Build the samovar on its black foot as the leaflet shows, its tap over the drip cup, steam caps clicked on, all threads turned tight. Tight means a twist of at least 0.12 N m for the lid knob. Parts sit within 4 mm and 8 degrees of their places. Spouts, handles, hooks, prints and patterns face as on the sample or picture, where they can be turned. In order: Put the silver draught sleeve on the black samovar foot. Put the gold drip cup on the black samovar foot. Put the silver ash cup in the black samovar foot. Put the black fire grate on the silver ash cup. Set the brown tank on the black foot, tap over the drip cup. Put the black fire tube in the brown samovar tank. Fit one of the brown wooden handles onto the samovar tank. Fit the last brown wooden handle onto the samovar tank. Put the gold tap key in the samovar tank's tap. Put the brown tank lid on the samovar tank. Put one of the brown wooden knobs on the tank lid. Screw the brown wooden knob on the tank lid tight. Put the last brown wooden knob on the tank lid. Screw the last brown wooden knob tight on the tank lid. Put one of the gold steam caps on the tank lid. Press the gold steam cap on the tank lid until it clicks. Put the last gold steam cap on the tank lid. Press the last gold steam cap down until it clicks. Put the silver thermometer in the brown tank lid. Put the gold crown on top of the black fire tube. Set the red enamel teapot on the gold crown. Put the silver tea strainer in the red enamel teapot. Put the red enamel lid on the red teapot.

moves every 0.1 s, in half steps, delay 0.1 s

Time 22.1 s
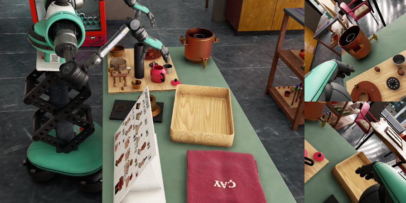C534 R505680607501600500597500525096t515488623i521606624m504606625r487607622l472604602e420678566 L490681717500600500403500476096t515512623i521394624m504394625r487393622l472396602e429654786

hold
E490497
E467491
E441484
E428481
E438484
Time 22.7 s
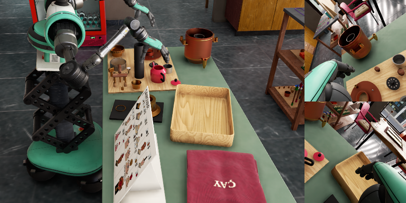C534 R505680607501600500597500525096t515488623i521606624m504606625r487607622l472604602e420678566 L490681717500600500403500476096t515512623i521394624m504394625r487393622l472396602e429654786

hold
hold
hold
hold
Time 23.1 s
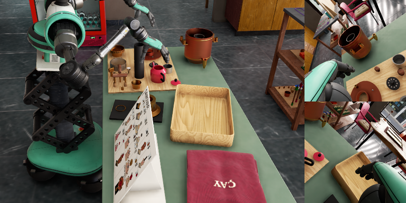C534 R505679607501600500597500525096t515488623i521606624m504606625r487607622l472604602e420678566 L490681717500600500403500476096t515512623i521394624m504394625r487393622l472396602e429654786

hold
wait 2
R498494501 L500494500e501506497
R498480501e504492505 L497480499e503512492
R497462499e505480506 L497462499e500508485
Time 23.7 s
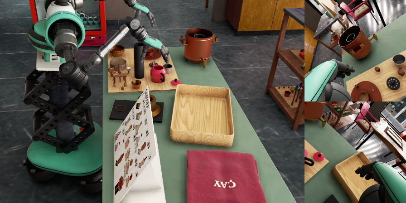C534 R505679607500600500597500525096t515488623i521606624m504606625r487607622l472604602e419678566 L490680717500600500403500476096t515512623i521394624m504394625r487393622l472396602e429654786

R497448499501500497500e502464505 L496450500501500497500e498500481
R498440501e501450502 L498442501e496492477
R498446501e501450502 L498448501e496488478
R500452500e501450502 L501452502e495484480
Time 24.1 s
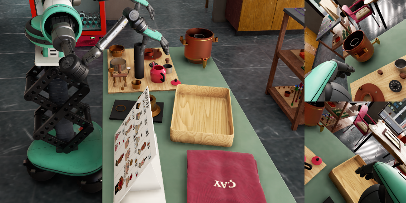C534 R504667607502600500597498525096t515488623i521606624m504606625r487607622l472604602e420671567 L490669716501600500403501476096t515512623i521394624m504394625r487393622l472396602e429654782

R503462501e499458503 L503462501501500502500e496484482
R503466501498500501500e502462504 L502466499e495490480
R503470501e501468506 L500472500e493494479
R501482502e499480507 L500482500e493506481
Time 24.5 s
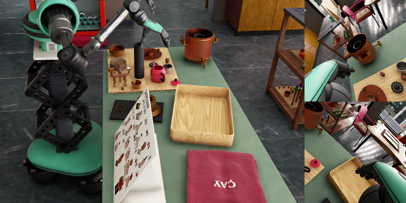C534 R505659607501600500597499525096t515488623i521606624m504606625r487607622l472604602e420661567 L490660717500600500403500476096t515512623i521394624m504394625r487393622l472396602e428651778

R501496502501500502500e501496506 L500496500e498514486
hold
hold
R500496500 L502498499500500500500
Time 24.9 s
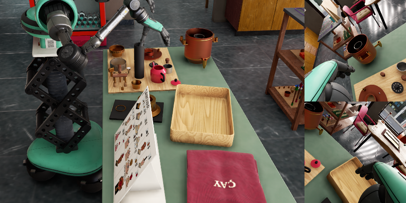C534 R505658607500600500597500525096t515488623i521606624m504606625r487607622l472604602e421659568 L490660717500600500403500476096t515512623i521394624m504394625r487393622l472396602e427653775

hold
Lt500501500i500498500
L498496501t500507497i500492496m500495498r500498499
Lt498514492i500486492m500487492r500491495l500495497
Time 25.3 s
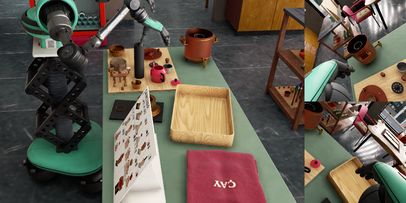C534 R505658607500600500597500525096t515488623i521606624m504606625r487607622l472604602e421659568 L490660717500600500403500476096t515513623i521394624m504394625r487393622l472396602e427653775

Lt500520488i500481487m500484489r500485491l499491494
Lt500517487i500481485m500485488r500484489l498484486
Lt501511490i500489490r500485488l498484485
Li500494494m500492494r500491492
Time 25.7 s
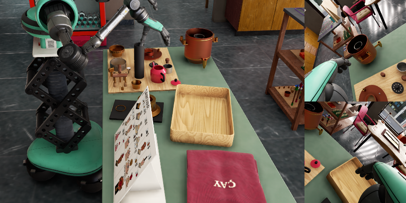C534 R505658607500600500597500525096t515488623i521606624m504606625r487607622l472604602e421659568 L490659717500600500403500476096t515534610i521374611m504376613r487377611l471384594e427653775

Lr500495495l499494493
Lr500498498l499497497
R499492503 L495506498t500495505i500508506m500507506r500506506l502506507
R500480504 L488518492t500489509i500513510m500512510r500511510l502511511e494496511
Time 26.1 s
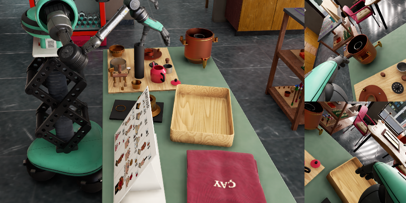C534 R505658607500600500597500525096t515488623i521606624m504606625r487607622l472604602e421659568 L490659717500600500403500476096t515536606i521371608m504370609r487370605l470376585e427653775

R494462511 L474538486t500488509i500512509m500513509r500512510e489488523
R485440525 L459560479t500490507i500505504m500506504r500507504e484498527
R477426537 L451574474i500505503m500505503r500506503l500501501e484520518
R475424540 L448578473t500496502r500504502e485534509
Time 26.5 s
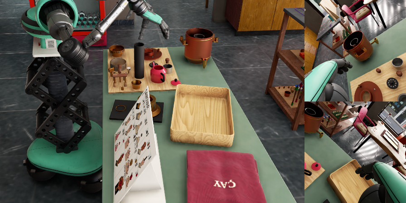C534 R503649610500600500597500525096t515488623i521606624m504606625r487607622l472604602e422653567 L484669713500600501403500476096t515523617i521383617m504383619r487382615l472389598e425652779

R474428539 L450574473t500500501i500502501m500501500
R475428540 L446580470t500493502i500508503m500505501
R477430541 L443588467t500502499i500501501m500501501
R483442534e549486530 L441592468t500494502i500502502m500502502
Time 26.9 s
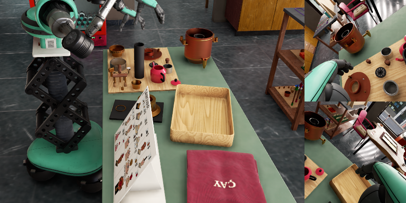C534 R497634618500600500597500524096t515488623i521606624m504606625r487607622l472604602e428644569 L473686707500600500403500476096t515518620i521390620m504387620r487386617l472388597e422660780

R487460524e521478512 L441590468t500502499i500497499m500498500
R492480510e505486502 L441592468m500499500
R496492502 L446594470i500498499
L456598476e482538491
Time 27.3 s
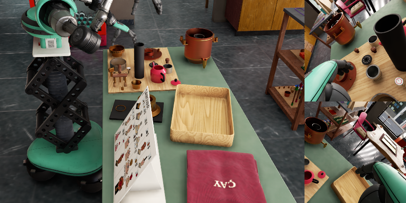C534 R495628623500600500597500524096t515488623i521606624m504606625r487607622l472604602e434641573 L461705701500600500403500476096t515519619i521387620m504386621r487386617l472388597e418670778

L467592482
L481572491
L490548498
L498524501
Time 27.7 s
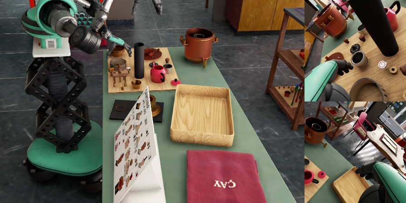C534 R495628622500600500597500524096t515488623i521606624m504606625r487607622l472604602e434641573 L455722697500600500403500475096t515520619i521386620m504386621r487386617l472388597e414677776

hold
L500500500
hold
L500500500
L501510497500502500500
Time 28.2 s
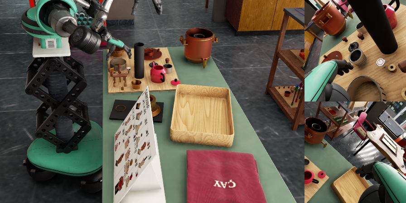C534 R495627622500600500597500524096t515488623i521606624m504606625r487607622l472604602e434641573 L455724697500600500403500475096t515520619i521386620m504386621r487386617l472388597e413678776

L502522495
L501532497
L500536500
L500532500e497504499
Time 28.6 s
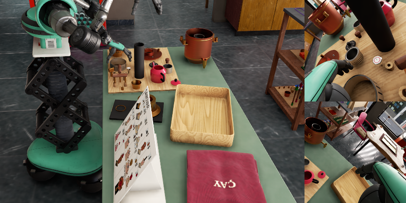C534 R495627622500600500597500524096t515488623i521606624m504606625r487607622l472604602e434641573 L456729697500600500403500476096t515520619i521386620m504386621r487386617l472388597e413680775

L500522500
L500510500
hold
hold
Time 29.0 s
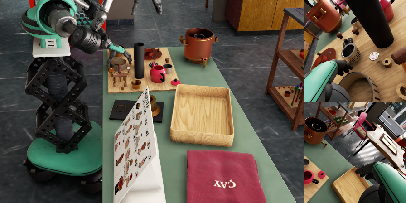C534 R495627622500600500597500524096t515488623i521606624m504606625r487607622l472604602e434641573 L456733697500600500403500476096t515520619i521386620m504386621r487386617l472388597e412680775

hold
Lt499498502m500514504r500517505
Lt500489505m500517503r499517505
Lt502487505m500517502r499517504
Lt502487503m500516501r500517502
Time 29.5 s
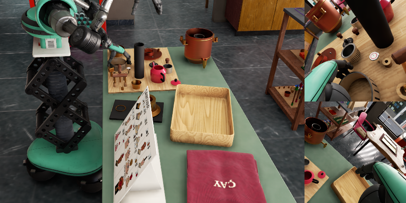C534 R495627622500600500597500524096t515488623i521606624m504606625r487607622l472604602e434641573 L455733697500600500403500476096t515514622i521386620m504400624r487401622l472388597e412680775

Lt502493501m500515501r501517501
Lt500493501m500516500r501517500
Lt500488502m500517498r501517499
Lt498487502m500517498r501517498
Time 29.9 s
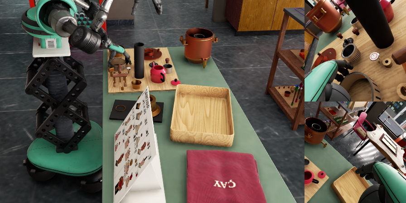C534 R495627622500600500597500524096t515488623i521606624m504606625r487607622l472604602e434641573 L456733697500600500403500476096t520513622i521386620m504407625r487412623l472388597e412680775

Lr501517498
Lt494487502
Lt493487502r502515499
hold
L500498500
L500486500
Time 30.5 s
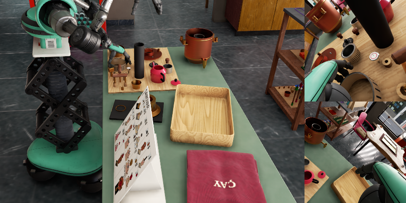C534 R495627622500600500597500524096t515488623i521606624m504606625r487607622l472604602e434641573 L455733697500600500403500476096t522513622i521386620m503408625r486414623l472388597e412680775

L503468501
L512442503500498500500
L522420505500496500500
L537406509500494500500e526464499
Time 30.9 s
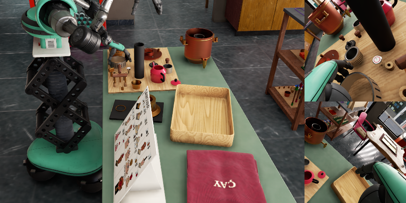C534 R495627622500600500597500524096t515488623i521606624m504606625r487607622l472604602e434641573 L456727697500600500403500476096t522513622i521386620m503408625r486414623l472388597e413679775

L551404514500492500500e531458496
L562406515500492500500e531458495
L566412518500492500500e530462493
L568412519500492500500e531460490
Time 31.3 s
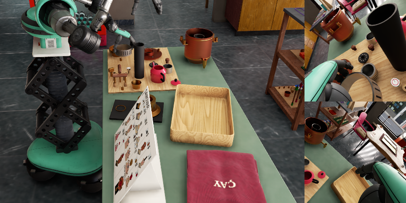C534 R495628622500600500597500524096t515488623i521606624m504606625r487607622l472604602e434641572 L466708700500600500404500471096t522513622i521386620m503408625r486414623l472388597e419671775

L568414519500492500500e530458488
L568412519500490500500e530456484
L568412519500490500500e527454483
L566418518500492500500e527454481
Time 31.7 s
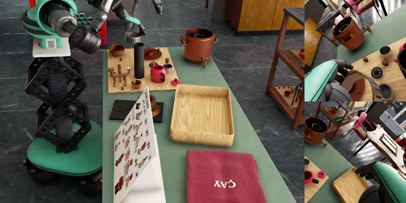C534 R495627622500600500597500524096t515488623i521606624m504606625r487607622l472604602e434641573 L480690704500600500406500465096t522513622i521386620m503408625r486414623l472388597e425663772

L560424516501494497500
L545442512
L530460508
L513480505
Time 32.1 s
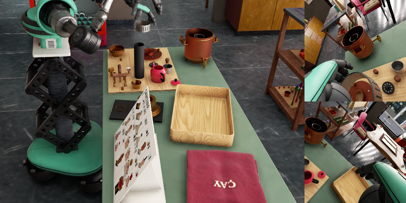C534 R495628622500600500597500524096t515488623i521606624m504606625r487607622l472604602e434641573 L492675707500600500408500461096t522513622i521386620m503408625r486414623l472388597e430654769

hold
L500500500
hold
hold
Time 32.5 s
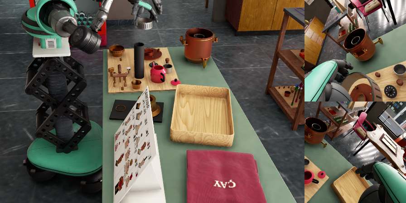C534 R495627622500600500597500524096t515488623i521606624m504606625r487607622l472604602e434641573 L494673707500600500408500461096t522513622i521386620m503408625r486414623l472388597e431653768

B501497493
B503492482
B506485468
L501500493501500502500 B508479456
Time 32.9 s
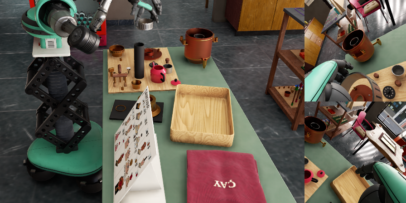C534 R494627620500600500598500522096t515488623i521606624m504606625r487607622l472604602e433641570 L495673704501600500407501463096t522513622i521386620m503408625r486414623l472388597e433653766

L503500492 B510474444
B511470435
B512467428
B512465423
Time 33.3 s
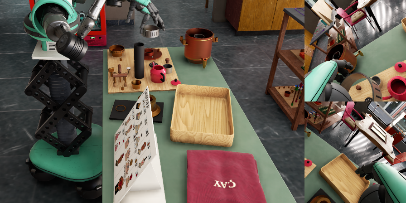C534 R489628592500600500600500507096t515488623i521606624m504606625r487607622l472604602e421641553 L503673675500600500403500478096t522513622i521386620m503408625r486414623l472388597e451653746

B513464421
B513464421
B512465423
B511467428
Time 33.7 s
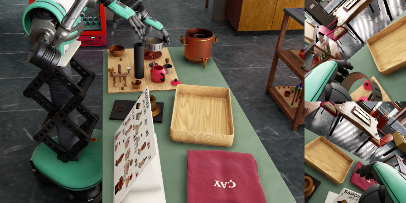C534 R474628554500600500599500485096t515488623i521606624m504606625r487607622l472604602e399641532 L506673632500600500400500500096t522513622i521386620m503408625r486414623l472388597e471653713

B511470436
B510475445
B508481456
B505486469
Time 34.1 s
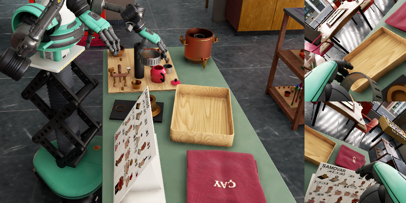C534 R454628525500600500594500466096t515488623i521606624m504606625r487607622l472604602e376641518 L501673596500600501402500519096t522513622i521386620m503408625r486414623l472388597e482653682

B503492483
hold
hold
hold
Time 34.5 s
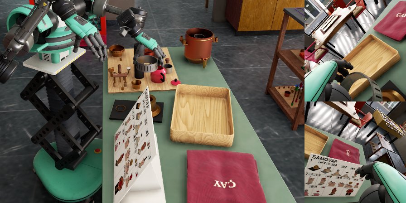C534 R447628517500600500592500460096t515488623i521606624m504606625r487607622l472604602e368641515 L497673585500600501403500525096t522513622i521386620m503408625r486414623l472388597e484653672

hold
hold
hold
hold
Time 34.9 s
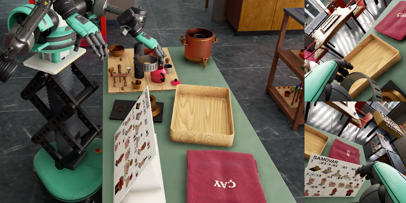C534 R447627518500600500592500461096t515488623i521606624m504606625r487607622l472604602e369641515 L498673586500600500403500525096t522513622i521386620m503408625r486414623l472388597e484653673

hold
hold
L501506503
L502516505500496500500
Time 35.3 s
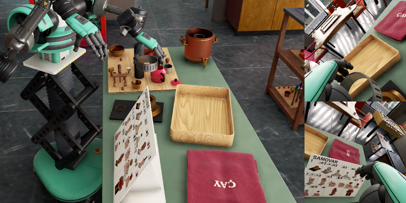C534 R447627518500600500592500461096t515488623i521606624m504606625r487607622l472604602e369641515 L498673586500600500403500525096t522513622i521386620m503408625r486414623l472388597e484653673

L502536505500488500500
L502552505500480500500
L501572503502472501500
L500584500503466499500e487530482
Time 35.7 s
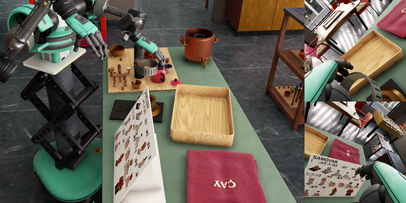C534 R447627518500600500592500461096t515488623i521606624m504606625r487607622l472604602e369641515 L498680587500600500401500517096t522513622i521386620m503408625r486414623l472388597e483656673

L498590499501462498500e491512479
L500588500501462498500e495498479
L502582501501464498500e490504476
L501578503500468500500e485522476
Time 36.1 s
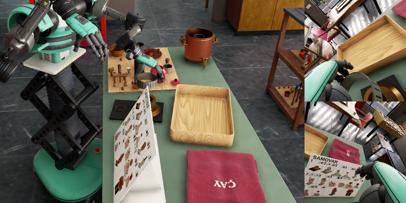C534 R447627518500600500592500461096t515488623i521606624m504606625r487607622l472604602e369641515 L498698586500600501400500491096t522513622i521386620m503408625r486414623l472388597e481660669

L499562502500480500500
L497546501
L500520500500498500500
hold
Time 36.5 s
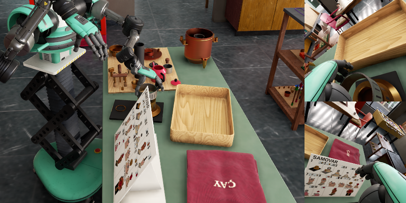C534 R447628518500600500592500461096t515488623i521606624m504606625r487607622l472604602e369641515 L498712587500600502403501476096t522513622i521386620m503408625r486414623l472388597e478664666

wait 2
L500498500
hold
L500502500
L499506497503500499500
L499510497
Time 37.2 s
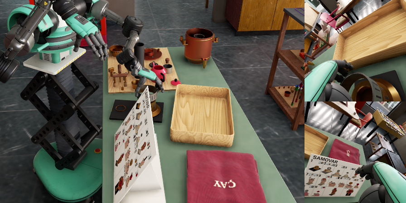C534 R447627518500600500592500461096t515488623i521606624m504606625r487607622l472604602e369641515 L498713587500600502403500476096t522513622i521386620m503408625r486414623l472388597e478665666

L501510498
L500510500502500501500
L500510500
L500510500
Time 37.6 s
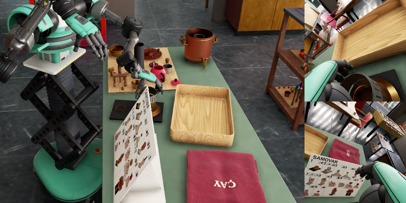C534 R447628518500600500592500461096t515488623i521606624m504606625r487607622l472604602e369641515 L499715586500600503403501476096t522513622i521386620m503408625r486414623l472388597e477665664

L500510500
L500510500
L500510500
L499510502
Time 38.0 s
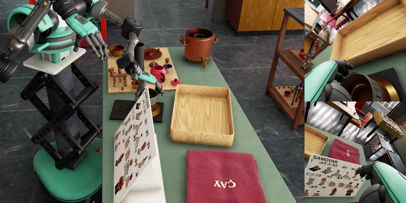C534 R447627518500600500592500461096t515488623i521606624m504606625r487607622l472604602e369641515 L499718586500600504403501476096t522513622i521386620m503408625r486414623l472388597e477666664

L499510502
L500510500
L500510500
L500510500
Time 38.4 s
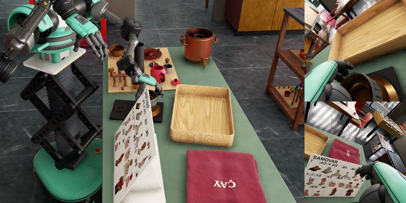C534 R447627518500600500592500461096t515488623i521606624m504606625r487607622l472604602e369641515 L499720586500600504403501475096t522513622i521386620m503408625r486414623l472388597e476667664

L499510502
L500510500
L500510500
L500510500
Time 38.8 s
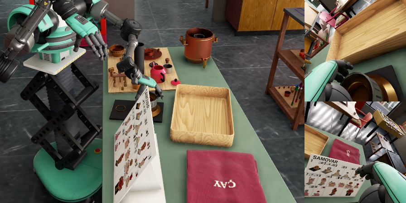C534 R447627518500600500592500461096t515488623i521606624m504606625r487607622l472604602e369641515 L499722586500600504403501475096t522513622i521386620m503408625r486414623l472388597e476668664

L499510502
L499508502
L500508500
L500510500
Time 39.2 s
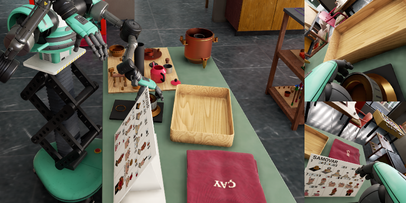C534 R447627518500600500592500461096t515488623i521606624m504606625r487607622l472604602e369641515 L499725586500600504403501476096t522513622i521386620m503408625r486414623l472388597e475669664

L500510500
L500510500
L500508500
L500508500
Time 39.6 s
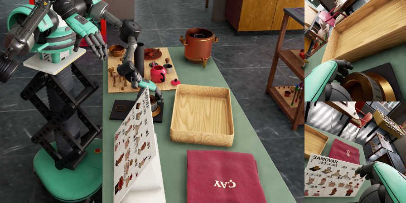C534 R447627518500600500592500461096t515488623i521606624m504606625r487607622l472604602e369641515 L499727586500600504403501475096t522513622i521386620m503408625r486414623l472388597e475670664

L500506500e500496500
L500498500
hold
hold
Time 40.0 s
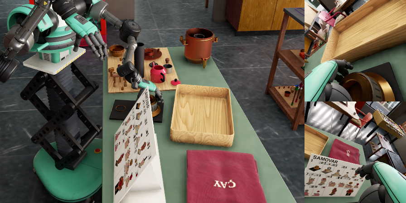C534 R447627518500600500592500461096t515488623i521606624m504606625r487607622l472604602e369641515 L499727586500600504403501476096t522513622i521386620m503408625r486414623l472388597e475669664

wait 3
L499500502t494489502m501513499r502510499
L499498502t497495501m500505500r501505500
L499488502t500501500m500499500r500499500
L500476500t500501499i500499499l500498499
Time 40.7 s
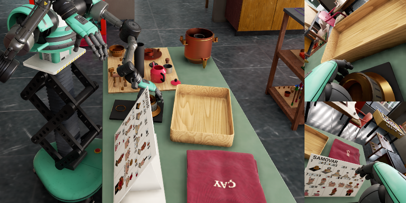C534 R447627518500600500592500461096t515488623i521606624m504606625r487607622l472604602e369641515 L498727586500600504403501476096t522513622i521386620m503408625r487414623l472388597e475670664

L500456500497500501500t500502499i500497499m500499500r500499500
L502444501496500500500t499502499i500496498m500499500r500498500l500497497
L501448503496500500500t499504498i500495497m500495500r500495500l500496496
L499464502495500502500t496506497i500497497m500489500r500488499l500498498
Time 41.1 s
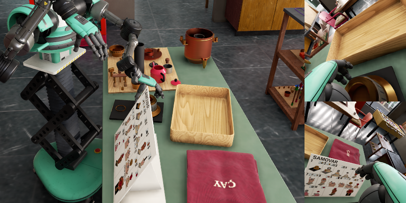C534 R447627518500600500592500461096t515488623i521606624m504606625r487607622l472604602e369641515 L499719586500600502403500475096t522516621i521384619m503406625r487412623l472388597e477667665

L500482500496500500500t495504498i500499499m501485498r501484499l500501500
L500494500t496501500i500502501m501485496r501483496
Lt497499500i500504502r501490497l500501500
Li500505503r500491495l499497498
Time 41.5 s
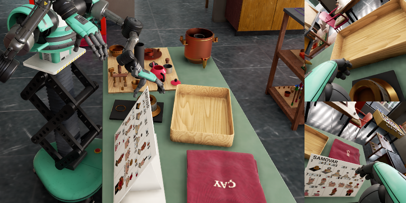C534 R447627518500600500592500461096t515488623i521606624m504606625r487607622l472604602e369641515 L499715586500600499403500475096t518521618i521382617m504391623r487395622l473391599e478666666

Lt498500500 E502500
Lr500496498 E517500
Ll500499499 E544501
E578501
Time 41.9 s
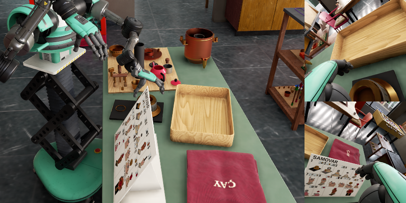C534 R447627518500600500592500461096t515488623i521606624m504606625r487607622l472604602e369641515 L499715586500600499403500475096t515520619i521386619m504386621r487386617l472388597e478666666

E610502
E634503
E646503
E645503
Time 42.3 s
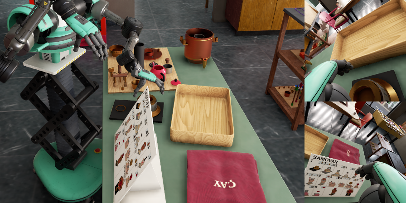C534 R447627518500600500592500461096t515488623i521606624m504606625r487607622l472604602e369641515 L499715586500600499403500475096t515520619i521387620m504386621r488386617l472388597e478666666

E629502
E602502
E565501
hold
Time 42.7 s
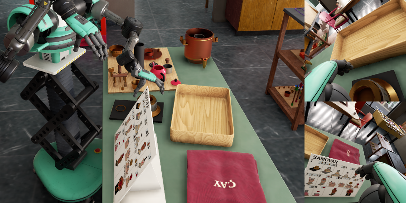C534 R447627518500600500592500461096t515488623i521606624m504606625r487607622l472604602e369641515 L499715586500600499403500475096t515520619i521387620m504386621r488386617l472388597e478666666

hold
hold
hold
hold
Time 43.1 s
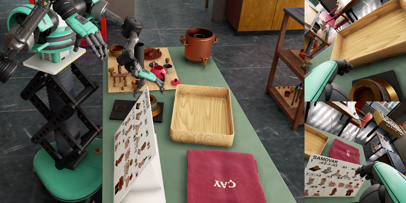C534 R447627518500600500592500461096t515488623i521606624m504606625r487607622l472604602e369641515 L499715586500600499403500475096t515520619i521387620m504386621r488386617l472388597e478666666

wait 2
Li500501501
Lt500498502i501503502m501502501r500516503l500505504
Lt500495503i502506503m502504502r500546496l502531511
Lt500492504i502506503m502506503r502568469l506563496
Lt500494503i502505503m502506503r502554452l507565466
Lm501504502r502525456l504538456
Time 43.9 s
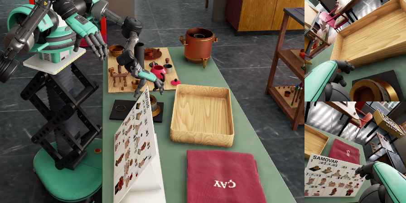C534 R447627518500600500592500461096t515488623i521606624m504606625r487607622l472604602e369641515 L499715586500600499403500475096t515516621i523392623m505390623r487435611l475423607e478666666

Lr501505478l502510470
hold
Lr500500498
Lr500500498l501500498e506488500
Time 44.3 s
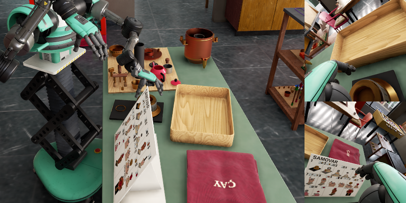C534 R447627518500600500592500461096t515488623i521606624m504606625r487607622l472604602e369641515 L499715586500600499403500475096t515512623i524394624m506394625r490460568l479462564e478666666

Le514470498
L502498500l500500498e516458498
Le512464498
Ll500500499
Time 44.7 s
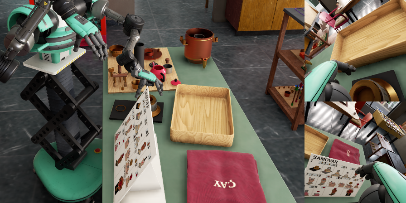C534 R447628518500600500592500461096t515488623i521606624m504606625r487607622l472604602e369641515 L499715586500600499403500476096t515512623i524394624m506394625r490460566l479462562e480661666

Ll500499499
hold
Ll500499499
hold
L498500506t500496501i500504501m500505500
L492500520t500490501i500510501m500510500
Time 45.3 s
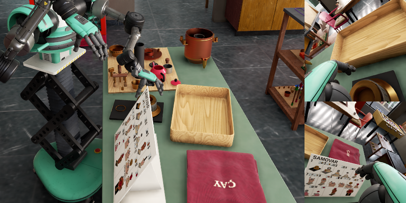C534 R447627518500600500592500461096t515488623i521606624m504606625r487607622l472604602e369641515 L499715586500600499403500476096t515512623i524394624m506394625r490460566l478461560e480659666

L486500540500498500500t500489501i500512500m500512500
L480500568500492500500t500488500i500511500m500512500
L474498588500488500500t500490501i500503500m500504500r500500499l501500499e514504572
L470498602500486502500t500499500i500502500m500501500r500499500l501500500e512502582
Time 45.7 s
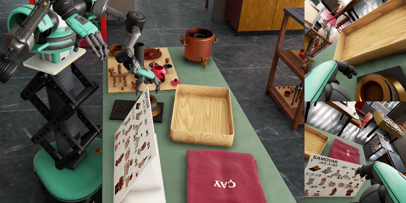C534 R447628518500600500592500461096t515488623i521606624m504606625r487607622l472604602e369641515 L496715594500600499404500473078t515500624i524408625m506407625r490460566l478461560e482660673

L468498608500486502500t500495500i500502500m500502500r500499500e510494584
L467500610502484502500t501484499i499509500m500509499r500500498l500500498e512474582
L468500608502484502500t500501500i500501500m500501500r500501500l500501500e512452576
L468504608502484502500t500505500m500499500e506452576
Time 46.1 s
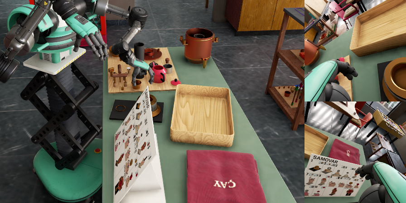C534 R447627518500600500592500461096t515488623i521606624m504606625r487607622l472604602e369641515 L490715616500600499407500464064t515491625i524412625m506411625r490459565l479461559e485658690

L470514604502484502500r500500501l500500501e496474574
L472532590502486502500e488500566
L480546570502488500500e486514550
L488546538
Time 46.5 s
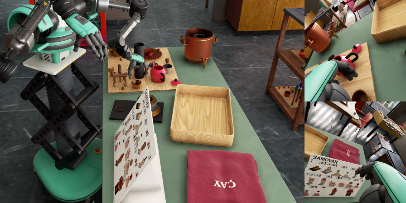C534 R447627518500600500592500461096t515488623i521606624m504606625r487607622l472604602e369641515 L484718636500600499411499454070t515496625i524411625m506411625r490460566l479461560e484653705

L496534514
L498518502
hold
hold
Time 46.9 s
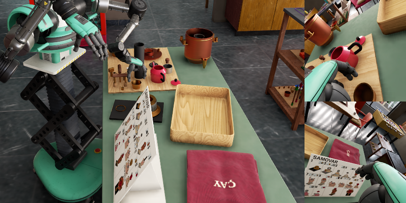C534 R447628518500600500592500461096t515488623i521606624m504606625r487607622l472604602e369641515 L483725642500600500412500452070t515496625i524411625m506411625r490460566l479461560e483656709

hold
L502508500
L502520500
L500530502
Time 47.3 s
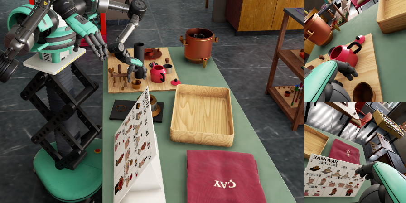C534 R447627518500600500592500461096t515488623i521606624m504606625r487607622l472604602e369641515 L483726642500600500412500452070t515496625i524411625m506411625r490460566l479461560e483656708

L498530502
L500526500
L500518500
L500508500
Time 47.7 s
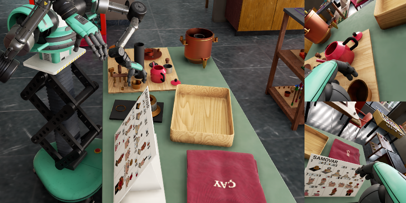C534 R447627518500600500592500461096t515488623i521606624m504606625r487607622l472604602e369641515 L483732642500600500412500452070t515496625i524411625m506411625r490460566l479461560e482659708

L500502500
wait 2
Lt500496500i500505500m500505500
hold
Lt500496500i500505500m500505500
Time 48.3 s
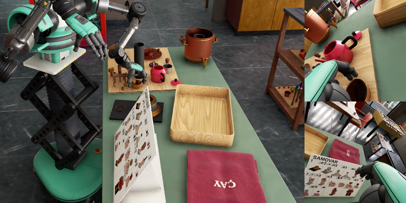C534 R447627518500600500592500461096t515488623i521606624m504606625r487607622l472604602e369641515 L483733642500600500412500452068t515495625i524412625m506411625r490460566l479461560e482659708

Lt500496500i500505500m500505500
Lt500496500i500505500m500505500
Lt500496500i500505500m500505500
Lt500496500i500505500m500505500
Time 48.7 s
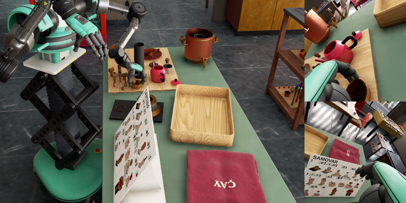C534 R447627518500600500592500461096t515488623i521606624m504606625r487607622l472604602e369641515 L483733642500600500412500452056t515490625i524419625m506419625r490460566l479461560e482659708

Lt500496500i500505500m500505500
Lt500496500i500505500m500505500
Lt500496500i500505500m500505500
Lt500499500i500501500m500500501
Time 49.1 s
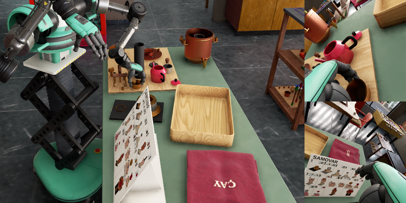C534 R447627518500600500592500461096t515488623i521606624m504606625r487607622l472604602e369641515 L483733642500600500412500452046t515486625i524425626m506425625r490460566l479461560e482659708

Lt500491499i500503499m500502499r500500499l500500499
Lt501483498i499506499m500506498r500500497l501500497
Lt501479496i499510498m500509497
Lr500500497l501499497
Lt501480496i499513498m500511497r500500497l501500498
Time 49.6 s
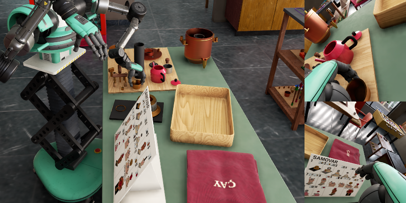C534 R447627518500600500592500461096t515488623i521606624m504606625r487607622l472604602e369641515 L483733642500600500412500452043t515483624i524425625m506425625r490460563l479461557e482659708

Ll500500498
Lr500500497l500500498
Ll500500498
L500492500t502479496r500499497l500499498
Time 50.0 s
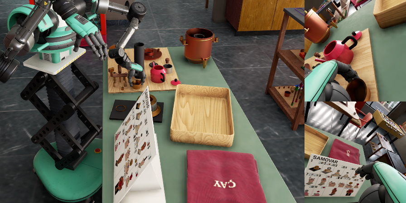C534 R447627518500600500592500461096t515488623i521606624m504606625r487607622l472604602e369641515 L483733642500600500412500452042t515484624i524426626m507426625r490460560l479460554e482659708

L500480500
L498464492500502500500e508480498
L492450480498508502500r500499499l500499498
L486446460500518500500
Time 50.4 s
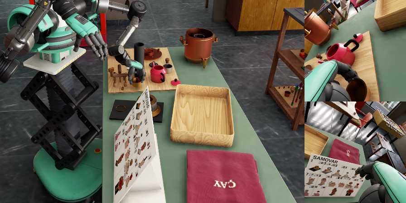C534 R447627518500600500592500461096t515488623i521606624m504606625r487607622l472604602e369641515 L482728641500600499412500453042t515484624i524426626m507426625r490459558l478459553e483657708

L478454438500528500500
L474468424500534500500r499499499
L472480418500536500500e510492436
L472486416500536500500e508490432
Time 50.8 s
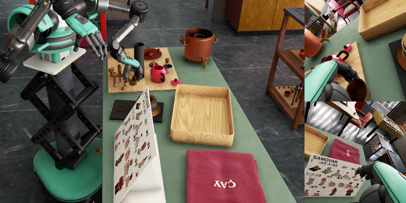C534 R447627518500600500592500461096t515488623i521606624m504606625r487607622l472604602e369641515 L478720628500600500404500471042t515484624i524426626m507426625r490458556l478459551e485655700

L472490414498536500500e504492434
L472494416498536500500e500496436
L472494416498536500500e498496438
L472498416498536500500e496496442
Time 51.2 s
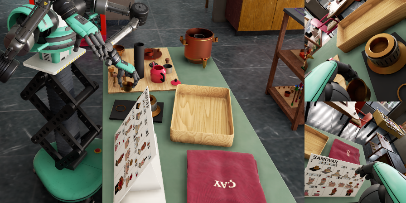C534 R447627518500600500592500461096t515488623i521606624m504606625r487607622l472604602e369641515 L472718610500600499400500497042t515484624i524426626m507426625r490458556l478459551e486653686

L472504416498536500500e492498442
L474516426498532500500e488504448
L478532440498526500500e486512456
L486542460498518500500
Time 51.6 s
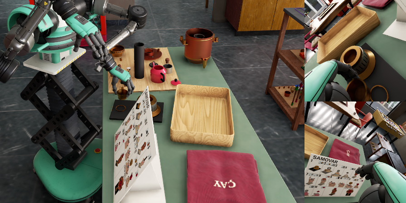C534 R447627518500600500592500461096t515488623i521606624m504606625r487607622l472604602e369641515 L466720594499600499402499521042t515484624i524426626m507426625r490458556l478459551e484653673

L494540480
L498528496500502500500
L500512500
hold
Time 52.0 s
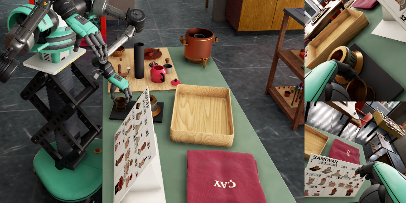C534 R447628518500600500592500461096t515488623i521606624m504606625r487607622l472604602e369641515 L465727590499600499404499527042t515484624i524426626m507426625r490458556l478459551e482656669

hold
L500500502
Lt503479496r500499499
hold
hold
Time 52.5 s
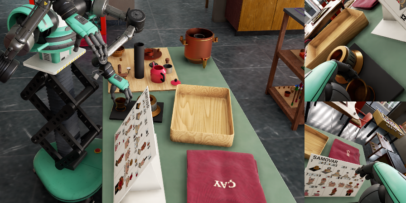C534 R447627518500600500592500461096t515488623i521606624m504606625r487607622l472604602e369641515 L465728590499600499404500527042t516484624i524426626m507426625r490458556l478459551e482657669

L500498502
hold
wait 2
L500502500
L500506500
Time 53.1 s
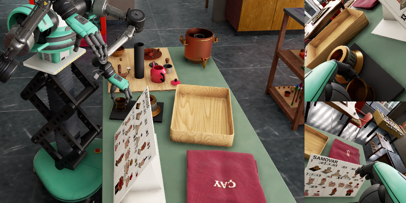C534 R447627518500600500592500461096t515488623i521606624m504606625r487607622l472604602e369641515 L465727590499600499404500527042t517484624i524426626m507426625r490457556l478459551e482657669

L498510502
L498510502498500500500
L500510502
L500510502
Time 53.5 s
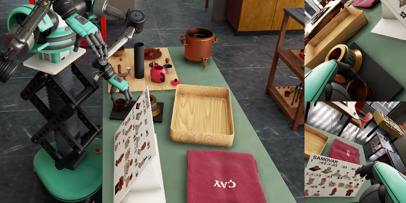C534 R447627518500600500592500461096t515488623i521606624m504606625r487607622l472604602e369641515 L465730590499600498404500527042t517484624i524426626m507426625r490457556l478459551e482658669

L500510502
L500510500
L500508500t500479496
L500506500
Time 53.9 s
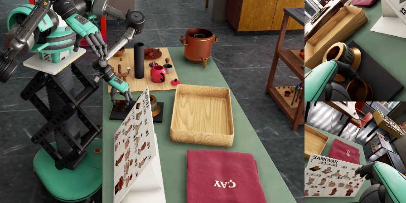C534 R447627518500600500592500461096t515488623i521606624m504606625r487607622l472604602e369641515 L465732590499600498404500526042t517484624i524426626m507426625r490457556l478459551e481659670

L500504500
hold
L500500500
hold
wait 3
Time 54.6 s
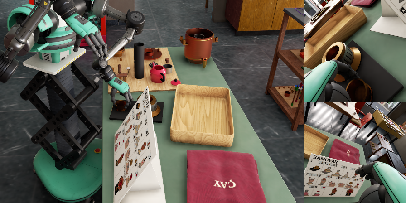C534 R447627518500600500592500461096t515488623i521606624m504606625r487607622l472604602e369641515 L465732590499600498404500526042t516484624i524427626m507426625r490457556l478459551e481659670

hold
Lt501481497i498511498m500509498
Lt501491499i499505499m500504499
Lt500501500i500499500m500499500
hold
Lt500501500i500498500m500498500
Lt500501500i500498500m500498500
Lt500503500i500496500m500496500
Lt500508500i500490500m500491500r500502504l500501504
Lt500506500r500501503l500501503
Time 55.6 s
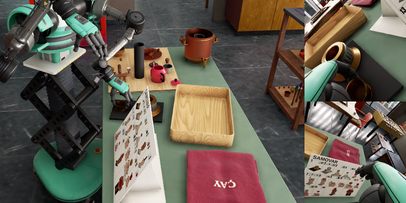C534 R447627518500600500592500461096t515488623i521606624m504606625r487607622l472604602e369641515 L465732590499600498404500527051t515488625i524422626m507422625r490457556l478459551e481659670

Lt500503500m500494500r500502506l501502505
Ll500500503
L498492500l500500503
L498484500r500500502l500500503
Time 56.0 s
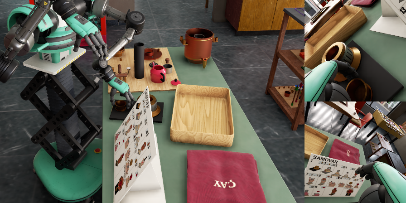C534 R447627518500600500592500461096t515488623i521606624m504606625r487607622l472604602e369641515 L465732590499600498404500526063t515492625i524414626m507414625r490460562l478460556e481659670

L500474500r500500502l501500502
L500466500r500500502
L500466500502500498500r500500502l501500501
L500472500r500500502
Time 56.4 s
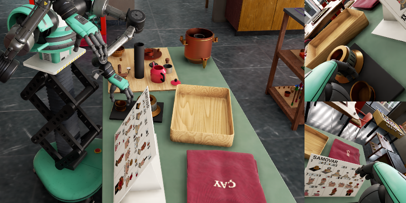C534 R447627518500600500592500461096t515488623i521606624m504606625r487607622l472604602e369641515 L465727590499600498404500527063t515492625i524414626m507414625r490460564l479460558e482658670

L500482500l500501501
L500492500502500500500
hold
hold
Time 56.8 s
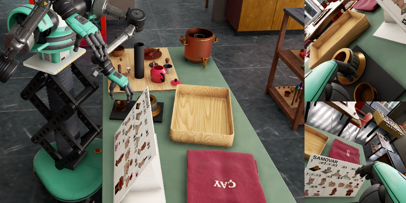C534 R447627518500600500592500461096t515488623i521606624m504606625r487607622l472604602e369641515 L465724590500600500404500527063t515492625i524414626m507414625r490460566l478461560e482656670

hold
hold
hold
L500498500
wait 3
L504488506t500503500i500497500m500496500
L512478518500502500500
L526474540500506500500e518472552
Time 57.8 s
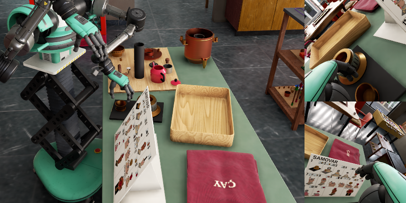C534 R447628518500600500592500461096t515488623i521606624m504606625r487607622l472604602e369641515 L465722591500600500404500527066t515494625i524413626m507412625r490460566l478461560e483656670

L540478564500512500500e522466582
L550480580500520500500e521462610
L554484588500526500500e511464628
L558486590500528500500e497462638
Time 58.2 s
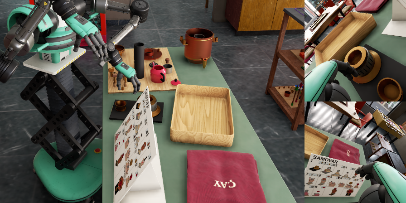C534 R447628518500600500592500461096t515488623i521606624m504606625r487607622l472604602e369641515 L474718604500600500407500537069t515495625i524411626m507411625r490460566l478461560e487649686

L558486590500528500500e481464640
L556486590500530500500e465468638
L556486592500530500500e451472632
L558488592500530500500e441474622
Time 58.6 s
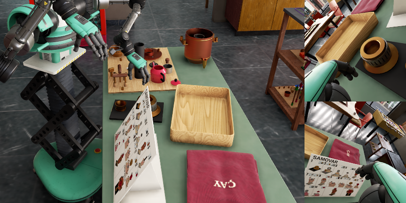C534 R447627518500600500592500461096t515488623i521606624m504606625r487607622l472604602e369641515 L486715623500600499417501556069t515495625i524411626m507411625r490460566l478461560e483642714

L558488592500530502500
L558486590500530500500
L558484590500530500500
L558486590502530500500
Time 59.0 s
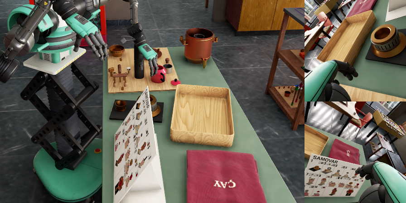C534 R447627518500600500592500461096t515488623i521606624m504606625r487607622l472604602e369641515 L498712641500600499431500572069t515495625i524411626m507411625r490460566l478461560e469638738

L560486590502530500500
L560488592500530498500
L558488592500530500500
L558492590500530500500
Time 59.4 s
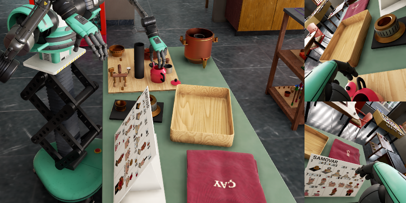C534 R447627518500600500592500461096t515488623i521606624m504606625r487607622l472604602e369641515 L510710660500600499448500585069t515495625i524411626m507411625r490460566l478461560e457638749

L556500588502532500500
L554514588502530500500
L552528582500528500500
L540550564500522500500
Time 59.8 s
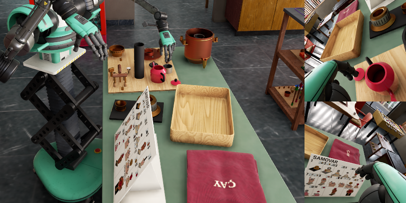C534 R447627518500600500592500461096t515488623i521606624m504606625r487607622l472604602e369641515 L522711678499600500467500594069t515495625i524411626m507411625r490460566l478461560e453639752

L528562544500516498500
L514558522e524500484
L506542508
L502520502
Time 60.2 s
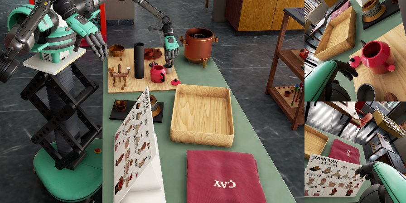C534 R447627518500600500592500461096t515488623i521606624m504606625r487607622l472604602e369641515 L528722686499600499476501597069t515495625i524411626m507411625r490460566l478461560e458640748

hold
hold
hold
L498508498502502500500
L496516498502502502500
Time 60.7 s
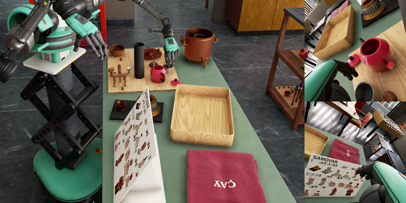C534 R447627518500600500592500461096t515488623i521606624m504606625r487607622l472604602e369641515 L528724686500600499476501597069t515495625i524411626m507411625r490460566l478461560e459640748

L494522498
L496522500
L498520500
L500516500
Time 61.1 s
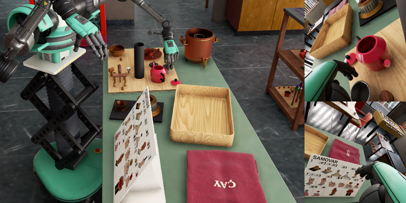C534 R447627518500600500592500461096t515488623i521606624m504606625r487607622l472604602e369641515 L527728686499600500477500597069t515495625i524411626m507411625r490460566l478461560e461640746

hold
hold
hold
Lt500495500i500504500m500505500
hold
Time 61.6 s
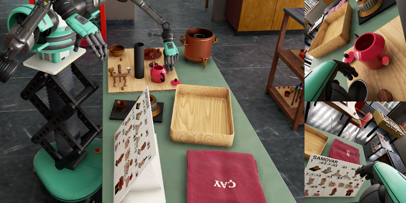C534 R447627518500600500592500461096t515488623i521606624m504606625r487607622l472604602e369641515 L527730686499600500477500597069t515495625i524411626m507411625r490460566l478461560e461641746

Li500504500m500505500
Lt500496500i500504500m500505500
Lt500496500i500504500m500505500
Lt500496500i500505500m500505500
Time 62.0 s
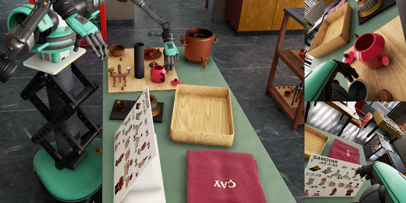C534 R447627518500600500592500461096t515488623i521606624m504606625r487607622l472604602e369641515 L527730686499600500477500597058t515490625i524416626m507417625r490460566l478461560e461641746

Lt500496500i500505500m500505500
Lt500501500i500505500m500505500
Li500502500m500499500
Lt500493499i499502499m500502499r500500499
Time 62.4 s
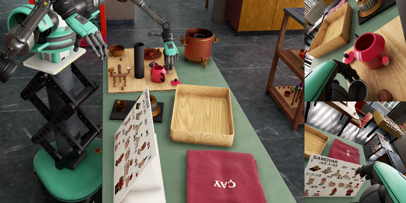C534 R447627518500600500592500461096t515488623i521606624m504606625r487607622l472604602e369641515 L527730686499600500477500597051t516488625i524422626m507421625r490460566l478461560e461641746

Lt501483498i499505499m500505499r500500497l501500497
Lt501479497i499508499m499509498
Lr500500497
Lt501481497i499511499m500511498r500500497l501499497
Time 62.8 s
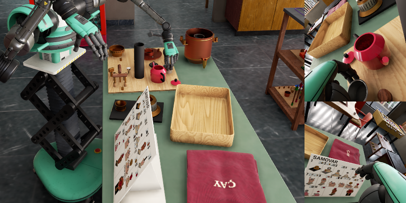C534 R447627518500600500592500461096t515488623i521606624m504606625r487607622l472604602e369641515 L527730686499600500477500597049t516486624i524422625m506421625r490460564l479461557e461641746

hold
Lr500500497
Lr500499497l500500498
L500492500
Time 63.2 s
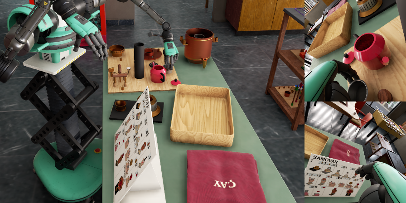C534 R447627518500600500592500461096t515488623i521606624m504606625r487607622l472604602e369641515 L527730686499600500477500597048t516486624i524423626m507422625r490460560l479460555e461641746

L500480500r500499497l500500498
L498456496
L496432490500502500500
L492414474500504500500r499499499l500499499
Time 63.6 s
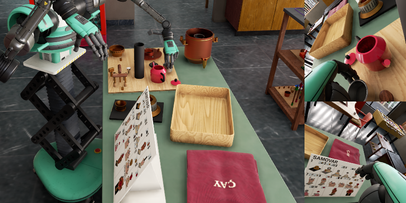C534 R447627518500600500592500461096t515488623i521606624m504606625r487607622l472604602e369641515 L527726685499600500477500597048t516486624i524423626m507422625r490459557l479460552e460640747

L488410456500504500500
L482418436500506500500
L476434420500508500500r500498499l500499499
L472450408500508502500e526482482
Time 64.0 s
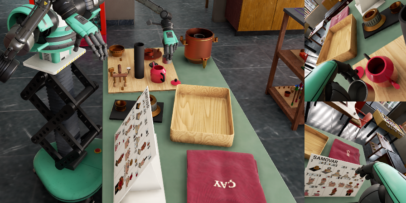C534 R447627518500600500592500461096t515488623i521606624m504606625r487607622l472604602e369641515 L524709677499600500480500598048t516486624i524423626m507422625r490458556l478459551e457638749

L470462402500508502500e536476472
L470474400500508500500
L468484398500508500500
L468488396500508500500
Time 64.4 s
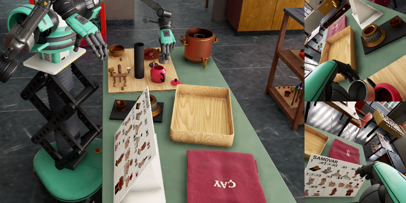C534 R447628518500600500592500461096t515488623i521606624m504606625r487607622l472604602e369641515 L518701658499600501486499599048t516486624i524423626m507422625r490457556l478458551e464634744

L468492394500508500500
L468496396500506500500
L468496396498506500500e546480432
L468496396498508500500e542476426
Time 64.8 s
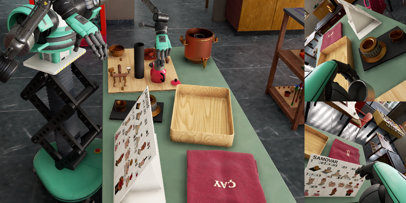C534 R447627518500600500592500461096t515488623i521606624m504606625r487607622l472604602e369641515 L511699637499600502491498600048t516486624i524423626m507422625r490457556l478458551e474631732

L468496396500508500500
L468496396500508500500
L468498396498508500500
L468500396498508500500e526492408
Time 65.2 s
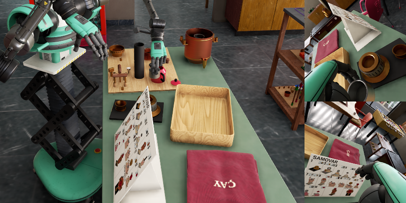C534 R447627518500600500592500461096t515488623i521606624m504606625r487607622l472604602e369641515 L504699615498600503496497600048t516486624i524423626m507422625r490457556l478458551e482627715

L468504398500506500500e520490404
L472516406500504498500e514500410
L476536422498504498500e510518422
L484546446e506524442
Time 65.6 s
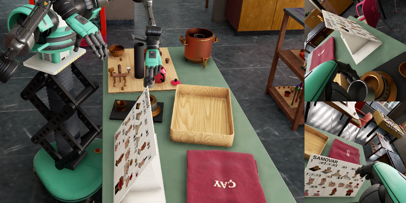C534 R447628518500600500592500461096t515488623i521606624m504606625r487607622l472604602e369641515 L498701594498600503501497600048t516486624i524423626m507422625r490457556l478458551e486626696

L492544476e502518470
L498530496
L500512502500500500500
hold
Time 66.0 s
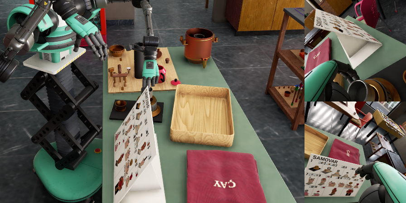C534 R447627518500600500592500461096t515488623i521606624m504606625r487607622l472604602e368641515 L495709587499600502502498600048t516486624i524423626m507422625r490457556l478458551e487630688

L500498500
hold
L500500500
L500504502
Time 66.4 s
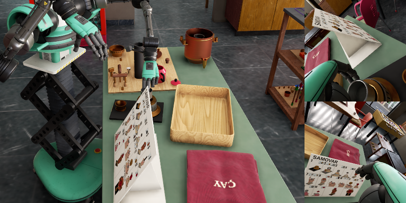C534 R447628518500600500592500461096t515488623i521606624m504606625r487607622l472604602e368641515 L495710587498600502502498600048t516486624i524423626m507422625r490457556l478458551e487630688

L500508502498500498500
L500510502
L500510500
L500510500
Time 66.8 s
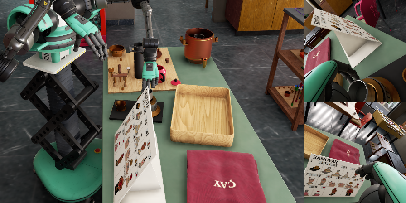C534 R447627518500600500592500461096t515488623i521606624m504606625r487607622l472604602e368641515 L495711587499600501502499600048t516486624i524423626m507422625r490457556l478458551e487631688

L500510500
L500510500
L500510500
L500510500
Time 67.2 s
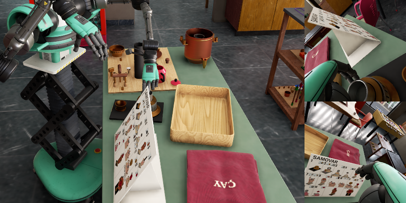C534 R447627518500600500592500461096t515488623i521606624m504606625r487607622l472604602e368641515 L495714587499600501502499600048t516486624i524423626m507422625r490457556l478458551e487633687

L500510500
L500510500
L498510502
L498510502
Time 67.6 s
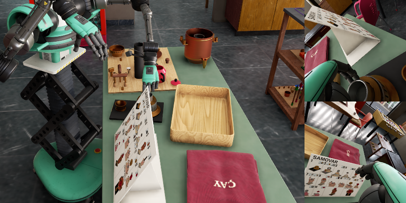C534 R447627518500600500592500461096t515488623i521606624m504606625r487607622l472604602e368641515 L495716587499600501502499600048t516486624i524423626m507422625r490457556l478458551e487634687

L500510500
L500510500
L500508500
L500506500t500480497i499509498m499510497
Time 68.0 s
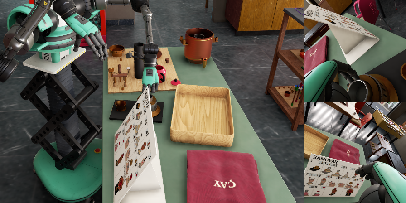C534 R447627518500600500592500461096t515488623i521606624m504606625r487607622l472604602e368641515 L495718587499600501502499600048t516486624i524423626m507422625r490457556l478458551e487635686

L500504500
hold
L500498500
hold
hold
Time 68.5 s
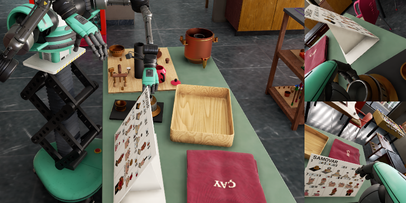C534 R447627518500600500592500461096t515488623i521606624m504606625r487607622l472604602e368641515 L495719587499600501502499600048t515486624i524423625m506423625r490457556l478458551e487636686

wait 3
L500500500t500490499i500504500m500505499
Lt501500500i500501500m500501500
Lt500501500i500499500m500499500
Lt500501500i500498500m500498500
Lt500501500i500498500m500498500
Lt500502500i500497500m500497500
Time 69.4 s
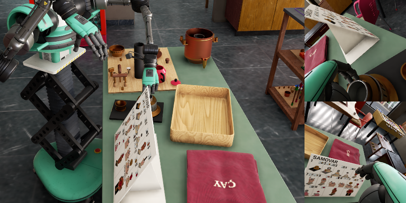C534 R447627518500600500592500461096t515488623i521606624m504606625r487607622l472604602e368641515 L495719587499600501502499600053t515489624i524421625m506420625r490457556l478458551e487636686

Lt500507500i500492500m500493500r500502504l500501503
Lt500506500m500493500
Lt500503500r500502507l501502506
Lr500500504l501501503
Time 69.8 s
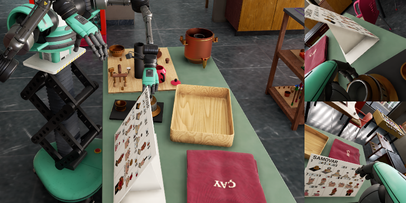C534 R447627518500600500592500461096t515488623i521606624m504606625r487607622l472604602e368641515 L495719587499600501502499600066t515494624i524414625m506414625r490459559l478459553e487636686

L500492502r500500504l501502503
L500480502r500500502l501501503
L500470500r500500502
L498466500498500500500r500500502
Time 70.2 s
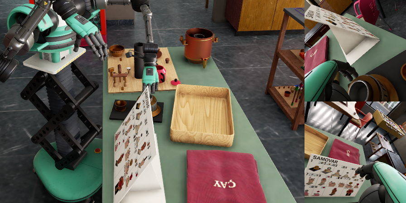C534 R447627518500600500592500461096t515488623i521606624m504606625r487607622l472604602e368641515 L495716587499600501502499600066t515494624i524413625m506413625r490459564l479461558e487635687

L498472500l500500501
L500486500r500501501
L500496500
hold
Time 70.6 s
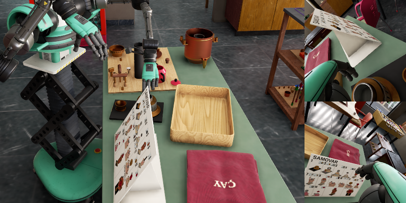C534 R447627518500600500592500461096t515488623i521606624m504606625r487607622l472604602e368641515 L495712587499600501502499600066t515494624i524413625m506413625r490459566l479461559e487633689

hold
L504488510t500494500i500506500m500506500
L512480524t500489500i500512500m500511500
L526478550500502500500t500488500i500512500m500512500
L536486576500504500500t500489500i500512500m500512500e494500570
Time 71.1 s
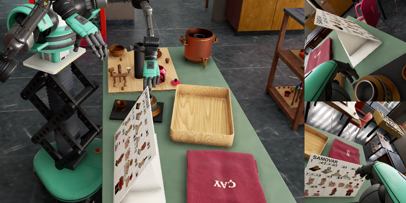C534 R447627518500600500592500461096t515488623i521606624m504606625r487607622l472604602e368641515 L497709590499600501502499600051t515487625i524421625m506421625r490460566l479461559e487632691

L544494594500506500500t500491500i500505500m500505500e490508580
L548498602500506500500t500497500i500505500m500505500e486516580
L548500602500506502500t500497500e482520576
L548500602500508500500e478516572
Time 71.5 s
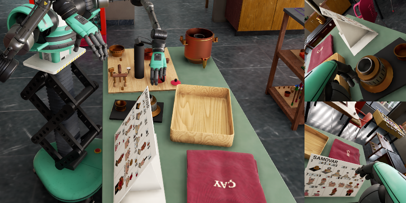C534 R447627518500600500592500461096t515488623i521606624m504606625r487607622l472604602e368641515 L506708609500600500506500600033t515478625i524430625m506429625r490460566l479461559e485634707

L546502604502508500500t500491498i499505499m500504499r500500498l500499498e474514568
L540500606502508500500t500499500i499500500m501500500r500500501l500499500e472514564
L532498608500508502500i500499500r500500501l500500501e468510564
L525502610500508500500r500500501e464508564
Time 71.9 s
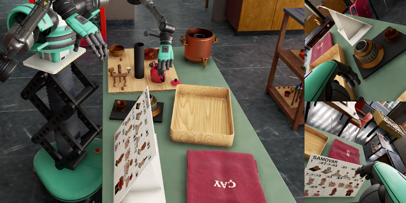C534 R447627518500600500592500461096t515488623i521606624m504606625r487607622l472604602e368641515 L515708630500600500512500599026t515473624i523433625m506432625r490460566l479461559e480637721

L515500612502508500500e462504560
L507500612502508500500e458502558
L497500612502506502500
L489500612500506502500
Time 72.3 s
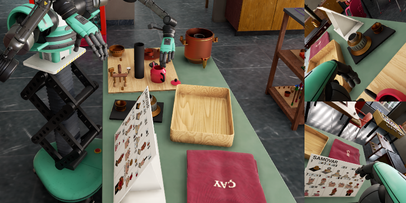C534 R447627518500600500592500461096t515488623i521606624m504606625r487607622l472604602e368641515 L518708654500600500517500598029t515476625i524431625m507431625r490460566l478461560e472638735

L480500610500508500500
L474502608502508500500
L470504608502508502500
L470510608500508502500
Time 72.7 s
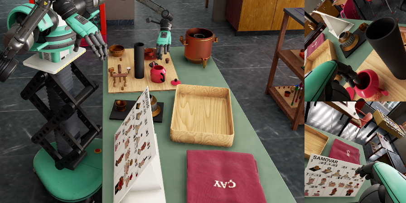C534 R447627518500600500592500461096t515488623i521606624m504606625r487607622l472604602e368641515 L514708676500600500522500597029t515476625i524431625m507431625r490460566l478461560e460639747

L470524604500508500500
L472538598502506500500
L478558580502504502500
L484570558502504502500
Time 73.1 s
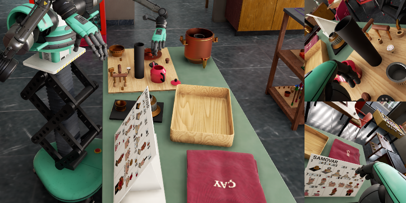C534 R447627518500600500592500461096t515488623i521606624m504606625r487607622l472604602e368641515 L509714697500600499527501596030t515476625i524431625m507431625r490460566l478461560e449639754

L490564532
L496546512
L500524502
L500508498
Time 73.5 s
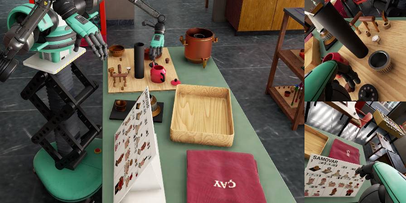C534 R447627518500600500592500461096t515488623i521606624m504606625r487607622l472604602e368641515 L507726703499600499529501596030t515476625i524431625m507431625r490460566l478461560e449640754

hold
hold
L498508502
L498518502
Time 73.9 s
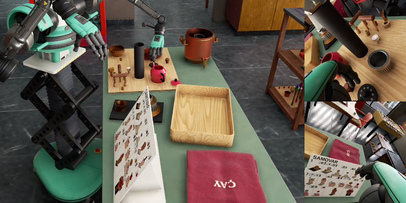C534 R447627518500600500592500461096t515488623i521606624m504606625r487607622l472604602e368641515 L507726703499600500528501596030t515476625i524431625m507431625r490460566l478461560e450640754

L498526500498500500500
L500528500
L500524500
L498516500
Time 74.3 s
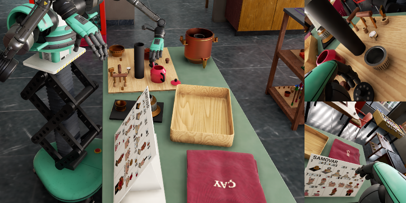C534 R447627518500600500592500461096t515488623i521606624m504606625r487607622l472604602e368641515 L507732703499600499528502596030t515476625i524431625m507431625r490460566l478461560e451641753

L500508500
L500502500
hold
hold
Lt500496500i500502500m500502500
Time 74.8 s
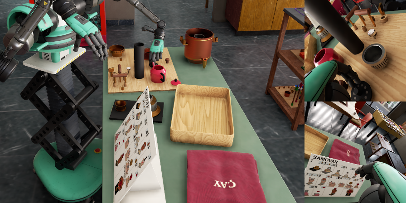C534 R447627518500600500592500461096t515488623i521606624m504606625r487607622l472604602e368641515 L507733703499600499528502596030t515476625i524431625m507431625r490460566l478461560e452642752

Lt500494500i500504500m500505500
Lt500494500i500504500
Lt500495500i500504500m500505500
Lt500496500i500504500m500505500
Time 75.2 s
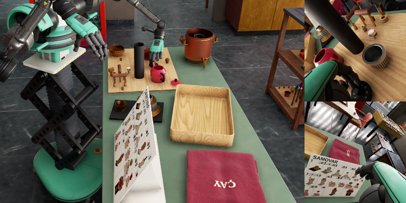C534 R447627518500600500592500461096t515488623i521606624m504606625r487607622l472604602e368641515 L507733703499600499528502596020t515470625i524435625m507435625r490460566l478461560e452642752

Lt500495500i500504500m500505500
Lt500495500i500505500m500505500
Lt500495500i500505500m500505500
Lt500501500i500505500m500505500
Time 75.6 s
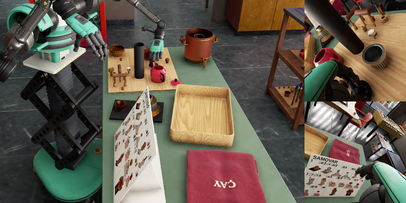C534 R447627518500600500592500461096t515488623i521606624m504606625r487607622l472604602e368641515 L507733703499600499528502596009t515465625i524440625m507441625r490460566l478461560e452642752

Li500505500m499500500
Lt500497499i500501500m499501499
Lt500489497i499501499m499503498r500500499l500500499
Lt501484495i499503498m500506497r500500497l501500497
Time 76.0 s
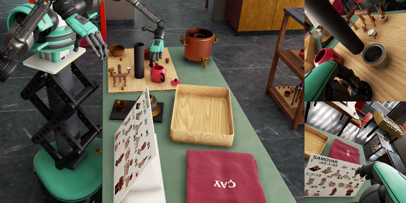C534 R447627518500600500592500461096t515488623i521606624m504606625r487607622l472604602e368641515 L507733703499600499528502596007t515466625i524444626m506443625r490460566l478461560e452642752

Lt501488496m500505498
Li499506498m500506498r500500497l501499497
Lr500500497l501499497
Lr500500497
Lt501489497r500500497l500500498
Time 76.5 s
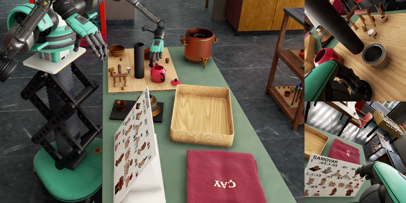C534 R447627518500600500592500461096t515488623i521606624m504606625r487607622l472604602e368641515 L507733703499600499528502596004t515463624i524443625m506443625r490460562l479460556e452642752

hold
Li499505498r500499497l500500498
hold
hold
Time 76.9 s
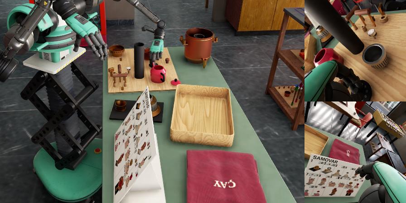C534 R447627518500600500592500461096t515488623i521606624m504606625r487607622l472604602e368641515 L507733703499600499528502596004t515463624i524443625m506443625r490460558l479460553e452642752

Lr500499498l500499499
hold
hold
Lm500506497r499499499l500499499
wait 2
L500486500
L500470498
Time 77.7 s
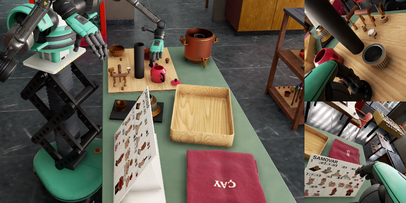C534 R447627518500600500592500461096t515488623i521606624m504606625r487607622l472604602e368641515 L507733703499600499528502596004t516463625i524443625m507444625r490458556l478458551e452642752

L502444494500498500500t501488496r500499500
L502420490500496500500t501489496
L508408474500492500500t501487496m499507497
L512406456500486500500t501486495i498506498
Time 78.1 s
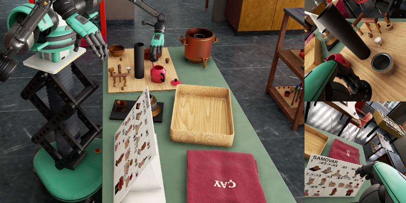C534 R447627518500600500592500461096t515488623i521606624m504606625r487607622l472604602e368641515 L507721702499600499527501596004t516463624i524443625m507444625r490457556l478458551e448640754

L518418436500482500500t501485494i498507497m499508496
L524434420500482500500
L528452408500482502500
L528468402500480502500t501486495
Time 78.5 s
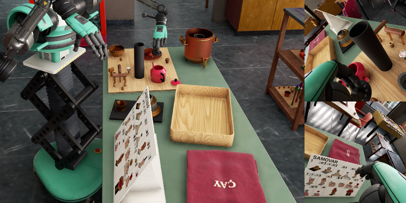C534 R447627518500600500592500461096t515488623i521606624m504606625r487607622l472604602e368641515 L511705688499600500515500599004t516462624i524443625m506444625r490457556l478458551e448638755

L528480398500480500500e552496470
L528488396500480498500e556492462
L524490396500480498500
L518494394500480500500
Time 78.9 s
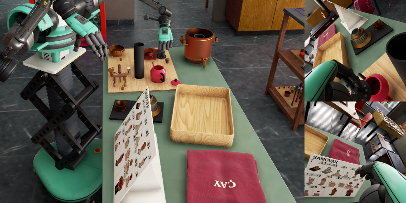C534 R447627518500600500592500461096t515488623i521606624m504606625r487607622l472604602e368641515 L517702667499600501501499600003t516462624i524443625m506444625r490457556l478458551e459638748

L510494392500480500500
L502494392500480498500
L494494394498480498500e544486448
L486492394498480500500e544482442
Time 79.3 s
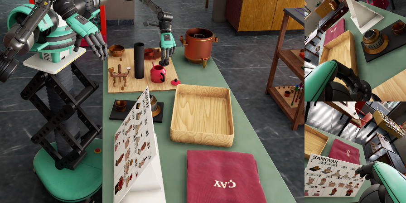C534 R447627518500600500592500461096t515488623i521606624m504606625r487607622l472604602e368641515 L518701645499600501486499599003t516462624i524443625m506444625r490457556l478458551e470637738

L478492394500480500500t500486495i498507498m500508496e540482442
L470494396500480498500e538482438
L462494398500480498500e534480436
L456494402500480500500e532484430
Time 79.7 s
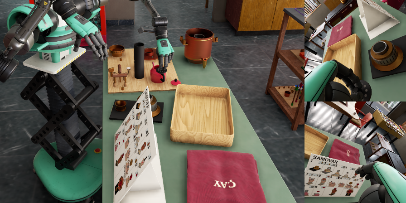C534 R447628518500600500592500461096t515488623i521606624m504606625r487607622l472604602e368641515 L513700623499600501472499596004t516462624i524443625m506444625r490457556l478458551e478633725

L454492402498480500500e528484428
L452494404498480500500e526486418
L452500404500482500500e522488416
L454510406500484500500e518498412
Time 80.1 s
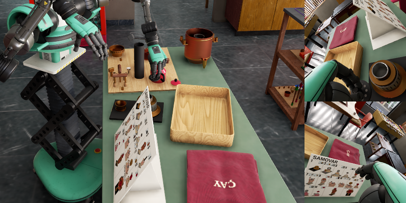C534 R447627518500600500592500461096t515488623i521606624m504606625r487607622l472604602e368641515 L504699603499600501459498591004t516462624i524443625m506444625r490457556l478458551e484629710

L460524418498488500500e512508418
L468540438498492500500t499486495i499508497
L482544466
L494536488500498500500
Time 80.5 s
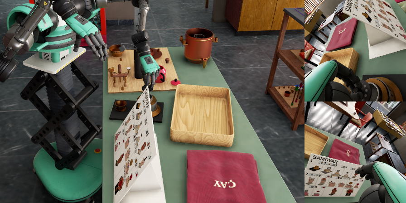C534 R447628517500600500592500461096t515488623i521606624m504606625r487607622l472604602e368640515 L496705588499600501453499588003t516462624i524443625m506444625r490457556l478458551e487631692

L500520500
hold
hold
hold
hold
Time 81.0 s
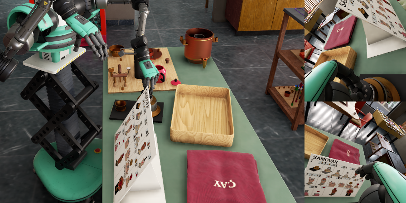C534 R447627518500600500592500461096t515488623i521606624m504606625r487607622l472604602e368640515 L496709587499600501452499588003t515462624i524444625m506444625r490457556l478458551e487634690

hold
L500502502
L500506502498500498500
L500510502
L500510502498500498500
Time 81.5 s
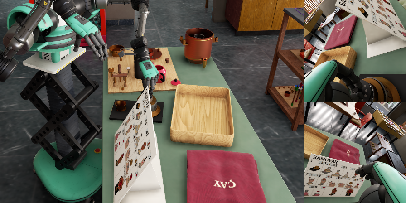C534 R447627518500600500592500461096t515488623i521606624m504606625r487607622l472604602e368640515 L496710587500600500452500588003t515462624i524444625m506444625r490457556l478458551e487635690

L500510502
L500510502
L500510500
L500508500
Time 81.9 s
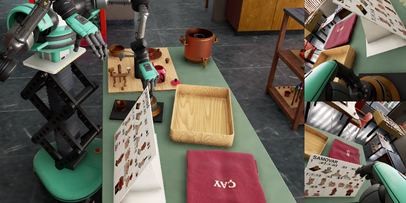C534 R447627518500600500592500461096t515488623i521606624m504606625r487607622l472604602e368640515 L496713587500600500452500588003t515462624i524444625m506444625r490457556l478458551e487636690

L500508500
L498506502
L500498500
L500498500
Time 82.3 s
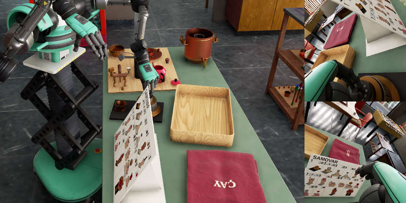C534 R447627518500600500592500461096t515488623i521606624m504606625r487607622l472604602e368640515 L496714587500600499452501588003t515462624i524444625m506444625r490457556l478458551e487637690

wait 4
Lt499488496i498506498
Lt500494498i499503499m500504498
Lt500501500i500499500m500499500
L498500502
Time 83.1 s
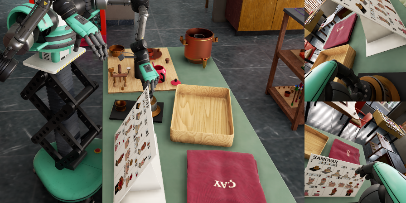C534 R447627518500600500592500461096t515488623i521606624m504606625r487607622l472604602e368640515 L496714587500600500452500588004t515463624i524444625m506444625r490457556l478458551e487637690

Lt500501500i500498500m500498500
Lt500502500i500498500m500498500
L500500500t500504500i500496500m500496500
Lt500508500i500492500m500492500r500502504l500501504
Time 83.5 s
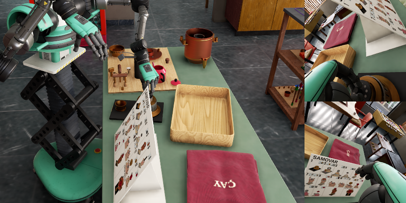C534 R447627518500600500592500461096t515488623i521606624m504606625r487607622l472604602e368640515 L496714587500600500452500588008t515465624i524442625m506442625r490457556l478458551e487637690

Lr500501503l500501503
Lt500504500r500502507l501502506
Ll500501503
L500494500i499500500m501500500r500500504l500500503
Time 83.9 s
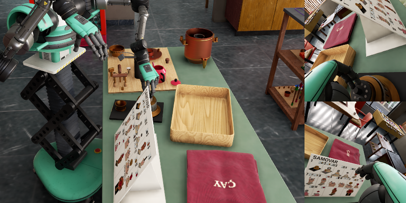C534 R447627518500600500592500461096t515488623i521606624m504606625r487607622l472604602e368640515 L496714587500600500452500588023t515472624i524434625m506434625r490459560l478460555e487637690

L500486500r500500502l500500502
L500476500r500500502
L500468500
L500468500l501500501
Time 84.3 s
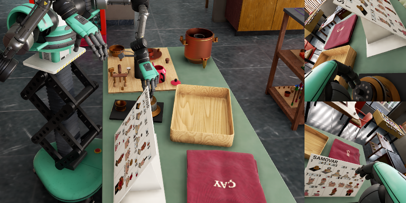C534 R447627518500600500592500461096t515488623i521606624m504606625r487607622l472604602e368640515 L496711587500600500452500588024t515473624i523434625m507434625r490459565l478460558e487636691

L500474502500500502500r500500501
L500486502
hold
L500498500
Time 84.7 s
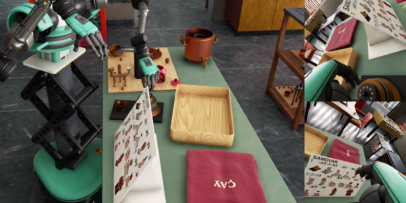C534 R447627518500600500592500461096t515488623i521606624m504606625r487607622l472604602e368640515 L496706588499600500452500588024t515473624i523434625m507434625r490459566l479461559e487634692

hold
Lt500502500i500498500m500498500
L506496510t500507500i500493500m500493500
L514494524500498500500t500512500i500488500m500488500
L526490548500494500500t500516500i500484500m500484500e496490542
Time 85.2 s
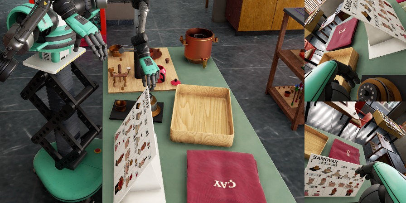C534 R447628518500600500592500461096t515488623i521606624m504606625r487607622l472604602e368640515 L497706589499600500452500588032t515477624i523429625m507429625r490459566l479461559e487634692

L536488570500488500500t500518500i500483500m500483500e492486562
L546484586500478500500t500518500i500482500m500482500e488490570
L550484592500470500500t500513500e484494572
L550482590500464500500e480492572
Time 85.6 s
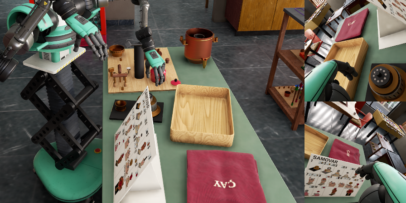C534 R447627518500600500592500461096t515488623i521606624m504606625r487607622l472604602e368640515 L505703603500600499442500581075t515498625i524407625m507408625r490459566l479461559e486631704

L546484586502462500500
L544484584502462500500
L546486584502462500500
L546484584500460500500
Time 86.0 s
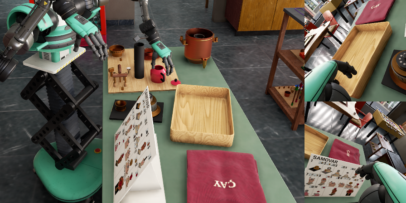C534 R447627518500600500592500461096t515488623i521606624m504606625r487607622l472604602e368640515 L515700621500600499422500563083t515503625i523404625m507404625r490459566l479461559e481631718

L546484582500460500500e476496546
L546484582502462500500e478496538
L546484584502462500500e478496534
L546486584500460502500e478498534
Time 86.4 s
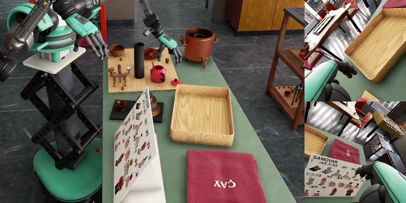C534 R447627518500600500592500461096t515488623i521606624m504606625r487607622l472604602e368640515 L525697638500600500408500539084t515503625i523404625m507404625r490459566l479461559e476631728

L546484584500460500500e478498530
L544486584502462500500
L546480584502462500500
L544488584502462500500
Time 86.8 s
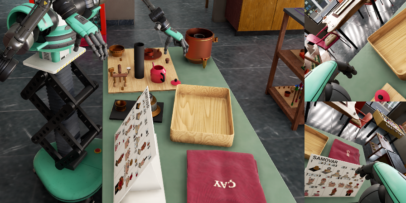C534 R447627518500600500592500461096t515488623i521606624m504606625r487607622l472604602e368640515 L534693656500600499401500511084t515503625i523404625m507404625r490459566l479461559e472630735

L546484582500462500500
L546484582500460500500
L546484584502460500500
L546484584502462500500e496494504
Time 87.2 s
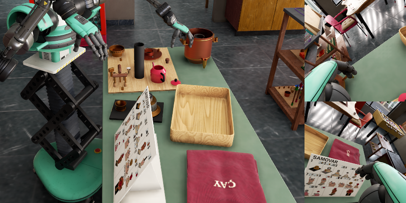C534 R447627518500600500592500461096t515488623i521606624m504606625r487607622l472604602e368640515 L544690673500600499401499483084t515503625i523404625m507404625r490459566l479461559e469631738

L546484584500462500500e500492502
L546484582500460500500e502492498
L544486582502460500500e506496492
L546482582502462498500
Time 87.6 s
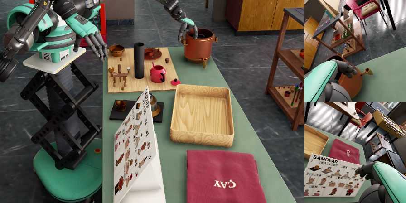C534 R447628518500600500592500461096t515488623i521606624m504606625r487607622l472604602e368641515 L554687690499600499410499456084t515503625i523404625m507404625r490459566l479461559e468630739

L546484584502462498500
L544486584502462500500
L544484582500462500500
L546486588500462500500
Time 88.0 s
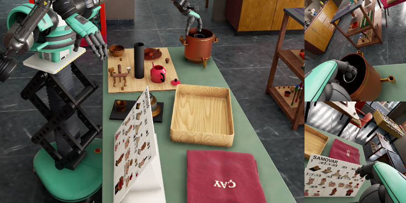C534 R447627518500600500592500461096t515488623i521606624m504606625r487607622l472604602e368640515 L564684707499600500425499433084t515503625i523404625m507404625r490459566l479461559e471630736

L550492592502464500500e524494464
L548508586502472498500
L542522574502480498500
L528536550
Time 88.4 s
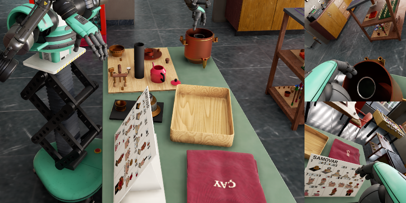C534 R447627518500600500592500461096t515488623i521606624m504606625r487607622l472604602e368641515 L574684725499600499443499418084t515503625i523404625m507404625r490459566l479461559e476629729

L514538524502496498500
L504528508
hold
L500502500500500500500
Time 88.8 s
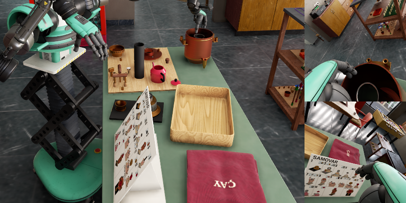C534 R447627518500600500592500461096t515488623i521606624m504606625r487607622l472604602e368641515 L577691730500600500446500416084t515503625i523404625m507404625r490459566l479461559e478633725

hold
hold
L500512500
L500528500
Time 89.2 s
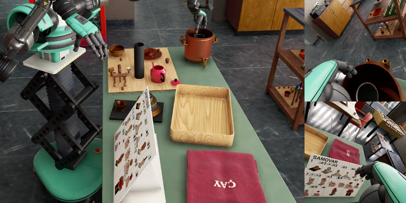C534 R447627518500600500592500461096t515488623i521606624m504606625r487607622l472604602e368641515 L577691730500600500446500416084t515503625i523404625m507404625r490459566l479461559e478633725

L500542500
L500548500
L498550500
L500546500
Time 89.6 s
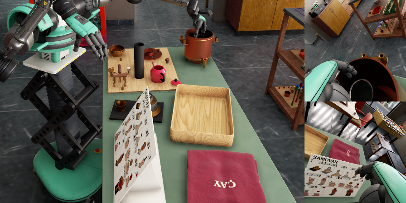C534 R447627518500600500592500461096t515488623i521606624m504606625r487607622l472604602e368641515 L577700730500600500446500416084t515503625i523404625m507404625r490459566l479461559e479636724

L500536500
L500524498
L500512500
hold
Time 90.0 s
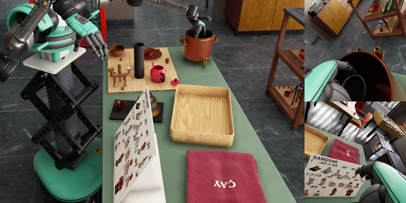C534 R447627518500600500592500461096t515488623i521606624m504606625r487607622l472604602e368641515 L577707730500600500446500416084t515503625i523404625m507404625r490459566l479461559e480640722

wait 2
Lt500496500i500506500m500505500
hold
Lt500496500i500506500m500505500
Lt500496500i500506500m500505500
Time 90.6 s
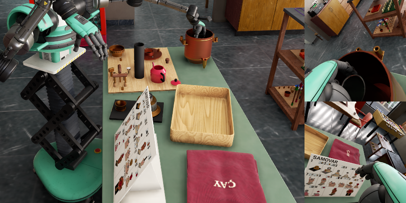C534 R447627518500600500592500461096t515488623i521606624m504606625r487607622l472604602e368641515 L577707730500600500446500416076t515500625i523409625m507408625r490459566l479461559e480640722

Lt500496500i500506500m500505500
Lt500496500i500505500m500505500
Lt500496500i500505500m500505500
Lt500496500i500505500m500505500
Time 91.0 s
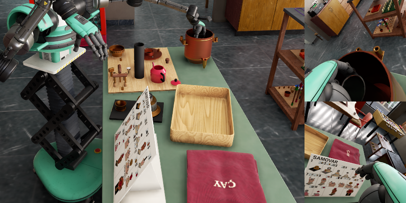C534 R447627518500600500592500461096t515488623i521606624m504606625r487607622l472604602e368641515 L577707730500600500446500416066t515495625i523415625m507413625r490459566l479461559e480640722

Lt500496500i501500500m500505500
Lt500496500i500499500m499500500
Lt500486499i499508500m499507499r500500499l500500499
Lt502470495i498517498m499515496r500500497l500500497
Lt503458489i498523496m500522494
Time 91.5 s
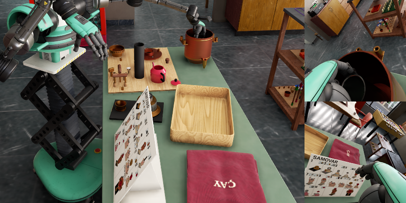C534 R447627518500600500592500461096t515488623i521606624m504606625r487607622l472604602e368641515 L577707730500600500446500416059t515491625i524417625m506416625r490459566l479461559e480640722

Lr500500497
Lt503457488i498524495m500523494r500500497l501499498
Ll501499498
Lr500500497l501499498
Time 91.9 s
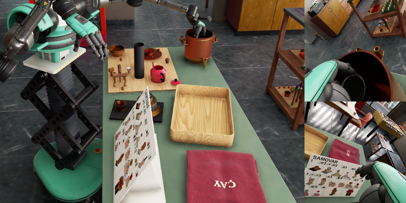C534 R447627518500600500592500461096t515488623i521606624m504606625r487607622l472604602e368641515 L577707730500600500446499416056t515489624i524418625m506418625r490460562l479460555e480640722

Li498524496l500500498
Lr500499497l500500498
L498494500
L498488500r500499498l500499498
L498474498e500482504
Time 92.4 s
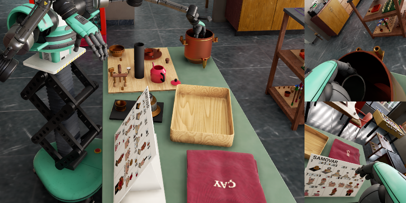C534 R447627518500600500592500461096t515488623i521606624m504606625r487607622l472604602e368641515 L577707730499600500446499416056t515489625i525418625m506418625r490459558l479459553e480640722

L496452492500502500500r500499498
L488436478500504500500
L476426462500508500500
L470434448500512500500
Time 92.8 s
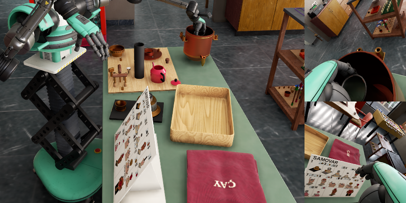C534 R448627518500600500592500461096t515488623i521606624m504606625r487607622l472604602e368640515 L575700728499600500444499417056t515490625i525419626m506418625r490458556l478459551e479636725

L466448442498516500500
L464466438498518500500
L464470436500522500500
L464474434500526500500
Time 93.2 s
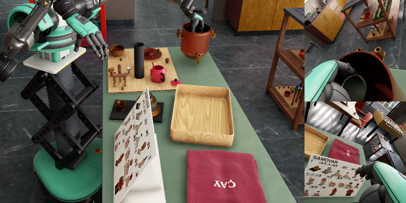C534 R448627518500600500592500461096t515488623i521606624m504606625r487607622l472604602e368640515 L569692716499600500435500424056t515490625i525419626m506418625r490458556l478459551e474632731

L462476434498526500500e486490520
L462476434498526500500e486490516
L462476436498526500500e490492514
L464476436500526502500e492492508
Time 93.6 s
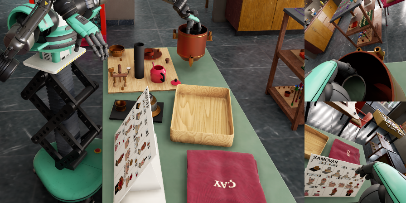C534 R448627518500600500592500461096t515488623i521606624m504606625r487607622l472604602e368641515 L561689703500600500422500438056t515490625i525419626m506418625r490458556l478459551e471631736

L462478436500526502500
L464474434498526500500
L462476434498526500500
L462476434498526500500
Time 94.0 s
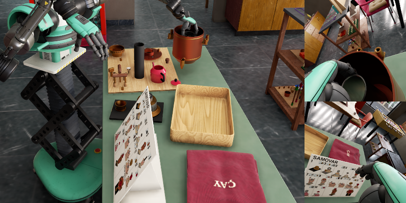C534 R448627518500600500592500461096t515488623i521606624m504606625r487607622l472604602e368640515 L554686690500600500412500453056t515490625i525419626m506418625r490458556l478459551e469630737

L462478436500528500500
L462478436500528500500
L462478436498526500500e504492494
L462476436498526502500e504488490
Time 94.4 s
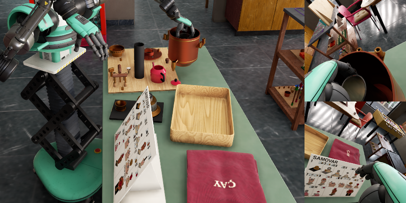C534 R448628518500600500592500461096t515488623i521606624m504606625r487607622l472604602e368640515 L546684676500600501404500472056t515490625i525419626m506418625r490458556l478459551e469630738

L464476436500526500500e506486490
L462478436500526500500t505456488i497524495r499499500e508490488
L462478434498526500500e508490488
L462476436498526502500
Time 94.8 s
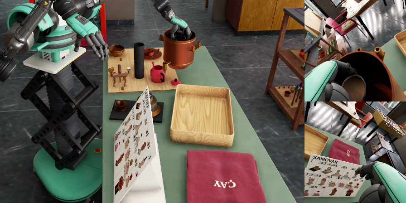C534 R447628518500600500592500461096t515488623i521606624m504606625r487607622l472604602e368640515 L539681663500600501401500490056t515490625i524419626m506418625r490457556l478458551e470628736

L462476436500526502500
L462476436500526500500
L464478436498526500500
L464478436498526500500
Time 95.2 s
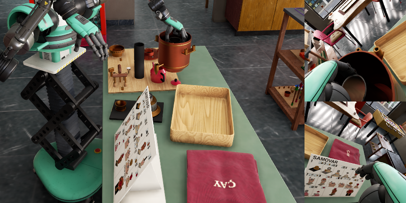C534 R447627518500600500592500461096t515488623i521606624m504606625r487607622l472604602e368640515 L531678650499600501400499509056t516490625i524419626m506418625r490457556l478458551e473626732

L462478436500526500500t502456488i497524495e514488476
L462476436500526500500e514482472
L462476436498526500500e514486472
L462478436498528500500e514488470
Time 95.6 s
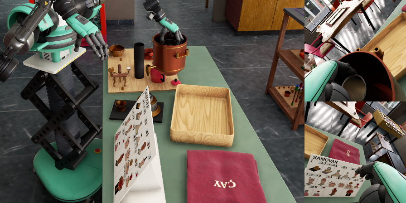C534 R447628518500600500592500461096t515488623i521606624m504606625r487607622l472604602e368640515 L524676637499600501404499527056t516490625i524419626m506418625r490457556l478458551e476624727

L464478438498526500500e514488468
L464478438500526502500e514484466
L464476438500526502500e514486464
L462474436498526500500e512484464
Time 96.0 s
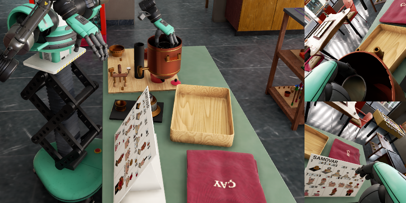C534 R447628518500600500592500461096t515488623i521606624m504606625r487607622l472604602e368641515 L517673624499600501411498545056t516490625i524419626m506418625r490457556l478458551e479622721

L462478436498526500500
L462478436498526500500
L464476436498526500500
L462478438500526500500
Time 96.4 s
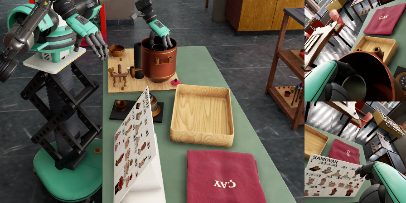C534 R447628518500600500592500461096t515488623i521606624m504606625r487607622l472604602e368641515 L509670610499600500421499561056t516490625i524419626m505418625r490457556l478458551e482620713

L462480438500524500500t501456488m501522494e510490452
L462484438498522500500e508490454
L462488438498518500500e508494446
L464502440500514500500e508500446
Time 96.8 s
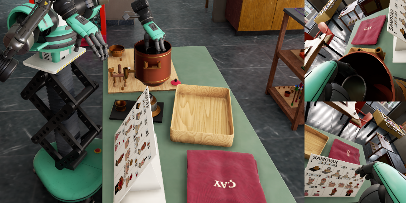C534 R447628518500600500592500461096t515488623i521606624m504606625r487607622l472604602e368640515 L502668597499600501432499574056t513490625i524419626m507418625r490457556l478458551e484618703

L468518446500510500500e506502448
L476528460498506500500e504504464
L486530480t505457488e504512480
L494520496e502508490
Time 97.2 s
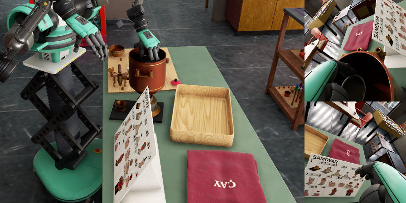C534 R447628517500600500592500461096t515488623i521606624m504606625r487607622l472604602e368640515 L496674587499600501437499578056t513490625i524419626m507418626r490457556l478458551e485619693

L498506504500500500500
hold
hold
hold
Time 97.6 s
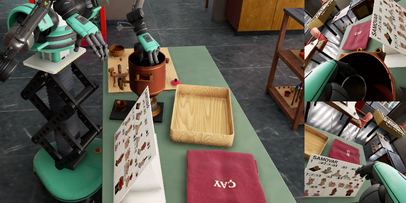C534 R447628518500600500592500461096t515488623i521606624m504606625r487607622l472604602e368640515 L496677587499600500437499578056t514490625i524419626m507418625r490457556l478458551e486621692

hold
hold
L496488502
hold
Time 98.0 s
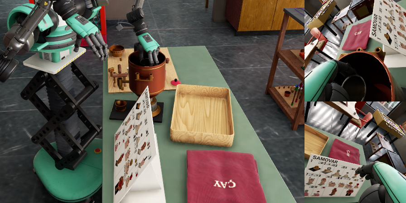C534 R447628517500600500592500461096t515488623i521606624m504606625r487607622l472604602e368640515 L496677587499600500437499578056t514490625i524419626m507418625r490457556l478458551e486621692

hold
Lt505456488
hold
hold
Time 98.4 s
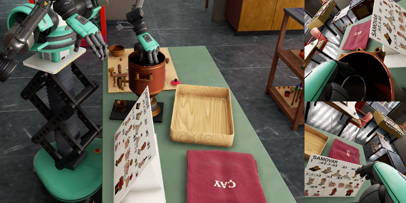C534 R447628518500600500592500461096t515488623i521606624m504606625r487607622l472604602e368640515 L495677587499600500437499578056t515490625i524419626m507418626r490457556l478458551e486621692

L498494502
L498500502
L498502500500498502500
L498502500
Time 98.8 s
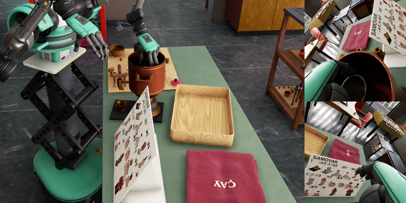C534 R447628518500600500592500461096t515488623i521606624m504606625r487607622l472604602e368640515 L496678587499600500437499578056t515490625i524419626m507418625r490457556l478458551e486621692

L500502500
L500504502498498500500
L500502502
L498502502
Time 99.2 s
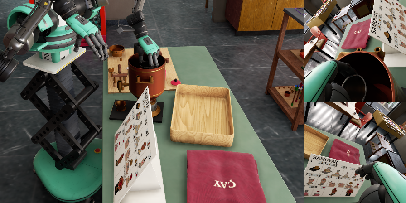C534 R447628517500600500592500461096t515488623i521606624m504606625r487607622l472604602e368640515 L496680587498600500436499577056t515490625i524419626m507418625r490457556l478458551e486622692

L498502500500500502500
L498502500
L498502500
L498502502
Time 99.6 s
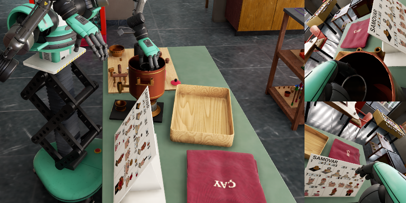C534 R447628518500600500592500461096t515488623i521606624m504606625r487607622l472604602e368640515 L496683587497600500436499577056t515490625i524419626m507418625r490457556l478458551e486624692

L498502502
L498502502
L496502500
L496502500
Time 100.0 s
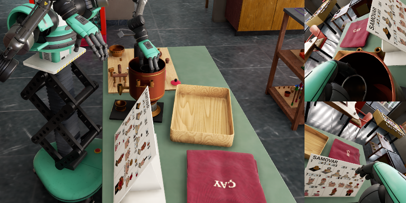C534 R447628518500600500592500461096t515488623i521606624m504606625r487607622l472604602e368640515 L496685587497600499436499577056t515490625i524419626m507418625r490457556l478458551e486625692

L498502502
L498502502
L498502502
L498506502
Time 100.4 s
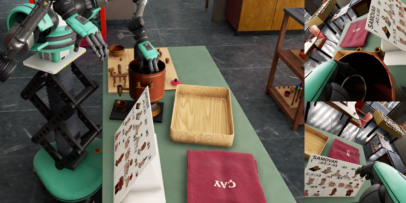C534 R447628518500600500592500461096t515488623i521606624m504606625r487607622l472604602e368640515 L496687587498600499436499577056t515490625i524419626m507418625r490457556l478458551e487626692

L498510502
L498492500
hold
L500492500
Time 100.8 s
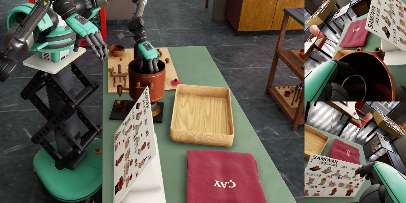C534 R447628518500600500592500461096t515488623i521606624m504606625r487607622l472604602e368640515 L496687587497600500436499577056t515490625i524419625m507418625r490457556l478458551e487626691

hold
hold
hold
L498490502
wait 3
L498490502
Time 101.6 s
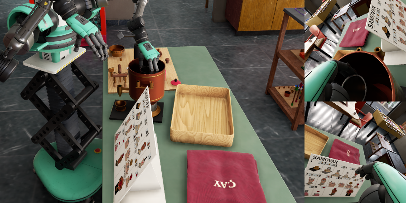C534 R447628518500600500592500461096t515488623i521606624m504606625r487607622l472604602e368640515 L496686587497600499436499577056t515490625i524419625m507418625r490457556l478458551e487626692

hold
L500492502500502500500
L500494502
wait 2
L498502500t502477497i498512499m500512498
Lt501500500i500501500m500501500
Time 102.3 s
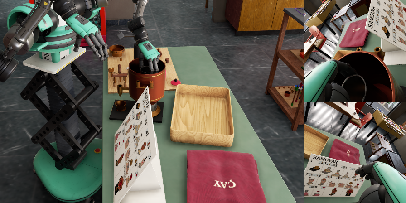C534 R447628518500600500592500461096t515488623i521606624m504606625r487607622l472604602e368640515 L496687587497600499437499577056t515490625i524419625m507418625r490457556l478458551e487626692

Lt500501500i500499500m500499500
Lt500501500i500498500m500498500
Lt500501500i500498500m500498500
Lt500502500i500497500m500498500
L498500502t500507499i500492500m500492500r500501502l500501501
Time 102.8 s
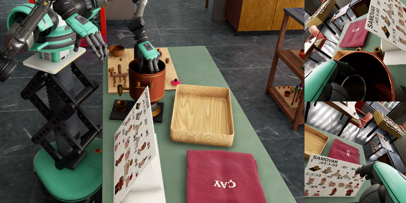C534 R447628518500600500592500461096t515488623i521606624m504606625r487607622l472604602e368640515 L496687587497600499437499577063t515493625i524416626m507415626r490457556l478458551e487626692

Lt500509500i500489500m500489500r500502506l501502505
Lt500506500i499493500m500492500r500501505l500501504
Lt500501500i499498500m500498500l500501503
L500494500r500500502l500500502
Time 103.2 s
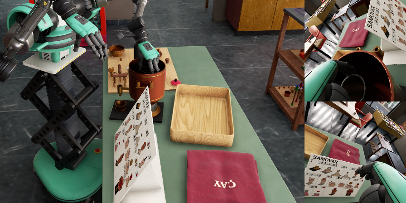C534 R447627518500600500592500461096t515488623i521606624m504606625r487607622l472604602e368640515 L496687587497600499437499577081t515502624i524406626m507405626r490459561l478460555e487626692

L500486500m500502500r500500502
L500472500t500499500r500500502l501500502
L500460500r500500502
L500450500r500500502l500500502
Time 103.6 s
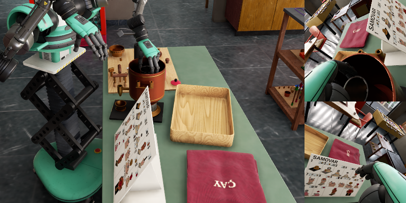C534 R447627518500600500592500461096t515488623i521606624m504606625r487607622l472604602e368640515 L496683587497600499437499577078t515500624i523407626m507407626r490459563l478460558e486625692

L500444500500500498500
L498446500502500498500r500501501l500500501e494472500
L498460500502500496500r500501501e494472500
L498476500e496482500
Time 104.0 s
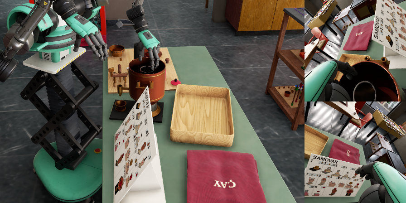C534 R447627518500600500592500461096t515488623i521606624m504606625r487607622l472604602e368640515 L496672587499600500437499577078t515500624i523407626m507407626r490459565l478461559e486621693

Le498492500
hold
hold
hold
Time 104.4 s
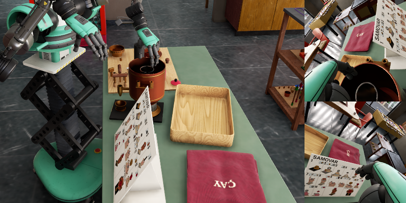C534 R447628518500600500592500461096t515488623i521606624m504606625r487607622l472604602e368640515 L496671587500600500437500577078t515500624i523407626m507407626r490460566l478461559e485618692

hold
hold
L502500500
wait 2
L500500500
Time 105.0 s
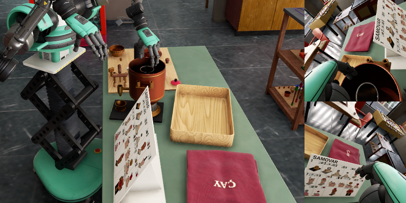C534 R447627518500600500592500461096t515488623i521606624m504606625r487607622l472604602e368640515 L496671587500600500437500577078t515500624i523407626m507407626r490460566l478461559e485618692

hold
L500498502t500497500i500501500m500502500
L498490510i500503500m500503500
L496482522500502500500t500497500i500503500
L492482548500510500500t500496501i500501500
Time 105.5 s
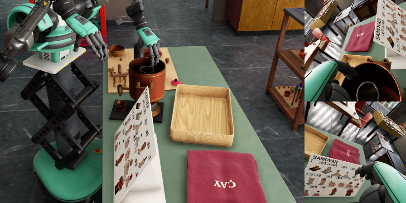C534 R447628518500600500592500461096t515488623i521606624m504606625r487607622l472604602e368640515 L496670588500600500437500577073t515497624i523408626m507409626r490460566l478461559e485618693

L490490576500518500500t500490500i500503500m500504499r500500498l501500499
L488498596500526500500t500499500i500499500m500501500r500500501l501500500
L488504604502534500500t500496500i500502500m500503500r500500499
L486506608502538500500t500505500i500500499m500498500r500500501
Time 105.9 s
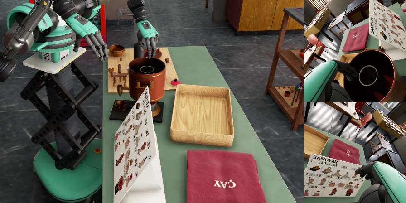C534 R447627518500600500592500461096t515488623i521606624m504606625r487607622l472604602e368640515 L494668604500600500449500586066t515492625i523410626m507412625r490460566l479461559e483620708

L486508606500538500500i500501500
L486508606500538502500
L486508608502538502500
L486508608502538502500
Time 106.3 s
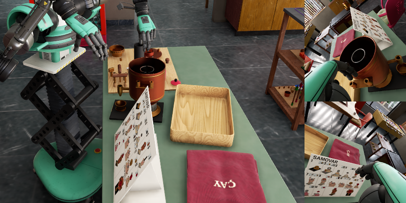C534 R447627518500600500592500461096t515488623i521606624m504606625r487607622l472604602e368640515 L491670626500600500474500596070t515495625i523411626m507410625r490460566l479461559e474627731

L486506608502538500500
L486506608502538500500
L484508608502538502500
L486514606502540502500
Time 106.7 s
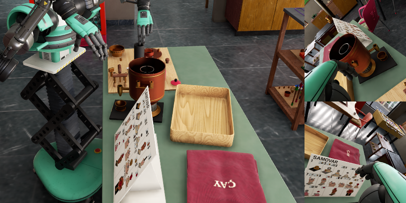C534 R447627518500600500592500461096t515488623i521606624m504606625r487607622l472604602e368640515 L488671648501600501500499600070t515495625i523411626m507410625r490460566l479461559e459633747

L488522602502538502500
L488536590500532502500
L490548572500522502500
L496548544502512502500
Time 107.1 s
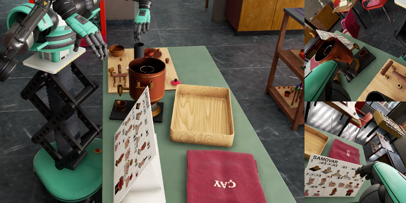C534 R447627518500600500592500461096t515488623i521606624m504606625r487607622l472604602e368640515 L486677668500600500525500597070t515495625i523411626m507410625r490460566l479461559e445636756

L500540518502506500500
L500522504502502500500
hold
hold
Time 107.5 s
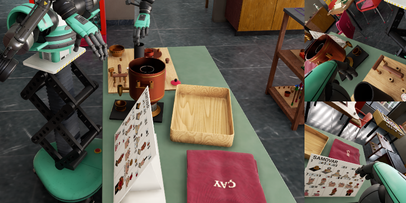C534 R447627518500600500592500461096t515488623i521606624m504606625r487607622l472604602e368640515 L485683672500600501528499596070t515495625i523411626m507410625r490460566l479461559e442637758

hold
L500514500
L500530498
L498542498498500502500e500508500
L500544500e500508500
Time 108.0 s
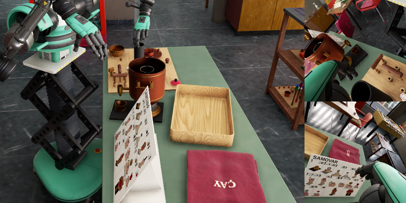C534 R447627518500600500592500461096t515488623i521606624m504606625r487607622l472604602e368640515 L485687672499600501528499596070t515495625i523411626m507410625r490460566l479461559e442637758

L500538502e500506498
L500524500e502500498
L498512500e502500498
L498504500e500500498
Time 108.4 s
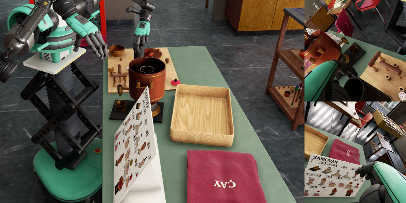C534 R447627518500600500592500461096t515488623i521606624m504606625r487607622l472604602e369641515 L485694672499600500528501596070t515495625i523411626m507410625r490460566l479461559e442638757

Le500500498
hold
hold
Lt500499500i500501500m500503500
Lt500497500i500503500m500505500
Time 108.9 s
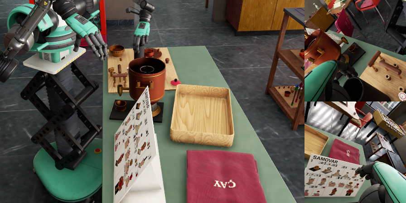C534 R447627518500600500592500461096t515488623i521606624m504606625r487607622l472604602e368641515 L485695672499600500528500596070t515495625i523411626m507410625r490460566l479461559e442638757

Lm500505500
Lt500496500i500504500m500505500
Li500503500m500505500
Lt499497500i500504500m500505500
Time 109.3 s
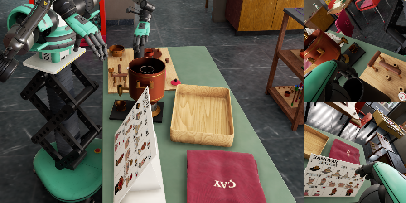C534 R447627518500600500592500461096t515488623i521606624m504606625r487607622l472604602e368641515 L485695672499600500528500596061t516492625i523415626m507417625r490460566l479461559e442638757

Lt499497500i500504500m500505500
Lt500496500i500504500m500505500
Li500504500m499500500
Lt500501500i500505500m500499500
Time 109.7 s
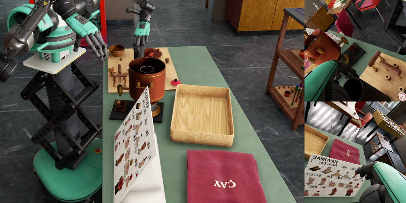C534 R447627518500600500592500461096t515488623i521606624m504606625r487607622l472604602e368641515 L485694671499600500528500596054t515489625i523419626m507421625r490460566l479461559e442638757

Li500505500
Lt500500499i500500499
Lt501488499i500505499m500506499r500500499l500500499
Lt502475496i499511498m499512497r500500497l500500497
Lt502468493i499516497m499516495
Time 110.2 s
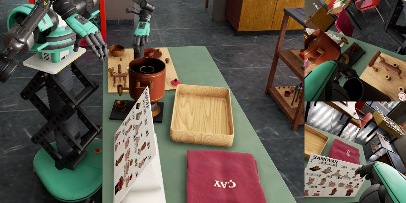C534 R447627518500600500592500461096t515488623i521606624m504606625r487607622l472604602e368641515 L485695672499600500528500596051t515487624i524422625m506421625r490460565l479461559e442638757

Lm500514496r500500497
Lt502468493i498518497m500516496r500500497l501499498
Ll501499498
Lr500500497l501499498
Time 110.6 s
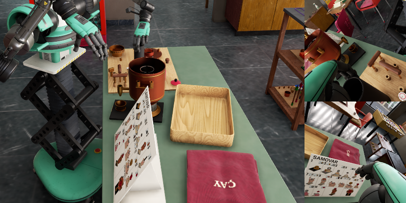C534 R447627518500600500592500461096t515488623i521606624m504606625r487607622l472604602e368641515 L485695672499600500528500596048t515486624i524423625m506422625r490460561l479460555e442638757

L500498500l500500498
L502486500r500499497l500500498
L500468500
L500442498500498500500r500499498l500499498
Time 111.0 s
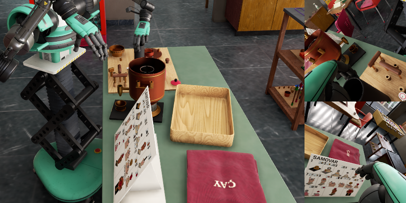C534 R447627518500600500592500461096t515488623i521606624m504606625r487607622l472604602e368641515 L485693672499600500528500596048t515487624i524424625m506423625r490459558l479460553e442638757

L498416496500494500500
L500398492500486500500
L500392488500480500500r500499499
L502392482500474500500
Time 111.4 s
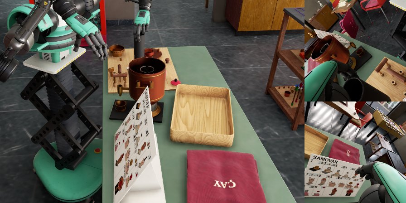C534 R447627518500600500592500461096t515488623i521606624m504606625r487607622l472604602e368641515 L485676671499600500522500598048t515487624i524424625m506423625r490459557l478459551e441637758

L504392476500472500500
L504394468500472500500r499499499
L504396460500472500500
L506402450500472500500e554472468
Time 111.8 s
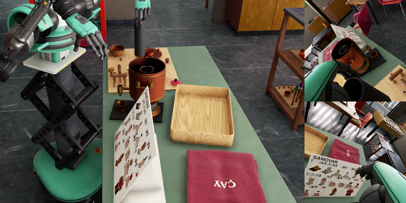C534 R447627518500600500592500461096t515488623i521606624m504606625r487607622l472604602e368641515 L486655665500600500502500600048t515487624i524424625m506423625r490458556l478459551e446635756

L508408442500472500500e558460460
L510418430500472500500e562454452
L508428420500472500500e564450442
L510442410500472500500e560448436
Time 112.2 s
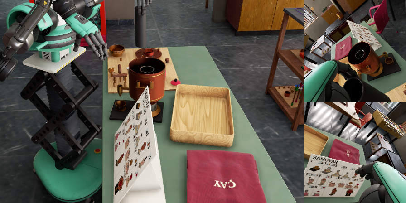C534 R447628518500600500592500461096t515488623i521606624m504606625r487607622l472604602e367640515 L488637653500600501482499598048t515487624i524424625m506423625r490457556l478459551e458627748

L512450402498472500500
L512464398500472500500
L512472396500472500500
L514482394500470498500
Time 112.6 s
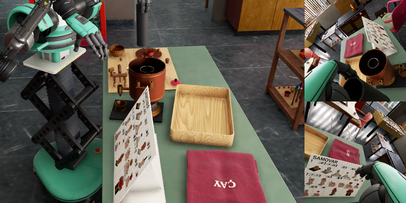C534 R447627518500600500592500461096t515488623i521606624m504606625r487607622l472604602e368641515 L490628632499600502462498593048t515487624i524424625m506423625r490457556l478459551e470616733

L514486394498470498500e528452414
L514486394498472498500e520452410
L514486394498472500500e514454402
L514492394498474500500e510462396
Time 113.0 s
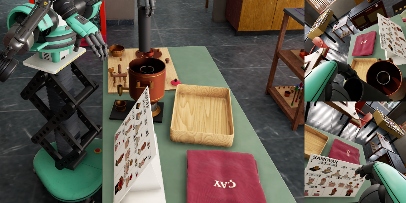C534 R447627518500600500592500461096t515488623i521606624m504606625r487607622l472604602e368640515 L493625610499600501444499583048t515487624i524424625m506423625r490457556l478459551e476606714

L514502396500476498500e504472398
L512520412500482498500e504488414
L510536432498488500500e504500440
L508540462498494500500
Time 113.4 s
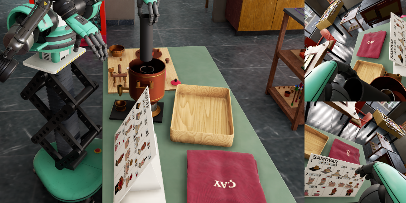C534 R447628517500600500592500461096t515488623i521606624m504606625r487607622l472604602e368641515 L495627590499600501432499573048t515487624i524424625m506423625r490457556l478459551e478600693

L504536488
L500520502
hold
hold
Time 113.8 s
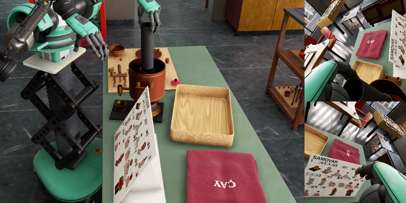C534 R447627518500600500592500461096t515488623i521606624m504606625r487607622l472604602e368640515 L496634587499600501431499572048t515487624i524424626m506423625r490457556l478459551e479602689

hold
L500498500
L500500500
L502504502498500502500
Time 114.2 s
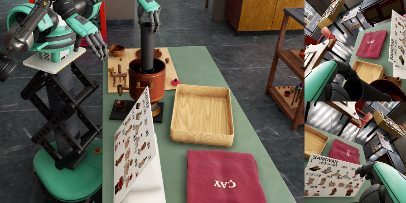C534 R447628518500600500592500461096t515488623i521606624m504606625r487607622l472604602e368640515 L496634587499600501431499572048t515487624i524424626m506423625r490457556l478459551e479602689

L502506502
L502506502498500502500
L502506500
L500508500498500502500
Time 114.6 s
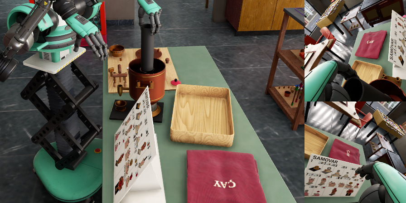C534 R447627518500600500592500461096t515488623i521606624m504606625r487607622l472604602e368640515 L496636587498600499431499572048t515487624i524424626m506423625r490457556l478459551e479603690

L498508500
L498506502
L500506502
L500506500
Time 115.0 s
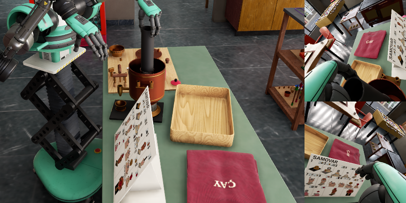C534 R447627518500600500592500461096t515488623i521606624m504606625r487607622l472604602e368640515 L496638587497600499431499572048t515487624i524424626m506423625r490457556l478459551e480604690

L498506500
L498506500
hold
hold
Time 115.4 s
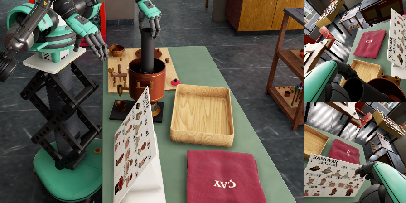C534 R447628518500600500592500461096t515488623i521606624m504606625r487607622l472604602e368640515 L496640587497600499431499572048t515487624i524424626m506423625r490457556l478459551e480605690

hold
L498510502
L498526500
L498542500e504510504
L500546500e504510504
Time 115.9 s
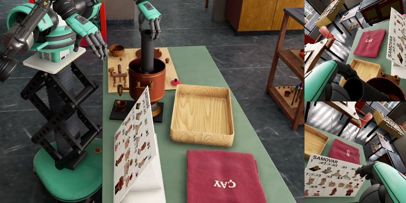C534 R447627518500600500592500461096t515488623i521606624m504606625r487607622l472604602e368640515 L496643587497600499431499572048t515487624i524424626m506423625r490457556l478459551e481606691

L500550502
L500550502
L498552502
L498550502
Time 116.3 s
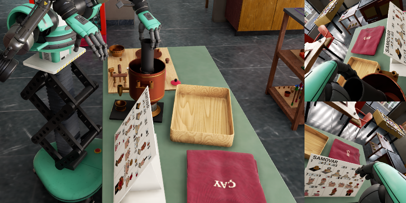C534 R447627518500600500592500461096t515488623i521606624m504606625r487607622l472604602e368640515 L496654587497600499431499572048t515487624i524424626m506423625r490457556l478459551e482610692

L498552502
L500550500e504512498
L500546500
L498536500500500498500
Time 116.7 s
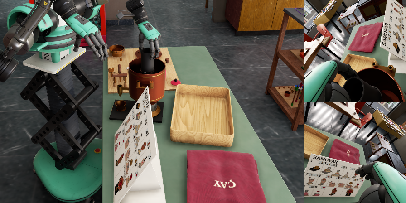C534 R447628518500600500592500461096t515488623i521606624m504606625r487607622l472604602e368641515 L496665587497600499431499572048t515487624i524424626m506423625r490457556l478459551e484614692

L498524502
L498514502
L500508502
L500506500
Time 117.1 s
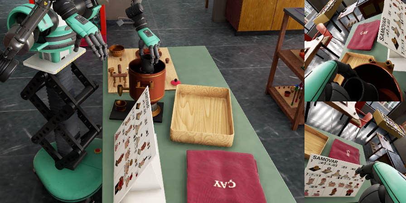C534 R447627518500600500592500461096t515488623i521606624m504606625r487607622l472604602e368641515 L496671587498600499431500572048t515487624i524424626m506423625r490457556l478459551e484616692

L500502500
Lt502467492i498517496m501514496
hold
hold
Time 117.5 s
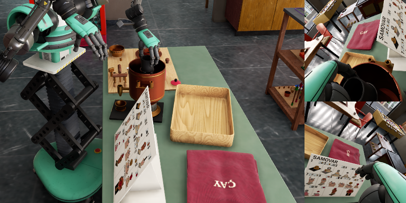C534 R447627518500600500592500461096t515488623i521606624m504606625r487607622l472604602e368641515 L496672587498600498431500572048t515487624i524424625m506423625r490457556l478459551e484616692

L500502502t501483498i499509499m500507499
Lt501500500i500499500m499500500
Lt500501500m499499500
L500502500t500501500i500498500m500499500
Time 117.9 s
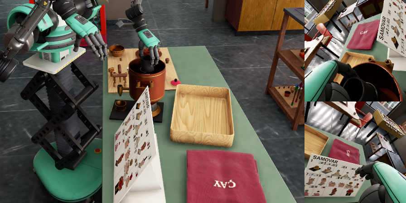C534 R447627518500600500592500461096t515488623i521606624m504606625r487607622l472604602e368641515 L496672587498600498431500572051t515488624i524423626m506422625r490457556l478459551e484616692

Lt500501500i500498500m500498500
Lt500502500i500497500m500497500
Lt500507500i500492500m500492500r500500503l500500502
Lt500506500i500492500r500501504l500501503
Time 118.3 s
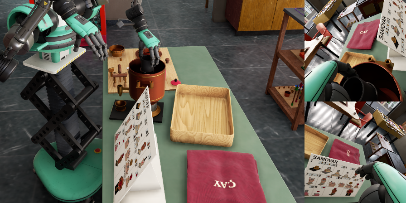C534 R447627518500600500592500461096t515488623i521606624m504606625r487607622l472604602e368641515 L497673587498600499431500572056t515490624i524420626m506419625r490457556l478459551e484616692

Lt500503500m500495500r500502507l501502506
Ll501502505
L498494500r500500504l500500503
L498486500r500500502l500500502
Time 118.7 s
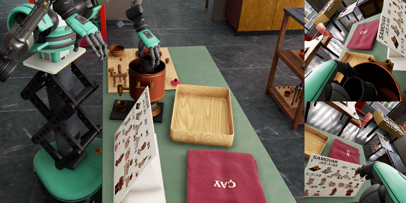C534 R447627518500600500592500461096t515488623i521606624m504606625r487607622l472604602e368641515 L496673587498600499431500572067t515495624i524413626m506413625r490459563l479461557e484616692

L500472500r500500502
L500458500
L500450500502500500500r500500501l501500501
L500450500504500498500t500499500
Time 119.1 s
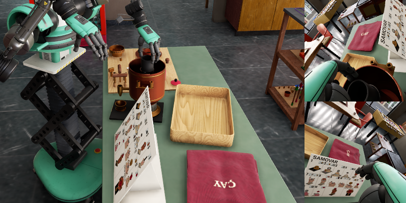C534 R447627518500600500592500461096t515488623i521606624m504606625r487607622l472604602e368641515 L496666587498600499431500572067t515495624i524413626m506413625r490459565l478461559e484615692

L500456500e492476494
L498466500502500498500
L500476500
L500490500
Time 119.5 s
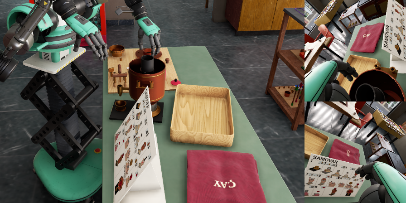C534 R447627518500600500592500461096t515488623i521606624m504606625r487607622l472604602e368640515 L496658587500600501431499572066t515494624i524413626m506413625r490459566l479461559e483610691

hold
hold
B500499501
B499496503
B498492507
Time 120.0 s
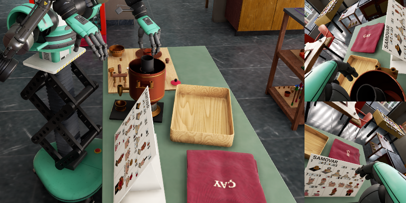C534 R447627518500600500592500461096t515488623i521606624m504606625r487607622l472604602e368640515 L496657587499600501431499572066t515494624i524413626m506413625r490459566l479461559e482610691

B497487511
B496482515
B495478518
B494474522
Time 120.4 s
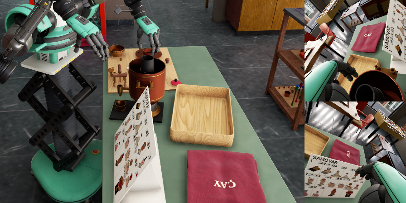C534 R448627516500600500593500463096t515488623i521606624m504606625r487607622l472604602e369640510 L495657586499600501429499570066t515494624i524413626m506413625r490459566l479461559e478610690

B494470525
B493466529
B493463531
B492460534
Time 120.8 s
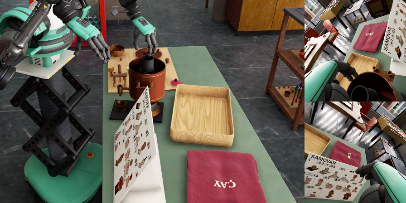C534 R450627510500600500595500470096t515488623i521606624m504606625r487607622l472604602e371640499 L492657584499600500424499565066t515494624i524413626m506413625r490459566l479461559e467610686

B491457537
B491454539
B491451541
B490449542
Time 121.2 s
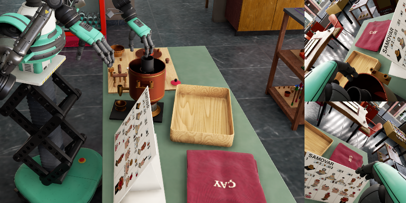C534 R453627503500600500598500480096t515488623i521606624m504606625r487607622l472604602e376640483 L487657580499600500418499557066t515494624i524413626m506413625r490459566l479461559e452610679

B489448544
B490447545
B490446546
B490446546
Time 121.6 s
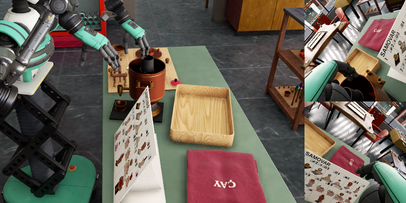C534 R458627493500600500600500493096t515488623i521606624m504606625r487607622l472604602e384640465 L482657575499600500411499546066t515494624i524413626m506413625r490459566l479461559e435610669

B489446545
B490446545
B490447545
B490448544
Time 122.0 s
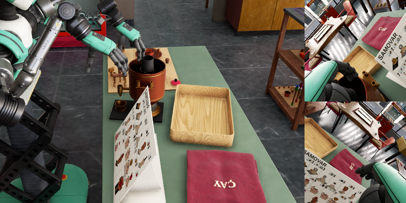C534 R465627485500600500600500506096t515488623i521606624m504606625r487607622l472604602e395640447 L478657569499600500406499534066t515494624i524413626m506413625r490459566l479461559e419610656

B490449542
B490451541
B491454539
B491457537
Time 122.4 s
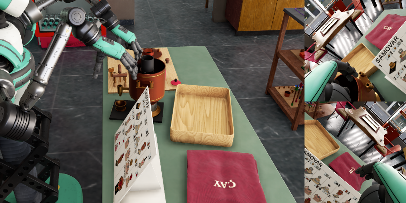C534 R472627478500600500598500518096t515488623i521606624m504606625r487607622l472604602e408640431 L475657563499600500402499522066t515494624i524413626m506413625r490459566l479461559e405610641

B492459535
B492462532
B493466529
B494470525
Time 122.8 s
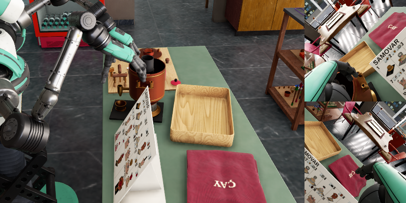C534 R479627473500600500596500528096t515488623i521606624m504606625r487607622l472604602e419640420 L472657557499600500401499512066t515494624i524413626m506413625r490459566l479461559e395610629

B494474522
B495478519
B496482516
B497486512
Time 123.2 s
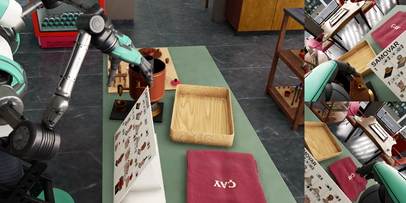C534 R483628469500600500594500535096t515488623i521606624m504606625r487607622l472604602e427640413 L471658554499600500400499505066t515494624i524413626m506413625r490459566l479461559e390610620

B498491507
B499496503
hold
hold
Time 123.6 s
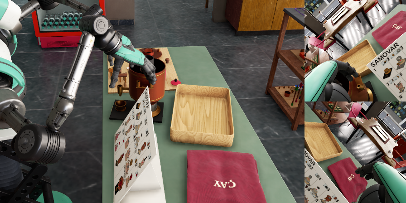C534 R485628468500600500593500537096t515488623i521606624m504606625r487607622l472604602e431640411 L471657552499600500400499503066t515494624i524413626m506413625r490459566l479461559e388610617

hold
Lt500503500i498496500m499507498
Lt500509500i495490500m499524488
Lt501514499i494485499m499540466
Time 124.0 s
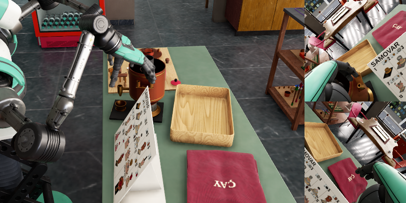C534 R485627469500600500593500537096t515488623i521606624m504606625r487607622l472604602e431640411 L471657553499600500400499503066t515495624i524412626m506414625r490459566l479461559e388610617

Lt501515498i494487498m500532459
Li496492498m501517465
Lt500505499m501505482
Lm501501492
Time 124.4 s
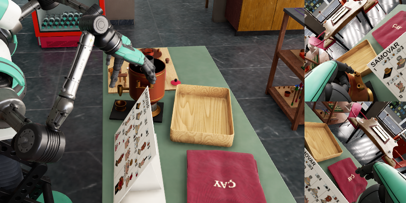C534 R485627469500600500593500537096t515488623i521606624m504606625r487607622l472604602e431640411 L471657553499600500400499503071t515511623i516395624m505455582r490459566l479461559e388610617

Lm500500497
Lm500500499
hold
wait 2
L497504514t500495502i500505502
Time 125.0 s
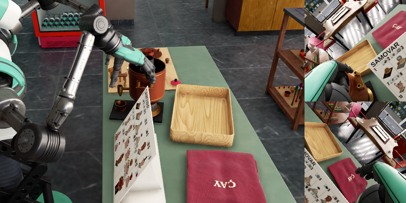C534 R485627469500600500593500537096t515488623i521606624m504606625r487607622l472604602e431640411 L471657553499600500400499503072t515512623i516394624m506456575r490459566l479461559e388610617

L495510534t500497501i500503501
L488516564
L481520585500498500500
L474522601e437520553
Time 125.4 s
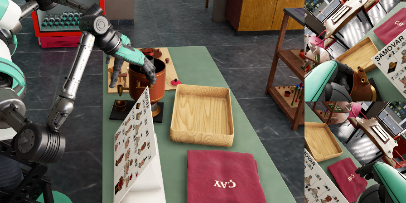C534 R485628469500600500593500537096t515488623i521606624m504606625r487607622l472604602e431640411 L469660562499600500400499502067t515509624i516397625m506456575r490459566l479461559e384612621

L470522605500498500500
L471522606500498500500
L474524606500496500500
L478530608501496501500e438524532
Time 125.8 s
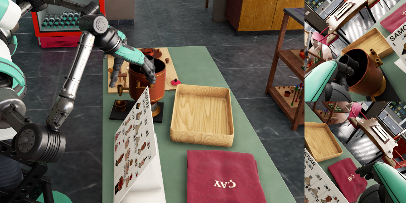C534 R485627469500600500593500537096t515488623i521606624m504606625r487607622l472604602e431641411 L464665583500600500400500501068t515509624i516397625m506456575r490459566l479461559e371617632

L484532608501496501500
L488532609500496500500
L487534608500494500500
L487536608
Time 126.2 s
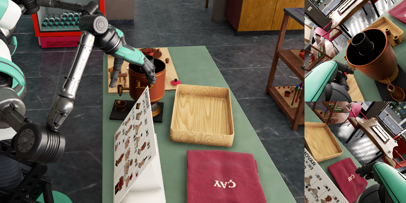C534 R485627469500600500593500537096t515488623i521606624m504606625r487607622l472604602e431640411 L461671606499600500400499498068t515509624i516397625m506456575r490459566l479461559e359623637

L488538606500496500500
L488542603500496500500e472518509
L488548601500496500500e477512506
L488556595501496499500
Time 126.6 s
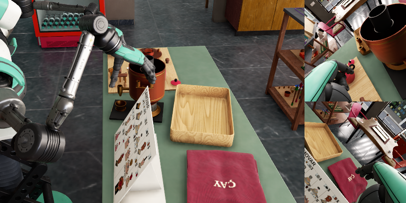C534 R485627469500600500593500537096t515488623i521606624m504606625r487607622l472604602e431640411 L459680627499600499400499495068t515509624i516397625m506456575r490459566l479461559e351628640

L492566585501494499500
L503580562501494501500
L516592535501496501500
L520598511500496500500
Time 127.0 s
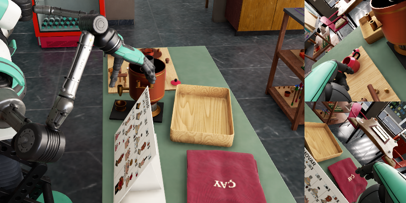C534 R485627469500600500593500537096t515488623i521606624m504606625r487607622l472604602e431640411 L458694643499600499400499492068t515509624i516397625m506456575r490459566l479461559e350633640

L517594500
L510574496
L503550497e513508496
L500522500
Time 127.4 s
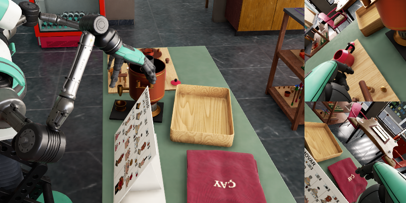C534 R485628469500600500593500537096t515488623i521606624m504606625r487607622l472604602e431640411 L461712643499600499401499490068t515509624i516397625m506456575r490459566l479461559e356638639

L500506500
hold
hold
L500510500
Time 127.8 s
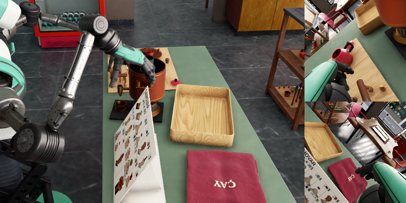C534 R485627469500600500593500537096t515488623i521606624m504606625r487607622l472604602e430640411 L461714643499600499401499490068t515509624i516397625m506456575r490459566l479461559e357638639

L500522500501498499500
L500534500
L500536500
L500530500
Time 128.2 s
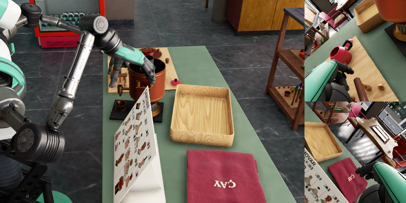C534 R485627469500600500593500537096t515488623i521606624m504606625r487607622l472604602e430640411 L462719643500600499401500489068t515509624i516397625m506456575r490459566l479461559e358640639

L500520500
L500510500
hold
hold
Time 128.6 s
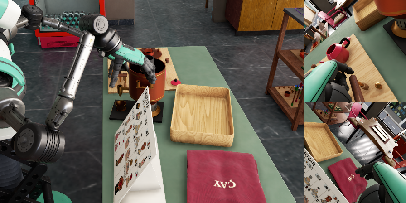C534 R485627469500600500593500537096t515488623i521606624m504606625r487607622l472604602e430640411 L462723643500600499401500489068t515509624i516397625m506456575r490459566l479461559e359642638

Lt500495501i499506501
Lt500493501i499508501
hold
Lt500496500i500504500
Lt499497500i500504500
Lt499497500i500504500
Lt500496500i500504500
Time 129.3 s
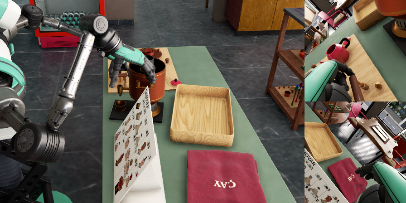C534 R485627469500600500593500537096t515488623i521606624m504606625r487607622l472604602e430640411 L462723643500600499401500489055t515501625i515407626m506456575r490459566l479461559e359642638

Lt500499500i500502500
Lt501492501i501508501m500500498r500500499l500500499
Lt501485501i501515501m500500497r500500497l500500497
Lt501482501i501517501m500500497
Lt500482500i501517500m500500497r500500497l501499497
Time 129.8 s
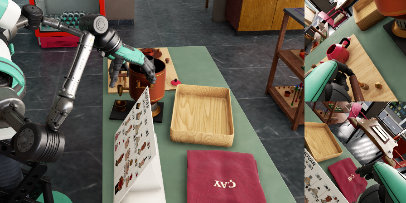C534 R485627469500600500593500537096t515488623i521606624m504606625r487607622l472604602e430640411 L462723643500600499401500489052t515500625i515410626m506456572r490459564l479461557e359642638

Lm500500497r500500497l501499498
Lm500500497l501499498
Lm500500497r500500497l500500498
L500498500
L500488500m500500497r500499497l500500498
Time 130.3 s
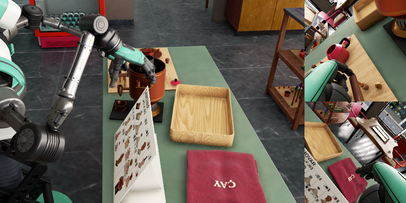C534 R485627469500600500593500537096t515488623i521606624m504606625r487607622l472604602e430640411 L462723643500600499401500489051t515499625i515410626m506456568r490459560l479460554e359642638

L500474500
L500462500t501483501m500500497r500499498l500499498
L499454501
L496434504
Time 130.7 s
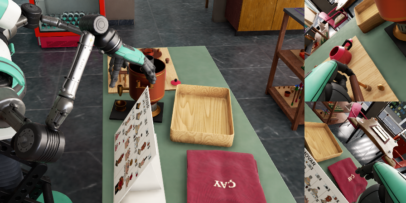C534 R485627469500600500593500537096t515488623i521606624m504606625r487607622l472604602e430640411 L462718644500600499401500489051t515499625i515410626m506456565r490458557l478459552e358640639

L492414509500502500500m500499498r500499499l500499499
L482402516e468468507
L475398520499504501500e463468506
L476396507499506501500e468476505
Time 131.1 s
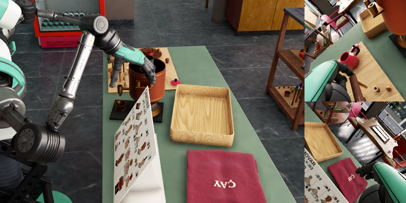C534 R485628469500600500593500537096t515488623i521606624m504606625r487607622l472604602e430640411 L459700646500600500400500490052t515499625i515410626m506455562r490458556l478458551e353636640

L483398486500506500500e470476502
L487404459501506501500
L492412436
L494428418499506501500
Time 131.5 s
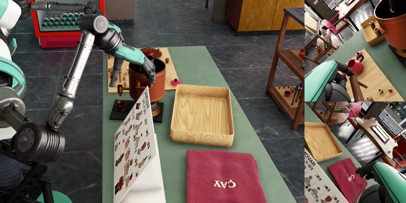C534 R485627469500600500593500537096t515488623i521606624m504606625r487607622l472604602e430640411 L455679642500600500400500494052t515499625i515410626m506455562r490458556l478458551e347630640

L495438408
L495452402499506501500
L496460398500506500500e510478496
L505462395500506500500
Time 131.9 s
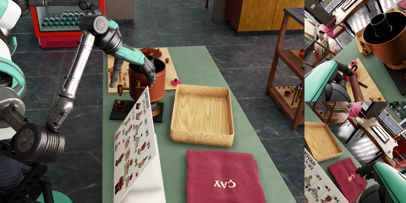C534 R485627469500600500593500537096t515488623i521606624m504606625r487607622l472604602e430640411 L454668623500600500400500498052t515499625i515410626m506455562r490458556l478458551e346627640

L515462397500506500500t502482501i500517500
L530460401499506501500
L542462406499504501500
L553462412500504500500e578464470
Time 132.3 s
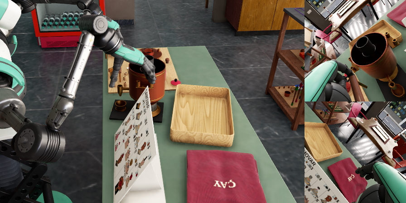C534 R485627469500600500593500537096t515488623i521606624m504606625r487607622l472604602e431640411 L458660602499600501400499502052t516499625i515410626m506455562r490458556l478458551e354622638

L564462417499506499500e580460461
L571464424499506499500
L576470426500506500500
L577480424500504500500t499482500
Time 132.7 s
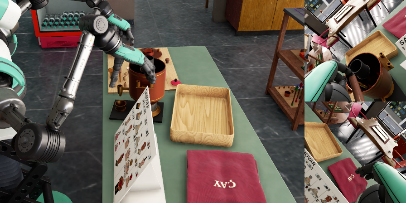C534 R485627469500600500593500537096t515488623i521606624m504606625r487607622l472604602e431640411 L471653585499600500400499505052t516499625i514410626m506455562r490458556l478458551e371614630

L577488422499504499500
L574500422e574492433
L571516424500502497500e569496430
L559536437501502499500
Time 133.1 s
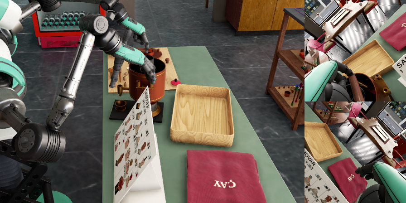C534 R485628469500600500593500537096t515488623i521606624m504606625r487607622l472604602e431640411 L487652569499600500400499508052t515499625i514410626m506455562r490458556l478458551e388612617

L543554453
L524554476
L508542494
L500522503
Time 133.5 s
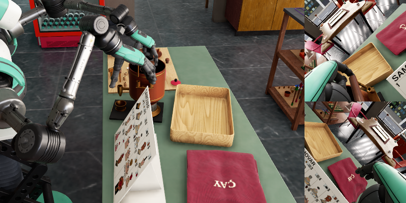C534 R485628469500600500593500537096t515488623i521606624m504606625r487607622l472604602e431640411 L495662560499600500400499509051t515499625i514410626m506455562r490458556l478458551e398615608

hold
hold
hold
hold
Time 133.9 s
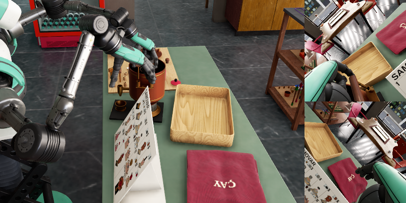C534 R485627469500600500593500537096t515488623i521606624m504606625r487607622l472604602e431640411 L495663560499600500400499509052t515499625i514410626m506455562r490458556l478458551e398617608

L499502501
L499506501500502497500
L500510500
L500510500
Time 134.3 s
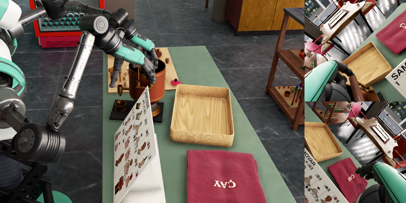C534 R485627469500600500593500537096t515488623i521606624m504606625r487607622l472604602e431640411 L495664560500600500400500509052t515499625i514410626m506455562r490458556l478458551e398617609

L499510499
L499510501
L499510501
L500510500
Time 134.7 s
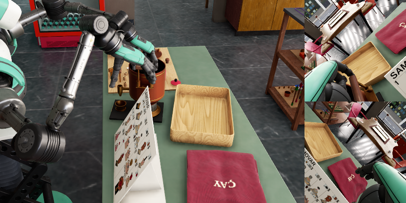C534 R485627469500600500593500537096t515488623i521606624m504606625r487607622l472604602e431640411 L495667560500600500400500509052t515499625i514410626m506455562r490458556l478458551e398618609

L500512500
L500510500
L500510500
L500510500
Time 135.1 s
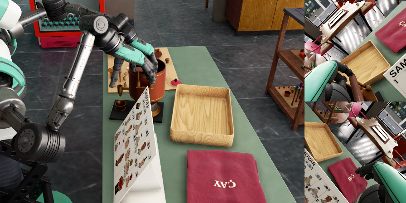C534 R485627469500600500593500537096t515488623i521606624m504606625r487607622l472604602e431640411 L495669560500600500400500509052t515499625i514410626m506455562r490458556l478458551e398619609

L500510500
L500510500
L500510500
L500508500
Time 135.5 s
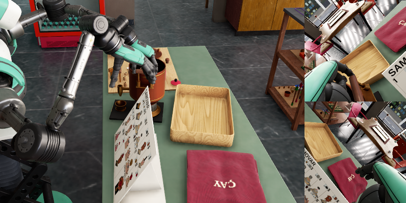C534 R485627469500600500593500537096t515488623i521606624m504606625r487607622l472604602e431640411 L495671560500600500400500509052t515499625i514410626m506455562r490458556l478458551e398620609

L500506500
L499506499
hold
L500498500
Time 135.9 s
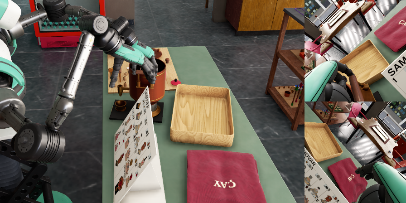C534 R485627469500600500593500537096t515488623i521606624m504606625r487607622l472604602e431640411 L495672560501600500400501509051t515499625i514410626m506455562r490458556l478458551e398621609

hold
hold
hold
hold
hold
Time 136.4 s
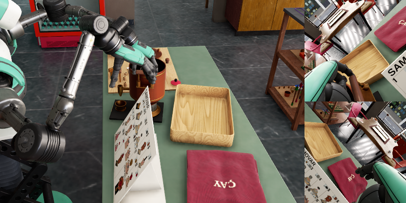C534 R485627469500600500593500537096t515488623i521606624m504606625r487607622l472604602e431640411 L495672560500600500400500509052t515499625i514410626m506455562r490458556l478458551e398621609

Lt499490500i501510500
Lt500498500i500502500
Lt500501500i500499500
Lt501501500i500499500
Lt500502500i500498500
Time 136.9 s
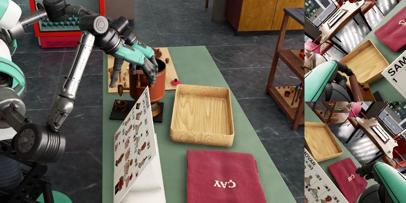C534 R485627469500600500593500537096t515488623i521606624m504606625r487607622l472604602e431640411 L495672560500600500400500509054t514501624i514408625m506455562r490458556l478458551e398621609

Lt500502500i500498500
Lt500506500i500492500m500501503r500501502l501501502
Lm500502507r500501504l500501503
Lm500501509r500503505l501502506
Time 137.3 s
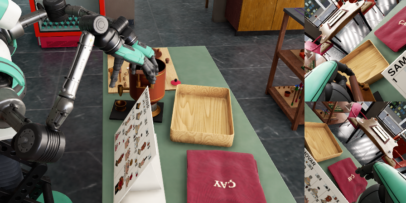C534 R485627469500600500593500537096t515488623i521606624m504606625r487607622l472604602e431640411 L495672560500600500400500509060t515504625i514404626m506455563r490458556l478458551e398621609

Li501499500r500501506l500501503
L499498501m500500505
L499490501m500500503r500499503l500500502
L499478499r500500502
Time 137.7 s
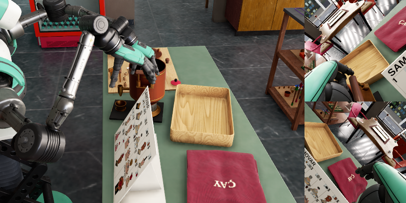C534 R485627469500600500593500537096t515488623i521606624m504606625r487607622l472604602e431640411 L495672560500600500400500509065t515508624i515399625m506457572r490460563l478460556e398621610

L499464499r500500502
L500460497l500500502
L500466500500500503500t500501500
L500476500
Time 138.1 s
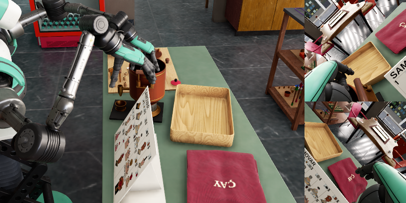C534 R485627469500600500593500537096t515488623i521606624m504606625r487607622l472604602e431640411 L495666560501600500400501509065t515508624i515399625m506457574r490460565l478460558e398619609

Ll501501501
hold
hold
hold
hold
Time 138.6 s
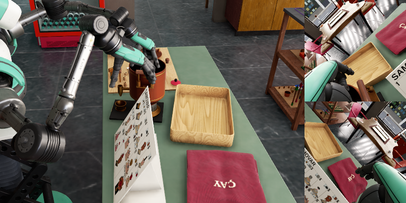C534 R485627469500600500593500537096t515488623i521606624m504606625r487607622l472604602e431640411 L495663560499600500400499510066t515508624i515399625m506457574r490460566l479461560e398618608

hold
L499484501t500501500i500498500
L497468506500498500500
L493452521500492500500
L486452540500486500500e482474513
L478466562500478500500e466474529
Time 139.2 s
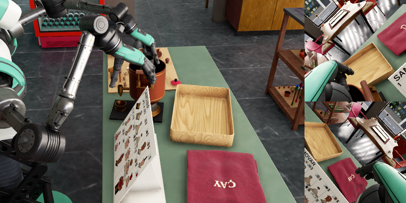C534 R485627469500600500593500537096t515488623i521606624m504606625r487607622l472604602e431640411 L494658562499600500400499507067t515509624i515399625m506457574r490460566l479461560e397616609

L471492578500470500500
L470512585500464500500
L472524582500462500500
L474532578500462500500
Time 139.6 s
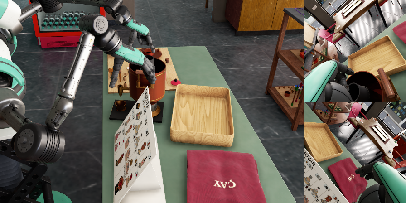C534 R485627469500600500593500537096t515488623i521606624m504606625r487607622l472604602e430640411 L489654576500600500401500487067t515509624i515399625m506457574r490460566l479461560e390613616

L472536577501462501500e471502527
L474536575501462501500e472500523
L474534575500462500500
L474536575500462500500
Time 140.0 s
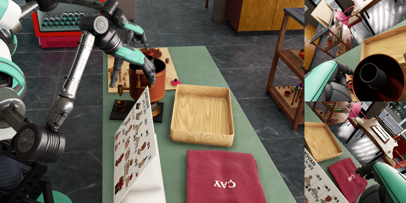C534 R485627469500600500593500537096t515488623i521606624m504606625r487607622l472604602e431640411 L484661593500600500408500461067t515509624i515399625m506457574r490460566l479461560e384613622

L474538575500462500500
L472538577501462501500
L472538574501462501500e483510514
L472536574500462500500e486506511
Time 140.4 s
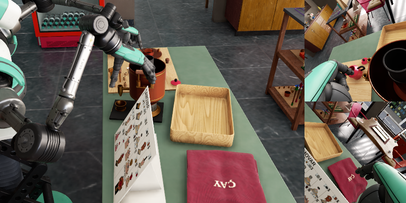C534 R485627469500600500593500537096t515488623i521606624m504606625r487607622l472604602e431640411 L478669608500600500422500437067t515509624i515399625m506457574r490460566l479461560e379616626

L474536575500462500500
L474536575500462500500
L474538575500462500500
L474536575501462501500
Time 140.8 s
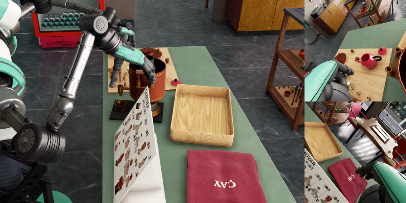C534 R485627469500600500593500537096t515488623i521606624m504606625r487607622l472604602e431640411 L473677624500600500442500418067t515509624i515399625m506457574r490460566l479461560e376619629

L474538575501462501500e499514504
L474540572500462500500e499514504
L474542572500464500500e499516504
L475544571500462500500e506518500
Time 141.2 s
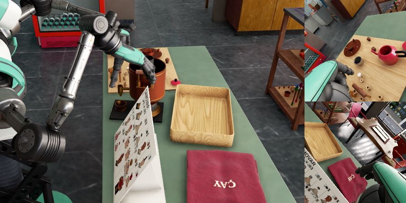C534 R485628469500600500593500537096t515488623i521606624m504606625r487607622l472604602e431641411 L468685640500600500467500406067t515509624i515399625m506457574r490460566l479461560e375622630

L475550568500462500500
L478560562500462500500
L479570558501464501500
L483578548501472501500
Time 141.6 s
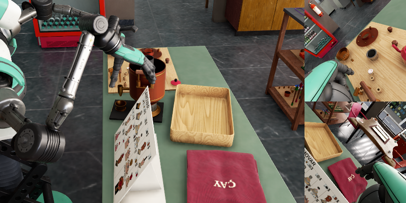C534 R485627469500600500593500537096t515488623i521606624m504606625r487607622l472604602e431640411 L463696654500600499494499400067t515509624i515399625m506457574r490460566l479461560e377627630

L488578535500480500500
L492564520501488499500
L496544507e513516493
L500522500
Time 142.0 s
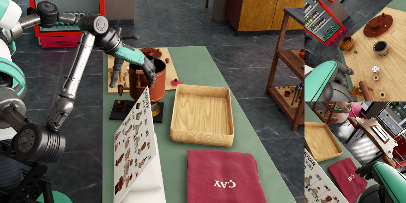C534 R485627469500600500593500537096t515488623i521606624m504606625r487607622l472604602e431640411 L460711662500600499510499400067t515509624i515399625m506457574r490460566l479461560e381636629

L500506500500500500500
hold
hold
L499510499
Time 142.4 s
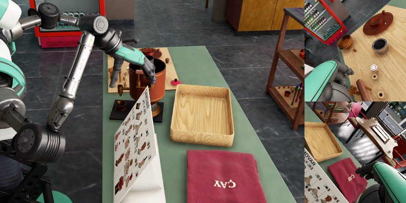C534 R485627469500600500593500537096t515488623i521606624m504606625r487607622l472604602e431640411 L460714662500600500510500401067t515509624i515399625m506457574r490460566l479461560e382636628

L497522500
L497532500
L499534499
L500530497
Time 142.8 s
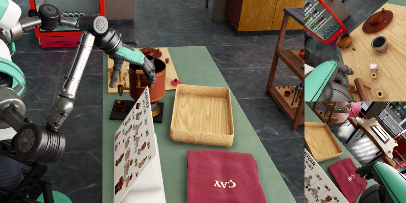C534 R485627469500600500593500537096t515488623i521606624m504606625r487607622l472604602e431640411 L460718662500600500510500401067t515509624i515399625m506457574r490460566l479461560e383638627

L500520500
L499510501
hold
L500500500
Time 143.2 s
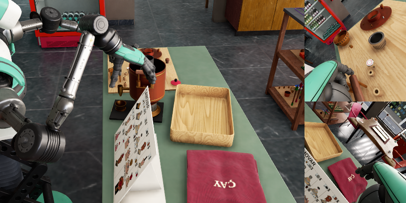C534 R485627469500600500593500537096t515488623i521606624m504606625r487607622l472604602e431640411 L460723662500600500510500401067t515509624i515399625m506457574r490460566l479461560e384641627

hold
Lt501497500i500502500
Lt501494500i500504500
Lt500495501i500503500
Lt500498501i500495499
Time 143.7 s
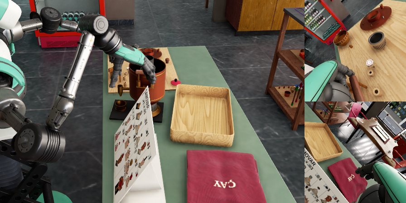C534 R485627469500600500593500537096t515488623i521606624m504606625r487607622l472604602e431640411 L460723662500600500510500401062t515507623i515404627m506457574r490460566l479461560e384641627

Lt500494502i500501500l500500499
Lt500495502i500502501m500500498r500500498l500500498
Lt500495501i500504501m500500497r500500497l500500497
Lt500493501i500503500m500500497
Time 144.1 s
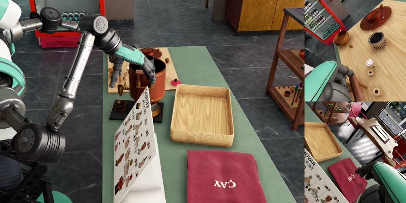C534 R485627469500600500593500537096t515488623i521606624m504606625r487607622l472604602e431640411 L460723662500600500510500401058t515504625i515405627m506457573r490460565l479461558e384641627

Lt500492501i500505501m500500497r500500497l500500498
Lt500493501i500506501m500500497r500500497l501499498
Lt500492501i500508501m500500497l501499498
Lt500491501i500510501m500500497r500499498l500499498
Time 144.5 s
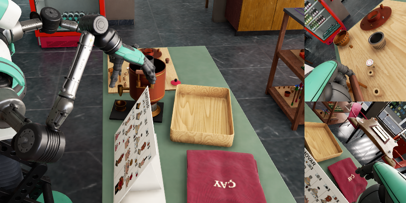C534 R485627469500600500593500537096t515488623i521606624m504606625r487607622l472604602e431640411 L460723662500600500510500401054t515500626i515406627m506457569r490460561l479460555e384641627

Lt500489501i500510501m500500497r500499498l500500498
Lt500488501i500510501r499499498l500499498
Lt500486501i500512501m500499498r499499498l500499498
Lt501487501m500499498r500499498
Lt501487501m500499498r500499498l500499498
hold
L500496500
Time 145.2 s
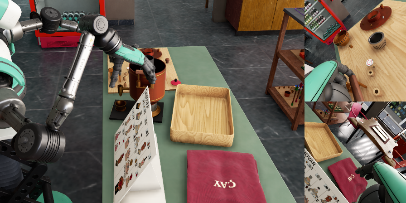C534 R485627469500600500593500537096t515488623i521606624m504606625r487607622l472604602e431640411 L460723662500600500510500401052t515499626i515408627m506455564r490458557l478458551e384641627

L500486500
L500474500
L500464500
L501458499
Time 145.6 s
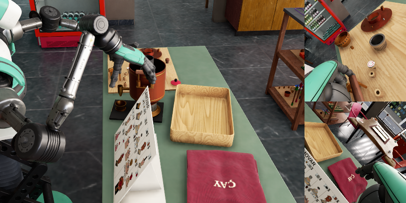C534 R485627469500600500593500537096t515488623i521606624m504606625r487607622l472604602e431640411 L460720662500600500510500401052t515499626i515408627m506455563r490458556l478458551e383640627

L506448494500506500500
L508438489500514500500e489462509
L514438480500524500500
L521442473500532500500
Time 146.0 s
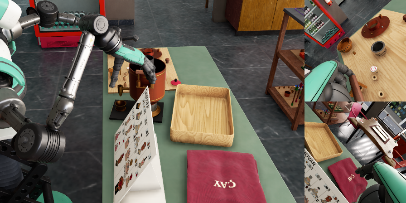C534 R485627469500600500593500537096t515488623i521606624m504606625r487607622l472604602e431640411 L461709660500600500504500400052t515499626i515408627m506455563r490458556l478458551e381635629

L524450470499536501500
L525454469500538500500
L527460467500540500500
L527462467500538500500
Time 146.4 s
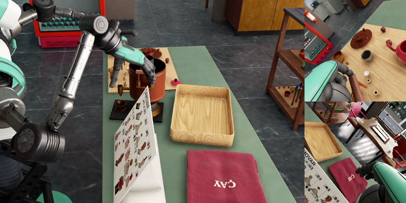C534 R485627469500600500593500537096t515488623i521606624m504606625r487607622l472604602e430640411 L466699654500600500477500403052t515499626i515408627m506455563r490458556l478458551e377629630

L527464464500538500500
L528464463500538500500
L528464463500538500500
L529466464499538499500t499487501i501512501m500500499r500499499e497482500
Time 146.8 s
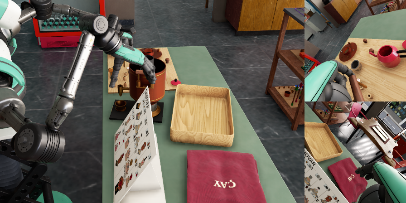C534 R485627469500600500593500537096t515488623i521606624m504606625r487607622l472604602e430640411 L472691647499600500451500413052t515499626i515408627m506455563r490458556l478458551e375626631

L529466464499538499500
L529466464500538500500
L529464464500538500500
L528464463500538500500
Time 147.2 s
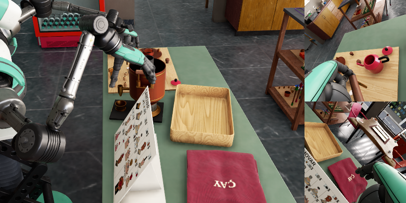C534 R485627469500600500593500537096t515488623i521606624m504606625r487607622l472604602e431640411 L478684639499600500429500429052t514499626i515408627m506455562r490457556l478458551e375624631

L528466463499538499500
L528466463499538499500
L528466466500538500500
L528464466500538500500
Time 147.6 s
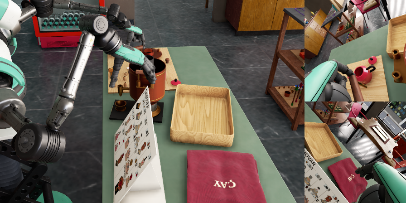C534 R485627469500600500593500537096t515488623i521606624m504606625r487607622l472604602e431640411 L484677631499600500413499451052t514499626i515408627m506455562r490457556l478458551e377623630

L529464464500538500500t501487501
L528466463500538500500e521494484
L528466463500538500500
L528464463499538499500
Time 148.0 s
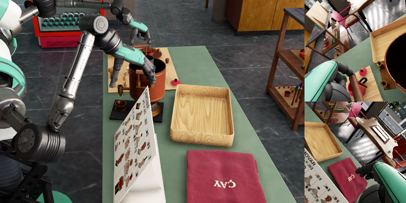C534 R485627469500600500593500537096t515488623i521606624m504606625r487607622l472604602e431640411 L490670624499600500403499477052t515499626i515408627m506455562r490457556l478458551e381622627

L529466462499538499500
L532464462500536500500
L534468460500528500500
L531478460500520500500
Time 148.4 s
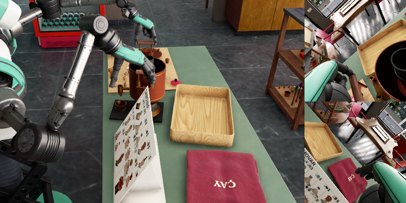C534 R485627469500600500593500537096t515488623i521606624m504606625r487607622l472604602e431640411 L496663616499600500400499503052t515499626i515408627m506455562r490457556l478458551e387623622

L520496472
L511510486t502487501
L503512497
hold
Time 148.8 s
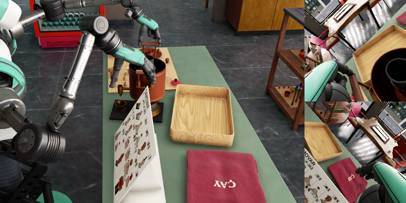C534 R485628469500600500593500537096t515488623i521606624m504606625r487607622l472604602e431640411 L500663611499600500400499509052t515499626i515408627m506455562r490457556l478458551e393623617

hold
hold
L500500500500502500500
L499504501
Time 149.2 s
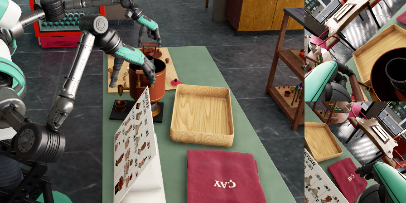C534 R485627469500600500593500537096t515488623i521606624m504606625r487607622l472604602e431640411 L500663611499600500400499509052t516499626i515408627m506455562r490457556l478458551e393624617

L499508501501502499500
L499508501
L499508501
L500510503
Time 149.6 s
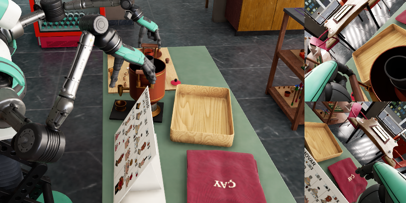C534 R485627469500600500593500537096t515488623i521606624m504606625r487607622l472604602e431640411 L500665611500600500401500511052t516499626i515408627m506455562r490457556l478458551e392624618

L500510500
L500510500
L500510500t499487501
L500510500
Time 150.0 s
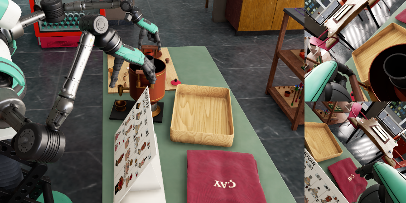C534 R485627469500600500593500537096t515488623i521606624m504606625r487607622l472604602e431640411 L500667611500600500401500511052t516499626i515408627m506455562r490457556l478458551e392625618

L500510500e497498500
L499510499
L499508499
L500510500
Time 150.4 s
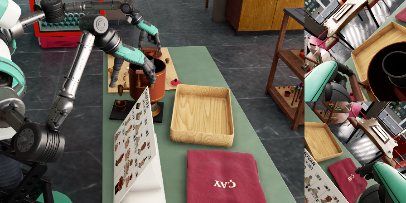C534 R485627469500600500593500537096t515488623i521606624m504606625r487607622l472604602e430640411 L500669611500600500401500511052t515499626i515408627m506455562r490457556l478458551e392626618

L499510501
L500510500
L500510500
L500508500
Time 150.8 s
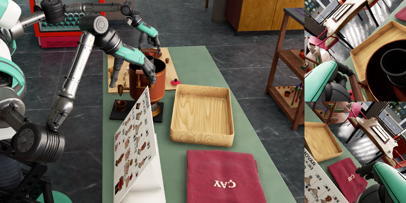C534 R485627469500600500593500537096t515488623i521606624m504606625r487607622l472604602e430640411 L500672611500600500401500511052t515499626i515408627m506455562r490457556l478458551e392627619

hold
L500504500500502500500
hold
L500500500500500500500
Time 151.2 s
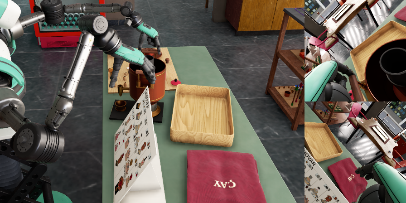C534 R485627469500600500593500537096t515488623i521606624m504606625r487607622l472604602e430640411 L500672611500600500401500511052t515499626i515408627m506455562r490457556l478458551e392627619

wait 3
Lt501487501
hold
Lt501489501i500511501
Lt500495501i500505501
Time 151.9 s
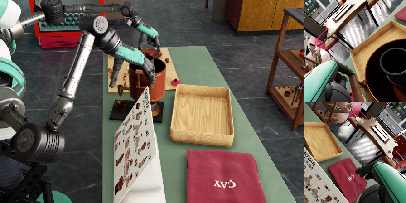C534 R485627469500600500593500537096t515488623i521606624m504606625r487607622l472604602e430640411 L500672611500600500401500511052t515499626i515408627m506455562r490457556l478458551e392627619

Lt499500500i500499500
Lt500501500
Lt500501500i500499500
L500494500
L500484500
L500470500
L499460501
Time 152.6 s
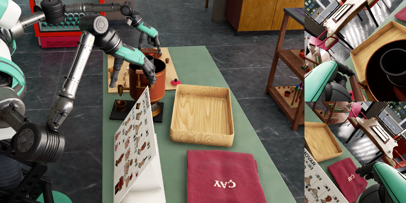C534 R485627469500600500593500537096t515488623i521606624m504606625r487607622l472604602e430640411 L500671611500600500401500511056t515502626i515405627m506455562r490457556l478458551e392627619

L500462500499500501500t500501500i500499500m500500502r500501501l500501501
L500468500t500504499i500496499m500501506r500501502
L500480500t500505499i500495499m500502507r500502506l501502505
Li500496499m500501507r500501504l500501504
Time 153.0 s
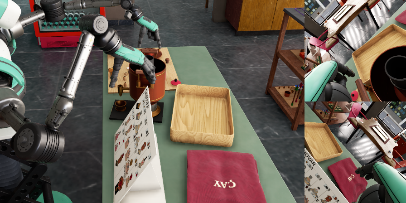C534 R485627469500600500593500537096t515488623i521606624m504606625r487607622l472604602e430640411 L500664611499600500401500511058t515503626i515404627m506456565r490458557l478459551e393624617

Lt500503499i500496499m500500506r500503504l501501506
Li500497499r500502503
Lr500500505l501501504
L496496504t500495500i500505500m500500501
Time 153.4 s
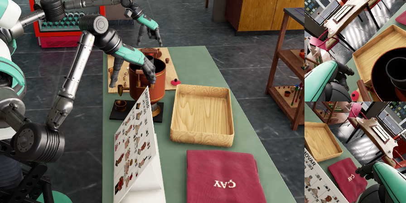C534 R485627469500600500593500537096t515488623i521606624m504606625r487607622l472604602e430640411 L500663611499600500401499511063t515507624i515400625m506457573r490461562l479460558e393624617

L489492511t500489500i500509500
L476500527500496500500t500488500
L462518541500492500500t500489500
L450538557500488500500t500490500i500506499e447510549
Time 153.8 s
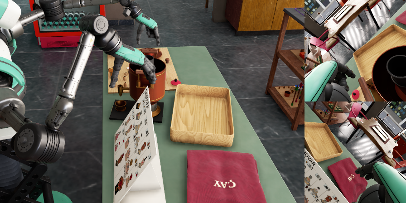C534 R485628469500600500593500537096t515488623i521606624m504606625r487607622l472604602e430640411 L498662613499600500401499510049t515497625i515410627m506457574r490460566l479461560e390624619

L441550566499482501500t500496500i500509500e434510550
L438556568499478501500t500497500i500503500e435510546
L440558567500478500500t500498500i500504500
L440556567500478500500t500497500
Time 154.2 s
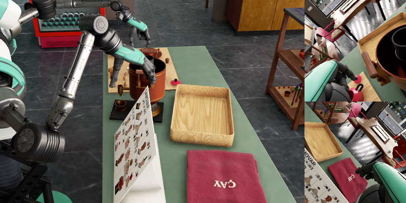C534 R485627469500600500593500537096t515488623i521606624m504606625r487607622l472604602e430640411 L487672626499600499400499498038t515489625i515417626m506457574r490460566l479461560e378626629

L437558567499476501500t500501500i500499500
L440556567500476500500t500499500i500501500
L440556567500476500500t501493499i501508499m500500499r500500499l500500499
L440556567501478501500t500499500i500502500m500499500r499500500l500499500
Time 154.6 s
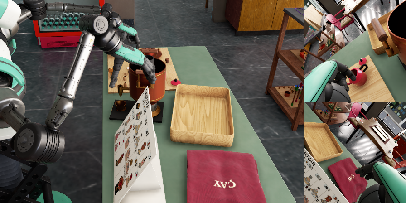C534 R485627469500600500593500537096t515488623i521606624m504606625r487607622l472604602e430640411 L474683640500600499402500481036t515488625i515417626m506457574r490460566l479461560e366630636

L438556568500478500500l500499500e452512515
L438556566500478500500m500500501r500500501l500500501
L438556566500476500500l500501500
L441562563500476503500t500501500
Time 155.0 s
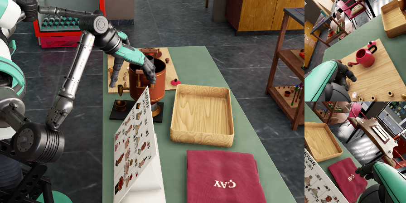C534 R485627469500600500593500537096t515488623i521606624m504606625r487607622l472604602e430640411 L462695655500600499406500465034t515487625i515419626m506456574r490460566l479460560e355633639

L444566563500476500500
L452570554500482500500
L462574541500486500500
L478564526501492501500
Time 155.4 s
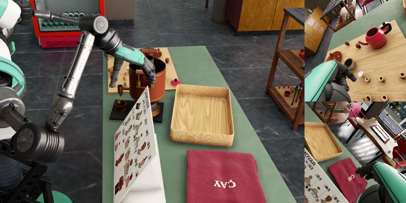C534 R485627469500600500593500537096t515488623i521606624m504606625r487607622l472604602e430640411 L451709667500600499413499451034t515487625i515419626m506456575r490460566l479461560e348637640

L489548511501496501500
L497526503
hold
hold
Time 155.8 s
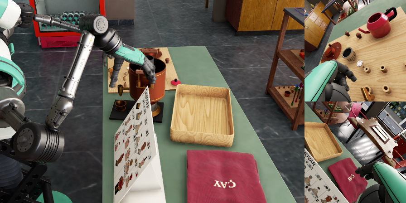C534 R485627469500600500593500537096t515488623i521606624m504606625r487607622l472604602e430640411 L448719671499600499415499447034t515487625i515419626m506456575r490460566l479461560e349640640

hold
L501510499e504494499
L501524499501498499500
L500532500
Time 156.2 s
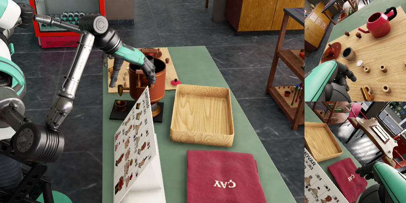C534 R485627469500600500593500537096t515488623i521606624m504606625r487607622l472604602e430640411 L448720671499600499415499447034t515487625i515419626m506456575r490460566l479461560e350640640

L500534500
L500528500
L500522500
hold
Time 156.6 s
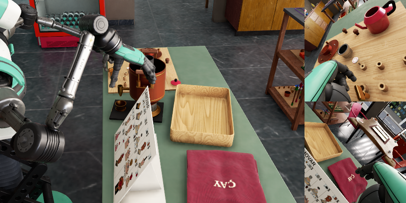C534 R485627469500600500593500537096t515488623i521606624m504606625r487607622l472604602e430640411 L448727670500600499415499447034t515487625i515419626m506456575r490460566l479461560e352642640

hold
hold
Lt500497500i500503500
Lt500495500i500505500
Li500505500
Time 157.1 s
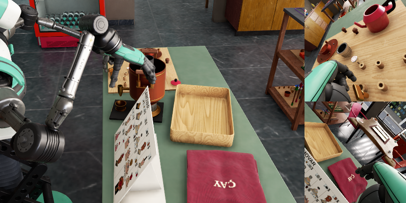C534 R485627469500600500593500537096t515488623i521606624m504606625r487607622l472604602e430640411 L448728671500600499415500447034t515487625i515420626m506456575r490460566l479461560e353643640

Lt500496500i500506500
Lt500496500i500506500
Lt500496500i500507500
Lt500496500i500507500
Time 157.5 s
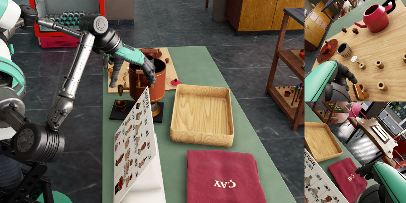C534 R485627469500600500593500537096t515488623i521606624m504606625r487607622l472604602e430640411 L448728671500600499415500447025t515482625i515427626m506457574r490460566l479461560e353643640

Lt500495500i500507500
Lt500495500i500507500
Lt500497499i500505498r500500499
Lt500492498i501509497m500500498r500500498l500499498
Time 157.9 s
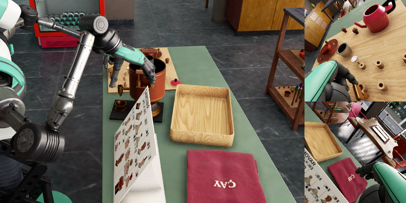C534 R485627469500600500593500537096t515488623i521606624m504606625r487607622l472604602e430640411 L448728671500600499415500447019t515479625i515432626m506457574r490460566l479461560e353643640

Lt501486497i502513496m500500497r500500497l501500497
Lt501485497m500500497r500500497l501499497
Li502513497m500500497r500500497l501499497
Lm500500497r500500497
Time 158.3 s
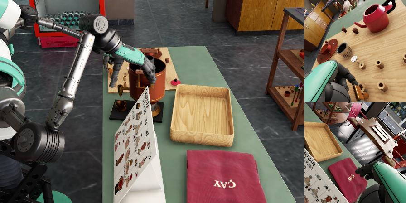C534 R485627469500600500593500537096t515488623i521606624m504606625r487607622l472604602e430640411 L448728671500600499415500447018t515478624i515434625m506456572r490460563l479461557e353643640

Lm500500497r500500497l500500498
Lm500500497r500500497l500500498
L499498499
L499488499m500500497r500499497l500499498
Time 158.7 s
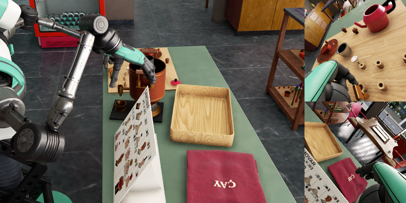C534 R485627469500600500593500537096t515488623i521606624m504606625r487607622l472604602e430640411 L448728671500600499415500447018t515478624i515434626m506456568r490460560l479460554e353643640

L500476500
L501464501m500500497l500499498
L500456497r499499499
L503440486500496500500
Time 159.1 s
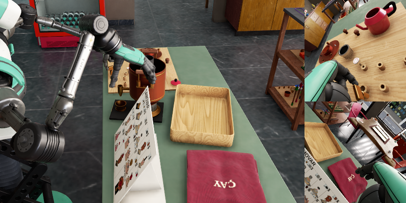C534 R485627469500600500593500537096t515488623i521606624m504606625r487607622l472604602e430640411 L448724671500600500415500447018t515478624i515434626m506456565r490459557l478459552e351641640

L505428469500490500500m500499499r500499499
L514426443500482500500
L518436422500474500500e506476500
L522446406500468500500e523476497
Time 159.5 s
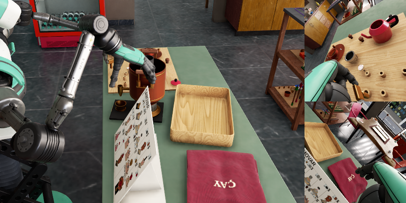C534 R485627469500600500593500537096t515488623i521606624m504606625r487607622l472604602e430640411 L449711664500600500419500441018t515478624i515434626m506455563r490458556l478459551e347638641

L523456402499466501500
L523462399499466501500
L523464399500466500500
L525462398500468500500e566484484
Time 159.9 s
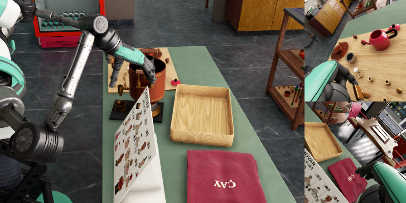C534 R485627469500600500593500537096t515488623i521606624m504606625r487607622l472604602e430639410 L453701645500600500435500424018t515478624i515434626m506455563r490458556l478459551e353634640

L525462398500468503500e576480477
L523464399500466503500e580478470
L525460398500466500500
L523462397500466500500
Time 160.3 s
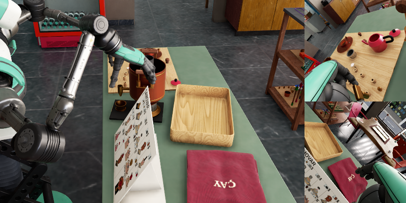C534 R485627469500600500593500537096t515488623i521606624m504606625r487607622l472604602e430640411 L458693625500600501455501411018t515478624i515434626m506455563r490458556l478459551e368630635

L522464398499468501500
L523470399499468501500e584488440
L522480404501470501500e576488437
L519500418501478501500
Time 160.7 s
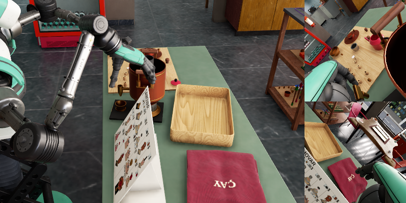C534 R485627469500600500593500537096t515488623i521606624m504606625r487607622l472604602e430640411 L462686604500600501478501403018t515478624i515434626m506455563r490458556l478459551e385628625

L515518436500488500500
L507534465500494500500
L501534487
L500522500
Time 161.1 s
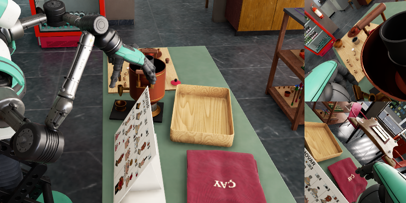C534 R485628469500600500593500537096t515488623i521606624m504606625r487607622l472604602e430640410 L465689590500600502489502401018t515478624i515434626m506455563r490458556l478459551e395630616

hold
L500498500499500499500
hold
Lt502486497r499499499
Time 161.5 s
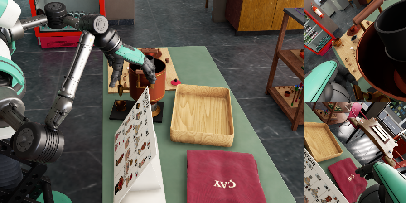C534 R485627469500600500593500537096t515488623i521606624m504606625r487607622l472604602e430640410 L465692590500600502489502401018t515478624i515434626m506455563r490458556l478459551e395631615

L500504500
L500508500500498500500
L500510500
L499510501500498500500
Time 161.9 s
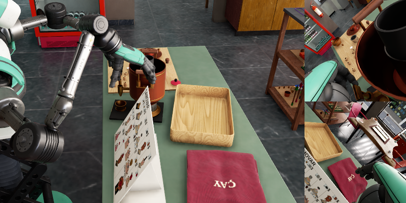C534 R485627469500600500593500537096t515488623i521606624m504606625r487607622l472604602e430640410 L465692590500600501490501401018t515478624i515434626m506455563r490457556l478459551e396632615

L499510501
L499510501
L500510500
L500510500
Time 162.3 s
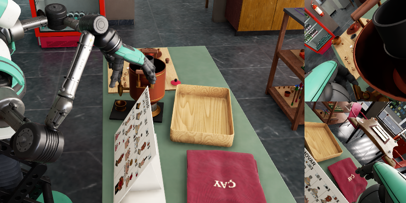C534 R485627469500600500593500537096t515488623i521606624m504606625r487607622l472604602e430640410 L465695590500600501491501400018t516478624i515434626m506455563r490457556l478459551e396633615

L500510500
L499510499
L499510499
L500510500
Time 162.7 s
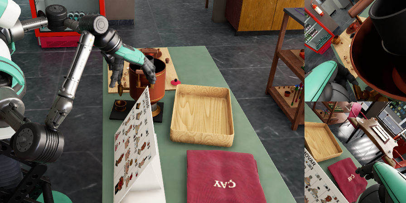C534 R485627469500600500593500537096t515488623i521606624m504606625r487607622l472604602e430640410 L465697590500600501491501400018t516478624i515434626m506455563r490457556l478459551e396634615

L500510500
L500510500
L500510500e501498499
L500510500
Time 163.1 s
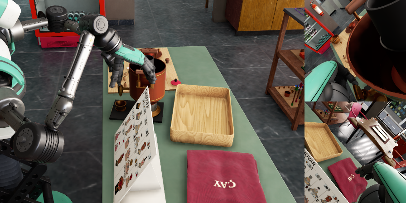C534 R485627469500600500593500537096t515488623i521606624m504606625r487607622l472604602e430640410 L465699590500600501491501400018t516478624i515434626m506455563r490457556l478459551e396635615

L500506500
L499506499
hold
hold
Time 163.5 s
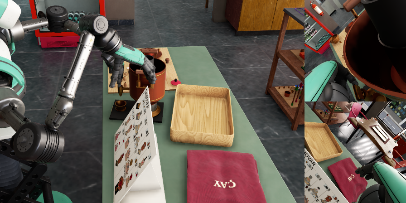C534 R485627469500600500593500537096t515488623i521606624m504606625r487607622l472604602e430640411 L465701590500600501491501400018t516478624i515434626m506455563r490457556l478459551e396635615

L500500500
hold
L500500500
hold
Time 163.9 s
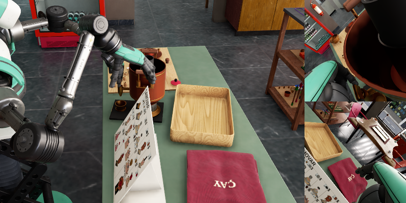C534 R485627469500600500593500537096t515488623i521606624m504606625r487607622l472604602e430640411 L465701590500600501491501400018t516478624i515434626m506455563r490457556l478459551e396635615

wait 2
Lt501493499i501507498
Lt499500500i500501500
Lt500501500i500499500
Lt500502500i500499500
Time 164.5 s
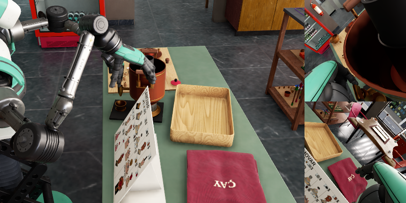C534 R485627469500600500593500537096t515488623i521606624m504606625r487607622l472604602e430640411 L465701590500600501491501400020t515479624i515432626m506455563r490457556l478459551e396635615

Lt500502500i500498500
Lt500503500i500497500
Lt500507500i500490500m500501504r500501504l500500502
Lt500508500i500489500m500501507l500501503
Lt500504500i500492499m500502507r500502507l501502506
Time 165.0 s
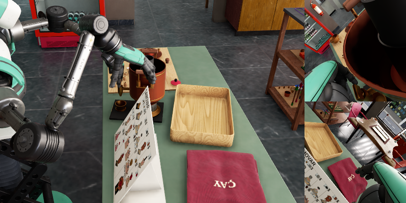C534 R485627469500600500593500537096t515488623i521606624m504606625r487607622l472604602e430640411 L465701590500600501491501400026t515483624i515427626m506456564r490458556l478459551e396635615

Lm500500506
Lm500500504r500500503l500500503
Lm500499503r500500502l500500502
L500492500r500500502
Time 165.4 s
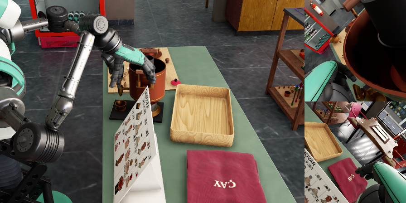C534 R485627469500600500593500537096t515488623i521606624m504606625r487607622l472604602e430640411 L465701590500600501491501400033t515487624i515420625m506457572r490459563l478461557e396635615

L500482500
L493468501r500500502l501500501
L480456503
L462450505e476468524
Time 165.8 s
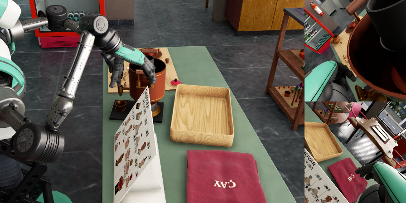C534 R485627469500600500593500537096t515488623i521606624m504606625r487607622l472604602e430640411 L465698590500600501491501400034t515487624i515420625m506456574r490459565l478461559e396634615

L441452506497500500500e463448531
L441448506e463434526
L460434503e470428510
L482420502e477426497
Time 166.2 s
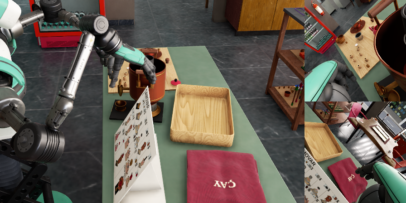C534 R485627469500600500593500537096t515488623i521606624m504606625r487607622l472604602e430640411 L455687591501600501490501400034t515487624i515420625m506456574r490459566l479461559e389624621

L497402500e480418486
L500398500e480416478
L500398500e477424478
L499416499e480438478
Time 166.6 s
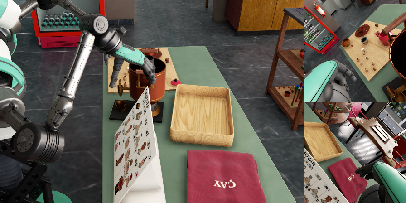C534 R485627469500600500593500537096t515488623i521606624m504606625r487607622l472604602e430640411 L453669591500600501491501400034t515487624i515420625m506456574r490459566l479461559e384608619

L499442499e487458482
L500466500e493478490
L501486501
hold
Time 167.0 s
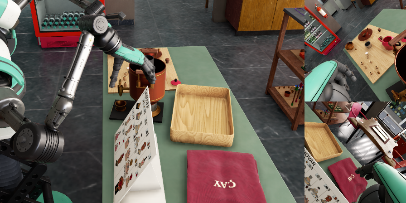C534 R485627469500600500593500537096t515488623i521606624m504606625r487607622l472604602e430640411 L453656591500600501491501400034t515487624i515420625m506456574r490459566l479461559e381598615

hold
hold
B501503497
B503511489
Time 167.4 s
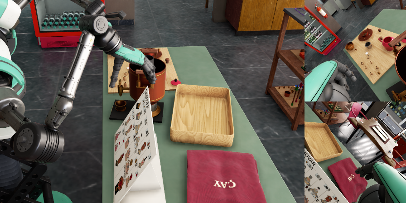C534 R485627469500600500593500537096t515488623i521606624m504606625r487607622l472604602e430640411 L453655591500600501491501400034t515487624i515420625m506456574r490459566l479461559e381598615

B507522476
B511534463
B515545453
B517554444
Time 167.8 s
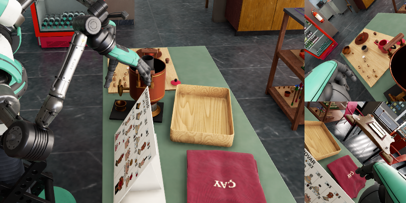C534 R480628468500600501596500529096t515488623i521606624m504606625r487607622l472604602e423640414 L458655593500600501483501401034t515487624i515420625m506456574r490459566l479461559e387598622

B520560437
B522563433
B523564431
B522562432
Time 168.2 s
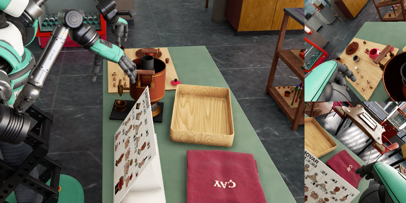C534 R469627474500600500599500511096t515488623i521606624m504606625r487607622l472604602e404640429 L470655600500600501465501406034t515487624i515420625m506456574r490459566l479461559e405598640

B520559436
B518553443
B515545452
B512535462
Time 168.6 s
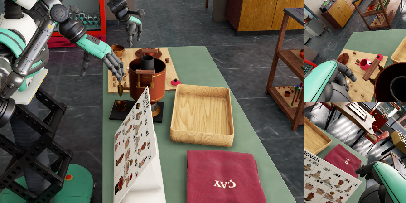C534 R460627480500600500600500494096t515488623i521606624m504606625r487607622l472604602e387640447 L484656604500600500449500414034t515487624i515420625m506456574r490459566l479461559e427598654

B507525474
B503513486
hold
hold
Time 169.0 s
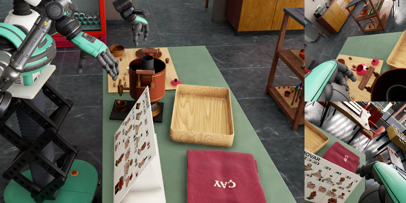C534 R458627482500600500599500487096t515488623i521606624m504606625r487607622l472604602e381640457 L489656605500600500444500417034t515487624i515420625m506456574r490459566l479461559e437598660

hold
hold
hold
hold
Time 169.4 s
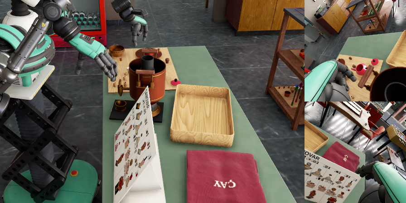C534 R457628481500600500599500487096t515488623i521606624m504606625r487607622l472604602e381640456 L488655603500600501444501417034t515487624i515420625m506456574r490459566l479461559e437598659

hold
hold
hold
Lt500501500i500498501m500500502
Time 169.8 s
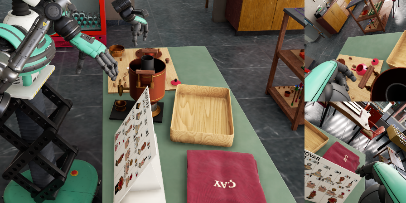C534 R457627481500600500599500487096t515488623i521606624m504606625r487607622l472604602e381640457 L488655604500600501444501417034t515487624i515420625m506456574r490459566l479461559e437598659

Lt500508501i502491502m499498516
Lt500517501i505482501m498485537
Lt500522499i506482499m499453546
Lt500517497i507485497m501442532
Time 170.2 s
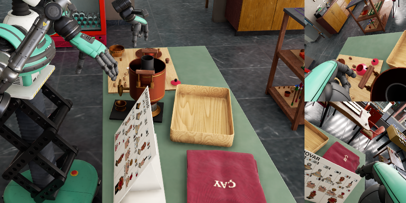C534 R457627481500600500599500487096t515488623i521606624m504606625r487607622l472604602e381640457 L488655604500600501444501417057t515499626i518405627m505449603r490459566l479461559e437598659

Li504492498m502459514
Lm501478501
hold
Lt500501500
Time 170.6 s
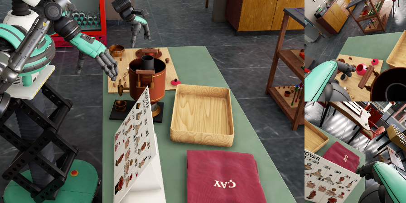C534 R457627481500600500599500487096t515488623i521606624m504606625r487607622l472604602e381640457 L488655604500600501444501417096t515512623i523394624m506396626r490459566l479461559e437598659

hold
hold
L500506515t500494502i500501501m500501500
L503514534t500489501i500507501m500507500
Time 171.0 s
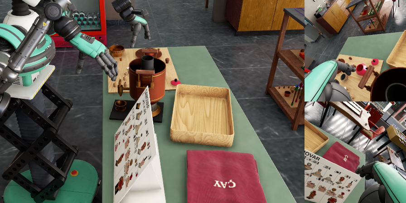C534 R457627481500600500599500487096t515488623i521606624m504606625r487607622l472604602e381640457 L488656604500600501444501417096t515512623i523394624m506394625r490459566l479461559e437598659

L504526561500498500500t500494501i500507501m500501500
L506534583500496500500t500496501i500504501m500505500r500500499
L506540597500492500500t500499500i500502500m500502500r500501500e474522570
L508544604500490500500t500497500i500504500m500505500e471524569
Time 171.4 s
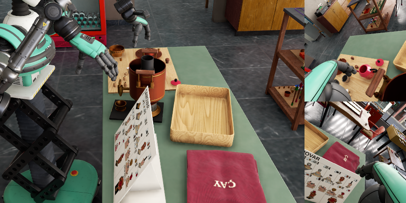C534 R457627481500600500599500487096t515488623i521606624m504606625r487607622l472604602e381640457 L489661617500600501445501416089t515504625i523401626m506399625r490459566l479461559e435602669

L508544604500490500500m500505500e469530566
L506544604500488500500t500498500i500501500m500503500e468534564
L506544604500488500500t500500499e467536557
L506544604502488501500m500501500e467536553
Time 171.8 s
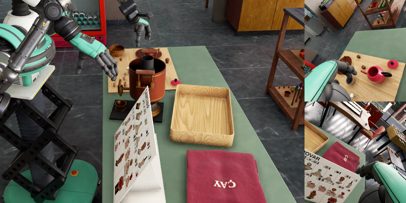C534 R457627481500600500599500487096t515488623i521606624m504606625r487607622l472604602e381640457 L491671639500600500452500412082t515501625i523405626m506404625r490460566l479461559e429608683

L508546604502488501500t500501500e466536549
L508544604500488500500e463548550
L508544606500488500500e465550544
L506544605502488499500e463556542
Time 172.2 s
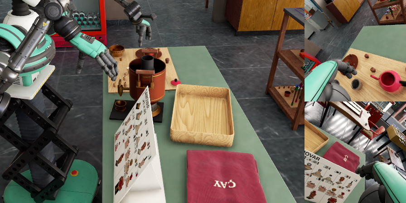C534 R457627481500600500599500487096t515488623i521606624m504606625r487607622l472604602e381640457 L493680660500600500460499409083t515502624i523404626m506404625r490460566l479461559e421616693

L506544604502488499500
L506544605500488500500
L508544604500488500500
L508544604502488499500
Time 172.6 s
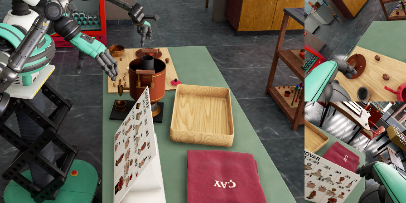C534 R457627481500600500599500487096t515488623i521606624m504606625r487607622l472604602e381640457 L495689682500600500468499405083t515502625i523404626m506404625r490460566l479461559e414626701

L508544604502488499500
L506544604500488500500
L506542604500488500500e491524504
L508542604501488498500
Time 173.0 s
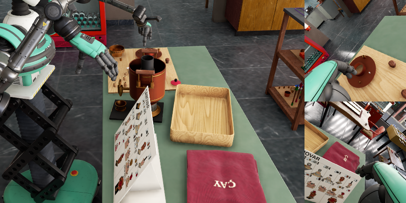C534 R457627481500600500599500487096t515488623i521606624m504606625r487607622l472604602e381640457 L497698704499600500476499403083t515502625i523404626m506404625r490460566l479461559e410630703

L508544604501488498500
L509544602501488498500
L508550598502488501500
L509554594502490501500
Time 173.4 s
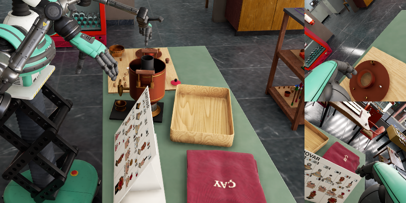C534 R457627481500600500599500487096t515488623i521606624m504606625r487607622l472604602e381640457 L499708725499600499484499401083t515502625i523404626m506404625r490460566l479461559e411634703

L509564581501492498500
L507570564
L506562537501498498500
L504544514
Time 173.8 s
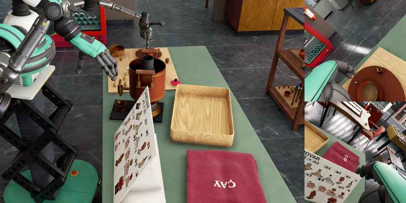C534 R457627481500600500599500487096t515488623i521606624m504606625r487607622l472604602e381640457 L500722741499600499489499401083t515502625i523404626m506404625r490460566l479461559e419639698

L502524499
hold
hold
hold
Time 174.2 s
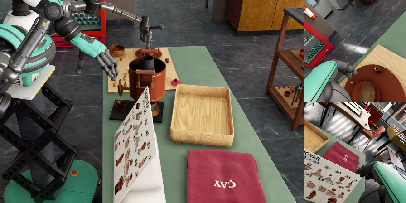C534 R457627481500600500599500487096t515488623i521606624m504606625r487607622l472604602e381640457 L500727742500600499489499401083t515502625i523404626m506404625r490460566l479461559e422642696

L502510499
L502520499
L502528499
L500530500502498501500
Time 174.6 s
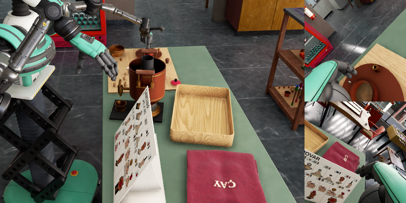C534 R457627481500600500599500487096t515488623i521606624m504606625r487607622l472604602e381640457 L501729741500600499489499401083t515502625i523404626m506404625r490460566l479461559e423643695

L501524498e514510485
L500518500e512504487
L500508500e506502493
hold
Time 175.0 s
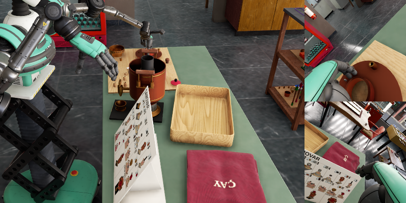C534 R457627481500600500599500487096t515488623i521606624m504606625r487607622l472604602e381640457 L501734741500600500490500400083t515502625i523404626m506404625r490460566l479461559e426646693

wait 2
Lt500498500i500502500m500503500
Lt500496500i500504500m500505500
Lt500496500i500504500m500505500
Lt500496500i500504500m500505500
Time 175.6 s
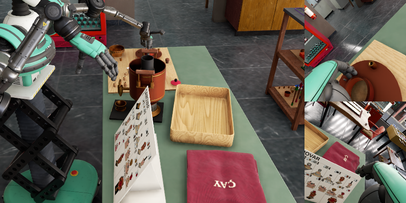C534 R457627481500600500599500487096t515488623i521606624m504606625r487607622l472604602e381640457 L501734741500600500490500400078t515500625i523406626m506407625r490460566l479461559e426646692

Lt500496500i500504500m500505500
Li500504500m500505500
Lt500496500i500504500m500505500
Lt500496500i500504500m501505500
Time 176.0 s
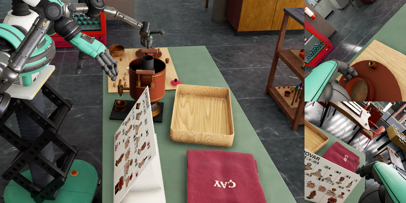C534 R457627481500600500599500487096t515488623i521606624m504606625r487607622l472604602e381640457 L501734741500600500490500400067t515495625i523412626m506413625r490460566l479461559e426646692

Li500504500m501500500
Lt500501500i500504500
Lt500495500i500502500m500503499
Lt500485499i500506500m499509499r500499498l500500498
Lt501474497i499511499m499513498r500500497
Lt501473497i499512499m500513498r500500497l501500497
Lt502472496i499514499m500515497r500500497
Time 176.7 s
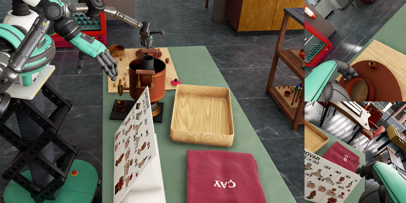C534 R457627481500600500599500487096t515488623i521606624m504606625r487607622l472604602e381640457 L501734741500600500490500400061t515492624i523415625m506415625r490460564l479461557e426646692

Lr500500497l501499498
Lr500500497l500500498
Lr500500497l500500498
hold
L500496500r500499497l500499498
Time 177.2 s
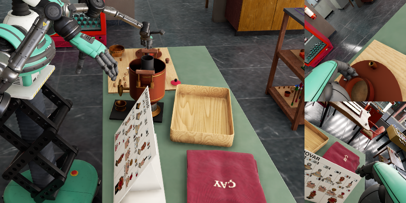C534 R457627481500600500599500487096t515488623i521606624m504606625r487607622l472604602e381640457 L500734741500600500490500400061t515492624i523415625m506416625r490460560l479460554e426646692

L500484500
L500466500500502500500
L499438496498506499500t501473496r500499499l500499498
L499414489500514500500
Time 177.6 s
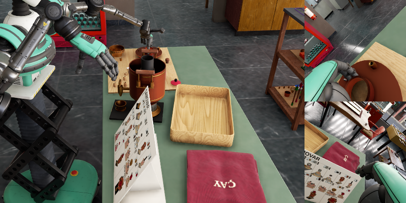C534 R457627481500600500599500487096t515488623i521606624m504606625r487607622l472604602e381640457 L501730741499600500489500401061t515492625i523415625m506416625r490459557l478459552e425644694

L499402481500524500500
L498404470500534500500r499499499
L499416466500538500500
L500430463500538500500
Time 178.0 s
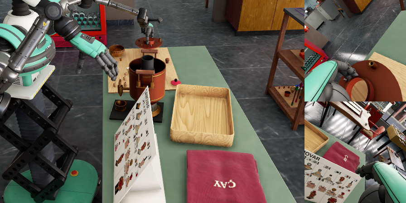C534 R457627481500600500599500487096t515488623i521606624m504606625r487607622l472604602e381640457 L500711737500600500470500404061t515492624i523415625m506416625r490458556l478458551e413636702

L500442463498538499500
L499448460498540499500
L499452458499540502500
L498454454500540500500
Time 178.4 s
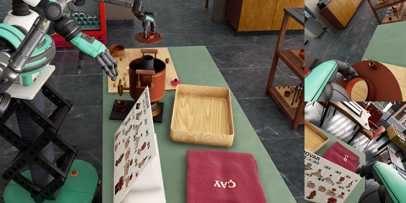C534 R457627481500600500599500487096t515488623i521606624m504606625r487607622l472604602e381640457 L500699729500600500445500416061t515492624i523415625m506416625r490458556l478458551e402635707

L499456452498540499500
L499458452498538499500
L499460450500538500500
L498462448500538500500
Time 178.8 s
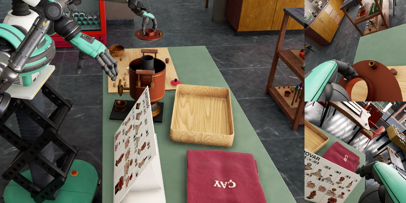C534 R457627481500600500599500487096t515488623i521606624m504606625r487607622l472604602e381640457 L500690719500600500424500435061t515492624i524415625m506416625r490458556l478458551e396636709

L499464446499540502500
L499466446498540501500
L499468444498540499500
L497470443498538499500
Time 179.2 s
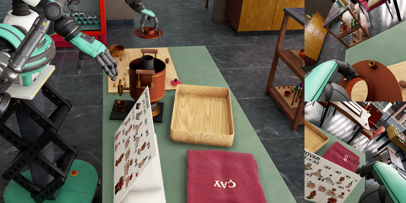C534 R457627481500600500599500487096t515488623i521606624m504606625r487607622l472604602e381640457 L500683708499600500409499460061t515492624i524415625m506416625r490458556l478458551e392636710

L498470441500538500500
L500472442500538500500
L500474440500540500500
L498476441498540499500
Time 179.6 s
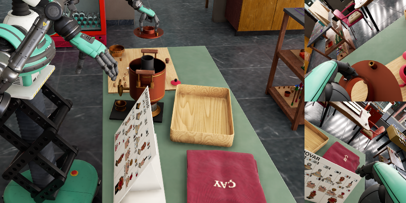C534 R457627481500600500599500487096t515488623i521606624m504606625r487607622l472604602e381640457 L499678696500600500401500486061t515492624i524415625m506416625r490458556l478458551e392636710

L498476441498540499500
L498476441500538500500
L498476439500538500500
L498478439498538501500
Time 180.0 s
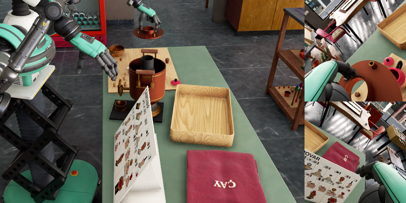C534 R457627481500600500599500487096t515488623i521606624m504606625r487607622l472604602e381640457 L499673684500600500401500515061t515492624i524415625m506416625r490458556l478458551e393635709

L498478439498540501500
L500476440500540500500
L500478442500538500500
L498478441498538499500
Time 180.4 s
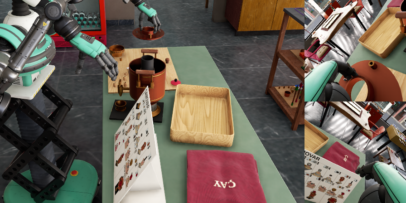C534 R457627481500600500599500487096t515488623i521606624m504606625r487607622l472604602e381640457 L498669671499600500410499543061t515492624i524415625m506416625r490458556l478458551e397634708

L498476439498538499500
L498476439500540500500e531482486
L498478439500540500500e533480484
L498476441500538500500e531478484
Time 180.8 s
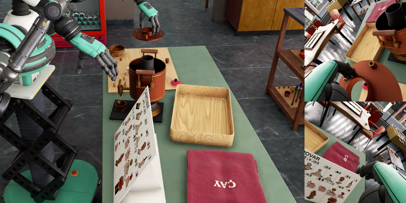C534 R457627481500600500599500487096t515488623i521606624m504606625r487607622l472604602e381640457 L498665659499600500425499566061t515492624i524415625m506416625r490458556l478458551e403631706

L498478441500538500500
L500476440498538499500
L498478439498540499500
L498478439500540500500
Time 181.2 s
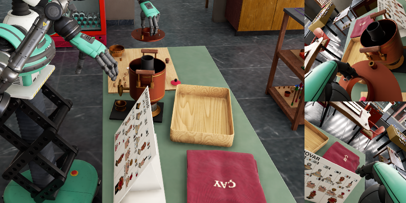C534 R457627481500600500599500487096t515488623i521606624m504606625r487607622l472604602e381640457 L498661646499600500446500584061t515492624i524415625m506416625r490458556l478458551e411627703

L496478439500538500500
L498478439500538500500
L498476441500538500500i498514499m501514498r500499499
L498476441500540500500e544478460
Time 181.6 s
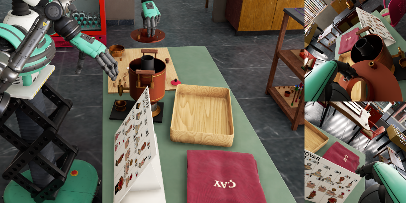C534 R457627481500600500599500487096t515488623i521606624m504606625r487607622l472604602e381640457 L497656634499600500473500596061t515492624i523415625m506416625r490458556l478458551e420624697

L498478439498540499500
L498478439498538499500
L498478439500538500500
L498476441500538500500
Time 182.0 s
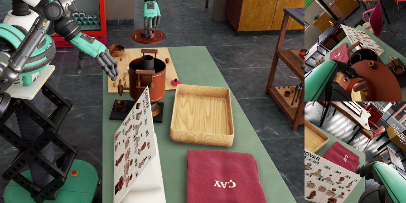C534 R457627481500600500599500487096t515488623i521606624m504606625r487607622l472604602e381640457 L497652621499600499501501600061t515492624i523415625m507416625r490457556l478458551e429621688

L498478439500538500500
L498480439500538500500e540486438
L497482435500540500500e538484432
L498484433500540500500e537488425
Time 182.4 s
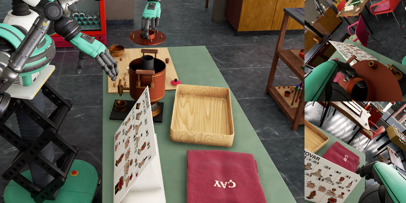C534 R457627481500600500599500487096t515488623i521606624m504606625r487607622l472604602e381640457 L496648609499600500528501596061t515492624i523415625m507416625r490457556l478458551e438619677

L497494422500538500500e537496419
L497506414500534500500e534498414
L498532425501528498500
L499552446501520498500
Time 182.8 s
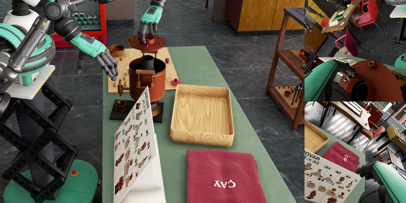C534 R457627481500600500599500487096t515488623i521606624m504606625r487607622l472604602e381640457 L496648593499600500553501585061t515492624i523415625m507416625r490457556l478458551e445617660

L499554473498510499500
L498542491
L498520499
L498504501500500500500
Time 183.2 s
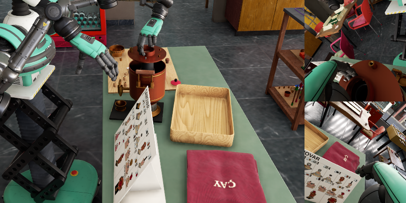C534 R457628481500600500599500487096t515488623i521606624m504606625r487607622l472604602e381640457 L496659587499600499558501581061t515492624i523415625m507416625r490457556l478458551e448622654

hold
hold
L500498500
L500502500
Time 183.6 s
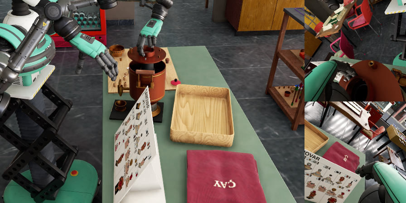C534 R457627481500600500599500487096t515488623i521606624m504606625r487607622l472604602e381640457 L496659587499600499558501581061t515492624i523415625m507416625r490457556l478458551e448622655

L501506498499500498500
L501508498
L501508498499500498500
L501510498
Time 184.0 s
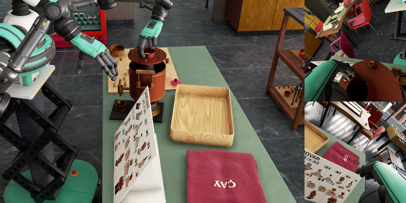C534 R457627481500600500599500487096t515488623i521606624m504606625r487607622l472604602e381640457 L496660587500600499558501581061t515492624i523415625m507416625r490457556l478458551e448623655

L501510498
L500508500
L498508499
L498508499e499498502
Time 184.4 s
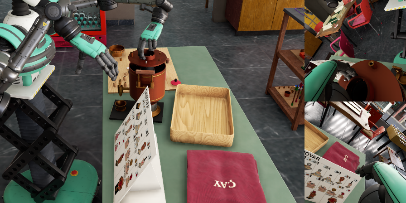C534 R457627481500600500599500487096t515488623i521606624m504606625r487607622l472604602e381640457 L496663586500600498558501581061t515492624i523415625m507416625r490457556l478458551e448624655

L498510499e499498502
L500508500
L500512500
L500508500
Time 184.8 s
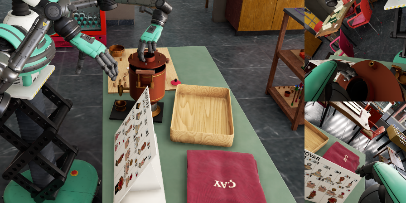C534 R457627481500600500599500487096t515488623i521606624m504606625r487607622l472604602e381640457 L496665586501600499558501581061t515492624i523416625m507416626r490457556l478458551e448624655

L498508499
L498508499
L498510499
L500510500
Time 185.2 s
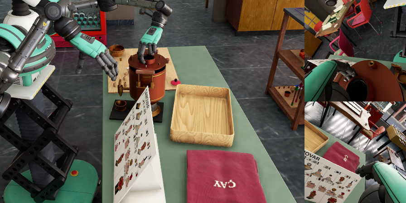C534 R457627481500600500599500487096t515488623i521606624m504606625r487607622l472604602e381640457 L496667586500600498558501581061t515492624i523416625m507416626r490457556l478458551e448625656

L500510500
L500508500
L498508501
L498508501
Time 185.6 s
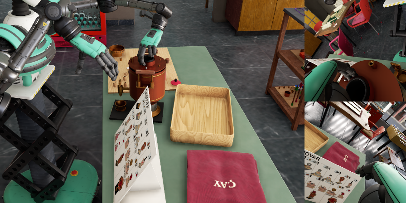C534 R457627481500600500599500487096t515488623i521606624m504606625r487607622l472604602e381640457 L496670586500600498558501581061t515492624i523416625m507416626r490457556l478458551e449626656

L498508499
L500508500
L500510500
L500508500
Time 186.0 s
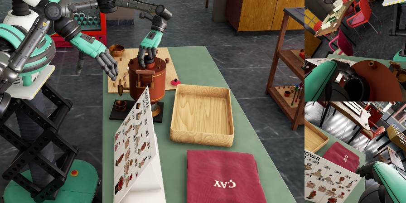C534 R457627481500600500599500487096t515488623i521606624m504606625r487607622l472604602e381640457 L496672586500600498558501581061t515492624i523416625m507416626r490457556l478458551e449627656

L498506499
L500498500
hold
hold
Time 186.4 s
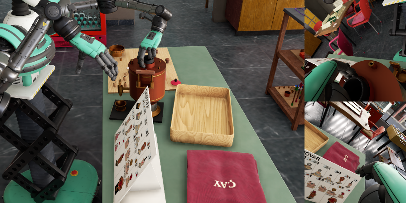C534 R457627481500600500599500487096t515488623i521606624m504606625r487607622l472604602e381640457 L496672586500600498558501581061t515492624i523416625m507416626r490457556l478458551e449628656

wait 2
Lt503472496m500514497
Lt502475497i499512499m500513498
L498500501t501489500i499505500m500506499
Lt499500500i500499500m500499500
Lt500501500
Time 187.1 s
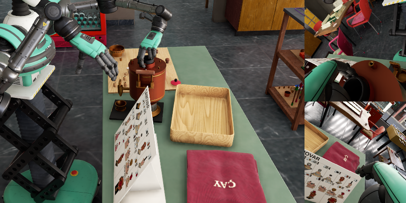C534 R457627481500600500599500487096t515488623i521606624m504606625r487607622l472604602e381640457 L496672586500600498559501581062t515493625i523416625m507416626r490457556l478458551e449628656

L500500500t500501500i500498500m500498500
Lt500502500i500498500m500498500
Lt500503500i500496500m500496500
Lt500507500i500492500m500492500r500501504l500501504
Lt500506500r500501503l500501503
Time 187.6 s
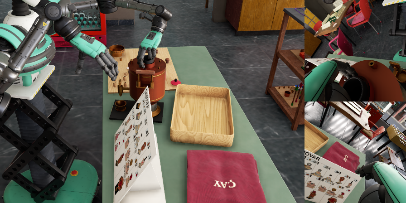C534 R457627481500600500599500487096t515488623i521606624m504606625r487607622l472604602e381640457 L496672586500600498558501581070t515497624i523411626m507411626r490457556l478458551e449628657

Lt500503500r500502506l501502506
Lr500501504l500500503
L500494500l500500503
L500486500r500500502l500500502
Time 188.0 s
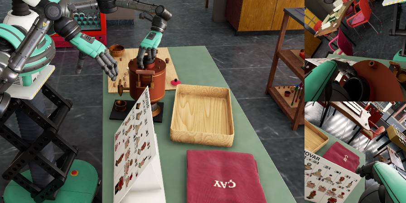C534 R457627481500600500599500487096t515488623i521606624m504606625r487607622l472604602e381640457 L496672586500600498558501581080t515501624i523406626m507406626r490459562l478460556e449628657

L500474500r500500502
L500466500r500500502
L500468500501500502500r500500502l501500501
L500474500503500503500
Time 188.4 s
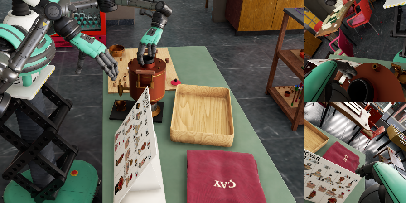C534 R457627481500600500599500487096t515488623i521606624m504606625r487607622l472604602e381640457 L496667586500600498558501581080t515501624i523406626m507406626r490459564l478460558e448626656

L500484500l501500501
L500492500r500500501l500501501
hold
hold
L499484502t500499500i501500500m500501500
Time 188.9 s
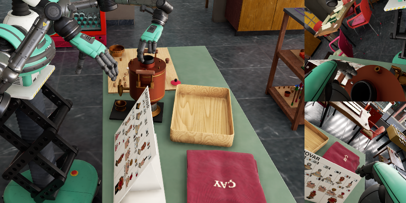C534 R457627481500600500599500487096t515488623i521606624m504606625r487607622l472604602e381640457 L496664586499600500558501581080t515501624i523406626m507406626r490459566l478461560e449625654

L500466506500498500500t500494500i501506500m500506500
L504448524500492500500t500488500i500511500m500512500
L507444548500486500500t500489500i500511500m500512500e486472527
L512458578500478500500t500489500i500511500m500512500e479478554
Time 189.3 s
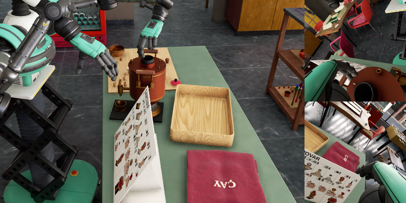C534 R457628481500600500599500487096t515488623i521606624m504606625r487607622l472604602e381640457 L497658588499600500557500582068t515495625i524412626m507412626r490459566l478461560e448623655

L514480599500470500500t500490500i500512500m500511500e473492574
L516506608500464500500t500491500i500505500m500506500e466508584
L518514607500462500500t500498500i500505500m500504500e463510579
L517526604502460501500t500497500e464512571
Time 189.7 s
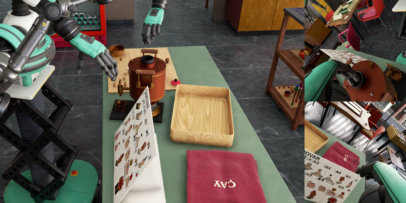C534 R457627481500600500599500487096t515488623i521606624m504606625r487607622l472604602e381640457 L499653607500600500539500592042t515482625i524425626m507426626r490459566l478461560e443620669

L516528600502460501500t500496499i500504499m500504499e461516566
L516528600500462500500t500499500i500501500m500501500e459514559
L517528602500462500500t500499500m500499500
L517530604500462500500
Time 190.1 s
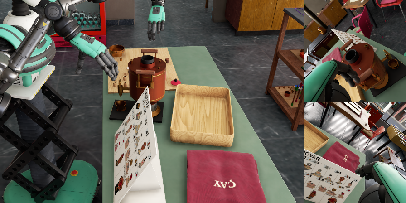C534 R457627481500600500599500487096t515488623i521606624m504606625r487607622l472604602e381640457 L503659628499600500512500599035t515479624i524428625m507429625r490459566l478461560e434623683

L517532602500462500500m500499500
L516534600500460500500
L516540598502460501500
L515546596502462501500e467512528
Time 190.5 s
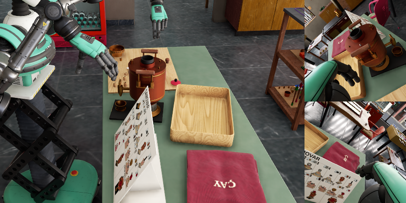C534 R457627481500600500599500487096t515488623i521606624m504606625r487607622l472604602e381640457 L507665649499600499484500599037t515479624i524427626m507427625r490459566l478461560e426627692

L514550591500462500500e468512524
L513558587500462500500e473514522
L512566582500462500500
L512574576501462498500
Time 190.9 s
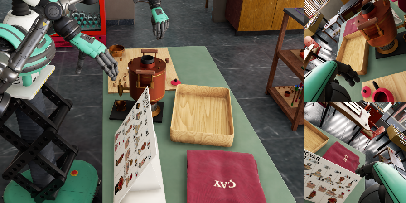C534 R457627481500600500599500487096t515488623i521606624m504606625r487607622l472604602e381640457 L510676668499600499457500590037t515479624i524427626m507427625r490459566l478461560e421630697

L512578570502460499500
L510586561502460501500
L507592550500462500500
L505600541501464498500
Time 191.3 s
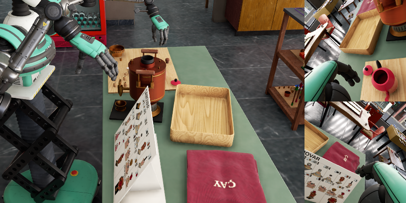C534 R457627481500600500599500487096t515488623i521606624m504606625r487607622l472604602e381640457 L513693682498600499433500574037t515479624i524427626m507427625r490459566l478461560e417635700

L505604533502466499500
L502604521502472499500e505522495
L501596511501480498500e511522491
L501574504e516520488
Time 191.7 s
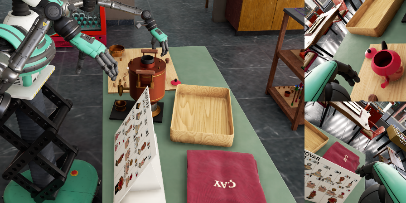C534 R457627481500600500599500487096t515488623i521606624m504606625r487607622l472604602e381640457 L514714689499600499417499556037t515479624i524427626m507427625r490459566l478461560e417641700

L499550502500496500500e513518489
L500524500
hold
hold
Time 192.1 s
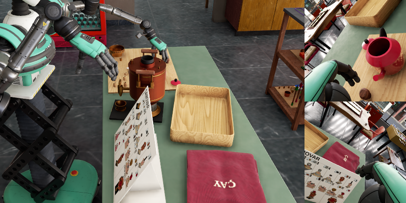C534 R457627481500600500599500487096t515488623i521606624m504606625r487607622l472604602e381640457 L514726690499600498415500552037t515479624i524427626m507427625r490459566l478461560e419644698

L500498500
Re514512502 L500500500e496508505
L502510501
L502520501
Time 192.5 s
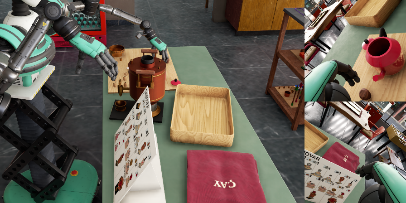C534 R457628481500600500599500487096t515488623i521606624m504606625r487607622l472604602e381640457 L514726690499600499415500552037t515479624i524427626m507427625r490459566l478461560e419644698

L504522499501502498500
L500528500
L500524500
L500518500
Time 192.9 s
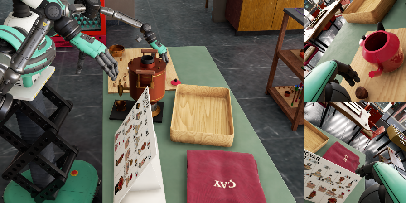C534 R457627481500600500599500487096t515488623i521606624m504606625r487607622l472604602e382641457 L515731690499600499415500553037t515479624i524427626m507427625r490459566l478461560e420648697

L500510500
hold
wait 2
Lt500495500i500506500m500505500
hold
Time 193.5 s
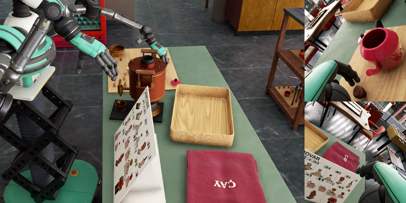C534 R457627481500600500599500487096t515488623i521606624m504606625r487607622l472604602e382641457 L515733690500600499415500553037t515479624i524427626m507427625r490459566l478461560e421649696

Lt500495500i500506500m500505500
Lt500496500i500506500m500505500
Lt500496500i500506500m500505500
Lt500496500i500506500m500505500
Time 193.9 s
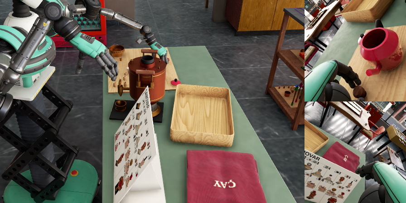C534 R457627481500600500599500487096t515488623i521606624m504606625r487607622l472604602e382641457 L515733690500600499415500553024t515473624i524435626m507433625r490459566l478461560e421649696

Lt500501500i500501500m500505500
Lm500506500
Lt500492498i499505498m500502499r500500499
Lt501484496i499509498m499503498r500500497l501499497
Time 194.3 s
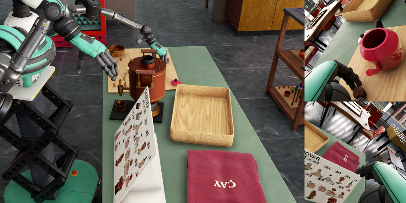C534 R457627481500600500599500487096t515488623i521606624m504606625r487607622l472604602e382641457 L515733690500600499415500553021t515474625i524437626m507439626r490459566l478461560e421649696

Lt501486497i499506498m499502498
Lt501487497i499507498m500504498r500500497
Lt502487497i498508498m500505498r500500497l501500498
Ll501500498
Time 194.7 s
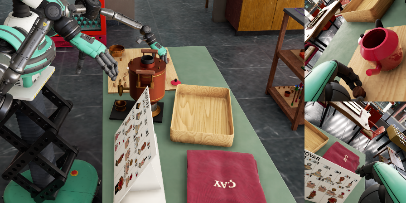C534 R457627481500600500599500487096t515488623i521606624m504606625r487607622l472604602e382641457 L515733690500600499415500553018t515471624i524439626m506437625r490459563l479460557e421649696

Lm500506497r500500497l500500498
Lt502486496i498508497l500500498
Lr500499497l500500498
Lt502485496i499509497l500499498
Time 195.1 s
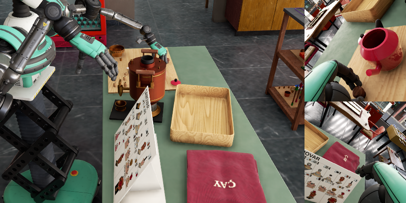C534 R457627481500600500599500487096t515488623i521606624m504606625r487607622l472604602e382641457 L515733690500600499415500553018t515471624i524439626m506438625r490460560l479460554e421649696

Lr500499498l500499498
Lr500499498
Lt502484496i498509497m499506498l500499499
Lt502484495r500499499l500499499
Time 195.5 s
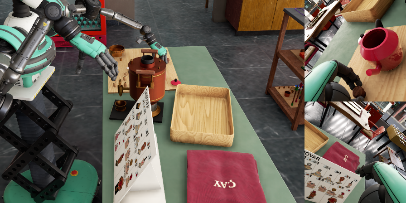C534 R457627481500600500599500487096t515488623i521606624m504606625r487607622l472604602e382641457 L515733690500600499415500553018t515471624i525439626m507438625r490458557l478459552e421649696

Lm500507497r499499499
hold
L500492500t502483495i498510497
L500478500
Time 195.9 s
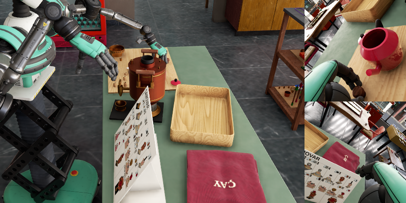C534 R457627481500600500599500487096t515488623i521606624m504606625r487607622l472604602e382641457 L515733690500600499415500553018t515471624i525439626m506438625r490457556l478458551e421649696

L500454500500498500500t503483495
L499428498500496500500
L498408491500492500500
L497396487500488500500e471458523
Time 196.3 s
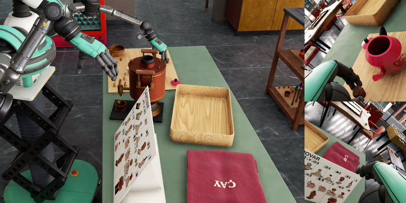C534 R457627481500600500599500487096t515488623i521606624m504606625r487607622l472604602e382641457 L515724690500600499414500552018t515471624i525439626m507438625r489457556l478458551e418645699

L497392481500484500500e469458521
L495392472500482500500
L494396463500478500500
L493398457499478502500
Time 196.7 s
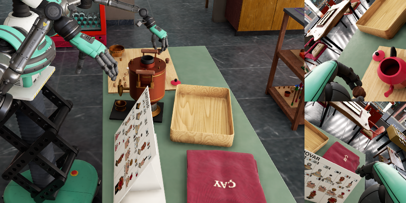C534 R457627481500600500599500487096t515488623i521606624m504606625r487607622l472604602e382641457 L514703686500600500409500542018t515471624i525439626m507438625r489457556l478458551e411637703

L492402448498478501500
L490408437498478499500
L489416428500476500500
L489422420500476500500i497511496
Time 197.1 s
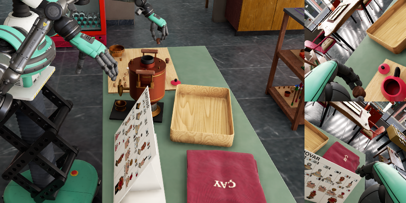C534 R457627481500600500599500487096t515488623i521606624m504606625r487607622l472604602e382641457 L512682676500600500404500527018t515471624i525439626m507438625r489457556l478458551e407634705

L487430413500478500500
L486440407499478502500e528472483
L486446403499478502500e536462477
L484454400500478500500
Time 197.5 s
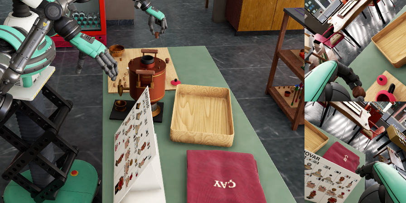C534 R457627481500600500599500487096t515488623i521606624m504606625r487607622l472604602e382641457 L509668659500600501401500511018t515471624i524439626m507438625r489457556l478458551e411629703

L483462396498478499500
L484468394498476499500
L484470392499476502500
L484474392499478502500e556458441
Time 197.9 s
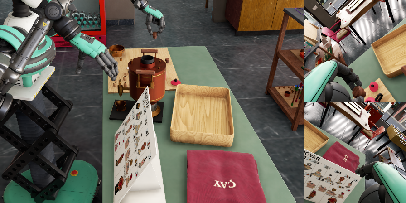C534 R457627481500600500599500487096t515488623i521606624m504606625r487607622l472604602e382641457 L506659638501600501400501494018t515471624i524439626m507438625r489457556l478458551e420622696

L484476392500478500500e554454432
L484478394500478500500e552458425
L482476391498478499500e550460416
L482478391498478499500e546464411
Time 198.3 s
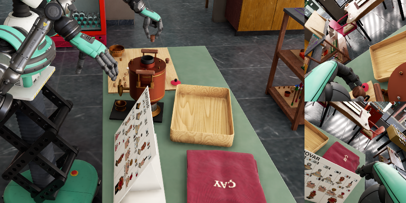C534 R457627481500600500599500487096t515488623i521606624m504606625r487607622l472604602e382641457 L502654615501600501402501478018t515471624i524439626m507438625r489457556l478458551e431613682

L482478391500478500500e542466402
L482484391500478500500e538474394
L482496391500480500500e532482393
L484510394500482500500e526490393
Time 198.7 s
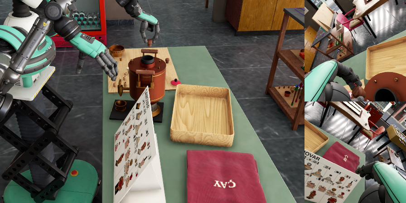C534 R457627481500600500599500487096t515488623i521606624m504606625r487607622l472604602e382641457 L499650593501600501407501463018t515471624i524439626m507438625r489457556l478458551e440607662

L486532409498486499500
L490554431498490499500
L493562459500494500500
L497552482
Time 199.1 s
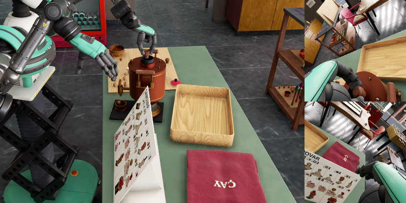C534 R457628481500600500599500487096t515488623i521606624m504606625r487607622l472604602e382641457 L496657574501600501412501453018t515471624i524439626m507438625r489457556l478458551e445607643

L499532498
L499514502498500499500
hold
hold
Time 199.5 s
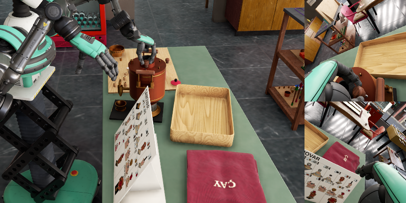C534 R457627481500600500599500487096t515488623i521606624m504606625r487607622l472604602e382641457 L495664572501600501412501452018t515471624i524439626m507438625r489457556l478458551e447611641

hold
L500500500
L499504502
L499508502
L499510502
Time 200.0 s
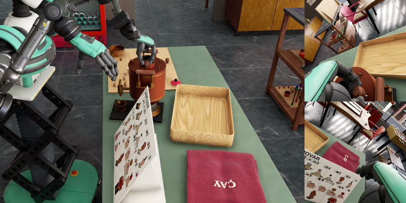C534 R457627481500600500599500487096t515488623i521606624m504606625r487607622l472604602e382641457 L495665572501600501412501452018t515471624i524439626m507438625r489457556l478458551e447611641

L499510502
L498510501
L498508499499500498500
L500508500
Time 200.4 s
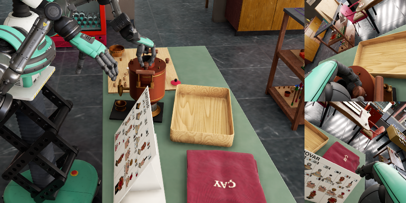C534 R457627481500600500599500487096t515488623i521606624m504606625r487607622l472604602e382641457 L495667572501600501412501452018t515471624i524439626m507438625r489457556l478458551e447612642

L500508500500500500500
L500506500
L500504500e499496498
hold
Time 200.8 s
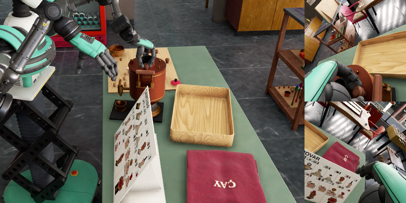C534 R457627481500600500599500487096t515488623i521606624m504606625r487607622l472604602e382641457 L495669572501600500412501452018t515471624i524439626m507438625r489457556l478458551e447612642

Lm499506498
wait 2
Lt503479493i498513495m500508497
L499500502500502500500
L499500502500508500500t503478493
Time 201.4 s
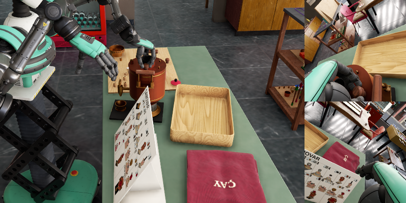C534 R457627481500600500599500487096t515488623i521606624m504606625r487607622l472604602e382641457 L495669572502600500412501452017t515471624i524439626m506438625r489457556l478458551e447612641

L499500502500518500500
L498500501501552502500
L498500501501590502500e490508580
L499500504501610502500
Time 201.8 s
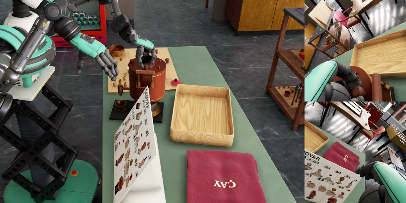C534 R457628481500600500599500487096t515488623i521606624m504606625r487607622l472604602e382641457 L495669572501600501405501468017t515471624i525439625m506438625r489457556l478458551e447612646

L499500504500614500500e483526591
L499500502500610500500
L499498502499606502500
L501498502499602502500
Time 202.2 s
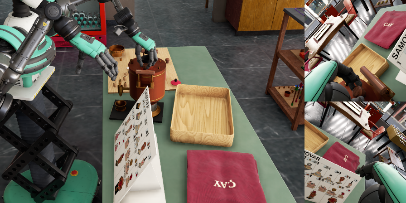C534 R457627481500600500599500487096t515488623i521606624m504606625r487607622l472604602e382641457 L494669572500600501410499544017t515471624i525439625m506438625r489457556l478458551e444617664

L504498501498600501500
L504498501496580499500
L502498501496542499500e505516495
hold
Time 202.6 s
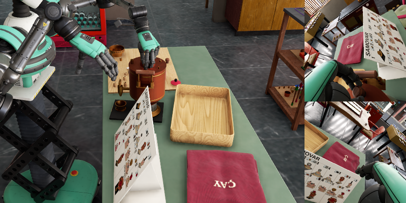C534 R457627481500600500599500487096t515488623i521606624m504606625r487607622l472604602e382641457 L495669572500600501458499591017t516471624i525439625m506438625r489457556l478458551e445626667

hold
hold
L500498500t501489497i498507498m500504499
L500498500502498501500t501500500i500501500m500501500
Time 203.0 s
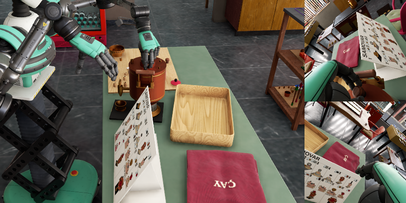C534 R457627481500600500599500487096t515488623i521606624m504606625r487607622l472604602e382641457 L495669572500600500463500593017t516471624i525439625m506438625r489457556l478458551e445626667

L500498500502492501500t500501500i500499500m500499500
L500498500502482501500t500501500i500498500m500498500
L498500499500452500500t500501500i500498500m500498500
L498500501500420500500t500502500i500498500m500497500
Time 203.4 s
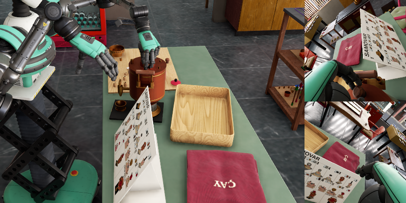C534 R457627481500600500599500487096t515488623i521606624m504606625r487607622l472604602e382641457 L495668572499600501454498589022t516473625i525437626m506436626r489457556l478458551e444625667

L498498501500402500500t500504500i500494500m500496500r500500503l501502502e495448482
L499498498500396500500t500502500r500501504l501503503
L499500498500396500500i499496500r500502507l501502505
L501500498501394498500t500499500i499499500m500499500e513464425
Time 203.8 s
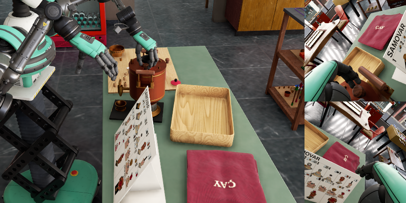C534 R457627481500600500599500487096t515488623i521606624m504606625r487607622l472604602e382641457 L495669572499600501408499538029t515476625i525431626m506432626r490458559l479461553e444616664

L501500498502394499500r500500503l500500503
L499498498502394501500r500500502e510476403
L498500499502394501500r500500502l500500502
L500500500502398501500
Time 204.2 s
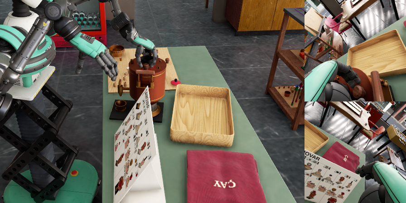C534 R457627481500600500599500487096t515488623i521606624m504606625r487607622l472604602e382641457 L495668572500600500406500465029t516475625i524431626m506432626r490459564l478461557e446611648

L498500499502432501500r500500502l501500502
hold
L498500501
hold
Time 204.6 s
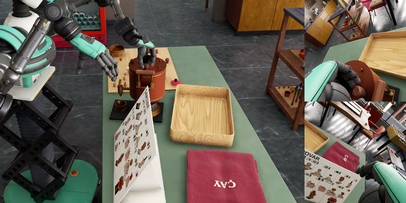C534 R457628481500600500599500487096t515488623i521606624m504606625r487607622l472604602e382641457 L495668572500600501427501432029t516475625i524431626m506431626r490459566l479461559e447611635

Lt499497500i500504500m500503500
Lt499494500i500507500m500505500
Li500507500m500506500
L500500500499506502500t500495500i500507500m500506500
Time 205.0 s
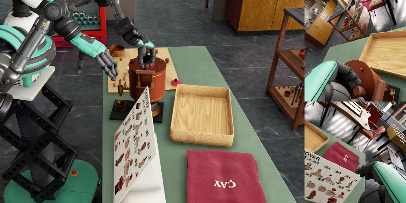C534 R457628481500600500599500487096t515488623i521606624m504606625r487607622l472604602e382641457 L495668572500600501427501432022t515472625i524436626m507435626r490459566l479461559e447612634

L500500500499516502500t500497499i500503499m500502499
L498500501498546499500t501488496i499506497m499505497r500500498l500500499e496490545
L498502501498580499500t502482494i498507497m499507496r500500497l501500497
L498500501500600500500i498508498
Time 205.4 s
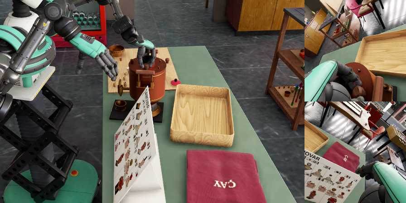C534 R457628481500600500599500487096t515488623i521606624m504606625r487607622l472604602e382641457 L495669572499600501413500450018t515471624i524438625m506436625r490459565l479461559e447611638

L499500502500606500500t501481494i498509497m500508497r500500497l501499497e488510596
L499500502498606501500t501480494i498511497m500509497r500500497l501500497
L499500504498604501500t501479493i498511496m500510496
L499500502498604501500r500500497l500500498e486536571
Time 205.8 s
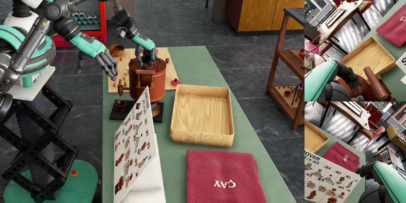C534 R457627481500600500599500487096t515488623i521606624m504606625r487607622l472604602e382641457 L494669572499600501402498522017t515470624i524438626m506437625r490459561l479461555e445613657

L501500502498606499500l500500498
L503500503498604499500
L504500501498598499500r500499497l500499498
L504500501498568501500
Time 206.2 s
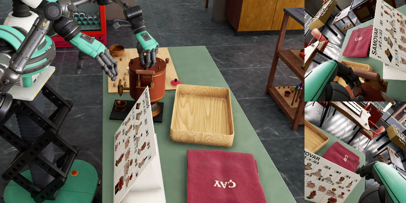C534 R457627481500600500599500487096t515488623i521606624m504606625r487607622l472604602e382641457 L494669572499600502443498582017t515470624i524438625m506437625r490459559l479461553e443621667

L502500501498532501500
hold
Lr500499499l500499500
Lt501482494i499509497m500508497
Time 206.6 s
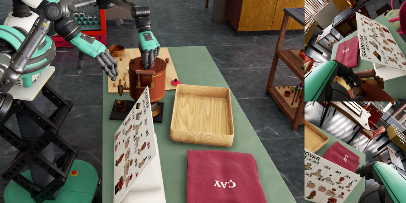C534 R457627481500600500599500487096t515488623i521606624m504606625r487607622l472604602e382641457 L495669572499600501463499593017t515470624i524438625m506437625r490459557l479460551e445626667

L500500500500498500500t500493498i500504499m500504499
L502500499t500501500i500499500m500499500r500501500l500501500
L502498499500494500500t500501500
L502498501500486500500t500501500i499498500m500498500
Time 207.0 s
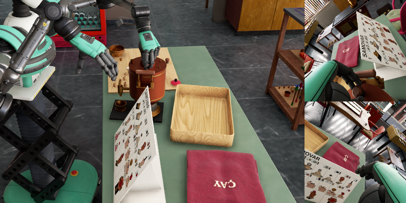C534 R457627481500600500599500487096t515488623i521606624m504606625r487607622l472604602e382641457 L495669572499600501462499592020t515472624i524437626m506436625r490458556l478459551e445626667

L500500500500458500500t500501500i499498500m500498500e490472506
L499500502500426500500t500503500i500496500m500496500
L498498501500406500500m500498500
L496498499500398500500
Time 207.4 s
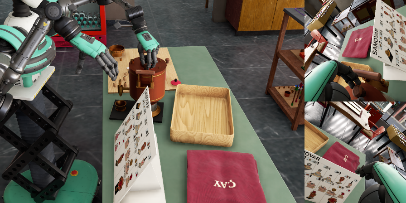C534 R457627481500600500599500487096t515488623i521606624m504606625r487607622l472604602e382641457 L495669572499600501431499572026t515474624i523433626m506433625r490459557l478460551e443621668

L499498498501396498500i500498500r500501502l501500502e507454444
L501500498501396498500i500499500m500499500r500501504l501501503
L501500498502396501500l501501506e513470416
L501500498502396501500r500500506
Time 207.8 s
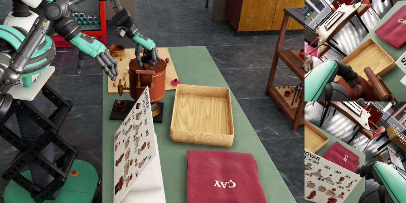C534 R457627481500600500599500487096t515488623i521606624m504606625r487607622l472604602e382641457 L495669572500600500400500507029t515475624i524431626m506432625r490460559l479461554e444613659

L501498498502396501500e508484403
L500500500502398501500l500500502
L498498499502424501500r500500502l500500502
hold
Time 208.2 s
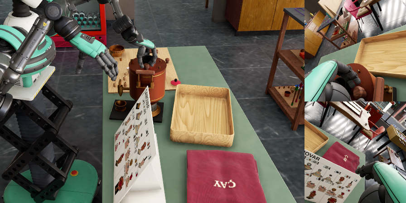C534 R457627481500600500599500487096t515488623i521606624m504606625r487607622l472604602e382641457 L496669572500600500420500440029t515475624i524431626m506431625r490460564l479461558e446610640

L498500501
L497502503499500502500
Lt500499500i500502500m500501500r500500501
L500500500t500495500i500506500m500505500
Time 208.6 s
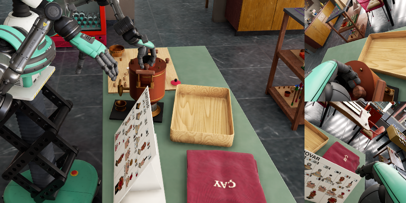C534 R457627481500600500599500487096t515488623i521606624m504606625r487607622l472604602e382641457 L495669572500600500425500434029t515475624i524431626m506431625r490460565l479461559e447611635

L500500500
L498500499500506500500t500495500i500506500m500505500
L498500501500512500500t500501500i500506500m500505500
L498500501500538500500t500494499i499504499m500503499r500500499
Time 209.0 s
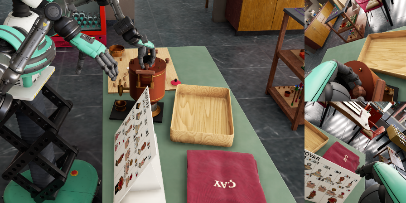C534 R457628481500600500599500487096t515488623i521606624m504606625r487607622l472604602e382641457 L495669572499600500423500436021t515472625i524437626m506436626r490460566l479461559e447611636

L500500500500574500500t501485495i499506497m500505497r500500497l500499498e494492567
L499500502500596500500t502476492i498508496m500507496l501500497
L497500503500602500500i498509497r500500497l501499497
L498498501498604501500i498511496m499509496r500500497l501499498e487522592
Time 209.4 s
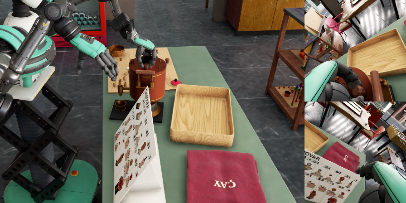C534 R457628481500600500599500487096t515488623i521606624m504606625r487607622l472604602e382641457 L495669572499600501402499482018t516470624i524437625m507437625r490460564l479461557e446610647

L499500502498604501500i498512496l500500498
L501500502498604499500r500500497l500500498
L501498502498604499500e491540554
L502498501498602501500t501480493m500509497r500500497l500499498
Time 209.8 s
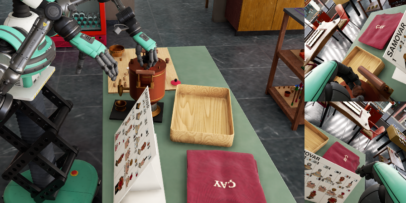C534 R457627481500600500599500487096t515488623i521606624m504606625r487607622l472604602e382641457 L494669572499600502416498554017t516470624i523437625m506437624r491460560l479460554e444616664

L504498501498600501500
L504498501496576499500
L502498501496538499500r499499498l500499498
L500498500
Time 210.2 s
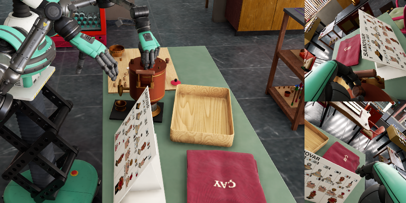C534 R457628481500600500599500487096t515488623i521606624m504606625r487607622l472604602e382641457 L495669572499600501462499592018t516470624i523437625m506437625r491460558l479459553e444625667

hold
Lt500481494i499511497m500508497r500499500
Lt500491498i500505499m500504499
L501498498502498501500t501500500i499500500m500501500r500500501
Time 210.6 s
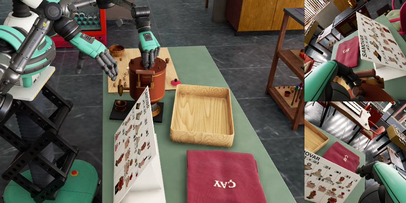C534 R457627481500600500599500487096t515488623i521606624m504606625r487607622l472604602e382641457 L495669572499600500463500593018t516470624i524437625m506437625r490459557l478458551e445626667

L501498498502494501500t500501500i499499500m500499500r500501500
L501498498500488500500t500501500i499498500m500498500
L500498500500466500500t500501500i500498500m500497500e493476504
L499500502500434500500t500502500i500497500m500497500
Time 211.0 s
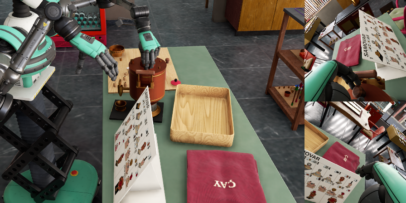C534 R457627481500600500599500487096t515488623i521606624m504606625r487607622l472604602e382641457 L495669572499600501456499590022t516473624i523435626m506435625r490460557l478458551e445625667

L498498501502412501500
L498500499502402501500i500498500r500500501l500500501
L499498498501398498500m500499500r500500502l500501502e503450451
L501500498501398498500i500499500l501502503
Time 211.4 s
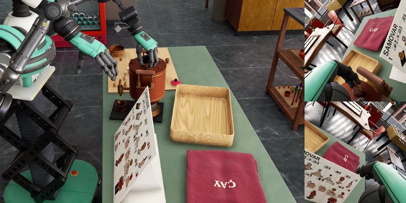C534 R457627481500600500599500487096t515488623i521606624m504606625r487607622l472604602e382641457 L495669572498600501412498547027t515474624i523433626m506433625r490460557l478459552e443617665

L501498498502398499500m500499500r500499504l501502503
L500500500502398501500r500500504l501502503e511472410
L500500500502396501500l501502503
L500498500502398501500r500500502l500500502
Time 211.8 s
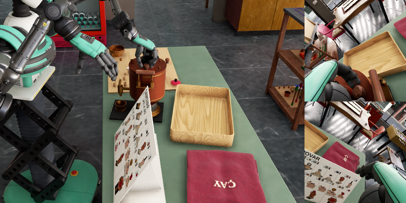C534 R457627481500600500599500487096t515488623i521606624m504606625r487607622l472604602e382641457 L495669572499600500403499477028t515475624i523432626m506432625r490460562l479461556e445609650

L498500499502420501500r500500502l500500502
L498500499502458501500r500500502
Lr500500502l500500502
Lr500500502
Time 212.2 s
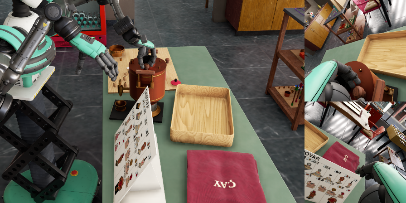C534 R457628481500600500599500487096t515488623i521606624m504606625r487607622l472604602e382641457 L495669572499600501423500436028t515475624i523432626m506432625r490460564l479462558e446610636

hold
Lm500499500
Lt500497500i501504500m500503500
Lt500495500i501506500m500505500
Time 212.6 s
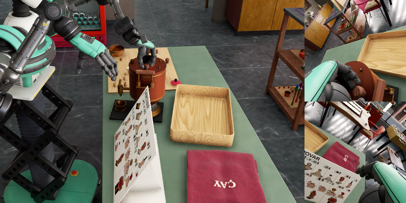C534 R457627481500600500599500487096t515488623i521606624m504606625r487607622l472604602e382641457 L495669572499600501423500436028t515475624i523432626m506431625r490460566l479461559e446610636

L500500500500502500500i500506500
L500500500500508500500t499500500i500507500m500505500
L498500499500518500500i500502500m500505500
L498500499500548500500t500491498i499505498m500503499e495490542
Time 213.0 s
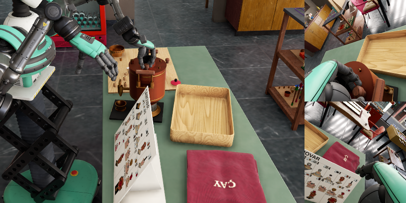C534 R457627481500600500599500487096t515488623i521606624m504606625r487607622l472604602e382641457 L495669572499600501421500439020t515473625i524438626m506437626r490460566l479461559e446610636

L498500499500580500500t501481495i498507497m500504497r500500497l501499498
L498500501500598500500t502478493i498508497m500505497
L499500504498600499500t502478493i498509497m500508497r500500497l501499497e488512594
L499500504498600501500i498511496m500509496r500500497
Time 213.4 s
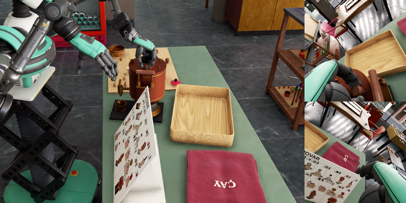C534 R457627481500600500599500487096t515488623i521606624m504606625r487607622l472604602e382641457 L495669572499600502400499491018t515470624i524438626m506437625r490460563l479461557e445610649

L499500502500602500500l500500498
L502500501498602499500r500500497l500500498
L502500501498600501500
L504500501498598501500r500500497l500499498e501544525
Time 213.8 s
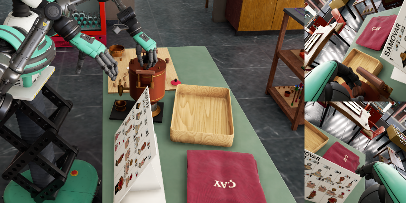C534 R457627481500600500599500487096t515488623i521606624m504606625r487607622l472604602e382641457 L495669572499600502419498559017t516470624i524438625m506437625r491460560l479460554e443616664

L504498501498594499500
L502498499498564499500r499499498l500499498
hold
hold
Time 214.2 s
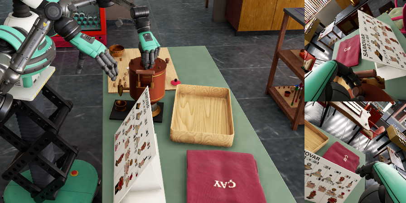C534 R457628481500600500599500487096t515488623i521606624m504606625r487607622l472604602e382641457 L495669572500600501462499592017t516470624i524438625m506437625r490459557l479459552e444624667

Lt501479493r500499499l500499499
Lt501483494i499509497m500507497
Lt500493498i500503499m500503499
L502498501500498500500t500501500i500499500m500499500r500501501l500501501
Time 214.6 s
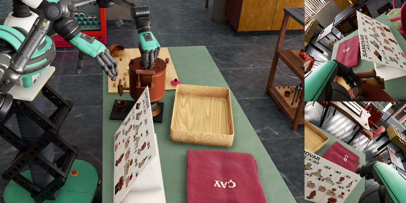C534 R457627481500600500599500487096t515488623i521606624m504606625r487607622l472604602e382641457 L495669572499600501462499592018t516470624i524438625m506437625r490458556l478458551e445624667

L502498501500494500500t500501500i499499500m500499500
L502498501498484499500t500502500i499498500m500498500
L499500502500456500500t500502500i500498500m500498500
L498500501500424500500t500503500i500496500m500497500
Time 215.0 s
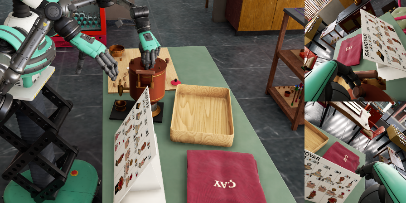C534 R457627481500600500599500487096t515488623i521606624m504606625r487607622l472604602e382641457 L495669572499600500454499589023t515473624i523436626m506435625r490459557l478459552e444624667

L498498499500406500500t500502500e492446485
L498498499500400500500
L499498498500398500500i500498500m500499500r500500502l501501502e505452445
L501500498500398500500m500499500r500499505l501501504
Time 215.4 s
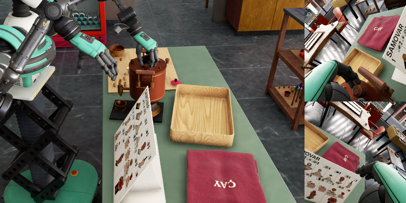C534 R457627481500600500599500487096t515488623i521606624m504606625r487607622l472604602e382641457 L495669572499600500409499541028t515475624i524432626m506433625r490459558l478459552e443615664

L501500498502400501500l500501503e510470418
L500500500502400501500r500500503l500500502
L500500500502400501500r500500502l500500502e508486405
L500498500502404501500r500500502
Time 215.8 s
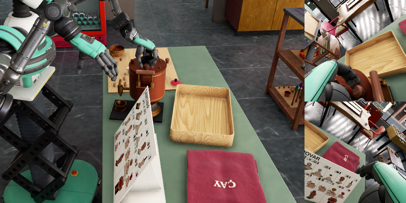C534 R457628481500600500599500487096t515488623i521606624m504606625r487607622l472604602e382641457 L496669572500600500404500471029t515475624i524431626m506432625r490459562l478460556e445609649

L498498499502436501500r500500502
L496500499501472502500r500500502l500500502
hold
Lr500501501l501500501
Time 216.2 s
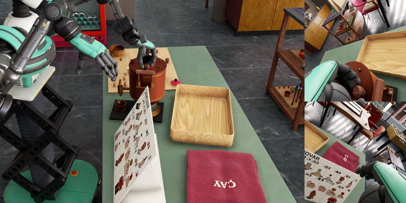C534 R457628481500600500599500487096t515488623i521606624m504606625r487607622l472604602e382641457 L495669572499600500422500438029t515475624i524431626m506432625r490459565l478460558e446609636

Lt500498500i500503500m500502500r500501501l501501501
L500500500500502500500t500495500i500506500m500504500
L500500500500504500500m500504500
L500500500500508500500t500495500i500506500m500504500
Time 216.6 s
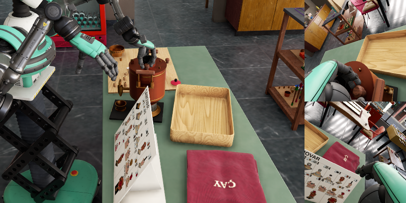C534 R457627481500600500599500487096t515488623i521606624m504606625r487607622l472604602e382641457 L495669572499600500421500438023t515473624i524435626m506434625r490460566l479461560e446609636

L498500499500514500500t500501500i500501500m500504501
L498500501500544500500t500497499i500503499m500501500
L498500501500576500500t501488497i499506498m500504498r500500498l500499498e493494571
L499500502500594500500t501479494i499510497m500507496r500500497l501500497
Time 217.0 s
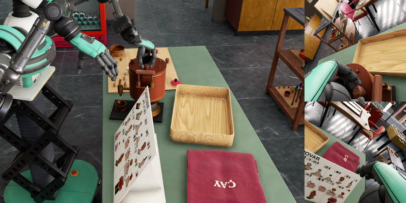C534 R457628481500600500599500487096t515488623i521606624m504606625r487607622l472604602e382641457 L495669572499600501410499457020t516472624i524437626m506437626r490460566l479461560e446609640

L499500504498598499500t501478493i498511497m499508496r500500497l501500497
L499500504498600499500t501478493i498512496m499509496r500500497l501500497e487524590
L499500502498600499500r500500497
L499500502500600500500r500500497l500500498
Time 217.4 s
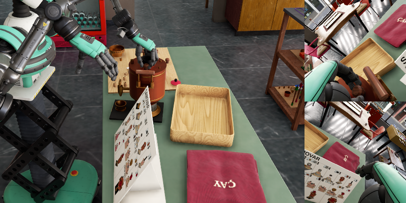C534 R457627481500600500599500487096t515488623i521606624m504606625r487607622l472604602e382641457 L495669572499600501403499526017t515470624i524437626m506437625r490460562l479461556e444611658

L499500502500598500500i498512496r500500497l500500498e495542546
L502500501498598499500
L504500501498594501500r500499497l500499498
L504500499498564501500
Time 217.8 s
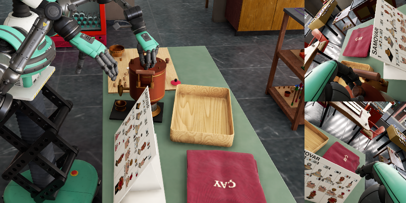C534 R457627481500600500599500487096t515488623i521606624m504606625r487607622l472604602e382641457 L495669572500600501443499582017t515470624i524438626m506437625r491460559l479461554e443619667

L502500501498528499500
Lr499499499l500499499
Lt501485495i498510497m500507497
Lt501486496l500499499
L500500500r500499499l500499499
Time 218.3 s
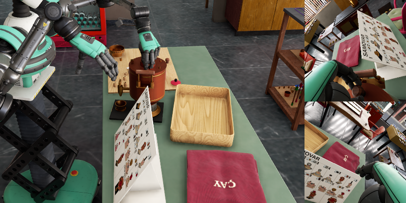C534 R457627481500600500599500487096t515488623i521606624m504606625r487607622l472604602e382641457 L495669572500600501461499592017t515470624i524437626m506437625r490459557l478459552e444624667

Lt501492498i499505499m500504499
L501498498499498502500t500499500i500501500m500501500r500500501l500501500
L502498499499496502500t500501500i500499500m500499500r500501501l500501501
L502500499500492500500t500501500i500498500m500498500
L501500498500472500500t500501500i500498500m500497500e493476502
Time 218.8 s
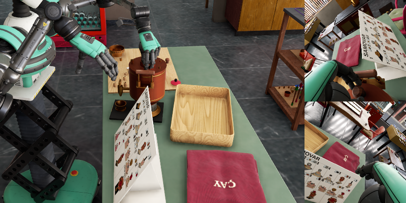C534 R457627481500600500599500487096t515488623i521606624m504606625r487607622l472604602e382641457 L495669572499600500459499591021t515472625i524436626m505436625r490459557l478459552e444624667

L500500500502438501500t500502500i500497500m500497500
L498498499502414501500t500503500i500497500
L498498499500404500500i500497500
L498498499500402500500i500498500m500499500r500500503l501500502
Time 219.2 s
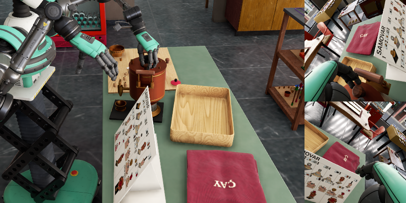C534 R457627481500600500599500487096t515488623i521606624m504606625r487607622l472604602e382641457 L495669572498600501423498563027t515475625i524433626m506433625r490459557l478459552e443617666

L501498498501402498500m501499500r500501504l501501505e505454439
L501498498502402499500m501499500
L501498498502402499500r500499504
L498500499502402501500m500499500r500500504l500500502e509484407
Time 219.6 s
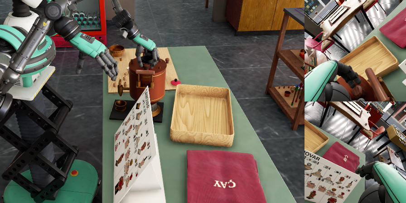C534 R457627481500600500599500487096t515488623i521606624m504606625r487607622l472604602e382641457 L496669572499600500400499499029t515476625i524431626m506432625r490460561l479460556e444609655

L500500500502402501500i499500499r500499503
L500498500502418501500r500500502l500500502
L498500499502456501500r500500502
L498500499502486501500
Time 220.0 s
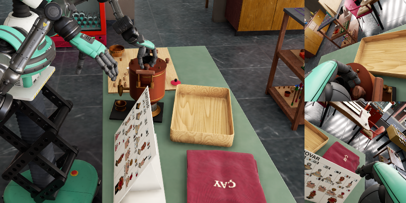C534 R457628481500600500599500487096t515488623i521606624m504606625r487607622l472604602e382641457 L496669572499600500419500441029t515476625i523432625m506431625r490459565l478460559e445607638

Ll501501501
hold
Lt500494499i500503500m500505500
L500500500500502500500
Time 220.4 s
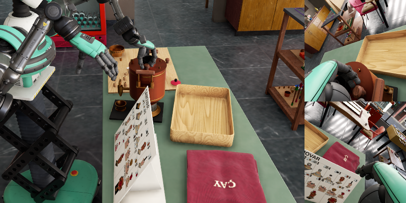C534 R457627481500600500599500487096t515488623i521606624m504606625r487607622l472604602e382641457 L496669572499600501420500440029t515475625i523432625m506431625r490460566l479461560e446608636

L500500500500506500500t500494500i500503500m500505500
L499498502500510500500t500501500i500503500m500505500
L498498501500528500500i500503500m500500499
L498500501500560500500i500504501e495494557
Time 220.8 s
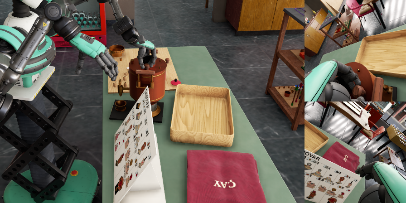C534 R457627481500600500599500487096t515488623i521606624m504606625r487607622l472604602e382641457 L495669572499600501417500444022t515473625i523435625m506436626r490460566l479461560e446608637

L498500501498584499500m500499500
L497498503498594499500t500495499i500500499m500502500r500500499e489506590
L497500503499596502500t501487497i499504498m500506499r500500497l500500498
L498500501500598500500t502480494i499508496m499510496l500500497
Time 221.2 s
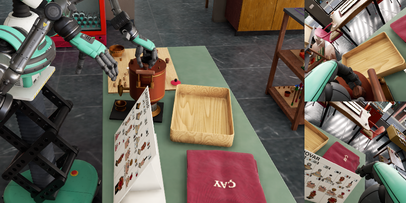C534 R457627481500600500599500487096t515488623i521606624m504606625r487607622l472604602e382641457 L495669572499600501400499500021t515472624i524437625m506437625r490460566l479461560e444608651

L499500502498598499500t501480494i499510497m499510496r500500497l501500497e491536570
L499500502498598501500t501480494i499511497r500500497l501499497
L502498501498596501500t501481494r500500497
L502500501498596501500i498510497r500500497l500500498
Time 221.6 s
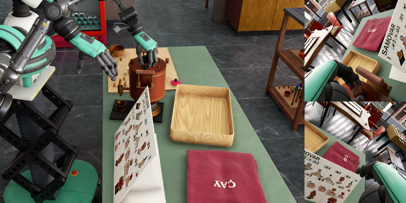C534 R457627481500600500599500487096t515488623i521606624m504606625r487607622l472604602e382641457 L495669572499600502423498564017t516470624i524437625m505438625r490460562l479461556e443614665

L502500499496580499500r500500497l500500498
L502500499498544499500
Lr500499497l500499498
L500498500
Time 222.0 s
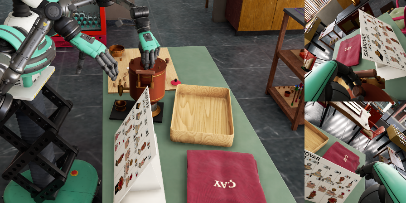C534 R457627481500600500599500487096t515488623i521606624m504606625r487607622l472604602e382641457 L495669572499600501459499591017t516470624i524437625m505438625r490460559l479460553e444623667

hold
Lt500489497i499505498m500505498
Lt500499500i500501500m500501500r500500501l500500501
L500500500498496499500t500501500i500499500m500499500
L500500500498490499500t500502500i500499500m500499500e498490499
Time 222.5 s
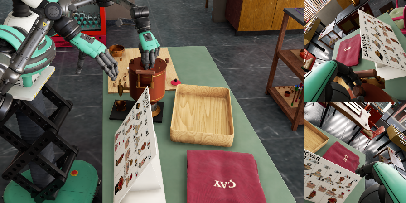C534 R457627481500600500599500487096t515488623i521606624m504606625r487607622l472604602e382641457 L495669572499600501459499591019t516471624i524436625m505437625r491459558l479460553e444623667

L500500500500472500500t500502500i500498500m500498500
L500500500502440501500t500502500i500497500m500497500
L498500499500416500500t500502500i500497500e491450487
L498498499500406500500i500497500m500497500r500500502l500500502
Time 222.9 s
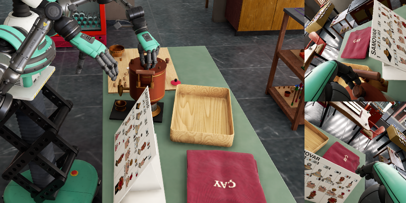C534 R457627481500600500599500487096t515488623i521606624m504606625r487607622l472604602e382641457 L495669572499600501434499575024t516474624i524434625m505434625r491459558l478460553e443619667

L498498499500404500500m501498500e500450454
L501498498500404500500m501498500
L501498498502404501500r500500502l500500502e508466425
L501500498502404501500
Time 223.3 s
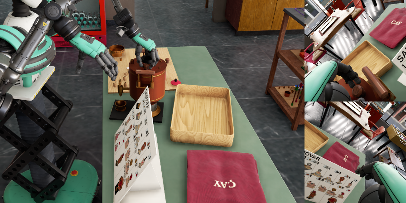C534 R457627481500600500599500487096t515488623i521606624m504606625r487607622l472604602e382641457 L495669572499600500401499516028t515475624i524431625m506432625r491459560l478460555e443610659

L500500500502402501500r499500502e509482409
L500500500502402501500r499500502l500500502
L498498499502420501500
L496500499502458501500r500500502
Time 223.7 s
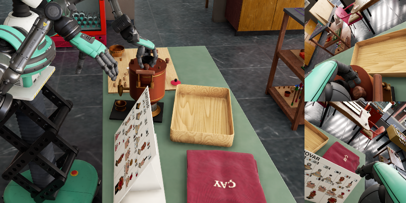C534 R457627481500600500599500487096t515488623i521606624m504606625r487607622l472604602e382641457 L496669572500600500413500450028t515475624i524431625m506431625r490459563l478460557e445606642

Lr500500502
Ll501501501
L499500502499500502500r500500502
Lr500501501
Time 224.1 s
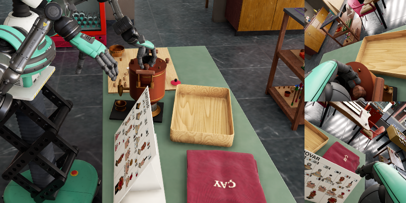C534 R457627481500600500599500487096t515488623i521606624m504606625r487607622l472604602e382641457 L495669572500600500419500441028t515475624i524431625m506431625r490459565l478460559e445607637

Ll500501501
Lt500496500i499505500m500505500
hold
L500500500500504500500t499496500i500505500m500505500
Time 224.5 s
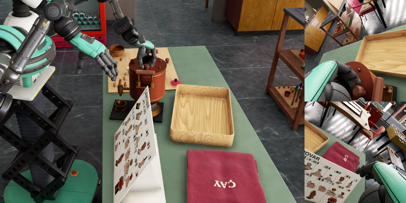C534 R457627481500600500599500487096t515488623i521606624m504606625r487607622l472604602e382641457 L495669572499600500419499441024t516473624i524434625m506434625r490460566l478461560e445607637

L500500500500510500500t499501500i500505500m500505500
L500500500500528500500i500505500m501500500e495492524
L498500499500560500500t500495499i500502499m500501499
L498500501500584500500t501485496i499503498m500504498r500499498l501499498
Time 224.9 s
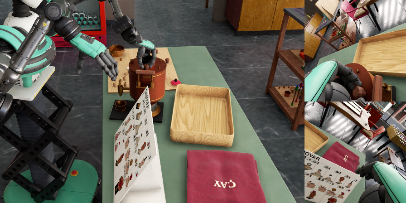C534 R457628481500600500599500487096t515488623i521606624m504606625r487607622l472604602e382641457 L495669572499600501412499453021t515474625i524438626m507437625r490460566l478461560e445606639

L498498501498594499500t502479494i499506498m499508497r500500497e490506587
L499498502498594499500t502479493i498509497m499510496l501499497
L499498502501594498500r500500497
L499500502500596500500i498510497m500511496r500500497l501500498
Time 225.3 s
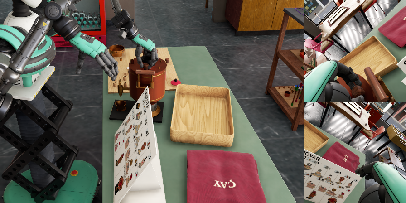C534 R457627481500600500599500487096t515488623i521606624m504606625r487607622l472604602e382641457 L495669572499600501401499517017t516470624i524438625m506437625r490460563l479460557e443607655

L501498502498596499500t500480494r500500497l500500498e495542557
L504498501498596499500r500500497l500500498
L502498501498596499500
L502498501498578501500t500480493r500499497l500499498
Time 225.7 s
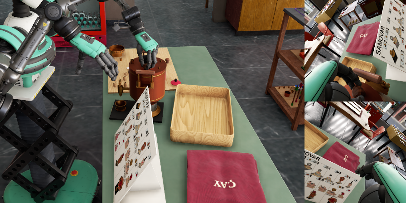C534 R457627481500600500599500487096t515488623i521606624m504606625r487607622l472604602e382641457 L495669572499600502435498576017t516470624i523438625m506437625r490460560l479460554e443616666

L502498501498542501500
L502498501498514499500
Lt500483494i499508497m499510496r500499498l500499498
Lt499486496i499507498m500508497
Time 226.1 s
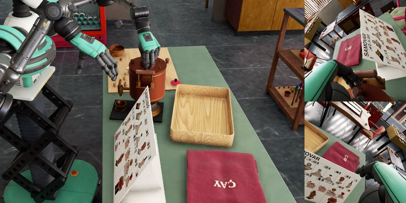C534 R457627481500600500599500487096t515488623i521606624m504606625r487607622l472604602e382641457 L495669572500600500458499591017t516470624i523438625m506437625r490459557l478459553e444622667

Lt499492498i500504499m500504498r500499500l500500499
L502500501499498502500t500499500i499500500m500501500r500501501l500501501
L502500499501494502500t501500500i500499500m500499500
L502498499502490501500t500501500i499498500m500499500
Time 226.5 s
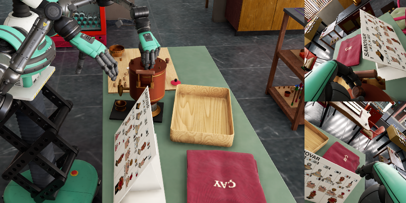C534 R457627481500600500599500487096t515488623i521606624m504606625r487607622l472604602e382641457 L495669572499600500457499590020t516472624i524437626m506436626r490459557l478459552e444623667

L500498500500474500500t500501500i500498500m500498500e494476500
L499500502500442500500t500502500i500498500m500497500
L499500502500416500500t500503500i500497500m500496500
L498498499501408498500t500502500
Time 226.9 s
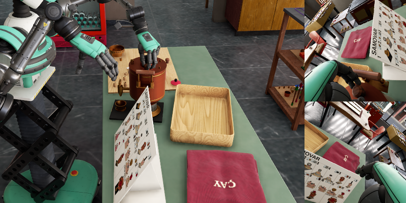C534 R457628481500600500599500487096t515488623i521606624m504606625r487607622l472604602e383641457 L496669572498600501433498574024t516473624i524434626m506433626r490460557l478459552e443618667

L499498498501406498500e498448454
L499498498500404500500i500498500r500500502l501500502
L501498498502404501500t499500500r500499505l501502503
L500502500502404501500r500500505l501501505e509476415
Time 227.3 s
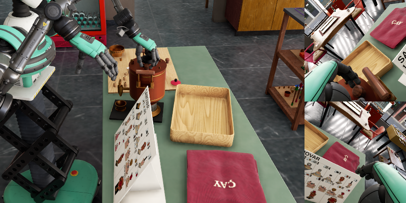C534 R457627481500600500599500487096t515488623i521606624m504606625r487607622l472604602e382641457 L495669572499600500401499516028t516475624i523432626m506431626r490460559l478460553e442608658

L500500500502406501500
L500500500502406501500r500500502l500500503
L498500499502422501500r500500502e505502422
L498500499502456501500r500500502l500500502
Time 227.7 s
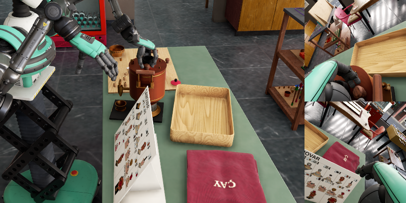C534 R457627481500600500599500487096t515488623i521606624m504606625r487607622l472604602e382641457 L496669572499600500412500452029t515475624i523431626m506431626r490459563l479461558e444605642

Lr500500502
hold
hold
L498500499500502500500t500495500i500506500m500506500
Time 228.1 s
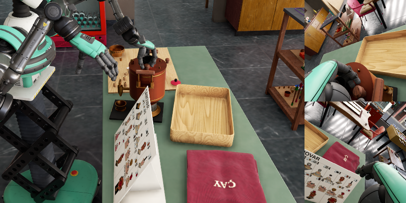C534 R457627481500600500599500487096t515488623i521606624m504606625r487607622l472604602e382641457 L496669572499600501419500442029t515475624i523431626m506431626r490459565l478461559e444605636

L499500498500504500500
L498500499500508500500t500495500i500506500m500506500
L498498499500516500500t500500499i500502500m500506500
L498500501500546500500t501492498i500505498m500504498
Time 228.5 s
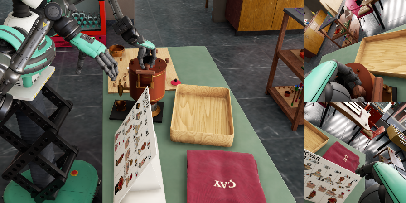C534 R457628481500600500599500487096t515488623i521606624m504606625r487607622l472604602e382641457 L496669572499600501416500445021t515472625i524436626m506436626r490459566l478461559e444605636

L498500501498576499500t501484495i499508497m500506496r500500497l501500497e494498573
L497500503498590501500t502476492i499510496m500508495
L497498503498594499500t501478493i498510497r500500497
L497498503498594499500r500500497l501500498e490522582
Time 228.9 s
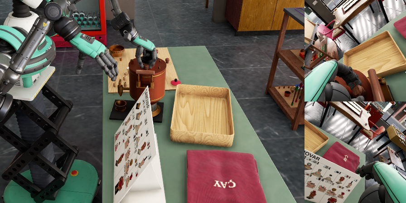C534 R457627481500600500599500487096t515488623i521606624m504606625r487607622l472604602e382641457 L495670572499600501400499494018t516470624i524437625m507438625r490459563l479461557e444605649

L498498501500594500500l501500498
L498498501500594500500r500500497l500500498
L500500500498594499500m499509496r500500497l500500498
L504498501498594499500
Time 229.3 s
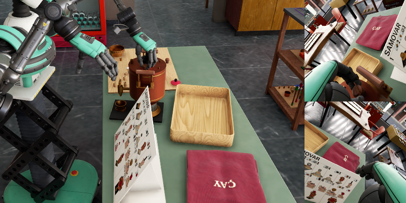C534 R457627481500600500599500487096t515488623i521606624m504606625r487607622l472604602e382641457 L494669572499600502418498558018t516470624i524437625m507438625r491460560l479461555e442612664

L504498501498590499500r499499498l500499498e509548513
L502498499498558501500
L501498498498524501500
Li499511496r500499498l500499499
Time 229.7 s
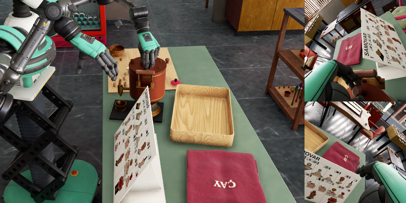C534 R457628481500600500599500487096t515488623i521606624m504606625r487607622l472604602e382641457 L495669572499600501457499590018t516470624i524437625m506438625r490459558l479460552e443621667

hold
hold
hold
L500500500500498500500t500490497i499505498m500505498
L501500498500496500500t501500500i499500500m500501500
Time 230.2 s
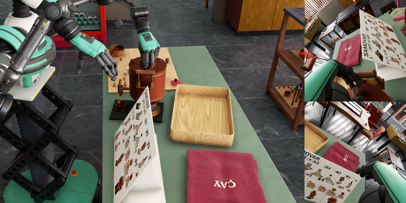C534 R457627481500600500599500487096t515488623i521606624m504606625r487607622l472604602e383641457 L495669572499600500458499591017t515470624i525438625m506438625r490458556l478459551e444621667

L501498498500492500500t500501500i500499500m500499500
L501498498501484498500t500501500i500498500m500498500
L500500500502454499500t500501500i500498500m500498500
L499500502502426501500t500502500i500497500m500497500
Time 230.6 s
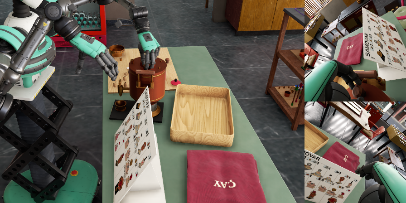C534 R457627481500600500599500487096t515488623i521606624m504606625r487607622l472604602e383641457 L495669572499600500452499588021t515472624i525436625m506436625r490458556l478459551e443620667

L498498499500410500500i500497500m500497500e490442475
L498498499500406500500i500498500
L498498499500406500500t500501500m500498500r500501502l500501502
L500500500500406500500i499499500r500501506l501502505e505462431
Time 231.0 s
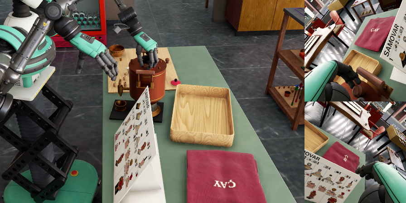C534 R457627481500600500599500487096t515488623i521606624m504606625r487607622l472604602e382641457 L495669572499600501411499547026t515474624i525432625m506433625r490458556l478459551e442610662

L501500498501404498500r500501505l500501504
L500500500502404499500
L500500500502406501500r500500502l500500502e509492409
L500500500502412501500r500500502
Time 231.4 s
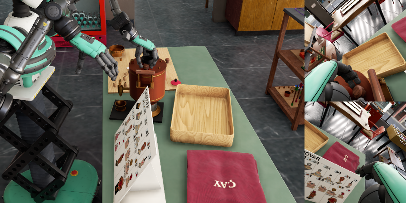C534 R457627481500600500599500487096t515488623i521606624m504606625r487607622l472604602e382641457 L495669572500600500402500481028t515475624i524432625m506432625r490459561l478460556e443604648

L498500499502442501500r500500502
Lr500500502l501500502
L499500502r500500502
Lr500500502
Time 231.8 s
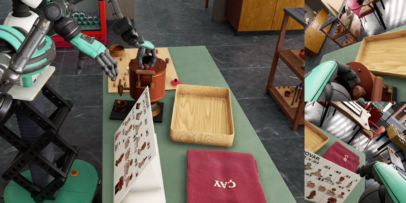C534 R457628481500600500599500487096t515488623i521606624m504606625r487607622l472604602e382641457 L495669572500600501418501442028t515475624i524431625m506432625r490459564l478461558e444605636

Lt500497500i500502500m500503500l500500501
Lt500495500i500504500m500505500
L500500500500502500500
L500500500500508500500t500501500i500504500m500505500
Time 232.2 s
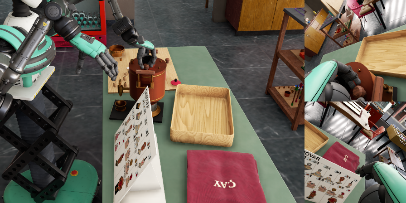C534 R457627481500600500599500487096t515488623i521606624m504606625r487607622l472604602e382641457 L495669572500600501418501443024t515473624i524433625m506434625r490459566l479461559e444605636

L499498502498518499500i500504500m500505500
L498500501498554501500i500504500m501500500e494492552
L498500501499592502500i500505500
L497500503500612500500t500495499i500501500m500502499
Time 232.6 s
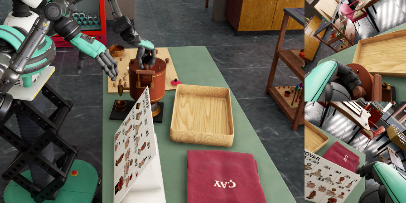C534 R457628481500600500599500487096t515488623i521606624m504606625r487607622l472604602e382641457 L495670572500600501409500458021t515474625i524438625m506438626r490459566l479461560e444604641

L497498503498616499500t501487497i499504499m499507498r500500498l500500498e490528603
L499498504498612499500t502479494i498507497m499511496r500500497
L499498502498606499500t501478493i498510496m500511496l501500497
L502498501498590499500i498511496r500500497e500544546
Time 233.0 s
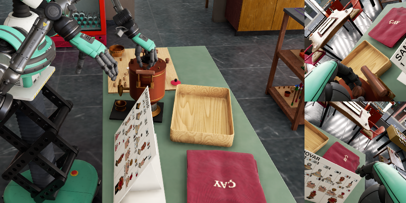C534 R457627481500600500599500487096t515488623i521606624m504606625r487607622l472604602e382641457 L494670572499600501407499536018t516472624i524438626m506439625r490459564l478461558e442609661

L504498501498572499500r500500497l501499498
L504496501498562499500m499511495l501499498
L502498501498558501500r500500497l500500498
L502498501498542501500t499480493l500500498
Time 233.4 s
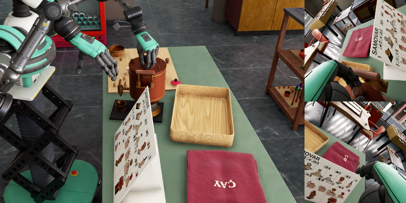C534 R457627481500600500599500487096t515488623i521606624m504606625r487607622l472604602e382641457 L495669572499600501440499580018t517471624i523438625m507439625r490459561l479460555e442617667

Lt499480494r500499497l500500498
L499498502500504500500t498486496i499508498m500508497l500499498
L499498502t498485496m500509497l500499498
Lt498486496m500508497r499499499
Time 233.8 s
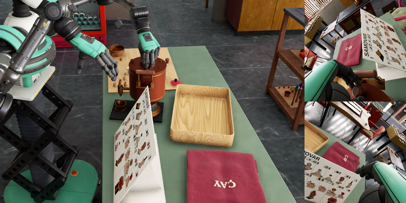C534 R457628481500600500599500487096t515488623i521606624m504606625r487607622l472604602e382641457 L495669572499600500457499590018t516471624i523438625m506439625r490459558l479460553e444621667

Lt499487497i499507498m500508497
Lt500494499i499503499m500504499
L502498501500498500500t501500500i500499500m499500500r501501500l500500501
L502498501502494501500t500501500i500499500m500499500
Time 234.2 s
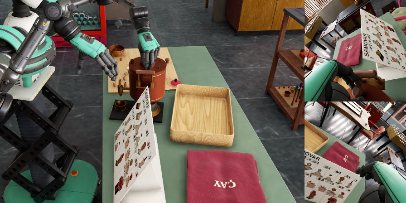C534 R457627481500600500599500487096t515488623i521606624m504606625r487607622l472604602e382641457 L495669572499600500456499590019t516472624i524438626m507438626r490458557l478459551e444621667

L502498501502488501500t500502500i500498500m500498500
L500500500500464500500m500498499e493468496
L498500501500434500500t500504499i500497499m500496499
L496498501501412498500t499503500i500495500m500495500r500501502l500500502
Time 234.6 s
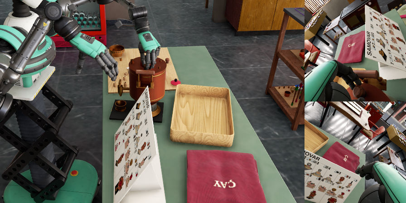C534 R457627481500600500599500487096t515488623i521606624m504606625r487607622l472604602e382641457 L495669572499600501446499584023t516474625i524436626m506436626r491459557l478459552e443618667

L496498499501402498500t499501500i500496500m500496500r499499505l501503503
L499500498500396500500r499501505l501502504e501448438
L501500498500390500500l500501502
L501498498502386501500t500499500r500500502l500500502e509468401
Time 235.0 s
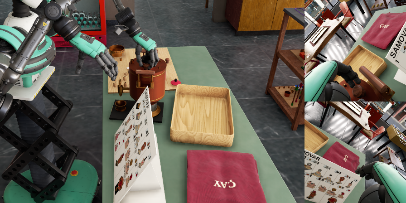C534 R457627481500600500599500487096t515488623i521606624m504606625r487607622l472604602e382641457 L495670572499600500405499532030t515476624i524431626m506431625r490459561l479461555e442607660

L501500498502384501500r500500502l500500502
L500500500502390501500r500500502e507494392
L498500499502428501500r500500502l501500502
Lr500500502
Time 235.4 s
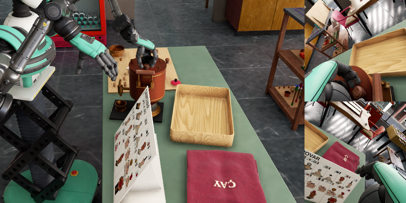C534 R457628481500600500599500487096t515488623i521606624m504606625r487607622l472604602e382641457 L496669572499600500411500454029t515475624i524431626m506431625r490460564l478461558e443603640

hold
hold
L499500502500500500500
hold
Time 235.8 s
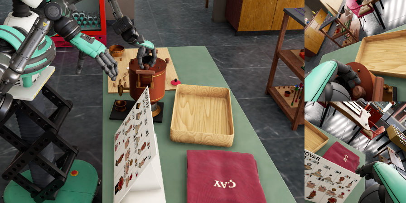C534 R457627481500600500599500487096t515488623i521606624m504606625r487607622l472604602e382641457 L495669572499600501418500443029t515475624i524431626m506431625r490460566l479461559e443603636

Lt500495500i500506500m500505500
hold
L498500499500504500500t500495500i500506500m500505500
L498500499500510500500t500501500i500506500m500505500
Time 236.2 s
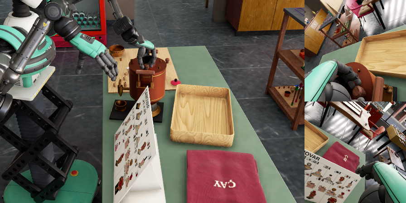C534 R457628481500600500599500487096t515488623i521606624m504606625r487607622l472604602e382641457 L495669572500600501418500443023t515473625i524435626m506435625r490460566l479461559e443603636

L500500500500522500500t500499500i500502500m500501500
L500500500500536500500t501488497i499506498m500505498r500500499l500500499
L498500499500548500500t502474492i498510496m500509496r500500497l500500498
L498500501500552500500t503467486i497514494m499513493l501500497
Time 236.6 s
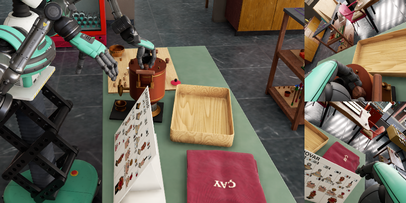C534 R457627481500600500599500487096t515488623i521606624m504606625r487607622l472604602e382641457 L495669572500600501410500456019t516473625i524439626m506437625r490460566l479461559e443603640

L498500501500552500500t502469487r500500497e493498548
L499500502500550500500i497516494m499515493r500500497l501499497
L499498502500550500500
L499498502500550500500r500500497l500500498
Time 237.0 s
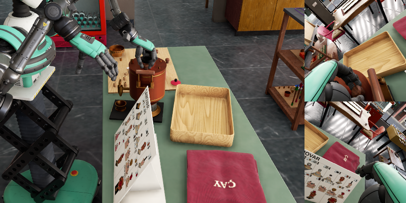C534 R457627481500600500599500487096t515488623i521606624m504606625r487607622l472604602e382641457 L495670572500600501400500492016t516469624i523438625m505438625r490460562l479461556e442603649

L501500502500552500500r500499497l500500498
L501500502499550502500
L501498502499550502500e496518538
L501500502498550499500r499499498l500499499
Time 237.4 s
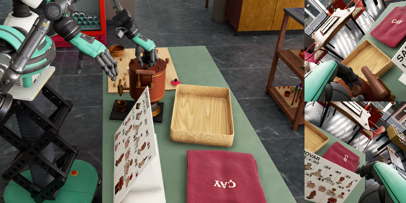C534 R457627481500600500599500487096t515488623i521606624m504606625r487607622l472604602e382641457 L495670572500600502404499528016t516469624i524438625m505438625r490459558l479460553e442607658

L501500502498552499500
L499498502499550502500
L502500501499550502500t501471488r500499499l500499499
L502500501500550500500e503522513
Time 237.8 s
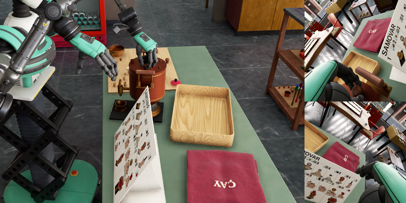C534 R457627481500600500599500487096t515488623i521606624m504606625r487607622l472604602e382641457 L495670572500600501421499561016t516469624i524438625m505438625r490459557l478459552e442612665

L500500500500552500500
L500500500499552502500
L500500500499540502500
L500500500500520500500
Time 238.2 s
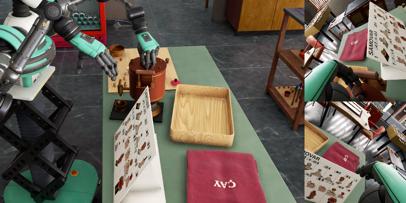C534 R457627481500600500599500487096t515488623i521606624m504606625r487607622l472604602e382641457 L495670572499600501448499585016t516469624i524439625m505438625r490458556l478458551e443618667

L500498500500506500500
hold
Lt500471488r500499499
Lt500485495i499508497m501508497r500499500
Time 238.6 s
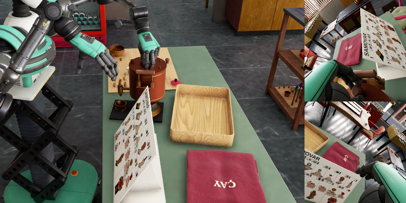C534 R457627481500600500599500487096t515488623i521606624m504606625r487607622l472604602e382641457 L495670572499600501456499590016t516469624i524439625m505438625r490458556l478458551e443620667

L502498501500498500500t501500500i500500501m500501500r500501500
L502498501500494500500t500501500i500499500m500499500r500501500
L502498501500490500500t500501500i500498500m499498500
L502500501500470500500t500501499i500498499m500498499
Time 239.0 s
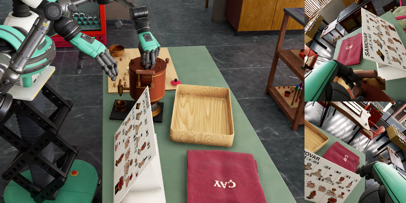C534 R457627481500600500599500487096t515488623i521606624m504606625r487607622l472604602e382641457 L495669572499600501455499589020t516472624i524437626m505436625r490458556l478458551e443620667

L500500500500440500500t500502500i500497500m500498500e490458493
L498500499500416500500t500504500i499495500m501496500r500501502l500500502
L498498499500404500500t500503500r500501506l500501503e492440460
L498498499500398500500m501498500r500501505l501503504
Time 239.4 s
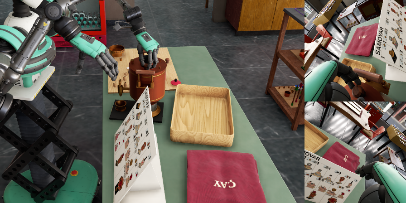C534 R457627481500600500599500487096t515488623i521606624m504606625r487607622l472604602e382641457 L495670572499600501425499566025t516474624i524434626m505434625r490459556l478459552e442613665

L501498498502392499500l501502505e504454420
L501500498502386501500r500500502l500500503
L501500498502382501500t500499500r500500502l500500503e508478388
L500500500502386501500r500500502
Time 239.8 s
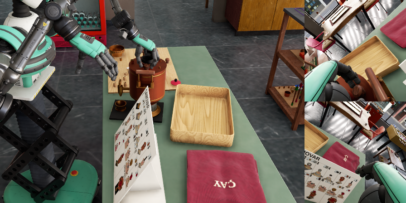C534 R457627481500600500599500487096t515488623i521606624m504606625r487607622l472604602e382641457 L496669572499600500400499496029t515476624i523431626m506432625r490460562l479461557e442603651

L498500499502420499500r500500502
Lr500500502l501500501
Lr500500502
L499500504499500502500l500500501
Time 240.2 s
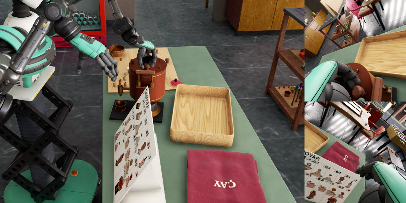C534 R457628481500600500599500487096t515488623i521606624m504606625r487607622l472604602e382641457 L496669572500600501418501443029t516475624i523431626m506432625r490460564l479461559e443603636

Li501502500m501501500
Lt499496500i501506500m501504500
L501500498500502500500
L499500498500506500500i500506499m500505500
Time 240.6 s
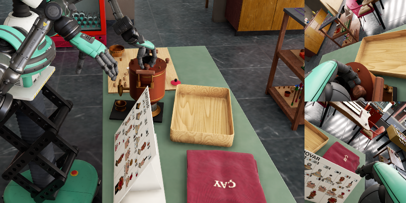C534 R457627481500600500599500487096t515488623i521606624m504606625r487607622l472604602e382641457 L496670572500600501418500443026t515474624i524433626m507433625r490460566l478461560e443603636

L498498499500512500500t500501500i500506499m500505500
L498498501500526500500t501498500i499502500m500501500e496492522
L498500501500540500500t502485496i498506498m499505497r500500498l501500498
L497500503500548500500t503472490i498510496m499509495r500500497
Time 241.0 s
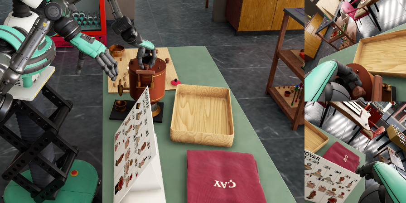C534 R457627481500600500599500487096t515488623i521606624m504606625r487607622l472604602e382641457 L495670572499600501413500451021t515474624i524438625m507437625r490460566l478461560e443603638

L497500503499552502500t501475491i498511496l501500497
L498498501499552502500t501480494m500509497r500500497l501500497e492498550
L498498501498550499500t501477492i498513496m500510496r500500497
L499498502498550499500t501477492r500500497l500500498
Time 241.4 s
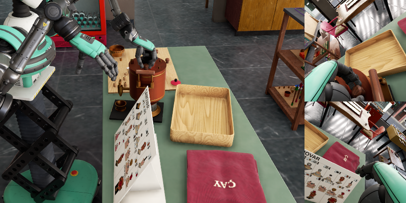C534 R457627481500600500599500487096t515488623i521606624m504606625r487607622l472604602e382641457 L495670572499600501401499485017t516470624i524438625m506437624r490460562l479461557e442603648

L499498502500550500500t500480493i498511496m500509496r500500497l500500498
L499498502500552500500t500477492i498512496m499510496l500500498
L499498502500552500500t501474490i498513495m499512495r500499497l500499498
L501500502498550501500t502471488i497515494m499513494l500499498
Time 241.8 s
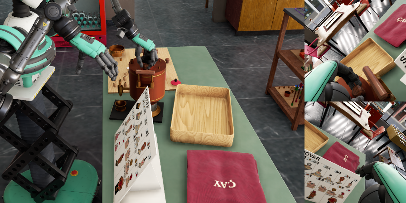C534 R457627481500600500599500487096t515488623i521606624m504606625r487607622l472604602e382641457 L495670572499600501402499522017t515470624i524438625m506437625r491460559l479461554e442605657

L501500502498550501500i497515495e497520532
L501498502498550499500t502472489r499499499l500499499
L501498502500550500500
L501500502499550502500
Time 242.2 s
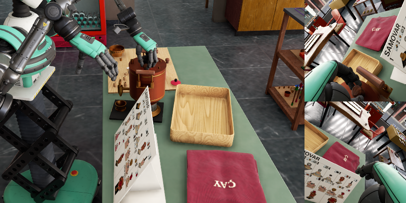C534 R457627481500600500599500487096t515488623i521606624m504606625r487607622l472604602e382641457 L495670572499600501417499556016t515469624i524438625m506437625r490459557l479460552e441610664

L501500502499552502500r500498499l500499499
L499498502500552500500
L500498500500550500500
L500500500499534502500
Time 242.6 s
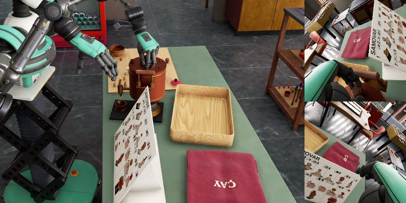C534 R457627481500600500599500487096t515488623i521606624m504606625r487607622l472604602e382641457 L495670572499600501443499582016t515469624i524439625m506437625r490457556l478458551e442617667

hold
hold
L499498502500500500500t501472488
hold
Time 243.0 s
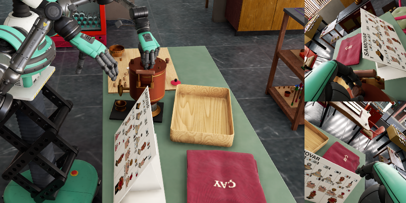C534 R457627481500600500599500487096t515488623i521606624m504606625r487607622l472604602e382641457 L495670572499600500456499590016t515469624i524439625m506437625r490457556l478458551e443620667

Lt501476491i498513495m500511495
L502498501t500490497i499505498m500505498
L502498499500498500500t500501500i500499500m500501500e499492498
L502498499501494498500t500501500m500499500e499490498
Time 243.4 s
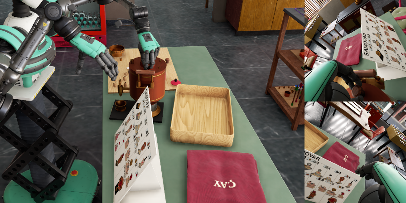C534 R457627481500600500599500487096t515488623i521606624m504606625r487607622l472604602e382641457 L495670572499600500456499590017t514470624i525439625m506437625r490457556l478458551e443620667

L502498501501488498500t500501500i500498500m500498500e496486501
L502500501500462500500t500501500i500498500m500498500
L499500502500430500500t500504500i499496500m500496500
L496500501500410500500i499496500m500498500
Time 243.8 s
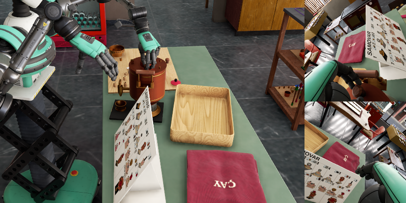C534 R457627481500600500599500487096t515488623i521606624m504606625r487607622l472604602e382641457 L495669572499600501445499583022t514472624i525436626m506435625r490457556l478458551e442617667

L498498499500402500500i500498500e493438452
L499498498500396500500t501500500
L501498498502390501500i500499500r500501502l500501501
L501500498502386501500m500499500r500502506l501502505e508468398
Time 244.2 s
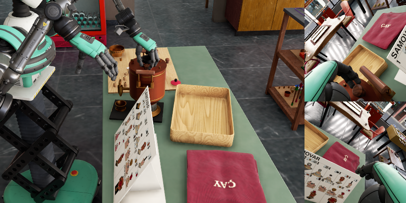C534 R457627481500600500599500487096t515488623i521606624m504606625r487607622l472604602e382641457 L495670572499600500405499530028t515476624i524432626m506432625r490457556l478458551e441605659

L501500498502384501500r500502504l500501504
L500498500502394499500m501499500r500503504l501501506
L498500499502432501500r500502504
Ll501501504
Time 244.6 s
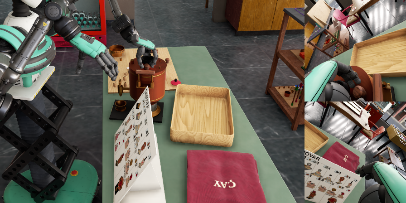C534 R457627481500600500599500487096t515488623i521606624m504606625r487607622l472604602e382641457 L496669572500600500412500453028t515475624i524431626m506431625r490459561l478460556e443602639

L498502501l500500502
Lr500500502l500500501
Lt500498500i500504499m500503500r500499502
Lt500496500i500506499m500505500
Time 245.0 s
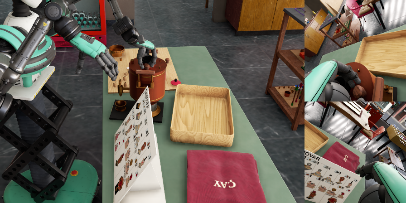C534 R457627481500600500599500487096t515488623i521606624m504606625r487607622l472604602e382641457 L496670573500600501418500443029t515475624i524431626m507431625r490461565l479461559e443602635

L501500498500504500500i500505500
L500500500500508500500t500497500i500504500m500505500e496494505
L498500501500516500500t500502500i500498500m500505500e495492511
L496500501500530500500t500494499i499503499m500502499
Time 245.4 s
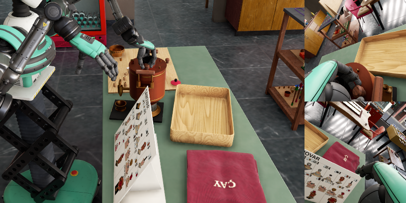C534 R457628481500600500599500487096t515488623i521606624m504606625r487607622l472604602e382641457 L496670572500600501416500445021t515472624i524436625m507436625r490460566l479461559e443602636

L496500499500544500500t501482495i498508498m499506497r500500497l500500498
L498500499500550500500t502477493i498511497m499507496l501500497
L498500501500550500500t502480493m499508496r500500497
L498500501499550502500t502479493i499512496m500510496r500500497l501499497e494502550
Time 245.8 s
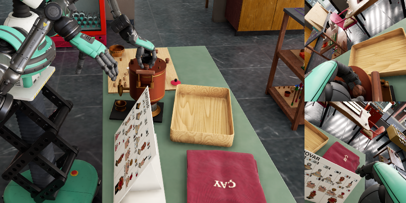C534 R457627481500600500599500487096t515488623i521606624m504606625r487607622l472604602e383641457 L495670572500600501405500470018t515470624i523437625m506438625r490460564l479461558e442602643

L498500501499552502500r500500497
L498500501498552499500t501478493i498513496r500500497l500500498
L500500500498550499500r500500497l500500498
L500500500500550500500t502478492l500500498
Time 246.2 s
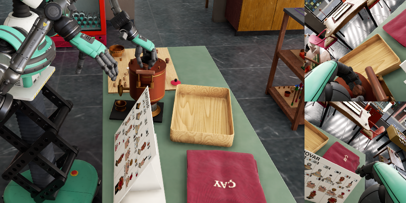C534 R457627481500600500599500487096t515488623i521606624m504606625r487607622l472604602e382641457 L495670572500600501400499507017t515470624i524437625m506438625r490460561l479460555e441603653

L500500500500550500500t503475490i498514495m499512495r500499497l500499498e496514536
L500500500500552500500t503473490l500499498
L499500502500552500500t503472489i497515495
L501500502499550502500m500513495r499499499l500499499
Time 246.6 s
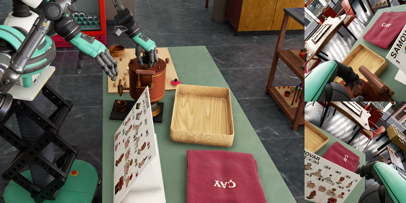C534 R457627481500600500599500487096t515488623i521606624m504606625r487607622l472604602e382641457 L495670572500600501409499542017t515470624i525437625m506438625r491459557l479459552e441607661

L501500502499550502500m500513494
L500500500500552500500t503472488i498516494r499498499
L500500500498552499500
L500500500500552500500e506530510
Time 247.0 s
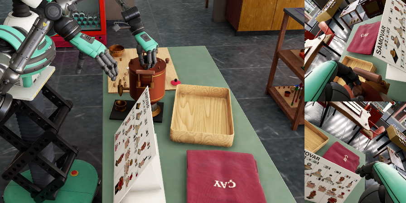C534 R457627481500600500599500487096t515488623i521606624m504606625r487607622l472604602e382641457 L495670572499600501431499572017t515470624i524437625m506438625r490458556l478458551e442613666

L500500500500546500500
L500498500500530500500
hold
hold
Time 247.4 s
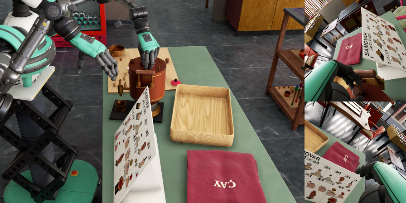C534 R457627481500600500599500487096t515488623i521606624m504606625r487607622l472604602e382641457 L494670572499600501456499590016t515470624i525438625m506438625r490457556l478458551e443619667

hold
L500498500500498500500t502480493i497511496m500509496
L501498498500496500500t500494498i499503499m500503499
L501498498501492498500t500501500i500499500m500499500
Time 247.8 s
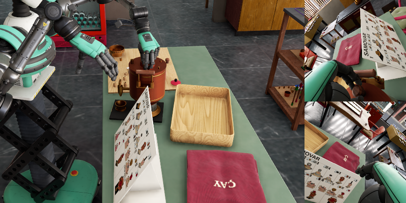C534 R457627481500600500599500487096t515488623i521606624m504606625r487607622l472604602e382641457 L495670572499600500456499590017t515470624i525438625m506438625r490457556l478458551e443619667

L498498499501486498500t500501500i500499500m500499500
L498498499500470500500t500501500i500498500m500498500
L498498499500452500500t500501500i500498500m500498500e489462495
L498498499500444500500t501503500i500496500m500496500
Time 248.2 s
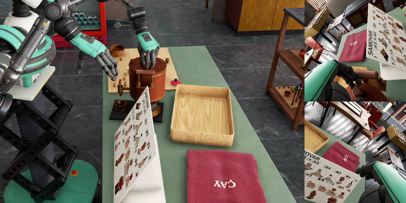C534 R457627481500600500599500487096t515488623i521606624m504606625r487607622l472604602e382641457 L495670572499600501442499581022t515473624i525436625m506436625r490457556l478458551e442617667

L498498499500440500500m500497500
L498500499500424500500r500501502l500501501e494452461
L498500499502404501500i499499500m500499500r500501504l501502503
L500498500500392500500m500499500l501502506e502452418
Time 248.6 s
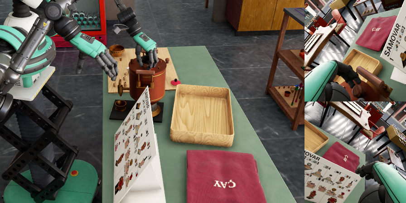C534 R457627481500600500599500487096t515488623i521606624m504606625r487607622l472604602e382641457 L494670572499600501410499544028t515475624i525432625m506432625r490458557l478459552e441608663

L501498498500386500500r500501506l500500504
L501500498500384500500l500501502e505476391
L500502500502386501500r500501505l500500502
L500498500502420501500r500500502
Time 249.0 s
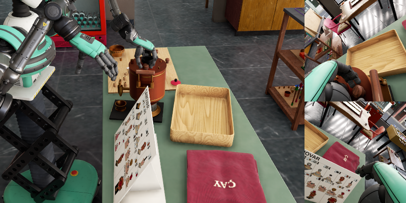C534 R457627481500600500599500487096t515488623i521606624m504606625r487607622l472604602e382641457 L495670572500600500406500466029t515475624i524432625m506432625r490459563l478460556e441600645

L498500499502464501500r500500502
Ll501500502
L499500502
hold
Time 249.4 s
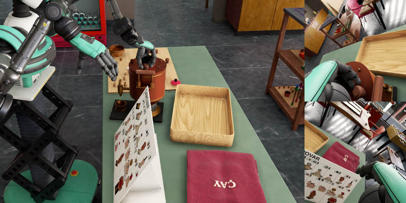C534 R457627481500600500599500487096t515488623i521606624m504606625r487607622l472604602e382641457 L495670572500600501418501443029t515475624i524432625m506432625r490460566l479460559e442601635

Li500501500m500501500l500501501
Lt500496500i500505500m500505500
L500500500500502500500
L500500500500506500500i500505500m500505500
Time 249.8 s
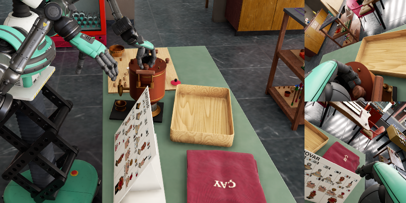C534 R457628481500600500599500487096t515488623i521606624m504606625r487607622l472604602e382641457 L495670572500600501418501443024t516474624i524434625m506434625r490460566l478461560e442601635

L499500502500512500500t499502500i500505500m500505500
L500500500500526500500i500505500m501500500
L498500499499540502500t500496499i499501499m500501499
L498500499499548502500t502482496i498505498m500505497r500500498l501499498e495496546
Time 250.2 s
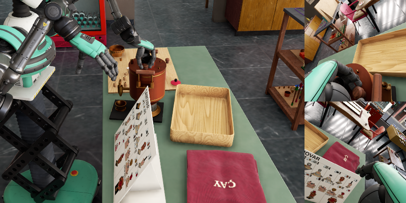C534 R457627481500600500599500487096t515488623i521606624m504606625r487607622l472604602e382641457 L495670572500600501411500455022t515475624i524439626m507437625r490460566l478461560e442601637

L499498502498552499500t502476493i498507497m499510496r500500497
L499498502498552499500t502479494i499509497l501500497
L502498501500550500500t501478493i499511497m499512496r500500497l501500497
L502498501500550500500t501479493r500500497e496508545
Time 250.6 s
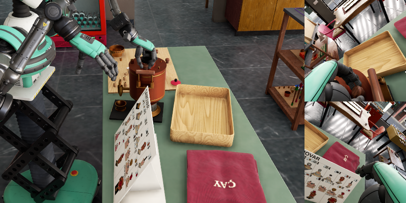C534 R457627481500600500599500487096t515488623i521606624m504606625r487607622l472604602e382641457 L495670572499600501401499490017t516471624i524439625m506437625r490460563l479461557e441601647

L500498500498552499500t501477492i498511496m500512495r500500497l500500498
L499498502498552499500t501474490i497512496m500513494r500500497l500500498
L499498502500550500500t502472489i497512495m500514493l500500498
L499500502500550500500t502471488i497513495r500499497l500499498
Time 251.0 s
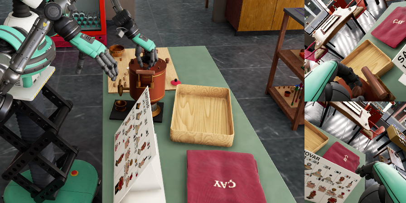C534 R457627481500600500599500487096t515488623i521606624m504606625r487607622l472604602e382641457 L495670572499600501404499526017t516471624i524440625m506438625r490460560l479461554e441604656

L502500501500552500500l500499498e499522533
L502500501499552502500l500499498
L501498502499550502500
L499500502498550499500t501472489m499515493r500499499l500499499
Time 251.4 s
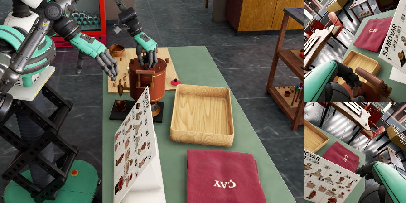C534 R457627481500600500599500487096t515488623i521606624m504606625r487607622l472604602e382641457 L495670572499600501420498560017t516470624i524440625m507438625r490459557l478459552e441609663

L499500502498552499500
L500500500500552500500e508532508
L502498501500550500500r499499499
L500498500500534500500
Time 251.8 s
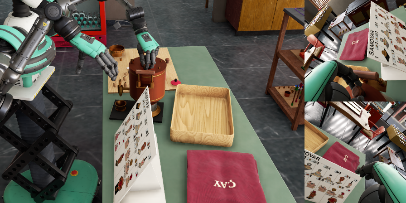C534 R457627481500600500599500487096t515488623i521606624m504606625r487607622l472604602e382641457 L495670572499600501447499585017t516470624i524440625m507438625r490458557l478459551e442616667

L500500500499516502500
hold
L500498500500500500500
hold
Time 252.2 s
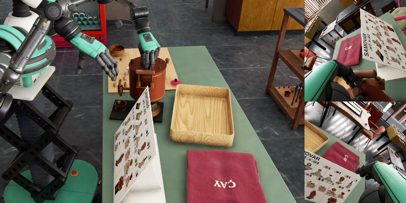C534 R457627481500600500599500487096t515488623i521606624m504606625r487607622l472604602e382641457 L495670572499600500457499590017t516470624i524440625m507438625r490458556l478458551e443619667

Lt501476491i498511496m499513494r500499500
Lt500489497i499505498m500506498
L500498500500498500500t500501500i500499500m501500500r500501500
L500498500500494500500t500501500i500499500m500499500r500501500
L499498502500488500500t500501500i500498500m500498500
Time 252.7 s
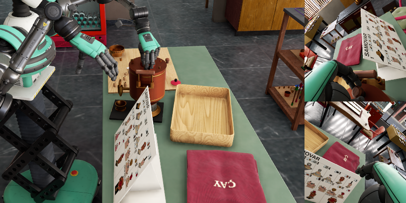C534 R457627481500600500599500487096t515488623i521606624m504606625r487607622l472604602e382641457 L495670572499600500455499590020t516472624i524438625m507437626r490458556l478458551e443619667

L499498502501472498500t500501500i500498500m500498500
L499498502501454498500t500504500i500495500m500496500e490460493
L498500499500444500500i500494500m500496500r500502503l501502503
L498500499500442500500t499502500i500496500r500501506l501502505
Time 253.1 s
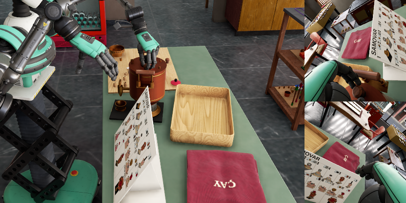C534 R457627481500600500599500487096t515488623i521606624m504606625r487607622l472604602e382641457 L495670572500600501435499576026t516475624i524434625m507433626r490458556l478459551e442614667

L500500500502428501500t499500500r500501505l501502505e493452465
L500500500502408501500l500500502
L498498499500394500500t500499500r500500502l500500502e499450423
L499500498500386500500r500500502
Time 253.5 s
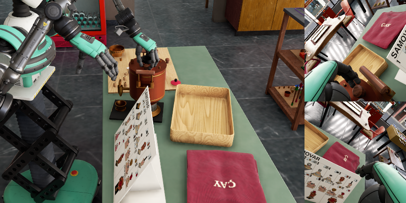C534 R457627481500600500599500487096t515488623i521606624m504606625r487607622l472604602e382641457 L495670572499600501404499529030t515476624i524431625m507431626r490460562l478461556e440605660

L501498498500384500500r500500502l501501502e505476393
L502498499500384500500r500500502l500500502e514506396
L500500500502412501500r500500502l500500502
L498502499502456501500r500500502
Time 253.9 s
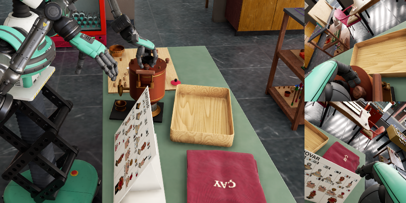C534 R457627481500600500599500487096t515488623i521606624m504606625r487607622l472604602e383641457 L496669572500600500412500452029t515475624i524431625m507431626r490460565l478461559e442600640

hold
hold
hold
L498500499
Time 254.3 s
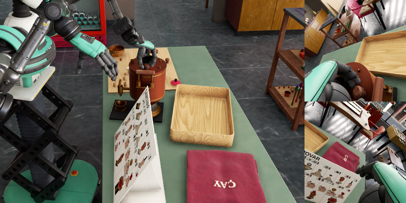C534 R457627481500600500599500487096t515488623i521606624m504606625r487607622l472604602e382641457 L495669572500600501418501443029t515475624i524431625m507431626r490460566l478461560e443602635

hold
L498502499
hold
hold
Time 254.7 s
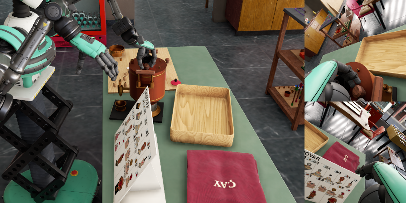C534 R457628481500600500599500487096t515488623i521606624m504606625r487607622l472604602e382641457 L495670572500600501418501443029t515475624i524431625m507431626r490460566l478461560e443602635

Lm500502500
Lt500496500i500505500m500506500
L500498500500502500500
L500498500500508500500t500496500i500505500m500506499
L498498499500514500500t500496500i500505500m499501499
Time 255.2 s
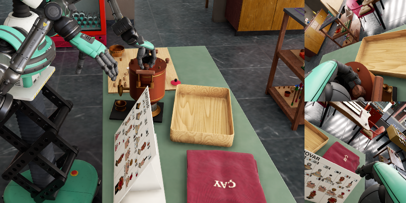C534 R457627481500600500599500487096t515488623i521606624m504606625r487607622l472604602e382641457 L495670572500600501418501443022t515473624i524435625m507435626r490460566l478461560e443602635

L498498499500528500500t500501500i500506500
L498498499499542502500t500494499i499503499m500504499
L499500502499550502500t501483495i498507497m500510497r500500497l501499498
L499500502498552499500t502477492i498508496m500511495
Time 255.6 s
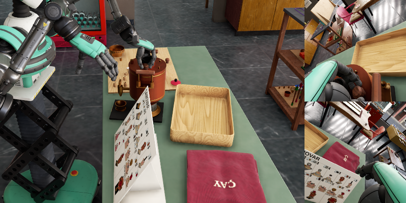C534 R457627481500600500599500487096t515488623i521606624m504606625r487607622l472604602e382641457 L495670572499600501408500460020t515473625i524438626m506437625r490460566l478461560e443602640

L499498502498552499500m499510496r500500497l501499497
L499498502500552500500t501477492i499509497m499511495r500500497
L500498500500550500500t499477492i498510497l500500498e496510545
L500498500500548500500t498475491i498512496m500512495r500500497l500500498
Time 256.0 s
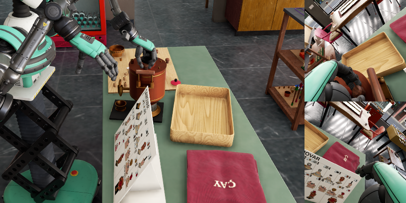C534 R457627481500600500599500487096t515488623i521606624m504606625r487607622l472604602e382641457 L495670572499600501400499496017t518470624i524438625m506438625r490460562l479460557e442604651

L500498500498538499500t498472489i498513495m500514494l500500498
L501498502498526499500t498471488i498514495r500499497l500499498
L502500501500518500500l500499498
L502498501500516500500t497471488m500513494r500499497l500499498
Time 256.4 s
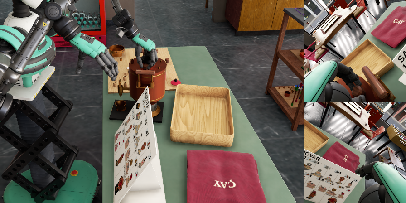C534 R457627481500600500599500487096t515488623i521606624m504606625r487607622l472604602e382641457 L495670572500600501403499524017t519470624i523438625m505439625r490459559l478460554e442606658

L500500500500500500500
Lt496471488r500499498l500499498
hold
hold
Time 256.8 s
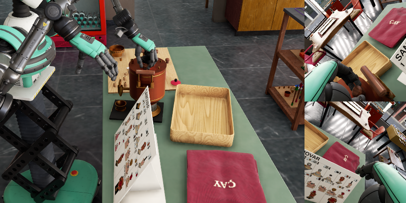C534 R457627481500600500599500487096t515488623i521606624m504606625r487607622l472604602e382641457 L495670572500600501404499526017t518470624i523438625m506439625r490458557l478458552e442607658

Lt495472488r499499500
Lt497475490i499512496m500512495
Lt497488496i499505498m500505498r500499500
L502498501500498500500t501500500i499500500m500499500r501501500
L502498501500494500500t500501500i499499500
L501498502500488500500t500501500i500498500m500498500
L499498502500472500500t499501500i500498500m500498500
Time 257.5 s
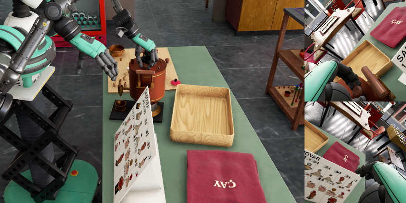C534 R457627481500600500599500487096t515488623i521606624m504606625r487607622l472604602e382641457 L495670572500600501403499523021t519473624i523437625m506437625r491458556l478458551e442606658

L500500500500450500500t499502500i500496500m500496500
L500500500500436500500t500503500e503480443
L500500500500434500500i500498500
L498498499500452500500t499501500m500498500r500501502l500501501
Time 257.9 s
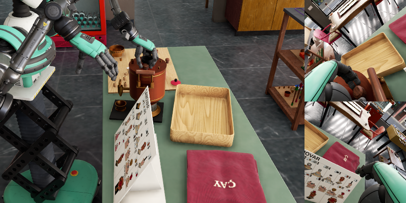C534 R457627481500600500599500487096t515488623i521606624m504606625r487607622l472604602e382641457 L495670572500600501401500487027t518476624i523433625m506433625r491458556l478458551e443604651

L498500499500478500500t498500500i501499500r500501506l501503503
Lt497499500m501499500r499501505l501502505
hold
Lr500500502l500500502
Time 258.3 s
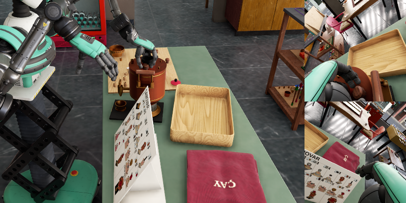C534 R457627481500600500599500487096t515488623i521606624m504606625r487607622l472604602e382641457 L495669572500600500404500472029t516476624i524432625m506432625r490460561l479460555e443603645

Lr500500502l500500502
Lt499496500i500503500m500504500r500500504l500501504
Lt500495500i500504500m500505500
L500500500t500495500i500504500m500505500
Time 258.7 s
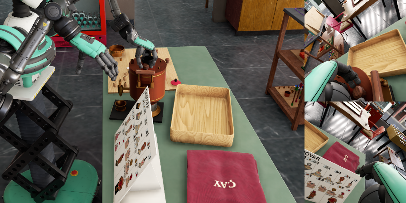C534 R457627481500600500599500487096t515488623i521606624m504606625r487607622l472604602e382641457 L495670572500600501404500472025t515474624i524433625m506434625r490460565l478461558e443603645

L500500500500502500500t500501500i500504500m500505500r500500501
L502500501500506500500i500504500m500502500
L502500499500510500500i500504500m500500499
L501500498502512501500i500505500m500499500
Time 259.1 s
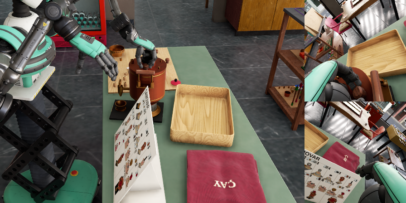C534 R457627481500600500599500487096t515488623i521606624m504606625r487607622l472604602e382641457 L495670572500600501403500475022t515475625i524438625m507438625r490460566l478461560e443603645

L501500498500512500500i500505500
L500500500500512500500t501490498i499503499m500504499r500500499
L500500500500512500500t502480495i498507497m499509497r500500497l501499498
L502500501500512500500t501482495i498506497m499507497
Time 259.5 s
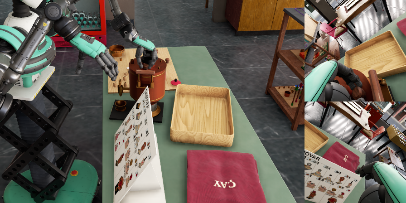C534 R457627481500600500599500487096t515488623i521606624m504606625r487607622l472604602e382641457 L495670572500600501401500483019t515474624i524440626m507438625r490460566l478461560e443604647

L502500501500512500500t501482495i498508497m499507497r500500497l501499497
L502500501500512500500t501479493i498510496m500509496r500500497
L500500500500512500500t501477492i498511496m500510496l500500498
L499498502500512500500r500500497l500500498
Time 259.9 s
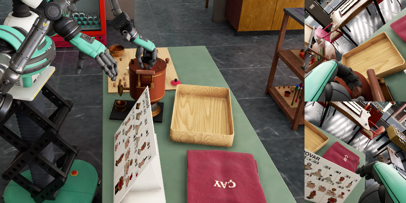C534 R457627481500600500599500487096t515488623i521606624m504606625r487607622l472604602e382641457 L496670572499600501400500492017t516472624i523440625m506439625r490460562l479460556e443605649

L499498502500512500500t501475491i498512495m500511495l500500498e495496509
L502498501500512500500t500472489i498514494m500512494r500499497l500499498
L502498501500512500500t500469487i498516493m500514493r500499497l500499498
L500498500500512500500l500499498
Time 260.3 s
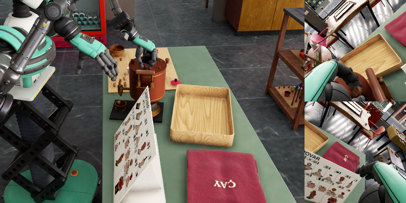C534 R457628481500600500599500487096t515488623i521606624m504606625r487607622l472604602e383641457 L496670572499600501400499500016t518471624i524440625m506439624r490459559l478459554e442604651

L500500500500512500500r500499498l500499498
L500500500500512500500t498469487i496515494
L500498500500510500500
Lr499499499
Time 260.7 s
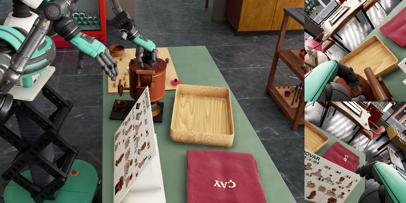C534 R457627481500600500599500487096t515488623i521606624m504606625r487607622l472604602e383641457 L495670572499600502400499508016t518471624i524440625m507439624r490458556l478458551e442605653

L502498501498504499500
L502500501498504499500
L500500500500506500500
Lt496469487m499513494r500499500
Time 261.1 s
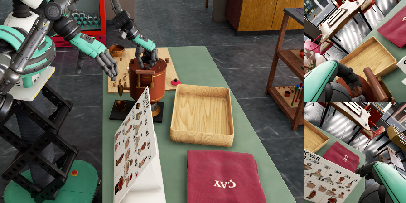C534 R457627481500600500599500487096t515488623i521606624m504606625r487607622l472604602e383641457 L495670572500600501401499511016t518471624i524440625m507439624r490458556l478458551e442606654

L502498501500504500500
L502498501500506500500
hold
L501498502500506500500
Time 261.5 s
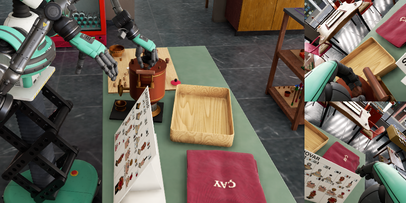C534 R457627481500600500599500487096t515488623i521606624m504606625r487607622l472604602e383641457 L495670572499600501401499514016t518471624i523440625m506439624r490457556l478458551e442606655

Lt495469487
L500500500500498500500
hold
Lt494469487
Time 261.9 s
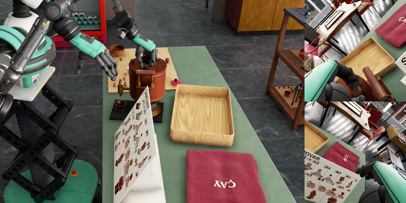C534 R457627481500600500599500487096t515488623i521606624m504606625r487607622l472604602e383641457 L495670572499600501401499514016t518471624i523440625m506439624r490457556l478458551e442606655

hold
hold
hold
Lt493469487
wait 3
Lt495484495i499508497m500507497
Lt501500500i500501500m500501500
Lt500501500i500499500m500499500
Lt499501500i500498500m500498500
Lt499501500i500498500m500497500
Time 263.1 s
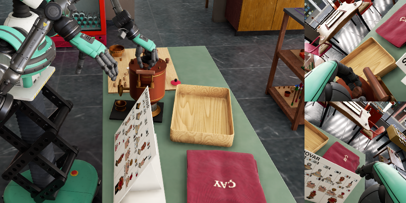C534 R457627481500600500599500487096t515488623i521606624m504606625r487607622l472604602e383641457 L495670572499600501401499514020t518474624i524439625m506438625r490457556l478458551e442606655

Lt499501500i500497500m500497500
Lt498503499i500495500m500495500r500502503l501502502
Li500495500r500503504l500501503
Lt498501500i500496500m501497500r500502507l500502506
hold
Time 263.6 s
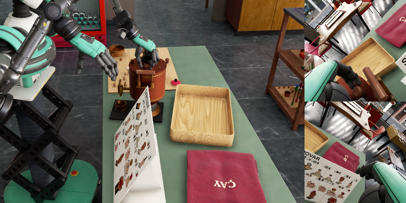C534 R457627481500600500599500487096t515488623i521606624m504606625r487607622l472604602e383641457 L495670572499600501401499514028t517476624i524434625m506433625r490459558l478460553e442606655

Lt499499500r500500504l500500503
Lt499499500l501500502
Lr500500502
Lr500500502
Ll500500501
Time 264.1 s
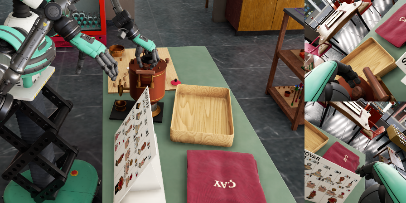C534 R457627481500600500599500487096t515488623i521606624m504606625r487607622l472604602e383641457 L495670572499600501401499514029t515476624i524432625m507432625r490460565l479461559e442606655

L500494500
L500488500
L500478500
L500468500
L500466500
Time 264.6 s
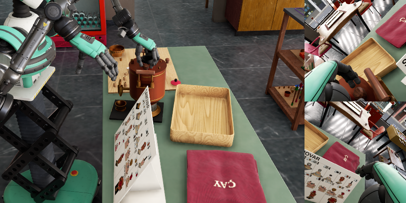C534 R457627481500600500599500487096t515488623i521606624m504606625r487607622l472604602e383641457 L496668572499600501401499514029t515476624i524432625m507432625r490460566l478461559e442605655

L498472501
L499482502498500499500
L500490500
hold
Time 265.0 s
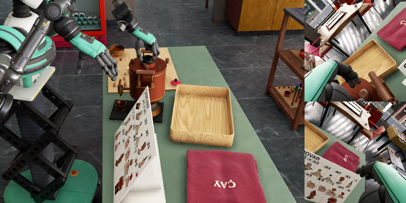C534 R457627481500600500599500487096t515488623i521606624m504606625r487607622l472604602e383641457 L495662572499600501401499514029t515476624i524432625m507432625r490460566l478461559e441604656

hold
hold
Le503508503
Le514534510
L499502502e523560513
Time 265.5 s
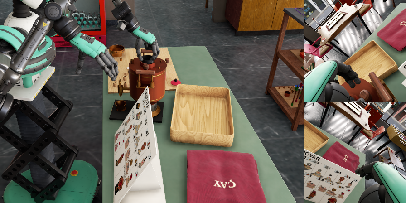C534 R457627481500600500599500487096t515488623i521606624m504606625r487607622l472604602e383641457 L495662572500600500401500515029t515476624i524432625m507432625r490460566l478461559e441604656

Le526572509
L502502501502500501500e524572505
L500500500e520568502
L498502499e518572495
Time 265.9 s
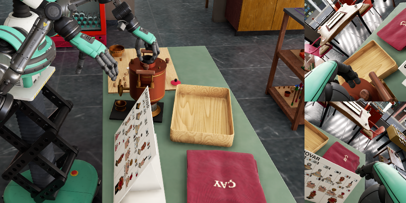C534 R457627481500600500599500487096t515488623i521606624m504606625r487607622l472604602e383641457 L496662572499600501401499515029t515476624i524432625m507432625r490460566l478461559e446618658

Re500500500 Le514572494
Le511570489
L500498500e507556490
Le504536493
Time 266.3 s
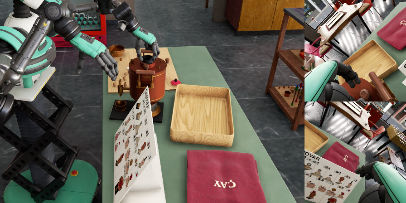C534 R457627481500600500599500487096t515488623i521606624m504606625r487607622l472604602e383641457 L496661572500600501401500515029t515476624i524432625m507432625r490460566l478461559e449632657

hold
hold
hold
L500496500t500501500i500498500m500498500
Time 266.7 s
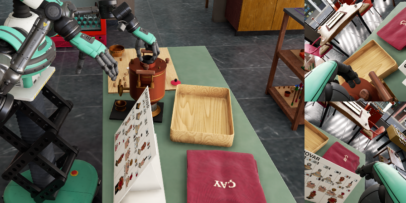C534 R457627481500600500599500487096t515488623i521606624m504606625r487607622l472604602e383642457 L495662572499600501401499515029t515476624i524432625m507432625r490460566l478461559e450636656

L499480502498500499500t500504500i500496500m500495500
L500462508
L505448526498498499500
L511446549500496500500
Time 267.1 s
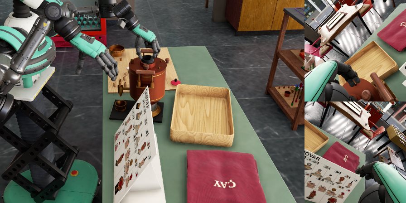C534 R457628481500600500599500487096t515488623i521606624m504606625r487607622l472604602e383642457 L495658572500600500401500515035t515478624i524428625m507428625r490460566l478461559e450635656

L518464578500492500500
L522490600500490500500
L523514610500488500500e468512576
L523528610500488500500e462512577
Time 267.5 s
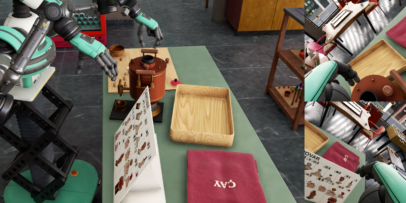C534 R457628481500600500599500487096t515488623i521606624m504606625r487607622l472604602e383642457 L499651587500600500400500510037t515479624i524428625m507427625r490460566l478461559e446634665

L522536606500488500500
L523538604500486500500
L523538604502486501500
L525538604502486501500
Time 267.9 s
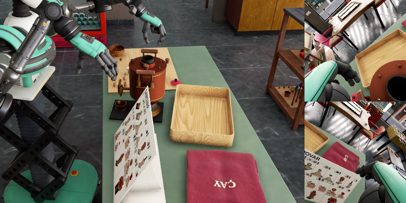C534 R457627481500600500599500487096t515488623i521606624m504606625r487607622l472604602e382641457 L504658609500600499400500501037t515479624i524428625m507427625r490460566l478461559e438637680

L523540604500486500500
L523540604500486500500
L523538604500486500500
L523538604500486500500
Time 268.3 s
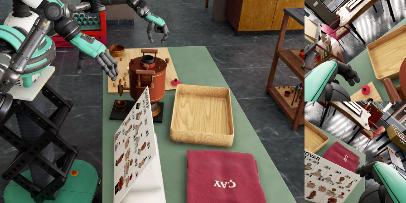C534 R457627481500600500599500487096t515488623i521606624m504606625r487607622l472604602e382641457 L509666630500600499400500491037t515479624i524428625m507427625r490460566l478461559e429641690

L522538606500486500500e462502531
L522538606502486501500e463498529
L523538604500486500500
L523538604500486500500
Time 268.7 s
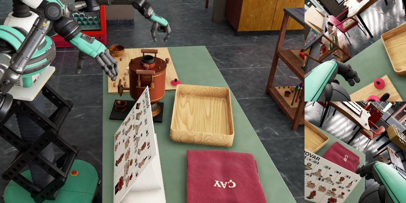C534 R457627481500600500599500487096t515488623i521606624m504606625r487607622l472604602e383641457 L514674652499600499402499481037t515479624i524428625m507427625r490460566l478461559e421642697

L523538604501486498500
L523540604501486498500
L523542604500488500500
L524544602502486501500
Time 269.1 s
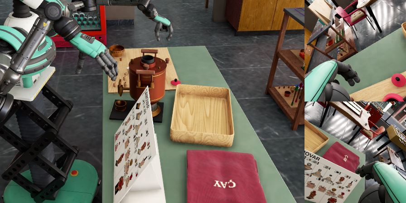C534 R457627481500600500599500487096t515488623i521606624m504606625r487607622l472604602e383641457 L519682673500600499404499471037t515479624i524428625m507427625r490460566l478461559e417643700

L522548600502486499500
L521556595501486498500
L520564591501486498500
L519572582502486501500e519514484
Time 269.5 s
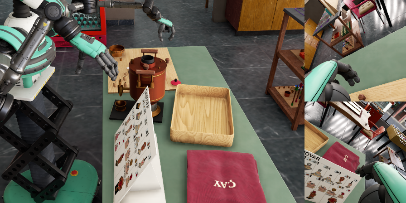C534 R457627481500600500599500487096t515488623i521606624m504606625r487607622l472604602e383641457 L524693694499600499407499462037t515479624i524428625m507427625r490460566l478461559e417645700

L515584573502488501500
L516588561501490498500
L510596544501492498500
L507594529501494498500
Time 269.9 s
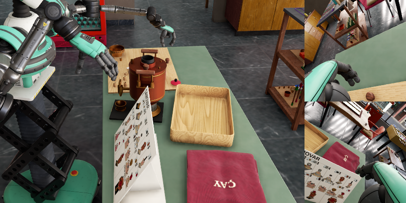C534 R457627481500600500599500487096t515488623i521606624m504606625r487607622l472604602e383641457 L528709710499600499411499454037t515479624i524428625m507427625r490460566l478461559e422650696

L504576514
L503552503
L501524498
hold
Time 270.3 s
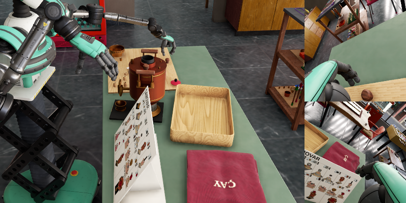C534 R457627481500600500599500487096t515488623i521606624m504606625r487607622l472604602e383641457 L529725714500600498412499452037t515479624i524428625m507427625r490460566l478461559e426656690

hold
L500500500
hold
L500504500
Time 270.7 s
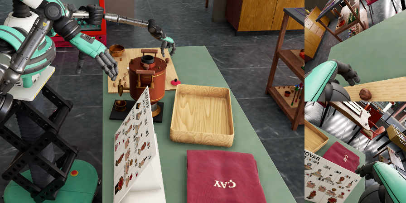C534 R457627481500600500599500487096t515488623i521606624m504606625r487607622l472604602e383641457 L529726714500600499412499452037t515479624i524428625m507427625r490460566l478461559e426657690

L501512498
L501522498501498502500
L501528498
L500528500
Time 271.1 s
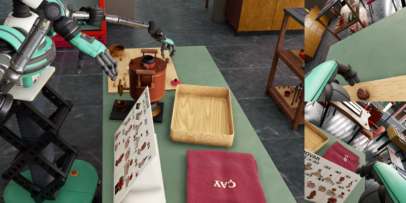C534 R457627481500600500599500487096t515488623i521606624m504606625r487607622l472604602e383641457 L529730714499600499413499451037t515479624i524428625m507427625r490460566l478461559e427658689

L500522500
L499512502
hold
L500500500
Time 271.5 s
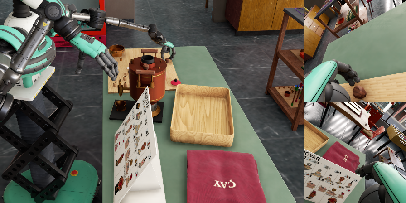C534 R457627481500600500599500487096t515488623i521606624m504606625r487607622l472604602e383641457 L529734714499600499413498451037t515479624i524428625m507427625r490460566l478461559e428660687

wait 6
Lt500495500i500504500m500504500
hold
Lt500495500i500504500m500504500
Lt500496500i500504500m500504500
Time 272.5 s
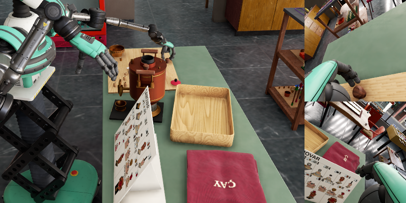C534 R457627481500600500599500487096t515488623i521606624m504606625r487607622l472604602e383641457 L529734714499600499413499451031t515476624i524431625m507430625r490460566l478461559e428660686

Lt500497500i500504500m500504500
Lt500497500i500504500m500504500
Lt500497500i500504500m500504500
Lt500496500i500504500m500504500
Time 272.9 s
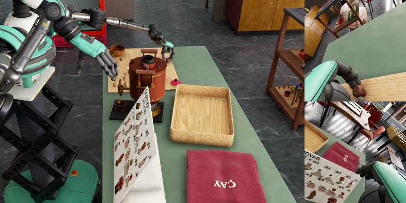C534 R457627481500600500599500487096t515488623i521606624m504606625r487607622l472604602e383641457 L529734714499600499413499451022t515472624i524435625m507434625r490460566l478461559e428660686

Lt500501500i500499500m500504500
Lt500496499i499501500m500501500
Lt501489497i499504498m499503498r500500498l501500498
Lt501484495i499507498m499505497r500500497
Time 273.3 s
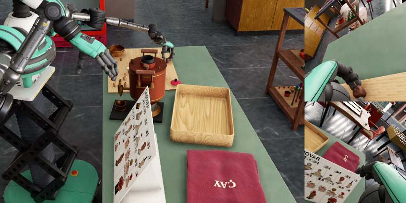C534 R457627481500600500599500487096t515488623i521606624m504606625r487607622l472604602e383641457 L529734714499600499413499451021t515473624i524436625m507437625r490460566l478461559e428660686

Lt501488497i499506498m500504498l501499497
Lm500505498r500500497
Li499507498r500500497l501500498
Lt501488497l500500498
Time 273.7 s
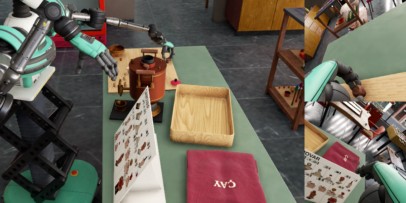C534 R457627481500600500599500487096t515488623i521606624m504606625r487607622l472604602e383641457 L529734714499600499413499451019t515470624i524436625m506437625r490460563l479460556e428660686

Lr500500497l500500498
Lm500506498l500500498
Lt501487496r500499497l500499498
Li499508498l500499498
Lr500499498l500499498
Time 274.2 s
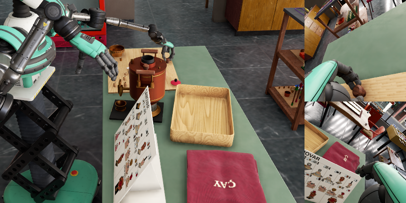C534 R457627481500600500599500487096t515488623i521606624m504606625r487607622l472604602e383641457 L529734714499600499413499451018t515470624i524436625m506437625r490459558l478459553e428660686

Lt501486496r500499498
Lm500507498
hold
L500490500t502485496i498508498m500507497r499498499
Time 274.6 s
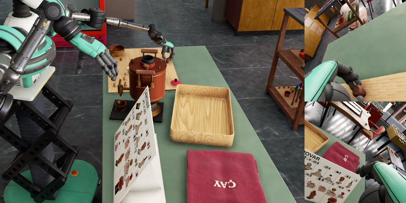C534 R457627481500600500599500487096t515488623i521606624m504606625r487607622l472604602e383641457 L529734714499600499413499451018t515470624i524437625m506437625r490458556l478459551e428660686

L500476500
L499456489
L496436470
L495426445e476462535
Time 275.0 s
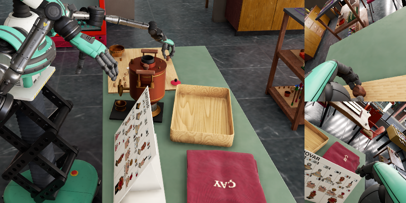C534 R457627481500600500599500487096t515488623i521606624m504606625r487607622l472604602e383641457 L529727712499600499413499451018t515470624i524437625m506437625r489457556l478459551e427658689

L493430421
L489442404
L490452395
L492456396
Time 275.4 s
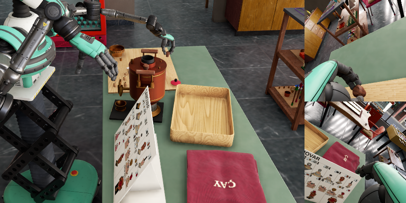C534 R457627481500600500599500487096t515488623i521606624m504606625r487607622l472604602e383641457 L527714696499600500413499451018t515470624i524437625m506437625r489457556l478459551e422651695

L490460400
L490468416
L494476438
L498486464
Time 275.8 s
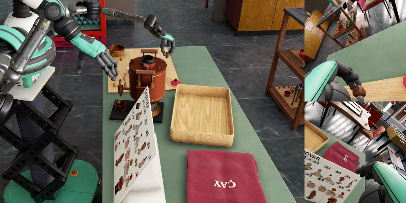C534 R457627481500600500599500487096t515488623i521606624m504606625r487607622l472604602e383641457 L525706677499600500413499451018t515470624i524437625m506437625r489457556l478459551e423650695

hold
hold
hold
hold
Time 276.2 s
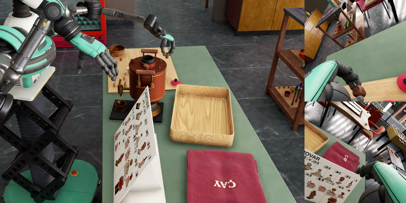C534 R457627481500600500599500487096t515488623i521606624m504606625r487607622l472604602e383641457 L525705674499600500413499451018t515470624i524437625m506437625r489457556l478459551e424650694

B500499501
B496495510
Li499509497 B491487527
L496496499 B485477546
B482471558
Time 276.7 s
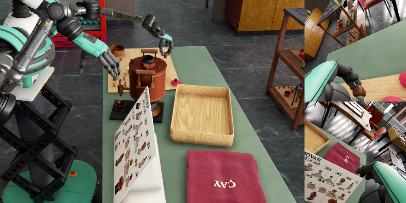C534 R459628483500600500600500490096t515488623i521606624m504606625r487607622l472604602e385641456 L521706678498600500414498448018t515470624i524437625m506437625r489457556l478459551e418650694

B480469562
B482471557
B485477545
B491487527
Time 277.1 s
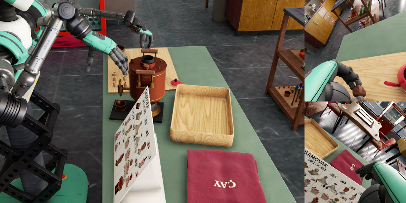C534 R464627487500600500600500507096t515488623i521606624m504606625r487607622l472604602e397641449 L493704690499600500424499435018t515470624i524437625m506437625r489457556l478459551e390650690

hold
hold
hold
hold
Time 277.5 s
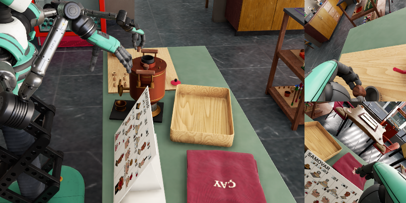C534 R467627490500600500599500512096t515488623i521606624m504606625r487607622l472604602e401641448 L485705694499600499427499431018t515470624i524437625m506437625r489457556l478459551e382650688

hold
hold
hold
hold
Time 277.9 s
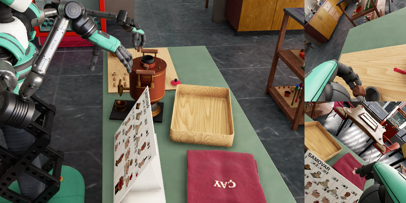C534 R467627490500600500599500512096t515488623i521606624m504606625r487607622l472604602e401641448 L485705694499600500427499431018t515470624i524437625m506437625r489457556l478459551e382650688

hold
hold
L501490487
L503480470
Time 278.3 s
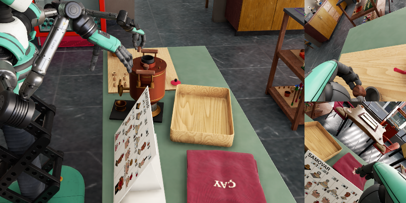C534 R467627490500600500599500512096t515488623i521606624m504606625r487607622l472604602e401641448 L485705694499600499427499431018t515470624i524437625m506437625r489457556l478459551e382650688

L509466448t503484495i498509497
L512456431
L514446418
L514440411
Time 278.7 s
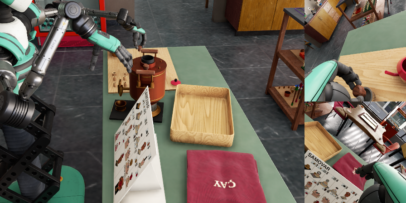C534 R467627490500600500599500512096t515488623i521606624m504606625r487607622l472604602e401641448 L487699684499600500427499431018t515470624i524437625m506437625r489457556l478459551e385650687

L514440407
L514440407e544484475
L515440409e546482471
L515440409e549482466
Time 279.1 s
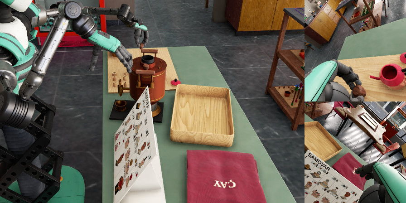C534 R467627490500600500599500512096t515488623i521606624m504606625r487607622l472604602e401641448 L490687666499600500427499431018t515470624i524437625m506437625r489457556l478459551e393648683

L513442408502500501500e553482459
L514440407e550480457
L514440407e551478451
L514440407500500500500e551476446
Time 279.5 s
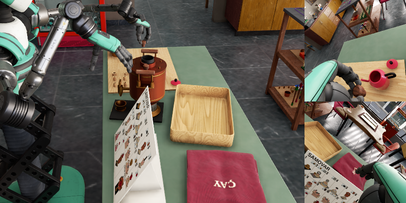C534 R467627490500600500599500512096t515488623i521606624m504606625r487607622l472604602e401641448 L492674647499600501427500431018t515470624i524437625m506437625r489457556l478459551e403644675

L515440409e550472441
L515444409e548468436
L514442407
L512450406
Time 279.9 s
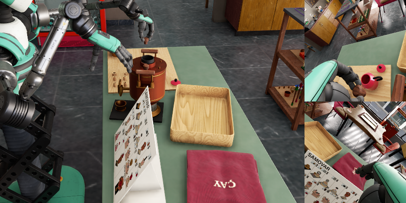C534 R467627490500600500599500512096t515488623i521606624m504606625r487607622l472604602e401641448 L495662628499600501427500431018t515470624i524437625m506437625r489457556l478459551e414638663

L515464405501500498500
L515484409
L511514428
L507540451
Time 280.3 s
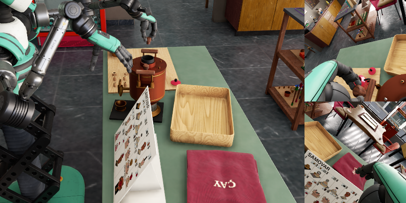C534 R467627490500600500599500512096t515488623i521606624m504606625r487607622l472604602e401641448 L498655608499600502428501431018t515470624i524437625m506437625r489457556l478459551e421633647

L504550477
L501540494
L500522500
hold
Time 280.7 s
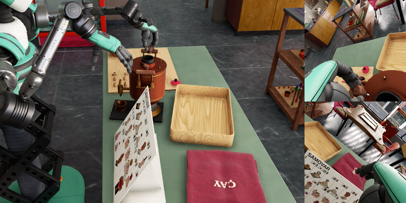C534 R467628490500600500599500512096t515488623i521606624m504606625r487607622l472604602e401641448 L499663601499600502428501431018t515470624i524437625m506437625r489457556l478459551e423637643

L498500499t501484495
hold
hold
L499504502
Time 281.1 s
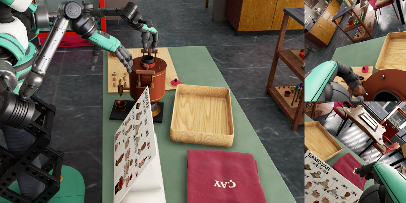C534 R467627490500600500599500512096t515488623i521606624m504606625r487607622l472604602e401641448 L499664601500600502428501431018t515470624i524437625m506437625r489457556l478459551e423638643

L499508502
L499510502
L500508500500498500500e499498502
L500510500
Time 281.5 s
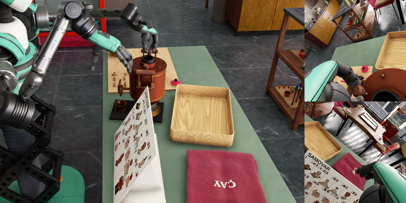C534 R467627490500600500599500512096t515488623i521606624m504606625r487607622l472604602e401641448 L499665602500600502428501431018t515470624i524437625m506437625r489457556l478459551e423638644

L500508500
L499510502
L499508502
L499506502
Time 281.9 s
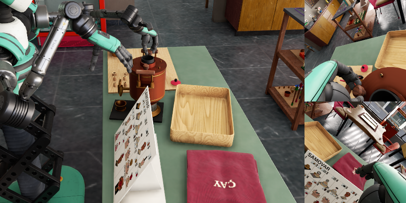C534 R467627490500600500599500512096t515488623i521606624m504606625r487607622l472604602e401641448 L499667602500600502428501430018t515470624i524437625m506437625r489457556l478459551e423639644

L500506500
hold
hold
hold
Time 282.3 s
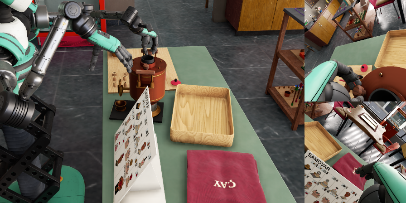C534 R467627490500600500599500512096t515488623i521606624m504606625r487607622l472604602e401641448 L499668602500600501428501430018t515470624i524437625m506437625r489457556l478459551e423639644

L500502500499502502500t502482495i498510497
L500500500499504502500t503481494i498511497m500508497
L498500499500508500500t503480493
L498500499500518500500i498511496
L498500499499554502500
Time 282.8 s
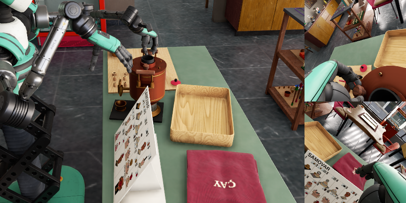C534 R467627490500600500599500512096t515488623i521606624m504606625r487607622l472604602e401641448 L499668602499600501426500432018t515470624i524437625m507437625r489457556l478459551e422639645

L496500500497592501500i498512496e468512576
L495500501497612501500
L496498502497616501500
L499498502497618501500
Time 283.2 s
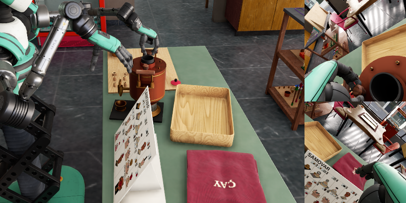C534 R467627490500600500599500512096t515488623i521606624m504606625r487607622l472604602e401641448 L498668601499600501402499481018t516469624i524437625m507437625r489457556l478459551e417642657

L500498500497614501500
L500498500496594500500
L500498500496572500500t501481494
L500498500498562499500
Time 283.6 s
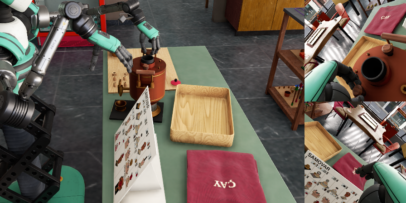C534 R467627490500600500599500512096t515488623i521606624m504606625r487607622l472604602e401641448 L498668602498600500417499555018t516470624i524437625m507437625r489457556l478459551e414645662

L501498498500556500500
L501498498500534500500
hold
L498498499500502500500
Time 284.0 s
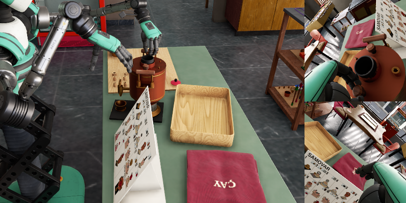C534 R467627490500600500599500512096t515488623i521606624m504606625r487607622l472604602e401641448 L499668601499600500442499582018t515470624i524437625m507437625r489457556l478459551e416646658

hold
hold
Lt501485496i499508498m499506498
L498496499501498498500t500495499i500503499m500502499e499492506
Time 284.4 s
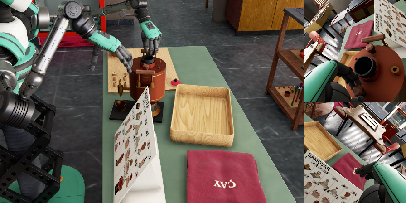C534 R467627490500600500599500512096t515488623i521606624m504606625r487607622l472604602e401641448 L498668601499600500443500582018t515470624i524437625m507437625r489457556l478459551e416646658

L498496499501492498500t500501500i500499500m500499500
L498496499501482498500t500501500
L499498502500450500500t500501500i500498500m500498500
L497498501500416500500t501501500i500497500m500498500
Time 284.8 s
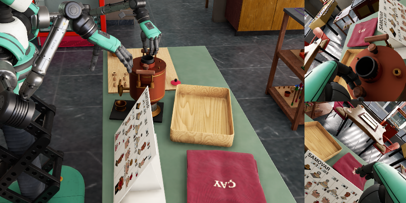C534 R467627490500600500599500512096t515488623i521606624m504606625r487607622l472604602e401641448 L498668601499600500435499576022t515473625i524436625m507436625r489457556l478459551e415645659

L497498501500398500500t501503500i500496500m500496500
L498498499498396499500m500497500
L500500500500396500500i500499500r500500501
L501500498500394500500l500501504e527478458
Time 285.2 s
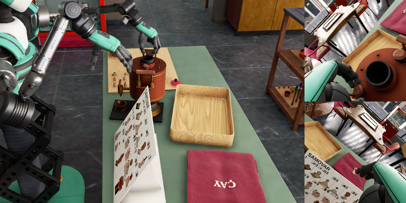C534 R467627490500600500599500512096t515488623i521606624m504606625r487607622l472604602e401641448 L498668602499600499401500516028t515475625i524432625m507432625r489457556l478459551e414644662

L502500497500394500500r500502506l500501503
L501498498500394500500r500501504l501502506
L500500500502394501500r500502506l501501504
L500500500502400501500t499500500i500499500r500500503l500500503e530478411
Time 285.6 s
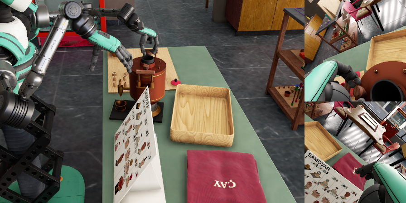C534 R467627490500600500599500512096t515488623i521606624m504606625r487607622l472604602e401641448 L498668601500600499417500444028t516475625i524432625m507432625r490458561l478461556e420640652

L498500499502436501500l500500502
L498498499502474501500r500500502
Ll501500501
Ll501500501
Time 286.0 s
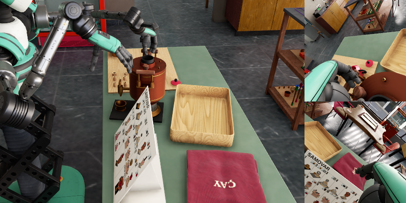C534 R467628490500600500599500512096t515488623i521606624m504606625r487607622l472604602e401641448 L499668601500600500445500417029t515475624i524431625m507432625r490459564l478461559e424637639

L499500502r500501501
hold
Lt500494500i500505500m500505500r500501501
L500500500500502500500e500488504
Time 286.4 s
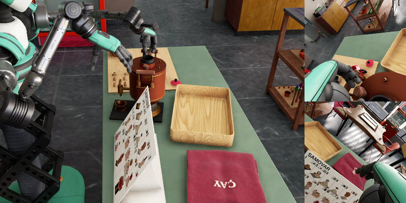C534 R467627490500600500599500512096t515488623i521606624m504606625r487607622l472604602e401641448 L498668601500600500444500417029t515475625i524431625m507432625r490460565l479461560e424637639

L500500500500506500500i500505500e497486510
L499498502500510500500t500501500i500505500m500505500e497486514
L497500501499532502500i500505500m499500500e490492533
L497502501499568502500t501493498i499502499m500502499
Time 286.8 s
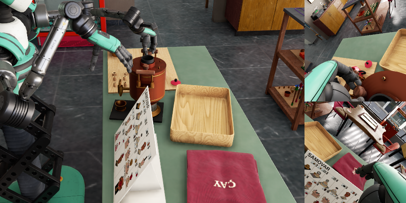C534 R467627490500600500599500512096t515488623i521606624m504606625r487607622l472604602e401641448 L498668601500600500439500420021t515473625i524437626m507437626r490460566l479461560e423635641

L497500501499594502500t501483496i499505498m500504498r500499498l500500498
L496500500500604500500t502478493i498508497m500509496r500500497l501500497
L497500501498606499500t501478493i498510497m499510496
L499500502497606501500i498511496r500500497l501499497
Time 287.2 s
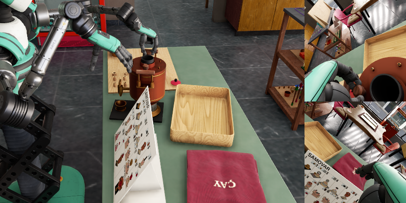C534 R467627490500600500599500512096t515488623i521606624m504606625r487607622l472604602e401641448 L498668601499600501403499474018t516469624i524436626m506437625r490460564l479461557e418637655

L499500502497606501500t501480493r500500497
L499500502498606499500l500500498
L500500500498606499500r500500497l500500498
L502500501498604499500
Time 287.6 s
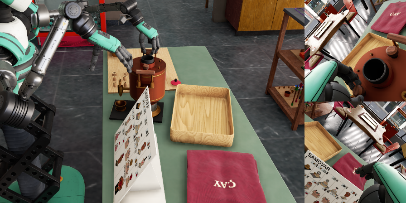C534 R467627490500600500599500512096t515488623i521606624m504606625r487607622l472604602e401641448 L498668602499600501412499547017t515469624i524436625m505437625r490460561l479460555e413641664

L501500498498582499500r500499497l500499498
L501500498498544499500
hold
Lt500480493r500499499l500499498
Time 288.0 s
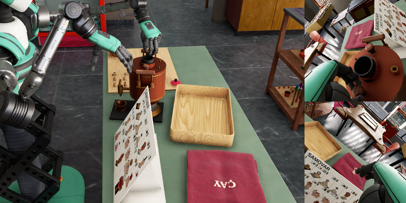C534 R467628490500600500599500512096t515488623i521606624m504606625r487607622l472604602e401641448 L498668601499600500443500582017t515469624i524436625m505437625r490459558l478459553e415644660

hold
Lt500490497i499506498m500505498l500500499
L501500498500498500500t501500500i500500501m500501500r500501501l500501501
L501500498500494500500t501501500i500499500m500499500
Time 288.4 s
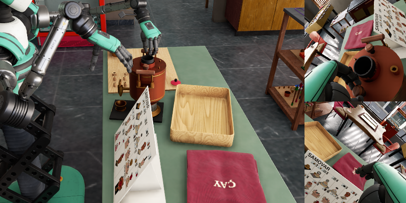C534 R467627490500600500599500512096t515488623i521606624m504606625r487607622l472604602e401641448 L498668601499600500443500582018t515470624i524436625m505437625r490458557l478459551e415644660

L499500497500490500500t500501500i500498500m500498500
L498500499500468500500t500501500i500497500m500497500
L498500499500432500500t500502500i500497500m500497500
L497500501502406501500t501502500m500497500e486480524
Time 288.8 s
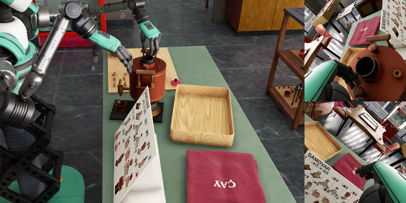C534 R467628490500600500599500512096t515488623i521606624m504606625r487607622l472604602e401641448 L498668601499600500430499571023t515473624i524434626m505435625r490460558l478459552e415644661

L498498499500396500500r500500501l501500502
L501498498500394500500i500499500r500500504l501501504
L501498498500394500500t500501500m501499500r500501504l500501503
L501498498500394500500r500502503
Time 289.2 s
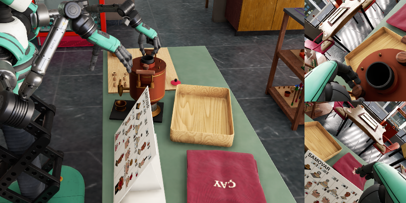C534 R467627490500600500599500512096t515488623i521606624m504606625r487607622l472604602e401641448 L498668601499600500400499506027t515474624i524432625m505432625r490460560l479460555e414640663

L501500498502394501500r500500502l500500502e533478434
L501500498502394501500r500500502
L500498500502394501500r500500502
L498500499502416501500r500500502l501500502e524482422
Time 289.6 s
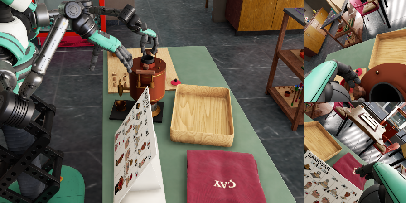C534 R467627490500600500599500512096t515488623i521606624m504606625r487607622l472604602e401641448 L498668601500600499423499436028t515475624i524432625m506432625r490461563l478460557e420636650

L498500499502456501500
Lr500499501
Lr500499501l500500501
hold
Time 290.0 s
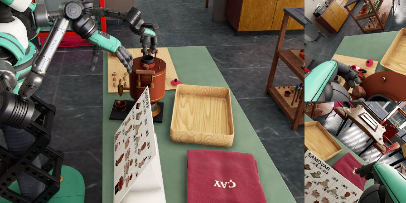C534 R467628490500600500599500512096t515488623i521606624m504606625r487607622l472604602e401641448 L498668601500600500445500417028t515475624i524432625m506432625r490460565l479460559e424634640

hold
hold
hold
L498500499
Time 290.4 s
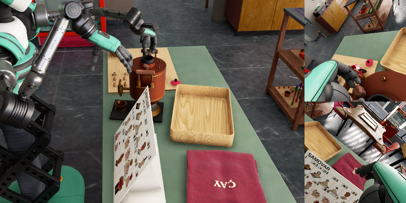C534 R467627490500600500599500512096t515488623i521606624m504606625r487607622l472604602e401641448 L498668601500600500444500417028t515475624i524432625m506432625r490460566l479460559e424634640

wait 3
Lt500495500i500505500m500505500
L500500500500502500500
L500500500500508500500t500495500i500506500
L500498500500518500500t500498500i500506500m500499500
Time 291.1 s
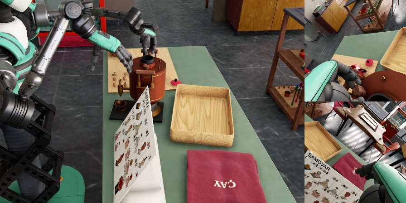C534 R467627490500600500599500512096t515488623i521606624m504606625r487607622l472604602e401641448 L498668601499600500444500417022t515472625i524435626m506435625r490460566l479460559e424634640

L499498502500548500500t500493498i499504499m500503499r500500499
L499500502499582502500t501485495i498507497m500507497r500500497l500500498
L496500502499600502500t501481493i498508496m499510496e466510587
L498498503498604499500t501480493i498509497m499510496r500500497l501500497
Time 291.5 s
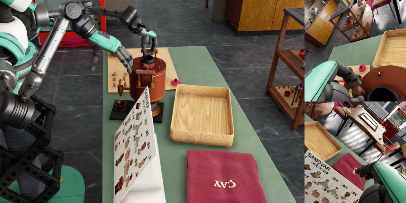C534 R467628490500600500599500512096t515488623i521606624m504606625r487607622l472604602e401641448 L498669601499600500420499440018t516470624i524437625m506435625r490460565l479460559e421635648

L498498503498604499500r500500497
L498498503498604499500l501499498
L498498503498604499500t500482494r500500497l500500498e476514537
L501498503498604499500
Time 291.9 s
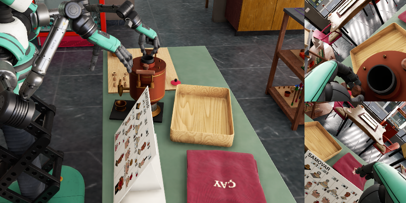C534 R467627490500600500599500512096t515488623i521606624m504606625r487607622l472604602e401641448 L498669601498600501400498509017t516469624i523437625m505436625r491460561l479460556e414639662

L502498501498604499500i499510497r500500497l500500498
L502496501497598501500
L503496499498564499500r499499498l500499498
hold
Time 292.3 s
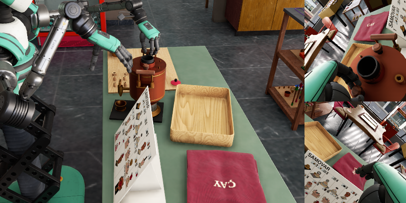C534 R467627490500600500599500512096t515488623i521606624m504606625r487607622l472604602e401642448 L498668601499600501432499573017t516469624i524438625m505436625r491460558l479460553e414642662

L498498499498504499500
Lt499482494r500499499l500499499
hold
hold
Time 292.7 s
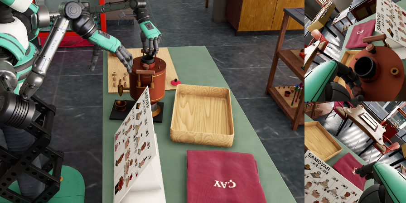C534 R467627490500600500599500512096t515488623i521606624m504606625r487607622l472604602e401642448 L498668601499600499441500581017t516469624i524438625m505436625r490459557l478459552e415642661

Lr500498499l500500499
L501498503
hold
hold
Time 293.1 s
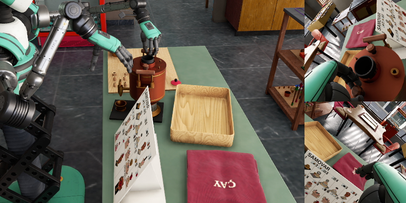C534 R467628490500600500599500512096t515488623i521606624m504606625r487607622l472604602e401642448 L498668601499600499441500580017t515469624i524438625m505436625r490457556l478458551e415642661

hold
L500498500t500491497i499504498m500505498
L503498499502498501500t499500500i500501500m500501500
L504496500502492501500t500501500i500499500m500499500
L503496499501482498500t500501500i500498500m500498500
L502498501501450498500t500501500i500498500m500498500
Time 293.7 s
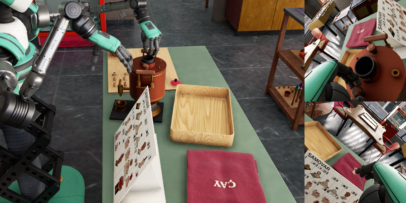C534 R467627490500600500599500512096t515488623i521606624m504606625r487607622l472604602e401642448 L499668601499600500439499579020t515471624i524437625m505435625r490457556l478458551e415642660

L499500502500418500500t500502500i500497500m500497500
L498500499500402500500m500499500e493474512
L498500499500398500500i500498500
L499498497500396500500
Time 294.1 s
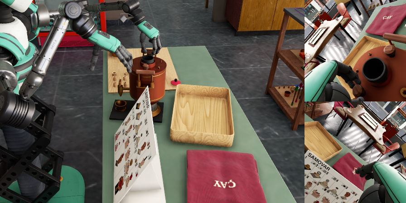C534 R467627490500600500599500512096t515488623i521606624m504606625r487607622l472604602e401641448 L499668602499600500408499540025t515473624i524433625m505432625r490457556l478458551e413639664

L499500497500396500500
L501500498500396500500i500501500
L501500498502396501500t500501500i500499500r500502504l501501504e538480422
L501500498502396501500m501499500l500501503
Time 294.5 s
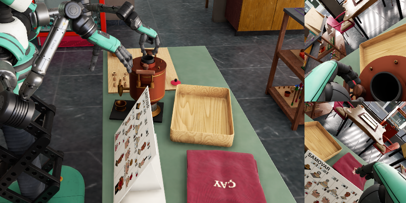C534 R467627490500600500599500512096t515488623i521606624m504606625r487607622l472604602e401641448 L499668602499600500405499468026t515473624i524432625m505432625r490457556l478458551e418636656

L500498500502404501500t500502500r500502507l501502506
L498500499502438501500
L498500499502474501500l500500503
Lr500500502l500500502
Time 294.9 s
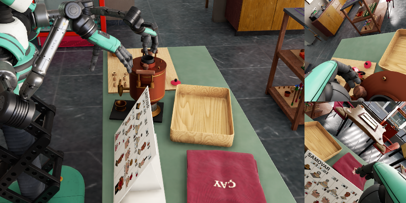C534 R467628490500600500599500512096t515488623i521606624m504606625r487607622l472604602e401642448 L499668601500600500442500419028t514475624i524431625m506432625r490459563l479461557e424633640

Lr500500502l500500502
Lr500500502
hold
hold
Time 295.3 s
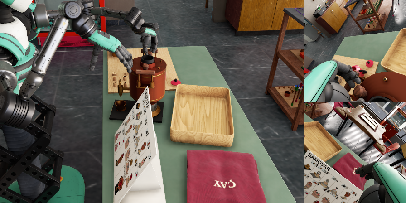C534 R467627490500600500599500512096t515488623i521606624m504606625r487607622l472604602e401642448 L499668602500600501444500417029t514475624i524431625m506431625r490459565l478461559e424633639

L498502499
hold
hold
hold
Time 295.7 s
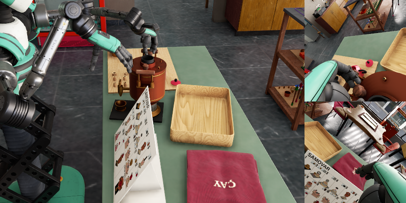C534 R467627490500600500599500512096t515488623i521606624m504606625r487607622l472604602e401642448 L499668601499600501444500417029t514475624i524431625m506431625r490459565l478461559e424633639

hold
Lt501496500i500505500m500505500
L500498500500504500500
L500498500498508499500t500496500i499505500
L500498500498518499500t500497500i499501500m500505500
L498500499500548500500t500501500m500505500e483500550
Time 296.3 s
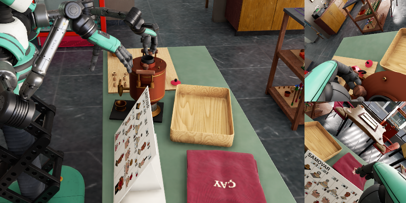C534 R467627490500600500599500512096t515488623i521606624m504606625r487607622l472604602e401642448 L499668602500600500442500419022t515472624i524435626m506436625r490459565l478461559e424634640

L497500501500580500500t500496499i500504499m500501499
L497500501499598502500t501488497i499508498m500503498r500500498l501500498
L496500500497602501500t501485496i499510497m500504497r500500497
L498500499498602499500t501485496i499510497m500506498l501500497e463514569
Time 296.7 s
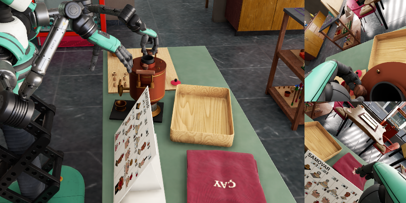C534 R467627490500600500599500512096t515488623i521606624m504606625r487607622l472604602e401641448 L499668602499600500410499456019t515471624i524435626m506438625r490459565l479461559e419635653

L498500499498602499500t502483495i498512496m500507497r500500497
L498498499498600499500t502482494i498512496m500508497r500500497l501500498
L498498499498600499500l500500498
L501498498500602500500r500500497l500500498
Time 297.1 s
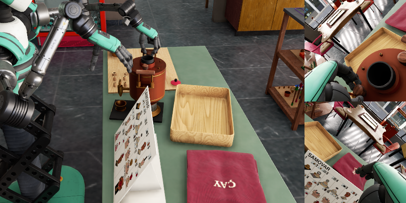C534 R467627490500600500599500512096t515488623i521606624m504606625r487607622l472604602e401641448 L499668602499600500404499526017t514470624i524436625m506438625r490460561l479461556e413638664

L501500498500596500500t503482494l500500498
L501498498498562499500
Lr500499498l500499498
hold
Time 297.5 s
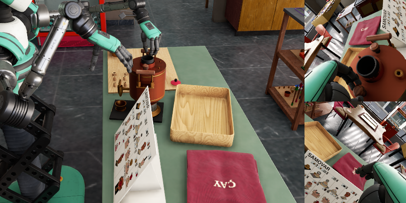C534 R467627490500600500599500512096t515488623i521606624m504606625r487607622l472604602e401641448 L499668601499600499437500578017t514470624i524436625m507438625r490460559l479461553e415642661

hold
Lt501490497i499506498m500504498
L499498497501498498500t500501500i500501500m500501500r500501501l500501501
L498498496501494498500i500499500m500499500
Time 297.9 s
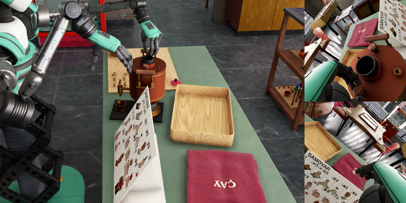C534 R467627490500600500599500512096t515488623i521606624m504606625r487607622l472604602e401641448 L499668601499600499438500578018t514470624i524436625m507438625r491459557l479460552e415642661

L498498496500482500500t500501500i500498500m500498500
L497500498502452501500t500501500i500497500m500497500
L498500499502420501500t501502500i500497500m500497500e489482519
L497498501500404500500i500497500m500497500
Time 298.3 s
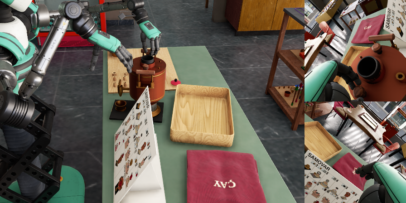C534 R467627490500600500599500512096t515488623i521606624m504606625r487607622l472604602e401641448 L499668601499600500426499567023t514473624i524434625m507436625r491460558l478461553e414641663

L498498499498400499500m500497500r500500501l500500501
L500500500500398500500r500500503l501501502e518474473
L501500498500398500500m500498500r500501504l501500505
L501498498501398498500t500501500
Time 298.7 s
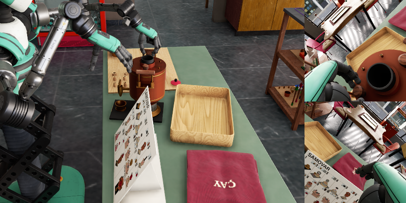C534 R467627490500600500599500512096t515488623i521606624m504606625r487607622l472604602e401641448 L498669601499600500400499504027t515474624i524431625m507432625r491460559l478461554e414637662

L501500498502398501500i499500500
L500500500502398501500r500500502l500500502e535484414
L500500500502406501500
L500498500502440501500
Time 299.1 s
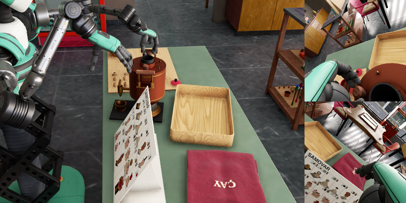C534 R467627490500600500599500512096t515488623i521606624m504606625r487607622l472604602e401641448 L499668601500600500423500436029t515475624i524431625m507431625r491461563l479461558e421633648

L498500499500476500500r499500502l500500501
L496500502500494500500
Lr500499501
Lr500499501
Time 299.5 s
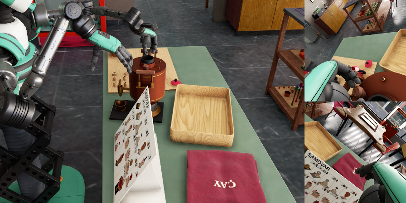C534 R467628490500600500599500512096t515488623i521606624m504606625r487607622l472604602e401641448 L499668601501600500443501418029t515475624i523431625m507431625r490461565l479461560e423633641

L501500498t500498500i500503500m500502500
L501500498499502502500t500496500i500505500m500504500
L500500500499504502500i500505500
L499500502500508500500t500496500i500505500m500504500
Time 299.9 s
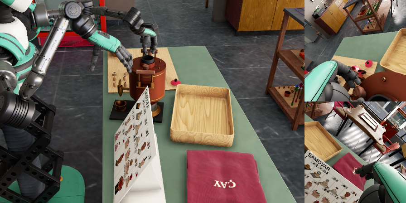C534 R467628490500600500599500512096t515488623i521606624m504606625r487607622l472604602e401641448 L499668601500600500443500418025t515473624i523434625m507433625r490460566l479461560e423633640

L497500501500518500500t500501500i500505500m500504500
L497500501500548500500i500500499m500504500
L496502500499578502500t500495499i500503499m500501500e474504573
L496500500499596502500t501486497i499506498m499503498r500500498l500500498
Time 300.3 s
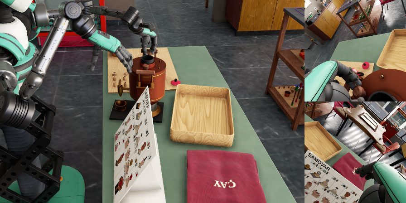C534 R467628490500600500599500512096t515488623i521606624m504606625r487607622l472604602e401641448 L499668601500600500430500429021t515473624i524437626m507437625r490460566l479461560e422633645

L496500500499600502500t501483496i499509498m499506497r500500497l501500497
L496500500497600501500t501483495i498511497m499508496r500500497
L497500501497600501500t501482494i498513496m500509496r500500497l501499497e467518553
L497500501498600499500t502482494r500500497
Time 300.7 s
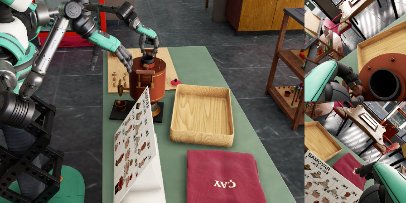C534 R467627490500600500599500512096t515488623i521606624m504606625r487607622l472604602e401641448 L498669601498600500400498490018t515470624i524437626m506437625r490460563l479461557e415636660

L499500502498600499500r500500497l500500498
L500500500497600501500r500500497l500500498
L501498498497594501500
L501498498498560499500r500499497l500499498
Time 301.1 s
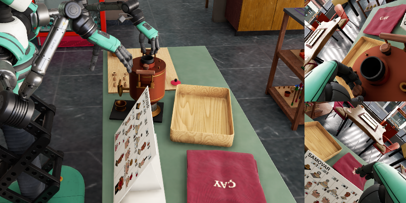C534 R467627490500600500599500512096t515488623i521606624m504606625r487607622l472604602e401641448 L497669601498600500419498558018t515470624i524437626m506437624r490460560l479460554e413640664

L501500498499524497500
Lt502484495i498510497m500507498l500499498
L497498501500500500500t502487496i498509497m500505498r500499499
Lt501490498i499507498m500504499
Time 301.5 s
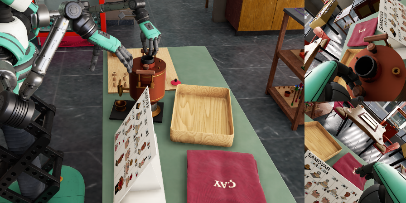C534 R467627490500600500599500512096t515488623i521606624m504606625r487607622l472604602e401641448 L498669601499600500437500578018t515470624i524437626m506437625r490459557l478459552e414641662

Lt500497499i500502499m500502499l500500501
L501498498500498500500t499500500i500499500m500500499r500501501
L499498497500492500500t500501500m500499500
L498498499501482498500t500501500i500498500m500498500
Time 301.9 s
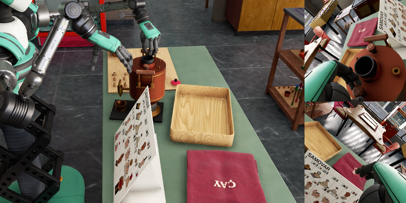C534 R467627490500600500599500512096t515488623i521606624m504606625r487607622l472604602e401641448 L498669601499600500437499578020t514472624i524436625m506437625r490459557l478459552e414641662

L497500501503452499500t501501500i500497500m500497500
L499500502502422501500t501503500i500497500m500496500e485478522
L498498499500404500500t500502500m500498500
L500498500500400500500t500501500i500497500m500499500r500500502l501502502
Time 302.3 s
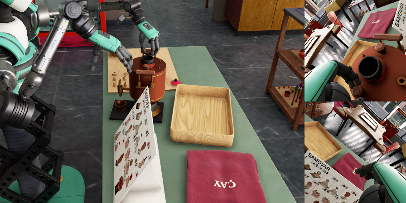C534 R467627490500600500599500512096t515488623i521606624m504606625r487607622l472604602e401641448 L498669601498600501416498554025t515474624i524434626m506433625r491460558l478459552e412639664

L501498498501400498500i500498500m500499500r499499505l500501503
L501500498501400498500
L499500497500400500500r500500503l500500502e535480439
L500500500502400501500r500500502
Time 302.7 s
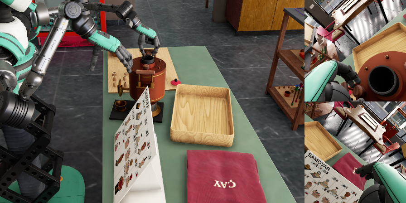C534 R467627490500600500599500512096t515488623i521606624m504606625r487607622l472604602e401641448 L498669601499600500401499485028t515475624i524431626m506432625r490459562l478460555e415635660

L500498500502400501500r500500502l500500502
L500498500502406501500r500500502l500500502
L498500499502440501500r500500502
L498500499502476501500l501500501
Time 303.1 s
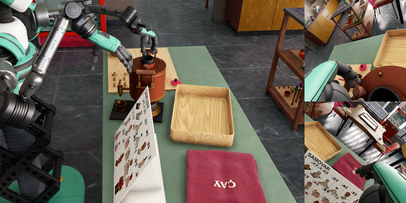C534 R467627490500600500599500512096t515488623i521606624m504606625r487607622l472604602e401641448 L498669601500600500434499425028t515475624i524431626m506432625r490459564l478460557e422633644

Lr500500501l501500501
hold
hold
Ll500501501
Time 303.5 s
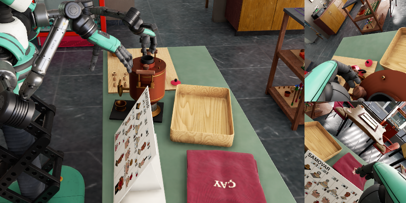C534 R467627490500600500599500512096t515488623i521606624m504606625r487607622l472604602e401641448 L498669601499600500442500419028t515475624i524431626m506432625r490459566l479460559e423633641

Lt500495500i500506500m500504501
hold
L500498500500504500500t500495500i500506500m500505500
L500498500500510500500t500501500i500504500m500506500e497492510
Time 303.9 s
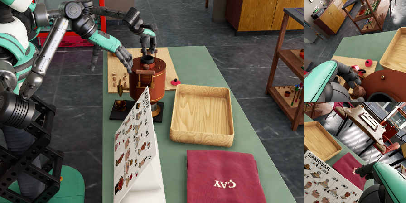C534 R467628490500600500599500512096t515488623i521606624m504606625r487607622l472604602e401641448 L498669601499600500442500419022t515472625i524435626m506434626r490459566l478461560e423633641

L499500502500532500500t500499499i499502499m500501499
L497500501500564500500t501490497i499505498m500504498r500500499l501500499
L497500501497588501500t502481495i499507498m500506497r500500497l501500497
L497498501497598501500i499509497e463510580
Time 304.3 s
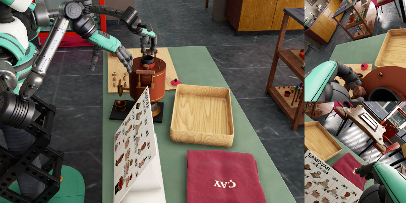C534 R467628490500600500599500512096t515488623i521606624m504606625r487607622l472604602e401641448 L498669601499600501424500435020t515472624i524437625m506437625r490459566l479461559e421633648

L497498501497598501500t501482495i498510497m499508497r500500497l501500497
L499498502498598499500t501481493i498512496m499509496r500500497l501499497
L499500502498598499500t501480493
L500498500498598499500m500509496r500500497l500500498
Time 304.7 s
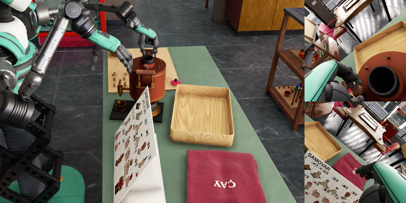C534 R467627490500600500599500512096t515488623i521606624m504606625r487607622l472604602e400641448 L497669601499600500400499499017t515470624i524437625m506437625r490460562l479461556e414636662

L500498500497598501500l500500498
L502498501497598501500r500499497l500500498
L501498498498578499500
L501498498499540497500
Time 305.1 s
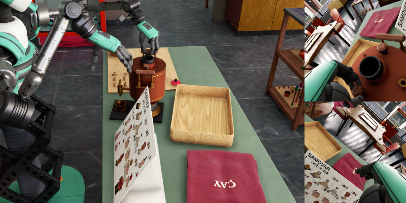C534 R467627490500600500599500512096t515488623i521606624m504606625r487607622l472604602e401641448 L497669601498600500423499564017t515469624i525437625m506437625r490459559l479460553e413640664

Lr499499498l500499499
Lt501486496i498509497m500506498
L498498499500500500500l500499499
Lr500499499l500499499
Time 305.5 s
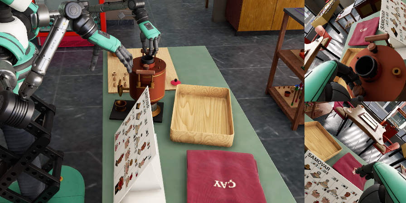C534 R467627490500600500599500512096t515488623i521606624m504606625r487607622l472604602e401641448 L498669601499600500436500576017t515469624i525437625m506437625r490458556l479460551e414641662

hold
Lt500493498i499504499m500503499
L498498499500498500500t500499500i500499500m500500501r500501500l500501501
L499498497500496500500t500501500m500499500
L499498497500490500500t500501500i500498500m500498500
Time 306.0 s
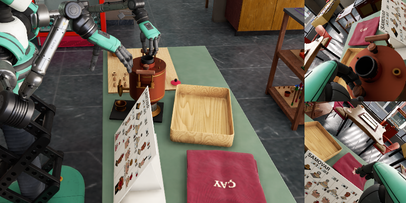C534 R467627490500600500599500512096t515488623i521606624m504606625r487607622l472604602e401641448 L498668601499600499435500576020t514471624i524436626m506437626r490458556l478459551e414641662

L499500497502470501500t500501500i500498500m500498500e493486512
L500500500502436501500t501502500i500497500m500497500
L499500502502412501500t501503500i500497500m500497500
L498498499501404498500
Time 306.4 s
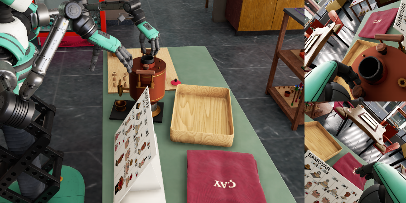C534 R467628490500600500599500512096t515488623i521606624m504606625r487607622l472604602e401641448 L498669601498600500415499552025t515474625i524433625m506434626r490459556l478460551e413639664

L498498499501402498500t500501500i500498500m500498500r500501502l501501502
L499498497500402500500r500501506l501501505
L501500498500402500500r500501505e529478450
L502500501502402501500i499500500
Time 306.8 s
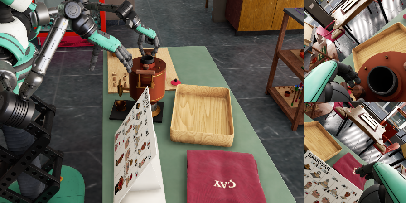C534 R467627490500600500599500512096t515488623i521606624m504606625r487607622l472604602e401641448 L497669601499600500401499485029t515475625i524431625m506431626r490460560l478461555e415635661

L500498500502402501500r500500502l500500502
L500500500502400501500r500500502
L500500500502422501500r500500502l500500502
L498500499502460501500r500500502e512492459
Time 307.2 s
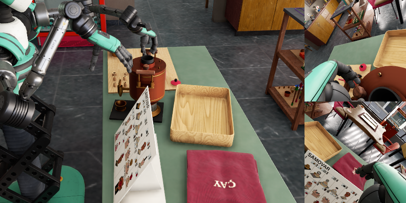C534 R467627490500600500599500512096t515488623i521606624m504606625r487607622l472604602e401641448 L498668601500600500433500425029t515475625i524431625m506431626r490460563l478461557e421632647

Lr500500502l501500502
Lr500500502
hold
hold
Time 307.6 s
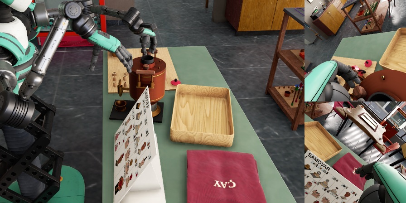C534 R467627490500600500599500512096t515488623i521606624m504606625r487607622l472604602e401641448 L498668601500600500441500419029t515475625i524431625m506431626r490460566l479461559e423631641

Lt500496500i500503500m500503500
L500500500500502500500t500494500i500505500m500506500
L500500500500508500500i500505500
L499500502500518500500t500498500i500505500m500506500
L499500502500546500500t500500499i500506500m500501500
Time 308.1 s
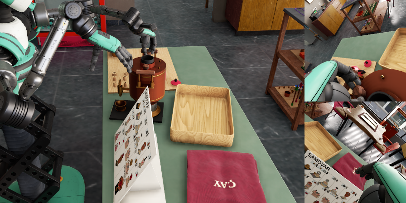C534 R467628490500600500599500512096t515488623i521606624m504606625r487607622l472604602e401641448 L498669601499600500439500421021t515472625i524435626m506436626r490460566l479461560e423631642

L497502501500576500500t500491498i500504499m500504498l500500499
L497502501499594502500t501482495i499506498m500507497r500500497l500500497e465508581
L497500501497598501500t501476492i498509496m500510495
L499500502498596499500r500500497
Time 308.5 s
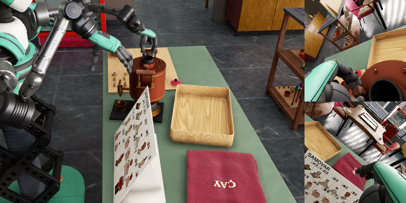C534 R467628490500600500599500512096t515488623i521606624m504606625r487607622l472604602e401641448 L498669601499600501410499457018t516471624i524437626m506437625r490460565l479461558e418633654

L499500502498596499500i498511496m500511495r500500497l501499498
L499500502500598500500t501479493l501499498
L501500503497598501500r500500497l501499498
L502500501497596501500r500500497l500500498
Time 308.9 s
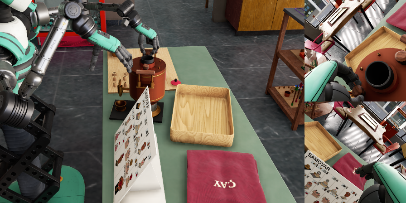C534 R467627490500600500599500512096t515488623i521606624m504606625r487607622l472604602e401641448 L497669601499600501403499524017t516469624i524437625m506437625r490460561l479460555e413637664

L502500501498590499500
L501500498498560499500t500479493r500499497l500500498e511506485
hold
hold
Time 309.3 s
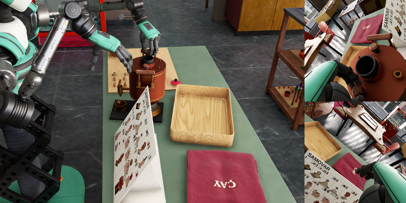C534 R467627490500600500599500512096t515488623i521606624m504606625r487607622l472604602e401641448 L498669601499600500433499574017t516469624i524437625m506437625r490460558l479460553e413640663

Lr499499499l500499499
Lt500484495i499508498m500509497r500499499
Lt500495499i500503499m500503499r500499500
L501500498500498500500t500501500i500499500m500499500r500501501l500501501
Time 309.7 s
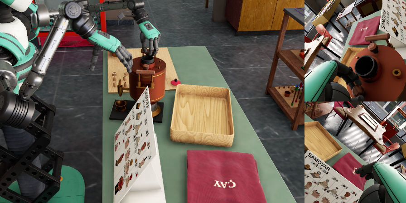C534 R467627490500600500599500512096t515488623i521606624m504606625r487607622l472604602e401641448 L498669601499600500434499575018t516470624i524437625m506437625r490458556l478459552e414640663

L501500498500492500500t500501500m500499500
L501498498500482500500t500501500i499498500m500498500
L502498501500454500500t500501500i500497500m500498500
L499500502500424500500t500503500i500496500m500496500
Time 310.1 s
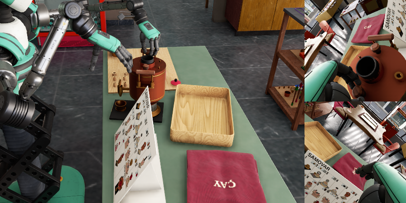C534 R467627490500600500599500512096t515488623i521606624m504606625r487607622l472604602e401641448 L498669601499600500427499569022t515472625i524435625m506435625r490460557l478460552e413640663

L498500499500408500500
L498498499500404500500r500500501l501500501e510472487
L499498497500404500500r500500502l501501503
L501498498501402498500r500499505l501501505
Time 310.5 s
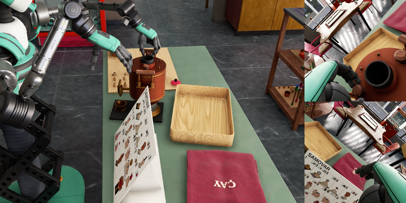C534 R467627490500600500599500512096t515488623i521606624m504606625r487607622l472604602e401641448 L498669601499600500401499511028t515475625i524432625m506431626r490460558l478460553e413636664

L501498498500402500500r500500504
L500500500502402501500l500500503e534478429
L500500500502404501500r500500502l500500502
L500498500502410501500r500500502l500500502
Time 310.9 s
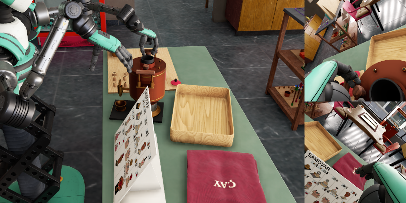C534 R467627490500600500599500512096t515488623i521606624m504606625r487607622l472604602e401642448 L498669601500600500417500445029t515475625i524432625m506431626r490460563l479461558e419632653

L498500499502442501500r500500502
L498500499502476501500r500500502
hold
hold
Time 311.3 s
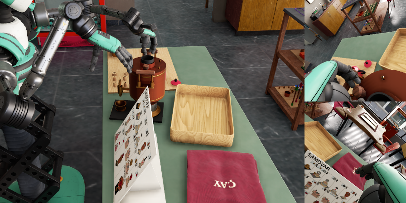C534 R467628490500600500599500512096t515488623i521606624m504606625r487607622l472604602e401641448 L498669601500600500441500419029t515475625i524432625m506431626r490460565l478461559e423631642

hold
hold
Lt500494500i500505500m500506500
L500500500500502500500
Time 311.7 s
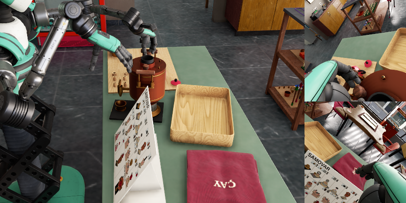C534 R467627490500600500599500512096t515488623i521606624m504606625r487607622l472604602e401641448 L498669601500600500441500420028t515475625i524432625m506431626r490459566l479461560e423631642

L500500500499508502500t500494500i500505500m500506500
L499500502499518502500t500500499i500505500m500501500
L497500501500546500500t500495499i499502500m500503499
L498500499498576499500t500487496i499505498m500506497r500500498l500500498
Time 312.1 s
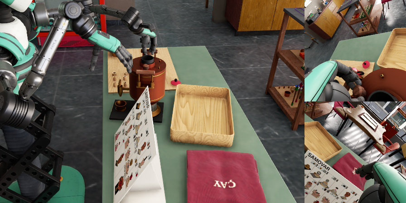C534 R467627490500600500599500512096t515488623i521606624m504606625r487607622l472604602e401641448 L498669601499600500433499426021t515472625i524436626m506436626r490459566l479461560e422631643

L497500501498592499500t501480494i498508497m500509496r500500497l501500497e465504581
L497498501498596499500t502478492i498511496m500511495
L497498501500596500500r500500497l501499497
L499498502499596502500t501479493r500500497
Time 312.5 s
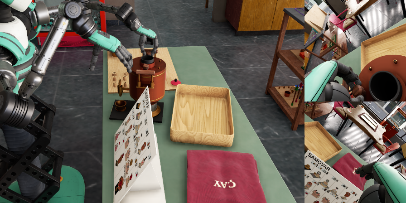C534 R467627490500600500599500512096t515488623i521606624m504606625r487607622l472604602e401641448 L498669601499600500402499481018t516469624i524436625m507437625r490460563l479461557e416632658

L500498500497596501500l500500498
L500498500497596501500r500500497l500500498
L500498500498596499500
L500498500498590499500r500499497l500499498
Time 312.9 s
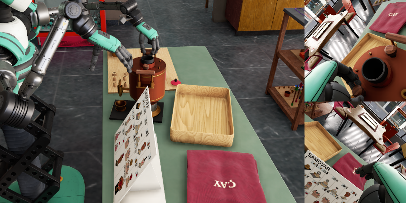C534 R467627490500600500599500512096t515488623i521606624m504606625r487607622l472604602e401641448 L498669601498600500412498548018t516470624i524437625m507437625r490460559l479460554e412637665

L501498498498558499500
L501498498498524499500
Lm499510496r499499499l500499499
hold
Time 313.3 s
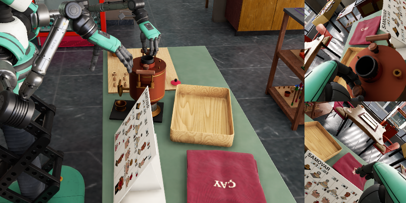C534 R467628490500600500599500512096t515488623i521606624m504606625r487607622l472604602e401641448 L498669601499600499434500575018t516470624i524437625m507437625r490459557l479459552e414640662

hold
Lt501483494i499509497m500509496r500499499l500499499
L499498502t500486496i499507498m500507497
Lr500499499
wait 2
Lt500492498i500504499m500504499
L500498500500498500500t500499500i501500500m500501500
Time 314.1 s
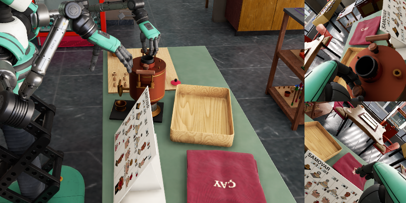C534 R467627490500600500599500512096t515488623i521606624m504606625r487607622l472604602e401641448 L498669601499600499434500575018t515470624i524437625m506437625r490457556l478458551e414640663

L501498498500492500500t500501500i500499500m500499500
L501496498501482498500t500501500i499498500m500498500e495488509
L498498499501454498500t500502500i499498500m500498500
L497498501502424501500t500502500i500497500m500497500
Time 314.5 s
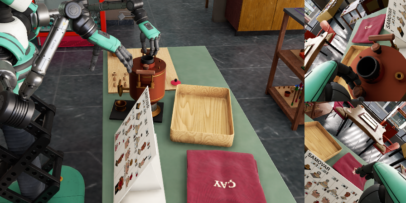C534 R467628490500600500599500512096t515488623i521606624m504606625r487607622l472604602e401641448 L498668601500600500427500568022t515472625i524435626m506435626r490457556l478458551e413639663

L498500499500408500500t500503500i500497500m500497500
L499500497500404500500
L499500497500404500500r500502504l501502502e520476470
L501500498500404500500r500501504l500501502
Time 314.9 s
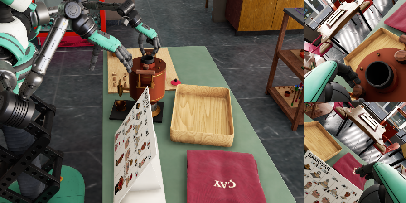C534 R467627490500600500599500512096t515488623i521606624m504606625r487607622l472604602e401641448 L498669601499600500401499510028t515475625i524432626m506432626r490457556l478458551e413635664

L501500498500404500500r500503504l500501504
L500498500502404501500r500501505l500501503e533478431
L500500500502404501500r500500504l501502505
L500498500502410501500r500500504l501501504
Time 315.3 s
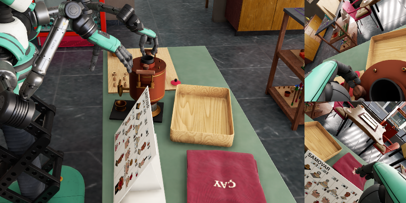C534 R467627490500600500599500512096t515488623i521606624m504606625r487607622l472604602e401641448 L498668601500600500416500445029t515475625i524431626m506432626r490460562l478460555e419631653

L498502499502442501500l501501503
Lr500500502l500500502
Ll500500501
L497500501499500502500r500500501
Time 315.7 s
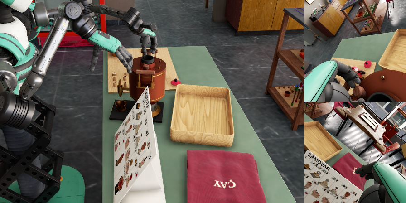C534 R467628490500600500599500512096t515488623i521606624m504606625r487607622l472604602e401641448 L498669601500600501440500420029t515475625i524431626m506432626r490460565l479461559e423630642

Lt500496500i500504500m500504500
Lt500494500i500506500m500506500
L500500500500502500500i500506500m500506500
L500500500500508500500t500498500i500506500m500506500
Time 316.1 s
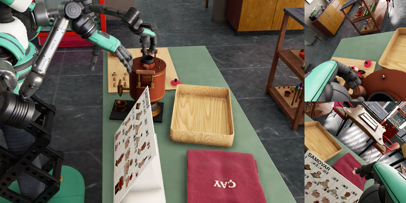C534 R467627490500600500599500512096t515488623i521606624m504606625r487607622l472604602e401641448 L498669601499600500440500420021t515472625i524435626m506436626r490460566l478461559e423630642

L499500502500518500500t501495499i500503499m500503499
L497500501500546500500t501486496i499506498m500506497r500500498l501500498
L497500501499576502500t502479493i498509496m499509495r500500497e474502570
L497500501499592502500t501478492i498511496l501500497
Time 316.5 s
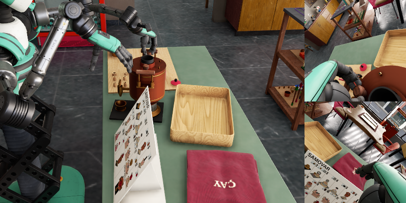C534 R467628490500600500599500512096t515488623i521606624m504606625r487607622l472604602e401641448 L498669601499600500423500436018t516470624i524437626m506438626r490460565l479461558e421631647

L496500502497594501500i498512496m500511495r500500497
L496500502498594499500t501479493m500510496r500500497l501500498
L497500501498594499500r500500497l500500498e468516551
L500500500497594501500r500500497l500500498
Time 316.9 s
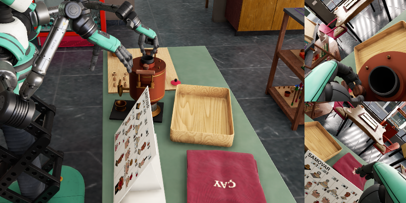C534 R467627490500600500599500512096t515488623i521606624m504606625r487607622l472604602e401642448 L497669602499600500400499498017t516469624i524436625m506438625r490460561l479461555e415634661

L500500500497594501500
L500500500498594499500r500499497l500499498
L500500500498588499500
L501500498498558499500
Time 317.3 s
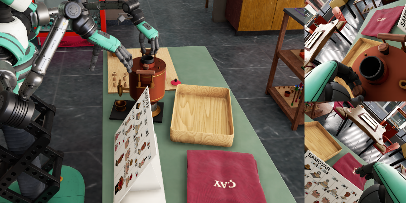C534 R467627490500600500599500512096t515488623i521606624m504606625r487607622l472604602e401641448 L497669602498600500420499561017t515469624i524437625m506438625r490460558l479460553e412637665

Lt501479493r500499499l500499499
hold
L497500501500500500500
Lr499499499l500499499
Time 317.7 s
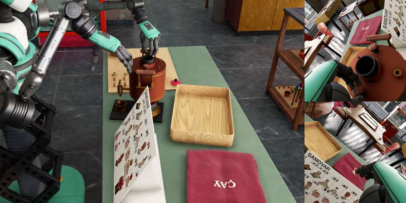C534 R467627490500600500599500512096t515488623i521606624m504606625r487607622l472604602e401641448 L497669601499600499432500574017t515469624i524437625m506438625r490459557l478459552e413639663

L500500500t501484495i499509497m500508497
Lt500495499i500503499m500503499r500499500
L499500497501498498500t500501500i500499500m500499500r501501501l500501501
L499500497501492498500t500501500i499498500m500499500
L499500497500482500500t500501500i499498500m500498500
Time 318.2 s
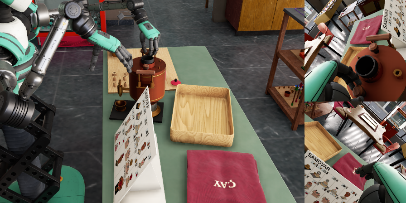C534 R467627490500600500599500512096t515488623i521606624m504606625r487607622l472604602e401641448 L497669601499600500432500573020t515472624i524436625m506437625r491459557l478459552e413639663

L498500499502454501500t500501500i500497500m500497500
L500498500502426501500t501503500i500497500m500496500e490474513
L500498500501410498500i500497500
L498498499501408498500t500502500m500497500r500500502l501500502
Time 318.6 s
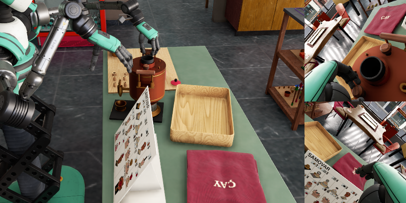C534 R467627490500600500599500512096t515488623i521606624m504606625r487607622l472604602e401641448 L497669601499600500409499542026t515474625i524432625m506433625r491459557l478459552e412637665

L499498497500406500500r500502503l501502503
L501498498500406500500r499501506l501501505
L501498498500406500500l500501504e529476445
L500500500500406500500l500500503
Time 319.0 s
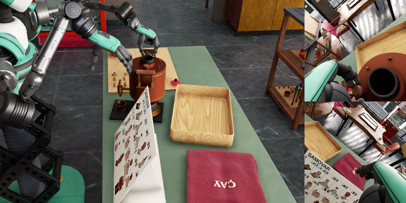C534 R467627490500600500599500512096t515488623i521606624m504606625r487607622l472604602e401641448 L497669601499600500403499477029t515475624i524431625m506431625r490460562l479461556e415633660

L500498500502406501500r500500502l500500502
L500500500502412501500r500500502
L500500500502442501500l500500501
hold
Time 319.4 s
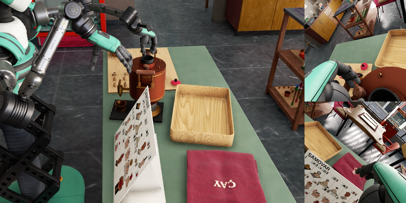C534 R467627490500600500599500512096t515488623i521606624m504606625r487607622l472604602e401641448 L498669601500600500435500424029t515475625i524431625m506431625r490460565l478461559e421630646

hold
Lr500500501
hold
hold
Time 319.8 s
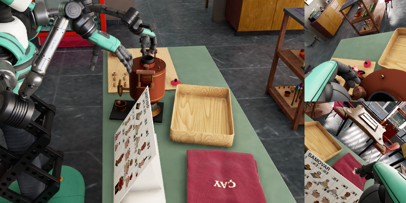C534 R467627490500600500599500512096t515488623i521606624m504606625r487607622l472604602e401641448 L498669602500600500438500421029t515475625i524431625m506431625r490460566l478461559e422630643

hold
hold
L500500500
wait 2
Lt500497500i500503500m501503500
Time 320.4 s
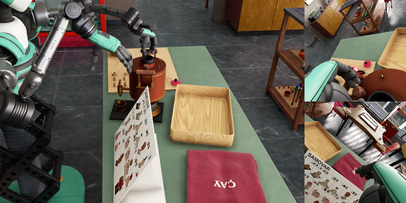C534 R467627490500600500599500512096t515488623i521606624m504606625r487607622l472604602e401641448 L498669601499600500438500421029t515475625i524431625m506431625r490460566l478461559e422630643

L498500499500502500500t500494500i500505500m501505500
L498500499500506500500i500505500m500505500
L500500500500518500500t500498500i500505500m500506500
L499500502500554500500t500501500i500505500m500501500e482498552
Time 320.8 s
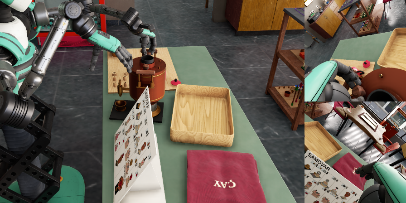C534 R467627490500600500599500512096t515488623i521606624m504606625r487607622l472604602e401641448 L498669601499600500436500423021t515472625i524436625m506435626r490460566l478461559e422630643

L499500502500592500500i500506500
L497498501497612501500t500493498i500502499m500504498
L496498502497616501500t501485496i499505498m499508497r500499498l501500498e459518580
L498498503498616499500t501477493i498508497m499511496r500500497
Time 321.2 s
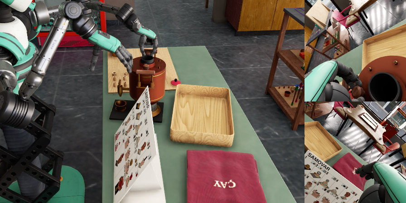C534 R467627490500600500599500512096t515488623i521606624m504606625r487607622l472604602e401641448 L497669601499600500403499477020t516472625i524438626m507436626r490460566l478461559e417632657

L499498502498616499500t501477493i498510497m499511496r500500497l501499497
L502498501498612499500i498510496m500512495r500500497
L504498500498604499500t500479493r500500497l501500498
L504498500497572498500r500500497l500500498
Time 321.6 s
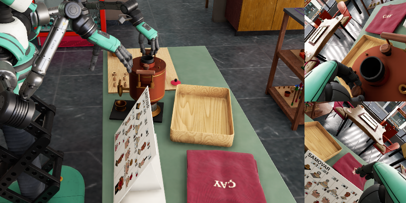C534 R467627490500600500599500512096t515488623i521606624m504606625r487607622l472604602e401642448 L497669601499600501416499555017t516470624i524438625m506437626r490460562l479460556e412637665

L501496498498532499500r500500497l500500498
hold
Lr500499497l500499498
hold
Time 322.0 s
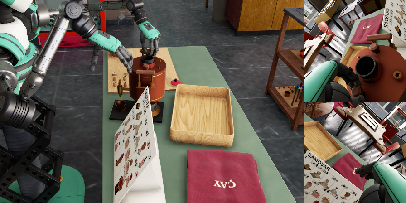C534 R467628490500600500599500512096t515488623i521606624m504606625r487607622l472604602e401642448 L498669601499600500431499573017t516470624i524438625m506437626r490460559l479460554e413639664

hold
Lt499480493r500499499l500499498
L499498502
hold
Lr499499499
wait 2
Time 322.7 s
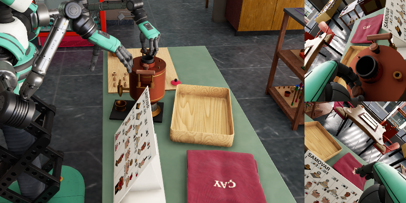C534 R467627490500600500599500512096t515488623i521606624m504606625r487607622l472604602e401642448 L498669601499600500431499572017t516470624i524438625m506437626r490458556l478458551e413639664

L502498501t499487496i499506498m500507497
L503498499499498502500t500498500i500501500m500501500
L503498499497492501500t500501500i500499500m500499500
L502498501498482499500t500501500i500498500m500499500e496490507
L499498502500450500500t500501500i500498500m500498500
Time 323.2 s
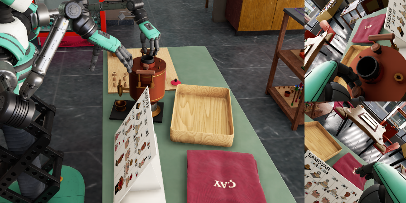C534 R467628490500600500599500512096t515488623i521606624m504606625r487607622l472604602e401642448 L498669601499600499428500570021t516472625i524437625m506435626r490458556l478458551e413639663

L497498501502416501500t500502500i500498500m500498500
L498500499502396501500t500504500i500496500m500496500
L499498497500388500500t500503499
L501498498500384500500e527470453
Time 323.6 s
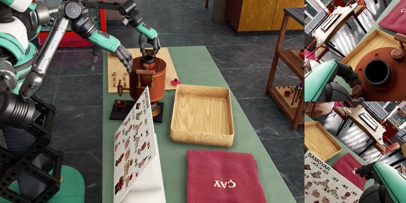C534 R467627490500600500599500512096t515488623i521606624m504606625r487607622l472604602e401641448 L498669602499600500401499517027t516475625i524433625m506432626r490458556l478458551e412635665

L501500498500384500500r500501504l500502504
L501500498502384501500m500500499l500501503
L500500500502386501500t499500500m500501499r500501507l501502505e540486403
L500500500502420501500l501501502
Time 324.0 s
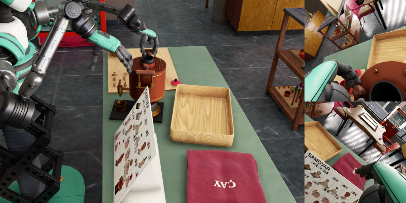C534 R467627490500600500599500512096t515488623i521606624m504606625r487607622l472604602e401641448 L498669602500600499421499439029t516475624i524432625m506431625r490459560l478459554e419630652

L498500499502464501500r500501505l500500502
Lr500500502l500500502
Lr500500502
hold
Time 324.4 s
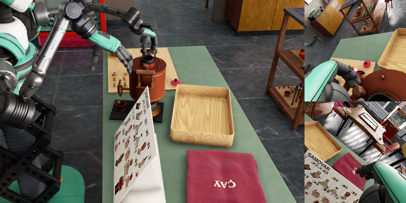C534 R467627490500600500599500512096t515488623i521606624m504606625r487607622l472604602e401641448 L498669602500600500439499421029t515475624i524432625m506431625r490460565l478460557e422629643

Ll500500502
L501500498
hold
L500500500l501500501
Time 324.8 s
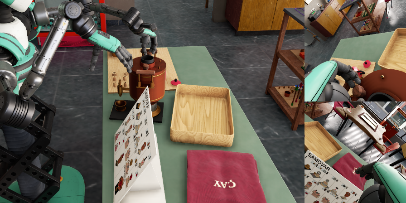C534 R467628490500600500599500512096t515488623i521606624m504606625r487607622l472604602e401641448 L498669601499600500439499421029t515475624i524432625m506431625r490460566l478460559e422629643

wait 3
Lt500497500i499504500m500504500
L500500500500504500500i499505500
L500500500500508500500t500497500i500505500m500505500
L497500501500518500500t500497501i500505500m500505500
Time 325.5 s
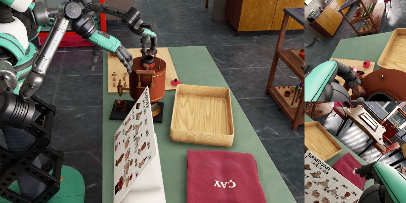C534 R467627490500600500599500512096t515488623i521606624m504606625r487607622l472604602e401641448 L499669601499600500437499422023t515473624i524435625m506434625r490460566l479460559e422629643

L496498500500554500500i500500499m500502500
L496498500500592500500t500498499i500502499e467504582
L496500502500612500500t501489497i499506498m500504498r500500498l500500498
L496498502498616499500t501482494i498510497m500508496r500500497
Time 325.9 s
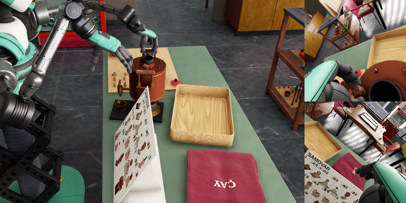C534 R467627490500600500599500512096t515488623i521606624m504606625r487607622l472604602e401641448 L498669601499600500409499458020t515472624i524436625m506436625r490460566l479460559e419630652

L497500501497616501500t501481494i498512497m500509496l501500497
L498500499498616499500t501481494i498513497m500510497r500500497
L500498500498612499500r500500497l501499498
L502498501498606499500i498512496m500509496l500500498
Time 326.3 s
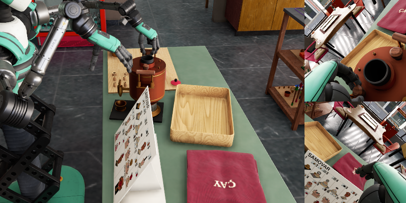C534 R467627490500600500599500512096t515488623i521606624m504606625r487607622l472604602e400641448 L498669601499600501408499538017t515470624i524437626m506438625r490460562l479460556e412635665

L503500499498572499500r500500497l500500498e510514487
L501500498498532499500
Lt502480493r500499497l500499498
hold
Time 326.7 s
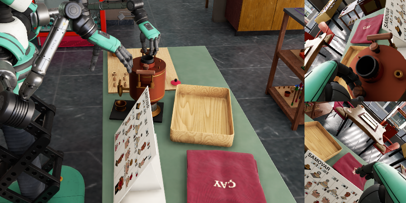C534 R467628490500600500599500512096t515488623i521606624m504606625r487607622l472604602e401641448 L498669601499600500432499573017t515471624i524438625m506438625r490460559l479460554e413638664

hold
Lt501483495i499509497m500507497r500499499l500500499
L500498500500498500500t501493498i499504499m500503499
L500498500500492500500t500501500i500499500m500499500r500500501l500500501
L498498499500482500500t500501500r500501501l500500501
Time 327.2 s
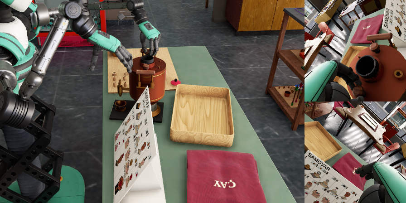C534 R467627490500600500599500512096t515488623i521606624m504606625r487607622l472604602e401641448 L498669601499600500431500572018t515471624i524438625m506438625r490458557l478459552e413638664

L497500501500450500500t500501500i500498500m500498500
L497500501500416500500t500501500i500498500m500498500
L497498501500396500500t500503500i500496500m500496500e502466497
L498498499500388500500
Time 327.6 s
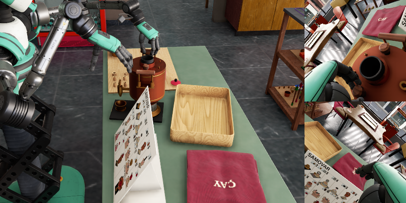C534 R467627490500600500599500512096t515488623i521606624m504606625r487607622l472604602e401641448 L498669602499600500411499545023t515473624i524435626m506436625r490459558l478459553e412636666

L501498498500384500500t500501500m500498500
L502498497502382501500i500498500m500499500r500500502l500500502e539474428
L503498499502382501500m500499500r500500504
L502500501502386501500l501502503
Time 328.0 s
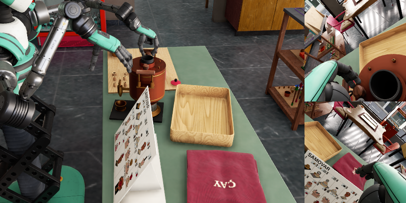C534 R467627490500600500599500512096t515488623i521606624m504606625r487607622l472604602e401642448 L498669602499600499406499466028t515475624i524432626m506432625r490459559l478459553e417630657

L498500499502420501500m500499500l501502503
L498500499502464501500r500500502l501501503
Lr500500502
Lr500500502l500500502
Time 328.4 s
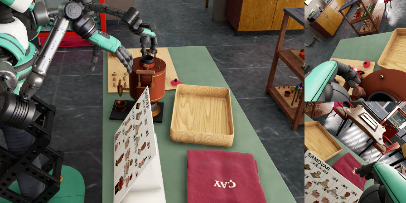C534 R467628490500600500599500512096t515488623i521606624m504606625r487607622l472604602e401642448 L498669601500600500439500421029t515475624i524431626m506431625r490459563l479461557e422629643

Lr500500502
hold
Lt500496500i500505500m500504500
Li500506500m500505500
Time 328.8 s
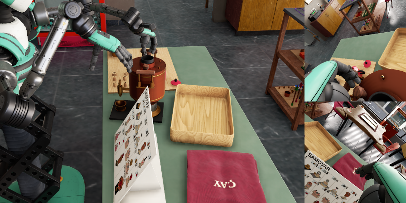C534 R467627490500600500599500512096t515488623i521606624m504606625r487607622l472604602e401642448 L498669602499600500439499421029t515475624i524431626m506431625r490459565l478461559e422629643

L500500500500504500500t500496500i499506500m500505500e499492502
L500500500500510500500t500502500i499506500m500505500
L497500501500518500500i500506500m499500500
L498500499500532500500t501495499i500503499m500502499
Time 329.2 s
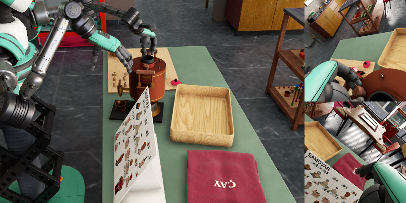C534 R467627490500600500599500512096t515488623i521606624m504606625r487607622l472604602e401642448 L498669602499600500436500423021t515473624i524437626m506436626r490459566l478461559e422628644

L498500499500546500500t502483496i499507497m500506497r500500498l501499498
L498500499500552500500t502478494i498509496m500509496r500500497
L497498501500552500500i498510496l501500497
L497498501500550500500t501480494i498511496m499509496r500500497l500500498
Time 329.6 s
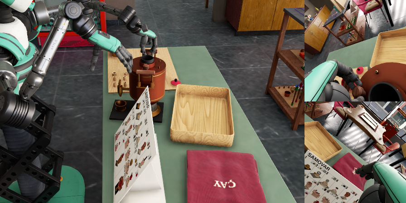C534 R467628490500600500599500512096t515488623i521606624m504606625r487607622l472604602e401642448 L498669601499600500417500444018t516471624i524439625m506438625r490459564l479460558e419629651

L500498500500550500500t501479493i498512496m499510496r500500497l500500498e481502537
L500498500498550499500t501476491i497513495m500511495l500500498
L500498500498552499500t502475491i497514495m500512495r500500497l501499498
L499498502499552502500t502474490l500499498
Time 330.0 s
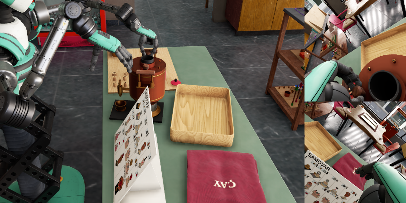C534 R467628490500600500599500512096t515488623i521606624m504606625r487607622l472604602e401642448 L498669601499600501402499478017t515470624i524439625m506438625r490460561l479460555e416630659

L499498502500550500500t502472489i498515494m499514494r500499497l500499498
L500498500498550499500l500500498
L500498500498552499500l500499498
L499500502500552500500r499499499e490508513
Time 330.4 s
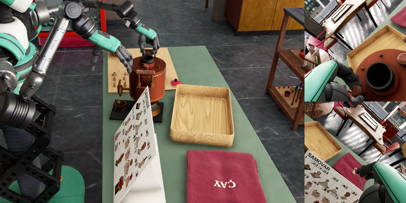C534 R467627490500600500599500512096t515488623i521606624m504606625r487607622l472604602e401642448 L498669601499600500401499515016t516470624i524439625m505438625r490459557l479459552e413633664

L499500502500550500500
L500498500500550500500
L500500500500552500500t501473489r500499499
L498498499500552500500
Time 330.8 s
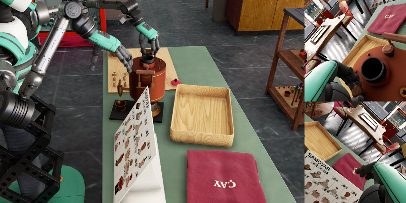C534 R467627490500600500599500512096t515488623i521606624m504606625r487607622l472604602e401641448 L498669601499600500413499549016t516470624i525440625m505438625r490458557l478458551e412635666

L498500499500544500500
L500498500500526500500
hold
hold
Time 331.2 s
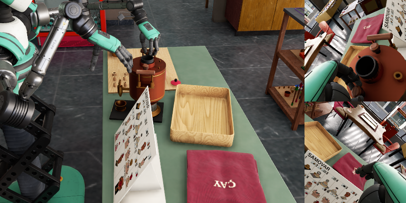C534 R467628490500600500599500512096t515488623i521606624m504606625r487607622l472604602e401641448 L498669601499600500431499573016t515470624i525440625m505438625r490457556l478458551e413638664

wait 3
L499498502
hold
hold
L499498502500498500500t501477491i497512496m501512494
L500498500t500490497i499505498m501505498
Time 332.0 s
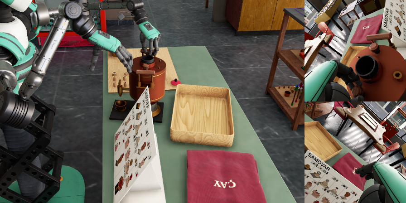C534 R467627490500600500599500512096t515488623i521606624m504606625r487607622l472604602e401641448 L498669601499600500431499573016t515470624i525440625m505438625r490457556l478458551e413638664

L500498500500492500500t500501500i500499500m499500500
L500496500500482500500t500501500i500499500m499499500
L499498502500450500500t500501500i500498500m499498500
L499498502500416500500t500501500i500498500m500498500e491470511
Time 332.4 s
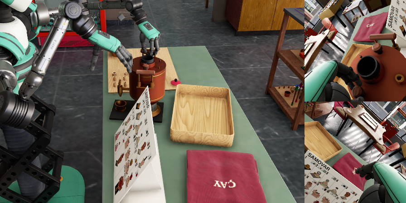C534 R467627490500600500599500512096t515488623i521606624m504606625r487607622l472604602e401641448 L498669601499600500424499565020t515472624i525438625m505436625r490457556l478458551e413637664

L497498501500396500500t500504500i500496500m500496500r500500501
L498498499500388500500t500503500i499495500m501496500r500502503l501502503
L499500497500384500500i499495500r500502506l500502505e528468451
L502500497500382500500i499497500m501499500r500501504l500501504
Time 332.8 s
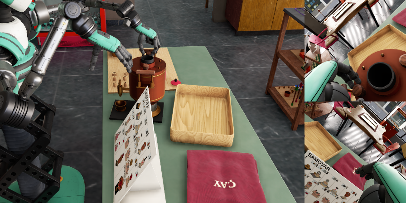C534 R467627490500600500599500512096t515488623i521606624m504606625r487607622l472604602e401641448 L498669602499600500400499497028t514475624i525432625m505432625r490459558l479460553e413632664

L503498499502382501500i499499500m501500500r500500502l500500502
L500500500502386501500i500501500r500500502l500500502
L498500499502420501500i500501500
L498502499502464501500r500500502
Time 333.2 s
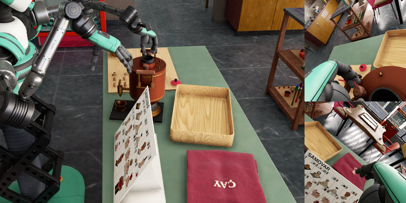C534 R467628490500600500599500512096t515488623i521606624m504606625r487607622l472604602e401641448 L498669602500600500433500426029t514475624i524431625m506431625r490459562l478460556e421628647

Lr500500502l501500502
Lr500500502
Lr500500502
Ll500500501
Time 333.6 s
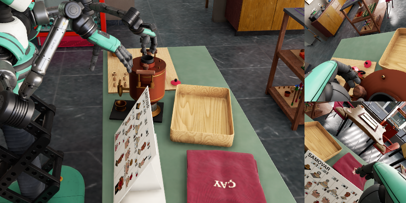C534 R467627490500600500599500512096t515488623i521606624m504606625r487607622l472604602e401641448 L498669602500600500439500421029t514475624i524431625m506431625r490459565l479461559e422628643

L499500497
L499500497
L501500498
hold
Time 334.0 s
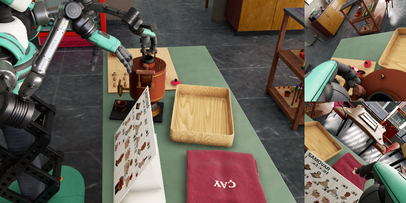C534 R467628490500600500599500512096t515488623i521606624m504606625r487607622l472604602e401641448 L498669602499600500439500421029t514475624i524431625m506431625r490459565l478461559e422628643

L500500500
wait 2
Lt501497500i500504500m500504500
L500500500500502500500t501496500i500505500
L500500500500508500500i500505500m500505500
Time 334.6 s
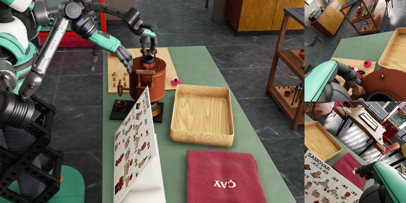C534 R467627490500600500599500512096t515488623i521606624m504606625r487607622l472604602e401641448 L498669601499600500439500421026t515474624i524433625m506433625r490459565l478461559e422628642

L497498501500516500500t500497500i500505500m500505500e496494516
L497498501498530499500t500497500i500503500m500499500
L497500501498542499500t500495499i499503499m500502499
L497500501500550500500t501483495i498508497m500507497r500500498l501500498
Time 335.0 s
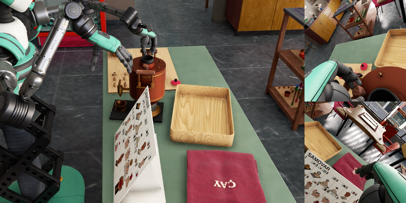C534 R467628490500600500599500512096t515488623i521606624m504606625r487607622l472604602e401641448 L498669601500600500427500431021t515472624i524437626m506435625r490459565l478461559e421628646

L497500501500550500500t502473490i498513495m499513494r500500497
L497498501500550500500t502472489i498514495m499514494l501500497e481502542
L497498501498552499500t502475491r500500497
L499498502498552499500t502474490i497514495r500500497l500500498
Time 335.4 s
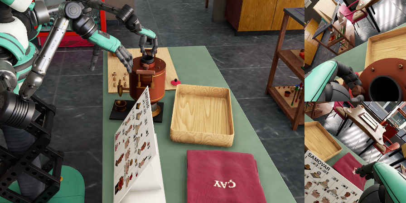C534 R467627490500600500599500512096t515488623i521606624m504606625r487607622l472604602e401641448 L498669601499600500408500462017t516469624i524438625m505437625r490459563l479461557e418629655

L499498502500552500500t502473489i497515495m500514494l500500498
L499498502500550500500r500500497l500499498
L499498502500550500500l500499498
L500498500497550501500e484506523
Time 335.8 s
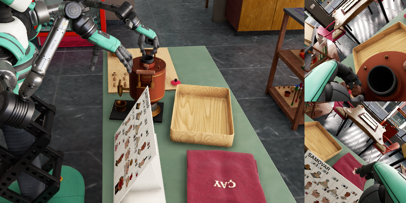C534 R467627490500600500599500512096t515488623i521606624m504606625r487607622l472604602e401641448 L497669601500600500400500498016t516469624i523438625m505437625r490459559l479460554e414631662

L500498500498552499500t501473489r500499498l500499498
L501498503500552500500
L499498502500552500500
L500498500500550500500r499499499l500499499
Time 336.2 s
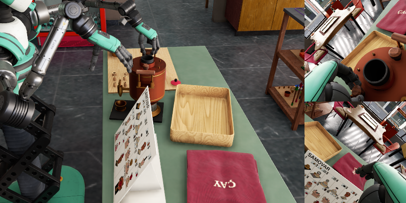C534 R467627490500600500599500512096t515488623i521606624m504606625r487607622l472604602e401641448 L497669601499600500406499535016t516469624i523438625m505437625r490459557l478459552e411633666

L500498500500550500500
L500500500500552500500
L500500500500548500500
L498500499500532500500
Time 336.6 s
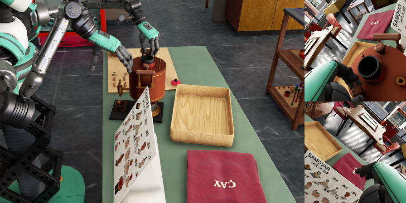C534 R467627490500600500599500512096t515488623i521606624m504606625r487607622l472604602e401641448 L498669601499600500425499566016t516469624i523438625m505437625r490458557l478458551e412636665

hold
hold
hold
hold
L499498502
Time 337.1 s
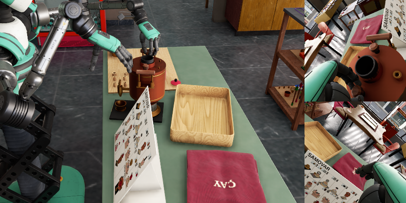C534 R467627490500600500599500512096t515488623i521606624m504606625r487607622l472604602e401641448 L497669601499600500431500573016t515469624i523438625m505437625r490458557l478458551e413637664

hold
hold
L499498502t500473488r500499499
hold
hold
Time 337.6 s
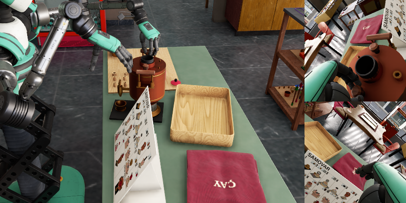C534 R467627490500600500599500512096t515488623i521606624m504606625r487607622l472604602e401641448 L497669601499600500431500573016t515469624i523438625m505437625r490457556l478458551e413637664

L500496500t501479493i498511496m500511496
L502496501500498500500t500493498i500504499m500504499
L502496501500492500500t501500500i500499500m500499500
L502498501501482498500t500501500i500498500
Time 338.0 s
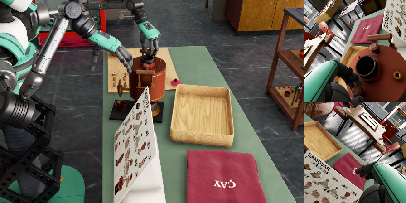C534 R467627490500600500599500512096t515488623i521606624m504606625r487607622l472604602e401641448 L498669601499600500431500572018t514470624i524438625m505436625r490457556l478458551e413637664

L501498503501450498500t500501500i499498500m500498500e489478515
L499498502500416500500t500502500i500498500m500498500
L498498499500396500500t500503500i500497500m500497500
L498500499500388500500
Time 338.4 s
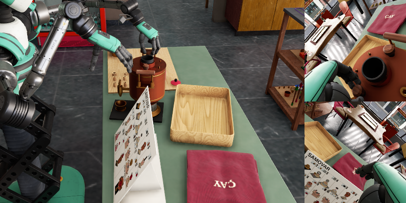C534 R467627490500600500599500512096t515488623i521606624m504606625r487607622l472604602e401642448 L498669602499600500407499537023t515472624i524434626m505433625r490457556l478458551e411634666

L499500497500384500500m500499500e528470451
L500500496500382500500
L501498498500382500500r500500501
L501500498502386501500i500499500m501500500r500501502l500500503e541490399
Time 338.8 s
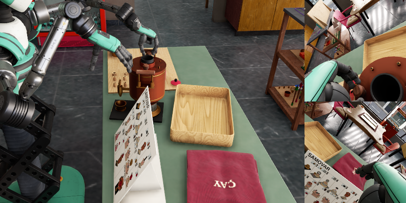C534 R467627490500600500599500512096t515488623i521606624m504606625r487607622l472604602e401641448 L498669602500600499410500456027t514474624i524432626m505432625r490457556l478458551e416628657

L500500500502420501500r500502506l501502505
Lr500501504l501503506
Lt501501501m500499500r500503504l500501503
Lr500502503l500500502
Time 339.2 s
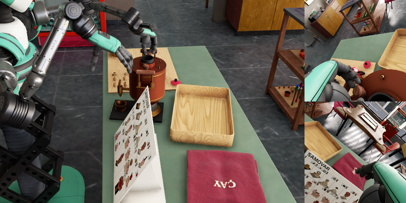C534 R467628490500600500599500512096t515488623i521606624m504606625r487607622l472604602e401641448 L498669602500600500438500421028t514474624i524431626m506432625r490459561l478460556e422627643

Lt500499500i500503500m500502500r500500505l501501503
Lt500494500i500506500m500505500
Li500506500r500499502
L501500498500506500500t500495500i500506500m500505500
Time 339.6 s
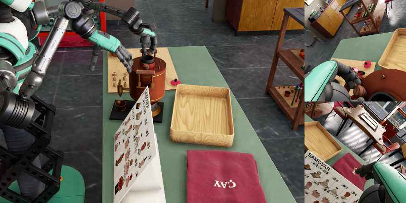C534 R467627490500600500599500512096t515488623i521606624m504606625r487607622l472604602e401641448 L498669602500600500438500421022t515472625i524435626m506435625r490460566l479461560e422627643

L498500499500512500500t500501500i500501500m500505500
L497500501499526502500t501496499i499504499m500501499
L497500501499540502500t501483495i498509497m500505497r500500498l500499498
L497500501500548500500t502471490i498514495m500510495r500500497l500500497e480496546
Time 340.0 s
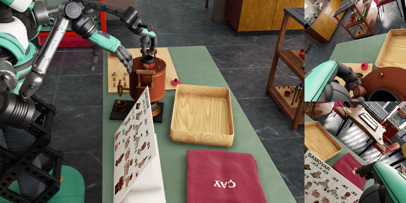C534 R467627490500600500599500512096t515488623i521606624m504606625r487607622l472604602e401641448 L498669602499600500428499430020t515472625i524436626m506437625r490460566l479461560e421627646

L497500501500550500500t503468487i498517494m500513495r500500497l501500497
L497500501500552500500m500512494r500500497l501500497
L497500501499552502500i497518493m499513494r500500497
L498500499499552502500r500500497l500500498
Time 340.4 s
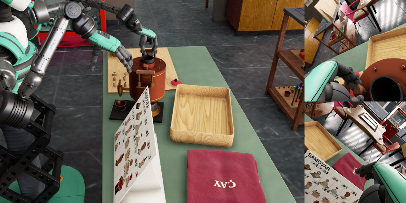C534 R467628490500600500599500512096t515488623i521606624m504606625r487607622l472604602e400641448 L498669602499600501408500460017t516469624i525436626m507438625r490460562l479461556e417627655

L498500499498550499500t501470487r500500497l500500498
L500498500500494500500
Lt499471488r500499497l500499498
L499498497
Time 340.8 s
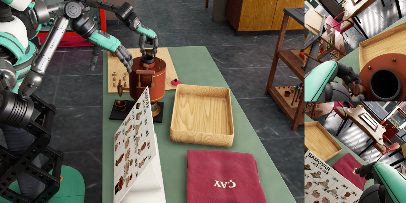C534 R467627490500600500599500512096t515488623i521606624m504606625r487607622l472604602e400641448 L498669602499600500404499473016t517469624i525437626m505438625r490460559l479461553e415629659

hold
Lr500499499l500499499
hold
hold
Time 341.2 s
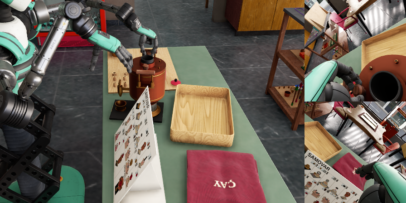C534 R467627490500600500599500512096t515488623i521606624m504606625r487607622l472604602e400641448 L498669602499600501404499471016t516469624i525437626m505438625r490459557l478459552e416629658

Lr499499499l500499499
Lt500476491i497515495m500510496
L502498501t500491498i499506499m500504499r500499500
Lt500501500i500499500m500499500r501501501l500501501
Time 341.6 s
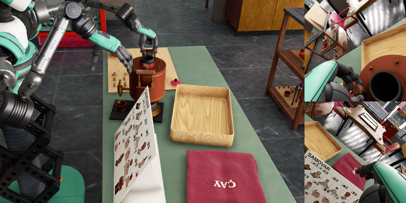C534 R467627490500600500599500512096t515488623i521606624m504606625r487607622l472604602e400641448 L498669602499600501404499471016t516469624i525437626m505438625r490458556l478458551e416629658

L502500501498500499500t500501500i500499500
L503500499t500501500i500498500m500498500
Lt500501500i500498500m500498500
Lt500505500i500495500m500495500r500500501
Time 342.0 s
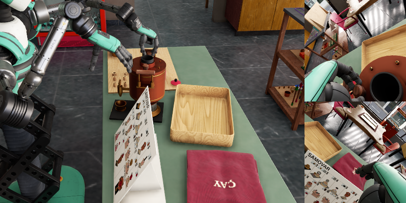C534 R467627490500600500599500512096t515488623i521606624m504606625r487607622l472604602e400641448 L498669602499600500404499471021t516472625i526435626m505436625r491459557l478459552e416629658

Lt500505499i499496499m501495500r500502503l501501504
Lt499503499m501497500r499501506l501501503
Lt499500500i499500500
Lt499498500i499502500m501502500r499499506l500501505
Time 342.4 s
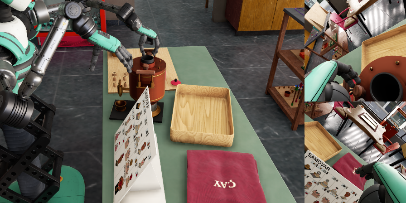C534 R467627490500600500599500512096t515488623i521606624m504606625r487607622l472604602e400641448 L498669602499600500404499471030t515476624i525431625m506431625r490460562l479460555e416629658

Lt500496500i499505500m500504500
Lt500495500i499505500m500504500
L499500502500502500500i500505500m500504500
L497500501501504498500t500497500i500501500m500504500
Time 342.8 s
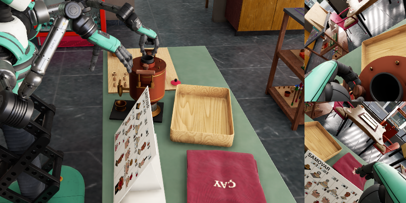C534 R467627490500600500599500512096t515488623i521606624m504606625r487607622l472604602e400641448 L498669602499600500404499471022t515472624i524435626m506435625r490460566l478461559e416629658

L496500500501508498500t500501500m500504500
L496500500500510500500t500496499i499504499m500502499
L498500499500512500500t501483495i499510497m500506497r500500497l501499498
L498500499500512500500t502475492i498513496m500509496
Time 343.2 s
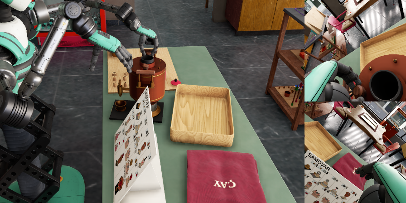C534 R467627490500600500599500512096t515488623i521606624m504606625r487607622l472604602e400641448 L498669602500600500403500476020t515472624i524436625m506437625r490460566l478461559e415629659

L497500498500512500500r500500497l501499497
L496498500500512500500i498513496m499510496r500500497
L497500501500514500500t502476491i498515495m499511495l501500498
L498500499500512500500t502473489i497517494m499513494r500500497l500500498
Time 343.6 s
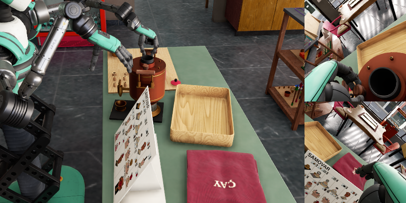C534 R467628490500600500599500512096t515488623i521606624m504606625r487607622l472604602e400641448 L497669602500600501401500485017t516469624i524436625m506438625r490459562l479460556e414630661

L498498499500512500500t502470488i497518494m500513494l500500498e497498505
L498498499500512500500t502470487i497519493m500514494r500499497l500500498
L498500499500514500500t501470487r500499497l500499498
L498500499500512500500l500499498
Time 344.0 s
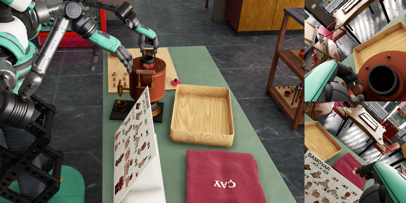C534 R467628490500600500599500512096t515488623i521606624m504606625r487607622l472604602e400641448 L497669602500600501400500494016t517468624i524436626m505438625r490459559l478460554e414630662

L498500499500510500500
Lt499471487r500499498l500499498
L498500499499506502500
hold
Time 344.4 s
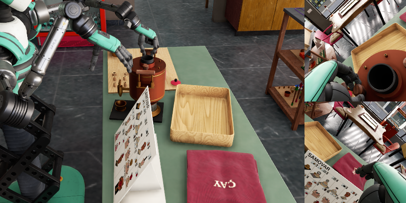C534 R467627490500600500599500512096t515488623i521606624m504606625r487607622l472604602e400641448 L497669602500600501400500499016t518468624i524436626m505438625r490458557l478458551e413631663

L498500499500504500500
L498500499500504500500
L498500499500506500500
L498500499499506502500
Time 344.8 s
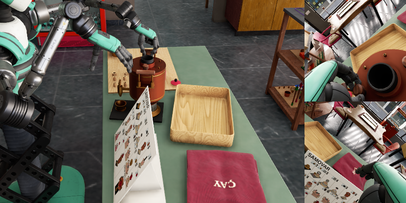C534 R467627490500600500599500512096t515488623i521606624m504606625r487607622l472604602e400641448 L497669602500600501400500502016t518468624i524436626m505439625r490458556l478458551e413631663

L498500499499506502500t498471487r500499500
hold
L498500499500504500500
L498500499500504500500
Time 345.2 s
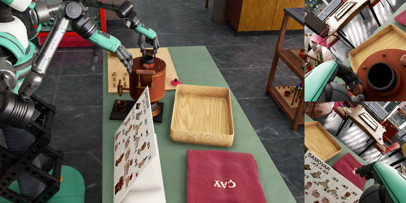C534 R467627490500600500599500512096t515488623i521606624m504606625r487607622l472604602e400641448 L498669602500600500400500505016t517468624i524436626m505439625r490457556l478458551e413631664

L498500499500506500500t497471487
hold
L498500499499506502500
hold
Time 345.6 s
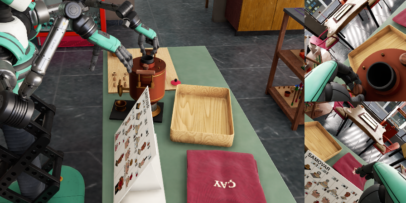C534 R467627490500600500599500512096t515488623i521606624m504606625r487607622l472604602e400641448 L498669602500600500400500508016t517468624i524436626m505438625r490457556l478458551e412631664

L498500499500506500500
L498500499500506500500t496471487
L498500499500508500500
L498500499499510502500
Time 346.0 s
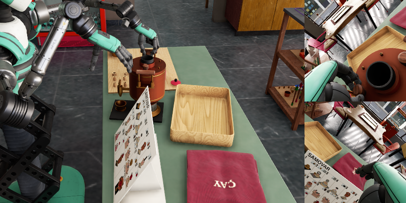C534 R467627490500600500599500512096t515488623i521606624m504606625r487607622l472604602e400641448 L498669602500600500401500512016t516468624i524436626m505438625r490457556l478458551e412632665

L498500499499510502500
L498500499500508500500
hold
L498498499500498500500
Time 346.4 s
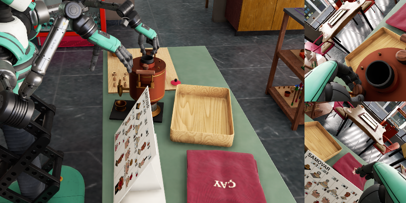C534 R467627490500600500599500512096t515488623i521606624m504606625r487607622l472604602e400641448 L498669602500600500401500517016t516468624i524436626m505438625r490457556l478458551e412632665

hold
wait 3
Lt496471487m501514493
hold
hold
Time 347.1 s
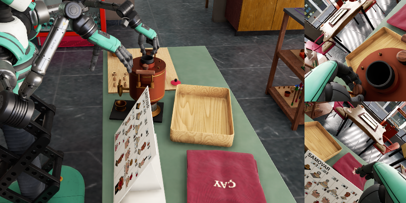C534 R467627490500600500599500512096t515488623i521606624m504606625r487607622l472604602e400641448 L498669602500600500401500515016t516468624i525436626m506438625r490457556l478458551e412632665

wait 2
Lt497485495i498510497m500507497
Lt501500500i500501500m500501500
Lt500501500i500499500m500499500
Lt500501500i500499500m500498500
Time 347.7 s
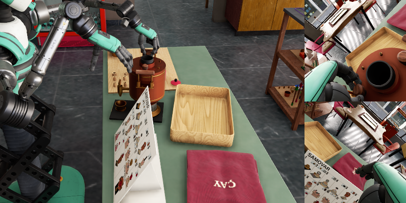C534 R467627490500600500599500512096t515488623i521606624m504606625r487607622l472604602e400641448 L498669602500600500401500515018t516469624i525435626m506437625r490457556l478458551e412632665

Lt500501500i500498500m500498500
L500500500t500502500i500498500m500498500
Lt499505500i499496499m500496500r500501502l500501503
Lt499504500i499498499m500495499r500502506
Lm500497500r500501505l501502506
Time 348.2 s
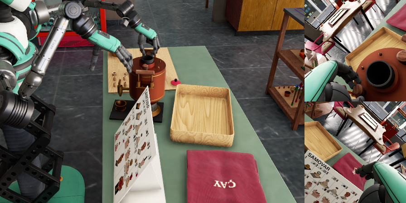C534 R467627490500600500599500512096t515488623i521606624m504606625r487607622l472604602e400641448 L497669602500600500401500516025t516472624i525431626m506434625r490457557l478458551e412632665

Li499501500r500501503l500501503
Lr500500502l500500503
Lm500501500r500500502l500500502
Lr500500502
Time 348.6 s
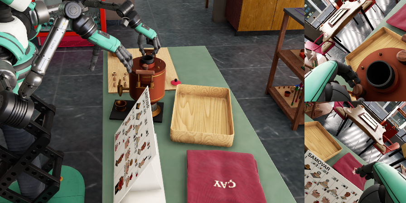C534 R467627490500600500599500512096t515488623i521606624m504606625r487607622l472604602e400641448 L498669602500600500401500516029t515475624i524431625m506431625r490459562l478460557e412632665

Lr500500502
Lr500500502l501500501
L500494500
L500488500r500501501
L498478499r500501501l500501501
L498470499
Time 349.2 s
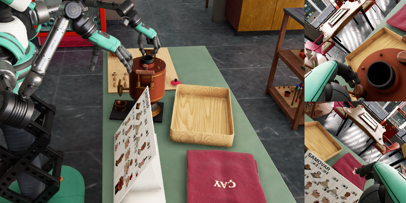C534 R467627490500600500599500512096t515488623i521606624m504606625r487607622l472604602e400641448 L498668602500600500401500516028t515475624i523431625m506431625r490459565l479460559e412632665

L500466500
L500470500499500502500
L500482500
L499492502
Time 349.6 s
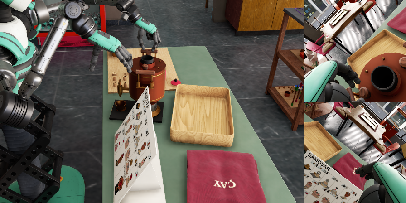C534 R467627490500600500599500512096t515488623i521606624m504606625r487607622l472604602e400641448 L497662601500600500401500516028t515475624i523431625m506431625r490460566l478461559e412630664

hold
hold
hold
L493492508t500498500m500501500
L482486520t500494499i500503499m500503499r500500498l501500499
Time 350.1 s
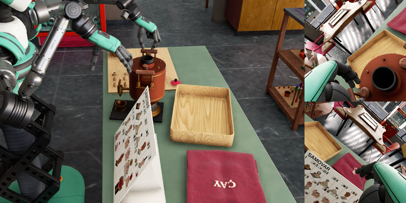C534 R467627490500600500599500512096t515488623i521606624m504606625r487607622l472604602e400641448 L497661602499600500401499516028t515475624i523431625m506431625r490460566l478461559e412629664

L460488542t500499500i500501500m500501500r499500500l501500500
L441500563500498500500t500502500
L429510579m500499501r500500501l500500501e430508573
L426514585501496503500e419506573
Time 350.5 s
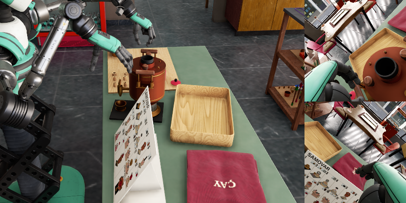C534 R467628490500600500599500512096t515488623i521606624m504606625r487607622l472604602e400641448 L490660609500600500401500515025t515473624i523432625m506433625r490460566l479461559e406630672

L425518584501496503500
L426522582
L430540575500496500500
L434560566500494500500
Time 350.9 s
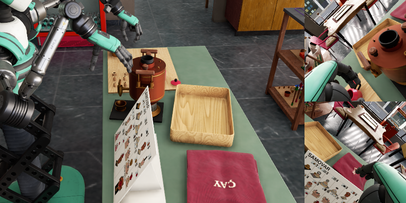C534 R467627490500600500599500512096t515488623i521606624m504606625r487607622l472604602e401641448 L475663627500600500401500513027t515475624i523432625m506432626r490460566l479461560e388632686

L444580553501494503500
L457592542501496503500
L470602531499496502500
L477608524500496500500
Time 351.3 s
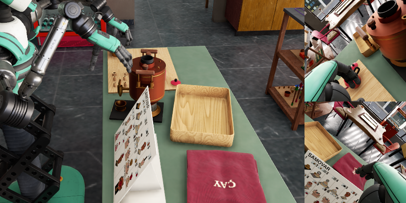C534 R467627490500600500599500512096t515488623i521606624m504606625r487607622l472604602e401641448 L464678638500600500400500509027t515475624i523432625m506432626r490460566l479461560e372637693

L484612516500494500500
L491612504502494501500e500518500
L505608487500494500500e527520493
L517602470
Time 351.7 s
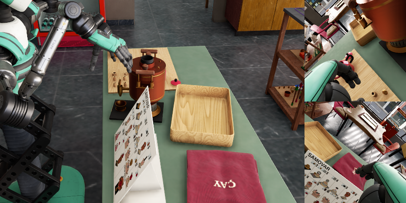C534 R467627490500600500599500512096t515488623i521606624m504606625r487607622l472604602e401641448 L460701642499600500400499505027t515475624i523432625m506432626r490460566l479461560e368642694

L521600468500496500500
L518592473
L509572484501498498500
L503548495
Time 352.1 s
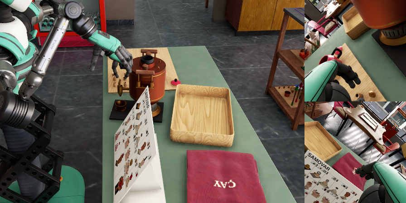C534 R467628490500600500599500512096t515488623i521606624m504606625r487607622l472604602e401641448 L464722636499600499400499502027t515475624i523432625m506432626r490460566l479461560e377648691

L500522500
hold
L500500500
hold
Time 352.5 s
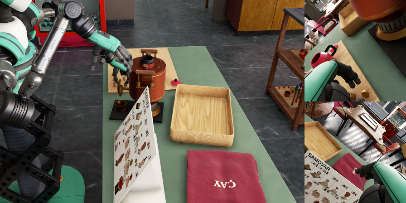C534 R467627490500600500599500512096t515488623i521606624m504606625r487607622l472604602e401641448 L464729635500600500400500502027t515475624i523432625m506432626r490460566l479461560e379651689

L500502500
L500508500
L500518500
L500526500
L498530499
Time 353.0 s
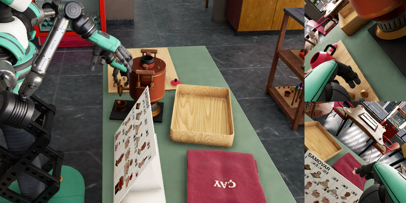C534 R467627490500600500599500512096t515488623i521606624m504606625r487607622l472604602e401641448 L464731635500600500400500502027t515475624i523432625m506432626r490460566l479461560e379652689

L500524500
L500518500
L500508500
hold
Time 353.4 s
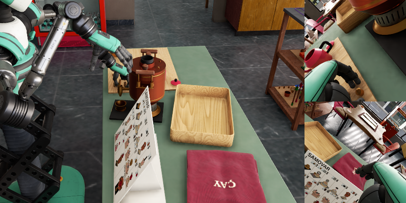C534 R467627490500600500599500512096t515488623i521606624m504606625r487607622l472604602e401641448 L464736635500600500400500502027t515475624i523432625m506432626r490460566l479461560e380654688

hold
hold
Lt500496500i500504500m500506499
hold
Li500504500m500505500
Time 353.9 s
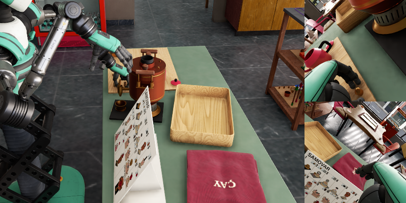C534 R467627490500600500599500512096t515488623i521606624m504606625r487607622l472604602e401641448 L464736635500600500400500502023t515473624i524434625m506435625r490460566l479461560e380654688

Lt500497500i500504500m500504500
Li500504500m500504500
Lt500497500i500505500m500505500
Lt500497500i500505500m500504500
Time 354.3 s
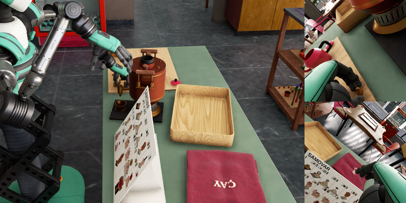C534 R467627490500600500599500512096t515488623i521606624m504606625r487607622l472604602e401641448 L464736635500600500400500502014t515470624i524439625m506441625r490460566l479461560e380654688

Lt500497500i500505500m500505500
Lt500497500i500505500m500505500
Lt499500500i500501500m501500500
Lt500495499i499502499m500501499r500500499l500500499
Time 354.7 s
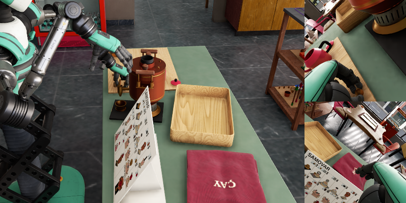C534 R467627490500600500599500512096t515488623i521606624m504606625r487607622l472604602e401641448 L464736635500600500400500502009t515468624i524444626m506445626r490460566l479461560e380654688

Lt501490497i499503498m500502498r500500497l500500498
Lt501488496i499505498m499505497l501500497
Lt501489497r500500497
Li499507498m500505498r500500497l501499497
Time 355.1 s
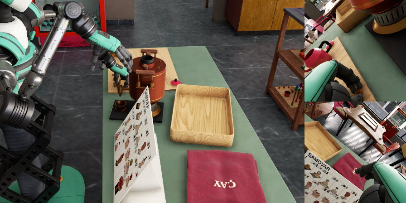C534 R467627490500600500599500512096t515488623i521606624m504606625r487607622l472604602e401641448 L464736635500600500400500502007t515466624i524443625m506445625r490460563l479461557e380654688

Lr500500497
Lr500500497l500500498
Lr500500497l500500498
hold
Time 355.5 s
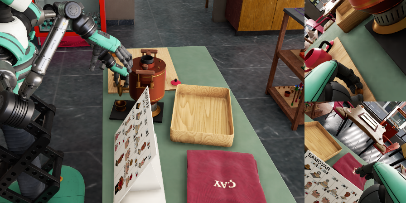C534 R467627490500600500599500512096t515488623i521606624m504606625r487607622l472604602e401641448 L464736635500600500400500502007t515466624i524444626m507446625r490460560l479461554e380654688

L500492500r500499498l500499498
L500478500
L498452503500498500500
L495426509r500499499l500499499e480466514
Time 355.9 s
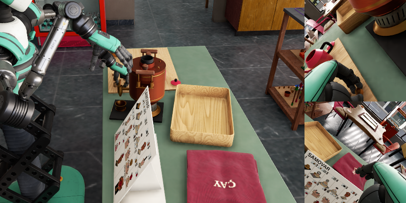C534 R467627490500600500599500512096t515488623i521606624m504606625r487607622l472604602e401641448 L464733635500600500400500502007t515466624i524444626m507446625r490459558l479460552e380654688

L486408520500498500500e468456519
L480398530500496500500
L481396529499494502500t502489497r499499499l500499499
L492390514499492502500
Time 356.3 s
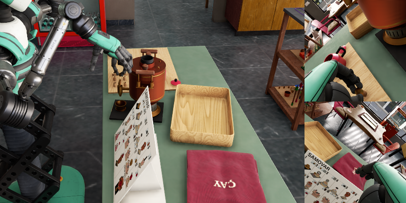C534 R467628490500600500599500512096t515488623i521606624m504606625r487607622l472604602e400641448 L461714640500600500400500499007t515466624i524444625m507446625r490459557l478459552e373646692

L505388496499492502500
L515390481501492503500
L524392470502494501500
L531396462500494500500e554474482
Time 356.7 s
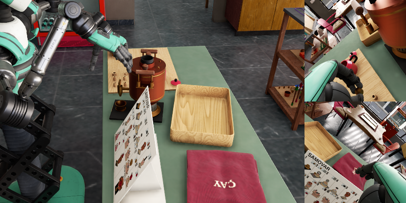C534 R467627490500600500599500512096t515488623i521606624m504606625r487607622l472604602e400641448 L462692639499600500400499494006t516466624i524444626m507446625r490458556l478458551e371641693

L537402455500492500500e563470478
L542408446500492500500
L547420437499492502500
L555428428499492502500
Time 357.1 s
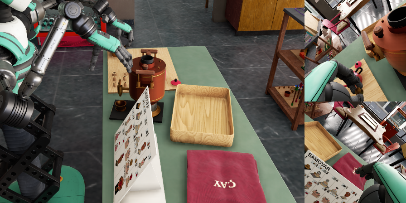C534 R467627490500600500599500512096t515488623i521606624m504606625r487607622l472604602e400641448 L470672629499600500401499489006t516466624i524444626m507446625r490458556l478458551e384635688

L561442422500494500500
L564452417501494498500
L567460416501492498500e578470420
L567464416500492500500e570468413
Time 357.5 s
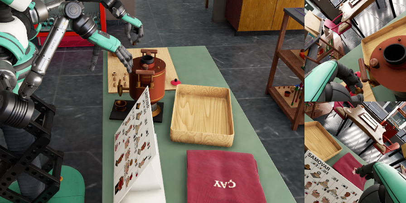C534 R467627490500600500599500512096t515488623i521606624m504606625r487607622l472604602e400641448 L483660612499600500401499484006t516466624i524444626m507446625r490458556l478458551e402630675

L566470413500492500500
L567480411
L568494410499494497500
L568506410
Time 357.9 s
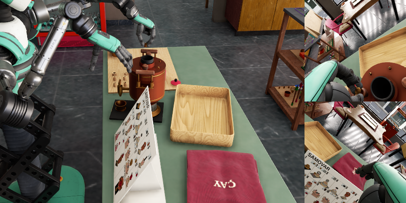C534 R467627490500600500599500512096t515488623i521606624m504606625r487607622l472604602e400641448 L497655594498600500402498479006t516466624i524444626m507446625r490458556l478458551e417625655

L561524417499496497500
L549546434
L534556457e512516447
L517552482
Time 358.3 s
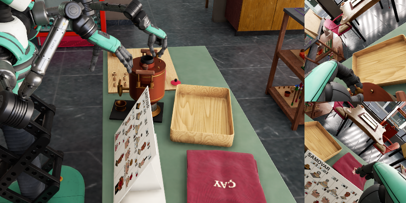C534 R467628490500600500599500512096t515488623i521606624m504606625r487607622l472604602e400641448 L508661578498600499403498477006t516466624i524444626m507446625r490458556l478458551e424626634

L505534499
L501518503
hold
L500500500500498500500
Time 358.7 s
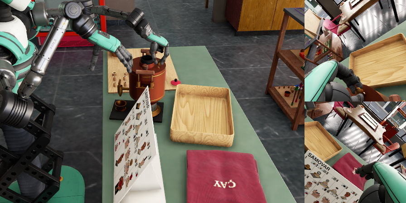C534 R467627490500600500599500512096t515488623i521606624m504606625r487607622l472604602e400641448 L509667577499600499403498477006t516466624i524444626m507446625r490458556l478458551e425629631

hold
hold
L499502502m499503499r500499500
L499506502502500501500
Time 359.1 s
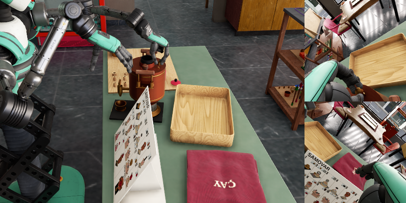C534 R467627490500600500599500512096t515488623i521606624m504606625r487607622l472604602e400641448 L509667576498600499403498476006t516466624i524444626m507446625r490458556l478458551e425629631

L497508501504500500500
L498508499506500501500
L498510499
L498510499
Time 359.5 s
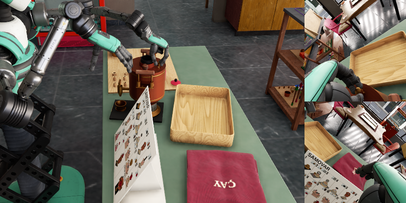C534 R467627490500600500599500512096t515488623i521606624m504606625r487607622l472604602e400641448 L509669577498600502403498476006t516466624i524443626m506446625r490457556l478458551e425629630

L500510500
L499510502
L499508502
L500506500i498508497
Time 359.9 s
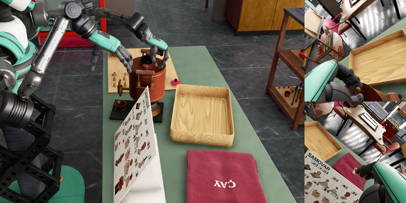C534 R467627490500600500599500512096t515488623i521606624m504606625r487607622l472604602e400641448 L509671577498600502403498476006t516466624i524443626m506446625r490457556l478458551e425630630

L500504500
hold
hold
hold
Lt501495499i499504499m500502500
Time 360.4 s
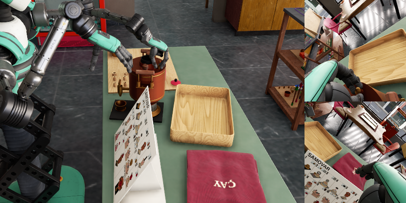C534 R467627490500600500599500512096t515488623i521606624m504606625r487607622l472604602e400641448 L509672577498600502403498476006t516466624i524444626m506446625r490457556l478458551e425631630

Lt500499500i500501500m500501500
Lt500501500i500499500m500499500
Lt500501500i500498500m500498500
Lt500502500i500498500m500497500
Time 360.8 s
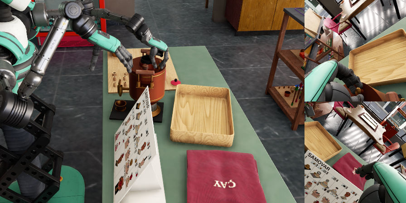C534 R467627490500600500599500512096t515488623i521606624m504606625r487607622l472604602e400641448 L509672577498600502403498476009t516468624i524442626m506445626r490457556l478458551e425631630

Lt500502500i500497500m500497500
Lt500506500i500493500m500491500r500501502l500502503
Lt500504500r500502506l500501503
Lt500501500r500501505l501502505
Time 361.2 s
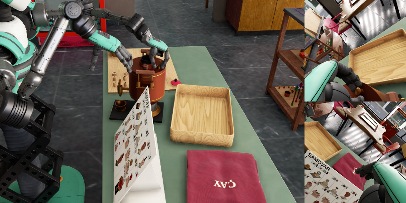C534 R467627490500600500599500512096t515488623i521606624m504606625r487607622l472604602e400641448 L509672577498600502403498476019t516472624i524437626m506438626r490458557l478459552e425631630

Li499499500
L500494500r500500502l500500503
L500482500r500500502l500500503
L504476500r500500502l500500502
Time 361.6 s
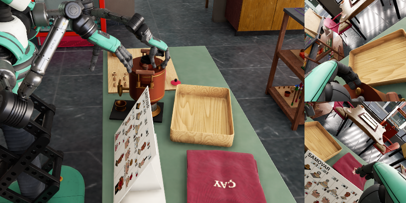C534 R467627490500600500599500512096t515488623i521606624m504606625r487607622l472604602e400641448 L509671577498600502403498476022t516472624i524434626m506435626r490459562l478460557e425630630

L510476503r500500502
L518484505498500499500r500500502l501500501
L522492506497500498500
L519500506497500498500r500501501
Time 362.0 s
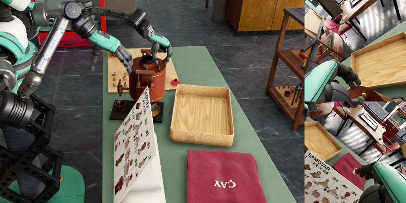C534 R467627490500600500599500512096t515488623i521606624m504606625r487607622l472604602e400641448 L512667577498600502403498476022t516472624i523435626m506435626r490459565l479460559e425629628

Lr500501501l500501501
hold
hold
L500500500
L503502499499500497500
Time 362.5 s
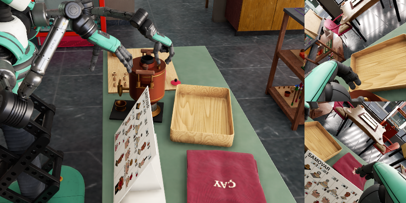C534 R467627490500600500599500512096t515488623i521606624m504606625r487607622l472604602e400641448 L514667578499600500403499476022t516472624i523435626m506435626r490460566l478461560e425629628

L503506499
L502510501
L500510500
L500514500t499500500
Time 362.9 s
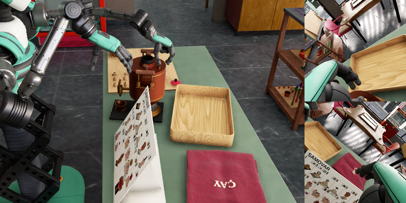C534 R467627490500600500599500512096t515488623i521606624m504606625r487607622l472604602e400641448 L514668578500600500403500476022t516471624i523435626m506435626r490460566l478461560e425630628

L502518501t499501500
L502500501
hold
Lt499502501
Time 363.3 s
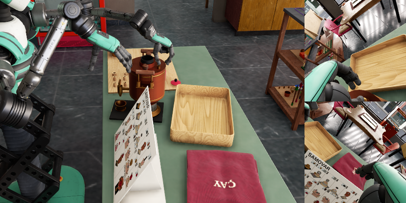C534 R467627490500600500599500512096t515488623i521606624m504606625r487607622l472604602e400641448 L514668578499600500403499476021t515471624i523435626m506435626r490460566l478461560e425630628

Lt500501500
hold
hold
L502502501
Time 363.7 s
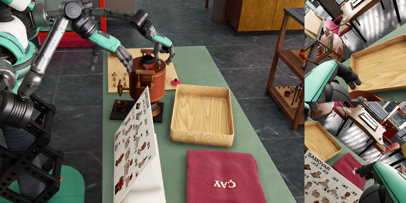C534 R467627490500600500599500512096t515488623i521606624m504606625r487607622l472604602e400641448 L514668578500600500403500476022t515472624i523435626m506435626r490460566l478461560e425630628

L502506501
L500510500
L499514502
L501518503t500500501
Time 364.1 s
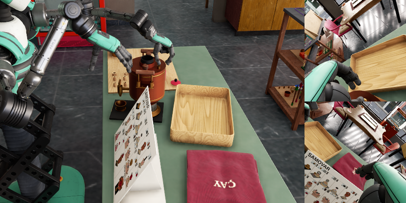C534 R467627490500600500599500512096t515488623i521606624m504606625r487607622l472604602e400641448 L514668578500600500403500476022t515472624i523435626m506435626r490460566l478461560e425630628

L502522501
L503526502
L503530502
L504502500t499503501
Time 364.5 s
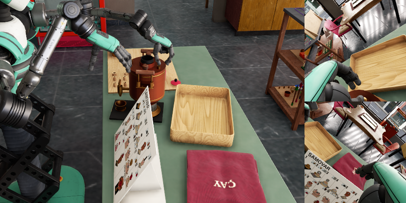C534 R466627490500600500599500512096t515488623i521606624m504606625r487607622l472604602e400641448 L514669577500600499403500476020t516469624i523435626m506435626r490460566l478461560e425630628

Lt499504501
L506504501t500504501
Lt500501500
hold
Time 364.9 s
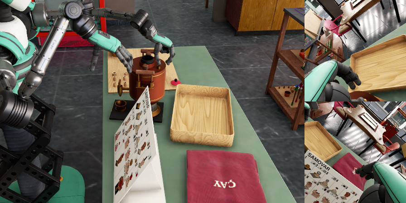C534 R467628490500600500599500512096t515488623i521606624m504606625r487607622l472604602e400641448 L514668578499600500403499476024t515473625i523435626m506435626r490460566l478461560e425630627

hold
hold
hold
hold
Lt500499500
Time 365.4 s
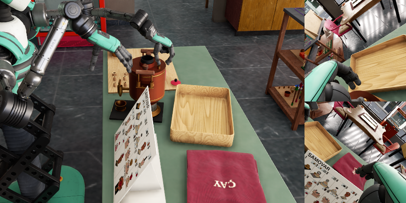C534 R467627490500600500599500512096t515488623i521606624m504606625r487607622l472604602e400641448 L514668578500600500403500476023t515473625i523435626m506435626r490460566l478461560e425630628

L501508503
L502512501
L502516501
L502520501
L503524502t501500500
L505528503
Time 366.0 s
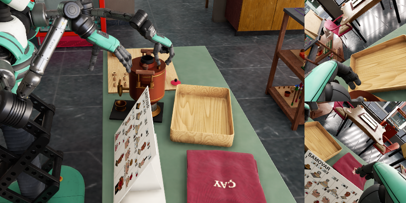C534 R466627490500600500599500512096t515488623i521606624m504606625r487607622l472604602e400641448 L514668577500600500403500476022t515471624i523435626m506435626r490460566l478461560e425630628

L505532503
L505536503
L505540503
L507544504t500503502
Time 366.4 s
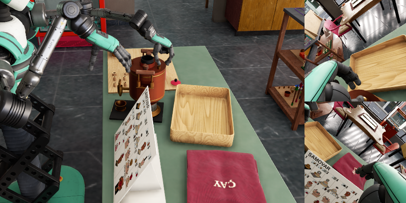C534 R466627490501600500599499512096t515488623i521606624m504606625r487607622l472604602e400641448 L514669577500600499403500476020t515470623i523435626m506435626r490460566l478461560e425631628

L506546506
L508504502502500501500t498507503
L507502504t496512504
Lt496512503
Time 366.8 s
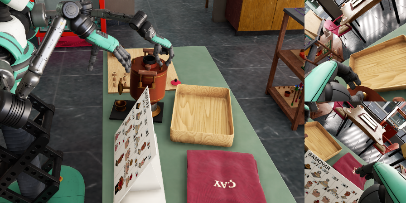C534 R466627490500600500599500512096t515488623i521606624m504606625r487607622l472604602e400641448 L514669577500600499403499476015t518465623i523435626m506435626r490460566l478461560e425631627

L499510502t498505501
Lt498503500
hold
hold
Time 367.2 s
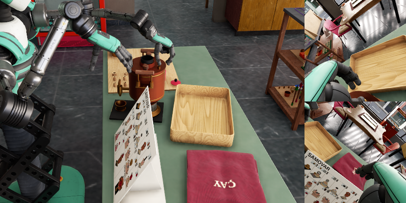C534 R467627490500600500599500512096t515488623i521606624m504606625r487607622l472604602e400641448 L514668577500600499403500476022t515472625i523435626m506435626r490460566l478461560e425631627

hold
hold
L501502503502498501500
L499496502
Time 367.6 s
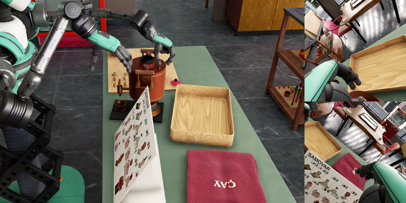C534 R467627490500600500599500512096t515488623i521606624m504606625r487607622l472604602e400641448 L514668577500600499403500476022t515472625i523435626m506435626r490460566l478461560e425631627

L499488502502500501500t498504500
L500482500t499501500
L498486499t501497499
L498494499
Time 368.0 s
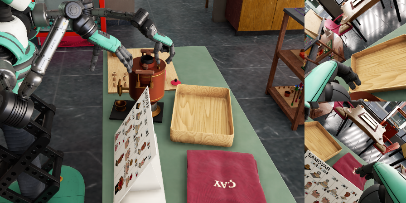C534 R467627490500600500599500512096t515488623i521606624m504606625r487607622l472604602e400641448 L514667578499600500403499476026t514476625i523435626m506435626r490460566l478461560e425630627

hold
hold
hold
hold
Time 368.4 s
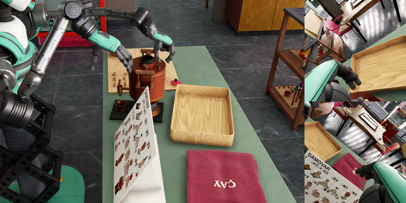C534 R467627490500600500599500512096t515488623i521606624m504606625r487607622l472604602e400641448 L514666578499600500403499476023t515473624i523435626m506435626r490460566l478461560e425630627

hold
hold
hold
hold
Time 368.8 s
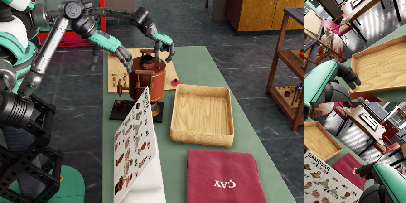C534 R467627490500600500599500512096t515488623i521606624m504606625r487607622l472604602e400641448 L514666578499600500403499476023t515473624i523435626m506435626r490460566l478461560e425629627

L499484502t500502500i500497499m500497499
L498466503
L494440515m500498500
L488428530500502500500
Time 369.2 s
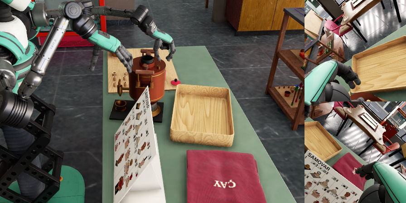C534 R467627490500600500599500512096t515488623i521606624m504606625r487607622l472604602e400641448 L514663578499600500403499476026t514474624i523433625m506433625r490460566l478461560e425628626

L477436556e490474559
L467462578500504500500e484484588
L461490595500504500500
L460512602500506500500
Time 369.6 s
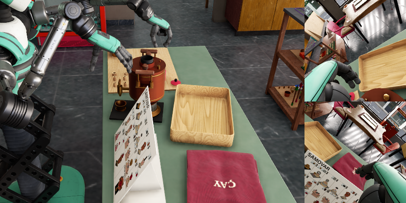C534 R467628490500600500599500512096t515488623i521606624m504606625r487607622l472604602e400641448 L510651588500600501403500477028t514475624i524432625m506432625r490460566l478461560e423623637

L459532601
L460542597499504502500
L461546593501506503500e449528589
L463548592501506503500e444526581
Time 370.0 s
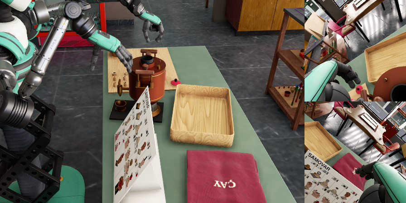C534 R467627490500600500599500512096t515488623i521606624m504606625r487607622l472604602e400641448 L502656609500600501402501480028t514475624i524432625m506432625r490460566l478461560e415629659

L463550592499506502500e437524577
L462552594499506502500
L461552593500506500500
L462552591500504500500
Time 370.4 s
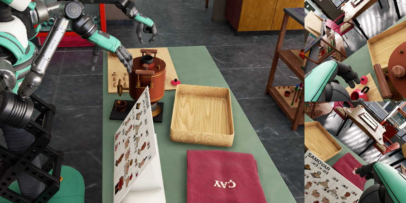C534 R467627490500600500599500512096t515488623i521606624m504606625r487607622l472604602e400641448 L494666628500600500401500485028t514475624i524432625m506432625r490460566l478461560e403634676

L462550591500504500500
L463550592499506502500
L463550592499506502500
L463550592500504500500
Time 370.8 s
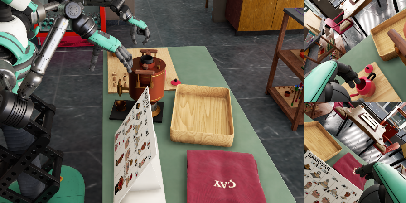C534 R467627490500600500599500512096t515488623i521606624m504606625r487607622l472604602e400641448 L487677647500600500401500489028t514475624i524432625m506432625r490460566l478461560e388639686

L462550591500504500500
L462550591500506500500
L462550591500506500500
R500500500 L463550592500504500500
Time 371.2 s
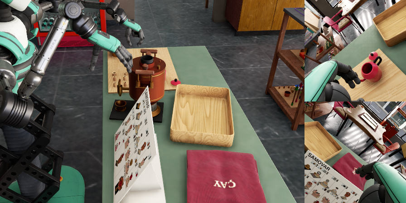C534 R467627490500600500599500512096t515488623i521606624m504606625r487607622l472604602e400641448 L479687666500600500400500493028t514475624i524432625m506432625r490460566l478461560e374641692

L463550592500504500500
L463550592500506500500
L462550591500506500500
L462550591500504500500
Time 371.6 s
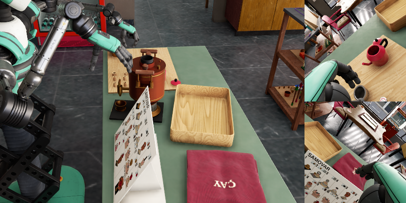C534 R467627490500600500599500512096t515488623i521606624m504606625r487607622l472604602e400641448 L472698685500600499400500497028t514475624i524432625m506432625r490460566l478461560e364641695

L463550592500504500500
L463552592500506500500
L463556589
L464562583502504501500
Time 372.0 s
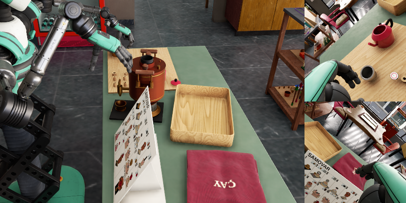C534 R467627490500600500599500512096t515488623i521606624m504606625r487607622l472604602e400641448 L464709704500600499400500500028t514475624i524432625m506432625r490460566l478461560e359642695

L471568571e511510497
L478572554
L488560532501502498500
L493546512
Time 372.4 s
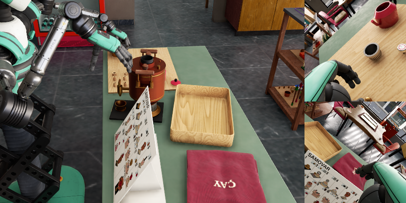C534 R467627490500600500599500512096t515488623i521606624m504606625r487607622l472604602e400641448 L459723719500600499400500502028t514475624i524432625m506432625r490460566l478461560e361644695

L498522503
hold
hold
hold
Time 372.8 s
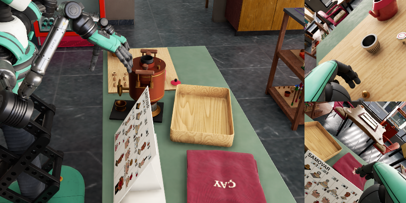C534 R467627490500600500599500512096t515488623i521606624m504606625r487607622l472604602e400641448 L458729720500600499400500503028t514475624i524432625m506432625r490460566l478461560e363647694

hold
L500510500
L499520497
L499528497
L498530499
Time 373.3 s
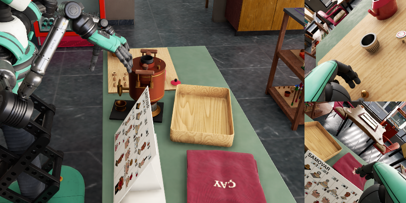C534 R467627490500600500599500512096t515488623i521606624m504606625r487607622l472604602e400641448 L458731720500600499400500503028t514475624i524432625m506432625r490460566l478461560e363648694

L500526500
L500520500
hold
hold
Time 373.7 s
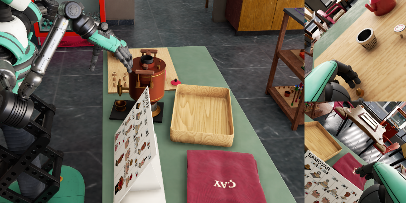C534 R467628490500600500599500512096t515488623i521606624m504606625r487607622l472604602e400641448 L458736720500600499400500503028t514475624i524432625m506432625r490460566l478461560e365650693

hold
Lt501497500i500501500m500503500
Lt501495500i500504500m500505500
Lm500505500
Lt500496500i500504500m500505500
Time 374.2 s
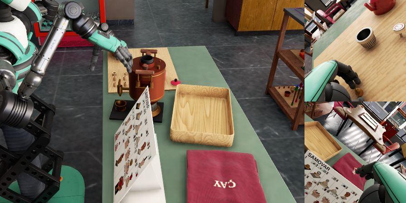C534 R467627490500600500599500512096t515488623i521606624m504606625r487607622l472604602e400641448 L458737720500600499400500503023t515472624i524433625m506435625r490460566l478461560e365650693

Lt500496500i500504500m500505500
Li500504500m500505500
Lt500496500i500504500m500505500
Lt500496500i500504500m500505500
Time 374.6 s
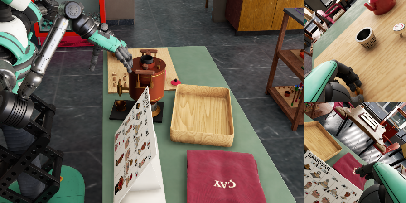C534 R467628490500600500599500512096t515488623i521606624m504606625r487607622l472604602e400641448 L458737720500600499400500503013t515467624i524438625m506441625r490460566l478461560e365650693

Lt500496500i500504500m500505500
Lt500499500i500501500m500501499
Lt500495498i500501499m500502498r500500499l500500499
Lt501490497i499503499m500504498r500500497l501500498
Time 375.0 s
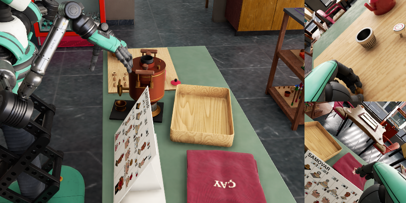C534 R467628490500600500599500512096t515488623i521606624m504606625r487607622l472604602e400641448 L458737720500600499400500503009t515466625i524441625m506444626r490460566l478461560e365650693

Lt501487496i499504499m500506498l501500497
Lt501489496i499505498m500506497r500500497
Lt500489497i499507498m500506497r500500497l501499497
Lt500490497r500500497
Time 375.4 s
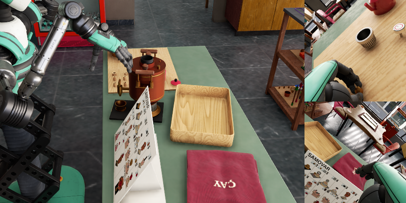C534 R467628490500600500599500512096t515488623i521606624m504606625r487607622l472604602e400641448 L458737720500600499400500503006t516464624i524440625m506445626r490460563l479461557e365650693

Lr500500497l501499498
L500498500r500500497l500500498
L500486500
L501468498i499505498r500499497l500500498
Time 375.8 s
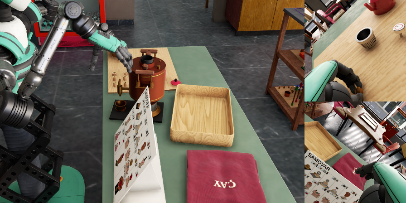C534 R467628490500600500599500512096t515488623i521606624m504606625r487607622l472604602e400641448 L458737720500600499400500503006t516464624i524441625m506445625r490460560l479460554e365650693

L503442490
L509422480499502502500
L517410462499504502500r500499499l500499499
L525412445500506500500
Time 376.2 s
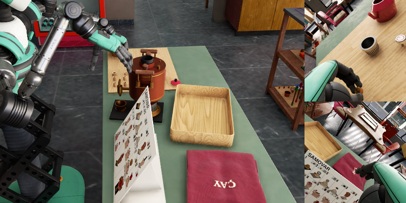C534 R467627490500600500599500512096t515488623i521606624m504606625r487607622l472604602e400641448 L458726718500600499400500503006t516464624i524441625m506445625r490459557l479460552e362646695

L531420430500510500500
L534430420500512500500r499499499l500499499
L537438415500512500500
L539444412499510502500
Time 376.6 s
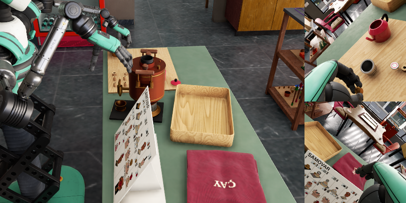C534 R467628490500600500599500512096t515488623i521606624m504606625r487607622l472604602e400641448 L464709705500600500400500510006t516464624i524441625m506445625r490458556l478459551e360642695

L540448410497510501500e532490497
L541448408498512499500e535492495
L541448408500512500500
L538452406499512502500
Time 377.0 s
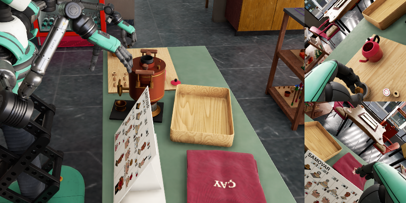C534 R467628490500600500599500512096t515488623i521606624m504606625r487607622l472604602e400641448 L472698686500600500402500517006t516464624i524441625m506445625r490458556l478458551e365640694

L539450407500512500500
L541452408500512500500
L541450408500512500500
L539450407498510499500e559490478
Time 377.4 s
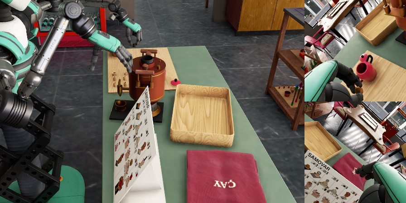C534 R467628490500600500599500512096t515488623i521606624m504606625r487607622l472604602e400640448 L480688667499600500403499526006t516464624i524441625m506445625r490458556l478458551e375641692

L541448408498510499500e558484475
L539450407500512500500
L538452409500512500500
L541450408500512500500
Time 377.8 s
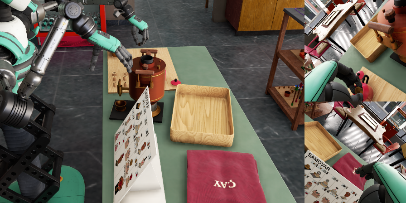C534 R467628490500600500599500512096t515488623i521606624m504606625r487607622l472604602e400641448 L488678648499600500406499533006t516464624i524441625m506445625r490458556l478458551e387638687

L541450408500510500500
L539450407500510500500
L538450409501512498500t501489496i498506498m500505498r500499500e560474444
L539450407501512498500e559470437
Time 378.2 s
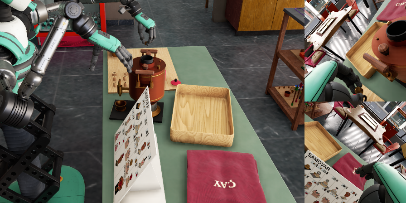C534 R467627490500600500599500512096t515488623i521606624m504606625r487607622l472604602e400641448 L496667629498600500409498541006t516464624i524441625m506445625r490458556l478458551e401635677

L539452407500510500500e556472431
L540460406498510499500e554480425
L542472407498510499500e547482421
L540492410501508498500
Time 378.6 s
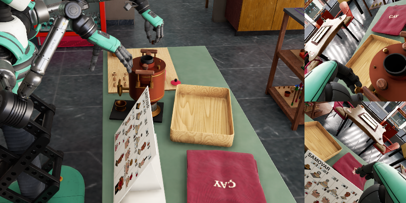C534 R467627490500600500599500512096t515488623i521606624m504606625r487607622l472604602e400641448 L504658610498600500412498548006t516464624i523441625m507445625r490457556l478458551e413630663

L530522427501506498500
L520548449
L511552476
L504540493
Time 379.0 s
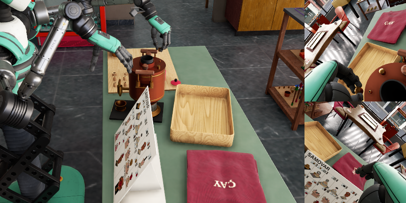C534 R467628490500600500599500512096t515488623i521606624m504606625r487607622l472604602e400641448 L511661594498600501415498552006t516464624i523441625m507445625r490457556l478458551e420630649

L500524500
hold
hold
hold
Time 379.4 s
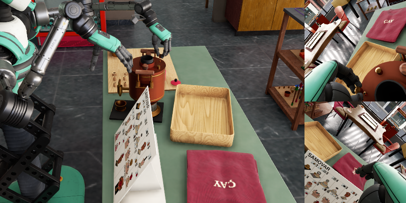C534 R467627490500600500599500512096t515488623i521606624m504606625r487607622l472604602e400641448 L512667593499600500415499552006t516464624i523441625m507445625r490457556l478458551e420633649

L499502502
L497504501499500502500
L497508501
L496508500499500502500
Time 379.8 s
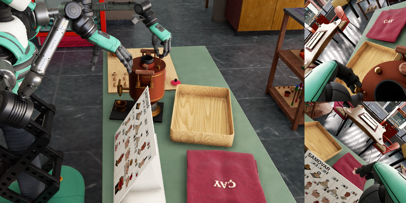C534 R467628490500600500599500512096t515488623i521606624m504606625r487607622l472604602e400641448 L511667593499600500415499552006t516464624i523441625m507445625r490457556l478458551e420633649

L496510500
L497510501
L499510502
L499510502
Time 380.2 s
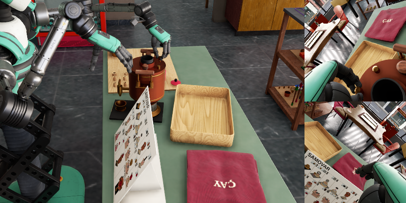C534 R467628490500600500599500512096t515488623i521606624m504606625r487607622l472604602e400641448 L511670593498600500415498552006t516464624i523441625m507445625r490457556l478458551e420634650

L500508500
L500506500
L498504499
hold
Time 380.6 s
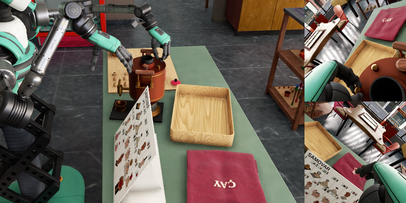C534 R467628490500600500599500512096t515488623i521606624m504606625r487607622l472604602e400641448 L511671593498600500415498552006t516464624i523441625m507445625r490457556l478458551e420635650

hold
L500500500
hold
Lt501495499i500503499m500503499
Lt500499500i500501500m500501500
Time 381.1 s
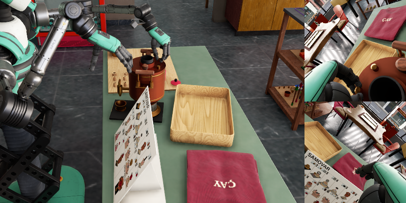C534 R467628490500600500599500512096t515488623i521606624m504606625r487607622l472604602e400641448 L511672593498600500415498552006t516464624i523441625m507445625r490457556l478458551e420635650

Lt500501500i500499500m500499500
Lt500501500i500498500m500498500
Lt500502500i500497500m500497500
Lt500502500i500497500m500497500
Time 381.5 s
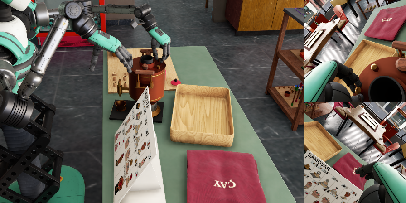C534 R467628490500600500599500512096t515488623i521606624m504606625r487607622l472604602e400641448 L511672593498600500415498552010t516467624i524439625m507443626r490457556l478458551e420635650

Lt500505500i500495500m500491500r500501504l500501503
Li500497500
Lr500502507l501502506
Lm500499500l500501503
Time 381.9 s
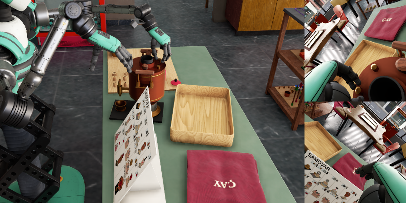C534 R467628490500600500599500512096t515488623i521606624m504606625r487607622l472604602e400641448 L511672593498600500415498552021t516471624i524435625m507435626r490458559l478459553e420635650

L500492500r500499503l500500503
L500482500t499500500r500500502l500500502
L504476498r500500502
L511480493
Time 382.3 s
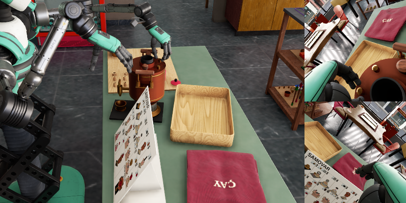C534 R467628490500600500599500512096t515488623i521606624m504606625r487607622l472604602e400641448 L511670593498600500415498552022t515472624i524435625m507435626r490459564l478460558e420635650

L519488488l501500501
L524494486501500498500r500501501l501500501
L520498489
hold
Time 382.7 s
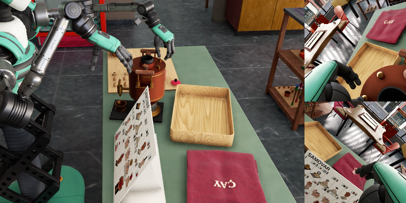C534 R467628490500600500599500512096t515488623i521606624m504606625r487607622l472604602e400641448 L515668591498600500415499552022t515472624i524435625m507435626r490460566l479461559e422633644

hold
hold
L498502499
L499506497499500497500
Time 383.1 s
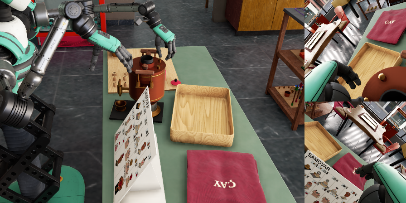C534 R467627490500600500599500512096t515488623i521606624m504606625r487607622l472604602e400641448 L515667590499600500414499552022t515472624i524435625m507435626r490460566l479461559e423633643

L499508497
L498510499
L499514502t501500500e501500503
L501518503e501502503
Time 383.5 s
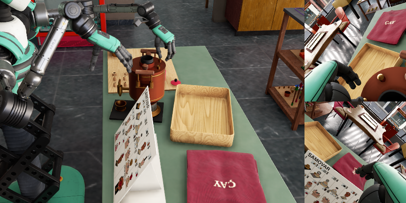C534 R467627490500600500599500512096t515488623i521606624m504606625r487607622l472604602e400641448 L515668590500600500414500552021t514471624i524435625m507435626r490460566l479461559e422634644

L502522501e501506503
L502526501e500510504
L502532501t502502501
L503536502
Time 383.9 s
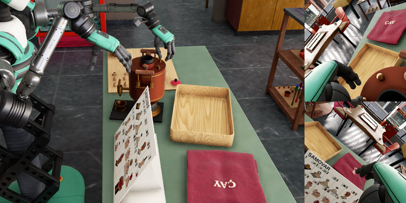C534 R466627490500600500599500512096t515488623i521606624m504606625r487607622l472604602e400641448 L515668590500600500414500552020t514470624i524435625m507435626r490460566l479461559e422633644

L504540500t503503501
L506504501
Lt503505502
Lt503505502
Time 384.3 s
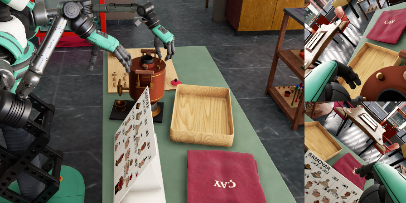C534 R466627490500600500599500512096t515488623i521606624m504606625r487607622l472604602e400641448 L515668590499600500415499552022t515471624i524435625m507435626r490460566l479461559e422633643

L500506500t500500501
Lt499499500
Lt499499500
Lt500499499
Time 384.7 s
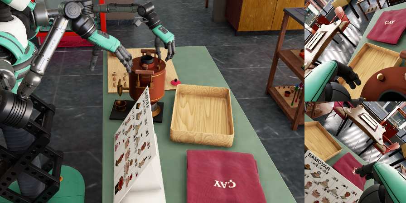C534 R467627490500600500599500512096t515488623i521606624m504606625r487607622l472604602e400641448 L515668590500600500415500552024t515474625i524435625m507435626r490460566l479461559e422633643

Lt500498499
hold
Lt500497499
L502508501t500497500
L502512501t500497500
L502516501t500496500
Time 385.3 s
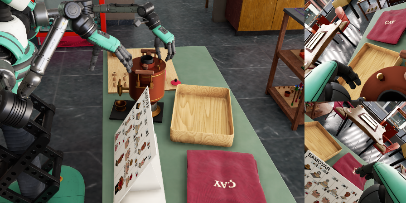C534 R467627490500600500599500512096t515488623i521606624m504606625r487607622l472604602e400640448 L515669590500600500414500552023t515473624i524435625m507435626r490460566l479461559e422633644

L502520501
L503524502t500497500
L503528502
L505532503
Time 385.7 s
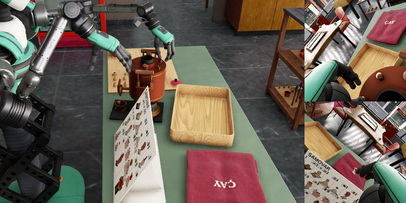C534 R466627490500600500599500512096t515488623i521606624m504606625r487607622l472604602e400640448 L515669590500600500414500552022t514471624i524435625m507435626r490460566l479461559e422633644

L506536501
L506540501t502499500
L506542501
L506536501t503500501
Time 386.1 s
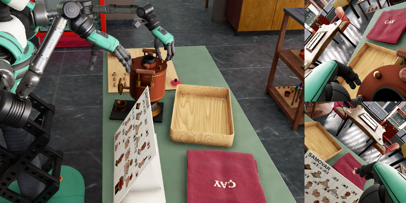C534 R466627490500600500599500512096t515488623i521606624m504606625r487607622l472604602e400640448 L514671590500600500414500552020t513470624i524435625m507435626r490460566l479461559e422634644

L504522500
L502528501
L503532502t501498500
hold
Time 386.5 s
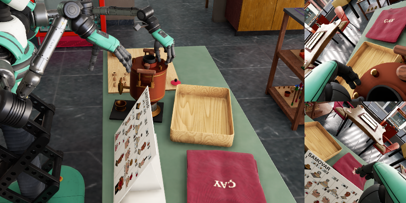C534 R466627490500600500599500512096t515488623i521606624m504606625r487607622l472604602e400640448 L515673590500600500414500552022t515472625i524435625m507435626r490460566l479461559e422635644

hold
hold
hold
L504532500
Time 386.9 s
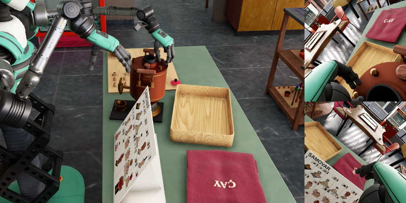C534 R466627490500600500599500512096t515488623i521606624m504606625r487607622l472604602e400640448 L515673590500600500414500552021t515471624i524435625m507435626r490460566l479461559e422635644

Lt500499501
hold
L504532500t501500501
L502532501
L501530503
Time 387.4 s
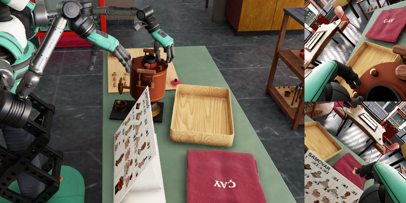C534 R466627490501600500599499512096t515488623i521606624m504606625r487607622l472604602e400640448 L514673590500600500414500552021t514471624i524435625m507435626r490460566l479461559e422635644

L499530502
L499528502
L498526503t501501500
L498524503
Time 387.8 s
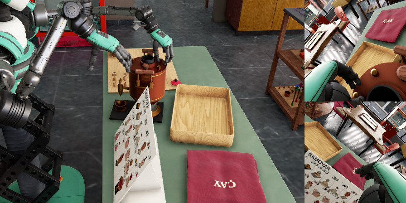C534 R466627490500600500599500512096t515488623i521606624m504606625r487607622l472604602e400640448 L513673590500600500414500552022t515472625i524435625m507435626r490460566l479461559e422636646

L499520502
L499516502t500502501m499500500
L496510502
L496504502
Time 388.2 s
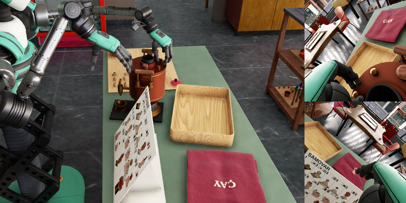C534 R467627490500600500599500512096t515488623i521606624m504606625r487607622l472604602e400641448 L513673590500600500414500552021t515470624i524435625m507435625r490460566l479461559e421636647

L499498502t500503501
L499490502t500504501
L499478502t500504501
L499470502t500501500
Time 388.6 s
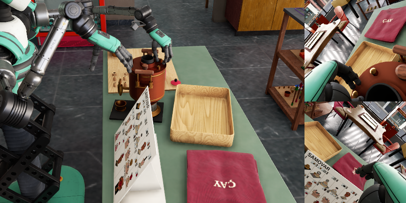C534 R467628490500600500599500512096t515488623i521606624m504606625r487607622l472604602e400641448 L512672590499600500414500552022t515472625i524435625m506435625r490460566l479461559e421635648

L498470499t500499500
L498474499e498482499
L500482500t500499499
hold
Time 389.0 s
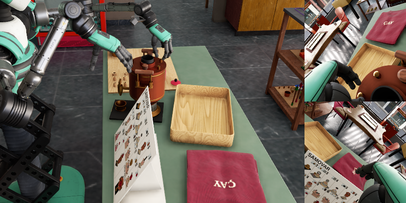C534 R467627490500600500599500512096t515488623i521606624m504606625r487607622l472604602e400640448 L512666590500600500414500552023t515472625i524435625m506435625r490460566l479461559e421633648

hold
hold
L500502504t500499500i500501500m501502500
L500504507t500496500i500505500m501505500
L501506510m500505500
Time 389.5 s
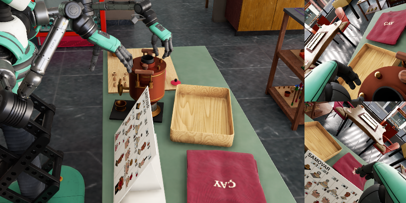C534 R467627490500600500599500512096t515488623i521606624m504606625r487607622l472604602e400640448 L512666590500600500414500552022t515472624i524435625m506435625r490460566l479461559e421632648

L501506510t500496500i500505500m500506500
L500504507t500497500i500505500m500506500
Lt500497500i500505500m500506500
Lt499497500i500505500m500506500
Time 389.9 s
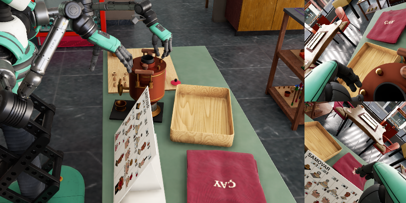C534 R467627490500600500599500512096t515488623i521606624m504606625r487607622l472604602e400640448 L512667592500600500414500552010t516467624i524441625m506442626r490460566l479461559e421632649

Lt499497501i500505500m500505500
Lt500496501i500505500
L497502501t500495500i500504500
L498506499t500493500
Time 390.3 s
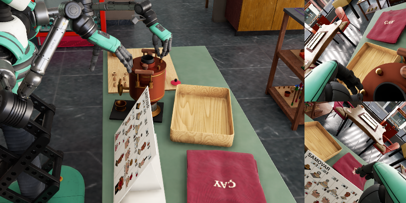C534 R467627490500600500599500512096t515488623i521606624m504606625r487607622l472604602e400640448 L512667592500600500414500552001t515464625i524447626m507449626r490460566l479461559e421632649

L498510499501500503500t500493498i499504499m500503499
L500508500t502483494i498508497m499508496r500499498l500500499
Lr500500497l500500497
R500500500 Lt501491496i499504498m499504497r500500497l501500497
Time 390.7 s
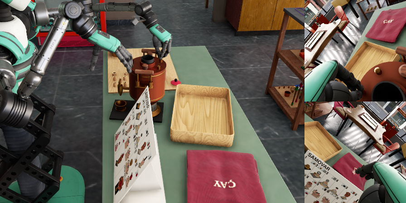C534 R467627490500600500599500512096t515488623i521606624m504606625r487607622l472604602e400640448 L512668592499600500414499552000t515458624i524450626m507450625r490460566l479461559e421633648

Lt500498499i499501499m500501499r500500497
Lr500500497l500499498
hold
L498502499499500497500r500499498
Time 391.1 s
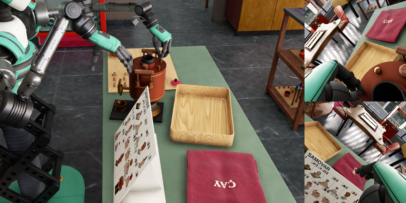C534 R467628490500600500599500512096t515488623i521606624m504606625r487607622l472604602e400640448 L512668592499600500415499552000t515458624i524450625m506450625r490460562l479460556e421633648

L496506500
L497510501r500499500
L498512499t501490497i499505499m499505498
L500516500t501493498r500500501l500501501
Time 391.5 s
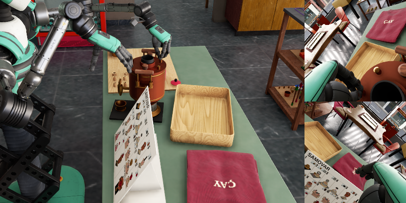C534 R467628490500600500599500512096t515488623i521606624m504606625r487607622l472604602e400640448 L512669592500600500414500552000t515458624i524450625m506450625r490459560l478459555e420634650

L500520500m500505499r500500502
L501524498l501501502
L501528498
L501532498m500502500
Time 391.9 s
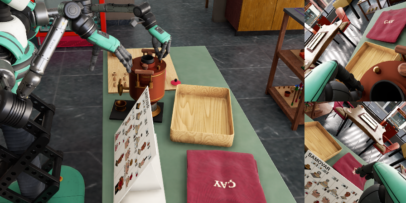C534 R467627490500600500599500512096t515488623i521606624m504606625r487607622l472604602e400640448 L511670592501600499414501552000t515459624i524450626m506453624r490459562l478461556e420634650

L501536498
L501540498
L503544499
L503544499
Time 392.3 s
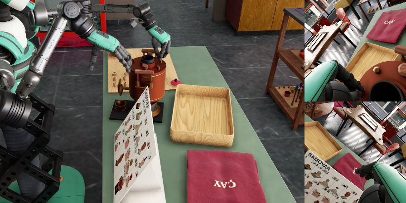C534 R466627490500600500599500512096t515488623i521606624m504606625r487607622l472604602e400640448 L511670592502600499414502552000t515459624i524451625m506454624r490459562l479461557e420635650

hold
hold
L501534498
L503524499
L504512498
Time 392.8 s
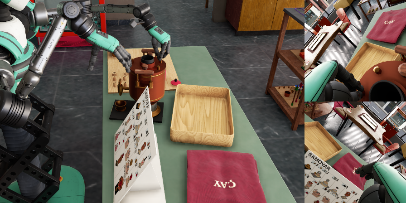C534 R466627490500600500599500512096t515488623i521606624m504606625r487607622l472604602e400640448 L511670592502600499414502552000t515459624i524451625m506454624r490459562l479461557e420635649

L504498498
L501482498
L501468498m500502499
L501462498t500496499i499500500m500498500r500501501l500500501
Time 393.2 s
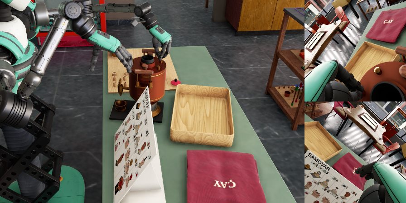C534 R467628490500600500599500512096t515488623i521606624m504606625r487607622l472604602e400641448 L512669591500600500415500552000t516459625i524451625m506453625r490459562l479461557e421634649

L500468500m500499499r500501502
L499482502t500495498l500500501
Lt500493498i499503499m499502499
L500500500t500491497i499504498m499503498
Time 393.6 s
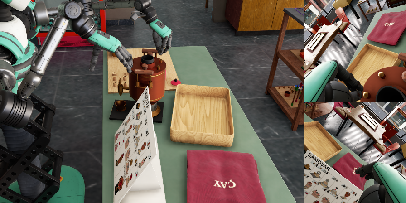C534 R467627490500600500599500512096t515488623i521606624m504606625r487607622l472604602e400640448 L512662591500600500415500552000t515459624i523450626m507451625r490460564l479461558e421631647

L500500500t501489497i499505498m499504498r500499499l500500499
Lt500496499i500502499m500501500r500500497l501500497
Lt500497499
Lt500498499i499502499r500500498l500499499
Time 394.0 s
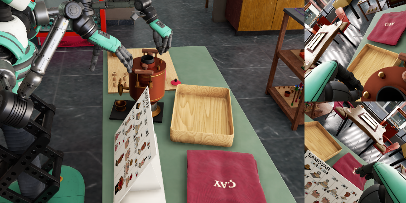C534 R467628490500600500599500512096t515488623i521606624m504606625r487607622l472604602e400640448 L512662591500600500415500552000t515457624i524450626m506451625r490459563l479461557e421631647

Li499502499m500501499r499499500
Lt500497499l500500501
Lt500496499m500501499
L497498501
L489490503r500500499l500500499e492490514
L475482507498498499500
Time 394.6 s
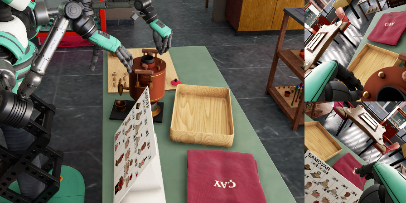C534 R467628490500600500599500512096t515488623i521606624m504606625r487607622l472604602e400640448 L512662591500600500415500552000t515458624i524449625m506450625r490459562l479460556e421631647

L448482514496496500500
L420490523491492499500
L403496532488488500500
L394502536488488500500e431506596
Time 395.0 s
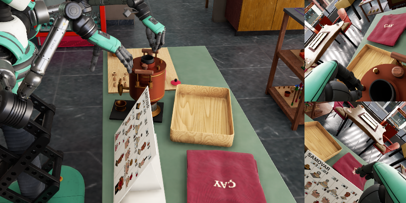C534 R467628490500600500599500512096t515488623i521606624m504606625r487607622l472604602e400640448 L502659594501600497413502549000t515458624i524449625m506450625r490459561l478460555e415630659

L392504535488486500500
L392508532486484501500
L394524529483482502500
L400542526480482502500
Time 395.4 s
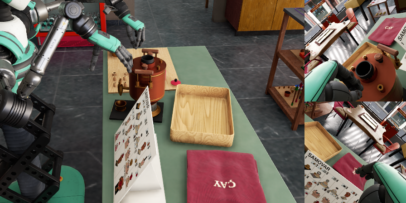C534 R467628490500600500599500512096t515488623i521606624m504606625r487607622l472604602e400640448 L481660601503599489408507539000t515458624i524449625m506450625r490459561l478460555e400633678

L415566523479480504500
L433584517479480504500
L455598511481480505500t500497498
L476604505481480505500
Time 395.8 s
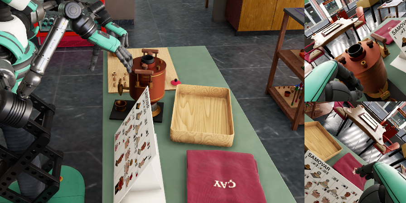C534 R467627490500600500599500512096t515488623i521606624m504606625r487607622l472604602e400640448 L463672605504597475404511524000t515458624i524449625m506450625r490459561l478460555e382639689

L503608495481480505500e493532500
L522604485481482505500m500501500
L528600484484484504500
L523592488487488502500
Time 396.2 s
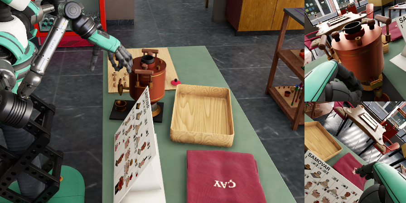C534 R467628490500600500599500512096t515488623i521606624m504606625r487607622l472604602e400641448 L462694604505592462401509509000t515458624i524449625m506450625r490459561l478460555e379646690

L513570494
L504546498498496499500
L500522500500498500500
hold
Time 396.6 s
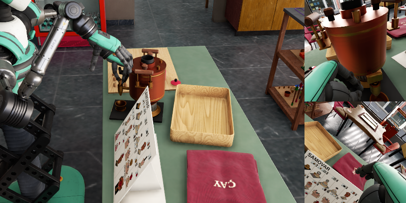C534 R467628490500600500599500512096t515488623i521606624m504606625r487607622l472604602e400641448 L466709602507590457400509503000t515458624i524449625m506450625r490459561l478460555e382653687

hold
L500500500
hold
L499500495
L498500487
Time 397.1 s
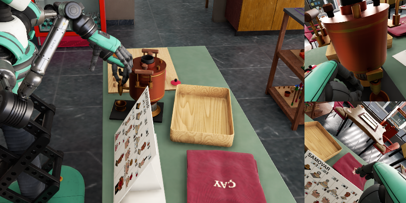C534 R467628490500600500599500512096t515488623i521606624m504606625r487607622l472604602e400641448 L466710602507590457400509502000t515458624i524449625m506450625r490459561l478460555e382654687

L497500485
L497500485
L499498490
L499498495
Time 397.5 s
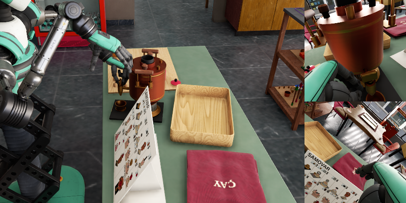C534 R467628490500600500599500512096t515488623i521606624m504606625r487607622l472604602e400641448 L465710599507590457400508502000t515458624i524449625m506450625r490459561l478460555e383655686

L499498495
L499500495
L500500496
L500500496
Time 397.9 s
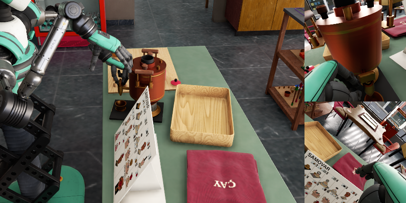C534 R467628490500600500599500512096t515488623i521606624m504606625r487607622l472604602e400641448 L465710598507590457400509502000t515458624i524449625m506450625r490459561l478460555e384655686

hold
Lm500501499
Lt500496499
hold
L498500499
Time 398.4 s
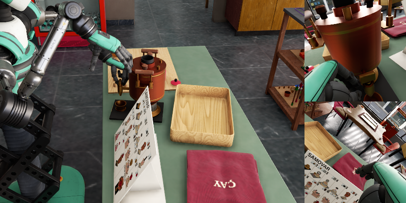C534 R467628490500600500599500512096t515488623i521606624m504606625r487607622l472604602e400641448 L465710598507590457400509502000t515458624i524450625m506450625r490459561l478460555e384655686

L499500497
hold
L499498497
L499498497
L500500496
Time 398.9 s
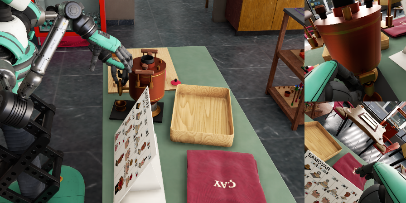C534 R467628490500600500599500512096t515488623i521606624m504606625r487607622l472604602e400641448 L465710597507590457400509502000t515458624i524449625m506450625r490459561l478460555e384655685

L500500496
hold
hold
hold
L495496509t500501500i500498500m500497501
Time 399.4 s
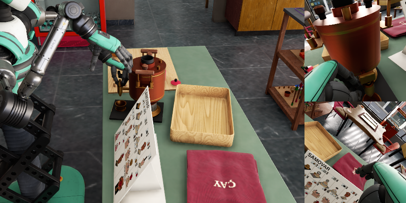C534 R467628490500600500599500512096t515488623i521606624m504606625r487607622l472604602e400641448 L465710597507590457400509502000t515458624i524449625m506450625r490459561l478460555e385656685

L489492519t500518503i502483503m500481504r500500502l501500502
L486480529504500500500t500537502i502465502m501463502l501501504e479474516
L483466530509500501500t500540500i502462500m500462500r500500502
L484440521515502502500i498476498m500477498r500500502l500500502
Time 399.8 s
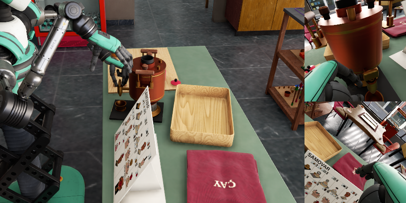C534 R467628490500600500599500512096t515488623i521606624m504606625r487607622l472604602e400641448 L463708600507591458400508502027t515474627i525432628m506431628r490459563l479461557e382653687

L482422508521504503500i498487498m500488498r500500502l500500501
L482406503526506503500r500500502
L480402502529506502500
L481406501528506504500i500499499
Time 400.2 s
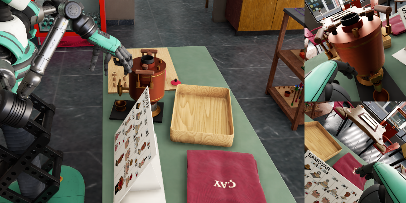C534 R467628490500600500599500512096t515488623i521606624m504606625r487607622l472604602e400640448 L459694604505596471400507506080t515501625i524406626m507406626r490459565l479461559e381646689

L483418502525504505500e529460489
L488440500519504504500e524466491
L493462500512504502500
L497480501
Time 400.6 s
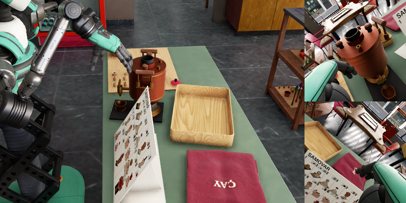C534 R467628490500600500599500512096t515488623i521606624m504606625r487607622l472604602e400641448 L456678605502599488401504510082t515502625i524405625m507405626r490459565l479461559e386639687

hold
hold
hold
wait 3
L503500499
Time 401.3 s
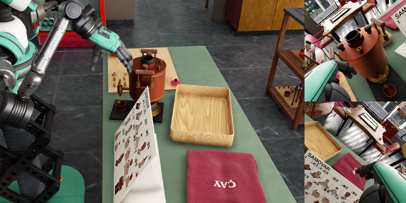C534 R467628490500600500599500512096t515488623i521606624m504606625r487607622l472604602e400641448 L455675605502600490401503511082t515502625i524405625m507405626r490459565l479461559e387637687

hold
hold
hold
L501486498
L506470497
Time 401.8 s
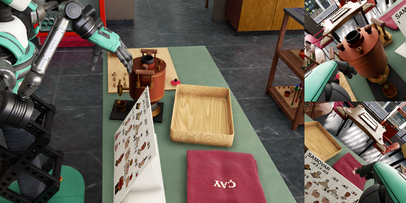C534 R467628490500600500599500512096t515488623i521606624m504606625r487607622l472604602e400641448 L456675605502600490401503511082t515502625i524405625m507405626r490459565l479461559e387638687

L525452489503500499500
L545444477504502500500
L567446467506504501500
L582454462506504501500
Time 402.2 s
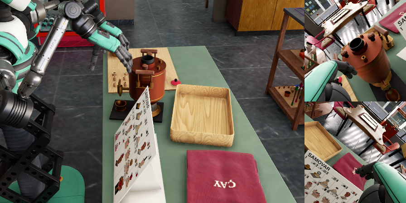C534 R467627490500600500599500512096t515488623i521606624m504606625r487607622l472604602e400641448 L461667603502600492401503511082t515502625i524405625m507405626r490459565l479461559e393635683

L590464459507502500500e569474436
L591472458507502500500
L591480458505504499500
L590490459505504499500
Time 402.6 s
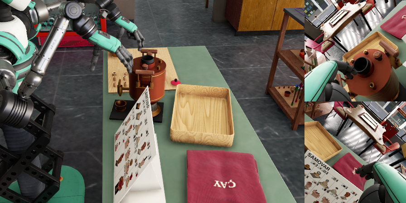C534 R467628490500600500599500512096t515488623i521606624m504606625r487607622l472604602e400640448 L478659595500600497401500514082t515502625i524405625m507405626r490459565l479461559e407630670

L580508465505502499500
L563526471503502499500
L537536484
L515534495501500498500
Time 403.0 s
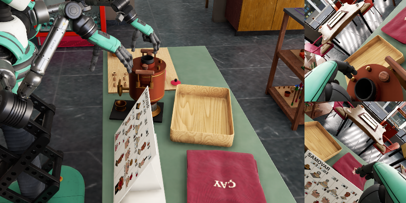C534 R467628490500600500599500512096t515488623i521606624m504606625r487607622l472604602e400640448 L494660587499600500401499516082t515502625i524405625m507405626r490459565l479461559e417629656

L502520501
L499508502
hold
hold
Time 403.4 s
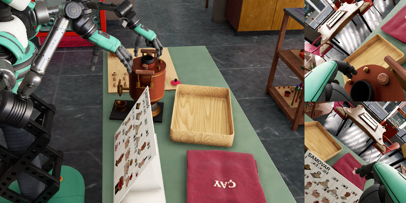C534 R467628490500600500599500512096t515488623i521606624m504606625r487607622l472604602e400640448 L496664586499600500401499516082t515502625i524405625m507405626r490459565l479461559e418631655

L500510500
L500520500e498502503
L500528500500502500500
L500530500
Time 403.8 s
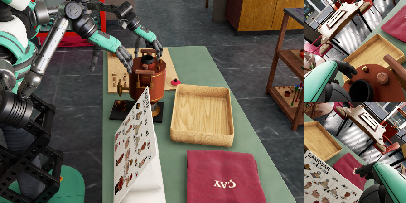C534 R467628490500600500599500512096t515488623i521606624m504606625r487607622l472604602e400640448 L497667586500600500401500516082t515502625i524405625m507405626r490459565l479461559e418632655

L500528500
L500520500
hold
L500502500
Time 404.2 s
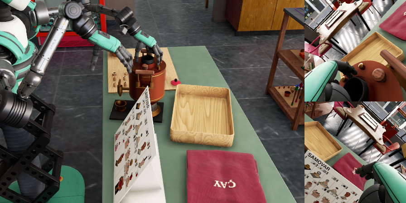C534 R467628490500600500599500512096t515488623i521606624m504606625r487607622l472604602e400640448 L497672586500600500401500517082t515502625i524405625m507405626r490459565l479461559e417634656

hold
hold
Lt500496500i500506501m500504500
hold
Lt500496500i500505500m500504500
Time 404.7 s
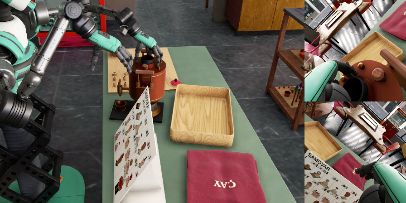C534 R467628490500600500599500512096t515488623i521606624m504606625r487607622l472604602e400640448 L497672586500600500401500517077t515500625i524408626m507407626r490459565l479461559e417634656

Lt500496500i500503500m500504500
Lt500496500i500503500m500505500
Lt500496500i500504500m500505500
Lt500496500m500505500
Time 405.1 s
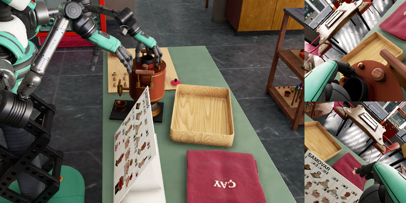C534 R467628490500600500599500512096t515488623i521606624m504606625r487607622l472604602e400640448 L497672586500600500401500517067t515495625i524413626m507413626r490459565l479461559e417634656

Lt500501500i500504500m500505500
Lt500501500i500499500m500501500
Lt500490500i499503500m500504499r500500499l500500499
Lt501478498i499508499m499508498r500500497l501500498
Lt501471497i499512499m499512497l501500497
Lt501474497i499512499r500500497
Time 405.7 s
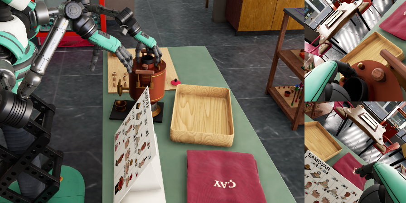C534 R467628490500600500599500512096t515488623i521606624m504606625r487607622l472604602e400640448 L497672586500600500401500517062t515493625i523416626m506416625r490459564l479461558e417634656

Lt502472496i499514499m500515497r500500497l501499497
hold
Lr500500497l500500498
Ll500500498
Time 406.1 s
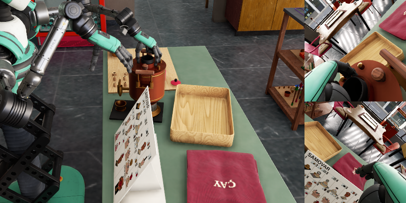C534 R467628490500600500599500512096t515488623i521606624m504606625r487607622l472604602e400640448 L497672586500600500401500517061t515492624i524416625m506416625r490459560l479460555e417634656

Lr500499497l500500498
hold
L500498500500498500500r500499498l500499498
L500498500500494500500
L500498500500492500500
L497498501501492498500r499499499l500499499
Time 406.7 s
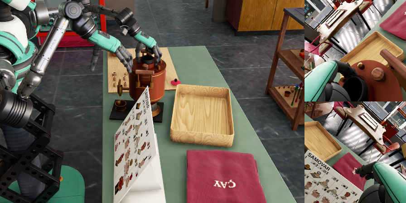C534 R467628490500600500599500512096t515488623i521606624m504606625r487607622l472604602e400640448 L497672586499600500401499515061t515492624i524416625m506416625r490458557l478460551e418634655

L497498501500494500500
hold
L500498500
hold
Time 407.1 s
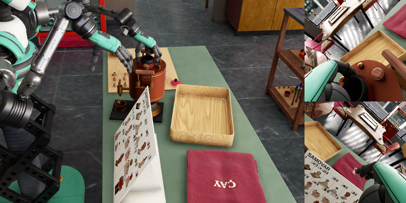C534 R467628490500600500599500512096t515488623i521606624m504606625r487607622l472604602e400640448 L497672586499600500401499511061t515492624i524416625m506416625r490458556l478459551e418634655

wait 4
L497498501
hold
hold
hold
Lt500486499i499507500m500507499
Lt500501500i500501500m500501500
Li500499500m500499500
Lt500501500i500498500m500498500
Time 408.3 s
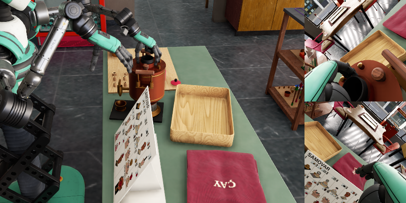C534 R467628490500600500599500512096t515488623i521606624m504606625r487607622l472604602e400640448 L496672586500600500401500511064t515494624i524415626m506416625r490458556l478459551e418634655

Lt500501500i500498500m500498500
Lt500502500i500497500m500497500
Lt500507500i500492500m500492500r500500503l500501503
Lt500506500r500501504
Lt500504500r500502507l501502506
Lm500498500l501501504
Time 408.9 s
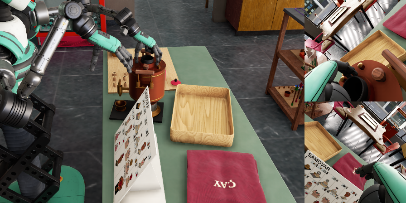C534 R467628490500600500599500512096t515488623i521606624m504606625r487607622l472604602e400640448 L496672586500600500401500511078t515500624i524407626m506408625r490458558l478460553e418634655

L500494500r500500504l501500502
L500486500t500499500r500500502l500500502
L500476500r500500502
L498470499
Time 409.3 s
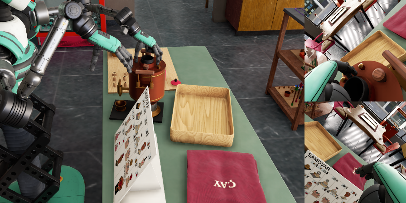C534 R467628490500600500599500512096t515488623i521606624m504606625r487607622l472604602e400640448 L496671586500600500401500511080t515501624i524406626m506406625r490459564l478460557e418634655

L498468499r500500502l501500502
L498470499
L500480500
L500490500
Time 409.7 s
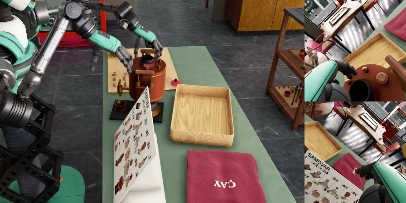C534 R467628490500600500599500512096t515488623i521606624m504606625r487607622l472604602e400640448 L496665586500600500401500511080t515501624i524406626m506406625r490460566l479461559e418631655

hold
hold
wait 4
L500502500
hold
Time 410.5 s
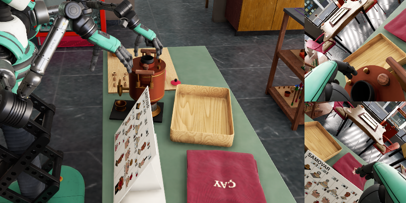C534 R467628490500600500599500512096t515488623i521606624m504606625r487607622l472604602e400640448 L496664586499600500401499511080t515501624i524406626m506406625r490460566l479461560e418631654

hold
hold
L499482502t500495500i500505500m500505500
L498466508t500489500i500510500m500511500
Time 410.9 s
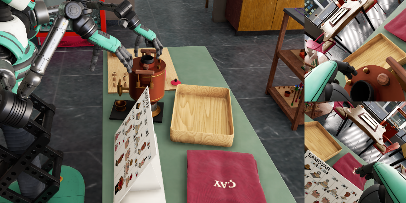C534 R467628490500600500599500512096t515488623i521606624m504606625r487607622l472604602e400640448 L496664586499600500401499511079t515500624i524406626m506406625r490460566l479461560e418631654

L492448526501506498500t500488500i500511500m500512500e486474520
L487446548500510500500t500489500i500511500m500512500
L478458575500516500500t500490500i500511500m500511500
L472482597500522500500t500492500i500505500m500505500
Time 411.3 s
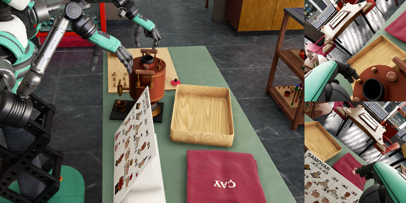C534 R467628490500600500599500512096t515488623i521606624m504606625r487607622l472604602e399640448 L495654593500600500401500516052t515487625i524420626m506420626r490460566l479461560e416627658

L471504608500528500500t500498500i500505500m500504500
L471520608499530502500t500498500i500502500
L470528605499530502500t500496499i500504499m500504499r500500499l500500499
L471530603500530500500t500499500i500501500m500501500l500501500e437522558
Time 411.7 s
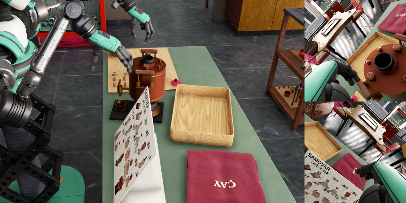C534 R467628490500600500599500512096t515488623i521606624m504606625r487607622l472604602e399640448 L489655615500600500406500535041t515482625i524426626m506426625r490460566l479461560e405631673

L472532601500530500500t500499500l501500500e436518551
L471532603500530500500m500499500l501500500
L471534603500530500500m500499500
L472538601502530501500
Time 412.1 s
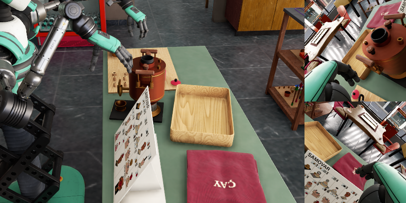C534 R467628490500600500599500512096t515488623i521606624m504606625r487607622l472604602e400641448 L483662636501600500416501555038t515480624i524427626m506427625r490460566l479461559e391636684

L473544600502530501500
L473552595502530501500
L473562591500530500500
L476570586500530500500
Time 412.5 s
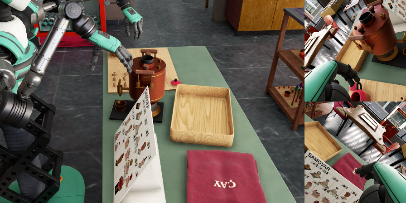C534 R467628490500600500599500512096t515488623i521606624m504606625r487607622l472604602e400640448 L477672656500600500430500571039t515480624i524427626m506426625r490460566l479461559e382640689

L479578578500530500500
L481584570502530501500e501516498
L485592558502530501500e511518493
L488596549502528501500
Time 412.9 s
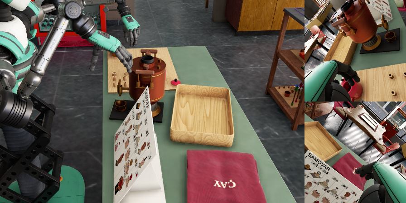C534 R467628490500600500599500512096t515488623i521606624m504606625r487607622l472604602e400641448 L473689672500600499447501585039t515480624i524427626m506426625r490460566l479461559e380644690

L490604538500528500500
L492606530500526500500
L495604520501522498500
L498596512503514499500
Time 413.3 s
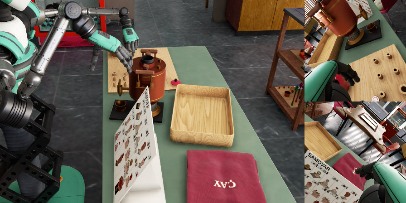C534 R467628490500600500599500512096t515488623i521606624m504606625r487607622l472604602e400640448 L472710679500600498464502593039t515480624i524427626m506426625r490460566l479461559e385651686

L497572505503508499500
L499546502
L500522500
L501508498500500500500
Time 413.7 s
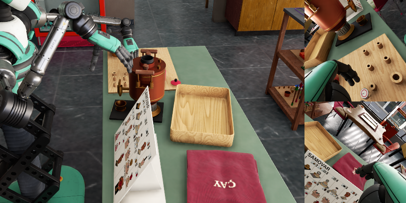C534 R467628490500600500599500512096t515488623i521606624m504606625r487607622l472604602e400640448 L471724680500600499469501595039t515480624i524427626m506426625r490460566l479461559e390657682

L500500500
hold
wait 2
L500508500
L498518499
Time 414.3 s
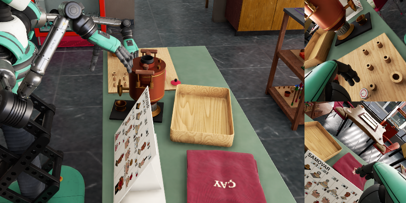C534 R467628490500600500599500512096t515488623i521606624m504606625r487607622l472604602e400640448 L471724680500600499469501595039t515480624i524427626m506426625r490460566l479461559e390657682

L498526499
L499528497
L501524498
L500516500
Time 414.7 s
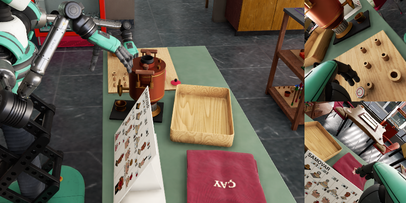C534 R467628490500600500599500512096t515488623i521606624m504606625r487607622l472604602e400640448 L471729680500600499469501595039t515480624i524427626m506426625r490460566l479461559e391659680

L500508500
hold
hold
hold
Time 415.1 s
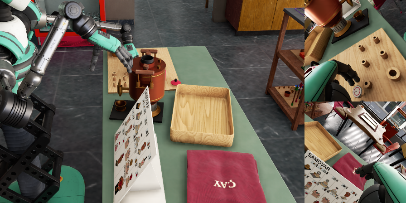C534 R467628490500600500599500512096t515488623i521606624m504606625r487607622l472604602e400640448 L471731680500600499469501595039t515480624i524427626m506426625r490460566l479461559e392660679

Lt500495500i500506500m500505500
hold
Lt500495500i500506500m500505500
Lt499496500i500506500m500505500
Lt499496500i500506500m500505500
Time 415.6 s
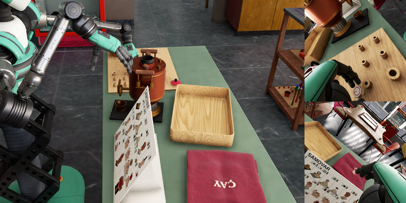C534 R467628490500600500599500512096t515488623i521606624m504606625r487607622l472604602e400640448 L471731680500600499469501595027t516475624i524433626m506431625r490460566l479461559e392660679

Lt500496500i500506500m500505500
Lt500496500i500506500m500505500
Lt500501500i500501499m500505500
Lt500501500m500505500
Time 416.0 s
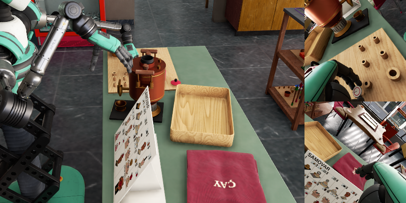C534 R467628490500600500599500512096t515488623i521606624m504606625r487607622l472604602e400640448 L471731680500600499468501595020t515473625i524438626m506438626r490460566l479461559e392660679

Lt501495499i499505499m500501499
Lt501489498i499507499m500501499r500500499l500500499
Lt501487497i499507499r500500497l500500497
Lt501489497m500503498
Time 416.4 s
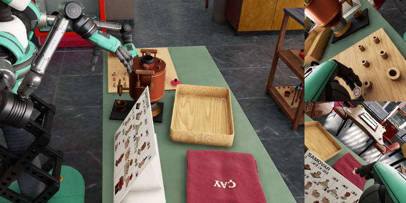C534 R467628490500600500599500512096t515488623i521606624m504606625r487607622l472604602e400640448 L471731680500600499468501595018t515472625i524439626m506439625r490460565l479461559e392660679

Li499507498r500500497l501500497
Lt501491498r500500497l501499498
Ll501499498
Lm500503499r500500497l500500498
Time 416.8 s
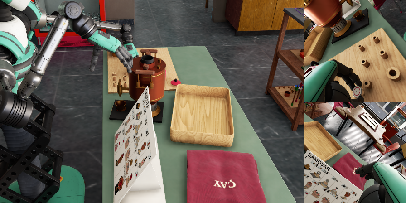C534 R467628490500600500599500512096t515488623i521606624m504606625r487607622l472604602e400640448 L471731680500600499468501595018t514472624i524439626m506439625r490460561l479460555e392660679

L500494500
L500482500t502490498r500499497l500500498e498488508
L499468502e497480514
L499460502i498508498r500499498l500499498
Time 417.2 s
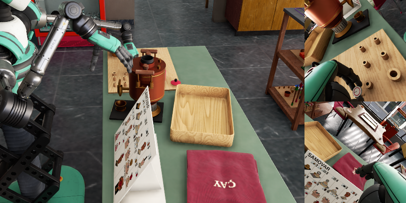C534 R467628490500600500599500512096t515488623i521606624m504606625r487607622l472604602e400640448 L471729680500600499469501595018t514472624i524439626m506439625r490459558l479460553e391659680

L500444500499498502500r500499498
L502422497499492502500t502489497i498508497l500499499
L504408493500484500500r500499499l500499499
L506402490500474500500r499498499
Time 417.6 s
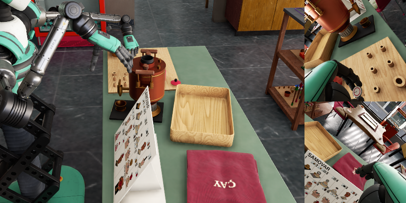C534 R467628490500600500599500512096t515488623i521606624m504606625r487607622l472604602e400640448 L472716680500600499465501594018t515472625i524439626m506439625r490458556l478459551e388654683

L510404483500466500500l500499500
L514410480500462500500i499509497m500504499
L515420474500462500500t502488497
L520424470500462500500e484470512
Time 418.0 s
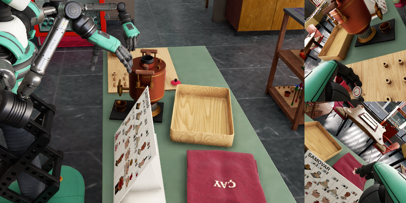C534 R467628490500600500599500512096t515488623i521606624m504606625r487607622l472604602e400640448 L474697676500600500444500583017t515472624i525440626m506439625r489457556l478458551e381648689

L525430461498462499500e489472507
L528434456498462499500t502487497
L529442450500462500500
L532448444500462500500
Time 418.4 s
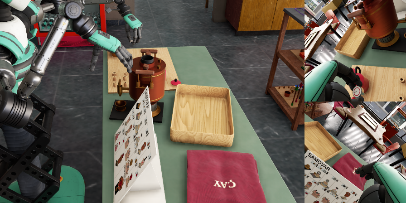C534 R467628490500600500599500512096t515488623i521606624m504606625r487607622l472604602e400640448 L479683668500600500423500564017t515472624i525440626m507439625r489457556l478458551e379643690

L537454440500462500500
L539460437500462500500
L538464434498462499500
L534464432498460499500
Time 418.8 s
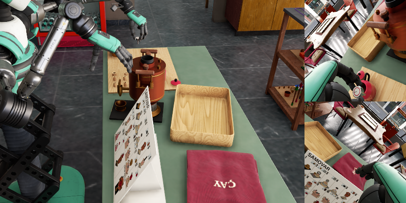C534 R467628490500600500599500512096t515488623i521606624m504606625r487607622l472604602e400640448 L486674656500600500409500541017t515472624i525440626m507439625r489457556l478458551e384640689

L531464430500460500500
L527464428500462500500e543476474
L520462429501462498500
L512462426501462498500
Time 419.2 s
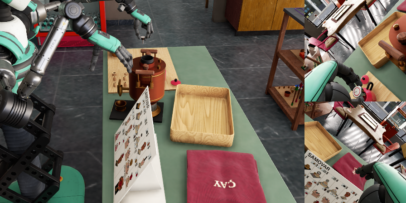C534 R467628490500600500599500512096t515488623i521606624m504606625r487607622l472604602e400640448 L492667641500600500401500515017t515472624i525440626m507439625r489457556l478458551e393637684

L504464424500462500500t503487497i497510497
L497464425500462500500
L490462425500462500500
L483464426498460499500
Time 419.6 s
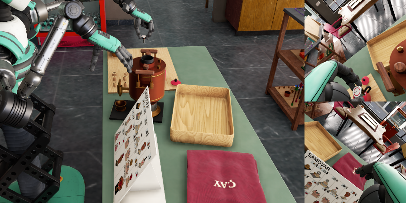C534 R467628490500600500599500512096t515488623i521606624m504606625r487607622l472604602e400640448 L493659626500600501401501487017t515472625i524440626m507439625r489457556l478458551e402632676

L477464427498460499500e538470453
L474466428500462500500e541466445
L475468428500462500500e539466440
L474474425500462500500
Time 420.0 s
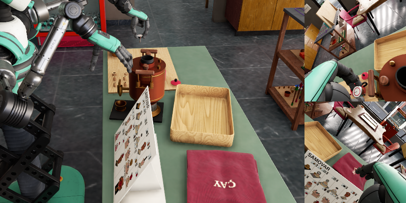C534 R467628490500600500599500512096t515488623i521606624m504606625r487607622l472604602e400641448 L488652611501600501408501460017t515472625i524440626m507439625r489457556l478458551e410626666

L471480421500464500500
L467494417499466502500e527462428
L472512424499472502500e518456437
L479536444500478500500e509460452
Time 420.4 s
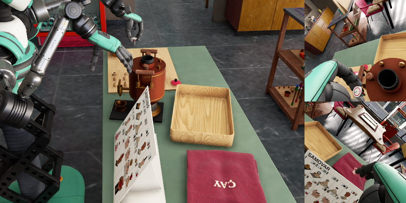C534 R467628490500600500599500512096t515488623i521606624m504606625r487607622l472604602e400641448 L482649595501600501422501438017t515472625i524440626m507439625r489457556l478458551e417620652

L486552464500488500500e504480472
L493548484500494500500
L498534496
hold
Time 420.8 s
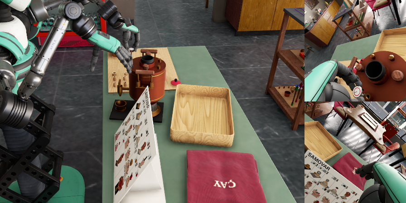C534 R467628490500600500599500512096t515488623i521606624m504606625r487607622l472604602e400641448 L479659588501600502427502432017t515472625i524440626m507439625r489457556l478458551e419616645

hold
hold
hold
L499502502
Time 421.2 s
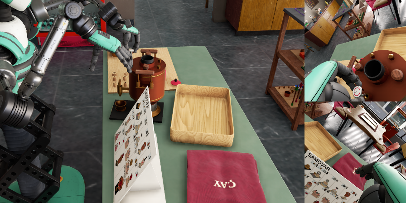C534 R467628490500600500599500512096t515488623i521606624m504606625r487607622l472604602e400641448 L479660588501600501427501432017t515472625i524440626m507439625r489457556l478458551e419616646

L499506502500502500500
L499510502499504502500
L497510501499504502500
L497510501500504500500
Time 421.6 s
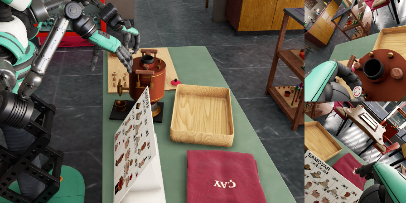C534 R467628490500600500599500512096t515488623i521606624m504606625r487607622l472604602e400641448 L479661588500600501426501433017t515472625i524440626m507439625r489457556l478458551e419617646

L498508499t502488497m500502500
L498510499
L500510500
L499510502
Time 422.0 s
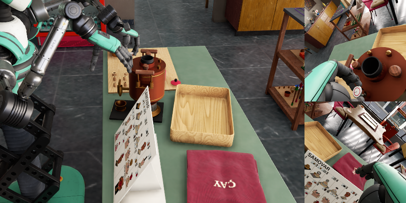C534 R467628490500600500599500512096t515488623i521606624m504606625r487607622l472604602e400641448 L479663588500600501425501434018t515472625i524440626m507439626r489457556l478458551e419618647

L500510500
L500510500
L500510500
L499510502
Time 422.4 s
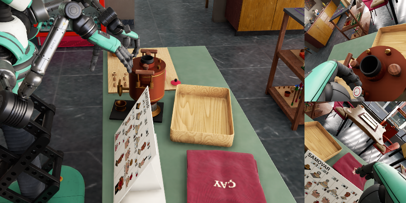C534 R467628490500600500599500512096t515488623i521606624m504606625r487607622l472604602e400641448 L479665588500600501425501434018t515472625i524440626m507439626r489457556l478458551e419619647

L499510502
L500508500
L500506500
L498504499
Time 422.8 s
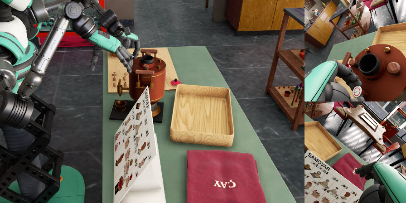C534 R467628490500600500599500512096t515488623i521606624m504606625r487607622l472604602e400641448 L479667588500600501425501434018t515472625i524440626m507439626r489457556l478458551e419620647

hold
hold
L500500500
hold
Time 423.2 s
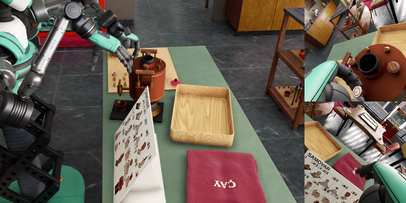C534 R467628490500600500599500512096t515488623i521606624m504606625r487607622l472604602e400641448 L479668588500600501425501434018t515472625i524440626m507439626r489457556l478458551e419620647

hold
hold
Lt501488497m499503499
hold
Lt501493498i499506498m500502499
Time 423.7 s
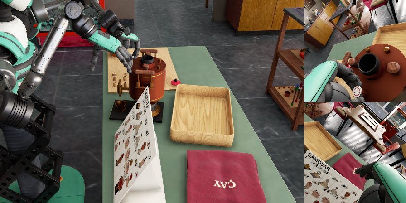C534 R467628490500600500599500512096t515488623i521606624m504606625r487607622l472604602e400641448 L479668588500600501425501434017t515472625i524440626m506439626r489457556l478458551e419620647

Lt501499500i500501500m501500500
Lt501501500i500499500m501499500
Lt500501500i500498500m500498500
Lt500502500i500498500m500497500
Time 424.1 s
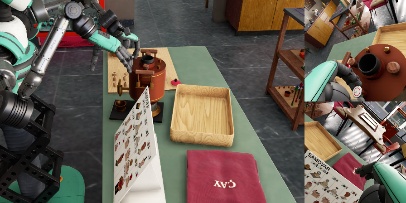C534 R467628490500600500599500512096t515488623i521606624m504606625r487607622l472604602e400641448 L479668588500600501425501434020t515474625i524438626m507438626r489457556l478458551e419620647

Lt500502500i500497500m500497500
Lt500506500i499491500m500492500r500502502l500501502
Lm500492500r500501504
Lt500502499i500494499r500502507l501502506
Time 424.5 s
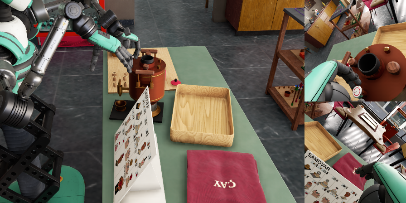C534 R467628490500600500599500512096t515488623i521606624m504606625r487607622l472604602e400641448 L479668588500600501425501434030t515477625i524432626m507432626r490458557l478459552e419620647

Ll501501503
Lt500499500r500500504l501502503
Lm500500499r500500502l501501503
L499496502r500500502
L499488502
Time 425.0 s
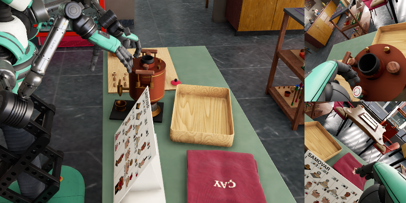C534 R467628490500600500599500512096t515488623i521606624m504606625r487607622l472604602e400641448 L479668588500600501425501434035t515478624i524428625m507428626r490459564l479461557e419620647

L500480500r500500501l500500501
L500472500r500501501l500500501
L500470500499500502500
L500472500
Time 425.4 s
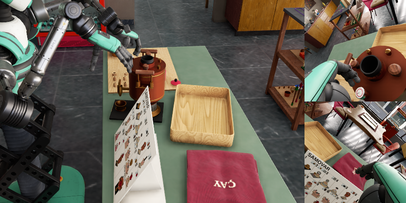C534 R467628490500600500599500512096t515488623i521606624m504606625r487607622l472604602e400641448 L479664588500600501425501434035t515478624i524428625m507428625r490459565l478461559e419619647

L500480500
hold
hold
hold
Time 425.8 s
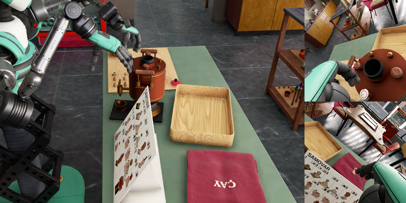C534 R467628490500600500599500512096t515488623i521606624m504606625r487607622l472604602e400641448 L479660588499600501425500434035t515478624i524428625m507428625r490460566l478461559e419618647

Lt500501500i500499500
Lt500511502i500486500m500493501r500500503
Lt499531499i499468496m499478499r499495523l501502509
Lt499545490i498452486m498460493r496462547l498486537
Lt499542484i497458483m498455486r497423539l493446543
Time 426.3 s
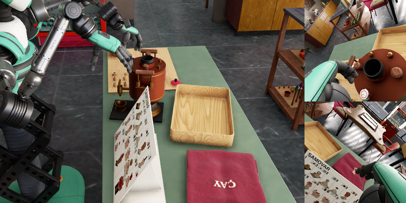C534 R467628490500600500599500512096t515488623i521606624m504606625r487607622l472604602e400641448 L479660588500600501425500434074t514498626i524405624m506413625r489459581l479463566e419618647

Lt498529483m498464484r499416512l488419517
Lt501514489i499489493l490431489
Lt502506494l497464479
Ll502489489
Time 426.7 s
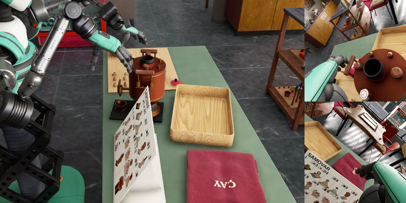C534 R467628490500600500599500512096t515488623i521606624m504606625r487607622l472604602e400641448 L479660588500600501425500434096t514535608i521371608m504371609r487372606l467382592e419618647

L498496503t501495505i500506505m500505504r500505505l505506506
L497490514t500488509i500512509m500511509r500511509l503509509
L495490534t500489509i500514511m500512510r500512510l502509509
L489504563500502500500t500490507i500506505m500510508r500506504l500504503
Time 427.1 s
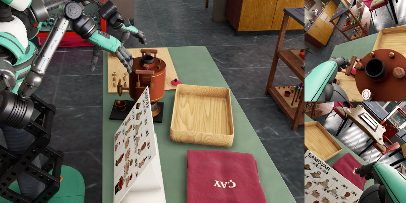C534 R467628490500600500599500512096t515488623i521606624m504606625r487607622l472604602e400641448 L478659590500600501425500434096t515529613i521378614m504377615r488378612l472385594e418617648

L483520587i500505503r500505503l500502502e462508578
L478530603500502500500t500501501i500504502m500501500
L479534605500504500500t500508494i500502501m500501500r500501501
L481538606t500502498r500501501
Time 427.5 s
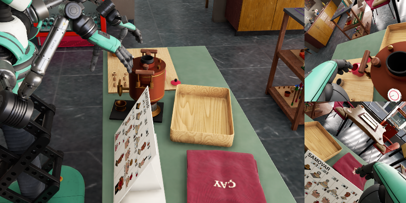C534 R467628490500600500599500512096t515488623i521606624m504606625r487607622l472604602e400641448 L475663608500600501424500435096t515523618i521386619m504384620r488384616l472388597e411619662

L481538606499504502500t500496501
L479538605499506502500t500490504i500494495m500491493r500498499l500497498e429522572
L479536605502506501500t500497501i500499499m500497498r499500500l500500499
L479536605502504501500i500501500m500500501
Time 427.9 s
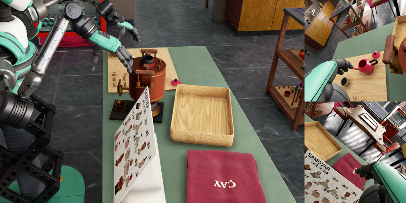C534 R467628490500600500599500512096t515488623i521606624m504606625r487607622l472604602e400641448 L471671630499600500421499438096t515520618i521383617m504380617r488383616l472387596e397625679

L479538605500504500500t500499500i500505503m500505503r500501501
L481538606500504500500t500494502i500506503m500504502
L481538606500504500500t500491503i500506503m500504501
L481536606501504498500
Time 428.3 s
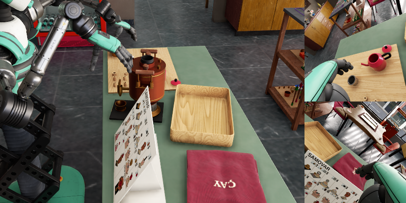C534 R467628490500600500599500512096t515488623i521606624m504606625r487607622l472604602e400641448 L467679652499600500419499441096t515517619i521388620m504384619r487384617l473390598e381631690

L479536605501506498500t500506498i500496498m500498499
L479536605i500495498m500499501
L479538605500504500500
L481538606500504500500
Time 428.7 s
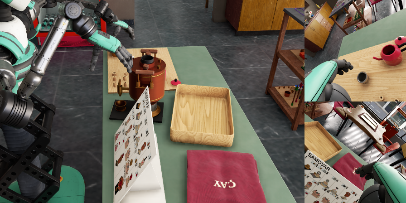C534 R467628490500600500599500512096t515488623i521606624m504606625r487607622l472604602e400641448 L463687674500600500417500444096t515520618i521386619m504384620r488384617l473390598e365635694

L481536606500506500500
L479536605
L479536605500504500500
L479538605500504500500
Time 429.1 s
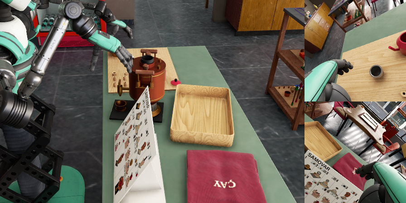C534 R467628490500600500599500512096t515488623i521606624m504606625r487607622l472604602e400641448 L459695696499600499415499447096t515521618i521385619m504385620r488384617l473390598e355637696

L479538605501504498500
L481536606501504498500
L481538606501504498500
L481544602500504500500
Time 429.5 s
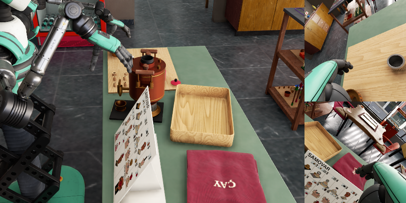C534 R467628490500600500599500512096t515488623i521606624m504606625r487607622l472604602e400641448 L456703718499600499414499450096t515521618i521385619m504385620r488384617l473390598e351638696

L480552595502504501500
L484562581
L489564560501502498500
L495556534e526506499
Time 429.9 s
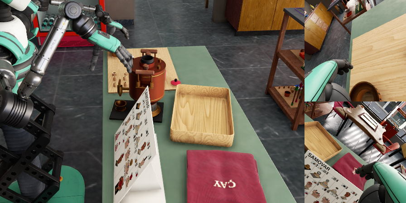C534 R467628490500600500599500512096t515488623i521606624m504606625r487607622l472604602e400641448 L452715736499600499412499452096t515521618i521385619m504385620r488384617l473390598e355640696

L498538512e522500499
L501514503e512500500
hold
hold
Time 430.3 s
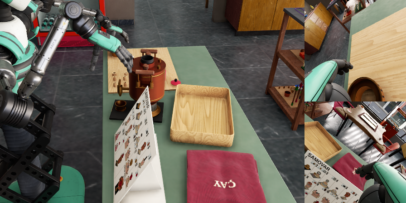C534 R467627490500600500599500512096t515488623i521606624m504606625r487607622l472604602e400640448 L452721739500600499412499452096t515521618i521385619m504385620r488384617l473390598e360640695

hold
L500500500
hold
L500510500
L500522500502500501500
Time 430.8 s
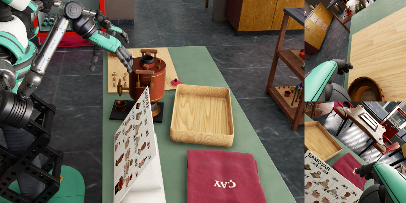C534 R467628490500600500599500512096t515488623i521606624m504606625r487607622l472604602e400640448 L452722739500600499412499452096t515521618i521385619m504385620r488384617l473390598e360641695

L501534498
L501540498
L500536500
L497526501
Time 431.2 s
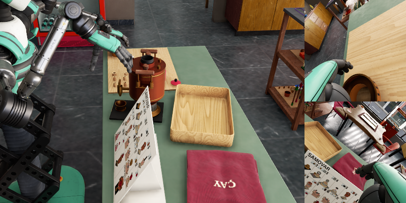C534 R467628490500600500599500512096t515488623i521606624m504606625r487607622l472604602e400640448 L452729739499600499412499452096t515521618i521385619m504385620r488384617l473390598e363642695

L498512499
hold
L500500500
hold
Lt499503499m500505504r500505503l499498498
Lt499498502m500516503r500517505
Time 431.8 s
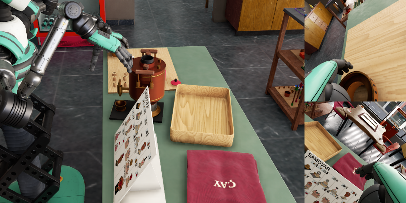C534 R467628490500600500599500512096t515488623i521606624m504606625r487607622l472604602e400640448 L452731739499600499412499452096t515521618i521385619m504385620r488384617l473390598e364643694

Lt500488506m500517503r499517505
Lt502487505m500518501r499518504
Lt502486504m500515501r500518502
Lt502489502m500515501r500516501
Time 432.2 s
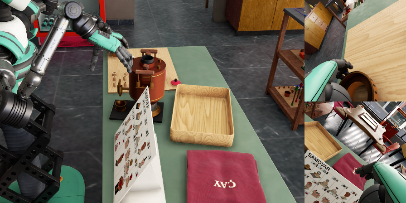C534 R467628490500600500599500512096t515488623i521606624m504606625r487607622l472604602e400640448 L452731739499600499412499452096t515514622i521385619m504402624r487402623l472391599e364643694

Lt500489501m500516499r501514499
Lt499485502m500517498r501517499
Lt498480502m500517498r501517499
Lt496480502r502517499
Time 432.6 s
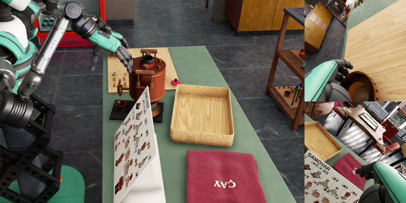C534 R467628490500600500599500512096t515488623i521606624m504606625r487607622l472604602e400640448 L452731739499600500412499452096t521512622i521385619m503407625r486412623l472391599e364643694

hold
hold
L500486500
L502468497
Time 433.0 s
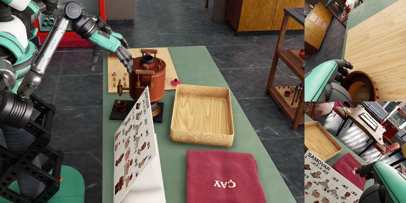C534 R467628490500600500599500512096t515488623i521606624m504606625r487607622l472604602e400640448 L452731739499600500412499452096t523511622i521385619m502407625r486413624l472391599e364643694

L506442485498502499500
L510424467498508499500
L516420444500514500500
L520426424500520500500
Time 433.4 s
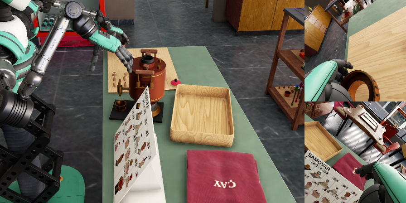C534 R467628490500600500599500512096t515488623i521606624m504606625r487607622l472604602e400640448 L453719735500600499410499455096t525509623i521385619m502404625r486411624l472391599e359641695

L525434413500526500500
L528442407500530500500
L530446404500534500500
L527448405497536501500l500499500
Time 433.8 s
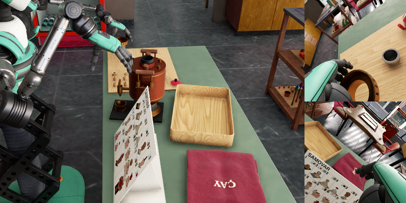C534 R467628490500600500599500512096t515488623i521606624m504606625r487607622l472604602e400640448 L458707717500600500404500473096t526507624i521385619m502403625r486409624l472391599e354638696

L527446405497536501500
L530446404498534499500
L530448404500534500500
L527448405500536500500
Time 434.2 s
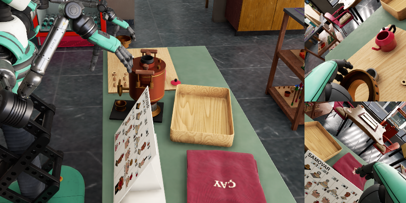C534 R467628490500600500599500512096t515488623i521606624m504606625r487607622l472604602e400640448 L464696697500600500400500498096t526507624i521385619m502402625r485409624l471390599e355637696

L527448405498536499500t490486500e532488500
L529448406498536499500e538484499
L529446406498534499500
L527448405500534500500
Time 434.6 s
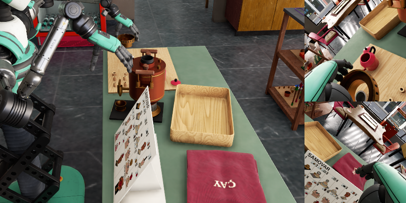C534 R467628490500600500599500512096t515488623i521606624m504606625r487607622l472604602e400640448 L469686678500600500403500524096t526506623i521385619m502403625r485409624l471390598e361635695

L527446405500534500500
L527448405500536500500
L527448405498536499500
L527448405498534499500e562476480
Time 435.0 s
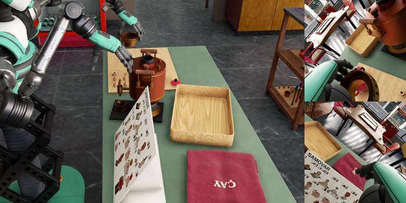C534 R467628490500600500599500512096t515488623i521606624m504606625r487607622l472604602e400641448 L474675658500600500412500548096t526506623i521385619m502403625r485409624l471390598e371633693

L529448406500534500500
L529446406500534500500
L527446405498534499500
L526448406498534499500
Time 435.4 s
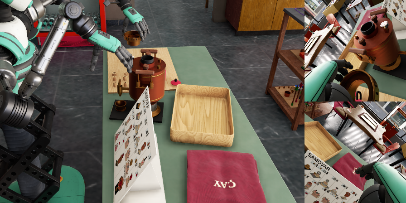C534 R467628490500600500599500512096t515488623i521606624m504606625r487607622l472604602e400641448 L480665638500600500427500568096t526506623i521385619m502403625r485409624l471390598e385628688

L526448406500534500500e568476449
L527448405500534500500e567476444
L527446405499534497500e569476436
L527448405499534497500e566480429
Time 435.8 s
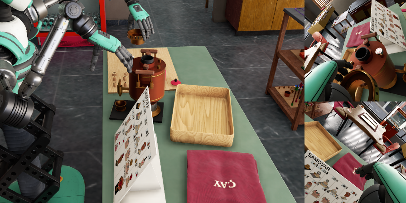C534 R467628490500600500599500512096t515488623i521606624m504606625r487607622l472604602e400641448 L486654619500600500446500584096t526506623i521385619m502403625r485409624l471390598e399624677

L527452405501534498500e566478418
L528458403500532500500e563476407
L528472403500528500500
L526490406499522497500
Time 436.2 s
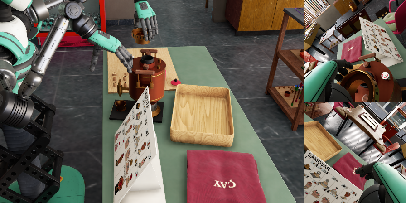C534 R467628490500600500599500512096t515488623i521606624m504606625r487607622l472604602e400641448 L491645599500600499468500595096t526506623i521385619m502403625r485409624l471390598e412619661

L521522427499514497500
L513544452500508500500
L506548478500504500500
L501538494
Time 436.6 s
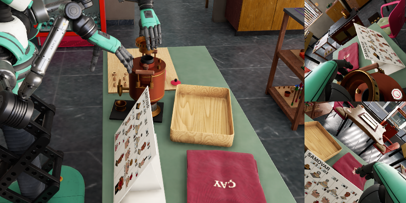C534 R467628490500600500599500512096t515488623i521606624m504606625r487607622l472604602e400641448 L495651585500600499477500597096t526506623i521385619m502403625r485409624l471390598e420621646

L500520500
hold
hold
hold
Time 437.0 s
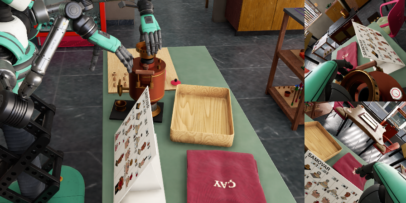C534 R467628490500600500599500512096t515488623i521606624m504606625r487607622l472604602e400641448 L495655585500600499478501597096t526506623i521385619m502403625r485409624l471390598e420624647

hold
hold
L499500502
L499504502
L500506504501500498500
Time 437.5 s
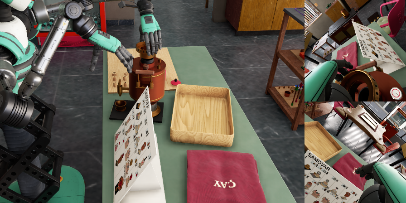C534 R467628490500600500599500512096t515488623i521606624m504606625r487607622l472604602e400641448 L495655585501600499477501597096t526506623i521385619m502403625r485409624l471390598e420624647

L500508504
L500508504e497496505
L501508503
L499508502
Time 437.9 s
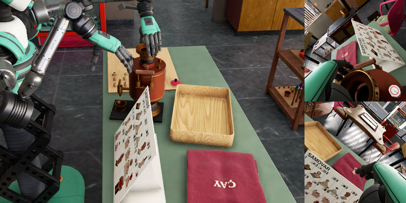C534 R467628490500600500599500512096t515488623i521606624m504606625r487607622l472604602e400641448 L496657585501600500477501597096t526506623i521385619m502403625r485409624l471390598e420624648

L498510499
L500510500
L500508500
L499508502
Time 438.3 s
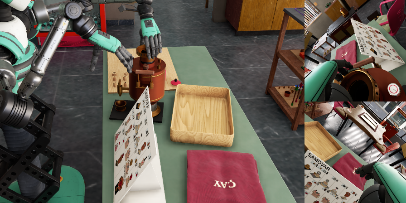C534 R467628490500600500599500512096t515488623i521606624m504606625r487607622l472604602e400641448 L496660585501600500477501597096t526506623i521385619m502403625r485409624l471390598e420625648

L497508501
L498508499
L500508500
L500506500
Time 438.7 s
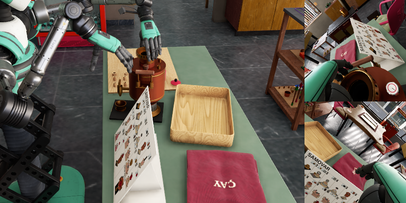C534 R467628490500600500599500512096t515488623i521606624m504606625r487607622l472604602e400641448 L496662585501600499477501597096t526506623i521385619m502403625r485409624l471390598e420626649

L499508502
L499498502
hold
hold
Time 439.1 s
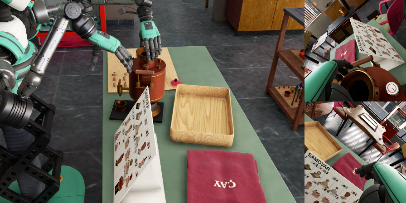C534 R467628490500600500599500512096t515488623i521606624m504606625r487607622l472604602e400641448 L496662586501600500477500597096t526506623i521385619m502403625r485409624l471390598e420626649

L500498500
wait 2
L500500500498500499500t494493501m501512500r502510500
L500498500t499499500m500501500r500501500
L499490502t500501500i500499499m500499500r500499500l500499499
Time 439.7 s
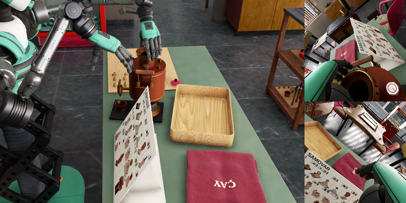C534 R467628490500600500599500512096t515488623i521606624m504606625r487607622l472604602e400641448 L496662585501600499477501597096t526507623i521385619m502403625r485409624l471390598e420626649

L499480502t500501500i500498499m500499500r500499500l500498499
L498464499t500502500i500497498m500499500r500498500l500497498
L498456499t501502500i500496498m500498500r500498500l500497498
L498460499501500503500t496508498i500492494m501489498r501487498l500494495
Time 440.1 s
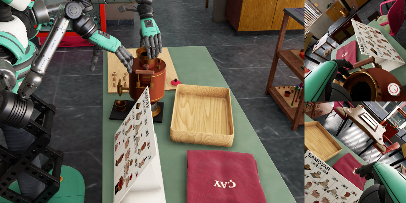C534 R467628490500600500599500512096t515488623i521606624m504606625r487607622l472604602e400641448 L496658586502600499477502597096t527509623i521384618m502400625r485407624l471388597e420625649

L500472500t492514494i500489491m501485495r501481494l499491491
L500484500501500503500t491511495i500492494m502488496l500493493
Li500498498r501490495l500498497
Lt498501499i500502502m501498499l501501501
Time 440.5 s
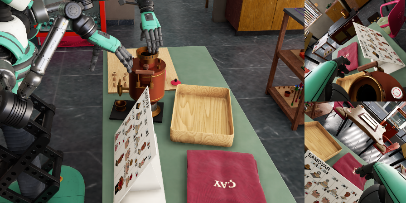C534 R467628490500600500599500512096t515488623i521606624m504606625r487607622l472604602e400641448 L496652585500600499477501597096t520522619i521373610m503387621r486389619l471381590e420622646

Lt499499500i500504503l501502502
Li500504503l500502502
Li500505503r500499500l500503503
Li500505503l500504503
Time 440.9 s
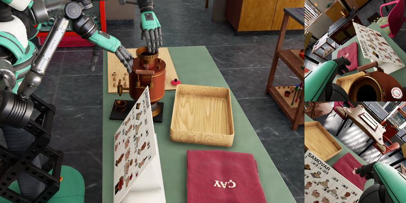C534 R467628490500600500599500512096t515488623i521606624m504606625r487607622l472604602e400641448 L496652585500600499477501597096t518522618i521376612m504385620r487385617l472383592e420622646

Li500505504l500504503
Li500504504
Li500504503
hold
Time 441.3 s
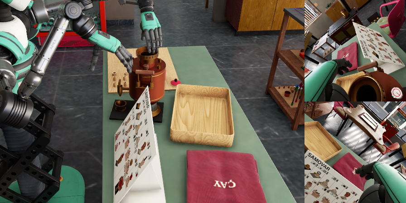C534 R467628490500600500599500512096t515488623i521606624m504606625r487607622l472604602e400641448 L496652585500600499477501597096t517521618i521382617m504385620r487384617l472388596e420622646

Lt498500500i500502501 B501506494
B502516483
B504529470
B506540460
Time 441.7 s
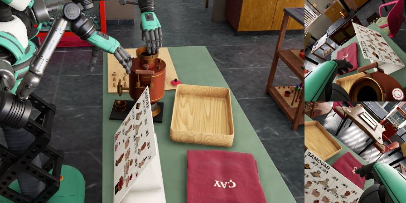C534 R466628489500600501600500510096t515488623i521606624m504606625r487607622l472604602e398641450 L496652584500600500479500598096t516521618i521385619m504385620r487384617l471388596e422622647

B508550451
B510558443
B512563436
B513566432
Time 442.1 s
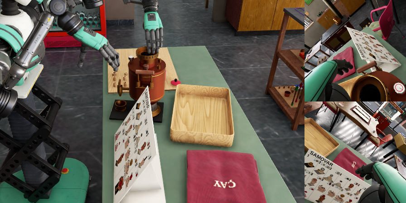C534 R455627495500600500600500496096t515488623i521606624m504606625r487607622l472604602e383641464 L498652585500600499493501600096t515521618i521385619m504385620r487384617l471388596e433622657

B513566432
B512565433
B511561437
B510556442
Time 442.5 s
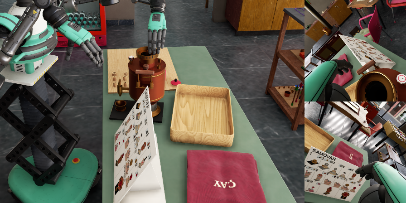C534 R442627505500600500597500477096t515488623i521606624m504606625r487607622l472604602e365641488 L502652584500600499512501599096t515521618i521385619m504385620r487384617l471388596e452622667

B508548451
B506539460
B504528472
B502516484
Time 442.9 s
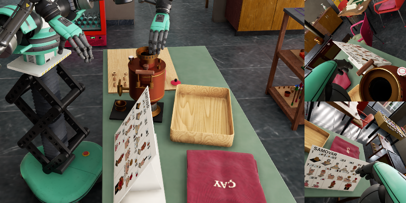C534 R434627513500600500593500463096t515488623i521606624m504606625r487607622l472604602e355641508 L505652584499600499527501596096t515521618i521385619m504385620r487384617l471388596e467622672

hold
hold
hold
hold
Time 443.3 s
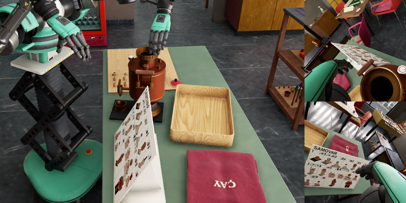C534 R432628515500600500592500460096t515488623i521606624m504606625r487607622l472604602e353641512 L505652583500600499530501596096t515521618i521385619m504385620r487384617l471388596e470622673

hold
hold
hold
hold
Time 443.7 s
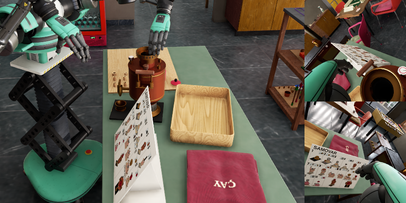C534 R432628515500600500592500460096t515488623i521606624m504606625r487607622l472604602e353641512 L505652583500600499530501596096t515521618i521385619m504385620r487384617l471388596e470622672

hold
hold
Lt500498501i501502502m501501501r500507502l500501501
Lt500495503i502505504m501504503r500536502l501515508
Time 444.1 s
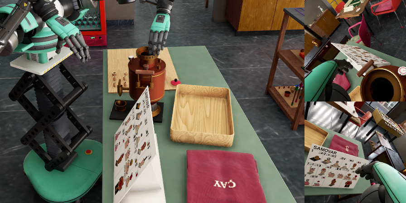C534 R432628514500600500592500460096t515488623i521606624m504606625r487607622l472604602e353641512 L505652582500600500530501596096t515521618i521385619m504385620r487384617l471388596e470622672

Lt500493504i502508505m502507504r501564482l505551507
Lt500493504i502508504m502508504r503562455l507569481
Li501505502r503536450l506553456
Ll503522459
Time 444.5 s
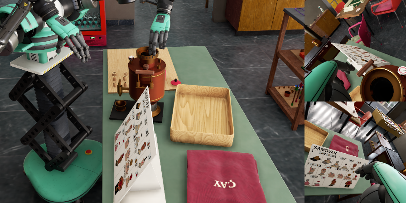C534 R432628514500600500592500460096t515488623i521606624m504606625r487607622l472604602e353641512 L505652583500600499529501596096t515515622i523392624m506391624r488449599l476440602e470622673

Ll501503482
Lr500501497l501500497
Ll501500498
hold
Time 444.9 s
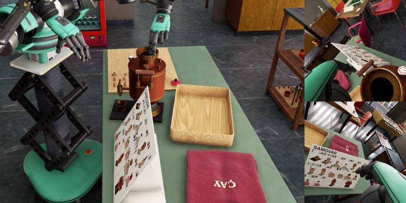C534 R432628514500600500592500460096t515488623i521606624m504606625r487607622l472604602e353641512 L505652583500600499530501596096t515512623i524396625m506394625r490460567l479462562e470622673

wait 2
L500486504t500498501i500501500m500503500l500499499
L500472512500502500500
L504470538500504500500m500502500
L508478566500506500500
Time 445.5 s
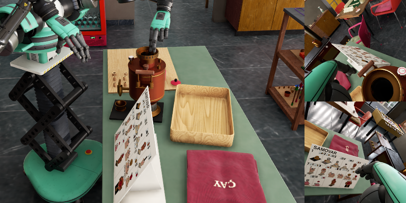C534 R432628514500600500592500460096t515488623i521606624m504606625r487607622l472604602e353641512 L505649584500600500530501595096t515511624i523401626m506396625r490460566l479461560e470621673

L511494592500510500500
L513508606500514500500e507508584
L513522610500518500500
L513526608500520502500
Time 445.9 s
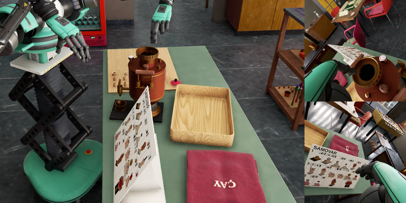C534 R432628514500600500592500460096t515488623i521606624m504606625r487607622l472604602e353641512 L508648603500600499538501593096t515510624i523401626m506396625r490460566l479461560e471622687

L511534604502522502500
L511538602502526500500
L509542602502528500500e490520554
L507544602500528500500e490518552
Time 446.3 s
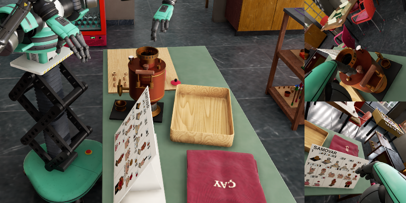C534 R432628514500600500592500460096t515488623i521606624m504606625r487607622l472604602e353641512 L510655625500600499553500585096t515510624i523401626m506396625r490460566l479461560e471627701

L507546602500528502500e488518546
L509550600502528502500
L509550596502528500500
L507562592502528500500
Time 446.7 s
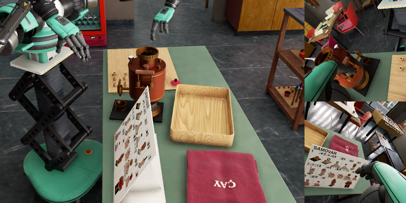C534 R432627514500600500592500460096t515488623i521606624m504606625r487607622l472604602e353640512 L512665646500600499569501573096t515510624i523401626m506396625r490460566l479461560e468631711

L507568586502528500500
L507576578502528500500
L504584564502528500500
L502590548500526500500e498524504
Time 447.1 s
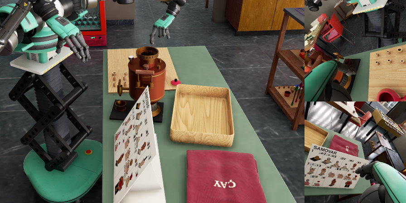C534 R432628514500600500592500460096t515488623i521606624m504606625r487607622l472604602e353640512 L513680663500600499582501557096t515510624i523401626m506396625r490460566l479461560e466637717

L498598518500526500500e502524490
L494602494502526500500
L492600480502522500500
L494592480502514500500
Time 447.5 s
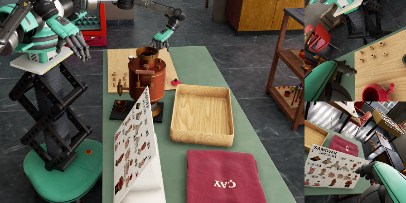C534 R432627514500600500592500460096t515488623i521606624m504606625r487607622l472604602e353640512 L513700666499600499591501541096t515510624i523401626m506396625r490460566l479461560e467643715

L496570488500508500500
L498546496
L500522500
hold
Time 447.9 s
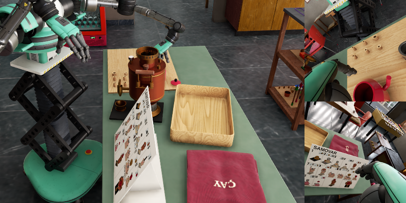C534 R432628514500600500592500460096t515488623i521606624m504606625r487607622l472604602e353640512 L512714663499600500593502536096t515510624i523401626m506396625r490460566l479461560e468649710

hold
hold
L500514500
L500530498500500498500
L498544498
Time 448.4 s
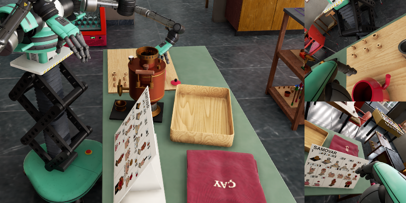C534 R432628514500600500592500460096t515488623i521606624m504606625r487607622l472604602e353640512 L512716663499600500593501537096t515510624i523401626m506396625r490460566l479461560e468650709

L500546500
L500540500e502510488
L500526498
L500512500
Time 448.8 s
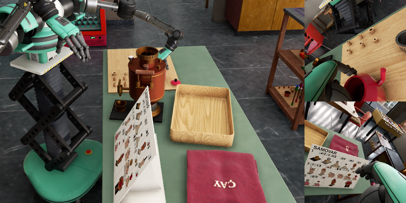C534 R432628514500600500592500460096t515488623i521606624m504606625r487607622l472604602e353641512 L512725663499600499593501537096t515510624i523401626m506396625r490460566l479461560e468653707

Li501495498
Li501494498
hold
Lt500496501i500498499m500503500
Lt500493501i500501500m500505500
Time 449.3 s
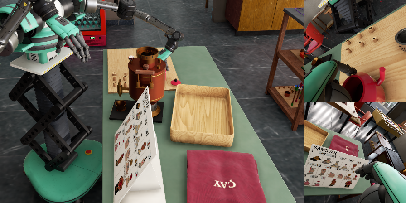C534 R432628514500600500592500460096t515488623i521606624m504606625r487607622l472604602e353641512 L512726663500600499593501537096t515510624i524399626m506396625r490460566l479461560e468653706

Lm500505500
Lt500498500i500496499m500505500
Lt500502500i500494498m500505500
Lm500505500
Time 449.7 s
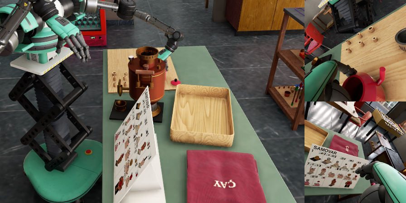C534 R432628514500600500592500460096t515488623i521606624m504606625r487607622l472604602e353641512 L512726663500600499593501537088t515505624i523402627m506402625r490460566l479461560e468653706

Lm500505500
Lt500492501i500499500m500503500r500500499l500500499
Lt500476503i500506502m500509500r500500497l500500497
Lt501463501i499514503m500516499l501500497
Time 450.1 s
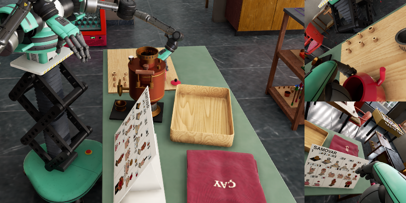C534 R432628514500600500592500460096t515488623i521606624m504606625r487607622l472604602e353641512 L512726663500600499593501537088t515507625i523400626m506406625r490460566l479461560e468653706

Lt501464500i499515503m500520498r500500497
Li499515502m500522497r500500497l501499497
hold
Lt500465499i499513502r500500497l500500498
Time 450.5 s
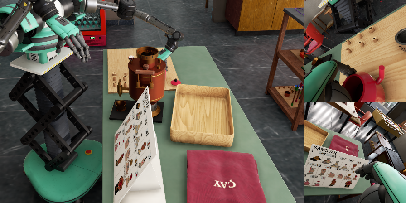C534 R432628514500600500592500460096t515488623i521606624m504606625r487607622l472604602e353641512 L512726663499600499593501537082t516501626i523403627m506405625r490460562l479461556e468653706

Lm500521498r500499497l500500498
L500498500
L500486500r500499497l500499498
L500468500500498500500
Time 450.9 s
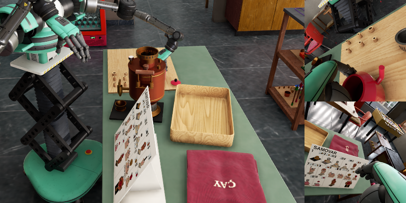C534 R432628514500600500592500460096t515488623i521606624m504606625r487607622l472604602e353641512 L512726663500600499593501537082t516501626i523403627m506405625r490460559l479460553e468653706

L502440506500490500500
L502420512500482500500t499466499r500499499l500499499
L504416522498472500500
L504422526498466500500
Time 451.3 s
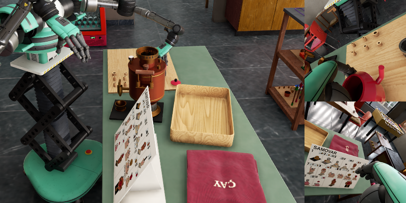C534 R432628514500600500592500460096t515488623i521606624m504606625r487607622l472604602e353641512 L513715664500600500590500543082t516501626i523403627m506405625r490459557l478459552e467650712

L504430526500462502500r500499499e480470548
L504436518500462502500e480472542
L502442508500462502500e480474538
L500444498500460500500e480482536
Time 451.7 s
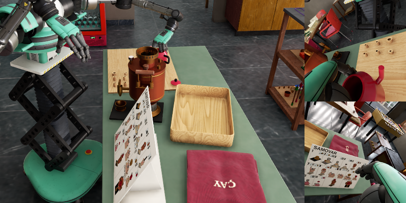C534 R432627514500600500592500460096t515488623i521606624m504606625r487607622l472604602e353640512 L514700669499600499577501564082t515501626i523403627m506405625r490458556l478458551e463644722

L498442490500460500500
L496442486500462500500
L494444480500462500500
L494444476500462500500
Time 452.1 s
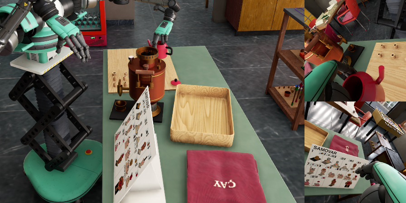C534 R432628514500600500592500460096t515488623i521606624m504606625r487607622l472604602e353640512 L513689667500600500556500583082t515501626i523403627m506405625r490458556l478458551e459640729

L494446474500462500500
L494448472498462500500
L494450470498460500500
L494450468500460500500
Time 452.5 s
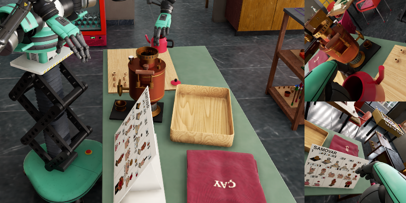C534 R432628514500600500592500460096t515488623i521606624m504606625r487607622l472604602e353640512 L512678662500600500531500595082t515501626i523403627m506405625r490458556l478458551e456637733

L492450466500462500500
L492454464500462500500
L492456460500462500500e496484504
L492458458500462500500e500480500
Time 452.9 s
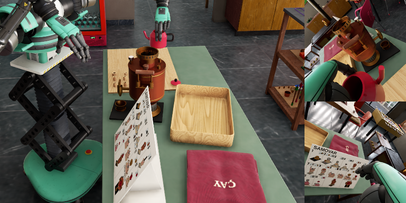C534 R432628514500600500592500460096t515488623i521606624m504606625r487607622l472604602e353640512 L511669655500600500503500600082t515501626i523403627m506405625r490458556l478458551e454635735

L490460456500460500500
L490462456498460500500
L490462454498462500500
L490464452500462500500
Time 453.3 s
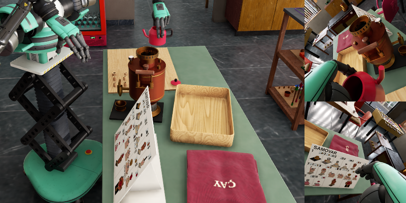C534 R432628514500600500592500460096t515488623i521606624m504606625r487607622l472604602e353641512 L509661646500600501475499597082t515501626i523403627m506405625r490458556l478458551e455632735

L490468452500460502500
L490468450500460500500
L490470450500462500500
L488468450500462500500
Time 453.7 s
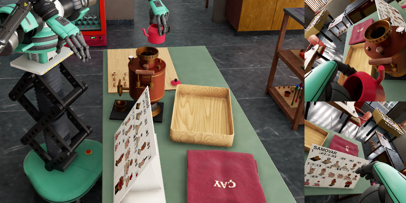C534 R432628514500600500592500460096t515488623i521606624m504606625r487607622l472604602e353641512 L507654637499600501449499586082t515501626i523403627m506405625r490458556l478458551e458628730

L490470452500460500500
L490468450500460500500e520466456
L490468450500462500500
L488468448500462500500
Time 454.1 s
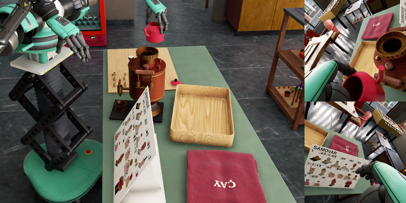C534 R432628514500600500592500460096t515488623i521606624m504606625r487607622l472604602e353641512 L505648626499600501427499568082t515501626i523403627m506405625r490458556l478458551e462623722

L488470444500460500500
L486468438500460500500
L483468428500462500500
L483470418500462500500e507456400
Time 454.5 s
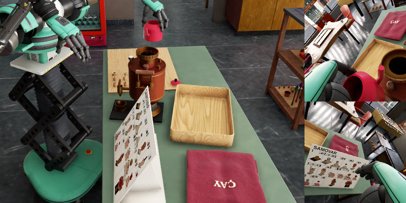C534 R432628514500600500592500460096t515488623i521606624m504606625r487607622l472604602e353641512 L502642615499600501411499545082t515501626i523403627m506405625r490458556l478458551e467616708

L481472408500464500500e499454388
L479476404500468500500t501467499i499514502r499499500
L479494416500476500500
L486512436500484498500
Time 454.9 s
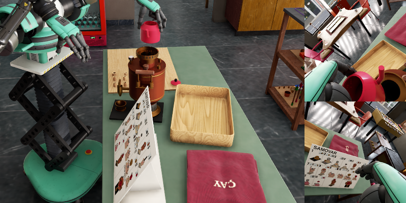C534 R432628514500600500592500460096t515488623i521606624m504606625r487607622l472604602e353640512 L499637597498600501402498521082t515501626i523403627m506405625r490458556l478458551e467607686

L494526464500490498500
L498530486
L498520498
L498506502
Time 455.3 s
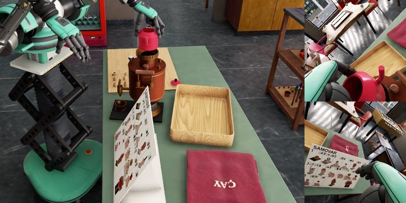C534 R432628514500600500592500460096t515488623i521606624m504606625r487607622l472604602e353641512 L497641587499600501401499512082t515501625i523404627m506406625r489457556l478458551e466608675

hold
hold
L500498500
L500502500
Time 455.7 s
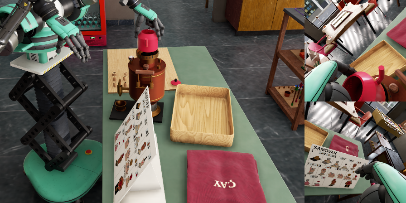C534 R432628514500600500592500460096t515488623i521606624m504606625r487607622l472604602e353641512 L496642588499600501401499512082t515501625i523404627m506406625r489457556l478458551e466609675

L498506500502500500500
L496508500
L496508498502498498500
L498510498
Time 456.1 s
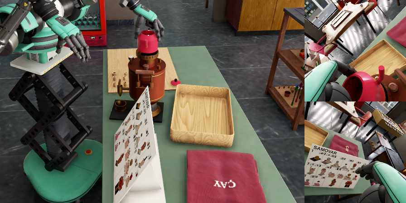C534 R432628514500600500592500460096t515488623i521606624m504606625r487607622l472604602e353641512 L496644587499600502401499512082t515501625i523404627m506406625r489457556l478458551e467609675

L498510500
L498510500
L498508500
L500508500
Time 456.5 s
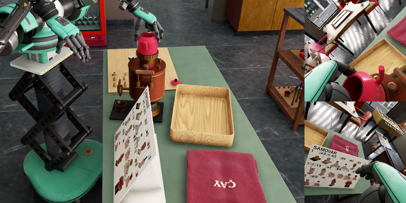C534 R432628514500600500592500460096t515488623i521606624m504606625r487607622l472604602e353641512 L496646587500600502401500511082t515501625i523404627m506406625r489457556l478458551e467610675

L500508502
L500510502
L500510500
L500508500e498494498
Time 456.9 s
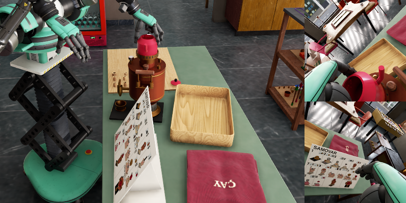C534 R432628514500600500592500460096t515488623i521606624m504606625r487607622l472604602e353641512 L496648587500600502401500512082t515501625i523404627m506406625r489457556l478458551e467611675

L498508500e498494498
L498506502
L498508502
L500498500
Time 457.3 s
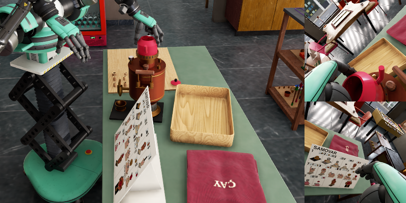C534 R432628514500600500592500460096t515488623i521606624m504606625r487607622l472604602e353641512 L496650587500600502401500511082t515501625i523404627m506406625r489457556l478458551e467610675

hold
hold
hold
hold
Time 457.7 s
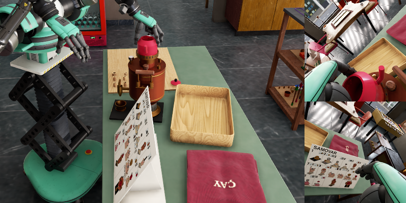C534 R432628514500600500592500460096t515488623i521606624m504606625r487607622l472604602e353641512 L496649587500600502401500511082t515501625i523404627m506406625r489457556l478458551e467610675

hold
L500500502t500480501i499508501m500513499
Lt500497500i500501500m500502500
Lt500501500i500499500m500499500
Lt500501500i500498500m500498500
Lt500501500i500498499m500498500
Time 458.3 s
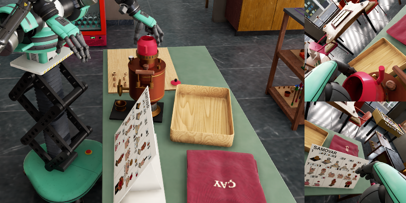C534 R432628514500600500592500460096t515488623i521606624m504606625r487607622l472604602e353641512 L496650587500600502401500511085t515504625i523403627m506405625r489457556l478458551e467610675

hold
Lm500499500
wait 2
Li500497499
hold
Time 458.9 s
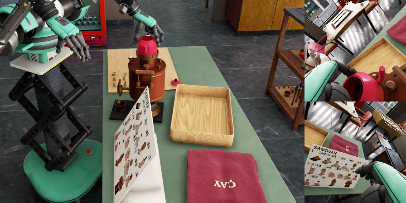C534 R432628514500600500592500460096t515488623i521606624m504606625r487607622l472604602e353641512 L496649587500600502401500511088t515505624i523402627m506402625r489457556l478458551e467610675

Lt500498500
Li500497499
Lt500498500i500496499
Lt500497501
Lt501496501
Lt501496501i500501500
Li500504501
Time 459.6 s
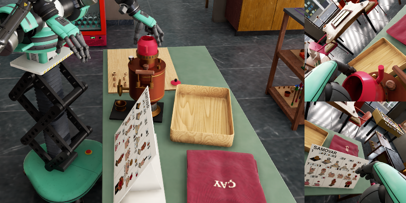C534 R432628514500600500592500460096t515488623i521606624m504606625r487607622l472604602e353641512 L496650587500600502401500511088t516503625i523399626m506402625r489457556l478458551e467610675

Li500504501
Lt500498500i500503501
Li500504501
hold
Li500505501
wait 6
Li500504501
hold
Lt499497500
hold
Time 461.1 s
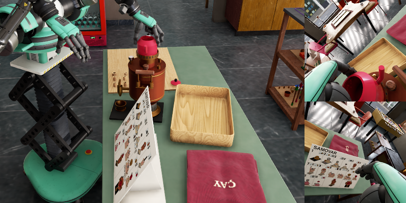C534 R432628514500600500592500460096t515488623i521606624m504606625r487607622l472604602e353641512 L496650587500600502401500511086t516504625i523403627m506402625r489457556l478458551e467610675

hold
Lt500496501
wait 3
Li499504501
hold
Lt501496501
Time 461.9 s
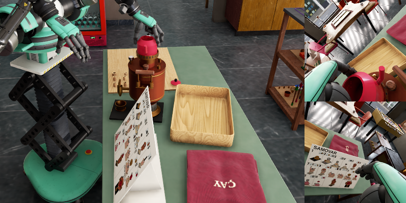C534 R432628514500600500592500460096t515488623i521606624m504606625r487607622l472604602e353641512 L496649587500600502401500511086t515504624i523403627m506402625r489457556l478458551e467610675

hold
Lt501496501
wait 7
L500496500
L500486500
L500472500i500505500
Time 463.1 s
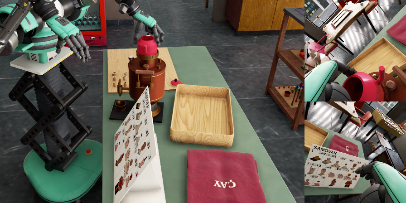C534 R432628514500600500592500460096t515488623i521606624m504606625r487607622l472604602e353641512 L496649587500600502401500512086t515504625i523403627m506402625r489457556l478458551e467610675

L500454500
L498448500t501497500
L498454500t500504500i501495499m500496500r500501502l500501502
L500468502498500500500t499507499i501492499r500500504l500501503
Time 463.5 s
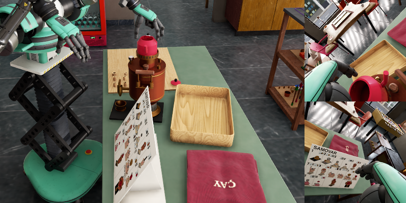C534 R432628514500600500592500460096t515488623i521606624m504606625r487607622l472604602e353641512 L496642587500600502401500511080t516500625i523409627m506402625r489457556l478458551e466608674

L502484502t499506499i501492499m500496500r500501503
Lt499503499i500494499r500502506l501502504
L500500500t500502500
Lr500501505l501500502
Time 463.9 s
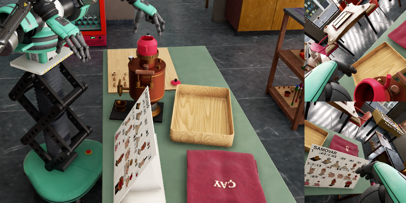C534 R432628514500600500592500460096t515488623i521606624m504606625r487607622l472604602e353641512 L496637587500600501401500511094t515507624i524399626m506398625r490459561l478460555e465606674

Ll501500502
L500498500t500498500m500501500r500500502l501500503
L500488504t500493500i500505500m500507500
L498474510500502500500t500488500i500510500m500512500l500500501
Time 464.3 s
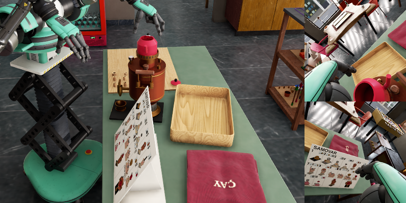C534 R432628514500600500592500460096t515488623i521606624m504606625r487607622l472604602e353641512 L496637587500600501401500512095t515508624i524398625m506398625r490460566l479461559e465606674

L496474532500504500500t500495500i500510500m500511500e498486532
L492484558500506502500t500496500i500502500m500505500
L493508584500510502500t500498500i500503500m500502500
L491528598500516500500t500493500i500501500m500501500
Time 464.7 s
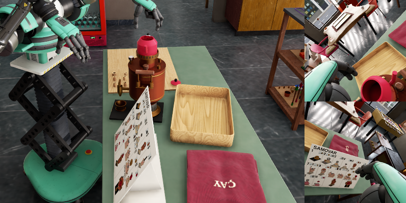C534 R432628514500600500592500460096t515488623i521606624m504606625r487607622l472604602e353641512 L495633593500600501401500514075t515499624i523408626m506410625r490460566l479461560e465605680

L491544604500520500500t500499500i500498500
L489550604500522502500t499500500i500498500e493540620
L489552602500522502500i500502500e481542618
L489550600502522500500t500501500e469542616
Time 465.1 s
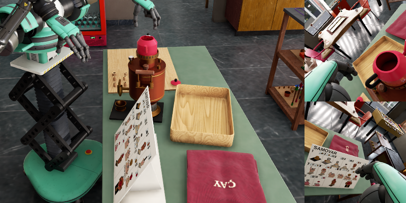C534 R432628514500600500592500460096t515488623i521606624m504606625r487607622l472604602e353641512 L494641614500600501404500527072t515495625i524407626m506410625r490460566l479461560e466612705

L489552600502524500500
L489550600500524502500
L489552602500522502500
L489550602500522502500
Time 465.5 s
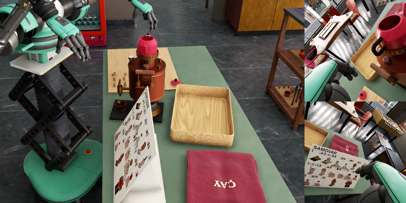C534 R432628514500600500592500460096t515488623i521606624m504606625r487607622l472604602e353641512 L491652635500600501410500543071t515496625i523410626m506410625r490460566l479461560e458622729

L489552602500524500500
L491552600500524500500
L491556598502522500500
L491560596502522502500
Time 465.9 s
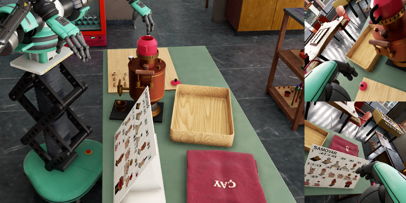C534 R432628514500600500592500460096t515488623i521606624m504606625r487607622l472604602e353641512 L489663656500600500418500557071t515496625i523410626m506410625r490460566l479461560e439633748

L491566592500522502500
L491570590500524500500e402528533
L491574586500524500500e414526523
L491580580500524500500e426518515
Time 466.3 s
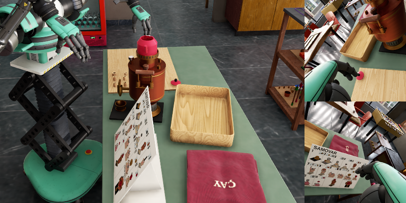C534 R432627514500600500592500460096t515488623i521606624m504606625r487607622l472604602e353641512 L487676675499600500429499570071t515496625i523410626m506410625r490460566l479461560e418639757

L493584572500522500500e442510510
L492592566502522500500e460506506
L494598558502522500500e478504504
L496602548500522500500e492504502
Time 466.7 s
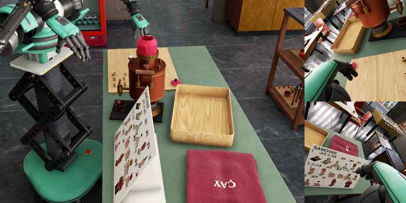C534 R432628514500600500592500460096t515488623i521606624m504606625r487607622l472604602e353641512 L485694690499600500441500581071t515496625i523410626m506410625r490460566l479461560e405642759

L496602534500518500500e508504500
Re498498500 L496600522502512500500e518504498
L498578512502506498500
L500552506500504498500
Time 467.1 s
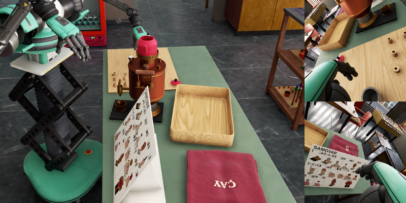C534 R432628514500600500592500460096t515488623i521606624m504606625r487607622l472604602e354641512 L485715697498600500452499587071t515496625i523410626m506410625r490460566l479461560e406643759

L498528502
L500510500
hold
hold
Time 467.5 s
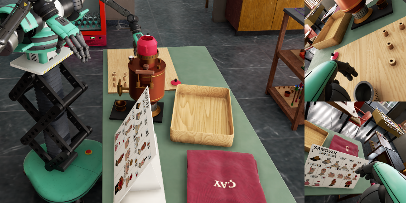C534 R432628514500600500592500460096t515488623i521606624m504606625r487607622l472604602e353640512 L485722698499600500453500588071t515496625i523410626m506410625r490460566l479461560e408643759

hold
hold
L500508498
L500518496
L502524498
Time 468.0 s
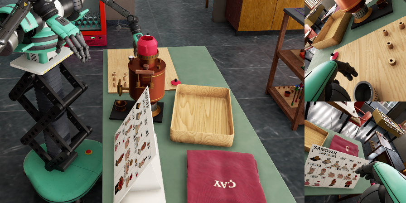C534 R432628514500600500592500460096t515488623i521606624m504606625r487607622l472604602e353640512 L485724698499600500453500588071t515496625i523410626m506410625r490460566l479461560e409643759

L500524500
L500522500
L500516500
L500508500
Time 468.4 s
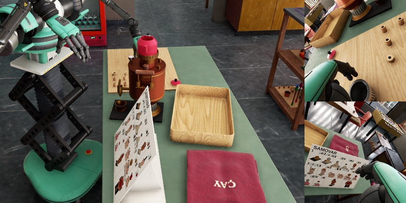C534 R432628514500600500592500460096t515488623i521606624m504606625r487607622l472604602e353640512 L485728698499600500453500588071t515496625i523410626m506410625r490460566l479461560e412642759

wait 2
Lt500498500m500503500
Lt500496500i500502500m500505500
L500500500500498500500t500496500m500505500
Lt500496500i500503500m500505500
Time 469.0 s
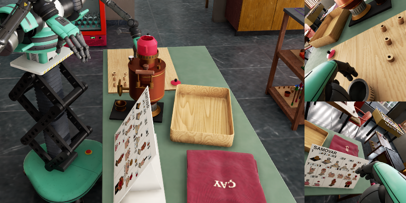C534 R432628514500600500592500460096t515488623i521606624m504606625r487607622l472604602e353640512 L485729698499600500453500588068t515495625i523410626m506413625r490460566l479461560e412642758

Lt500496500m500505500
Lt500496500i500502500m500505500
Lt500496500i500503500m500505500
Lt500496500m500505500
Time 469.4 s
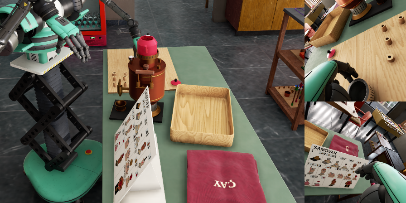C534 R432628514500600500592500460096t515488623i521606624m504606625r487607622l472604602e353640512 L485729698499600500452500588058t515490625i523413626m506419626r490460566l479461560e412642758

Lt500501500i500503500m501500500
Li500503500
Li500503500
Li500503500
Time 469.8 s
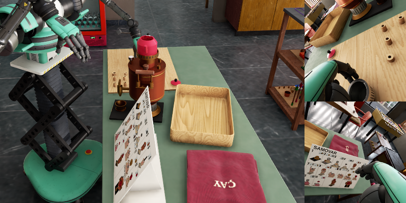C534 R432628514500600500592500460096t515488623i521606624m504606625r487607622l472604602e353640512 L485729698499600500452500588056t515490625i523417626m507420626r490460566l479461560e412642758

Li500504500
Li500505500
Li500505500
Lt500499500i500501500m499501500
Lt500491499i500503499m499504499r500500499l500500499
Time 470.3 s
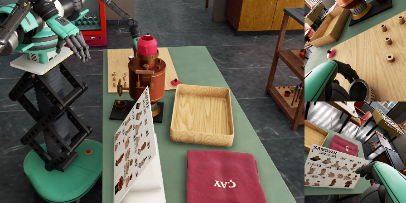C534 R432628514500600500592500460096t515488623i521606624m504606625r487607622l472604602e353640512 L485729698499600500452500588054t515491625i523422626m507420626r490460566l479461560e412642758

Lt501484499i500506499m499507499r500500497l501500497
Lt501481498i499509498m500508498
Lt501483498m500508498r500500497l501499497
Lt501482498i499511499m500510498r500500497l501499497
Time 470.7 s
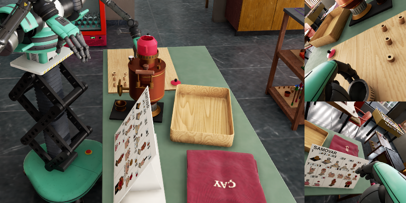C534 R432628514500600500592500460096t515488623i521606624m504606625r487607622l472604602e353640512 L485729698499600500452500588050t515488624i524422625m506422625r490460563l479461557e412642758

Li499511499
Lr500500497l500500498
L500496500
L500484500r500499497l500500498
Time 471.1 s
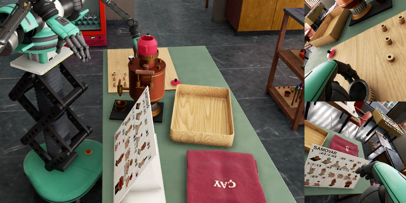C534 R432628514500600500592500460096t515488623i521606624m504606625r487607622l472604602e353640512 L485729698499600500452500588050t515488625i524423626m506423625r490460560l479460554e412642758

L500468500
L500442498
L500418496r500499498l500499499e466502504
L500400490e468504504
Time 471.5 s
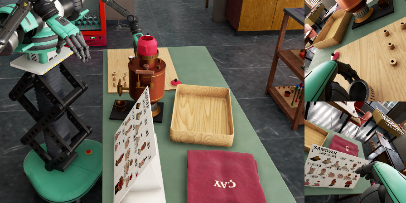C534 R432628514500600500592500460096t515488623i521606624m504606625r487607622l472604602e353640512 L485720697499600500452500588050t515488625i524423626m506423625r490459558l479460552e409642759

L500392486e478504502
L502392478r500499499l500499499e492500502
L504394472e506500500
L504394466e518498500
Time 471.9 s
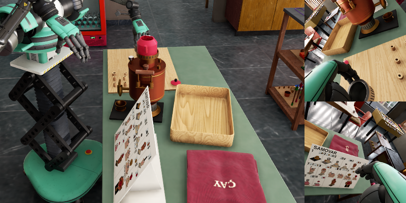C534 R432628514500600500592500460096t515488623i521606624m504606625r487607622l472604602e353640512 L485698694500600500452500588050t515488625i524423626m506423625r490458556l478459551e404643759

L504396460e530496498
L504400452e546494494
L506404444
L508410436500502500500
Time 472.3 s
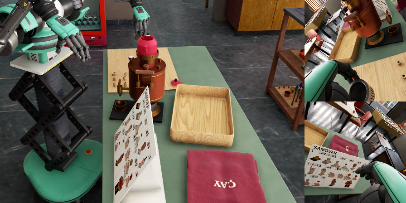C534 R432627514500600500592500460096t515488623i521606624m504606625r487607622l472604602e353640512 L486677685500600501452499588050t515488625i524423626m506423625r490458556l478458551e410642759

L508414430
L509420422
L509426418
L507432412
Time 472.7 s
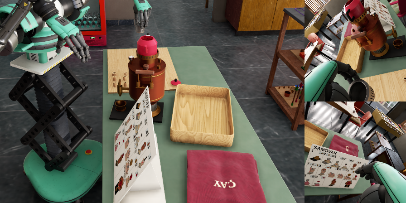C534 R432628514500600500592500460096t515488623i521606624m504606625r487607622l472604602e353640512 L487660671500600501453499588050t515488625i524423626m506423625r490458556l478458551e425637755

L509438408
L509444404
L509448402
L509452400e570454432
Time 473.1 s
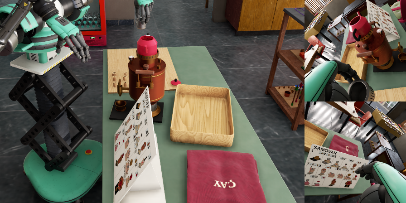C534 R432628514500600500592500460096t515488623i521606624m504606625r487607622l472604602e353640512 L489647652500600501453499588050t515488625i524423626m506423625r490458556l478458551e442630746

L511456398
L511456398
L509456398
L509456400
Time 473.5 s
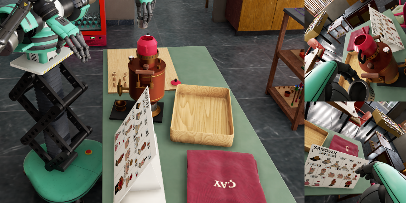C534 R432628514500600500592500460096t515488623i521606624m504606625r487607622l472604602e353640512 L491638630500600502453498588050t515488625i524423626m506423625r490458556l478458551e457621730

L509458400e533456410
L509456398
L509456398
L511462398
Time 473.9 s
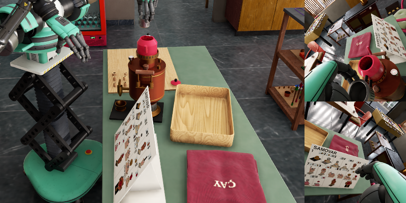C534 R432628514500600500592500460096t515488623i521606624m504606625r487607622l472604602e353640512 L493629609499600502453498588050t515488625i524423626m506423625r490458556l478458551e464612710

L511472400
L509494414e503484418
L508516434e502494442
L506530462e504508474
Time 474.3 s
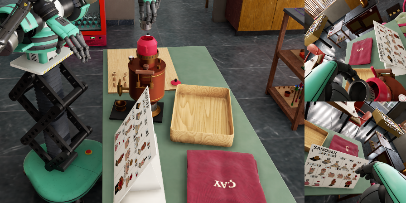C534 R432628514500600500592500460096t515488623i521606624m504606625r487607622l472604602e353640512 L495625590499600502453498588050t515488625i524423626m506423625r490458556l478458551e466607690

L502534486e506514496
L502522500e504508504
Lt502481497r499499500
hold
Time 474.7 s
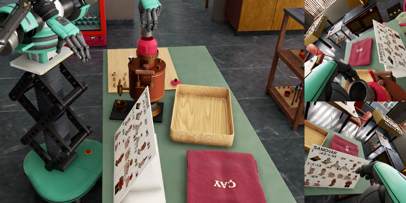C534 R432628514500600500592500460096t515488623i521606624m504606625r487607622l472604602e353640512 L495631586500600501453499588050t515488625i524423626m506423625r490458556l478458551e467608686

hold
hold
hold
L500502502
L502506502
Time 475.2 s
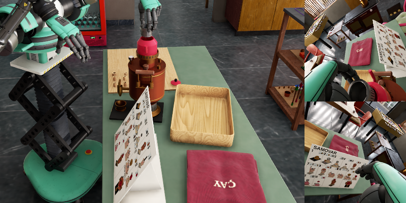C534 R432628514500600500592500460096t515488623i521606624m504606625r487607622l472604602e353640512 L495631586500600501453499588050t516488624i524423626m506423625r489457556l478458551e467608687

L504508502498500502500
L504510502
L502510502
L500510502
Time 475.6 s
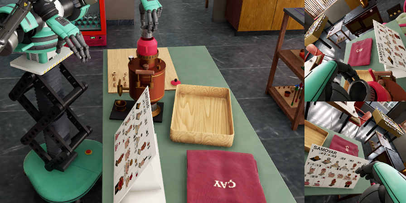C534 R432628514500600500592500460096t515488623i521606624m504606625r487607622l472604602e353640512 L496633586499600500453499588050t516488624i524423626m506423625r489457556l478458551e468609687

L500510500
L500510500
L500510500500500502500
L500510500
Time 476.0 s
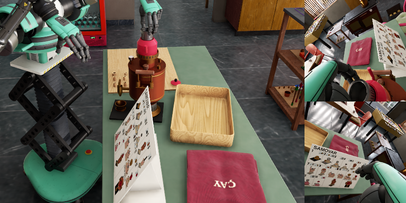C534 R432628514500600500592500460096t515488623i521606624m504606625r487607622l472604602e353640512 L496635587499600500453499588050t516488624i524423626m506423625r489457556l478458551e468610688

L500510500
L500510500
L500510500
L500510502
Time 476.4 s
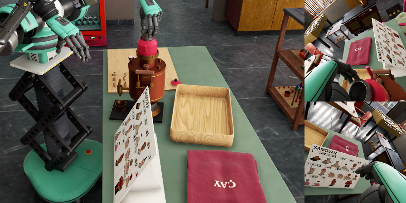C534 R432628514500600500592500460096t515488623i521606624m504606625r487607622l472604602e353640512 L496637586498600500453499588050t516488624i524423626m506423625r489457556l478458551e468611688

L500510502
L500510500
L500510500
L500510500
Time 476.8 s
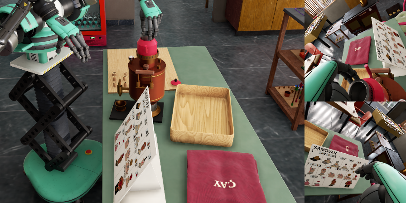C534 R432628514500600500592500460096t515488623i521606624m504606625r487607622l472604602e353640512 L496639587498600500453499588050t516488624i524423626m506423625r489457556l478458551e469612689

L500510500
L500510500
L500508502
L500508502
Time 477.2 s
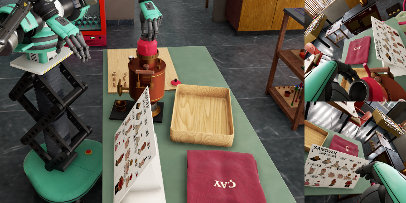C534 R432628514500600500592500460096t515488623i521606624m504606625r487607622l472604602e353640512 L496642586498600500453499588050t516488624i524423626m506423625r489457556l478458551e469613689

hold
L500500500
hold
Lt500481498m501508498
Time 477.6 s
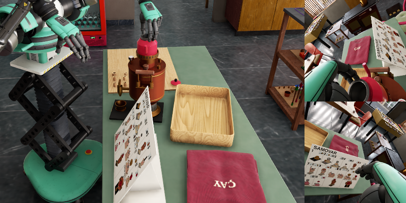C534 R432628514500600500592500460096t515488623i521606624m504606625r487607622l472604602e353640512 L496642587498600500453499588050t516488624i524423626m506423625r489457556l478458551e469614689

hold
hold
hold
Lt501483498i498509498
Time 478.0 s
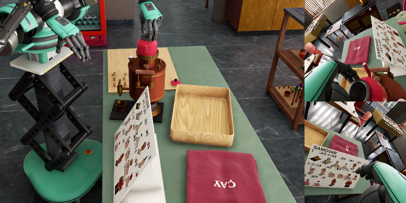C534 R432628514500600500592500460096t515488623i521606624m504606625r487607622l472604602e353640512 L496642587498600500453499588050t515488624i524423626m507423625r489457556l478458551e469614689

Lt500492499i499504499m500503499
Lt500501500i500499500m500499500
hold
Lt500501500i500498500m500498500
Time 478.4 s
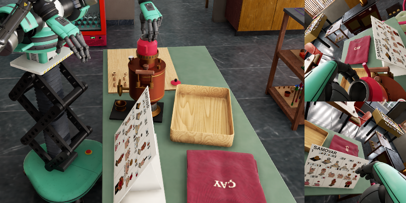C534 R432628514500600500592500460096t515488623i521606624m504606625r487607622l472604602e353640512 L496642587498600500453499588053t515490624i524422626m507422625r489457556l478458551e469614689

Lt500502500i500498500m500498500
Lt500503500i500496500m500496500
Lt500508500i500490500m500491500r500502503l501502504
Lt500505500r500502506l500501503
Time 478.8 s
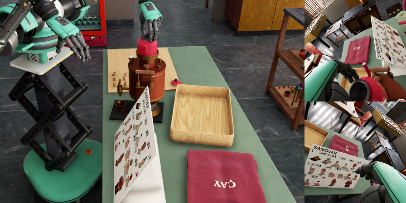C534 R432628514500600500592500460096t515488623i521606624m504606625r487607622l472604602e353640512 L496642587498600500453499588059t515493624i524419626m507418625r489457556l478458551e469614689

Lt500501500r500501504l501502506
Li500499500r500500502l500501503
L500490500r500500502l500500503
L500478500500500498500l500500502
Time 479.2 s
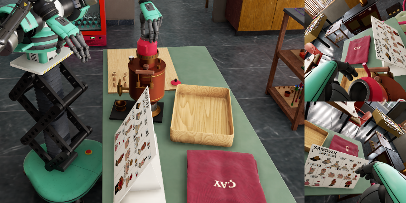C534 R432628514500600500592500460096t515488623i521606624m504606625r487607622l472604602e353640512 L496642587498600500453499588069t515495624i524411626m507412625r490459561l478461556e469614689

L498468500r500500502
L498464500502500496500r500500502l501500502
L498474500r500500502
L498488500r500500502l501500501
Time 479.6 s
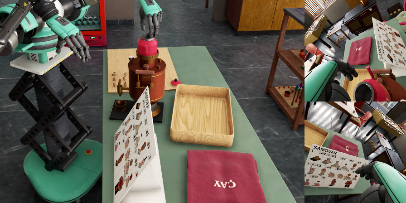C534 R432628514500600500592500460096t515488623i521606624m504606625r487607622l472604602e353640512 L496636587500600501453499588068t515495624i524412626m507412625r490459564l478461559e469612688

hold
Lr500501501
Lt500499500m499501500
L502490502t500493500i500506500m499507500
L502478504t500488500i500511500m500512500
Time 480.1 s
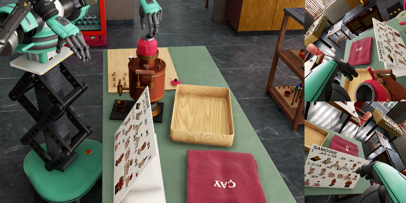C534 R432628514500600500592500460096t515488623i521606624m504606625r487607622l472604602e353640512 L496635587500600501453499588068t515495624i524412626m506412625r490460566l479461559e468611688

L510480518t500488500i500511500m500512500
L520492536t500489500i500511500m500512500
L534514556t500491500i500505500m500505500
L542534572t500498500i500506500m500505500e502524560
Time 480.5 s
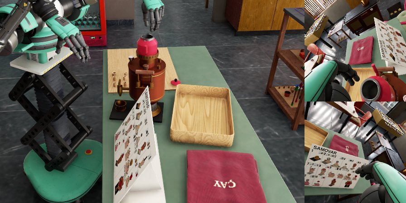C534 R432628514500600500592500460096t515488623i521606624m504606625r487607622l472604602e353640512 L499632591500600501453499588039t515481624i524426626m506427625r490460566l479461559e468611690

L549548580t500497500i500505500e500530566
L549554582i500502499e496532568
L545562576t500501500i500502500
L542568570t500499500m500501500
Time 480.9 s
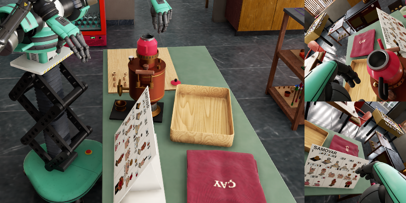C534 R432628514500600500592500460096t515488623i521606624m504606625r487607622l472604602e353640512 L509642607500600501453500588032t515477625i524430625m506430625r490460566l479461559e468617703

L540574566t500493499i500504500m500504499r500500499l500500499
L538578566t500498500i500500499m500500499r500500501l500501500
L538578564i500499500m500499500
L538578564r500500501l500500501
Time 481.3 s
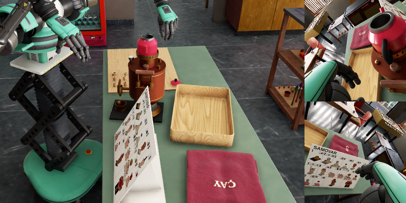C534 R432628514500600500592500460096t515488623i521606624m504606625r487607622l472604602e352640512 L518658621500600501453499588027t515474624i524432625m506432625r490460566l479461559e467625714

L538578564t500501500e484526538
L536578564
L538578564
L538578564
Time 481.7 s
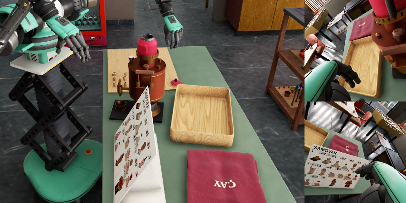C534 R432628514500600500592500460096t515488623i521606624m504606625r487607622l472604602e353641512 L526674634500600501453499588030t515476624i524431626m506431625r490460566l478461560e464632721

L536580564
L536580564
L534582558
L532584554500498500500
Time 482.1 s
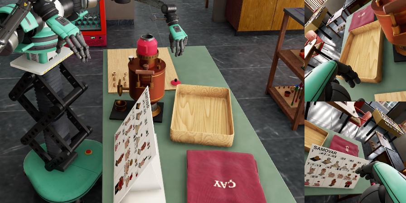C534 R432628514500600500592500460096t515488623i521606624m504606625r487607622l472604602e353640512 L534691647500600500453500588030t515476624i524431626m506431625r490460566l478461560e462638725

L520592534e500526496
L508600512e504526488
L498600496
L494596492
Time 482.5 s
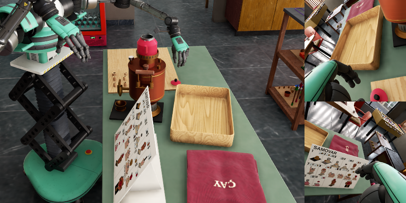C534 R432628514500600500592500460096t515488623i521606624m504606625r487607622l472604602e353640512 L537711652499600500452500588030t515476624i524431626m506431625r490460566l478461560e462644724

L496576496
L500552498
L500526500
L500510500
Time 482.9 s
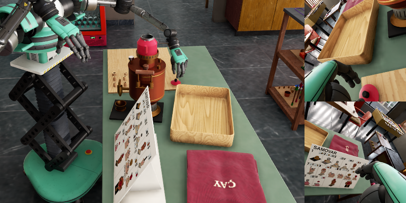C534 R432628514500600500592500460096t515488623i521606624m504606625r487607622l472604602e353640512 L537725651499600500452500588030t515476624i524431626m506431625r490460566l478461560e463650721

hold
hold
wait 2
L498506500
L498516500
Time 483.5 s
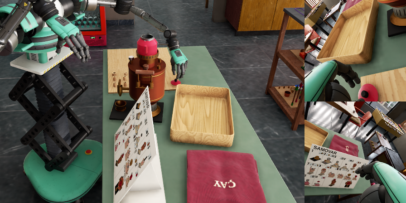C534 R432628514500600500592500460096t515488623i521606624m504606625r487607622l472604602e353640512 L537726651499600500452500588030t515476624i524431626m506431625r490460566l478461560e463651720

L498524500
L500526500
L500524500
L500516500500502500500
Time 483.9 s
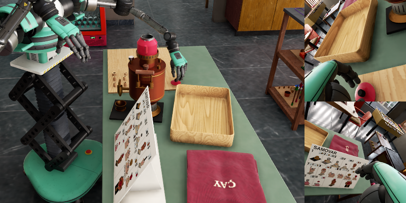C534 R432628514500600500592500460096t515488623i521606624m504606625r487607622l472604602e353640512 L536730651499600500452500588030t515476624i524431626m506431625r490460566l478461560e463653719

L500508500
hold
hold
hold
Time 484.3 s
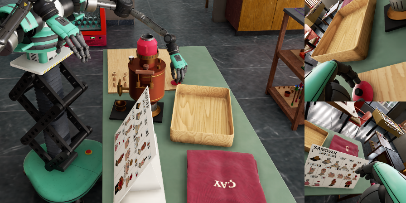C534 R432628514500600500592500460096t515488623i521606624m504606625r487607622l472604602e353640512 L536733651499600499453500588030t515476624i524431626m506431625r490460566l478461560e463654718

Lt500495500i500506500m500505500
hold
Lt500495500i500506500m500505500
Lt500496500i500506500m500505500
Lt500496500i500506500m500505500
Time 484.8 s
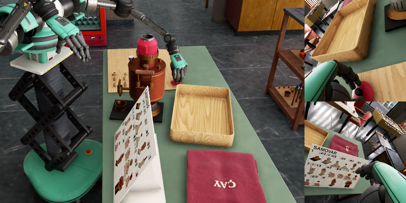C534 R432628514500600500592500460096t515488623i521606624m504606625r487607622l472604602e353640512 L537732651499600499453500588019t515470624i524437626m506436625r490460566l478461560e463654718

Lt500496500i500506500m500505500
Lt500496500i500506500m500505500
Lt500495500i500507500m500505500
Lt500501500i500501499m500505500
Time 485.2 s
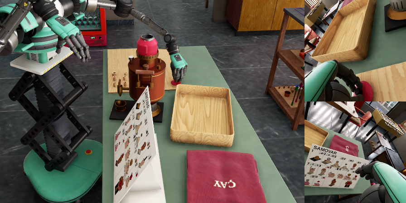C534 R432628514500600500592500460096t515488623i521606624m504606625r487607622l472604602e353640512 L537732651499600499453500588009t515467625i524443626m506442626r490460566l478461560e463654718

Lt500495498i499504498m500502499r500500499
Lt501488496i498506497m500503497r500500497l501500498
Lt502486496m500503497
Lm500504498r500500497l501499497
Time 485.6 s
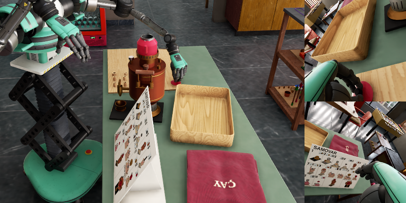C534 R432628514500600500592500460096t515488623i521606624m504606625r487607622l472604602e353640512 L537732651499600500453500588007t514466624i524445626m506443625r490460565l479461559e463654718

Li498506498r500500497
Li498507498m499505498r500500497l501500497
Lr500500497l500500498
hold
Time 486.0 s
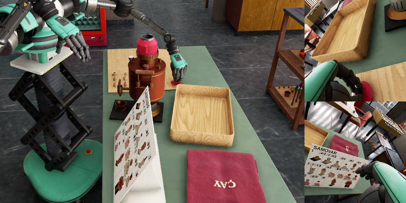C534 R432628514500600500592500460096t515488623i521606624m504606625r487607622l472604602e353640512 L536732651499600499453500588007t515466624i524445626m506443625r490460561l479460556e463654718

Lt502487496r500499497l500500498
Ll500499498
Li499508497m500505498r500499497l500499498
Lr500499498l500499498
Lt503486496i498508497l500499498
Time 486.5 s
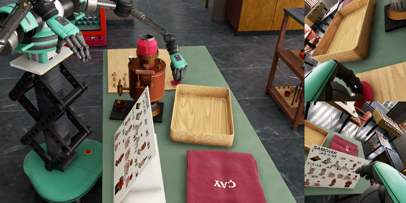C534 R432628514500600500592500460096t515488623i521606624m504606625r487607622l472604602e353640512 L536732651499600499453500588006t514466624i524445626m506444625r490459558l478459553e463654718

Lr500499499
Lt503486495m500506497r500499499
L498492500t503485495i498508497r500498499
L500478500
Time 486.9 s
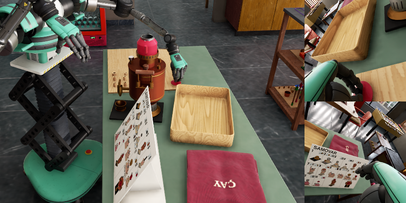C534 R432628514500600500592500460096t515488623i521606624m504606625r487607622l472604602e353640512 L536732651499600499453500588006t514465624i524445626m506444625r490458556l478458551e463654718

L502456502i498509497e498474514
L504430506e496464520
L506408512e494460524
L510396520e494462522
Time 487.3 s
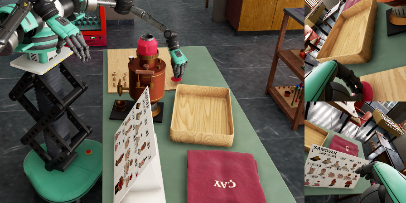C534 R432628514500600500592500460096t515488623i521606624m504606625r487607622l472604602e353640512 L537724652499600500453500588006t515465624i524445626m506444625r490457556l478458551e463650721

L506394514e494464520
L498394496e496464514
L484400474500500502500e498466508
L476402458e500466502
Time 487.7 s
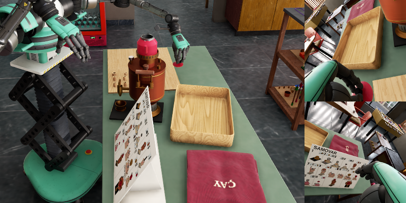C534 R432628514500600500592500460096t515488623i521606624m504606625r487607622l472604602e353640512 L538703654500600500453500588006t515465624i524445626m506444625r490457556l478458551e461642725

L468408448500500502500
L466408444
L464412442500500502500
L464414438
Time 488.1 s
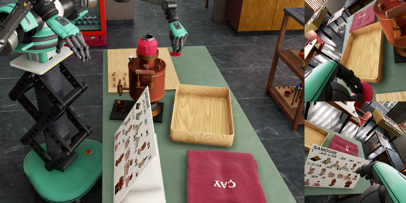C534 R432628514500600500592500460096t515488623i521606624m504606625r487607622l472604602e352640512 L532683645499600500453500588006t515465624i524445626m506444625r490457556l478458551e462636725

L462418436
L460418434e512466474
L460418434500500502500e514460466
L460418436e516462462
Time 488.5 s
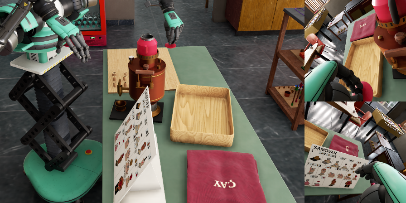C534 R432628514500600500592500460096t515488623i521606624m504606625r487607622l472604602e353640512 L524666632499600500453499588006t515465624i524445626m506444625r490457556l478458551e464630720

L462416436e514462456
L462420436e512462454
L460420434e510458450
L458422432500500502500
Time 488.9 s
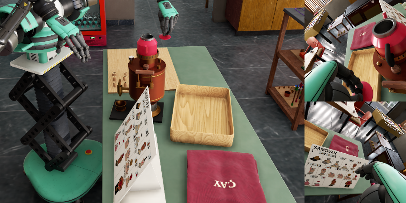C534 R432628514500600500592500460096t515488623i521606624m504606625r487607622l472604602e353640512 L515649619498600501453498588006t515465624i524445626m506444625r490457556l478458551e467622712

L455428428t503485495i497510496
L453436422
L451444420
L449450420e496462432
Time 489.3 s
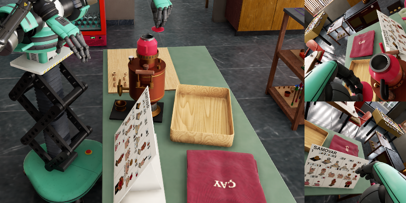C534 R432628514500600500592500460096t515488623i521606624m504606625r487607622l472604602e353640512 L506634604497600501453498588006t515465624i524445626m506444625r490457556l478458551e468614700

L456464430e492468446
L466486446
L480508466
L490524484
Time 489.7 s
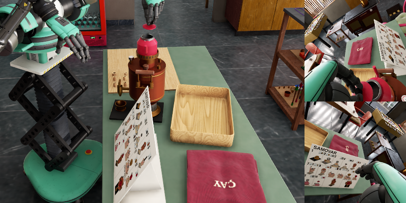C534 R432628514500600500592500460096t515488623i521606624m504606625r487607622l472604602e353640512 L497627589497600501453498588006t515465624i524445626m506444625r490457556l478458551e467608688

L498526496
L500514500
hold
hold
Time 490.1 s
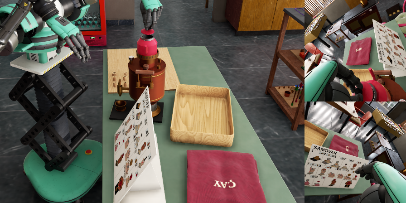C534 R432628514500600500592500460096t515488623i521606624m504606625r487607622l472604602e353640512 L496631587497600501453498588006t515465624i524445626m506444625r490457556l478458551e468609687

hold
hold
L502500502
L502504500
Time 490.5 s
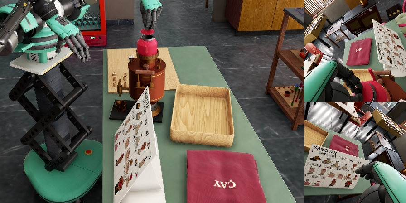C534 R432628514500600500592500460096t515488623i521606624m504606625r487607622l472604602e353640512 L496631587497600501453498588006t515465624i524445626m506444625r490457556l478458551e468609687

L502508500498500502500
L500510498
L500510500498500502500
L500512500500500502500
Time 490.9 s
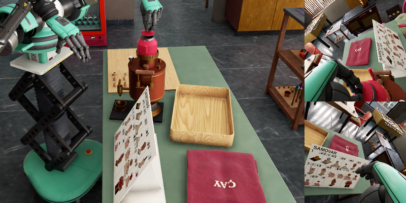C534 R432628514500600500592500460096t515488623i521606624m504606625r487607622l472604602e353640512 L496633587496600500453498588006t515465624i524445626m506444625r490457556l478458551e468610687

L500512500
L500510500
L500510500
L500508500
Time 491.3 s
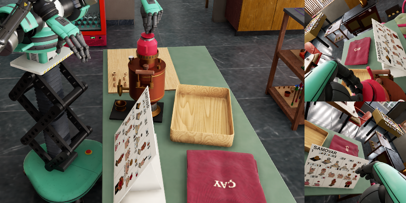C534 R432628514500600500592500460096t515488623i521606624m504606625r487607622l472604602e353640512 L496635587495600500453498588006t515465624i524445626m506444625r490457556l478458551e469612688

L500506500
L500504500
hold
hold
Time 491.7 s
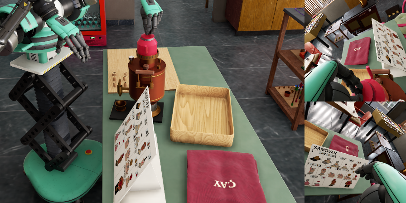C534 R432628514500600500592500460096t515488623i521606624m504606625r487607622l472604602e353640512 L496636587496600500453498588006t515466624i524445626m506444625r490457556l478458551e469612688

Lt502488496i498507497m500504498
Lt501496499i499502499m500501499
Lt500501500i500499500m500499500
Lt500501500i500499500m500499500
Lt500502500i500498500m500498500
Lt500502500i500498500m500497500
Lt500505500i500493500m500494501r500501501l500501501
Lt500507500i500490500m500492501r500501502
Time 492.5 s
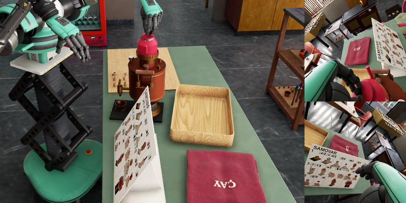C534 R432628514500600500592500460096t515488623i521606624m504606625r487607622l472604602e353640512 L496637587495600500453498588012t514469624i524442626m506441625r490457556l478458551e469612688

Lt501504500r500502506l501502505
Lr500501504l501501504
Lr500501507
Lm500499500l500500502
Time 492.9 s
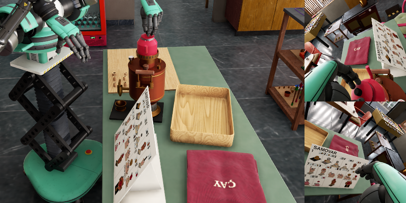C534 R432628514500600500592500460096t515488623i521606624m504606625r487607622l472604602e353640512 L496637587495600500453498588026t515474624i524433626m506434626r490459560l478460555e469612688

L500496500r500501504
L498486500l500500502
L498474502l500500502
L496464504500500496500
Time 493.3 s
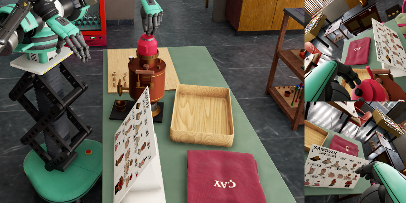C534 R432628514500600500592500460096t515488623i521606624m504606625r487607622l472604602e353640512 L496636587495600500453498588026t515474624i524432626m506433626r490460565l478460557e469612688

L492462512502500492500
L476468534l501500501e490478532
L460474560
L449476580500500498500
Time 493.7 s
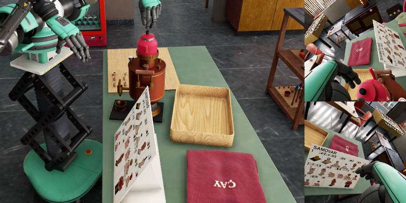C534 R432628514500600500592500460096t515488623i521606624m504606625r487607622l472604602e353640512 L494629590499600501453499588026t515474624i524432626m506433626r490460566l478460559e467608690

L443476590
L443478590
L445478584e477502574
L456484564e478500556
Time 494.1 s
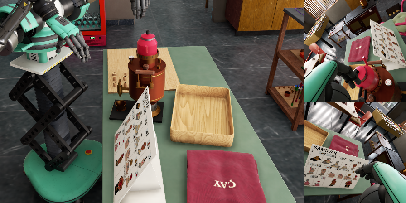C534 R432628514500600500592500460096t515488623i521606624m504606625r487607622l472604602e353640512 L483624607501600501452500588026t515474624i524432626m506433626r490460566l479460559e464609707

L470488542
L486494520
hold
hold
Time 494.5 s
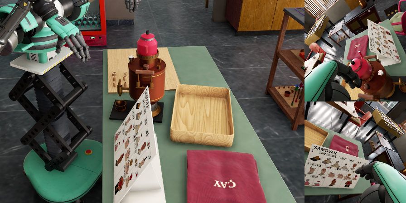C534 R432627514500600500592500460096t515488623i521606624m504606625r487607622l472604602e353640512 L477622617501600501452499588026t515474624i524432626m506433626r490460566l479460559e461609716

hold
hold
hold
hold
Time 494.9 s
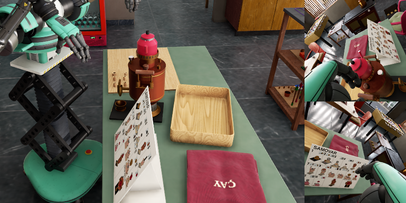C534 R432628514500600500592500460096t515488623i521606624m504606625r487607622l472604602e353640512 L477622617500600501452499588026t515474624i524432626m506433626r490460566l479460559e461609716

hold
hold
hold
hold
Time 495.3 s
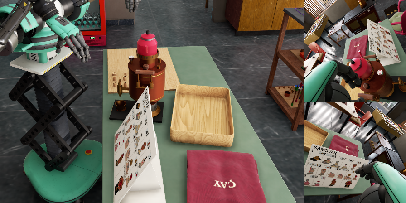C534 R432628514500600500592500460096t515488623i521606624m504606625r487607622l472604602e353640512 L477622617500600501452499588026t515474624i524432626m506433626r490460566l479460559e461609716

hold
hold
hold
hold
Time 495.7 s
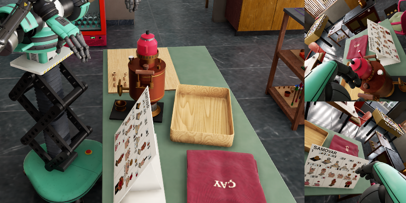C534 R432628514500600500592500460096t515488623i521606624m504606625r487607622l472604602e353640512 L477622617500600501452499588026t515474624i524432626m506433626r490460566l479460559e461609716

done
